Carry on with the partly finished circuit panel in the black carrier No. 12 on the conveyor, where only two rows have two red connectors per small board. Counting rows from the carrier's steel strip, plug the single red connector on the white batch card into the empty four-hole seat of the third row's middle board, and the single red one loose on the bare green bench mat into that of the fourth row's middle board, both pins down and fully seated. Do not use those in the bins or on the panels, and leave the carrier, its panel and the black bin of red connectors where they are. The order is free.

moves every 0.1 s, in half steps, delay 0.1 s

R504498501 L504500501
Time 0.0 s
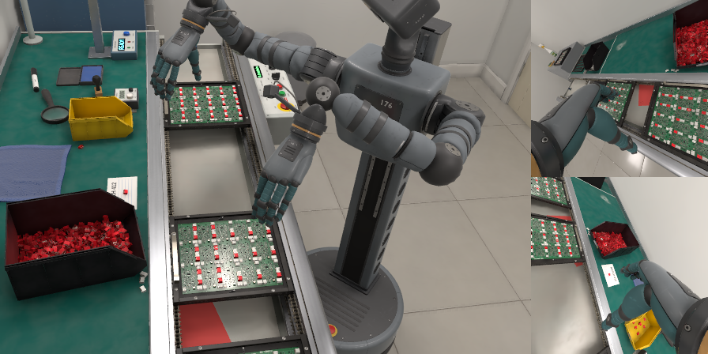C541 R465677534500600500443500418096t515488623i521606624m504606625r487607622l472604602e500674595 L522679438500600500557500582096t515512623i521394624m504394625r487393622l472396602e598653441

Rm500498500
Ri498500500m500481499r500489501l500498501
Ri496500500m500456485r500458494l502476507
Ri495500500m502446462r502437467l506446496
Rm502461457r503451448l507440468
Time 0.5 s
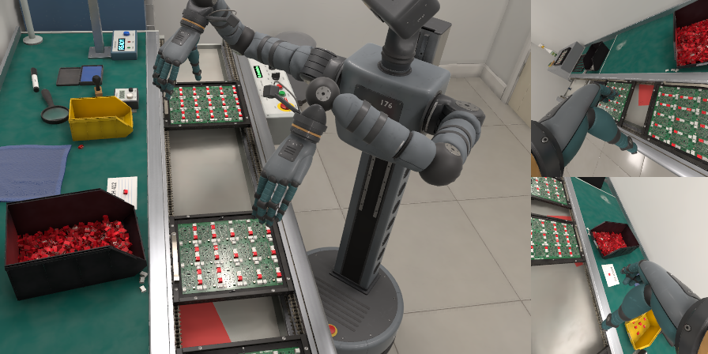C541 R465677534500600500443500418085t515488623i518605624m504570616r487575619l473587608e500674595 L522679438500600500557500582096t515512623i521394624m504394625r487393622l472396602e598653441

Ri498500500m502484471l505464455
Rl501490466
Rm500499494l500501485
Ri500499500m500500495r500501495
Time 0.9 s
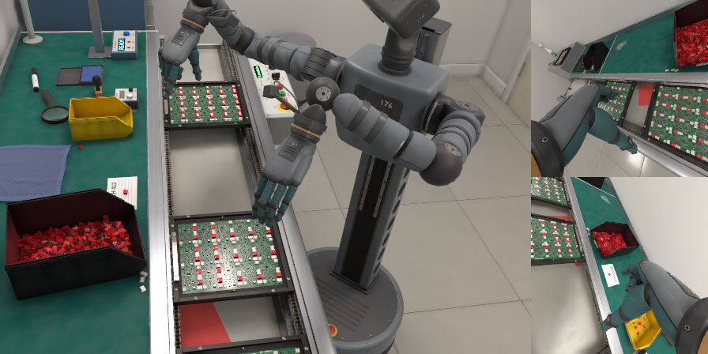C541 R465677534500600500443500418072t515488623i515605624m506544579r490539571l479538564e500674595 L522679438500600500557500582096t515512623i521394624m504394625r487393622l472396602e598653441

R498510495t500506501i500494501l500501497 L511498498
R488526485t500511501i500489501 L523498493
R479542476498506499500t500512501i500486498 L534500488
R473554468496518501500t500511499i500486492 L539500486
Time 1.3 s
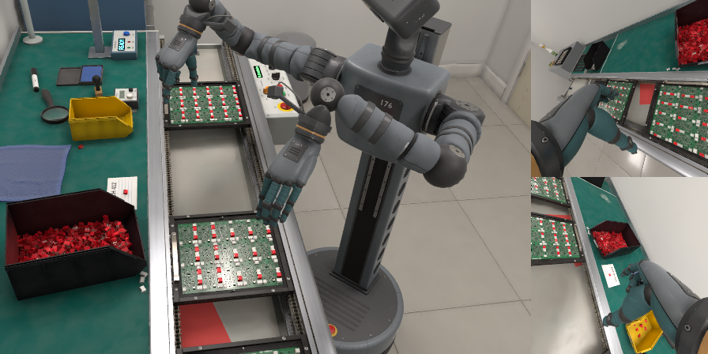C541 R462681531501600500443500418058t515496624i515595625m506544574r490540566l478539560e501675595 L525679437500600500557500582096t515512623i521394624m504394625r487393622l472396602e599654440

R470560464494526500500t500511493i500487484 L543500485
R468564464492532499500t500513485i500489486e496510492 L548500485
R465564465492534499500t500510485i501490492 L550498483
R466562463489534501500t501508489i502490497 L553498482
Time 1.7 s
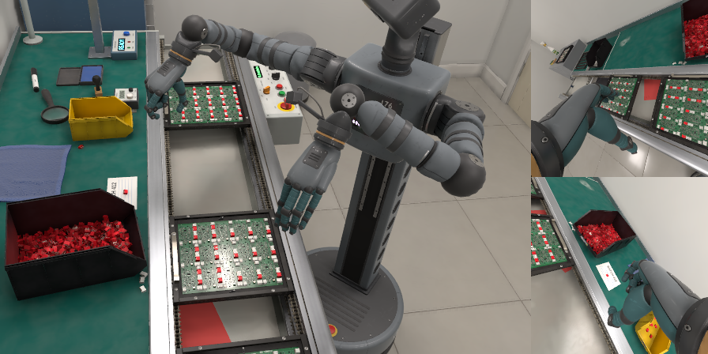C541 R455695523501600495427498432032t516513614i516577609m506544574r490540566l478539559e501676595 L534679433500600500557500582096t515512623i521394624m504394625r487393622l472396602e608655436

R468564464491534501500t501511495i501490499 L555500481
R468564464490534503500i500495500 L555500481
R466564463490534503500t501507500i500501500 L553500480
R466564463490536503500t500501499i501496498m500500499r500500499l501500499 L553498482
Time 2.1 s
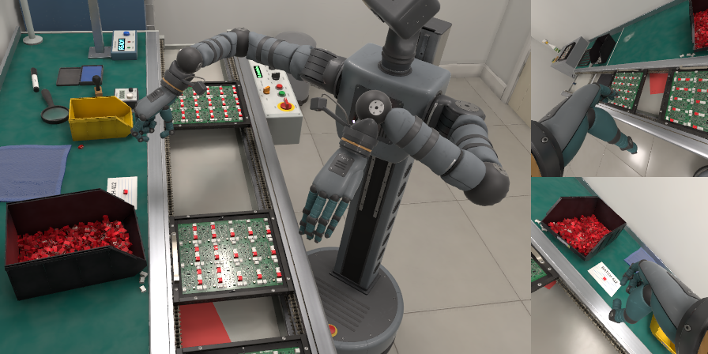C541 R447710515499599489412494453016t517524606i517567608m506544574r490540566l478539559e499675593 L545679429500600500557500582096t515512623i521394624m504394625r487393622l472396602e618657433

R466564463490536503500t500496500i501497500m500500501r499500500l501500500 L553498482
R466564463490534503500t500501500i500497501m500500501r500500501e465452442 L550500483e546504501
R467564466492528504500t501503500r500500501e465444429 L546500484e544502500
R464562471496520505500t501504500e468442415 L543498485
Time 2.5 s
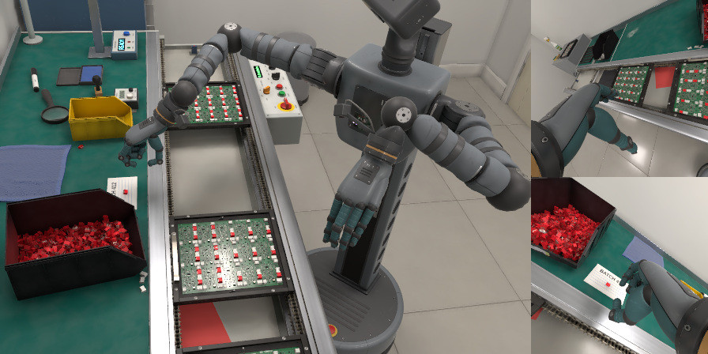C541 R439724506494598484403490476015t517525606i518565608m506543575r490540566l479539559e493668584 L556679425500600500557500582096t515512623i521394624m504394625r487393622l472396602e629659432

R474560478499510502500t500503499i500496498m500500499r500500499e476460422 L541498486
R479546487497504501500t500508497i501491496m500500497r500500497l500500498e483480437 L535500489
R489528494t500501500i500499500m500500499r500500499l500499500e491488459 L525500494
R498510499i499504501m500500501r500500501l500500501e496498482 L511500498
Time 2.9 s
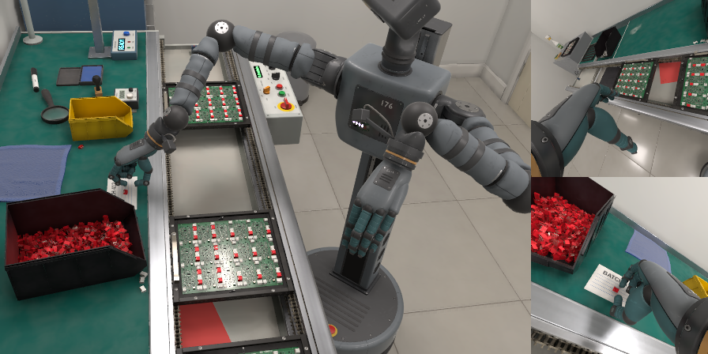C541 R433736502492598483402489483005t517531605i518559606m506543573r490540565l479539558e487659569 L564679422500600500557500582096t515512623i521394624m504394625r487393622l472396602e637660432

Re498502493
hold
hold
hold
R504496501
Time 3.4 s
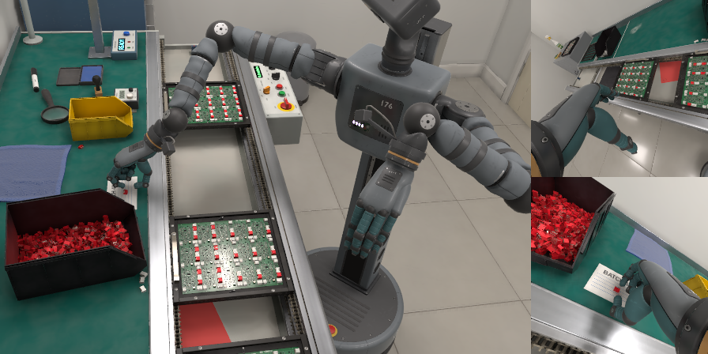C541 R433737502492598482402489483010t518529606i518565607m506543574r490540566l479539560e487659567 L564679422500600500557500582096t515512623i521394624m504394625r487393622l472396602e638660433

R506494502 L506498502
hold
hold
hold
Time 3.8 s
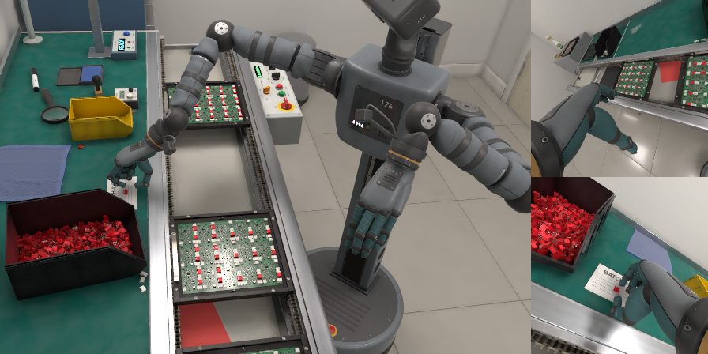C541 R433737502492598482402489483011t518529606i518565607m506543574r490540566l479539560e487659568 L564679422500600500557500582096t515512623i521394624m504394625r487393622l472396602e639660433

R492502497
R484508497501500503500e495492471
R484514497e495492466
R490516499499498502500e495498471
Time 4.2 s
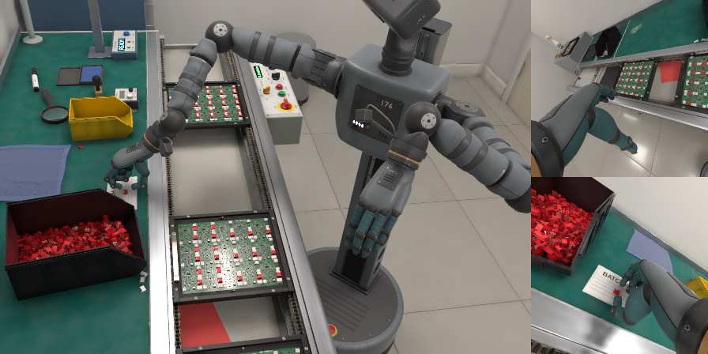C541 R430738501491598483402488483011t518529606i518565607m506543574r490540566l479539560e487658565 L564678422500600500557500582096t515512623i521394624m504394625r487393622l472396602e639660433

R498514499e497498478
R502510501
R502504501
hold
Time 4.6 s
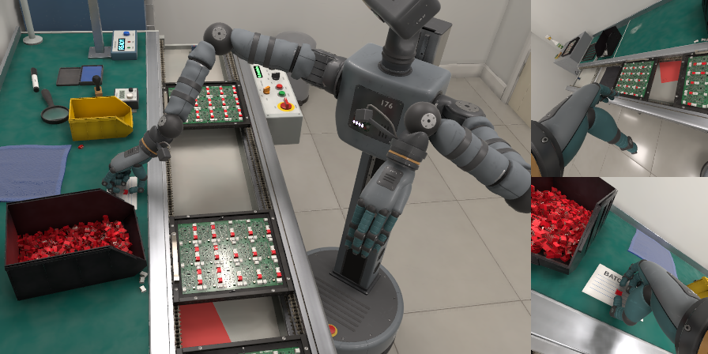C541 R429741501491598482402487482010t518529606i518565607m506543574r490540566l479539560e486657561 L564678422500600500557500582096t515512623i521394624m504394625r487393622l472396602e639660433

Rt500500501
hold
R503502503
Rt500501501i500499500
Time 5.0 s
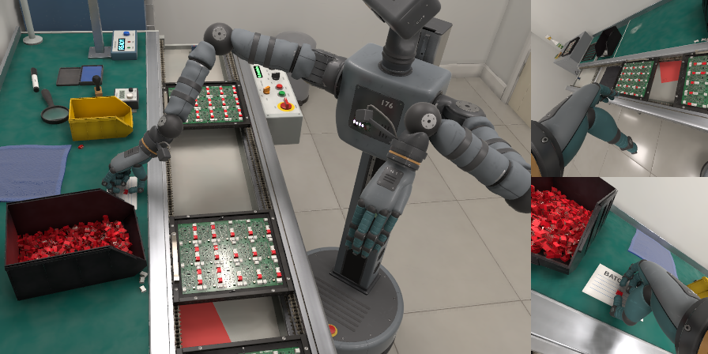C541 R429741501491598482402487482010t518530606i518565607m506543574r490540566l479539560e486658561 L564679422500600500557500582096t515512623i521394624m504394625r487393622l472396602e639660433

Rt500504501i501496501
hold
Rt500503501i501495500
Ri500495500
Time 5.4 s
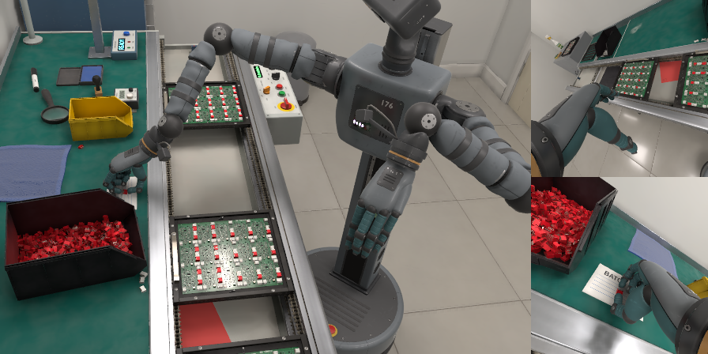C541 R429741501491598482402487482004t518534606i518561608m506543574r490540566l479539560e486658561 L564679422500600500557500582096t515512623i521394624m504394625r487393622l472396602e639660433

Ri500495500
Rt499501501i500495500
Rt500498500i500499499
Rt500501498i501497497m500500498r500500498l500500498
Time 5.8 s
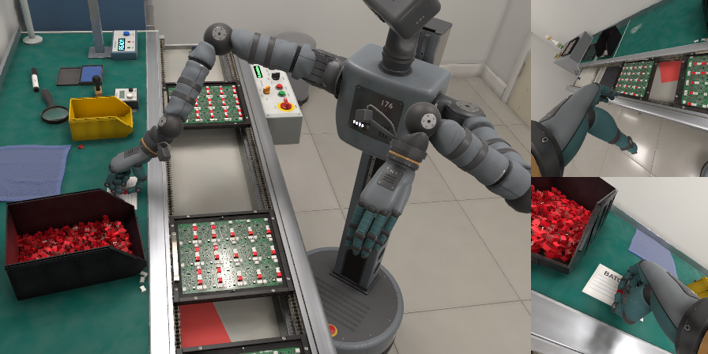C541 R429741501490598482402487482000t518535606i518557609m506543574r490540566l479539560e486658561 L564679422500600500557500582096t515512623i521394624m504394625r487393622l472396602e639660433

Rm500500497r500500497l501500497
Rt500503499i501496498m500500497r500500497
R504500501m500500497r500500497l501500497
Rm500500497r500500497
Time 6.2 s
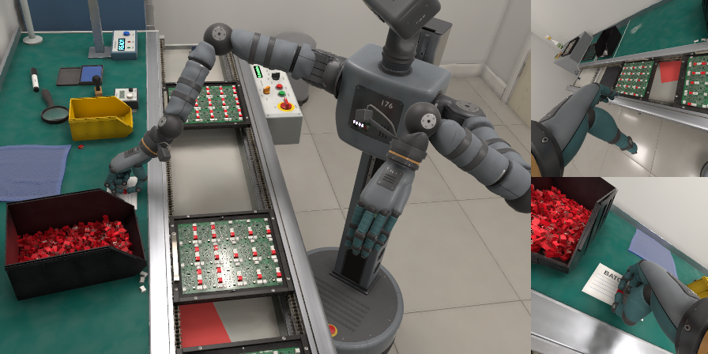C541 R429741501491598482402487482000t518535605i519557607m506543571r490540563l479539557e486658561 L564679422500600500557500582096t515512623i521394624m504394625r487393622l472396602e639660433

Rm500500497r500500497l500500498
Rm500500497r500500497l500500498
hold
Rm500501497r500501498l500501498
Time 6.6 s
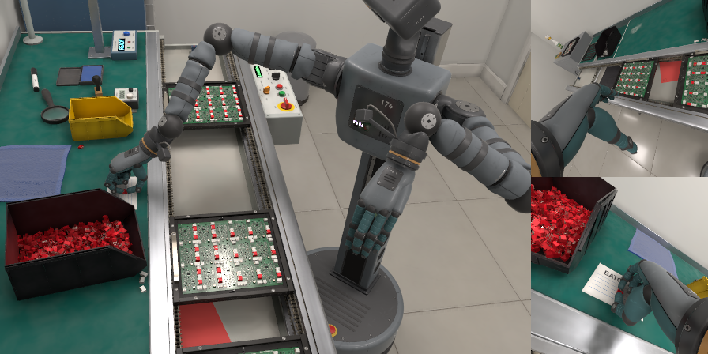C541 R429741501491598482402487482000t518535605i519557607m506543567r490540560l479539554e486658561 L564679422500600500557500582096t515512623i521394624m504394625r487393622l472396602e639660433

R502496501
R502492501
R504488501r499502499l500501499
R504484501
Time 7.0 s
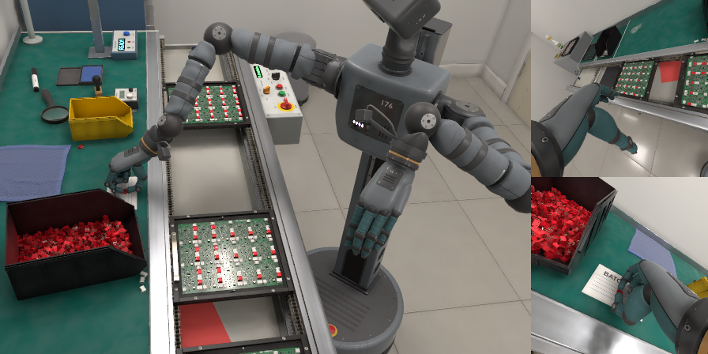C541 R429740501491598482402488482001t518535606i519556607m506544565r490541558l479540553e486657561 L564679422500600500557500582096t515512623i521394624m504394625r487393622l472396602e639660433

R502480501
R502486501
hold
hold
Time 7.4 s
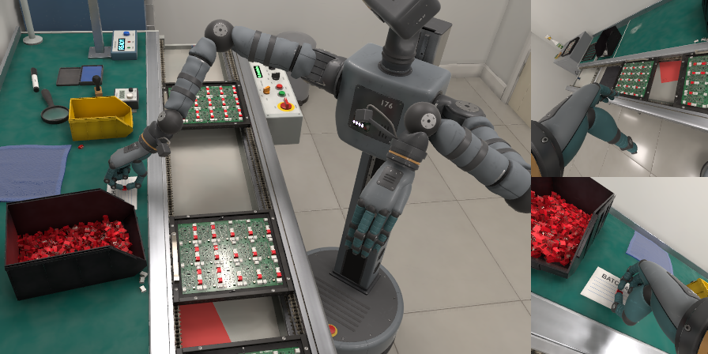C541 R429738501491598482402488482001t518535606i519556607m506544565r490542557l478541552e487656563 L564679422500600500557500582096t515512623i521394624m504394625r487393622l472396602e639660433

R511480504
R523462508
R537460517495492502500
R551464524487484506500
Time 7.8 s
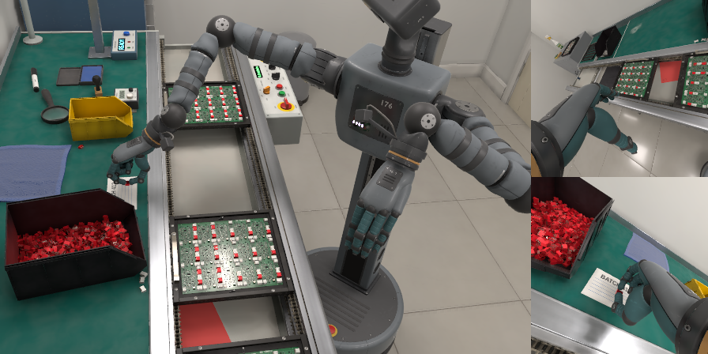C541 R432733502490598482403487481001t518535606i519556607m506544565r490542557l478541552e488655566 L564679422500600500557500582096t515512623i521394624m504394625r487393622l472396602e639660433

R554472523487484506500e531578601
R546478514490488503500e536606580
R539484509493488502500e539622553
R539486509493488502500e541606535
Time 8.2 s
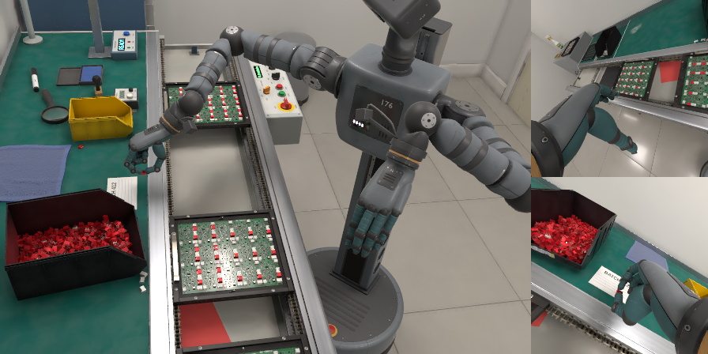C541 R442727505489595472406482473001t518535606i519556607m506544565r490542557l478541552e494671587 L564678422500600500557500582096t515512623i521394624m504394625r487393622l472396602e639660433

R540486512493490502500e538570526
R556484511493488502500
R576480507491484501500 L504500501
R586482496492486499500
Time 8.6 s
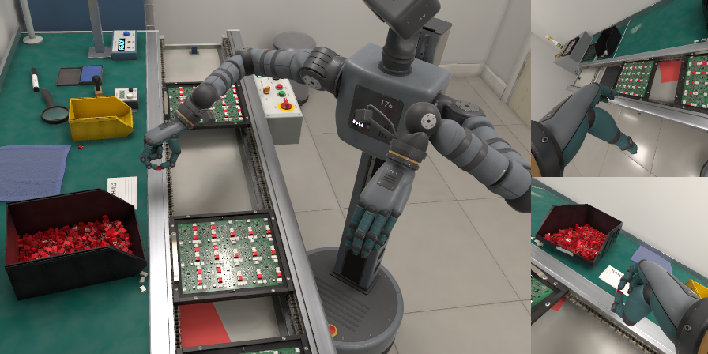C541 R453724507491594466409478465001t518535606i519556607m506544565r490542557l478541552e504690594 L564679422500600500557500582096t515512623i521394624m504394625r487393622l472396602e639660433

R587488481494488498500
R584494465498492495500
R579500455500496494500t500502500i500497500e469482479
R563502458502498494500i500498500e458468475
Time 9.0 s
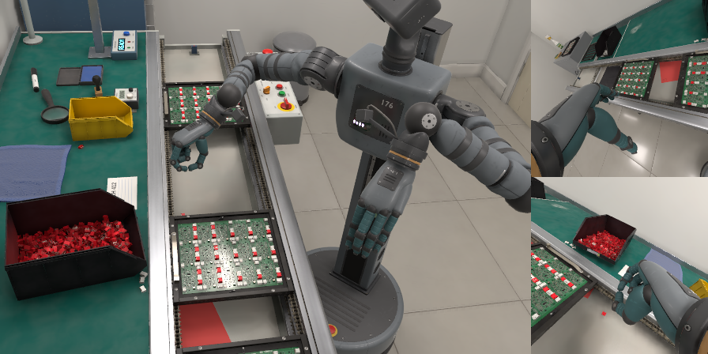C541 R472721501495592462411479459000t518537605i519553606m506544564r490542557l478541552e509695596 L565679422500600500557500582096t515512623i521394624m504394625r487393622l472396602e639660433

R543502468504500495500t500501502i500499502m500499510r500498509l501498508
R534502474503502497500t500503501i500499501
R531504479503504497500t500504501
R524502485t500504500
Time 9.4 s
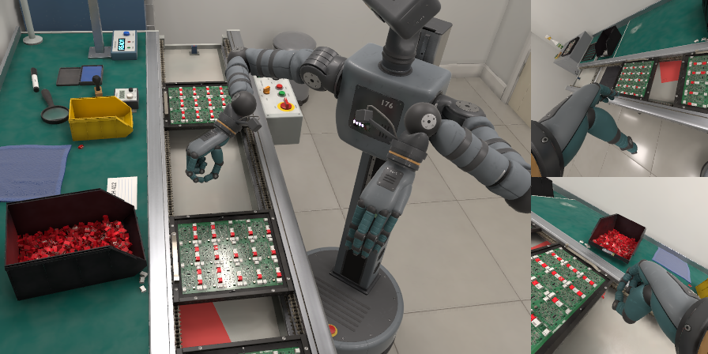C541 R481722494498593464410482459000t518539606i519552608m506543573r490540565l479539559e500688590 L564679422500600500557500582096t515512623i521394624m504394625r487393622l472396602e639660433

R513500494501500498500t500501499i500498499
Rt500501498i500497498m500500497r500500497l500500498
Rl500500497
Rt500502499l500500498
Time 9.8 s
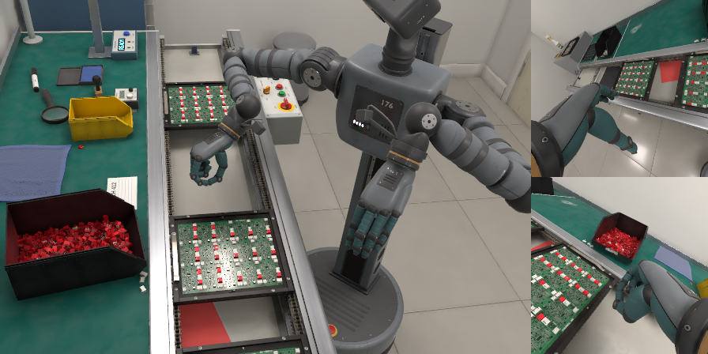C541 R483723493499594465410484460000t518540606i519552607m506543572r490540565l479539559e497686587 L565679422500600500557500582096t515512623i521394624m504394625r487393622l472396602e639660433

R495498513502504501500t500500499i500500499
R486496529504510499500t500495502i499506501m500500501r500500501l501500501
R476496547507516498500t500491501i499512501m500500502r500500502l500500502
R465494560509522499500t500490502i499512501m500500502l500500502
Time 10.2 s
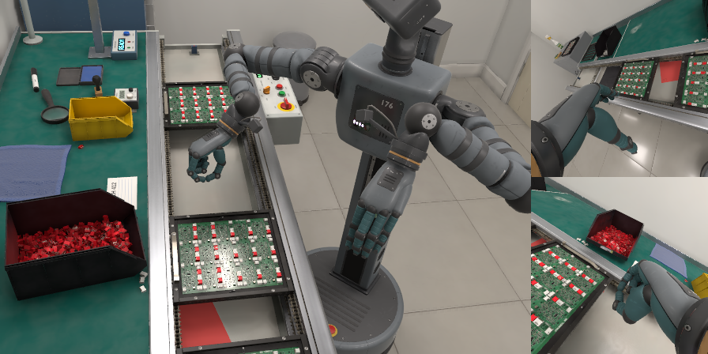C541 R481722496497594467408485464000t518537607i519555607m506543572r490540564l479539558e497684588 L565679422500600500557500582096t515512623i521394624m504394625r487393622l472396602e639660433

R459494571511524498500m500500502r500500502
R455494576514526496500t500497499i499503500
R456494574514526496500
R460494569511524498500
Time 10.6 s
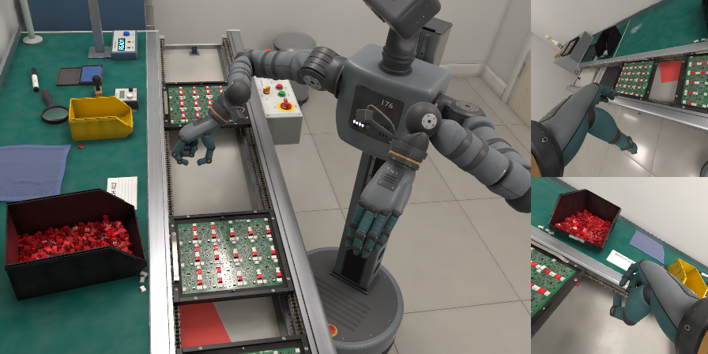C541 R471721512495597477402490481010t517529607i518565608m506543574r490540566l478539559e504691594 L565679422500600500557500582096t515512623i521394624m504394625r487393622l472396602e639660433

R468494557509520499500
R475496542507514498500
R485496525505508498500
hold
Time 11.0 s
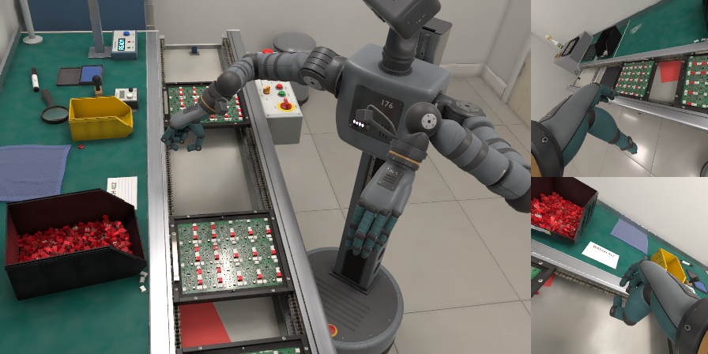C541 R464721524494598483400493494011t518529606i517565608m507543574r490540566l478539559e508695596 L564679422500600500557500582096t515512623i521394624m504394625r487393622l472396602e639660433

hold
hold
Rt501500501i500501501
Rt518509503i499512506m499500509r500500502
Rt538526498i500541509m498518538r500501521l501498508
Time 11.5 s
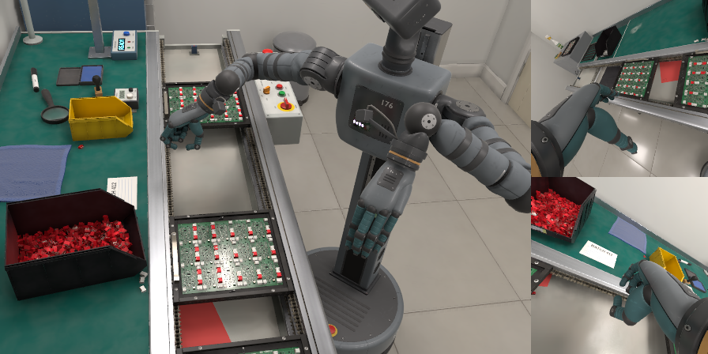C541 R464721524495599484400494494011t518529606i517565608m507543574r490540566l478539559e508695596 L564679422500600500557500582096t515512623i521394624m504394625r487393622l472396602e639660433

Rt544544486i505562497m497565549r496532550l495513535
Rt528553473i507556485m499598521r493585540l484552542
Rt500551468i508532484m500588486r493600504l478577518
Rt491532477i506512491l486567489
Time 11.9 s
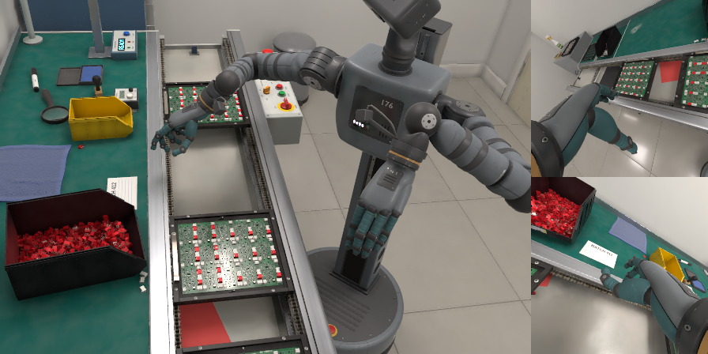C541 R464721524495599484400493494031t568571596i521628610m503607627r486576619l473555598e508695596 L564679422500600500557500582096t515512623i521394624m504394625r487393622l472396602e639660433

Rt488515490i504507493m500513489l494533482
Rt494505497m500504496r500507494l502509493
R506502502502498501500t496502500l502504496e499492504
R514508503506486500500t498501500
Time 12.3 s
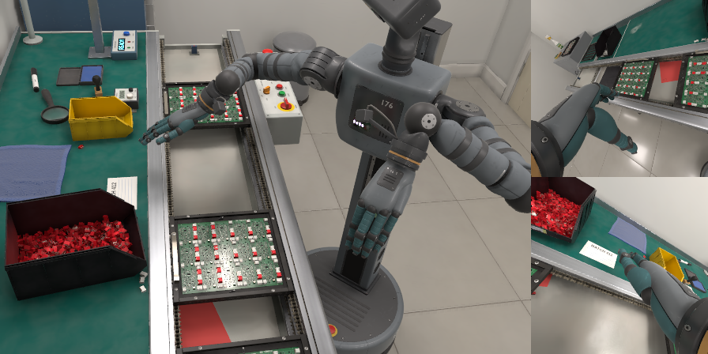C541 R464721524494599484400493494029t557603574i527643598m504652603r482644598l459621588e508695596 L564679422500600500557500582096t515512623i521394624m504394625r487393622l472396602e639660433

R520514503511474498500t499500501
R525518502514470496500
R525518502515470499500m500500499
R525518502515470501500
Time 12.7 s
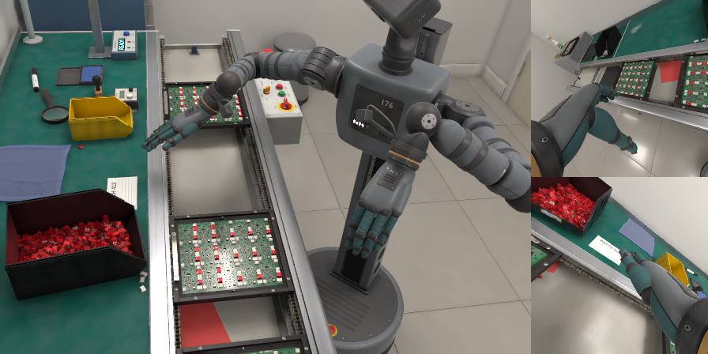C541 R467724525498600491403496478030t555604574i527644597m504654602r482645598l460623585e510694598 L564679422500600500557500582096t515512623i521394624m504394625r487393622l472396602e639660433

R524516504513470500500m501500500
R526516505513470500500m501500500
R527518503514470503500m500500501
R525518502514470503500
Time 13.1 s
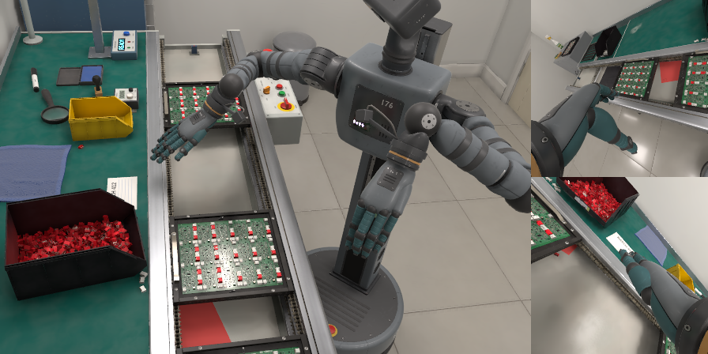C541 R473728526499600501410499456030t555604574i527644597m505654602r482645598l460623585e512695600 L565679422500600500557500582096t515512623i521394624m504394625r487393622l472396602e639660433

R525518502514470503500
R527518503513470505500e501486509
R527518503513470505500
R526516505513470505500
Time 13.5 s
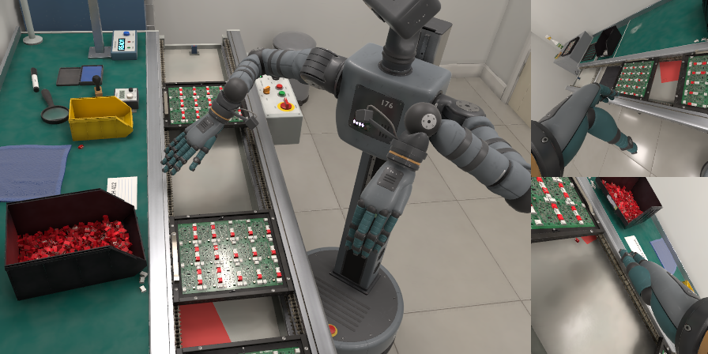C541 R478732526494599511423503436030t555604574i527644597m504654602r482645598l460623585e514693602 L564679422500600500557500582096t515512623i521394624m504394625r487393622l472396602e639660433

R526516505513470506500e511508504
R527518503512470508500e516516503
R527520503510468508500e514508503
R524520504510468508500e515510505
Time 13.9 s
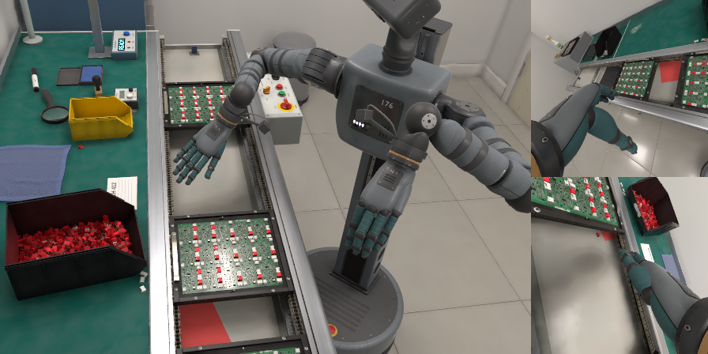C541 R483736527486597519440507420030t555604574i527644597m504654602r482645598l460623585e516694603 L564678422500600500557500582096t515512623i521394624m504394625r487393622l472396602e639660433

R524526504510472508500e518516504
R525542502506482506500
R520556496503492503500
R505558479
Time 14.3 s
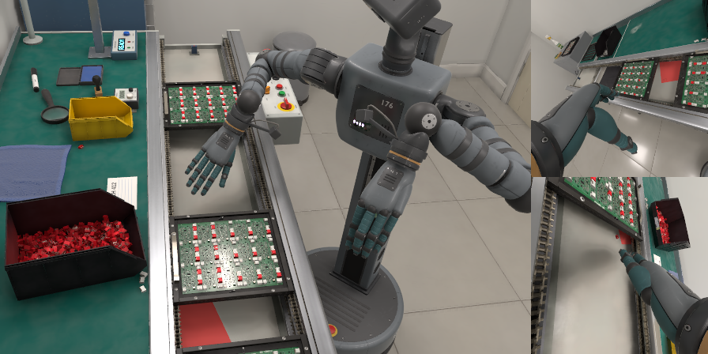C541 R487743528477595522457510410030t555604574i527644597m504654602r482645598l460623585e520697605 L565679422500600500557500582096t515512623i521394624m504394625r487393622l472396602e639660433

R494552462
R490540461
R494526468
R499512485
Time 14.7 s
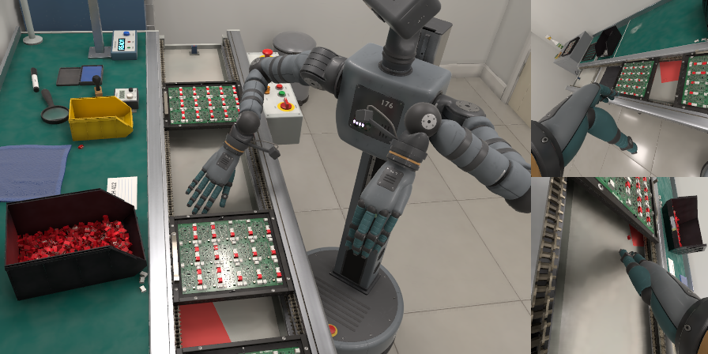C541 R487754521476594523457511410030t555604574i527644597m504654602r482645598l460623585e515701599 L564679421500600500557500582096t515512623i521394624m504394625r487393622l472396602e639660433

hold
hold
hold
R502498501500498500500
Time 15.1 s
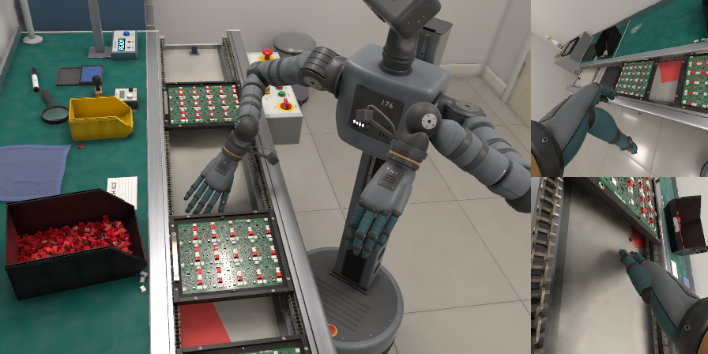C541 R486756519476594522457511410030t555604574i527644597m504654602r482645598l460623585e514702597 L565679422500600500557500582096t515512623i521394624m504394625r487393622l472396602e639660433

hold
R508504496493498496500
R517510489482496490500
R518512483479494488500
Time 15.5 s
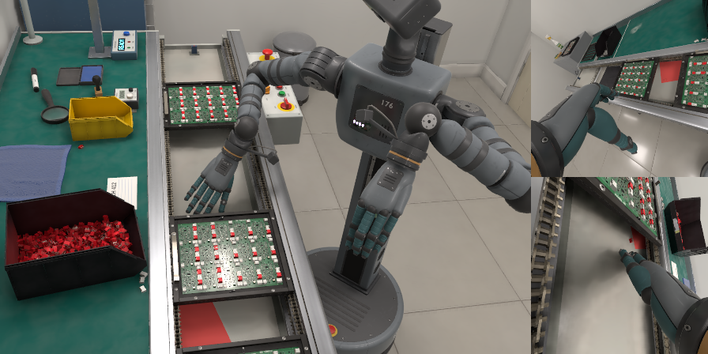C541 R487756518477595520459509409030t555604574i527644597m504654602r482645598l460623585e515702597 L565679422500600500557500582096t515512623i521394624m504394625r487393622l472396602e639660433

R515512480479494487500
R512512477479494487500
R508514477479494487500
R505512479481494487500
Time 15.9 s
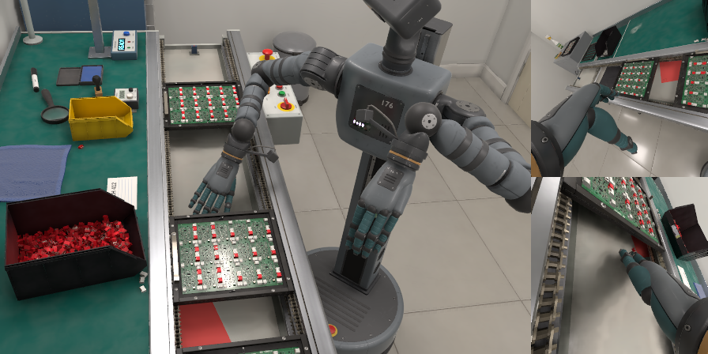C541 R491759513486599504463499407030t555604574i527644597m504654602r482645598l460623585e518703599 L565679422500600500557500582096t515512623i521394624m504394625r487393622l472396602e639660433

R503510478480496489500
R500510475480498491500
R495512471480498491500
R490512467480496491500
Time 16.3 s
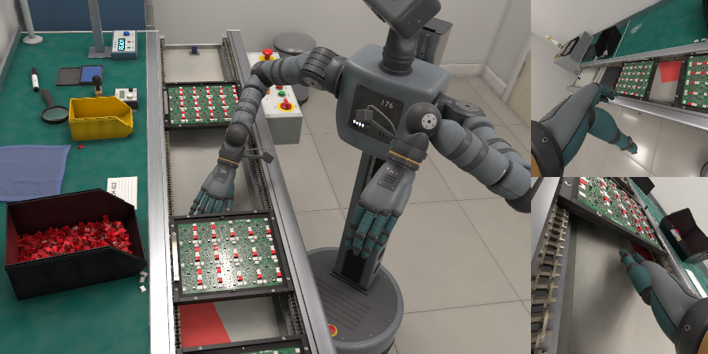C541 R491762507495599489466488407030t555604574i527644597m504654602r482645598l460623585e517703598 L565679422500600500557500582096t515512623i521394624m504394625r487393622l472396602e639660433

R487510464480496491500
R490508467483496488500
R489506475487496487500
R490504486493496483500
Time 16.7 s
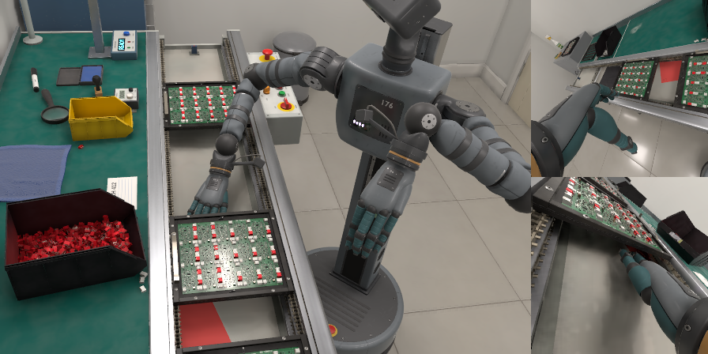C541 R489765499504597475467477408030t555604574i527644597m504654602r482645598l460623585e511702594 L564679422500600500557500582096t515512623i521394624m504394625r487393622l472396602e639660433

R492502493499498478500e457468472
R494500498501498484500e479488482
hold
hold
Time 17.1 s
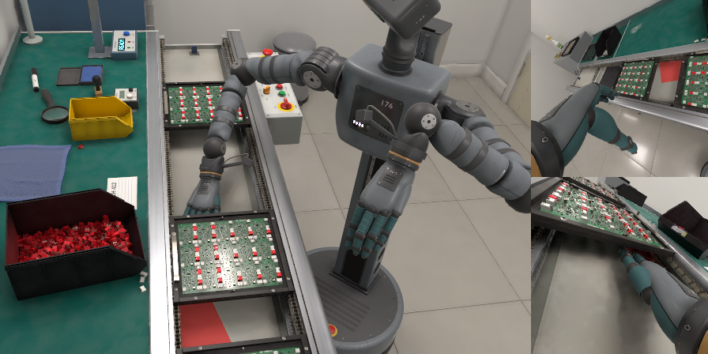C541 R487766496517595473466480408030t555604574i527644597m504654602r482645598l460623585e502696589 L564679422500600500557500582096t515512623i521394624m504394625r487393622l472396602e639660433

hold
hold
hold
hold
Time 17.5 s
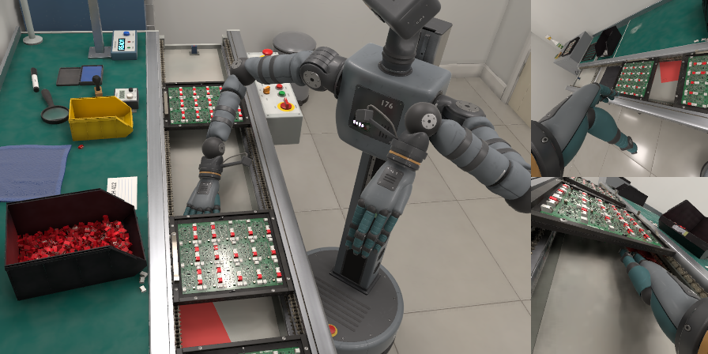C541 R487766496518595473467480408030t555604574i527644597m504654602r482645598l460623585e502696589 L565679422500600500557500582096t515512623i521394624m504394625r487393622l472396602e639660433

R501500503
hold
R502500501
Rr500500499
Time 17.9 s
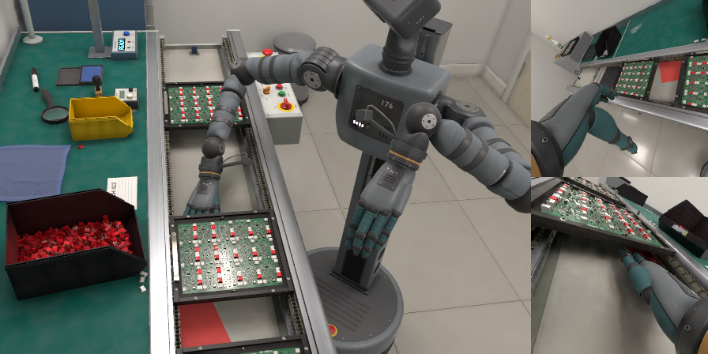C541 R487766497518595473467480408030t555604574i527644597m504654602r482645597l460623585e502696589 L565679422500600500557500582096t515512623i521394624m504394625r487393622l472396602e639660433

Rr500500499
R503500503r500500499
R506500508r500501498
R511500512r499501497
R512500515r499501497
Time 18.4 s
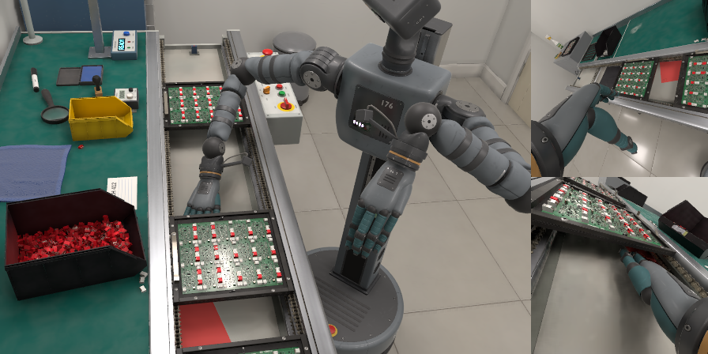C541 R488766497518595473467479408030t555604574i527644597m504654602r483644598l460623585e502695589 L565679422500600500557500582096t515512623i521394624m504394625r487393622l472396602e639660433

R513500519r499501497
R516500522r499501496
R519500525r499501495e506486515
R519498525m500497503e511492517
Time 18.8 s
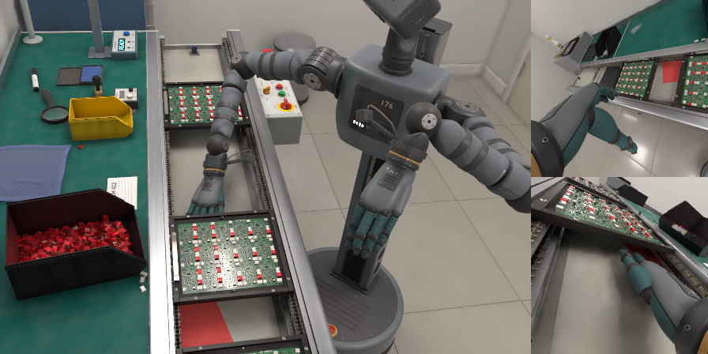C541 R490766501518595473467479408030t555604574i527644597m504654602r482645597l460623585e502691591 L565679422500600500557500582096t515512623i521394624m504394625r487393622l472396602e639660433

R521498526r500499501e514494520
R520500528m500499501e516496520
R518500527m500501498r501499503e520500522
R518498529m500501498r501498503e528506524
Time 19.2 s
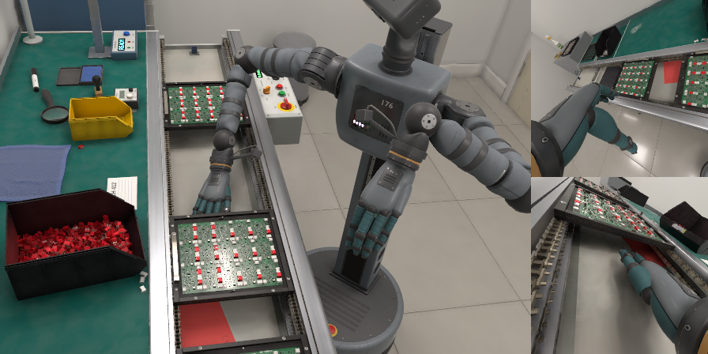C541 R494766507518595473467480408029t555604574i527644597m504652604r482645596l460623585e505689596 L565679422500600500557500582096t515512623i521394624m504394625r487393622l472396602e639660433

R517498531m500502498r500499502e528502524
R518500529m500501499r500501500e528502524
R518500529e530504523
R515500530r500500501e534504524
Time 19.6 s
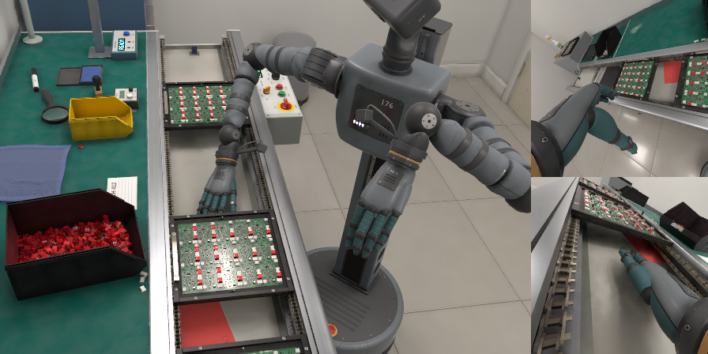C541 R498766513518595473467480408030t555604574i527644597m504654602r483644597l460623585e512690602 L565679422500600500557500582096t515512623i521394624m504394625r487393622l472396602e639660433

R515498530r500500501e537506523
R515498530e537506521
R516500529r500501499e536504519
R514500526r500502498e533504515
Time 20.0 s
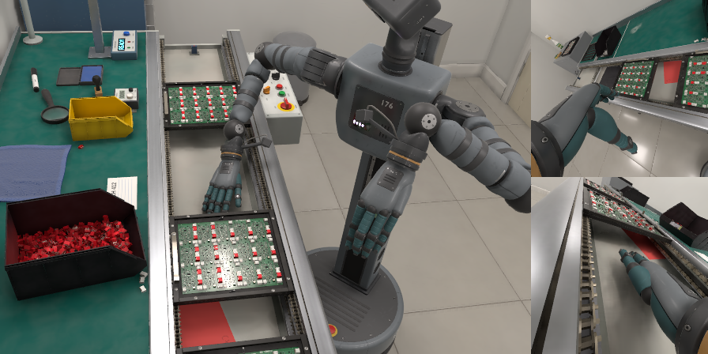C541 R501766520518595473467480408029t555604574i527644597m504653602r483645598l460623585e520691607 L565679422500600500557500582096t515512623i521394624m504394625r487393622l472396602e639660433

R511500523e530506512
R510500520e528508510
R509500518e528508510
R507500515e525508507
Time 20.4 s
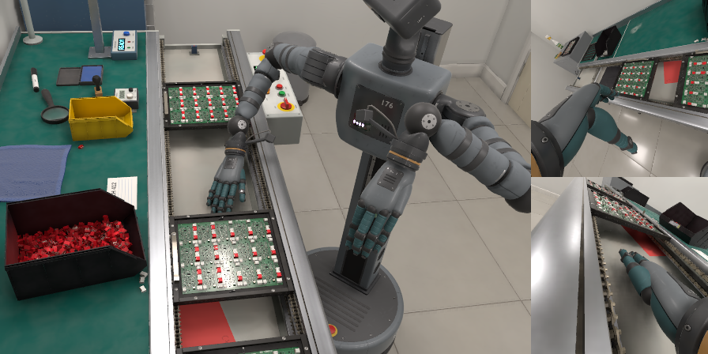C541 R504766525518595473467480408029t555604574i527644597m504653602r483646597l460623585e528692610 L565679422500600500557500582096t515512623i521394624m504394625r487393622l472396602e639660433

R507500511e520506505
R504500506e510504501
hold
hold
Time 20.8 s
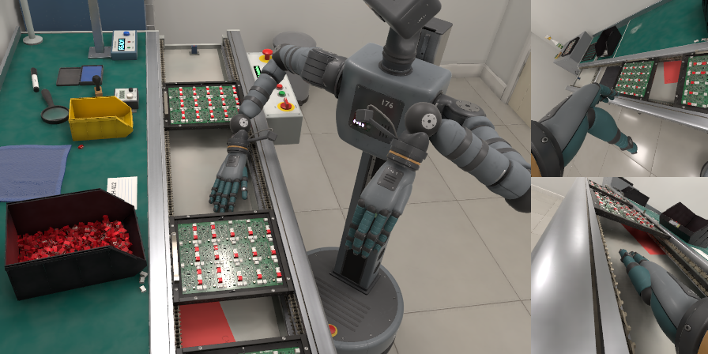C541 R505766527518595473467480408029t555604574i527644597m504653602r483646597l460623585e533694611 L565679422500600500557500582096t515512623i521394624m504394625r487393622l472396602e639660433

hold
R500480500e503496503
R498462499501498503500e506490506
R492458499506490508500e497490503
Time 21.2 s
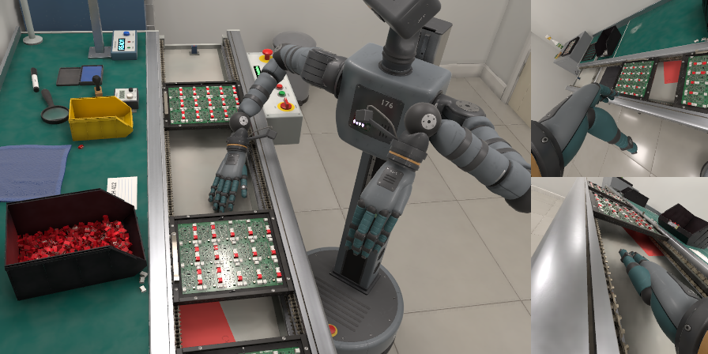C541 R504763527518595473467480408029t555604574i527644597m504653602r483646597l460623585e533694612 L565679422500600500557500582096t515512623i521394624m504394625r487393622l472396602e639660433

R484460497510480514500e486496497
R477464494511478517500e478502490
R471468492509478516500e477508488
R468472493507478517500e476514483
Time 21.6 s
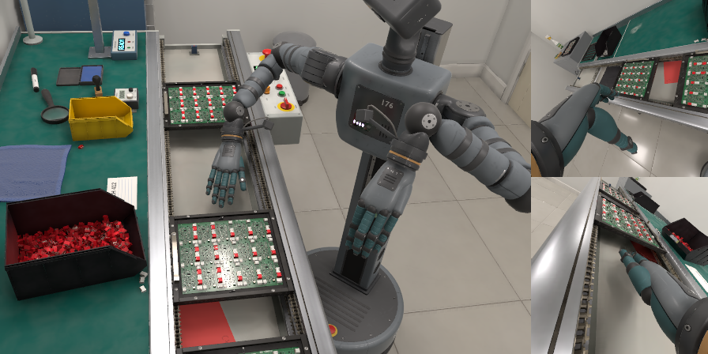C541 R500755526511598482482484403029t555604574i527644597m504653602r483646597l460623585e531692612 L565679422500600500557500582096t515512623i521394624m504394625r487393622l472396602e639660433

R466474495507476517500e475514485
R468474495507476517500e474514483
R468474495506478519500e477516481
R470476494504478518500e479516482
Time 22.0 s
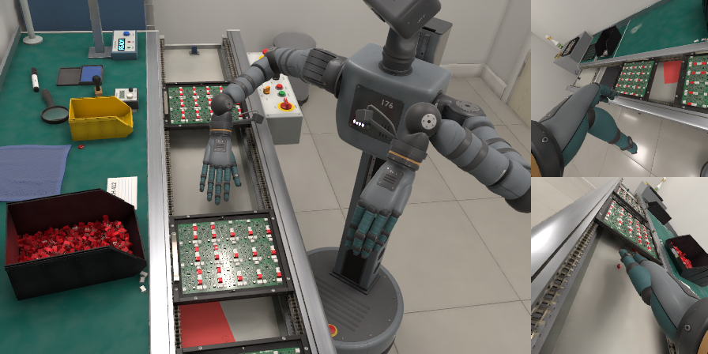C541 R492749525501599488501488401029t555604574i527644597m504653602r483646597l460623585e526695608 L564679422500600500557500582096t515512623i521394624m504394625r487393622l472396602e639660433

R476478496503480516500e481514483
R486486497503488510500e489508490
hold
hold
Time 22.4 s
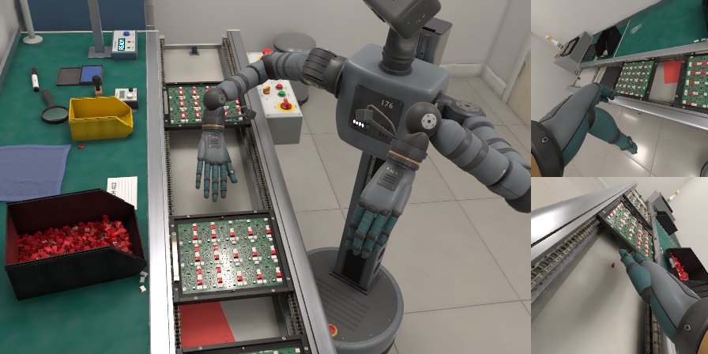C541 R487746524492599490514491401029t555604574i527644597m504653602r483646597l460623585e523698605 L564678422500600500557500582096t515512623i521394624m504394625r487393622l472396602e639660433

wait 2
Rt511492504i498495505m500493507r499500499
Rt523467521i493484516m499455523r501474519l500492508
Rt514438538i490472522m500410508r504426519l506457520
Rt478416544i491471519m502407469r507402482l515424500
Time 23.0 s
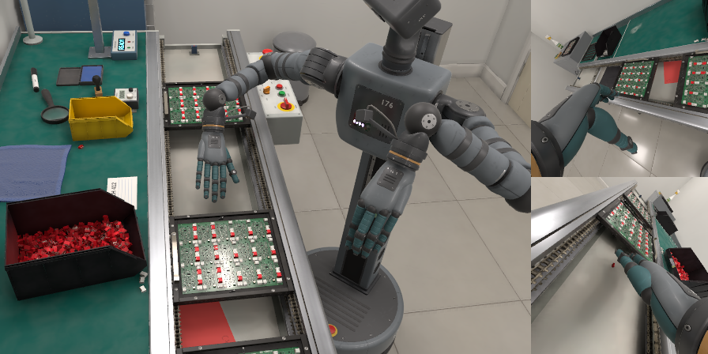C541 R487746524493599490514491401029t568594580i524638603m504637615r482639604l460621587e523698605 L565679422500600500557500582096t515512623i521394624m504394625r487393622l472396602e639660433

Rt441416529i495478512m502443450r506429451l516432469
Rt451448511l504463457
Rt469473498r501496481l505492476
Rt489490497m500500497r500499493l504500491
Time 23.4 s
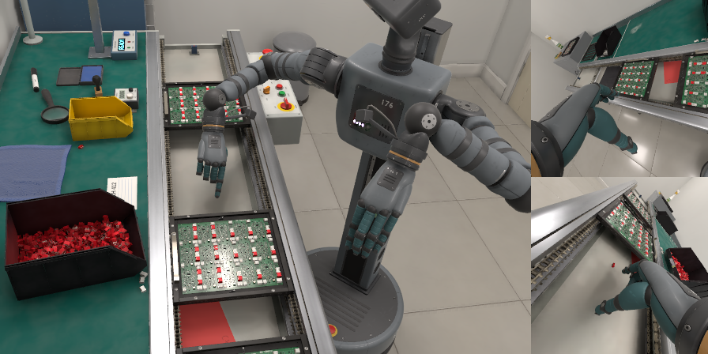C541 R487746524493599490514491401062t527498626i515606624m506544578r490540574l475539569e523698605 L565679422500600500557500582096t515512623i521394624m504394625r487393622l472396602e639660433

Rt494501500i500498501r500500495l503500496
R504502495499498504500t497510501i500493501l502500497
R504504489500494506500t499514500i500488501r500501499
R505504487499492508500t500512497i500487497
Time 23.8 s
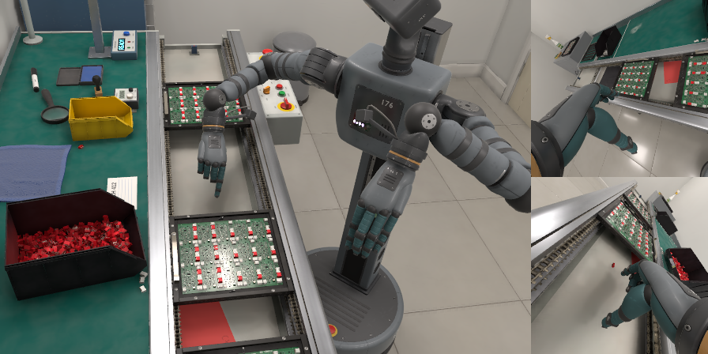C541 R487746524492599490514491401063t516494625i515600625m506544575r490540566l479539560e523698605 L565679422500600500557500582096t515512623i521394624m504394625r487393622l472396602e639660433

R505504487499492508500t500509491i500489491
R506506487499492508500t500511484i500489484
R505504487499494508500t500509486i501490486
R505504487497494508500t500511491i501490492
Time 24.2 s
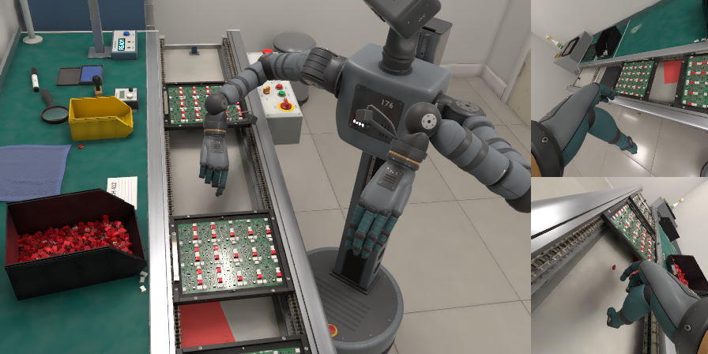C541 R487747520486598489521492403038t516510616i515582616m506544575r490540566l479539559e521699604 L564679422500600500557500582096t515512623i521394624m504394625r487393622l472396602e639660433

R505504487497492508500t501511497i501490498
R506506487499492508500t501510499i501490500
R506506487499492508500t501508500i501495500
R505504487497494508500t500501500i500499499
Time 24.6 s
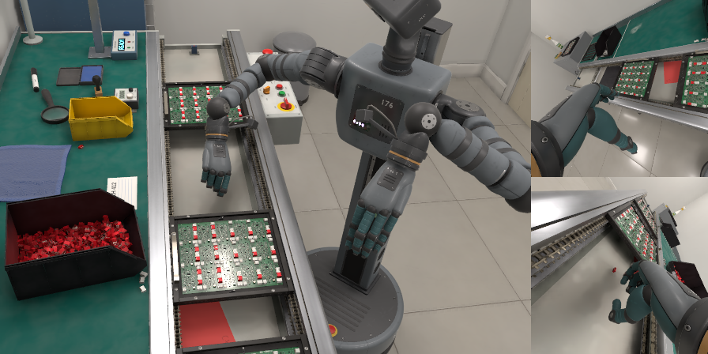C541 R488749517481597487527493404018t517524607i517569608m506544575r490540566l479539559e520699603 L565679422500600500557500582096t515512623i521394624m504394625r487393622l472396602e639660433

R505504487497494508500t500497499i501497498m500500498r500500498l500501499
R505504487497492508500i500498500m501500500r500500499l500501500
R506506487497492508500t500503500r500500501
R504506489497492508500m500500501r500500501l500500501
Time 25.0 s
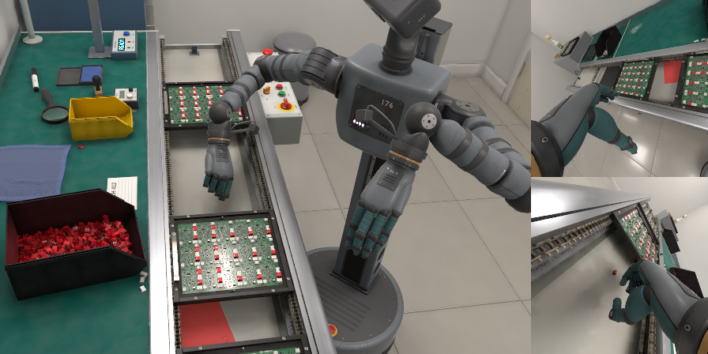C541 R488750514477596485532493406016t517524606i518566607m506544574r490540565l479540559e518699602 L565679422500600500557500582096t515512623i521394624m504394625r487393622l472396602e639660433

R504504489497492508500i500499500
R505504487498494506500t500500499i500497499m500500499r500500499l500499500
R505504487497494508500t500501500i500499500m500499500r500500499
R506506487497492508500t500501499i500498499m500500499
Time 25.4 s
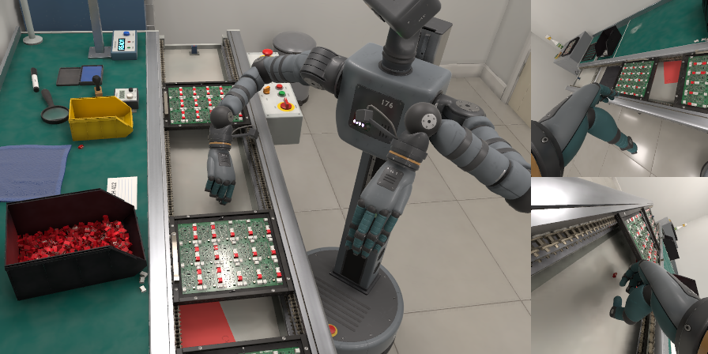C541 R489751511472594482538493408011t517528606i518565608m506544574r490540566l478539560e517700600 L565679422500600500557500582096t515512623i521394624m504394625r487393622l472396602e639660433

R506506487497492508500t501501500i500501500m500500501r500500501
R504504489497492508500
R504504489497492508500
R505506487497494508500
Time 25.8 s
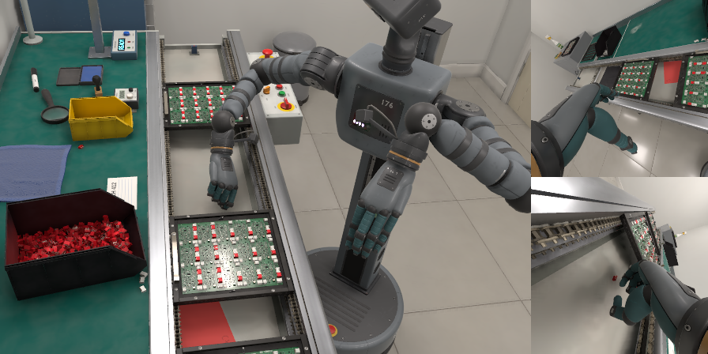C541 R489752508468592478544494410010t518529606i518565607m506543574r490540566l478539560e516701599 L565679422500600500557500582096t515512623i521394624m504394625r487393622l472396602e639660433

R505506487497494508500
R505504487496494505500
R504504489497494503500
R504506489
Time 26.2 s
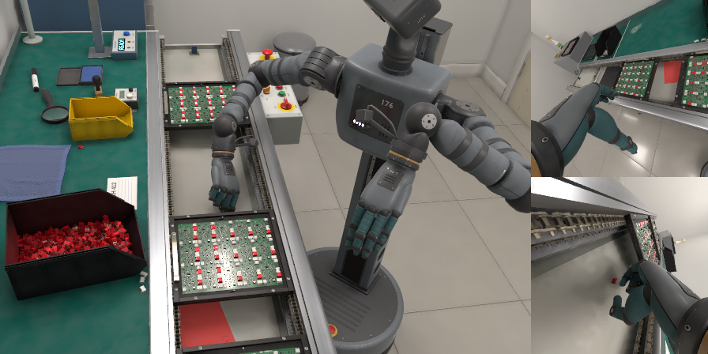C541 R490754504465590475548495413010t518529606i518565608m506543575r490540566l478539560e515702597 L565679422500600500557500582096t515512623i521394624m504394625r487393622l472396602e639660433

R505504487
hold
R503500499
hold
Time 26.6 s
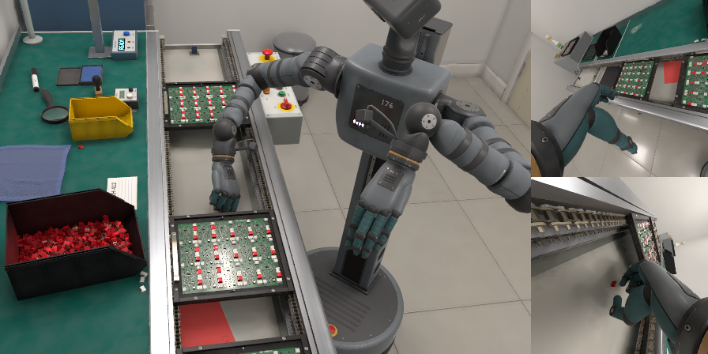C541 R490755502465590474550494413010t518529606i518565608m506543575r490540566l478539560e514703596 L565679422500600500557500582096t515512623i521394624m504394625r487393622l472396602e639660433

hold
R503500497500502494500
R504500495502504488500
R504502493503504484500
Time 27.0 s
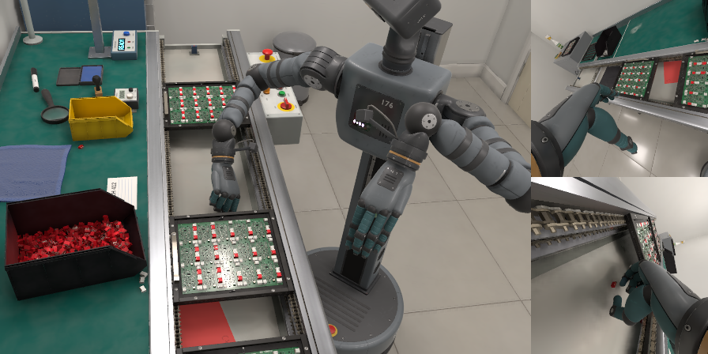C541 R490755501467591474549493413010t518529606i518565608m506543575r490540566l478539560e514703595 L565679422500600500557500582096t515512623i521394624m504394625r487393622l472396602e639660433

R504502493501502484500
R504502493501502484500
R504504495503502484500
R504504495505500487500
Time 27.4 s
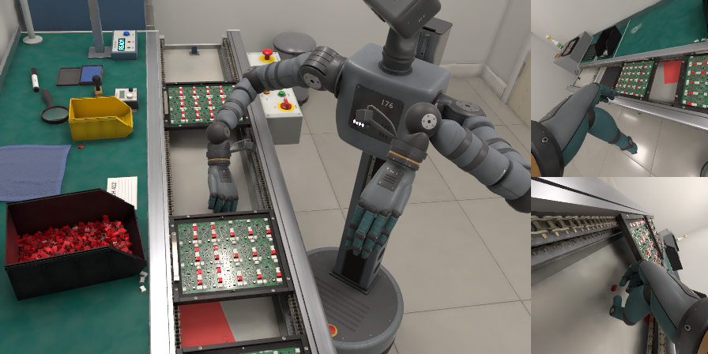C541 R491756500479595477546489412010t518529606i518565608m506543575r490540566l478539560e511704592 L565679422500600500557500582096t515512623i521394624m504394625r487393622l472396602e639660433

R504502495505500487500
R504504495505502485500
R503506497505502485500
R503506497507500486500
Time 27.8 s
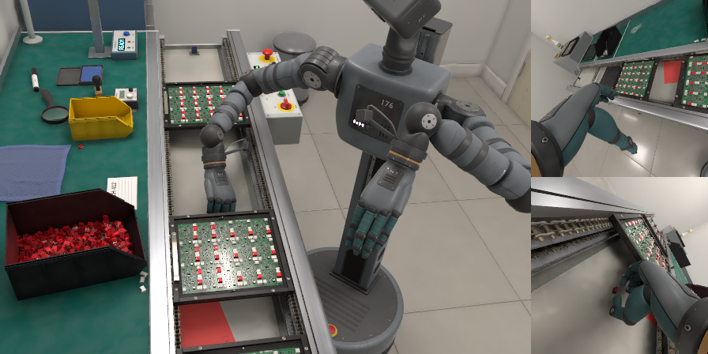C541 R492757499489598481544487411010t518529606i518565608m506543575r490540566l478539560e509705589 L565679422500600500557500582096t515512623i521394624m504394625r487393622l472396602e639660433

R503506499507498486500
R501506498507498486500
R500504500507498486500
R502504501509498486500
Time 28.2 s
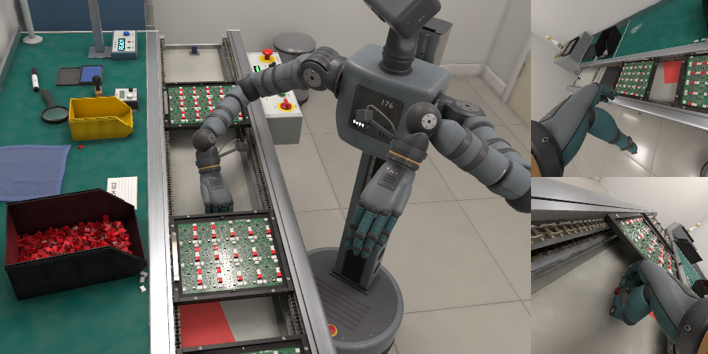C541 R493759498501599486543487411010t518529606i518565608m506543575r490540566l478539560e507706585 L565679422500600500557500582096t515512623i521394624m504394625r487393622l472396602e639660433

R502504501508498488500
R502502501506500494500
R502500501503500499500
hold
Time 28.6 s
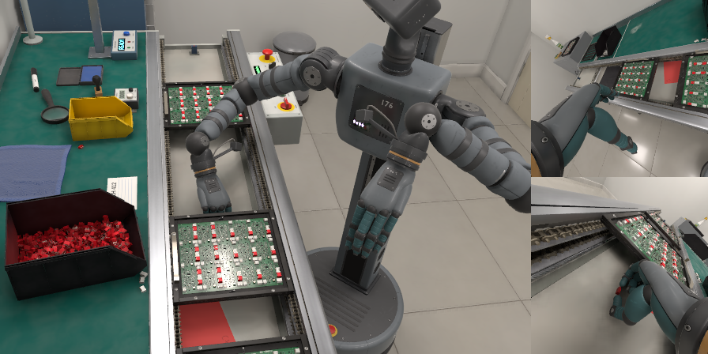C541 R493760498508599492543489410010t518529606i518565608m506543575r490540566l478539560e505707581 L564679422500600500557500582096t515512623i521394624m504394625r487393622l472396602e639660433

hold
Rt500503500i500498500
Rt500505500i501495500
hold
Ri500495500
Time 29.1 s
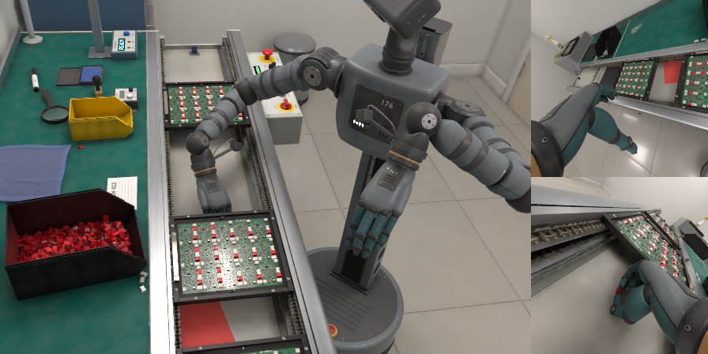C541 R493760498508599491543489411005t518532606i518562608m506543575r490540566l478539560e505707581 L565679422500600500557500582096t515512623i521394624m504394625r487393622l472396602e639660433

Ri500495500
Rt499501500i500495500
Rt500499499i500499499m500500499r500500499
Rt500502498i500498498m500500497r500500497l501501498
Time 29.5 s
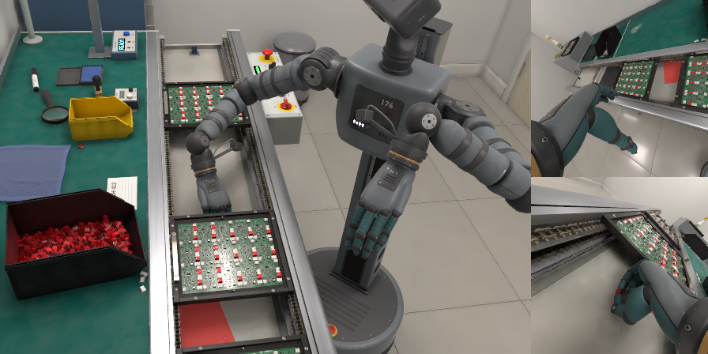C541 R493760498508599491543489411002t517533607i518558608m506543575r490540566l478539560e505707581 L565679422500600500557500582096t515512623i521394624m504394625r487393622l472396602e639660433

hold
Rt501504499i501497499m500500497r500500497l501501497
Rm500500497r500500497
Rm500500497r500500497l500500498
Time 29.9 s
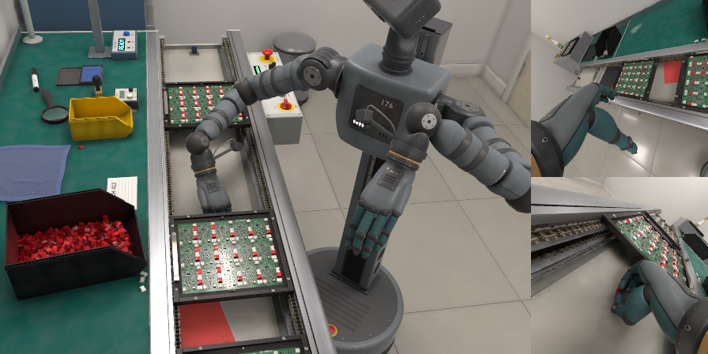C541 R493760498508599491543489411002t518534606i519558607m507543571r490540563l479540557e505707581 L565679422500600500557500582096t515512623i521394624m504394625r487393622l472396602e639660433

Rt500504499i500496499m500500497r500500497l500500498
Rm500500497r500500497l500500498
R501496503
R501494504i501496498m500500497r500501498l500501498
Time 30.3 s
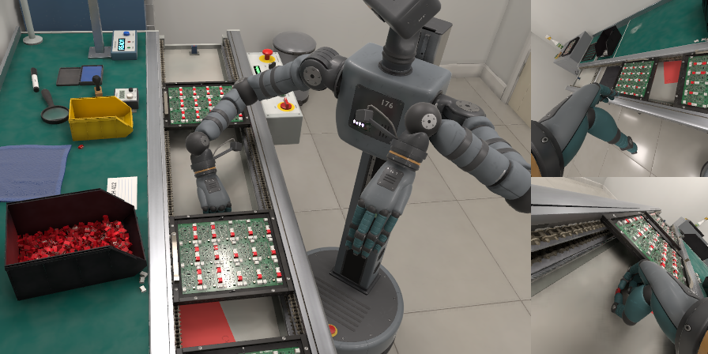C541 R493760498508599491543489411002t518534606i518557608m507544567r490540559l479540554e505707581 L565679422500600500557500582096t515512623i521394624m504394625r487393622l472396602e639660433

R499490508
R498488512t501503498m500501499r500501499
R497488516t500502499i500498499m500501501r499501500
R496490518m500500502r500501501l500500501
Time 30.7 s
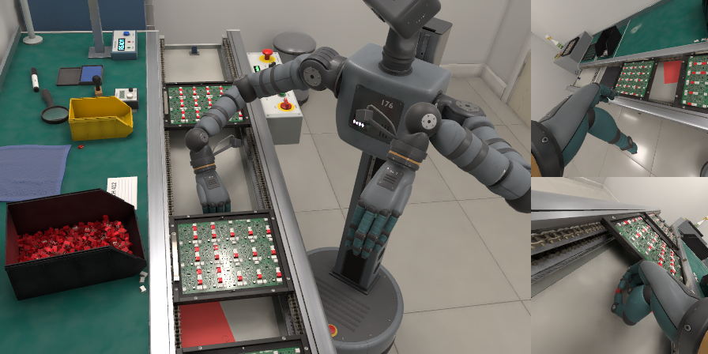C541 R492758500508599491543489410002t518534606i519557608m507544565r490541558l478541552e504706582 L565679422500600500557500582096t515512623i521394624m504394625r487393622l472396602e639660433

R498494512t500502499m500500502r500500502l500499502
Rm500500502
hold
hold
R498500512500514500500
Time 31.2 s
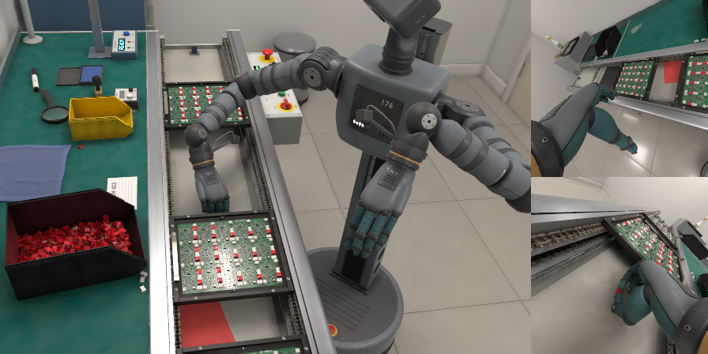C541 R491757502508599491543489411002t517534606i518558608m507544567r490541560l478540554e504704584 L565679422500600500557500582096t515512623i521394624m504394625r487393622l472396602e639660433

R492498525501528503500e509476537
R490498528501532504500
R489498526501532504500
R490498524501532504500
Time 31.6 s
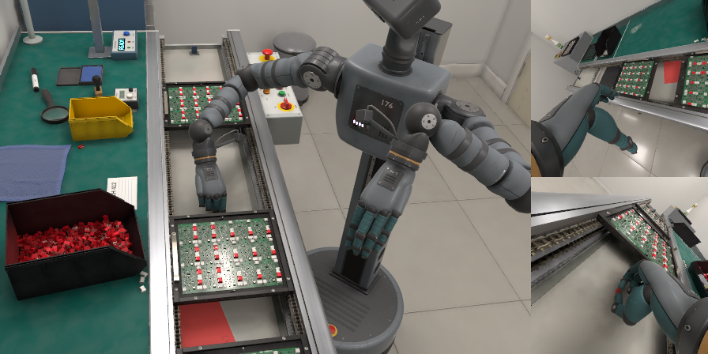C541 R490757506505599491528490405002t517534606i518558608m507544568r490541560l478540554e506700591 L565679422500600500557500582096t515512623i521394624m504394625r487393622l472396602e639660433

R490496524500532506500
R492496525502532507500
R492498525502532505500
R490498524502532505500
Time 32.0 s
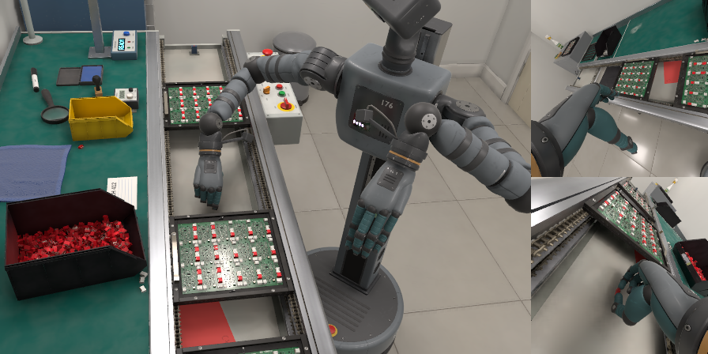C541 R487756511499600491504491400002t517534606i518558608m507544568r490541560l478540554e512698598 L565679422500600500557500582096t515512623i521394624m504394625r487393622l472396602e639660433

R489498526504532508500
R489498526504530508500
R492500525504530508500
R492500525504532506500
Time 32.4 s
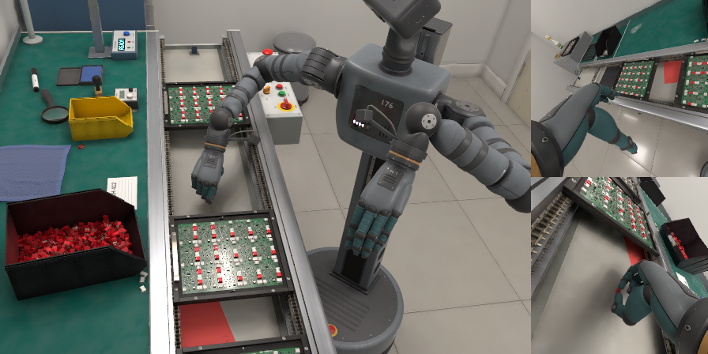C541 R484756517492600494480493402002t517534606i518558608m507544568r490541560l478540554e519700602 L565679422500600500557500582096t515512623i521394624m504394625r487393622l472396602e639660433

R489498526506534506500
R489498526508534509500
R488500523508532509500
R488500523508532507500
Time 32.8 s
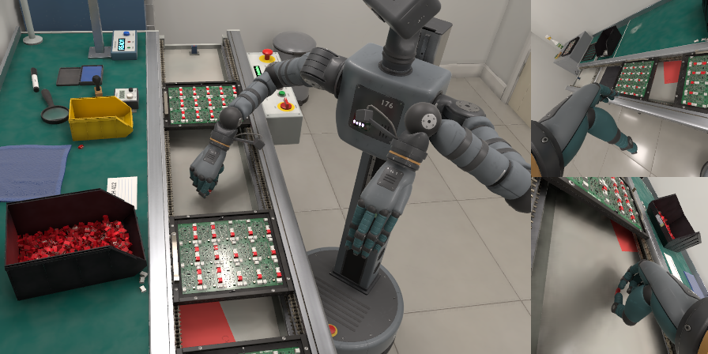C541 R481756523486599501457495410002t517534606i518558608m507544568r490541560l478540554e528706603 L565679422500600500557500582096t515512623i521394624m504394625r487393622l472396602e639660433

R490498524510532508500
R492498525511532510500
R490498522511530510500
R490498522512528508500
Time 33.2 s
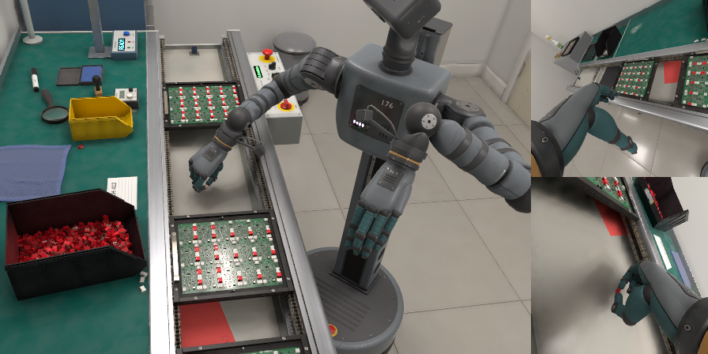C541 R478756528482598512436498423002t517534606i518558608m507544568r490541560l478540554e534713600 L565679422500600500557500582096t515512623i521394624m504394625r487393622l472396602e639660433

R490500522512526508500
R491500520514522509500
R492500518516520510500
R492500518520520511500
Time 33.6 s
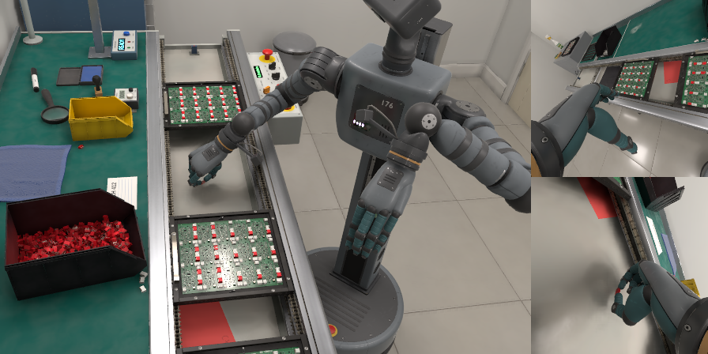C541 R475756533479595525422499437002t517534606i518558608m507544568r490541560l478540554e535717596 L565679422500600500557500582096t515512623i521394624m504394625r487393622l472396602e639660433

R492502518523520512500
R492504518527518513500
R494504517528516512500
R497502509516510508500
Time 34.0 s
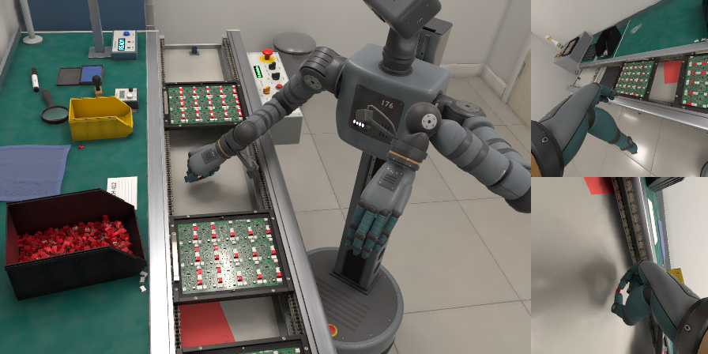C541 R473756538476586544414502450002t517534606i518558608m507544568r490541560l478540554e533721590 L565679422500600500557500582096t515512623i521394624m504394625r487393622l472396602e639660433

hold
R501500503
hold
Re490494503
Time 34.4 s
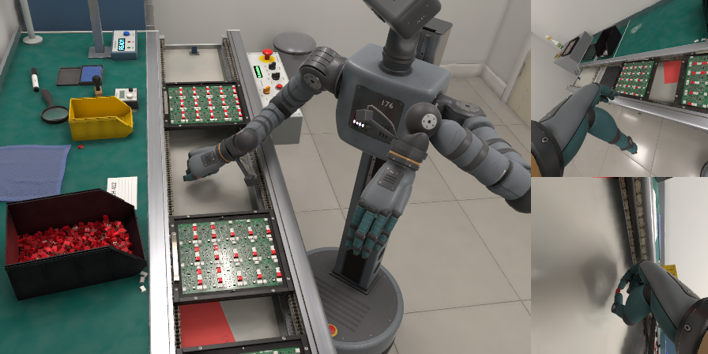C541 R473756539475582551411502454002t517534606i518558608m507544568r490541560l478540554e532723588 L565679422500600500557500582096t515512623i521394624m504394625r487393622l472396602e639660433

Re471480511
Re454466518
Re448460516
Re449456512
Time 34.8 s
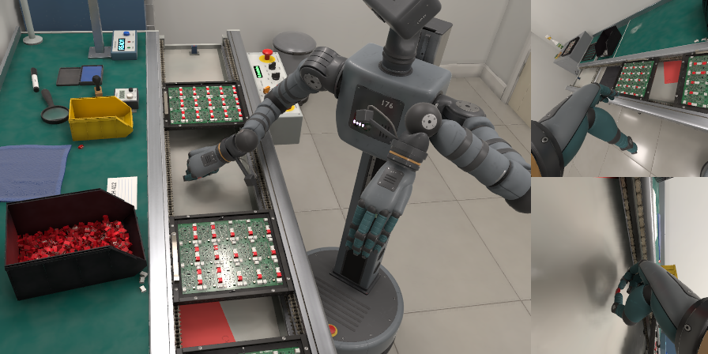C541 R472756539475582551411502453002t517534606i518558608m507544568r490541560l478540554e527718590 L565679422500600500557500582096t515512623i521394624m504394625r487393622l472396602e639660433

Re449454508
Re450454504
Re451454500
Re453454497
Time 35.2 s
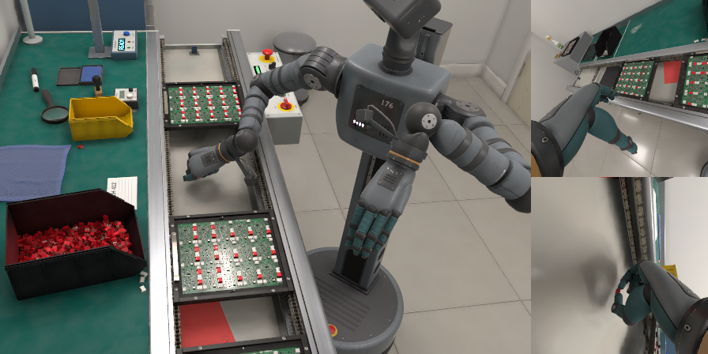C541 R472756540475582551411502454002t517534606i518558608m507544568r490541560l478540554e516708593 L565679422500600500557500582096t515512623i521394624m504394625r487393622l472396602e639660433

Re464464494
hold
hold
R502500501502500501500
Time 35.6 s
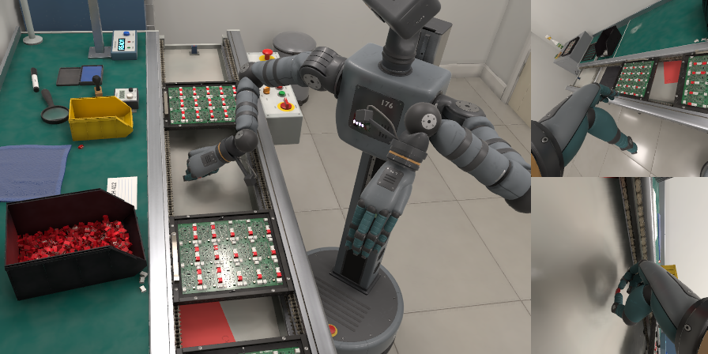C541 R472756540475582551411502454002t517534606i518558608m507544568r490541560l478540554e509701593 L565679422500600500557500582096t515512623i521394624m504394625r487393622l472396602e639660433

R500502506513504505500
R496504511524510510500
R497506509528508512500
R501508504526504511500
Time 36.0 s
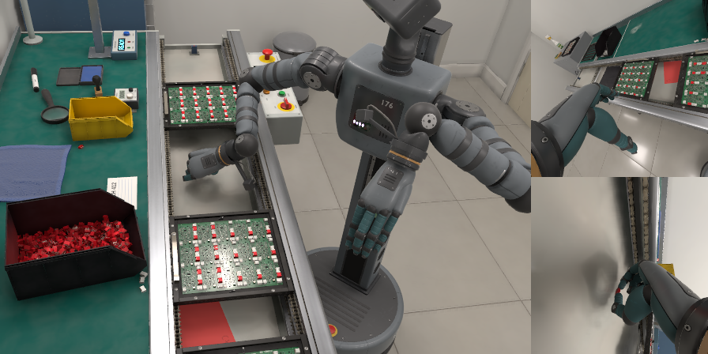C541 R472757541474576560410503457002t517534606i518558608m507544568r490541560l478540554e509705589 L565679422500600500557500582096t515512623i521394624m504394625r487393622l472396602e639660433

R501510503524502510500
R502510501520500509500
R502506501513500506500
hold
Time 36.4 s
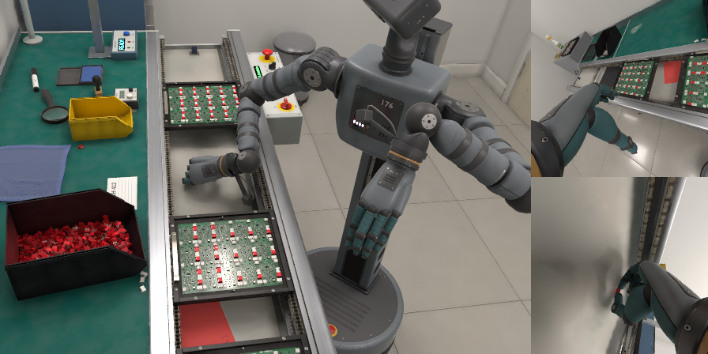C541 R471758542470562573409504459002t517534606i518558608m507544568r490541560l478540554e509712582 L565679422500600500557500582096t515512623i521394624m504394625r487393622l472396602e639660433

hold
hold
hold
R500500500
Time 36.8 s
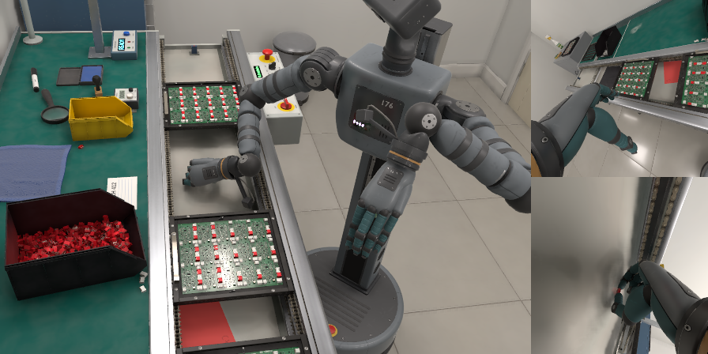C541 R471758542470560574409504460002t517534606i518558608m507544568r490541560l478540554e510712582 L565679422500600500557500582096t515512623i521394624m504394625r487393622l472396602e639660433

hold
hold
hold
Rt500501500i500498499
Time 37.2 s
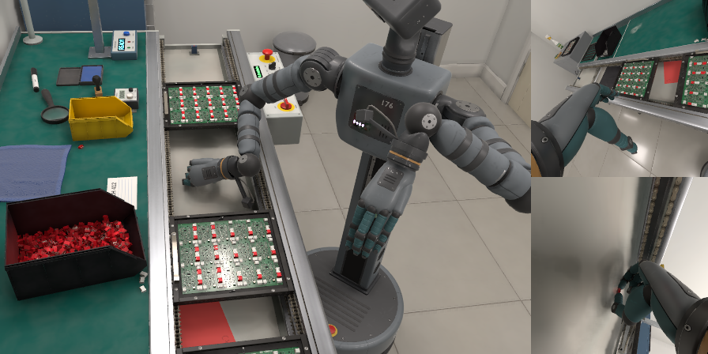C541 R471758542470560574409504460002t517534606i518558608m507544568r490541560l478540554e510712582 L565679422500600500557500582096t515512623i521394624m504394625r487393622l472396602e639660433

Rt499500500i500499500
Rt500499500i500501500
Rt500498500i500502500
Rt501497501i500503500
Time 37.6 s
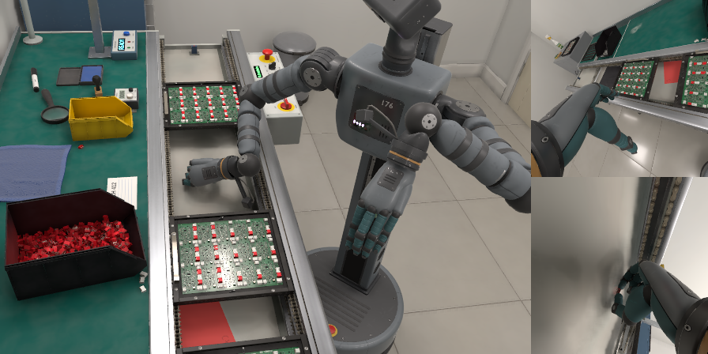C541 R471758542470560574409504460003t517533607i518558608m507544568r490541560l478540554e510712582 L565679422500600500557500582096t515512623i521394624m504394625r487393622l472396602e639660433

Rt500497500i499504500
Rt500497500i499507500m500500502r500500502l500500502
Ri499507500m500499504r500498503
Ri499503500m500499505r500498503l500500503
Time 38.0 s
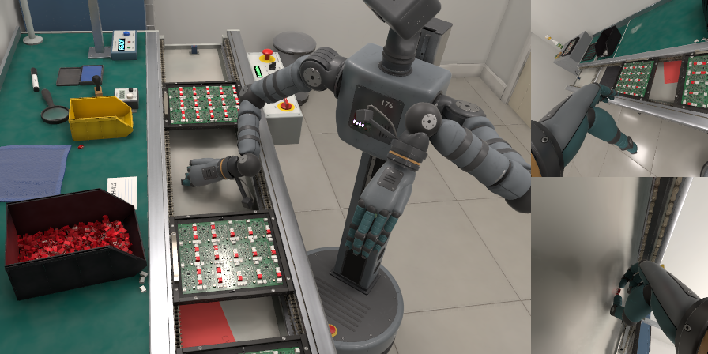C541 R471759542470560574409504460009t517530607i518563608m507544568r490541560l478540555e510712582 L565679422500600500557500582096t515512623i521394624m504394625r487393622l472396602e639660433

Rr500499503
Ri500499500m500500502
Rl501500501
Ri500499500r500501501
Rm500500501r500501501l500500501
Rr500501501l500499501
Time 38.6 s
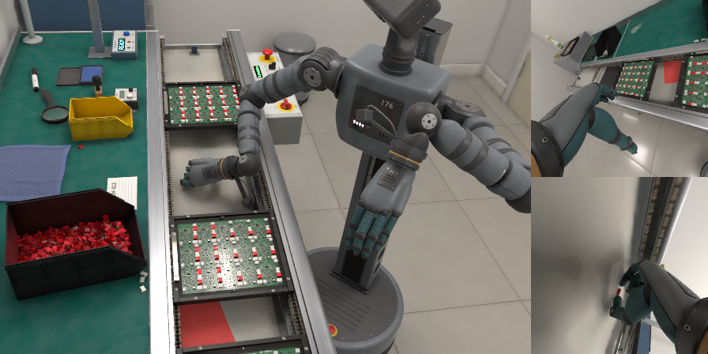C541 R471759542470560574409504460011t517528607i517565608m507543573r490540565l479540558e510712582 L565679422500600500557500582096t515512623i521394624m504394625r487393622l472396602e639660433

R501490503494500498500
R501474503487500495500
R501470503483500494500
R501480503482498492500
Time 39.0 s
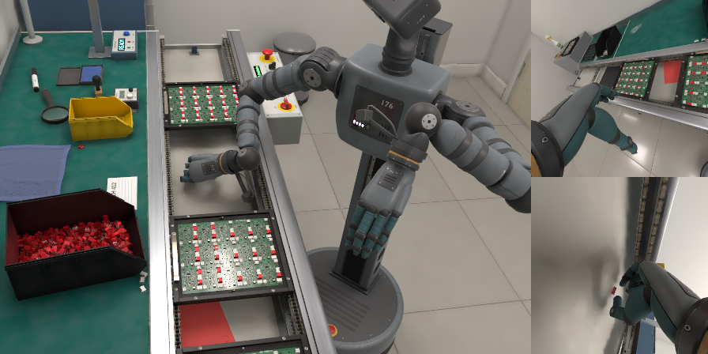C541 R471755542471565570409503459011t517529607i517565608m507543574r490540566l478539559e509710584 L565679422500600500557500582096t515512623i521394624m504394625r487393622l472396602e639660433

R501490503482494492500
R501494503481490494500
R501494503481484494500
R501494503482480492500e488430536
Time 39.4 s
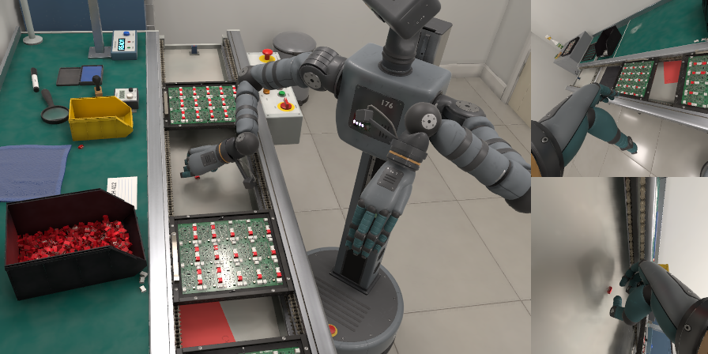C541 R471754542472576558411502454011t517529607i517565608m507543574r490540566l478539559e508703590 L565679422500600500557500582096t515512623i521394624m504394625r487393622l472396602e639660433

R504496501482478492500
R505498498482476492500e514454539
R507500498482472490500e545486547
R503498503482470490500e567502552
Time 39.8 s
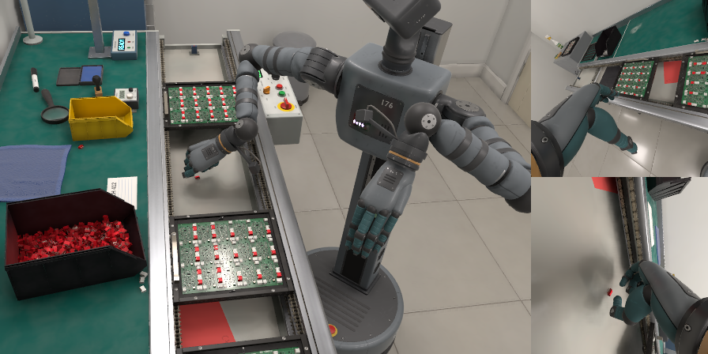C541 R472754541468585541421501438011t517529607i517565608m507543574r490540566l478539559e508689599 L564679422500600500557500582096t515512623i521394624m504394625r487393622l472396602e639660433

R501496504484470490500e571508547
R501496504484470490500e560506533
R502498501485470489500e544496526
R502498501487470487500e528488518
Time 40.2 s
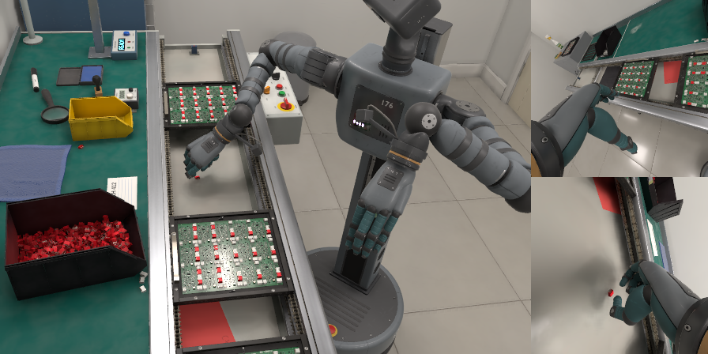C541 R472754541469592523438498422011t517529607i517565608m507543574r490540566l478539559e522690609 L565679422500600500557500582096t515512623i521394624m504394625r487393622l472396602e639660433

R502498501487470487500e520490511
R501500503489472488500e516498508
R501500503489474488500e509502503
R501500503492474487500e500502500
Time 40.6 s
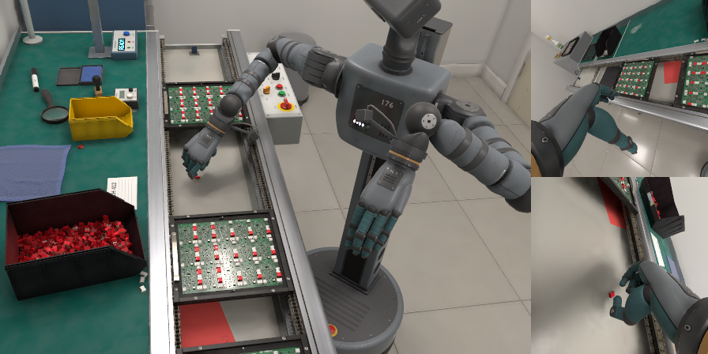C541 R472754540474596509456496410011t517529607i517565608m507543574r490540566l478539559e528688612 L564679422500600500557500582096t515512623i521394624m504394625r487393622l472396602e639660433

R501500503492474487500e491498497
R500500500492472487500e485498495
R501500503494472487500e484506490
R499500502494472487500e486518487
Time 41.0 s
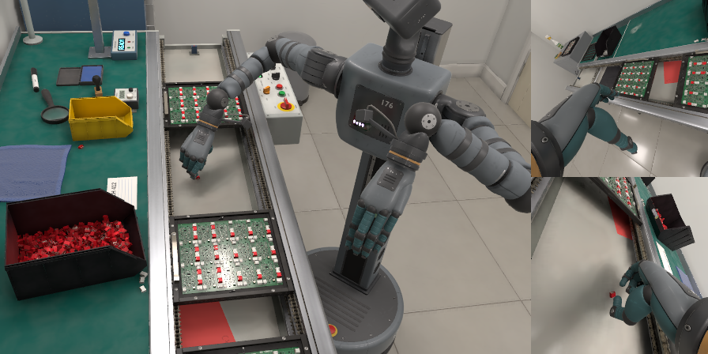C541 R472754540484599499474494404011t517529607i517565608m507543574r490540566l478539559e527688611 L564679422500600500557500582096t515512623i521394624m504394625r487393622l472396602e639660433

R499500502494472485500e483528482
R501500503496470486500e480532478
R501502503496470486500e477530475
R499502502498470487500e472526471
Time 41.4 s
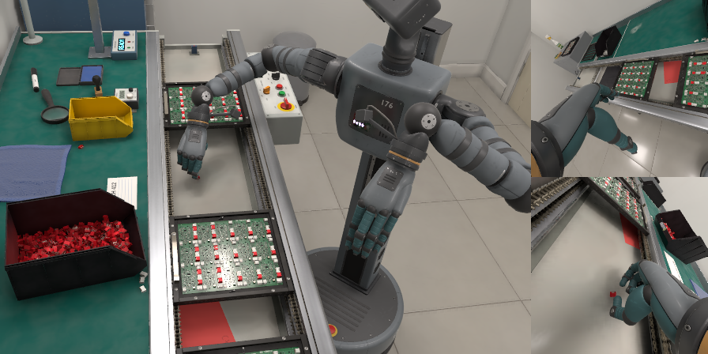C541 R472755541495600493495492400011t517529607i517565608m507543574r490540566l478539559e523693608 L564679422500600500557500582096t515512623i521394624m504394625r487393622l472396602e639660433

R499502502498470487500
R499502504500472487500
R499504504500472487500
R499504504499470489500
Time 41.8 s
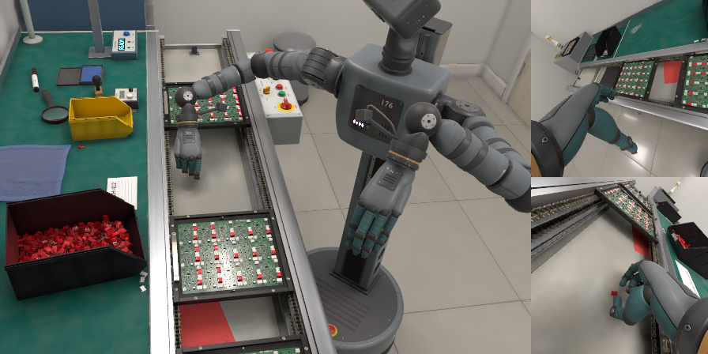C541 R471755541507599492516491402011t517529607i517565608m507543574r490540566l478539559e516696602 L564679422500600500557500582096t515512623i521394624m504394625r487393622l472396602e639660433

R499504504501470490500
R499504504502470488500
R496502505501474490500
hold
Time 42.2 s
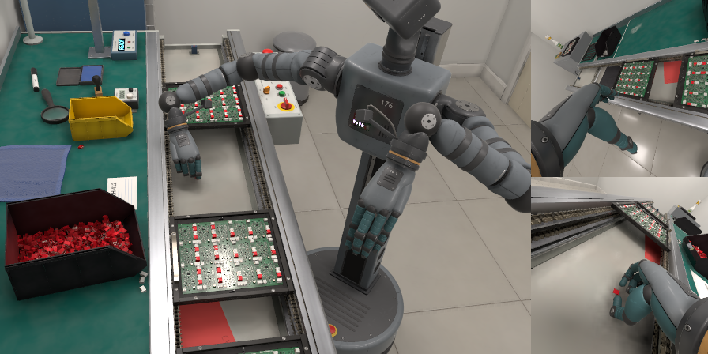C541 R471757542518598495537488408011t517529607i517565608m507543574r490540566l478539559e506694594 L564679422500600500557500582096t515512623i521394624m504394625r487393622l472396602e639660433

hold
hold
hold
hold
hold
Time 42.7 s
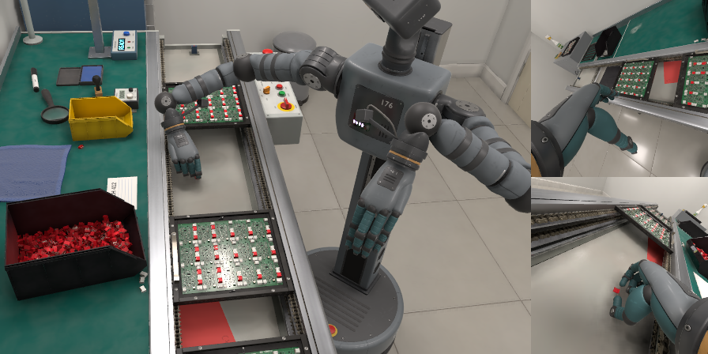C541 R471757542519598496540488409011t517529607i517565608m507543574r490540566l478539559e504694592 L565679422500600500557500582096t515512623i521394624m504394625r487393622l472396602e639660433

R504498499
hold
hold
R509504492
R513512486
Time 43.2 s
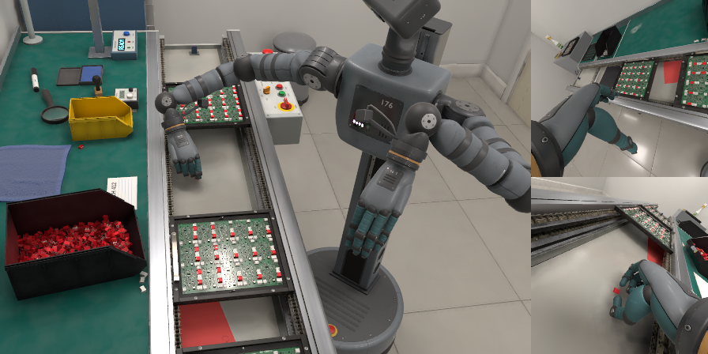C541 R471757542519598496540488409011t517529607i517565608m507543574r490540566l478539559e504694592 L564679422500600500557500582096t515512623i521394624m504394625r487393622l472396602e639660433

R510516489498502499500
R503516497
R502510501
hold
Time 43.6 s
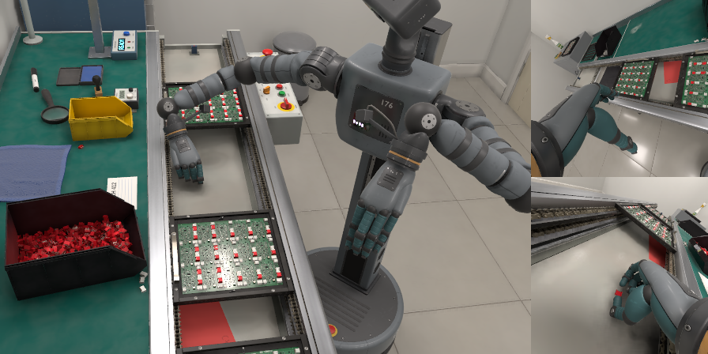C541 R472760540519598495539487409010t518529606i517565608m507543574r490540566l478539559e505696591 L564679422500600500557500582096t515512623i521394624m504394625r487393622l472396602e639660433

hold
Rt500504500i501495500
hold
Ri501495500
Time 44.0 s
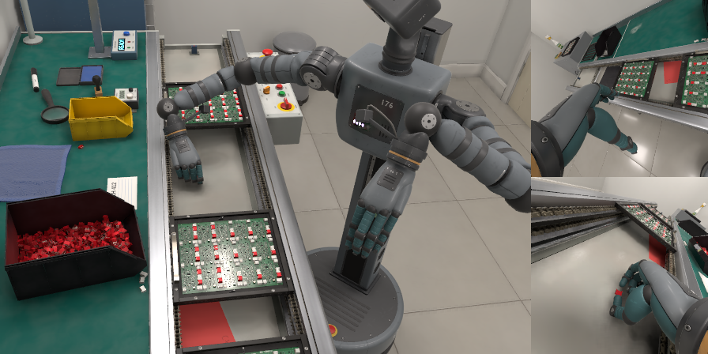C541 R472760540519598495539488409007t518531606i518562608m507543574r490540566l478539559e505696591 L564679422500600500557500582096t515512623i521394624m504394625r487393622l472396602e639660433

R504502501t499502501i500495500
Ri500495500
Rt499502501i500495500
Rt500499500i500499499
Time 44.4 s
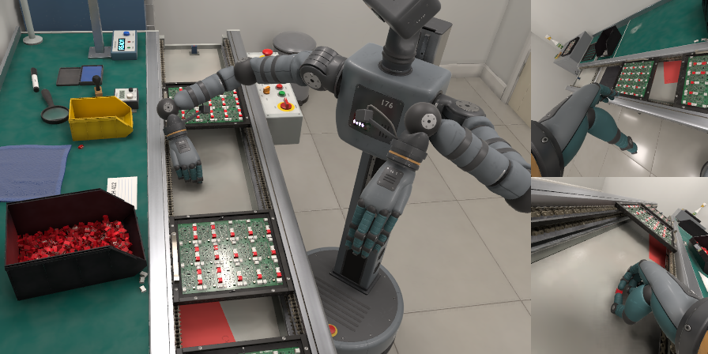C541 R472760540519598495539487409002t518534606i518557608m507543574r490540566l478539559e505696591 L565679422500600500557500582096t515512623i521394624m504394625r487393622l472396602e639660433

Rt500501499i500497498m500500499r500500499
Rt500502498i501496497m500500497r500500497l501500497
Rt500502499
Rt500503500m500500497r500500497
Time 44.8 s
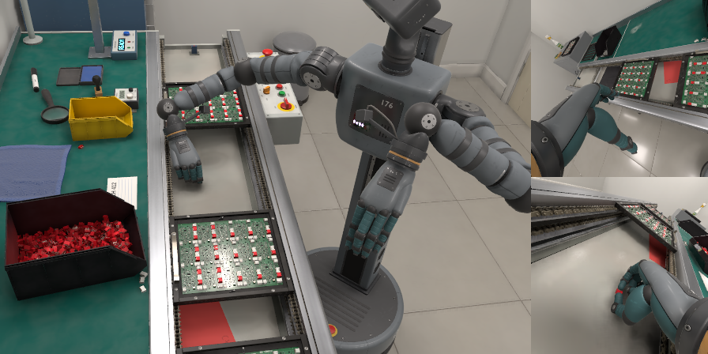C541 R472760540519598495539487409001t518534605i519557608m507543572r490540564l479539558e505697591 L564679422500600500557500582096t515512623i521394624m504394625r487393622l472396602e639660433

Rt500502500i501495498m500500497r500500497l500500498
Rm500500497l500500498
Rm500500497r500500497l500501498
hold
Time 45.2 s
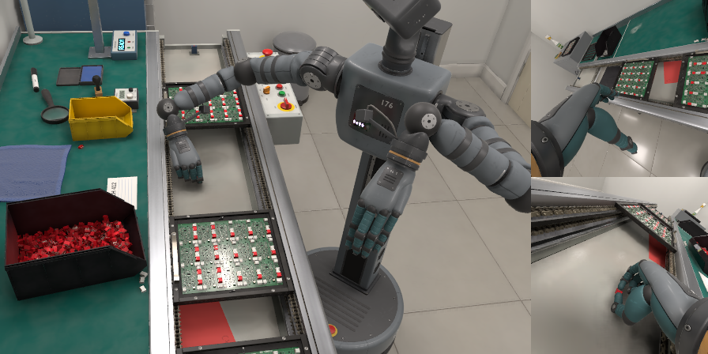C541 R472760540519598495539487409001t518534606i519557608m507543568r491540560l479539555e505697591 L565679422500600500557500582096t515512623i521394624m504394625r487393622l472396602e639660433

Rm500500497r499501498l500501498
R503498503
R503494503
R504490501m500501499r500501499l500501499
R504486501
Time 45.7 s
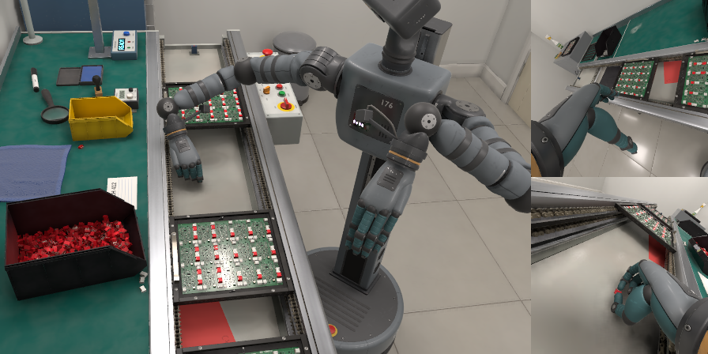C541 R472759540519598495539487409000t518534606i519555608m507543565r490541558l478540553e505696591 L564679422500600500557500582096t515512623i521394624m504394625r487393622l472396602e639660433

R502482501
R502484501
hold
hold
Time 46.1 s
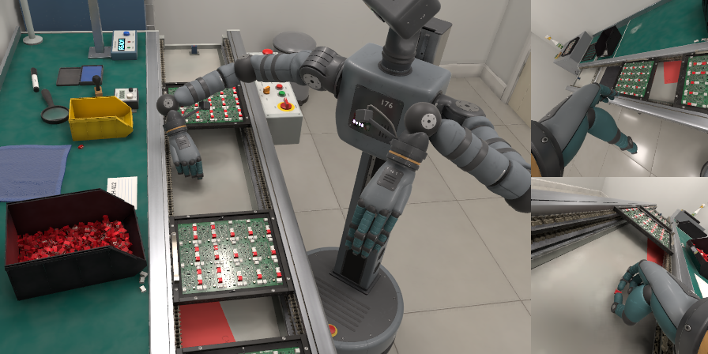C541 R472757540519598495539487409001t518534606i519555608m507544564r490542557l478541552e505695593 L564679422500600500557500582096t515512623i521394624m504394625r487393622l472396602e639660433

hold
hold
Re508520494
Re514538490
Re515542486
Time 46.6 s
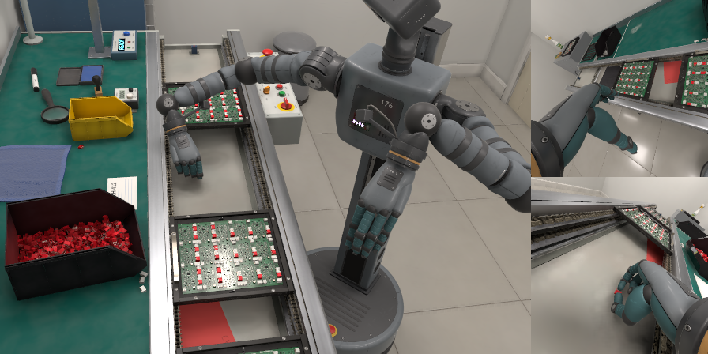C541 R472757540519598495539487409001t518534606i519555608m507544564r490542557l478541552e506696592 L564679422500600500557500582096t515512623i521394624m504394625r487393622l472396602e639660433

R505488498e510528489
R510470491
R513456481502502501500t500503498i500497499r500501500
R517450470502510501500e509500510
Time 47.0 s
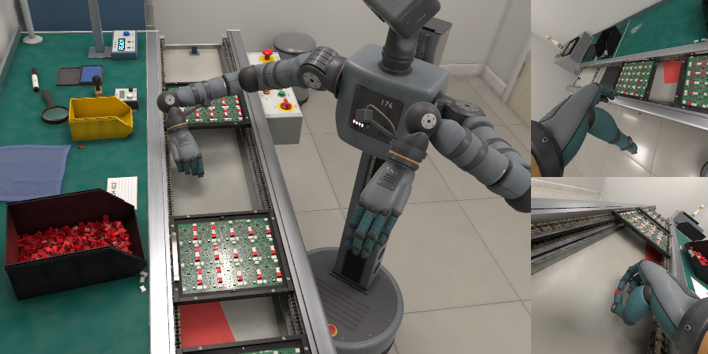C541 R473752538519598495539488409001t518534606i519555608m507544564r490542557l478541552e508702591 L564679422500600500557500582096t515512623i521394624m504394625r487393622l472396602e639660433

R519454464501520503500e518510510
R520462465503528503500t500501499i501498498
R519470464504534501500m500500502r500499501l501499501
R519474462504536501500r500499502l501499502
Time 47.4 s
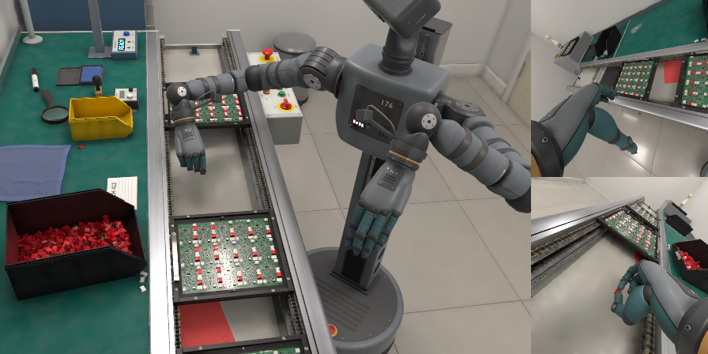C541 R477743531516599494523491403000t518535606i519556608m507544565r490543558l478541552e512703594 L565679422500600500557500582096t515512623i521394624m504394625r487393622l472396602e639660433

R520474460503534503500i500498499m500500502
R521476458504534501500m500500502
R521478458504536501500
R521480458504536501500
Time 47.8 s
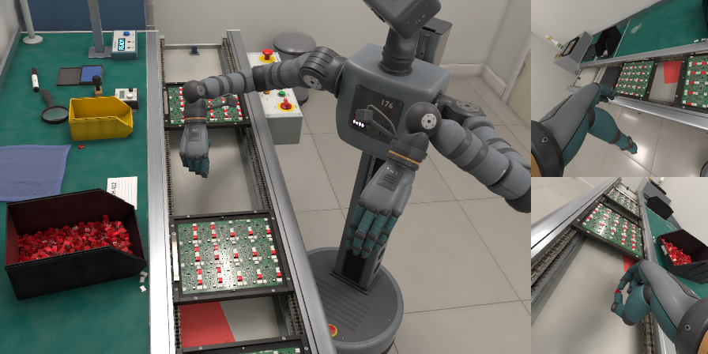C541 R480738522513599494497494400000t518535606i519556608m507544567r490542559l479540554e515704596 L564679422500600500557500582096t515512623i521394624m504394625r487393622l472396602e639660433

R521480458504536501500
R519482456503534499500
R519486456503534499500
R519488456504536499500
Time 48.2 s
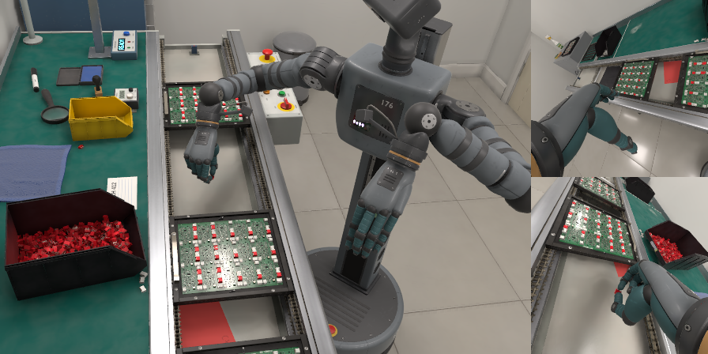C541 R484734512511599493471497404000t518535606i519556608m507544568r490542560l479540554e514704595 L565679422500600500557500582096t515512623i521394624m504394625r487393622l472396602e639660433

R520488454504536499500
R520490454503536499500
R520494454503536499500
R517496455503536499500t500502499i501496499r500500501l500500501
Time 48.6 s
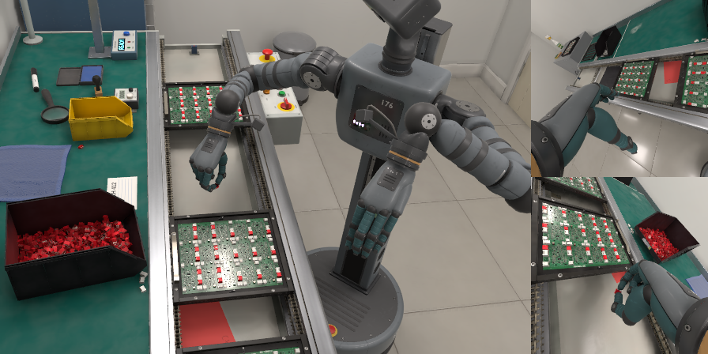C541 R488732501510599494446500416000t518535606i519556608m507544568r490542560l479540554e508702590 L565679422500600500557500582096t515512623i521394624m504394625r487393622l472396602e639660433

R517498455503536497500t500503499
R517500455505536498500m500500499r500500499l501500500
R518498453505534498500t500504498i501495497m500500498l500500499e481532413
R518498453503534497500t500505498i500495497l500501498e488530411
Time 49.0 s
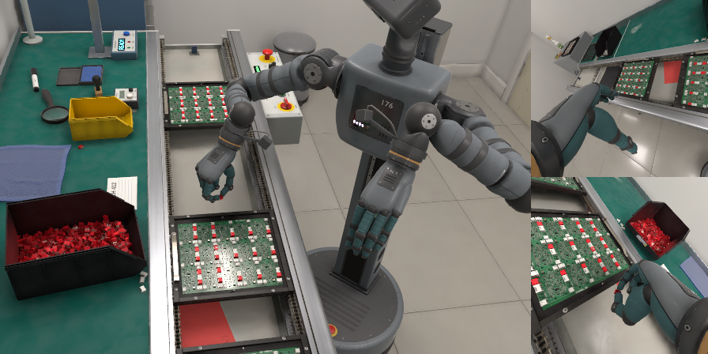C541 R491732491509599495425504434000t518535606i519555609m507544567r490542560l479540554e500705577 L565679422500600500557500582096t515512623i521394624m504394625r487393622l472396602e639660433

R518500453503534499500m500500498r500501498e500532407
R518500453503534499500t500504499
R518498453503534497500i501496498
R518498453503534497500t500503499m500500501r500499501l501499501
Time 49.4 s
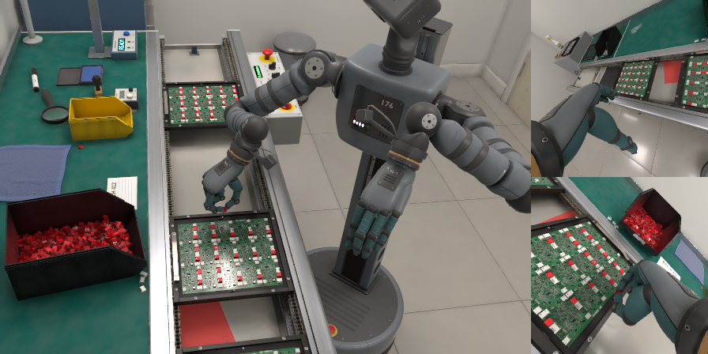C541 R495732481510599495411506456000t518534606i518555609m507544565r490542558l478541553e500711557 L565679422500600500557500582096t515512623i521394624m504394625r487393622l472396602e639660433

R520500454501534496500m500500502r500499502e507500418
R520502454502534494500l500499502e483466431
R519510451501526496500m500500502l500500501e478454440
R519522445500512500500e500476443
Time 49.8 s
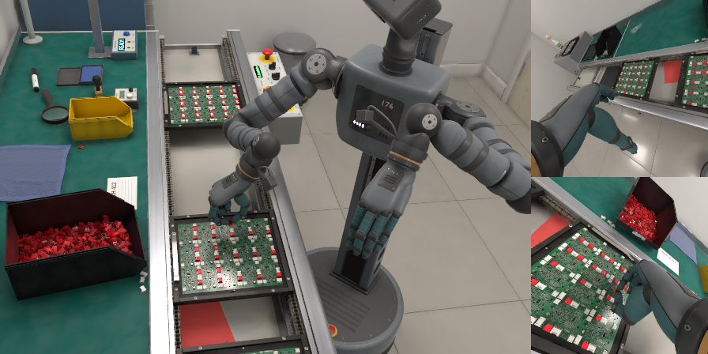C541 R499733470511599494403510480000t518534607i519555609m507544567r490541560l478540554e500710539 L565679421500600500557500582096t515512623i521394624m504394625r487393622l472396602e639660433

R519532451t500504498
R511538474m500500499
R504532495i500495498r500500499l500501499
Rm500500498
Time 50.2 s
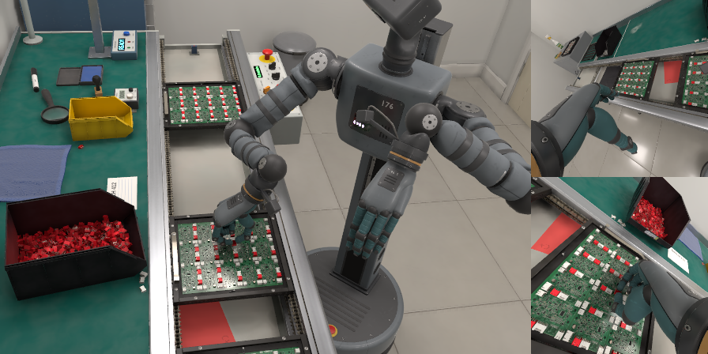C541 R502740461511599494402510483000t518535606i519555609m507544567r490541560l478540554e502709530 L565679421500600500557500582096t515512623i521394624m504394625r487393622l472396602e639660433

R501502503i501496498m499500500
Rt500503498r500500501l501499501
Rm500500501
Rm500500501
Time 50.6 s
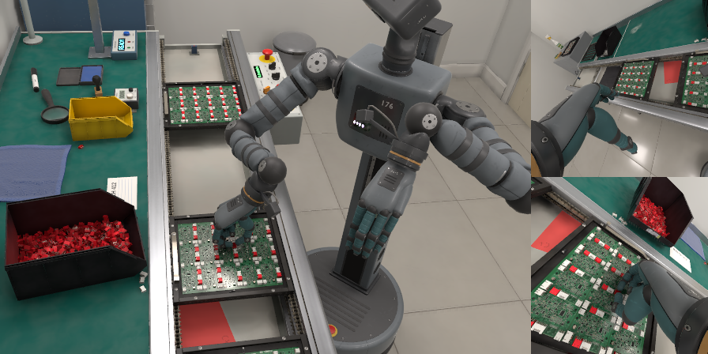C541 R502741461511599494402510482000t518535606i519555609m506544567r490541560l479540554e502710531 L565679421500600500557500582096t515512623i521394624m504394625r487393622l472396602e639660433

hold
R499498504
hold
R499500502
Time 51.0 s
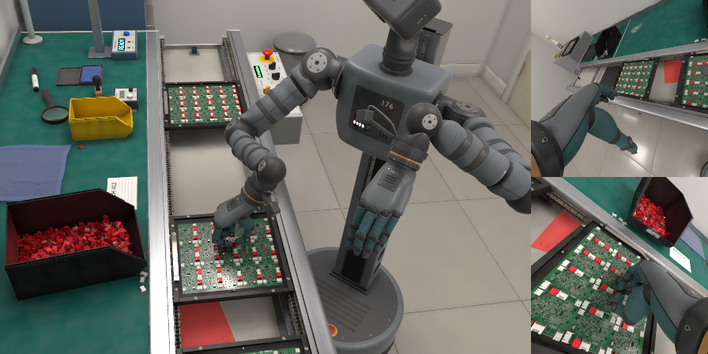C541 R502741461511599494402510482000t518535606i519555609m506544568r490541560l479540554e502709531 L565679421500600500557500582096t515512623i521394624m504394625r487393622l472396602e639660433

hold
hold
R506500502499496508500
R510500501499490516500
R508502501500492513500
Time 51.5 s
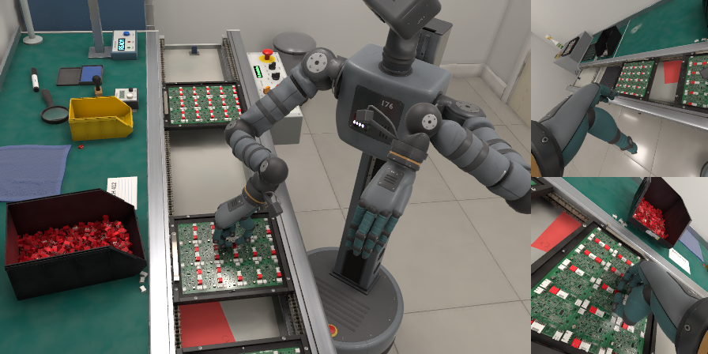C541 R502741461507600494402506480000t518535606i519555609m506544568r490541560l479540554e502710531 L565679421500600500557500582096t515512623i521394624m504394625r487393622l472396602e639660433

R502504501
hold
R499502502
R497502503
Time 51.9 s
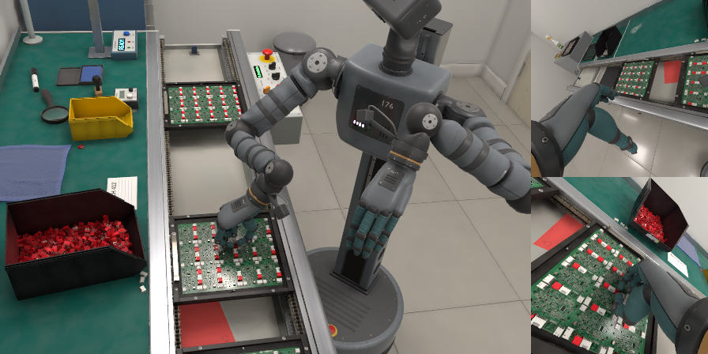C541 R502741461503600494403502478000t518535606i519555609m506544568r490541560l479540554e502710531 L565679421500600500557500582096t515512623i521394624m504394625r487393622l472396602e639660433

hold
R495502502
hold
Rt501503499
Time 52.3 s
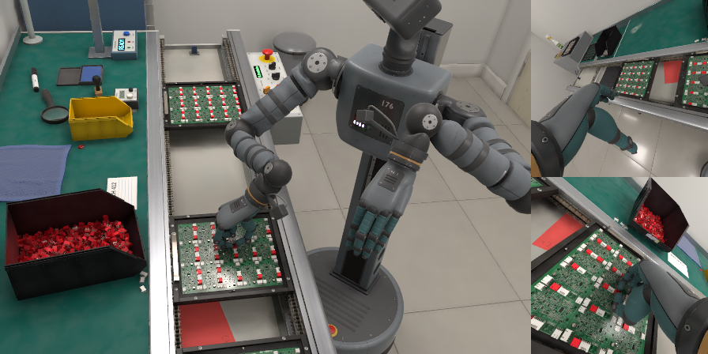C541 R502742461504600494403502478000t518535606i519555609m506544568r490541560l479540554e502710532 L565679421500600500557500582096t515512623i521394624m504394625r487393622l472396602e639660433

hold
hold
Ri500496497
R502500501
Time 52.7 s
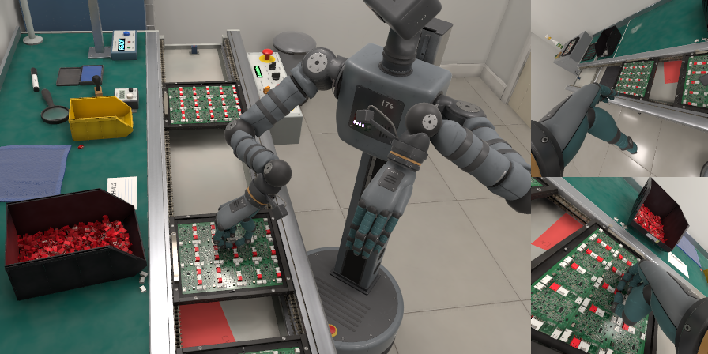C541 R502742461504600494403502478000t518534606i519555609m506544568r490541560l479540554e502710532 L565679421500600500557500582096t515512623i521394624m504394625r487393622l472396602e639660433

R504502501
hold
R506500502
hold
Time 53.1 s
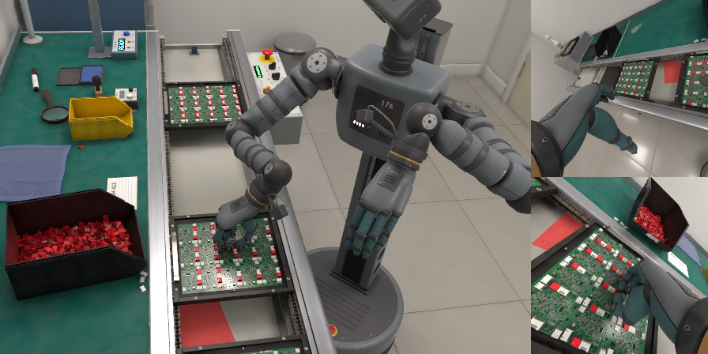C541 R502742461503600494403502478000t519534607i519555608m506544568r490541560l479540554e502710532 L565679421500600500557500582096t515512623i521394624m504394625r487393622l472396602e639660433

hold
hold
R503500503
Rt500504498i501496498
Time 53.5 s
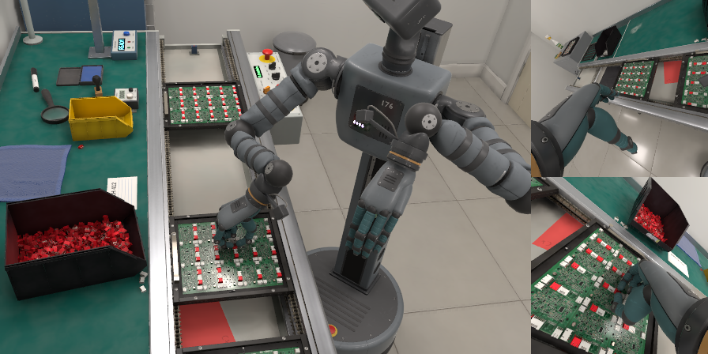C541 R502742461504600494403502478000t519534607i519555608m506544568r490541560l479540554e502710532 L565679421500600500557500582096t515512623i521394624m504394625r487393622l472396602e639660433

Ri501495498m500500499
Rt500505498r499500499l500501499
Rm500500498r499501498
Ri501495497l500501498
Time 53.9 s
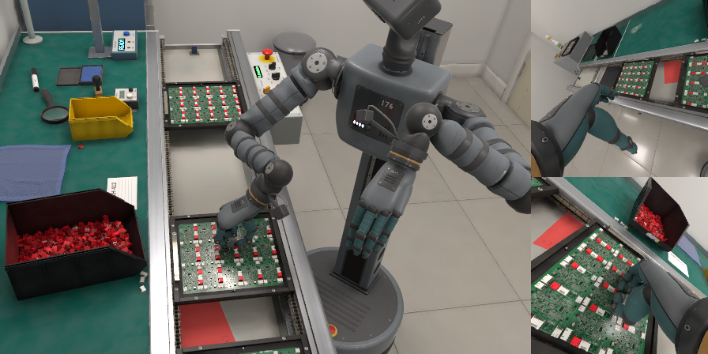C541 R502742461504600494403502478000t519534606i519555609m506544567r490541560l479541554e502710532 L565679421500600500557500582096t515512623i521394624m504394625r487393622l472396602e639660433

Rt500503499i501496498l500500499
R500500500m500500501
R499500497r500499501l501499501
R501500498498500499500m500500502r500499502
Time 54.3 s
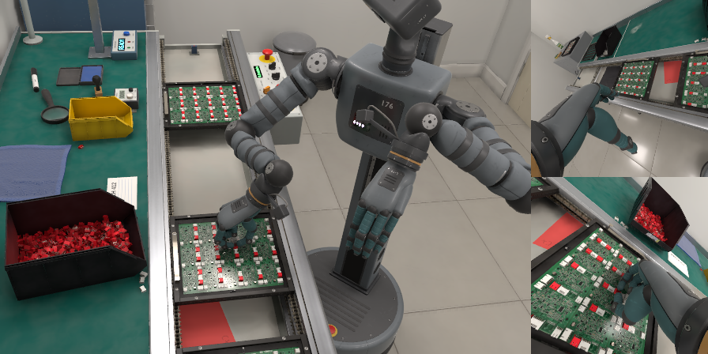C541 R502742461504600494403502478000t518534607i519555609m506544566r490542558l478541553e502710532 L565679421500600500557500582096t515512623i521394624m504394625r487393622l472396602e639660433

R500500500496500499500l501500502
R500500500492500499500
R501500503490500499500
R501502504488500498500
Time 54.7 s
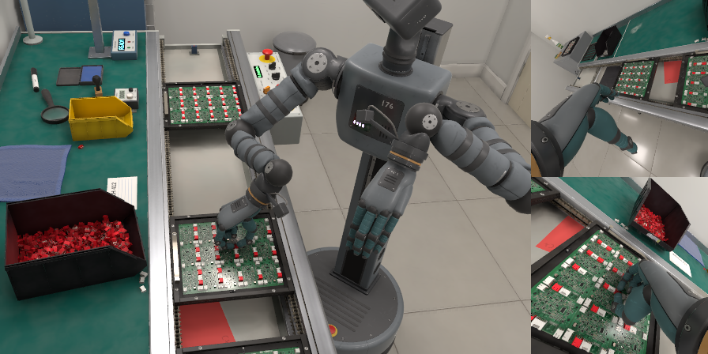C541 R503742461504599490403502477001t518534607i519555609m506544568r490541560l479540555e502710532 L565679421500600500557500582096t515512623i521394624m504394625r487393622l472396602e639660433

R501502504488500498500
R501502504490500499500
R499502504492500499500
Rt500504498
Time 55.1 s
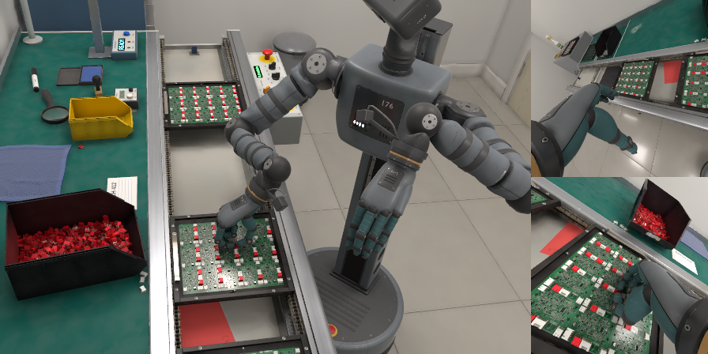C541 R503742461506598482403501477001t518534607i519555609m506544568r490541560l479541555e502712537 L565679421500600500557500582096t515512623i521394624m504394625r487393622l472396602e639660433

R501502503498500499500t500505497r500500499l500500499
Rm500500499
hold
Ri500496498r500501499
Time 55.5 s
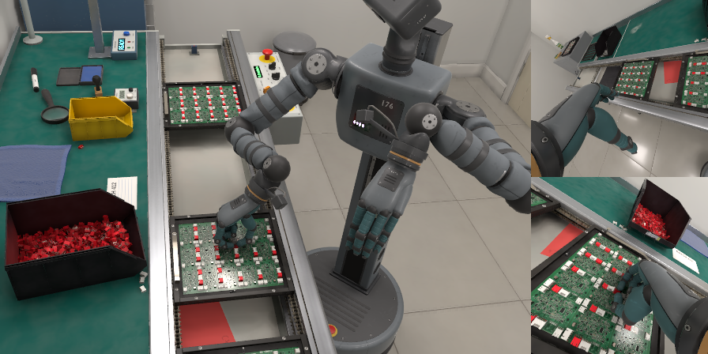C541 R502742461506598480403501477000t518534607i519555609m506544567r490541560l478541554e502712538 L565679421500600500557500582096t515512623i521394624m504394625r487393622l472396602e639660433

Rm500500498l500500499
Rr500501498
hold
Rt500503499i500497499r500500499
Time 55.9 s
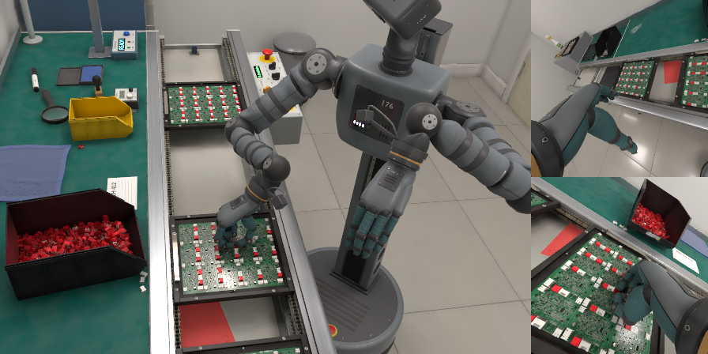C541 R502742461506598480403501477000t518534606i519555609m506544565r490542558l478540553e502712538 L565679421500600500557500582096t515512623i521394624m504394625r487393622l472396602e639660433

Rt500501500i500499500m500500501r500500501
Rt500499500i500501500
Rt500498500i500502500r500500501
Rt500497501i500503500
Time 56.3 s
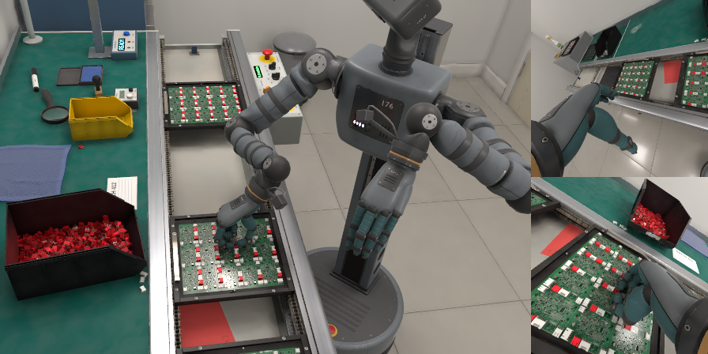C541 R502742461506598480403501477001t518534606i519556609m506544566r490542559l478540553e502712538 L565679421500600500557500582096t515512623i521394624m504394625r487393622l472396602e639660433

Rt500497500i499503500
Rt500497500i499506500m500500503r500499503l501499502
Rt499500499i499505499m500500506r500499504l501498503
Ri500503499r500499504l501498503
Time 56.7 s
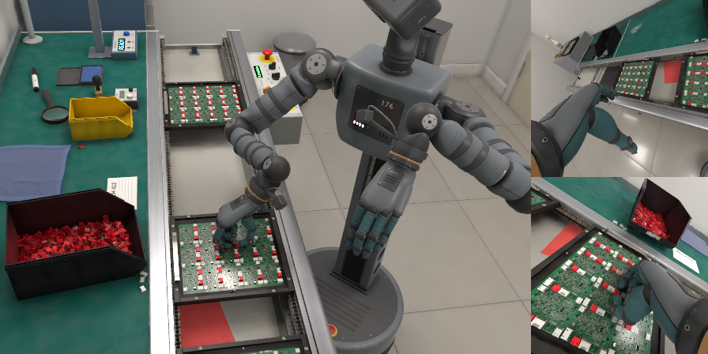C541 R502742461506598480403501477008t518530607i518561609m506544568r490542561l478540554e502712538 L565679421500600500557500582096t515512623i521394624m504394625r487393622l472396602e639660433

Rm500499504r500498503l501499502
Rt500501500m500500502r500499503l500500502
Rm500500502
Rl500500501
Rr500500501l500500501
hold
R499498502l500501501
R499492502
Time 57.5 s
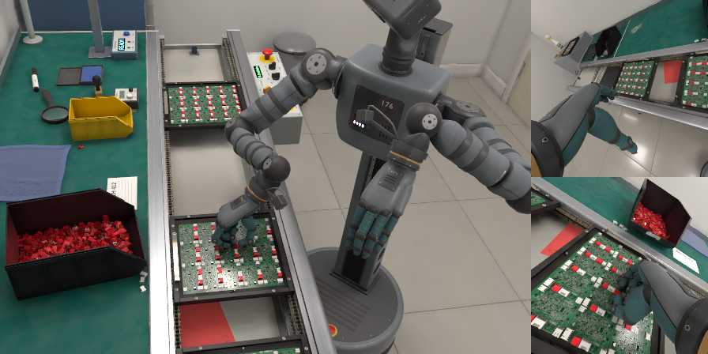C541 R502742461506598480403501477007t517532606i518563608m506543574r490540566l478538559e502712538 L565679421500600500557500582096t515512623i521394624m504394625r487393622l472396602e639660433

R501486503t500497500i499502500
R504482501
R508480503
R513480505
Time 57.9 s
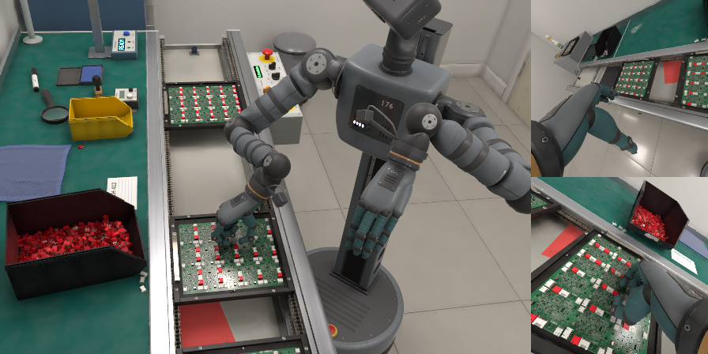C541 R503740461506598480403501477010t517530606i518565608m506543574r490540566l478539559e501711537 L565679421500600500557500582096t515512623i521394624m504394625r487393622l472396602e639660433

R517484506
hold
hold
hold
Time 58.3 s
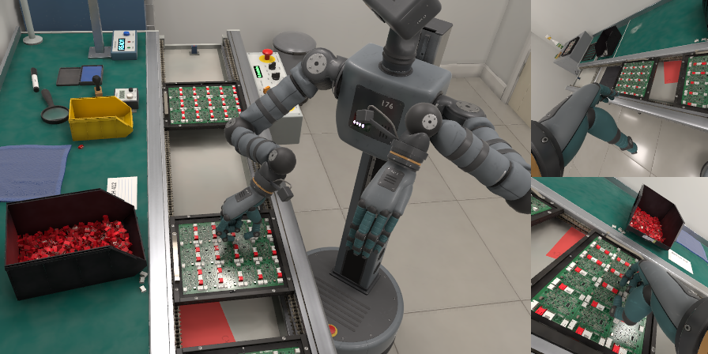C541 R505737462506598480403501477011t517529606i517565608m506543574r490540566l478539559e502711536 L565679421500600500557500582096t515512623i521394624m504394625r487393622l472396602e639660433

R498506499499506510500
R495514496495512520500
R493520496495510520500e508504490
R494522498497506514500
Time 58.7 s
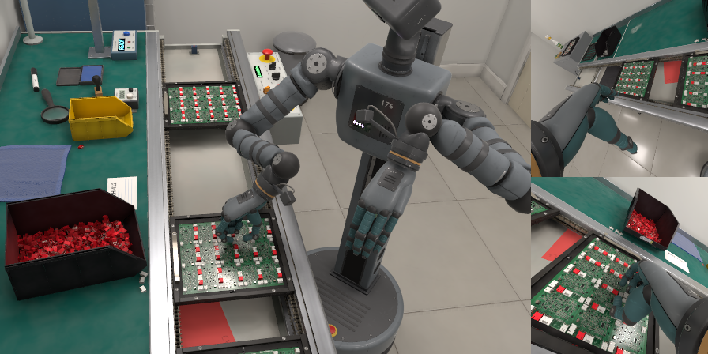C541 R504738461498598479402494482011t517529606i517565608m506543574r490540566l478539559e503712535 L565679421500600500557500582096t515512623i521394624m504394625r487393622l472396602e639660433

R498518499498504506500
R500516500
R499508502
hold
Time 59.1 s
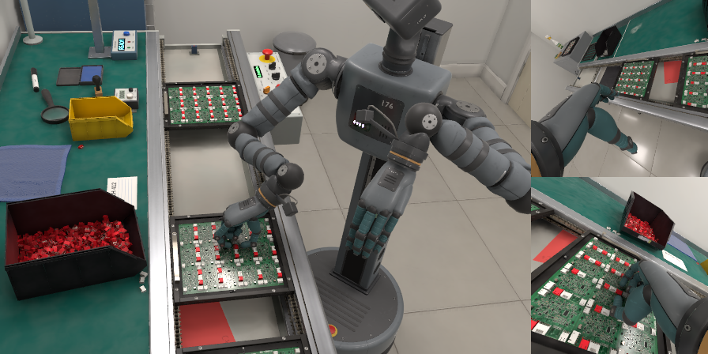C541 R503742460491597478402488485010t517529606i517565608m506543574r490540566l478539559e504713535 L565679421500600500557500582096t515512623i521394624m504394625r487393622l472396602e639660433

hold
Rt500499502
Rt500502502i500497500
Rt500504501i501495500
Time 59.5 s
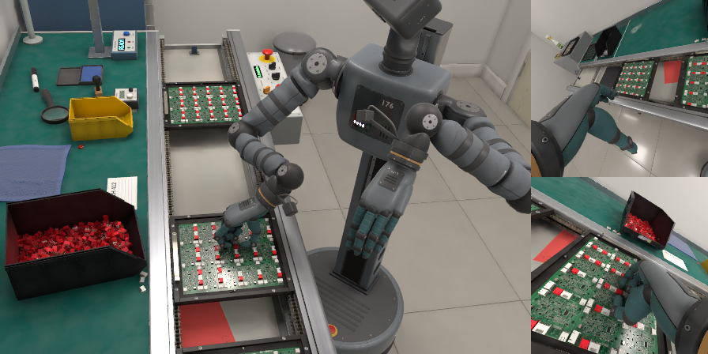C541 R503742460492597477402488485010t517529605i517565608m506543574r490540566l478539559e504713535 L565679421500600500557500582096t515512623i521394624m504394625r487393622l472396602e639660433

R499506502i501495500
Rt500503501i501495500
Ri500495500
Rt500501501i500495500
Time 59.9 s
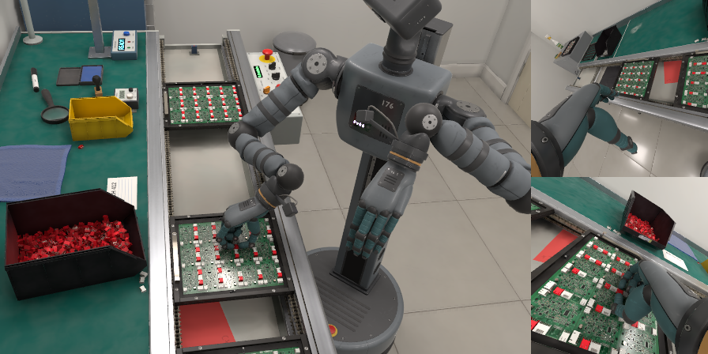C541 R503743460492597478402488485002t518534606i519559608m506543574r490540566l478539559e504713535 L565679421500600500557500582096t515512623i521394624m504394625r487393622l472396602e639660433

Rt500502501i501495500
Rt500500499i500498498
Rt500502498i501497497m500500497r500500497l501500498
hold
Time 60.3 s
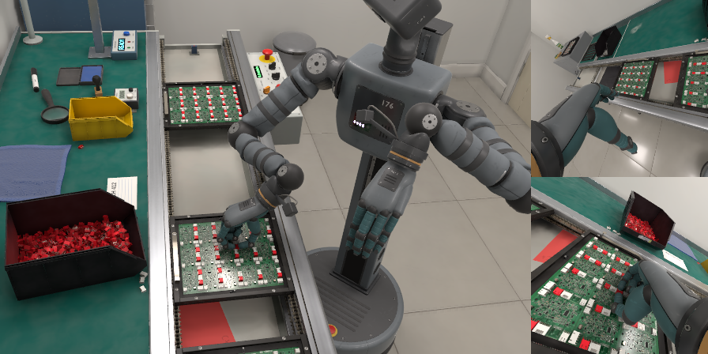C541 R503743460491597477402488485001t518534606i518557608m506543574r490540566l478539559e504713535 L565679421500600500557500582096t515512623i521394624m504394625r487393622l472396602e639660433

Rt500503499i501495498m500500497r500500497l501501497
Rm500500497r500500497
Rm500500497r500500497l500500498
Rm500500497r500500497l500500498
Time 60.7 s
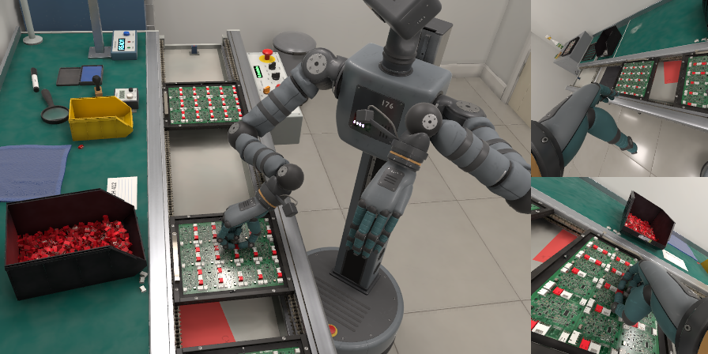C541 R503743460491597477402488485000t518535605i519557608m506544569r490540562l479540556e504713535 L565679421500600500557500582096t515512623i521394624m504394625r487393622l472396602e639660433

hold
Rm500500497r500501498l500501498
R499500504
R499498504
R499494502m500501499r500501499l500501499
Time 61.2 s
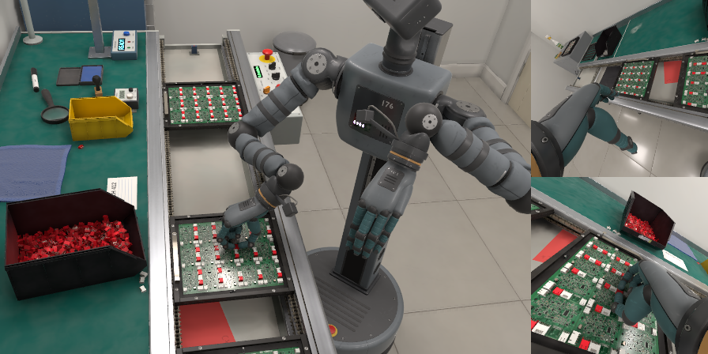C541 R503743460491597478402488485000t518535605i519557608m506544565r490541559l478541553e504713535 L565679421500600500557500582096t515512623i521394624m504394625r487393622l472396602e639660433

R501488503
R501484503t499501500i500497498m500501500
R501482503m500500502r500500501l501499501
R501488503l501499502
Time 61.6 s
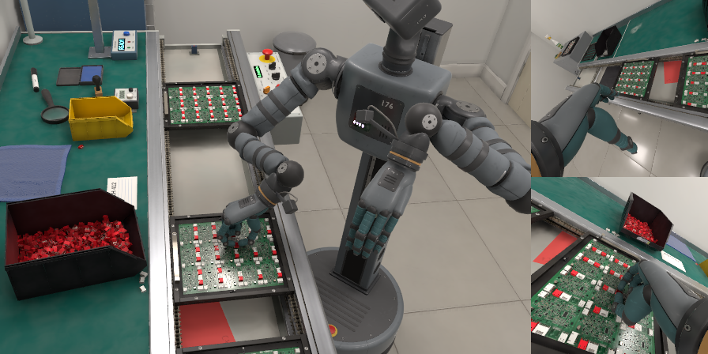C541 R503740460491597478402488485001t518535606i519556608m506545565r490541558l478542552e504713534 L565679421500600500557500582096t515512623i521394624m504394625r487393622l472396602e639660433

Rm500499502r500500502
Rm500500502
hold
hold
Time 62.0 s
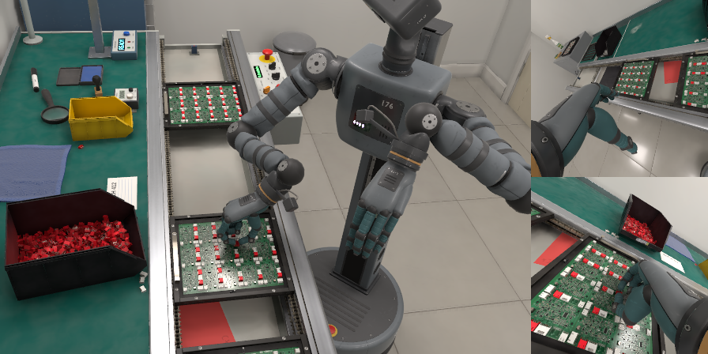C541 R503739460492597478402488485000t517534606i519556608m507544567r490541560l479541554e503712534 L565679421500600500557500582096t515512623i521394624m504394625r487393622l472396602e639660433

R499502502499500489500
R497504501498498476500
R496506501498496470500
R497506501497498472500
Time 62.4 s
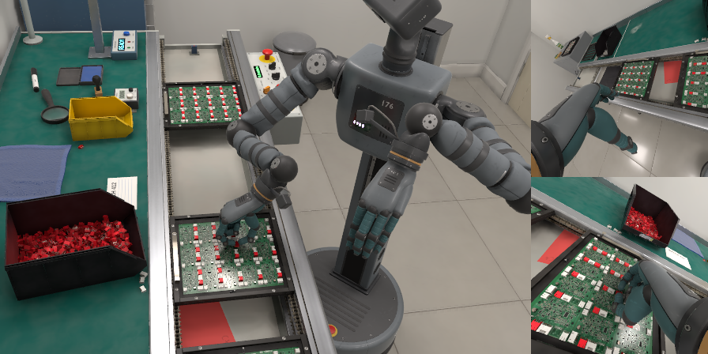C541 R503740460503597477401500484001t517534606i519556608m507544568r490541560l479541554e503712536 L565679421500600500557500582096t515512623i521394624m504394625r487393622l472396602e639660433

R499502504498500482500
hold
hold
hold
R501502498504500501500
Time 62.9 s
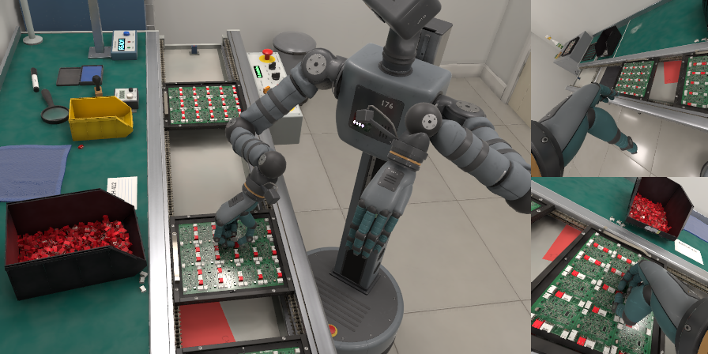C541 R503741461514596476402510484001t517534606i519556608m507544568r490541560l479541554e502712538 L565679421500600500557500582096t515512623i521394624m504394625r487393622l472396602e639660433

R501504498508500501500t501502499i500498500
R503504499
R502504501
R499502502t500503499i500497499
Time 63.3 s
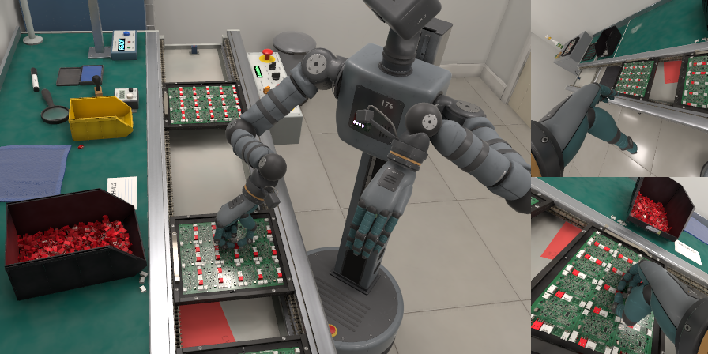C541 R503741460514597480402511484001t518534606i519556608m507544568r490541560l479541554e503712536 L565679421500600500557500582096t515512623i521394624m504394625r487393622l472396602e639660433

hold
R497502503
hold
R497502501
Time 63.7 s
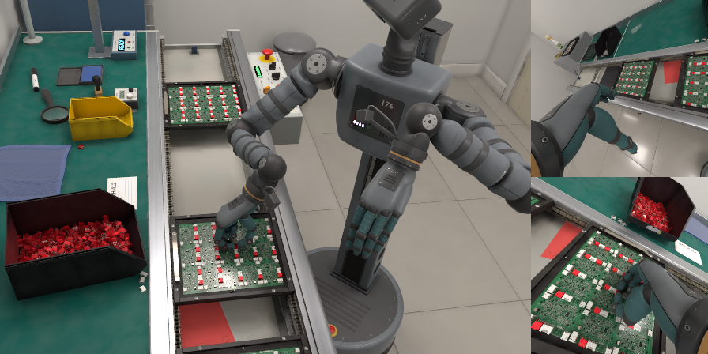C541 R503742460514597479402510484001t518534606i518556609m507544568r490541560l479541554e503712536 L565679421500600500557500582096t515512623i521394624m504394625r487393622l472396602e639660433

R497500501
R497500501
hold
hold
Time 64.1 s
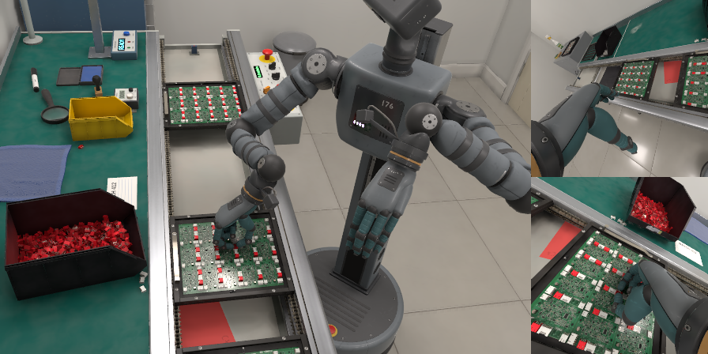C541 R503742460514597480402511484001t518534607i519555609m507544568r490541560l479541554e502712536 L565679421500600500557500582096t515512623i521394624m504394625r487393622l472396602e639660433

hold
hold
R501500503
hold
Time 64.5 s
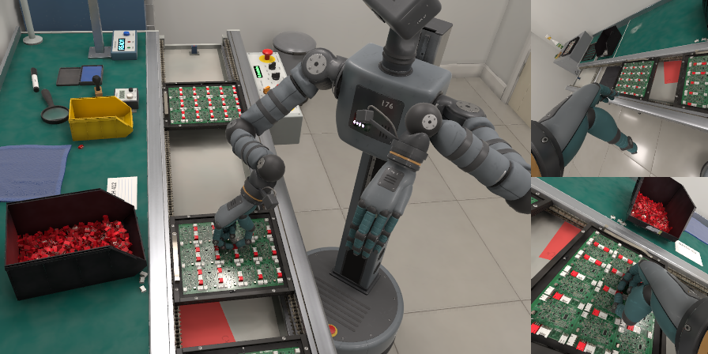C541 R502742460514597480402510484001t518534607i519555609m507544568r490541560l479541554e502712536 L565679421500600500557500582096t515512623i521394624m504394625r487393622l472396602e639660433

R501500504
hold
hold
R501502503
R502502505
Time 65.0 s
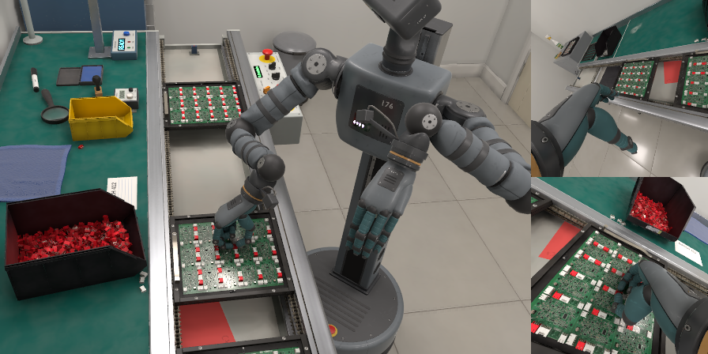C541 R502742460514597480402510484001t518534607i519555609m507544568r490541560l479541554e502712537 L565679421500600500557500582096t515512623i521394624m504394625r487393622l472396602e639660433

hold
hold
hold
R500500500
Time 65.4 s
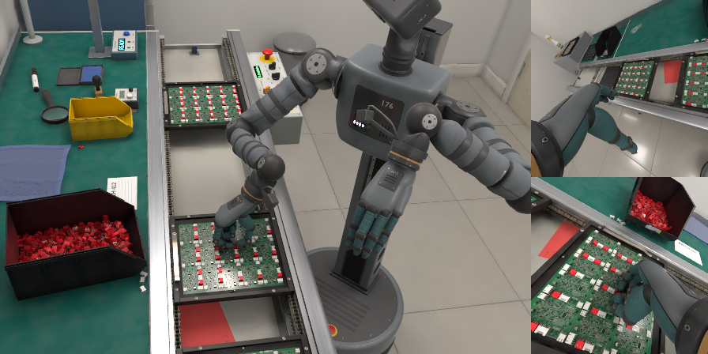C541 R503742461514597480402510484001t518534607i519556609m507544568r490541560l479541554e502712537 L565679421500600500557500582096t515512623i521394624m504394625r487393622l472396602e639660433

hold
R503500499
R503502499
hold
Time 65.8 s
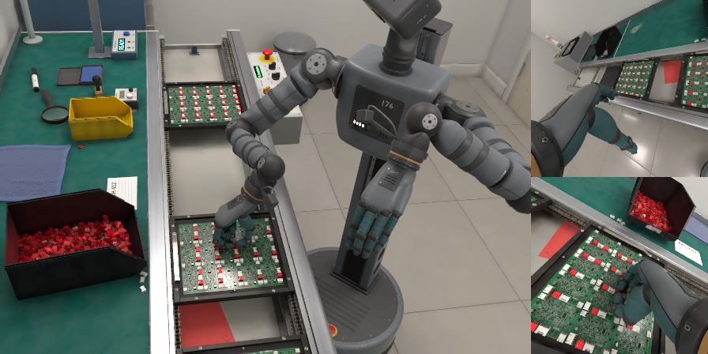C541 R503742460514597480402511484001t518534607i519556609m507544568r490541560l479541554e502712537 L565679421500600500557500582096t515512623i521394624m504394625r487393622l472396602e639660433

hold
hold
hold
Rt500505497
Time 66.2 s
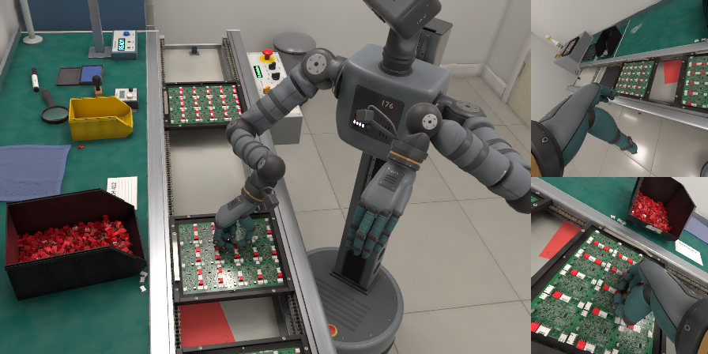C541 R503742460514597479402510484001t518534607i519556609m507544568r490541560l479541554e503712537 L565679421500600500557500582096t515512623i521394624m504394625r487393622l472396602e639660433

Rm500500499r499500499
Ri501496498l500500499
Rt501504498i501497498m500500499
Rt500501500i500498499
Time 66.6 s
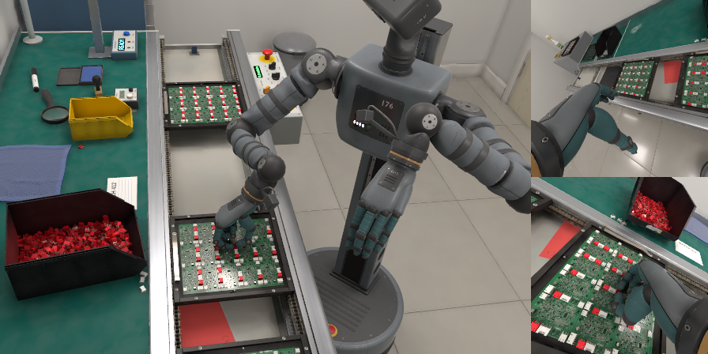C541 R503742460514597479402510484000t517535605i518556609m507544567r490541560l479541554e503712537 L565679421500600500557500582096t515512623i521394624m504394625r487393622l472396602e639660433

Rt500499501i500500499m500500501r501500501l500500501
Rt500498501i500501499
Rt500497501i500502499
Rt500496501i499503500
Rt500495500i499504500
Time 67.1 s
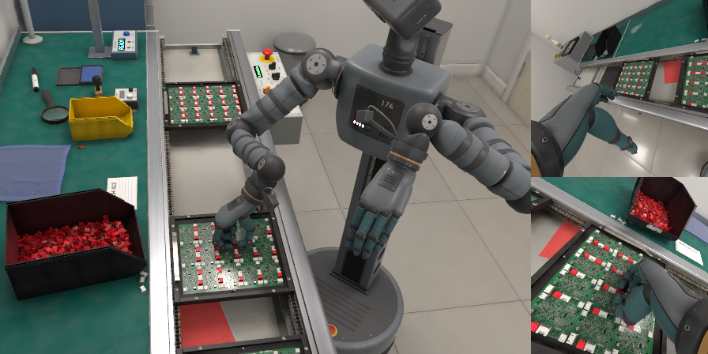C541 R503743460514597480402511484004t517532606i518558608m507544568r491541560l478541554e503712537 L565679421500600500557500582096t515512623i521394624m504394625r487393622l472396602e639660433

Rt500498500i499504501
Rt500501500
Ri499502501
hold
Ri499502501
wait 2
R499494502e495492496
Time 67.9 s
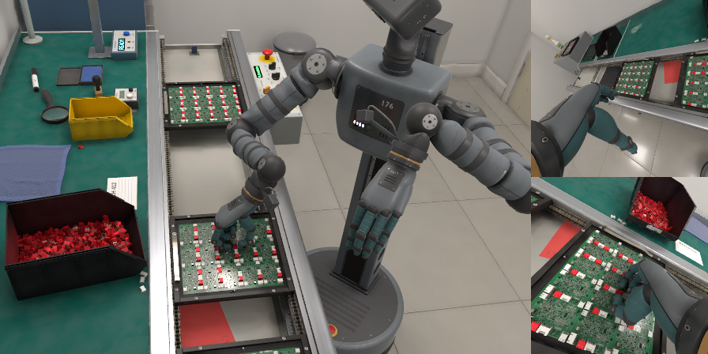C541 R503742460514597480402510484007t517531606i518561609m507544568r491541560l478541554e503712537 L565679421500600500557500582096t515512623i521394624m504394625r487393622l472396602e639660433

R499488502t500498500i499506500m500500501r500500501
R501484503m500499504r499500502l500500502
R508480503t500498500i500502499m500499505r499500503
R514480503i500499499m500500504
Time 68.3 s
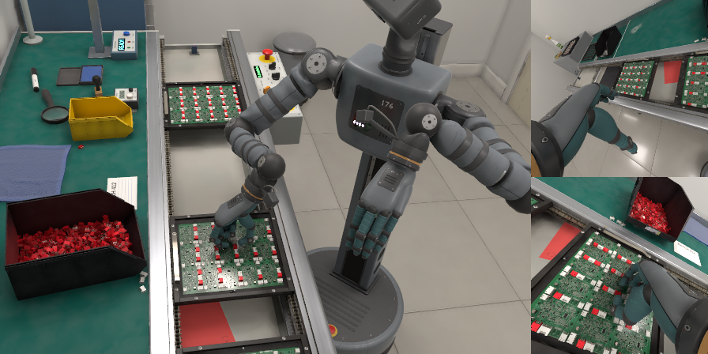C541 R503740460514597480402510484011t517530606i517566609m507544569r490541561l478541555e502711536 L565679421500600500557500582096t515512623i521394624m504394625r487393622l472396602e639660433

R518484504r500500502l500500502
R513490505m500500502r500500502
hold
Rl500499501
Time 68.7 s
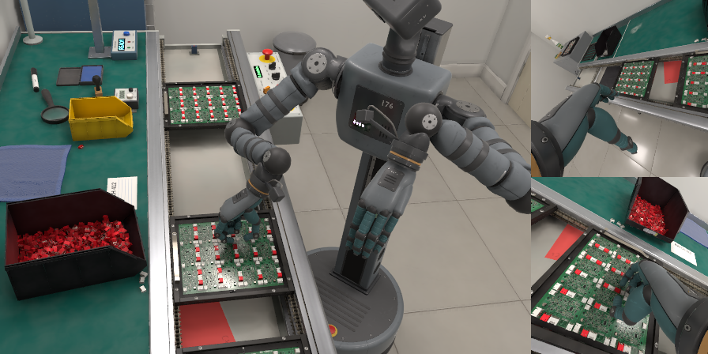C541 R505737461514597480402510484011t517528606i517566608m507544573r490541564l478541558e502711535 L565679421500600500557500582096t515512623i521394624m504394625r487393622l472396602e639660433

Rr500499501
R500500500499500502500l501499501
R499504502498498506500
R497510501499496510500
R495518502499498508500
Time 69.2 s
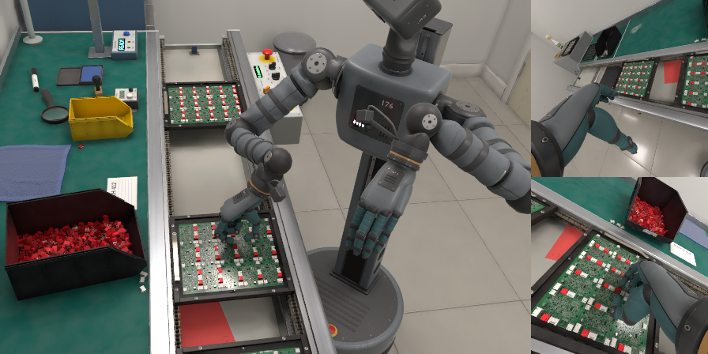C541 R505737461512597479402508483011t517528606i517566608m507543574r490540566l479539559e502711535 L565679421500600500557500582096t515512623i521394624m504394625r487393622l472396602e639660433

R495522502
R497518501
R501510503
R504506501
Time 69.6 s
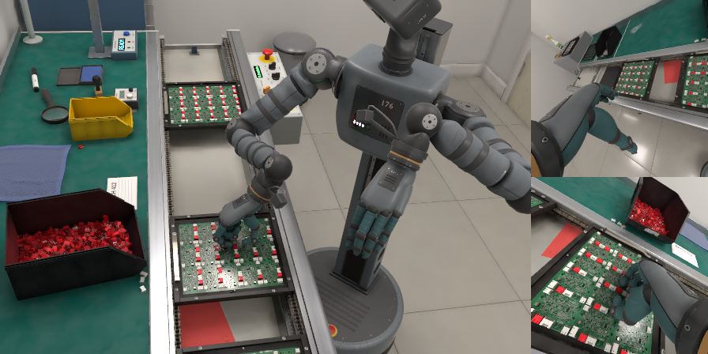C541 R504742461509597479402505482011t517528606i517566608m507543574r490540566l479539559e502712536 L565679421500600500557500582096t515512623i521394624m504394625r487393622l472396602e639660433

R504502501
R504500501
R505500504
hold
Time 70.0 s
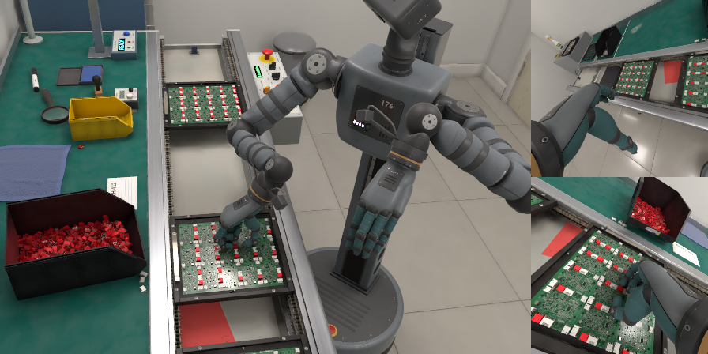C541 R505742461509597479402505482011t517528606i517566608m507543574r490540566l479539559e503713537 L565679421500600500557500582096t515512623i521394624m504394625r487393622l472396602e639660433

Ri500499500
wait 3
R504498501i500498499
hold
hold
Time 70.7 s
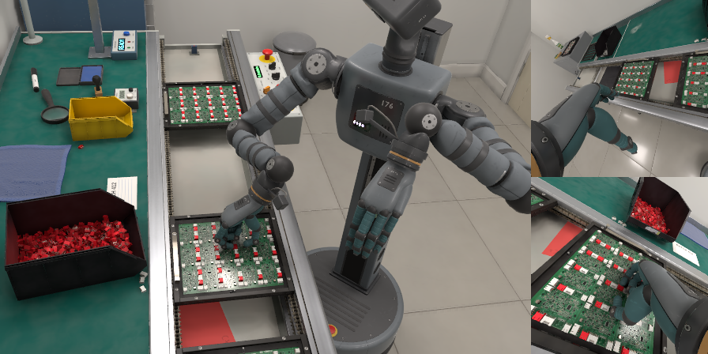C541 R505742461509597479402505482012t517528606i517566608m507543574r490540566l479539559e503713537 L565679421500600500557500582096t515512623i521394624m504394625r487393622l472396602e639660433

Ri501497499
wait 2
R496500501503500497500i500496499
R489502501508500494500
R487502500506500496500
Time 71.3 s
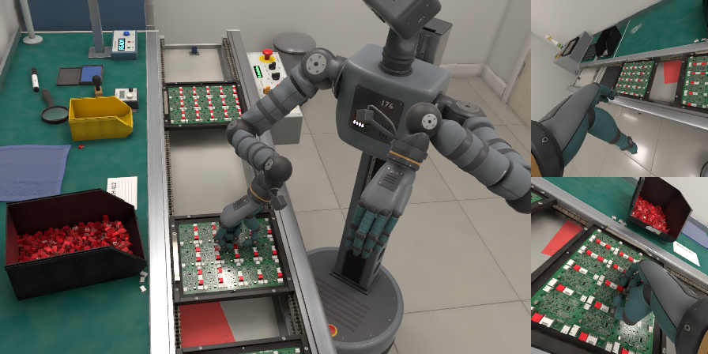C541 R505743461510598481402507482010t517528606i518564608m507543574r490540566l479539559e503713536 L565679422500600500557500582096t515512623i521394624m504394625r487393622l472396602e639660433

R489502501
R493502502i500501500
hold
Ri499503501
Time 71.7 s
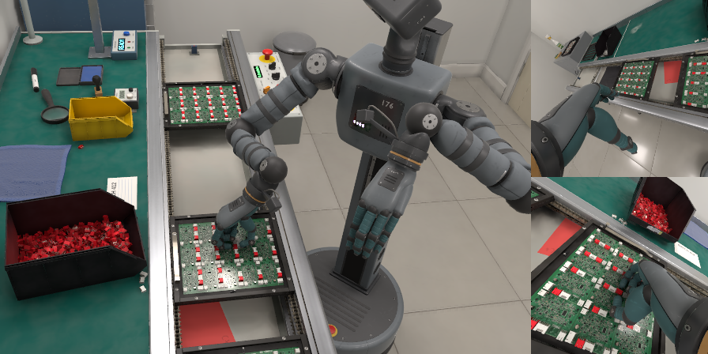C541 R503743461512598483402509482009t517529606i518562606m507543574r490540566l479539559e502712536 L565679421500600500557500582096t515512623i521394624m504394625r487393622l472396602e639660433

Ri499503502
Ri499504502
Rt500502500i499501502
Rt500505500i500497501
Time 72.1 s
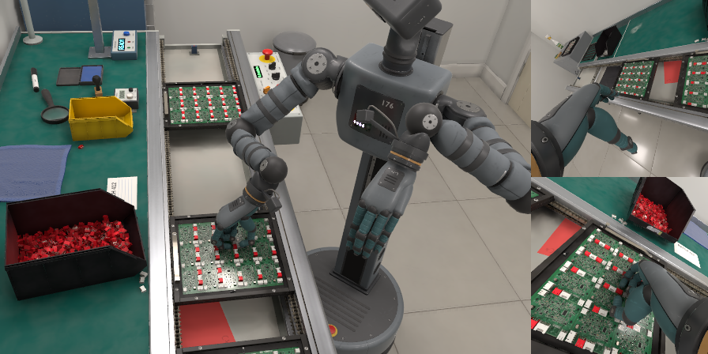C541 R503743461511598483402508482009t517529606i518562607m507543574r490540566l479539559e502712536 L565679421500600500557500582096t515512623i521394624m504394625r487393622l472396602e639660433

Rt500505500i500496501
Rt500504500i500496501
Rt500503500i500496501
Rt500498500i500496501
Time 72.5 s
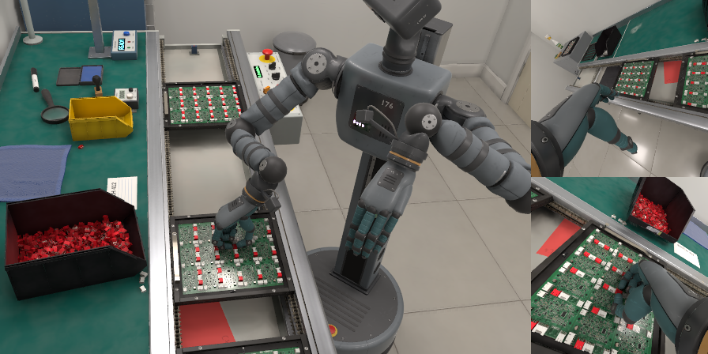C541 R502743461511598482402508483002t517534607i518558608m507543574r490540566l479539559e502712536 L565679421500600500557500582096t515512623i521394624m504394625r487393622l472396602e639660433

Ri500495500
Rt500501499i500499499m500500499
Rt501505498i501498498m500500497r500500497l500500498
hold
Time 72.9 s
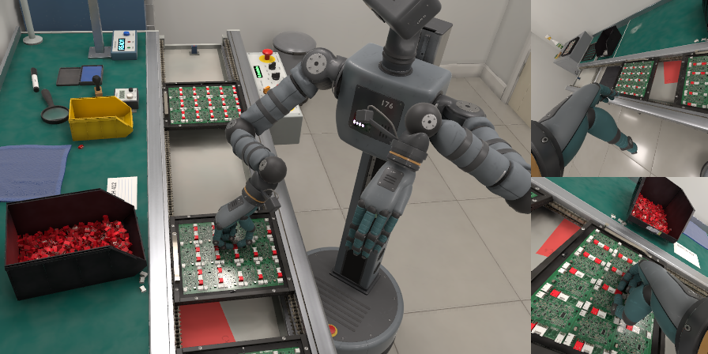C541 R502743461511598482402508483002t517533607i519555608m507543574r490540566l479539559e502712536 L565679421500600500557500582096t515512623i521394624m504394625r487393622l472396602e639660433

Rt500504498i500497498m500500497r500500497l501500497
Ri500496499m500500497r500500497
Rm500500497l501501498
Rt500503499m500500497r500500497l500500498
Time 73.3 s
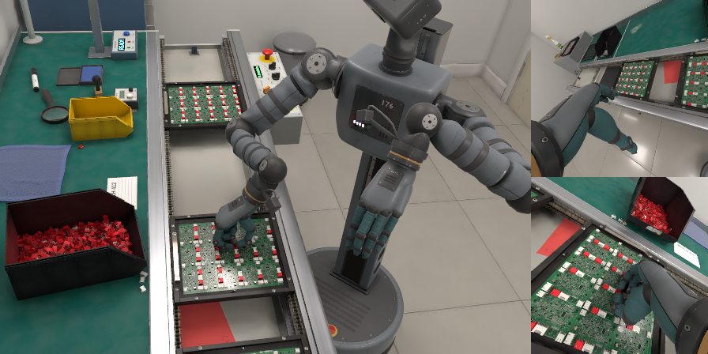C541 R503743461511598482402508483000t518534606i519556608m507543570r490540562l479540556e502712536 L565679421500600500557500582096t515512623i521394624m504394625r487393622l472396602e639660433

R502500501
R502498501i501496498m500500497r500501498l500501498
R502494501
R502490501t500502499i500497498m500501498
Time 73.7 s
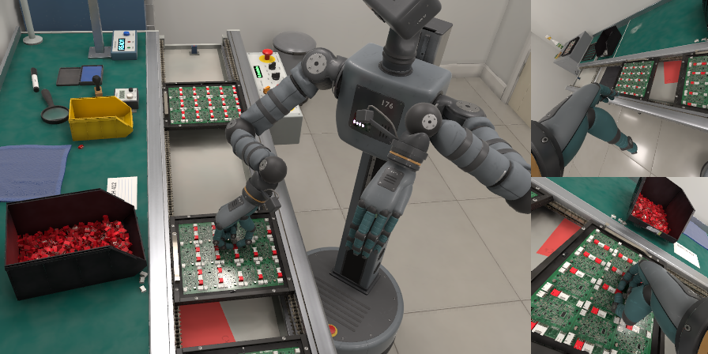C541 R503743461512598483402509483001t518534606i519556608m507544566r490541559l479540553e502712536 L565679421500600500557500582096t515512623i521394624m504394625r487393622l472396602e639660433

Rt500501499i500498498m500501500r500501500
Rm500500502r500501501l500500501
hold
Ri501497498l500499501
hold
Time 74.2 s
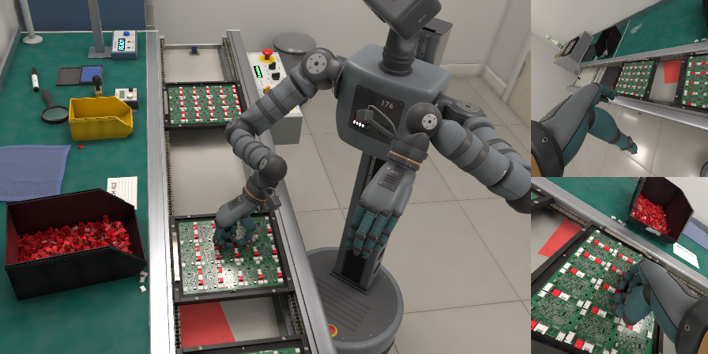C541 R503742461512598483402509483001t518534606i518556608m507544567r490542559l478541554e502711536 L565679421500600500557500582096t515512623i521394624m504394625r487393622l472396602e639660433

R501500503t500502500i501496498
R501506503t500503499
R501510503i500498500
R501512503t501505498m500500499r500500499l500501499
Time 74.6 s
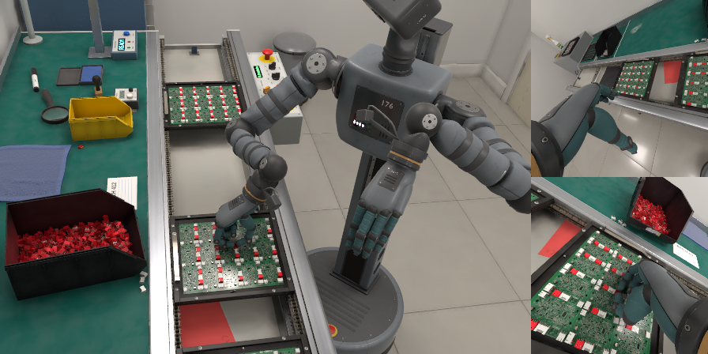C541 R503742461511598482402508483000t518534606i519554606m507544567r490542560l478540554e502712536 L565679421500600500557500582096t515512623i521394624m504394625r487393622l472396602e639660433

R499512502502500494500
R499510502505500487500
R499508504506500481500
R499508504505500480500
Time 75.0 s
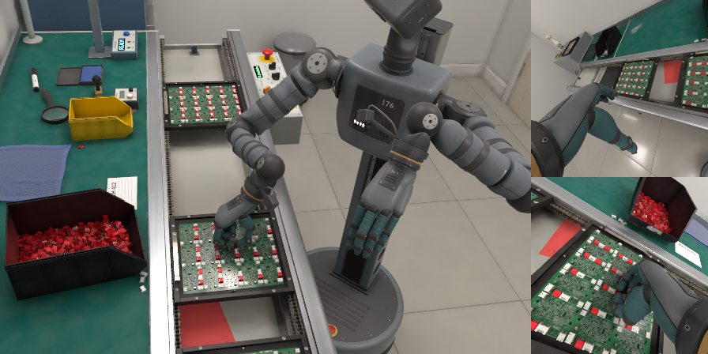C541 R503742460516597483402513483000t518534606i519554606m507544566r490542559l478541553e502711536 L565679422500600500557500582096t515512623i521394624m504394625r487393622l472396602e639660433

R499506502504500482500m500500501r500500501l501500501
R499504502504500482500t501505497e494492498
R497502503505500480500
R497502503504500482500
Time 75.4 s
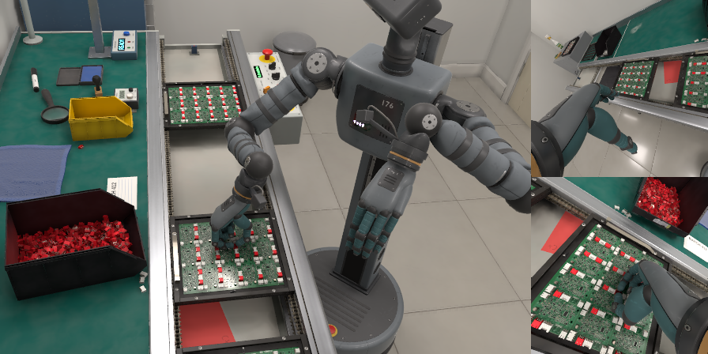C541 R503742460529595485405527483000t518534607i519553606m507544567r490542560l479541554e501710535 L565679421500600500557500582096t515512623i521394624m504394625r487393622l472396602e639660433

R499502502502500488500t500505497i500498499
Rt500504499i501497499m500500499r500500499l500500499
R503502503m500501498r499500498
Rt500504499i500496499r499501498l500500498
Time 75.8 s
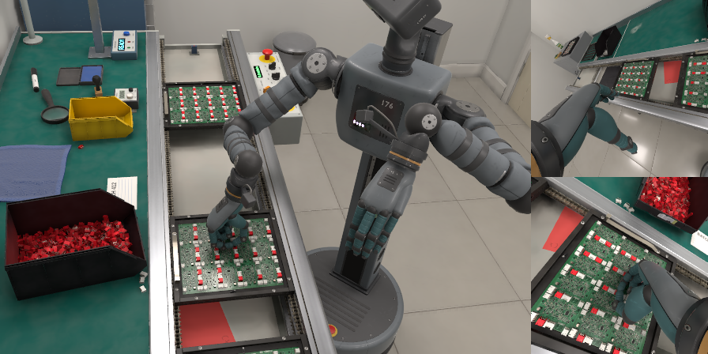C541 R502742460537592487408535484000t518539604i520551606m507544567r490542560l479541554e501710535 L565679421500600500557500582096t515512623i521394624m504394625r487393622l472396602e639660433

Rt500505498i500496498m500501498r500501498
Ri500496498m500500498r500501498l500501499
Ri501495498l500501499
R501488504i500497499m499500500r499500500
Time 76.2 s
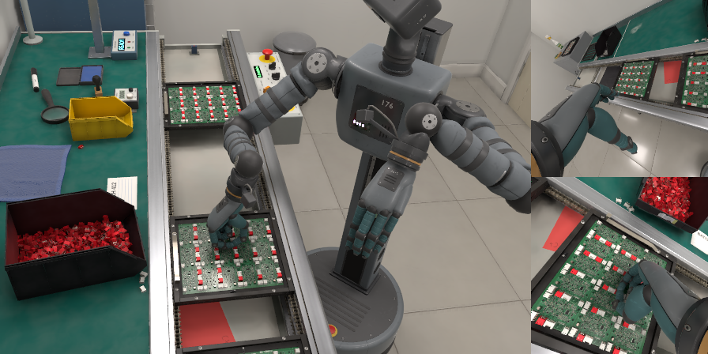C541 R503742461537592487408535484000t518539605i520550606m507545564r490543557l478542552e501710535 L565679421500600500557500582096t515512623i521394624m504394625r487393622l472396602e639660433

R498470506t500503500i500500501m499499505r500498504l500500501
R484456516504498501500t500495501i499509501m500497506r500499504l501499504
R466452537509492505500t500490501i498515501m500499505r500498507l501498505e468462514
R447460556511488510500t500489502m500500503r500499505e453440539
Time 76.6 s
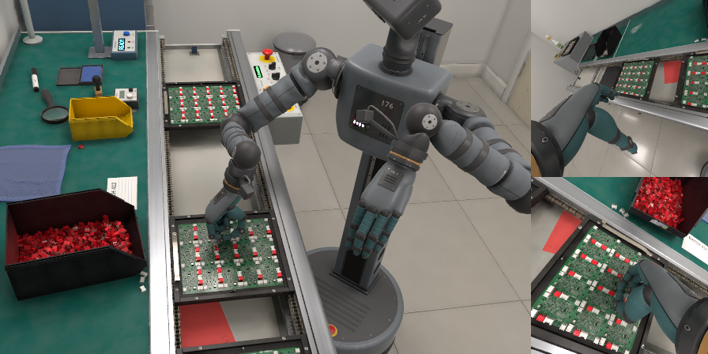C541 R500735463537592489408535483000t518537606i519555607m506542569r490541560l478541554e499707535 L565679421500600500557500582096t515512623i521394624m504394625r487393622l472396602e639660433

R434476568516484514500t500493501m500500502r500499505e457440553
R428486575519482517500t500498500m500501504r500500502l500500502e471456554
R428490575519482517500e480468552
R428492575519482519500l500500502e486472552
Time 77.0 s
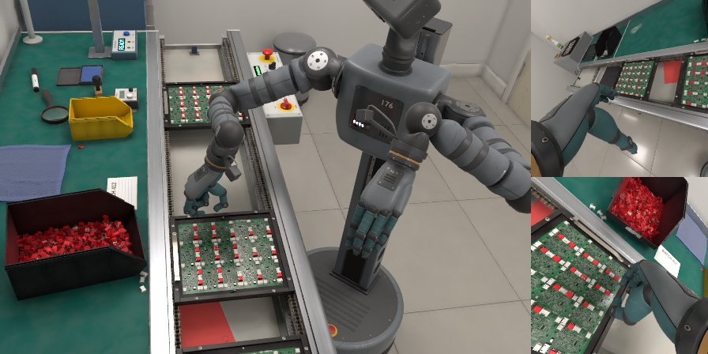C541 R485730479526596505407527476011t518529607i517565608m506543573r490540566l478540558e490696546 L565679422500600500557500582096t515512623i521394624m504394625r487393622l472396602e639660433

R428492575521484520500m500500501e490472554
R430492575521484520500e493470552
R430492575518486521500i500499500l501499501
R428492575518486521500
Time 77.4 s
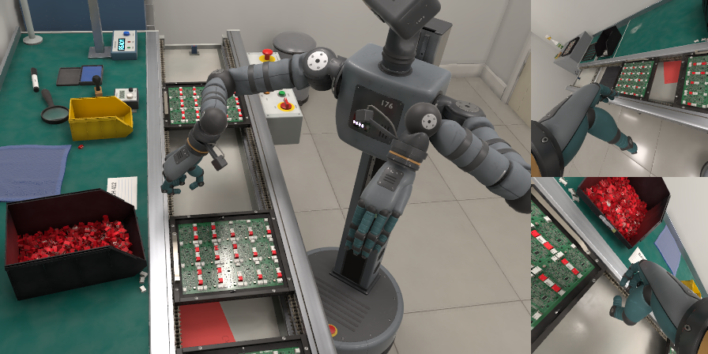C541 R468728496510597522407518467011t518529606i517566608m506543574r490540566l478540559e488689559 L565679422500600500557500582096t515512623i521394624m504394625r487393622l472396602e639660433

R429494573518486521500
R426496570518486523500
R420500566518488523500
R418504561518488523500
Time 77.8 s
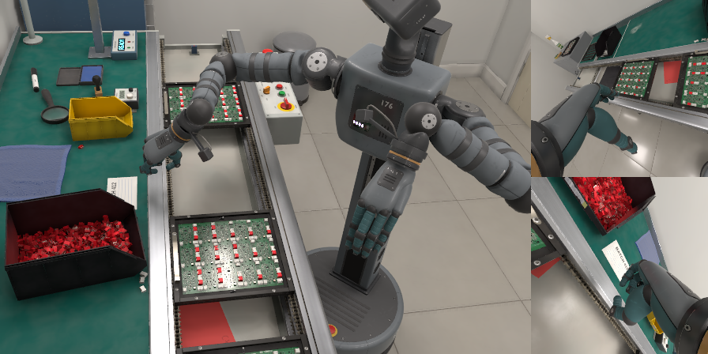C541 R450727512492593536409508459011t518529606i517565608m506543574r490540566l479539560e489683571 L565679422500600500557500582096t515512623i521394624m504394625r487393622l472396602e639660433

R415506556516488522500
R412508553515488524500
R412510553515490524500
R411510550513492523500
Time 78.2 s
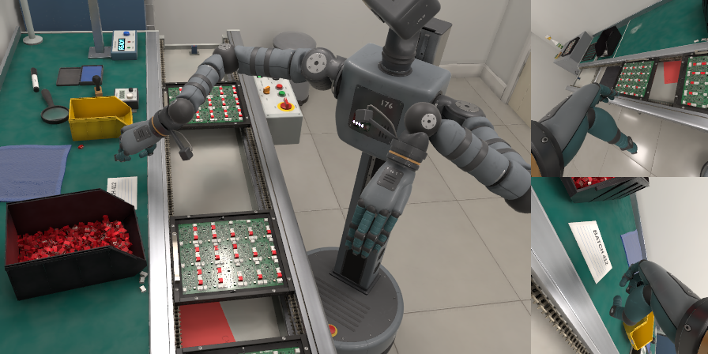C541 R430729525473585545413498451011t518529606i517565608m506543574r490540566l479539560e490680577 L564679422500600500557500582096t515512623i521394624m504394625r487393622l472396602e639660433

R411508550510492520500
R411510550506494513500
R410512552502498507500
R416514549
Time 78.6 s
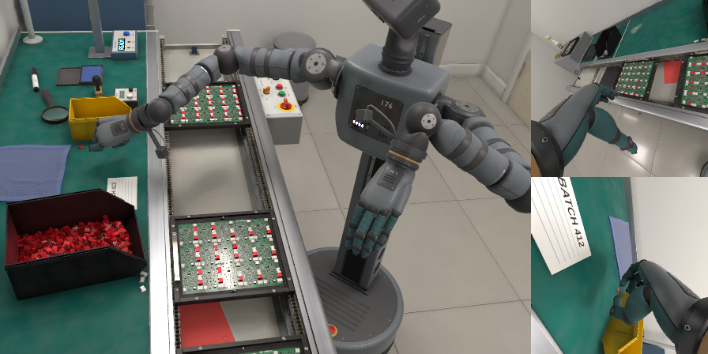C541 R409731537461577550416492447011t518529606i517565608m506543574r490540566l479539560e490680577 L564679422500600500557500582096t515512623i521394624m504394625r487393622l472396602e639660433

R427516547
R443514538
R459512526
R477508513
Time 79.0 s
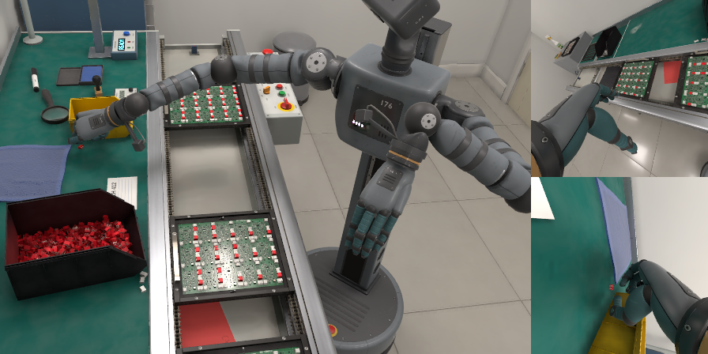C541 R393735547461577550416492447011t518529606i517565608m506543574r490540566l479539560e489685570 L564679422500600500557500582096t515512623i521394624m504394625r487393622l472396602e639660433

hold
hold
R504498499
R504498501
R500500500502492501500
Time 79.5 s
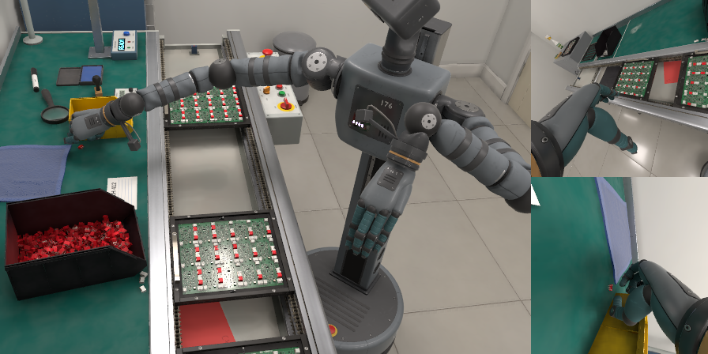C541 R391735547461578549416491447011t518529606i517565608m506543574r490540566l479539560e488686567 L565679422500600500557500582096t515512623i521394624m504394625r487393622l472396602e639660433

R497502497504476499500
R494504498506468500500
R494504498506466502500
R496506499504468501500
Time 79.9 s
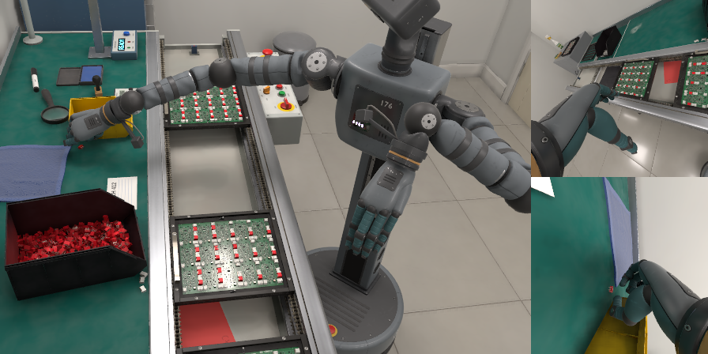C541 R389736547454576545425493435011t518529606i517565608m506543574r490540566l479539560e489686568 L564679422500600500557500582096t515512623i521394624m504394625r487393622l472396602e639660433

R496508501504472501500
R497510501504480501500
R500514500
R504512501
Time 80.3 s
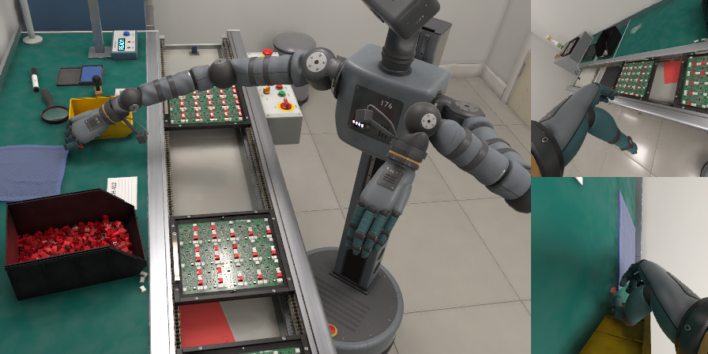C541 R387739547445575537439495421011t518529606i517565608m506543574r490540566l479539560e489686568 L564679422500600500557500582096t515512623i521394624m504394625r487393622l472396602e639660433

hold
hold
hold
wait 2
R507496498
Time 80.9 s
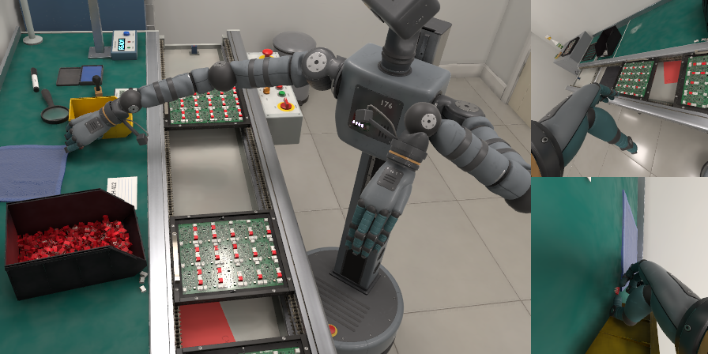C541 R387740547444574537440495420010t518529606i517565608m506543574r490540566l479539560e489687566 L564679422500600500557500582096t515512623i521394624m504394625r487393622l472396602e639660433

hold
R506496500
hold
hold
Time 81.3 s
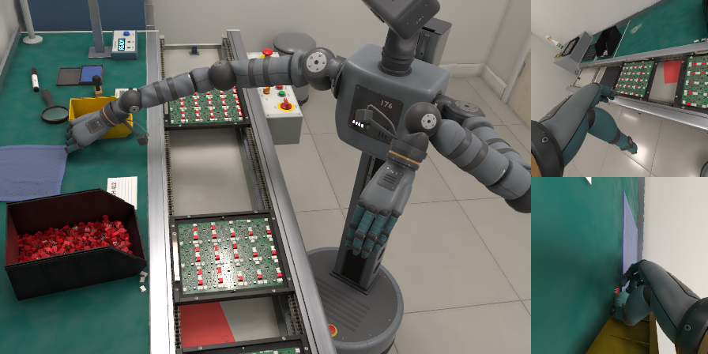C541 R387740546444575537440495420010t518529606i517565608m506543574r490540566l479539560e489687567 L564679422500600500557500582096t515512623i521394624m504394625r487393622l472396602e639660433

R504498499t500503500i500497500
Rt500505500i501495500
Ri501495500
Ri501495500
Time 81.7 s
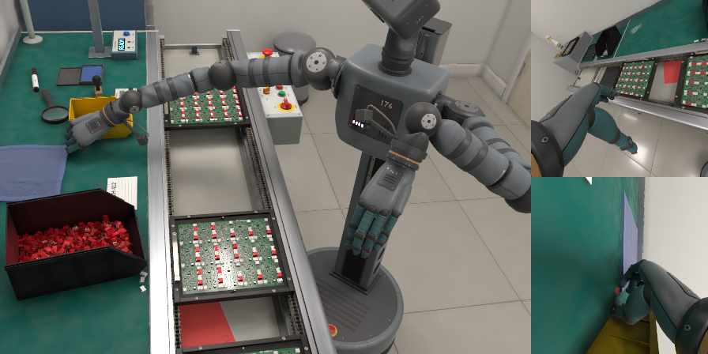C541 R387740546444574537440495420005t518532607i518561608m506543574r490540566l479539560e489687567 L564679422500600500557500582096t515512623i521394624m504394625r487393622l472396602e639660433

Ri500495500
Rt500502500i500495500
Rt500499499i500499499
Rt500501498i500499498m500500497r500500498l500500498
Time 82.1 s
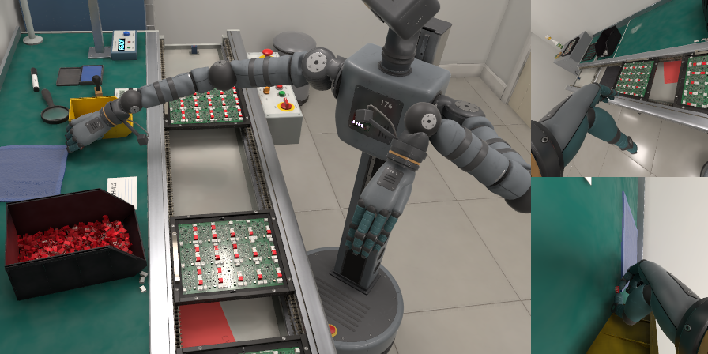C541 R387740546444574537440495420002t517534607i518557609m506543574r490540566l479539560e489687567 L564679422500600500557500582096t515512623i521394624m504394625r487393622l472396602e639660433

Rr500500497l500500497
Rt501503499i501497499m500500497
Rt500502500i500498500m500500497r500500497l500500498
Rm500500497r500501498l500501498
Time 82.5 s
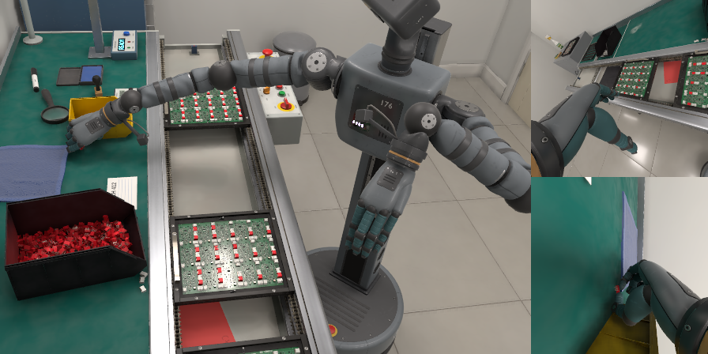C541 R387740546444574537440495420000t518534605i519556607m506543571r490540563l479539557e489687567 L564679422500600500557500582096t515512623i521394624m504394625r487393622l472396602e639660433

Ri500498500r500501498
hold
R504496501t501502500
R506492500
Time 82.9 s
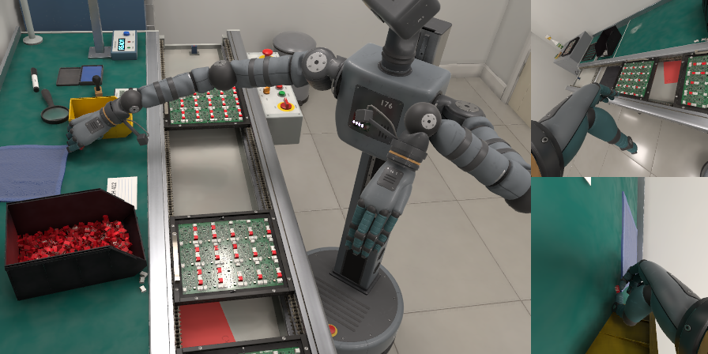C541 R387740546444575537440495420000t517535606i519556608m506543568r490541561l478540555e489687567 L564679422500600500557500582096t515512623i521394624m504394625r487393622l472396602e639660433

R510484497
R515480494i500497499
hold
Rt500501500
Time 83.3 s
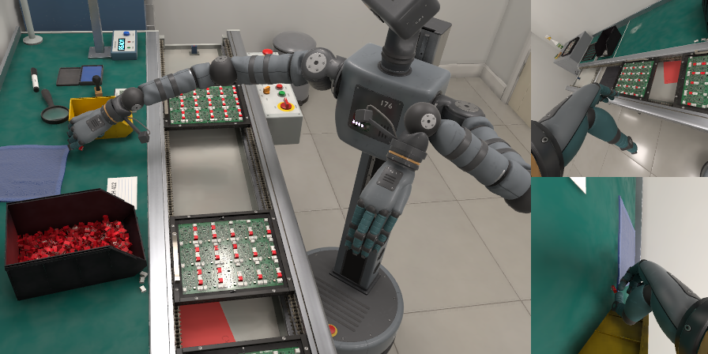C541 R389737545444574537440495420000t518537606i519553607m506543568r490541561l478540555e489685570 L564679422500600500557500582096t515512623i521394624m504394625r487393622l472396602e639660433

R504498499t499504501i500498501m500500506r500499505l500499504
hold
Rt500504500r500500504
R504496501499498502500t500498500i499505500
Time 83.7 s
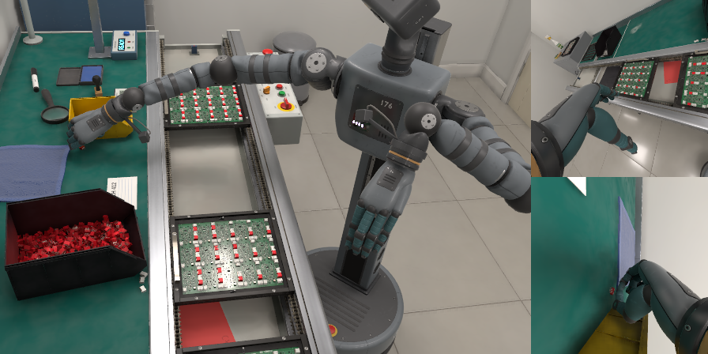C541 R389737545445574537440495420000t517539607i519552608m507543573r490540565l478539559e489685571 L564679422500600500557500582096t515512623i521394624m504394625r487393622l472396602e639660433

R504496501502494501500t500492500i499510500
R504496501504488499500t500489501i498512500
R504498499504486499500i499508500
R504498501502486501500t500496499
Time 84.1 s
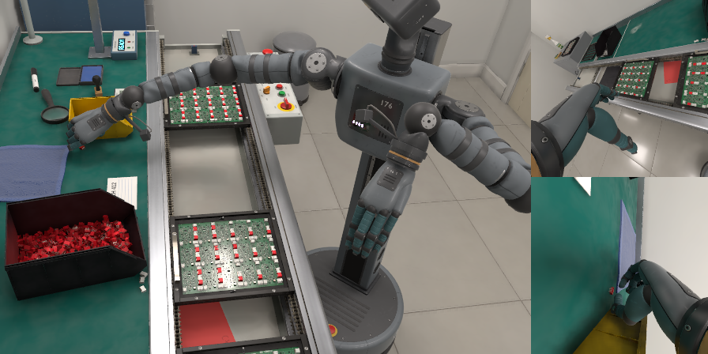C541 R389737545442574535445496416007t517531607i518563608m507543574r490540566l478539559e489685571 L564679422500600500557500582096t515512623i521394624m504394625r487393622l472396602e639660433

R504498501502486501500t500499499
R504498501504488501500
R504504501
R504508501
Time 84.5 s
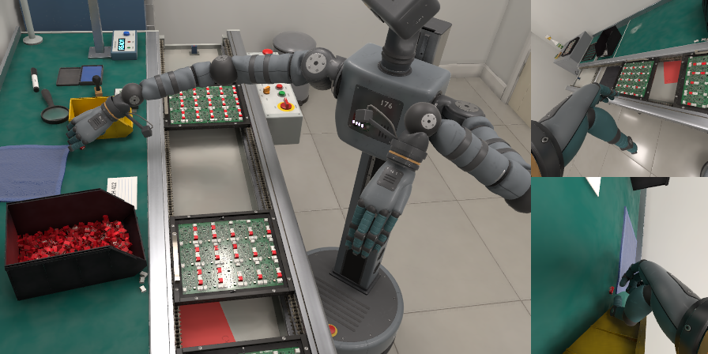C541 R389737545439573531453498412010t517529606i517565608m507543574r490540566l478539559e489685571 L564679422500600500557500582096t515512623i521394624m504394625r487393622l472396602e639660433

R504510499
R504510499
R504506499
R504502501
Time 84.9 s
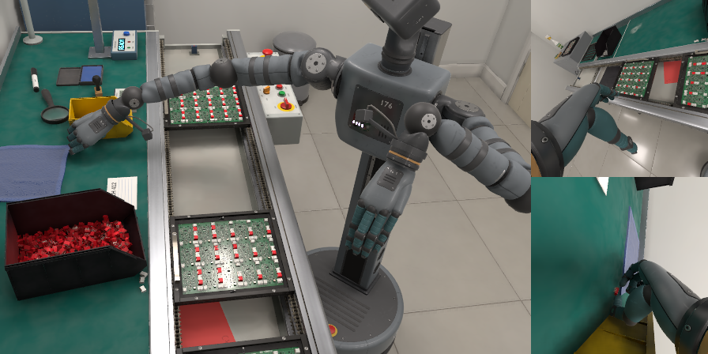C541 R389740545439573531453498412010t517529606i517565608m507543574r490540566l478539559e489687570 L564679422500600500557500582096t515512623i521394624m504394625r487393622l472396602e639660433

R504500501
hold
R504498499
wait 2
R506498500
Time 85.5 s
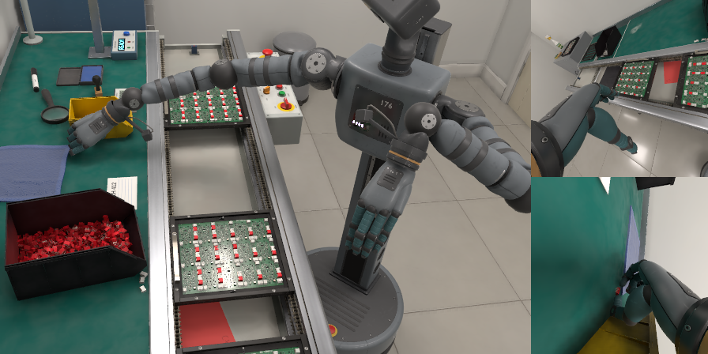C541 R388740545439573531453498412010t517529606i517565608m507543574r490540566l478539559e489687569 L564679422500600500557500582096t515512623i521394624m504394625r487393622l472396602e639660433

R507500498t500503500i500497500
R506500500t501505500i501494500
Rt501505500
Ri501494499
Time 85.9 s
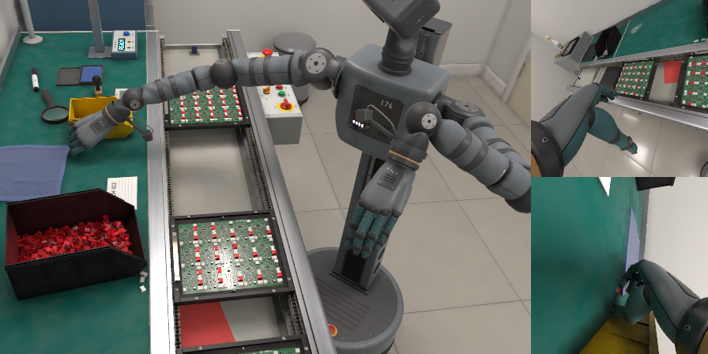C541 R389740545439573531453498412005t517532606i518562609m507543574r490540566l478539559e489687570 L565679422500600500557500582096t515512623i521394624m504394625r487393622l472396602e639660433

Ri501494499
Rt500501500i501494500
Rt500499499i500498499
Rt500501498i500497497m500500497r500500497l501501498
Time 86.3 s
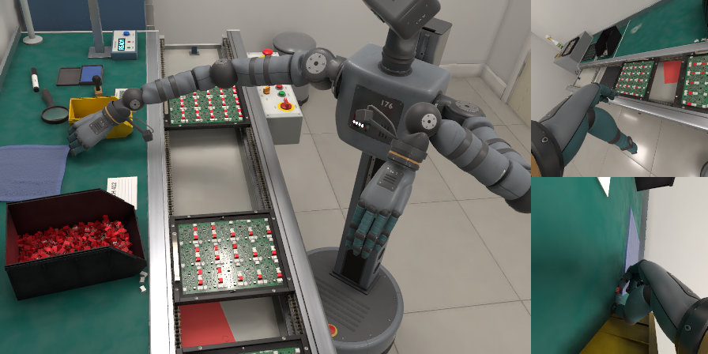C541 R389740545439573531453498412002t517533607i519558609m507543574r490540566l478539559e489687570 L565679422500600500557500582096t515512623i521394624m504394625r487393622l472396602e639660433

hold
Rt501504499i501496499m500500497r500500497l501500497
Rm500500497r500500497l500500498
Rm500500497r500500497l500500498
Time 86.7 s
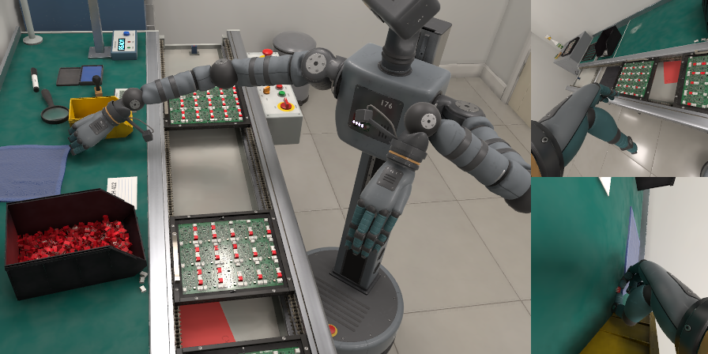C541 R389741545439573531453498412002t518534606i519558608m507543571r490540563l479540556e489687570 L564679422500600500557500582096t515512623i521394624m504394625r487393622l472396602e639660433

Rm500500497r500500497l500500498
R504498501t500504498i500495498m500500497r500501497l500501498
R506492500
R509484499m500501498l500501498
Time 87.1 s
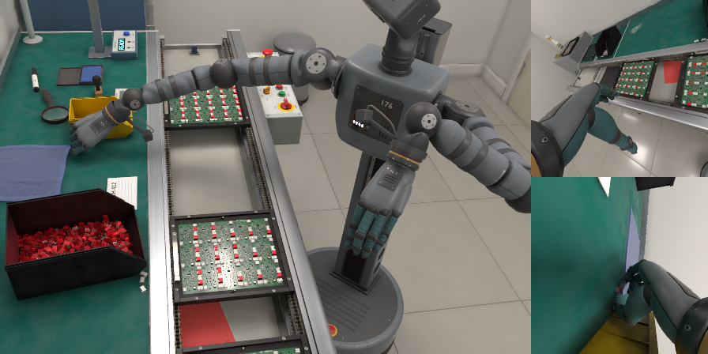C541 R389740545439573531453498412002t518534606i518557608m507544567r490541559l478541554e489687570 L564679422500600500557500582096t515512623i521394624m504394625r487393622l472396602e639660433

R515482493500504500500t500502499i500497498r500501499l500500499e499478515
R526490486499510497500m500500501r500501500l501500500
R529494484497520497500r500500501l501499501
R526498486498530495500m500500502r500500502l500499502
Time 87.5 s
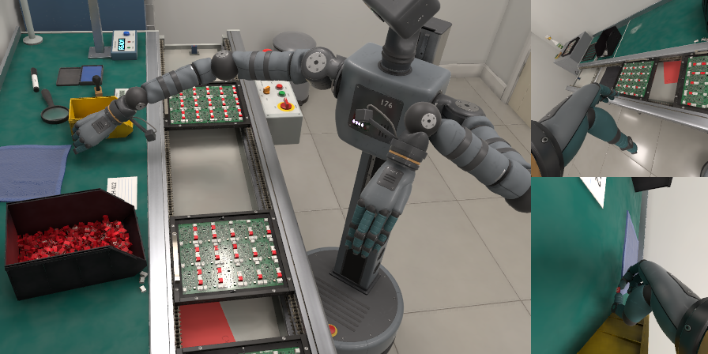C541 R393738543442574534448499414002t518534606i518557608m507544566r490542558l479541553e490683574 L564679422500600500557500582096t515512623i521394624m504394625r487393622l472396602e639660433

R522496486497534497500
R520496486496536499500
R521498488497536497500
R523498489497536497500
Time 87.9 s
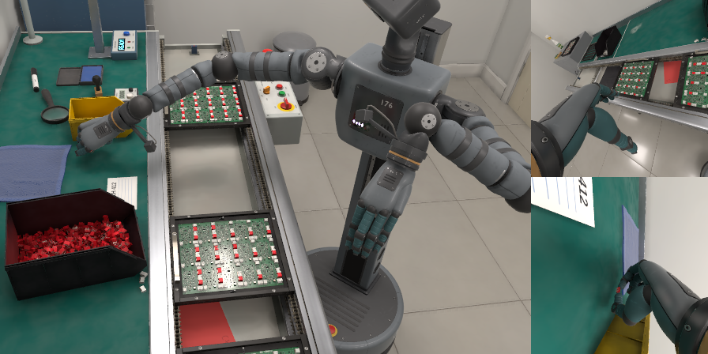C541 R397738540454576546428499430002t518534606i518557608m507544567r490542560l478540555e490683573 L564679422500600500557500582096t515512623i521394624m504394625r487393622l472396602e639660433

R524496491497536497500
R525496494496534499500
R525496494496534499500
R527498496494534498500
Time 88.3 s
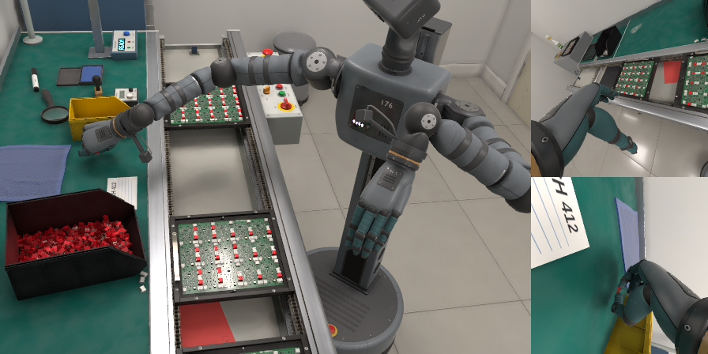C541 R403738539469578554412498452002t518534606i518557608m507544567r490542560l478540555e489686568 L564679422500600500557500582096t515512623i521394624m504394625r487393622l472396602e639660433

R526498498495534496500
R526498498497534497500
R527498496496534499500
R527498496496534499500
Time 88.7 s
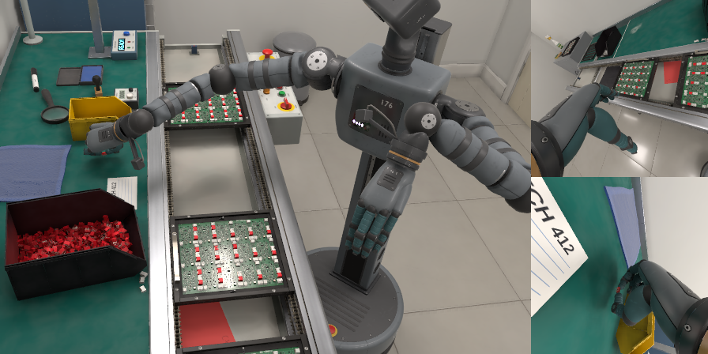C541 R408738538485581557403499476002t518534606i518557608m507544567r490542560l478540555e488688563 L564679422500600500557500582096t515512623i521394624m504394625r487393622l472396602e639660433

R526498498496534499500
R528498499496534499500
R526498498496534501500
R527498496496534501500
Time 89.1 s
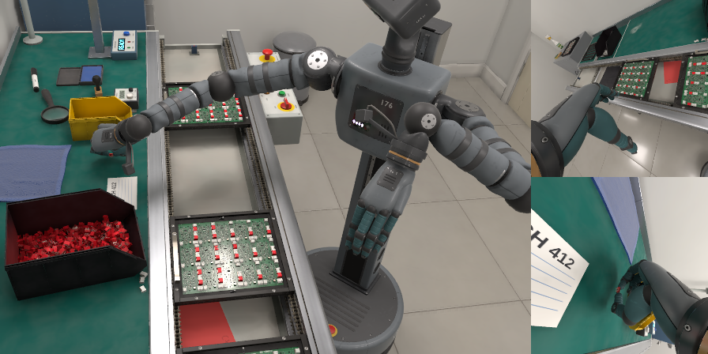C541 R414738537501583556400499503002t518534606i518557608m507544567r490542560l478540555e488689557 L564679422500600500557500582096t515512623i521394624m504394625r487393622l472396602e639660433

R527498496496534501500
R528498499496534501500
R528496499496536501500
R528498497496534501500
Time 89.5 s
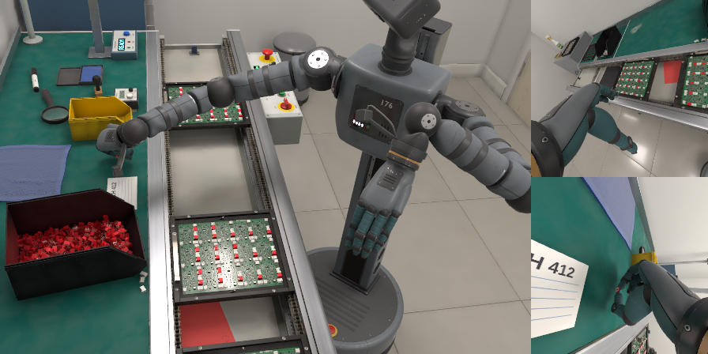C541 R420738536515585551404499529002t518534606i518557608m507544567r490542560l478540555e488690550 L564679422500600500557500582096t515512623i521394624m504394625r487393622l472396602e639660433

R531500496497524501500
R530500498498516499500
R523506500498508499500
R517512499
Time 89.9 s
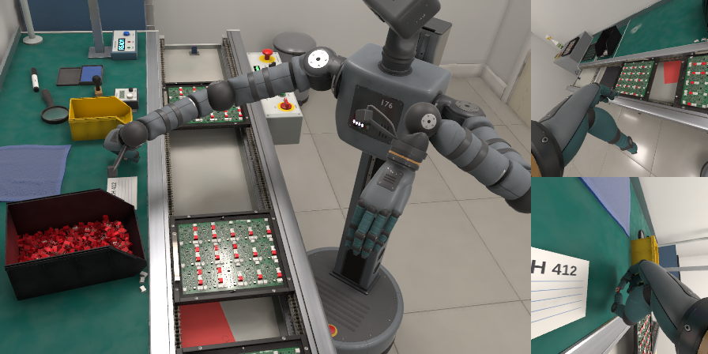C541 R426738535523586546411500545002t518534606i518557608m507544567r490542560l478540555e488690547 L564679422500600500557500582096t515512623i521394624m504394625r487393622l472396602e639660433

hold
R504502501
hold
hold
hold
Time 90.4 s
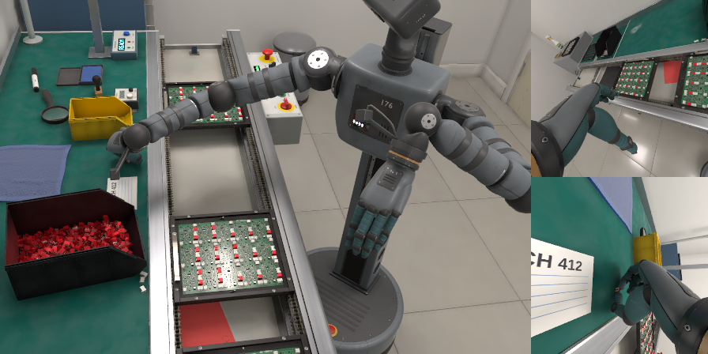C541 R427740535523586546411500545002t518534606i518557608m507544567r490542560l478540555e489692548 L564679422500600500557500582096t515512623i521394624m504394625r487393622l472396602e639660433

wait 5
R504500501i500498499
Rt500501500i500499500
Rt500499500i500501500
Rt500498500
Rt500497500i500502499
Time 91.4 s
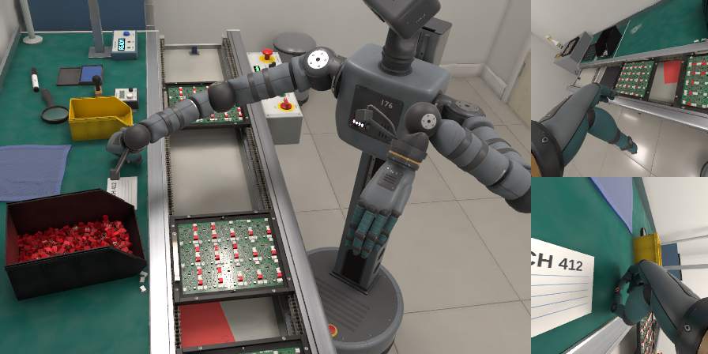C541 R427741535523586546411500545003t518533606i518559608m507544567r490542560l478540555e489692548 L564679422500600500557500582096t515512623i521394624m504394625r487393622l472396602e639660433

Rt500497501i500502500
Rt500496500i499506500m500500501r500500501l500500501
Rt500498500m500499504r500499503l500500502
Rm500499505r500498503l500500503
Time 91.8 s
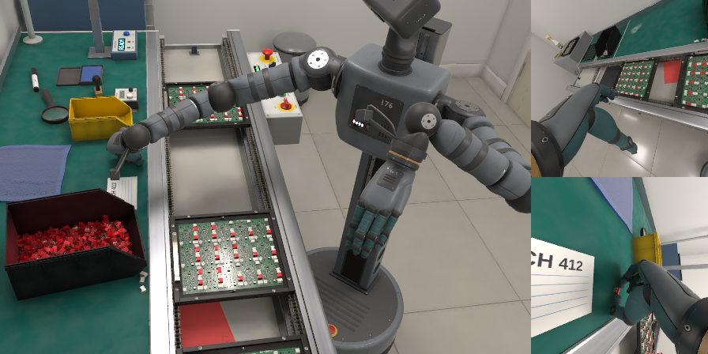C541 R427741535523586546411500545010t518529606i518563608m507544568r490541561l478540555e489692548 L564679422500600500557500582096t515512623i521394624m504394625r487393622l472396602e639660433

Rm500500504r500499503
Rm500500503
Rr500500502l501500501
Rr500500502
Rl500500501
Rl500499501
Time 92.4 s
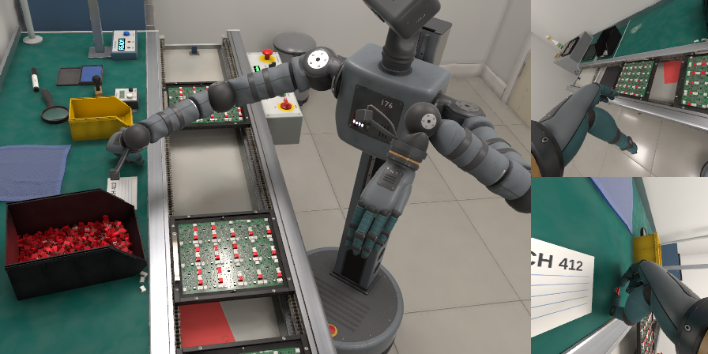C541 R427741535523586546411500545011t518529606i517565608m507543574r490540566l478540559e489692548 L564679422500600500557500582096t515512623i521394624m504394625r487393622l472396602e639660433

R502496501
R502486501499496502500
R504478501497488503500
R503482503489474507500
R503490503484462509500
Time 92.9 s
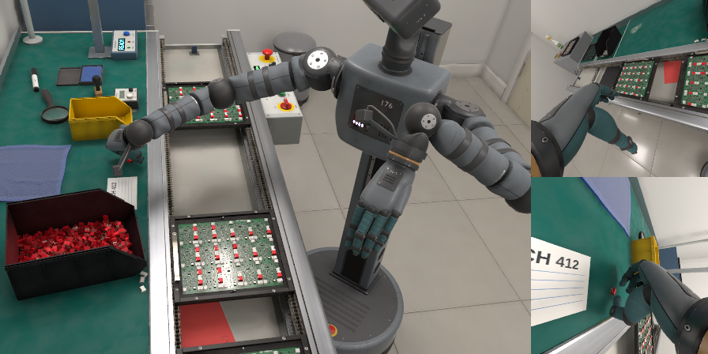C541 R427738535518587545408499539011t518529606i517565608m507543574r490540566l479539559e488691551 L564679422500600500557500582096t515512623i521394624m504394625r487393622l472396602e639660433

R503492503482456509500
R502492501481454506500e508466583
R502492501479454506500
R504492501478456503500
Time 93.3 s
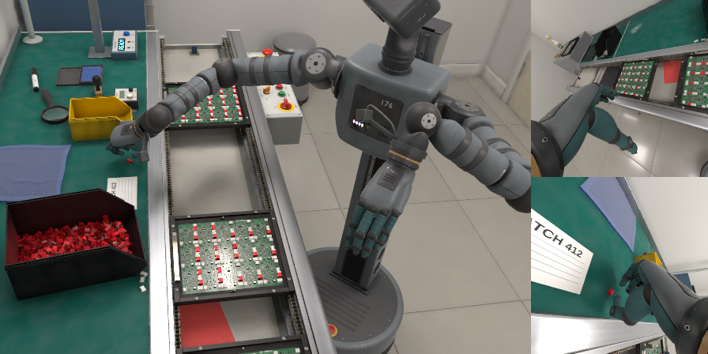C541 R426737535499593536400496506011t518529606i517565608m507543574r490540566l479539559e490687570 L564679422500600500557500582096t515512623i521394624m504394625r487393622l472396602e639660433

R504492501478454501500
R502492501479454499500
R504494501480454497500
R505496504480454497500
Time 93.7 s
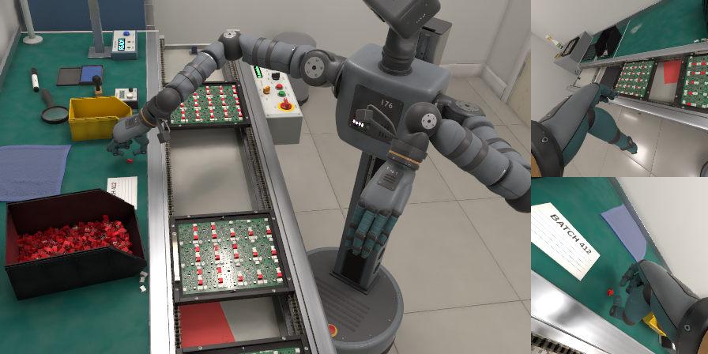C541 R426736535489598519404495472011t518529606i517565608m507543574r490540566l479539559e493673585 L565679422500600500557500582096t515512623i521394624m504394625r487393622l472396602e639660433

R505496504480456495500
R503496503481460494500
R501496503483464494500
R501498503487468495500
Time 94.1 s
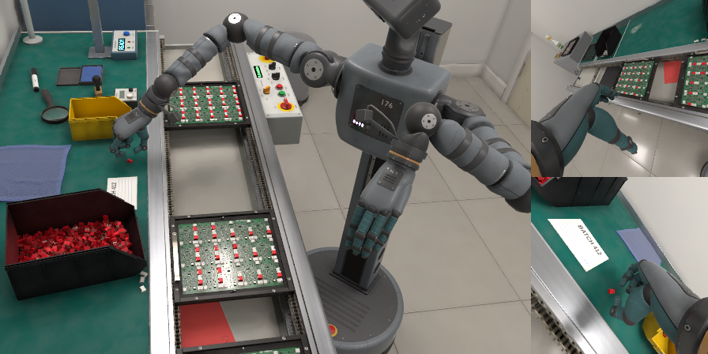C541 R426736535490600502418493444011t518529606i517565608m507543574r490540566l479539559e496662589 L564679422500600500557500582096t515512623i521394624m504394625r487393622l472396602e639660433

R502500505489472494500
R503500503487470494500
R504500501488464492500
R504502499487460489500
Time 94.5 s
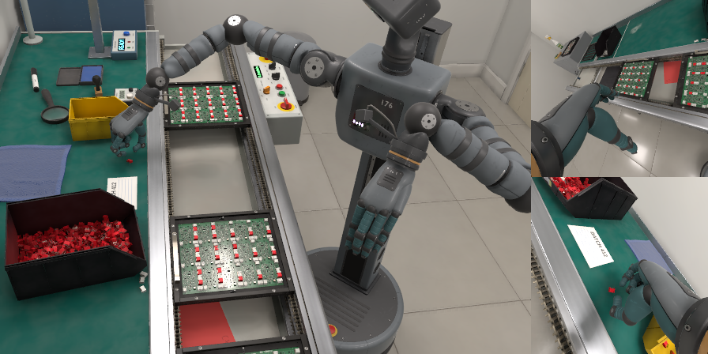C541 R426736536496600491432491427011t518529606i517565608m507543574r490540566l479539559e496664589 L564679422500600500557500582096t515512623i521394624m504394625r487393622l472396602e639660433

R505504498487460489500
R503504497489462490500
R504502499492476493500
hold
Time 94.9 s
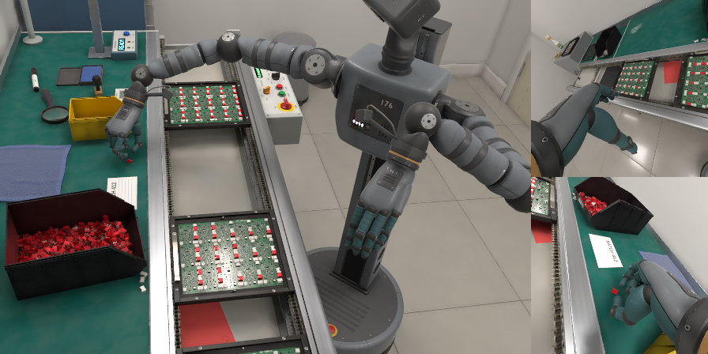C541 R426737535508598482454488412011t518529606i517565608m507543574r490540566l479539559e493674584 L564679422500600500557500582096t515512623i521394624m504394625r487393622l472396602e639660433

R505498504500498500500
hold
hold
R498504493
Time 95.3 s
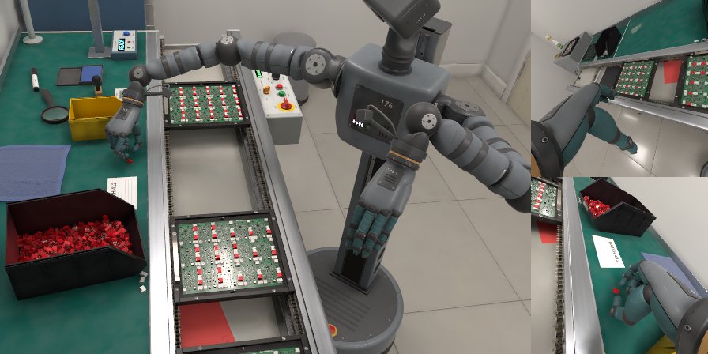C541 R427737535509598482456488411011t518529606i517565608m507543574r490540566l479539559e492676582 L565679422500600500557500582096t515512623i521394624m504394625r487393622l472396602e639660433

R496510486500498500500
R500516487500496500500
R502518494
R503514499
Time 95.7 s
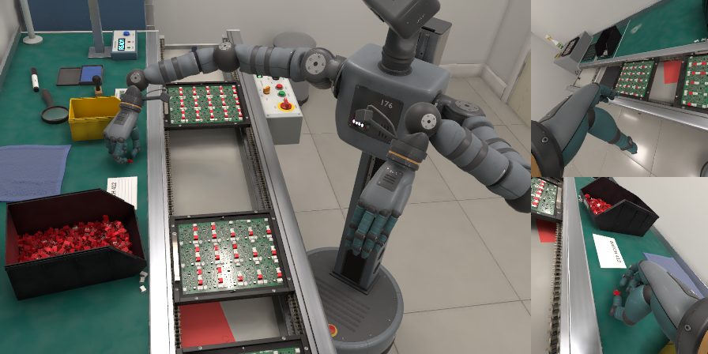C541 R426740533509598482457488410011t518529606i517565608m507543574r490540566l479539559e491679579 L564679422500600500557500582096t515512623i521394624m504394625r487393622l472396602e639660433

R504510499
R504504501
hold
hold
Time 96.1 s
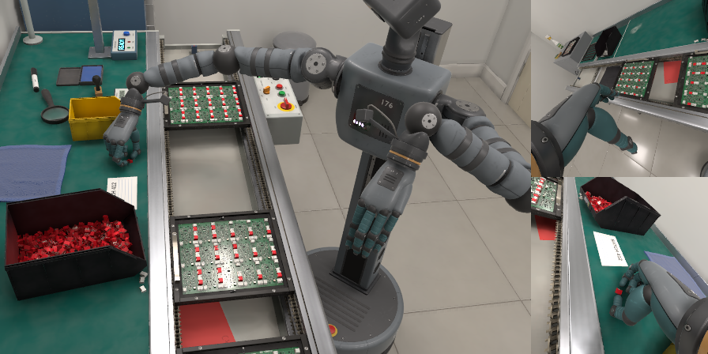C541 R426742533509598482457488411010t518529606i517565608m507543574r490540566l479539559e491681577 L565679422500600500557500582096t515512623i521394624m504394625r487393622l472396602e639660433

Rt500502501i501497500
Rt500504501i501495500
Ri501495500
Ri500495500
Rt499503500i500495500
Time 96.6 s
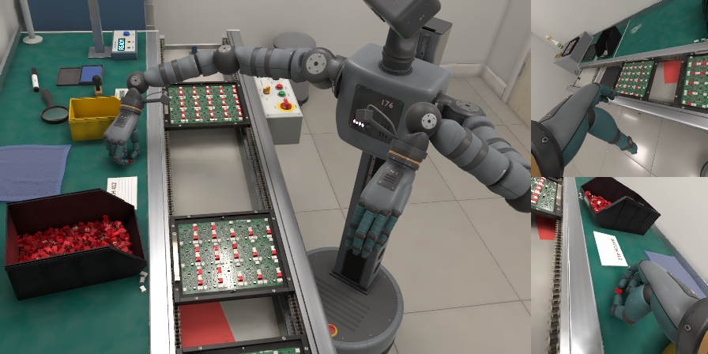C541 R426741533509598482457488411006t518532606i518561608m507543574r490540566l479539559e491681577 L565679422500600500557500582096t515512623i521394624m504394625r487393622l472396602e639660433

Ri500495500
Rt500503500i501495500
Rt500499500i501499499
Rt500502498i501497497m500500498r500500498l500500499
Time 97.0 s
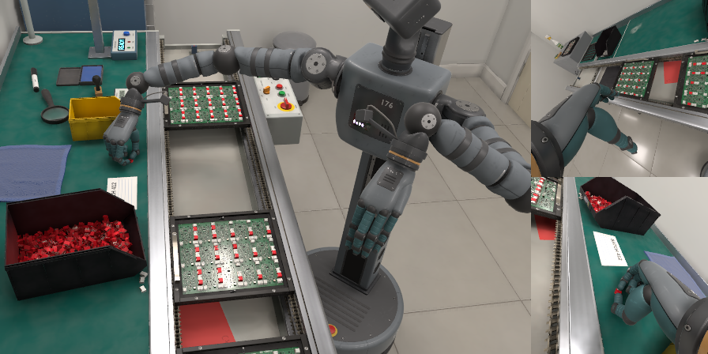C541 R426742533509598482457488411001t518534606i519556609m507543574r490540566l479539559e491681577 L564679422500600500557500582096t515512623i521394624m504394625r487393622l472396602e639660433

Rt500503498m500500497r500500497l501500497
Ri500496498m500500497r500500497
Rm500500497r500500497l501501497
Rm500500497r500500497
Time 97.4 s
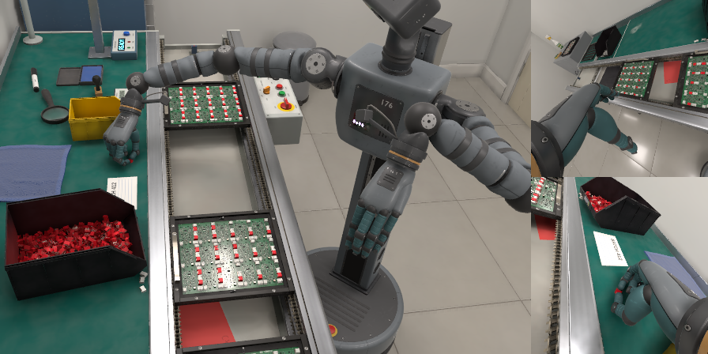C541 R426742533509598482457488411000t518534605i519556608m507543571r490540563l479539557e491681577 L565679422500600500557500582096t515512623i521394624m504394625r487393622l472396602e639660433

Rm500500497r500500497l500500498
Rm500500497r500500497l500500498
hold
R504500499m500501498r499501498l500501499
R504498499
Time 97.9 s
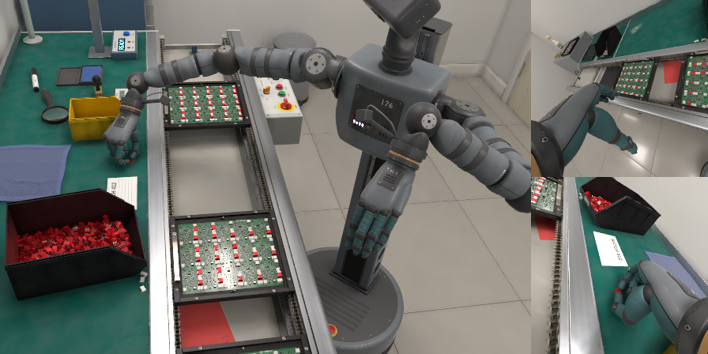C541 R426742533509598482457488411000t518535605i519556608m507543566r491540559l479540553e491681577 L565679422500600500557500582096t515512623i521394624m504394625r487393622l472396602e639660433

R503492499
R502486501m500500499r500502499l500501499
R504482501
R506482502
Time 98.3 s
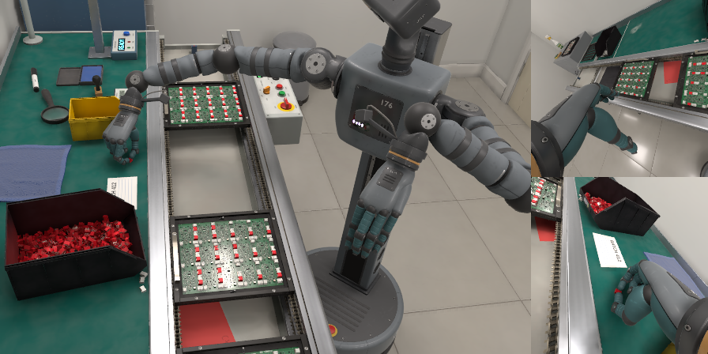C541 R426740533509598482457488410001t518535606i519556608m507544565r490542558l478541552e491680578 L564679422500600500557500582096t515512623i521394624m504394625r487393622l472396602e639660433

R504488501
hold
hold
hold
R512492489
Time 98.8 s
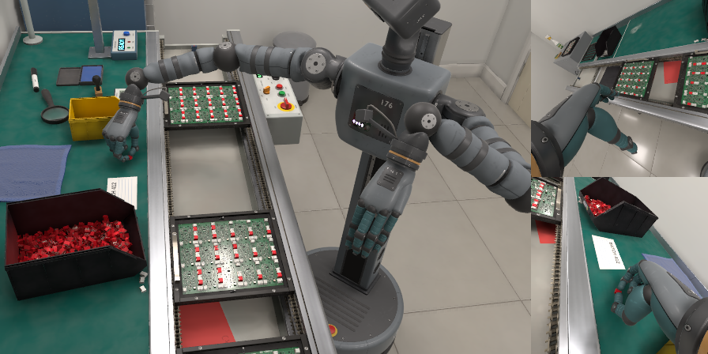C541 R426738533509598482457488411001t518535606i519556608m507544565r490542557l478541552e491679579 L564679422500600500557500582096t515512623i521394624m504394625r487393622l472396602e639660433

R522486478
R530486468
R536488455502504501500
R543492443504514499500
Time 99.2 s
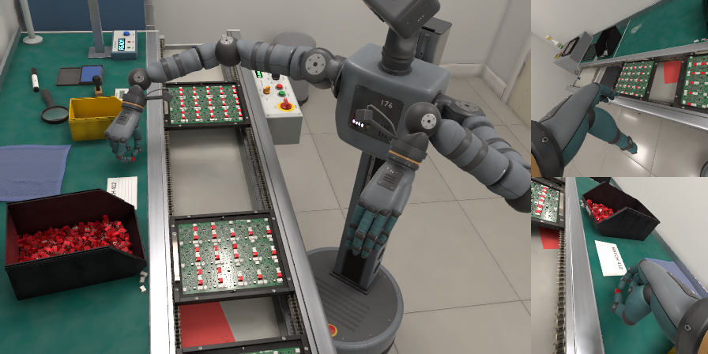C541 R429736528509598482457488411001t518535606i519556608m507544565r490542557l478541552e492676582 L564679422500600500557500582096t515512623i521394624m504394625r487393622l472396602e639660433

R550496435505524498500
R552498433505526498500
R552498433505526498500
R550498435505526498500
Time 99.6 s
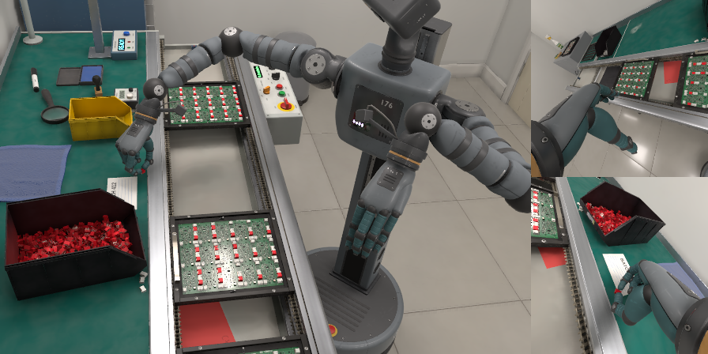C541 R439736515508599486444492417001t518535606i519556608m507544565r490542557l478541552e494671586 L565679422500600500557500582096t515512623i521394624m504394625r487393622l472396602e639660433

R549500436505526498500
R553500438505528498500
R557498437505530498500
R562498441503530497500
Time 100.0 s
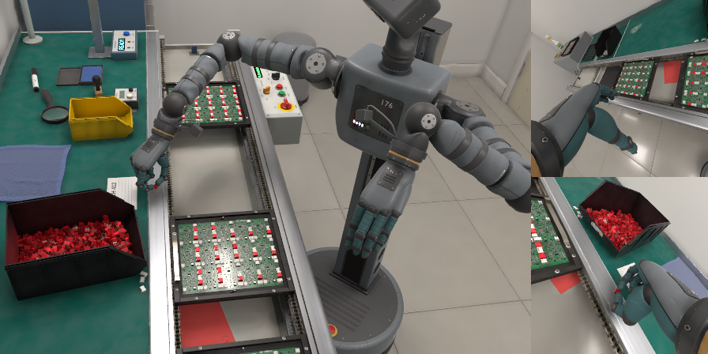C541 R450736500507599488429497429000t518535606i519556608m507544565r490542557l478541552e492674583 L564679422500600500557500582096t515512623i521394624m504394625r487393622l472396602e639660433

R566498444504528495500e485532452
R569498447506528496500
R572498449506530496500
R574500451504530495500
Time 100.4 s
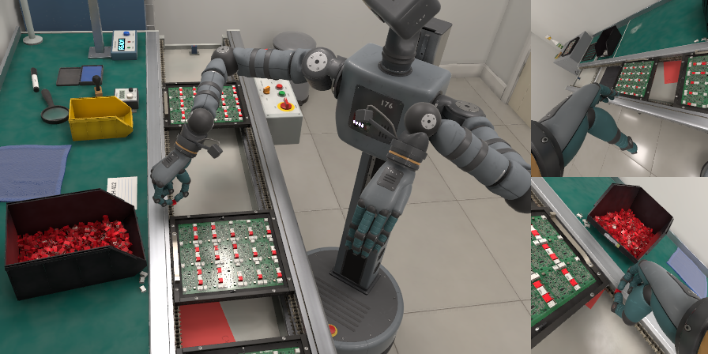C541 R464736488508599490416501446000t518535606i519556608m507544565r490542557l478541552e489681573 L564679422500600500557500582096t515512623i521394624m504394625r487393622l472396602e639660433

R574500451504528495500
R576500452504528493500
R577500454504528493500
R577500459504526495500
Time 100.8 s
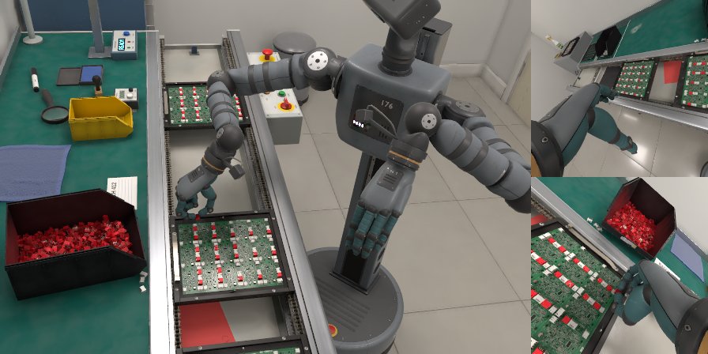C541 R480736476510599491406506466000t518535606i519556608m507544565r490542557l478541552e488691556 L565679422500600500557500582096t515512623i521394624m504394625r487393622l472396602e639660433

R579502466504520495500
R582504471503514497500e521520427
R583504473
R575504477
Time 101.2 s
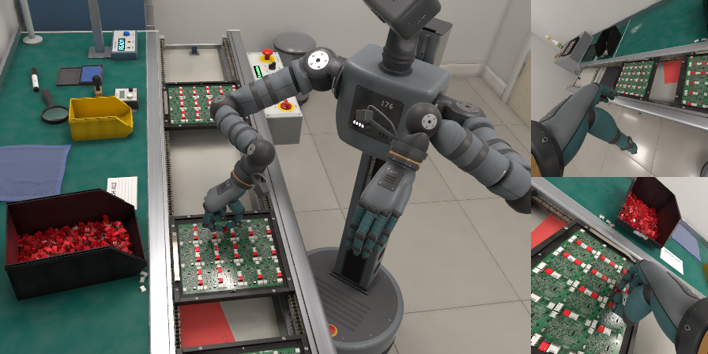C541 R498736468512599492402510482000t518535606i519556608m507544565r490542557l478541552e492697539 L565679421500600500557500582096t515512623i521394624m504394625r487393622l472396602e639660433

R567508483
R550516490
R530520493
R513516498
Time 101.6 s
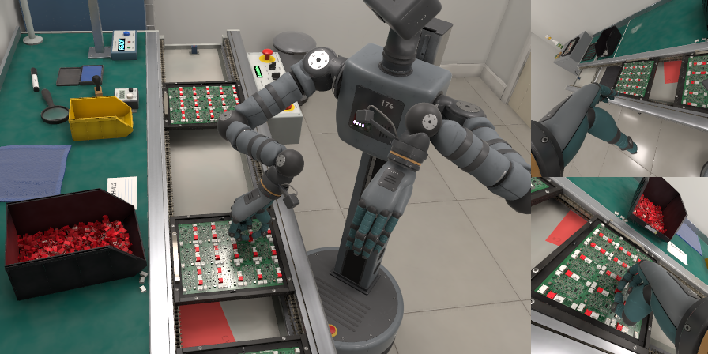C541 R512738463511599492402510482000t518535606i519556608m507544565r490542557l478541552e498702529 L565679421500600500557500582096t515512623i521394624m504394625r487393622l472396602e639660433

R506508502
hold
hold
hold
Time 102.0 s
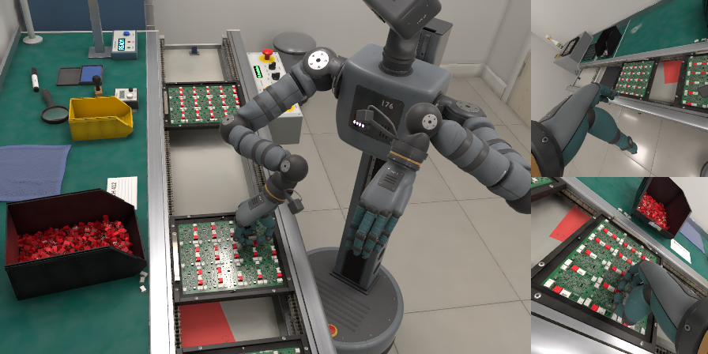C541 R514740463512599492402510482000t518535606i519556608m507544565r490542557l478541552e499703528 L565679421500600500557500582096t515512623i521394624m504394625r487393622l472396602e639660433

hold
R499498502
R497500501
R497500501
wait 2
R501502504501498504500
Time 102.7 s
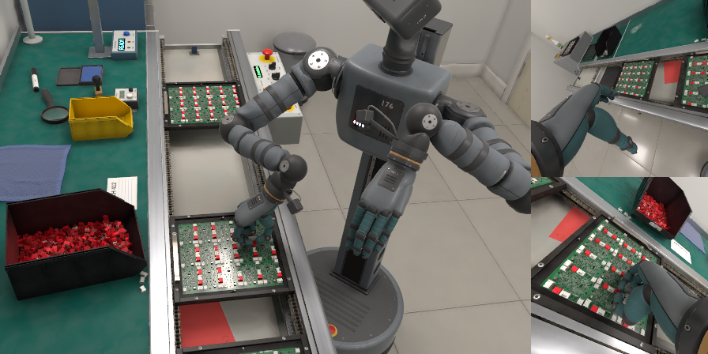C541 R514740463512599492402510482000t518535606i519556608m507544565r490542557l478541552e499703528 L565679421500600500557500582096t515512623i521394624m504394625r487393622l472396602e639660433

R501504504502496507500
R501504503
R500504500
hold
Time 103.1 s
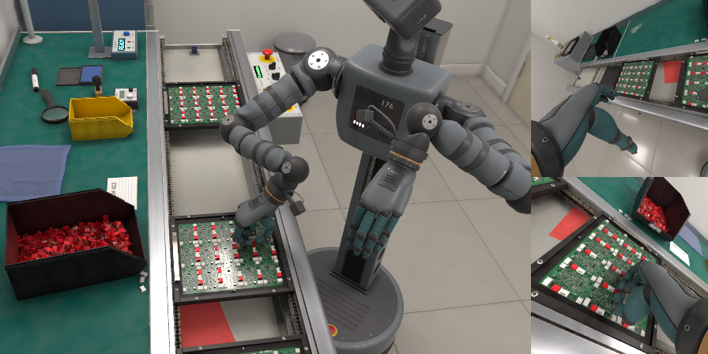C541 R514741463509599493402507480000t518535606i519556608m507544565r490542557l478541552e499703528 L565679421500600500557500582096t515512623i521394624m504394625r487393622l472396602e639660433

R499502502
hold
R497500503
hold
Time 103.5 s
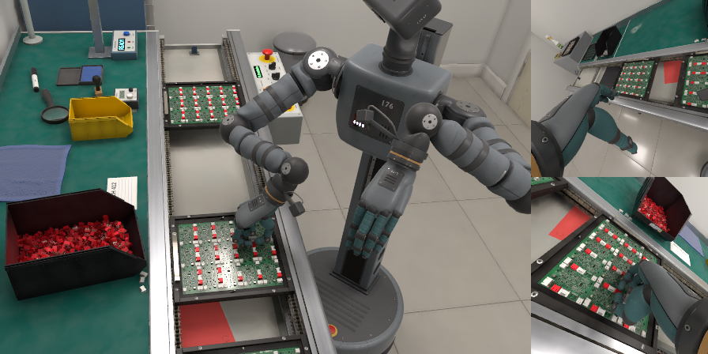C541 R514742463509599493402507480001t518535606i519556608m507544565r490542557l478541552e499703528 L565679421500600500557500582096t515512623i521394624m504394625r487393622l472396602e639660433

R497500501
hold
hold
hold
R500500500496500501500
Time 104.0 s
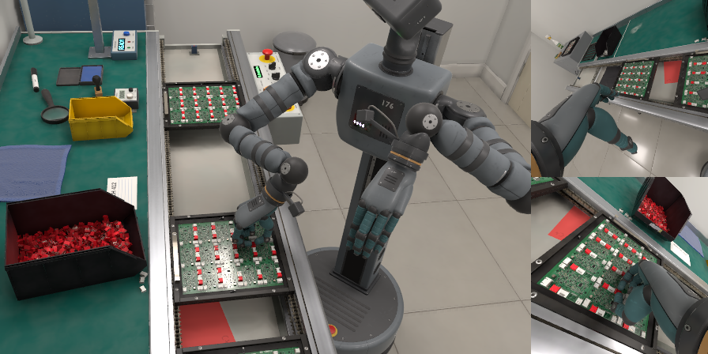C541 R513742463509599493402508480001t518534606i519556608m507544565r490542557l478541552e499703528 L565679421500600500557500582096t515512623i521394624m504394625r487393622l472396602e639660433

hold
R501500503496500499500
R501500503494500498500
R502500501494500500500
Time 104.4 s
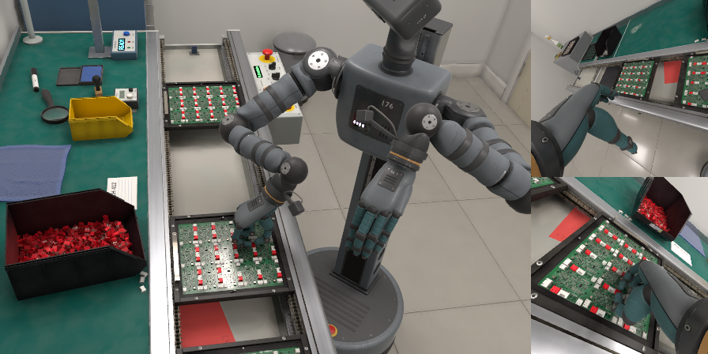C541 R513742463509599491402507480001t518534606i519556608m507544565r490542557l478541552e499703529 L565679421500600500557500582096t515512623i521394624m504394625r487393622l472396602e639660433

R501500503496500501500
R501502503496500499500
hold
R499500502
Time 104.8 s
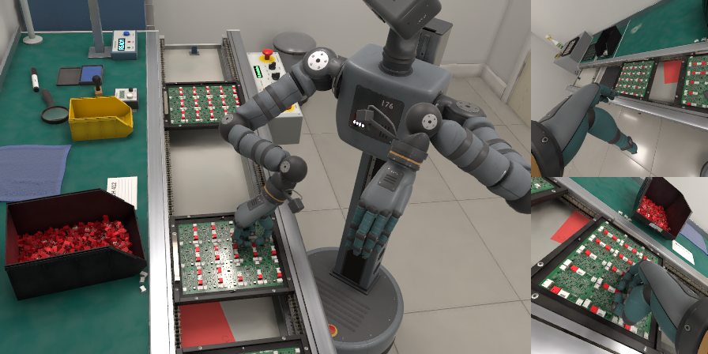C541 R513742463510599487402507480001t518534606i519556608m507544565r490542557l478541552e498704531 L565679421500600500557500582096t515512623i521394624m504394625r487393622l472396602e639660433

hold
R501500503
hold
hold
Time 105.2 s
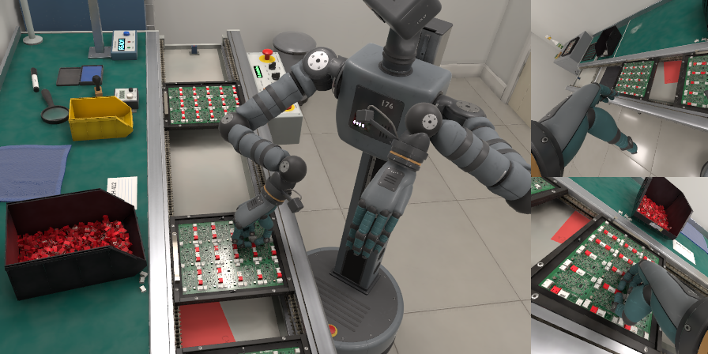C541 R513742463510599487402507480001t518534606i519556608m507544565r490542557l478541552e498704531 L565679421500600500557500582096t515512623i521394624m504394625r487393622l472396602e639660433

hold
hold
R501502503
hold
hold
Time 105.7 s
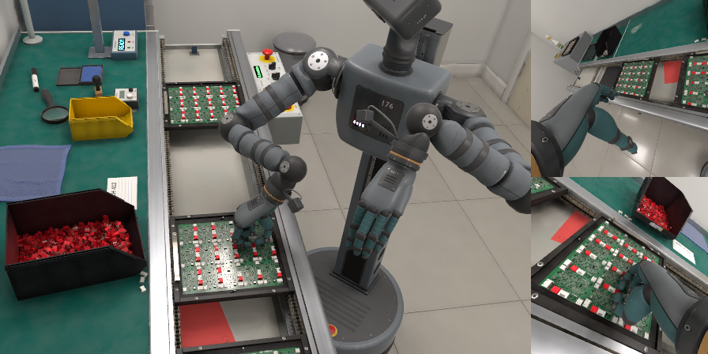C541 R513743463510599487402507480001t518534606i519556608m507544565r490542557l478541552e498704531 L565679421500600500557500582096t515512623i521394624m504394625r487393622l472396602e639660433

hold
R500498500
R500496500
R499494502
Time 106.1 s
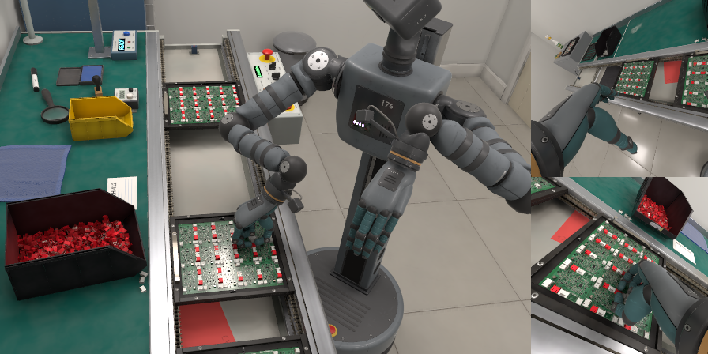C541 R513743463510599487402507480001t518534606i519556608m507544565r490542557l478541552e498704531 L565679421500600500557500582096t515512623i521394624m504394625r487393622l472396602e639660433

R501494503
R501496503
hold
Rt499502499i501495497
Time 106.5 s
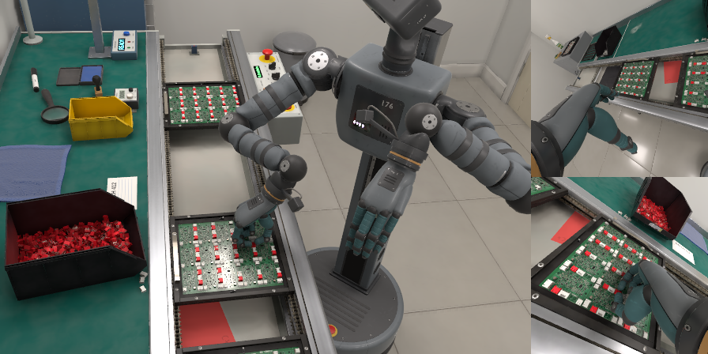C541 R513742463510599487402507480001t518534606i519556608m507544565r490542557l478541552e498704531 L565679421500600500557500582096t515512623i521394624m504394625r487393622l472396602e639660433

Rt499500500i501496498
Ri501497498m500500502r500500502l501499501
Rl501499502
R501502503t500501499m500500502r500499502
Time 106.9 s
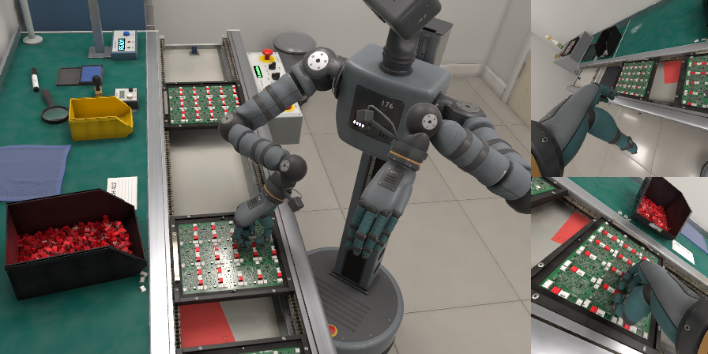C541 R513742463510599487402507480001t518534607i519555608m507544565r490542558l478541552e498704531 L565679421500600500557500582096t515512623i521394624m504394625r487393622l472396602e639660433

R502504501i500498499
hold
R499504502
R499504502
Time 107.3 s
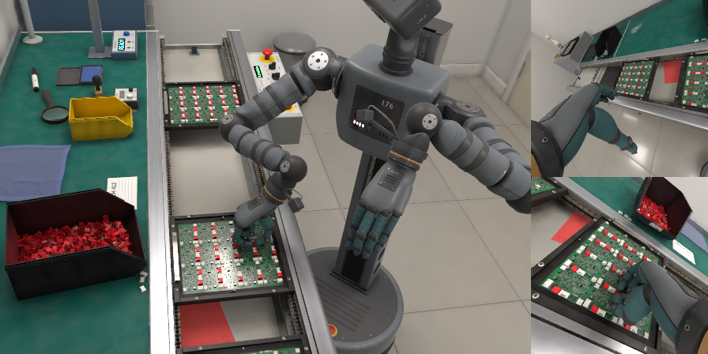C541 R513742463510599487402507480001t518534607i519555607m507544567r490541560l479540554e498704531 L565679421500600500557500582096t515512623i521394624m504394625r487393622l472396602e639660433

hold
hold
R501502503t500502499
R501504503
R501506503i501496499m500500499r500501499l500500499
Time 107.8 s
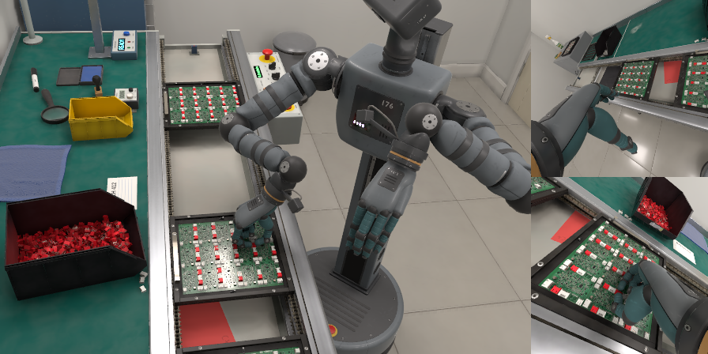C541 R513743463510599487402507480001t518534606i519555608m507544567r490541560l479540554e498704531 L565679421500600500557500582096t515512623i521394624m504394625r487393622l472396602e639660433

Rt500503499i501496498
Rm500500498r500501498l500501499
Rl500501499
hold
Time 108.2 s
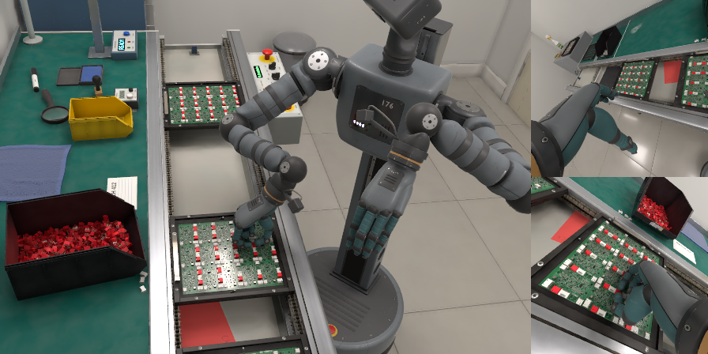C541 R513743463510599487402507480001t518534606i519556608m507544565r490542558l478541553e498704531 L565679421500600500557500582096t515512623i521394624m504394625r487393622l472396602e639660433

hold
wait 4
R501502503
R501498503
R501496503
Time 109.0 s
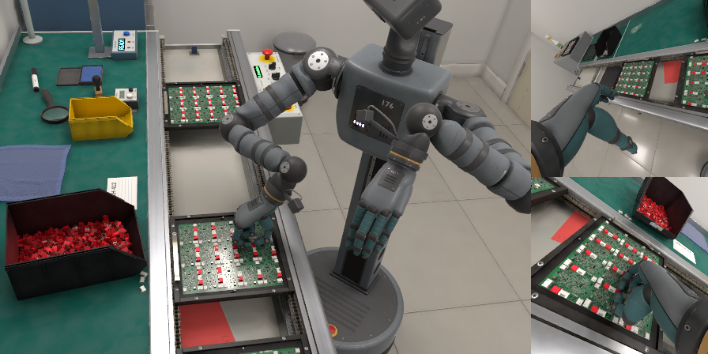C541 R513743463510599487402507480001t518534606i519556608m507544565r490542558l478541552e498704531 L565679421500600500557500582096t515512623i521394624m504394625r487393622l472396602e639660433

R501494503
hold
Rt500503498
hold
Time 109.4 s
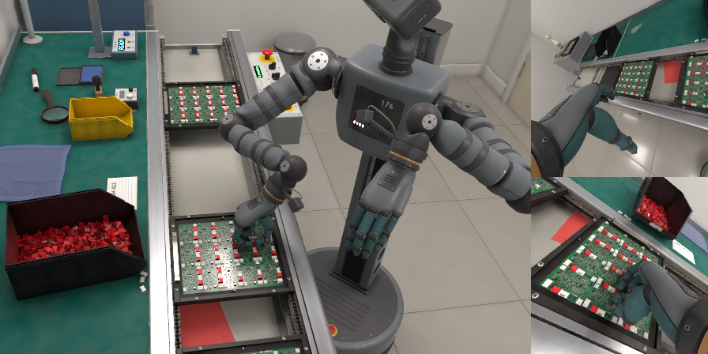C541 R513742463510599487402507480001t518534607i519555608m507544565r490542558l478541552e498704531 L565679421500600500557500582096t515512623i521394624m504394625r487393622l472396602e639660433

Ri500497499
Rt500501499i500498500m500500501r500500501l501499501
Rm500500502r500499501
R502502501i500498499r500499502l500499502e497494497
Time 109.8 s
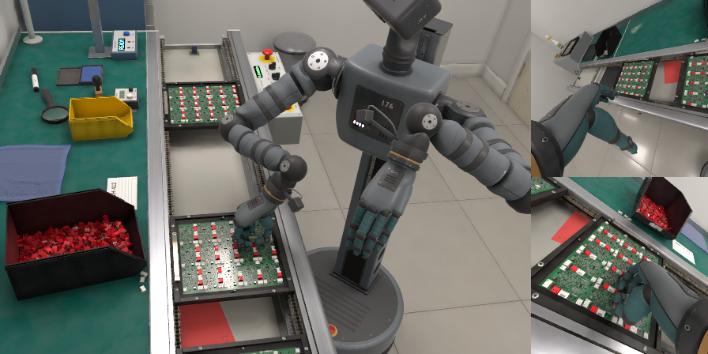C541 R513742463510599487402507480001t518534606i519555608m507544565r490542558l479541553e498704531 L565679421500600500557500582096t515512623i521394624m504394625r487393622l472396602e639660433

hold
R499500502
hold
hold
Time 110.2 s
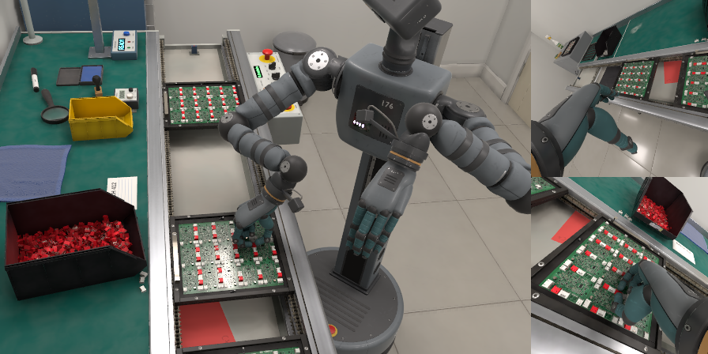C541 R513742463510599487402507480001t518534606i519555608m507544567r490541560l478540554e498703531 L565679421500600500557500582096t515512623i521394624m504394625r487393622l472396602e639660433

Rm500500501
Ri500499500
Rt500499500i500501500m500500499
Rt500498500i500502500m500500499
Rt500497500i500503500
Rt500496500i499506500m500500504r500500502l500500502
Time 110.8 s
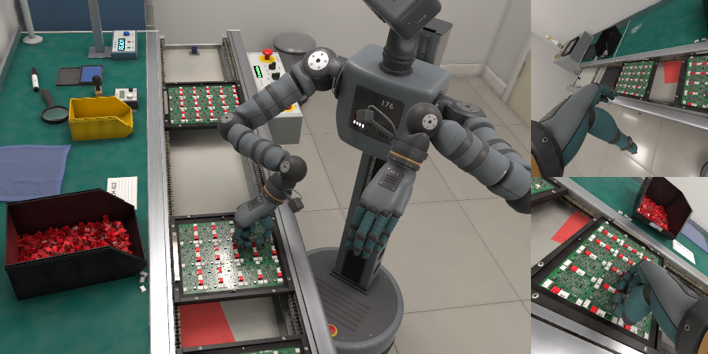C541 R513742463510599487402507480002t518533606i519556608m507544567r490541560l478540554e498703531 L565679421500600500557500582096t515512623i521394624m504394625r487393622l472396602e639660433

Rt499499500m499500505
Rm499500506r500500502
Rt500501500m500500502r500500502l500500502
Ri500502499m500500502
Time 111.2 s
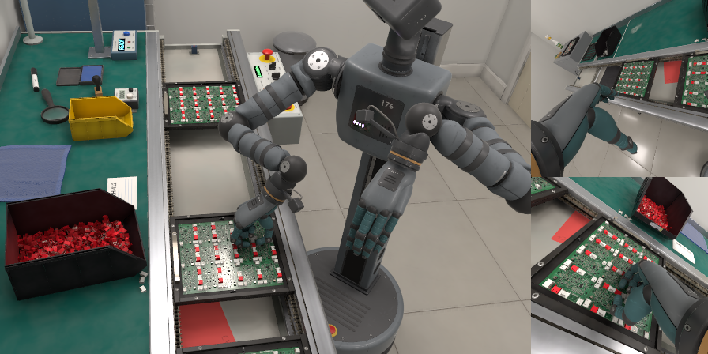C541 R513742463510599487402507480007t517531606i518561608m506544572r490541562l478540556e498703531 L565679421500600500557500582096t515512623i521394624m504394625r487393622l472396602e639660433

Rm500500501r500500502
Rl501500501
Ri500501501r500499501
Rr500499501l501499501
hold
R499494502
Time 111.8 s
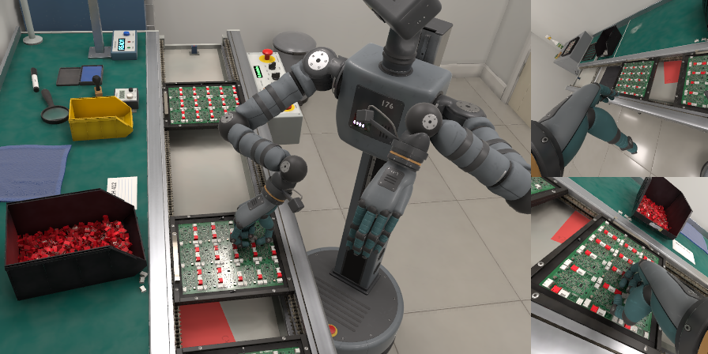C541 R513742463510599487402507480007t518531606i518562607m506544573r490540565l479539559e498703531 L565679421500600500557500582096t515512623i521394624m504394625r487393622l472396602e639660433

R502488501t500498500i499504500
R504482501i499503500m500500501
R506480502r500500501
R511480504
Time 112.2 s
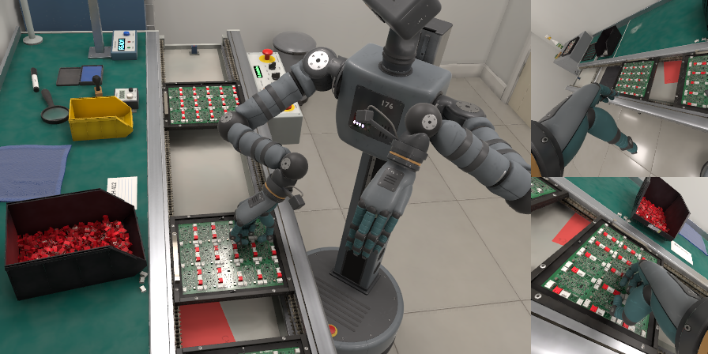C541 R514740463510599487402507480010t518530606i517565608m506544574r490540565l479539559e498703530 L565679421500600500557500582096t515512623i521394624m504394625r487393622l472396602e639660433

R517484506i500499500
R513492506
hold
R501500503
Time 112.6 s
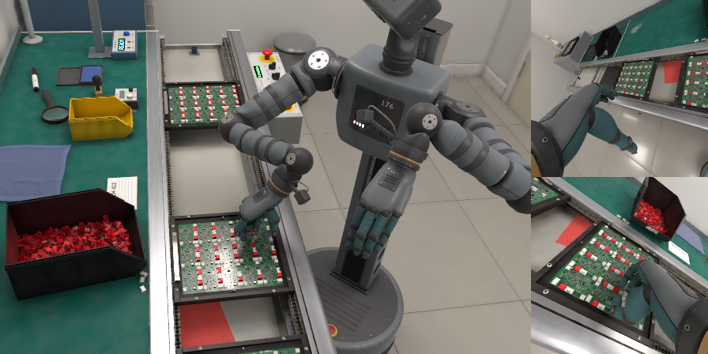C541 R516737463510599487402507480010t518529606i517565608m506544574r490540566l479539559e498702528 L565679421500600500557500582096t515512623i521394624m504394625r487393622l472396602e639660433

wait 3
R492484499497500501500
R478472497495502502500
R461478495492504506500
R448488491489504507500
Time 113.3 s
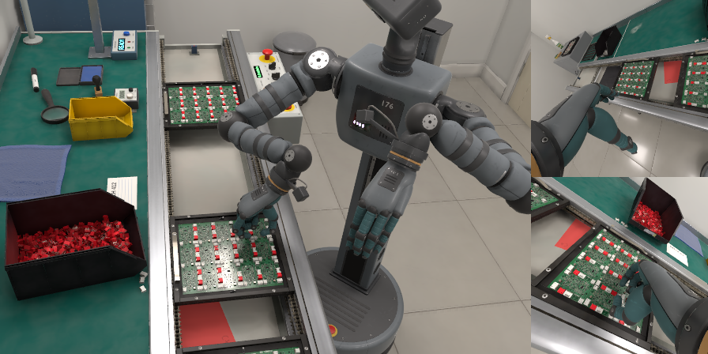C541 R514734463509599485402506480010t518529606i517565608m506544574r490540566l479539559e497701529 L565679421500600500557500582096t515512623i521394624m504394625r487393622l472396602e639660433

R450492491490502505500
R460494495492502504500
R477496499
hold
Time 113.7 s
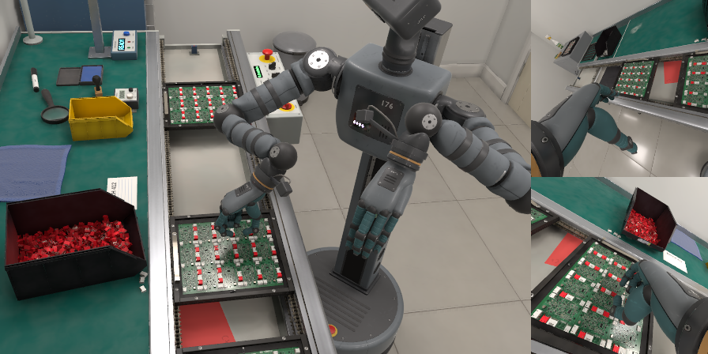C541 R503732461505598478402501482010t518529606i517565608m506544574r490540566l479539559e494699533 L565679421500600500557500582096t515512623i521394624m504394625r487393622l472396602e639660433

R502500501499500502500
R502500501
hold
hold
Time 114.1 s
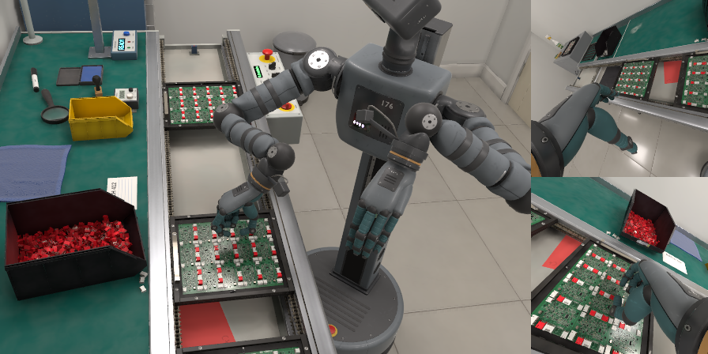C541 R503732460504597478402500482010t518529606i517565608m506544574r490540566l479539559e494699534 L565679421500600500557500582096t515512623i521394624m504394625r487393622l472396602e639660433

Rt500497505i499504506
Rt500487514i497516515
Rt500474517i497531515
Rt499466511i499533507
Rt499473503i501521501
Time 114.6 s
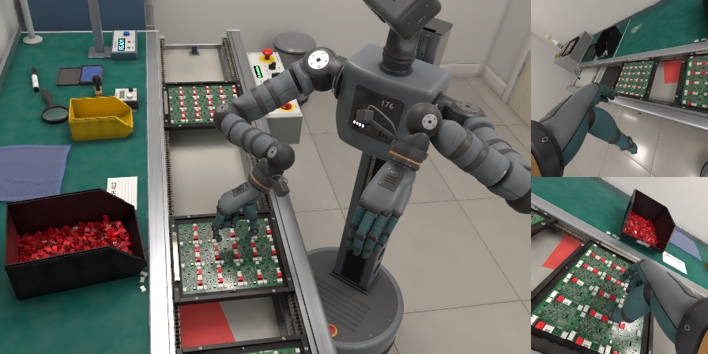C541 R502732460504597478402500482043t518509623i514591625m506544574r490540566l479539559e494699534 L565679421500600500557500582096t515512623i521394624m504394625r487393622l472396602e639660433

Rt497486499i501509499
Rt498495499
hold
hold
Lt517491502i501493497m500497500
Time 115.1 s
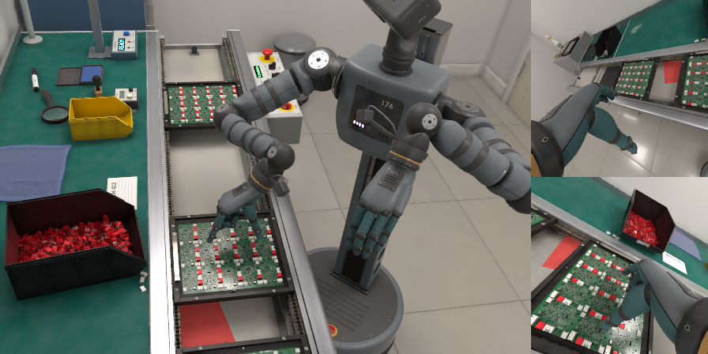C541 R503732460504597478402500482072t515488623i515606624m506544574r490540566l479539559e494699534 L565679421500600500557500582096t515512623i521394624m504394625r487393622l472396602e639660433

Lt548461497i502480490m500484497r499493498l499498499
Lt558431479i504471482m500471491r498479491l496494496
Lt535414459i505470476m500463482r497474486l492488490
Lt497424456m500472481r496474481l491486488
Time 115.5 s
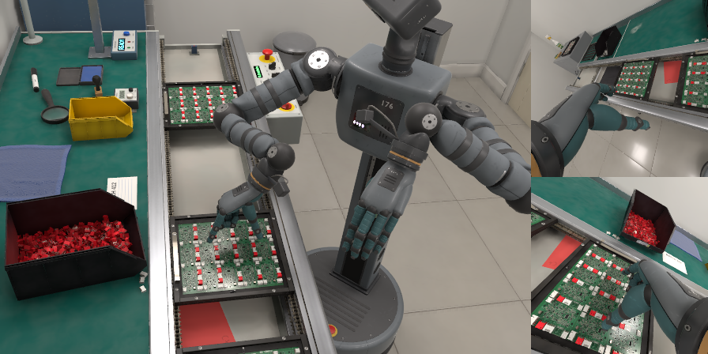C541 R503732460504597478402500482072t515488623i515606624m506544574r490540566l479539559e494699534 L565679421500600500557500582085t564475619i523376615m504376622r486383619l470393601e639660433

Lt481453472l492487487
Lt485479486i500497496m501495494r499494495l496495495
Lt492495499i501502502m501507506r500501502l498498497
Lt494505509i502508508m500547524r501527518l501509507
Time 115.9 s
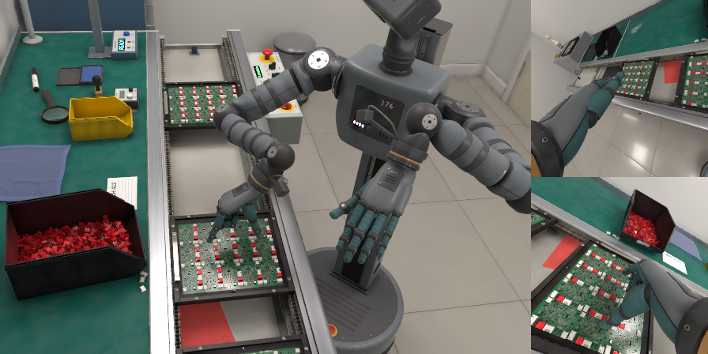C541 R503732460504597478402500482072t515488623i515606624m506544574r490540566l479539559e494699534 L565679421500600500557500582030t562400576i526360601m504348603r483358601l461379588e639660433

Lt488514516i503517513m500596505r505580512l506545517
Lt480519515i502523514m501597457r507598470l515577495
Lt479516509i501516509m502556439r505566442l515568460
Li500508504r502522452l518531454
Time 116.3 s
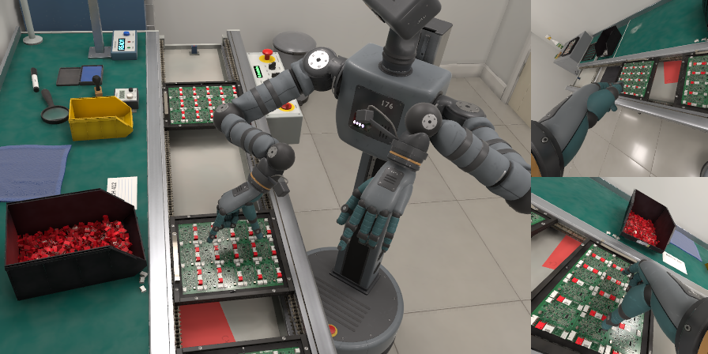C541 R502732460504597478402500482072t515488623i515606624m506544574r490540566l479539559e494699534 L565679421500600500557500582000t547412591i529379617m505447607r488442611l460433604e639660433

Lt493503501i500504502l504504472
Lt498503501m500500496r500500495l499500490
Rt500504501i500498501 L499502502500502500500i500502500r500499495l500499496
Rt500510502i500492502 L491512501500514500500t500502500i500501500
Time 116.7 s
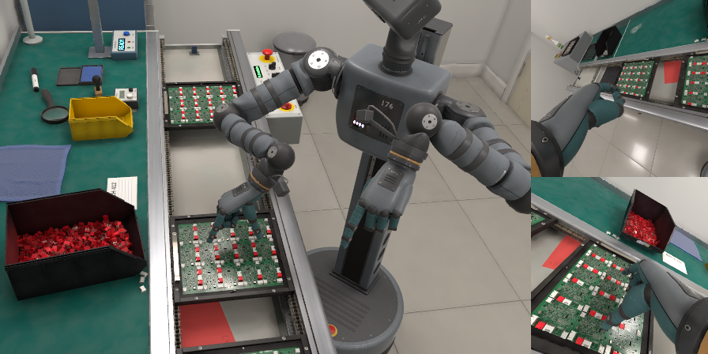C541 R502732460504597478402500482072t515488623i515606624m506544574r490540566l479539559e494699534 L565679421500600500557500582000t532420594i529389622m506460565r490464562l478463556e639660433

Rt500514501i500489501 L484526499500526500500
Ri500488500 L480532497500534500500
Rt500507500i500489500 L480532497501536498500
Ri500487500 L479532499503536499500
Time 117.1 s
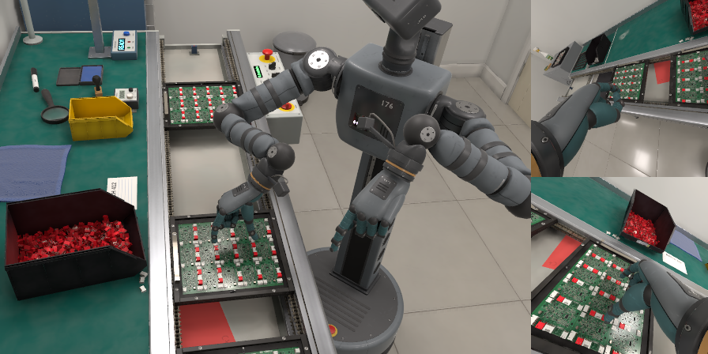C541 R502732460504597478402500482052t515501626i515593625m506544574r490540566l479539559e494699534 L561684421501600500570499571000t532422594i529390621m506460564r490463559l478462555e639663432

Rt500503498i500487500 L477534499502534501500
Rt500508499i500488500 L477534499500534500500
Rt500511500i500488500 L479532499500536500500
Rt500511500i500488500 L479532499500536500500
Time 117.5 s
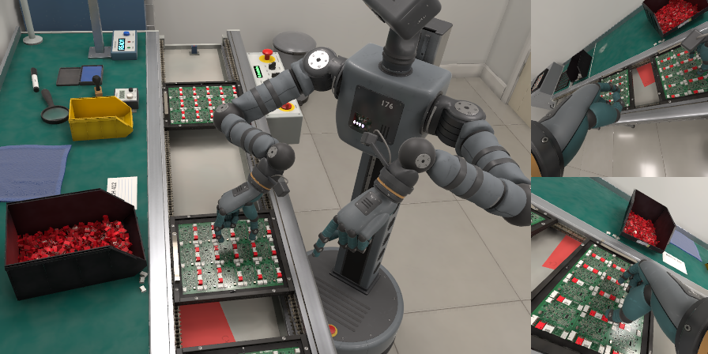C541 R503732460504597478402500482038t515508624i515577625m506544574r490540566l479539559e494699534 L556691420502600501587498550000t532422594i529390621m506460564r490463559l478462555e639668432

Rt500510500i500495500 L477534499500534500500
Rt500510500i500495500 L477534499501534498500
Rt500510500 L479534499501536498500
Rt500501500i500496500 L479532499498536499500
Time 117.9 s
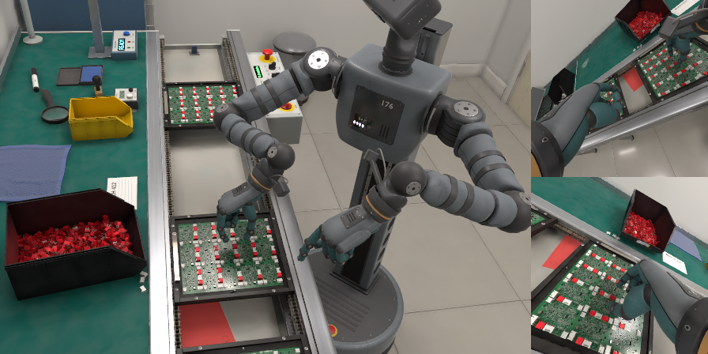C541 R503732460504597478402500482020t515521624i515567625m506544574r490540566l479539559e494699534 L551699419503600501597496525000t532422594i529390621m506460564r490463559l478462555e635673432

Rt500505499i501492498m500500498r500500498l500500499 L480532497498534499500
Rt500504500i499500500m500500501r499500500l500500501 L479532499500534500500
Rt500504499i500498499m499500500l500500501 L477534499500536500500
Rt500500501i500504501m500500501r500500501 L477532499498536499500
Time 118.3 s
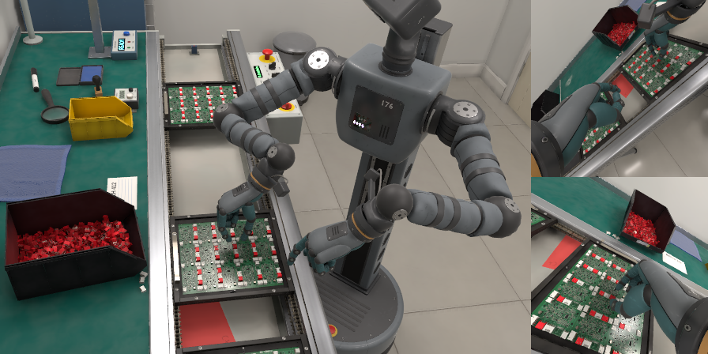C541 R502732460504597478402500483010t515527624i516561625m506544573r490540565l479539559e494699534 L546706418504600500600496498000t532422594i529390621m506460564r490463559l478462555e629676432

Rt500501500 L478532501499536497500
L478532503499536497500e454504505
Rt500501500i499501500 L479532506498534499500
L478530507498534499500
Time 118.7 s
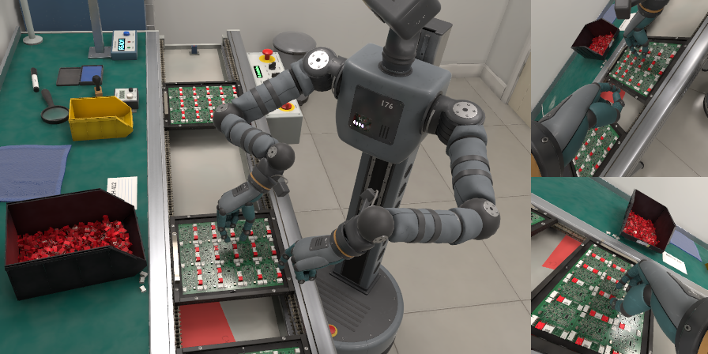C541 R502732460504597478402500483010t515529624i516564626m506544574r490540566l479539560e494699534 L541714418506600499595494471000t532422594i529390621m506460564r490463559l478462555e620679432

L477532511500536500500
L473532516500534500500
L469534523498530499500
L459542541498518499500
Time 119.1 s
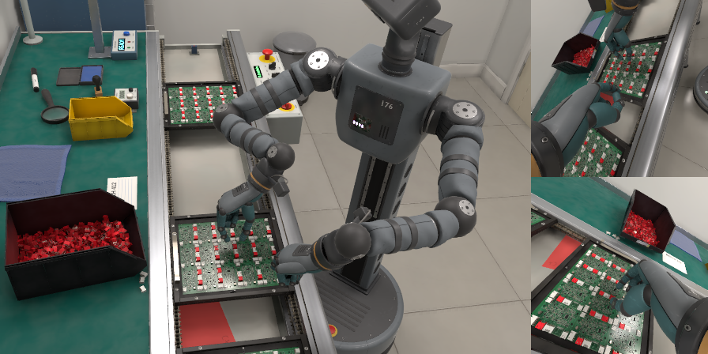C541 R502732460504597478402500483010t515529624i515565625m506544574r490540566l479539560e494699534 L535721420505600497584494447000t532422594i529390621m506460564r490463559l478462555e609680435

L450550559
L453548562
L462540555
L475528542
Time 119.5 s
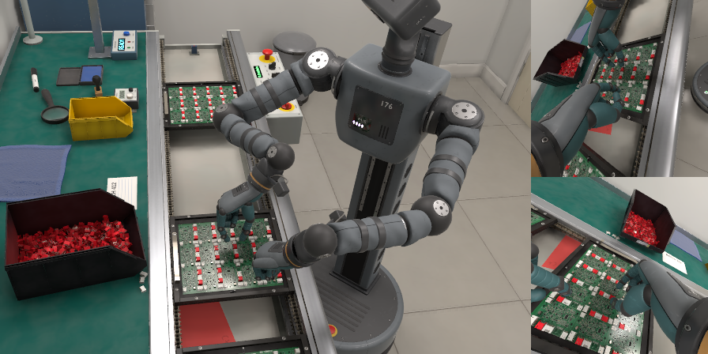C541 R502732460504597478402500483010t515529624i515565625m506544574r490540566l479539560e494699534 L525731431506600496580493440000t532422594i529390621m506460564r490463559l478462555e601685439

L488520530
L497510514
hold
hold
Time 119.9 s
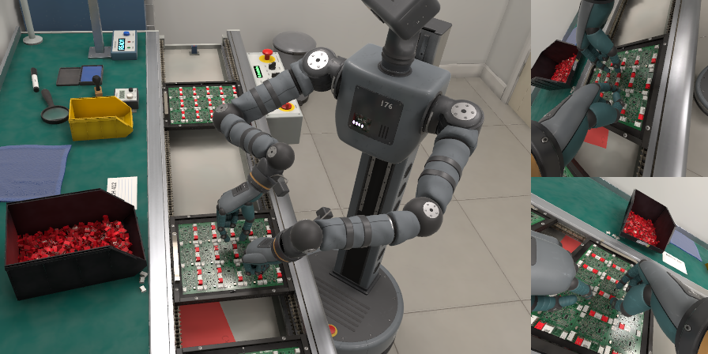C541 R502732460504597478402500482010t515529624i515565625m506544574r490540566l479539560e494699534 L521736437506600496580493440000t532422594i529390621m506460564r490463559l478462555e598688441

hold
hold
L503500503
R504498499
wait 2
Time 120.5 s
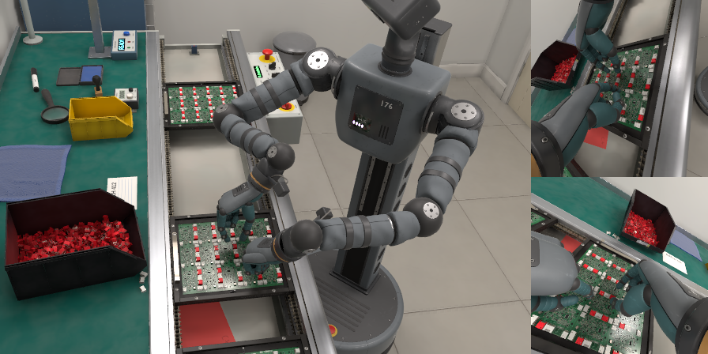C541 R503732460504597478402500482010t515529624i515565625m506544574r490540566l479539560e494699534 L521736437506600496580493440000t532422594i529390621m506460564r490463559l478462555e598688441

hold
R501510503 L502502501
R503522503 L502504501
R503526503 L504506501
R501524503e500502506 L504504501
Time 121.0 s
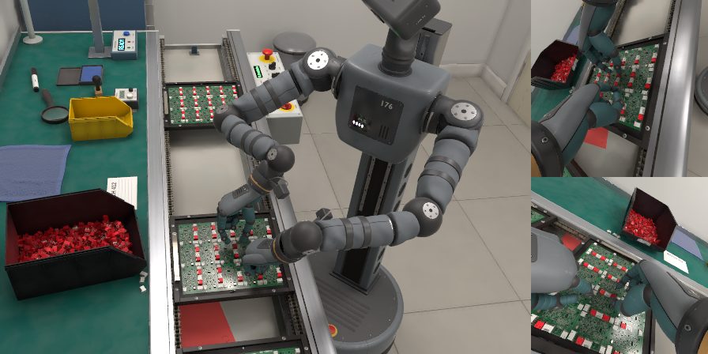C541 R503734460504597478402500482010t515529624i515565625m506544574r490540566l479539560e495700534 L521737437506600496580493440000t532422594i529390621m506460564r490463559l478462555e598688441

R501518503 L504504501
R502510501
hold
R502506501
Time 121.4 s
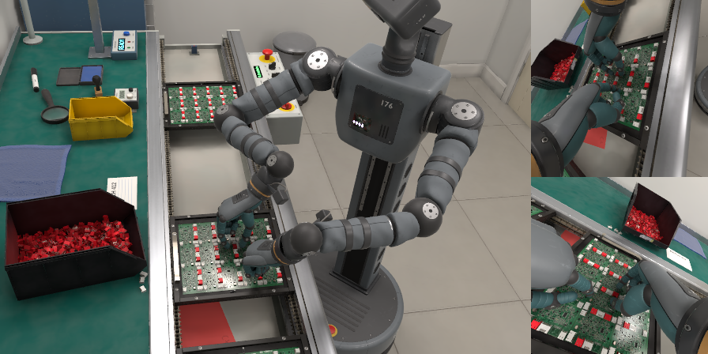C541 R503738461504597478402500483010t515529624i515565625m506544574r490540566l479539560e495701535 L521738437506600496580493440000t532422594i529390621m506460564r490463559l478462555e598689442

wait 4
Rt500499500
hold
hold
hold
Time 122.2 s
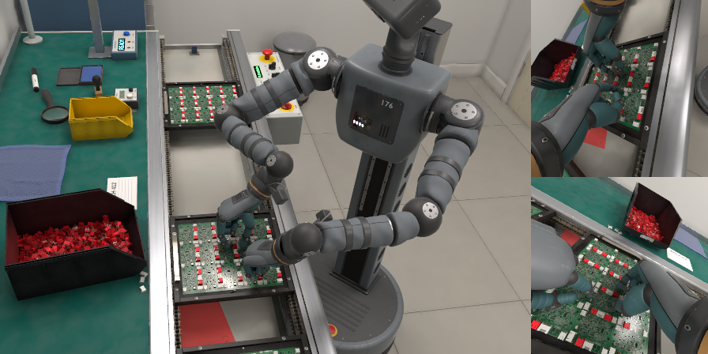C541 R502738461504597478402500482011t515529624i515564625m506544574r490540566l479539560e495701535 L521738437506600496580493440000t532422594i529390621m506460564r490463559l478462555e598689442

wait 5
Rt500500501
hold
hold
R504498501
R504488501
R503476499504500501500
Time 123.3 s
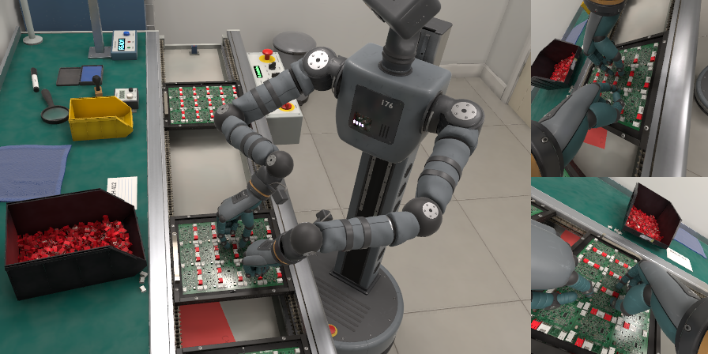C541 R502738461504597478402500483010t515529625i515564625m506544574r490540566l479539560e495701535 L521738437506600496580493440000t532422594i529390621m506460564r490463559l478462555e598689442

R503472499506500502500t500500499
R504482501
R502492501502500501500
R502498501
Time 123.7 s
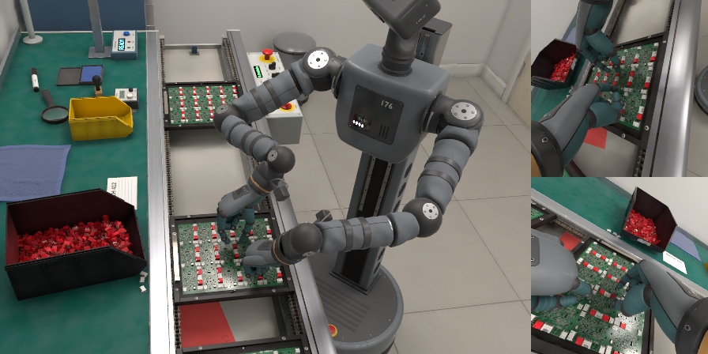C541 R503734460503598481402500483010t515529624i515564625m506544574r490540566l479539560e495699533 L521738437506600496580493440000t532422594i529390621m506460564r490463559l478462555e598689441

hold
hold
Rt500496501i500506501
Rt500486502i499517502
Rt500473502i499532500
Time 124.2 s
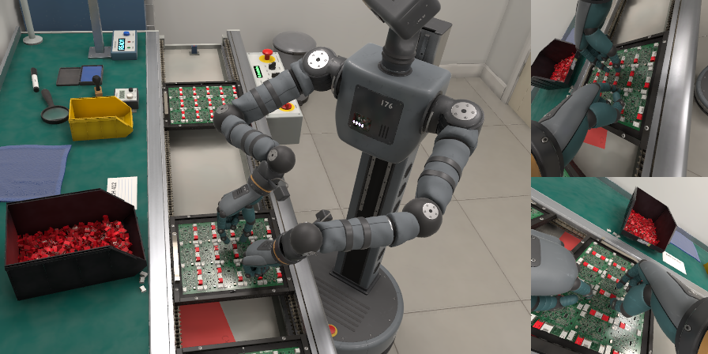C541 R503733460503598481402500483015t515526625i515568626m506544574r490540566l479539560e495699532 L521738437506600496580493440000t532422594i529390621m506460564r490463559l478462555e598689441

Rt500469499
Rt500477498i501518498
Rt500485497i501510498
Ri501507498
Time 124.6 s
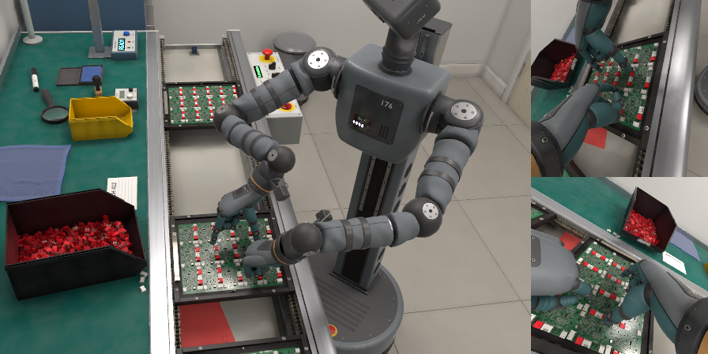C541 R503733460503598481402500483064t515493625i515600625m506544574r490540566l479539560e495699532 L521738437506600496580493440000t532422594i529390621m506460564r490463559l478462555e598689441

hold
hold
Rt500502501i500498501
Rt500508501i500492500
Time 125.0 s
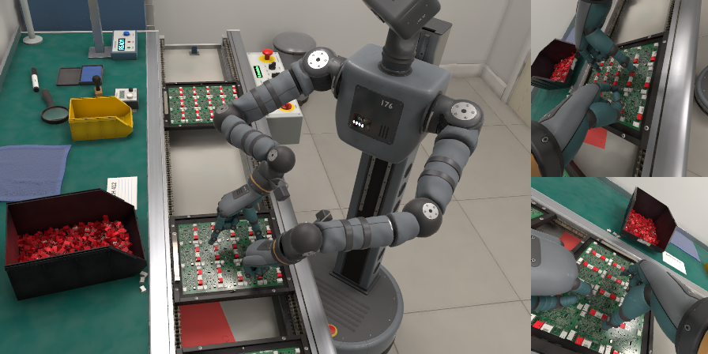C541 R503733460503598481402500483070t515488623i515602625m506544574r490540566l479539560e495699532 L521738437506600496580493440000t532422594i529390621m506460564r490463559l478462555e598689442

Rt500511501i500489500
Rt500513501i500489496
Ri500489488
Ri501488483
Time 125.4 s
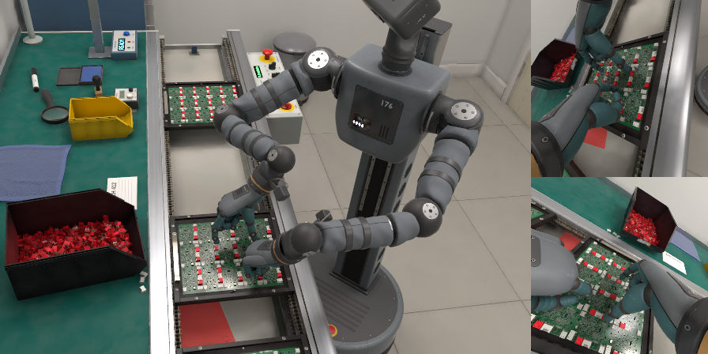C541 R503733460503598481402500483049t515502627i515588623m506544574r490540566l479539560e495699532 L521738437506600496580493440000t532422594i529390621m506460564r490463559l478462555e598689442

Rt500501497i501490487
Rt500504492i501490494
Rt500510485i501490499
Rt500510484i501488500
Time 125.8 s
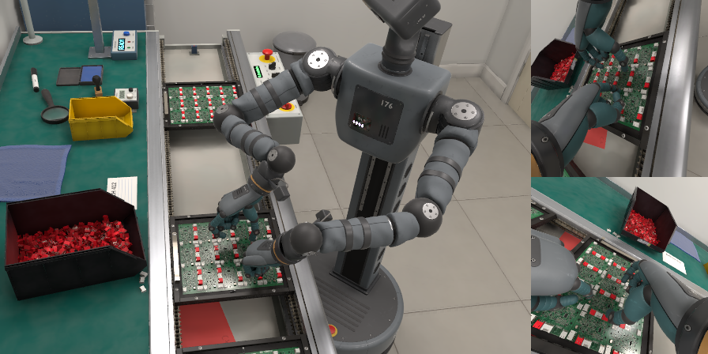C541 R503733460503598481402500483035t516508620i517573608m506544574r490540566l479539560e495699532 L521738437506600496580493440000t532422594i529390621m506460564r490463559l478462555e598689442

Rt501510489i501493500
Rt502509495i501495500
Rt502511499i501497500
Rt501510500i500498500
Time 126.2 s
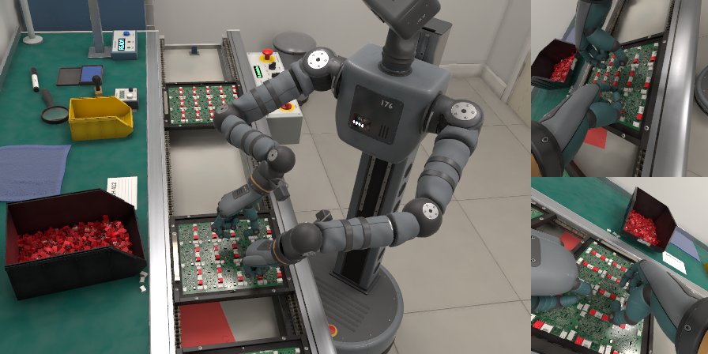C541 R503733460503598481402500483017t517521607i518563608m506544574r490540566l479539560e495699532 L521738437506600496580493440000t532422594i529390621m506460564r490463559l478462555e598689442

Rt501509500
Rt499498499i500497499l500500499
Rt500498500i500499500l501500500
Rt500502500l501500500
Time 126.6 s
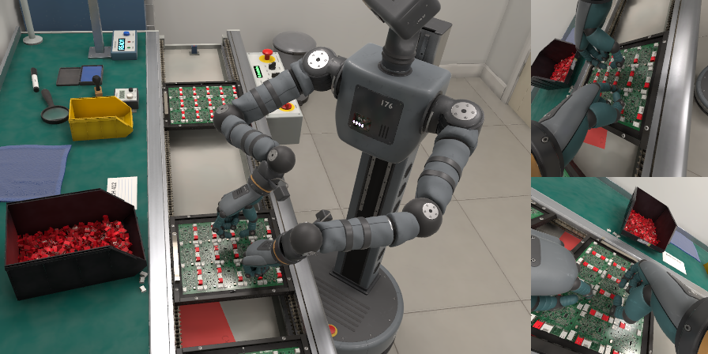C541 R503733460503598481402500483009t517528606i518561607m506544574r490540566l479539559e495699532 L521738437506600496580493440000t532422594i529390621m506460564r490463559l478462555e598689441

Rt501504500
Rt500503500
Rt500501499i500498499m500500499r500500499l500500499
Rt500502500i500501500m499500500r499500500l499500500
Ri500501500r500500501
Rm500500501r500500501l500500501
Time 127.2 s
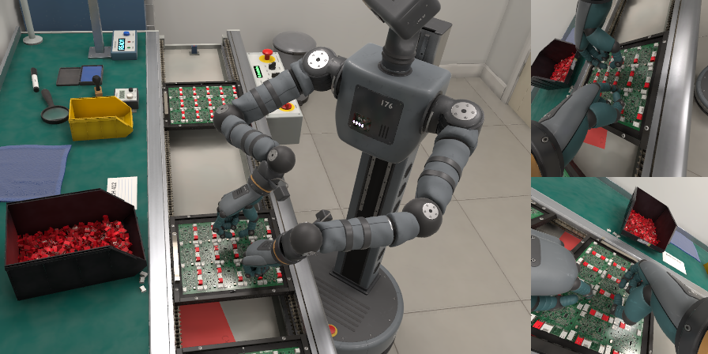C541 R503733460503598481402500483005t518532606i518561608m506544574r490540566l478539559e495699532 L521738437506600496580493440000t532422594i529390621m506460564r490463559l478462555e598689442

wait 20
R502500501
R502504501
R502512501
R502518501
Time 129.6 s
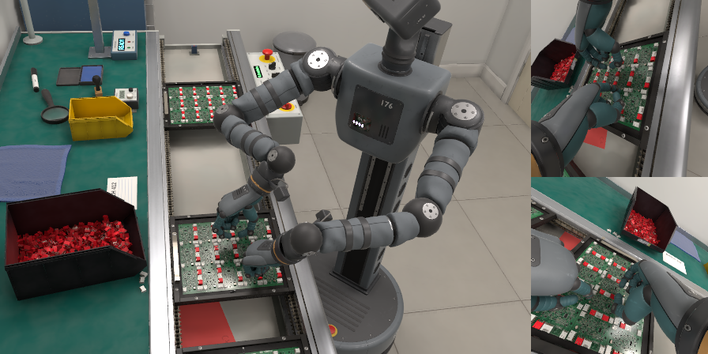C541 R503734460503598481402500483005t518533607i518562608m506543574r490540566l479539560e495699533 L521738437506600496580493440000t532422594i529390621m506460564r490463559l478462555e598689442

R502520501
R502518501
R502518501
R502514501
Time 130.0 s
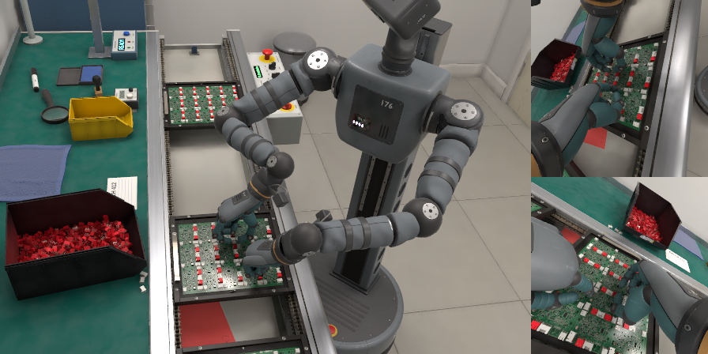C541 R502738460503598481402500483005t518533607i518562608m506543574r490540567l479539560e495701533 L521738437506600496580493440000t532422594i529390621m506460564r490463559l478462555e598689441

R503510503
hold
R502500501
hold
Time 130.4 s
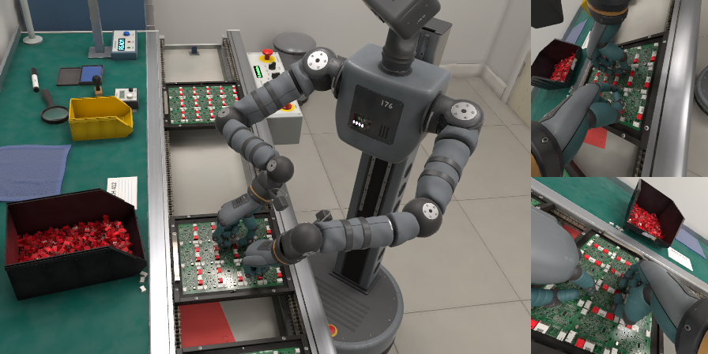C541 R503741461503598481402500482005t518533607i518562608m506543574r490540567l479539560e496702534 L521738437506600496580493440000t532422594i529390621m506460564r490463559l478462555e598689441

hold
R500504500499500502500
R500510500499500504500
R502510501
R502508501
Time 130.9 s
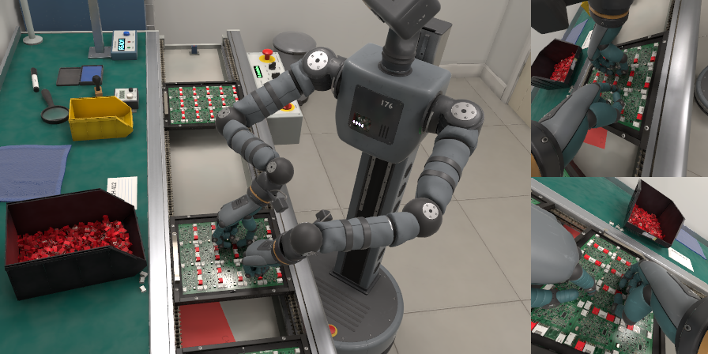C541 R502742460502598481402499482005t518533607i518562608m506543574r490540567l479539560e496702534 L521738437506600496580493440000t532422594i529390621m506460564r490463559l478462555e598689442

hold
R501502503
hold
hold
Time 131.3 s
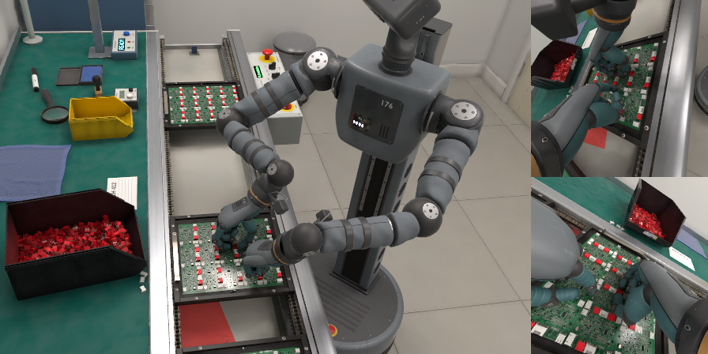C541 R502743460502598480402498482005t518533606i518561607m506543574r490540567l479539560e496703534 L521738437506600496580493440000t532422594i529390621m506460564r490463559l478462555e598689442

hold
Ri500495500
hold
Rt500499500
Ri501495500
hold
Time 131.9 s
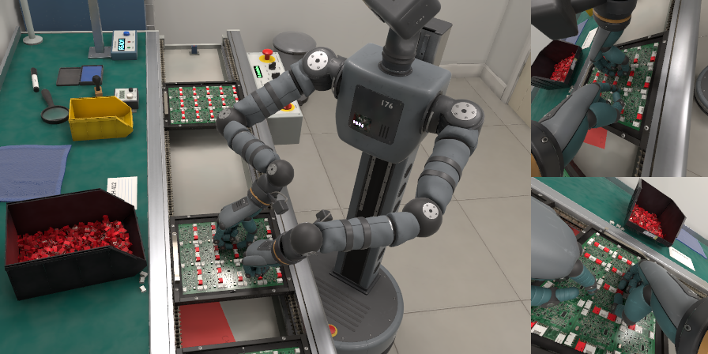C541 R502743460502598481402498482003t518533606i518557608m506543574r490540567l479539560e496703534 L521738437506600496580493440000t532422594i529390621m506460564r490463559l478462555e598689442

Rt499501500i500499499
Rt500507497i501496496m500500498r500500498l500500498
Rt501512495i502491494m500500497r500500497l501500497
Rt501512494i502489493m500500497r500500497
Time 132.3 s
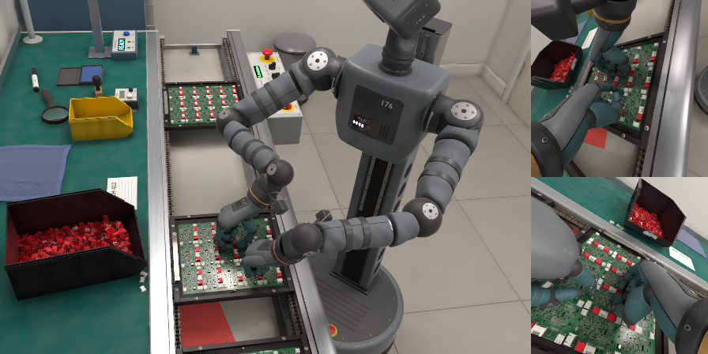C541 R502743460502598481402499483000t518534605i519556607m506544573r490540565l478539559e496703534 L521738437506600496580493440000t532422594i529390621m506460564r490463559l478462555e598689442

Rt501512494i502488493m500500497r500500497l501501497
Rm500500497r500500497
Rt501511495i502489494m500500497r500500497l501500498
R502500501m500500497r500500497l500500498
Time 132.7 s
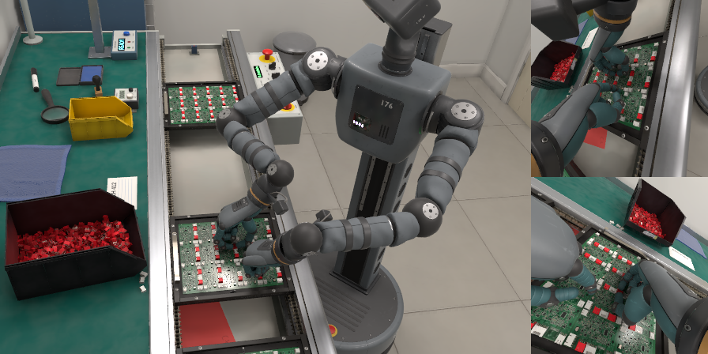C541 R502743460502598481402498483000t518535605i519556607m506544569r490540561l479540555e496703534 L521738437506600496580493440000t532422594i529390621m506460564r490463559l478462555e598689442

Rt502512494i503488493m500500497l500500498 L501500503
Rm500500497r500501497l500500498 L501504503
Rm500500497l500501498 L502506501
L504506501
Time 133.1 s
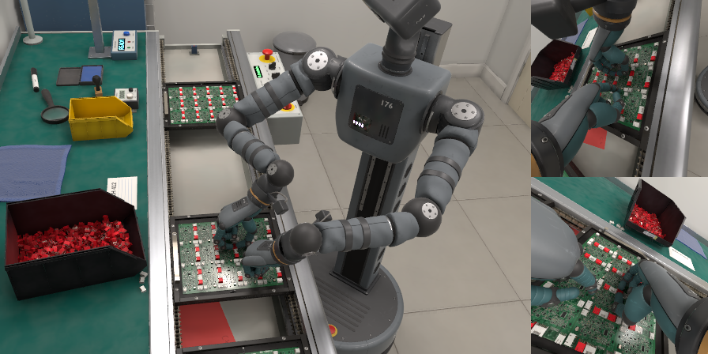C541 R502743460502598480402498482000t518535606i519556607m506544565r490540558l479540553e496703534 L521739437506600496580493440000t532422594i529390621m506460564r490463559l478462555e598689442

Rt501512494m500501498r500501499l500501499 L504506501
L504506501
L504508501
Rr499501499l500501499 Li499501500
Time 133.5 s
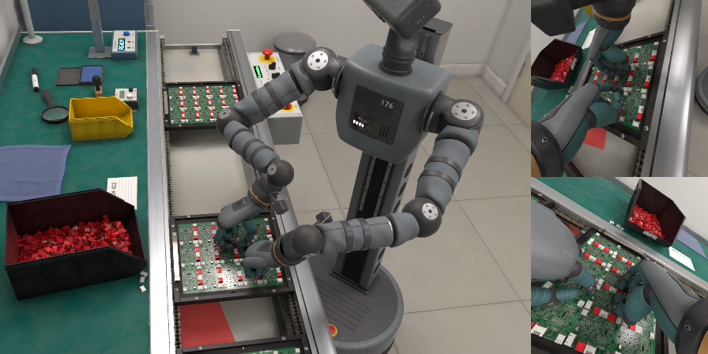C541 R502743460502598480402498482000t518535605i519556608m506545563r490542557l478541552e496703534 L521739437505600497580494440000t532422594i529389621m506460564r490463559l478462555e598689442

hold
Li499502500
hold
hold
Li499503501
Li499502501
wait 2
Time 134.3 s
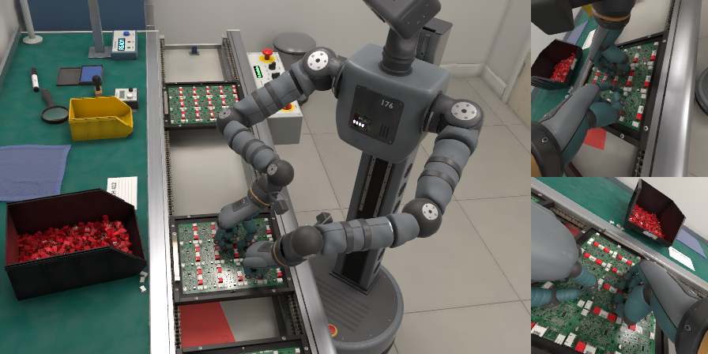C541 R502743460502598481402498482000t518535605i519556608m506545563r490542556l478542551e496703534 L521739437504600497580495440000t532422594i529389620m506460564r490463559l478462555e598690442

Li499504502
hold
hold
hold
Li499504502
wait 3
L504508501
R502498501 L504510501
L504512501
R502496501t501510495i502489494r500501499
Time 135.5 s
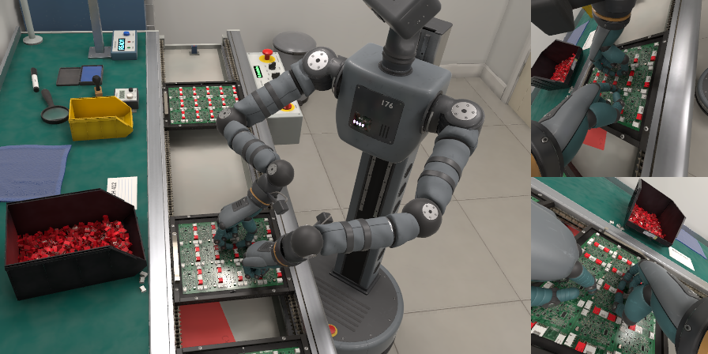C541 R502743460502598481402498482000t518535606i519556608m506545563r490542556l478542551e496703534 L521739437504600497580495440000t532422594i529390622m506460564r490463559l478462555e598690442

R502494501t501506497i501493496 L504512501
R501492498t501504498i500494497
R501490498t501506497i500493495 Li499503501
R502490501t502508496i502492495 L504512501
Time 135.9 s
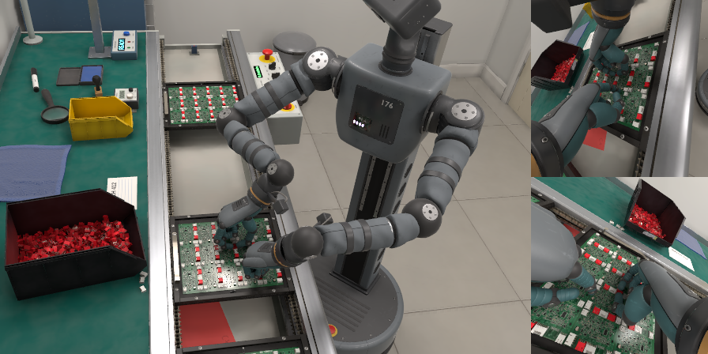C541 R502743460502598481402499482001t518535606i518556608m506545563r490543556l478542551e496703534 L521739437504600498580496440000t532422594i529390622m506460564r490463559l478462555e598690442

Rt501509495i502490493
Rt501510495i502488492
Rt501511494i503487490
Rt501512494i502487490
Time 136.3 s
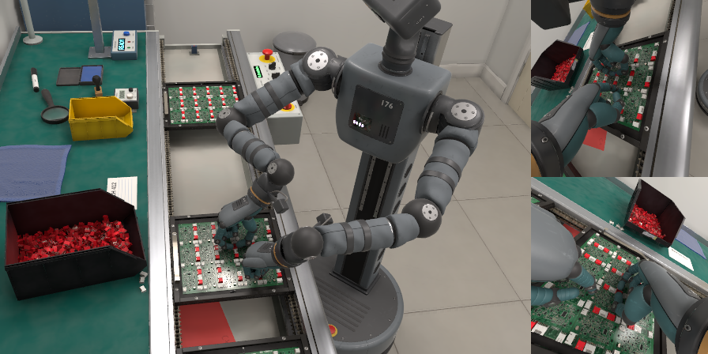C541 R502742461502598481402499483000t519535606i522556610m506545563r490543555l478542551e496703534 L521739437503600498580496440000t532422594i529390622m506460564r490463559l478462555e598690442

Rt501513493i500485489
Li498503501
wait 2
Li498503501
hold
R501492503 L504514501
R501490504
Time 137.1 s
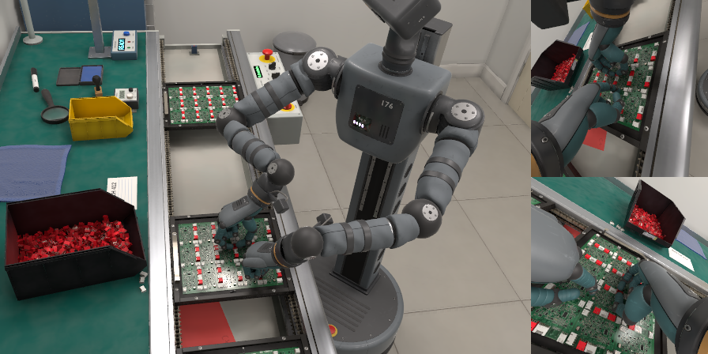C541 R502742460502598481402498482000t517535606i519556610m506545563r490543555l478542551e496703534 L521739437503600498580496440000t532422594i529390621m506460564r490463559l478462555e598690442

hold
R501488503 L506514502
Li497505502
hold
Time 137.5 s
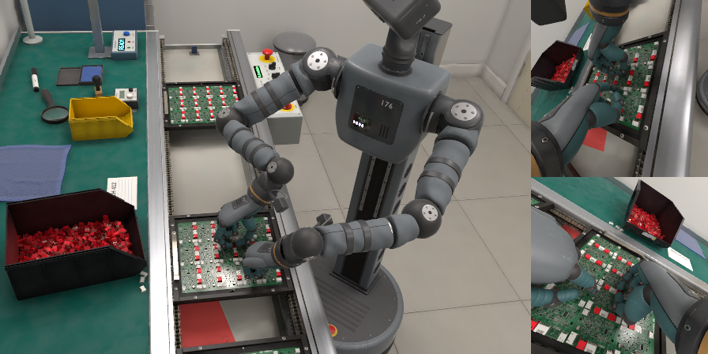C541 R502742461502598481402499483000t518536606i518556610m506545563r490543555l478542551e496702534 L520739437503600498580497440000t532422594i529389621m506460564r490463559l478462555e598690442

hold
L504518499i498506502
L506520500i497507502
L506522500
L506524500i497507503
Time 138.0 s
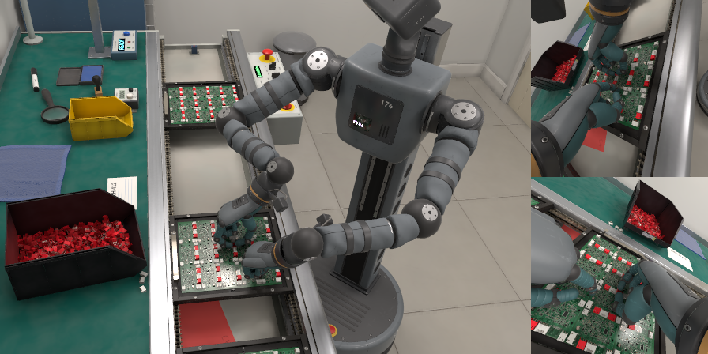C541 R502742461502598481402499483000t518536606i518556611m506545563r490543555l478542551e496702534 L520739437503600499580497440000t532422594i529388620m506460564r490463559l478462555e598690442

Rt502512494i504484487 L506524500
hold
Li497509503
hold
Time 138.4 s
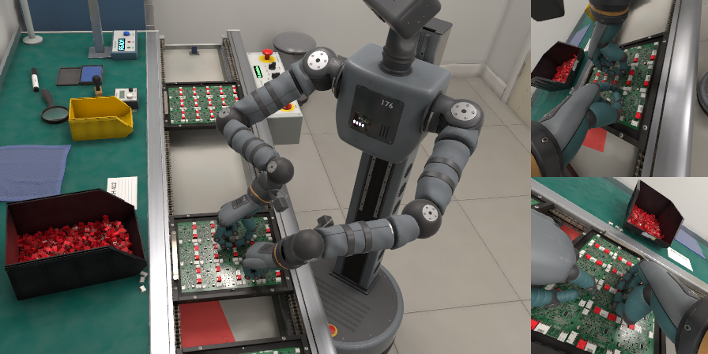C541 R502741461502598480402498483000t518536607i518556610m506545563r490543555l478542551e496702534 L520740437502600499580498440000t532422594i529388620m506460564r490463559l478462555e598691442

hold
Rt501513493i502491496 Li497509504
Li497510504
Ri502491495
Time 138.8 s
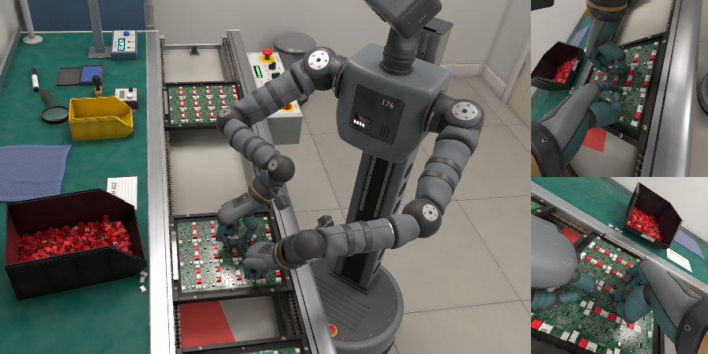C541 R502740460502598480402498483000t518539605i520549605m506545563r490543555l478542551e496702534 L520740438502600499580498440000t532422594i529388620m506460564r490463559l478462555e598691442

Rt501513493i502490494 Li498510504
Li498511504
Li497512504
Rt501508495i501493496m500501498r500501498l500501499
R499496502t500503498i500498499m500501497l500501498
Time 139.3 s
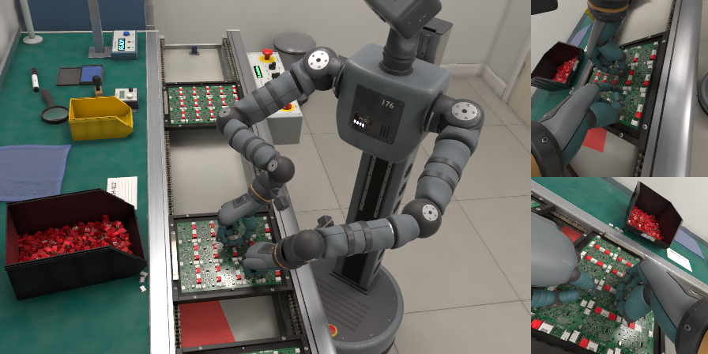C541 R502741460502598481402498482000t518541606i520550607m506545563r490543555l478542551e496702534 L520740438501600500580499440000t532422594i529388621m506460564r490463559l478462555e598691442

R499492502t500500499i500501500m500500499r500501500l501500500 L507520498i497512503
R500492500m500499503r500499503l501498503
Rm500499505r500498504l501498504
Rm500499505r500498504
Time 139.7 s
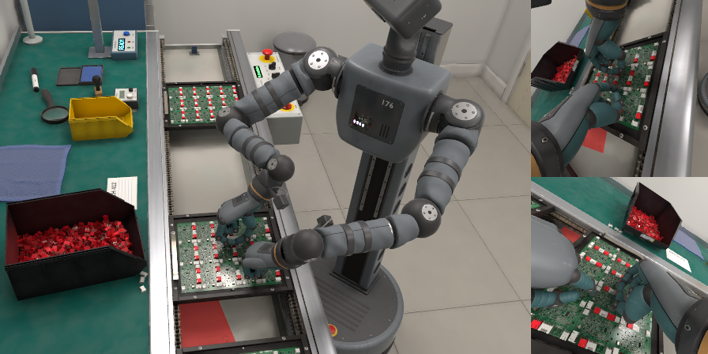C541 R502740461502598481402498483000t517539606i520551607m506545562r490543555l478542550e496702534 L520740438502600499580498440000t532422594i529389621m506460564r490463559l478462555e598691442

Rl500499502 L502500501500500500500i498512504
Rm500500502r500500502
Ri500499500
Rm500500501l501500501 Li499506501
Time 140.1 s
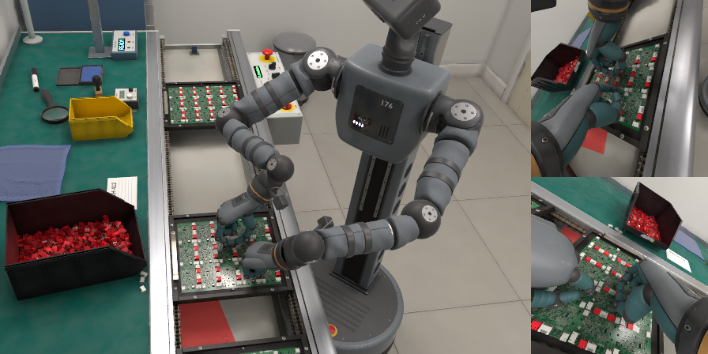C541 R502740460502598481402499483000t517539606i520551607m506544567r490541560l478540554e496702534 L520739438500600501580501440000t532422594i528396623m506460564r490463559l478462555e598691442

hold
Li500504501
hold
Rt500502499 Li500503501
R503498503t500500499i500501500m500500501r500499501l500500501 L504502501494500494500i500502500
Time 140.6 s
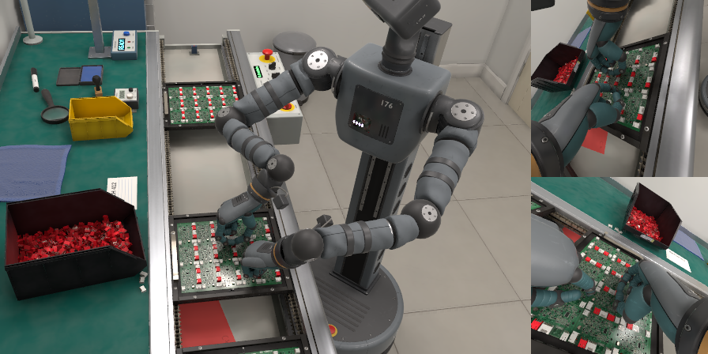C541 R502739461502598481402498483000t517539606i520551607m506544568r490542560l479540555e496702534 L520739438501600500580500440000t532422594i527397623m506460564r490463559l478462555e598691442

R504494508t500495502i499508501m500500504r500500502l500500502 L504500501489500490500i500501500
R506492508t500491501i498513501m500500506r500500502l500498503 L505498504489500490500i501498500
R510492508t500490502i498512501r500500502l501498503 L507496504i501498500
Rr500500502l500499502 L507498504i501498500
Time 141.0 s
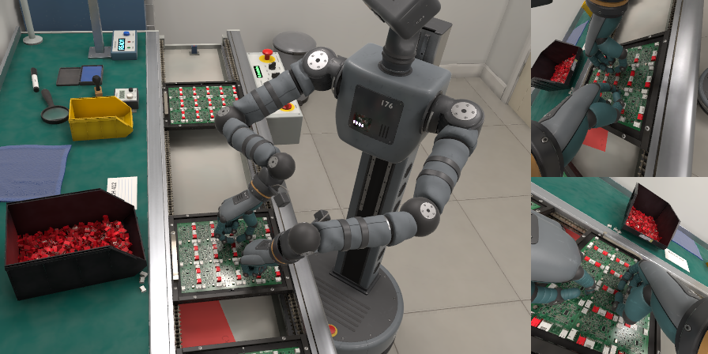C541 R503739462502598481402498482002t517534607i519559608m506544572r490541562l479539557e495702534 L520738438505600496580493440000t532422594i528395623m506460564r490463559l478462555e597689442

R506498502t500498499i499502500r500500502 Li501498499
Rr500500502l500501501
Li501498499
Rr500499501 L503498503i501498499
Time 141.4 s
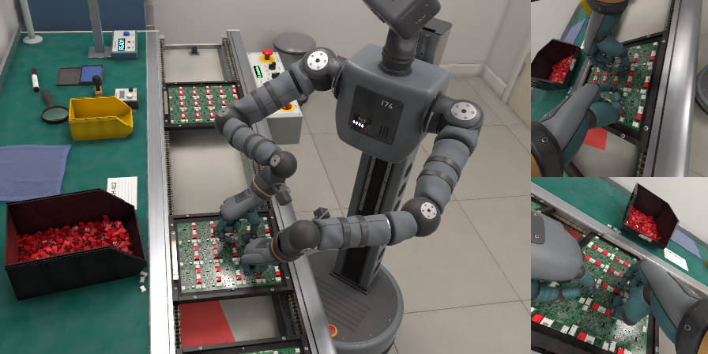C541 R504738462502598481402498483011t517529606i517565608m506544574r490541565l478539559e496702534 L520738438507600495580492440000t532422594i529392622m506460564r490463559l478462555e598689442

Li500498499
hold
Li500498500
Li500499500
hold
Rt500502500i500497500 Li500501500
R497502501495500496500i500498499
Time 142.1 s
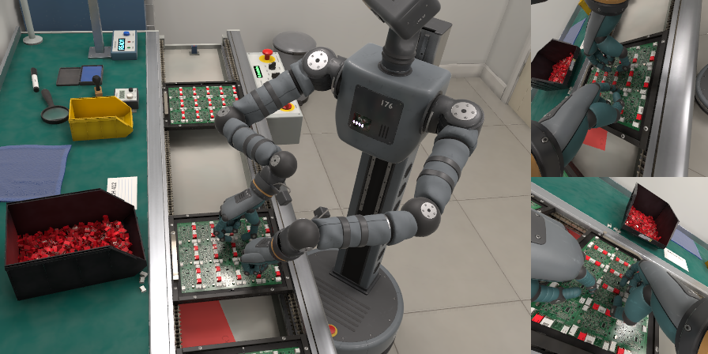C541 R504738462502598481402498483011t517529606i517565608m506544574r490540566l479539559e496702534 L520738438507600494580491440000t532422594i529390621m506460564r490463559l478462555e598689442

R494508500490500492500t501506498i501494497m500500499r500500499l500500499
R492512499486500491500t500502500i500498500m500500501r500500501l500500501
R494514500486500493500t500502499i500497499m500500499r500500499l501500500
R497512501491500495500t500498501i500501501m500500501r500500501
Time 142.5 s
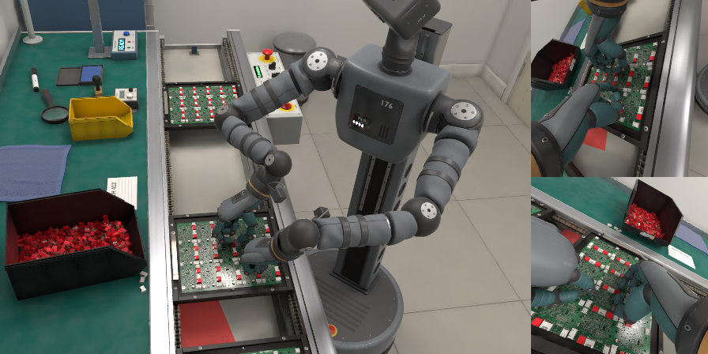C541 R502740462507596474402502482004t518533605i518561607m506544573r490540566l478539559e495702539 L520738438507600494580491440000t532422594i529390621m506460564r490463559l478462555e598689442

R499510502t500499500i500498500
R502508501498500499500t500500501i500501501
R502506501
hold
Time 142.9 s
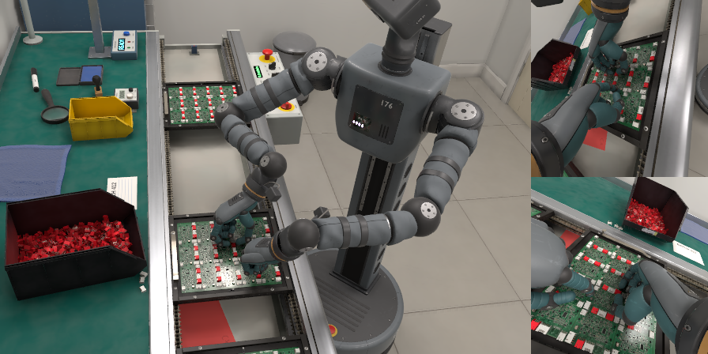C541 R502742461509595470402504482005t517532606i518560607m507544574r490540566l479539559e495703542 L520738438507600494580491440000t532422594i529390621m506460564r490463559l478462555e598689442

hold
R504500501
hold
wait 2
Rt500505500i500495500
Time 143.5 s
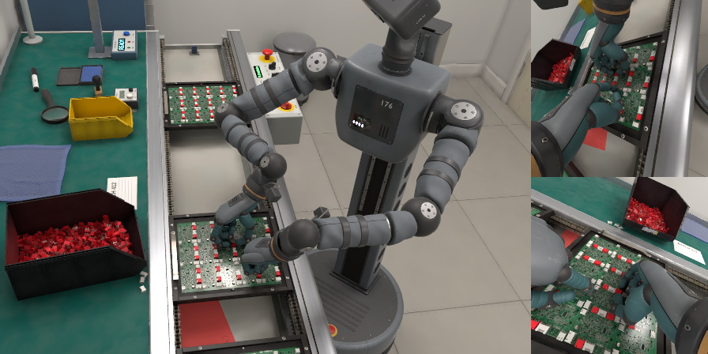C541 R502743462509595470402504482005t517533607i518561608m507544574r490540566l479539559e495703542 L520738438507600494580491440000t532422594i529390621m506460564r490463559l478462555e598689442

hold
Ri500495500
Rt500498499i500499499
Rt501501498i501497498m500500499r500500499
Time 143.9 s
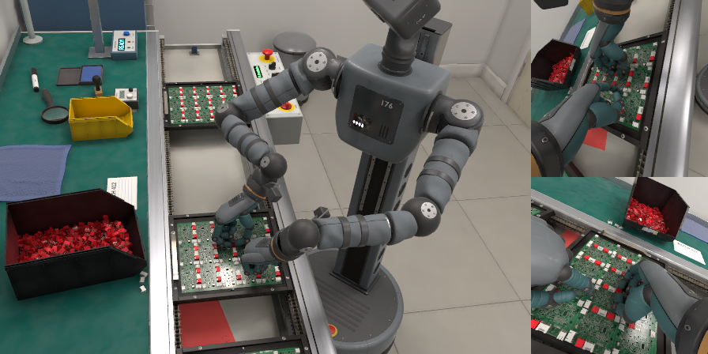C541 R502743462509595470402504482000t517536607i518558609m507544574r490540566l479539559e495704542 L520738438507600494580491440000t532422594i528390621m506460564r490463559l478462555e598689442

Rt501504496i501494496m500500497r500500497l500500498
Rt501507496i501493496
Rm500500497r500500497l500500497
Rt500507497m500500497r500500497
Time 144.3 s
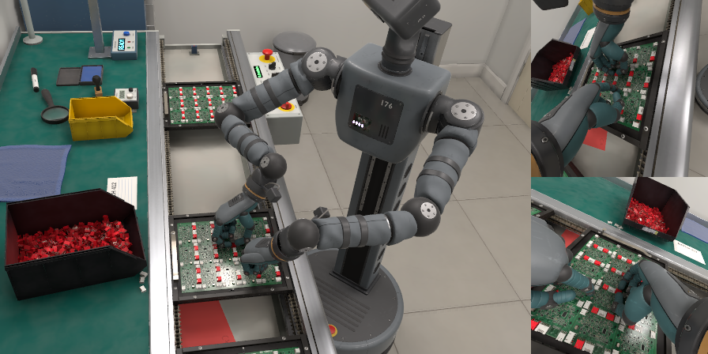C541 R502743461509595470402504482000t518535605i519557607m507544572r490540564l479539557e495704542 L520738438507600494580491440000t532422594i529390621m506460564r490463559l478462555e598689442

Ri501493496m500500497r500500497l501501498
R502498501m500500497r500500497l501501498
Rm500500497r500500497l500501498
hold
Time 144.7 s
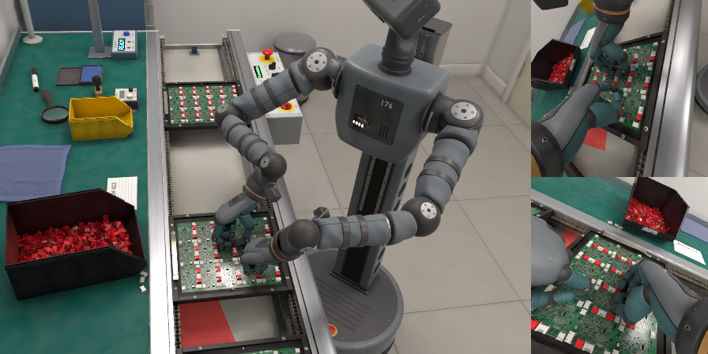C541 R502743461509595470402504482000t518535606i518557608m507544568r491540560l479540554e495703542 L520738438507600494580491440000t532422594i529390621m506460564r490463559l478462555e598689442

Ri502492496m500500497r500501497l500500498
L504500501
L504504501502500501500
Rm500501498r499501499l500501499 L504506501503500503500
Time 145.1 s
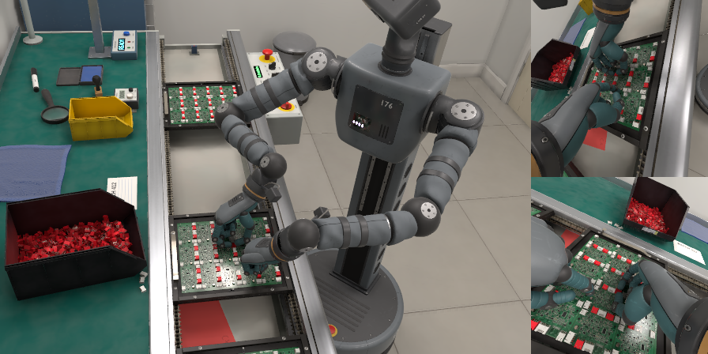C541 R502743462509595470402504482000t518535606i520556608m507544564r491541557l479540552e495703542 L520738438507600495580491440000t532422594i529390621m506460564r490463559l478462555e598689442

L502506501
R502498501503500503500 L504508501500500500500
R504498499508500509500r500502499l500501499 L503508503
R504496499510500514500
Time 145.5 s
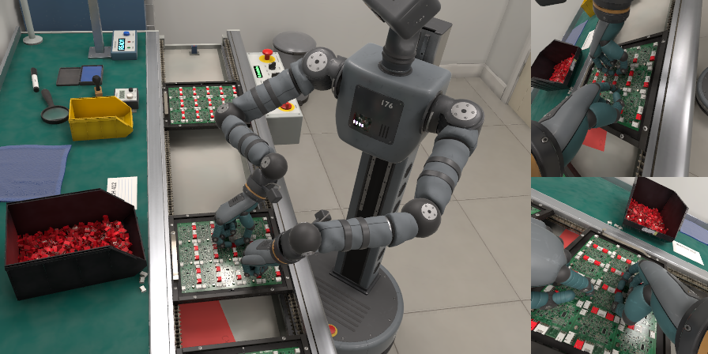C541 R502743462507596472402502483000t518535606i520556608m507545563r490542556l478541551e495703541 L520739438505600496580494440000t532422594i529390621m506460564r490463559l478462555e598690442

R505496498509498516500 L504508501
R505494498512498515500
R505494498515498511500
R503492497514500507500
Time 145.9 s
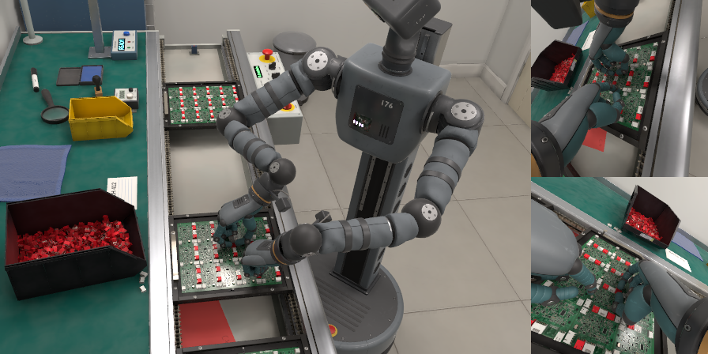C541 R502742462497598480402493482000t517536606i520557608m507545563r490543556l478542551e496704536 L520739438504600497580495440000t532422594i529390621m506460564r490463559l478462555e598690442

R503492499513500500500 Li500501501
R503492499508500496500t502508497i501491495
R503494499503500497500
hold
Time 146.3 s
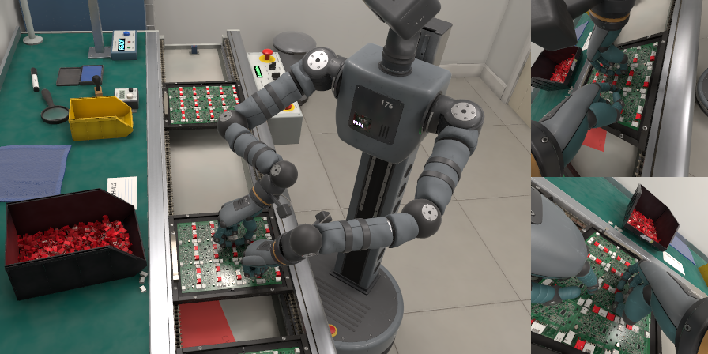C541 R502742462497599489402495481000t517536606i520556609m507545563r490543556l478542551e497703532 L520739438504600497580495440000t532422594i529390621m506460564r490463559l478462555e598690442

hold
hold
hold
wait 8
Li499501500
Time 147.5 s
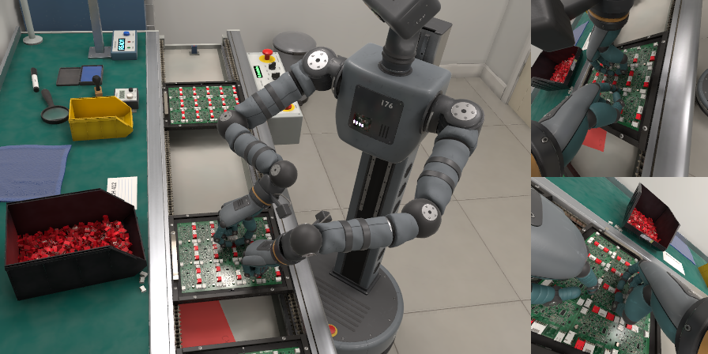C541 R502742462497599489402495482000t517536607i520556609m507545563r490543556l478542551e497703531 L520739438504600497580495440000t532422594i529390621m506460564r490463559l478462555e598690442

hold
hold
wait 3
Li500502501
hold
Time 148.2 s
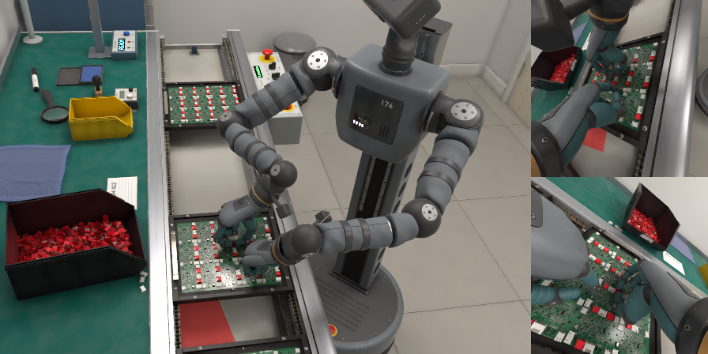C541 R502742462497599489402495482000t517536607i520556609m507545563r490543556l478542551e497703531 L520739438504600497580495440000t532422594i529390621m506460564r490463559l478462555e598690442

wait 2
Rt501504498i500495497
R503498499t500499500i500499500
Ri500501500
R502500501t500498500i500502500
Rt500497500i500503500
Rt500497500i499505500m500499504r500499502l500499501
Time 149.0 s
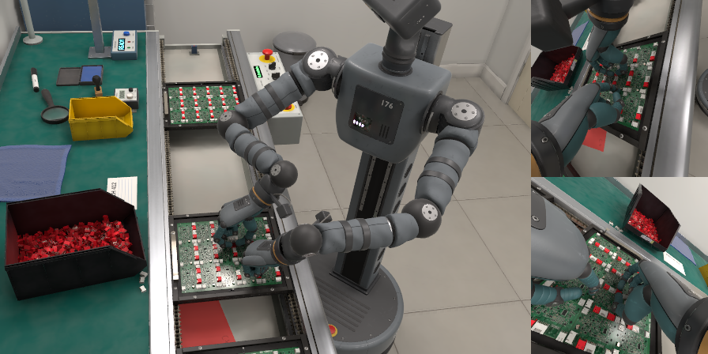C541 R502741461497599488402495481002t517534607i520558609m507545563r490543556l478542551e497703531 L520739438504600497580495440000t532422594i529390621m506460564r490463559l478462555e598690442

Ri499503499m500498507r500498506l501498505
Rm500498507r500499504l500498504 Li499503501
Ri499500499m500500506r500497504l501498504
R499500504m499501504r500498504l501498503
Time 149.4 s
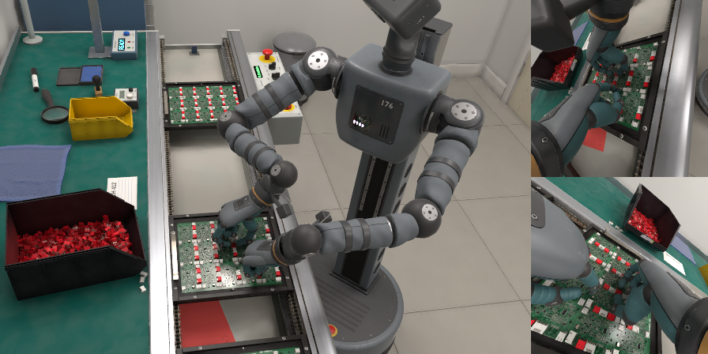C541 R502742461497599488402495481005t517532607i519561608m507543570r490542560l478540555e497703531 L520739438504600497580495440000t532422594i529390621m506460564r490463559l478462555e598690442

Rm499501503l501499503
Rm500500502 Li500503501
Rt500501500r500500502l500500501
Rl500500501
hold
R502500501499500497500r500501501l500501501
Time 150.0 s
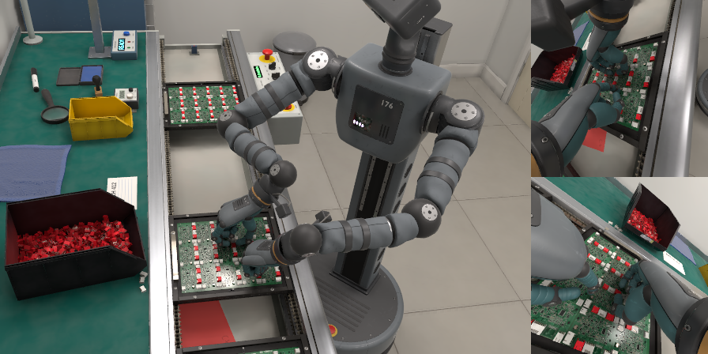C541 R501742462497599489402495481005t518533607i518562608m506543574r490539565l479538558e497703532 L520739438504600497580495440000t532422594i529390621m506460564r490463559l478462555e598690442

R501500503496500494500
R501500504494502494500
R501504504492502493500
R499506502494500494500
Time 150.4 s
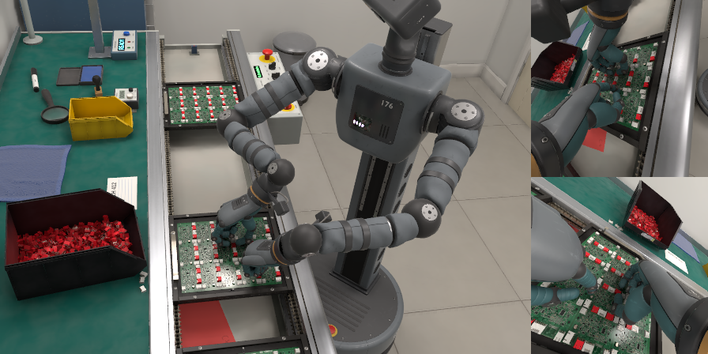C541 R502742462500599486402498482005t518533607i518562608m506543574r490540566l479539559e497703534 L520739438504600497580495440000t532422594i529390621m506460564r490463559l478462555e598690442

R502504501497500497500
R502502501e496494499
hold
hold
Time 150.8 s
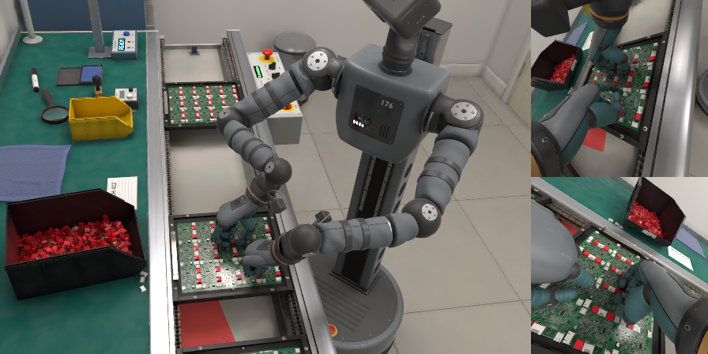C541 R502743462503598483402500482004t518533607i518561608m506543574r490540566l479539560e496703535 L520739438504600497580495440000t532422594i529390621m506460564r490463559l478462555e598690442

hold
hold
hold
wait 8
Rt500503500i500497501 Li500503502
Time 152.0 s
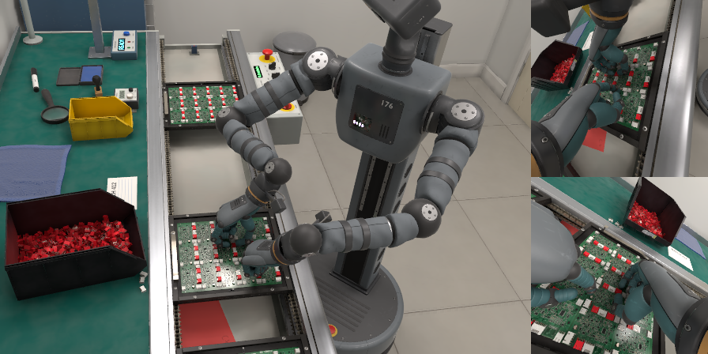C541 R501743462503598483402500482004t518533607i518561608m506543574r490540566l479539560e496703535 L520739438504600497580495440000t532422594i529390621m506460564r490463559l478462555e598690442

Rt500504500i500495500
Rt500500499i501495500
Rt500498500i501494500
Rt500501498i500497498 Li500504501
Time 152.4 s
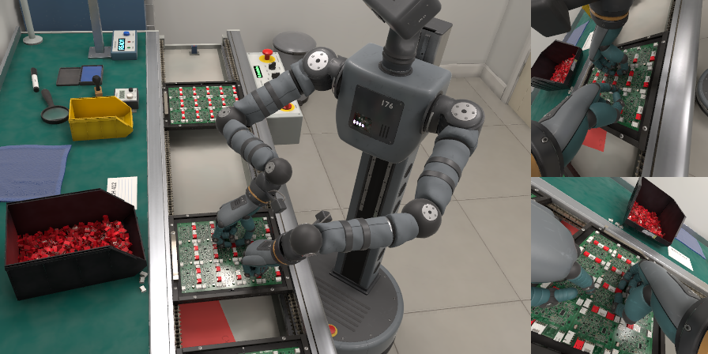C541 R502743462503598483402500482001t517534607i519557608m506543574r490540566l479539560e496703535 L520739438504600497580495440000t532422594i529390622m506460564r490463559l478462555e598690442

Rt501508496i501494496m500500498r500500498l500500498
Rt501514493i502490493m500500497r500500497l501500497
Rt502514492i503488492m500500497 L504508501i500502500
Rt502515493i503487492m500500497r500500497l501501497
Rm500500497r500500497
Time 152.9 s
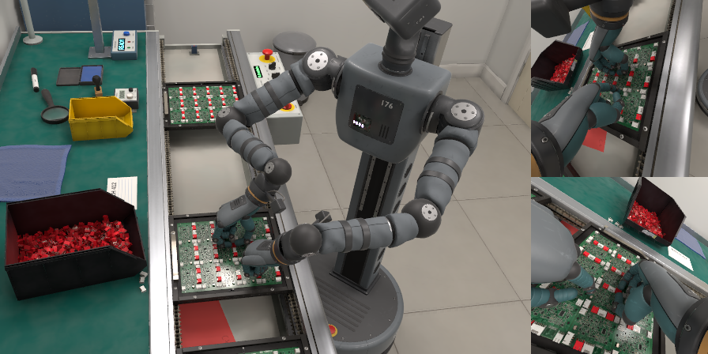C541 R501743462503598483402500482000t518535606i519556608m507543571r490540563l479539557e496703535 L520739438504600497580495440000t532422594i529390622m506460564r490463559l478462555e598690442

Rm500500497r500500497l500500498
Rt502514492m500500497r500500497l500500498
Li499503501
Ri503486491m500500497r500501497l500501498
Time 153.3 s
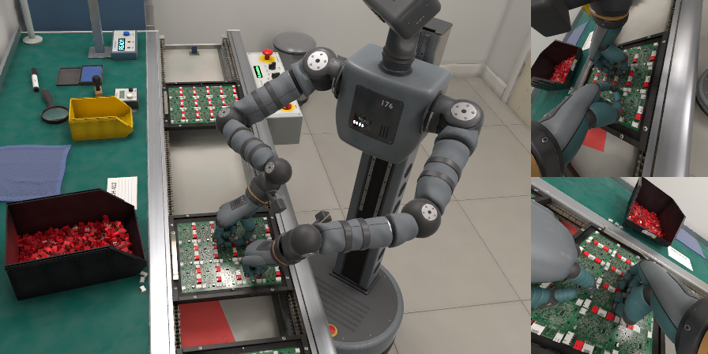C541 R501743462503598483402500482000t518536606i519556608m507544567r491540559l479540554e496703535 L520739438504600497580495440000t532422594i529390621m506460564r490463559l478462555e598690442

Li499503502
hold
R503500499m500501498r499501499l500501499
hold
Li500502500
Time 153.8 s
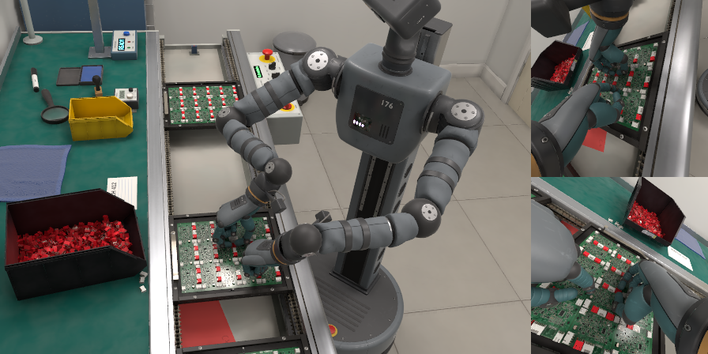C541 R501743462503598483402500482000t518536606i519556608m507544564r490542557l478541552e496703535 L520739438504600497580495440000t532422594i529391622m506460564r490463559l478462555e598690442

Rm500501499r500501499 Li500501500
Li500502500
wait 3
Li499503502
hold
Li499502501
L504508501i500502501
hold
hold
Li500501500
hold
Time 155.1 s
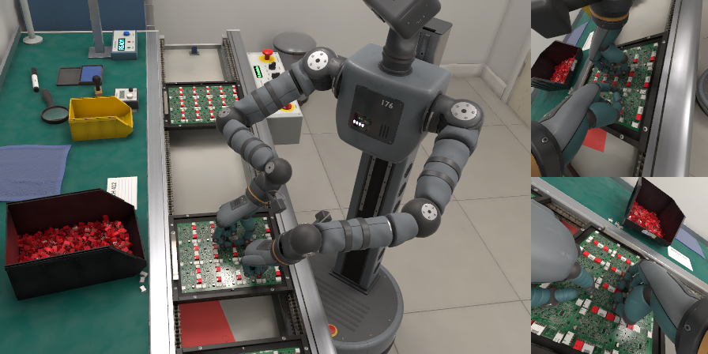C541 R501743462503598483402500482000t518536606i519556608m507545562r490542556l478542551e496703535 L520739438504600497580495440000t532422594i529391622m506460564r490463559l478462555e598690442

hold
hold
hold
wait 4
R504500499499500504500
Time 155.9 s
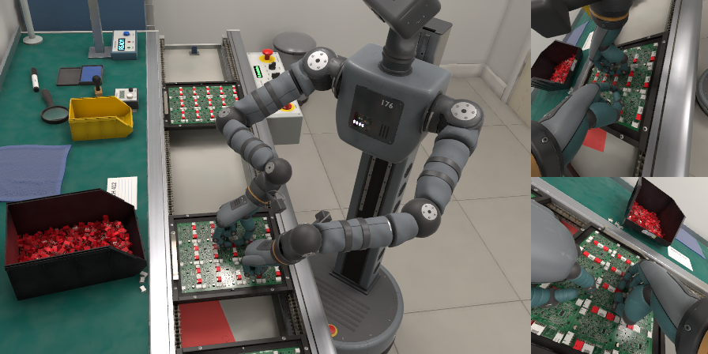C541 R501743462503598483402500482000t518536606i519556608m507545562r490542556l478542551e496703535 L520739438504600497580495440000t532422594i529390621m506460564r490463559l478462555e598690442

R506498500498500506500
R508498501497500508500
R509498499499500508500 Li500501500
R511498499500498506500
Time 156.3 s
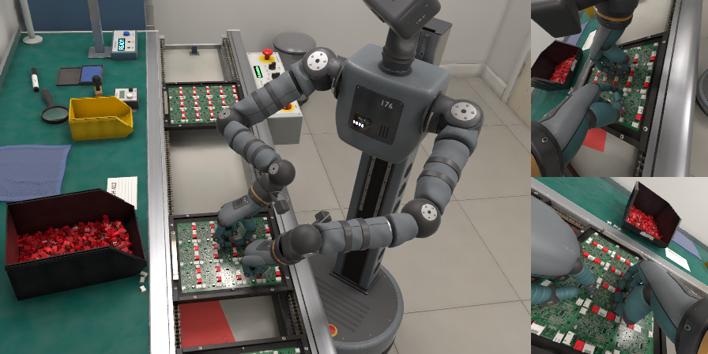C541 R502743462498598482402494483000t518536606i519556608m507545562r490542556l478542551e496703535 L520739438504600497580495440000t532422594i529391621m506460564r490463559l478462555e598690442

R511496499498498506500
Li499501501
hold
hold
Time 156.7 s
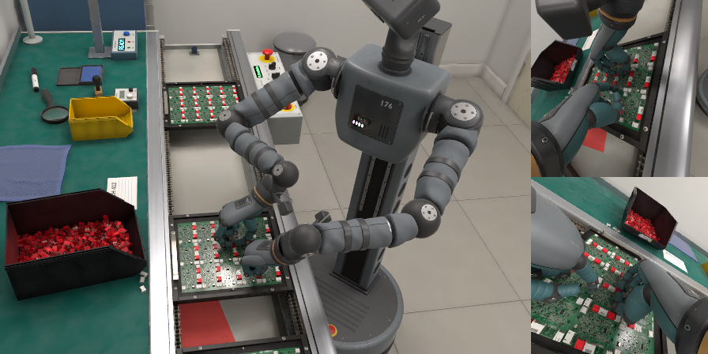C541 R502743462494598481402491483000t518537606i519557609m507545562r490542556l478542551e497704534 L520739438504600497580495440000t532422594i529391621m506460564r490463559l478462555e598690442

Rt502512493i503485489 Li499500500
hold
hold
hold
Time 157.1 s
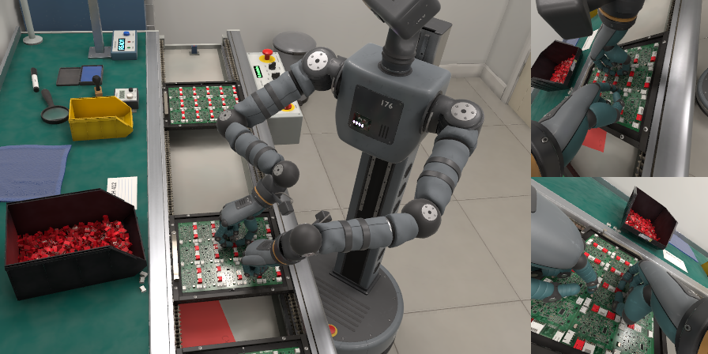C541 R502743462494598481402491483000t518537606i519556609m507545562r490542556l478542551e497704534 L520739438504600497580495440000t532422594i529391621m506460564r490463559l478462555e598690442

hold
hold
Li498499500
hold
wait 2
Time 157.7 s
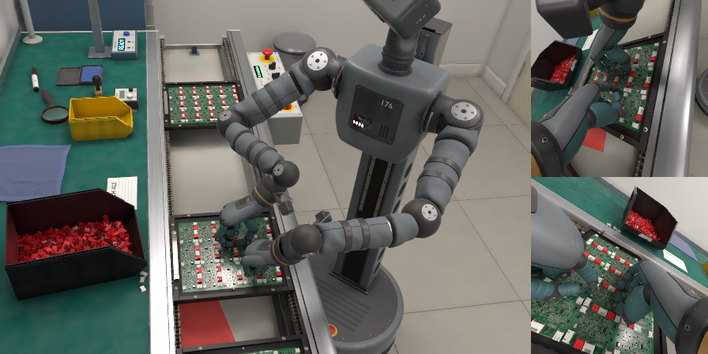C541 R502743462494598481402491483000t518537606i519556609m507545562r490542556l478542551e497704534 L520739438504600497580495440000t532422594i529390621m506460564r490463559l478462555e598690442

hold
hold
Li499501500
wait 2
Li499501501
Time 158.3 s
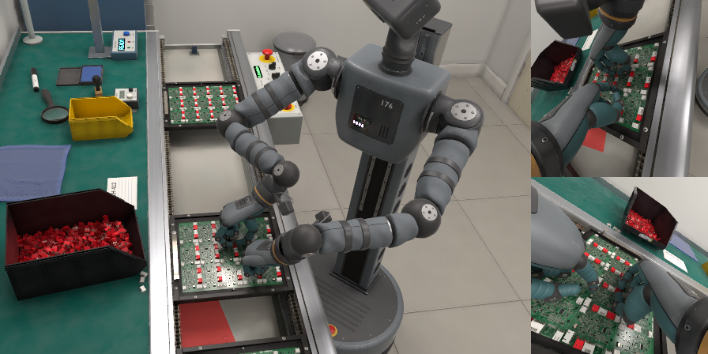C541 R502743462494598481402491482000t518537606i519556609m507545562r490542556l478542551e497704534 L520739438504600497580495440000t532422594i529390621m506460564r490463559l478462555e598690442

hold
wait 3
R508496501 Li500501500
hold
R511496499
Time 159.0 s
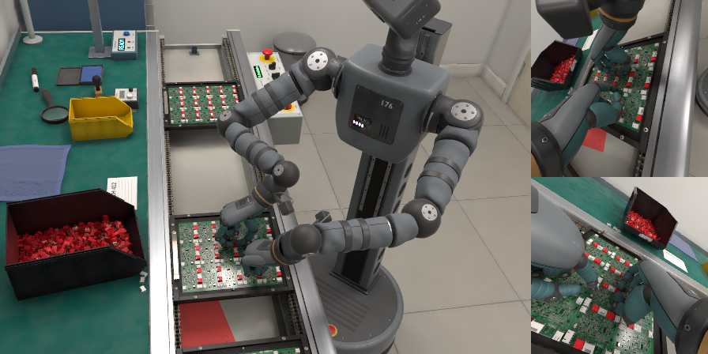C541 R502743462494598481402491483000t518537606i519556609m507545562r490542556l478542551e497704534 L520739438504600497580495440000t532422594i529390621m506460564r490463559l478462555e598690442

R513494500
hold
hold
Li498501501
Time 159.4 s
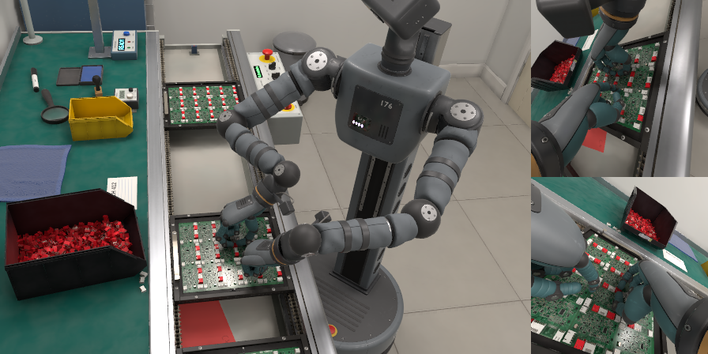C541 R502743462494598481402491483000t518537606i519557609m507545562r490542556l478542551e497704534 L520739438504600497580495440000t532422594i530390621m506460564r490463559l478462555e598690442

hold
hold
hold
Li498501500
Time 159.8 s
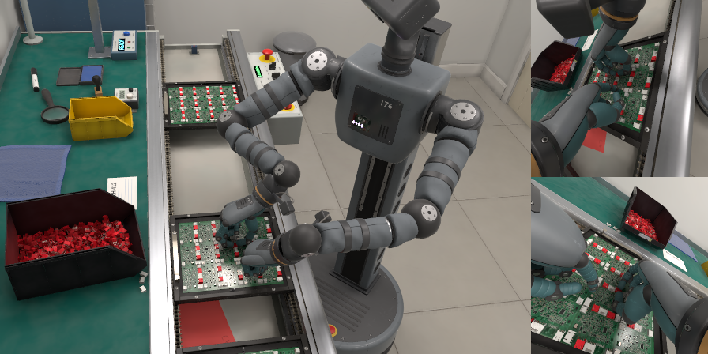C541 R502743462494598481402491483000t518537606i519557609m507545562r490542556l478542551e497704534 L520739438504600497580495440000t532422594i529390622m506460564r490463559l478462555e598690442

hold
Rt501511494i503484488
hold
hold
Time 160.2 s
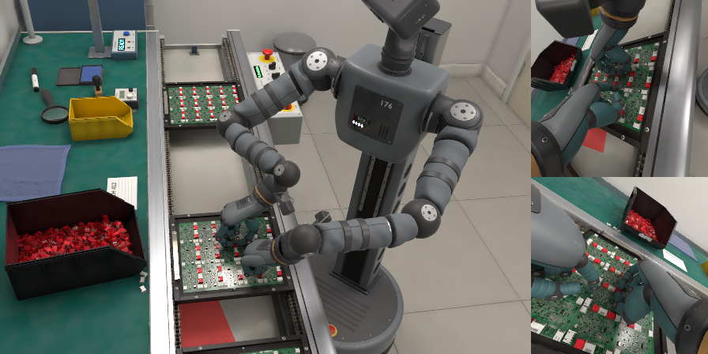C541 R502743462494598481402491483000t518537606i519557609m507545562r490542556l478542551e497704534 L520739438504600497580495440000t532422594i529390621m506460564r490463559l478462555e598690442

hold
Li498502501
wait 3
Li497502501
hold
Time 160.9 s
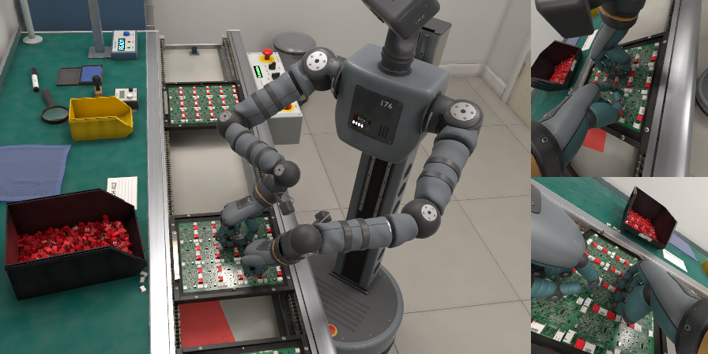C541 R502743462494598481402491483000t518537606i519557609m507545562r490542556l478542551e497704534 L520739438504600497580495440000t532422594i529390621m506460564r490463559l478462555e598690442

hold
Li498502501
hold
L504512499
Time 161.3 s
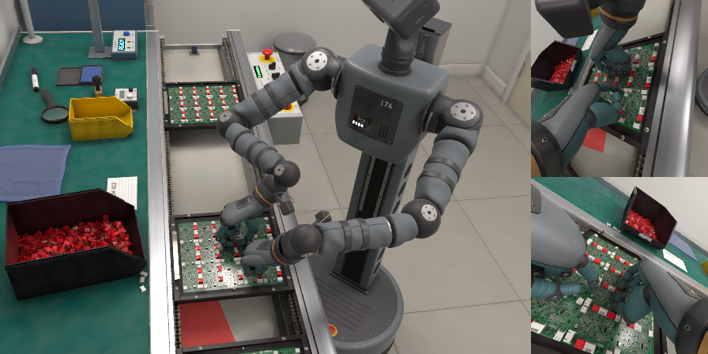C541 R502743462494598481402491483000t518537606i519557609m507545562r490542556l478542551e497704534 L520739439504600497580495440000t532422594i528390621m506460564r490463559l478462555e598690442

L504516499
R511494499 L506520500i498503501
R511492499 L506522500
R511490499 L506524500
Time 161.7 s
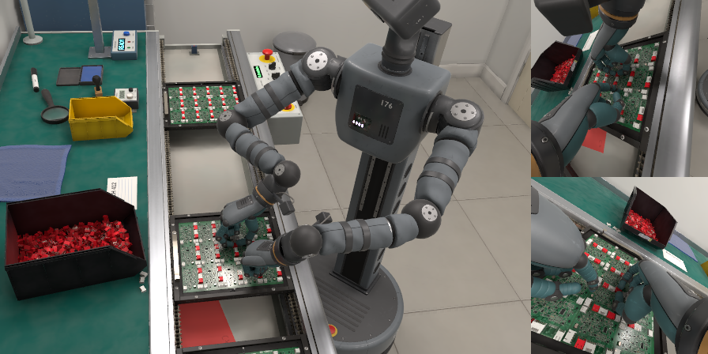C541 R503743462494598481402491483000t518537606i519557609m507545562r490542556l478542551e497704534 L520739438503600498580496440000t532422594i529389621m506460564r490463559l478462555e599691442

R509488499 L506524500
R509486499 L506524500i497505502
hold
Rt502510494i504483486
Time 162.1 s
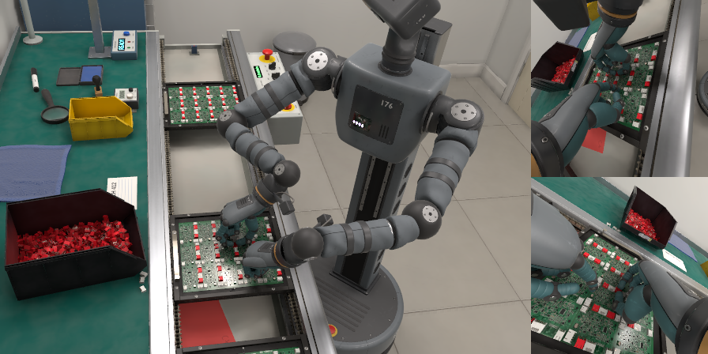C541 R503743463495598482402491483000t518537607i519557609m507545562r490542556l478542551e497704534 L520740438502600499580498440000t532422594i530388620m506460564r490463559l478462555e599691442

R510486497 Li497507503
Li496507503
Li496508503
hold
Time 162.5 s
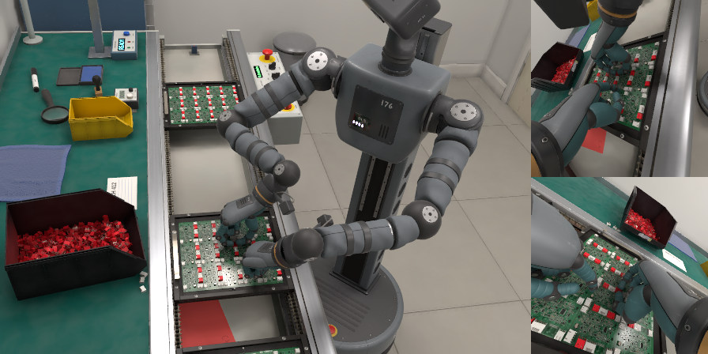C541 R503743463495598482402491483000t517537607i518557609m507545562r490542556l478542551e497704534 L520740438502600499580498439000t532422594i530388621m506460564r490463559l478462555e599691442

Li496508503
Li495509503
R510486497
Li495509503
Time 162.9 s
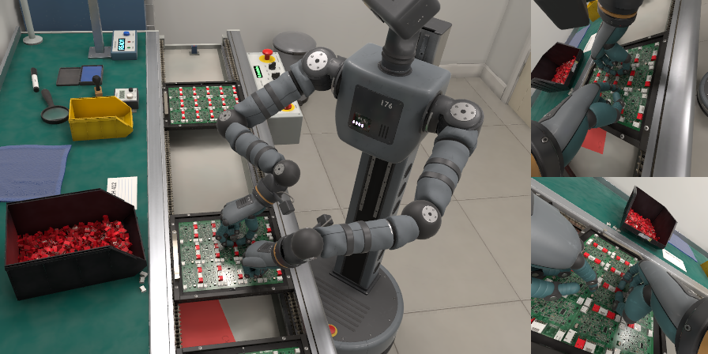C541 R503743463495598482402491483000t517537607i518557609m507545562r490542556l478542551e497704534 L520740438502600499580498439000t532422594i530389621m506460564r490463559l478462555e599691442

Li495509503
hold
Li495510503
hold
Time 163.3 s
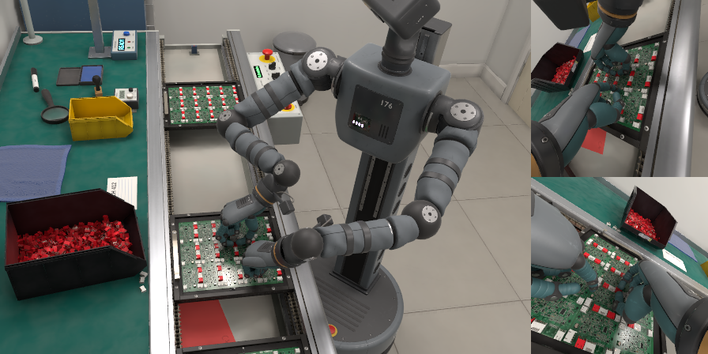C541 R503743463495598482402491483000t517537607i518557609m507545562r490542556l478542551e497704534 L520740439502600500579498439000t532422594i529389621m506460564r490463559l478462555e599691442

hold
Li495510504
hold
L510526497i495511504
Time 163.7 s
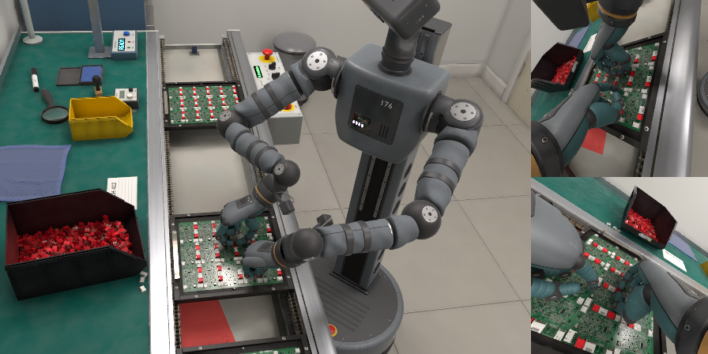C541 R503743463495598482402491483000t517537607i518557609m507545562r490542556l478542551e497704534 L520740439502600500579498439000t532422594i529389621m506460564r490463559l478462555e599691442

R509484499 L510530497
R508482496 L510534497
R508480496t502512491i504484489 L510536497
R508478496
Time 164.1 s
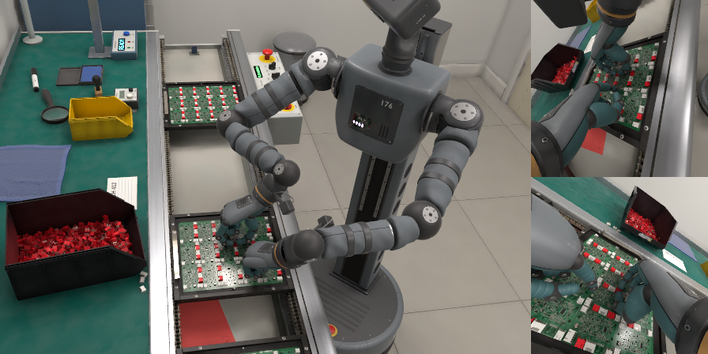C541 R503742463495598482402492483000t517537607i518557610m507545562r490542556l478542551e497704534 L520740438501600500579500439000t532422594i529389621m506460564r490463559l478462555e599692442

R506478496 L510534497
L510534497i495513504
Rt501513493i504480486
Ri503487492 Li495514504
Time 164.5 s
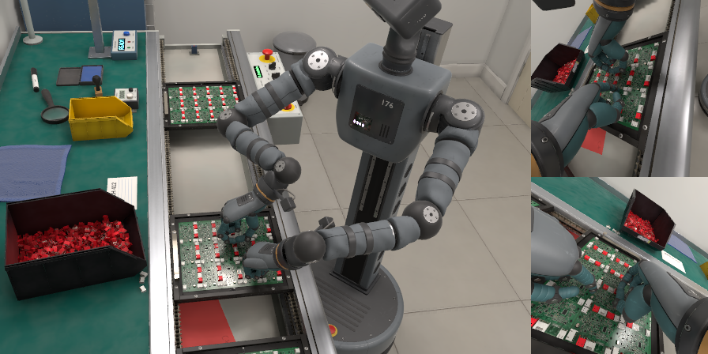C541 R503740462495598481402491482000t518542603i519552606m507545562r490542556l478542551e497703534 L520740438500600501580500439000t532422594i528387620m506460564r490463559l478462555e599692442

Rt501510495 Li496515505
Rt501511494 Li496517505
Ri503488492 Li496518505
Rt502512493 Li496519506
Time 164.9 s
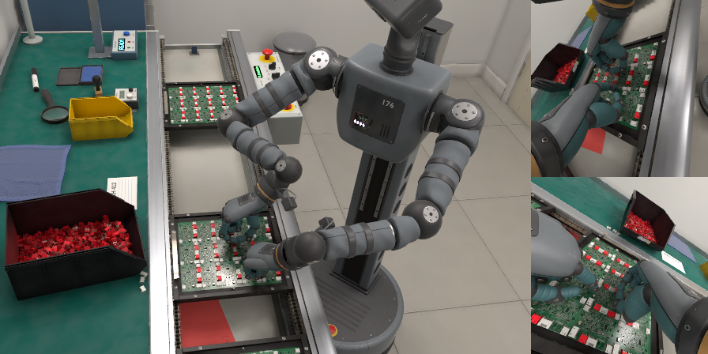C541 R503740462495598481402491482000t518542604i519551607m507545562r490542556l478542551e497703533 L520741438500600501580501440000t532422594i528386620m506460564r490463559l478462555e599692443

hold
R497500501t501509495i502490494m500500498r500501498l500501498 Li497519506
Rt500504498i501495497m500501497 Li497521506
Rt499499501i500500499m500501498
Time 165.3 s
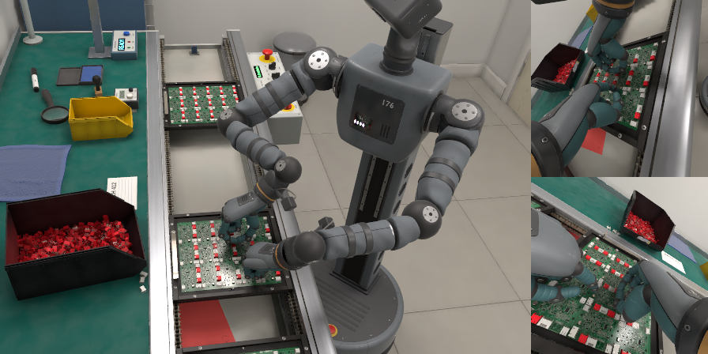C541 R503740462495598481402491482000t518541605i519551607m507545561r490543555l478542550e497703533 L520741438500600501580501440000t532422594i528386620m506460564r490463559l478462555e599692443

Rt499498500m500499502r500500501l500499501 L500500500500500500500i497522506
Ri501499499m500498505r500499503l501498503 Li497523506
Rm500498506r500499504l501498504 Li499516503
Rr500499504
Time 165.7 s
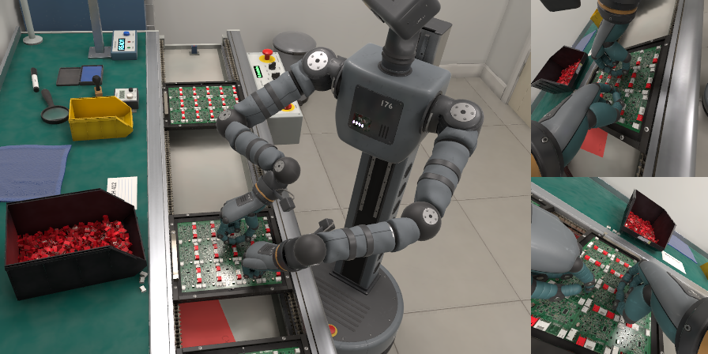C541 R503740462495598481402491482000t517539605i520552607m507544564r490542557l478541551e497703533 L519740439497600504580505440000t532422594i526400624m506460564r490463559l478462555e599693442

Rt500501500m500500503l500500502 L508508501i500509501
Rt501503499i500497498r500499502l500500502 Li500507501
Rt501508496i501492495l500500501
Rt501506497i501494496m500500497r500501497l500501498 Li501505501
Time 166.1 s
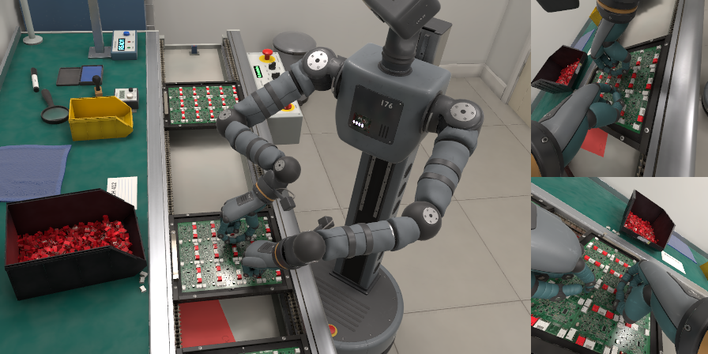C541 R503740462495598481402491482000t518540604i520551607m507544567r490541560l478540555e497703533 L519739439498600503580503440000t532422594i526401624m506460564r490463559l478462555e599692442

Rt500500501i500499500r500501497 Li501503501
Rm500501498 Li501502500
Ri499500500m500500501r499500500l501499500 Li501501500
Rm500500502r499500502l501499501 Li501500500
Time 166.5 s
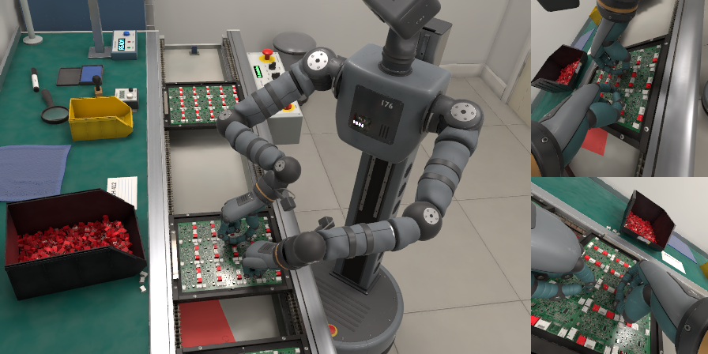C541 R503740462495598481402491482000t518540605i519551608m507544565r490542558l478541552e497703533 L519739438498600502580503440000t532422594i527399624m506460564r490463559l478462555e599692442

R504496501501500496500t500499500i500501499 L506506502i502500501
R506490502503500492500t500494502i499507500m500499503r500499504l500500503 L506500502i502499500
R506488502501500490500t500490501i499512500m500498505r500499505l500499503 L504494501494500494500i501499500
R505490504498500489500t500489502i498512501m500498505r500500504 L501490503491500490500i501498500
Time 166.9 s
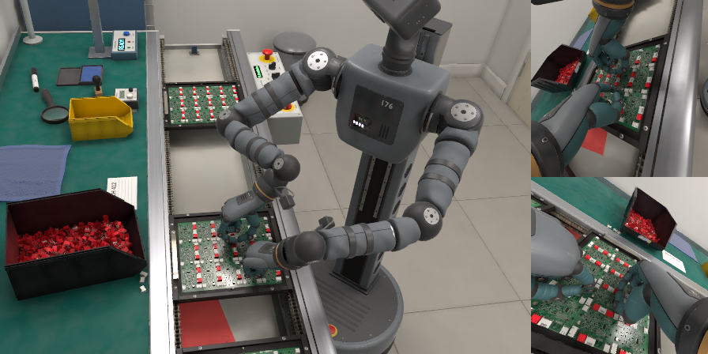C541 R504739462499598482402495482000t517536606i519556607m507543568r490541561l478540555e496703533 L520739438499600501580501440000t532422594i529397623m506460564r490463559l478462555e599692442

Rt500493501m499501505r500500502l500500502 L503488503491500490500i500497499
R502498501499500497500t500498500r500500502l500500502 L509488499491500490500i500495498
Rt500500499 L511492498492500493500
Rl501500501 Li500497499
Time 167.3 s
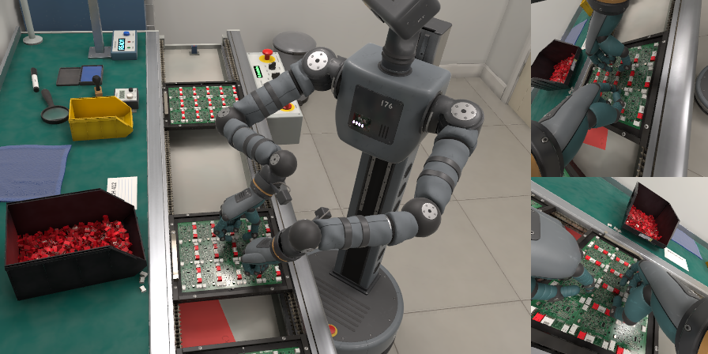C541 R504738462503598481402500482012t517528607i517566608m506543573r490541565l478540558e496702534 L521737438507600494580491440000t532422594i529392622m506460564r490463559l478462555e598689442

Rr500499501l501500501
L502498501500500500500
hold
Rl500499501
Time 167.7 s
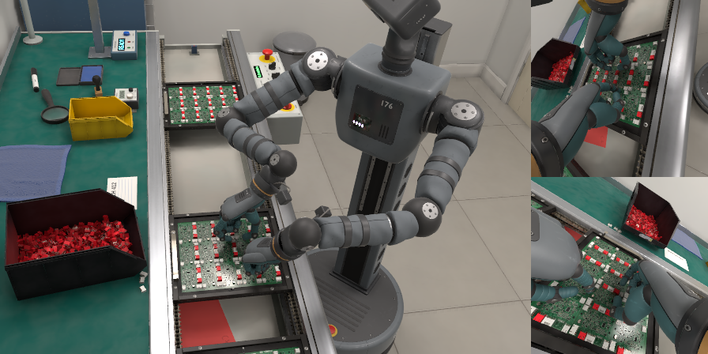C541 R504738462503598481402500482012t517528606i517566608m506544574r490540566l479540559e496702534 L521737437508599493580490441000t532422594i529390621m506460564r490463559l478462555e598689442

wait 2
R503500503t500501500
R506500502 L503498503
hold
R504498501 L503500503
hold
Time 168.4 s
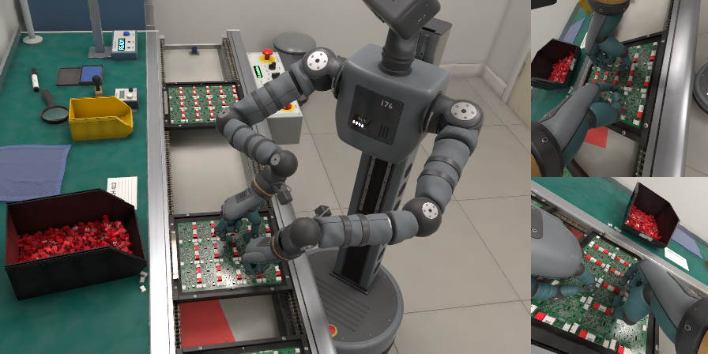C541 R504738462503598481402500482011t517529606i517566608m506544574r490540566l478539560e496702534 L521737438508600494580490441000t532422594i529390621m506460564r490463559l478462555e598689442

hold
R494506498501502498500t500502500i500497499 L501500504501500503500
R489512496t500501500i500498499 L497500508505500504500
R491514495t500505498i501494497m500500499r500500498l501501498 L497500509
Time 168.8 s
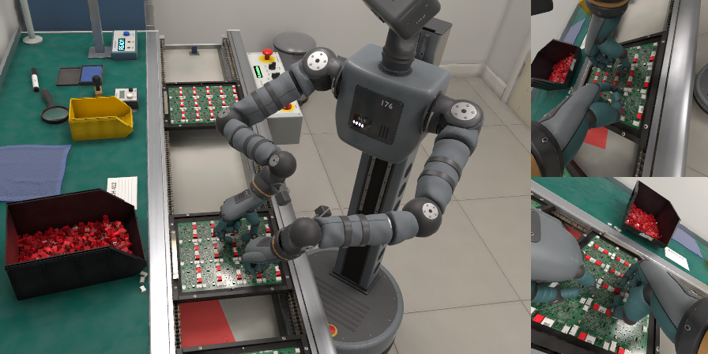C541 R503739462504598481401501483010t518530606i517565608m506544574r490540566l478539560e496703534 L521737438507600494580491440000t532422594i529390621m506460564r490463559l478462555e598689442

R495514496t500502500i500497500m500500501r500501500l501500500 L498502512
R499512497t500503499i500496499m500500499r500500499l500500499 L501502509
R502510501t500499501i500500501m500500501r500500501l500500501 L502502505
R504508501t500500499i500498500 L503502503
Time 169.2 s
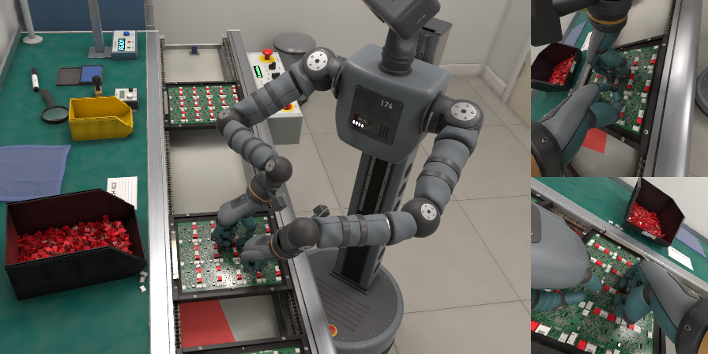C541 R502742461504598481401501483004t518533606i518561607m506543573r490540565l479539559e496703535 L520738440506600496580493440000t532422594i529390621m506460564r490463559l478462555e598690442

R504506501t501505498i501494498m500500498r500501498l500501498 L504502501
R502504501t500501500i500499500m500500501r500501500l501500500
Rt500499502i500502501r500500501l500500501
Rt499497502i499504502
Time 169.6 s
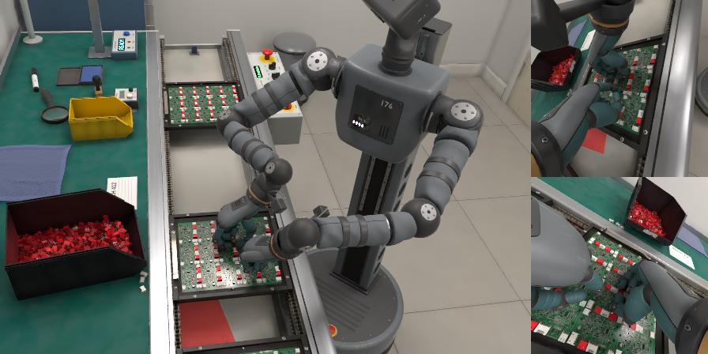C541 R502743461504598481401501483002t518535605i518559607m506543573r490541565l479539559e497704535 L520738440506600496580493440000t532422594i529390621m506460564r490463559l478462555e598690442

Rt500498501
Li499500500
R501500503i500501500
hold
R501500503
hold
Li501500500
hold
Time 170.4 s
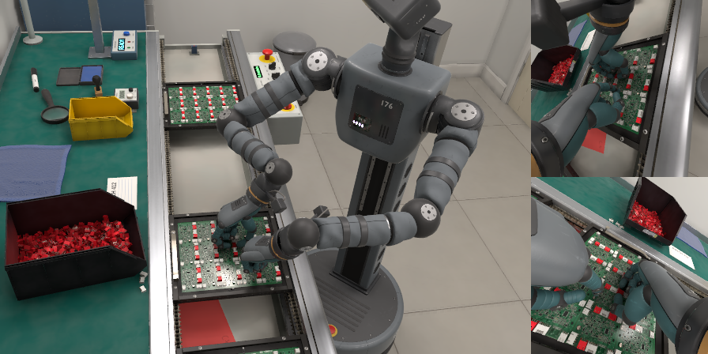C541 R502743461504598481401501483005t518533606i518562608m506543574r490540566l478539560e497704535 L520738440506600496580493440000t532422594i528390621m506460564r490463559l478462555e598690442

Ri499500501
Rt500502500i500498501
Rt500505500i501495500
Ri501495500
Rt500499500i501495500
Rt500500499i500498499
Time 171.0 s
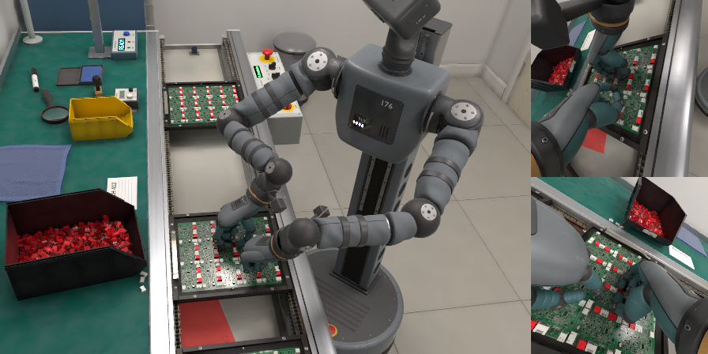C541 R502743461504598481401501483000t518535607i519558608m506543574r490540566l478539560e497704535 L520738440506600496580493440000t532422594i529390621m506460564r490463559l478462555e598690442

Rt501507495i501492495m500500498r500500497l501500498
R504500501t502515491i503487491m500500497
Rt502517490i503485489m500500497r500500497l501500497
Ri504483489m500500497r500500497
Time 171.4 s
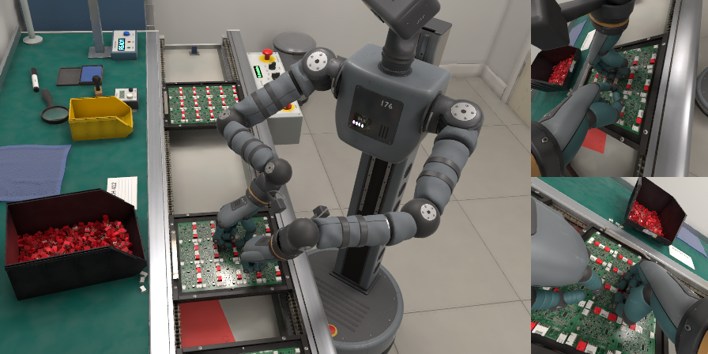C541 R502743461504598481401501483000t518536605i518557608m506543572r490540564l479539558e497704535 L520738440506600496580493440000t532422594i529390621m506460564r490463559l478462555e598690442

Rt502517490m500500497r500500497l501500498
Rm500500497r500500497l501500498
Rm500500497r500500497l500500498
hold
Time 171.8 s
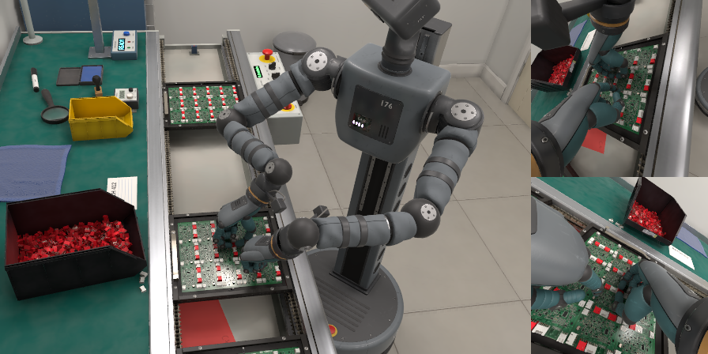C541 R502743461504598481401500483000t518536606i518557608m506543568r490540560l479539555e497704535 L520738440506600496580493440000t532422594i529390621m506460564r490463559l478462555e598690442

Rm500500497r500501497l500500498
hold
Rm500500497l500501498 L504502501
L504506501
Rt502516490m500501498r500501499l500501499 L504508501
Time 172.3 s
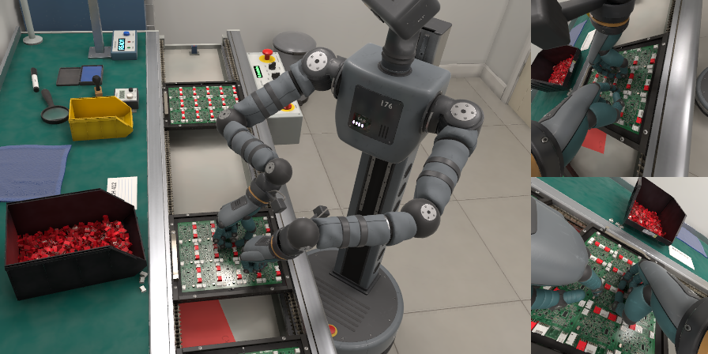C541 R502743461504598481401500483000t518536606i518557608m506543565r490541557l479540552e497704535 L520738440506600496580493440000t532422594i529390621m506460564r490463559l478462555e598690442

L506510502
R504498501499500502500 L506514500i499501500
R503496503497500503500m500501500r499501499l500501499 L506518500
R503494503494500500500 L506520500
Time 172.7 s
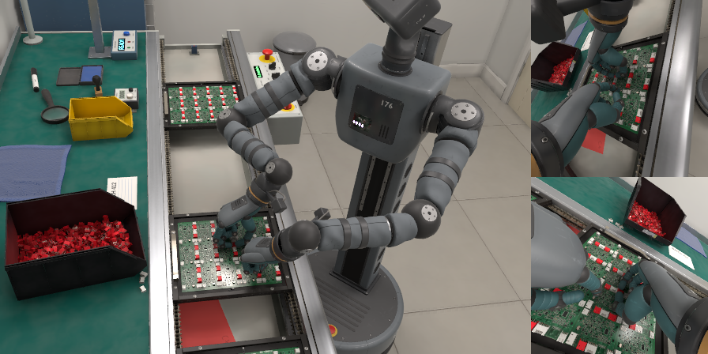C541 R502743461503598481401500483000t518537606i518557608m506544563r490542557l478541551e497704535 L520739440505600497580494440000t532422594i529388620m506460564r490463559l478462555e598691442

R504492506492500499500 L506522500
R504492508491500501500 L506522500
R504490508489500501500i504482487r500501500 L507522498i498503502
R502490505489500501500 Li497506503
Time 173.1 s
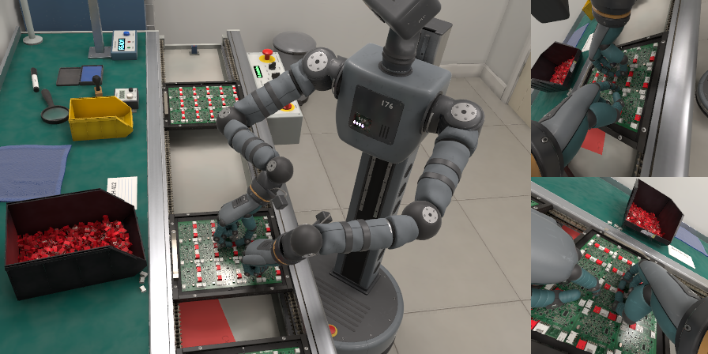C541 R502743462502597476402498483000t518537606i518557609m506545563r490542556l478542551e496704538 L520740440503600498580497440000t532422594i531386619m506460564r490463559l478462555e599692442

R502490505489500501500 Li496509504
R503490503492500499500 L505518498i495510505
L505518498i494511505
Li494510504
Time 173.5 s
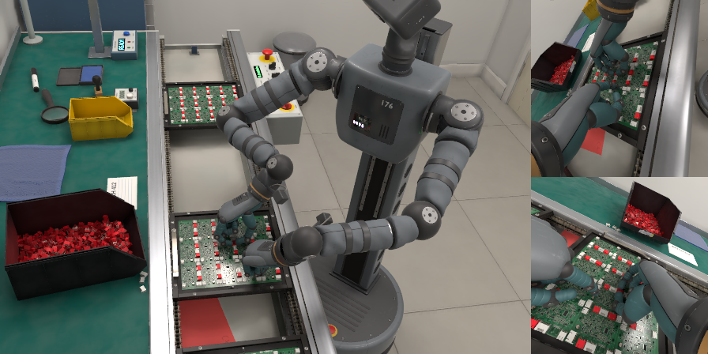C541 R502743463502596470402497483000t518537606i519557609m506545563r490543556l478542551e496705541 L520740439503600499579497439000t532422594i532384618m506460564r490463559l478462555e599692442

R502490501 Li493513505
Li493513505
Li492512505
Li492513505
L506518496i492514505
Li492515506
Li492516506
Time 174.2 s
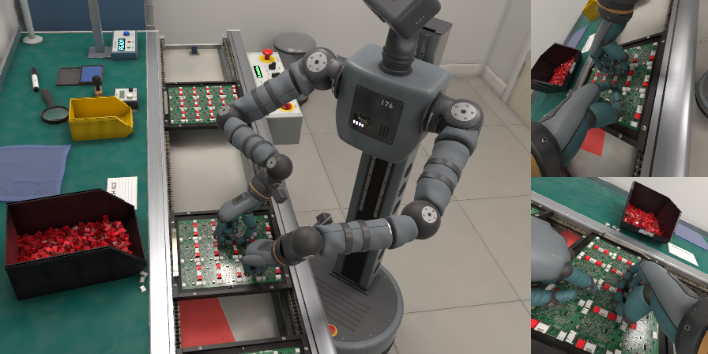C541 R502743463502595470402497483000t518537606i519557609m506545563r490543556l478542551e496705542 L520740440503600499579497439000t532422594i531385619m506460564r490463559l478462555e599692443

Li492517506
hold
Li492517506
Li492518506
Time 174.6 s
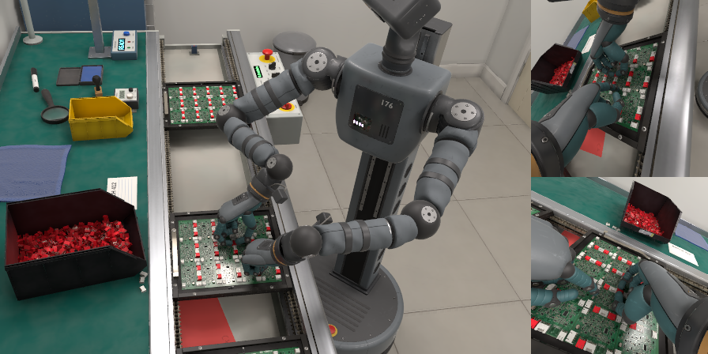C541 R502743463502595470402497483000t518537606i519557609m506545563r490543556l478542551e496705541 L520740440502600499579498439000t532422594i530386620m506460564r490463559l478462555e598692443

hold
hold
Rt501515490i504481486
Li493518505
hold
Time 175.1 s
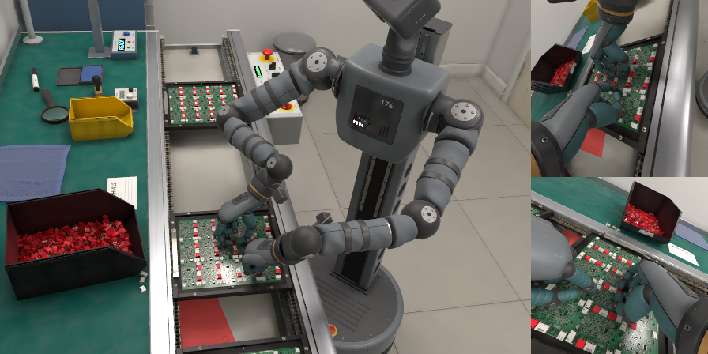C541 R502743463502595470402497483000t518537606i519557609m506545563r490543556l478542551e496705541 L520740440502600500579498439000t532422594i529387621m506460564r490463559l478462555e598692443

hold
Li493518504
R501490503 L510524491i493519504
Li493520504
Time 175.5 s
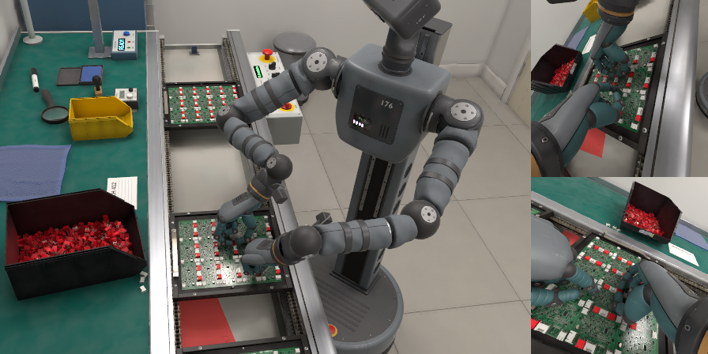C541 R502743463502595470402497483000t518537607i519557609m506545563r490543556l478542551e496705541 L520740440502600500579498439000t532422594i529388621m506460564r490463559l478462555e598692443

R499488502 L511526491i494521504
R502488501 L511528491
Li495521504
R504488501 Li495519505
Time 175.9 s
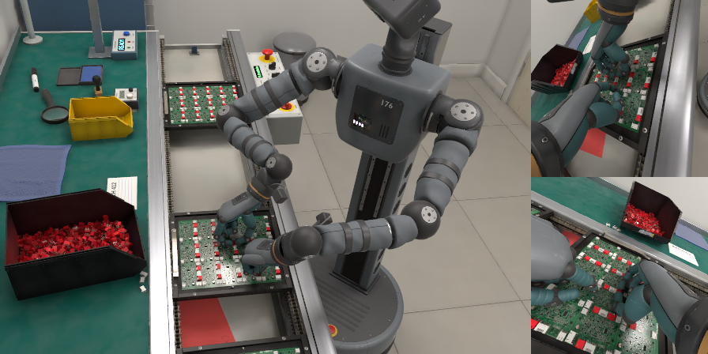C541 R502743463503595470402497483000t518537607i519557609m506545563r490543556l478542551e496705541 L520740440501600500579499439000t532422594i527390620m506460564r490463559l478462555e598692443

R506488502500500500500
R506488500
Li496520505
R504488499499500502500
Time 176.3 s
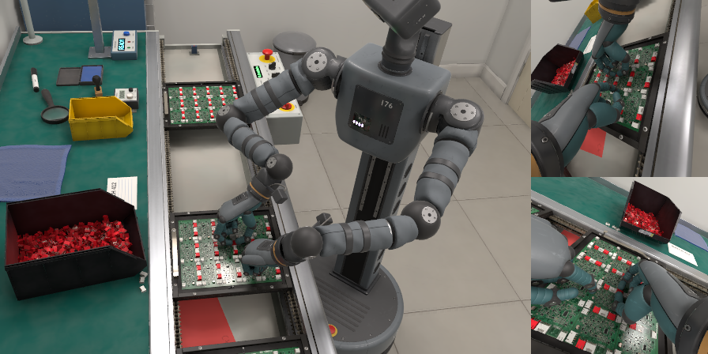C541 R502743463502596471401497483000t518537607i518557609m506545563r490543556l478542551e496705541 L520740440501600500579499439000t532422594i527390621m506460564r490463559l478462555e599692443

R503488499
R501488498 Li496520505
R499488497
R499488497500500500500 Li497519505
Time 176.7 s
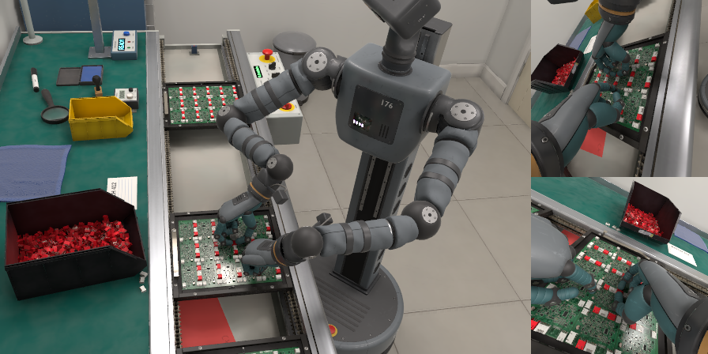C541 R502743463502596472401497483000t518537607i518557609m506545563r490543556l478542551e496705541 L520740440501600500580499439000t532422594i527391621m506460564r490463559l478462555e599692443

hold
R501488498
R503488499 Li497518504
R504488499 Li498518504
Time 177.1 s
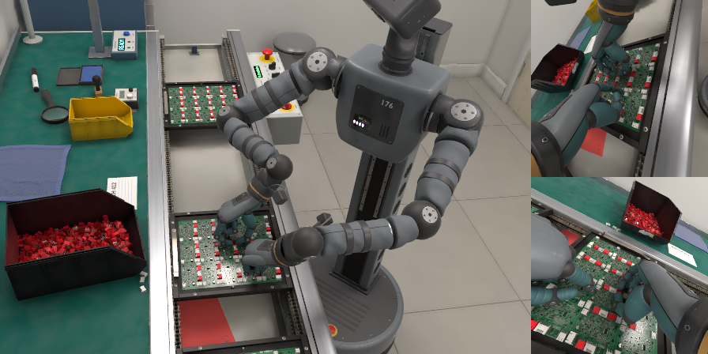C541 R502742463502596472402497483000t518536607i518556609m506545563r490543556l478542551e496705540 L520740440501600500580500440000t532422594i527391622m506460564r490463559l478462555e599692443

R506488500 L512530496
R506488500500500500500 Li498517504
hold
Ri505482484 Li497516504
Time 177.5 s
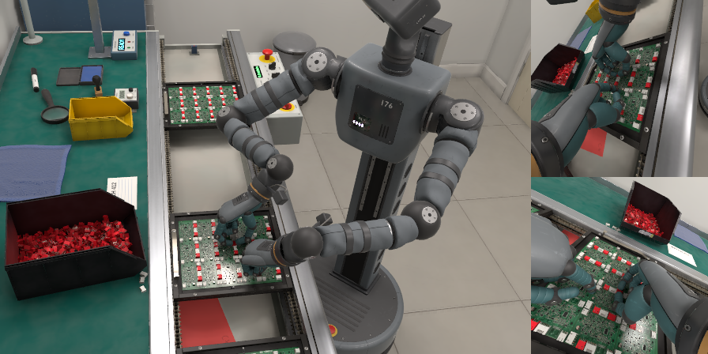C541 R502742463502596472401497483000t518536607i518557609m506545563r490543556l478542551e496705540 L519740440501600500580500440000t532422594i528392622m506460564r490463559l478462555e599692442

R502488501
R500488500 Li497515504
R498488499502500501500
Li498515504
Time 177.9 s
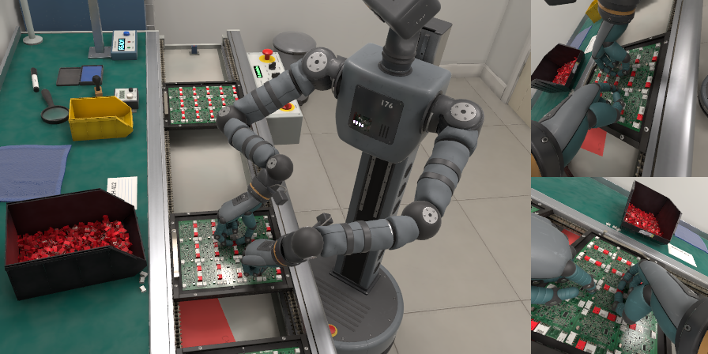C541 R502742463502596473401497483000t518536607i518556609m506545563r490543556l478542551e496705540 L520740440501600500580499440000t532422594i528391622m506460564r490463559l478462555e599692442

Li498515504
R502490501
Li498515504
R506490500
hold
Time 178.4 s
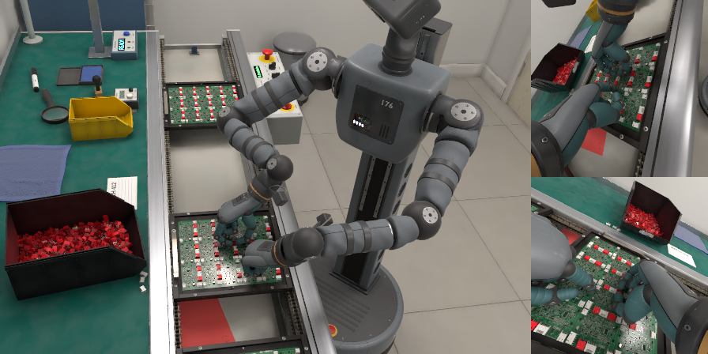C541 R502742462502596473401497483000t518536607i518556609m506545563r490543556l478542551e496705539 L520740439501600500580499440000t532422594i528391622m506460564r490463559l478462555e599692442

R506490500502500501500 Li498514504
hold
R504490501
R502490501
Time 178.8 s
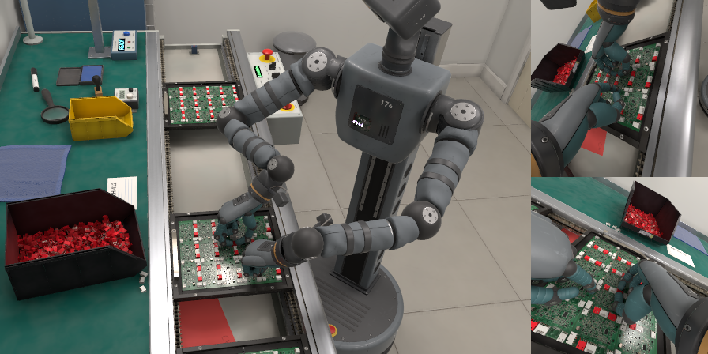C541 R502742462501597474401497484000t518536607i518557609m506545563r490543556l478542551e496705539 L520740439501600500580499440000t532422594i529391622m506460564r490463559l478462555e599692442

R500490500 Li498514503
Re495490496
Li498513503
R500488500502500501500
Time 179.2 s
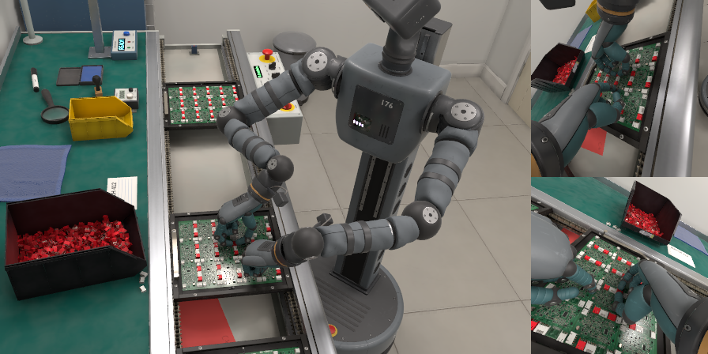C541 R502742462502597474401497483000t518536607i518556609m506545563r490543556l478542551e496704539 L520740439501600500580499440000t532422594i528391621m506460564r490463559l478462555e599692442

Li498514504
R504490501
R506490500
hold
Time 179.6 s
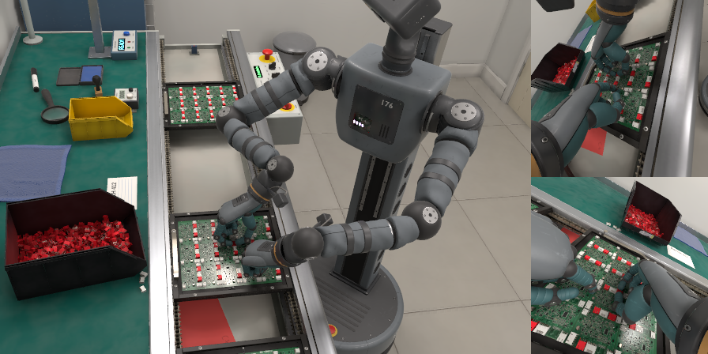C541 R502742462501597475401497483000t518536607i518556609m506545563r490543556l478542551e496704538 L520740439501600500580499440000t532422594i528391621m506460564r490463559l478462555e599692442

R506490500
hold
R504490499502500501500
hold
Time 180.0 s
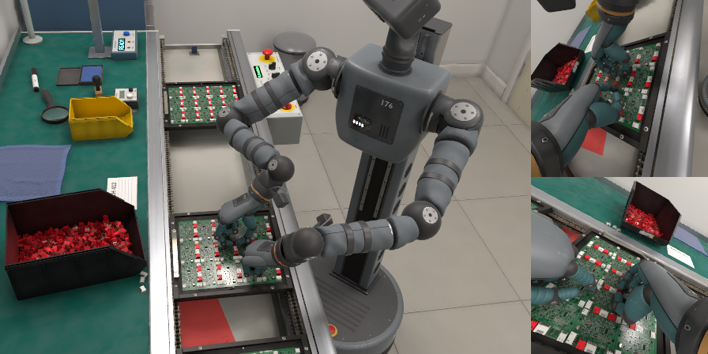C541 R502742462501597475401497483000t518536607i518557609m506545563r490543556l478542551e496704538 L520740439501600500580499440000t532422594i529391621m506460564r490463559l478462555e599692442

R502490501 Li499513504
Rt501516490i505481483
hold
Li499513504
hold
Li498512504
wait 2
R501492498502500501500
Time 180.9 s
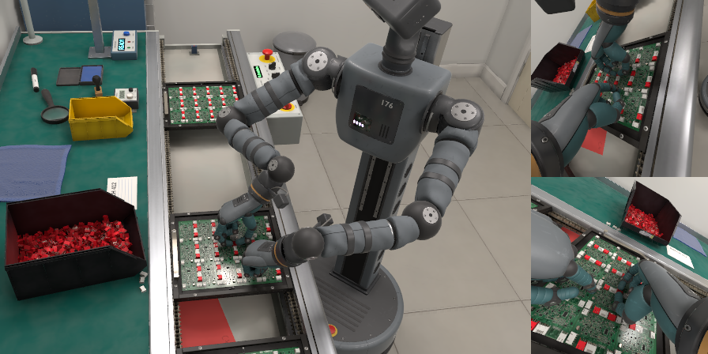C541 R502742462501597476401497483000t518536607i518556609m506545563r490543556l478542551e496704538 L520740439501600500580499440000t532422594i529390622m506460564r490463559l478462555e599692442

R501494498
R503496499502500501500
L510528501i499512504
R504498499504498499500 Li500512503
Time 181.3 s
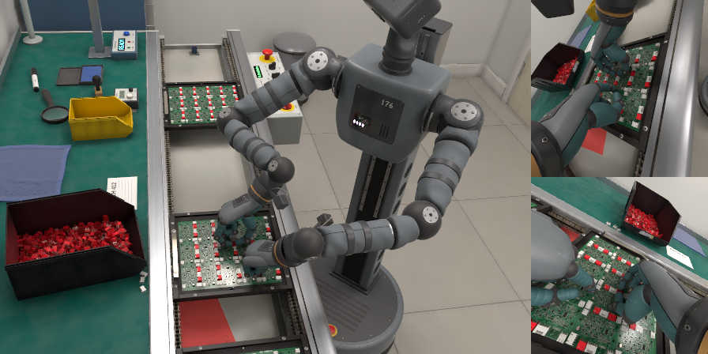C541 R502742462500597477401496484000t518536607i518556609m506545563r490543556l478542551e496704537 L520740439501600500580499440000t532422594i528390622m506460564r490463559l478462555e599692442

R506498500 L509526503i500511503
R506498500504500499500
L510524501i500511503
L510524501
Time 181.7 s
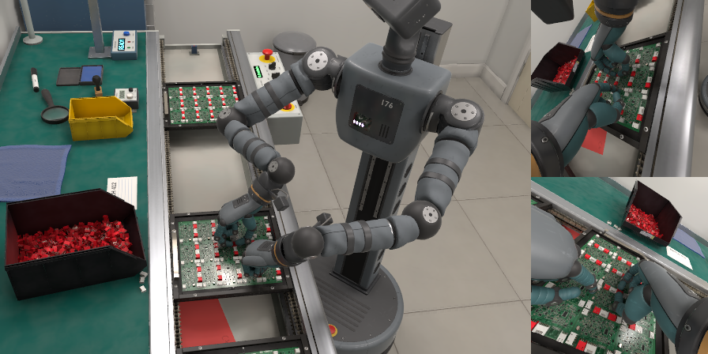C541 R502742462500598479401497483000t518536607i518556609m506545563r490543556l478542551e496704536 L520740439501600500580499441000t532422594i528391622m506460564r490463559l478462555e599692442

R504496501504500501500
L509522503i500510503
R502496501
R500496500504500499500 Li500509503
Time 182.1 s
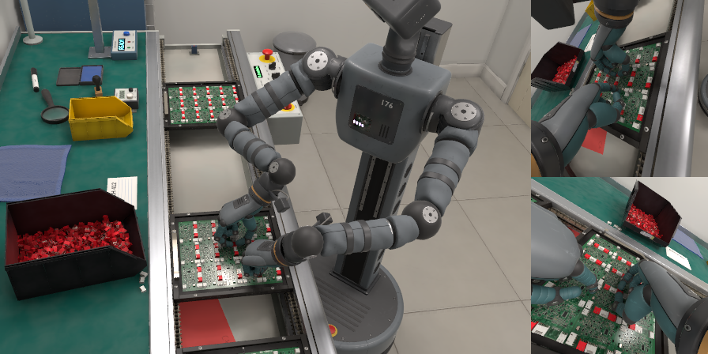C541 R502742462500598480401496483000t518536607i518556609m506545563r490543556l478542551e497704535 L520739439502600499580498441000t532422594i528392622m506460564r490463559l478462555e599692442

hold
hold
R503496499502500501500 Li501509502
R504496499
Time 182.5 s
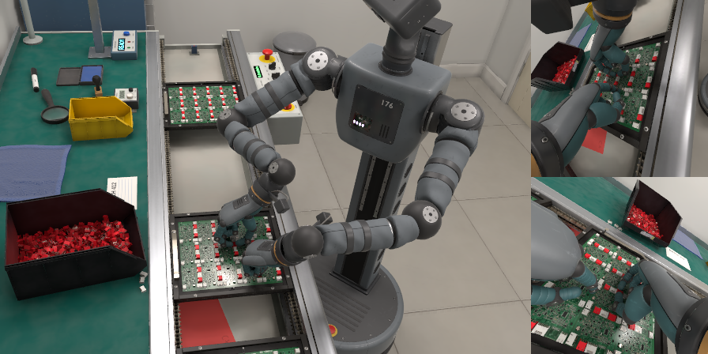C541 R502742462500598482402497483000t517536607i518556609m506545563r490543556l478542551e497704535 L520739439502600499581498441000t532422594i528391622m506460564r490463559l478462555e599692442

Li501508502
R506496500
Li501508503
hold
R504494499503500499500
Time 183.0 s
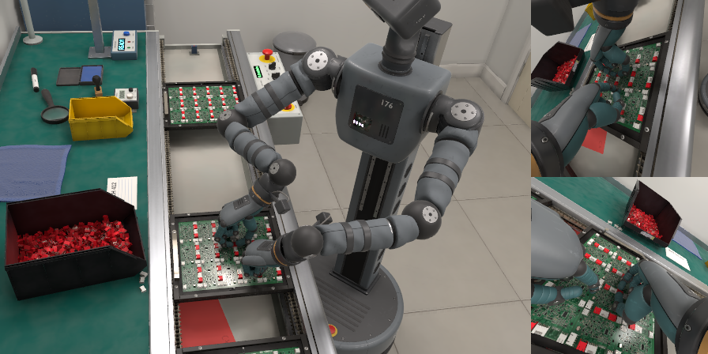C541 R502742462500598482401497483000t517536607i518556609m506545563r490543556l478542551e497704534 L520739439502600499581498441000t532422594i529392622m506460564r490463559l478462555e599692442

R503494499 Li501507502
L509524503i501506502
R501494498
Li501505502
R501494498502500501500
R503494499
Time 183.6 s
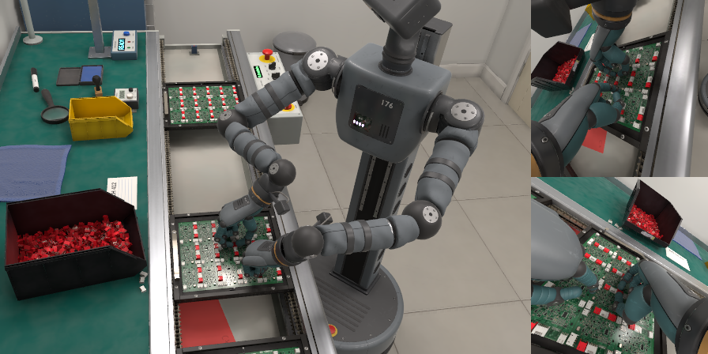C541 R502742462500599483401497483000t517536607i518556609m506545563r490543556l478542551e497704534 L520739439502600499581498441000t532422594i529391622m506460564r490463559l478462555e599692442

hold
R504494499 Li500506501
R506494500
hold
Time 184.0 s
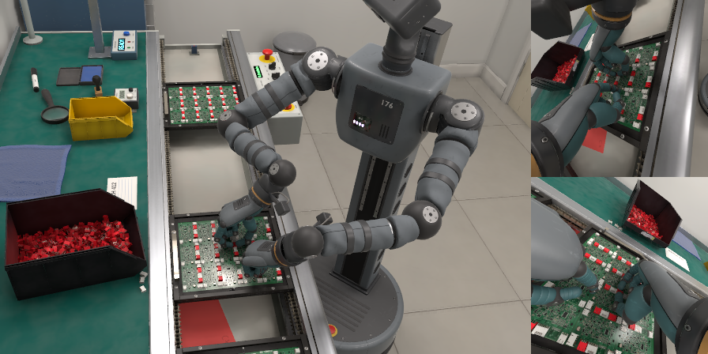C541 R502742462500599484401497483000t517536607i518556609m506545563r490543556l478542551e497704533 L520739439502600499581498441000t532422594i529391622m506460564r490463559l478462555e599692442

R507492498
R505492498 Li501505502
R503492499
hold
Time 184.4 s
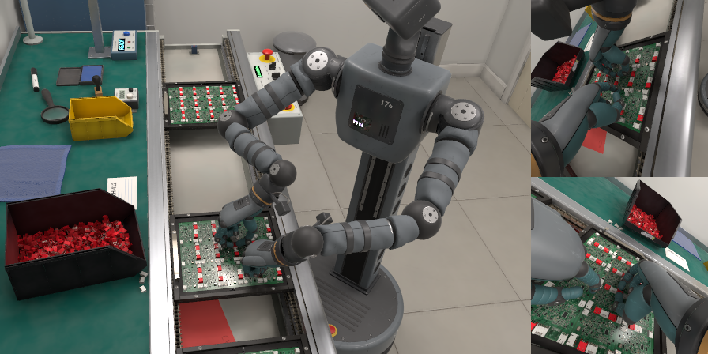C541 R502742461500599484401497483000t517536607i518556609m506545563r490543556l478542551e497704533 L520739439502600499580498441000t532422594i529392621m506460564r490463559l478462555e599692442

hold
hold
Li500506503
hold
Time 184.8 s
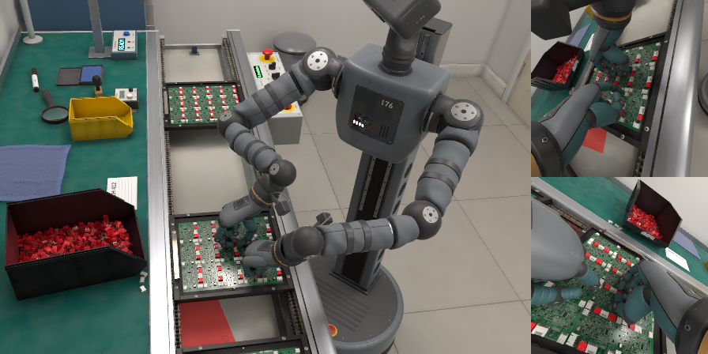C541 R502742461500599484401497483000t517536607i518556609m506545563r490543556l478542551e497704533 L520739439502600499581498441000t532422594i529391621m506460564r490463559l478462555e599692442

Li501505502
hold
Li501504501
R503496499498500499500
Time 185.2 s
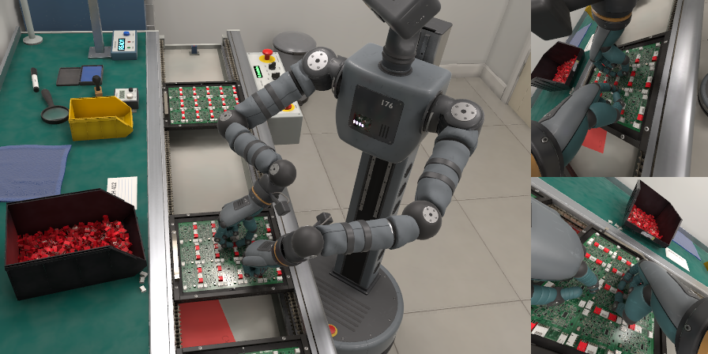C541 R502742461500599484401497483000t517536607i518556609m506545563r490543556l478542551e497704533 L520739439502600499581498441000t532422594i529391622m506460564r490463559l478462555e599692442

R504498499 L508524503
R504500499496500499500 L508522501
R504502499496498499500t502515491 Li501504502
L508520503
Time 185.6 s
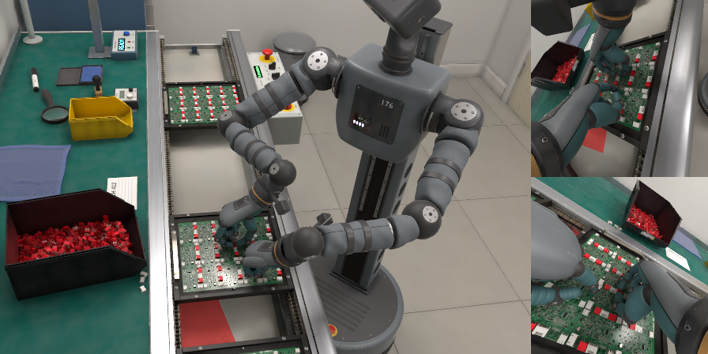C541 R502743461500598482401497483000t517536607i518556609m506545563r490543556l478542551e497704534 L520740438502600499580498441000t532422594i529390621m506460564r490463559l478462555e599692442

L506518502
Li501504501
Li500505502
R504502501 L507520504i500504501
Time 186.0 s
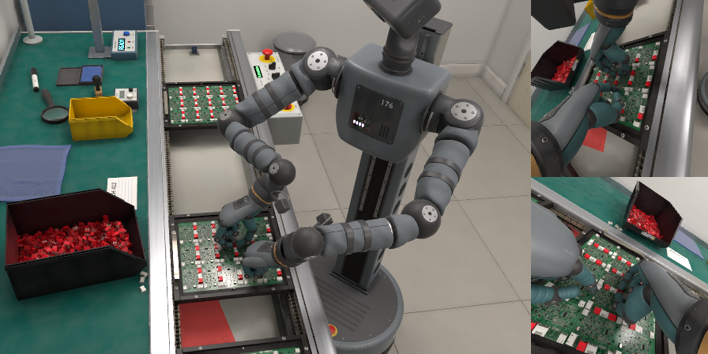C541 R502743461500598481402496483000t517536607i518556609m506545563r490543556l478542551e497704535 L520739438502600498580497441000t532422594i529390622m506460564r490463559l478462555e598691442

Li500505502
Rt501510495i503487490
Rt500502499i501497498
Rt500499500i500501500 Li500505501
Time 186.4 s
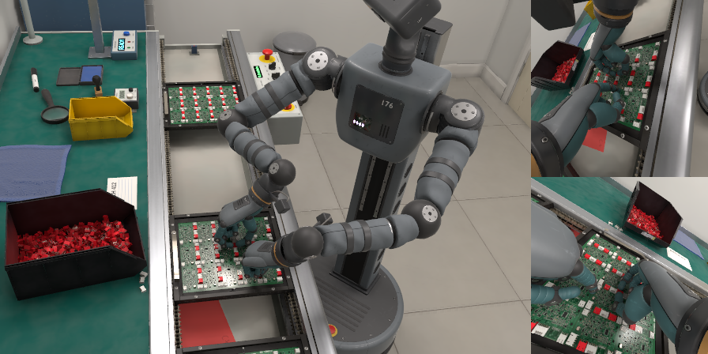C541 R502743461500598480402496483000t517536607i518556609m506545563r490543556l478542551e497704535 L520739438502600498580497441000t532422594i529390621m506460564r490463559l478462555e598691442

Rt500498500i500502500 Li500504501
Rt500498500i499502500 Li500505501
Rt500497500i499503500 Li500506502
Ri499503500
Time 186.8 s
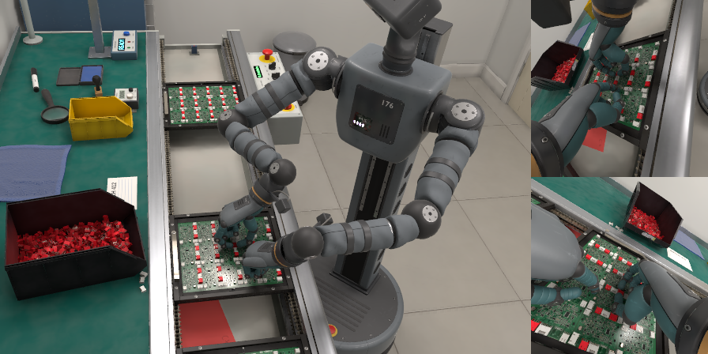C541 R503742461500598480402497483003t517534607i518558609m506545563r490543556l478542551e497704534 L520740438503600498580497441000t532422594i529389620m506460564r490463559l478462555e598691442

hold
R501502503i500502500m500499504r500499502l500499501
Ri500501499m500499505r500500503l501497503 Li499507503
Rm500499505r500500503 Li499508503
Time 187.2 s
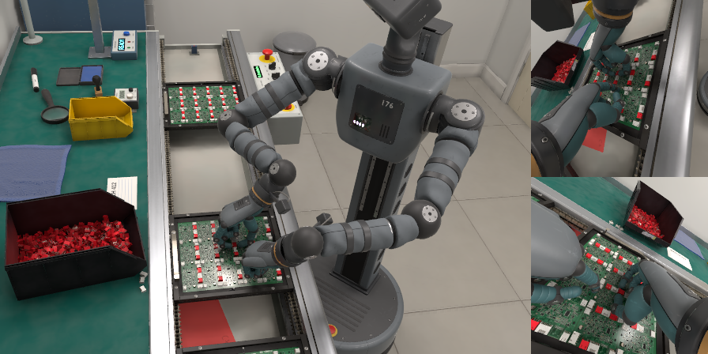C541 R503743461500598481402497483006t517532607i518561609m506545564r490543556l478541551e497704534 L520740438503600498580497440000t532422594i529388620m506460564r490463559l478462555e598691442

Rr500500502l501500502
Rl500500501 Li499509503
Rt501500500r500499501
Rr500499501l500500501 Li499509504
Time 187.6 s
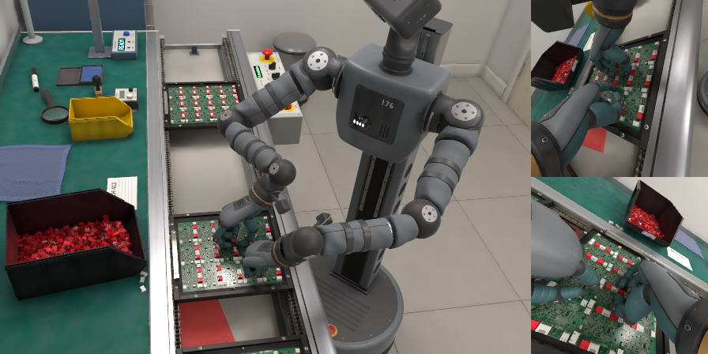C541 R503743461500598481402497483006t517533607i518562608m506544569r490543560l478539554e497704534 L520740438503600498580497440000t532422594i529389621m506460564r490463559l478462555e598691442

hold
Rr500499501 Li499510504
Rt500499500 Li499508503
R502502501
hold
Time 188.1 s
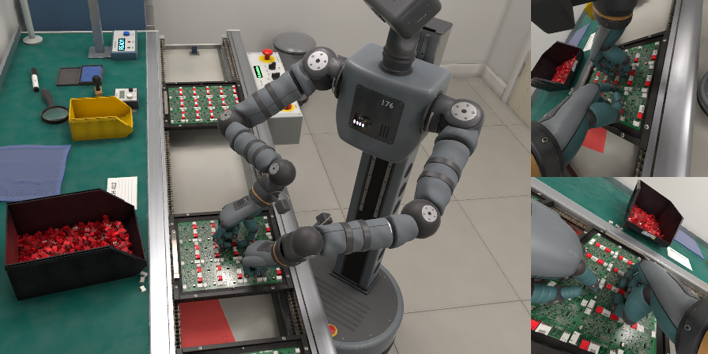C541 R503743461500598481402497483005t518533607i518562608m506544569r490541561l478539555e497704535 L520740438502600498580497440000t532422594i529389621m506460564r490463559l478462555e598691443

hold
hold
Li499508502
hold
Rt499498500 Li499509502
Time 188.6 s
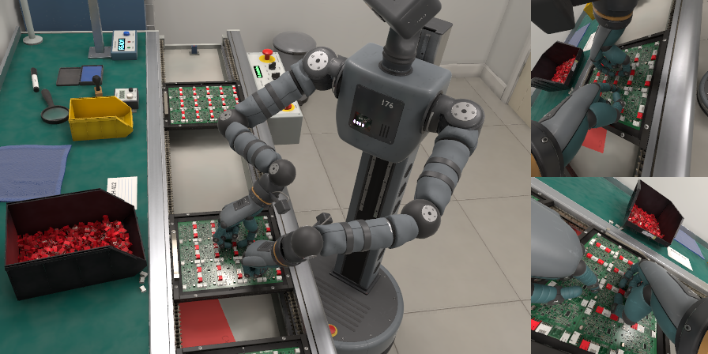C541 R503743461501598481402497483005t518533606i518562608m506544569r490541561l478539555e497704535 L520740438503600498580497440000t532422594i529389621m506460564r490463559l478462555e598691443

Li499511503
hold
Rt500498501
Li498511504
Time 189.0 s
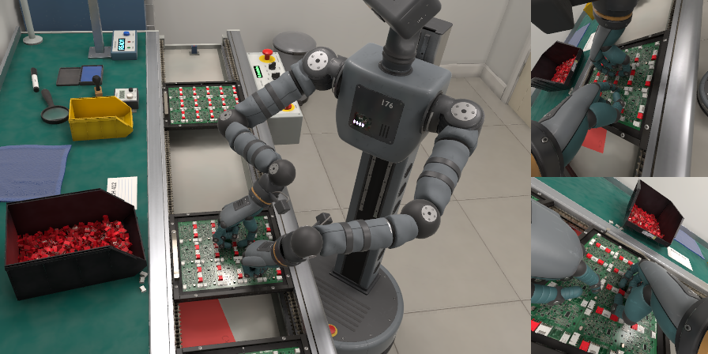C541 R503743461501598481402497483006t517532606i518562608m506544569r490541561l478539555e497704534 L520740438503600498580497440000t532422594i530389620m506460564r490463559l478462555e598691443

Li498512504
hold
hold
Rt499499501
hold
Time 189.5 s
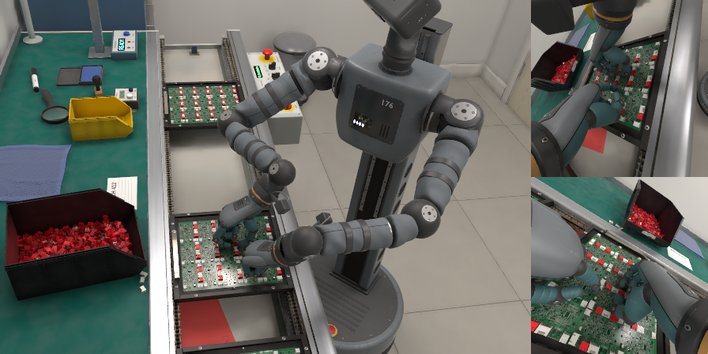C541 R503743461501598481402497483006t518532606i518562608m506544569r490541561l478539555e497704534 L520740439502600499580497440000t532422594i529390621m506460564r490463559l478462555e598691443

R499500502 Li497512504
R499502504
hold
hold
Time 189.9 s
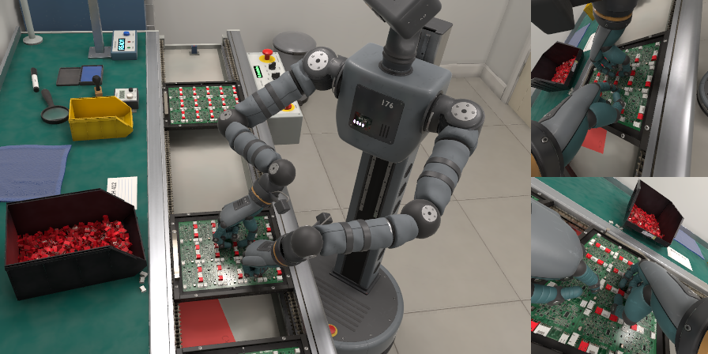C541 R503743461501598481402497482006t517532607i518562608m506544569r490541561l478539555e497704535 L520739439502600499580497440000t532422594i529390621m506460564r490463559l478462555e598691443

hold
Rt500500501
Rt500504500i501495500m500500506r500499505l501500505
Rt500505500
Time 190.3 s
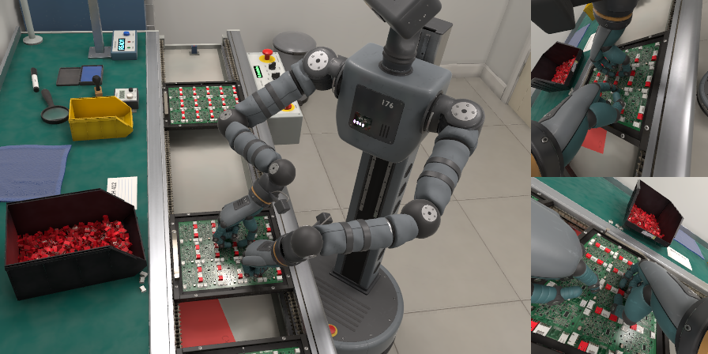C541 R503743461501598481402497483006t518532607i518562608m506544569r490541561l478539555e497704535 L520739439502600499580497440000t532422594i529390621m506460564r490463559l478462555e598691443

Rt500504500i501495500
Ri500499500
Rt501503497i501494496m500500499r500500499l500500499
Rt501510493i502488492m500500497r500500497l500500497
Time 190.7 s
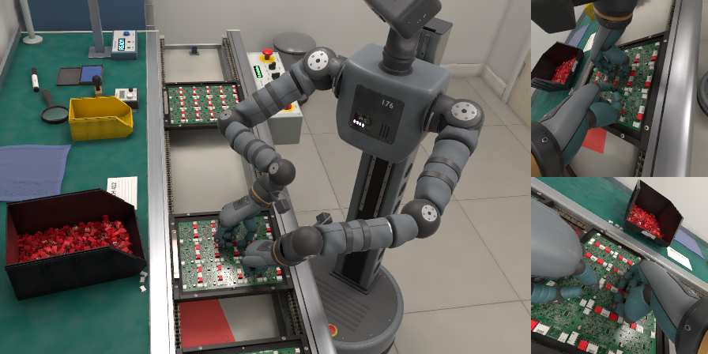C541 R503743462500598481402497482000t518536607i519558608m506544574r490540566l479539560e497704535 L520739439502600499580497440000t532422594i529390621m506460564r490463559l478462555e598691443

Rt502515490i504483489
Ri503484490m500500497r500500497l501500497
Rt502516491i504483490m500500497r500500497
Rm500500497r500500497l501501498
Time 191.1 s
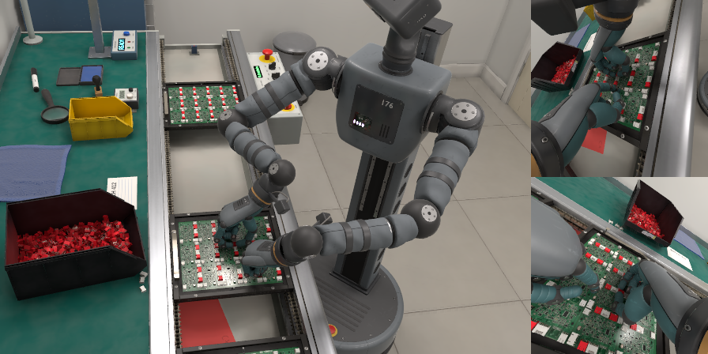C541 R502743462500598481402497482000t518536605i519557608m506544571r490540562l479539556e497704535 L520739439502600499580497440000t532422594i529390621m506460564r490463559l478462555e598691443

Rm500500497r500500497l500500498
hold
Ri504483488m500500497r500501497l500500498
hold
R502500501m500500497l500501498
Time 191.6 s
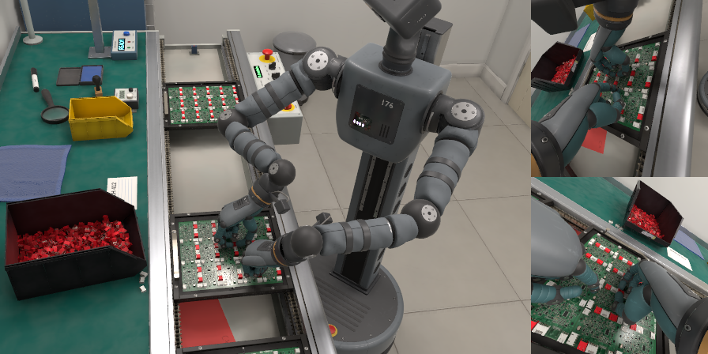C541 R502743462500598481402497482000t518536606i518557608m506544567r490540559l479540553e497704535 L520739439502600499580497440000t532422594i529390621m506460564r490463559l478462555e598691443

R502498501
Rm500501498r500501499l500501499 L509522499
R500496500
L510524497
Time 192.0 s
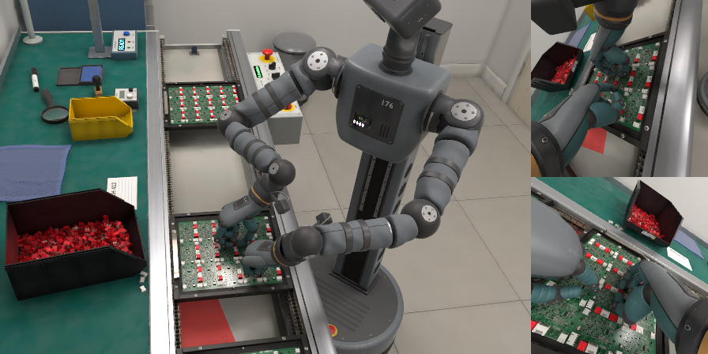C541 R502743462500598481402497482000t518536606i518557608m506544564r490541557l478541551e497704535 L520739439502600499580497440000t532422594i529390621m506460564r490463559l478462555e598691443

Rr499502499l500501500
R497494501 Li498512504
L509524499
R496494501
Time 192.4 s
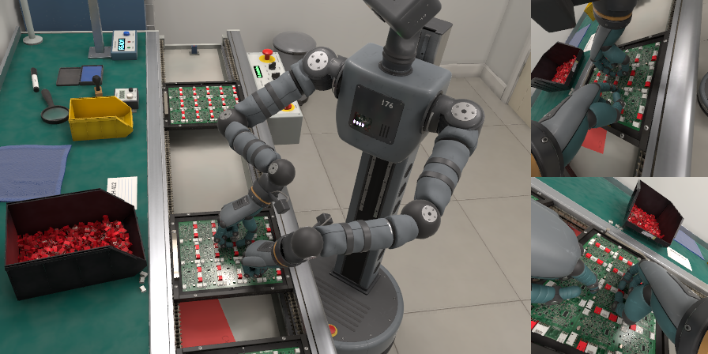C541 R502743462500598482402497482000t518536606i518556608m506545563r490543556l478542551e497704535 L520740438502600499580498440000t532422594i529389621m506460564r490463559l478462555e598692443

hold
R496494499
R496494499 Li499513504
R496494501
R496494501 L507524498
R494494500
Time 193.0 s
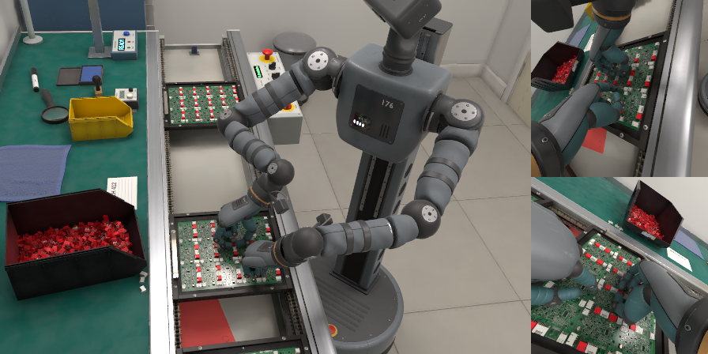C541 R502743461500598482402497482000t518536606i519556608m506545563r490543556l478542551e497704535 L520740438502600499580498440000t532422594i528389621m506460564r490463559l478462555e598692443

hold
Li499514504
hold
hold
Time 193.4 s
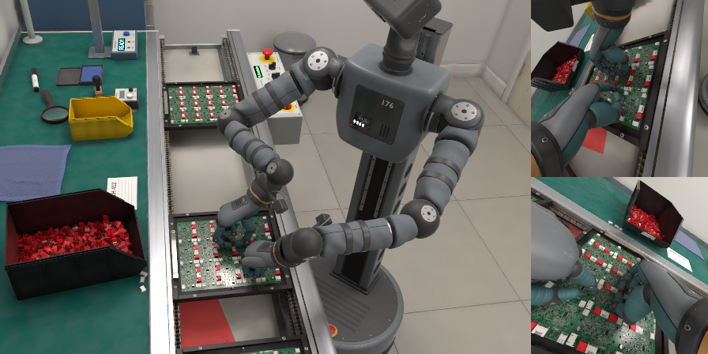C541 R501743461500598481402497482000t518536606i519556608m506545563r490543556l478542551e497704535 L520740438502600499580498440000t532422594i529389621m506460564r490463559l478462555e598692443

Li499515504
hold
hold
Li498516504
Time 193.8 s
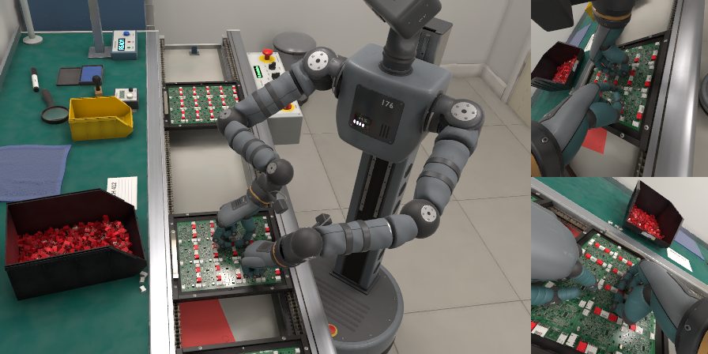C541 R501743461500598481402497482000t518536606i519556608m506545563r490543556l478542551e497704535 L520740438502600499580498440000t532422594i529389621m506460564r490463559l478462555e598692443

R496494501
hold
Li499516504
hold
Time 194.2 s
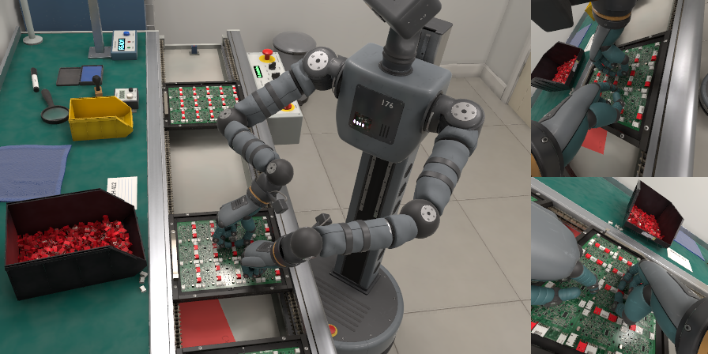C541 R501743461500598481402497482000t518536606i519556608m506545563r490543556l478542551e497704535 L519740439502600499580498440000t532422594i528389621m506460564r490463559l478462555e598692443

hold
hold
Li499516504
Li499517504
R497494501 L511522499i499517505
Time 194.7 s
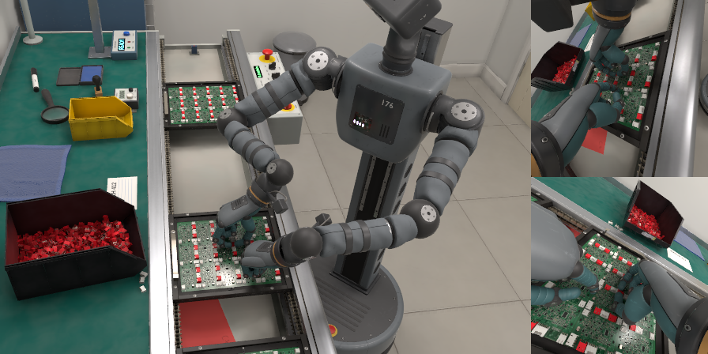C541 R501743461500598481402497482000t518536606i519556608m506545563r490543556l478542551e497704535 L519740438502600499580498440000t532422594i529390621m506460564r490463559l478462555e598692443

R499496502
R501498503 L511520498i499517505
R504500501
L511520498
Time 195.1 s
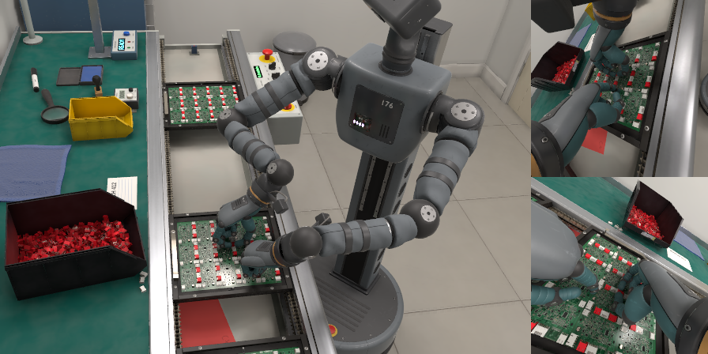C541 R501743461500598481402497482000t518536606i519556608m506545563r490543556l478542551e497704535 L519740439502600499580498440000t532422594i529390621m506460564r490463559l478462555e598691443

R504500501
L511520498
R503502503
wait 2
Li498515504
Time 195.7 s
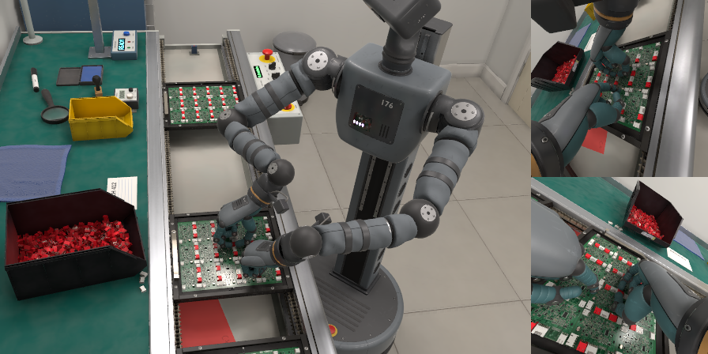C541 R502743461500598481402497482000t518536606i519556608m506545563r490543556l478542551e497704535 L519739439502600499580498440000t532422594i529391622m506460564r490463559l478462555e598691443

Rt501512493i503488492
Rt500504498i501496498
Rt500499500i500501500
Rt500499500i500502500
R500500500t500498500i500502500
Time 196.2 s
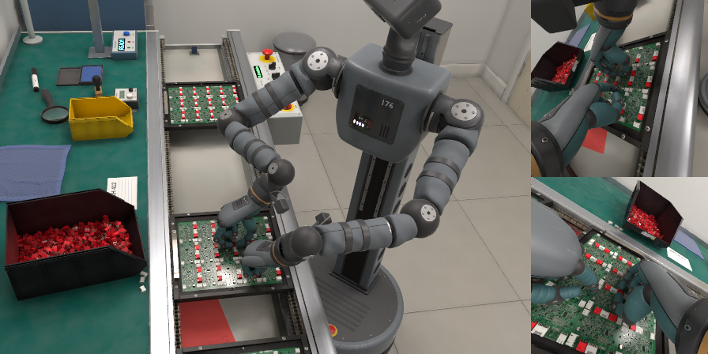C541 R502743462500598481402497482001t518535606i519556608m506545563r490543556l478542551e497704535 L520739439502600499580497440000t532422594i529391622m506460564r490463559l478462555e598691443

Rt500497501i500503500
Rt500497501
Rt500498500 Li498514504
R502500501
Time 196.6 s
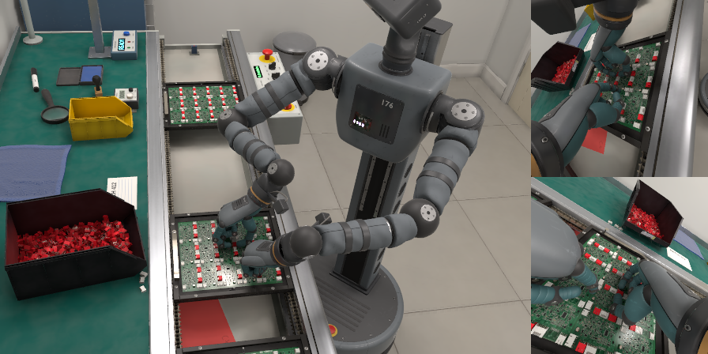C541 R502743462500598481402497483005t519532606i519559608m506545563r490543556l478542551e497704535 L520739439502600499580497440000t532422594i529391622m506460564r490463559l478462555e598691443

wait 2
Rt499499500 Li498513503
Li497512503
hold
R501498503
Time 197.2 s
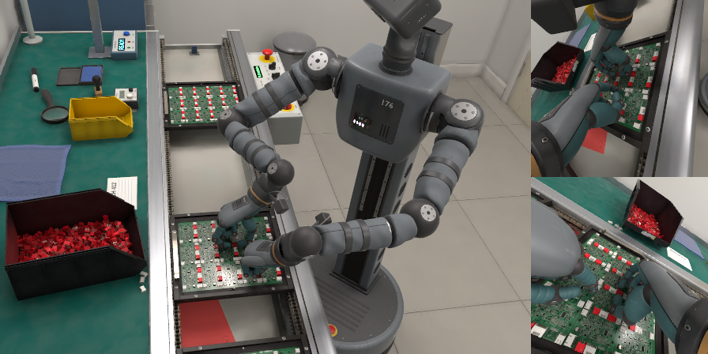C541 R502743462500598481402497483007t518531606i519560608m506545563r490543556l478542551e497704535 L519739439502600499580498440000t532422594i529392622m506460564r490463559l478462555e598691443

Li498511503
R501500503t500501500
Rt500502500i499502500m500499503r500498502l500499502 Li498510503
L509520499
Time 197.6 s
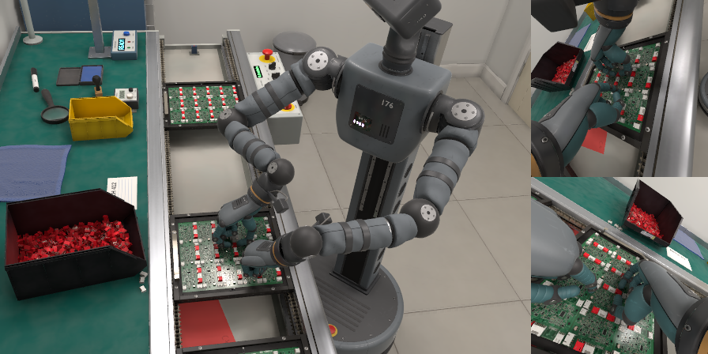C541 R502743462500598481402497483006t518531606i519560608m506545563r490543556l478542551e497704535 L520739438502600499580498440000t532422594i528392622m506460564r490463559l478462555e598691443

Rm500500506r500499504l500499502
Rm500500505 Li499510503
Rr500500503l501500502 Li499509503
hold
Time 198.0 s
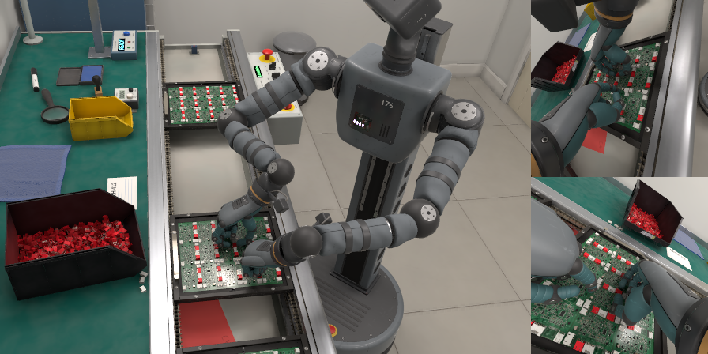C541 R502743462500598481402497483006t518532606i518562608m506544570r490541560l478541554e497704535 L520739438502600499580497440000t532422594i528391622m506460564r490463559l478462555e598691443

Rr500500502 L509520499
R499500502l500499501 Li499509503
hold
Ri500499500
R500500500l501500501
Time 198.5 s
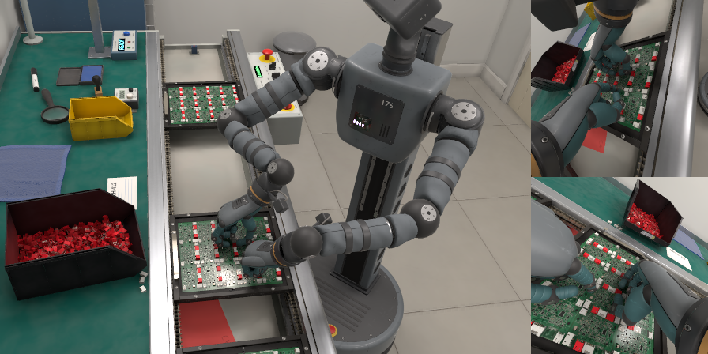C541 R502743462500598481402497483006t518532606i518562608m506544570r490541562l478540556e497704536 L520739438502600499580497440000t532422594i528390622m506460564r490463559l478462555e598691443

hold
hold
R503500499 Li499509502
R505500498t500501500
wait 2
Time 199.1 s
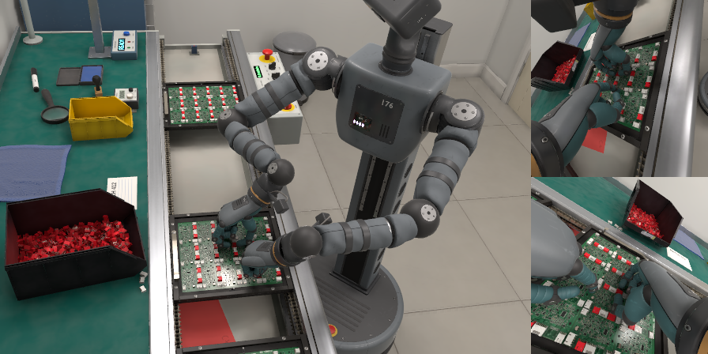C541 R502743462500598481402497483005t518533606i518561608m506544570r490541562l479540556e497704535 L520739438503600498580497440000t532422594i529390621m506460564r490463559l478462555e598691443

Li499510503
hold
Li499511504
hold
Rt500504501i501495500m500500504r500499504l500499503
Rt500504500 Li500510503
Rt500502500i501495500
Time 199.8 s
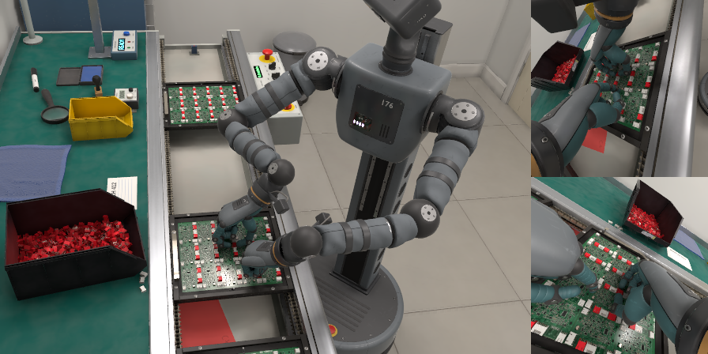C541 R502743462500598481402497483003t518534606i518560608m506544571r490541564l479540557e497704535 L520739438502600498580497440000t532422594i529390621m506460564r490463559l478462555e598691443

Rt500499499i500498499
Rt500507496i501492495m500500498r500500498l501500499
Rt502514492i503487491m500500497r500500497l501500497 Li499510503
Rt502517490i503484489m500500497r500500497
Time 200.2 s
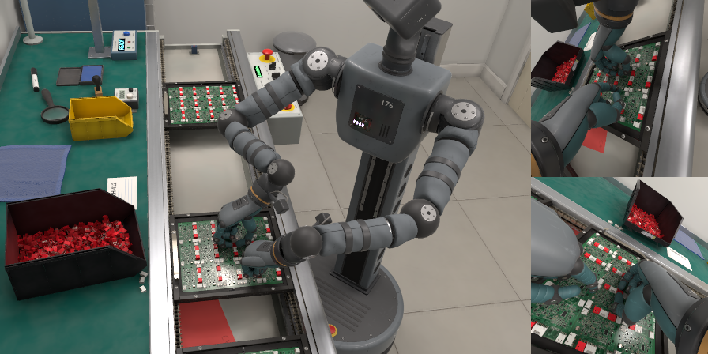C541 R502743462500598481402497483000t518535606i519556608m507544573r490540565l479539559e497704535 L520739438502600498580497440000t532422594i529390621m506460564r490463559l478462555e598691443

Rm500500497r500500497l501500497
Rt502517490i504483489m500500497r500500497
Rm500500497r500500497l501501498
Rm500500497r500500497l500500498
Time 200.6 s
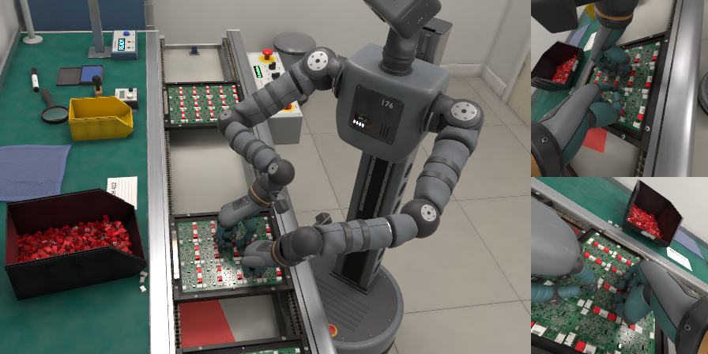C541 R502743462500598481402497483000t518536606i519556608m507544569r490540561l479539555e497704535 L520739438502600498580497440000t532422594i529391621m506460564r490463559l478462555e598691443

hold
Rm500500497r500501497l500500498
R500500500498502499500 L508522501i499509503
R500498500 L509524499
R502498501496500499500m500501498r500501499l500501499
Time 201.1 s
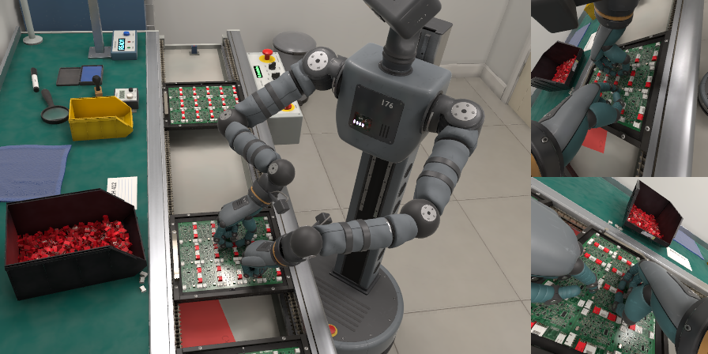C541 R502743462500598481402497483000t518536606i519556608m507544565r490541558l479540552e497704535 L520739438502600498580497440000t532422594i529391621m506460564r490463559l478462555e598691443

L509526499
R501496503 L509528499i498510503
R501496503498500499500r499501499l500501499 L510528497
R501496503496500499500 L510528497
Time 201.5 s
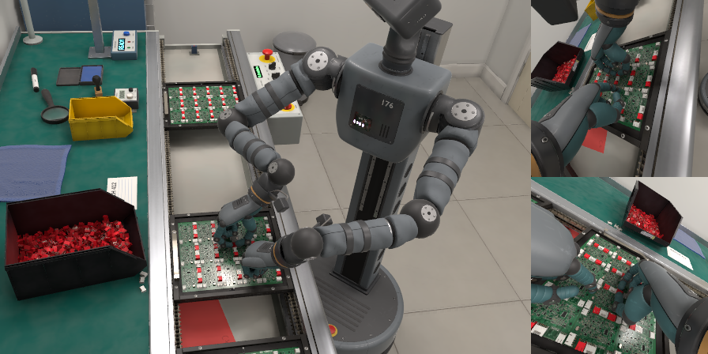C541 R502743462500598479402497483000t518536606i519556608m507545563r490542557l478541552e497705536 L520740438502600499580498440000t532422594i530390621m506460564r490463559l478462555e598691443

R501496503496500499500 L510526495
R501496503496500499500 L510526495i497512504
L510526495i496513504
R501496504498500499500 L511526493
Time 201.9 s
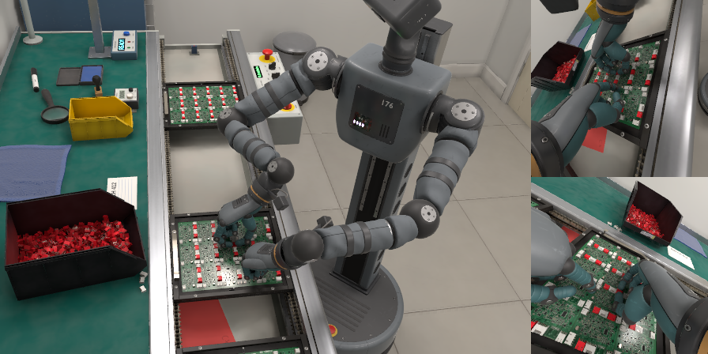C541 R502743462501597477402497483000t518536606i518556608m507545563r489542556l478541551e497705537 L520740437501600500580499440000t532422594i531387620m506460564r490463559l478462555e598692443

R501496504496500499500 Li495515505
L509524492
R501496504498500499500 L510524491
R501496504498500499500 L510524491i494517506
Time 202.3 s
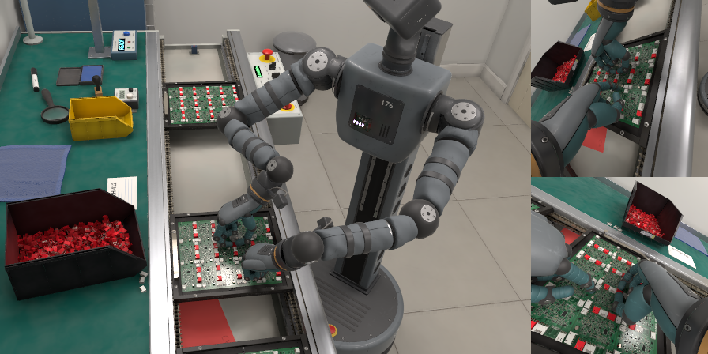C541 R502743462501597475402497483000t518536606i518556608m507545563r489542556l478541551e496705538 L520740437502600500579499439000t532422594i531386619m506460564r490463559l478462555e598691443

R501496504498502499500 L510524489i494518506
R500494506496500499500 Li493519506
L510524489
R500496506497500501500 L513524487i492521507
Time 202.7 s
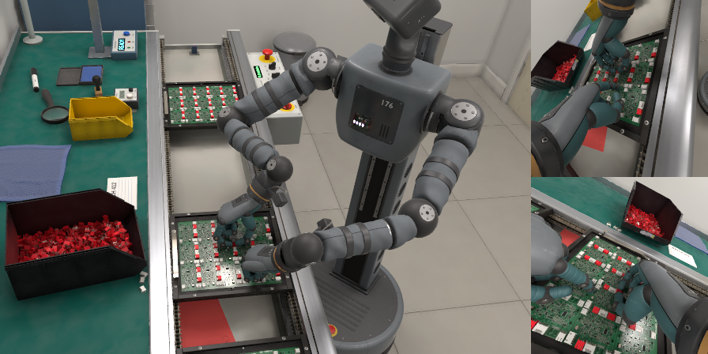C541 R502743462502596473402497483000t518536607i518556609m507545563r489542556l478541551e496705540 L520740436502600500579499439000t532422594i531384619m506460564r490463559l478462555e597691443

R500496506497502501500e494494504 L511524487
R500496506498502499500 L511524487i492523507
R500494506 L511524487i491525507
R499494508498500499500 L511524485i491526507
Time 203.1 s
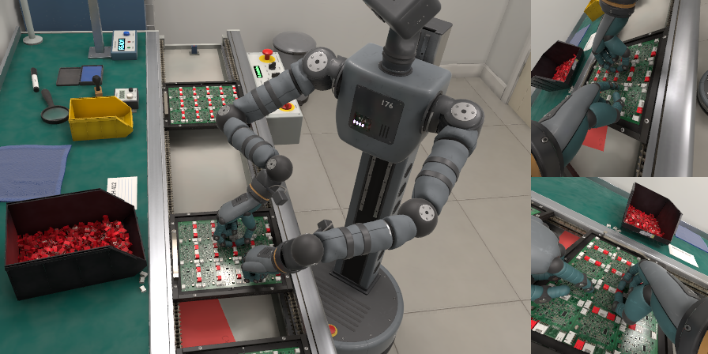C541 R502743462502596471402497483000t518536607i518556609m507545563r489542556l478541551e496704540 L520741436502600500579499439000t532422594i531383618m506460564r490463559l478462555e597691443

hold
R500494506498502499500 Li492526507
Li493527507
hold
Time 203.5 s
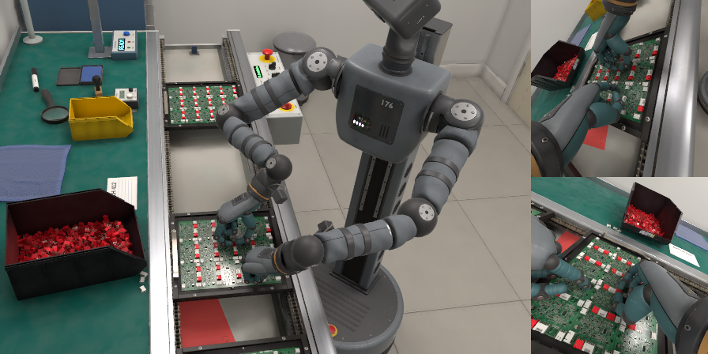C541 R502743462502595470402497483000t518536607i518556609m507545563r489542556l478541551e495704541 L520740435501600500579499439000t532422594i529386619m506460564r490463559l478462555e597691443

Li494528507
Li494529506
Li494529506
Li494530506
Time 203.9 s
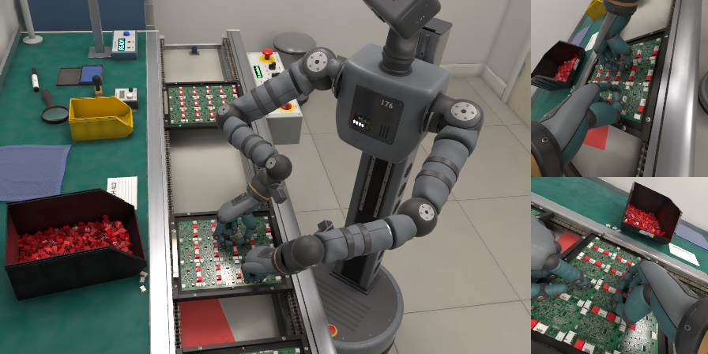C541 R502743462503595469402497483000t518536607i518556609m507545563r489542556l478541551e495704541 L520740435501600500579499439000t532422594i528387620m506460564r490463559l478462555e597691443

hold
Li495530506
Li495530506
Li495531506
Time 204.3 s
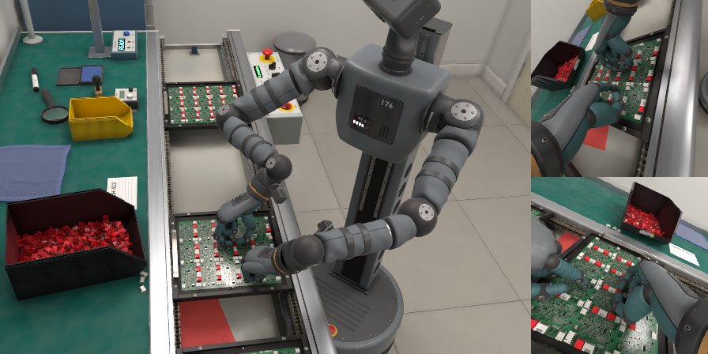C541 R502743462503595469402497483000t518536607i518556609m507545563r489542556l478541551e495704541 L520740435501600500579500439000t532422594i528388621m506460564r490463559l478462555e597691443

hold
hold
Li494531506
hold
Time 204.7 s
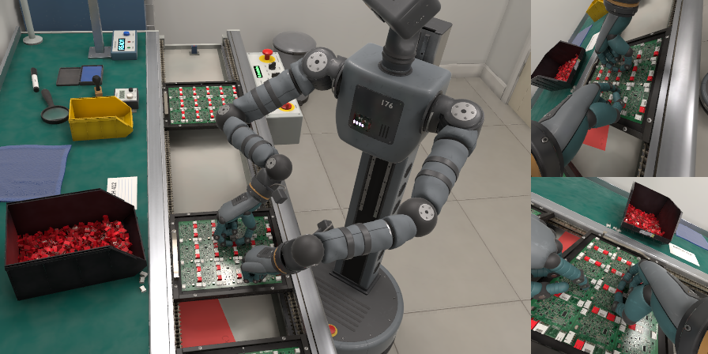C541 R502743462503595469402497483000t518536607i518556609m507545563r489542556l478541551e495704541 L520740435501600500579500439000t532422594i528390621m506460564r490463559l478462555e597691443

Li495530505
hold
hold
Li495528504
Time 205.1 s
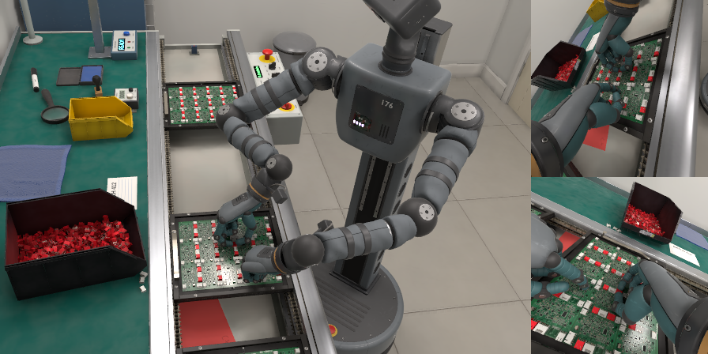C541 R502743462503595469402497483000t518536607i518556609m507545563r489542556l478541551e495704541 L520740435501600501579500439000t532422594i528391622m506460564r490463559l478462555e597691443

hold
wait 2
Ri504483486r500501499 Li495527504
R496494505
R494494504502500501500 Li495526505
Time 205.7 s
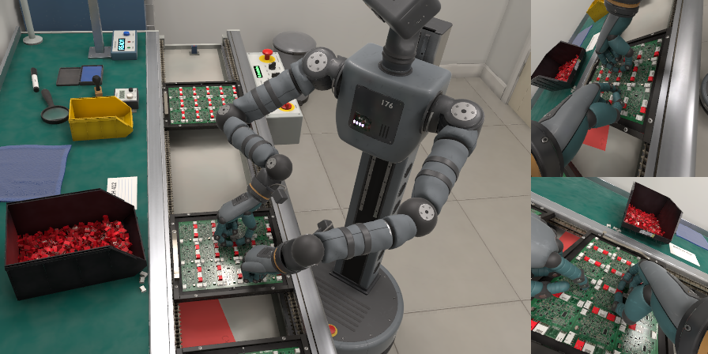C541 R502743462503595469402497483000t518536607i519556609m507545563r490543556l478541551e495704541 L520740435501600501579500439000t532422594i528392622m506460564r490463559l478462555e597691443

R492494504
R492494504503502499500
R490494503 Li496526505
R490494503502502501500 L515530493
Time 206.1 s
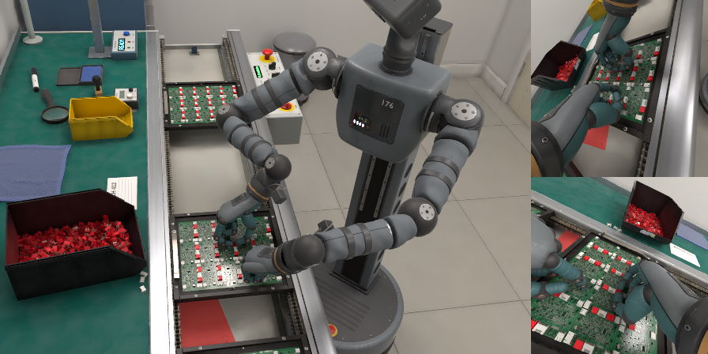C541 R502743462504596471402498482000t519535607i519556608m507545563r490543556l478541551e495704541 L520740435501600500580500440000t532422594i528391622m506460564r490463559l478462555e597691443

Li496526505
R490494503502502501500
R490494503
R489494502502502501500
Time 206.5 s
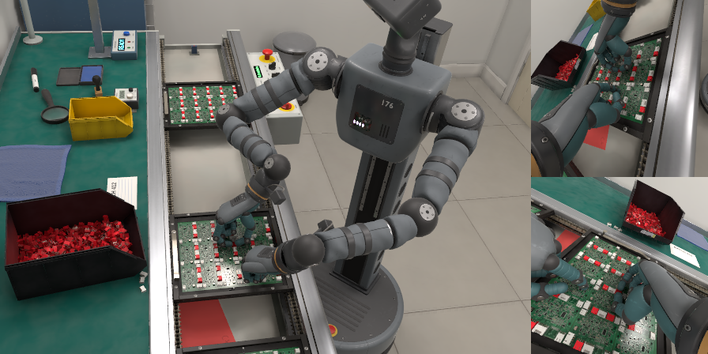C541 R501743462504596472402499482000t519535607i519555608m507545563r490543556l478541551e495704541 L520740435501600500580500440000t532422594i528390622m506460564r490463559l478462555e597691443

L515530494
R488494504502502501500 Li497526505
R488492504t500519487i503484488
R487492502502504501500 Li498525505
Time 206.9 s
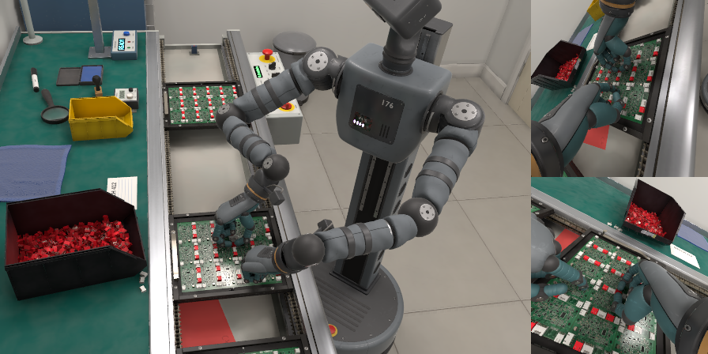C541 R501743462504596473402499482000t519534607i519555608m507545563r490543556l478541551e495704540 L520740435501600500580500440000t532422594i527390622m506460564r490463559l478462555e597691443

hold
R487492502502502501500
R485494501 Li499525505
hold
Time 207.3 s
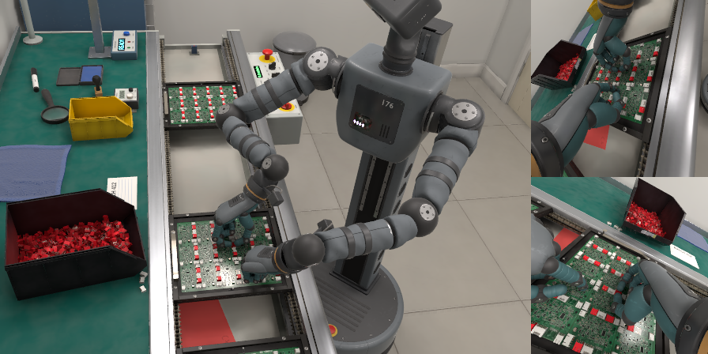C541 R501742462505597475402500482001t519533608i519554608m507545563r490543556l478541551e495703540 L520740435500600500580500440000t532422594i527390622m506460564r490463559l478462555e597691443

R484492503500502500500 L516530497
Rt501520487i503486489
Li500525504
R484494503
hold
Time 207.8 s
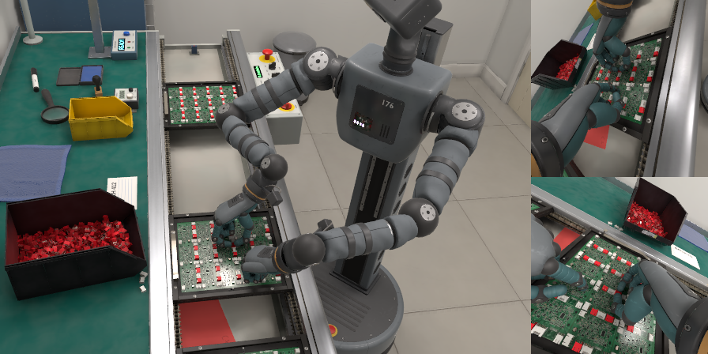C541 R501742462506597475402501481001t518533608i519553608m507545563r490543556l478541551e495703540 L520740435500600500581500441000t532422594i527391622m506460564r490463559l478462555e597691443

hold
Li500525505
hold
R486494504501504503500 Li501525505
Rt501521486i503487490 L516530497
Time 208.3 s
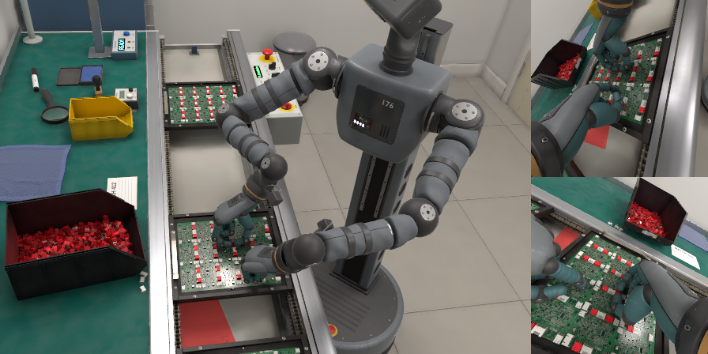C541 R501742462506597475402501481001t518533608i519553608m507545563r490543556l478541551e495703540 L520740435500600500581499441000t532422594i528391621m506460564r490463559l478462555e597691443

R489496502501504503500 L515530499i501525505
R493498502501504504500 L515528501i500524505
R494498500501502504500
R496500501501502504500
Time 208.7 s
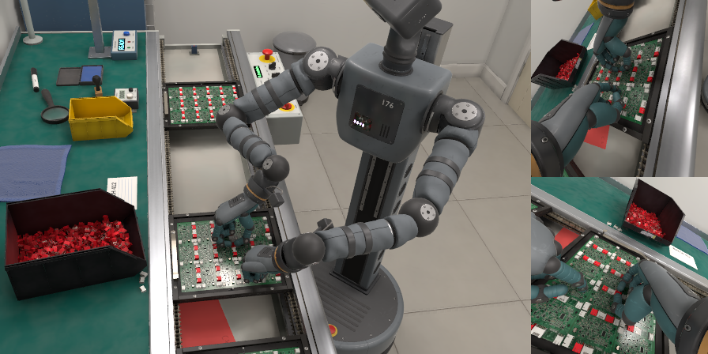C541 R501742462503597475402499482001t518533608i519553608m507545563r490543556l478541551e495703539 L520740435501600500581499441000t532422594i529393622m506460564r490463559l478462555e597691443

R498500499502502505500 L515528501i499521504
R500502500
R503502499501502503500 L513528500i498519504
R504502499501502503500 L513528500
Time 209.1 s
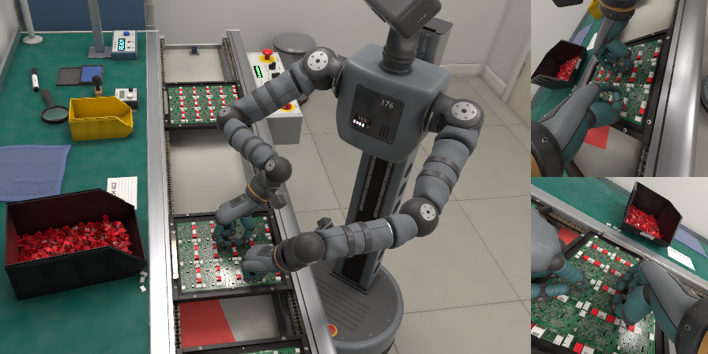C541 R501742462501597476402496483001t518534608i519554608m507545563r490543556l478541551e496704538 L520739435501600499581499441000t532422594i530395623m506460564r490463559l478462555e597691443

R504502499501500503500t501521485 L513528500i498517504
R504502499
R504502499502500501500 Li498515503
hold
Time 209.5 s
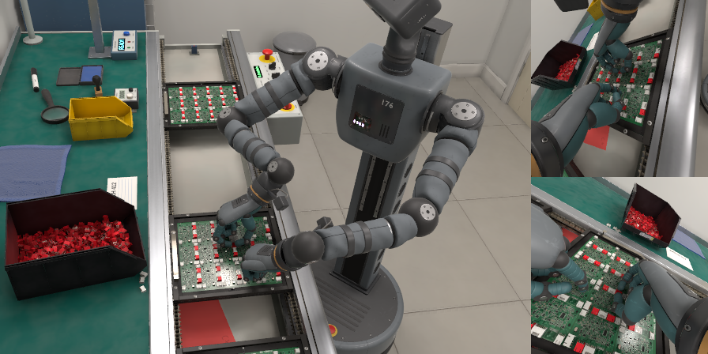C541 R501742462499597477402495483000t518534607i519555607m507545563r490543556l478541551e496704537 L520739436501600500580499441000t532422594i529396624m506460564r490463559l478462555e597691443

R502502501 Li498514503
Li498513503
Rt501516491i502489494 Li499511503
Rt500506497i501496498
Rt500499500i500501500 Li499511502
R500502500t500498500 Li498510502
Rt500498500i499502500 Li498509502
Rt500497500i499503500 Li499507502
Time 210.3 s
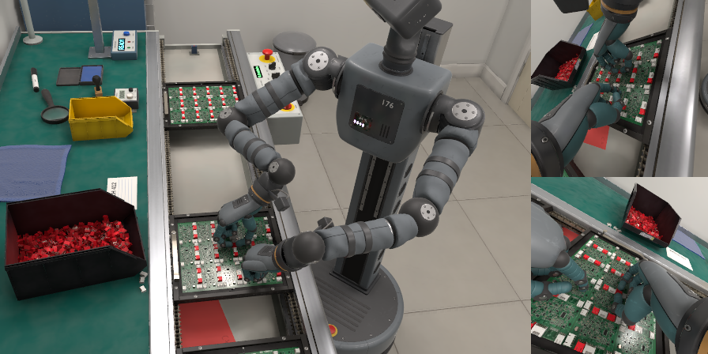C541 R502743461499597478402495483002t518533607i519556607m507545563r490543556l478541551e496704536 L520739436501600500580499440000t532422594i529396623m506460564r490463559l478462555e597691443

Rt500496500i499504500 L511528499
Ri500502500 Li499506501
Rt500497500i500501500 L510528501i499506501
Li499505501
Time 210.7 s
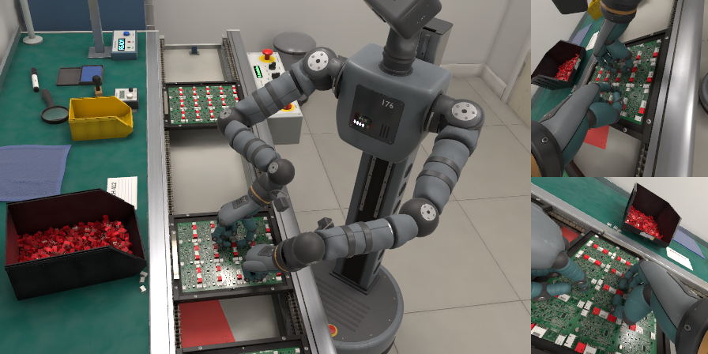C541 R501743461499597478402495483007t518530606i518560607m507545563r490543556l478541551e496704536 L520739435501600499580499440000t532422594i529394623m506460564r490463559l478462555e597691443

hold
Li498506502
Li498506502
hold
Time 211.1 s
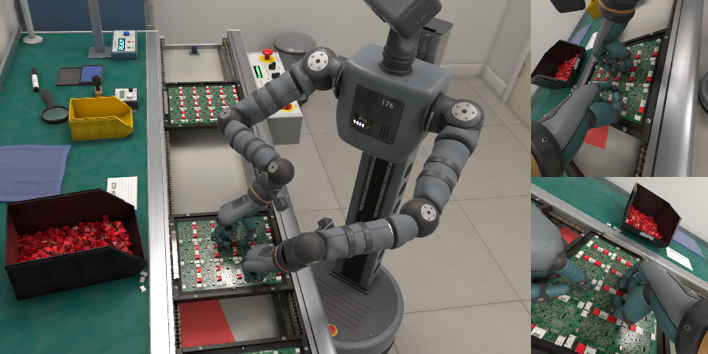C541 R501743461499597478402495483008t518530606i518560607m507545563r490543556l478541551e496704536 L520739435502600499580498440000t532422594i529392622m506460564r490463559l478462555e597691443

Li498506502
R501502503
R502502505 Li498505502
hold
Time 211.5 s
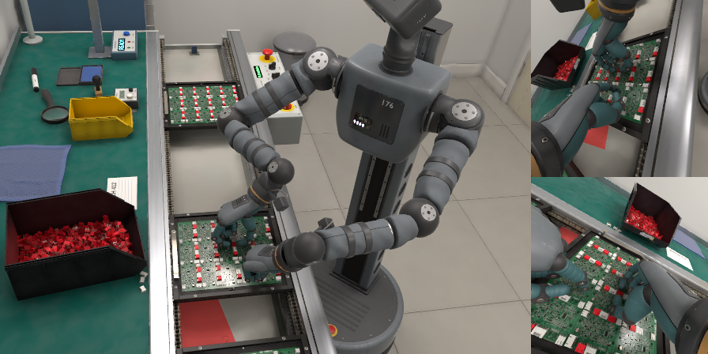C541 R501743462499597478402495483008t518530606i518560607m507545563r490543556l478541551e496704537 L520740435502600499580498440000t532422594i529392621m506460564r490463559l478462555e597691443

hold
Li498505503
Rt499498500
R502502501t500497500
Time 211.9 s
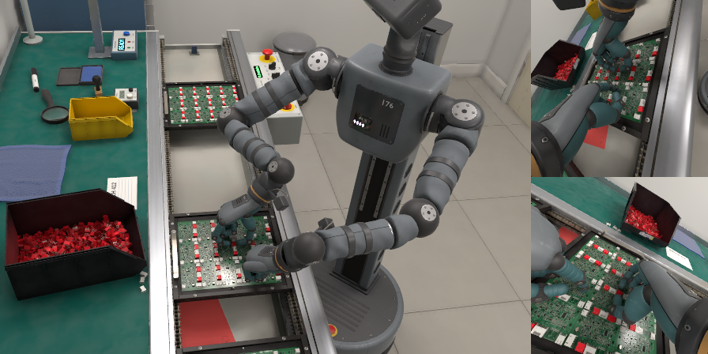C541 R501743462499597478402495483007t519530606i518560607m507545563r490543556l478541551e496704537 L521740435502600499580498440000t532422594i529390621m506460564r490463559l478462555e597691443

Rt500496500 Li498504502
Rt500495500
Rt500495501
Rt500494501 Li498506502
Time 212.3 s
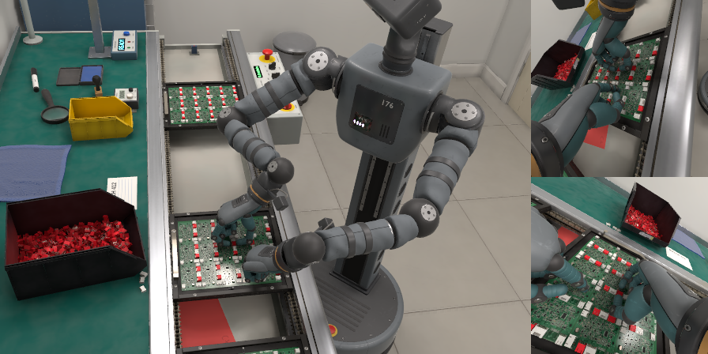C541 R501743462499597478402495483008t518530605i518560607m507545563r490543556l478541551e496704537 L521740435502600499580498440000t532422594i529388621m506460564r490463559l478462555e597691443

hold
Rt500493501
Rt500492502 Li498506502
Rt500491502
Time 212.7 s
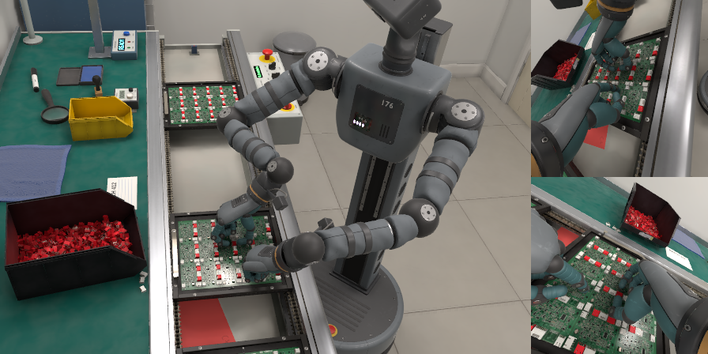C541 R501742462499597478402495483010t518528605i518560607m507545563r490543556l478541551e496704537 L521740435502600499580498440000t532422594i529388621m506460564r490463559l478462555e597691443

Rt500492502 Li497507502
Rt500494501 Li497508502
Li497510503
Li497510503
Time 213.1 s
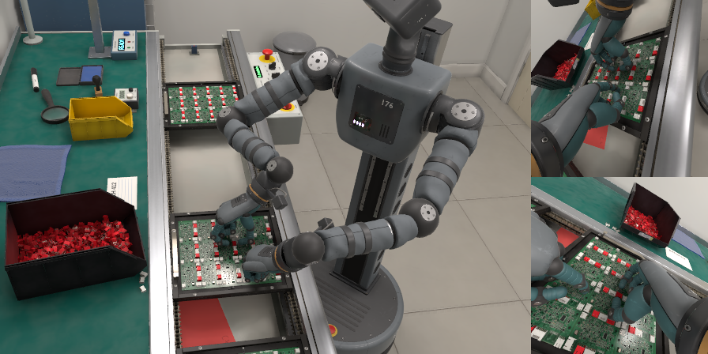C541 R501742462499597477402495483013t519524606i518560607m507545563r490543556l478541551e496704537 L521740436502600499580498440000t532422594i529388620m506460564r490463559l478462555e597691443

L506522500
Rt499495501
Li497510503
hold
Rt499496500 Li497510504
Rt499495500 Li497511504
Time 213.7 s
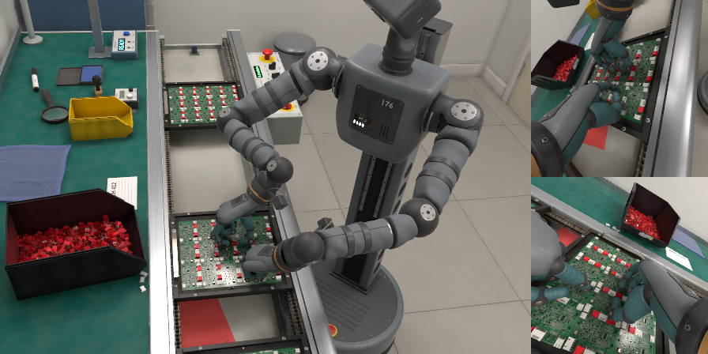C541 R501742462499597477402496483013t519524606i518560607m507545563r490543556l478541551e496704537 L520740436502600499580498440000t532422594i529389620m506460564r490463559l478462555e597691443

Rt499494501
Rt499494502
Rt499498500
Li497511504
Li497512504
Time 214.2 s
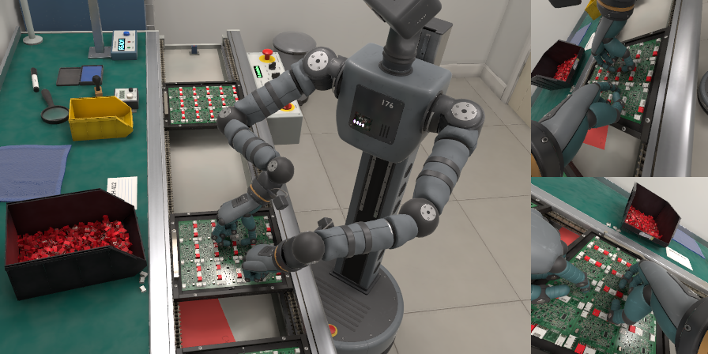C541 R501742462500597477402496483017t518521606i518560607m507545563r490543556l478541551e496704537 L520740436502600499580498440000t532422594i529389621m506460564r490463559l478462555e597691443

Rt499498500
Rt500499501 Li497512504
hold
Rt501500500
Li497512504
Rt499499500
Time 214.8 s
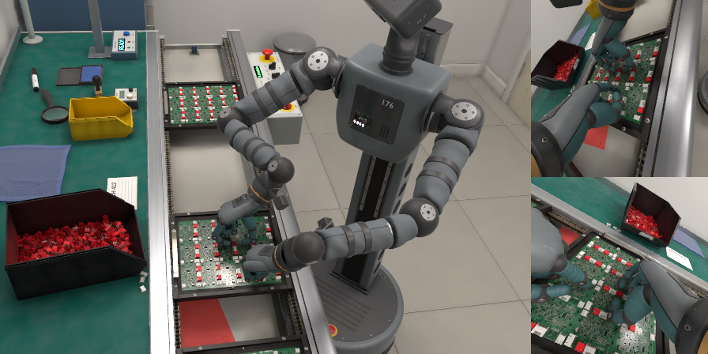C541 R501742462500597477402496483016t519521605i518560607m507545563r490543556l478541551e496704537 L520740436502600499580498440000t532422594i528390621m506460564r490463559l478462555e597691443

hold
Li498512504
hold
hold
Rt499500500
hold
Li498512504
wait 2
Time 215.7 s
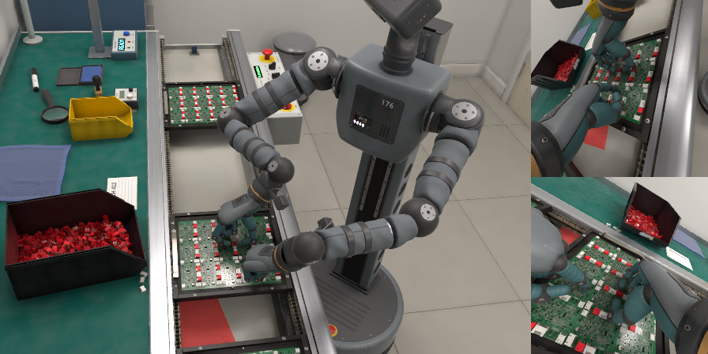C541 R501742462500597477402496483016t519521605i518560607m507545563r490543556l478541551e496704537 L520740436502600499580498440000t532422594i528390622m506460564r490463559l478462555e597691443

Li499511503
Li499512503
Li499511503
Li498512503
hold
hold
hold
Li498512504
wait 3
Li498513504
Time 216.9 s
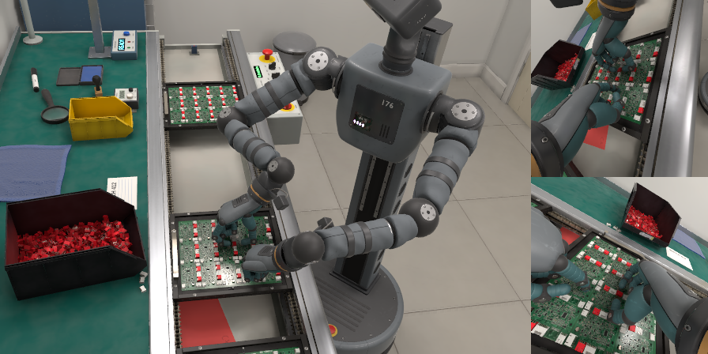C541 R501742462500597477402496483016t519521605i518560607m507545563r490543556l478541551e496704537 L520740436502600499580498440000t532422594i529390621m506460564r490463559l478462555e597691443

hold
hold
hold
hold
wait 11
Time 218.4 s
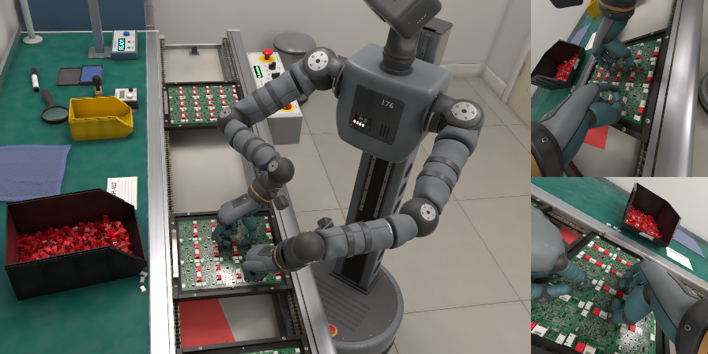C541 R501742462500597477402496483016t519521605i518560607m507545563r490543556l478541551e496704537 L520740436502600499580498440000t532422594i529390621m506460564r490463559l478462555e597691443

hold
hold
hold
hold
Rt500499501
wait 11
Rt499500500
hold
hold
Li499512504
hold
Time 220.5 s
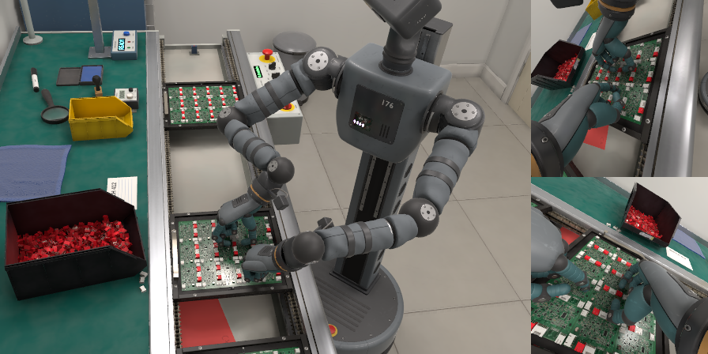C541 R501742462500597477402496483017t519521606i518560607m507545563r490543556l478541551e496704537 L520740436502600499580498440000t532422594i529390621m506460564r490463559l478462555e597691443

hold
hold
Li498512503
hold
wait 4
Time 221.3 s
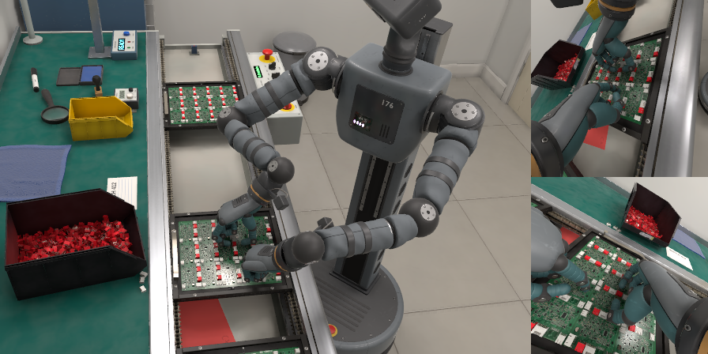C541 R501742462500597477402496483017t519521606i518560607m507545563r490543556l478541551e496704537 L520740436502600499580498440000t532422594i529390621m506460564r490463559l478462555e597691443

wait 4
Li498511503
hold
hold
Li498511504
hold
hold
hold
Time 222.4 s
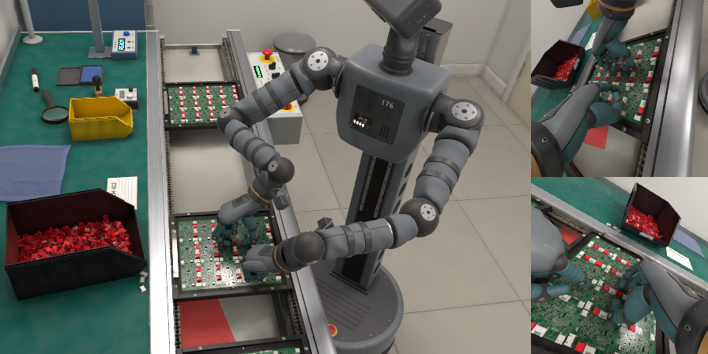C541 R502742462500597477402496483016t519521606i518560607m507545563r490543556l478541551e496704537 L520740436502600499580498440000t532422594i529390621m506460564r490463559l478462555e597691443

hold
hold
hold
hold
Li498512503
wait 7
Li498512504
hold
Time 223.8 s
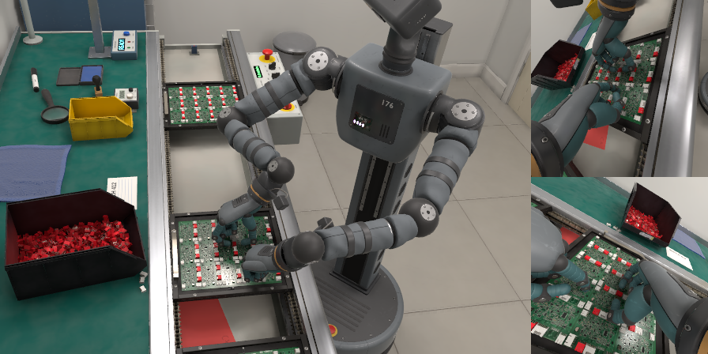C541 R501742462500597477402496483017t519521606i518560607m507545563r490543556l478541551e496704537 L520740436502600499580498440000t532422594i529390621m506460564r490463559l478462555e597691443

hold
hold
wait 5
R501500503500500500500
R501496503501500498500
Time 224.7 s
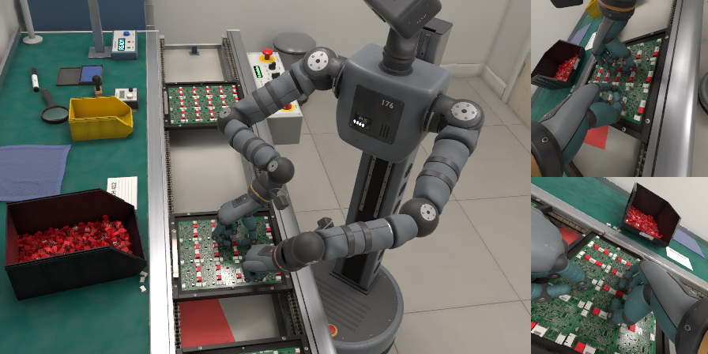C541 R502742462500597477402496483016t519521606i518560607m507545563r490543556l478541551e496704537 L520740436502600499580498440000t532422594i529390621m506460564r490463559l478462555e597691443

R499490502502500494500
R497488501500500494500t498498501m500499512r500497511l501498509
R497490503499500496500t499507500
R499494504t500511500r500499508
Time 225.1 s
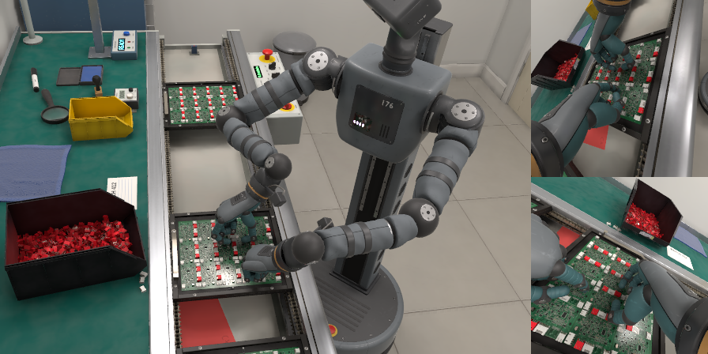C541 R501741462504597478402500483016t517520606i518560607m507543570r490540562l479540556e496703537 L520740436502600499580498440000t532422594i529390621m506460564r490463559l478462555e597691443

Rt500511500l500500502
R499498502t500502500i500498500m499500500
Rt500503498i501493497m500500497r500500498l500500498
Rt500502500i500501500m499500500r501500500l501500500
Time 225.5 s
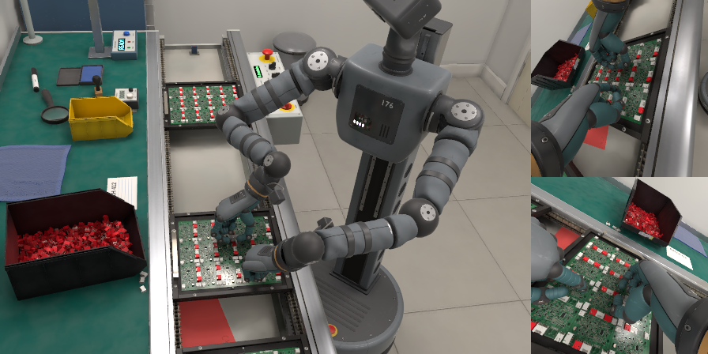C541 R501740463504597478402500483006t517530606i518559607m506544574r490540566l479539559e495703538 L520740436502600499580498440000t532422594i529390621m506460564r490463559l478462555e597691443

Rt500503500i500502501m500500501r500500501l500500501
Ri499504502r500500501l500500501
R502506501500502500500t500501500
R504510501
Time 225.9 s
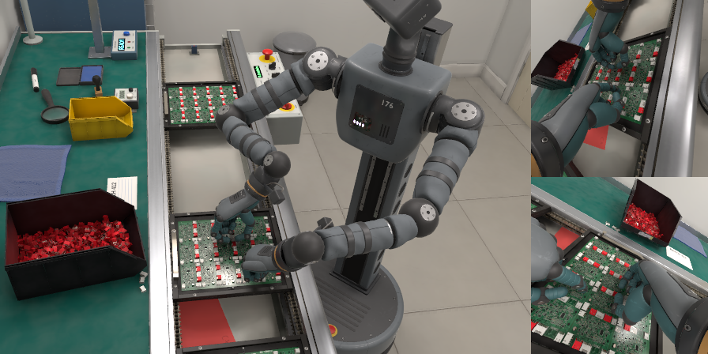C541 R501740463504597478401500483003t517534606i518560608m506544574r490540566l478539560e495703538 L520740436502600499580498440000t532422594i529390621m506460564r490463559l478462555e597691443

hold
R502502501
hold
hold
hold
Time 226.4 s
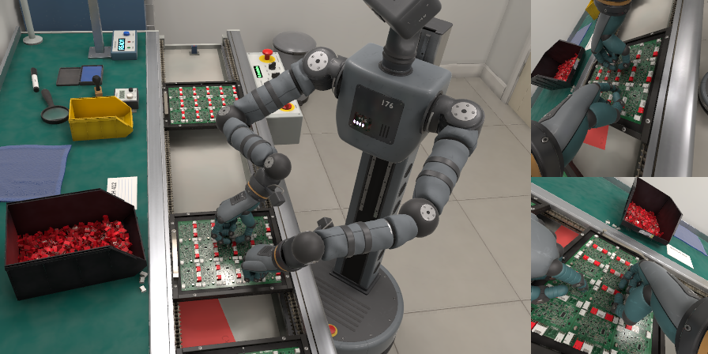C541 R501741463504597478401500484003t517534606i518560608m506544574r490540566l478539560e496704538 L520740436502600499580498440000t532422594i529390621m506460564r490463559l478462555e597691443

R502504501
R504508501501500503500
R504508501
R502504501499502502500 Li498513503
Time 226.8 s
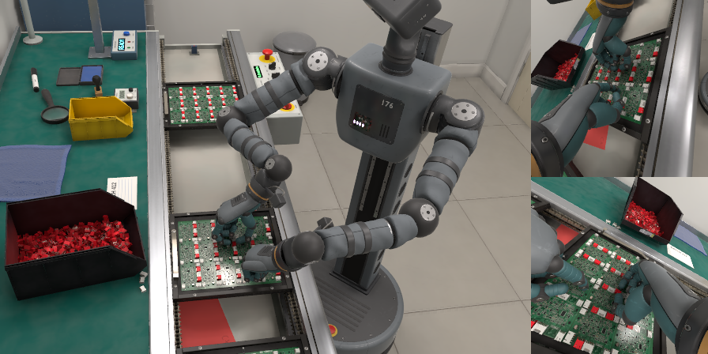C541 R502742463503598478401500484003t517534606i518560608m506544574r490540566l478539560e496704538 L520740436502600499580498440000t532422594i529390621m506460564r490463559l478462555e597691443

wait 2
Li498513504
Li498514504
hold
Rt500501500i500499500
Rt500505500i501495500
hold
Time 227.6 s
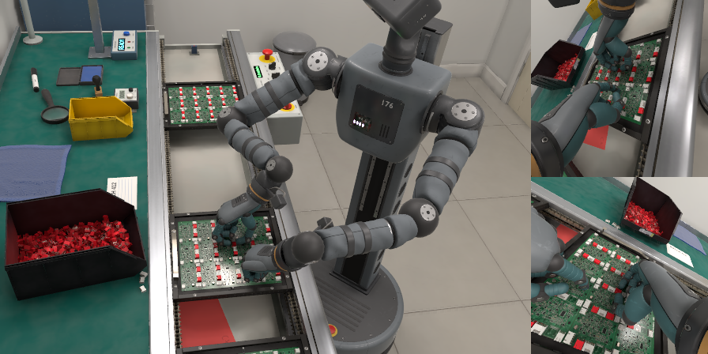C541 R502743463502598478401499484003t517534606i518560608m506544574r490540566l478539560e496704538 L520740436502600499580498440000t532422594i528390621m506460564r490463559l478462555e597691443

Rt500499500i501495500
Rt501503497i501495497m500500499r500500499
Rt502510494i502489493m500500497r500500497l500500498 Li499514505
R502502501t502517490i503485489l501500497
Rt502518489i503484488m500500497r500500497 Li499513504
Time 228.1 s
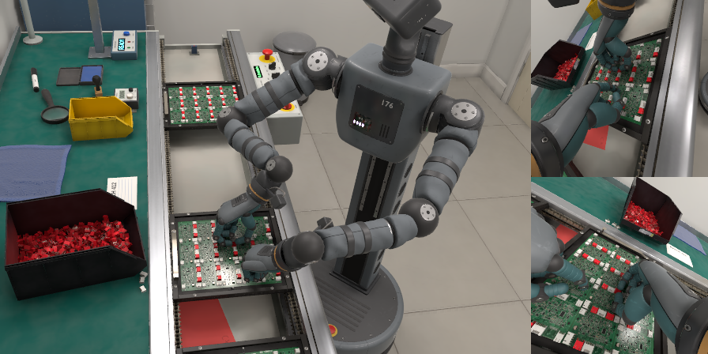C541 R502743463502598478401499484000t518535606i519556608m506544573r490540565l478539559e496704538 L520740436502600499580498440000t532422594i528391622m506460564r490463559l478462555e597691443

Rt502519489i503483488m500500497r500500497l501501497 Li499512503
Rm500500497r500500497
Rm500500497r500500497l500500498
Rm500500497r500500497l500500498
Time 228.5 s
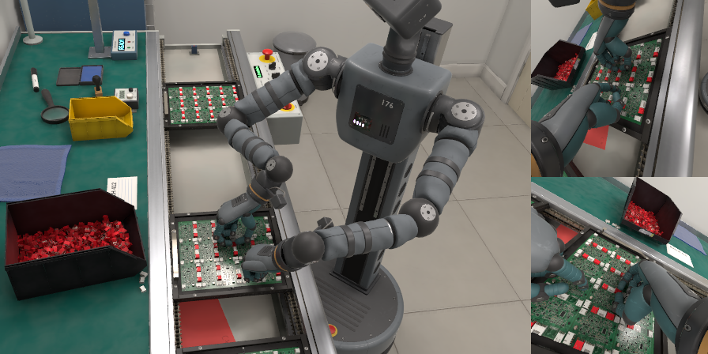C541 R502743463502598478401499484000t517535606i519556608m506544569r490540561l479540555e496704538 L520740436502600499580498440000t532422594i529391622m506460564r490463559l478462555e597691443

hold
Rm500500497r500501498l500501498 Li499512503
hold
Li498511503
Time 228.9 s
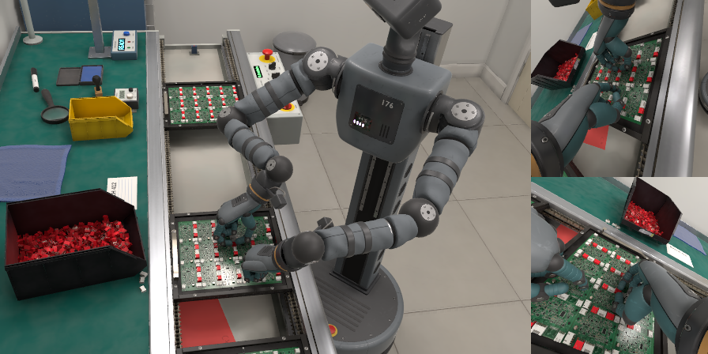C541 R502743463502598478401499484000t517535606i519556608m506544565r490541558l479541553e496704538 L520740436502600499580498440000t532422594i529391621m506460564r490463559l478462555e597691443

Rm500501498r500501499l500501499 L509526499
R500500500502500501500 L509528499i498511504
hold
R500498500502500501500r499501499l500500499 L509530499
L508530501
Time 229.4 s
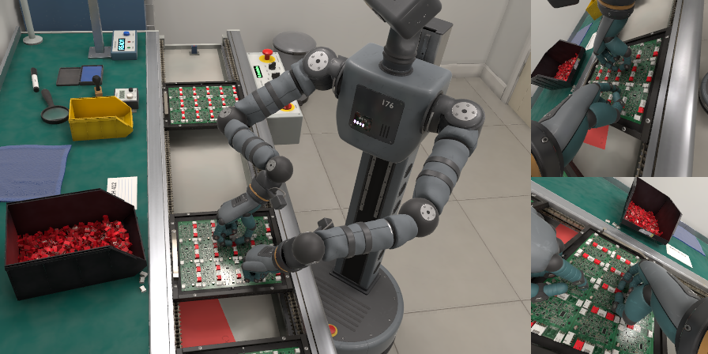C541 R502743463502598479401499484000t517536606i519556609m506545563r490542557l478542551e496704537 L520740435501600499580499440000t532422594i529390621m506460564r490463559l478462555e597691443

R502498501501500503500 L508532503
R503496499
R503496499502498501500 L509532503
R503496497 L509532505i498511503
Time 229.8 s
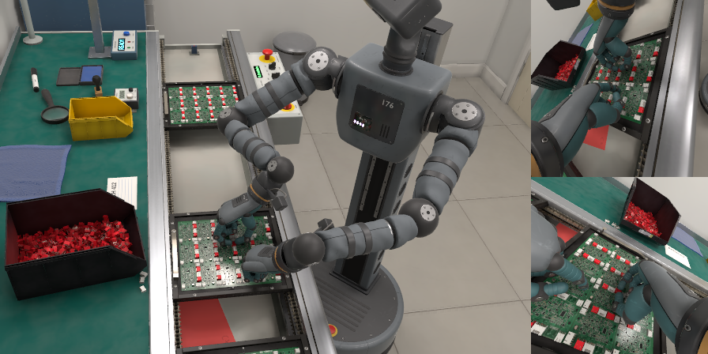C541 R502742463501598480401498484000t517536607i518557609m506545563r490542556l478542551e496704536 L520740436501600500580499440000t532422594i529390622m506460564r490463559l478462555e597691443

R503496497502500501500 Li498511503
L509532505i498511503
R504494495502500501500
L509534505
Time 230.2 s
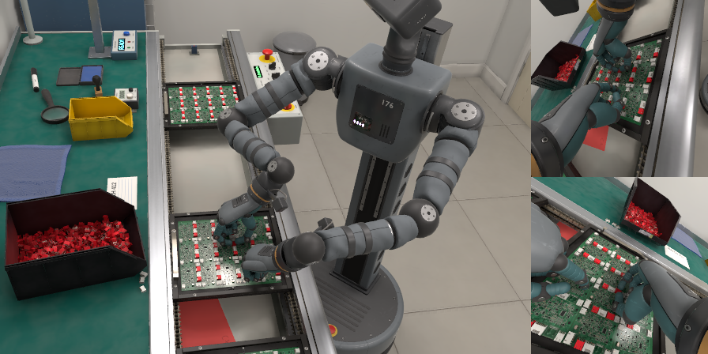C541 R502742463501598482401498484000t517536607i518557609m506545563r490542556l478542551e497704536 L520740436500600500580500440000t532422594i528392622m506460564r490463559l478462555e597691443

R502494494 Li499509503
R502494494500498500500i504482486 L509534505
R500494494 L508534507i500508502
R501494492502500501500
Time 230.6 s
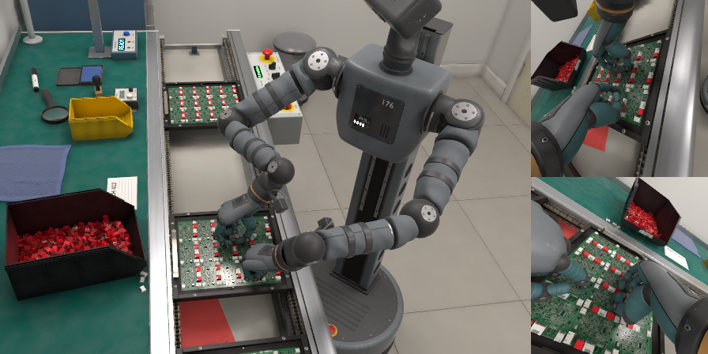C541 R502742463501599484401498484000t517536607i519557609m506545563r490542556l478542551e497704535 L520740436500600500580500440000t532422594i527393622m506460564r490463559l478462555e598692443

L508536507i501506502
R503494492
R503494492499498502500 L508536507i502505502
R503494491 L508536509i502506502
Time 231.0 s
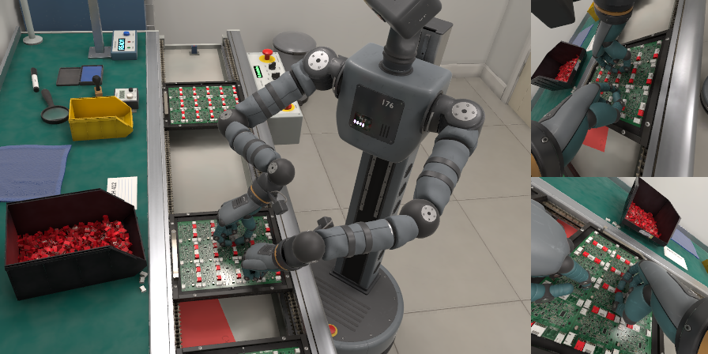C541 R502742463500599485401498484000t517536607i519557609m506545563r490542556l478542551e497704534 L520740437500600500581500441000t532422594i528391622m506460564r490463559l478462555e598692443

R505494491500500500500
R505494491500500500500 L508536507i501507502
hold
R505492491500498500500 L508534509
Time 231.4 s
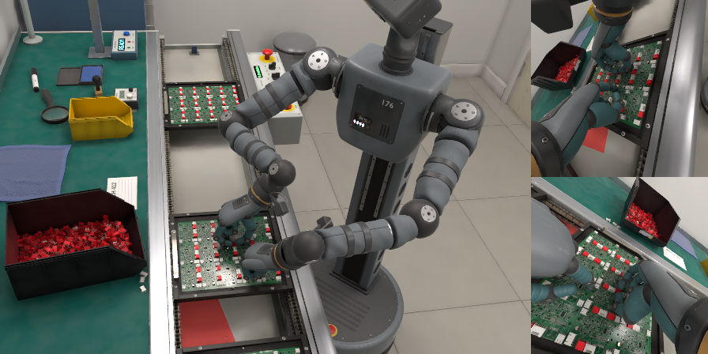C541 R502742463499599487401497485000t517536607i519557609m506545563r490542556l478542551e497704533 L519740437500600500581500441000t532422594i529390621m506460564r490463559l478462555e598692443

R503492491502498501500
L509536510i501507503
R503492491 L509536510i502506503
hold
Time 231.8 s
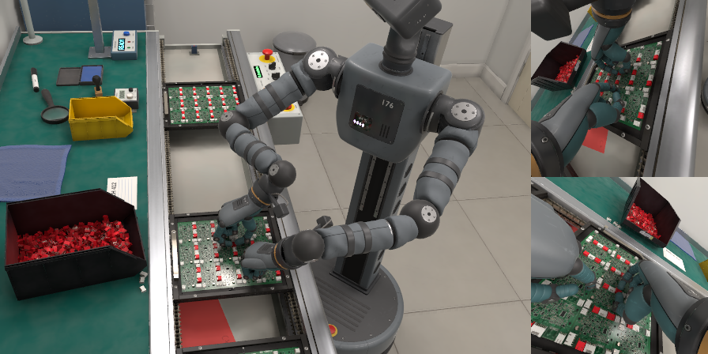C541 R502742462499599489401497484000t517536607i519557609m506545563r490542556l478542551e498704532 L519740438500600500581500441000t532422594i528392622m506460564r490463559l478462555e598692443

hold
Li502506502
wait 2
R503494492 L508532507
Re498492495 L509530505
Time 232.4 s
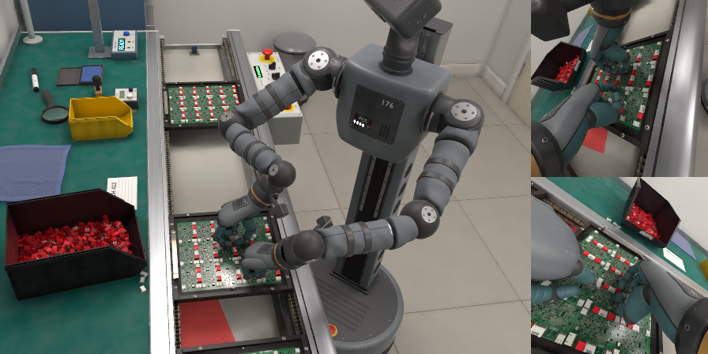C541 R502742462499599489401497484000t517536607i519557609m506545563r490542556l478542551e498704532 L519740438500600500581500441000t532422594i528390621m506460564r490463559l478462555e598692443

R502496494497500497500 L509528505
L507526504
R503498497497498497500 L508524503
R503498499 L508520503i502507502
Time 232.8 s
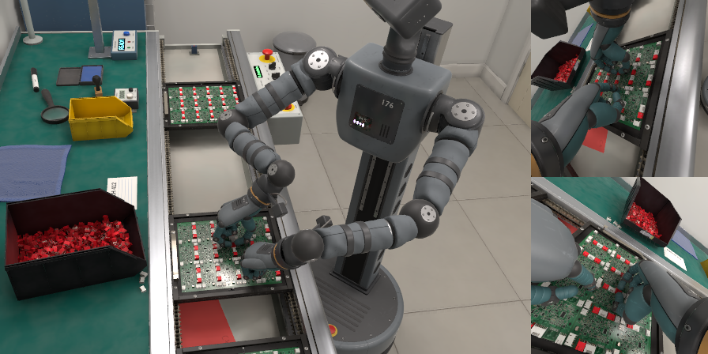C541 R502742462500599488401498485000t517536607i519557609m506545563r490542556l478542551e497703532 L519740437501600500581499441000t532422594i529389621m506460564r490463559l478462555e598692443

R501498498497500497500 L508518503
R500498500 L508516503i501508502
R500500500499500497500 L508514501i501509503
R499500502 L508512501
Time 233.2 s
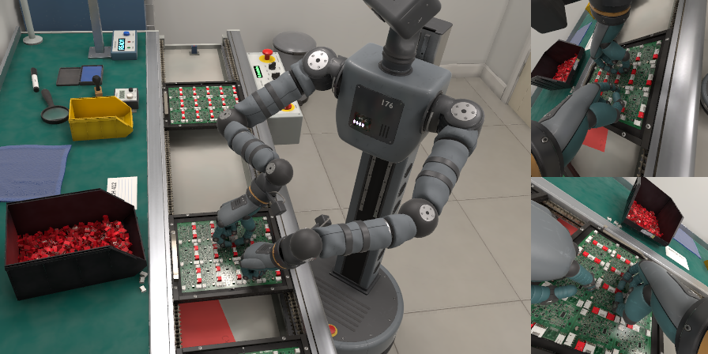C541 R502742462502599486401500484000t517536607i519556609m506545563r490542556l478542551e497703533 L519740437502600499581497441000t532422594i530388621m506460564r490463559l478462555e597691443

R499500502498500499500 Li500510503
hold
L508514501i500511503
Li500511504
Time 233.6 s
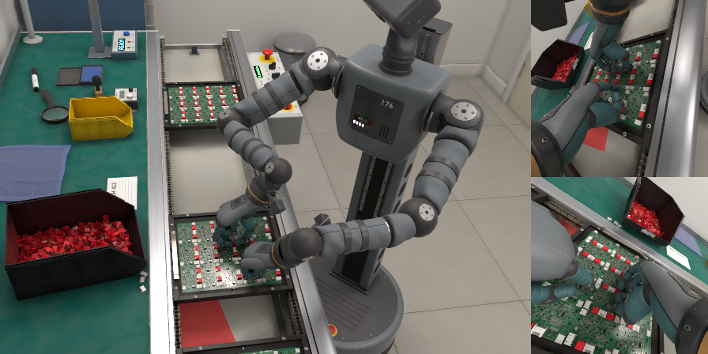C541 R502742462503599485401501484000t517536607i519556609m506545563r490542556l478542551e496703534 L519739437503600498580496441000t532422594i530389620m506460564r490463559l478462555e597691443

Li499511504
Rt504516491i503484489
Rt502507497i501493496
Rt500499500i500501500 Li499512504
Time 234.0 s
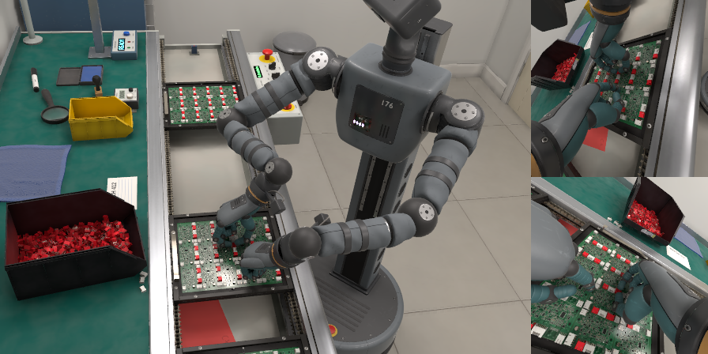C541 R502742462503599485401501484000t517536607i519556609m506545563r490542556l478542551e496703534 L519739437503600498580496441000t532422594i530389621m506460564r490463559l478462555e597691443

Rt500499500 Li498512504
Rt500498500i500503500
Rt500498500i500503500
R502500501t500498500i500503500
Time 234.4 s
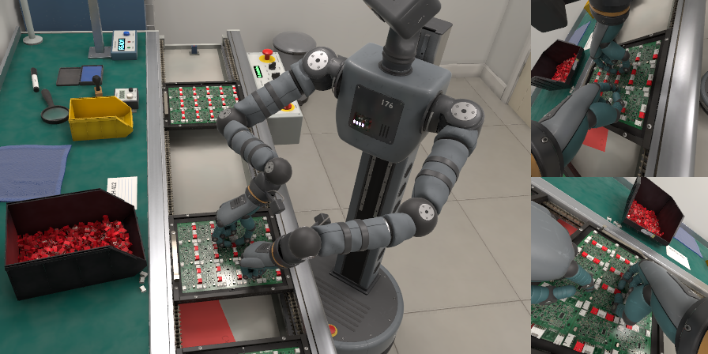C541 R501742462503599485401501484003t517533607i519558609m506545563r490542556l478542551e496703534 L519739437503600498580496440000t532422594i529390621m506460564r490463559l478462555e597691443

Rt500498500
hold
Rt500500499i500501500m500500501r500500501l500500501
Rt500502500i499500500m500499505r500500503l500499504 Li498511503
Rt500502500m500498507r500499503l500499503
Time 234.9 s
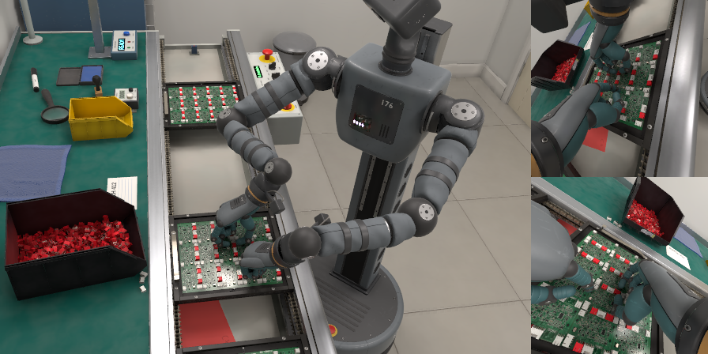C541 R501742462503599485401501484006t517531607i519561609m506545563r490542557l478542551e496703534 L519739437503600498580496440000t532422594i529390622m506460564r490463559l478462555e597691443

Ri499500499m500499507r500498506l501498505
Rm500500505
Rt500501499m500500502r500499504
R502496501m500500501l501500502
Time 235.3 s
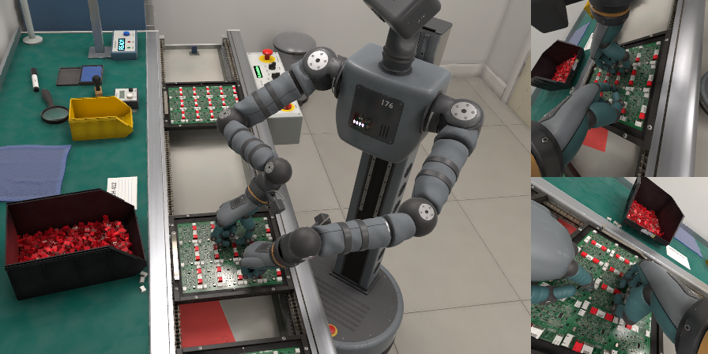C541 R501742462503599485401501484004t517533607i518561608m506543572r490540563l478539557e496703534 L519739437503600498580496440000t532422594i529391622m506460564r490463559l478462555e597691443

R502490501
R503486499499500502500
R504486499501500504500m500501502r500500501 Li499509503
R511490499500500506500l500500501
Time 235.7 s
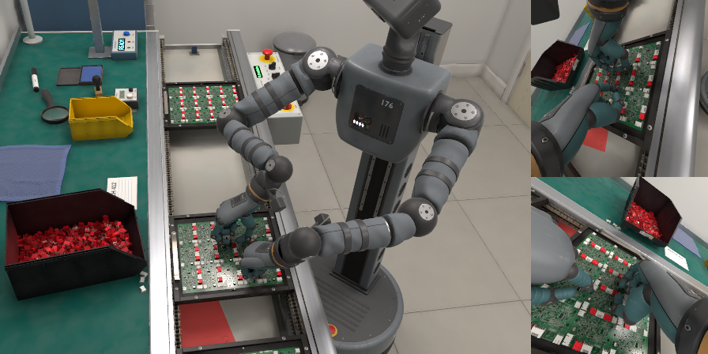C541 R502740462502599485401500484004t517533606i518561608m506543572r490540564l479539558e496703534 L519739437503600498580496440000t532422594i529391622m506460564r490463559l478462555e597691443

R515494501497498508500r500500501
R510498501497500508500r500500501
R506500502
hold
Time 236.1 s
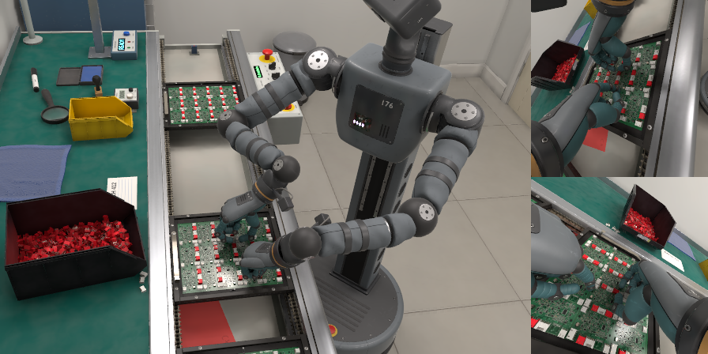C541 R503739462497599484401495484004t517534606i518561608m507544574r490540566l479539559e497703532 L519739437503600498580496440000t532422594i529391622m506460564r490463559l478462555e597691443

Rm500500501 Li499509502
hold
hold
Rt500504500i500495500
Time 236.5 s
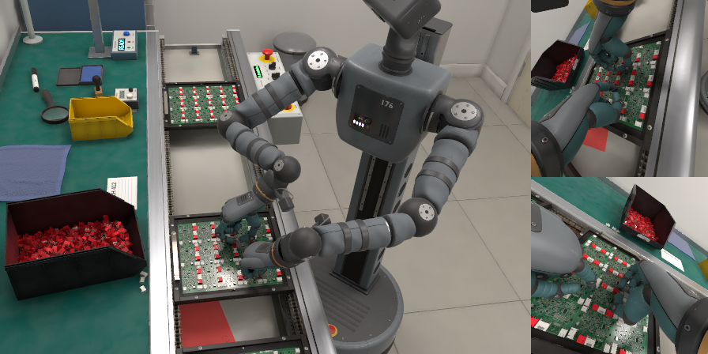C541 R503739462497599484401495484004t517534606i518561608m507544574r490540566l479539559e497703532 L519739437503600498580496440000t532422594i529391621m506460564r490463559l478462555e597691443

Li498509503
Ri500495500
Ri500495500
Rt500501501i500495500 Li499509503
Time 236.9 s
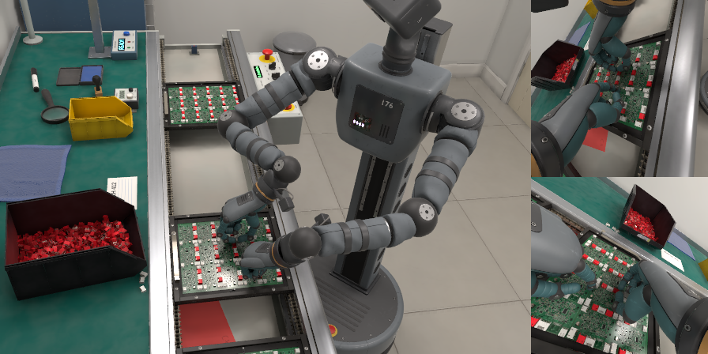C541 R503739462497599484401495484000t517537606i519556608m507544574r490540566l479539559e497703532 L519739437503600498580496440000t532422594i528391621m506460564r490463559l478462555e597691443

Rt500502500
Rt500503500i500498499 Li499508503
Rt500504500
Rt500500499
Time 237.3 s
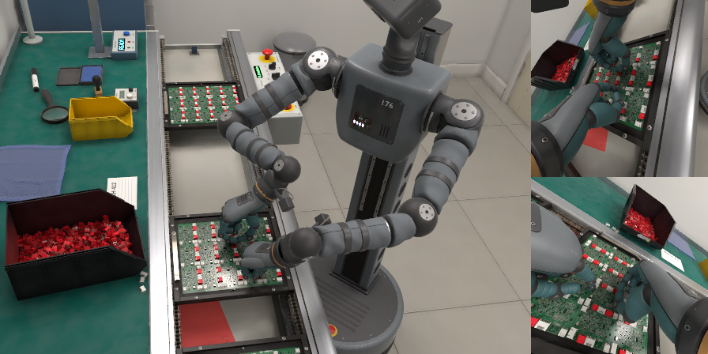C541 R503739462497599484401495484000t517539607i519552608m507544574r490540566l479539559e497703532 L519739437503600498580496440000t532422594i528391622m506460564r490463559l478462555e597691443

Rt501501498i501497498m500500499r500500499l500500499
Ri501496498m500500497r500500497l500500498
Rt501504498i501495498l501500497 Li499508502
Rt500502499i500498499m500500497r500500497 Li499507502
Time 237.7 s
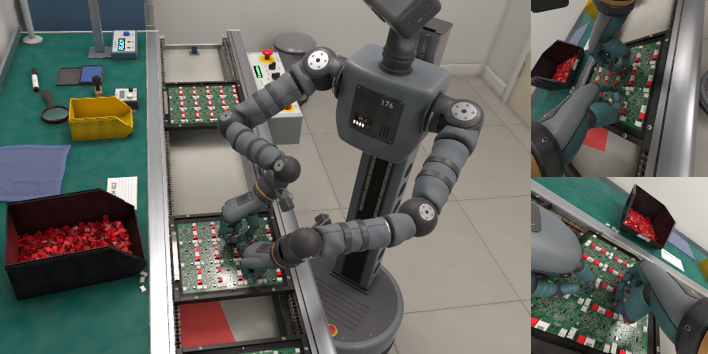C541 R503739462497599484401495484000t518539606i520551607m507544572r490540564l478539558e497703532 L519739437503600498580496440000t532422594i529391622m506460564r490463559l478462555e597691443

Rm500500497r500501497l501501498
Rm500500497
Rl500501499
R503500499500498500500
R506502496500496500500
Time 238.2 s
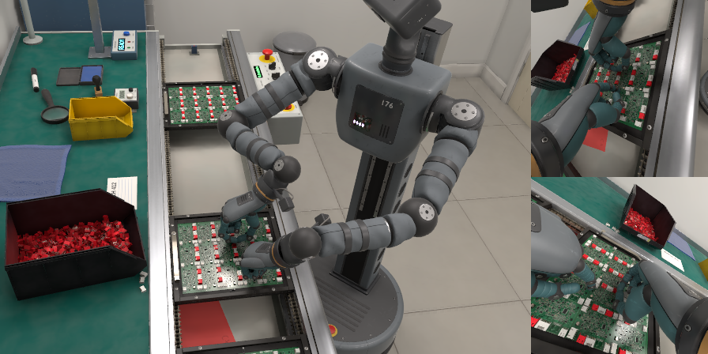C541 R503739462497599484401495484000t518539606i519551607m507544569r490541561l479540555e497703532 L519739437503600498580496440000t532422594i529391621m506460564r490463559l478462555e597691443

R508504496
R505506498500498500500 Li500507503
R502506501
hold
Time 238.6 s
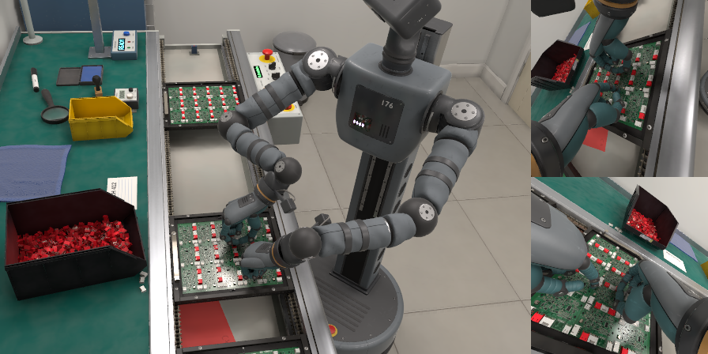C541 R504740461498599484402495482000t518539606i519551607m507544568r490541561l479541555e498703532 L519739437503600498580496440000t532422594i529390621m506460564r490463559l478462555e597691443

R499502502 Li499506502
R502502501t500501499
R502502501
hold
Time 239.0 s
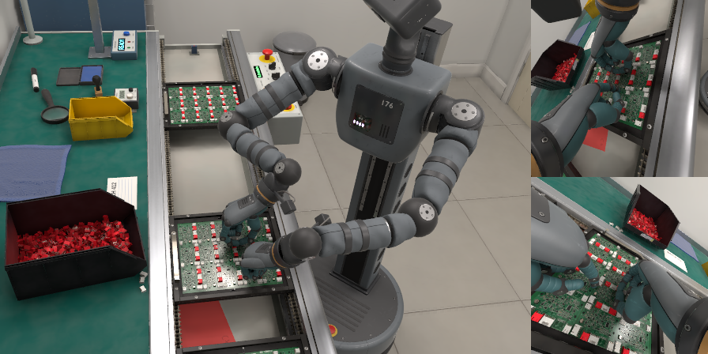C541 R504741461498599484402495482000t517539606i519551607m507544568r490541561l479541555e498704532 L520739437503600498580496440000t532422594i529390622m506460564r490463559l478462555e597691443

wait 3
R502500501
R502502501 Li499507502
hold
R501504503
Li499508502
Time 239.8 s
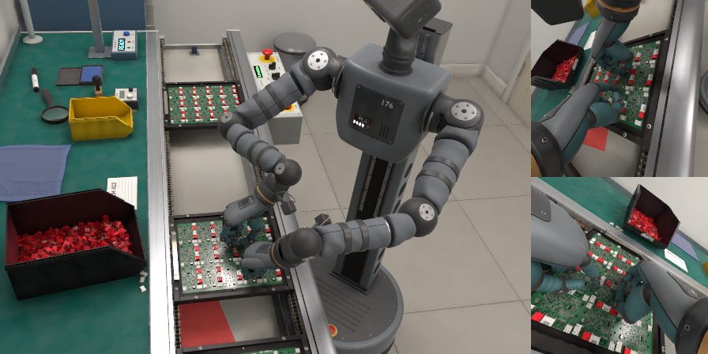C541 R505741461498599484402495482000t517539605i519551607m507544568r490541561l479541555e498704532 L520739437503600498580496440000t532422594i529389621m506460564r490463559l478462555e597691443

Ri500499500
hold
hold
Li499509503
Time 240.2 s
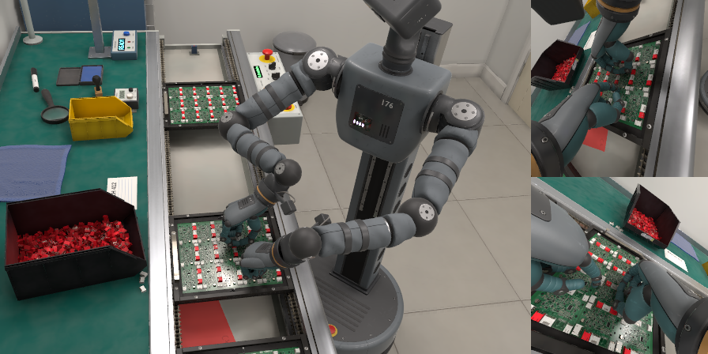C541 R505741461498599484402495482000t517539605i519550607m507544568r490541561l479541555e498704532 L520739437503600498580496440000t532422594i529389621m506460564r490463559l478462555e597691443

hold
hold
Li499510504
hold
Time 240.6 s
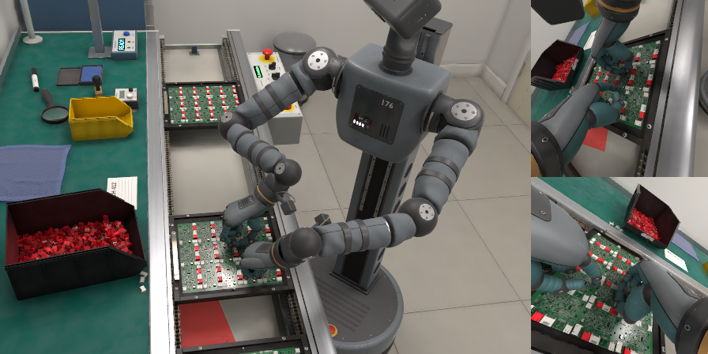C541 R505741461498599484402495482000t517539605i519550607m507544568r490541561l479541555e498704532 L520739437503600498580496440000t532422594i529390621m506460564r490463559l478462555e597691443

hold
hold
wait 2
Ri501500500 Li498509503
hold
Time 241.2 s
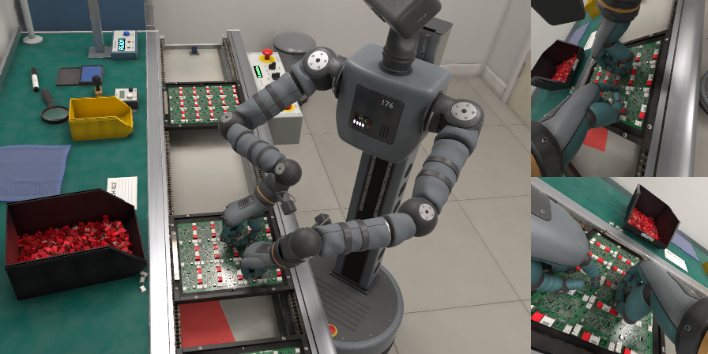C541 R505741461498599484402495482000t517539605i519550607m507544568r490541561l479541555e498704532 L519739437503600498580496440000t532422594i529390621m506460564r490463559l478462555e597691443

hold
Ri499500500
hold
hold
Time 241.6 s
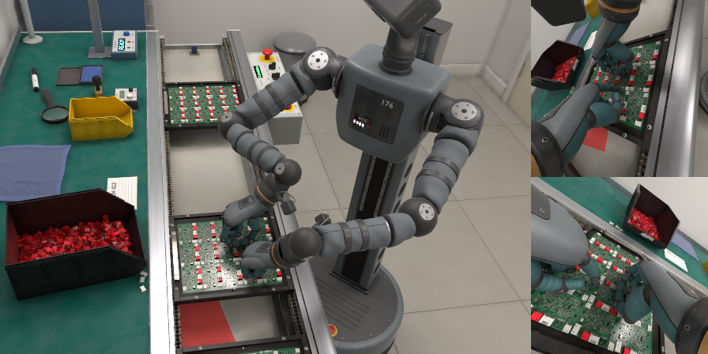C541 R505742461498599484402495482000t517539605i520551606m507544568r490541561l479541555e498704532 L519739437503600498580496440000t532422594i529390622m506460564r490463559l478462555e597691443

Li499509502
R501504503
R502506501
hold
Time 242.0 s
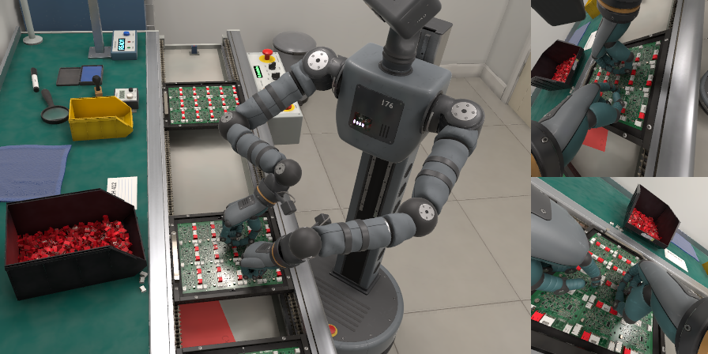C541 R505742461498599484402495482000t517539605i519551606m507544568r490541561l479541555e498704532 L519739437503600498580496440000t532422594i529390621m506460564r490463559l478462555e597691443

R501506503 Li499510503
R501508503
hold
Ri500500501
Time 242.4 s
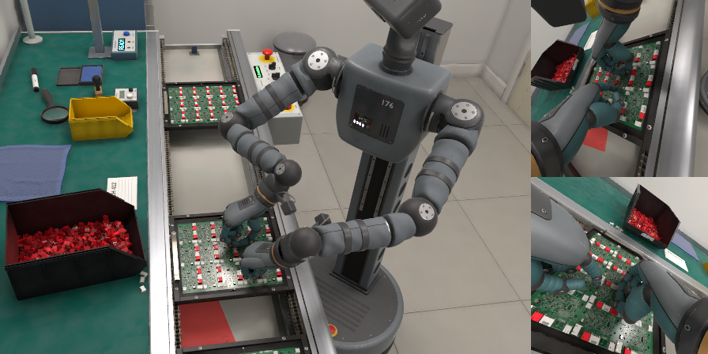C541 R505742461498599483402495482000t517539605i520551606m507544568r490541561l479541555e498704532 L519739437503600498580496440000t532422594i528391621m506460564r490463559l478462555e597691443

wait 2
Li499510504
Rt500501500
hold
R503508503
R503510503 Li500509503
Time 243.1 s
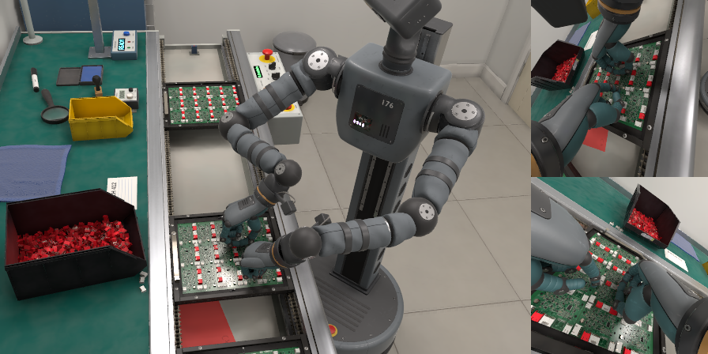C541 R505742461498599483402495482000t517539605i520551606m507544568r490541561l479541555e498704532 L519739437503600498580496440000t532422594i528391622m506460564r490463559l478462555e597691443

Li500508502
R503512503
hold
hold
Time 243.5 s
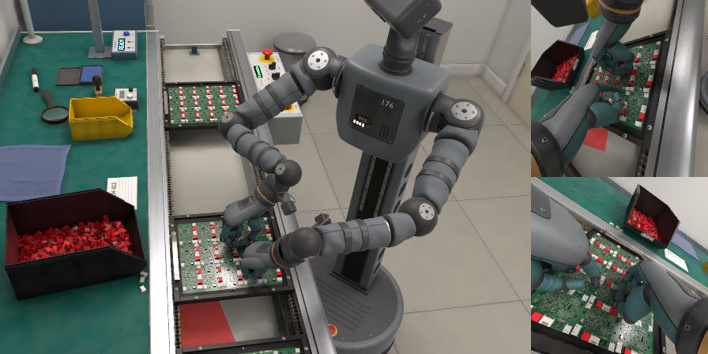C541 R505742461497598483402494482000t517539605i520550605m507544568r490541561l479541555e498704532 L519739437503600498580496440000t532422594i529391622m506460564r490463559l478462555e597691443

hold
hold
hold
hold
R503512503 Li499508502
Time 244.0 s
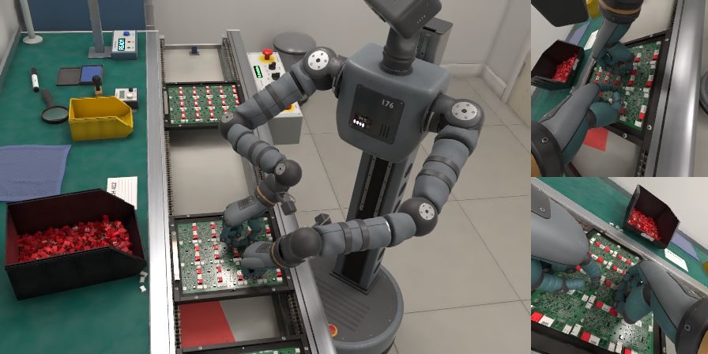C541 R505742461497598483402494482000t517539605i520550605m507544568r490541561l479541555e498704532 L519739437503600498580496440000t532422594i529391622m506460564r490463559l478462555e597691443

R503514503
Li500507502
R503516503 Li500508503
hold
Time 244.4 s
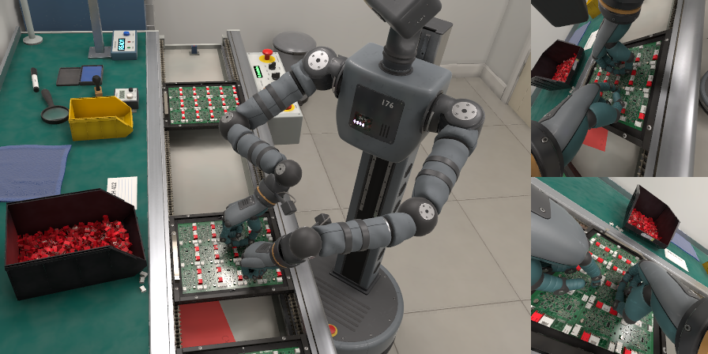C541 R505742461497598483402494482000t517539605i520550605m507544568r490541561l479541555e498704532 L520739437503600498580496440000t532422594i529391621m506460564r490463559l478462555e597691443

R503518503 Li500508503
hold
hold
Li500507502
hold
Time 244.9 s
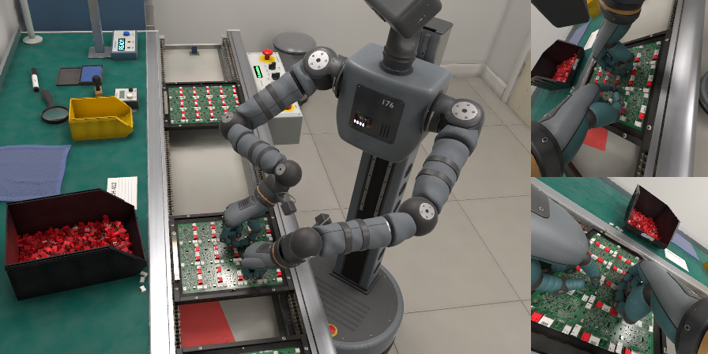C541 R504742461497598482402494482000t517539605i520550605m507544568r490541561l479541555e498704532 L520739437503600498580496441000t532422594i529391622m506460564r490463559l478462555e596691443

R505518504t500501500
hold
R504520506
hold
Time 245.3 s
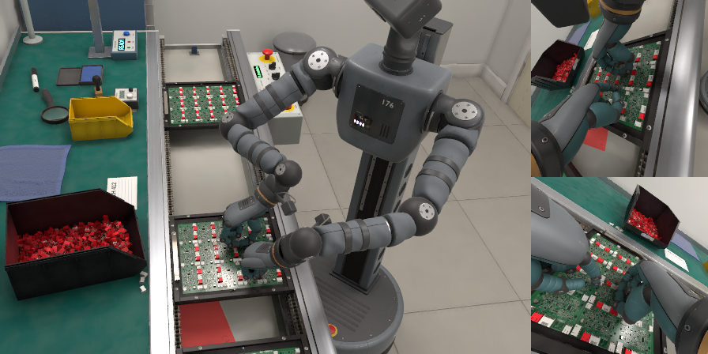C541 R504742461497598482402494483000t517539605i520550605m507544568r490541561l479541555e498704532 L520739437503600498580496440000t532422594i529391621m506460564r490463559l478462555e596691443

hold
hold
hold
Li500506502
hold
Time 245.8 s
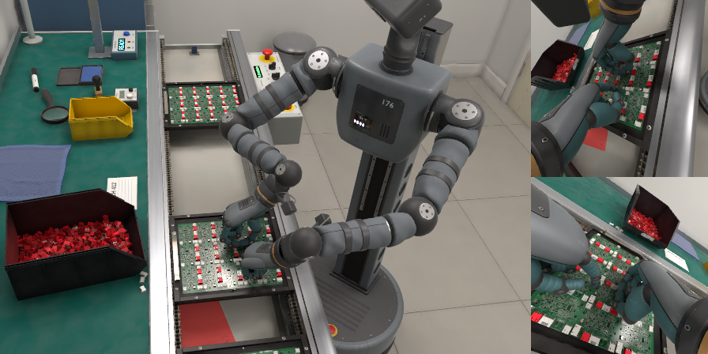C541 R505742461497598482402494483000t517538605i520550604m507544568r490541561l479541555e498705532 L520739437503600498580496440000t532422594i529391621m506460564r490463559l478462555e596691443

hold
R503516503
R502510505
R502504505
R501498504
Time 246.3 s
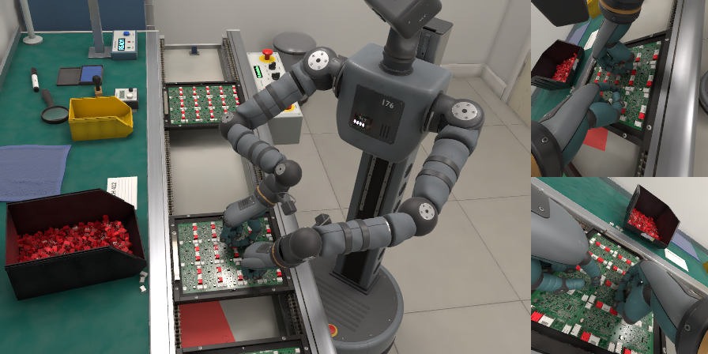C541 R505742461497598483402494482000t517538605i520550605m507544568r490541561l479541555e498704532 L520739437503600498580496440000t532422594i529390621m506460564r490463559l478462555e596691443

R501492504
R502488505501500498500
R504484506498500493500
R507484511495500490500t501504498i501497498e490490511 Li499506503
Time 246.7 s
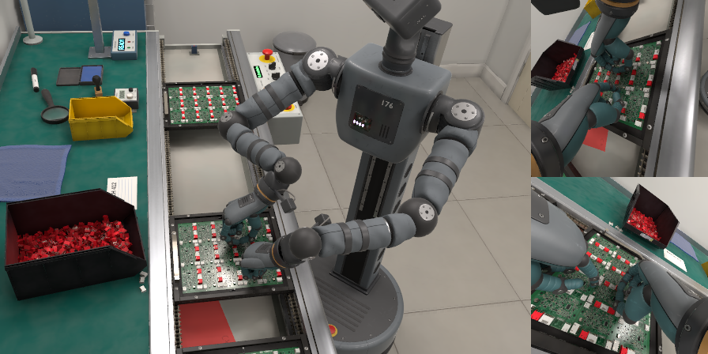C541 R505740462499599484402496482000t517539605i520551607m507544568r490541561l479541555e498704532 L519739437503600498580496440000t532422594i529390621m506460564r490463559l478462555e597691443

R508490513496500492500t501507497i501494497m500500498r500501498l500500499 Le496494501
R506494513t500503499i500498499m500500497r500501497l500501498
Rt500501500i500500501 Li500505502
Rm500501500r500500499l501500500
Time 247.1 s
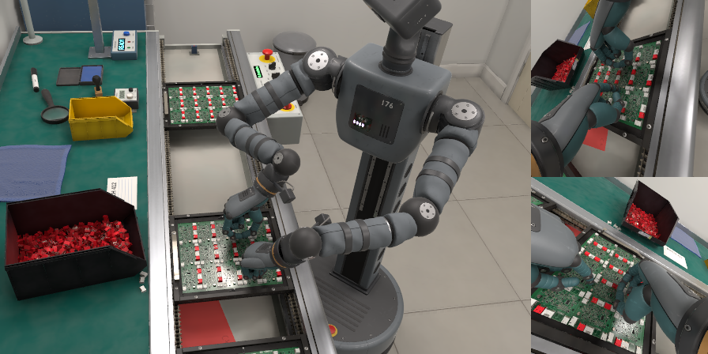C541 R506738464503598482402500482000t517540605i520551607m507544566r490542559l478541553e496703535 L520739437503600498580496440000t532422594i529390622m506460564r490463559l478462555e597690443

Rm500500501r500500501
Ri500499499m500500502r500500502l500499501 Li499505502
Rl500499501
hold
Li499506502
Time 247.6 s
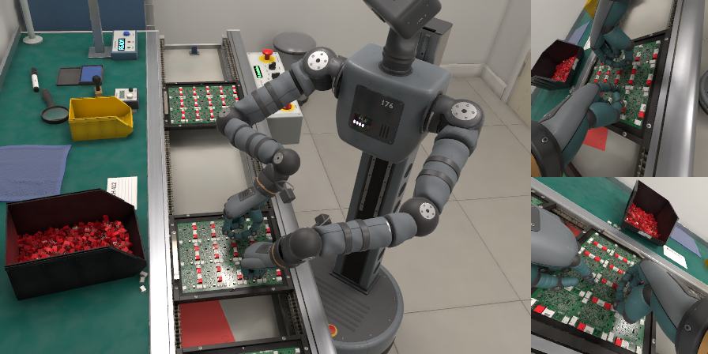C541 R506738464503598482402500482000t517539606i520551607m507544567r490542560l478540554e496703535 L520739437503600498580496440000t532422594i529389622m506460564r490463559l478462555e597690443

hold
Li499506501
hold
Li499508502
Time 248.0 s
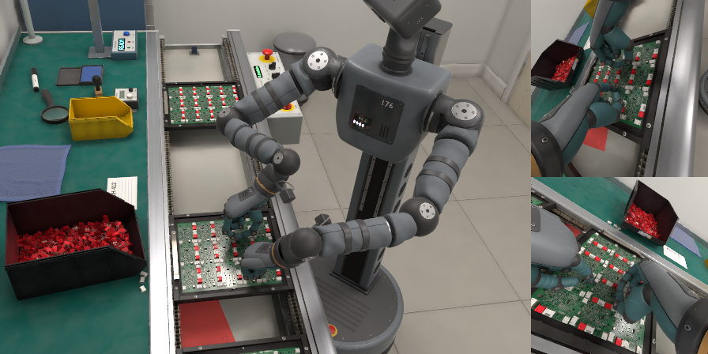C541 R506738464504598482402500482000t517539606i520551607m507544567r490542560l478540554e496703535 L520739437503600498580496440000t532422594i529388621m506460564r490463559l478462555e597690443

Li498509503
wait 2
Rt501500500i500501500m500500502r500499501l501500501 Li499509503
Rt500497500i499505500m500500504r500500502l500500502 Li499510503
Rt500494501i499509501m499500506r500501504
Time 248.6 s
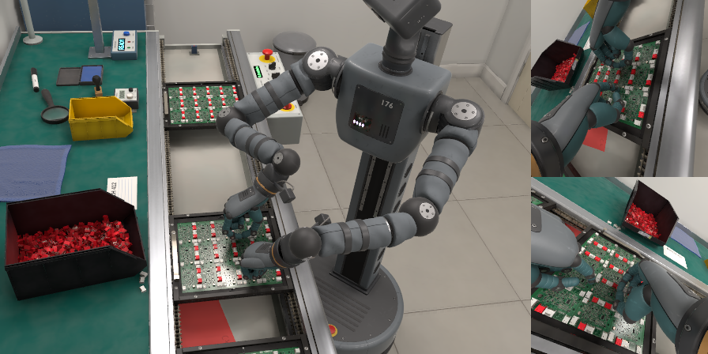C541 R506738464504598482402500482000t517539606i520552607m507544568r490541560l479540555e496703535 L520739437503600498580496440000t532422594i529388620m506460564r490463559l478462555e597690443

Rr500501503l500500502
Ri499504500m500500502r500500502 Li499510504
Rm500500501r500499501l500500502 Li498511504
hold
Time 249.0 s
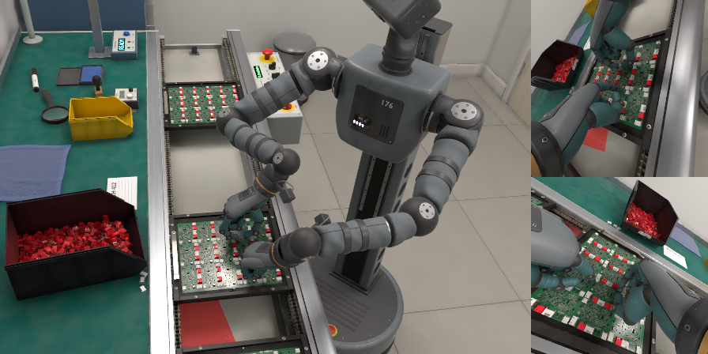C541 R506738464504598482402500482003t517534607i519560608m506544574r490542564l478540557e496703535 L519739437503600498580496440000t532422594i529389621m506460564r490463559l478462555e597690443

Rr500499501
Li499510503
Rr500499501l501499501
hold
hold
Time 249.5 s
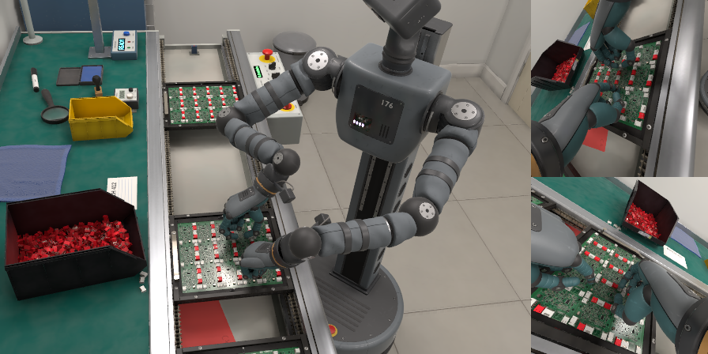C541 R506738464504598482402500482004t517533607i518560608m506544574r490540565l478540559e496703535 L519739437503600498580496440000t532422594i529390621m506460564r490463559l478462555e597690443

R494500498
R481500494499500504500
R479504493
R485508495499500504500
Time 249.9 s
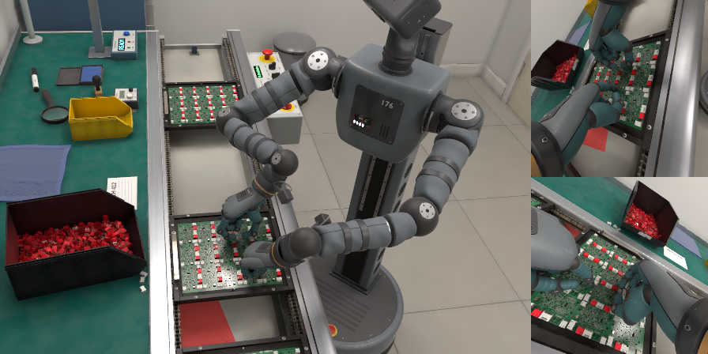C541 R504738463503598482402499482004t517533607i518560608m506544574r490540566l479539559e496702535 L519739437503600498580496440000t532422594i529390621m506460564r490463559l478462555e597690443

R492510497501500504500
R499512497499500504500
R501510498
R500508500
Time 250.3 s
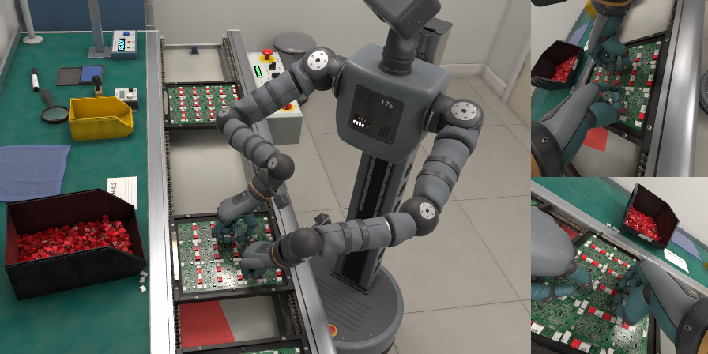C541 R502740462500598481402497482004t517533607i518560608m506544574r490540566l479539559e496703535 L519739437503600498580496440000t532422594i529391621m506460564r490463559l478462555e597690443

R501506503
R501504503
R502502501
Li499509503
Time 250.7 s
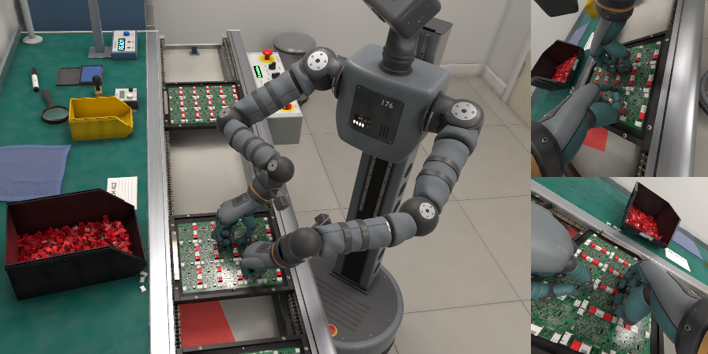C541 R501742462500598481402496482004t517533607i518560608m506544574r490540566l479539559e496703536 L519739437503600498580496440000t532422594i529391621m506460564r490463559l478462555e597690443

hold
hold
hold
hold
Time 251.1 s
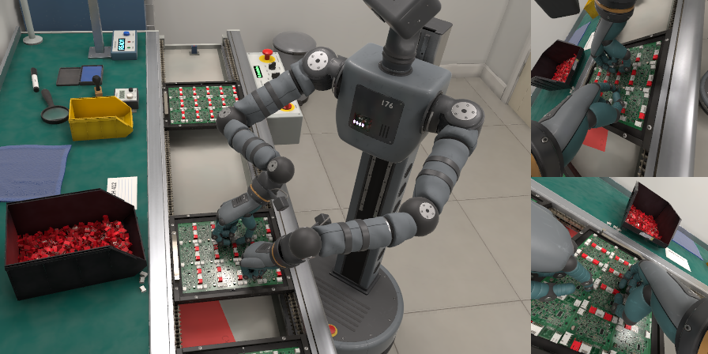C541 R501742462500598481402496482004t517533607i518560608m506544574r490540566l479539559e496703536 L519739437503600498580496440000t532422594i529391621m506460564r490463559l478462555e597690443

R504500499
R505500498 Li499508503
hold
hold
hold
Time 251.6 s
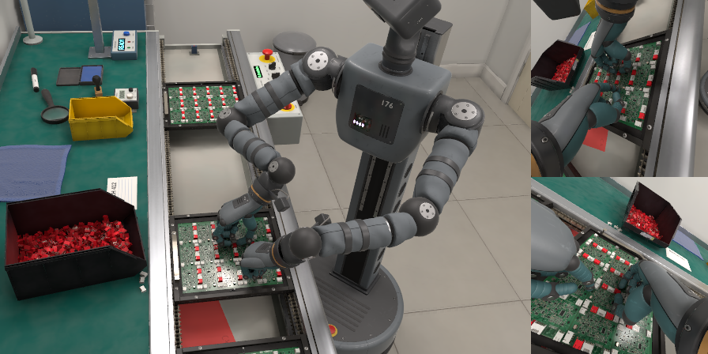C541 R502742462500598481402496482004t517533607i518560608m506544574r490540566l479539559e496704535 L519739437503600498580496440000t532422594i529390622m506460564r490463559l478462555e597690443

Li498508503
Rt500504500i500496501
Rt500505500
Ri501495500 Li499507502
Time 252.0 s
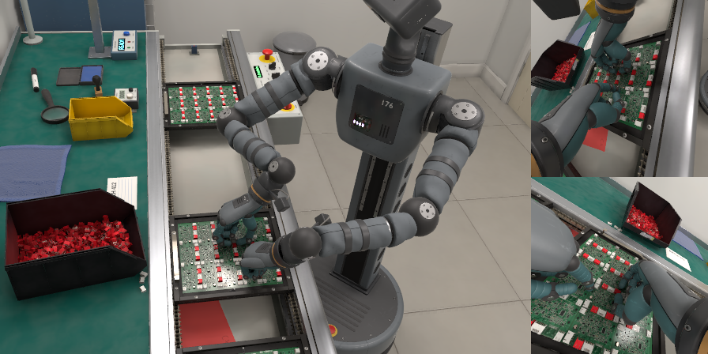C541 R502742462500598481402496482003t517534607i518560608m506544574r490540566l479539559e496704535 L520739437503600498580496440000t532422594i529390622m506460564r490463559l478462555e597690443

Rt500498499i501494499
Rt501500498i501496498 Li499507502
Rt501506496i501492495m500500497r500501498l500500498 Li499508502
Rt501511494i502489493r500500497
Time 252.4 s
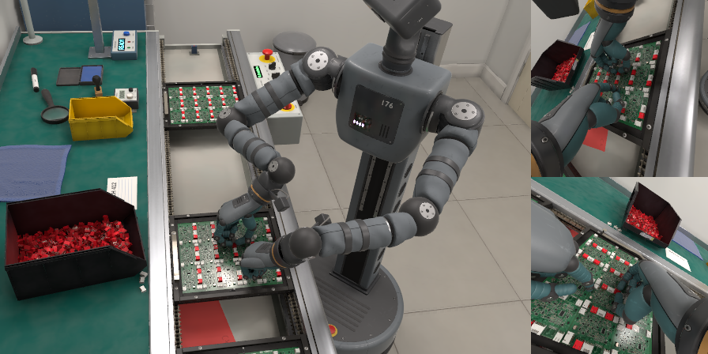C541 R502742462500598481402496482000t517535606i519556609m506544574r490540566l479539559e496703535 L519739437503600498580496440000t532422594i529390622m506460564r490463559l478462555e597690443

Rt501512494i502489492m500500497r500500497l501500497
Rt502513494i503487492m500500497r500500497
Rm500500497r500500497l501501498
R503500499t501513493i499486491m500500497r500500497l500500498
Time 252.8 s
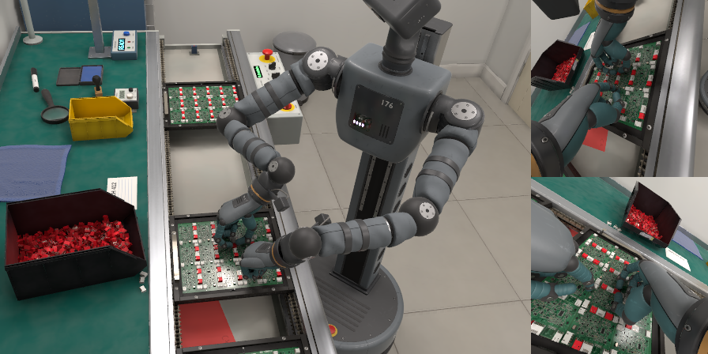C541 R502742462500598481402496483000t518535606i522556609m506544570r490540562l479539556e496704535 L519739437503600498580496440000t532422594i529390621m506460564r490463559l478462555e597690443

Rm500500497r500500497l500500498
Li499508503
Ri503487491m500500497r500501497l500501498
hold
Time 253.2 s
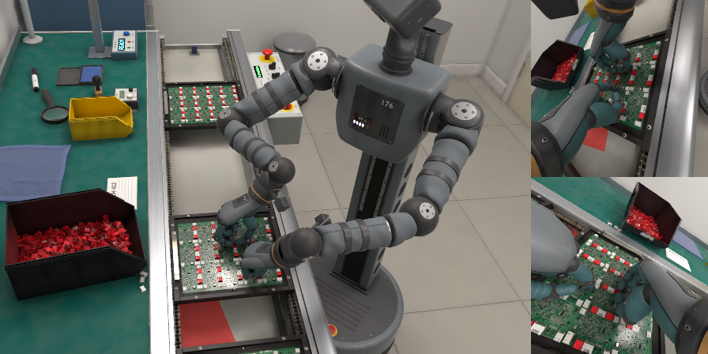C541 R502742462500598481402496482000t517535606i519556609m506544566r491540559l479539554e496704535 L520739437503600498580496440000t532422594i529390621m506460564r490463559l478462555e597690443

R502500501501500504500
R502500501499500508500m500501498r499501499l500501499
R504500501499500510500
R504500501499500510500
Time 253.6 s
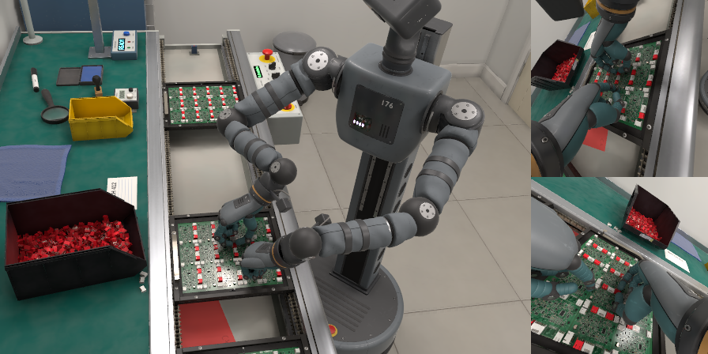C541 R502742462497598481402493482000t517535606i518556609m506544564r490541557l479541552e497704535 L520739437503600498580496440000t532422594i529390621m506460564r490463559l478462555e597690443

R504500501497500508500r500501499l500501499
R502500501497500508500
R502500501500502506500
R502500501502502505500
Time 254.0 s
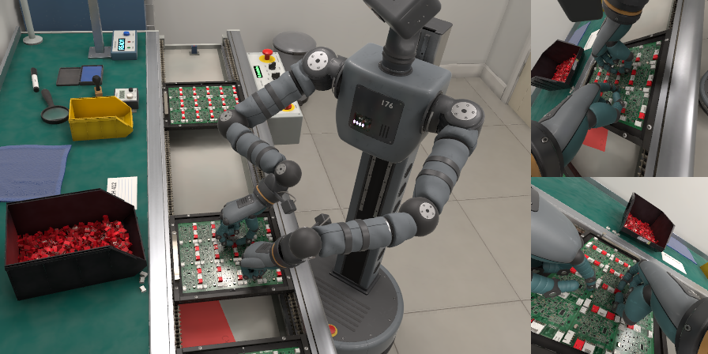C541 R502742462491597479403487482000t517536606i518556609m506545563r490542556l478542551e497704534 L520739437503600498580496440000t532422594i529390621m506460564r490463559l478462555e597690443

hold
R502498501501500503500
R502498501501500503500
R502498501501500503500t502512495i503486490r500501500
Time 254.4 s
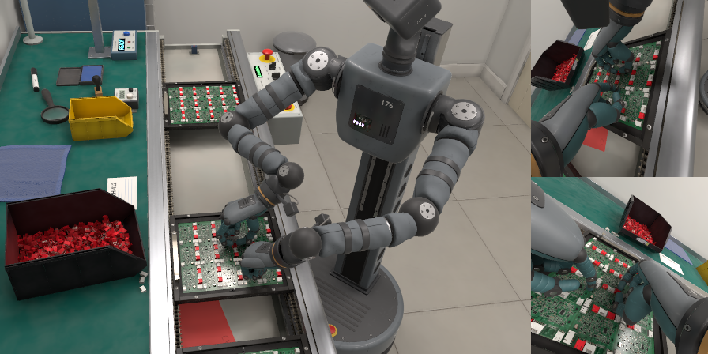C541 R502742462488597481403484483000t517536606i518556609m506545563r490542556l478542551e498705533 L520739437503600498580496440000t532422594i529390621m506460564r490463559l478462555e597690443

R502498501501500503500
R500498500501500503500
R500498500501500503500
R500496500501502503500
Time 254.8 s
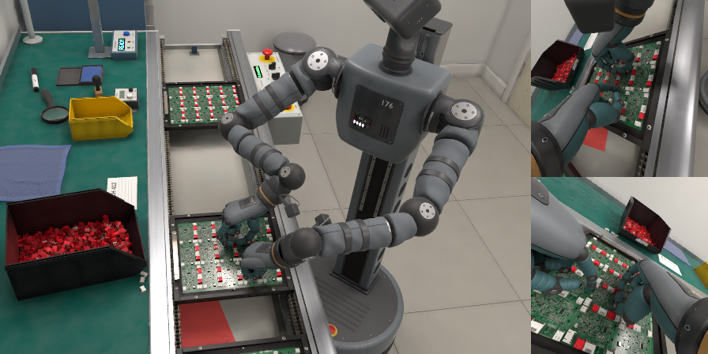C541 R502742462486597482403483482000t517536606i519556610m506545563r490543556l478542551e498705532 L520739437503600498580496440000t532422594i529390621m506460564r490463559l478462555e597690443

hold
R502496501502500501500
Rt502512493i501493497
hold
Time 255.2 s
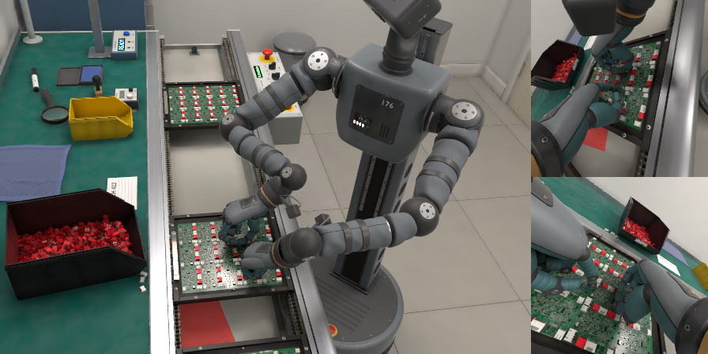C541 R502741462485597483403482483000t517538606i520549604m506545563r490543556l478542551e498705531 L520739437503600498580496440000t532422594i528390621m506460564r490463559l478462555e597690443

Ri501492496
Rt502513493i502491495
hold
Rt502513493i502491494
Rt501511495i501493496m500501498r499501498l500500499
R502500501t501505498i501498499m500501497l500501498 L502500501500500500500
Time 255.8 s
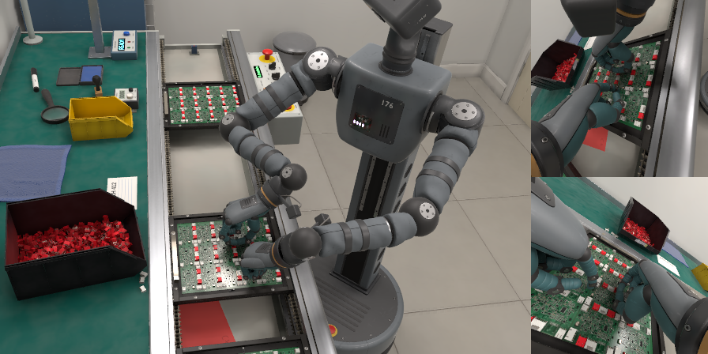C541 R502741462485597483403482483000t517539606i520549606m506545563r490543556l478542551e498704531 L519739437503600498580496440000t532422594i528390621m506460564r490463559l478462555e597690443

Rt500502499i500501500m500500499r500500499l500500499 Li500509503
Rm500499503r500499502l501499502 Li501506501
R501498503m500499505r500498504l501498504 Li500504501
Rm500499505r500499504 Li500503501
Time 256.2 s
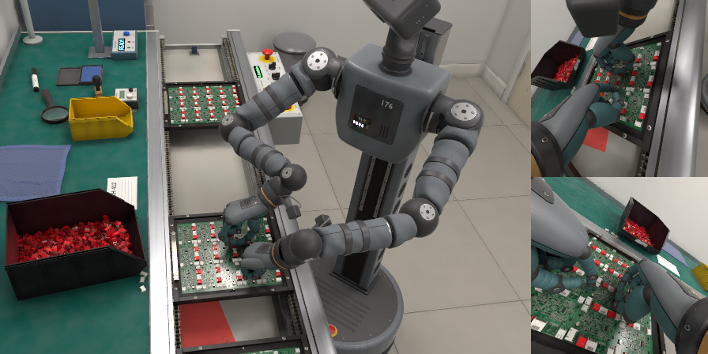C541 R502741462485597483403482483000t517539607i520550607m506545562r490543555l478542550e498705531 L519739437502600499580498441000t532422594i528395623m506460564r490463559l478462555e597690443

Rm500499504r500499503l501499503 Li500502501
R502500501 L504502501i500501500
Rr500500501
R502496501499500497500r500500501 L505504504495500496500i501500500
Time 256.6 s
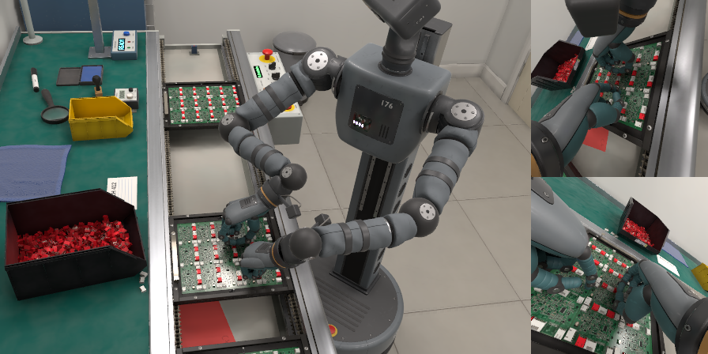C541 R502741462485597483403482483000t517539606i520550607m506544567r490542559l479540554e498704531 L519739437502600499580497441000t532422594i528395623m506460564r490463559l478462555e597690443

R503492499498498493500i500499500 L507508504492502493500i501499500
R501490498496498488500 L509512503494502494500
R496490499495500484500 L508516503i501499500
R496496499495500484500 L508518503498500495500i501499500
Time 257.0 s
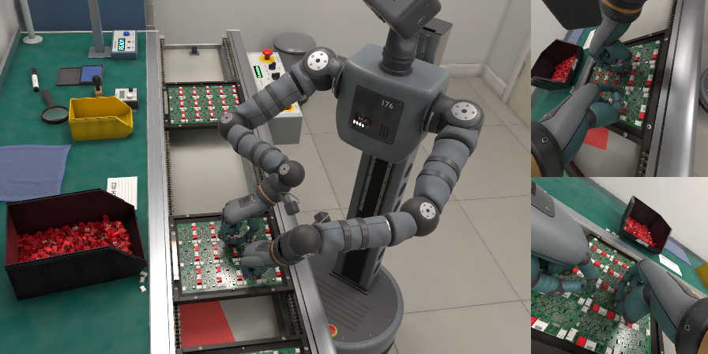C541 R502740461490598482402487482000t517539606i520551607m506544567r490542560l479540555e498704532 L520739437504600496580494440000t532422594i528392622m506460564r490463559l478462555e597689442

R496500499496498486500m500500501 L507520504
R497500501497500490500 L505520504
R499500502499500496500
Li500502500
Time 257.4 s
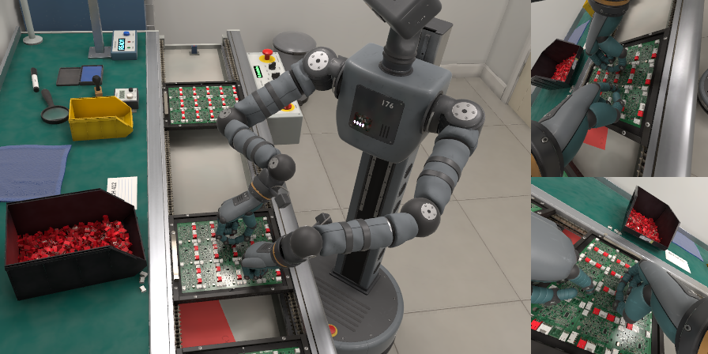C541 R502739461501598479402497482000t517539606i520551607m506544568r490542560l479540555e496703535 L520739437504600497580495441000t532422594i529389621m506460564r490463559l478462555e597690442

L505518504
Li500504501
Li500504501
Rt501502499i500501500l500500501 Li500504502
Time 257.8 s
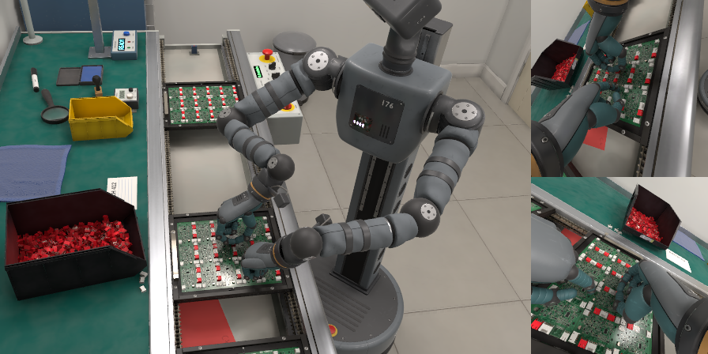C541 R502739461501598479402497482000t517539606i520551607m506544568r490542560l479540555e496703535 L520740437503600497580496440000t532422594i530387620m506460564r490463559l478462555e597690442

Rt500498499i499505500m500500502r500500502l500500502 Li499504502
Rt500495500i499509501r500499505l500500503 Li499507503
Rt500494500i498509501m500500502 Li499505502
Ri499506501m500500502r500499503l500500502 Li499506503
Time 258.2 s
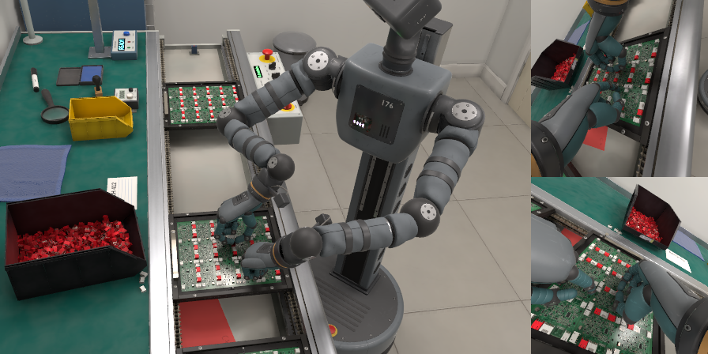C541 R502739461501598479402497482000t517537606i519556607m506543570r490541563l478540557e496703535 L520740437503600497580496440000t532422594i530387620m506460564r490463559l478462555e597690442

Rm500500502
Rm500500502 Li498507503
Rm500500502l500499501 L504516501i498509503
Rm500500502
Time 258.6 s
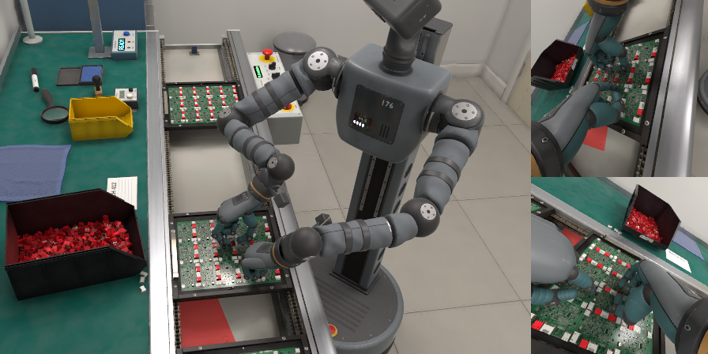C541 R502739461501598479402497482005t517533606i518561608m506543572r490540566l478540559e496703535 L520740437503600498580496440000t532422594i530387620m506460564r490463559l478462555e597690442

Rl501499501 Li498510504
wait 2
Li497510504
hold
Rt500501500 Li497511503
R499502504
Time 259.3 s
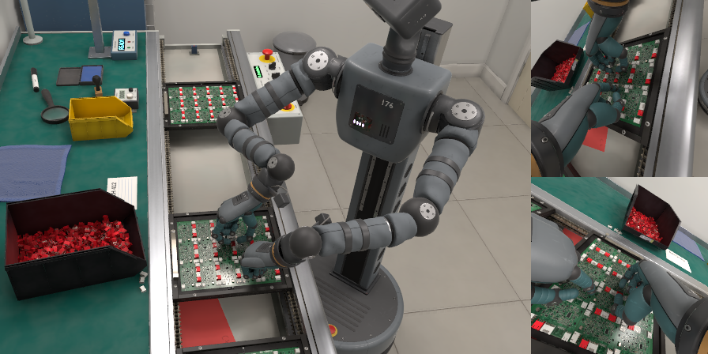C541 R502739461501598479402497482005t517533606i518562608m506543574r490540566l479539560e496703535 L520739437503600498580496440000t532422594i529388621m506460564r490463559l478462555e597690443

R497506509503500499500
R497508509
R499510504
R500512500 Li497511504
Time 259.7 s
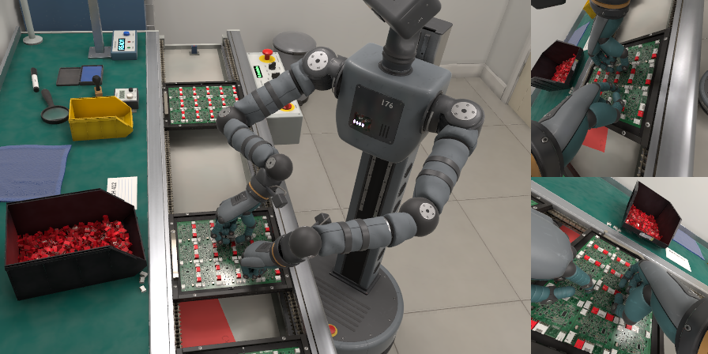C541 R501741462502598480402498482004t517534606i518562608m506543574r490540566l479539560e496704537 L520739438503600498580496440000t532422594i529389621m506460564r490463559l478462555e597690443

R502510501
R502506501
R502504501
hold
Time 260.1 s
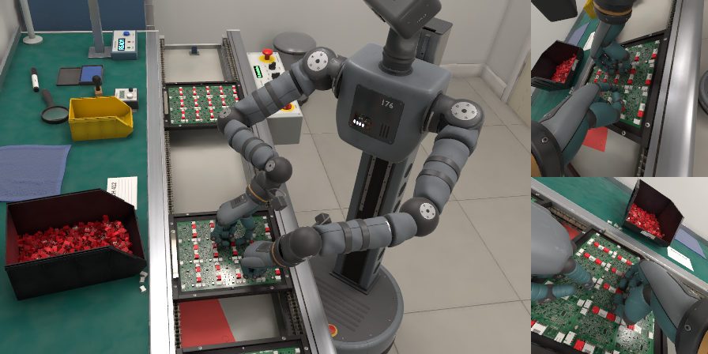C541 R501743462502598480402498482004t517534606i518562608m506543574r490540566l479539560e496704537 L520739437503600498580496440000t532422594i529389621m506460564r490463559l478462555e597690443

Li498511503
hold
Li498512503
hold
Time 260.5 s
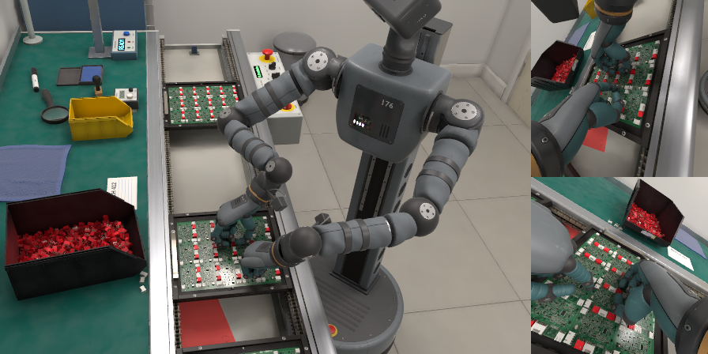C541 R501743462502598480402498482004t517534606i518562608m506543574r490540566l479539560e497704537 L520739437503600498580496440000t532422594i529390621m506460564r490463559l478462555e597690443

hold
Ri500499499
hold
R501500498 Li498511504
Ri500500501
hold
R502500501i500501500
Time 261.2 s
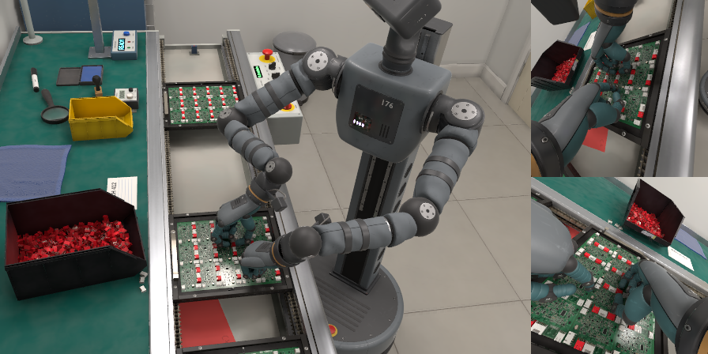C541 R501743462502598480402498482004t517534606i518561608m506543574r490540566l479539560e497705537 L520739437503600498580496440000t532422594i528390622m506460564r490463559l478462555e597690443

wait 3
Rt500504500i500497500
Ri500496500
Rt500499500i500496500 Li499510503
R500500500502502501500i500495500
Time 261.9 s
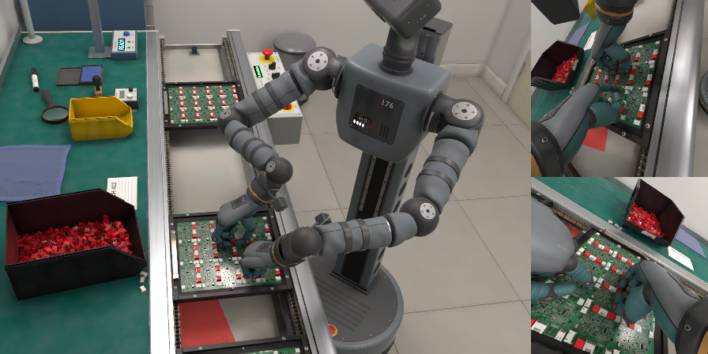C541 R502743462502598480402498482001t517536606i518559608m506543574r490540566l479539560e497705537 L520739437503600498580496440000t532422594i528390622m506460564r490463559l478462555e597690443

Ri500495500
R500500500500500500500t500501499i500499499
R502500501t501509496i501493495m500500498r500500498l500500498
Rt502515492i503488491m500500497r500500497
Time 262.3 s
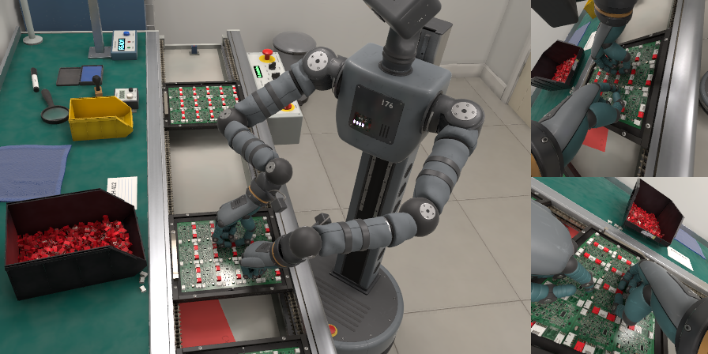C541 R501743462502598481402498482001t517534606i519556608m506543574r490540566l479539560e497705536 L519739437503600498580496440000t532422594i529391622m506460564r490463559l478462555e597690443

Rt502517491i503485490m500500497r500500497l501500497 Li499510502
Rm500500497r500500497
Rt502517490i503483489m500500497r500500497l501501497 Li499509502
Ri503483489m500500497r500500497 Li499510503
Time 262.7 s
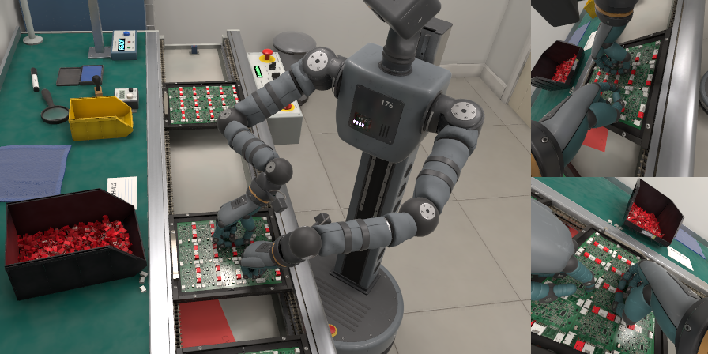C541 R501743462501598481402498482000t518536606i519556607m506544570r490540562l479539556e497705536 L519739437503600498580496440000t532422594i529391621m506460564r490463559l478462555e597690443

Rm500500497r500500497l500500498 Li499511503
Rm500500497r500501497l500500498
hold
Rm500500497r500501498l500501498 Li498511504
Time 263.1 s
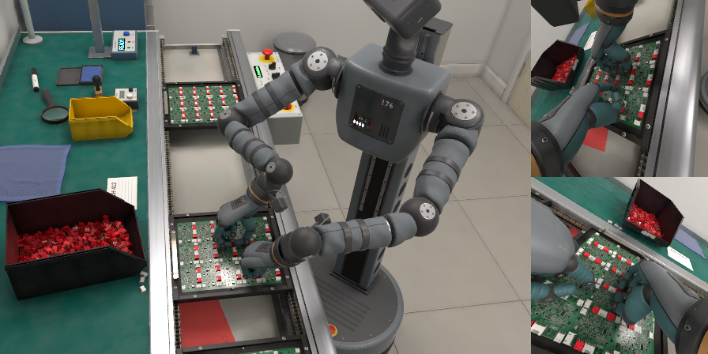C541 R501743462501598481402498482000t518536606i519556608m506544566r490540558l479540553e497705536 L519739437503600498580496440000t532422594i529391621m506460564r490463559l478462555e597690443

L509520499
L510522497
R501498503m500501499r499501499l500501499 L510524497i499509503
R501498503500500500500 L509526499
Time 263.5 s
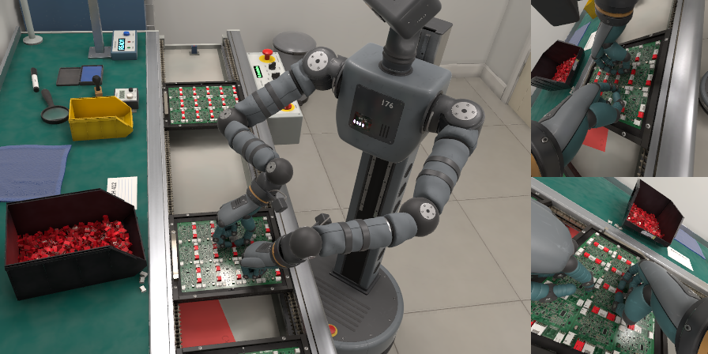C541 R501743462501598481402498482000t517536606i519556608m507544564r490541557l479541552e497705536 L520739437503600498580497440000t532422594i529391622m506460564r490463559l478462555e597690443

R502498501 L511528499
R502496501497500501500r500502499 L511530499
L511532499
R502494501 L511532499
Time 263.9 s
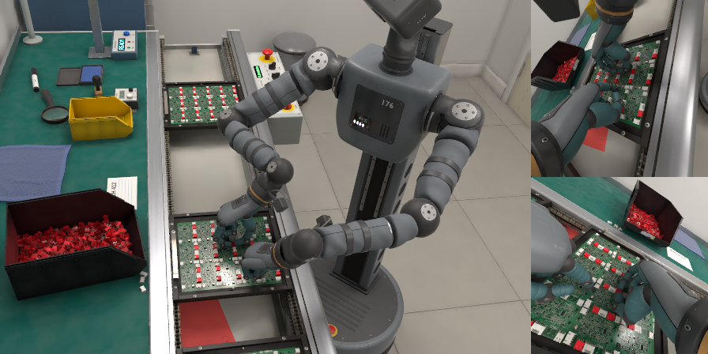C541 R501743462500598480402497482000t517536606i519556608m506545563r490543556l478541551e497705536 L520740437502600499580498440000t532422594i529390621m506460564r490463559l478462555e598691443

L511534499
R504494501 L511536499
R504492499497500501500 Li497512504
hold
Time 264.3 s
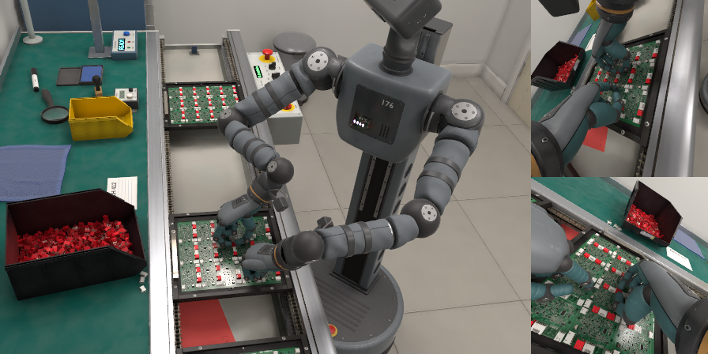C541 R502743462500598480402496482000t517536606i519556609m506545563r490543556l478541551e497705537 L520740437501600499580499440000t532422594i530388621m506460564r490463559l478462555e598691443

R504492499
R504490499 Li496513504
R503490499497500501500 Li496514504
R503488499
hold
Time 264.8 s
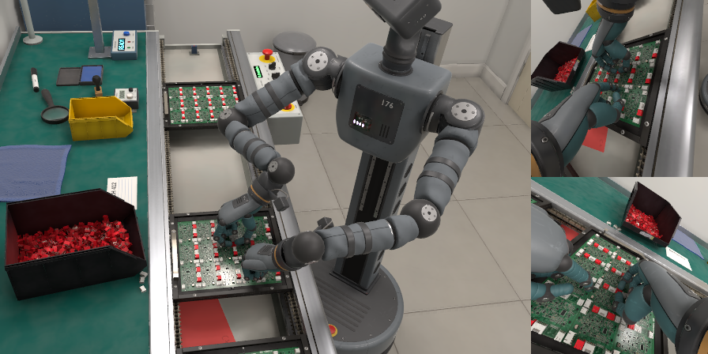C541 R502743462499598479402495483000t517536607i519556609m506545563r490543556l478541551e497705537 L520740437501600500580499440000t532422594i530388621m506460564r490463559l478462555e598691443

Li496515505
hold
hold
Li495516505
hold
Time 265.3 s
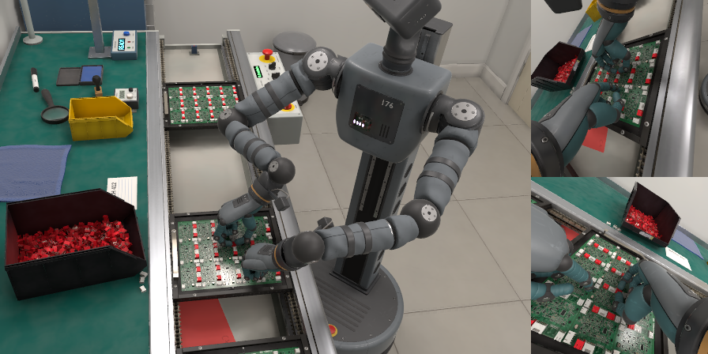C541 R502743463499598479402495483000t517536607i519556609m506545563r490543556l478541551e497705537 L520740437500600500580500440000t532422594i530388621m506460564r490463559l478462555e598691443

Li495517505
L509534499
hold
Li495517505
hold
Li495518505
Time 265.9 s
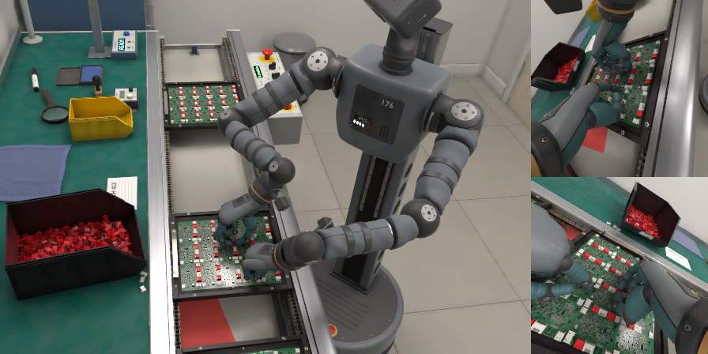C541 R502743463499598479402495483000t517536607i519556609m506545563r490543556l478541551e497705537 L520740437500600500580500440000t532422594i529389621m506460564r490463559l478462555e598691443

hold
hold
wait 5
Li495518504
hold
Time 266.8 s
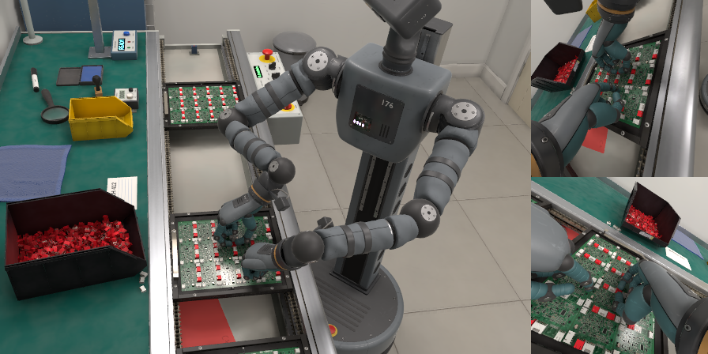C541 R502743462499598479402495483000t517536607i519556609m506545563r490543556l478541551e497705537 L520740437500600500580500440000t532422594i529390621m506460564r490463559l478462555e598691443

hold
hold
R503488499 Li495518505
R503486499
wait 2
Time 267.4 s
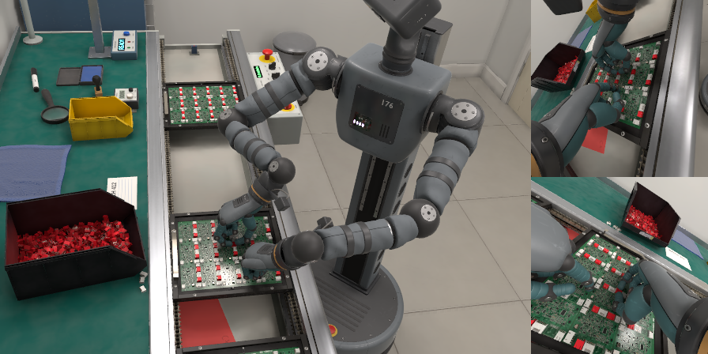C541 R502743462499598479402495483000t517537607i519557609m506545563r490543556l478541551e497705537 L520740437500600500580500439000t532422594i529390621m506460564r490463559l478462555e598691443

hold
hold
Li495517505
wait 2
Li495517504
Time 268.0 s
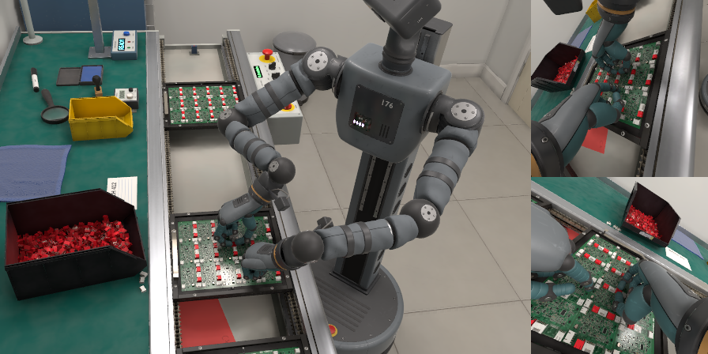C541 R502743462499598479402495483000t517537607i519557609m506545563r490543556l478541551e497705537 L520740437500600500580500439000t532422594i529390622m506460564r490463559l478462555e598691443

hold
hold
hold
hold
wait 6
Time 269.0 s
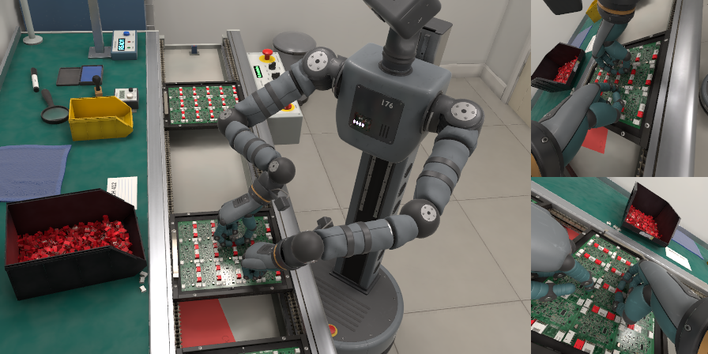C541 R502743462499598479402495483000t517537607i519557609m506545563r490543556l478541551e497705537 L520740437500600500580500439000t532422594i529390621m506460564r490463559l478462555e598691443

hold
hold
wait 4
Li496516504
hold
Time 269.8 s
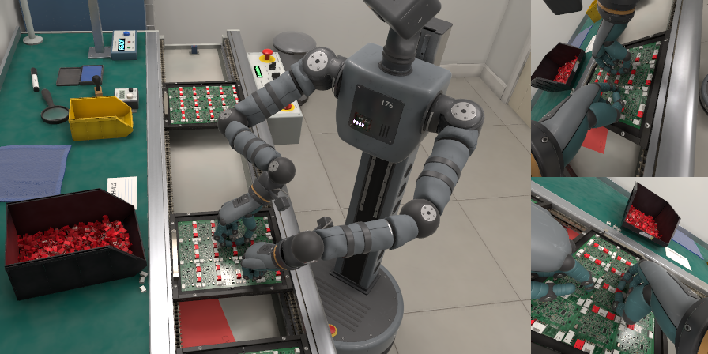C541 R502743462499598479402495483000t517537607i519557609m506545563r490543556l478541551e497705537 L520740437500600500580500439000t532422594i529390621m506460564r490463559l478462555e598691443

hold
hold
hold
hold
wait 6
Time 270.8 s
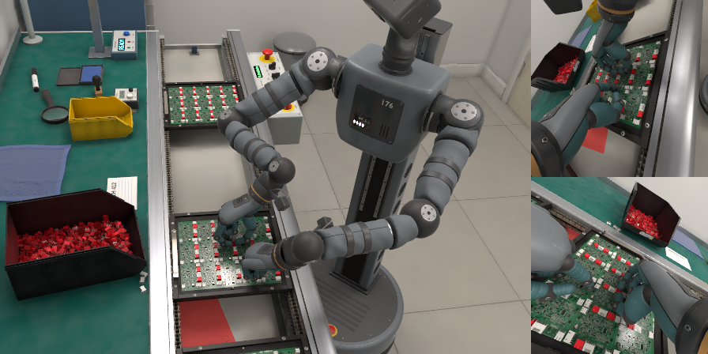C541 R502743462499598479402495483000t517537607i519557609m506545563r490543556l478541551e497705537 L520740437500600500580500440000t532422594i529390621m506460564r490463559l478462555e598691443

hold
hold
hold
Ri504482486
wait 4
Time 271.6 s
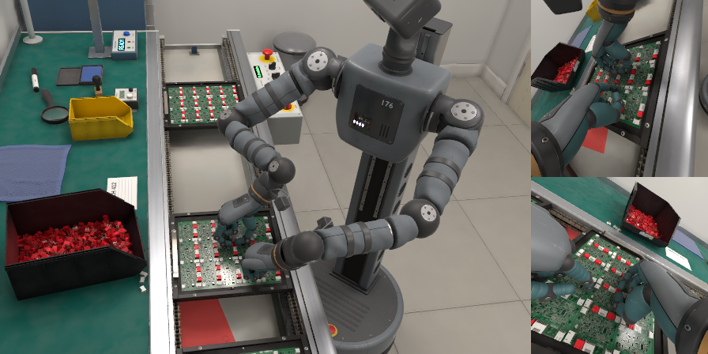C541 R502743462499598479402495483000t517537607i518557609m506545563r490543556l478541551e497705537 L520740437500600500580500440000t532422594i529390621m506460564r490463559l478462555e598691443

hold
hold
hold
hold
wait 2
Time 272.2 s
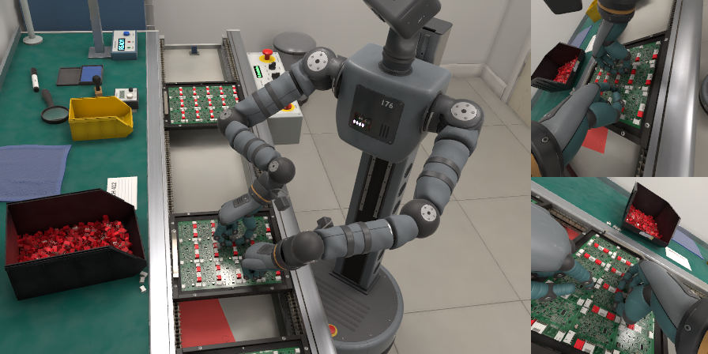C541 R502743462499598479402495483000t517537607i518557609m506545563r490543556l478541551e497705537 L520740437500600500580500440000t532422594i529390621m506460564r490463559l478462555e598691443

hold
Li495517505
hold
hold
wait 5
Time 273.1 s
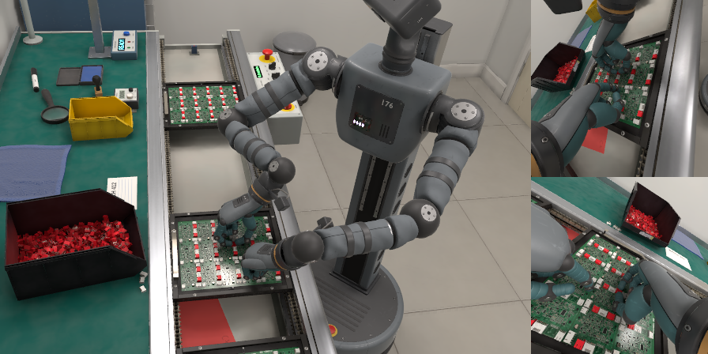C541 R502743463499598479402495483000t517537607i518557609m506545563r490543556l478541551e497705537 L520740437500600500580500439000t532422594i529390621m506460564r490463559l478462555e598691443

Li495518504
hold
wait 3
Li496517504
hold
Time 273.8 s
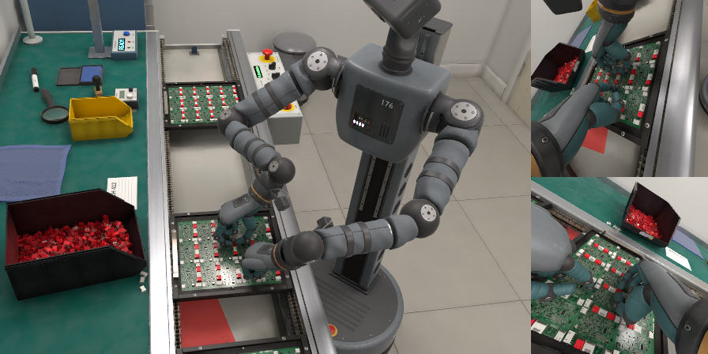C541 R502743462499598479402495483000t517537607i518557609m506545563r490543556l478541551e497705537 L520740437500600500580500439000t532422594i529390621m506460564r490463559l478462555e598691443

hold
Li496518505
hold
hold
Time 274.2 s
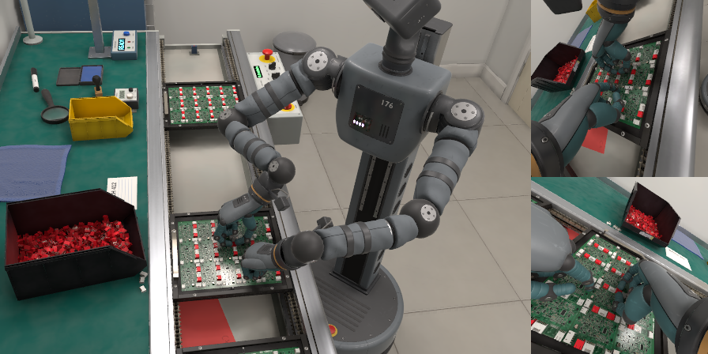C541 R502743462499598479402495483000t517537607i518557609m506545563r490543556l478541551e497705537 L519740437500600500580500440000t532422594i529390621m506460564r490463559l478462555e598691443

hold
hold
hold
hold
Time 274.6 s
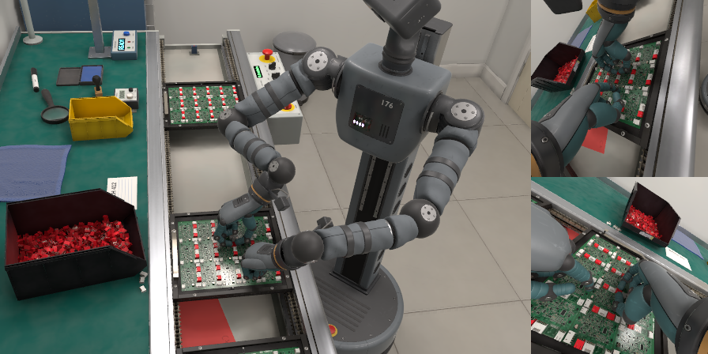C541 R502743462499598479402495483000t517537607i518557609m506545563r490543556l478541551e497705537 L520740437500600500580500440000t532422594i529390621m506460564r490463559l478462555e598691443

hold
hold
hold
Li495518505
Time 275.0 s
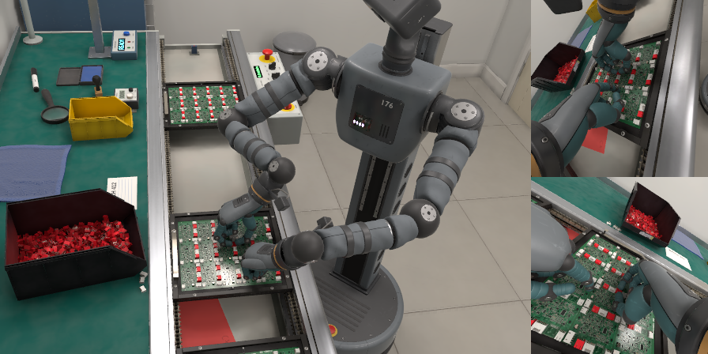C541 R502743462499598479402495483000t517537607i518557609m506545563r490543556l478541551e497705537 L520740437500600500580500440000t532422594i529390621m506460564r490463559l478462555e598691443

hold
hold
hold
hold
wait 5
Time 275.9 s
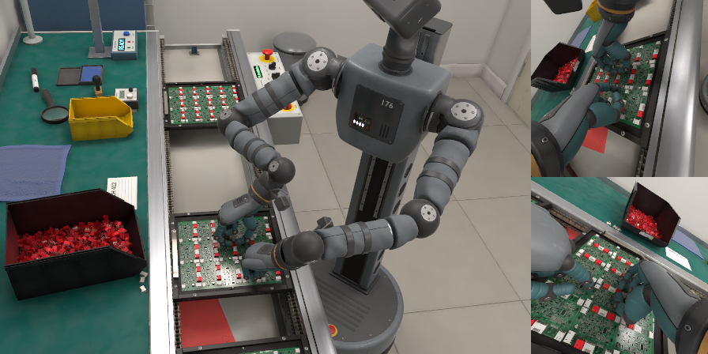C541 R502743462499598479402495483000t517537607i518557609m506545563r490543556l478541551e497705537 L520740437500600500580500440000t532422594i529390621m506460564r490463559l478462555e598691443

hold
hold
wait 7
Li496519504
hold
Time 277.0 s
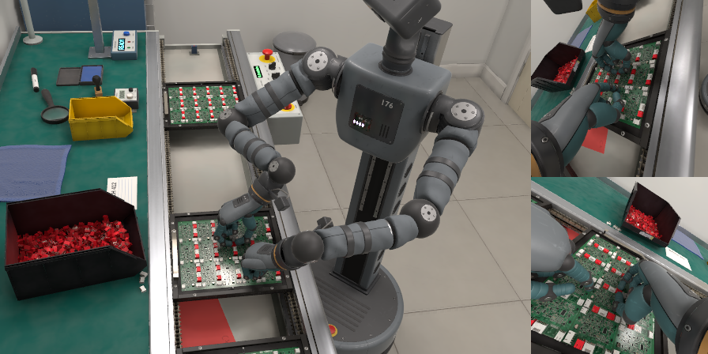C541 R502743462499598479402495483000t517537607i518557609m506545563r490543556l478541551e497705537 L520740437500600500580500440000t532422594i529390621m506460564r490463559l478462555e598691443

hold
hold
hold
hold
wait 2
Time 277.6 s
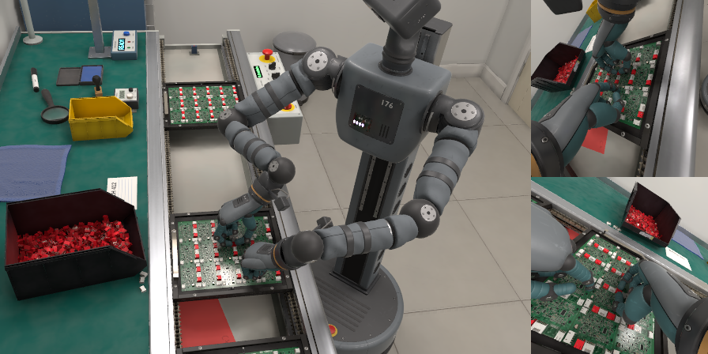C541 R502743462499598479402495483000t517537607i518557609m506545563r490543556l478541551e497705537 L519740437500600500580500440000t532422594i529391621m506460564r490463559l478462555e598691443

Li495519505
hold
hold
Li496518505
hold
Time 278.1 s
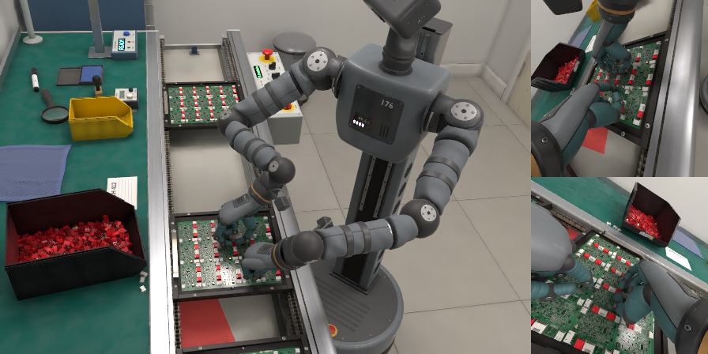C541 R502743462499598479402495483000t517537607i518557609m506545563r490543556l478541551e497705537 L519740437500600500580500440000t532422594i529391621m506460564r490463559l478462555e598691443

hold
hold
hold
hold
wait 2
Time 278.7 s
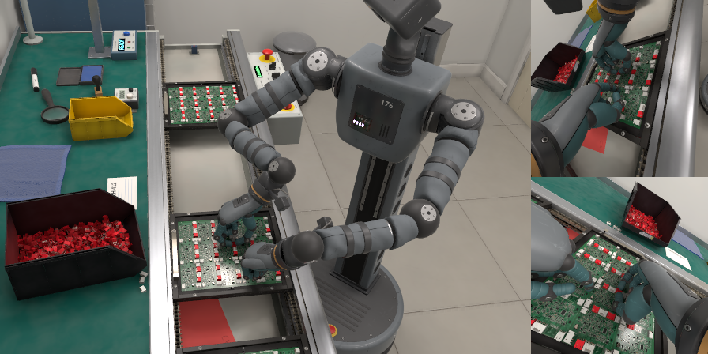C541 R502743462499598479402495483000t517537607i518557609m506545563r490543556l478541551e497705537 L519740437500600500580500440000t532422594i529390622m506460564r490463559l478462555e598691443

hold
hold
hold
hold
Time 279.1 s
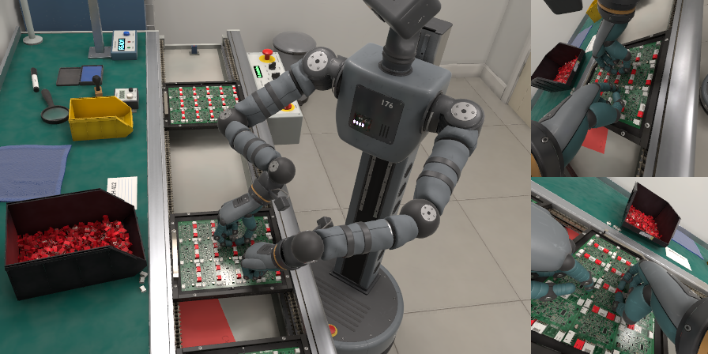C541 R502743462499598479402495483000t517537607i518557609m506545563r490543556l478541551e497705537 L519740437500600500580500440000t532422594i529390622m506460564r490463559l478462555e598691443

hold
hold
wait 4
Li495518504
hold
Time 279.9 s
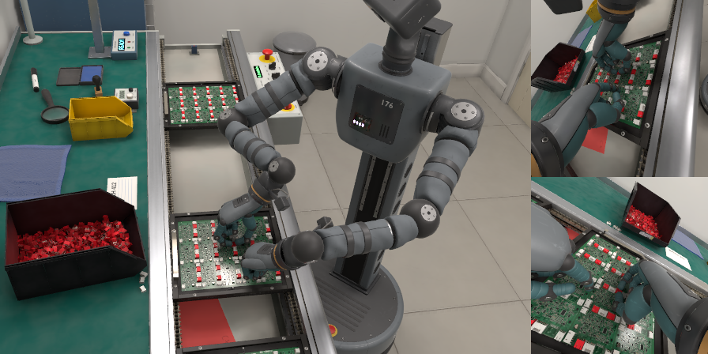C541 R502743462499598479402495483000t517537607i518557609m506545563r490543556l478541551e497705537 L519740437500600500580500440000t532422594i529390621m506460564r490463559l478462555e598691443

hold
hold
hold
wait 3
Li496518505
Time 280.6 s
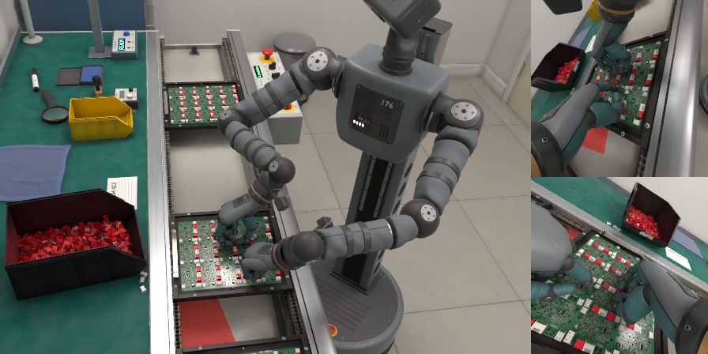C541 R502743462499598479402495483000t517537607i518557609m506545563r490543556l478541551e497705537 L519740437500600500580500440000t532422594i528390621m506460564r490463559l478462555e598691443

hold
hold
hold
hold
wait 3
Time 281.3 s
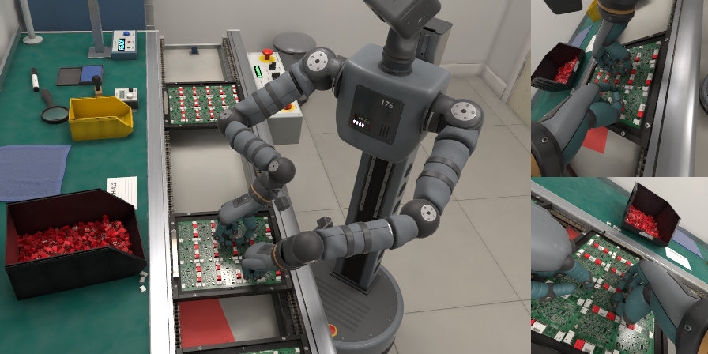C541 R502743462499598479402495483000t517537607i518557609m506545563r490543556l478541551e497705537 L520740437500600500580500440000t532422594i529390621m506460564r490463559l478462555e598691443

hold
Li496518504
hold
hold
hold
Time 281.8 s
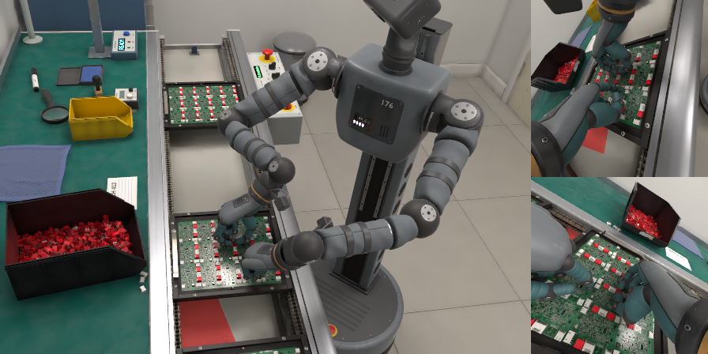C541 R502743462499598479402495483000t517537607i518557609m506545563r490543556l478541551e497705537 L519740437500600500580500440000t532422594i529390621m506460564r490463559l478462555e598691443

hold
hold
Li496518505
hold
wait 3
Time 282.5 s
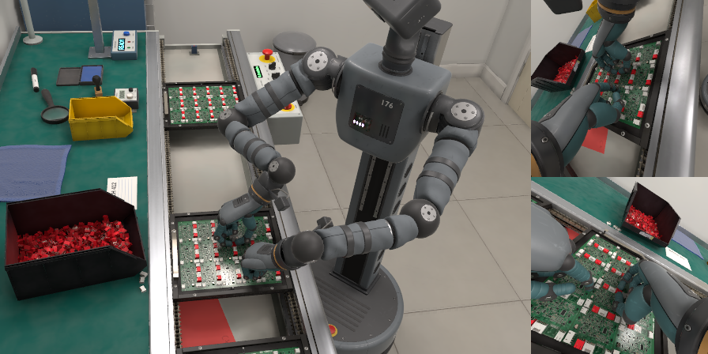C541 R502743462499598479402495483000t517537607i518557609m506545563r490543556l478541551e497705537 L519740437500600500580500440000t532422594i529390621m506460564r490463559l478462555e598691443

hold
hold
hold
hold
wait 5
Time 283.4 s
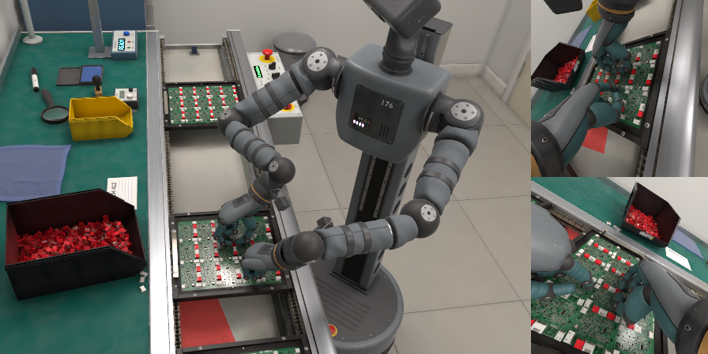C541 R502743462499598479402495483000t517537607i518557609m506545563r490543556l478541551e497705537 L519740437500600500580500440000t532422594i529390621m506460564r490463559l478462555e598691443

hold
hold
hold
hold
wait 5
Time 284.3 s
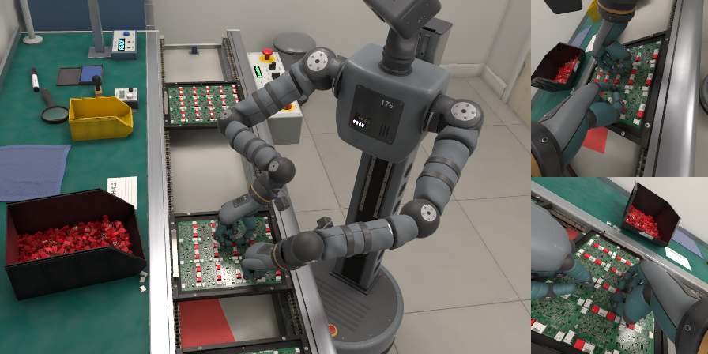C541 R502743462499598479402495483000t517537607i518557609m506545563r490543556l478541551e497705537 L519740437500600500580500440000t532422594i529390621m506460564r490463559l478462555e598691443

hold
hold
hold
Li496519505
hold
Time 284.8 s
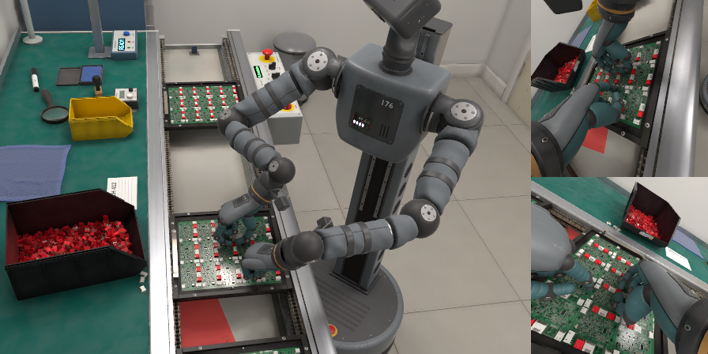C541 R502743462499598479402495483000t517537607i518557609m506545563r490543556l478541551e497705537 L519740437500600500580500440000t532422594i529390621m506460564r490463559l478462555e598691443

hold
hold
hold
hold
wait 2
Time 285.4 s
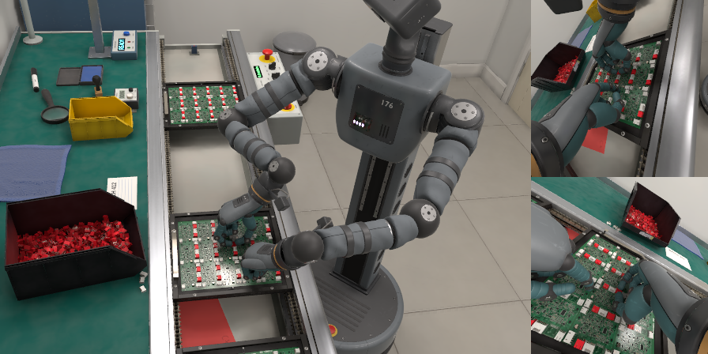C541 R502743462499598479402495483000t517537607i518557609m506545563r490543556l478541551e497705537 L519740437500600500580500440000t532422594i529390621m506460564r490463559l478462555e598691443

hold
hold
hold
hold
hold
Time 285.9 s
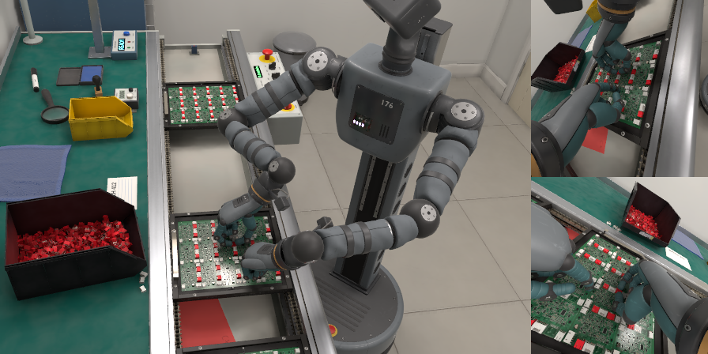C541 R502743462499598479402495483000t517537607i518557609m506545563r490543556l478541551e497705537 L519740437500600500580500440000t532422594i529390621m506460564r490463559l478462555e598691443

hold
hold
hold
Li495519504
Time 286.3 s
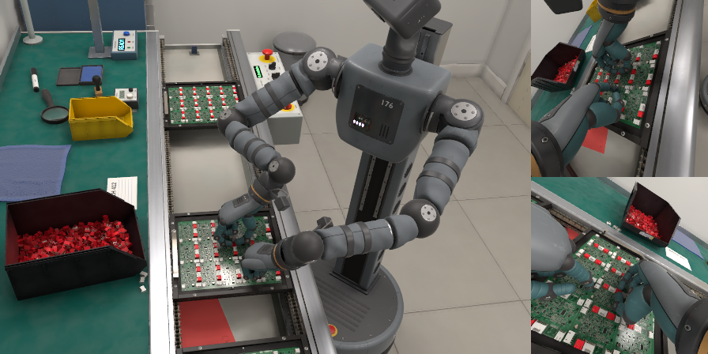C541 R502743462499598479402495483000t517537607i518557609m506545563r490543556l478541551e497705537 L519740437500600500580500440000t532422594i529390621m506460564r490463559l478462555e598691443

hold
hold
hold
Li496519505
hold
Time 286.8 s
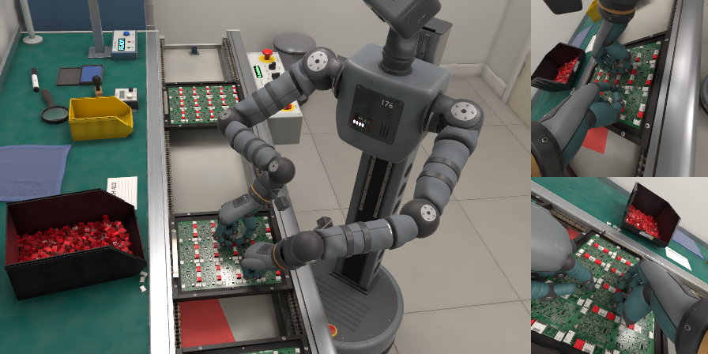C541 R502743462499598479402495483000t517537607i518557609m506545563r490543556l478541551e497705537 L519740437500600500580500440000t532422594i528391621m506460564r490463559l478462555e598691443

hold
hold
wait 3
Li496518505
hold
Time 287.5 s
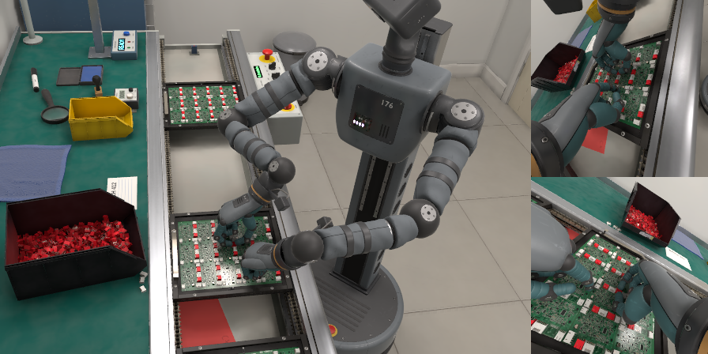C541 R502743462499598479402495483000t517537607i518557609m506545563r490543556l478541551e497705537 L519740437500600500580500440000t532422594i529390621m506460564r490463559l478462555e598691443

hold
hold
hold
hold
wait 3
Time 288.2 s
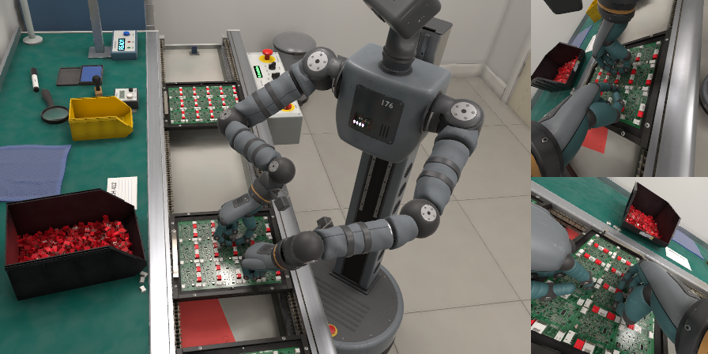C541 R502743462499598479402495483000t517537607i518557609m506545563r490543556l478541551e497705537 L519740437500600500580500440000t532422594i529390621m506460564r490463559l478462555e598691443

hold
hold
hold
Li496519504
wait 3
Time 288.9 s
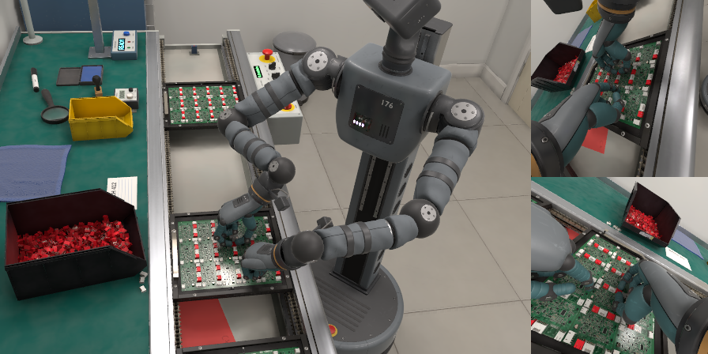C541 R502743462499598479402495483000t517537607i518557609m506545563r490543556l478541551e497705537 L519740437500600500580500440000t532422594i529390621m506460564r490463559l478462555e598691443

hold
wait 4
Li496518505
hold
hold
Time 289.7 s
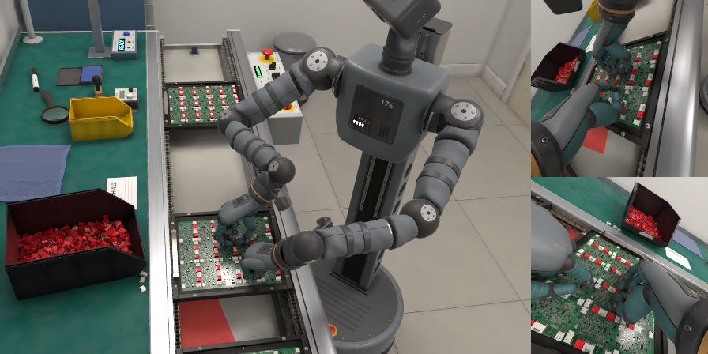C541 R502743462499598479402495483000t517537607i518557609m506545563r490543556l478541551e497705537 L519740437500600500580500440000t532422594i529391621m506460564r490463559l478462555e598691443

hold
hold
L514538496
R503486499 L514542496
L514544496
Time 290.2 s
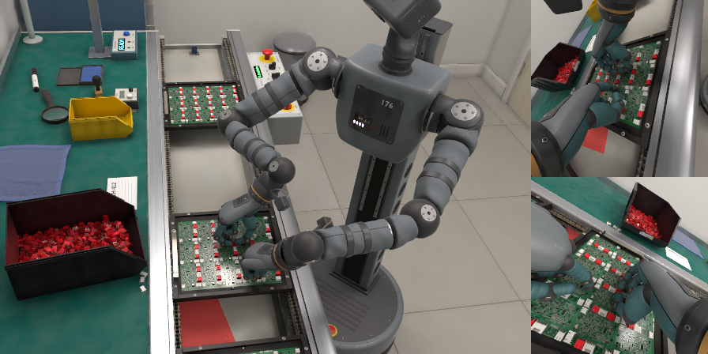C541 R502743462499598479402495483000t517537607i518557609m506545563r490543556l478541551e497705537 L520740437500600500580500440000t532422594i529390621m506460564r490463559l478462555e598691443

R503484497
hold
hold
R503482497 Li496520505
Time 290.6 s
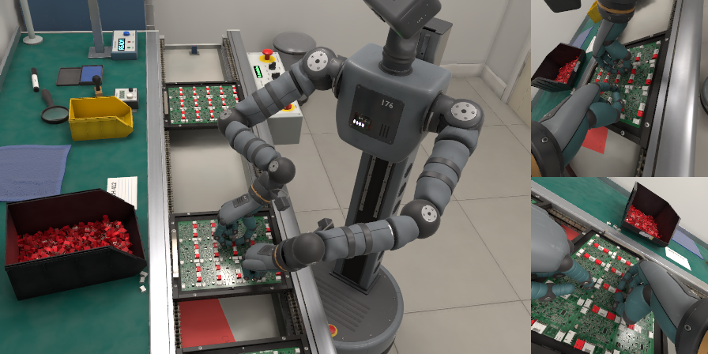C541 R502742463499598479402495483000t517537607i518557609m506545563r490543556l478541551e497705537 L520740437499600501580501440000t532422594i529389621m506460564r490463559l478462555e598692443

hold
hold
hold
L514546496i495520505
L514548496
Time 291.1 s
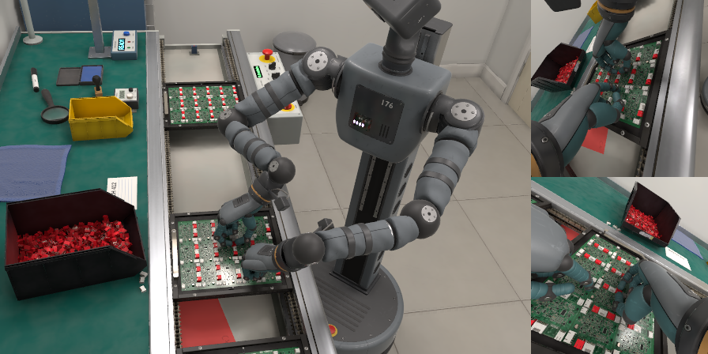C541 R502742463499598480402496483000t517537607i518557609m506545563r490543556l478541551e497705537 L519740437499600501580501440000t532422594i529390621m506460564r490463559l478462555e598692443

R502500501500500500500 L502500501500500500500
Li495521505
Rt503517488i504483488 Li498516503
Li499508501
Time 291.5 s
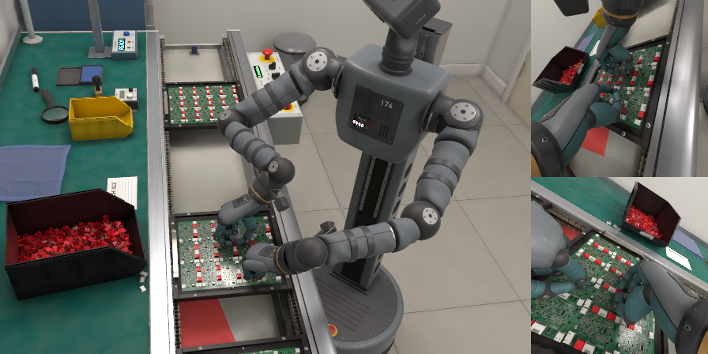C541 R502743462499598480402496483000t517536606i519556608m506545563r490543556l478541551e497705537 L519739437496600505579506440000t532422594i526402625m506460564r490463559l478462555e599692443

Li499506501
Li500504500
Li500502500
R502498501501500498500 L506508500i500501500
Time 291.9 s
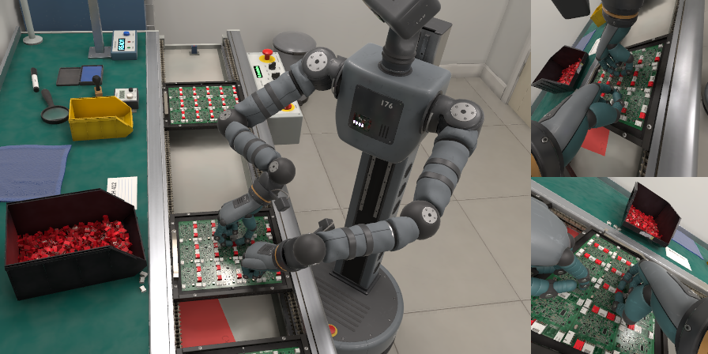C541 R502743463499598480402495482000t517536607i518556608m506545563r490543556l478541551e497705537 L519739437497600503580504440000t532422594i526403625m506460564r490463559l478462555e598692443

R502500501501500496500 L504504499494500494500i500501500
R500500500499500496500 L504498501492500493500i501500500
R502500501499500496500 L504490501492498493500i501499500
R501500503501502496500 L506482500492498491500i501498500
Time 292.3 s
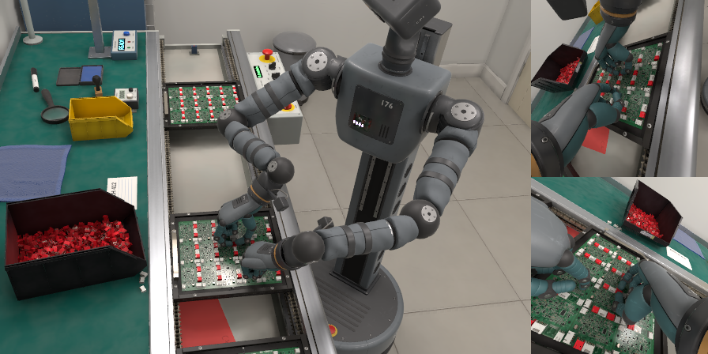C541 R502743462501598480402497482000t517536607i519556608m506545563r490543556l478541551e497705537 L519739437500600501580501440000t532422594i526401624m506460564r490463559l478462555e598691443

R501500503501502496500 L507472498494500494500i501492498
R502500501501500496500 L508466496494500494500i501491497
L512464489494500494500i501493498
R501500496 L518464485496500494500
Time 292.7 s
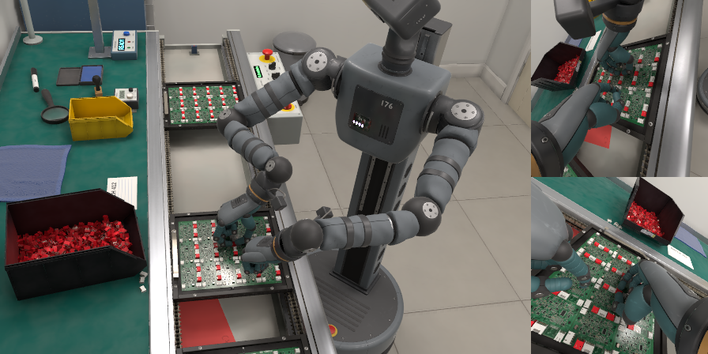C541 R502743462503598480402500483000t517536607i519556608m506545563r490543556l478541551e497705537 L520734436505600496580493440000t532422594i528394622m506460564r490463559l478462555e598687441

L524468479
R504500495 L525472477
R502500494 L528478474
R502500494 L528484474
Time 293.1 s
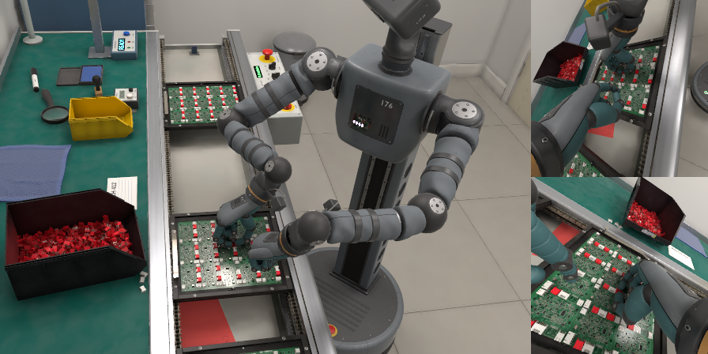C541 R502743462503598481402500483000t517536606i519556608m506545563r490543556l478541551e497705536 L525727432508600494580490441000t532422594i529391622m506460564r490463559l478462555e599684439

L525490475
R501500496 L522494480
L515496488
L508498494
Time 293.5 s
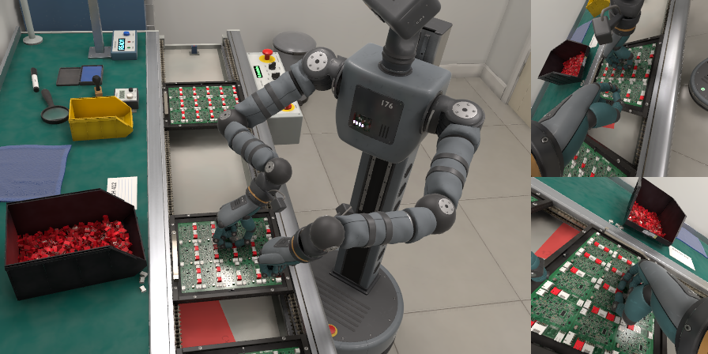C541 R502743461503598481402500482000t517536606i519556608m506545563r490543556l478541551e497705536 L530724426508600494580490441000t532422594i529391622m506460564r490463559l478462555e603682438

hold
L504500501
hold
hold
R502498501
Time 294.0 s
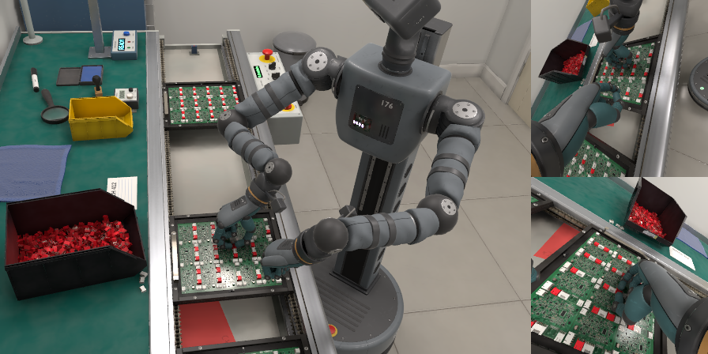C541 R502743461503598481402500482000t517536606i519556608m506545563r490543556l478541551e497705536 L531724425508600494580490441000t532422594i529391622m506460564r490463559l478462555e603682437

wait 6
Rt501510494i502491495
Rt499500500i500499500
R501498503t500499500i500501500
Rt500498500i499502500
Rt500498500i499502500
Rt500498500i500502500
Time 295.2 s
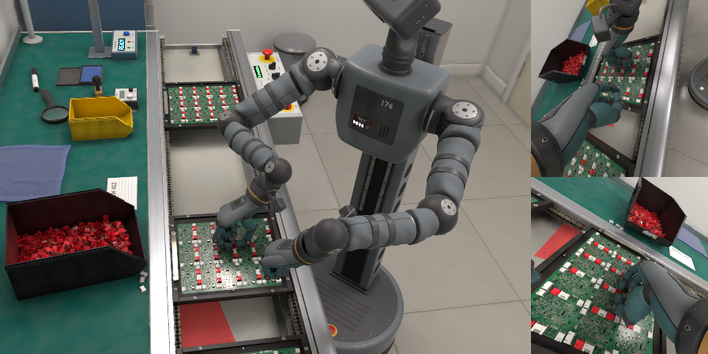C541 R502743461504598481402500483003t517534607i518558608m506545563r490543556l478541551e497705536 L531724425508600494580490441000t532422594i529391622m506460564r490463559l478462555e603682437

hold
Rt500500499i500502500m500499503r500498502l500499501
Rt500501500m500500506r500499504l500499503
Ri500501499m500500506r500498507l501497504
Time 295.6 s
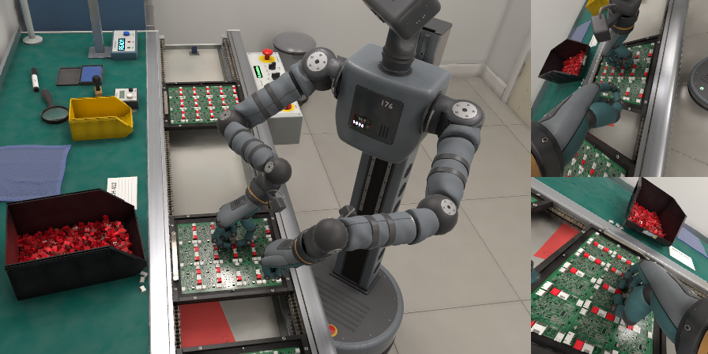C541 R502743461504598481402500483005t517532606i518560609m506544565r490542557l478541552e497705536 L530724425508600494580490441000t532422594i529391622m506460564r490463559l478462555e603682437

Rm500500506l501499505
Rm500499505r500500504
Rm500500502r500500502l500500503
R502496501m500500502r500500502 L506492500
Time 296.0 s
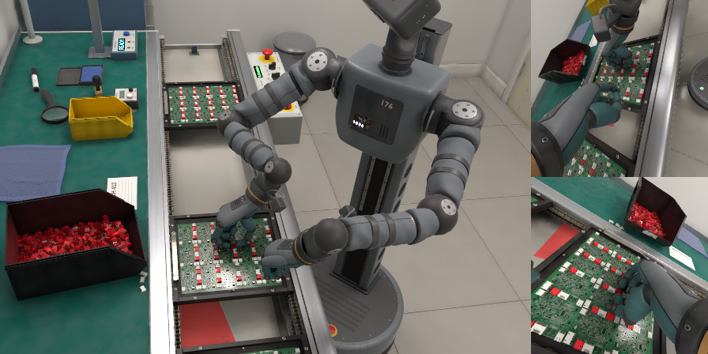C541 R502743461504598481402500483004t517533607i518561608m507543572r490541563l479539557e497705536 L531724425508600494580490441000t532422594i529391622m506460564r490463559l478462555e603682437

R502494501l500500502 L515482501
R502490501r500499501 L525470502e522486491
R502486501 L534456499
R502484501r500500501 L543446498
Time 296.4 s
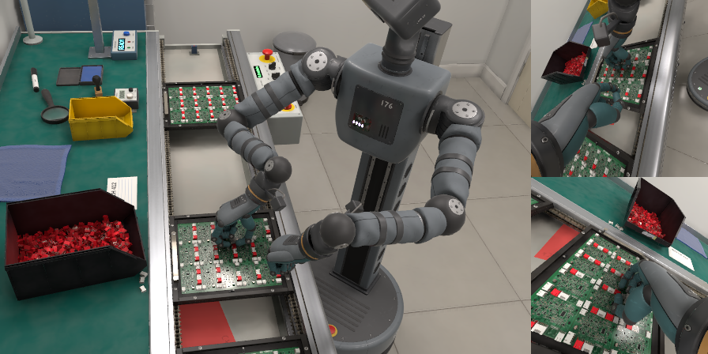C541 R502741461504598481402500483004t517533607i518561608m507543574r490540565l478539559e497704536 L534719425508600494580490441000t532422594i529391622m506460564r490463559l478462555e606681436

R503486503 L547438499
R505486504 L549434500
R508488507 L551434498
R511492510 L551436498
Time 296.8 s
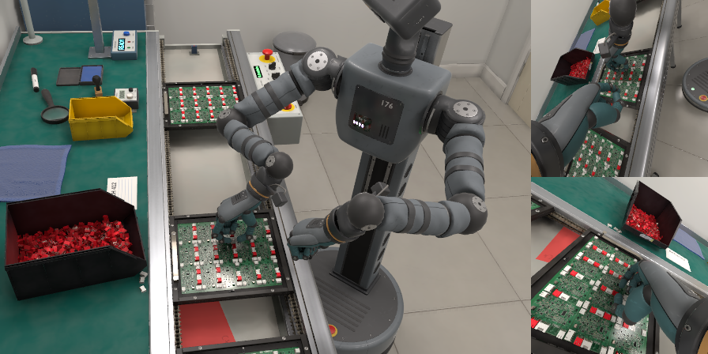C541 R502738461504598481402500483004t517533607i518561608m507543574r490541566l478539559e497704535 L544706424507600493580490441000t532422594i529391622m506460564r490463559l478462555e614676433

R511496512m500500501 L549436500
R509496511 L549434500
R508498509 L549434498e527466496
R504500506 L547438499
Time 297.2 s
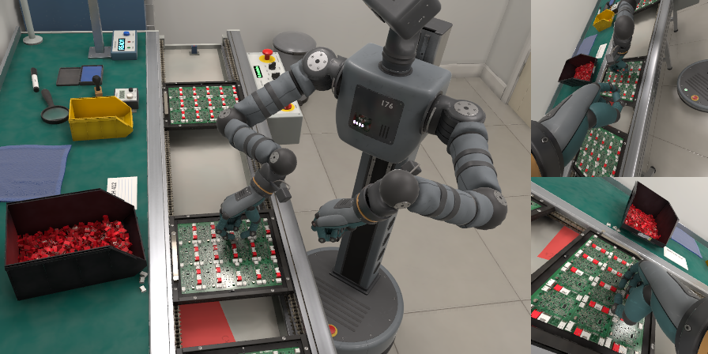C541 R504737463504598480402500483004t517533607i518561608m507543574r490541566l478539559e497704536 L555691423507600494580490441000t532422594i529391622m506460564r490463559l478462555e621671432

L542446500
L534458501
L523470501
L513482500
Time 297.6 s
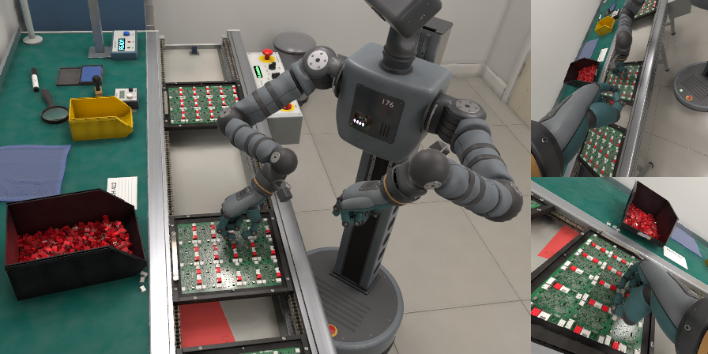C541 R505737464504598481402500483004t517533607i518561608m507543574r490541566l478539559e497703536 L563680423507600494580490441000t532422594i529391622m506460564r490463559l478462555e626665431

L506492502
hold
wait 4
L499500502
hold
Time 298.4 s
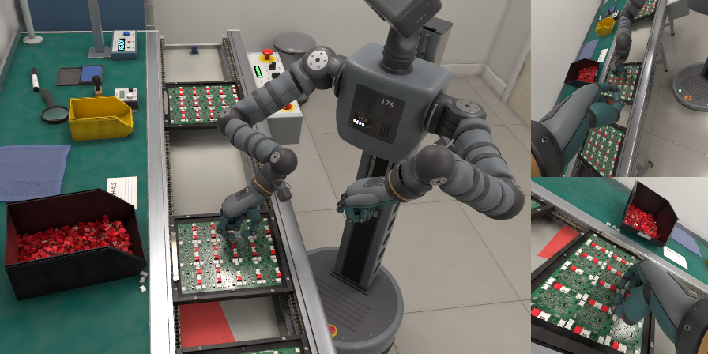C541 R505737464504598481402500483004t517533607i518561608m507543574r490541566l478539559e497703536 L564679423508600494580490441000t532422594i529391622m506460564r490463559l478462555e627664431

hold
hold
R513500500504500501500t500505499i500495500
R524500498509500503500
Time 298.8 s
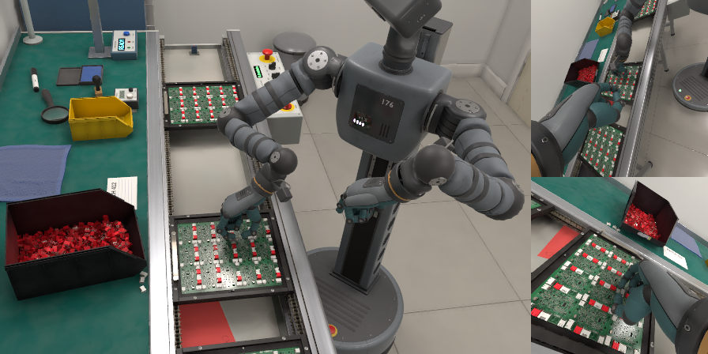C541 R505737464504598481402500483004t517533607i518560608m507543574r490541566l478539559e497703536 L564679423508600494580490441000t532422594i529391622m506460564r490463559l478462555e627664431

R530500498513500505500t500504500i500495500e509496455
R530500498514500507500i500495500e505488453
R526504498511500506500i501495500e505482461
R522508499506502502500t500502500e503480473
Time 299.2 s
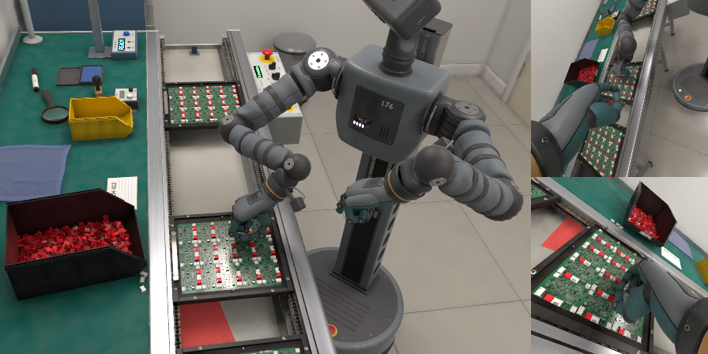C541 R511738463500600490402498482000t517538607i519554608m507543574r490541566l478539559e499703528 L564679423508600494580490441000t532422594i529391622m506460564r490463559l478462555e626664431

R510510501504502501500t500504500e501490485
R504512501t500504500e501500496
Rt500501499i500498499
Rt500502498i500496498m500500497r500500498l501500498
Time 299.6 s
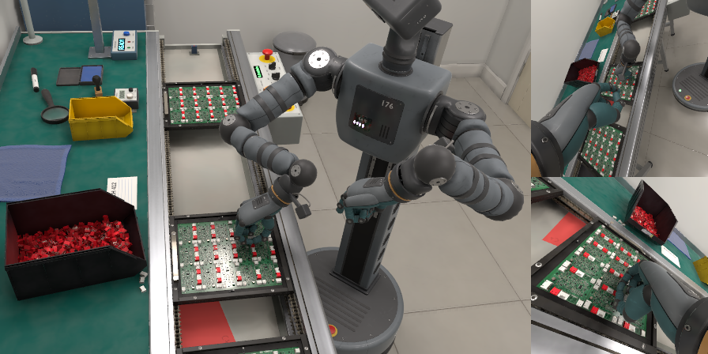C541 R513740463499600493401497483000t517540607i519552608m507543574r490541566l478539559e499701524 L564679423508600494580490441000t532422594i529391622m506460564r490463559l478462555e627664431

Rt501502498r500500497
Rm500500497r500500497l501500497
Rm500500497r500500497
Rr500501498l500501498
R499500502m500500498r500501498
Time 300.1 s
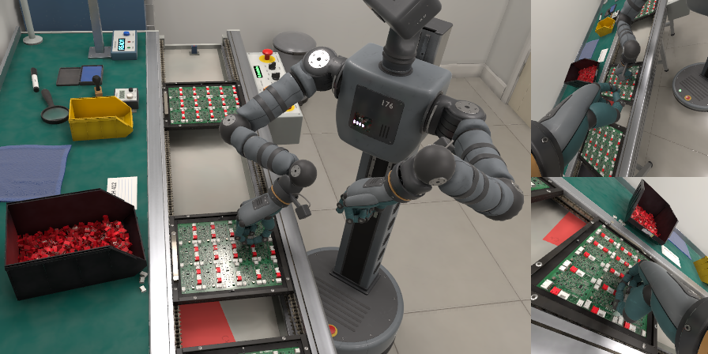C541 R513740463499600493401498483000t518540606i519551608m507544570r490540562l479539556e499701524 L564679423508600494580490441000t532422594i529391622m506460564r490463559l478462555e627664431

hold
hold
Rt500502499i500498499
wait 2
R499502502i500499499
R501504503t500501499
R501506503
R501506503
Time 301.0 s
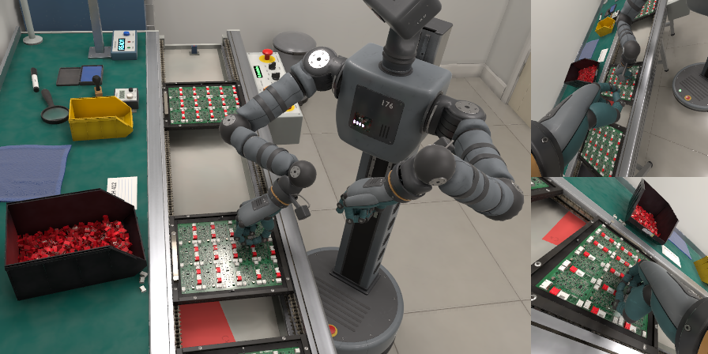C541 R513741463499600493401497483000t517539606i519551608m507544569r490541561l479540555e499701525 L564679423508600494580490441000t532422594i529391622m506460564r490463559l478462555e627664431

R501506503
R501506503t501503498i501497498
R501508503t501507496i501494496m500500499l500500499
R501510503t502509495i502492495m500500497r499501498l500501498
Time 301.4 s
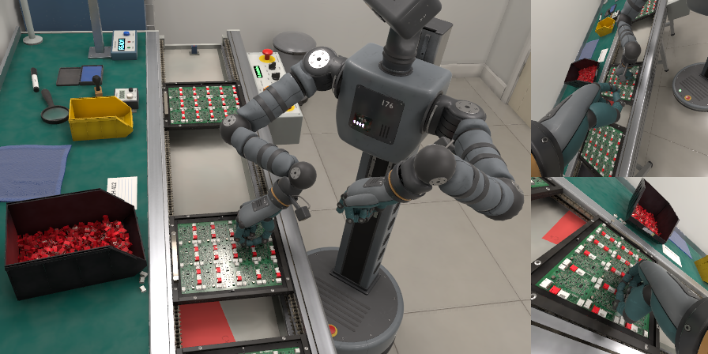C541 R513742463498600493401497483000t517540605i519551607m507544569r490541561l479540555e499701525 L564679423508600494580490441000t532422594i529391622m506460564r490463559l478462555e627664431

R501512503i502492496r500500497
Rm500500497r500501497l500501498
Rl500501498
Rm500501498r500501498
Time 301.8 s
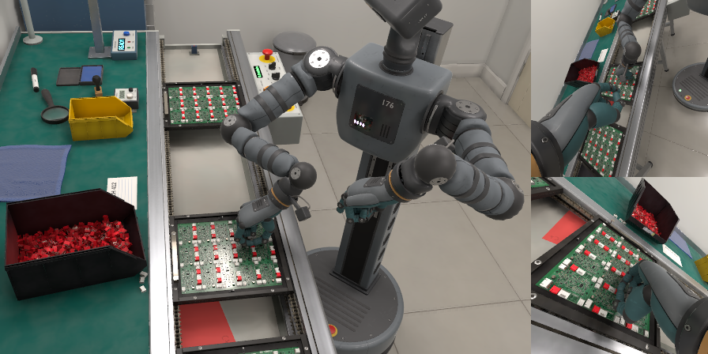C541 R513742463498600492401497483000t517540605i519550606m507544565r490542558l478541552e499701525 L564679423508600494580490441000t532422594i529391622m506460564r490463559l478462555e626664431

R501512504
Rm500501498
hold
R501508503
R499502502
R499494502
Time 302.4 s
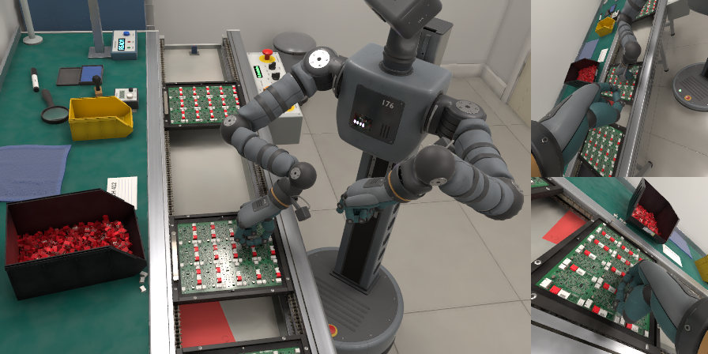C541 R513742463499600493401497483000t517540605i519550606m507545562r490543556l478542551e499701525 L564679423508600494580490441000t532422594i529391622m506460564r490463559l478462555e626664431

R499488502t501509496
R501482504t501507497i501496497m500500502r500500502l501499501
R502478507498500499500t501502499i500501499m499499507r500498506l500499503e492486497
R506480513492500497500t500494501i498510501m499500507r500498505l500498504
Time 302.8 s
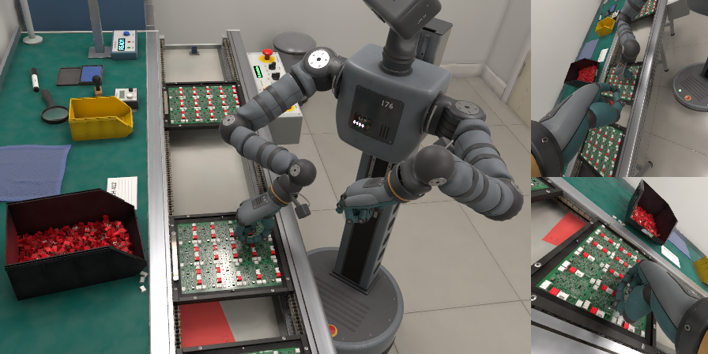C541 R513739463499600493401498483000t517540606i519550607m507545564r490542558l478541552e499701525 L564679423508600494580490441000t532422594i529391622m506460564r490463559l478462555e626664431

R511486518489498496500t500498501i499505501m500499508r500499507l501498506
R511492523487500495500t500493501i499508501
R513498523489500494500t500491502i499508500m500499504r500500502l500499504
R509500516493500496500r500500501
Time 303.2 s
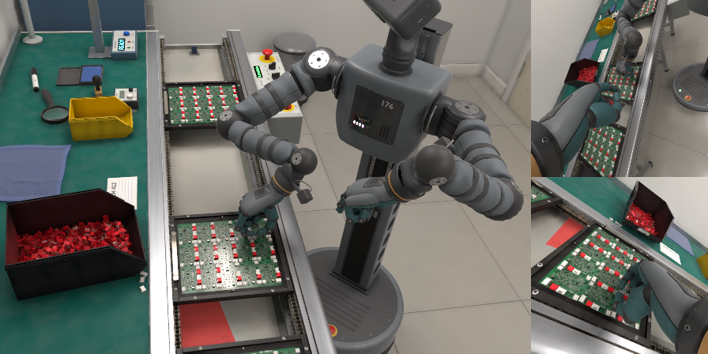C541 R515737467502599485401499483002t517535606i518559608m507543573r490541565l479539558e497700528 L564679423508600494580490441000t532422594i529391622m506460564r490463559l478462555e626664431

R504500506t500496500l500500501
hold
Rt500500499
R499496502
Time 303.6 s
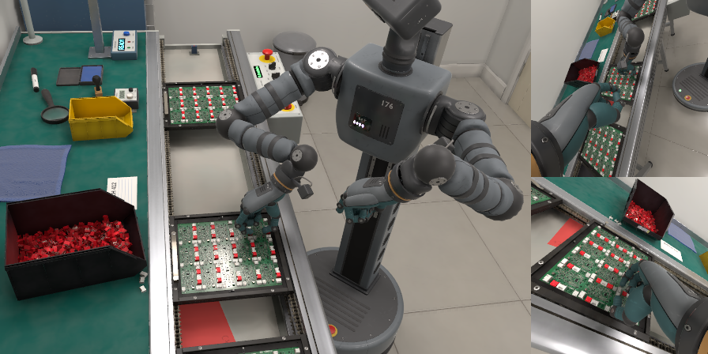C541 R516737468503598483401500483010t517529607i518565608m506543574r490541566l479539560e496701531 L564679423508600494580490441000t532422594i529391622m506460564r490463559l478462555e626664431

R499482502e492480493
R498464506e482458490
R491450520e473438499
R483444537t500497500i500503500e466428518
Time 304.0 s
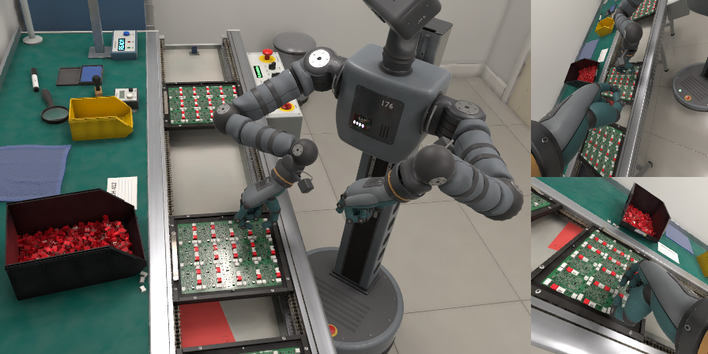C541 R515731468503598483401500483010t517529607i518565608m506543574r490541566l479539560e495696529 L564679423508600494580490441000t532422594i529391622m506460564r490463559l478462555e626664431

R474446550t500496500i500504500e466424539
R469452561t500498500i500502500e467424560
R468458563t499494500i499506500e474434571
R472462558t499497500i499503500e486444567
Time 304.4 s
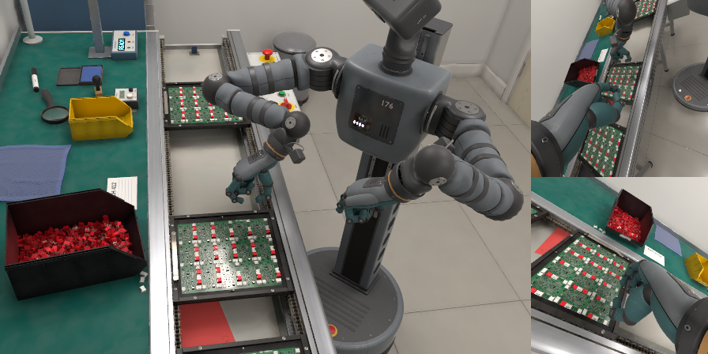C541 R509720480503598482401500483015t517526607i518568608m506543574r490541566l479539560e487680538 L564679423508600494580490441000t532422594i529391622m506460564r490463559l478462555e627664431

R478470545t499493500i499507500e494462555
R485480531t499494500i499506500
R492490516
hold
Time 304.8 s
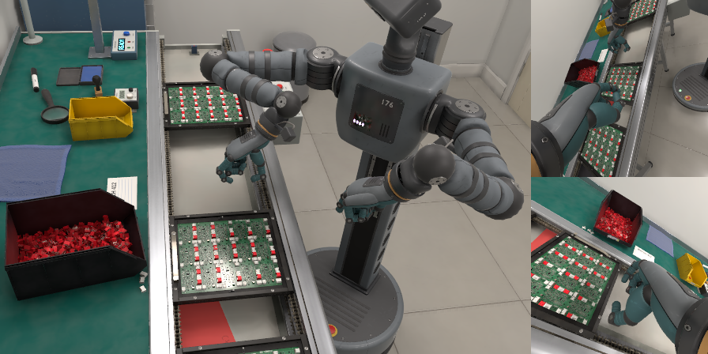C541 R505715489503598483401500483027t516518607i516576608m506543574r490541566l479539560e485671551 L564679423508600494580490441000t532422594i529391622m506460564r490463559l478462555e627664431

Rt500499500
hold
hold
hold
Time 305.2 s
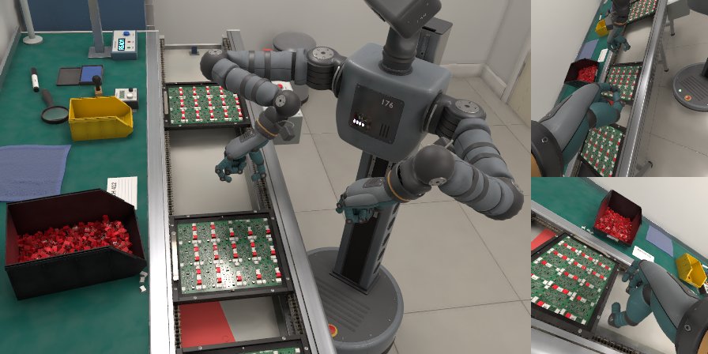C541 R504714489503598483401500483029t516516607i516577608m506543574r490541566l479539560e484671552 L564679423508600494580490441000t532422594i529391622m506460564r490463559l478462555e627664431

hold
hold
hold
hold
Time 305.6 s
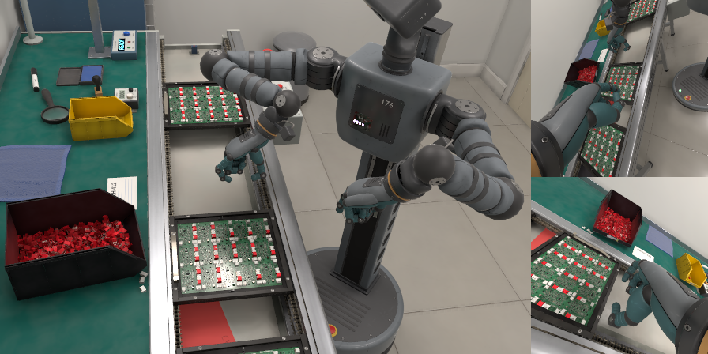C541 R504714489503598483401500483029t516516607i516577608m506543574r490541566l479539560e484671552 L564679423508600494580490441000t532422594i529391622m506460564r490463559l478462555e627664431

hold
hold
hold
hold
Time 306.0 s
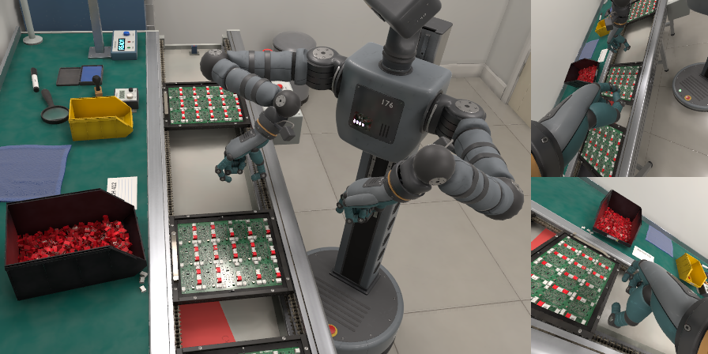C541 R504714489503598483401500483029t516516607i516577608m506543574r490541566l479539560e484671552 L564679423508600494580490441000t532422594i529391622m506460564r490463559l478462555e627664431

done
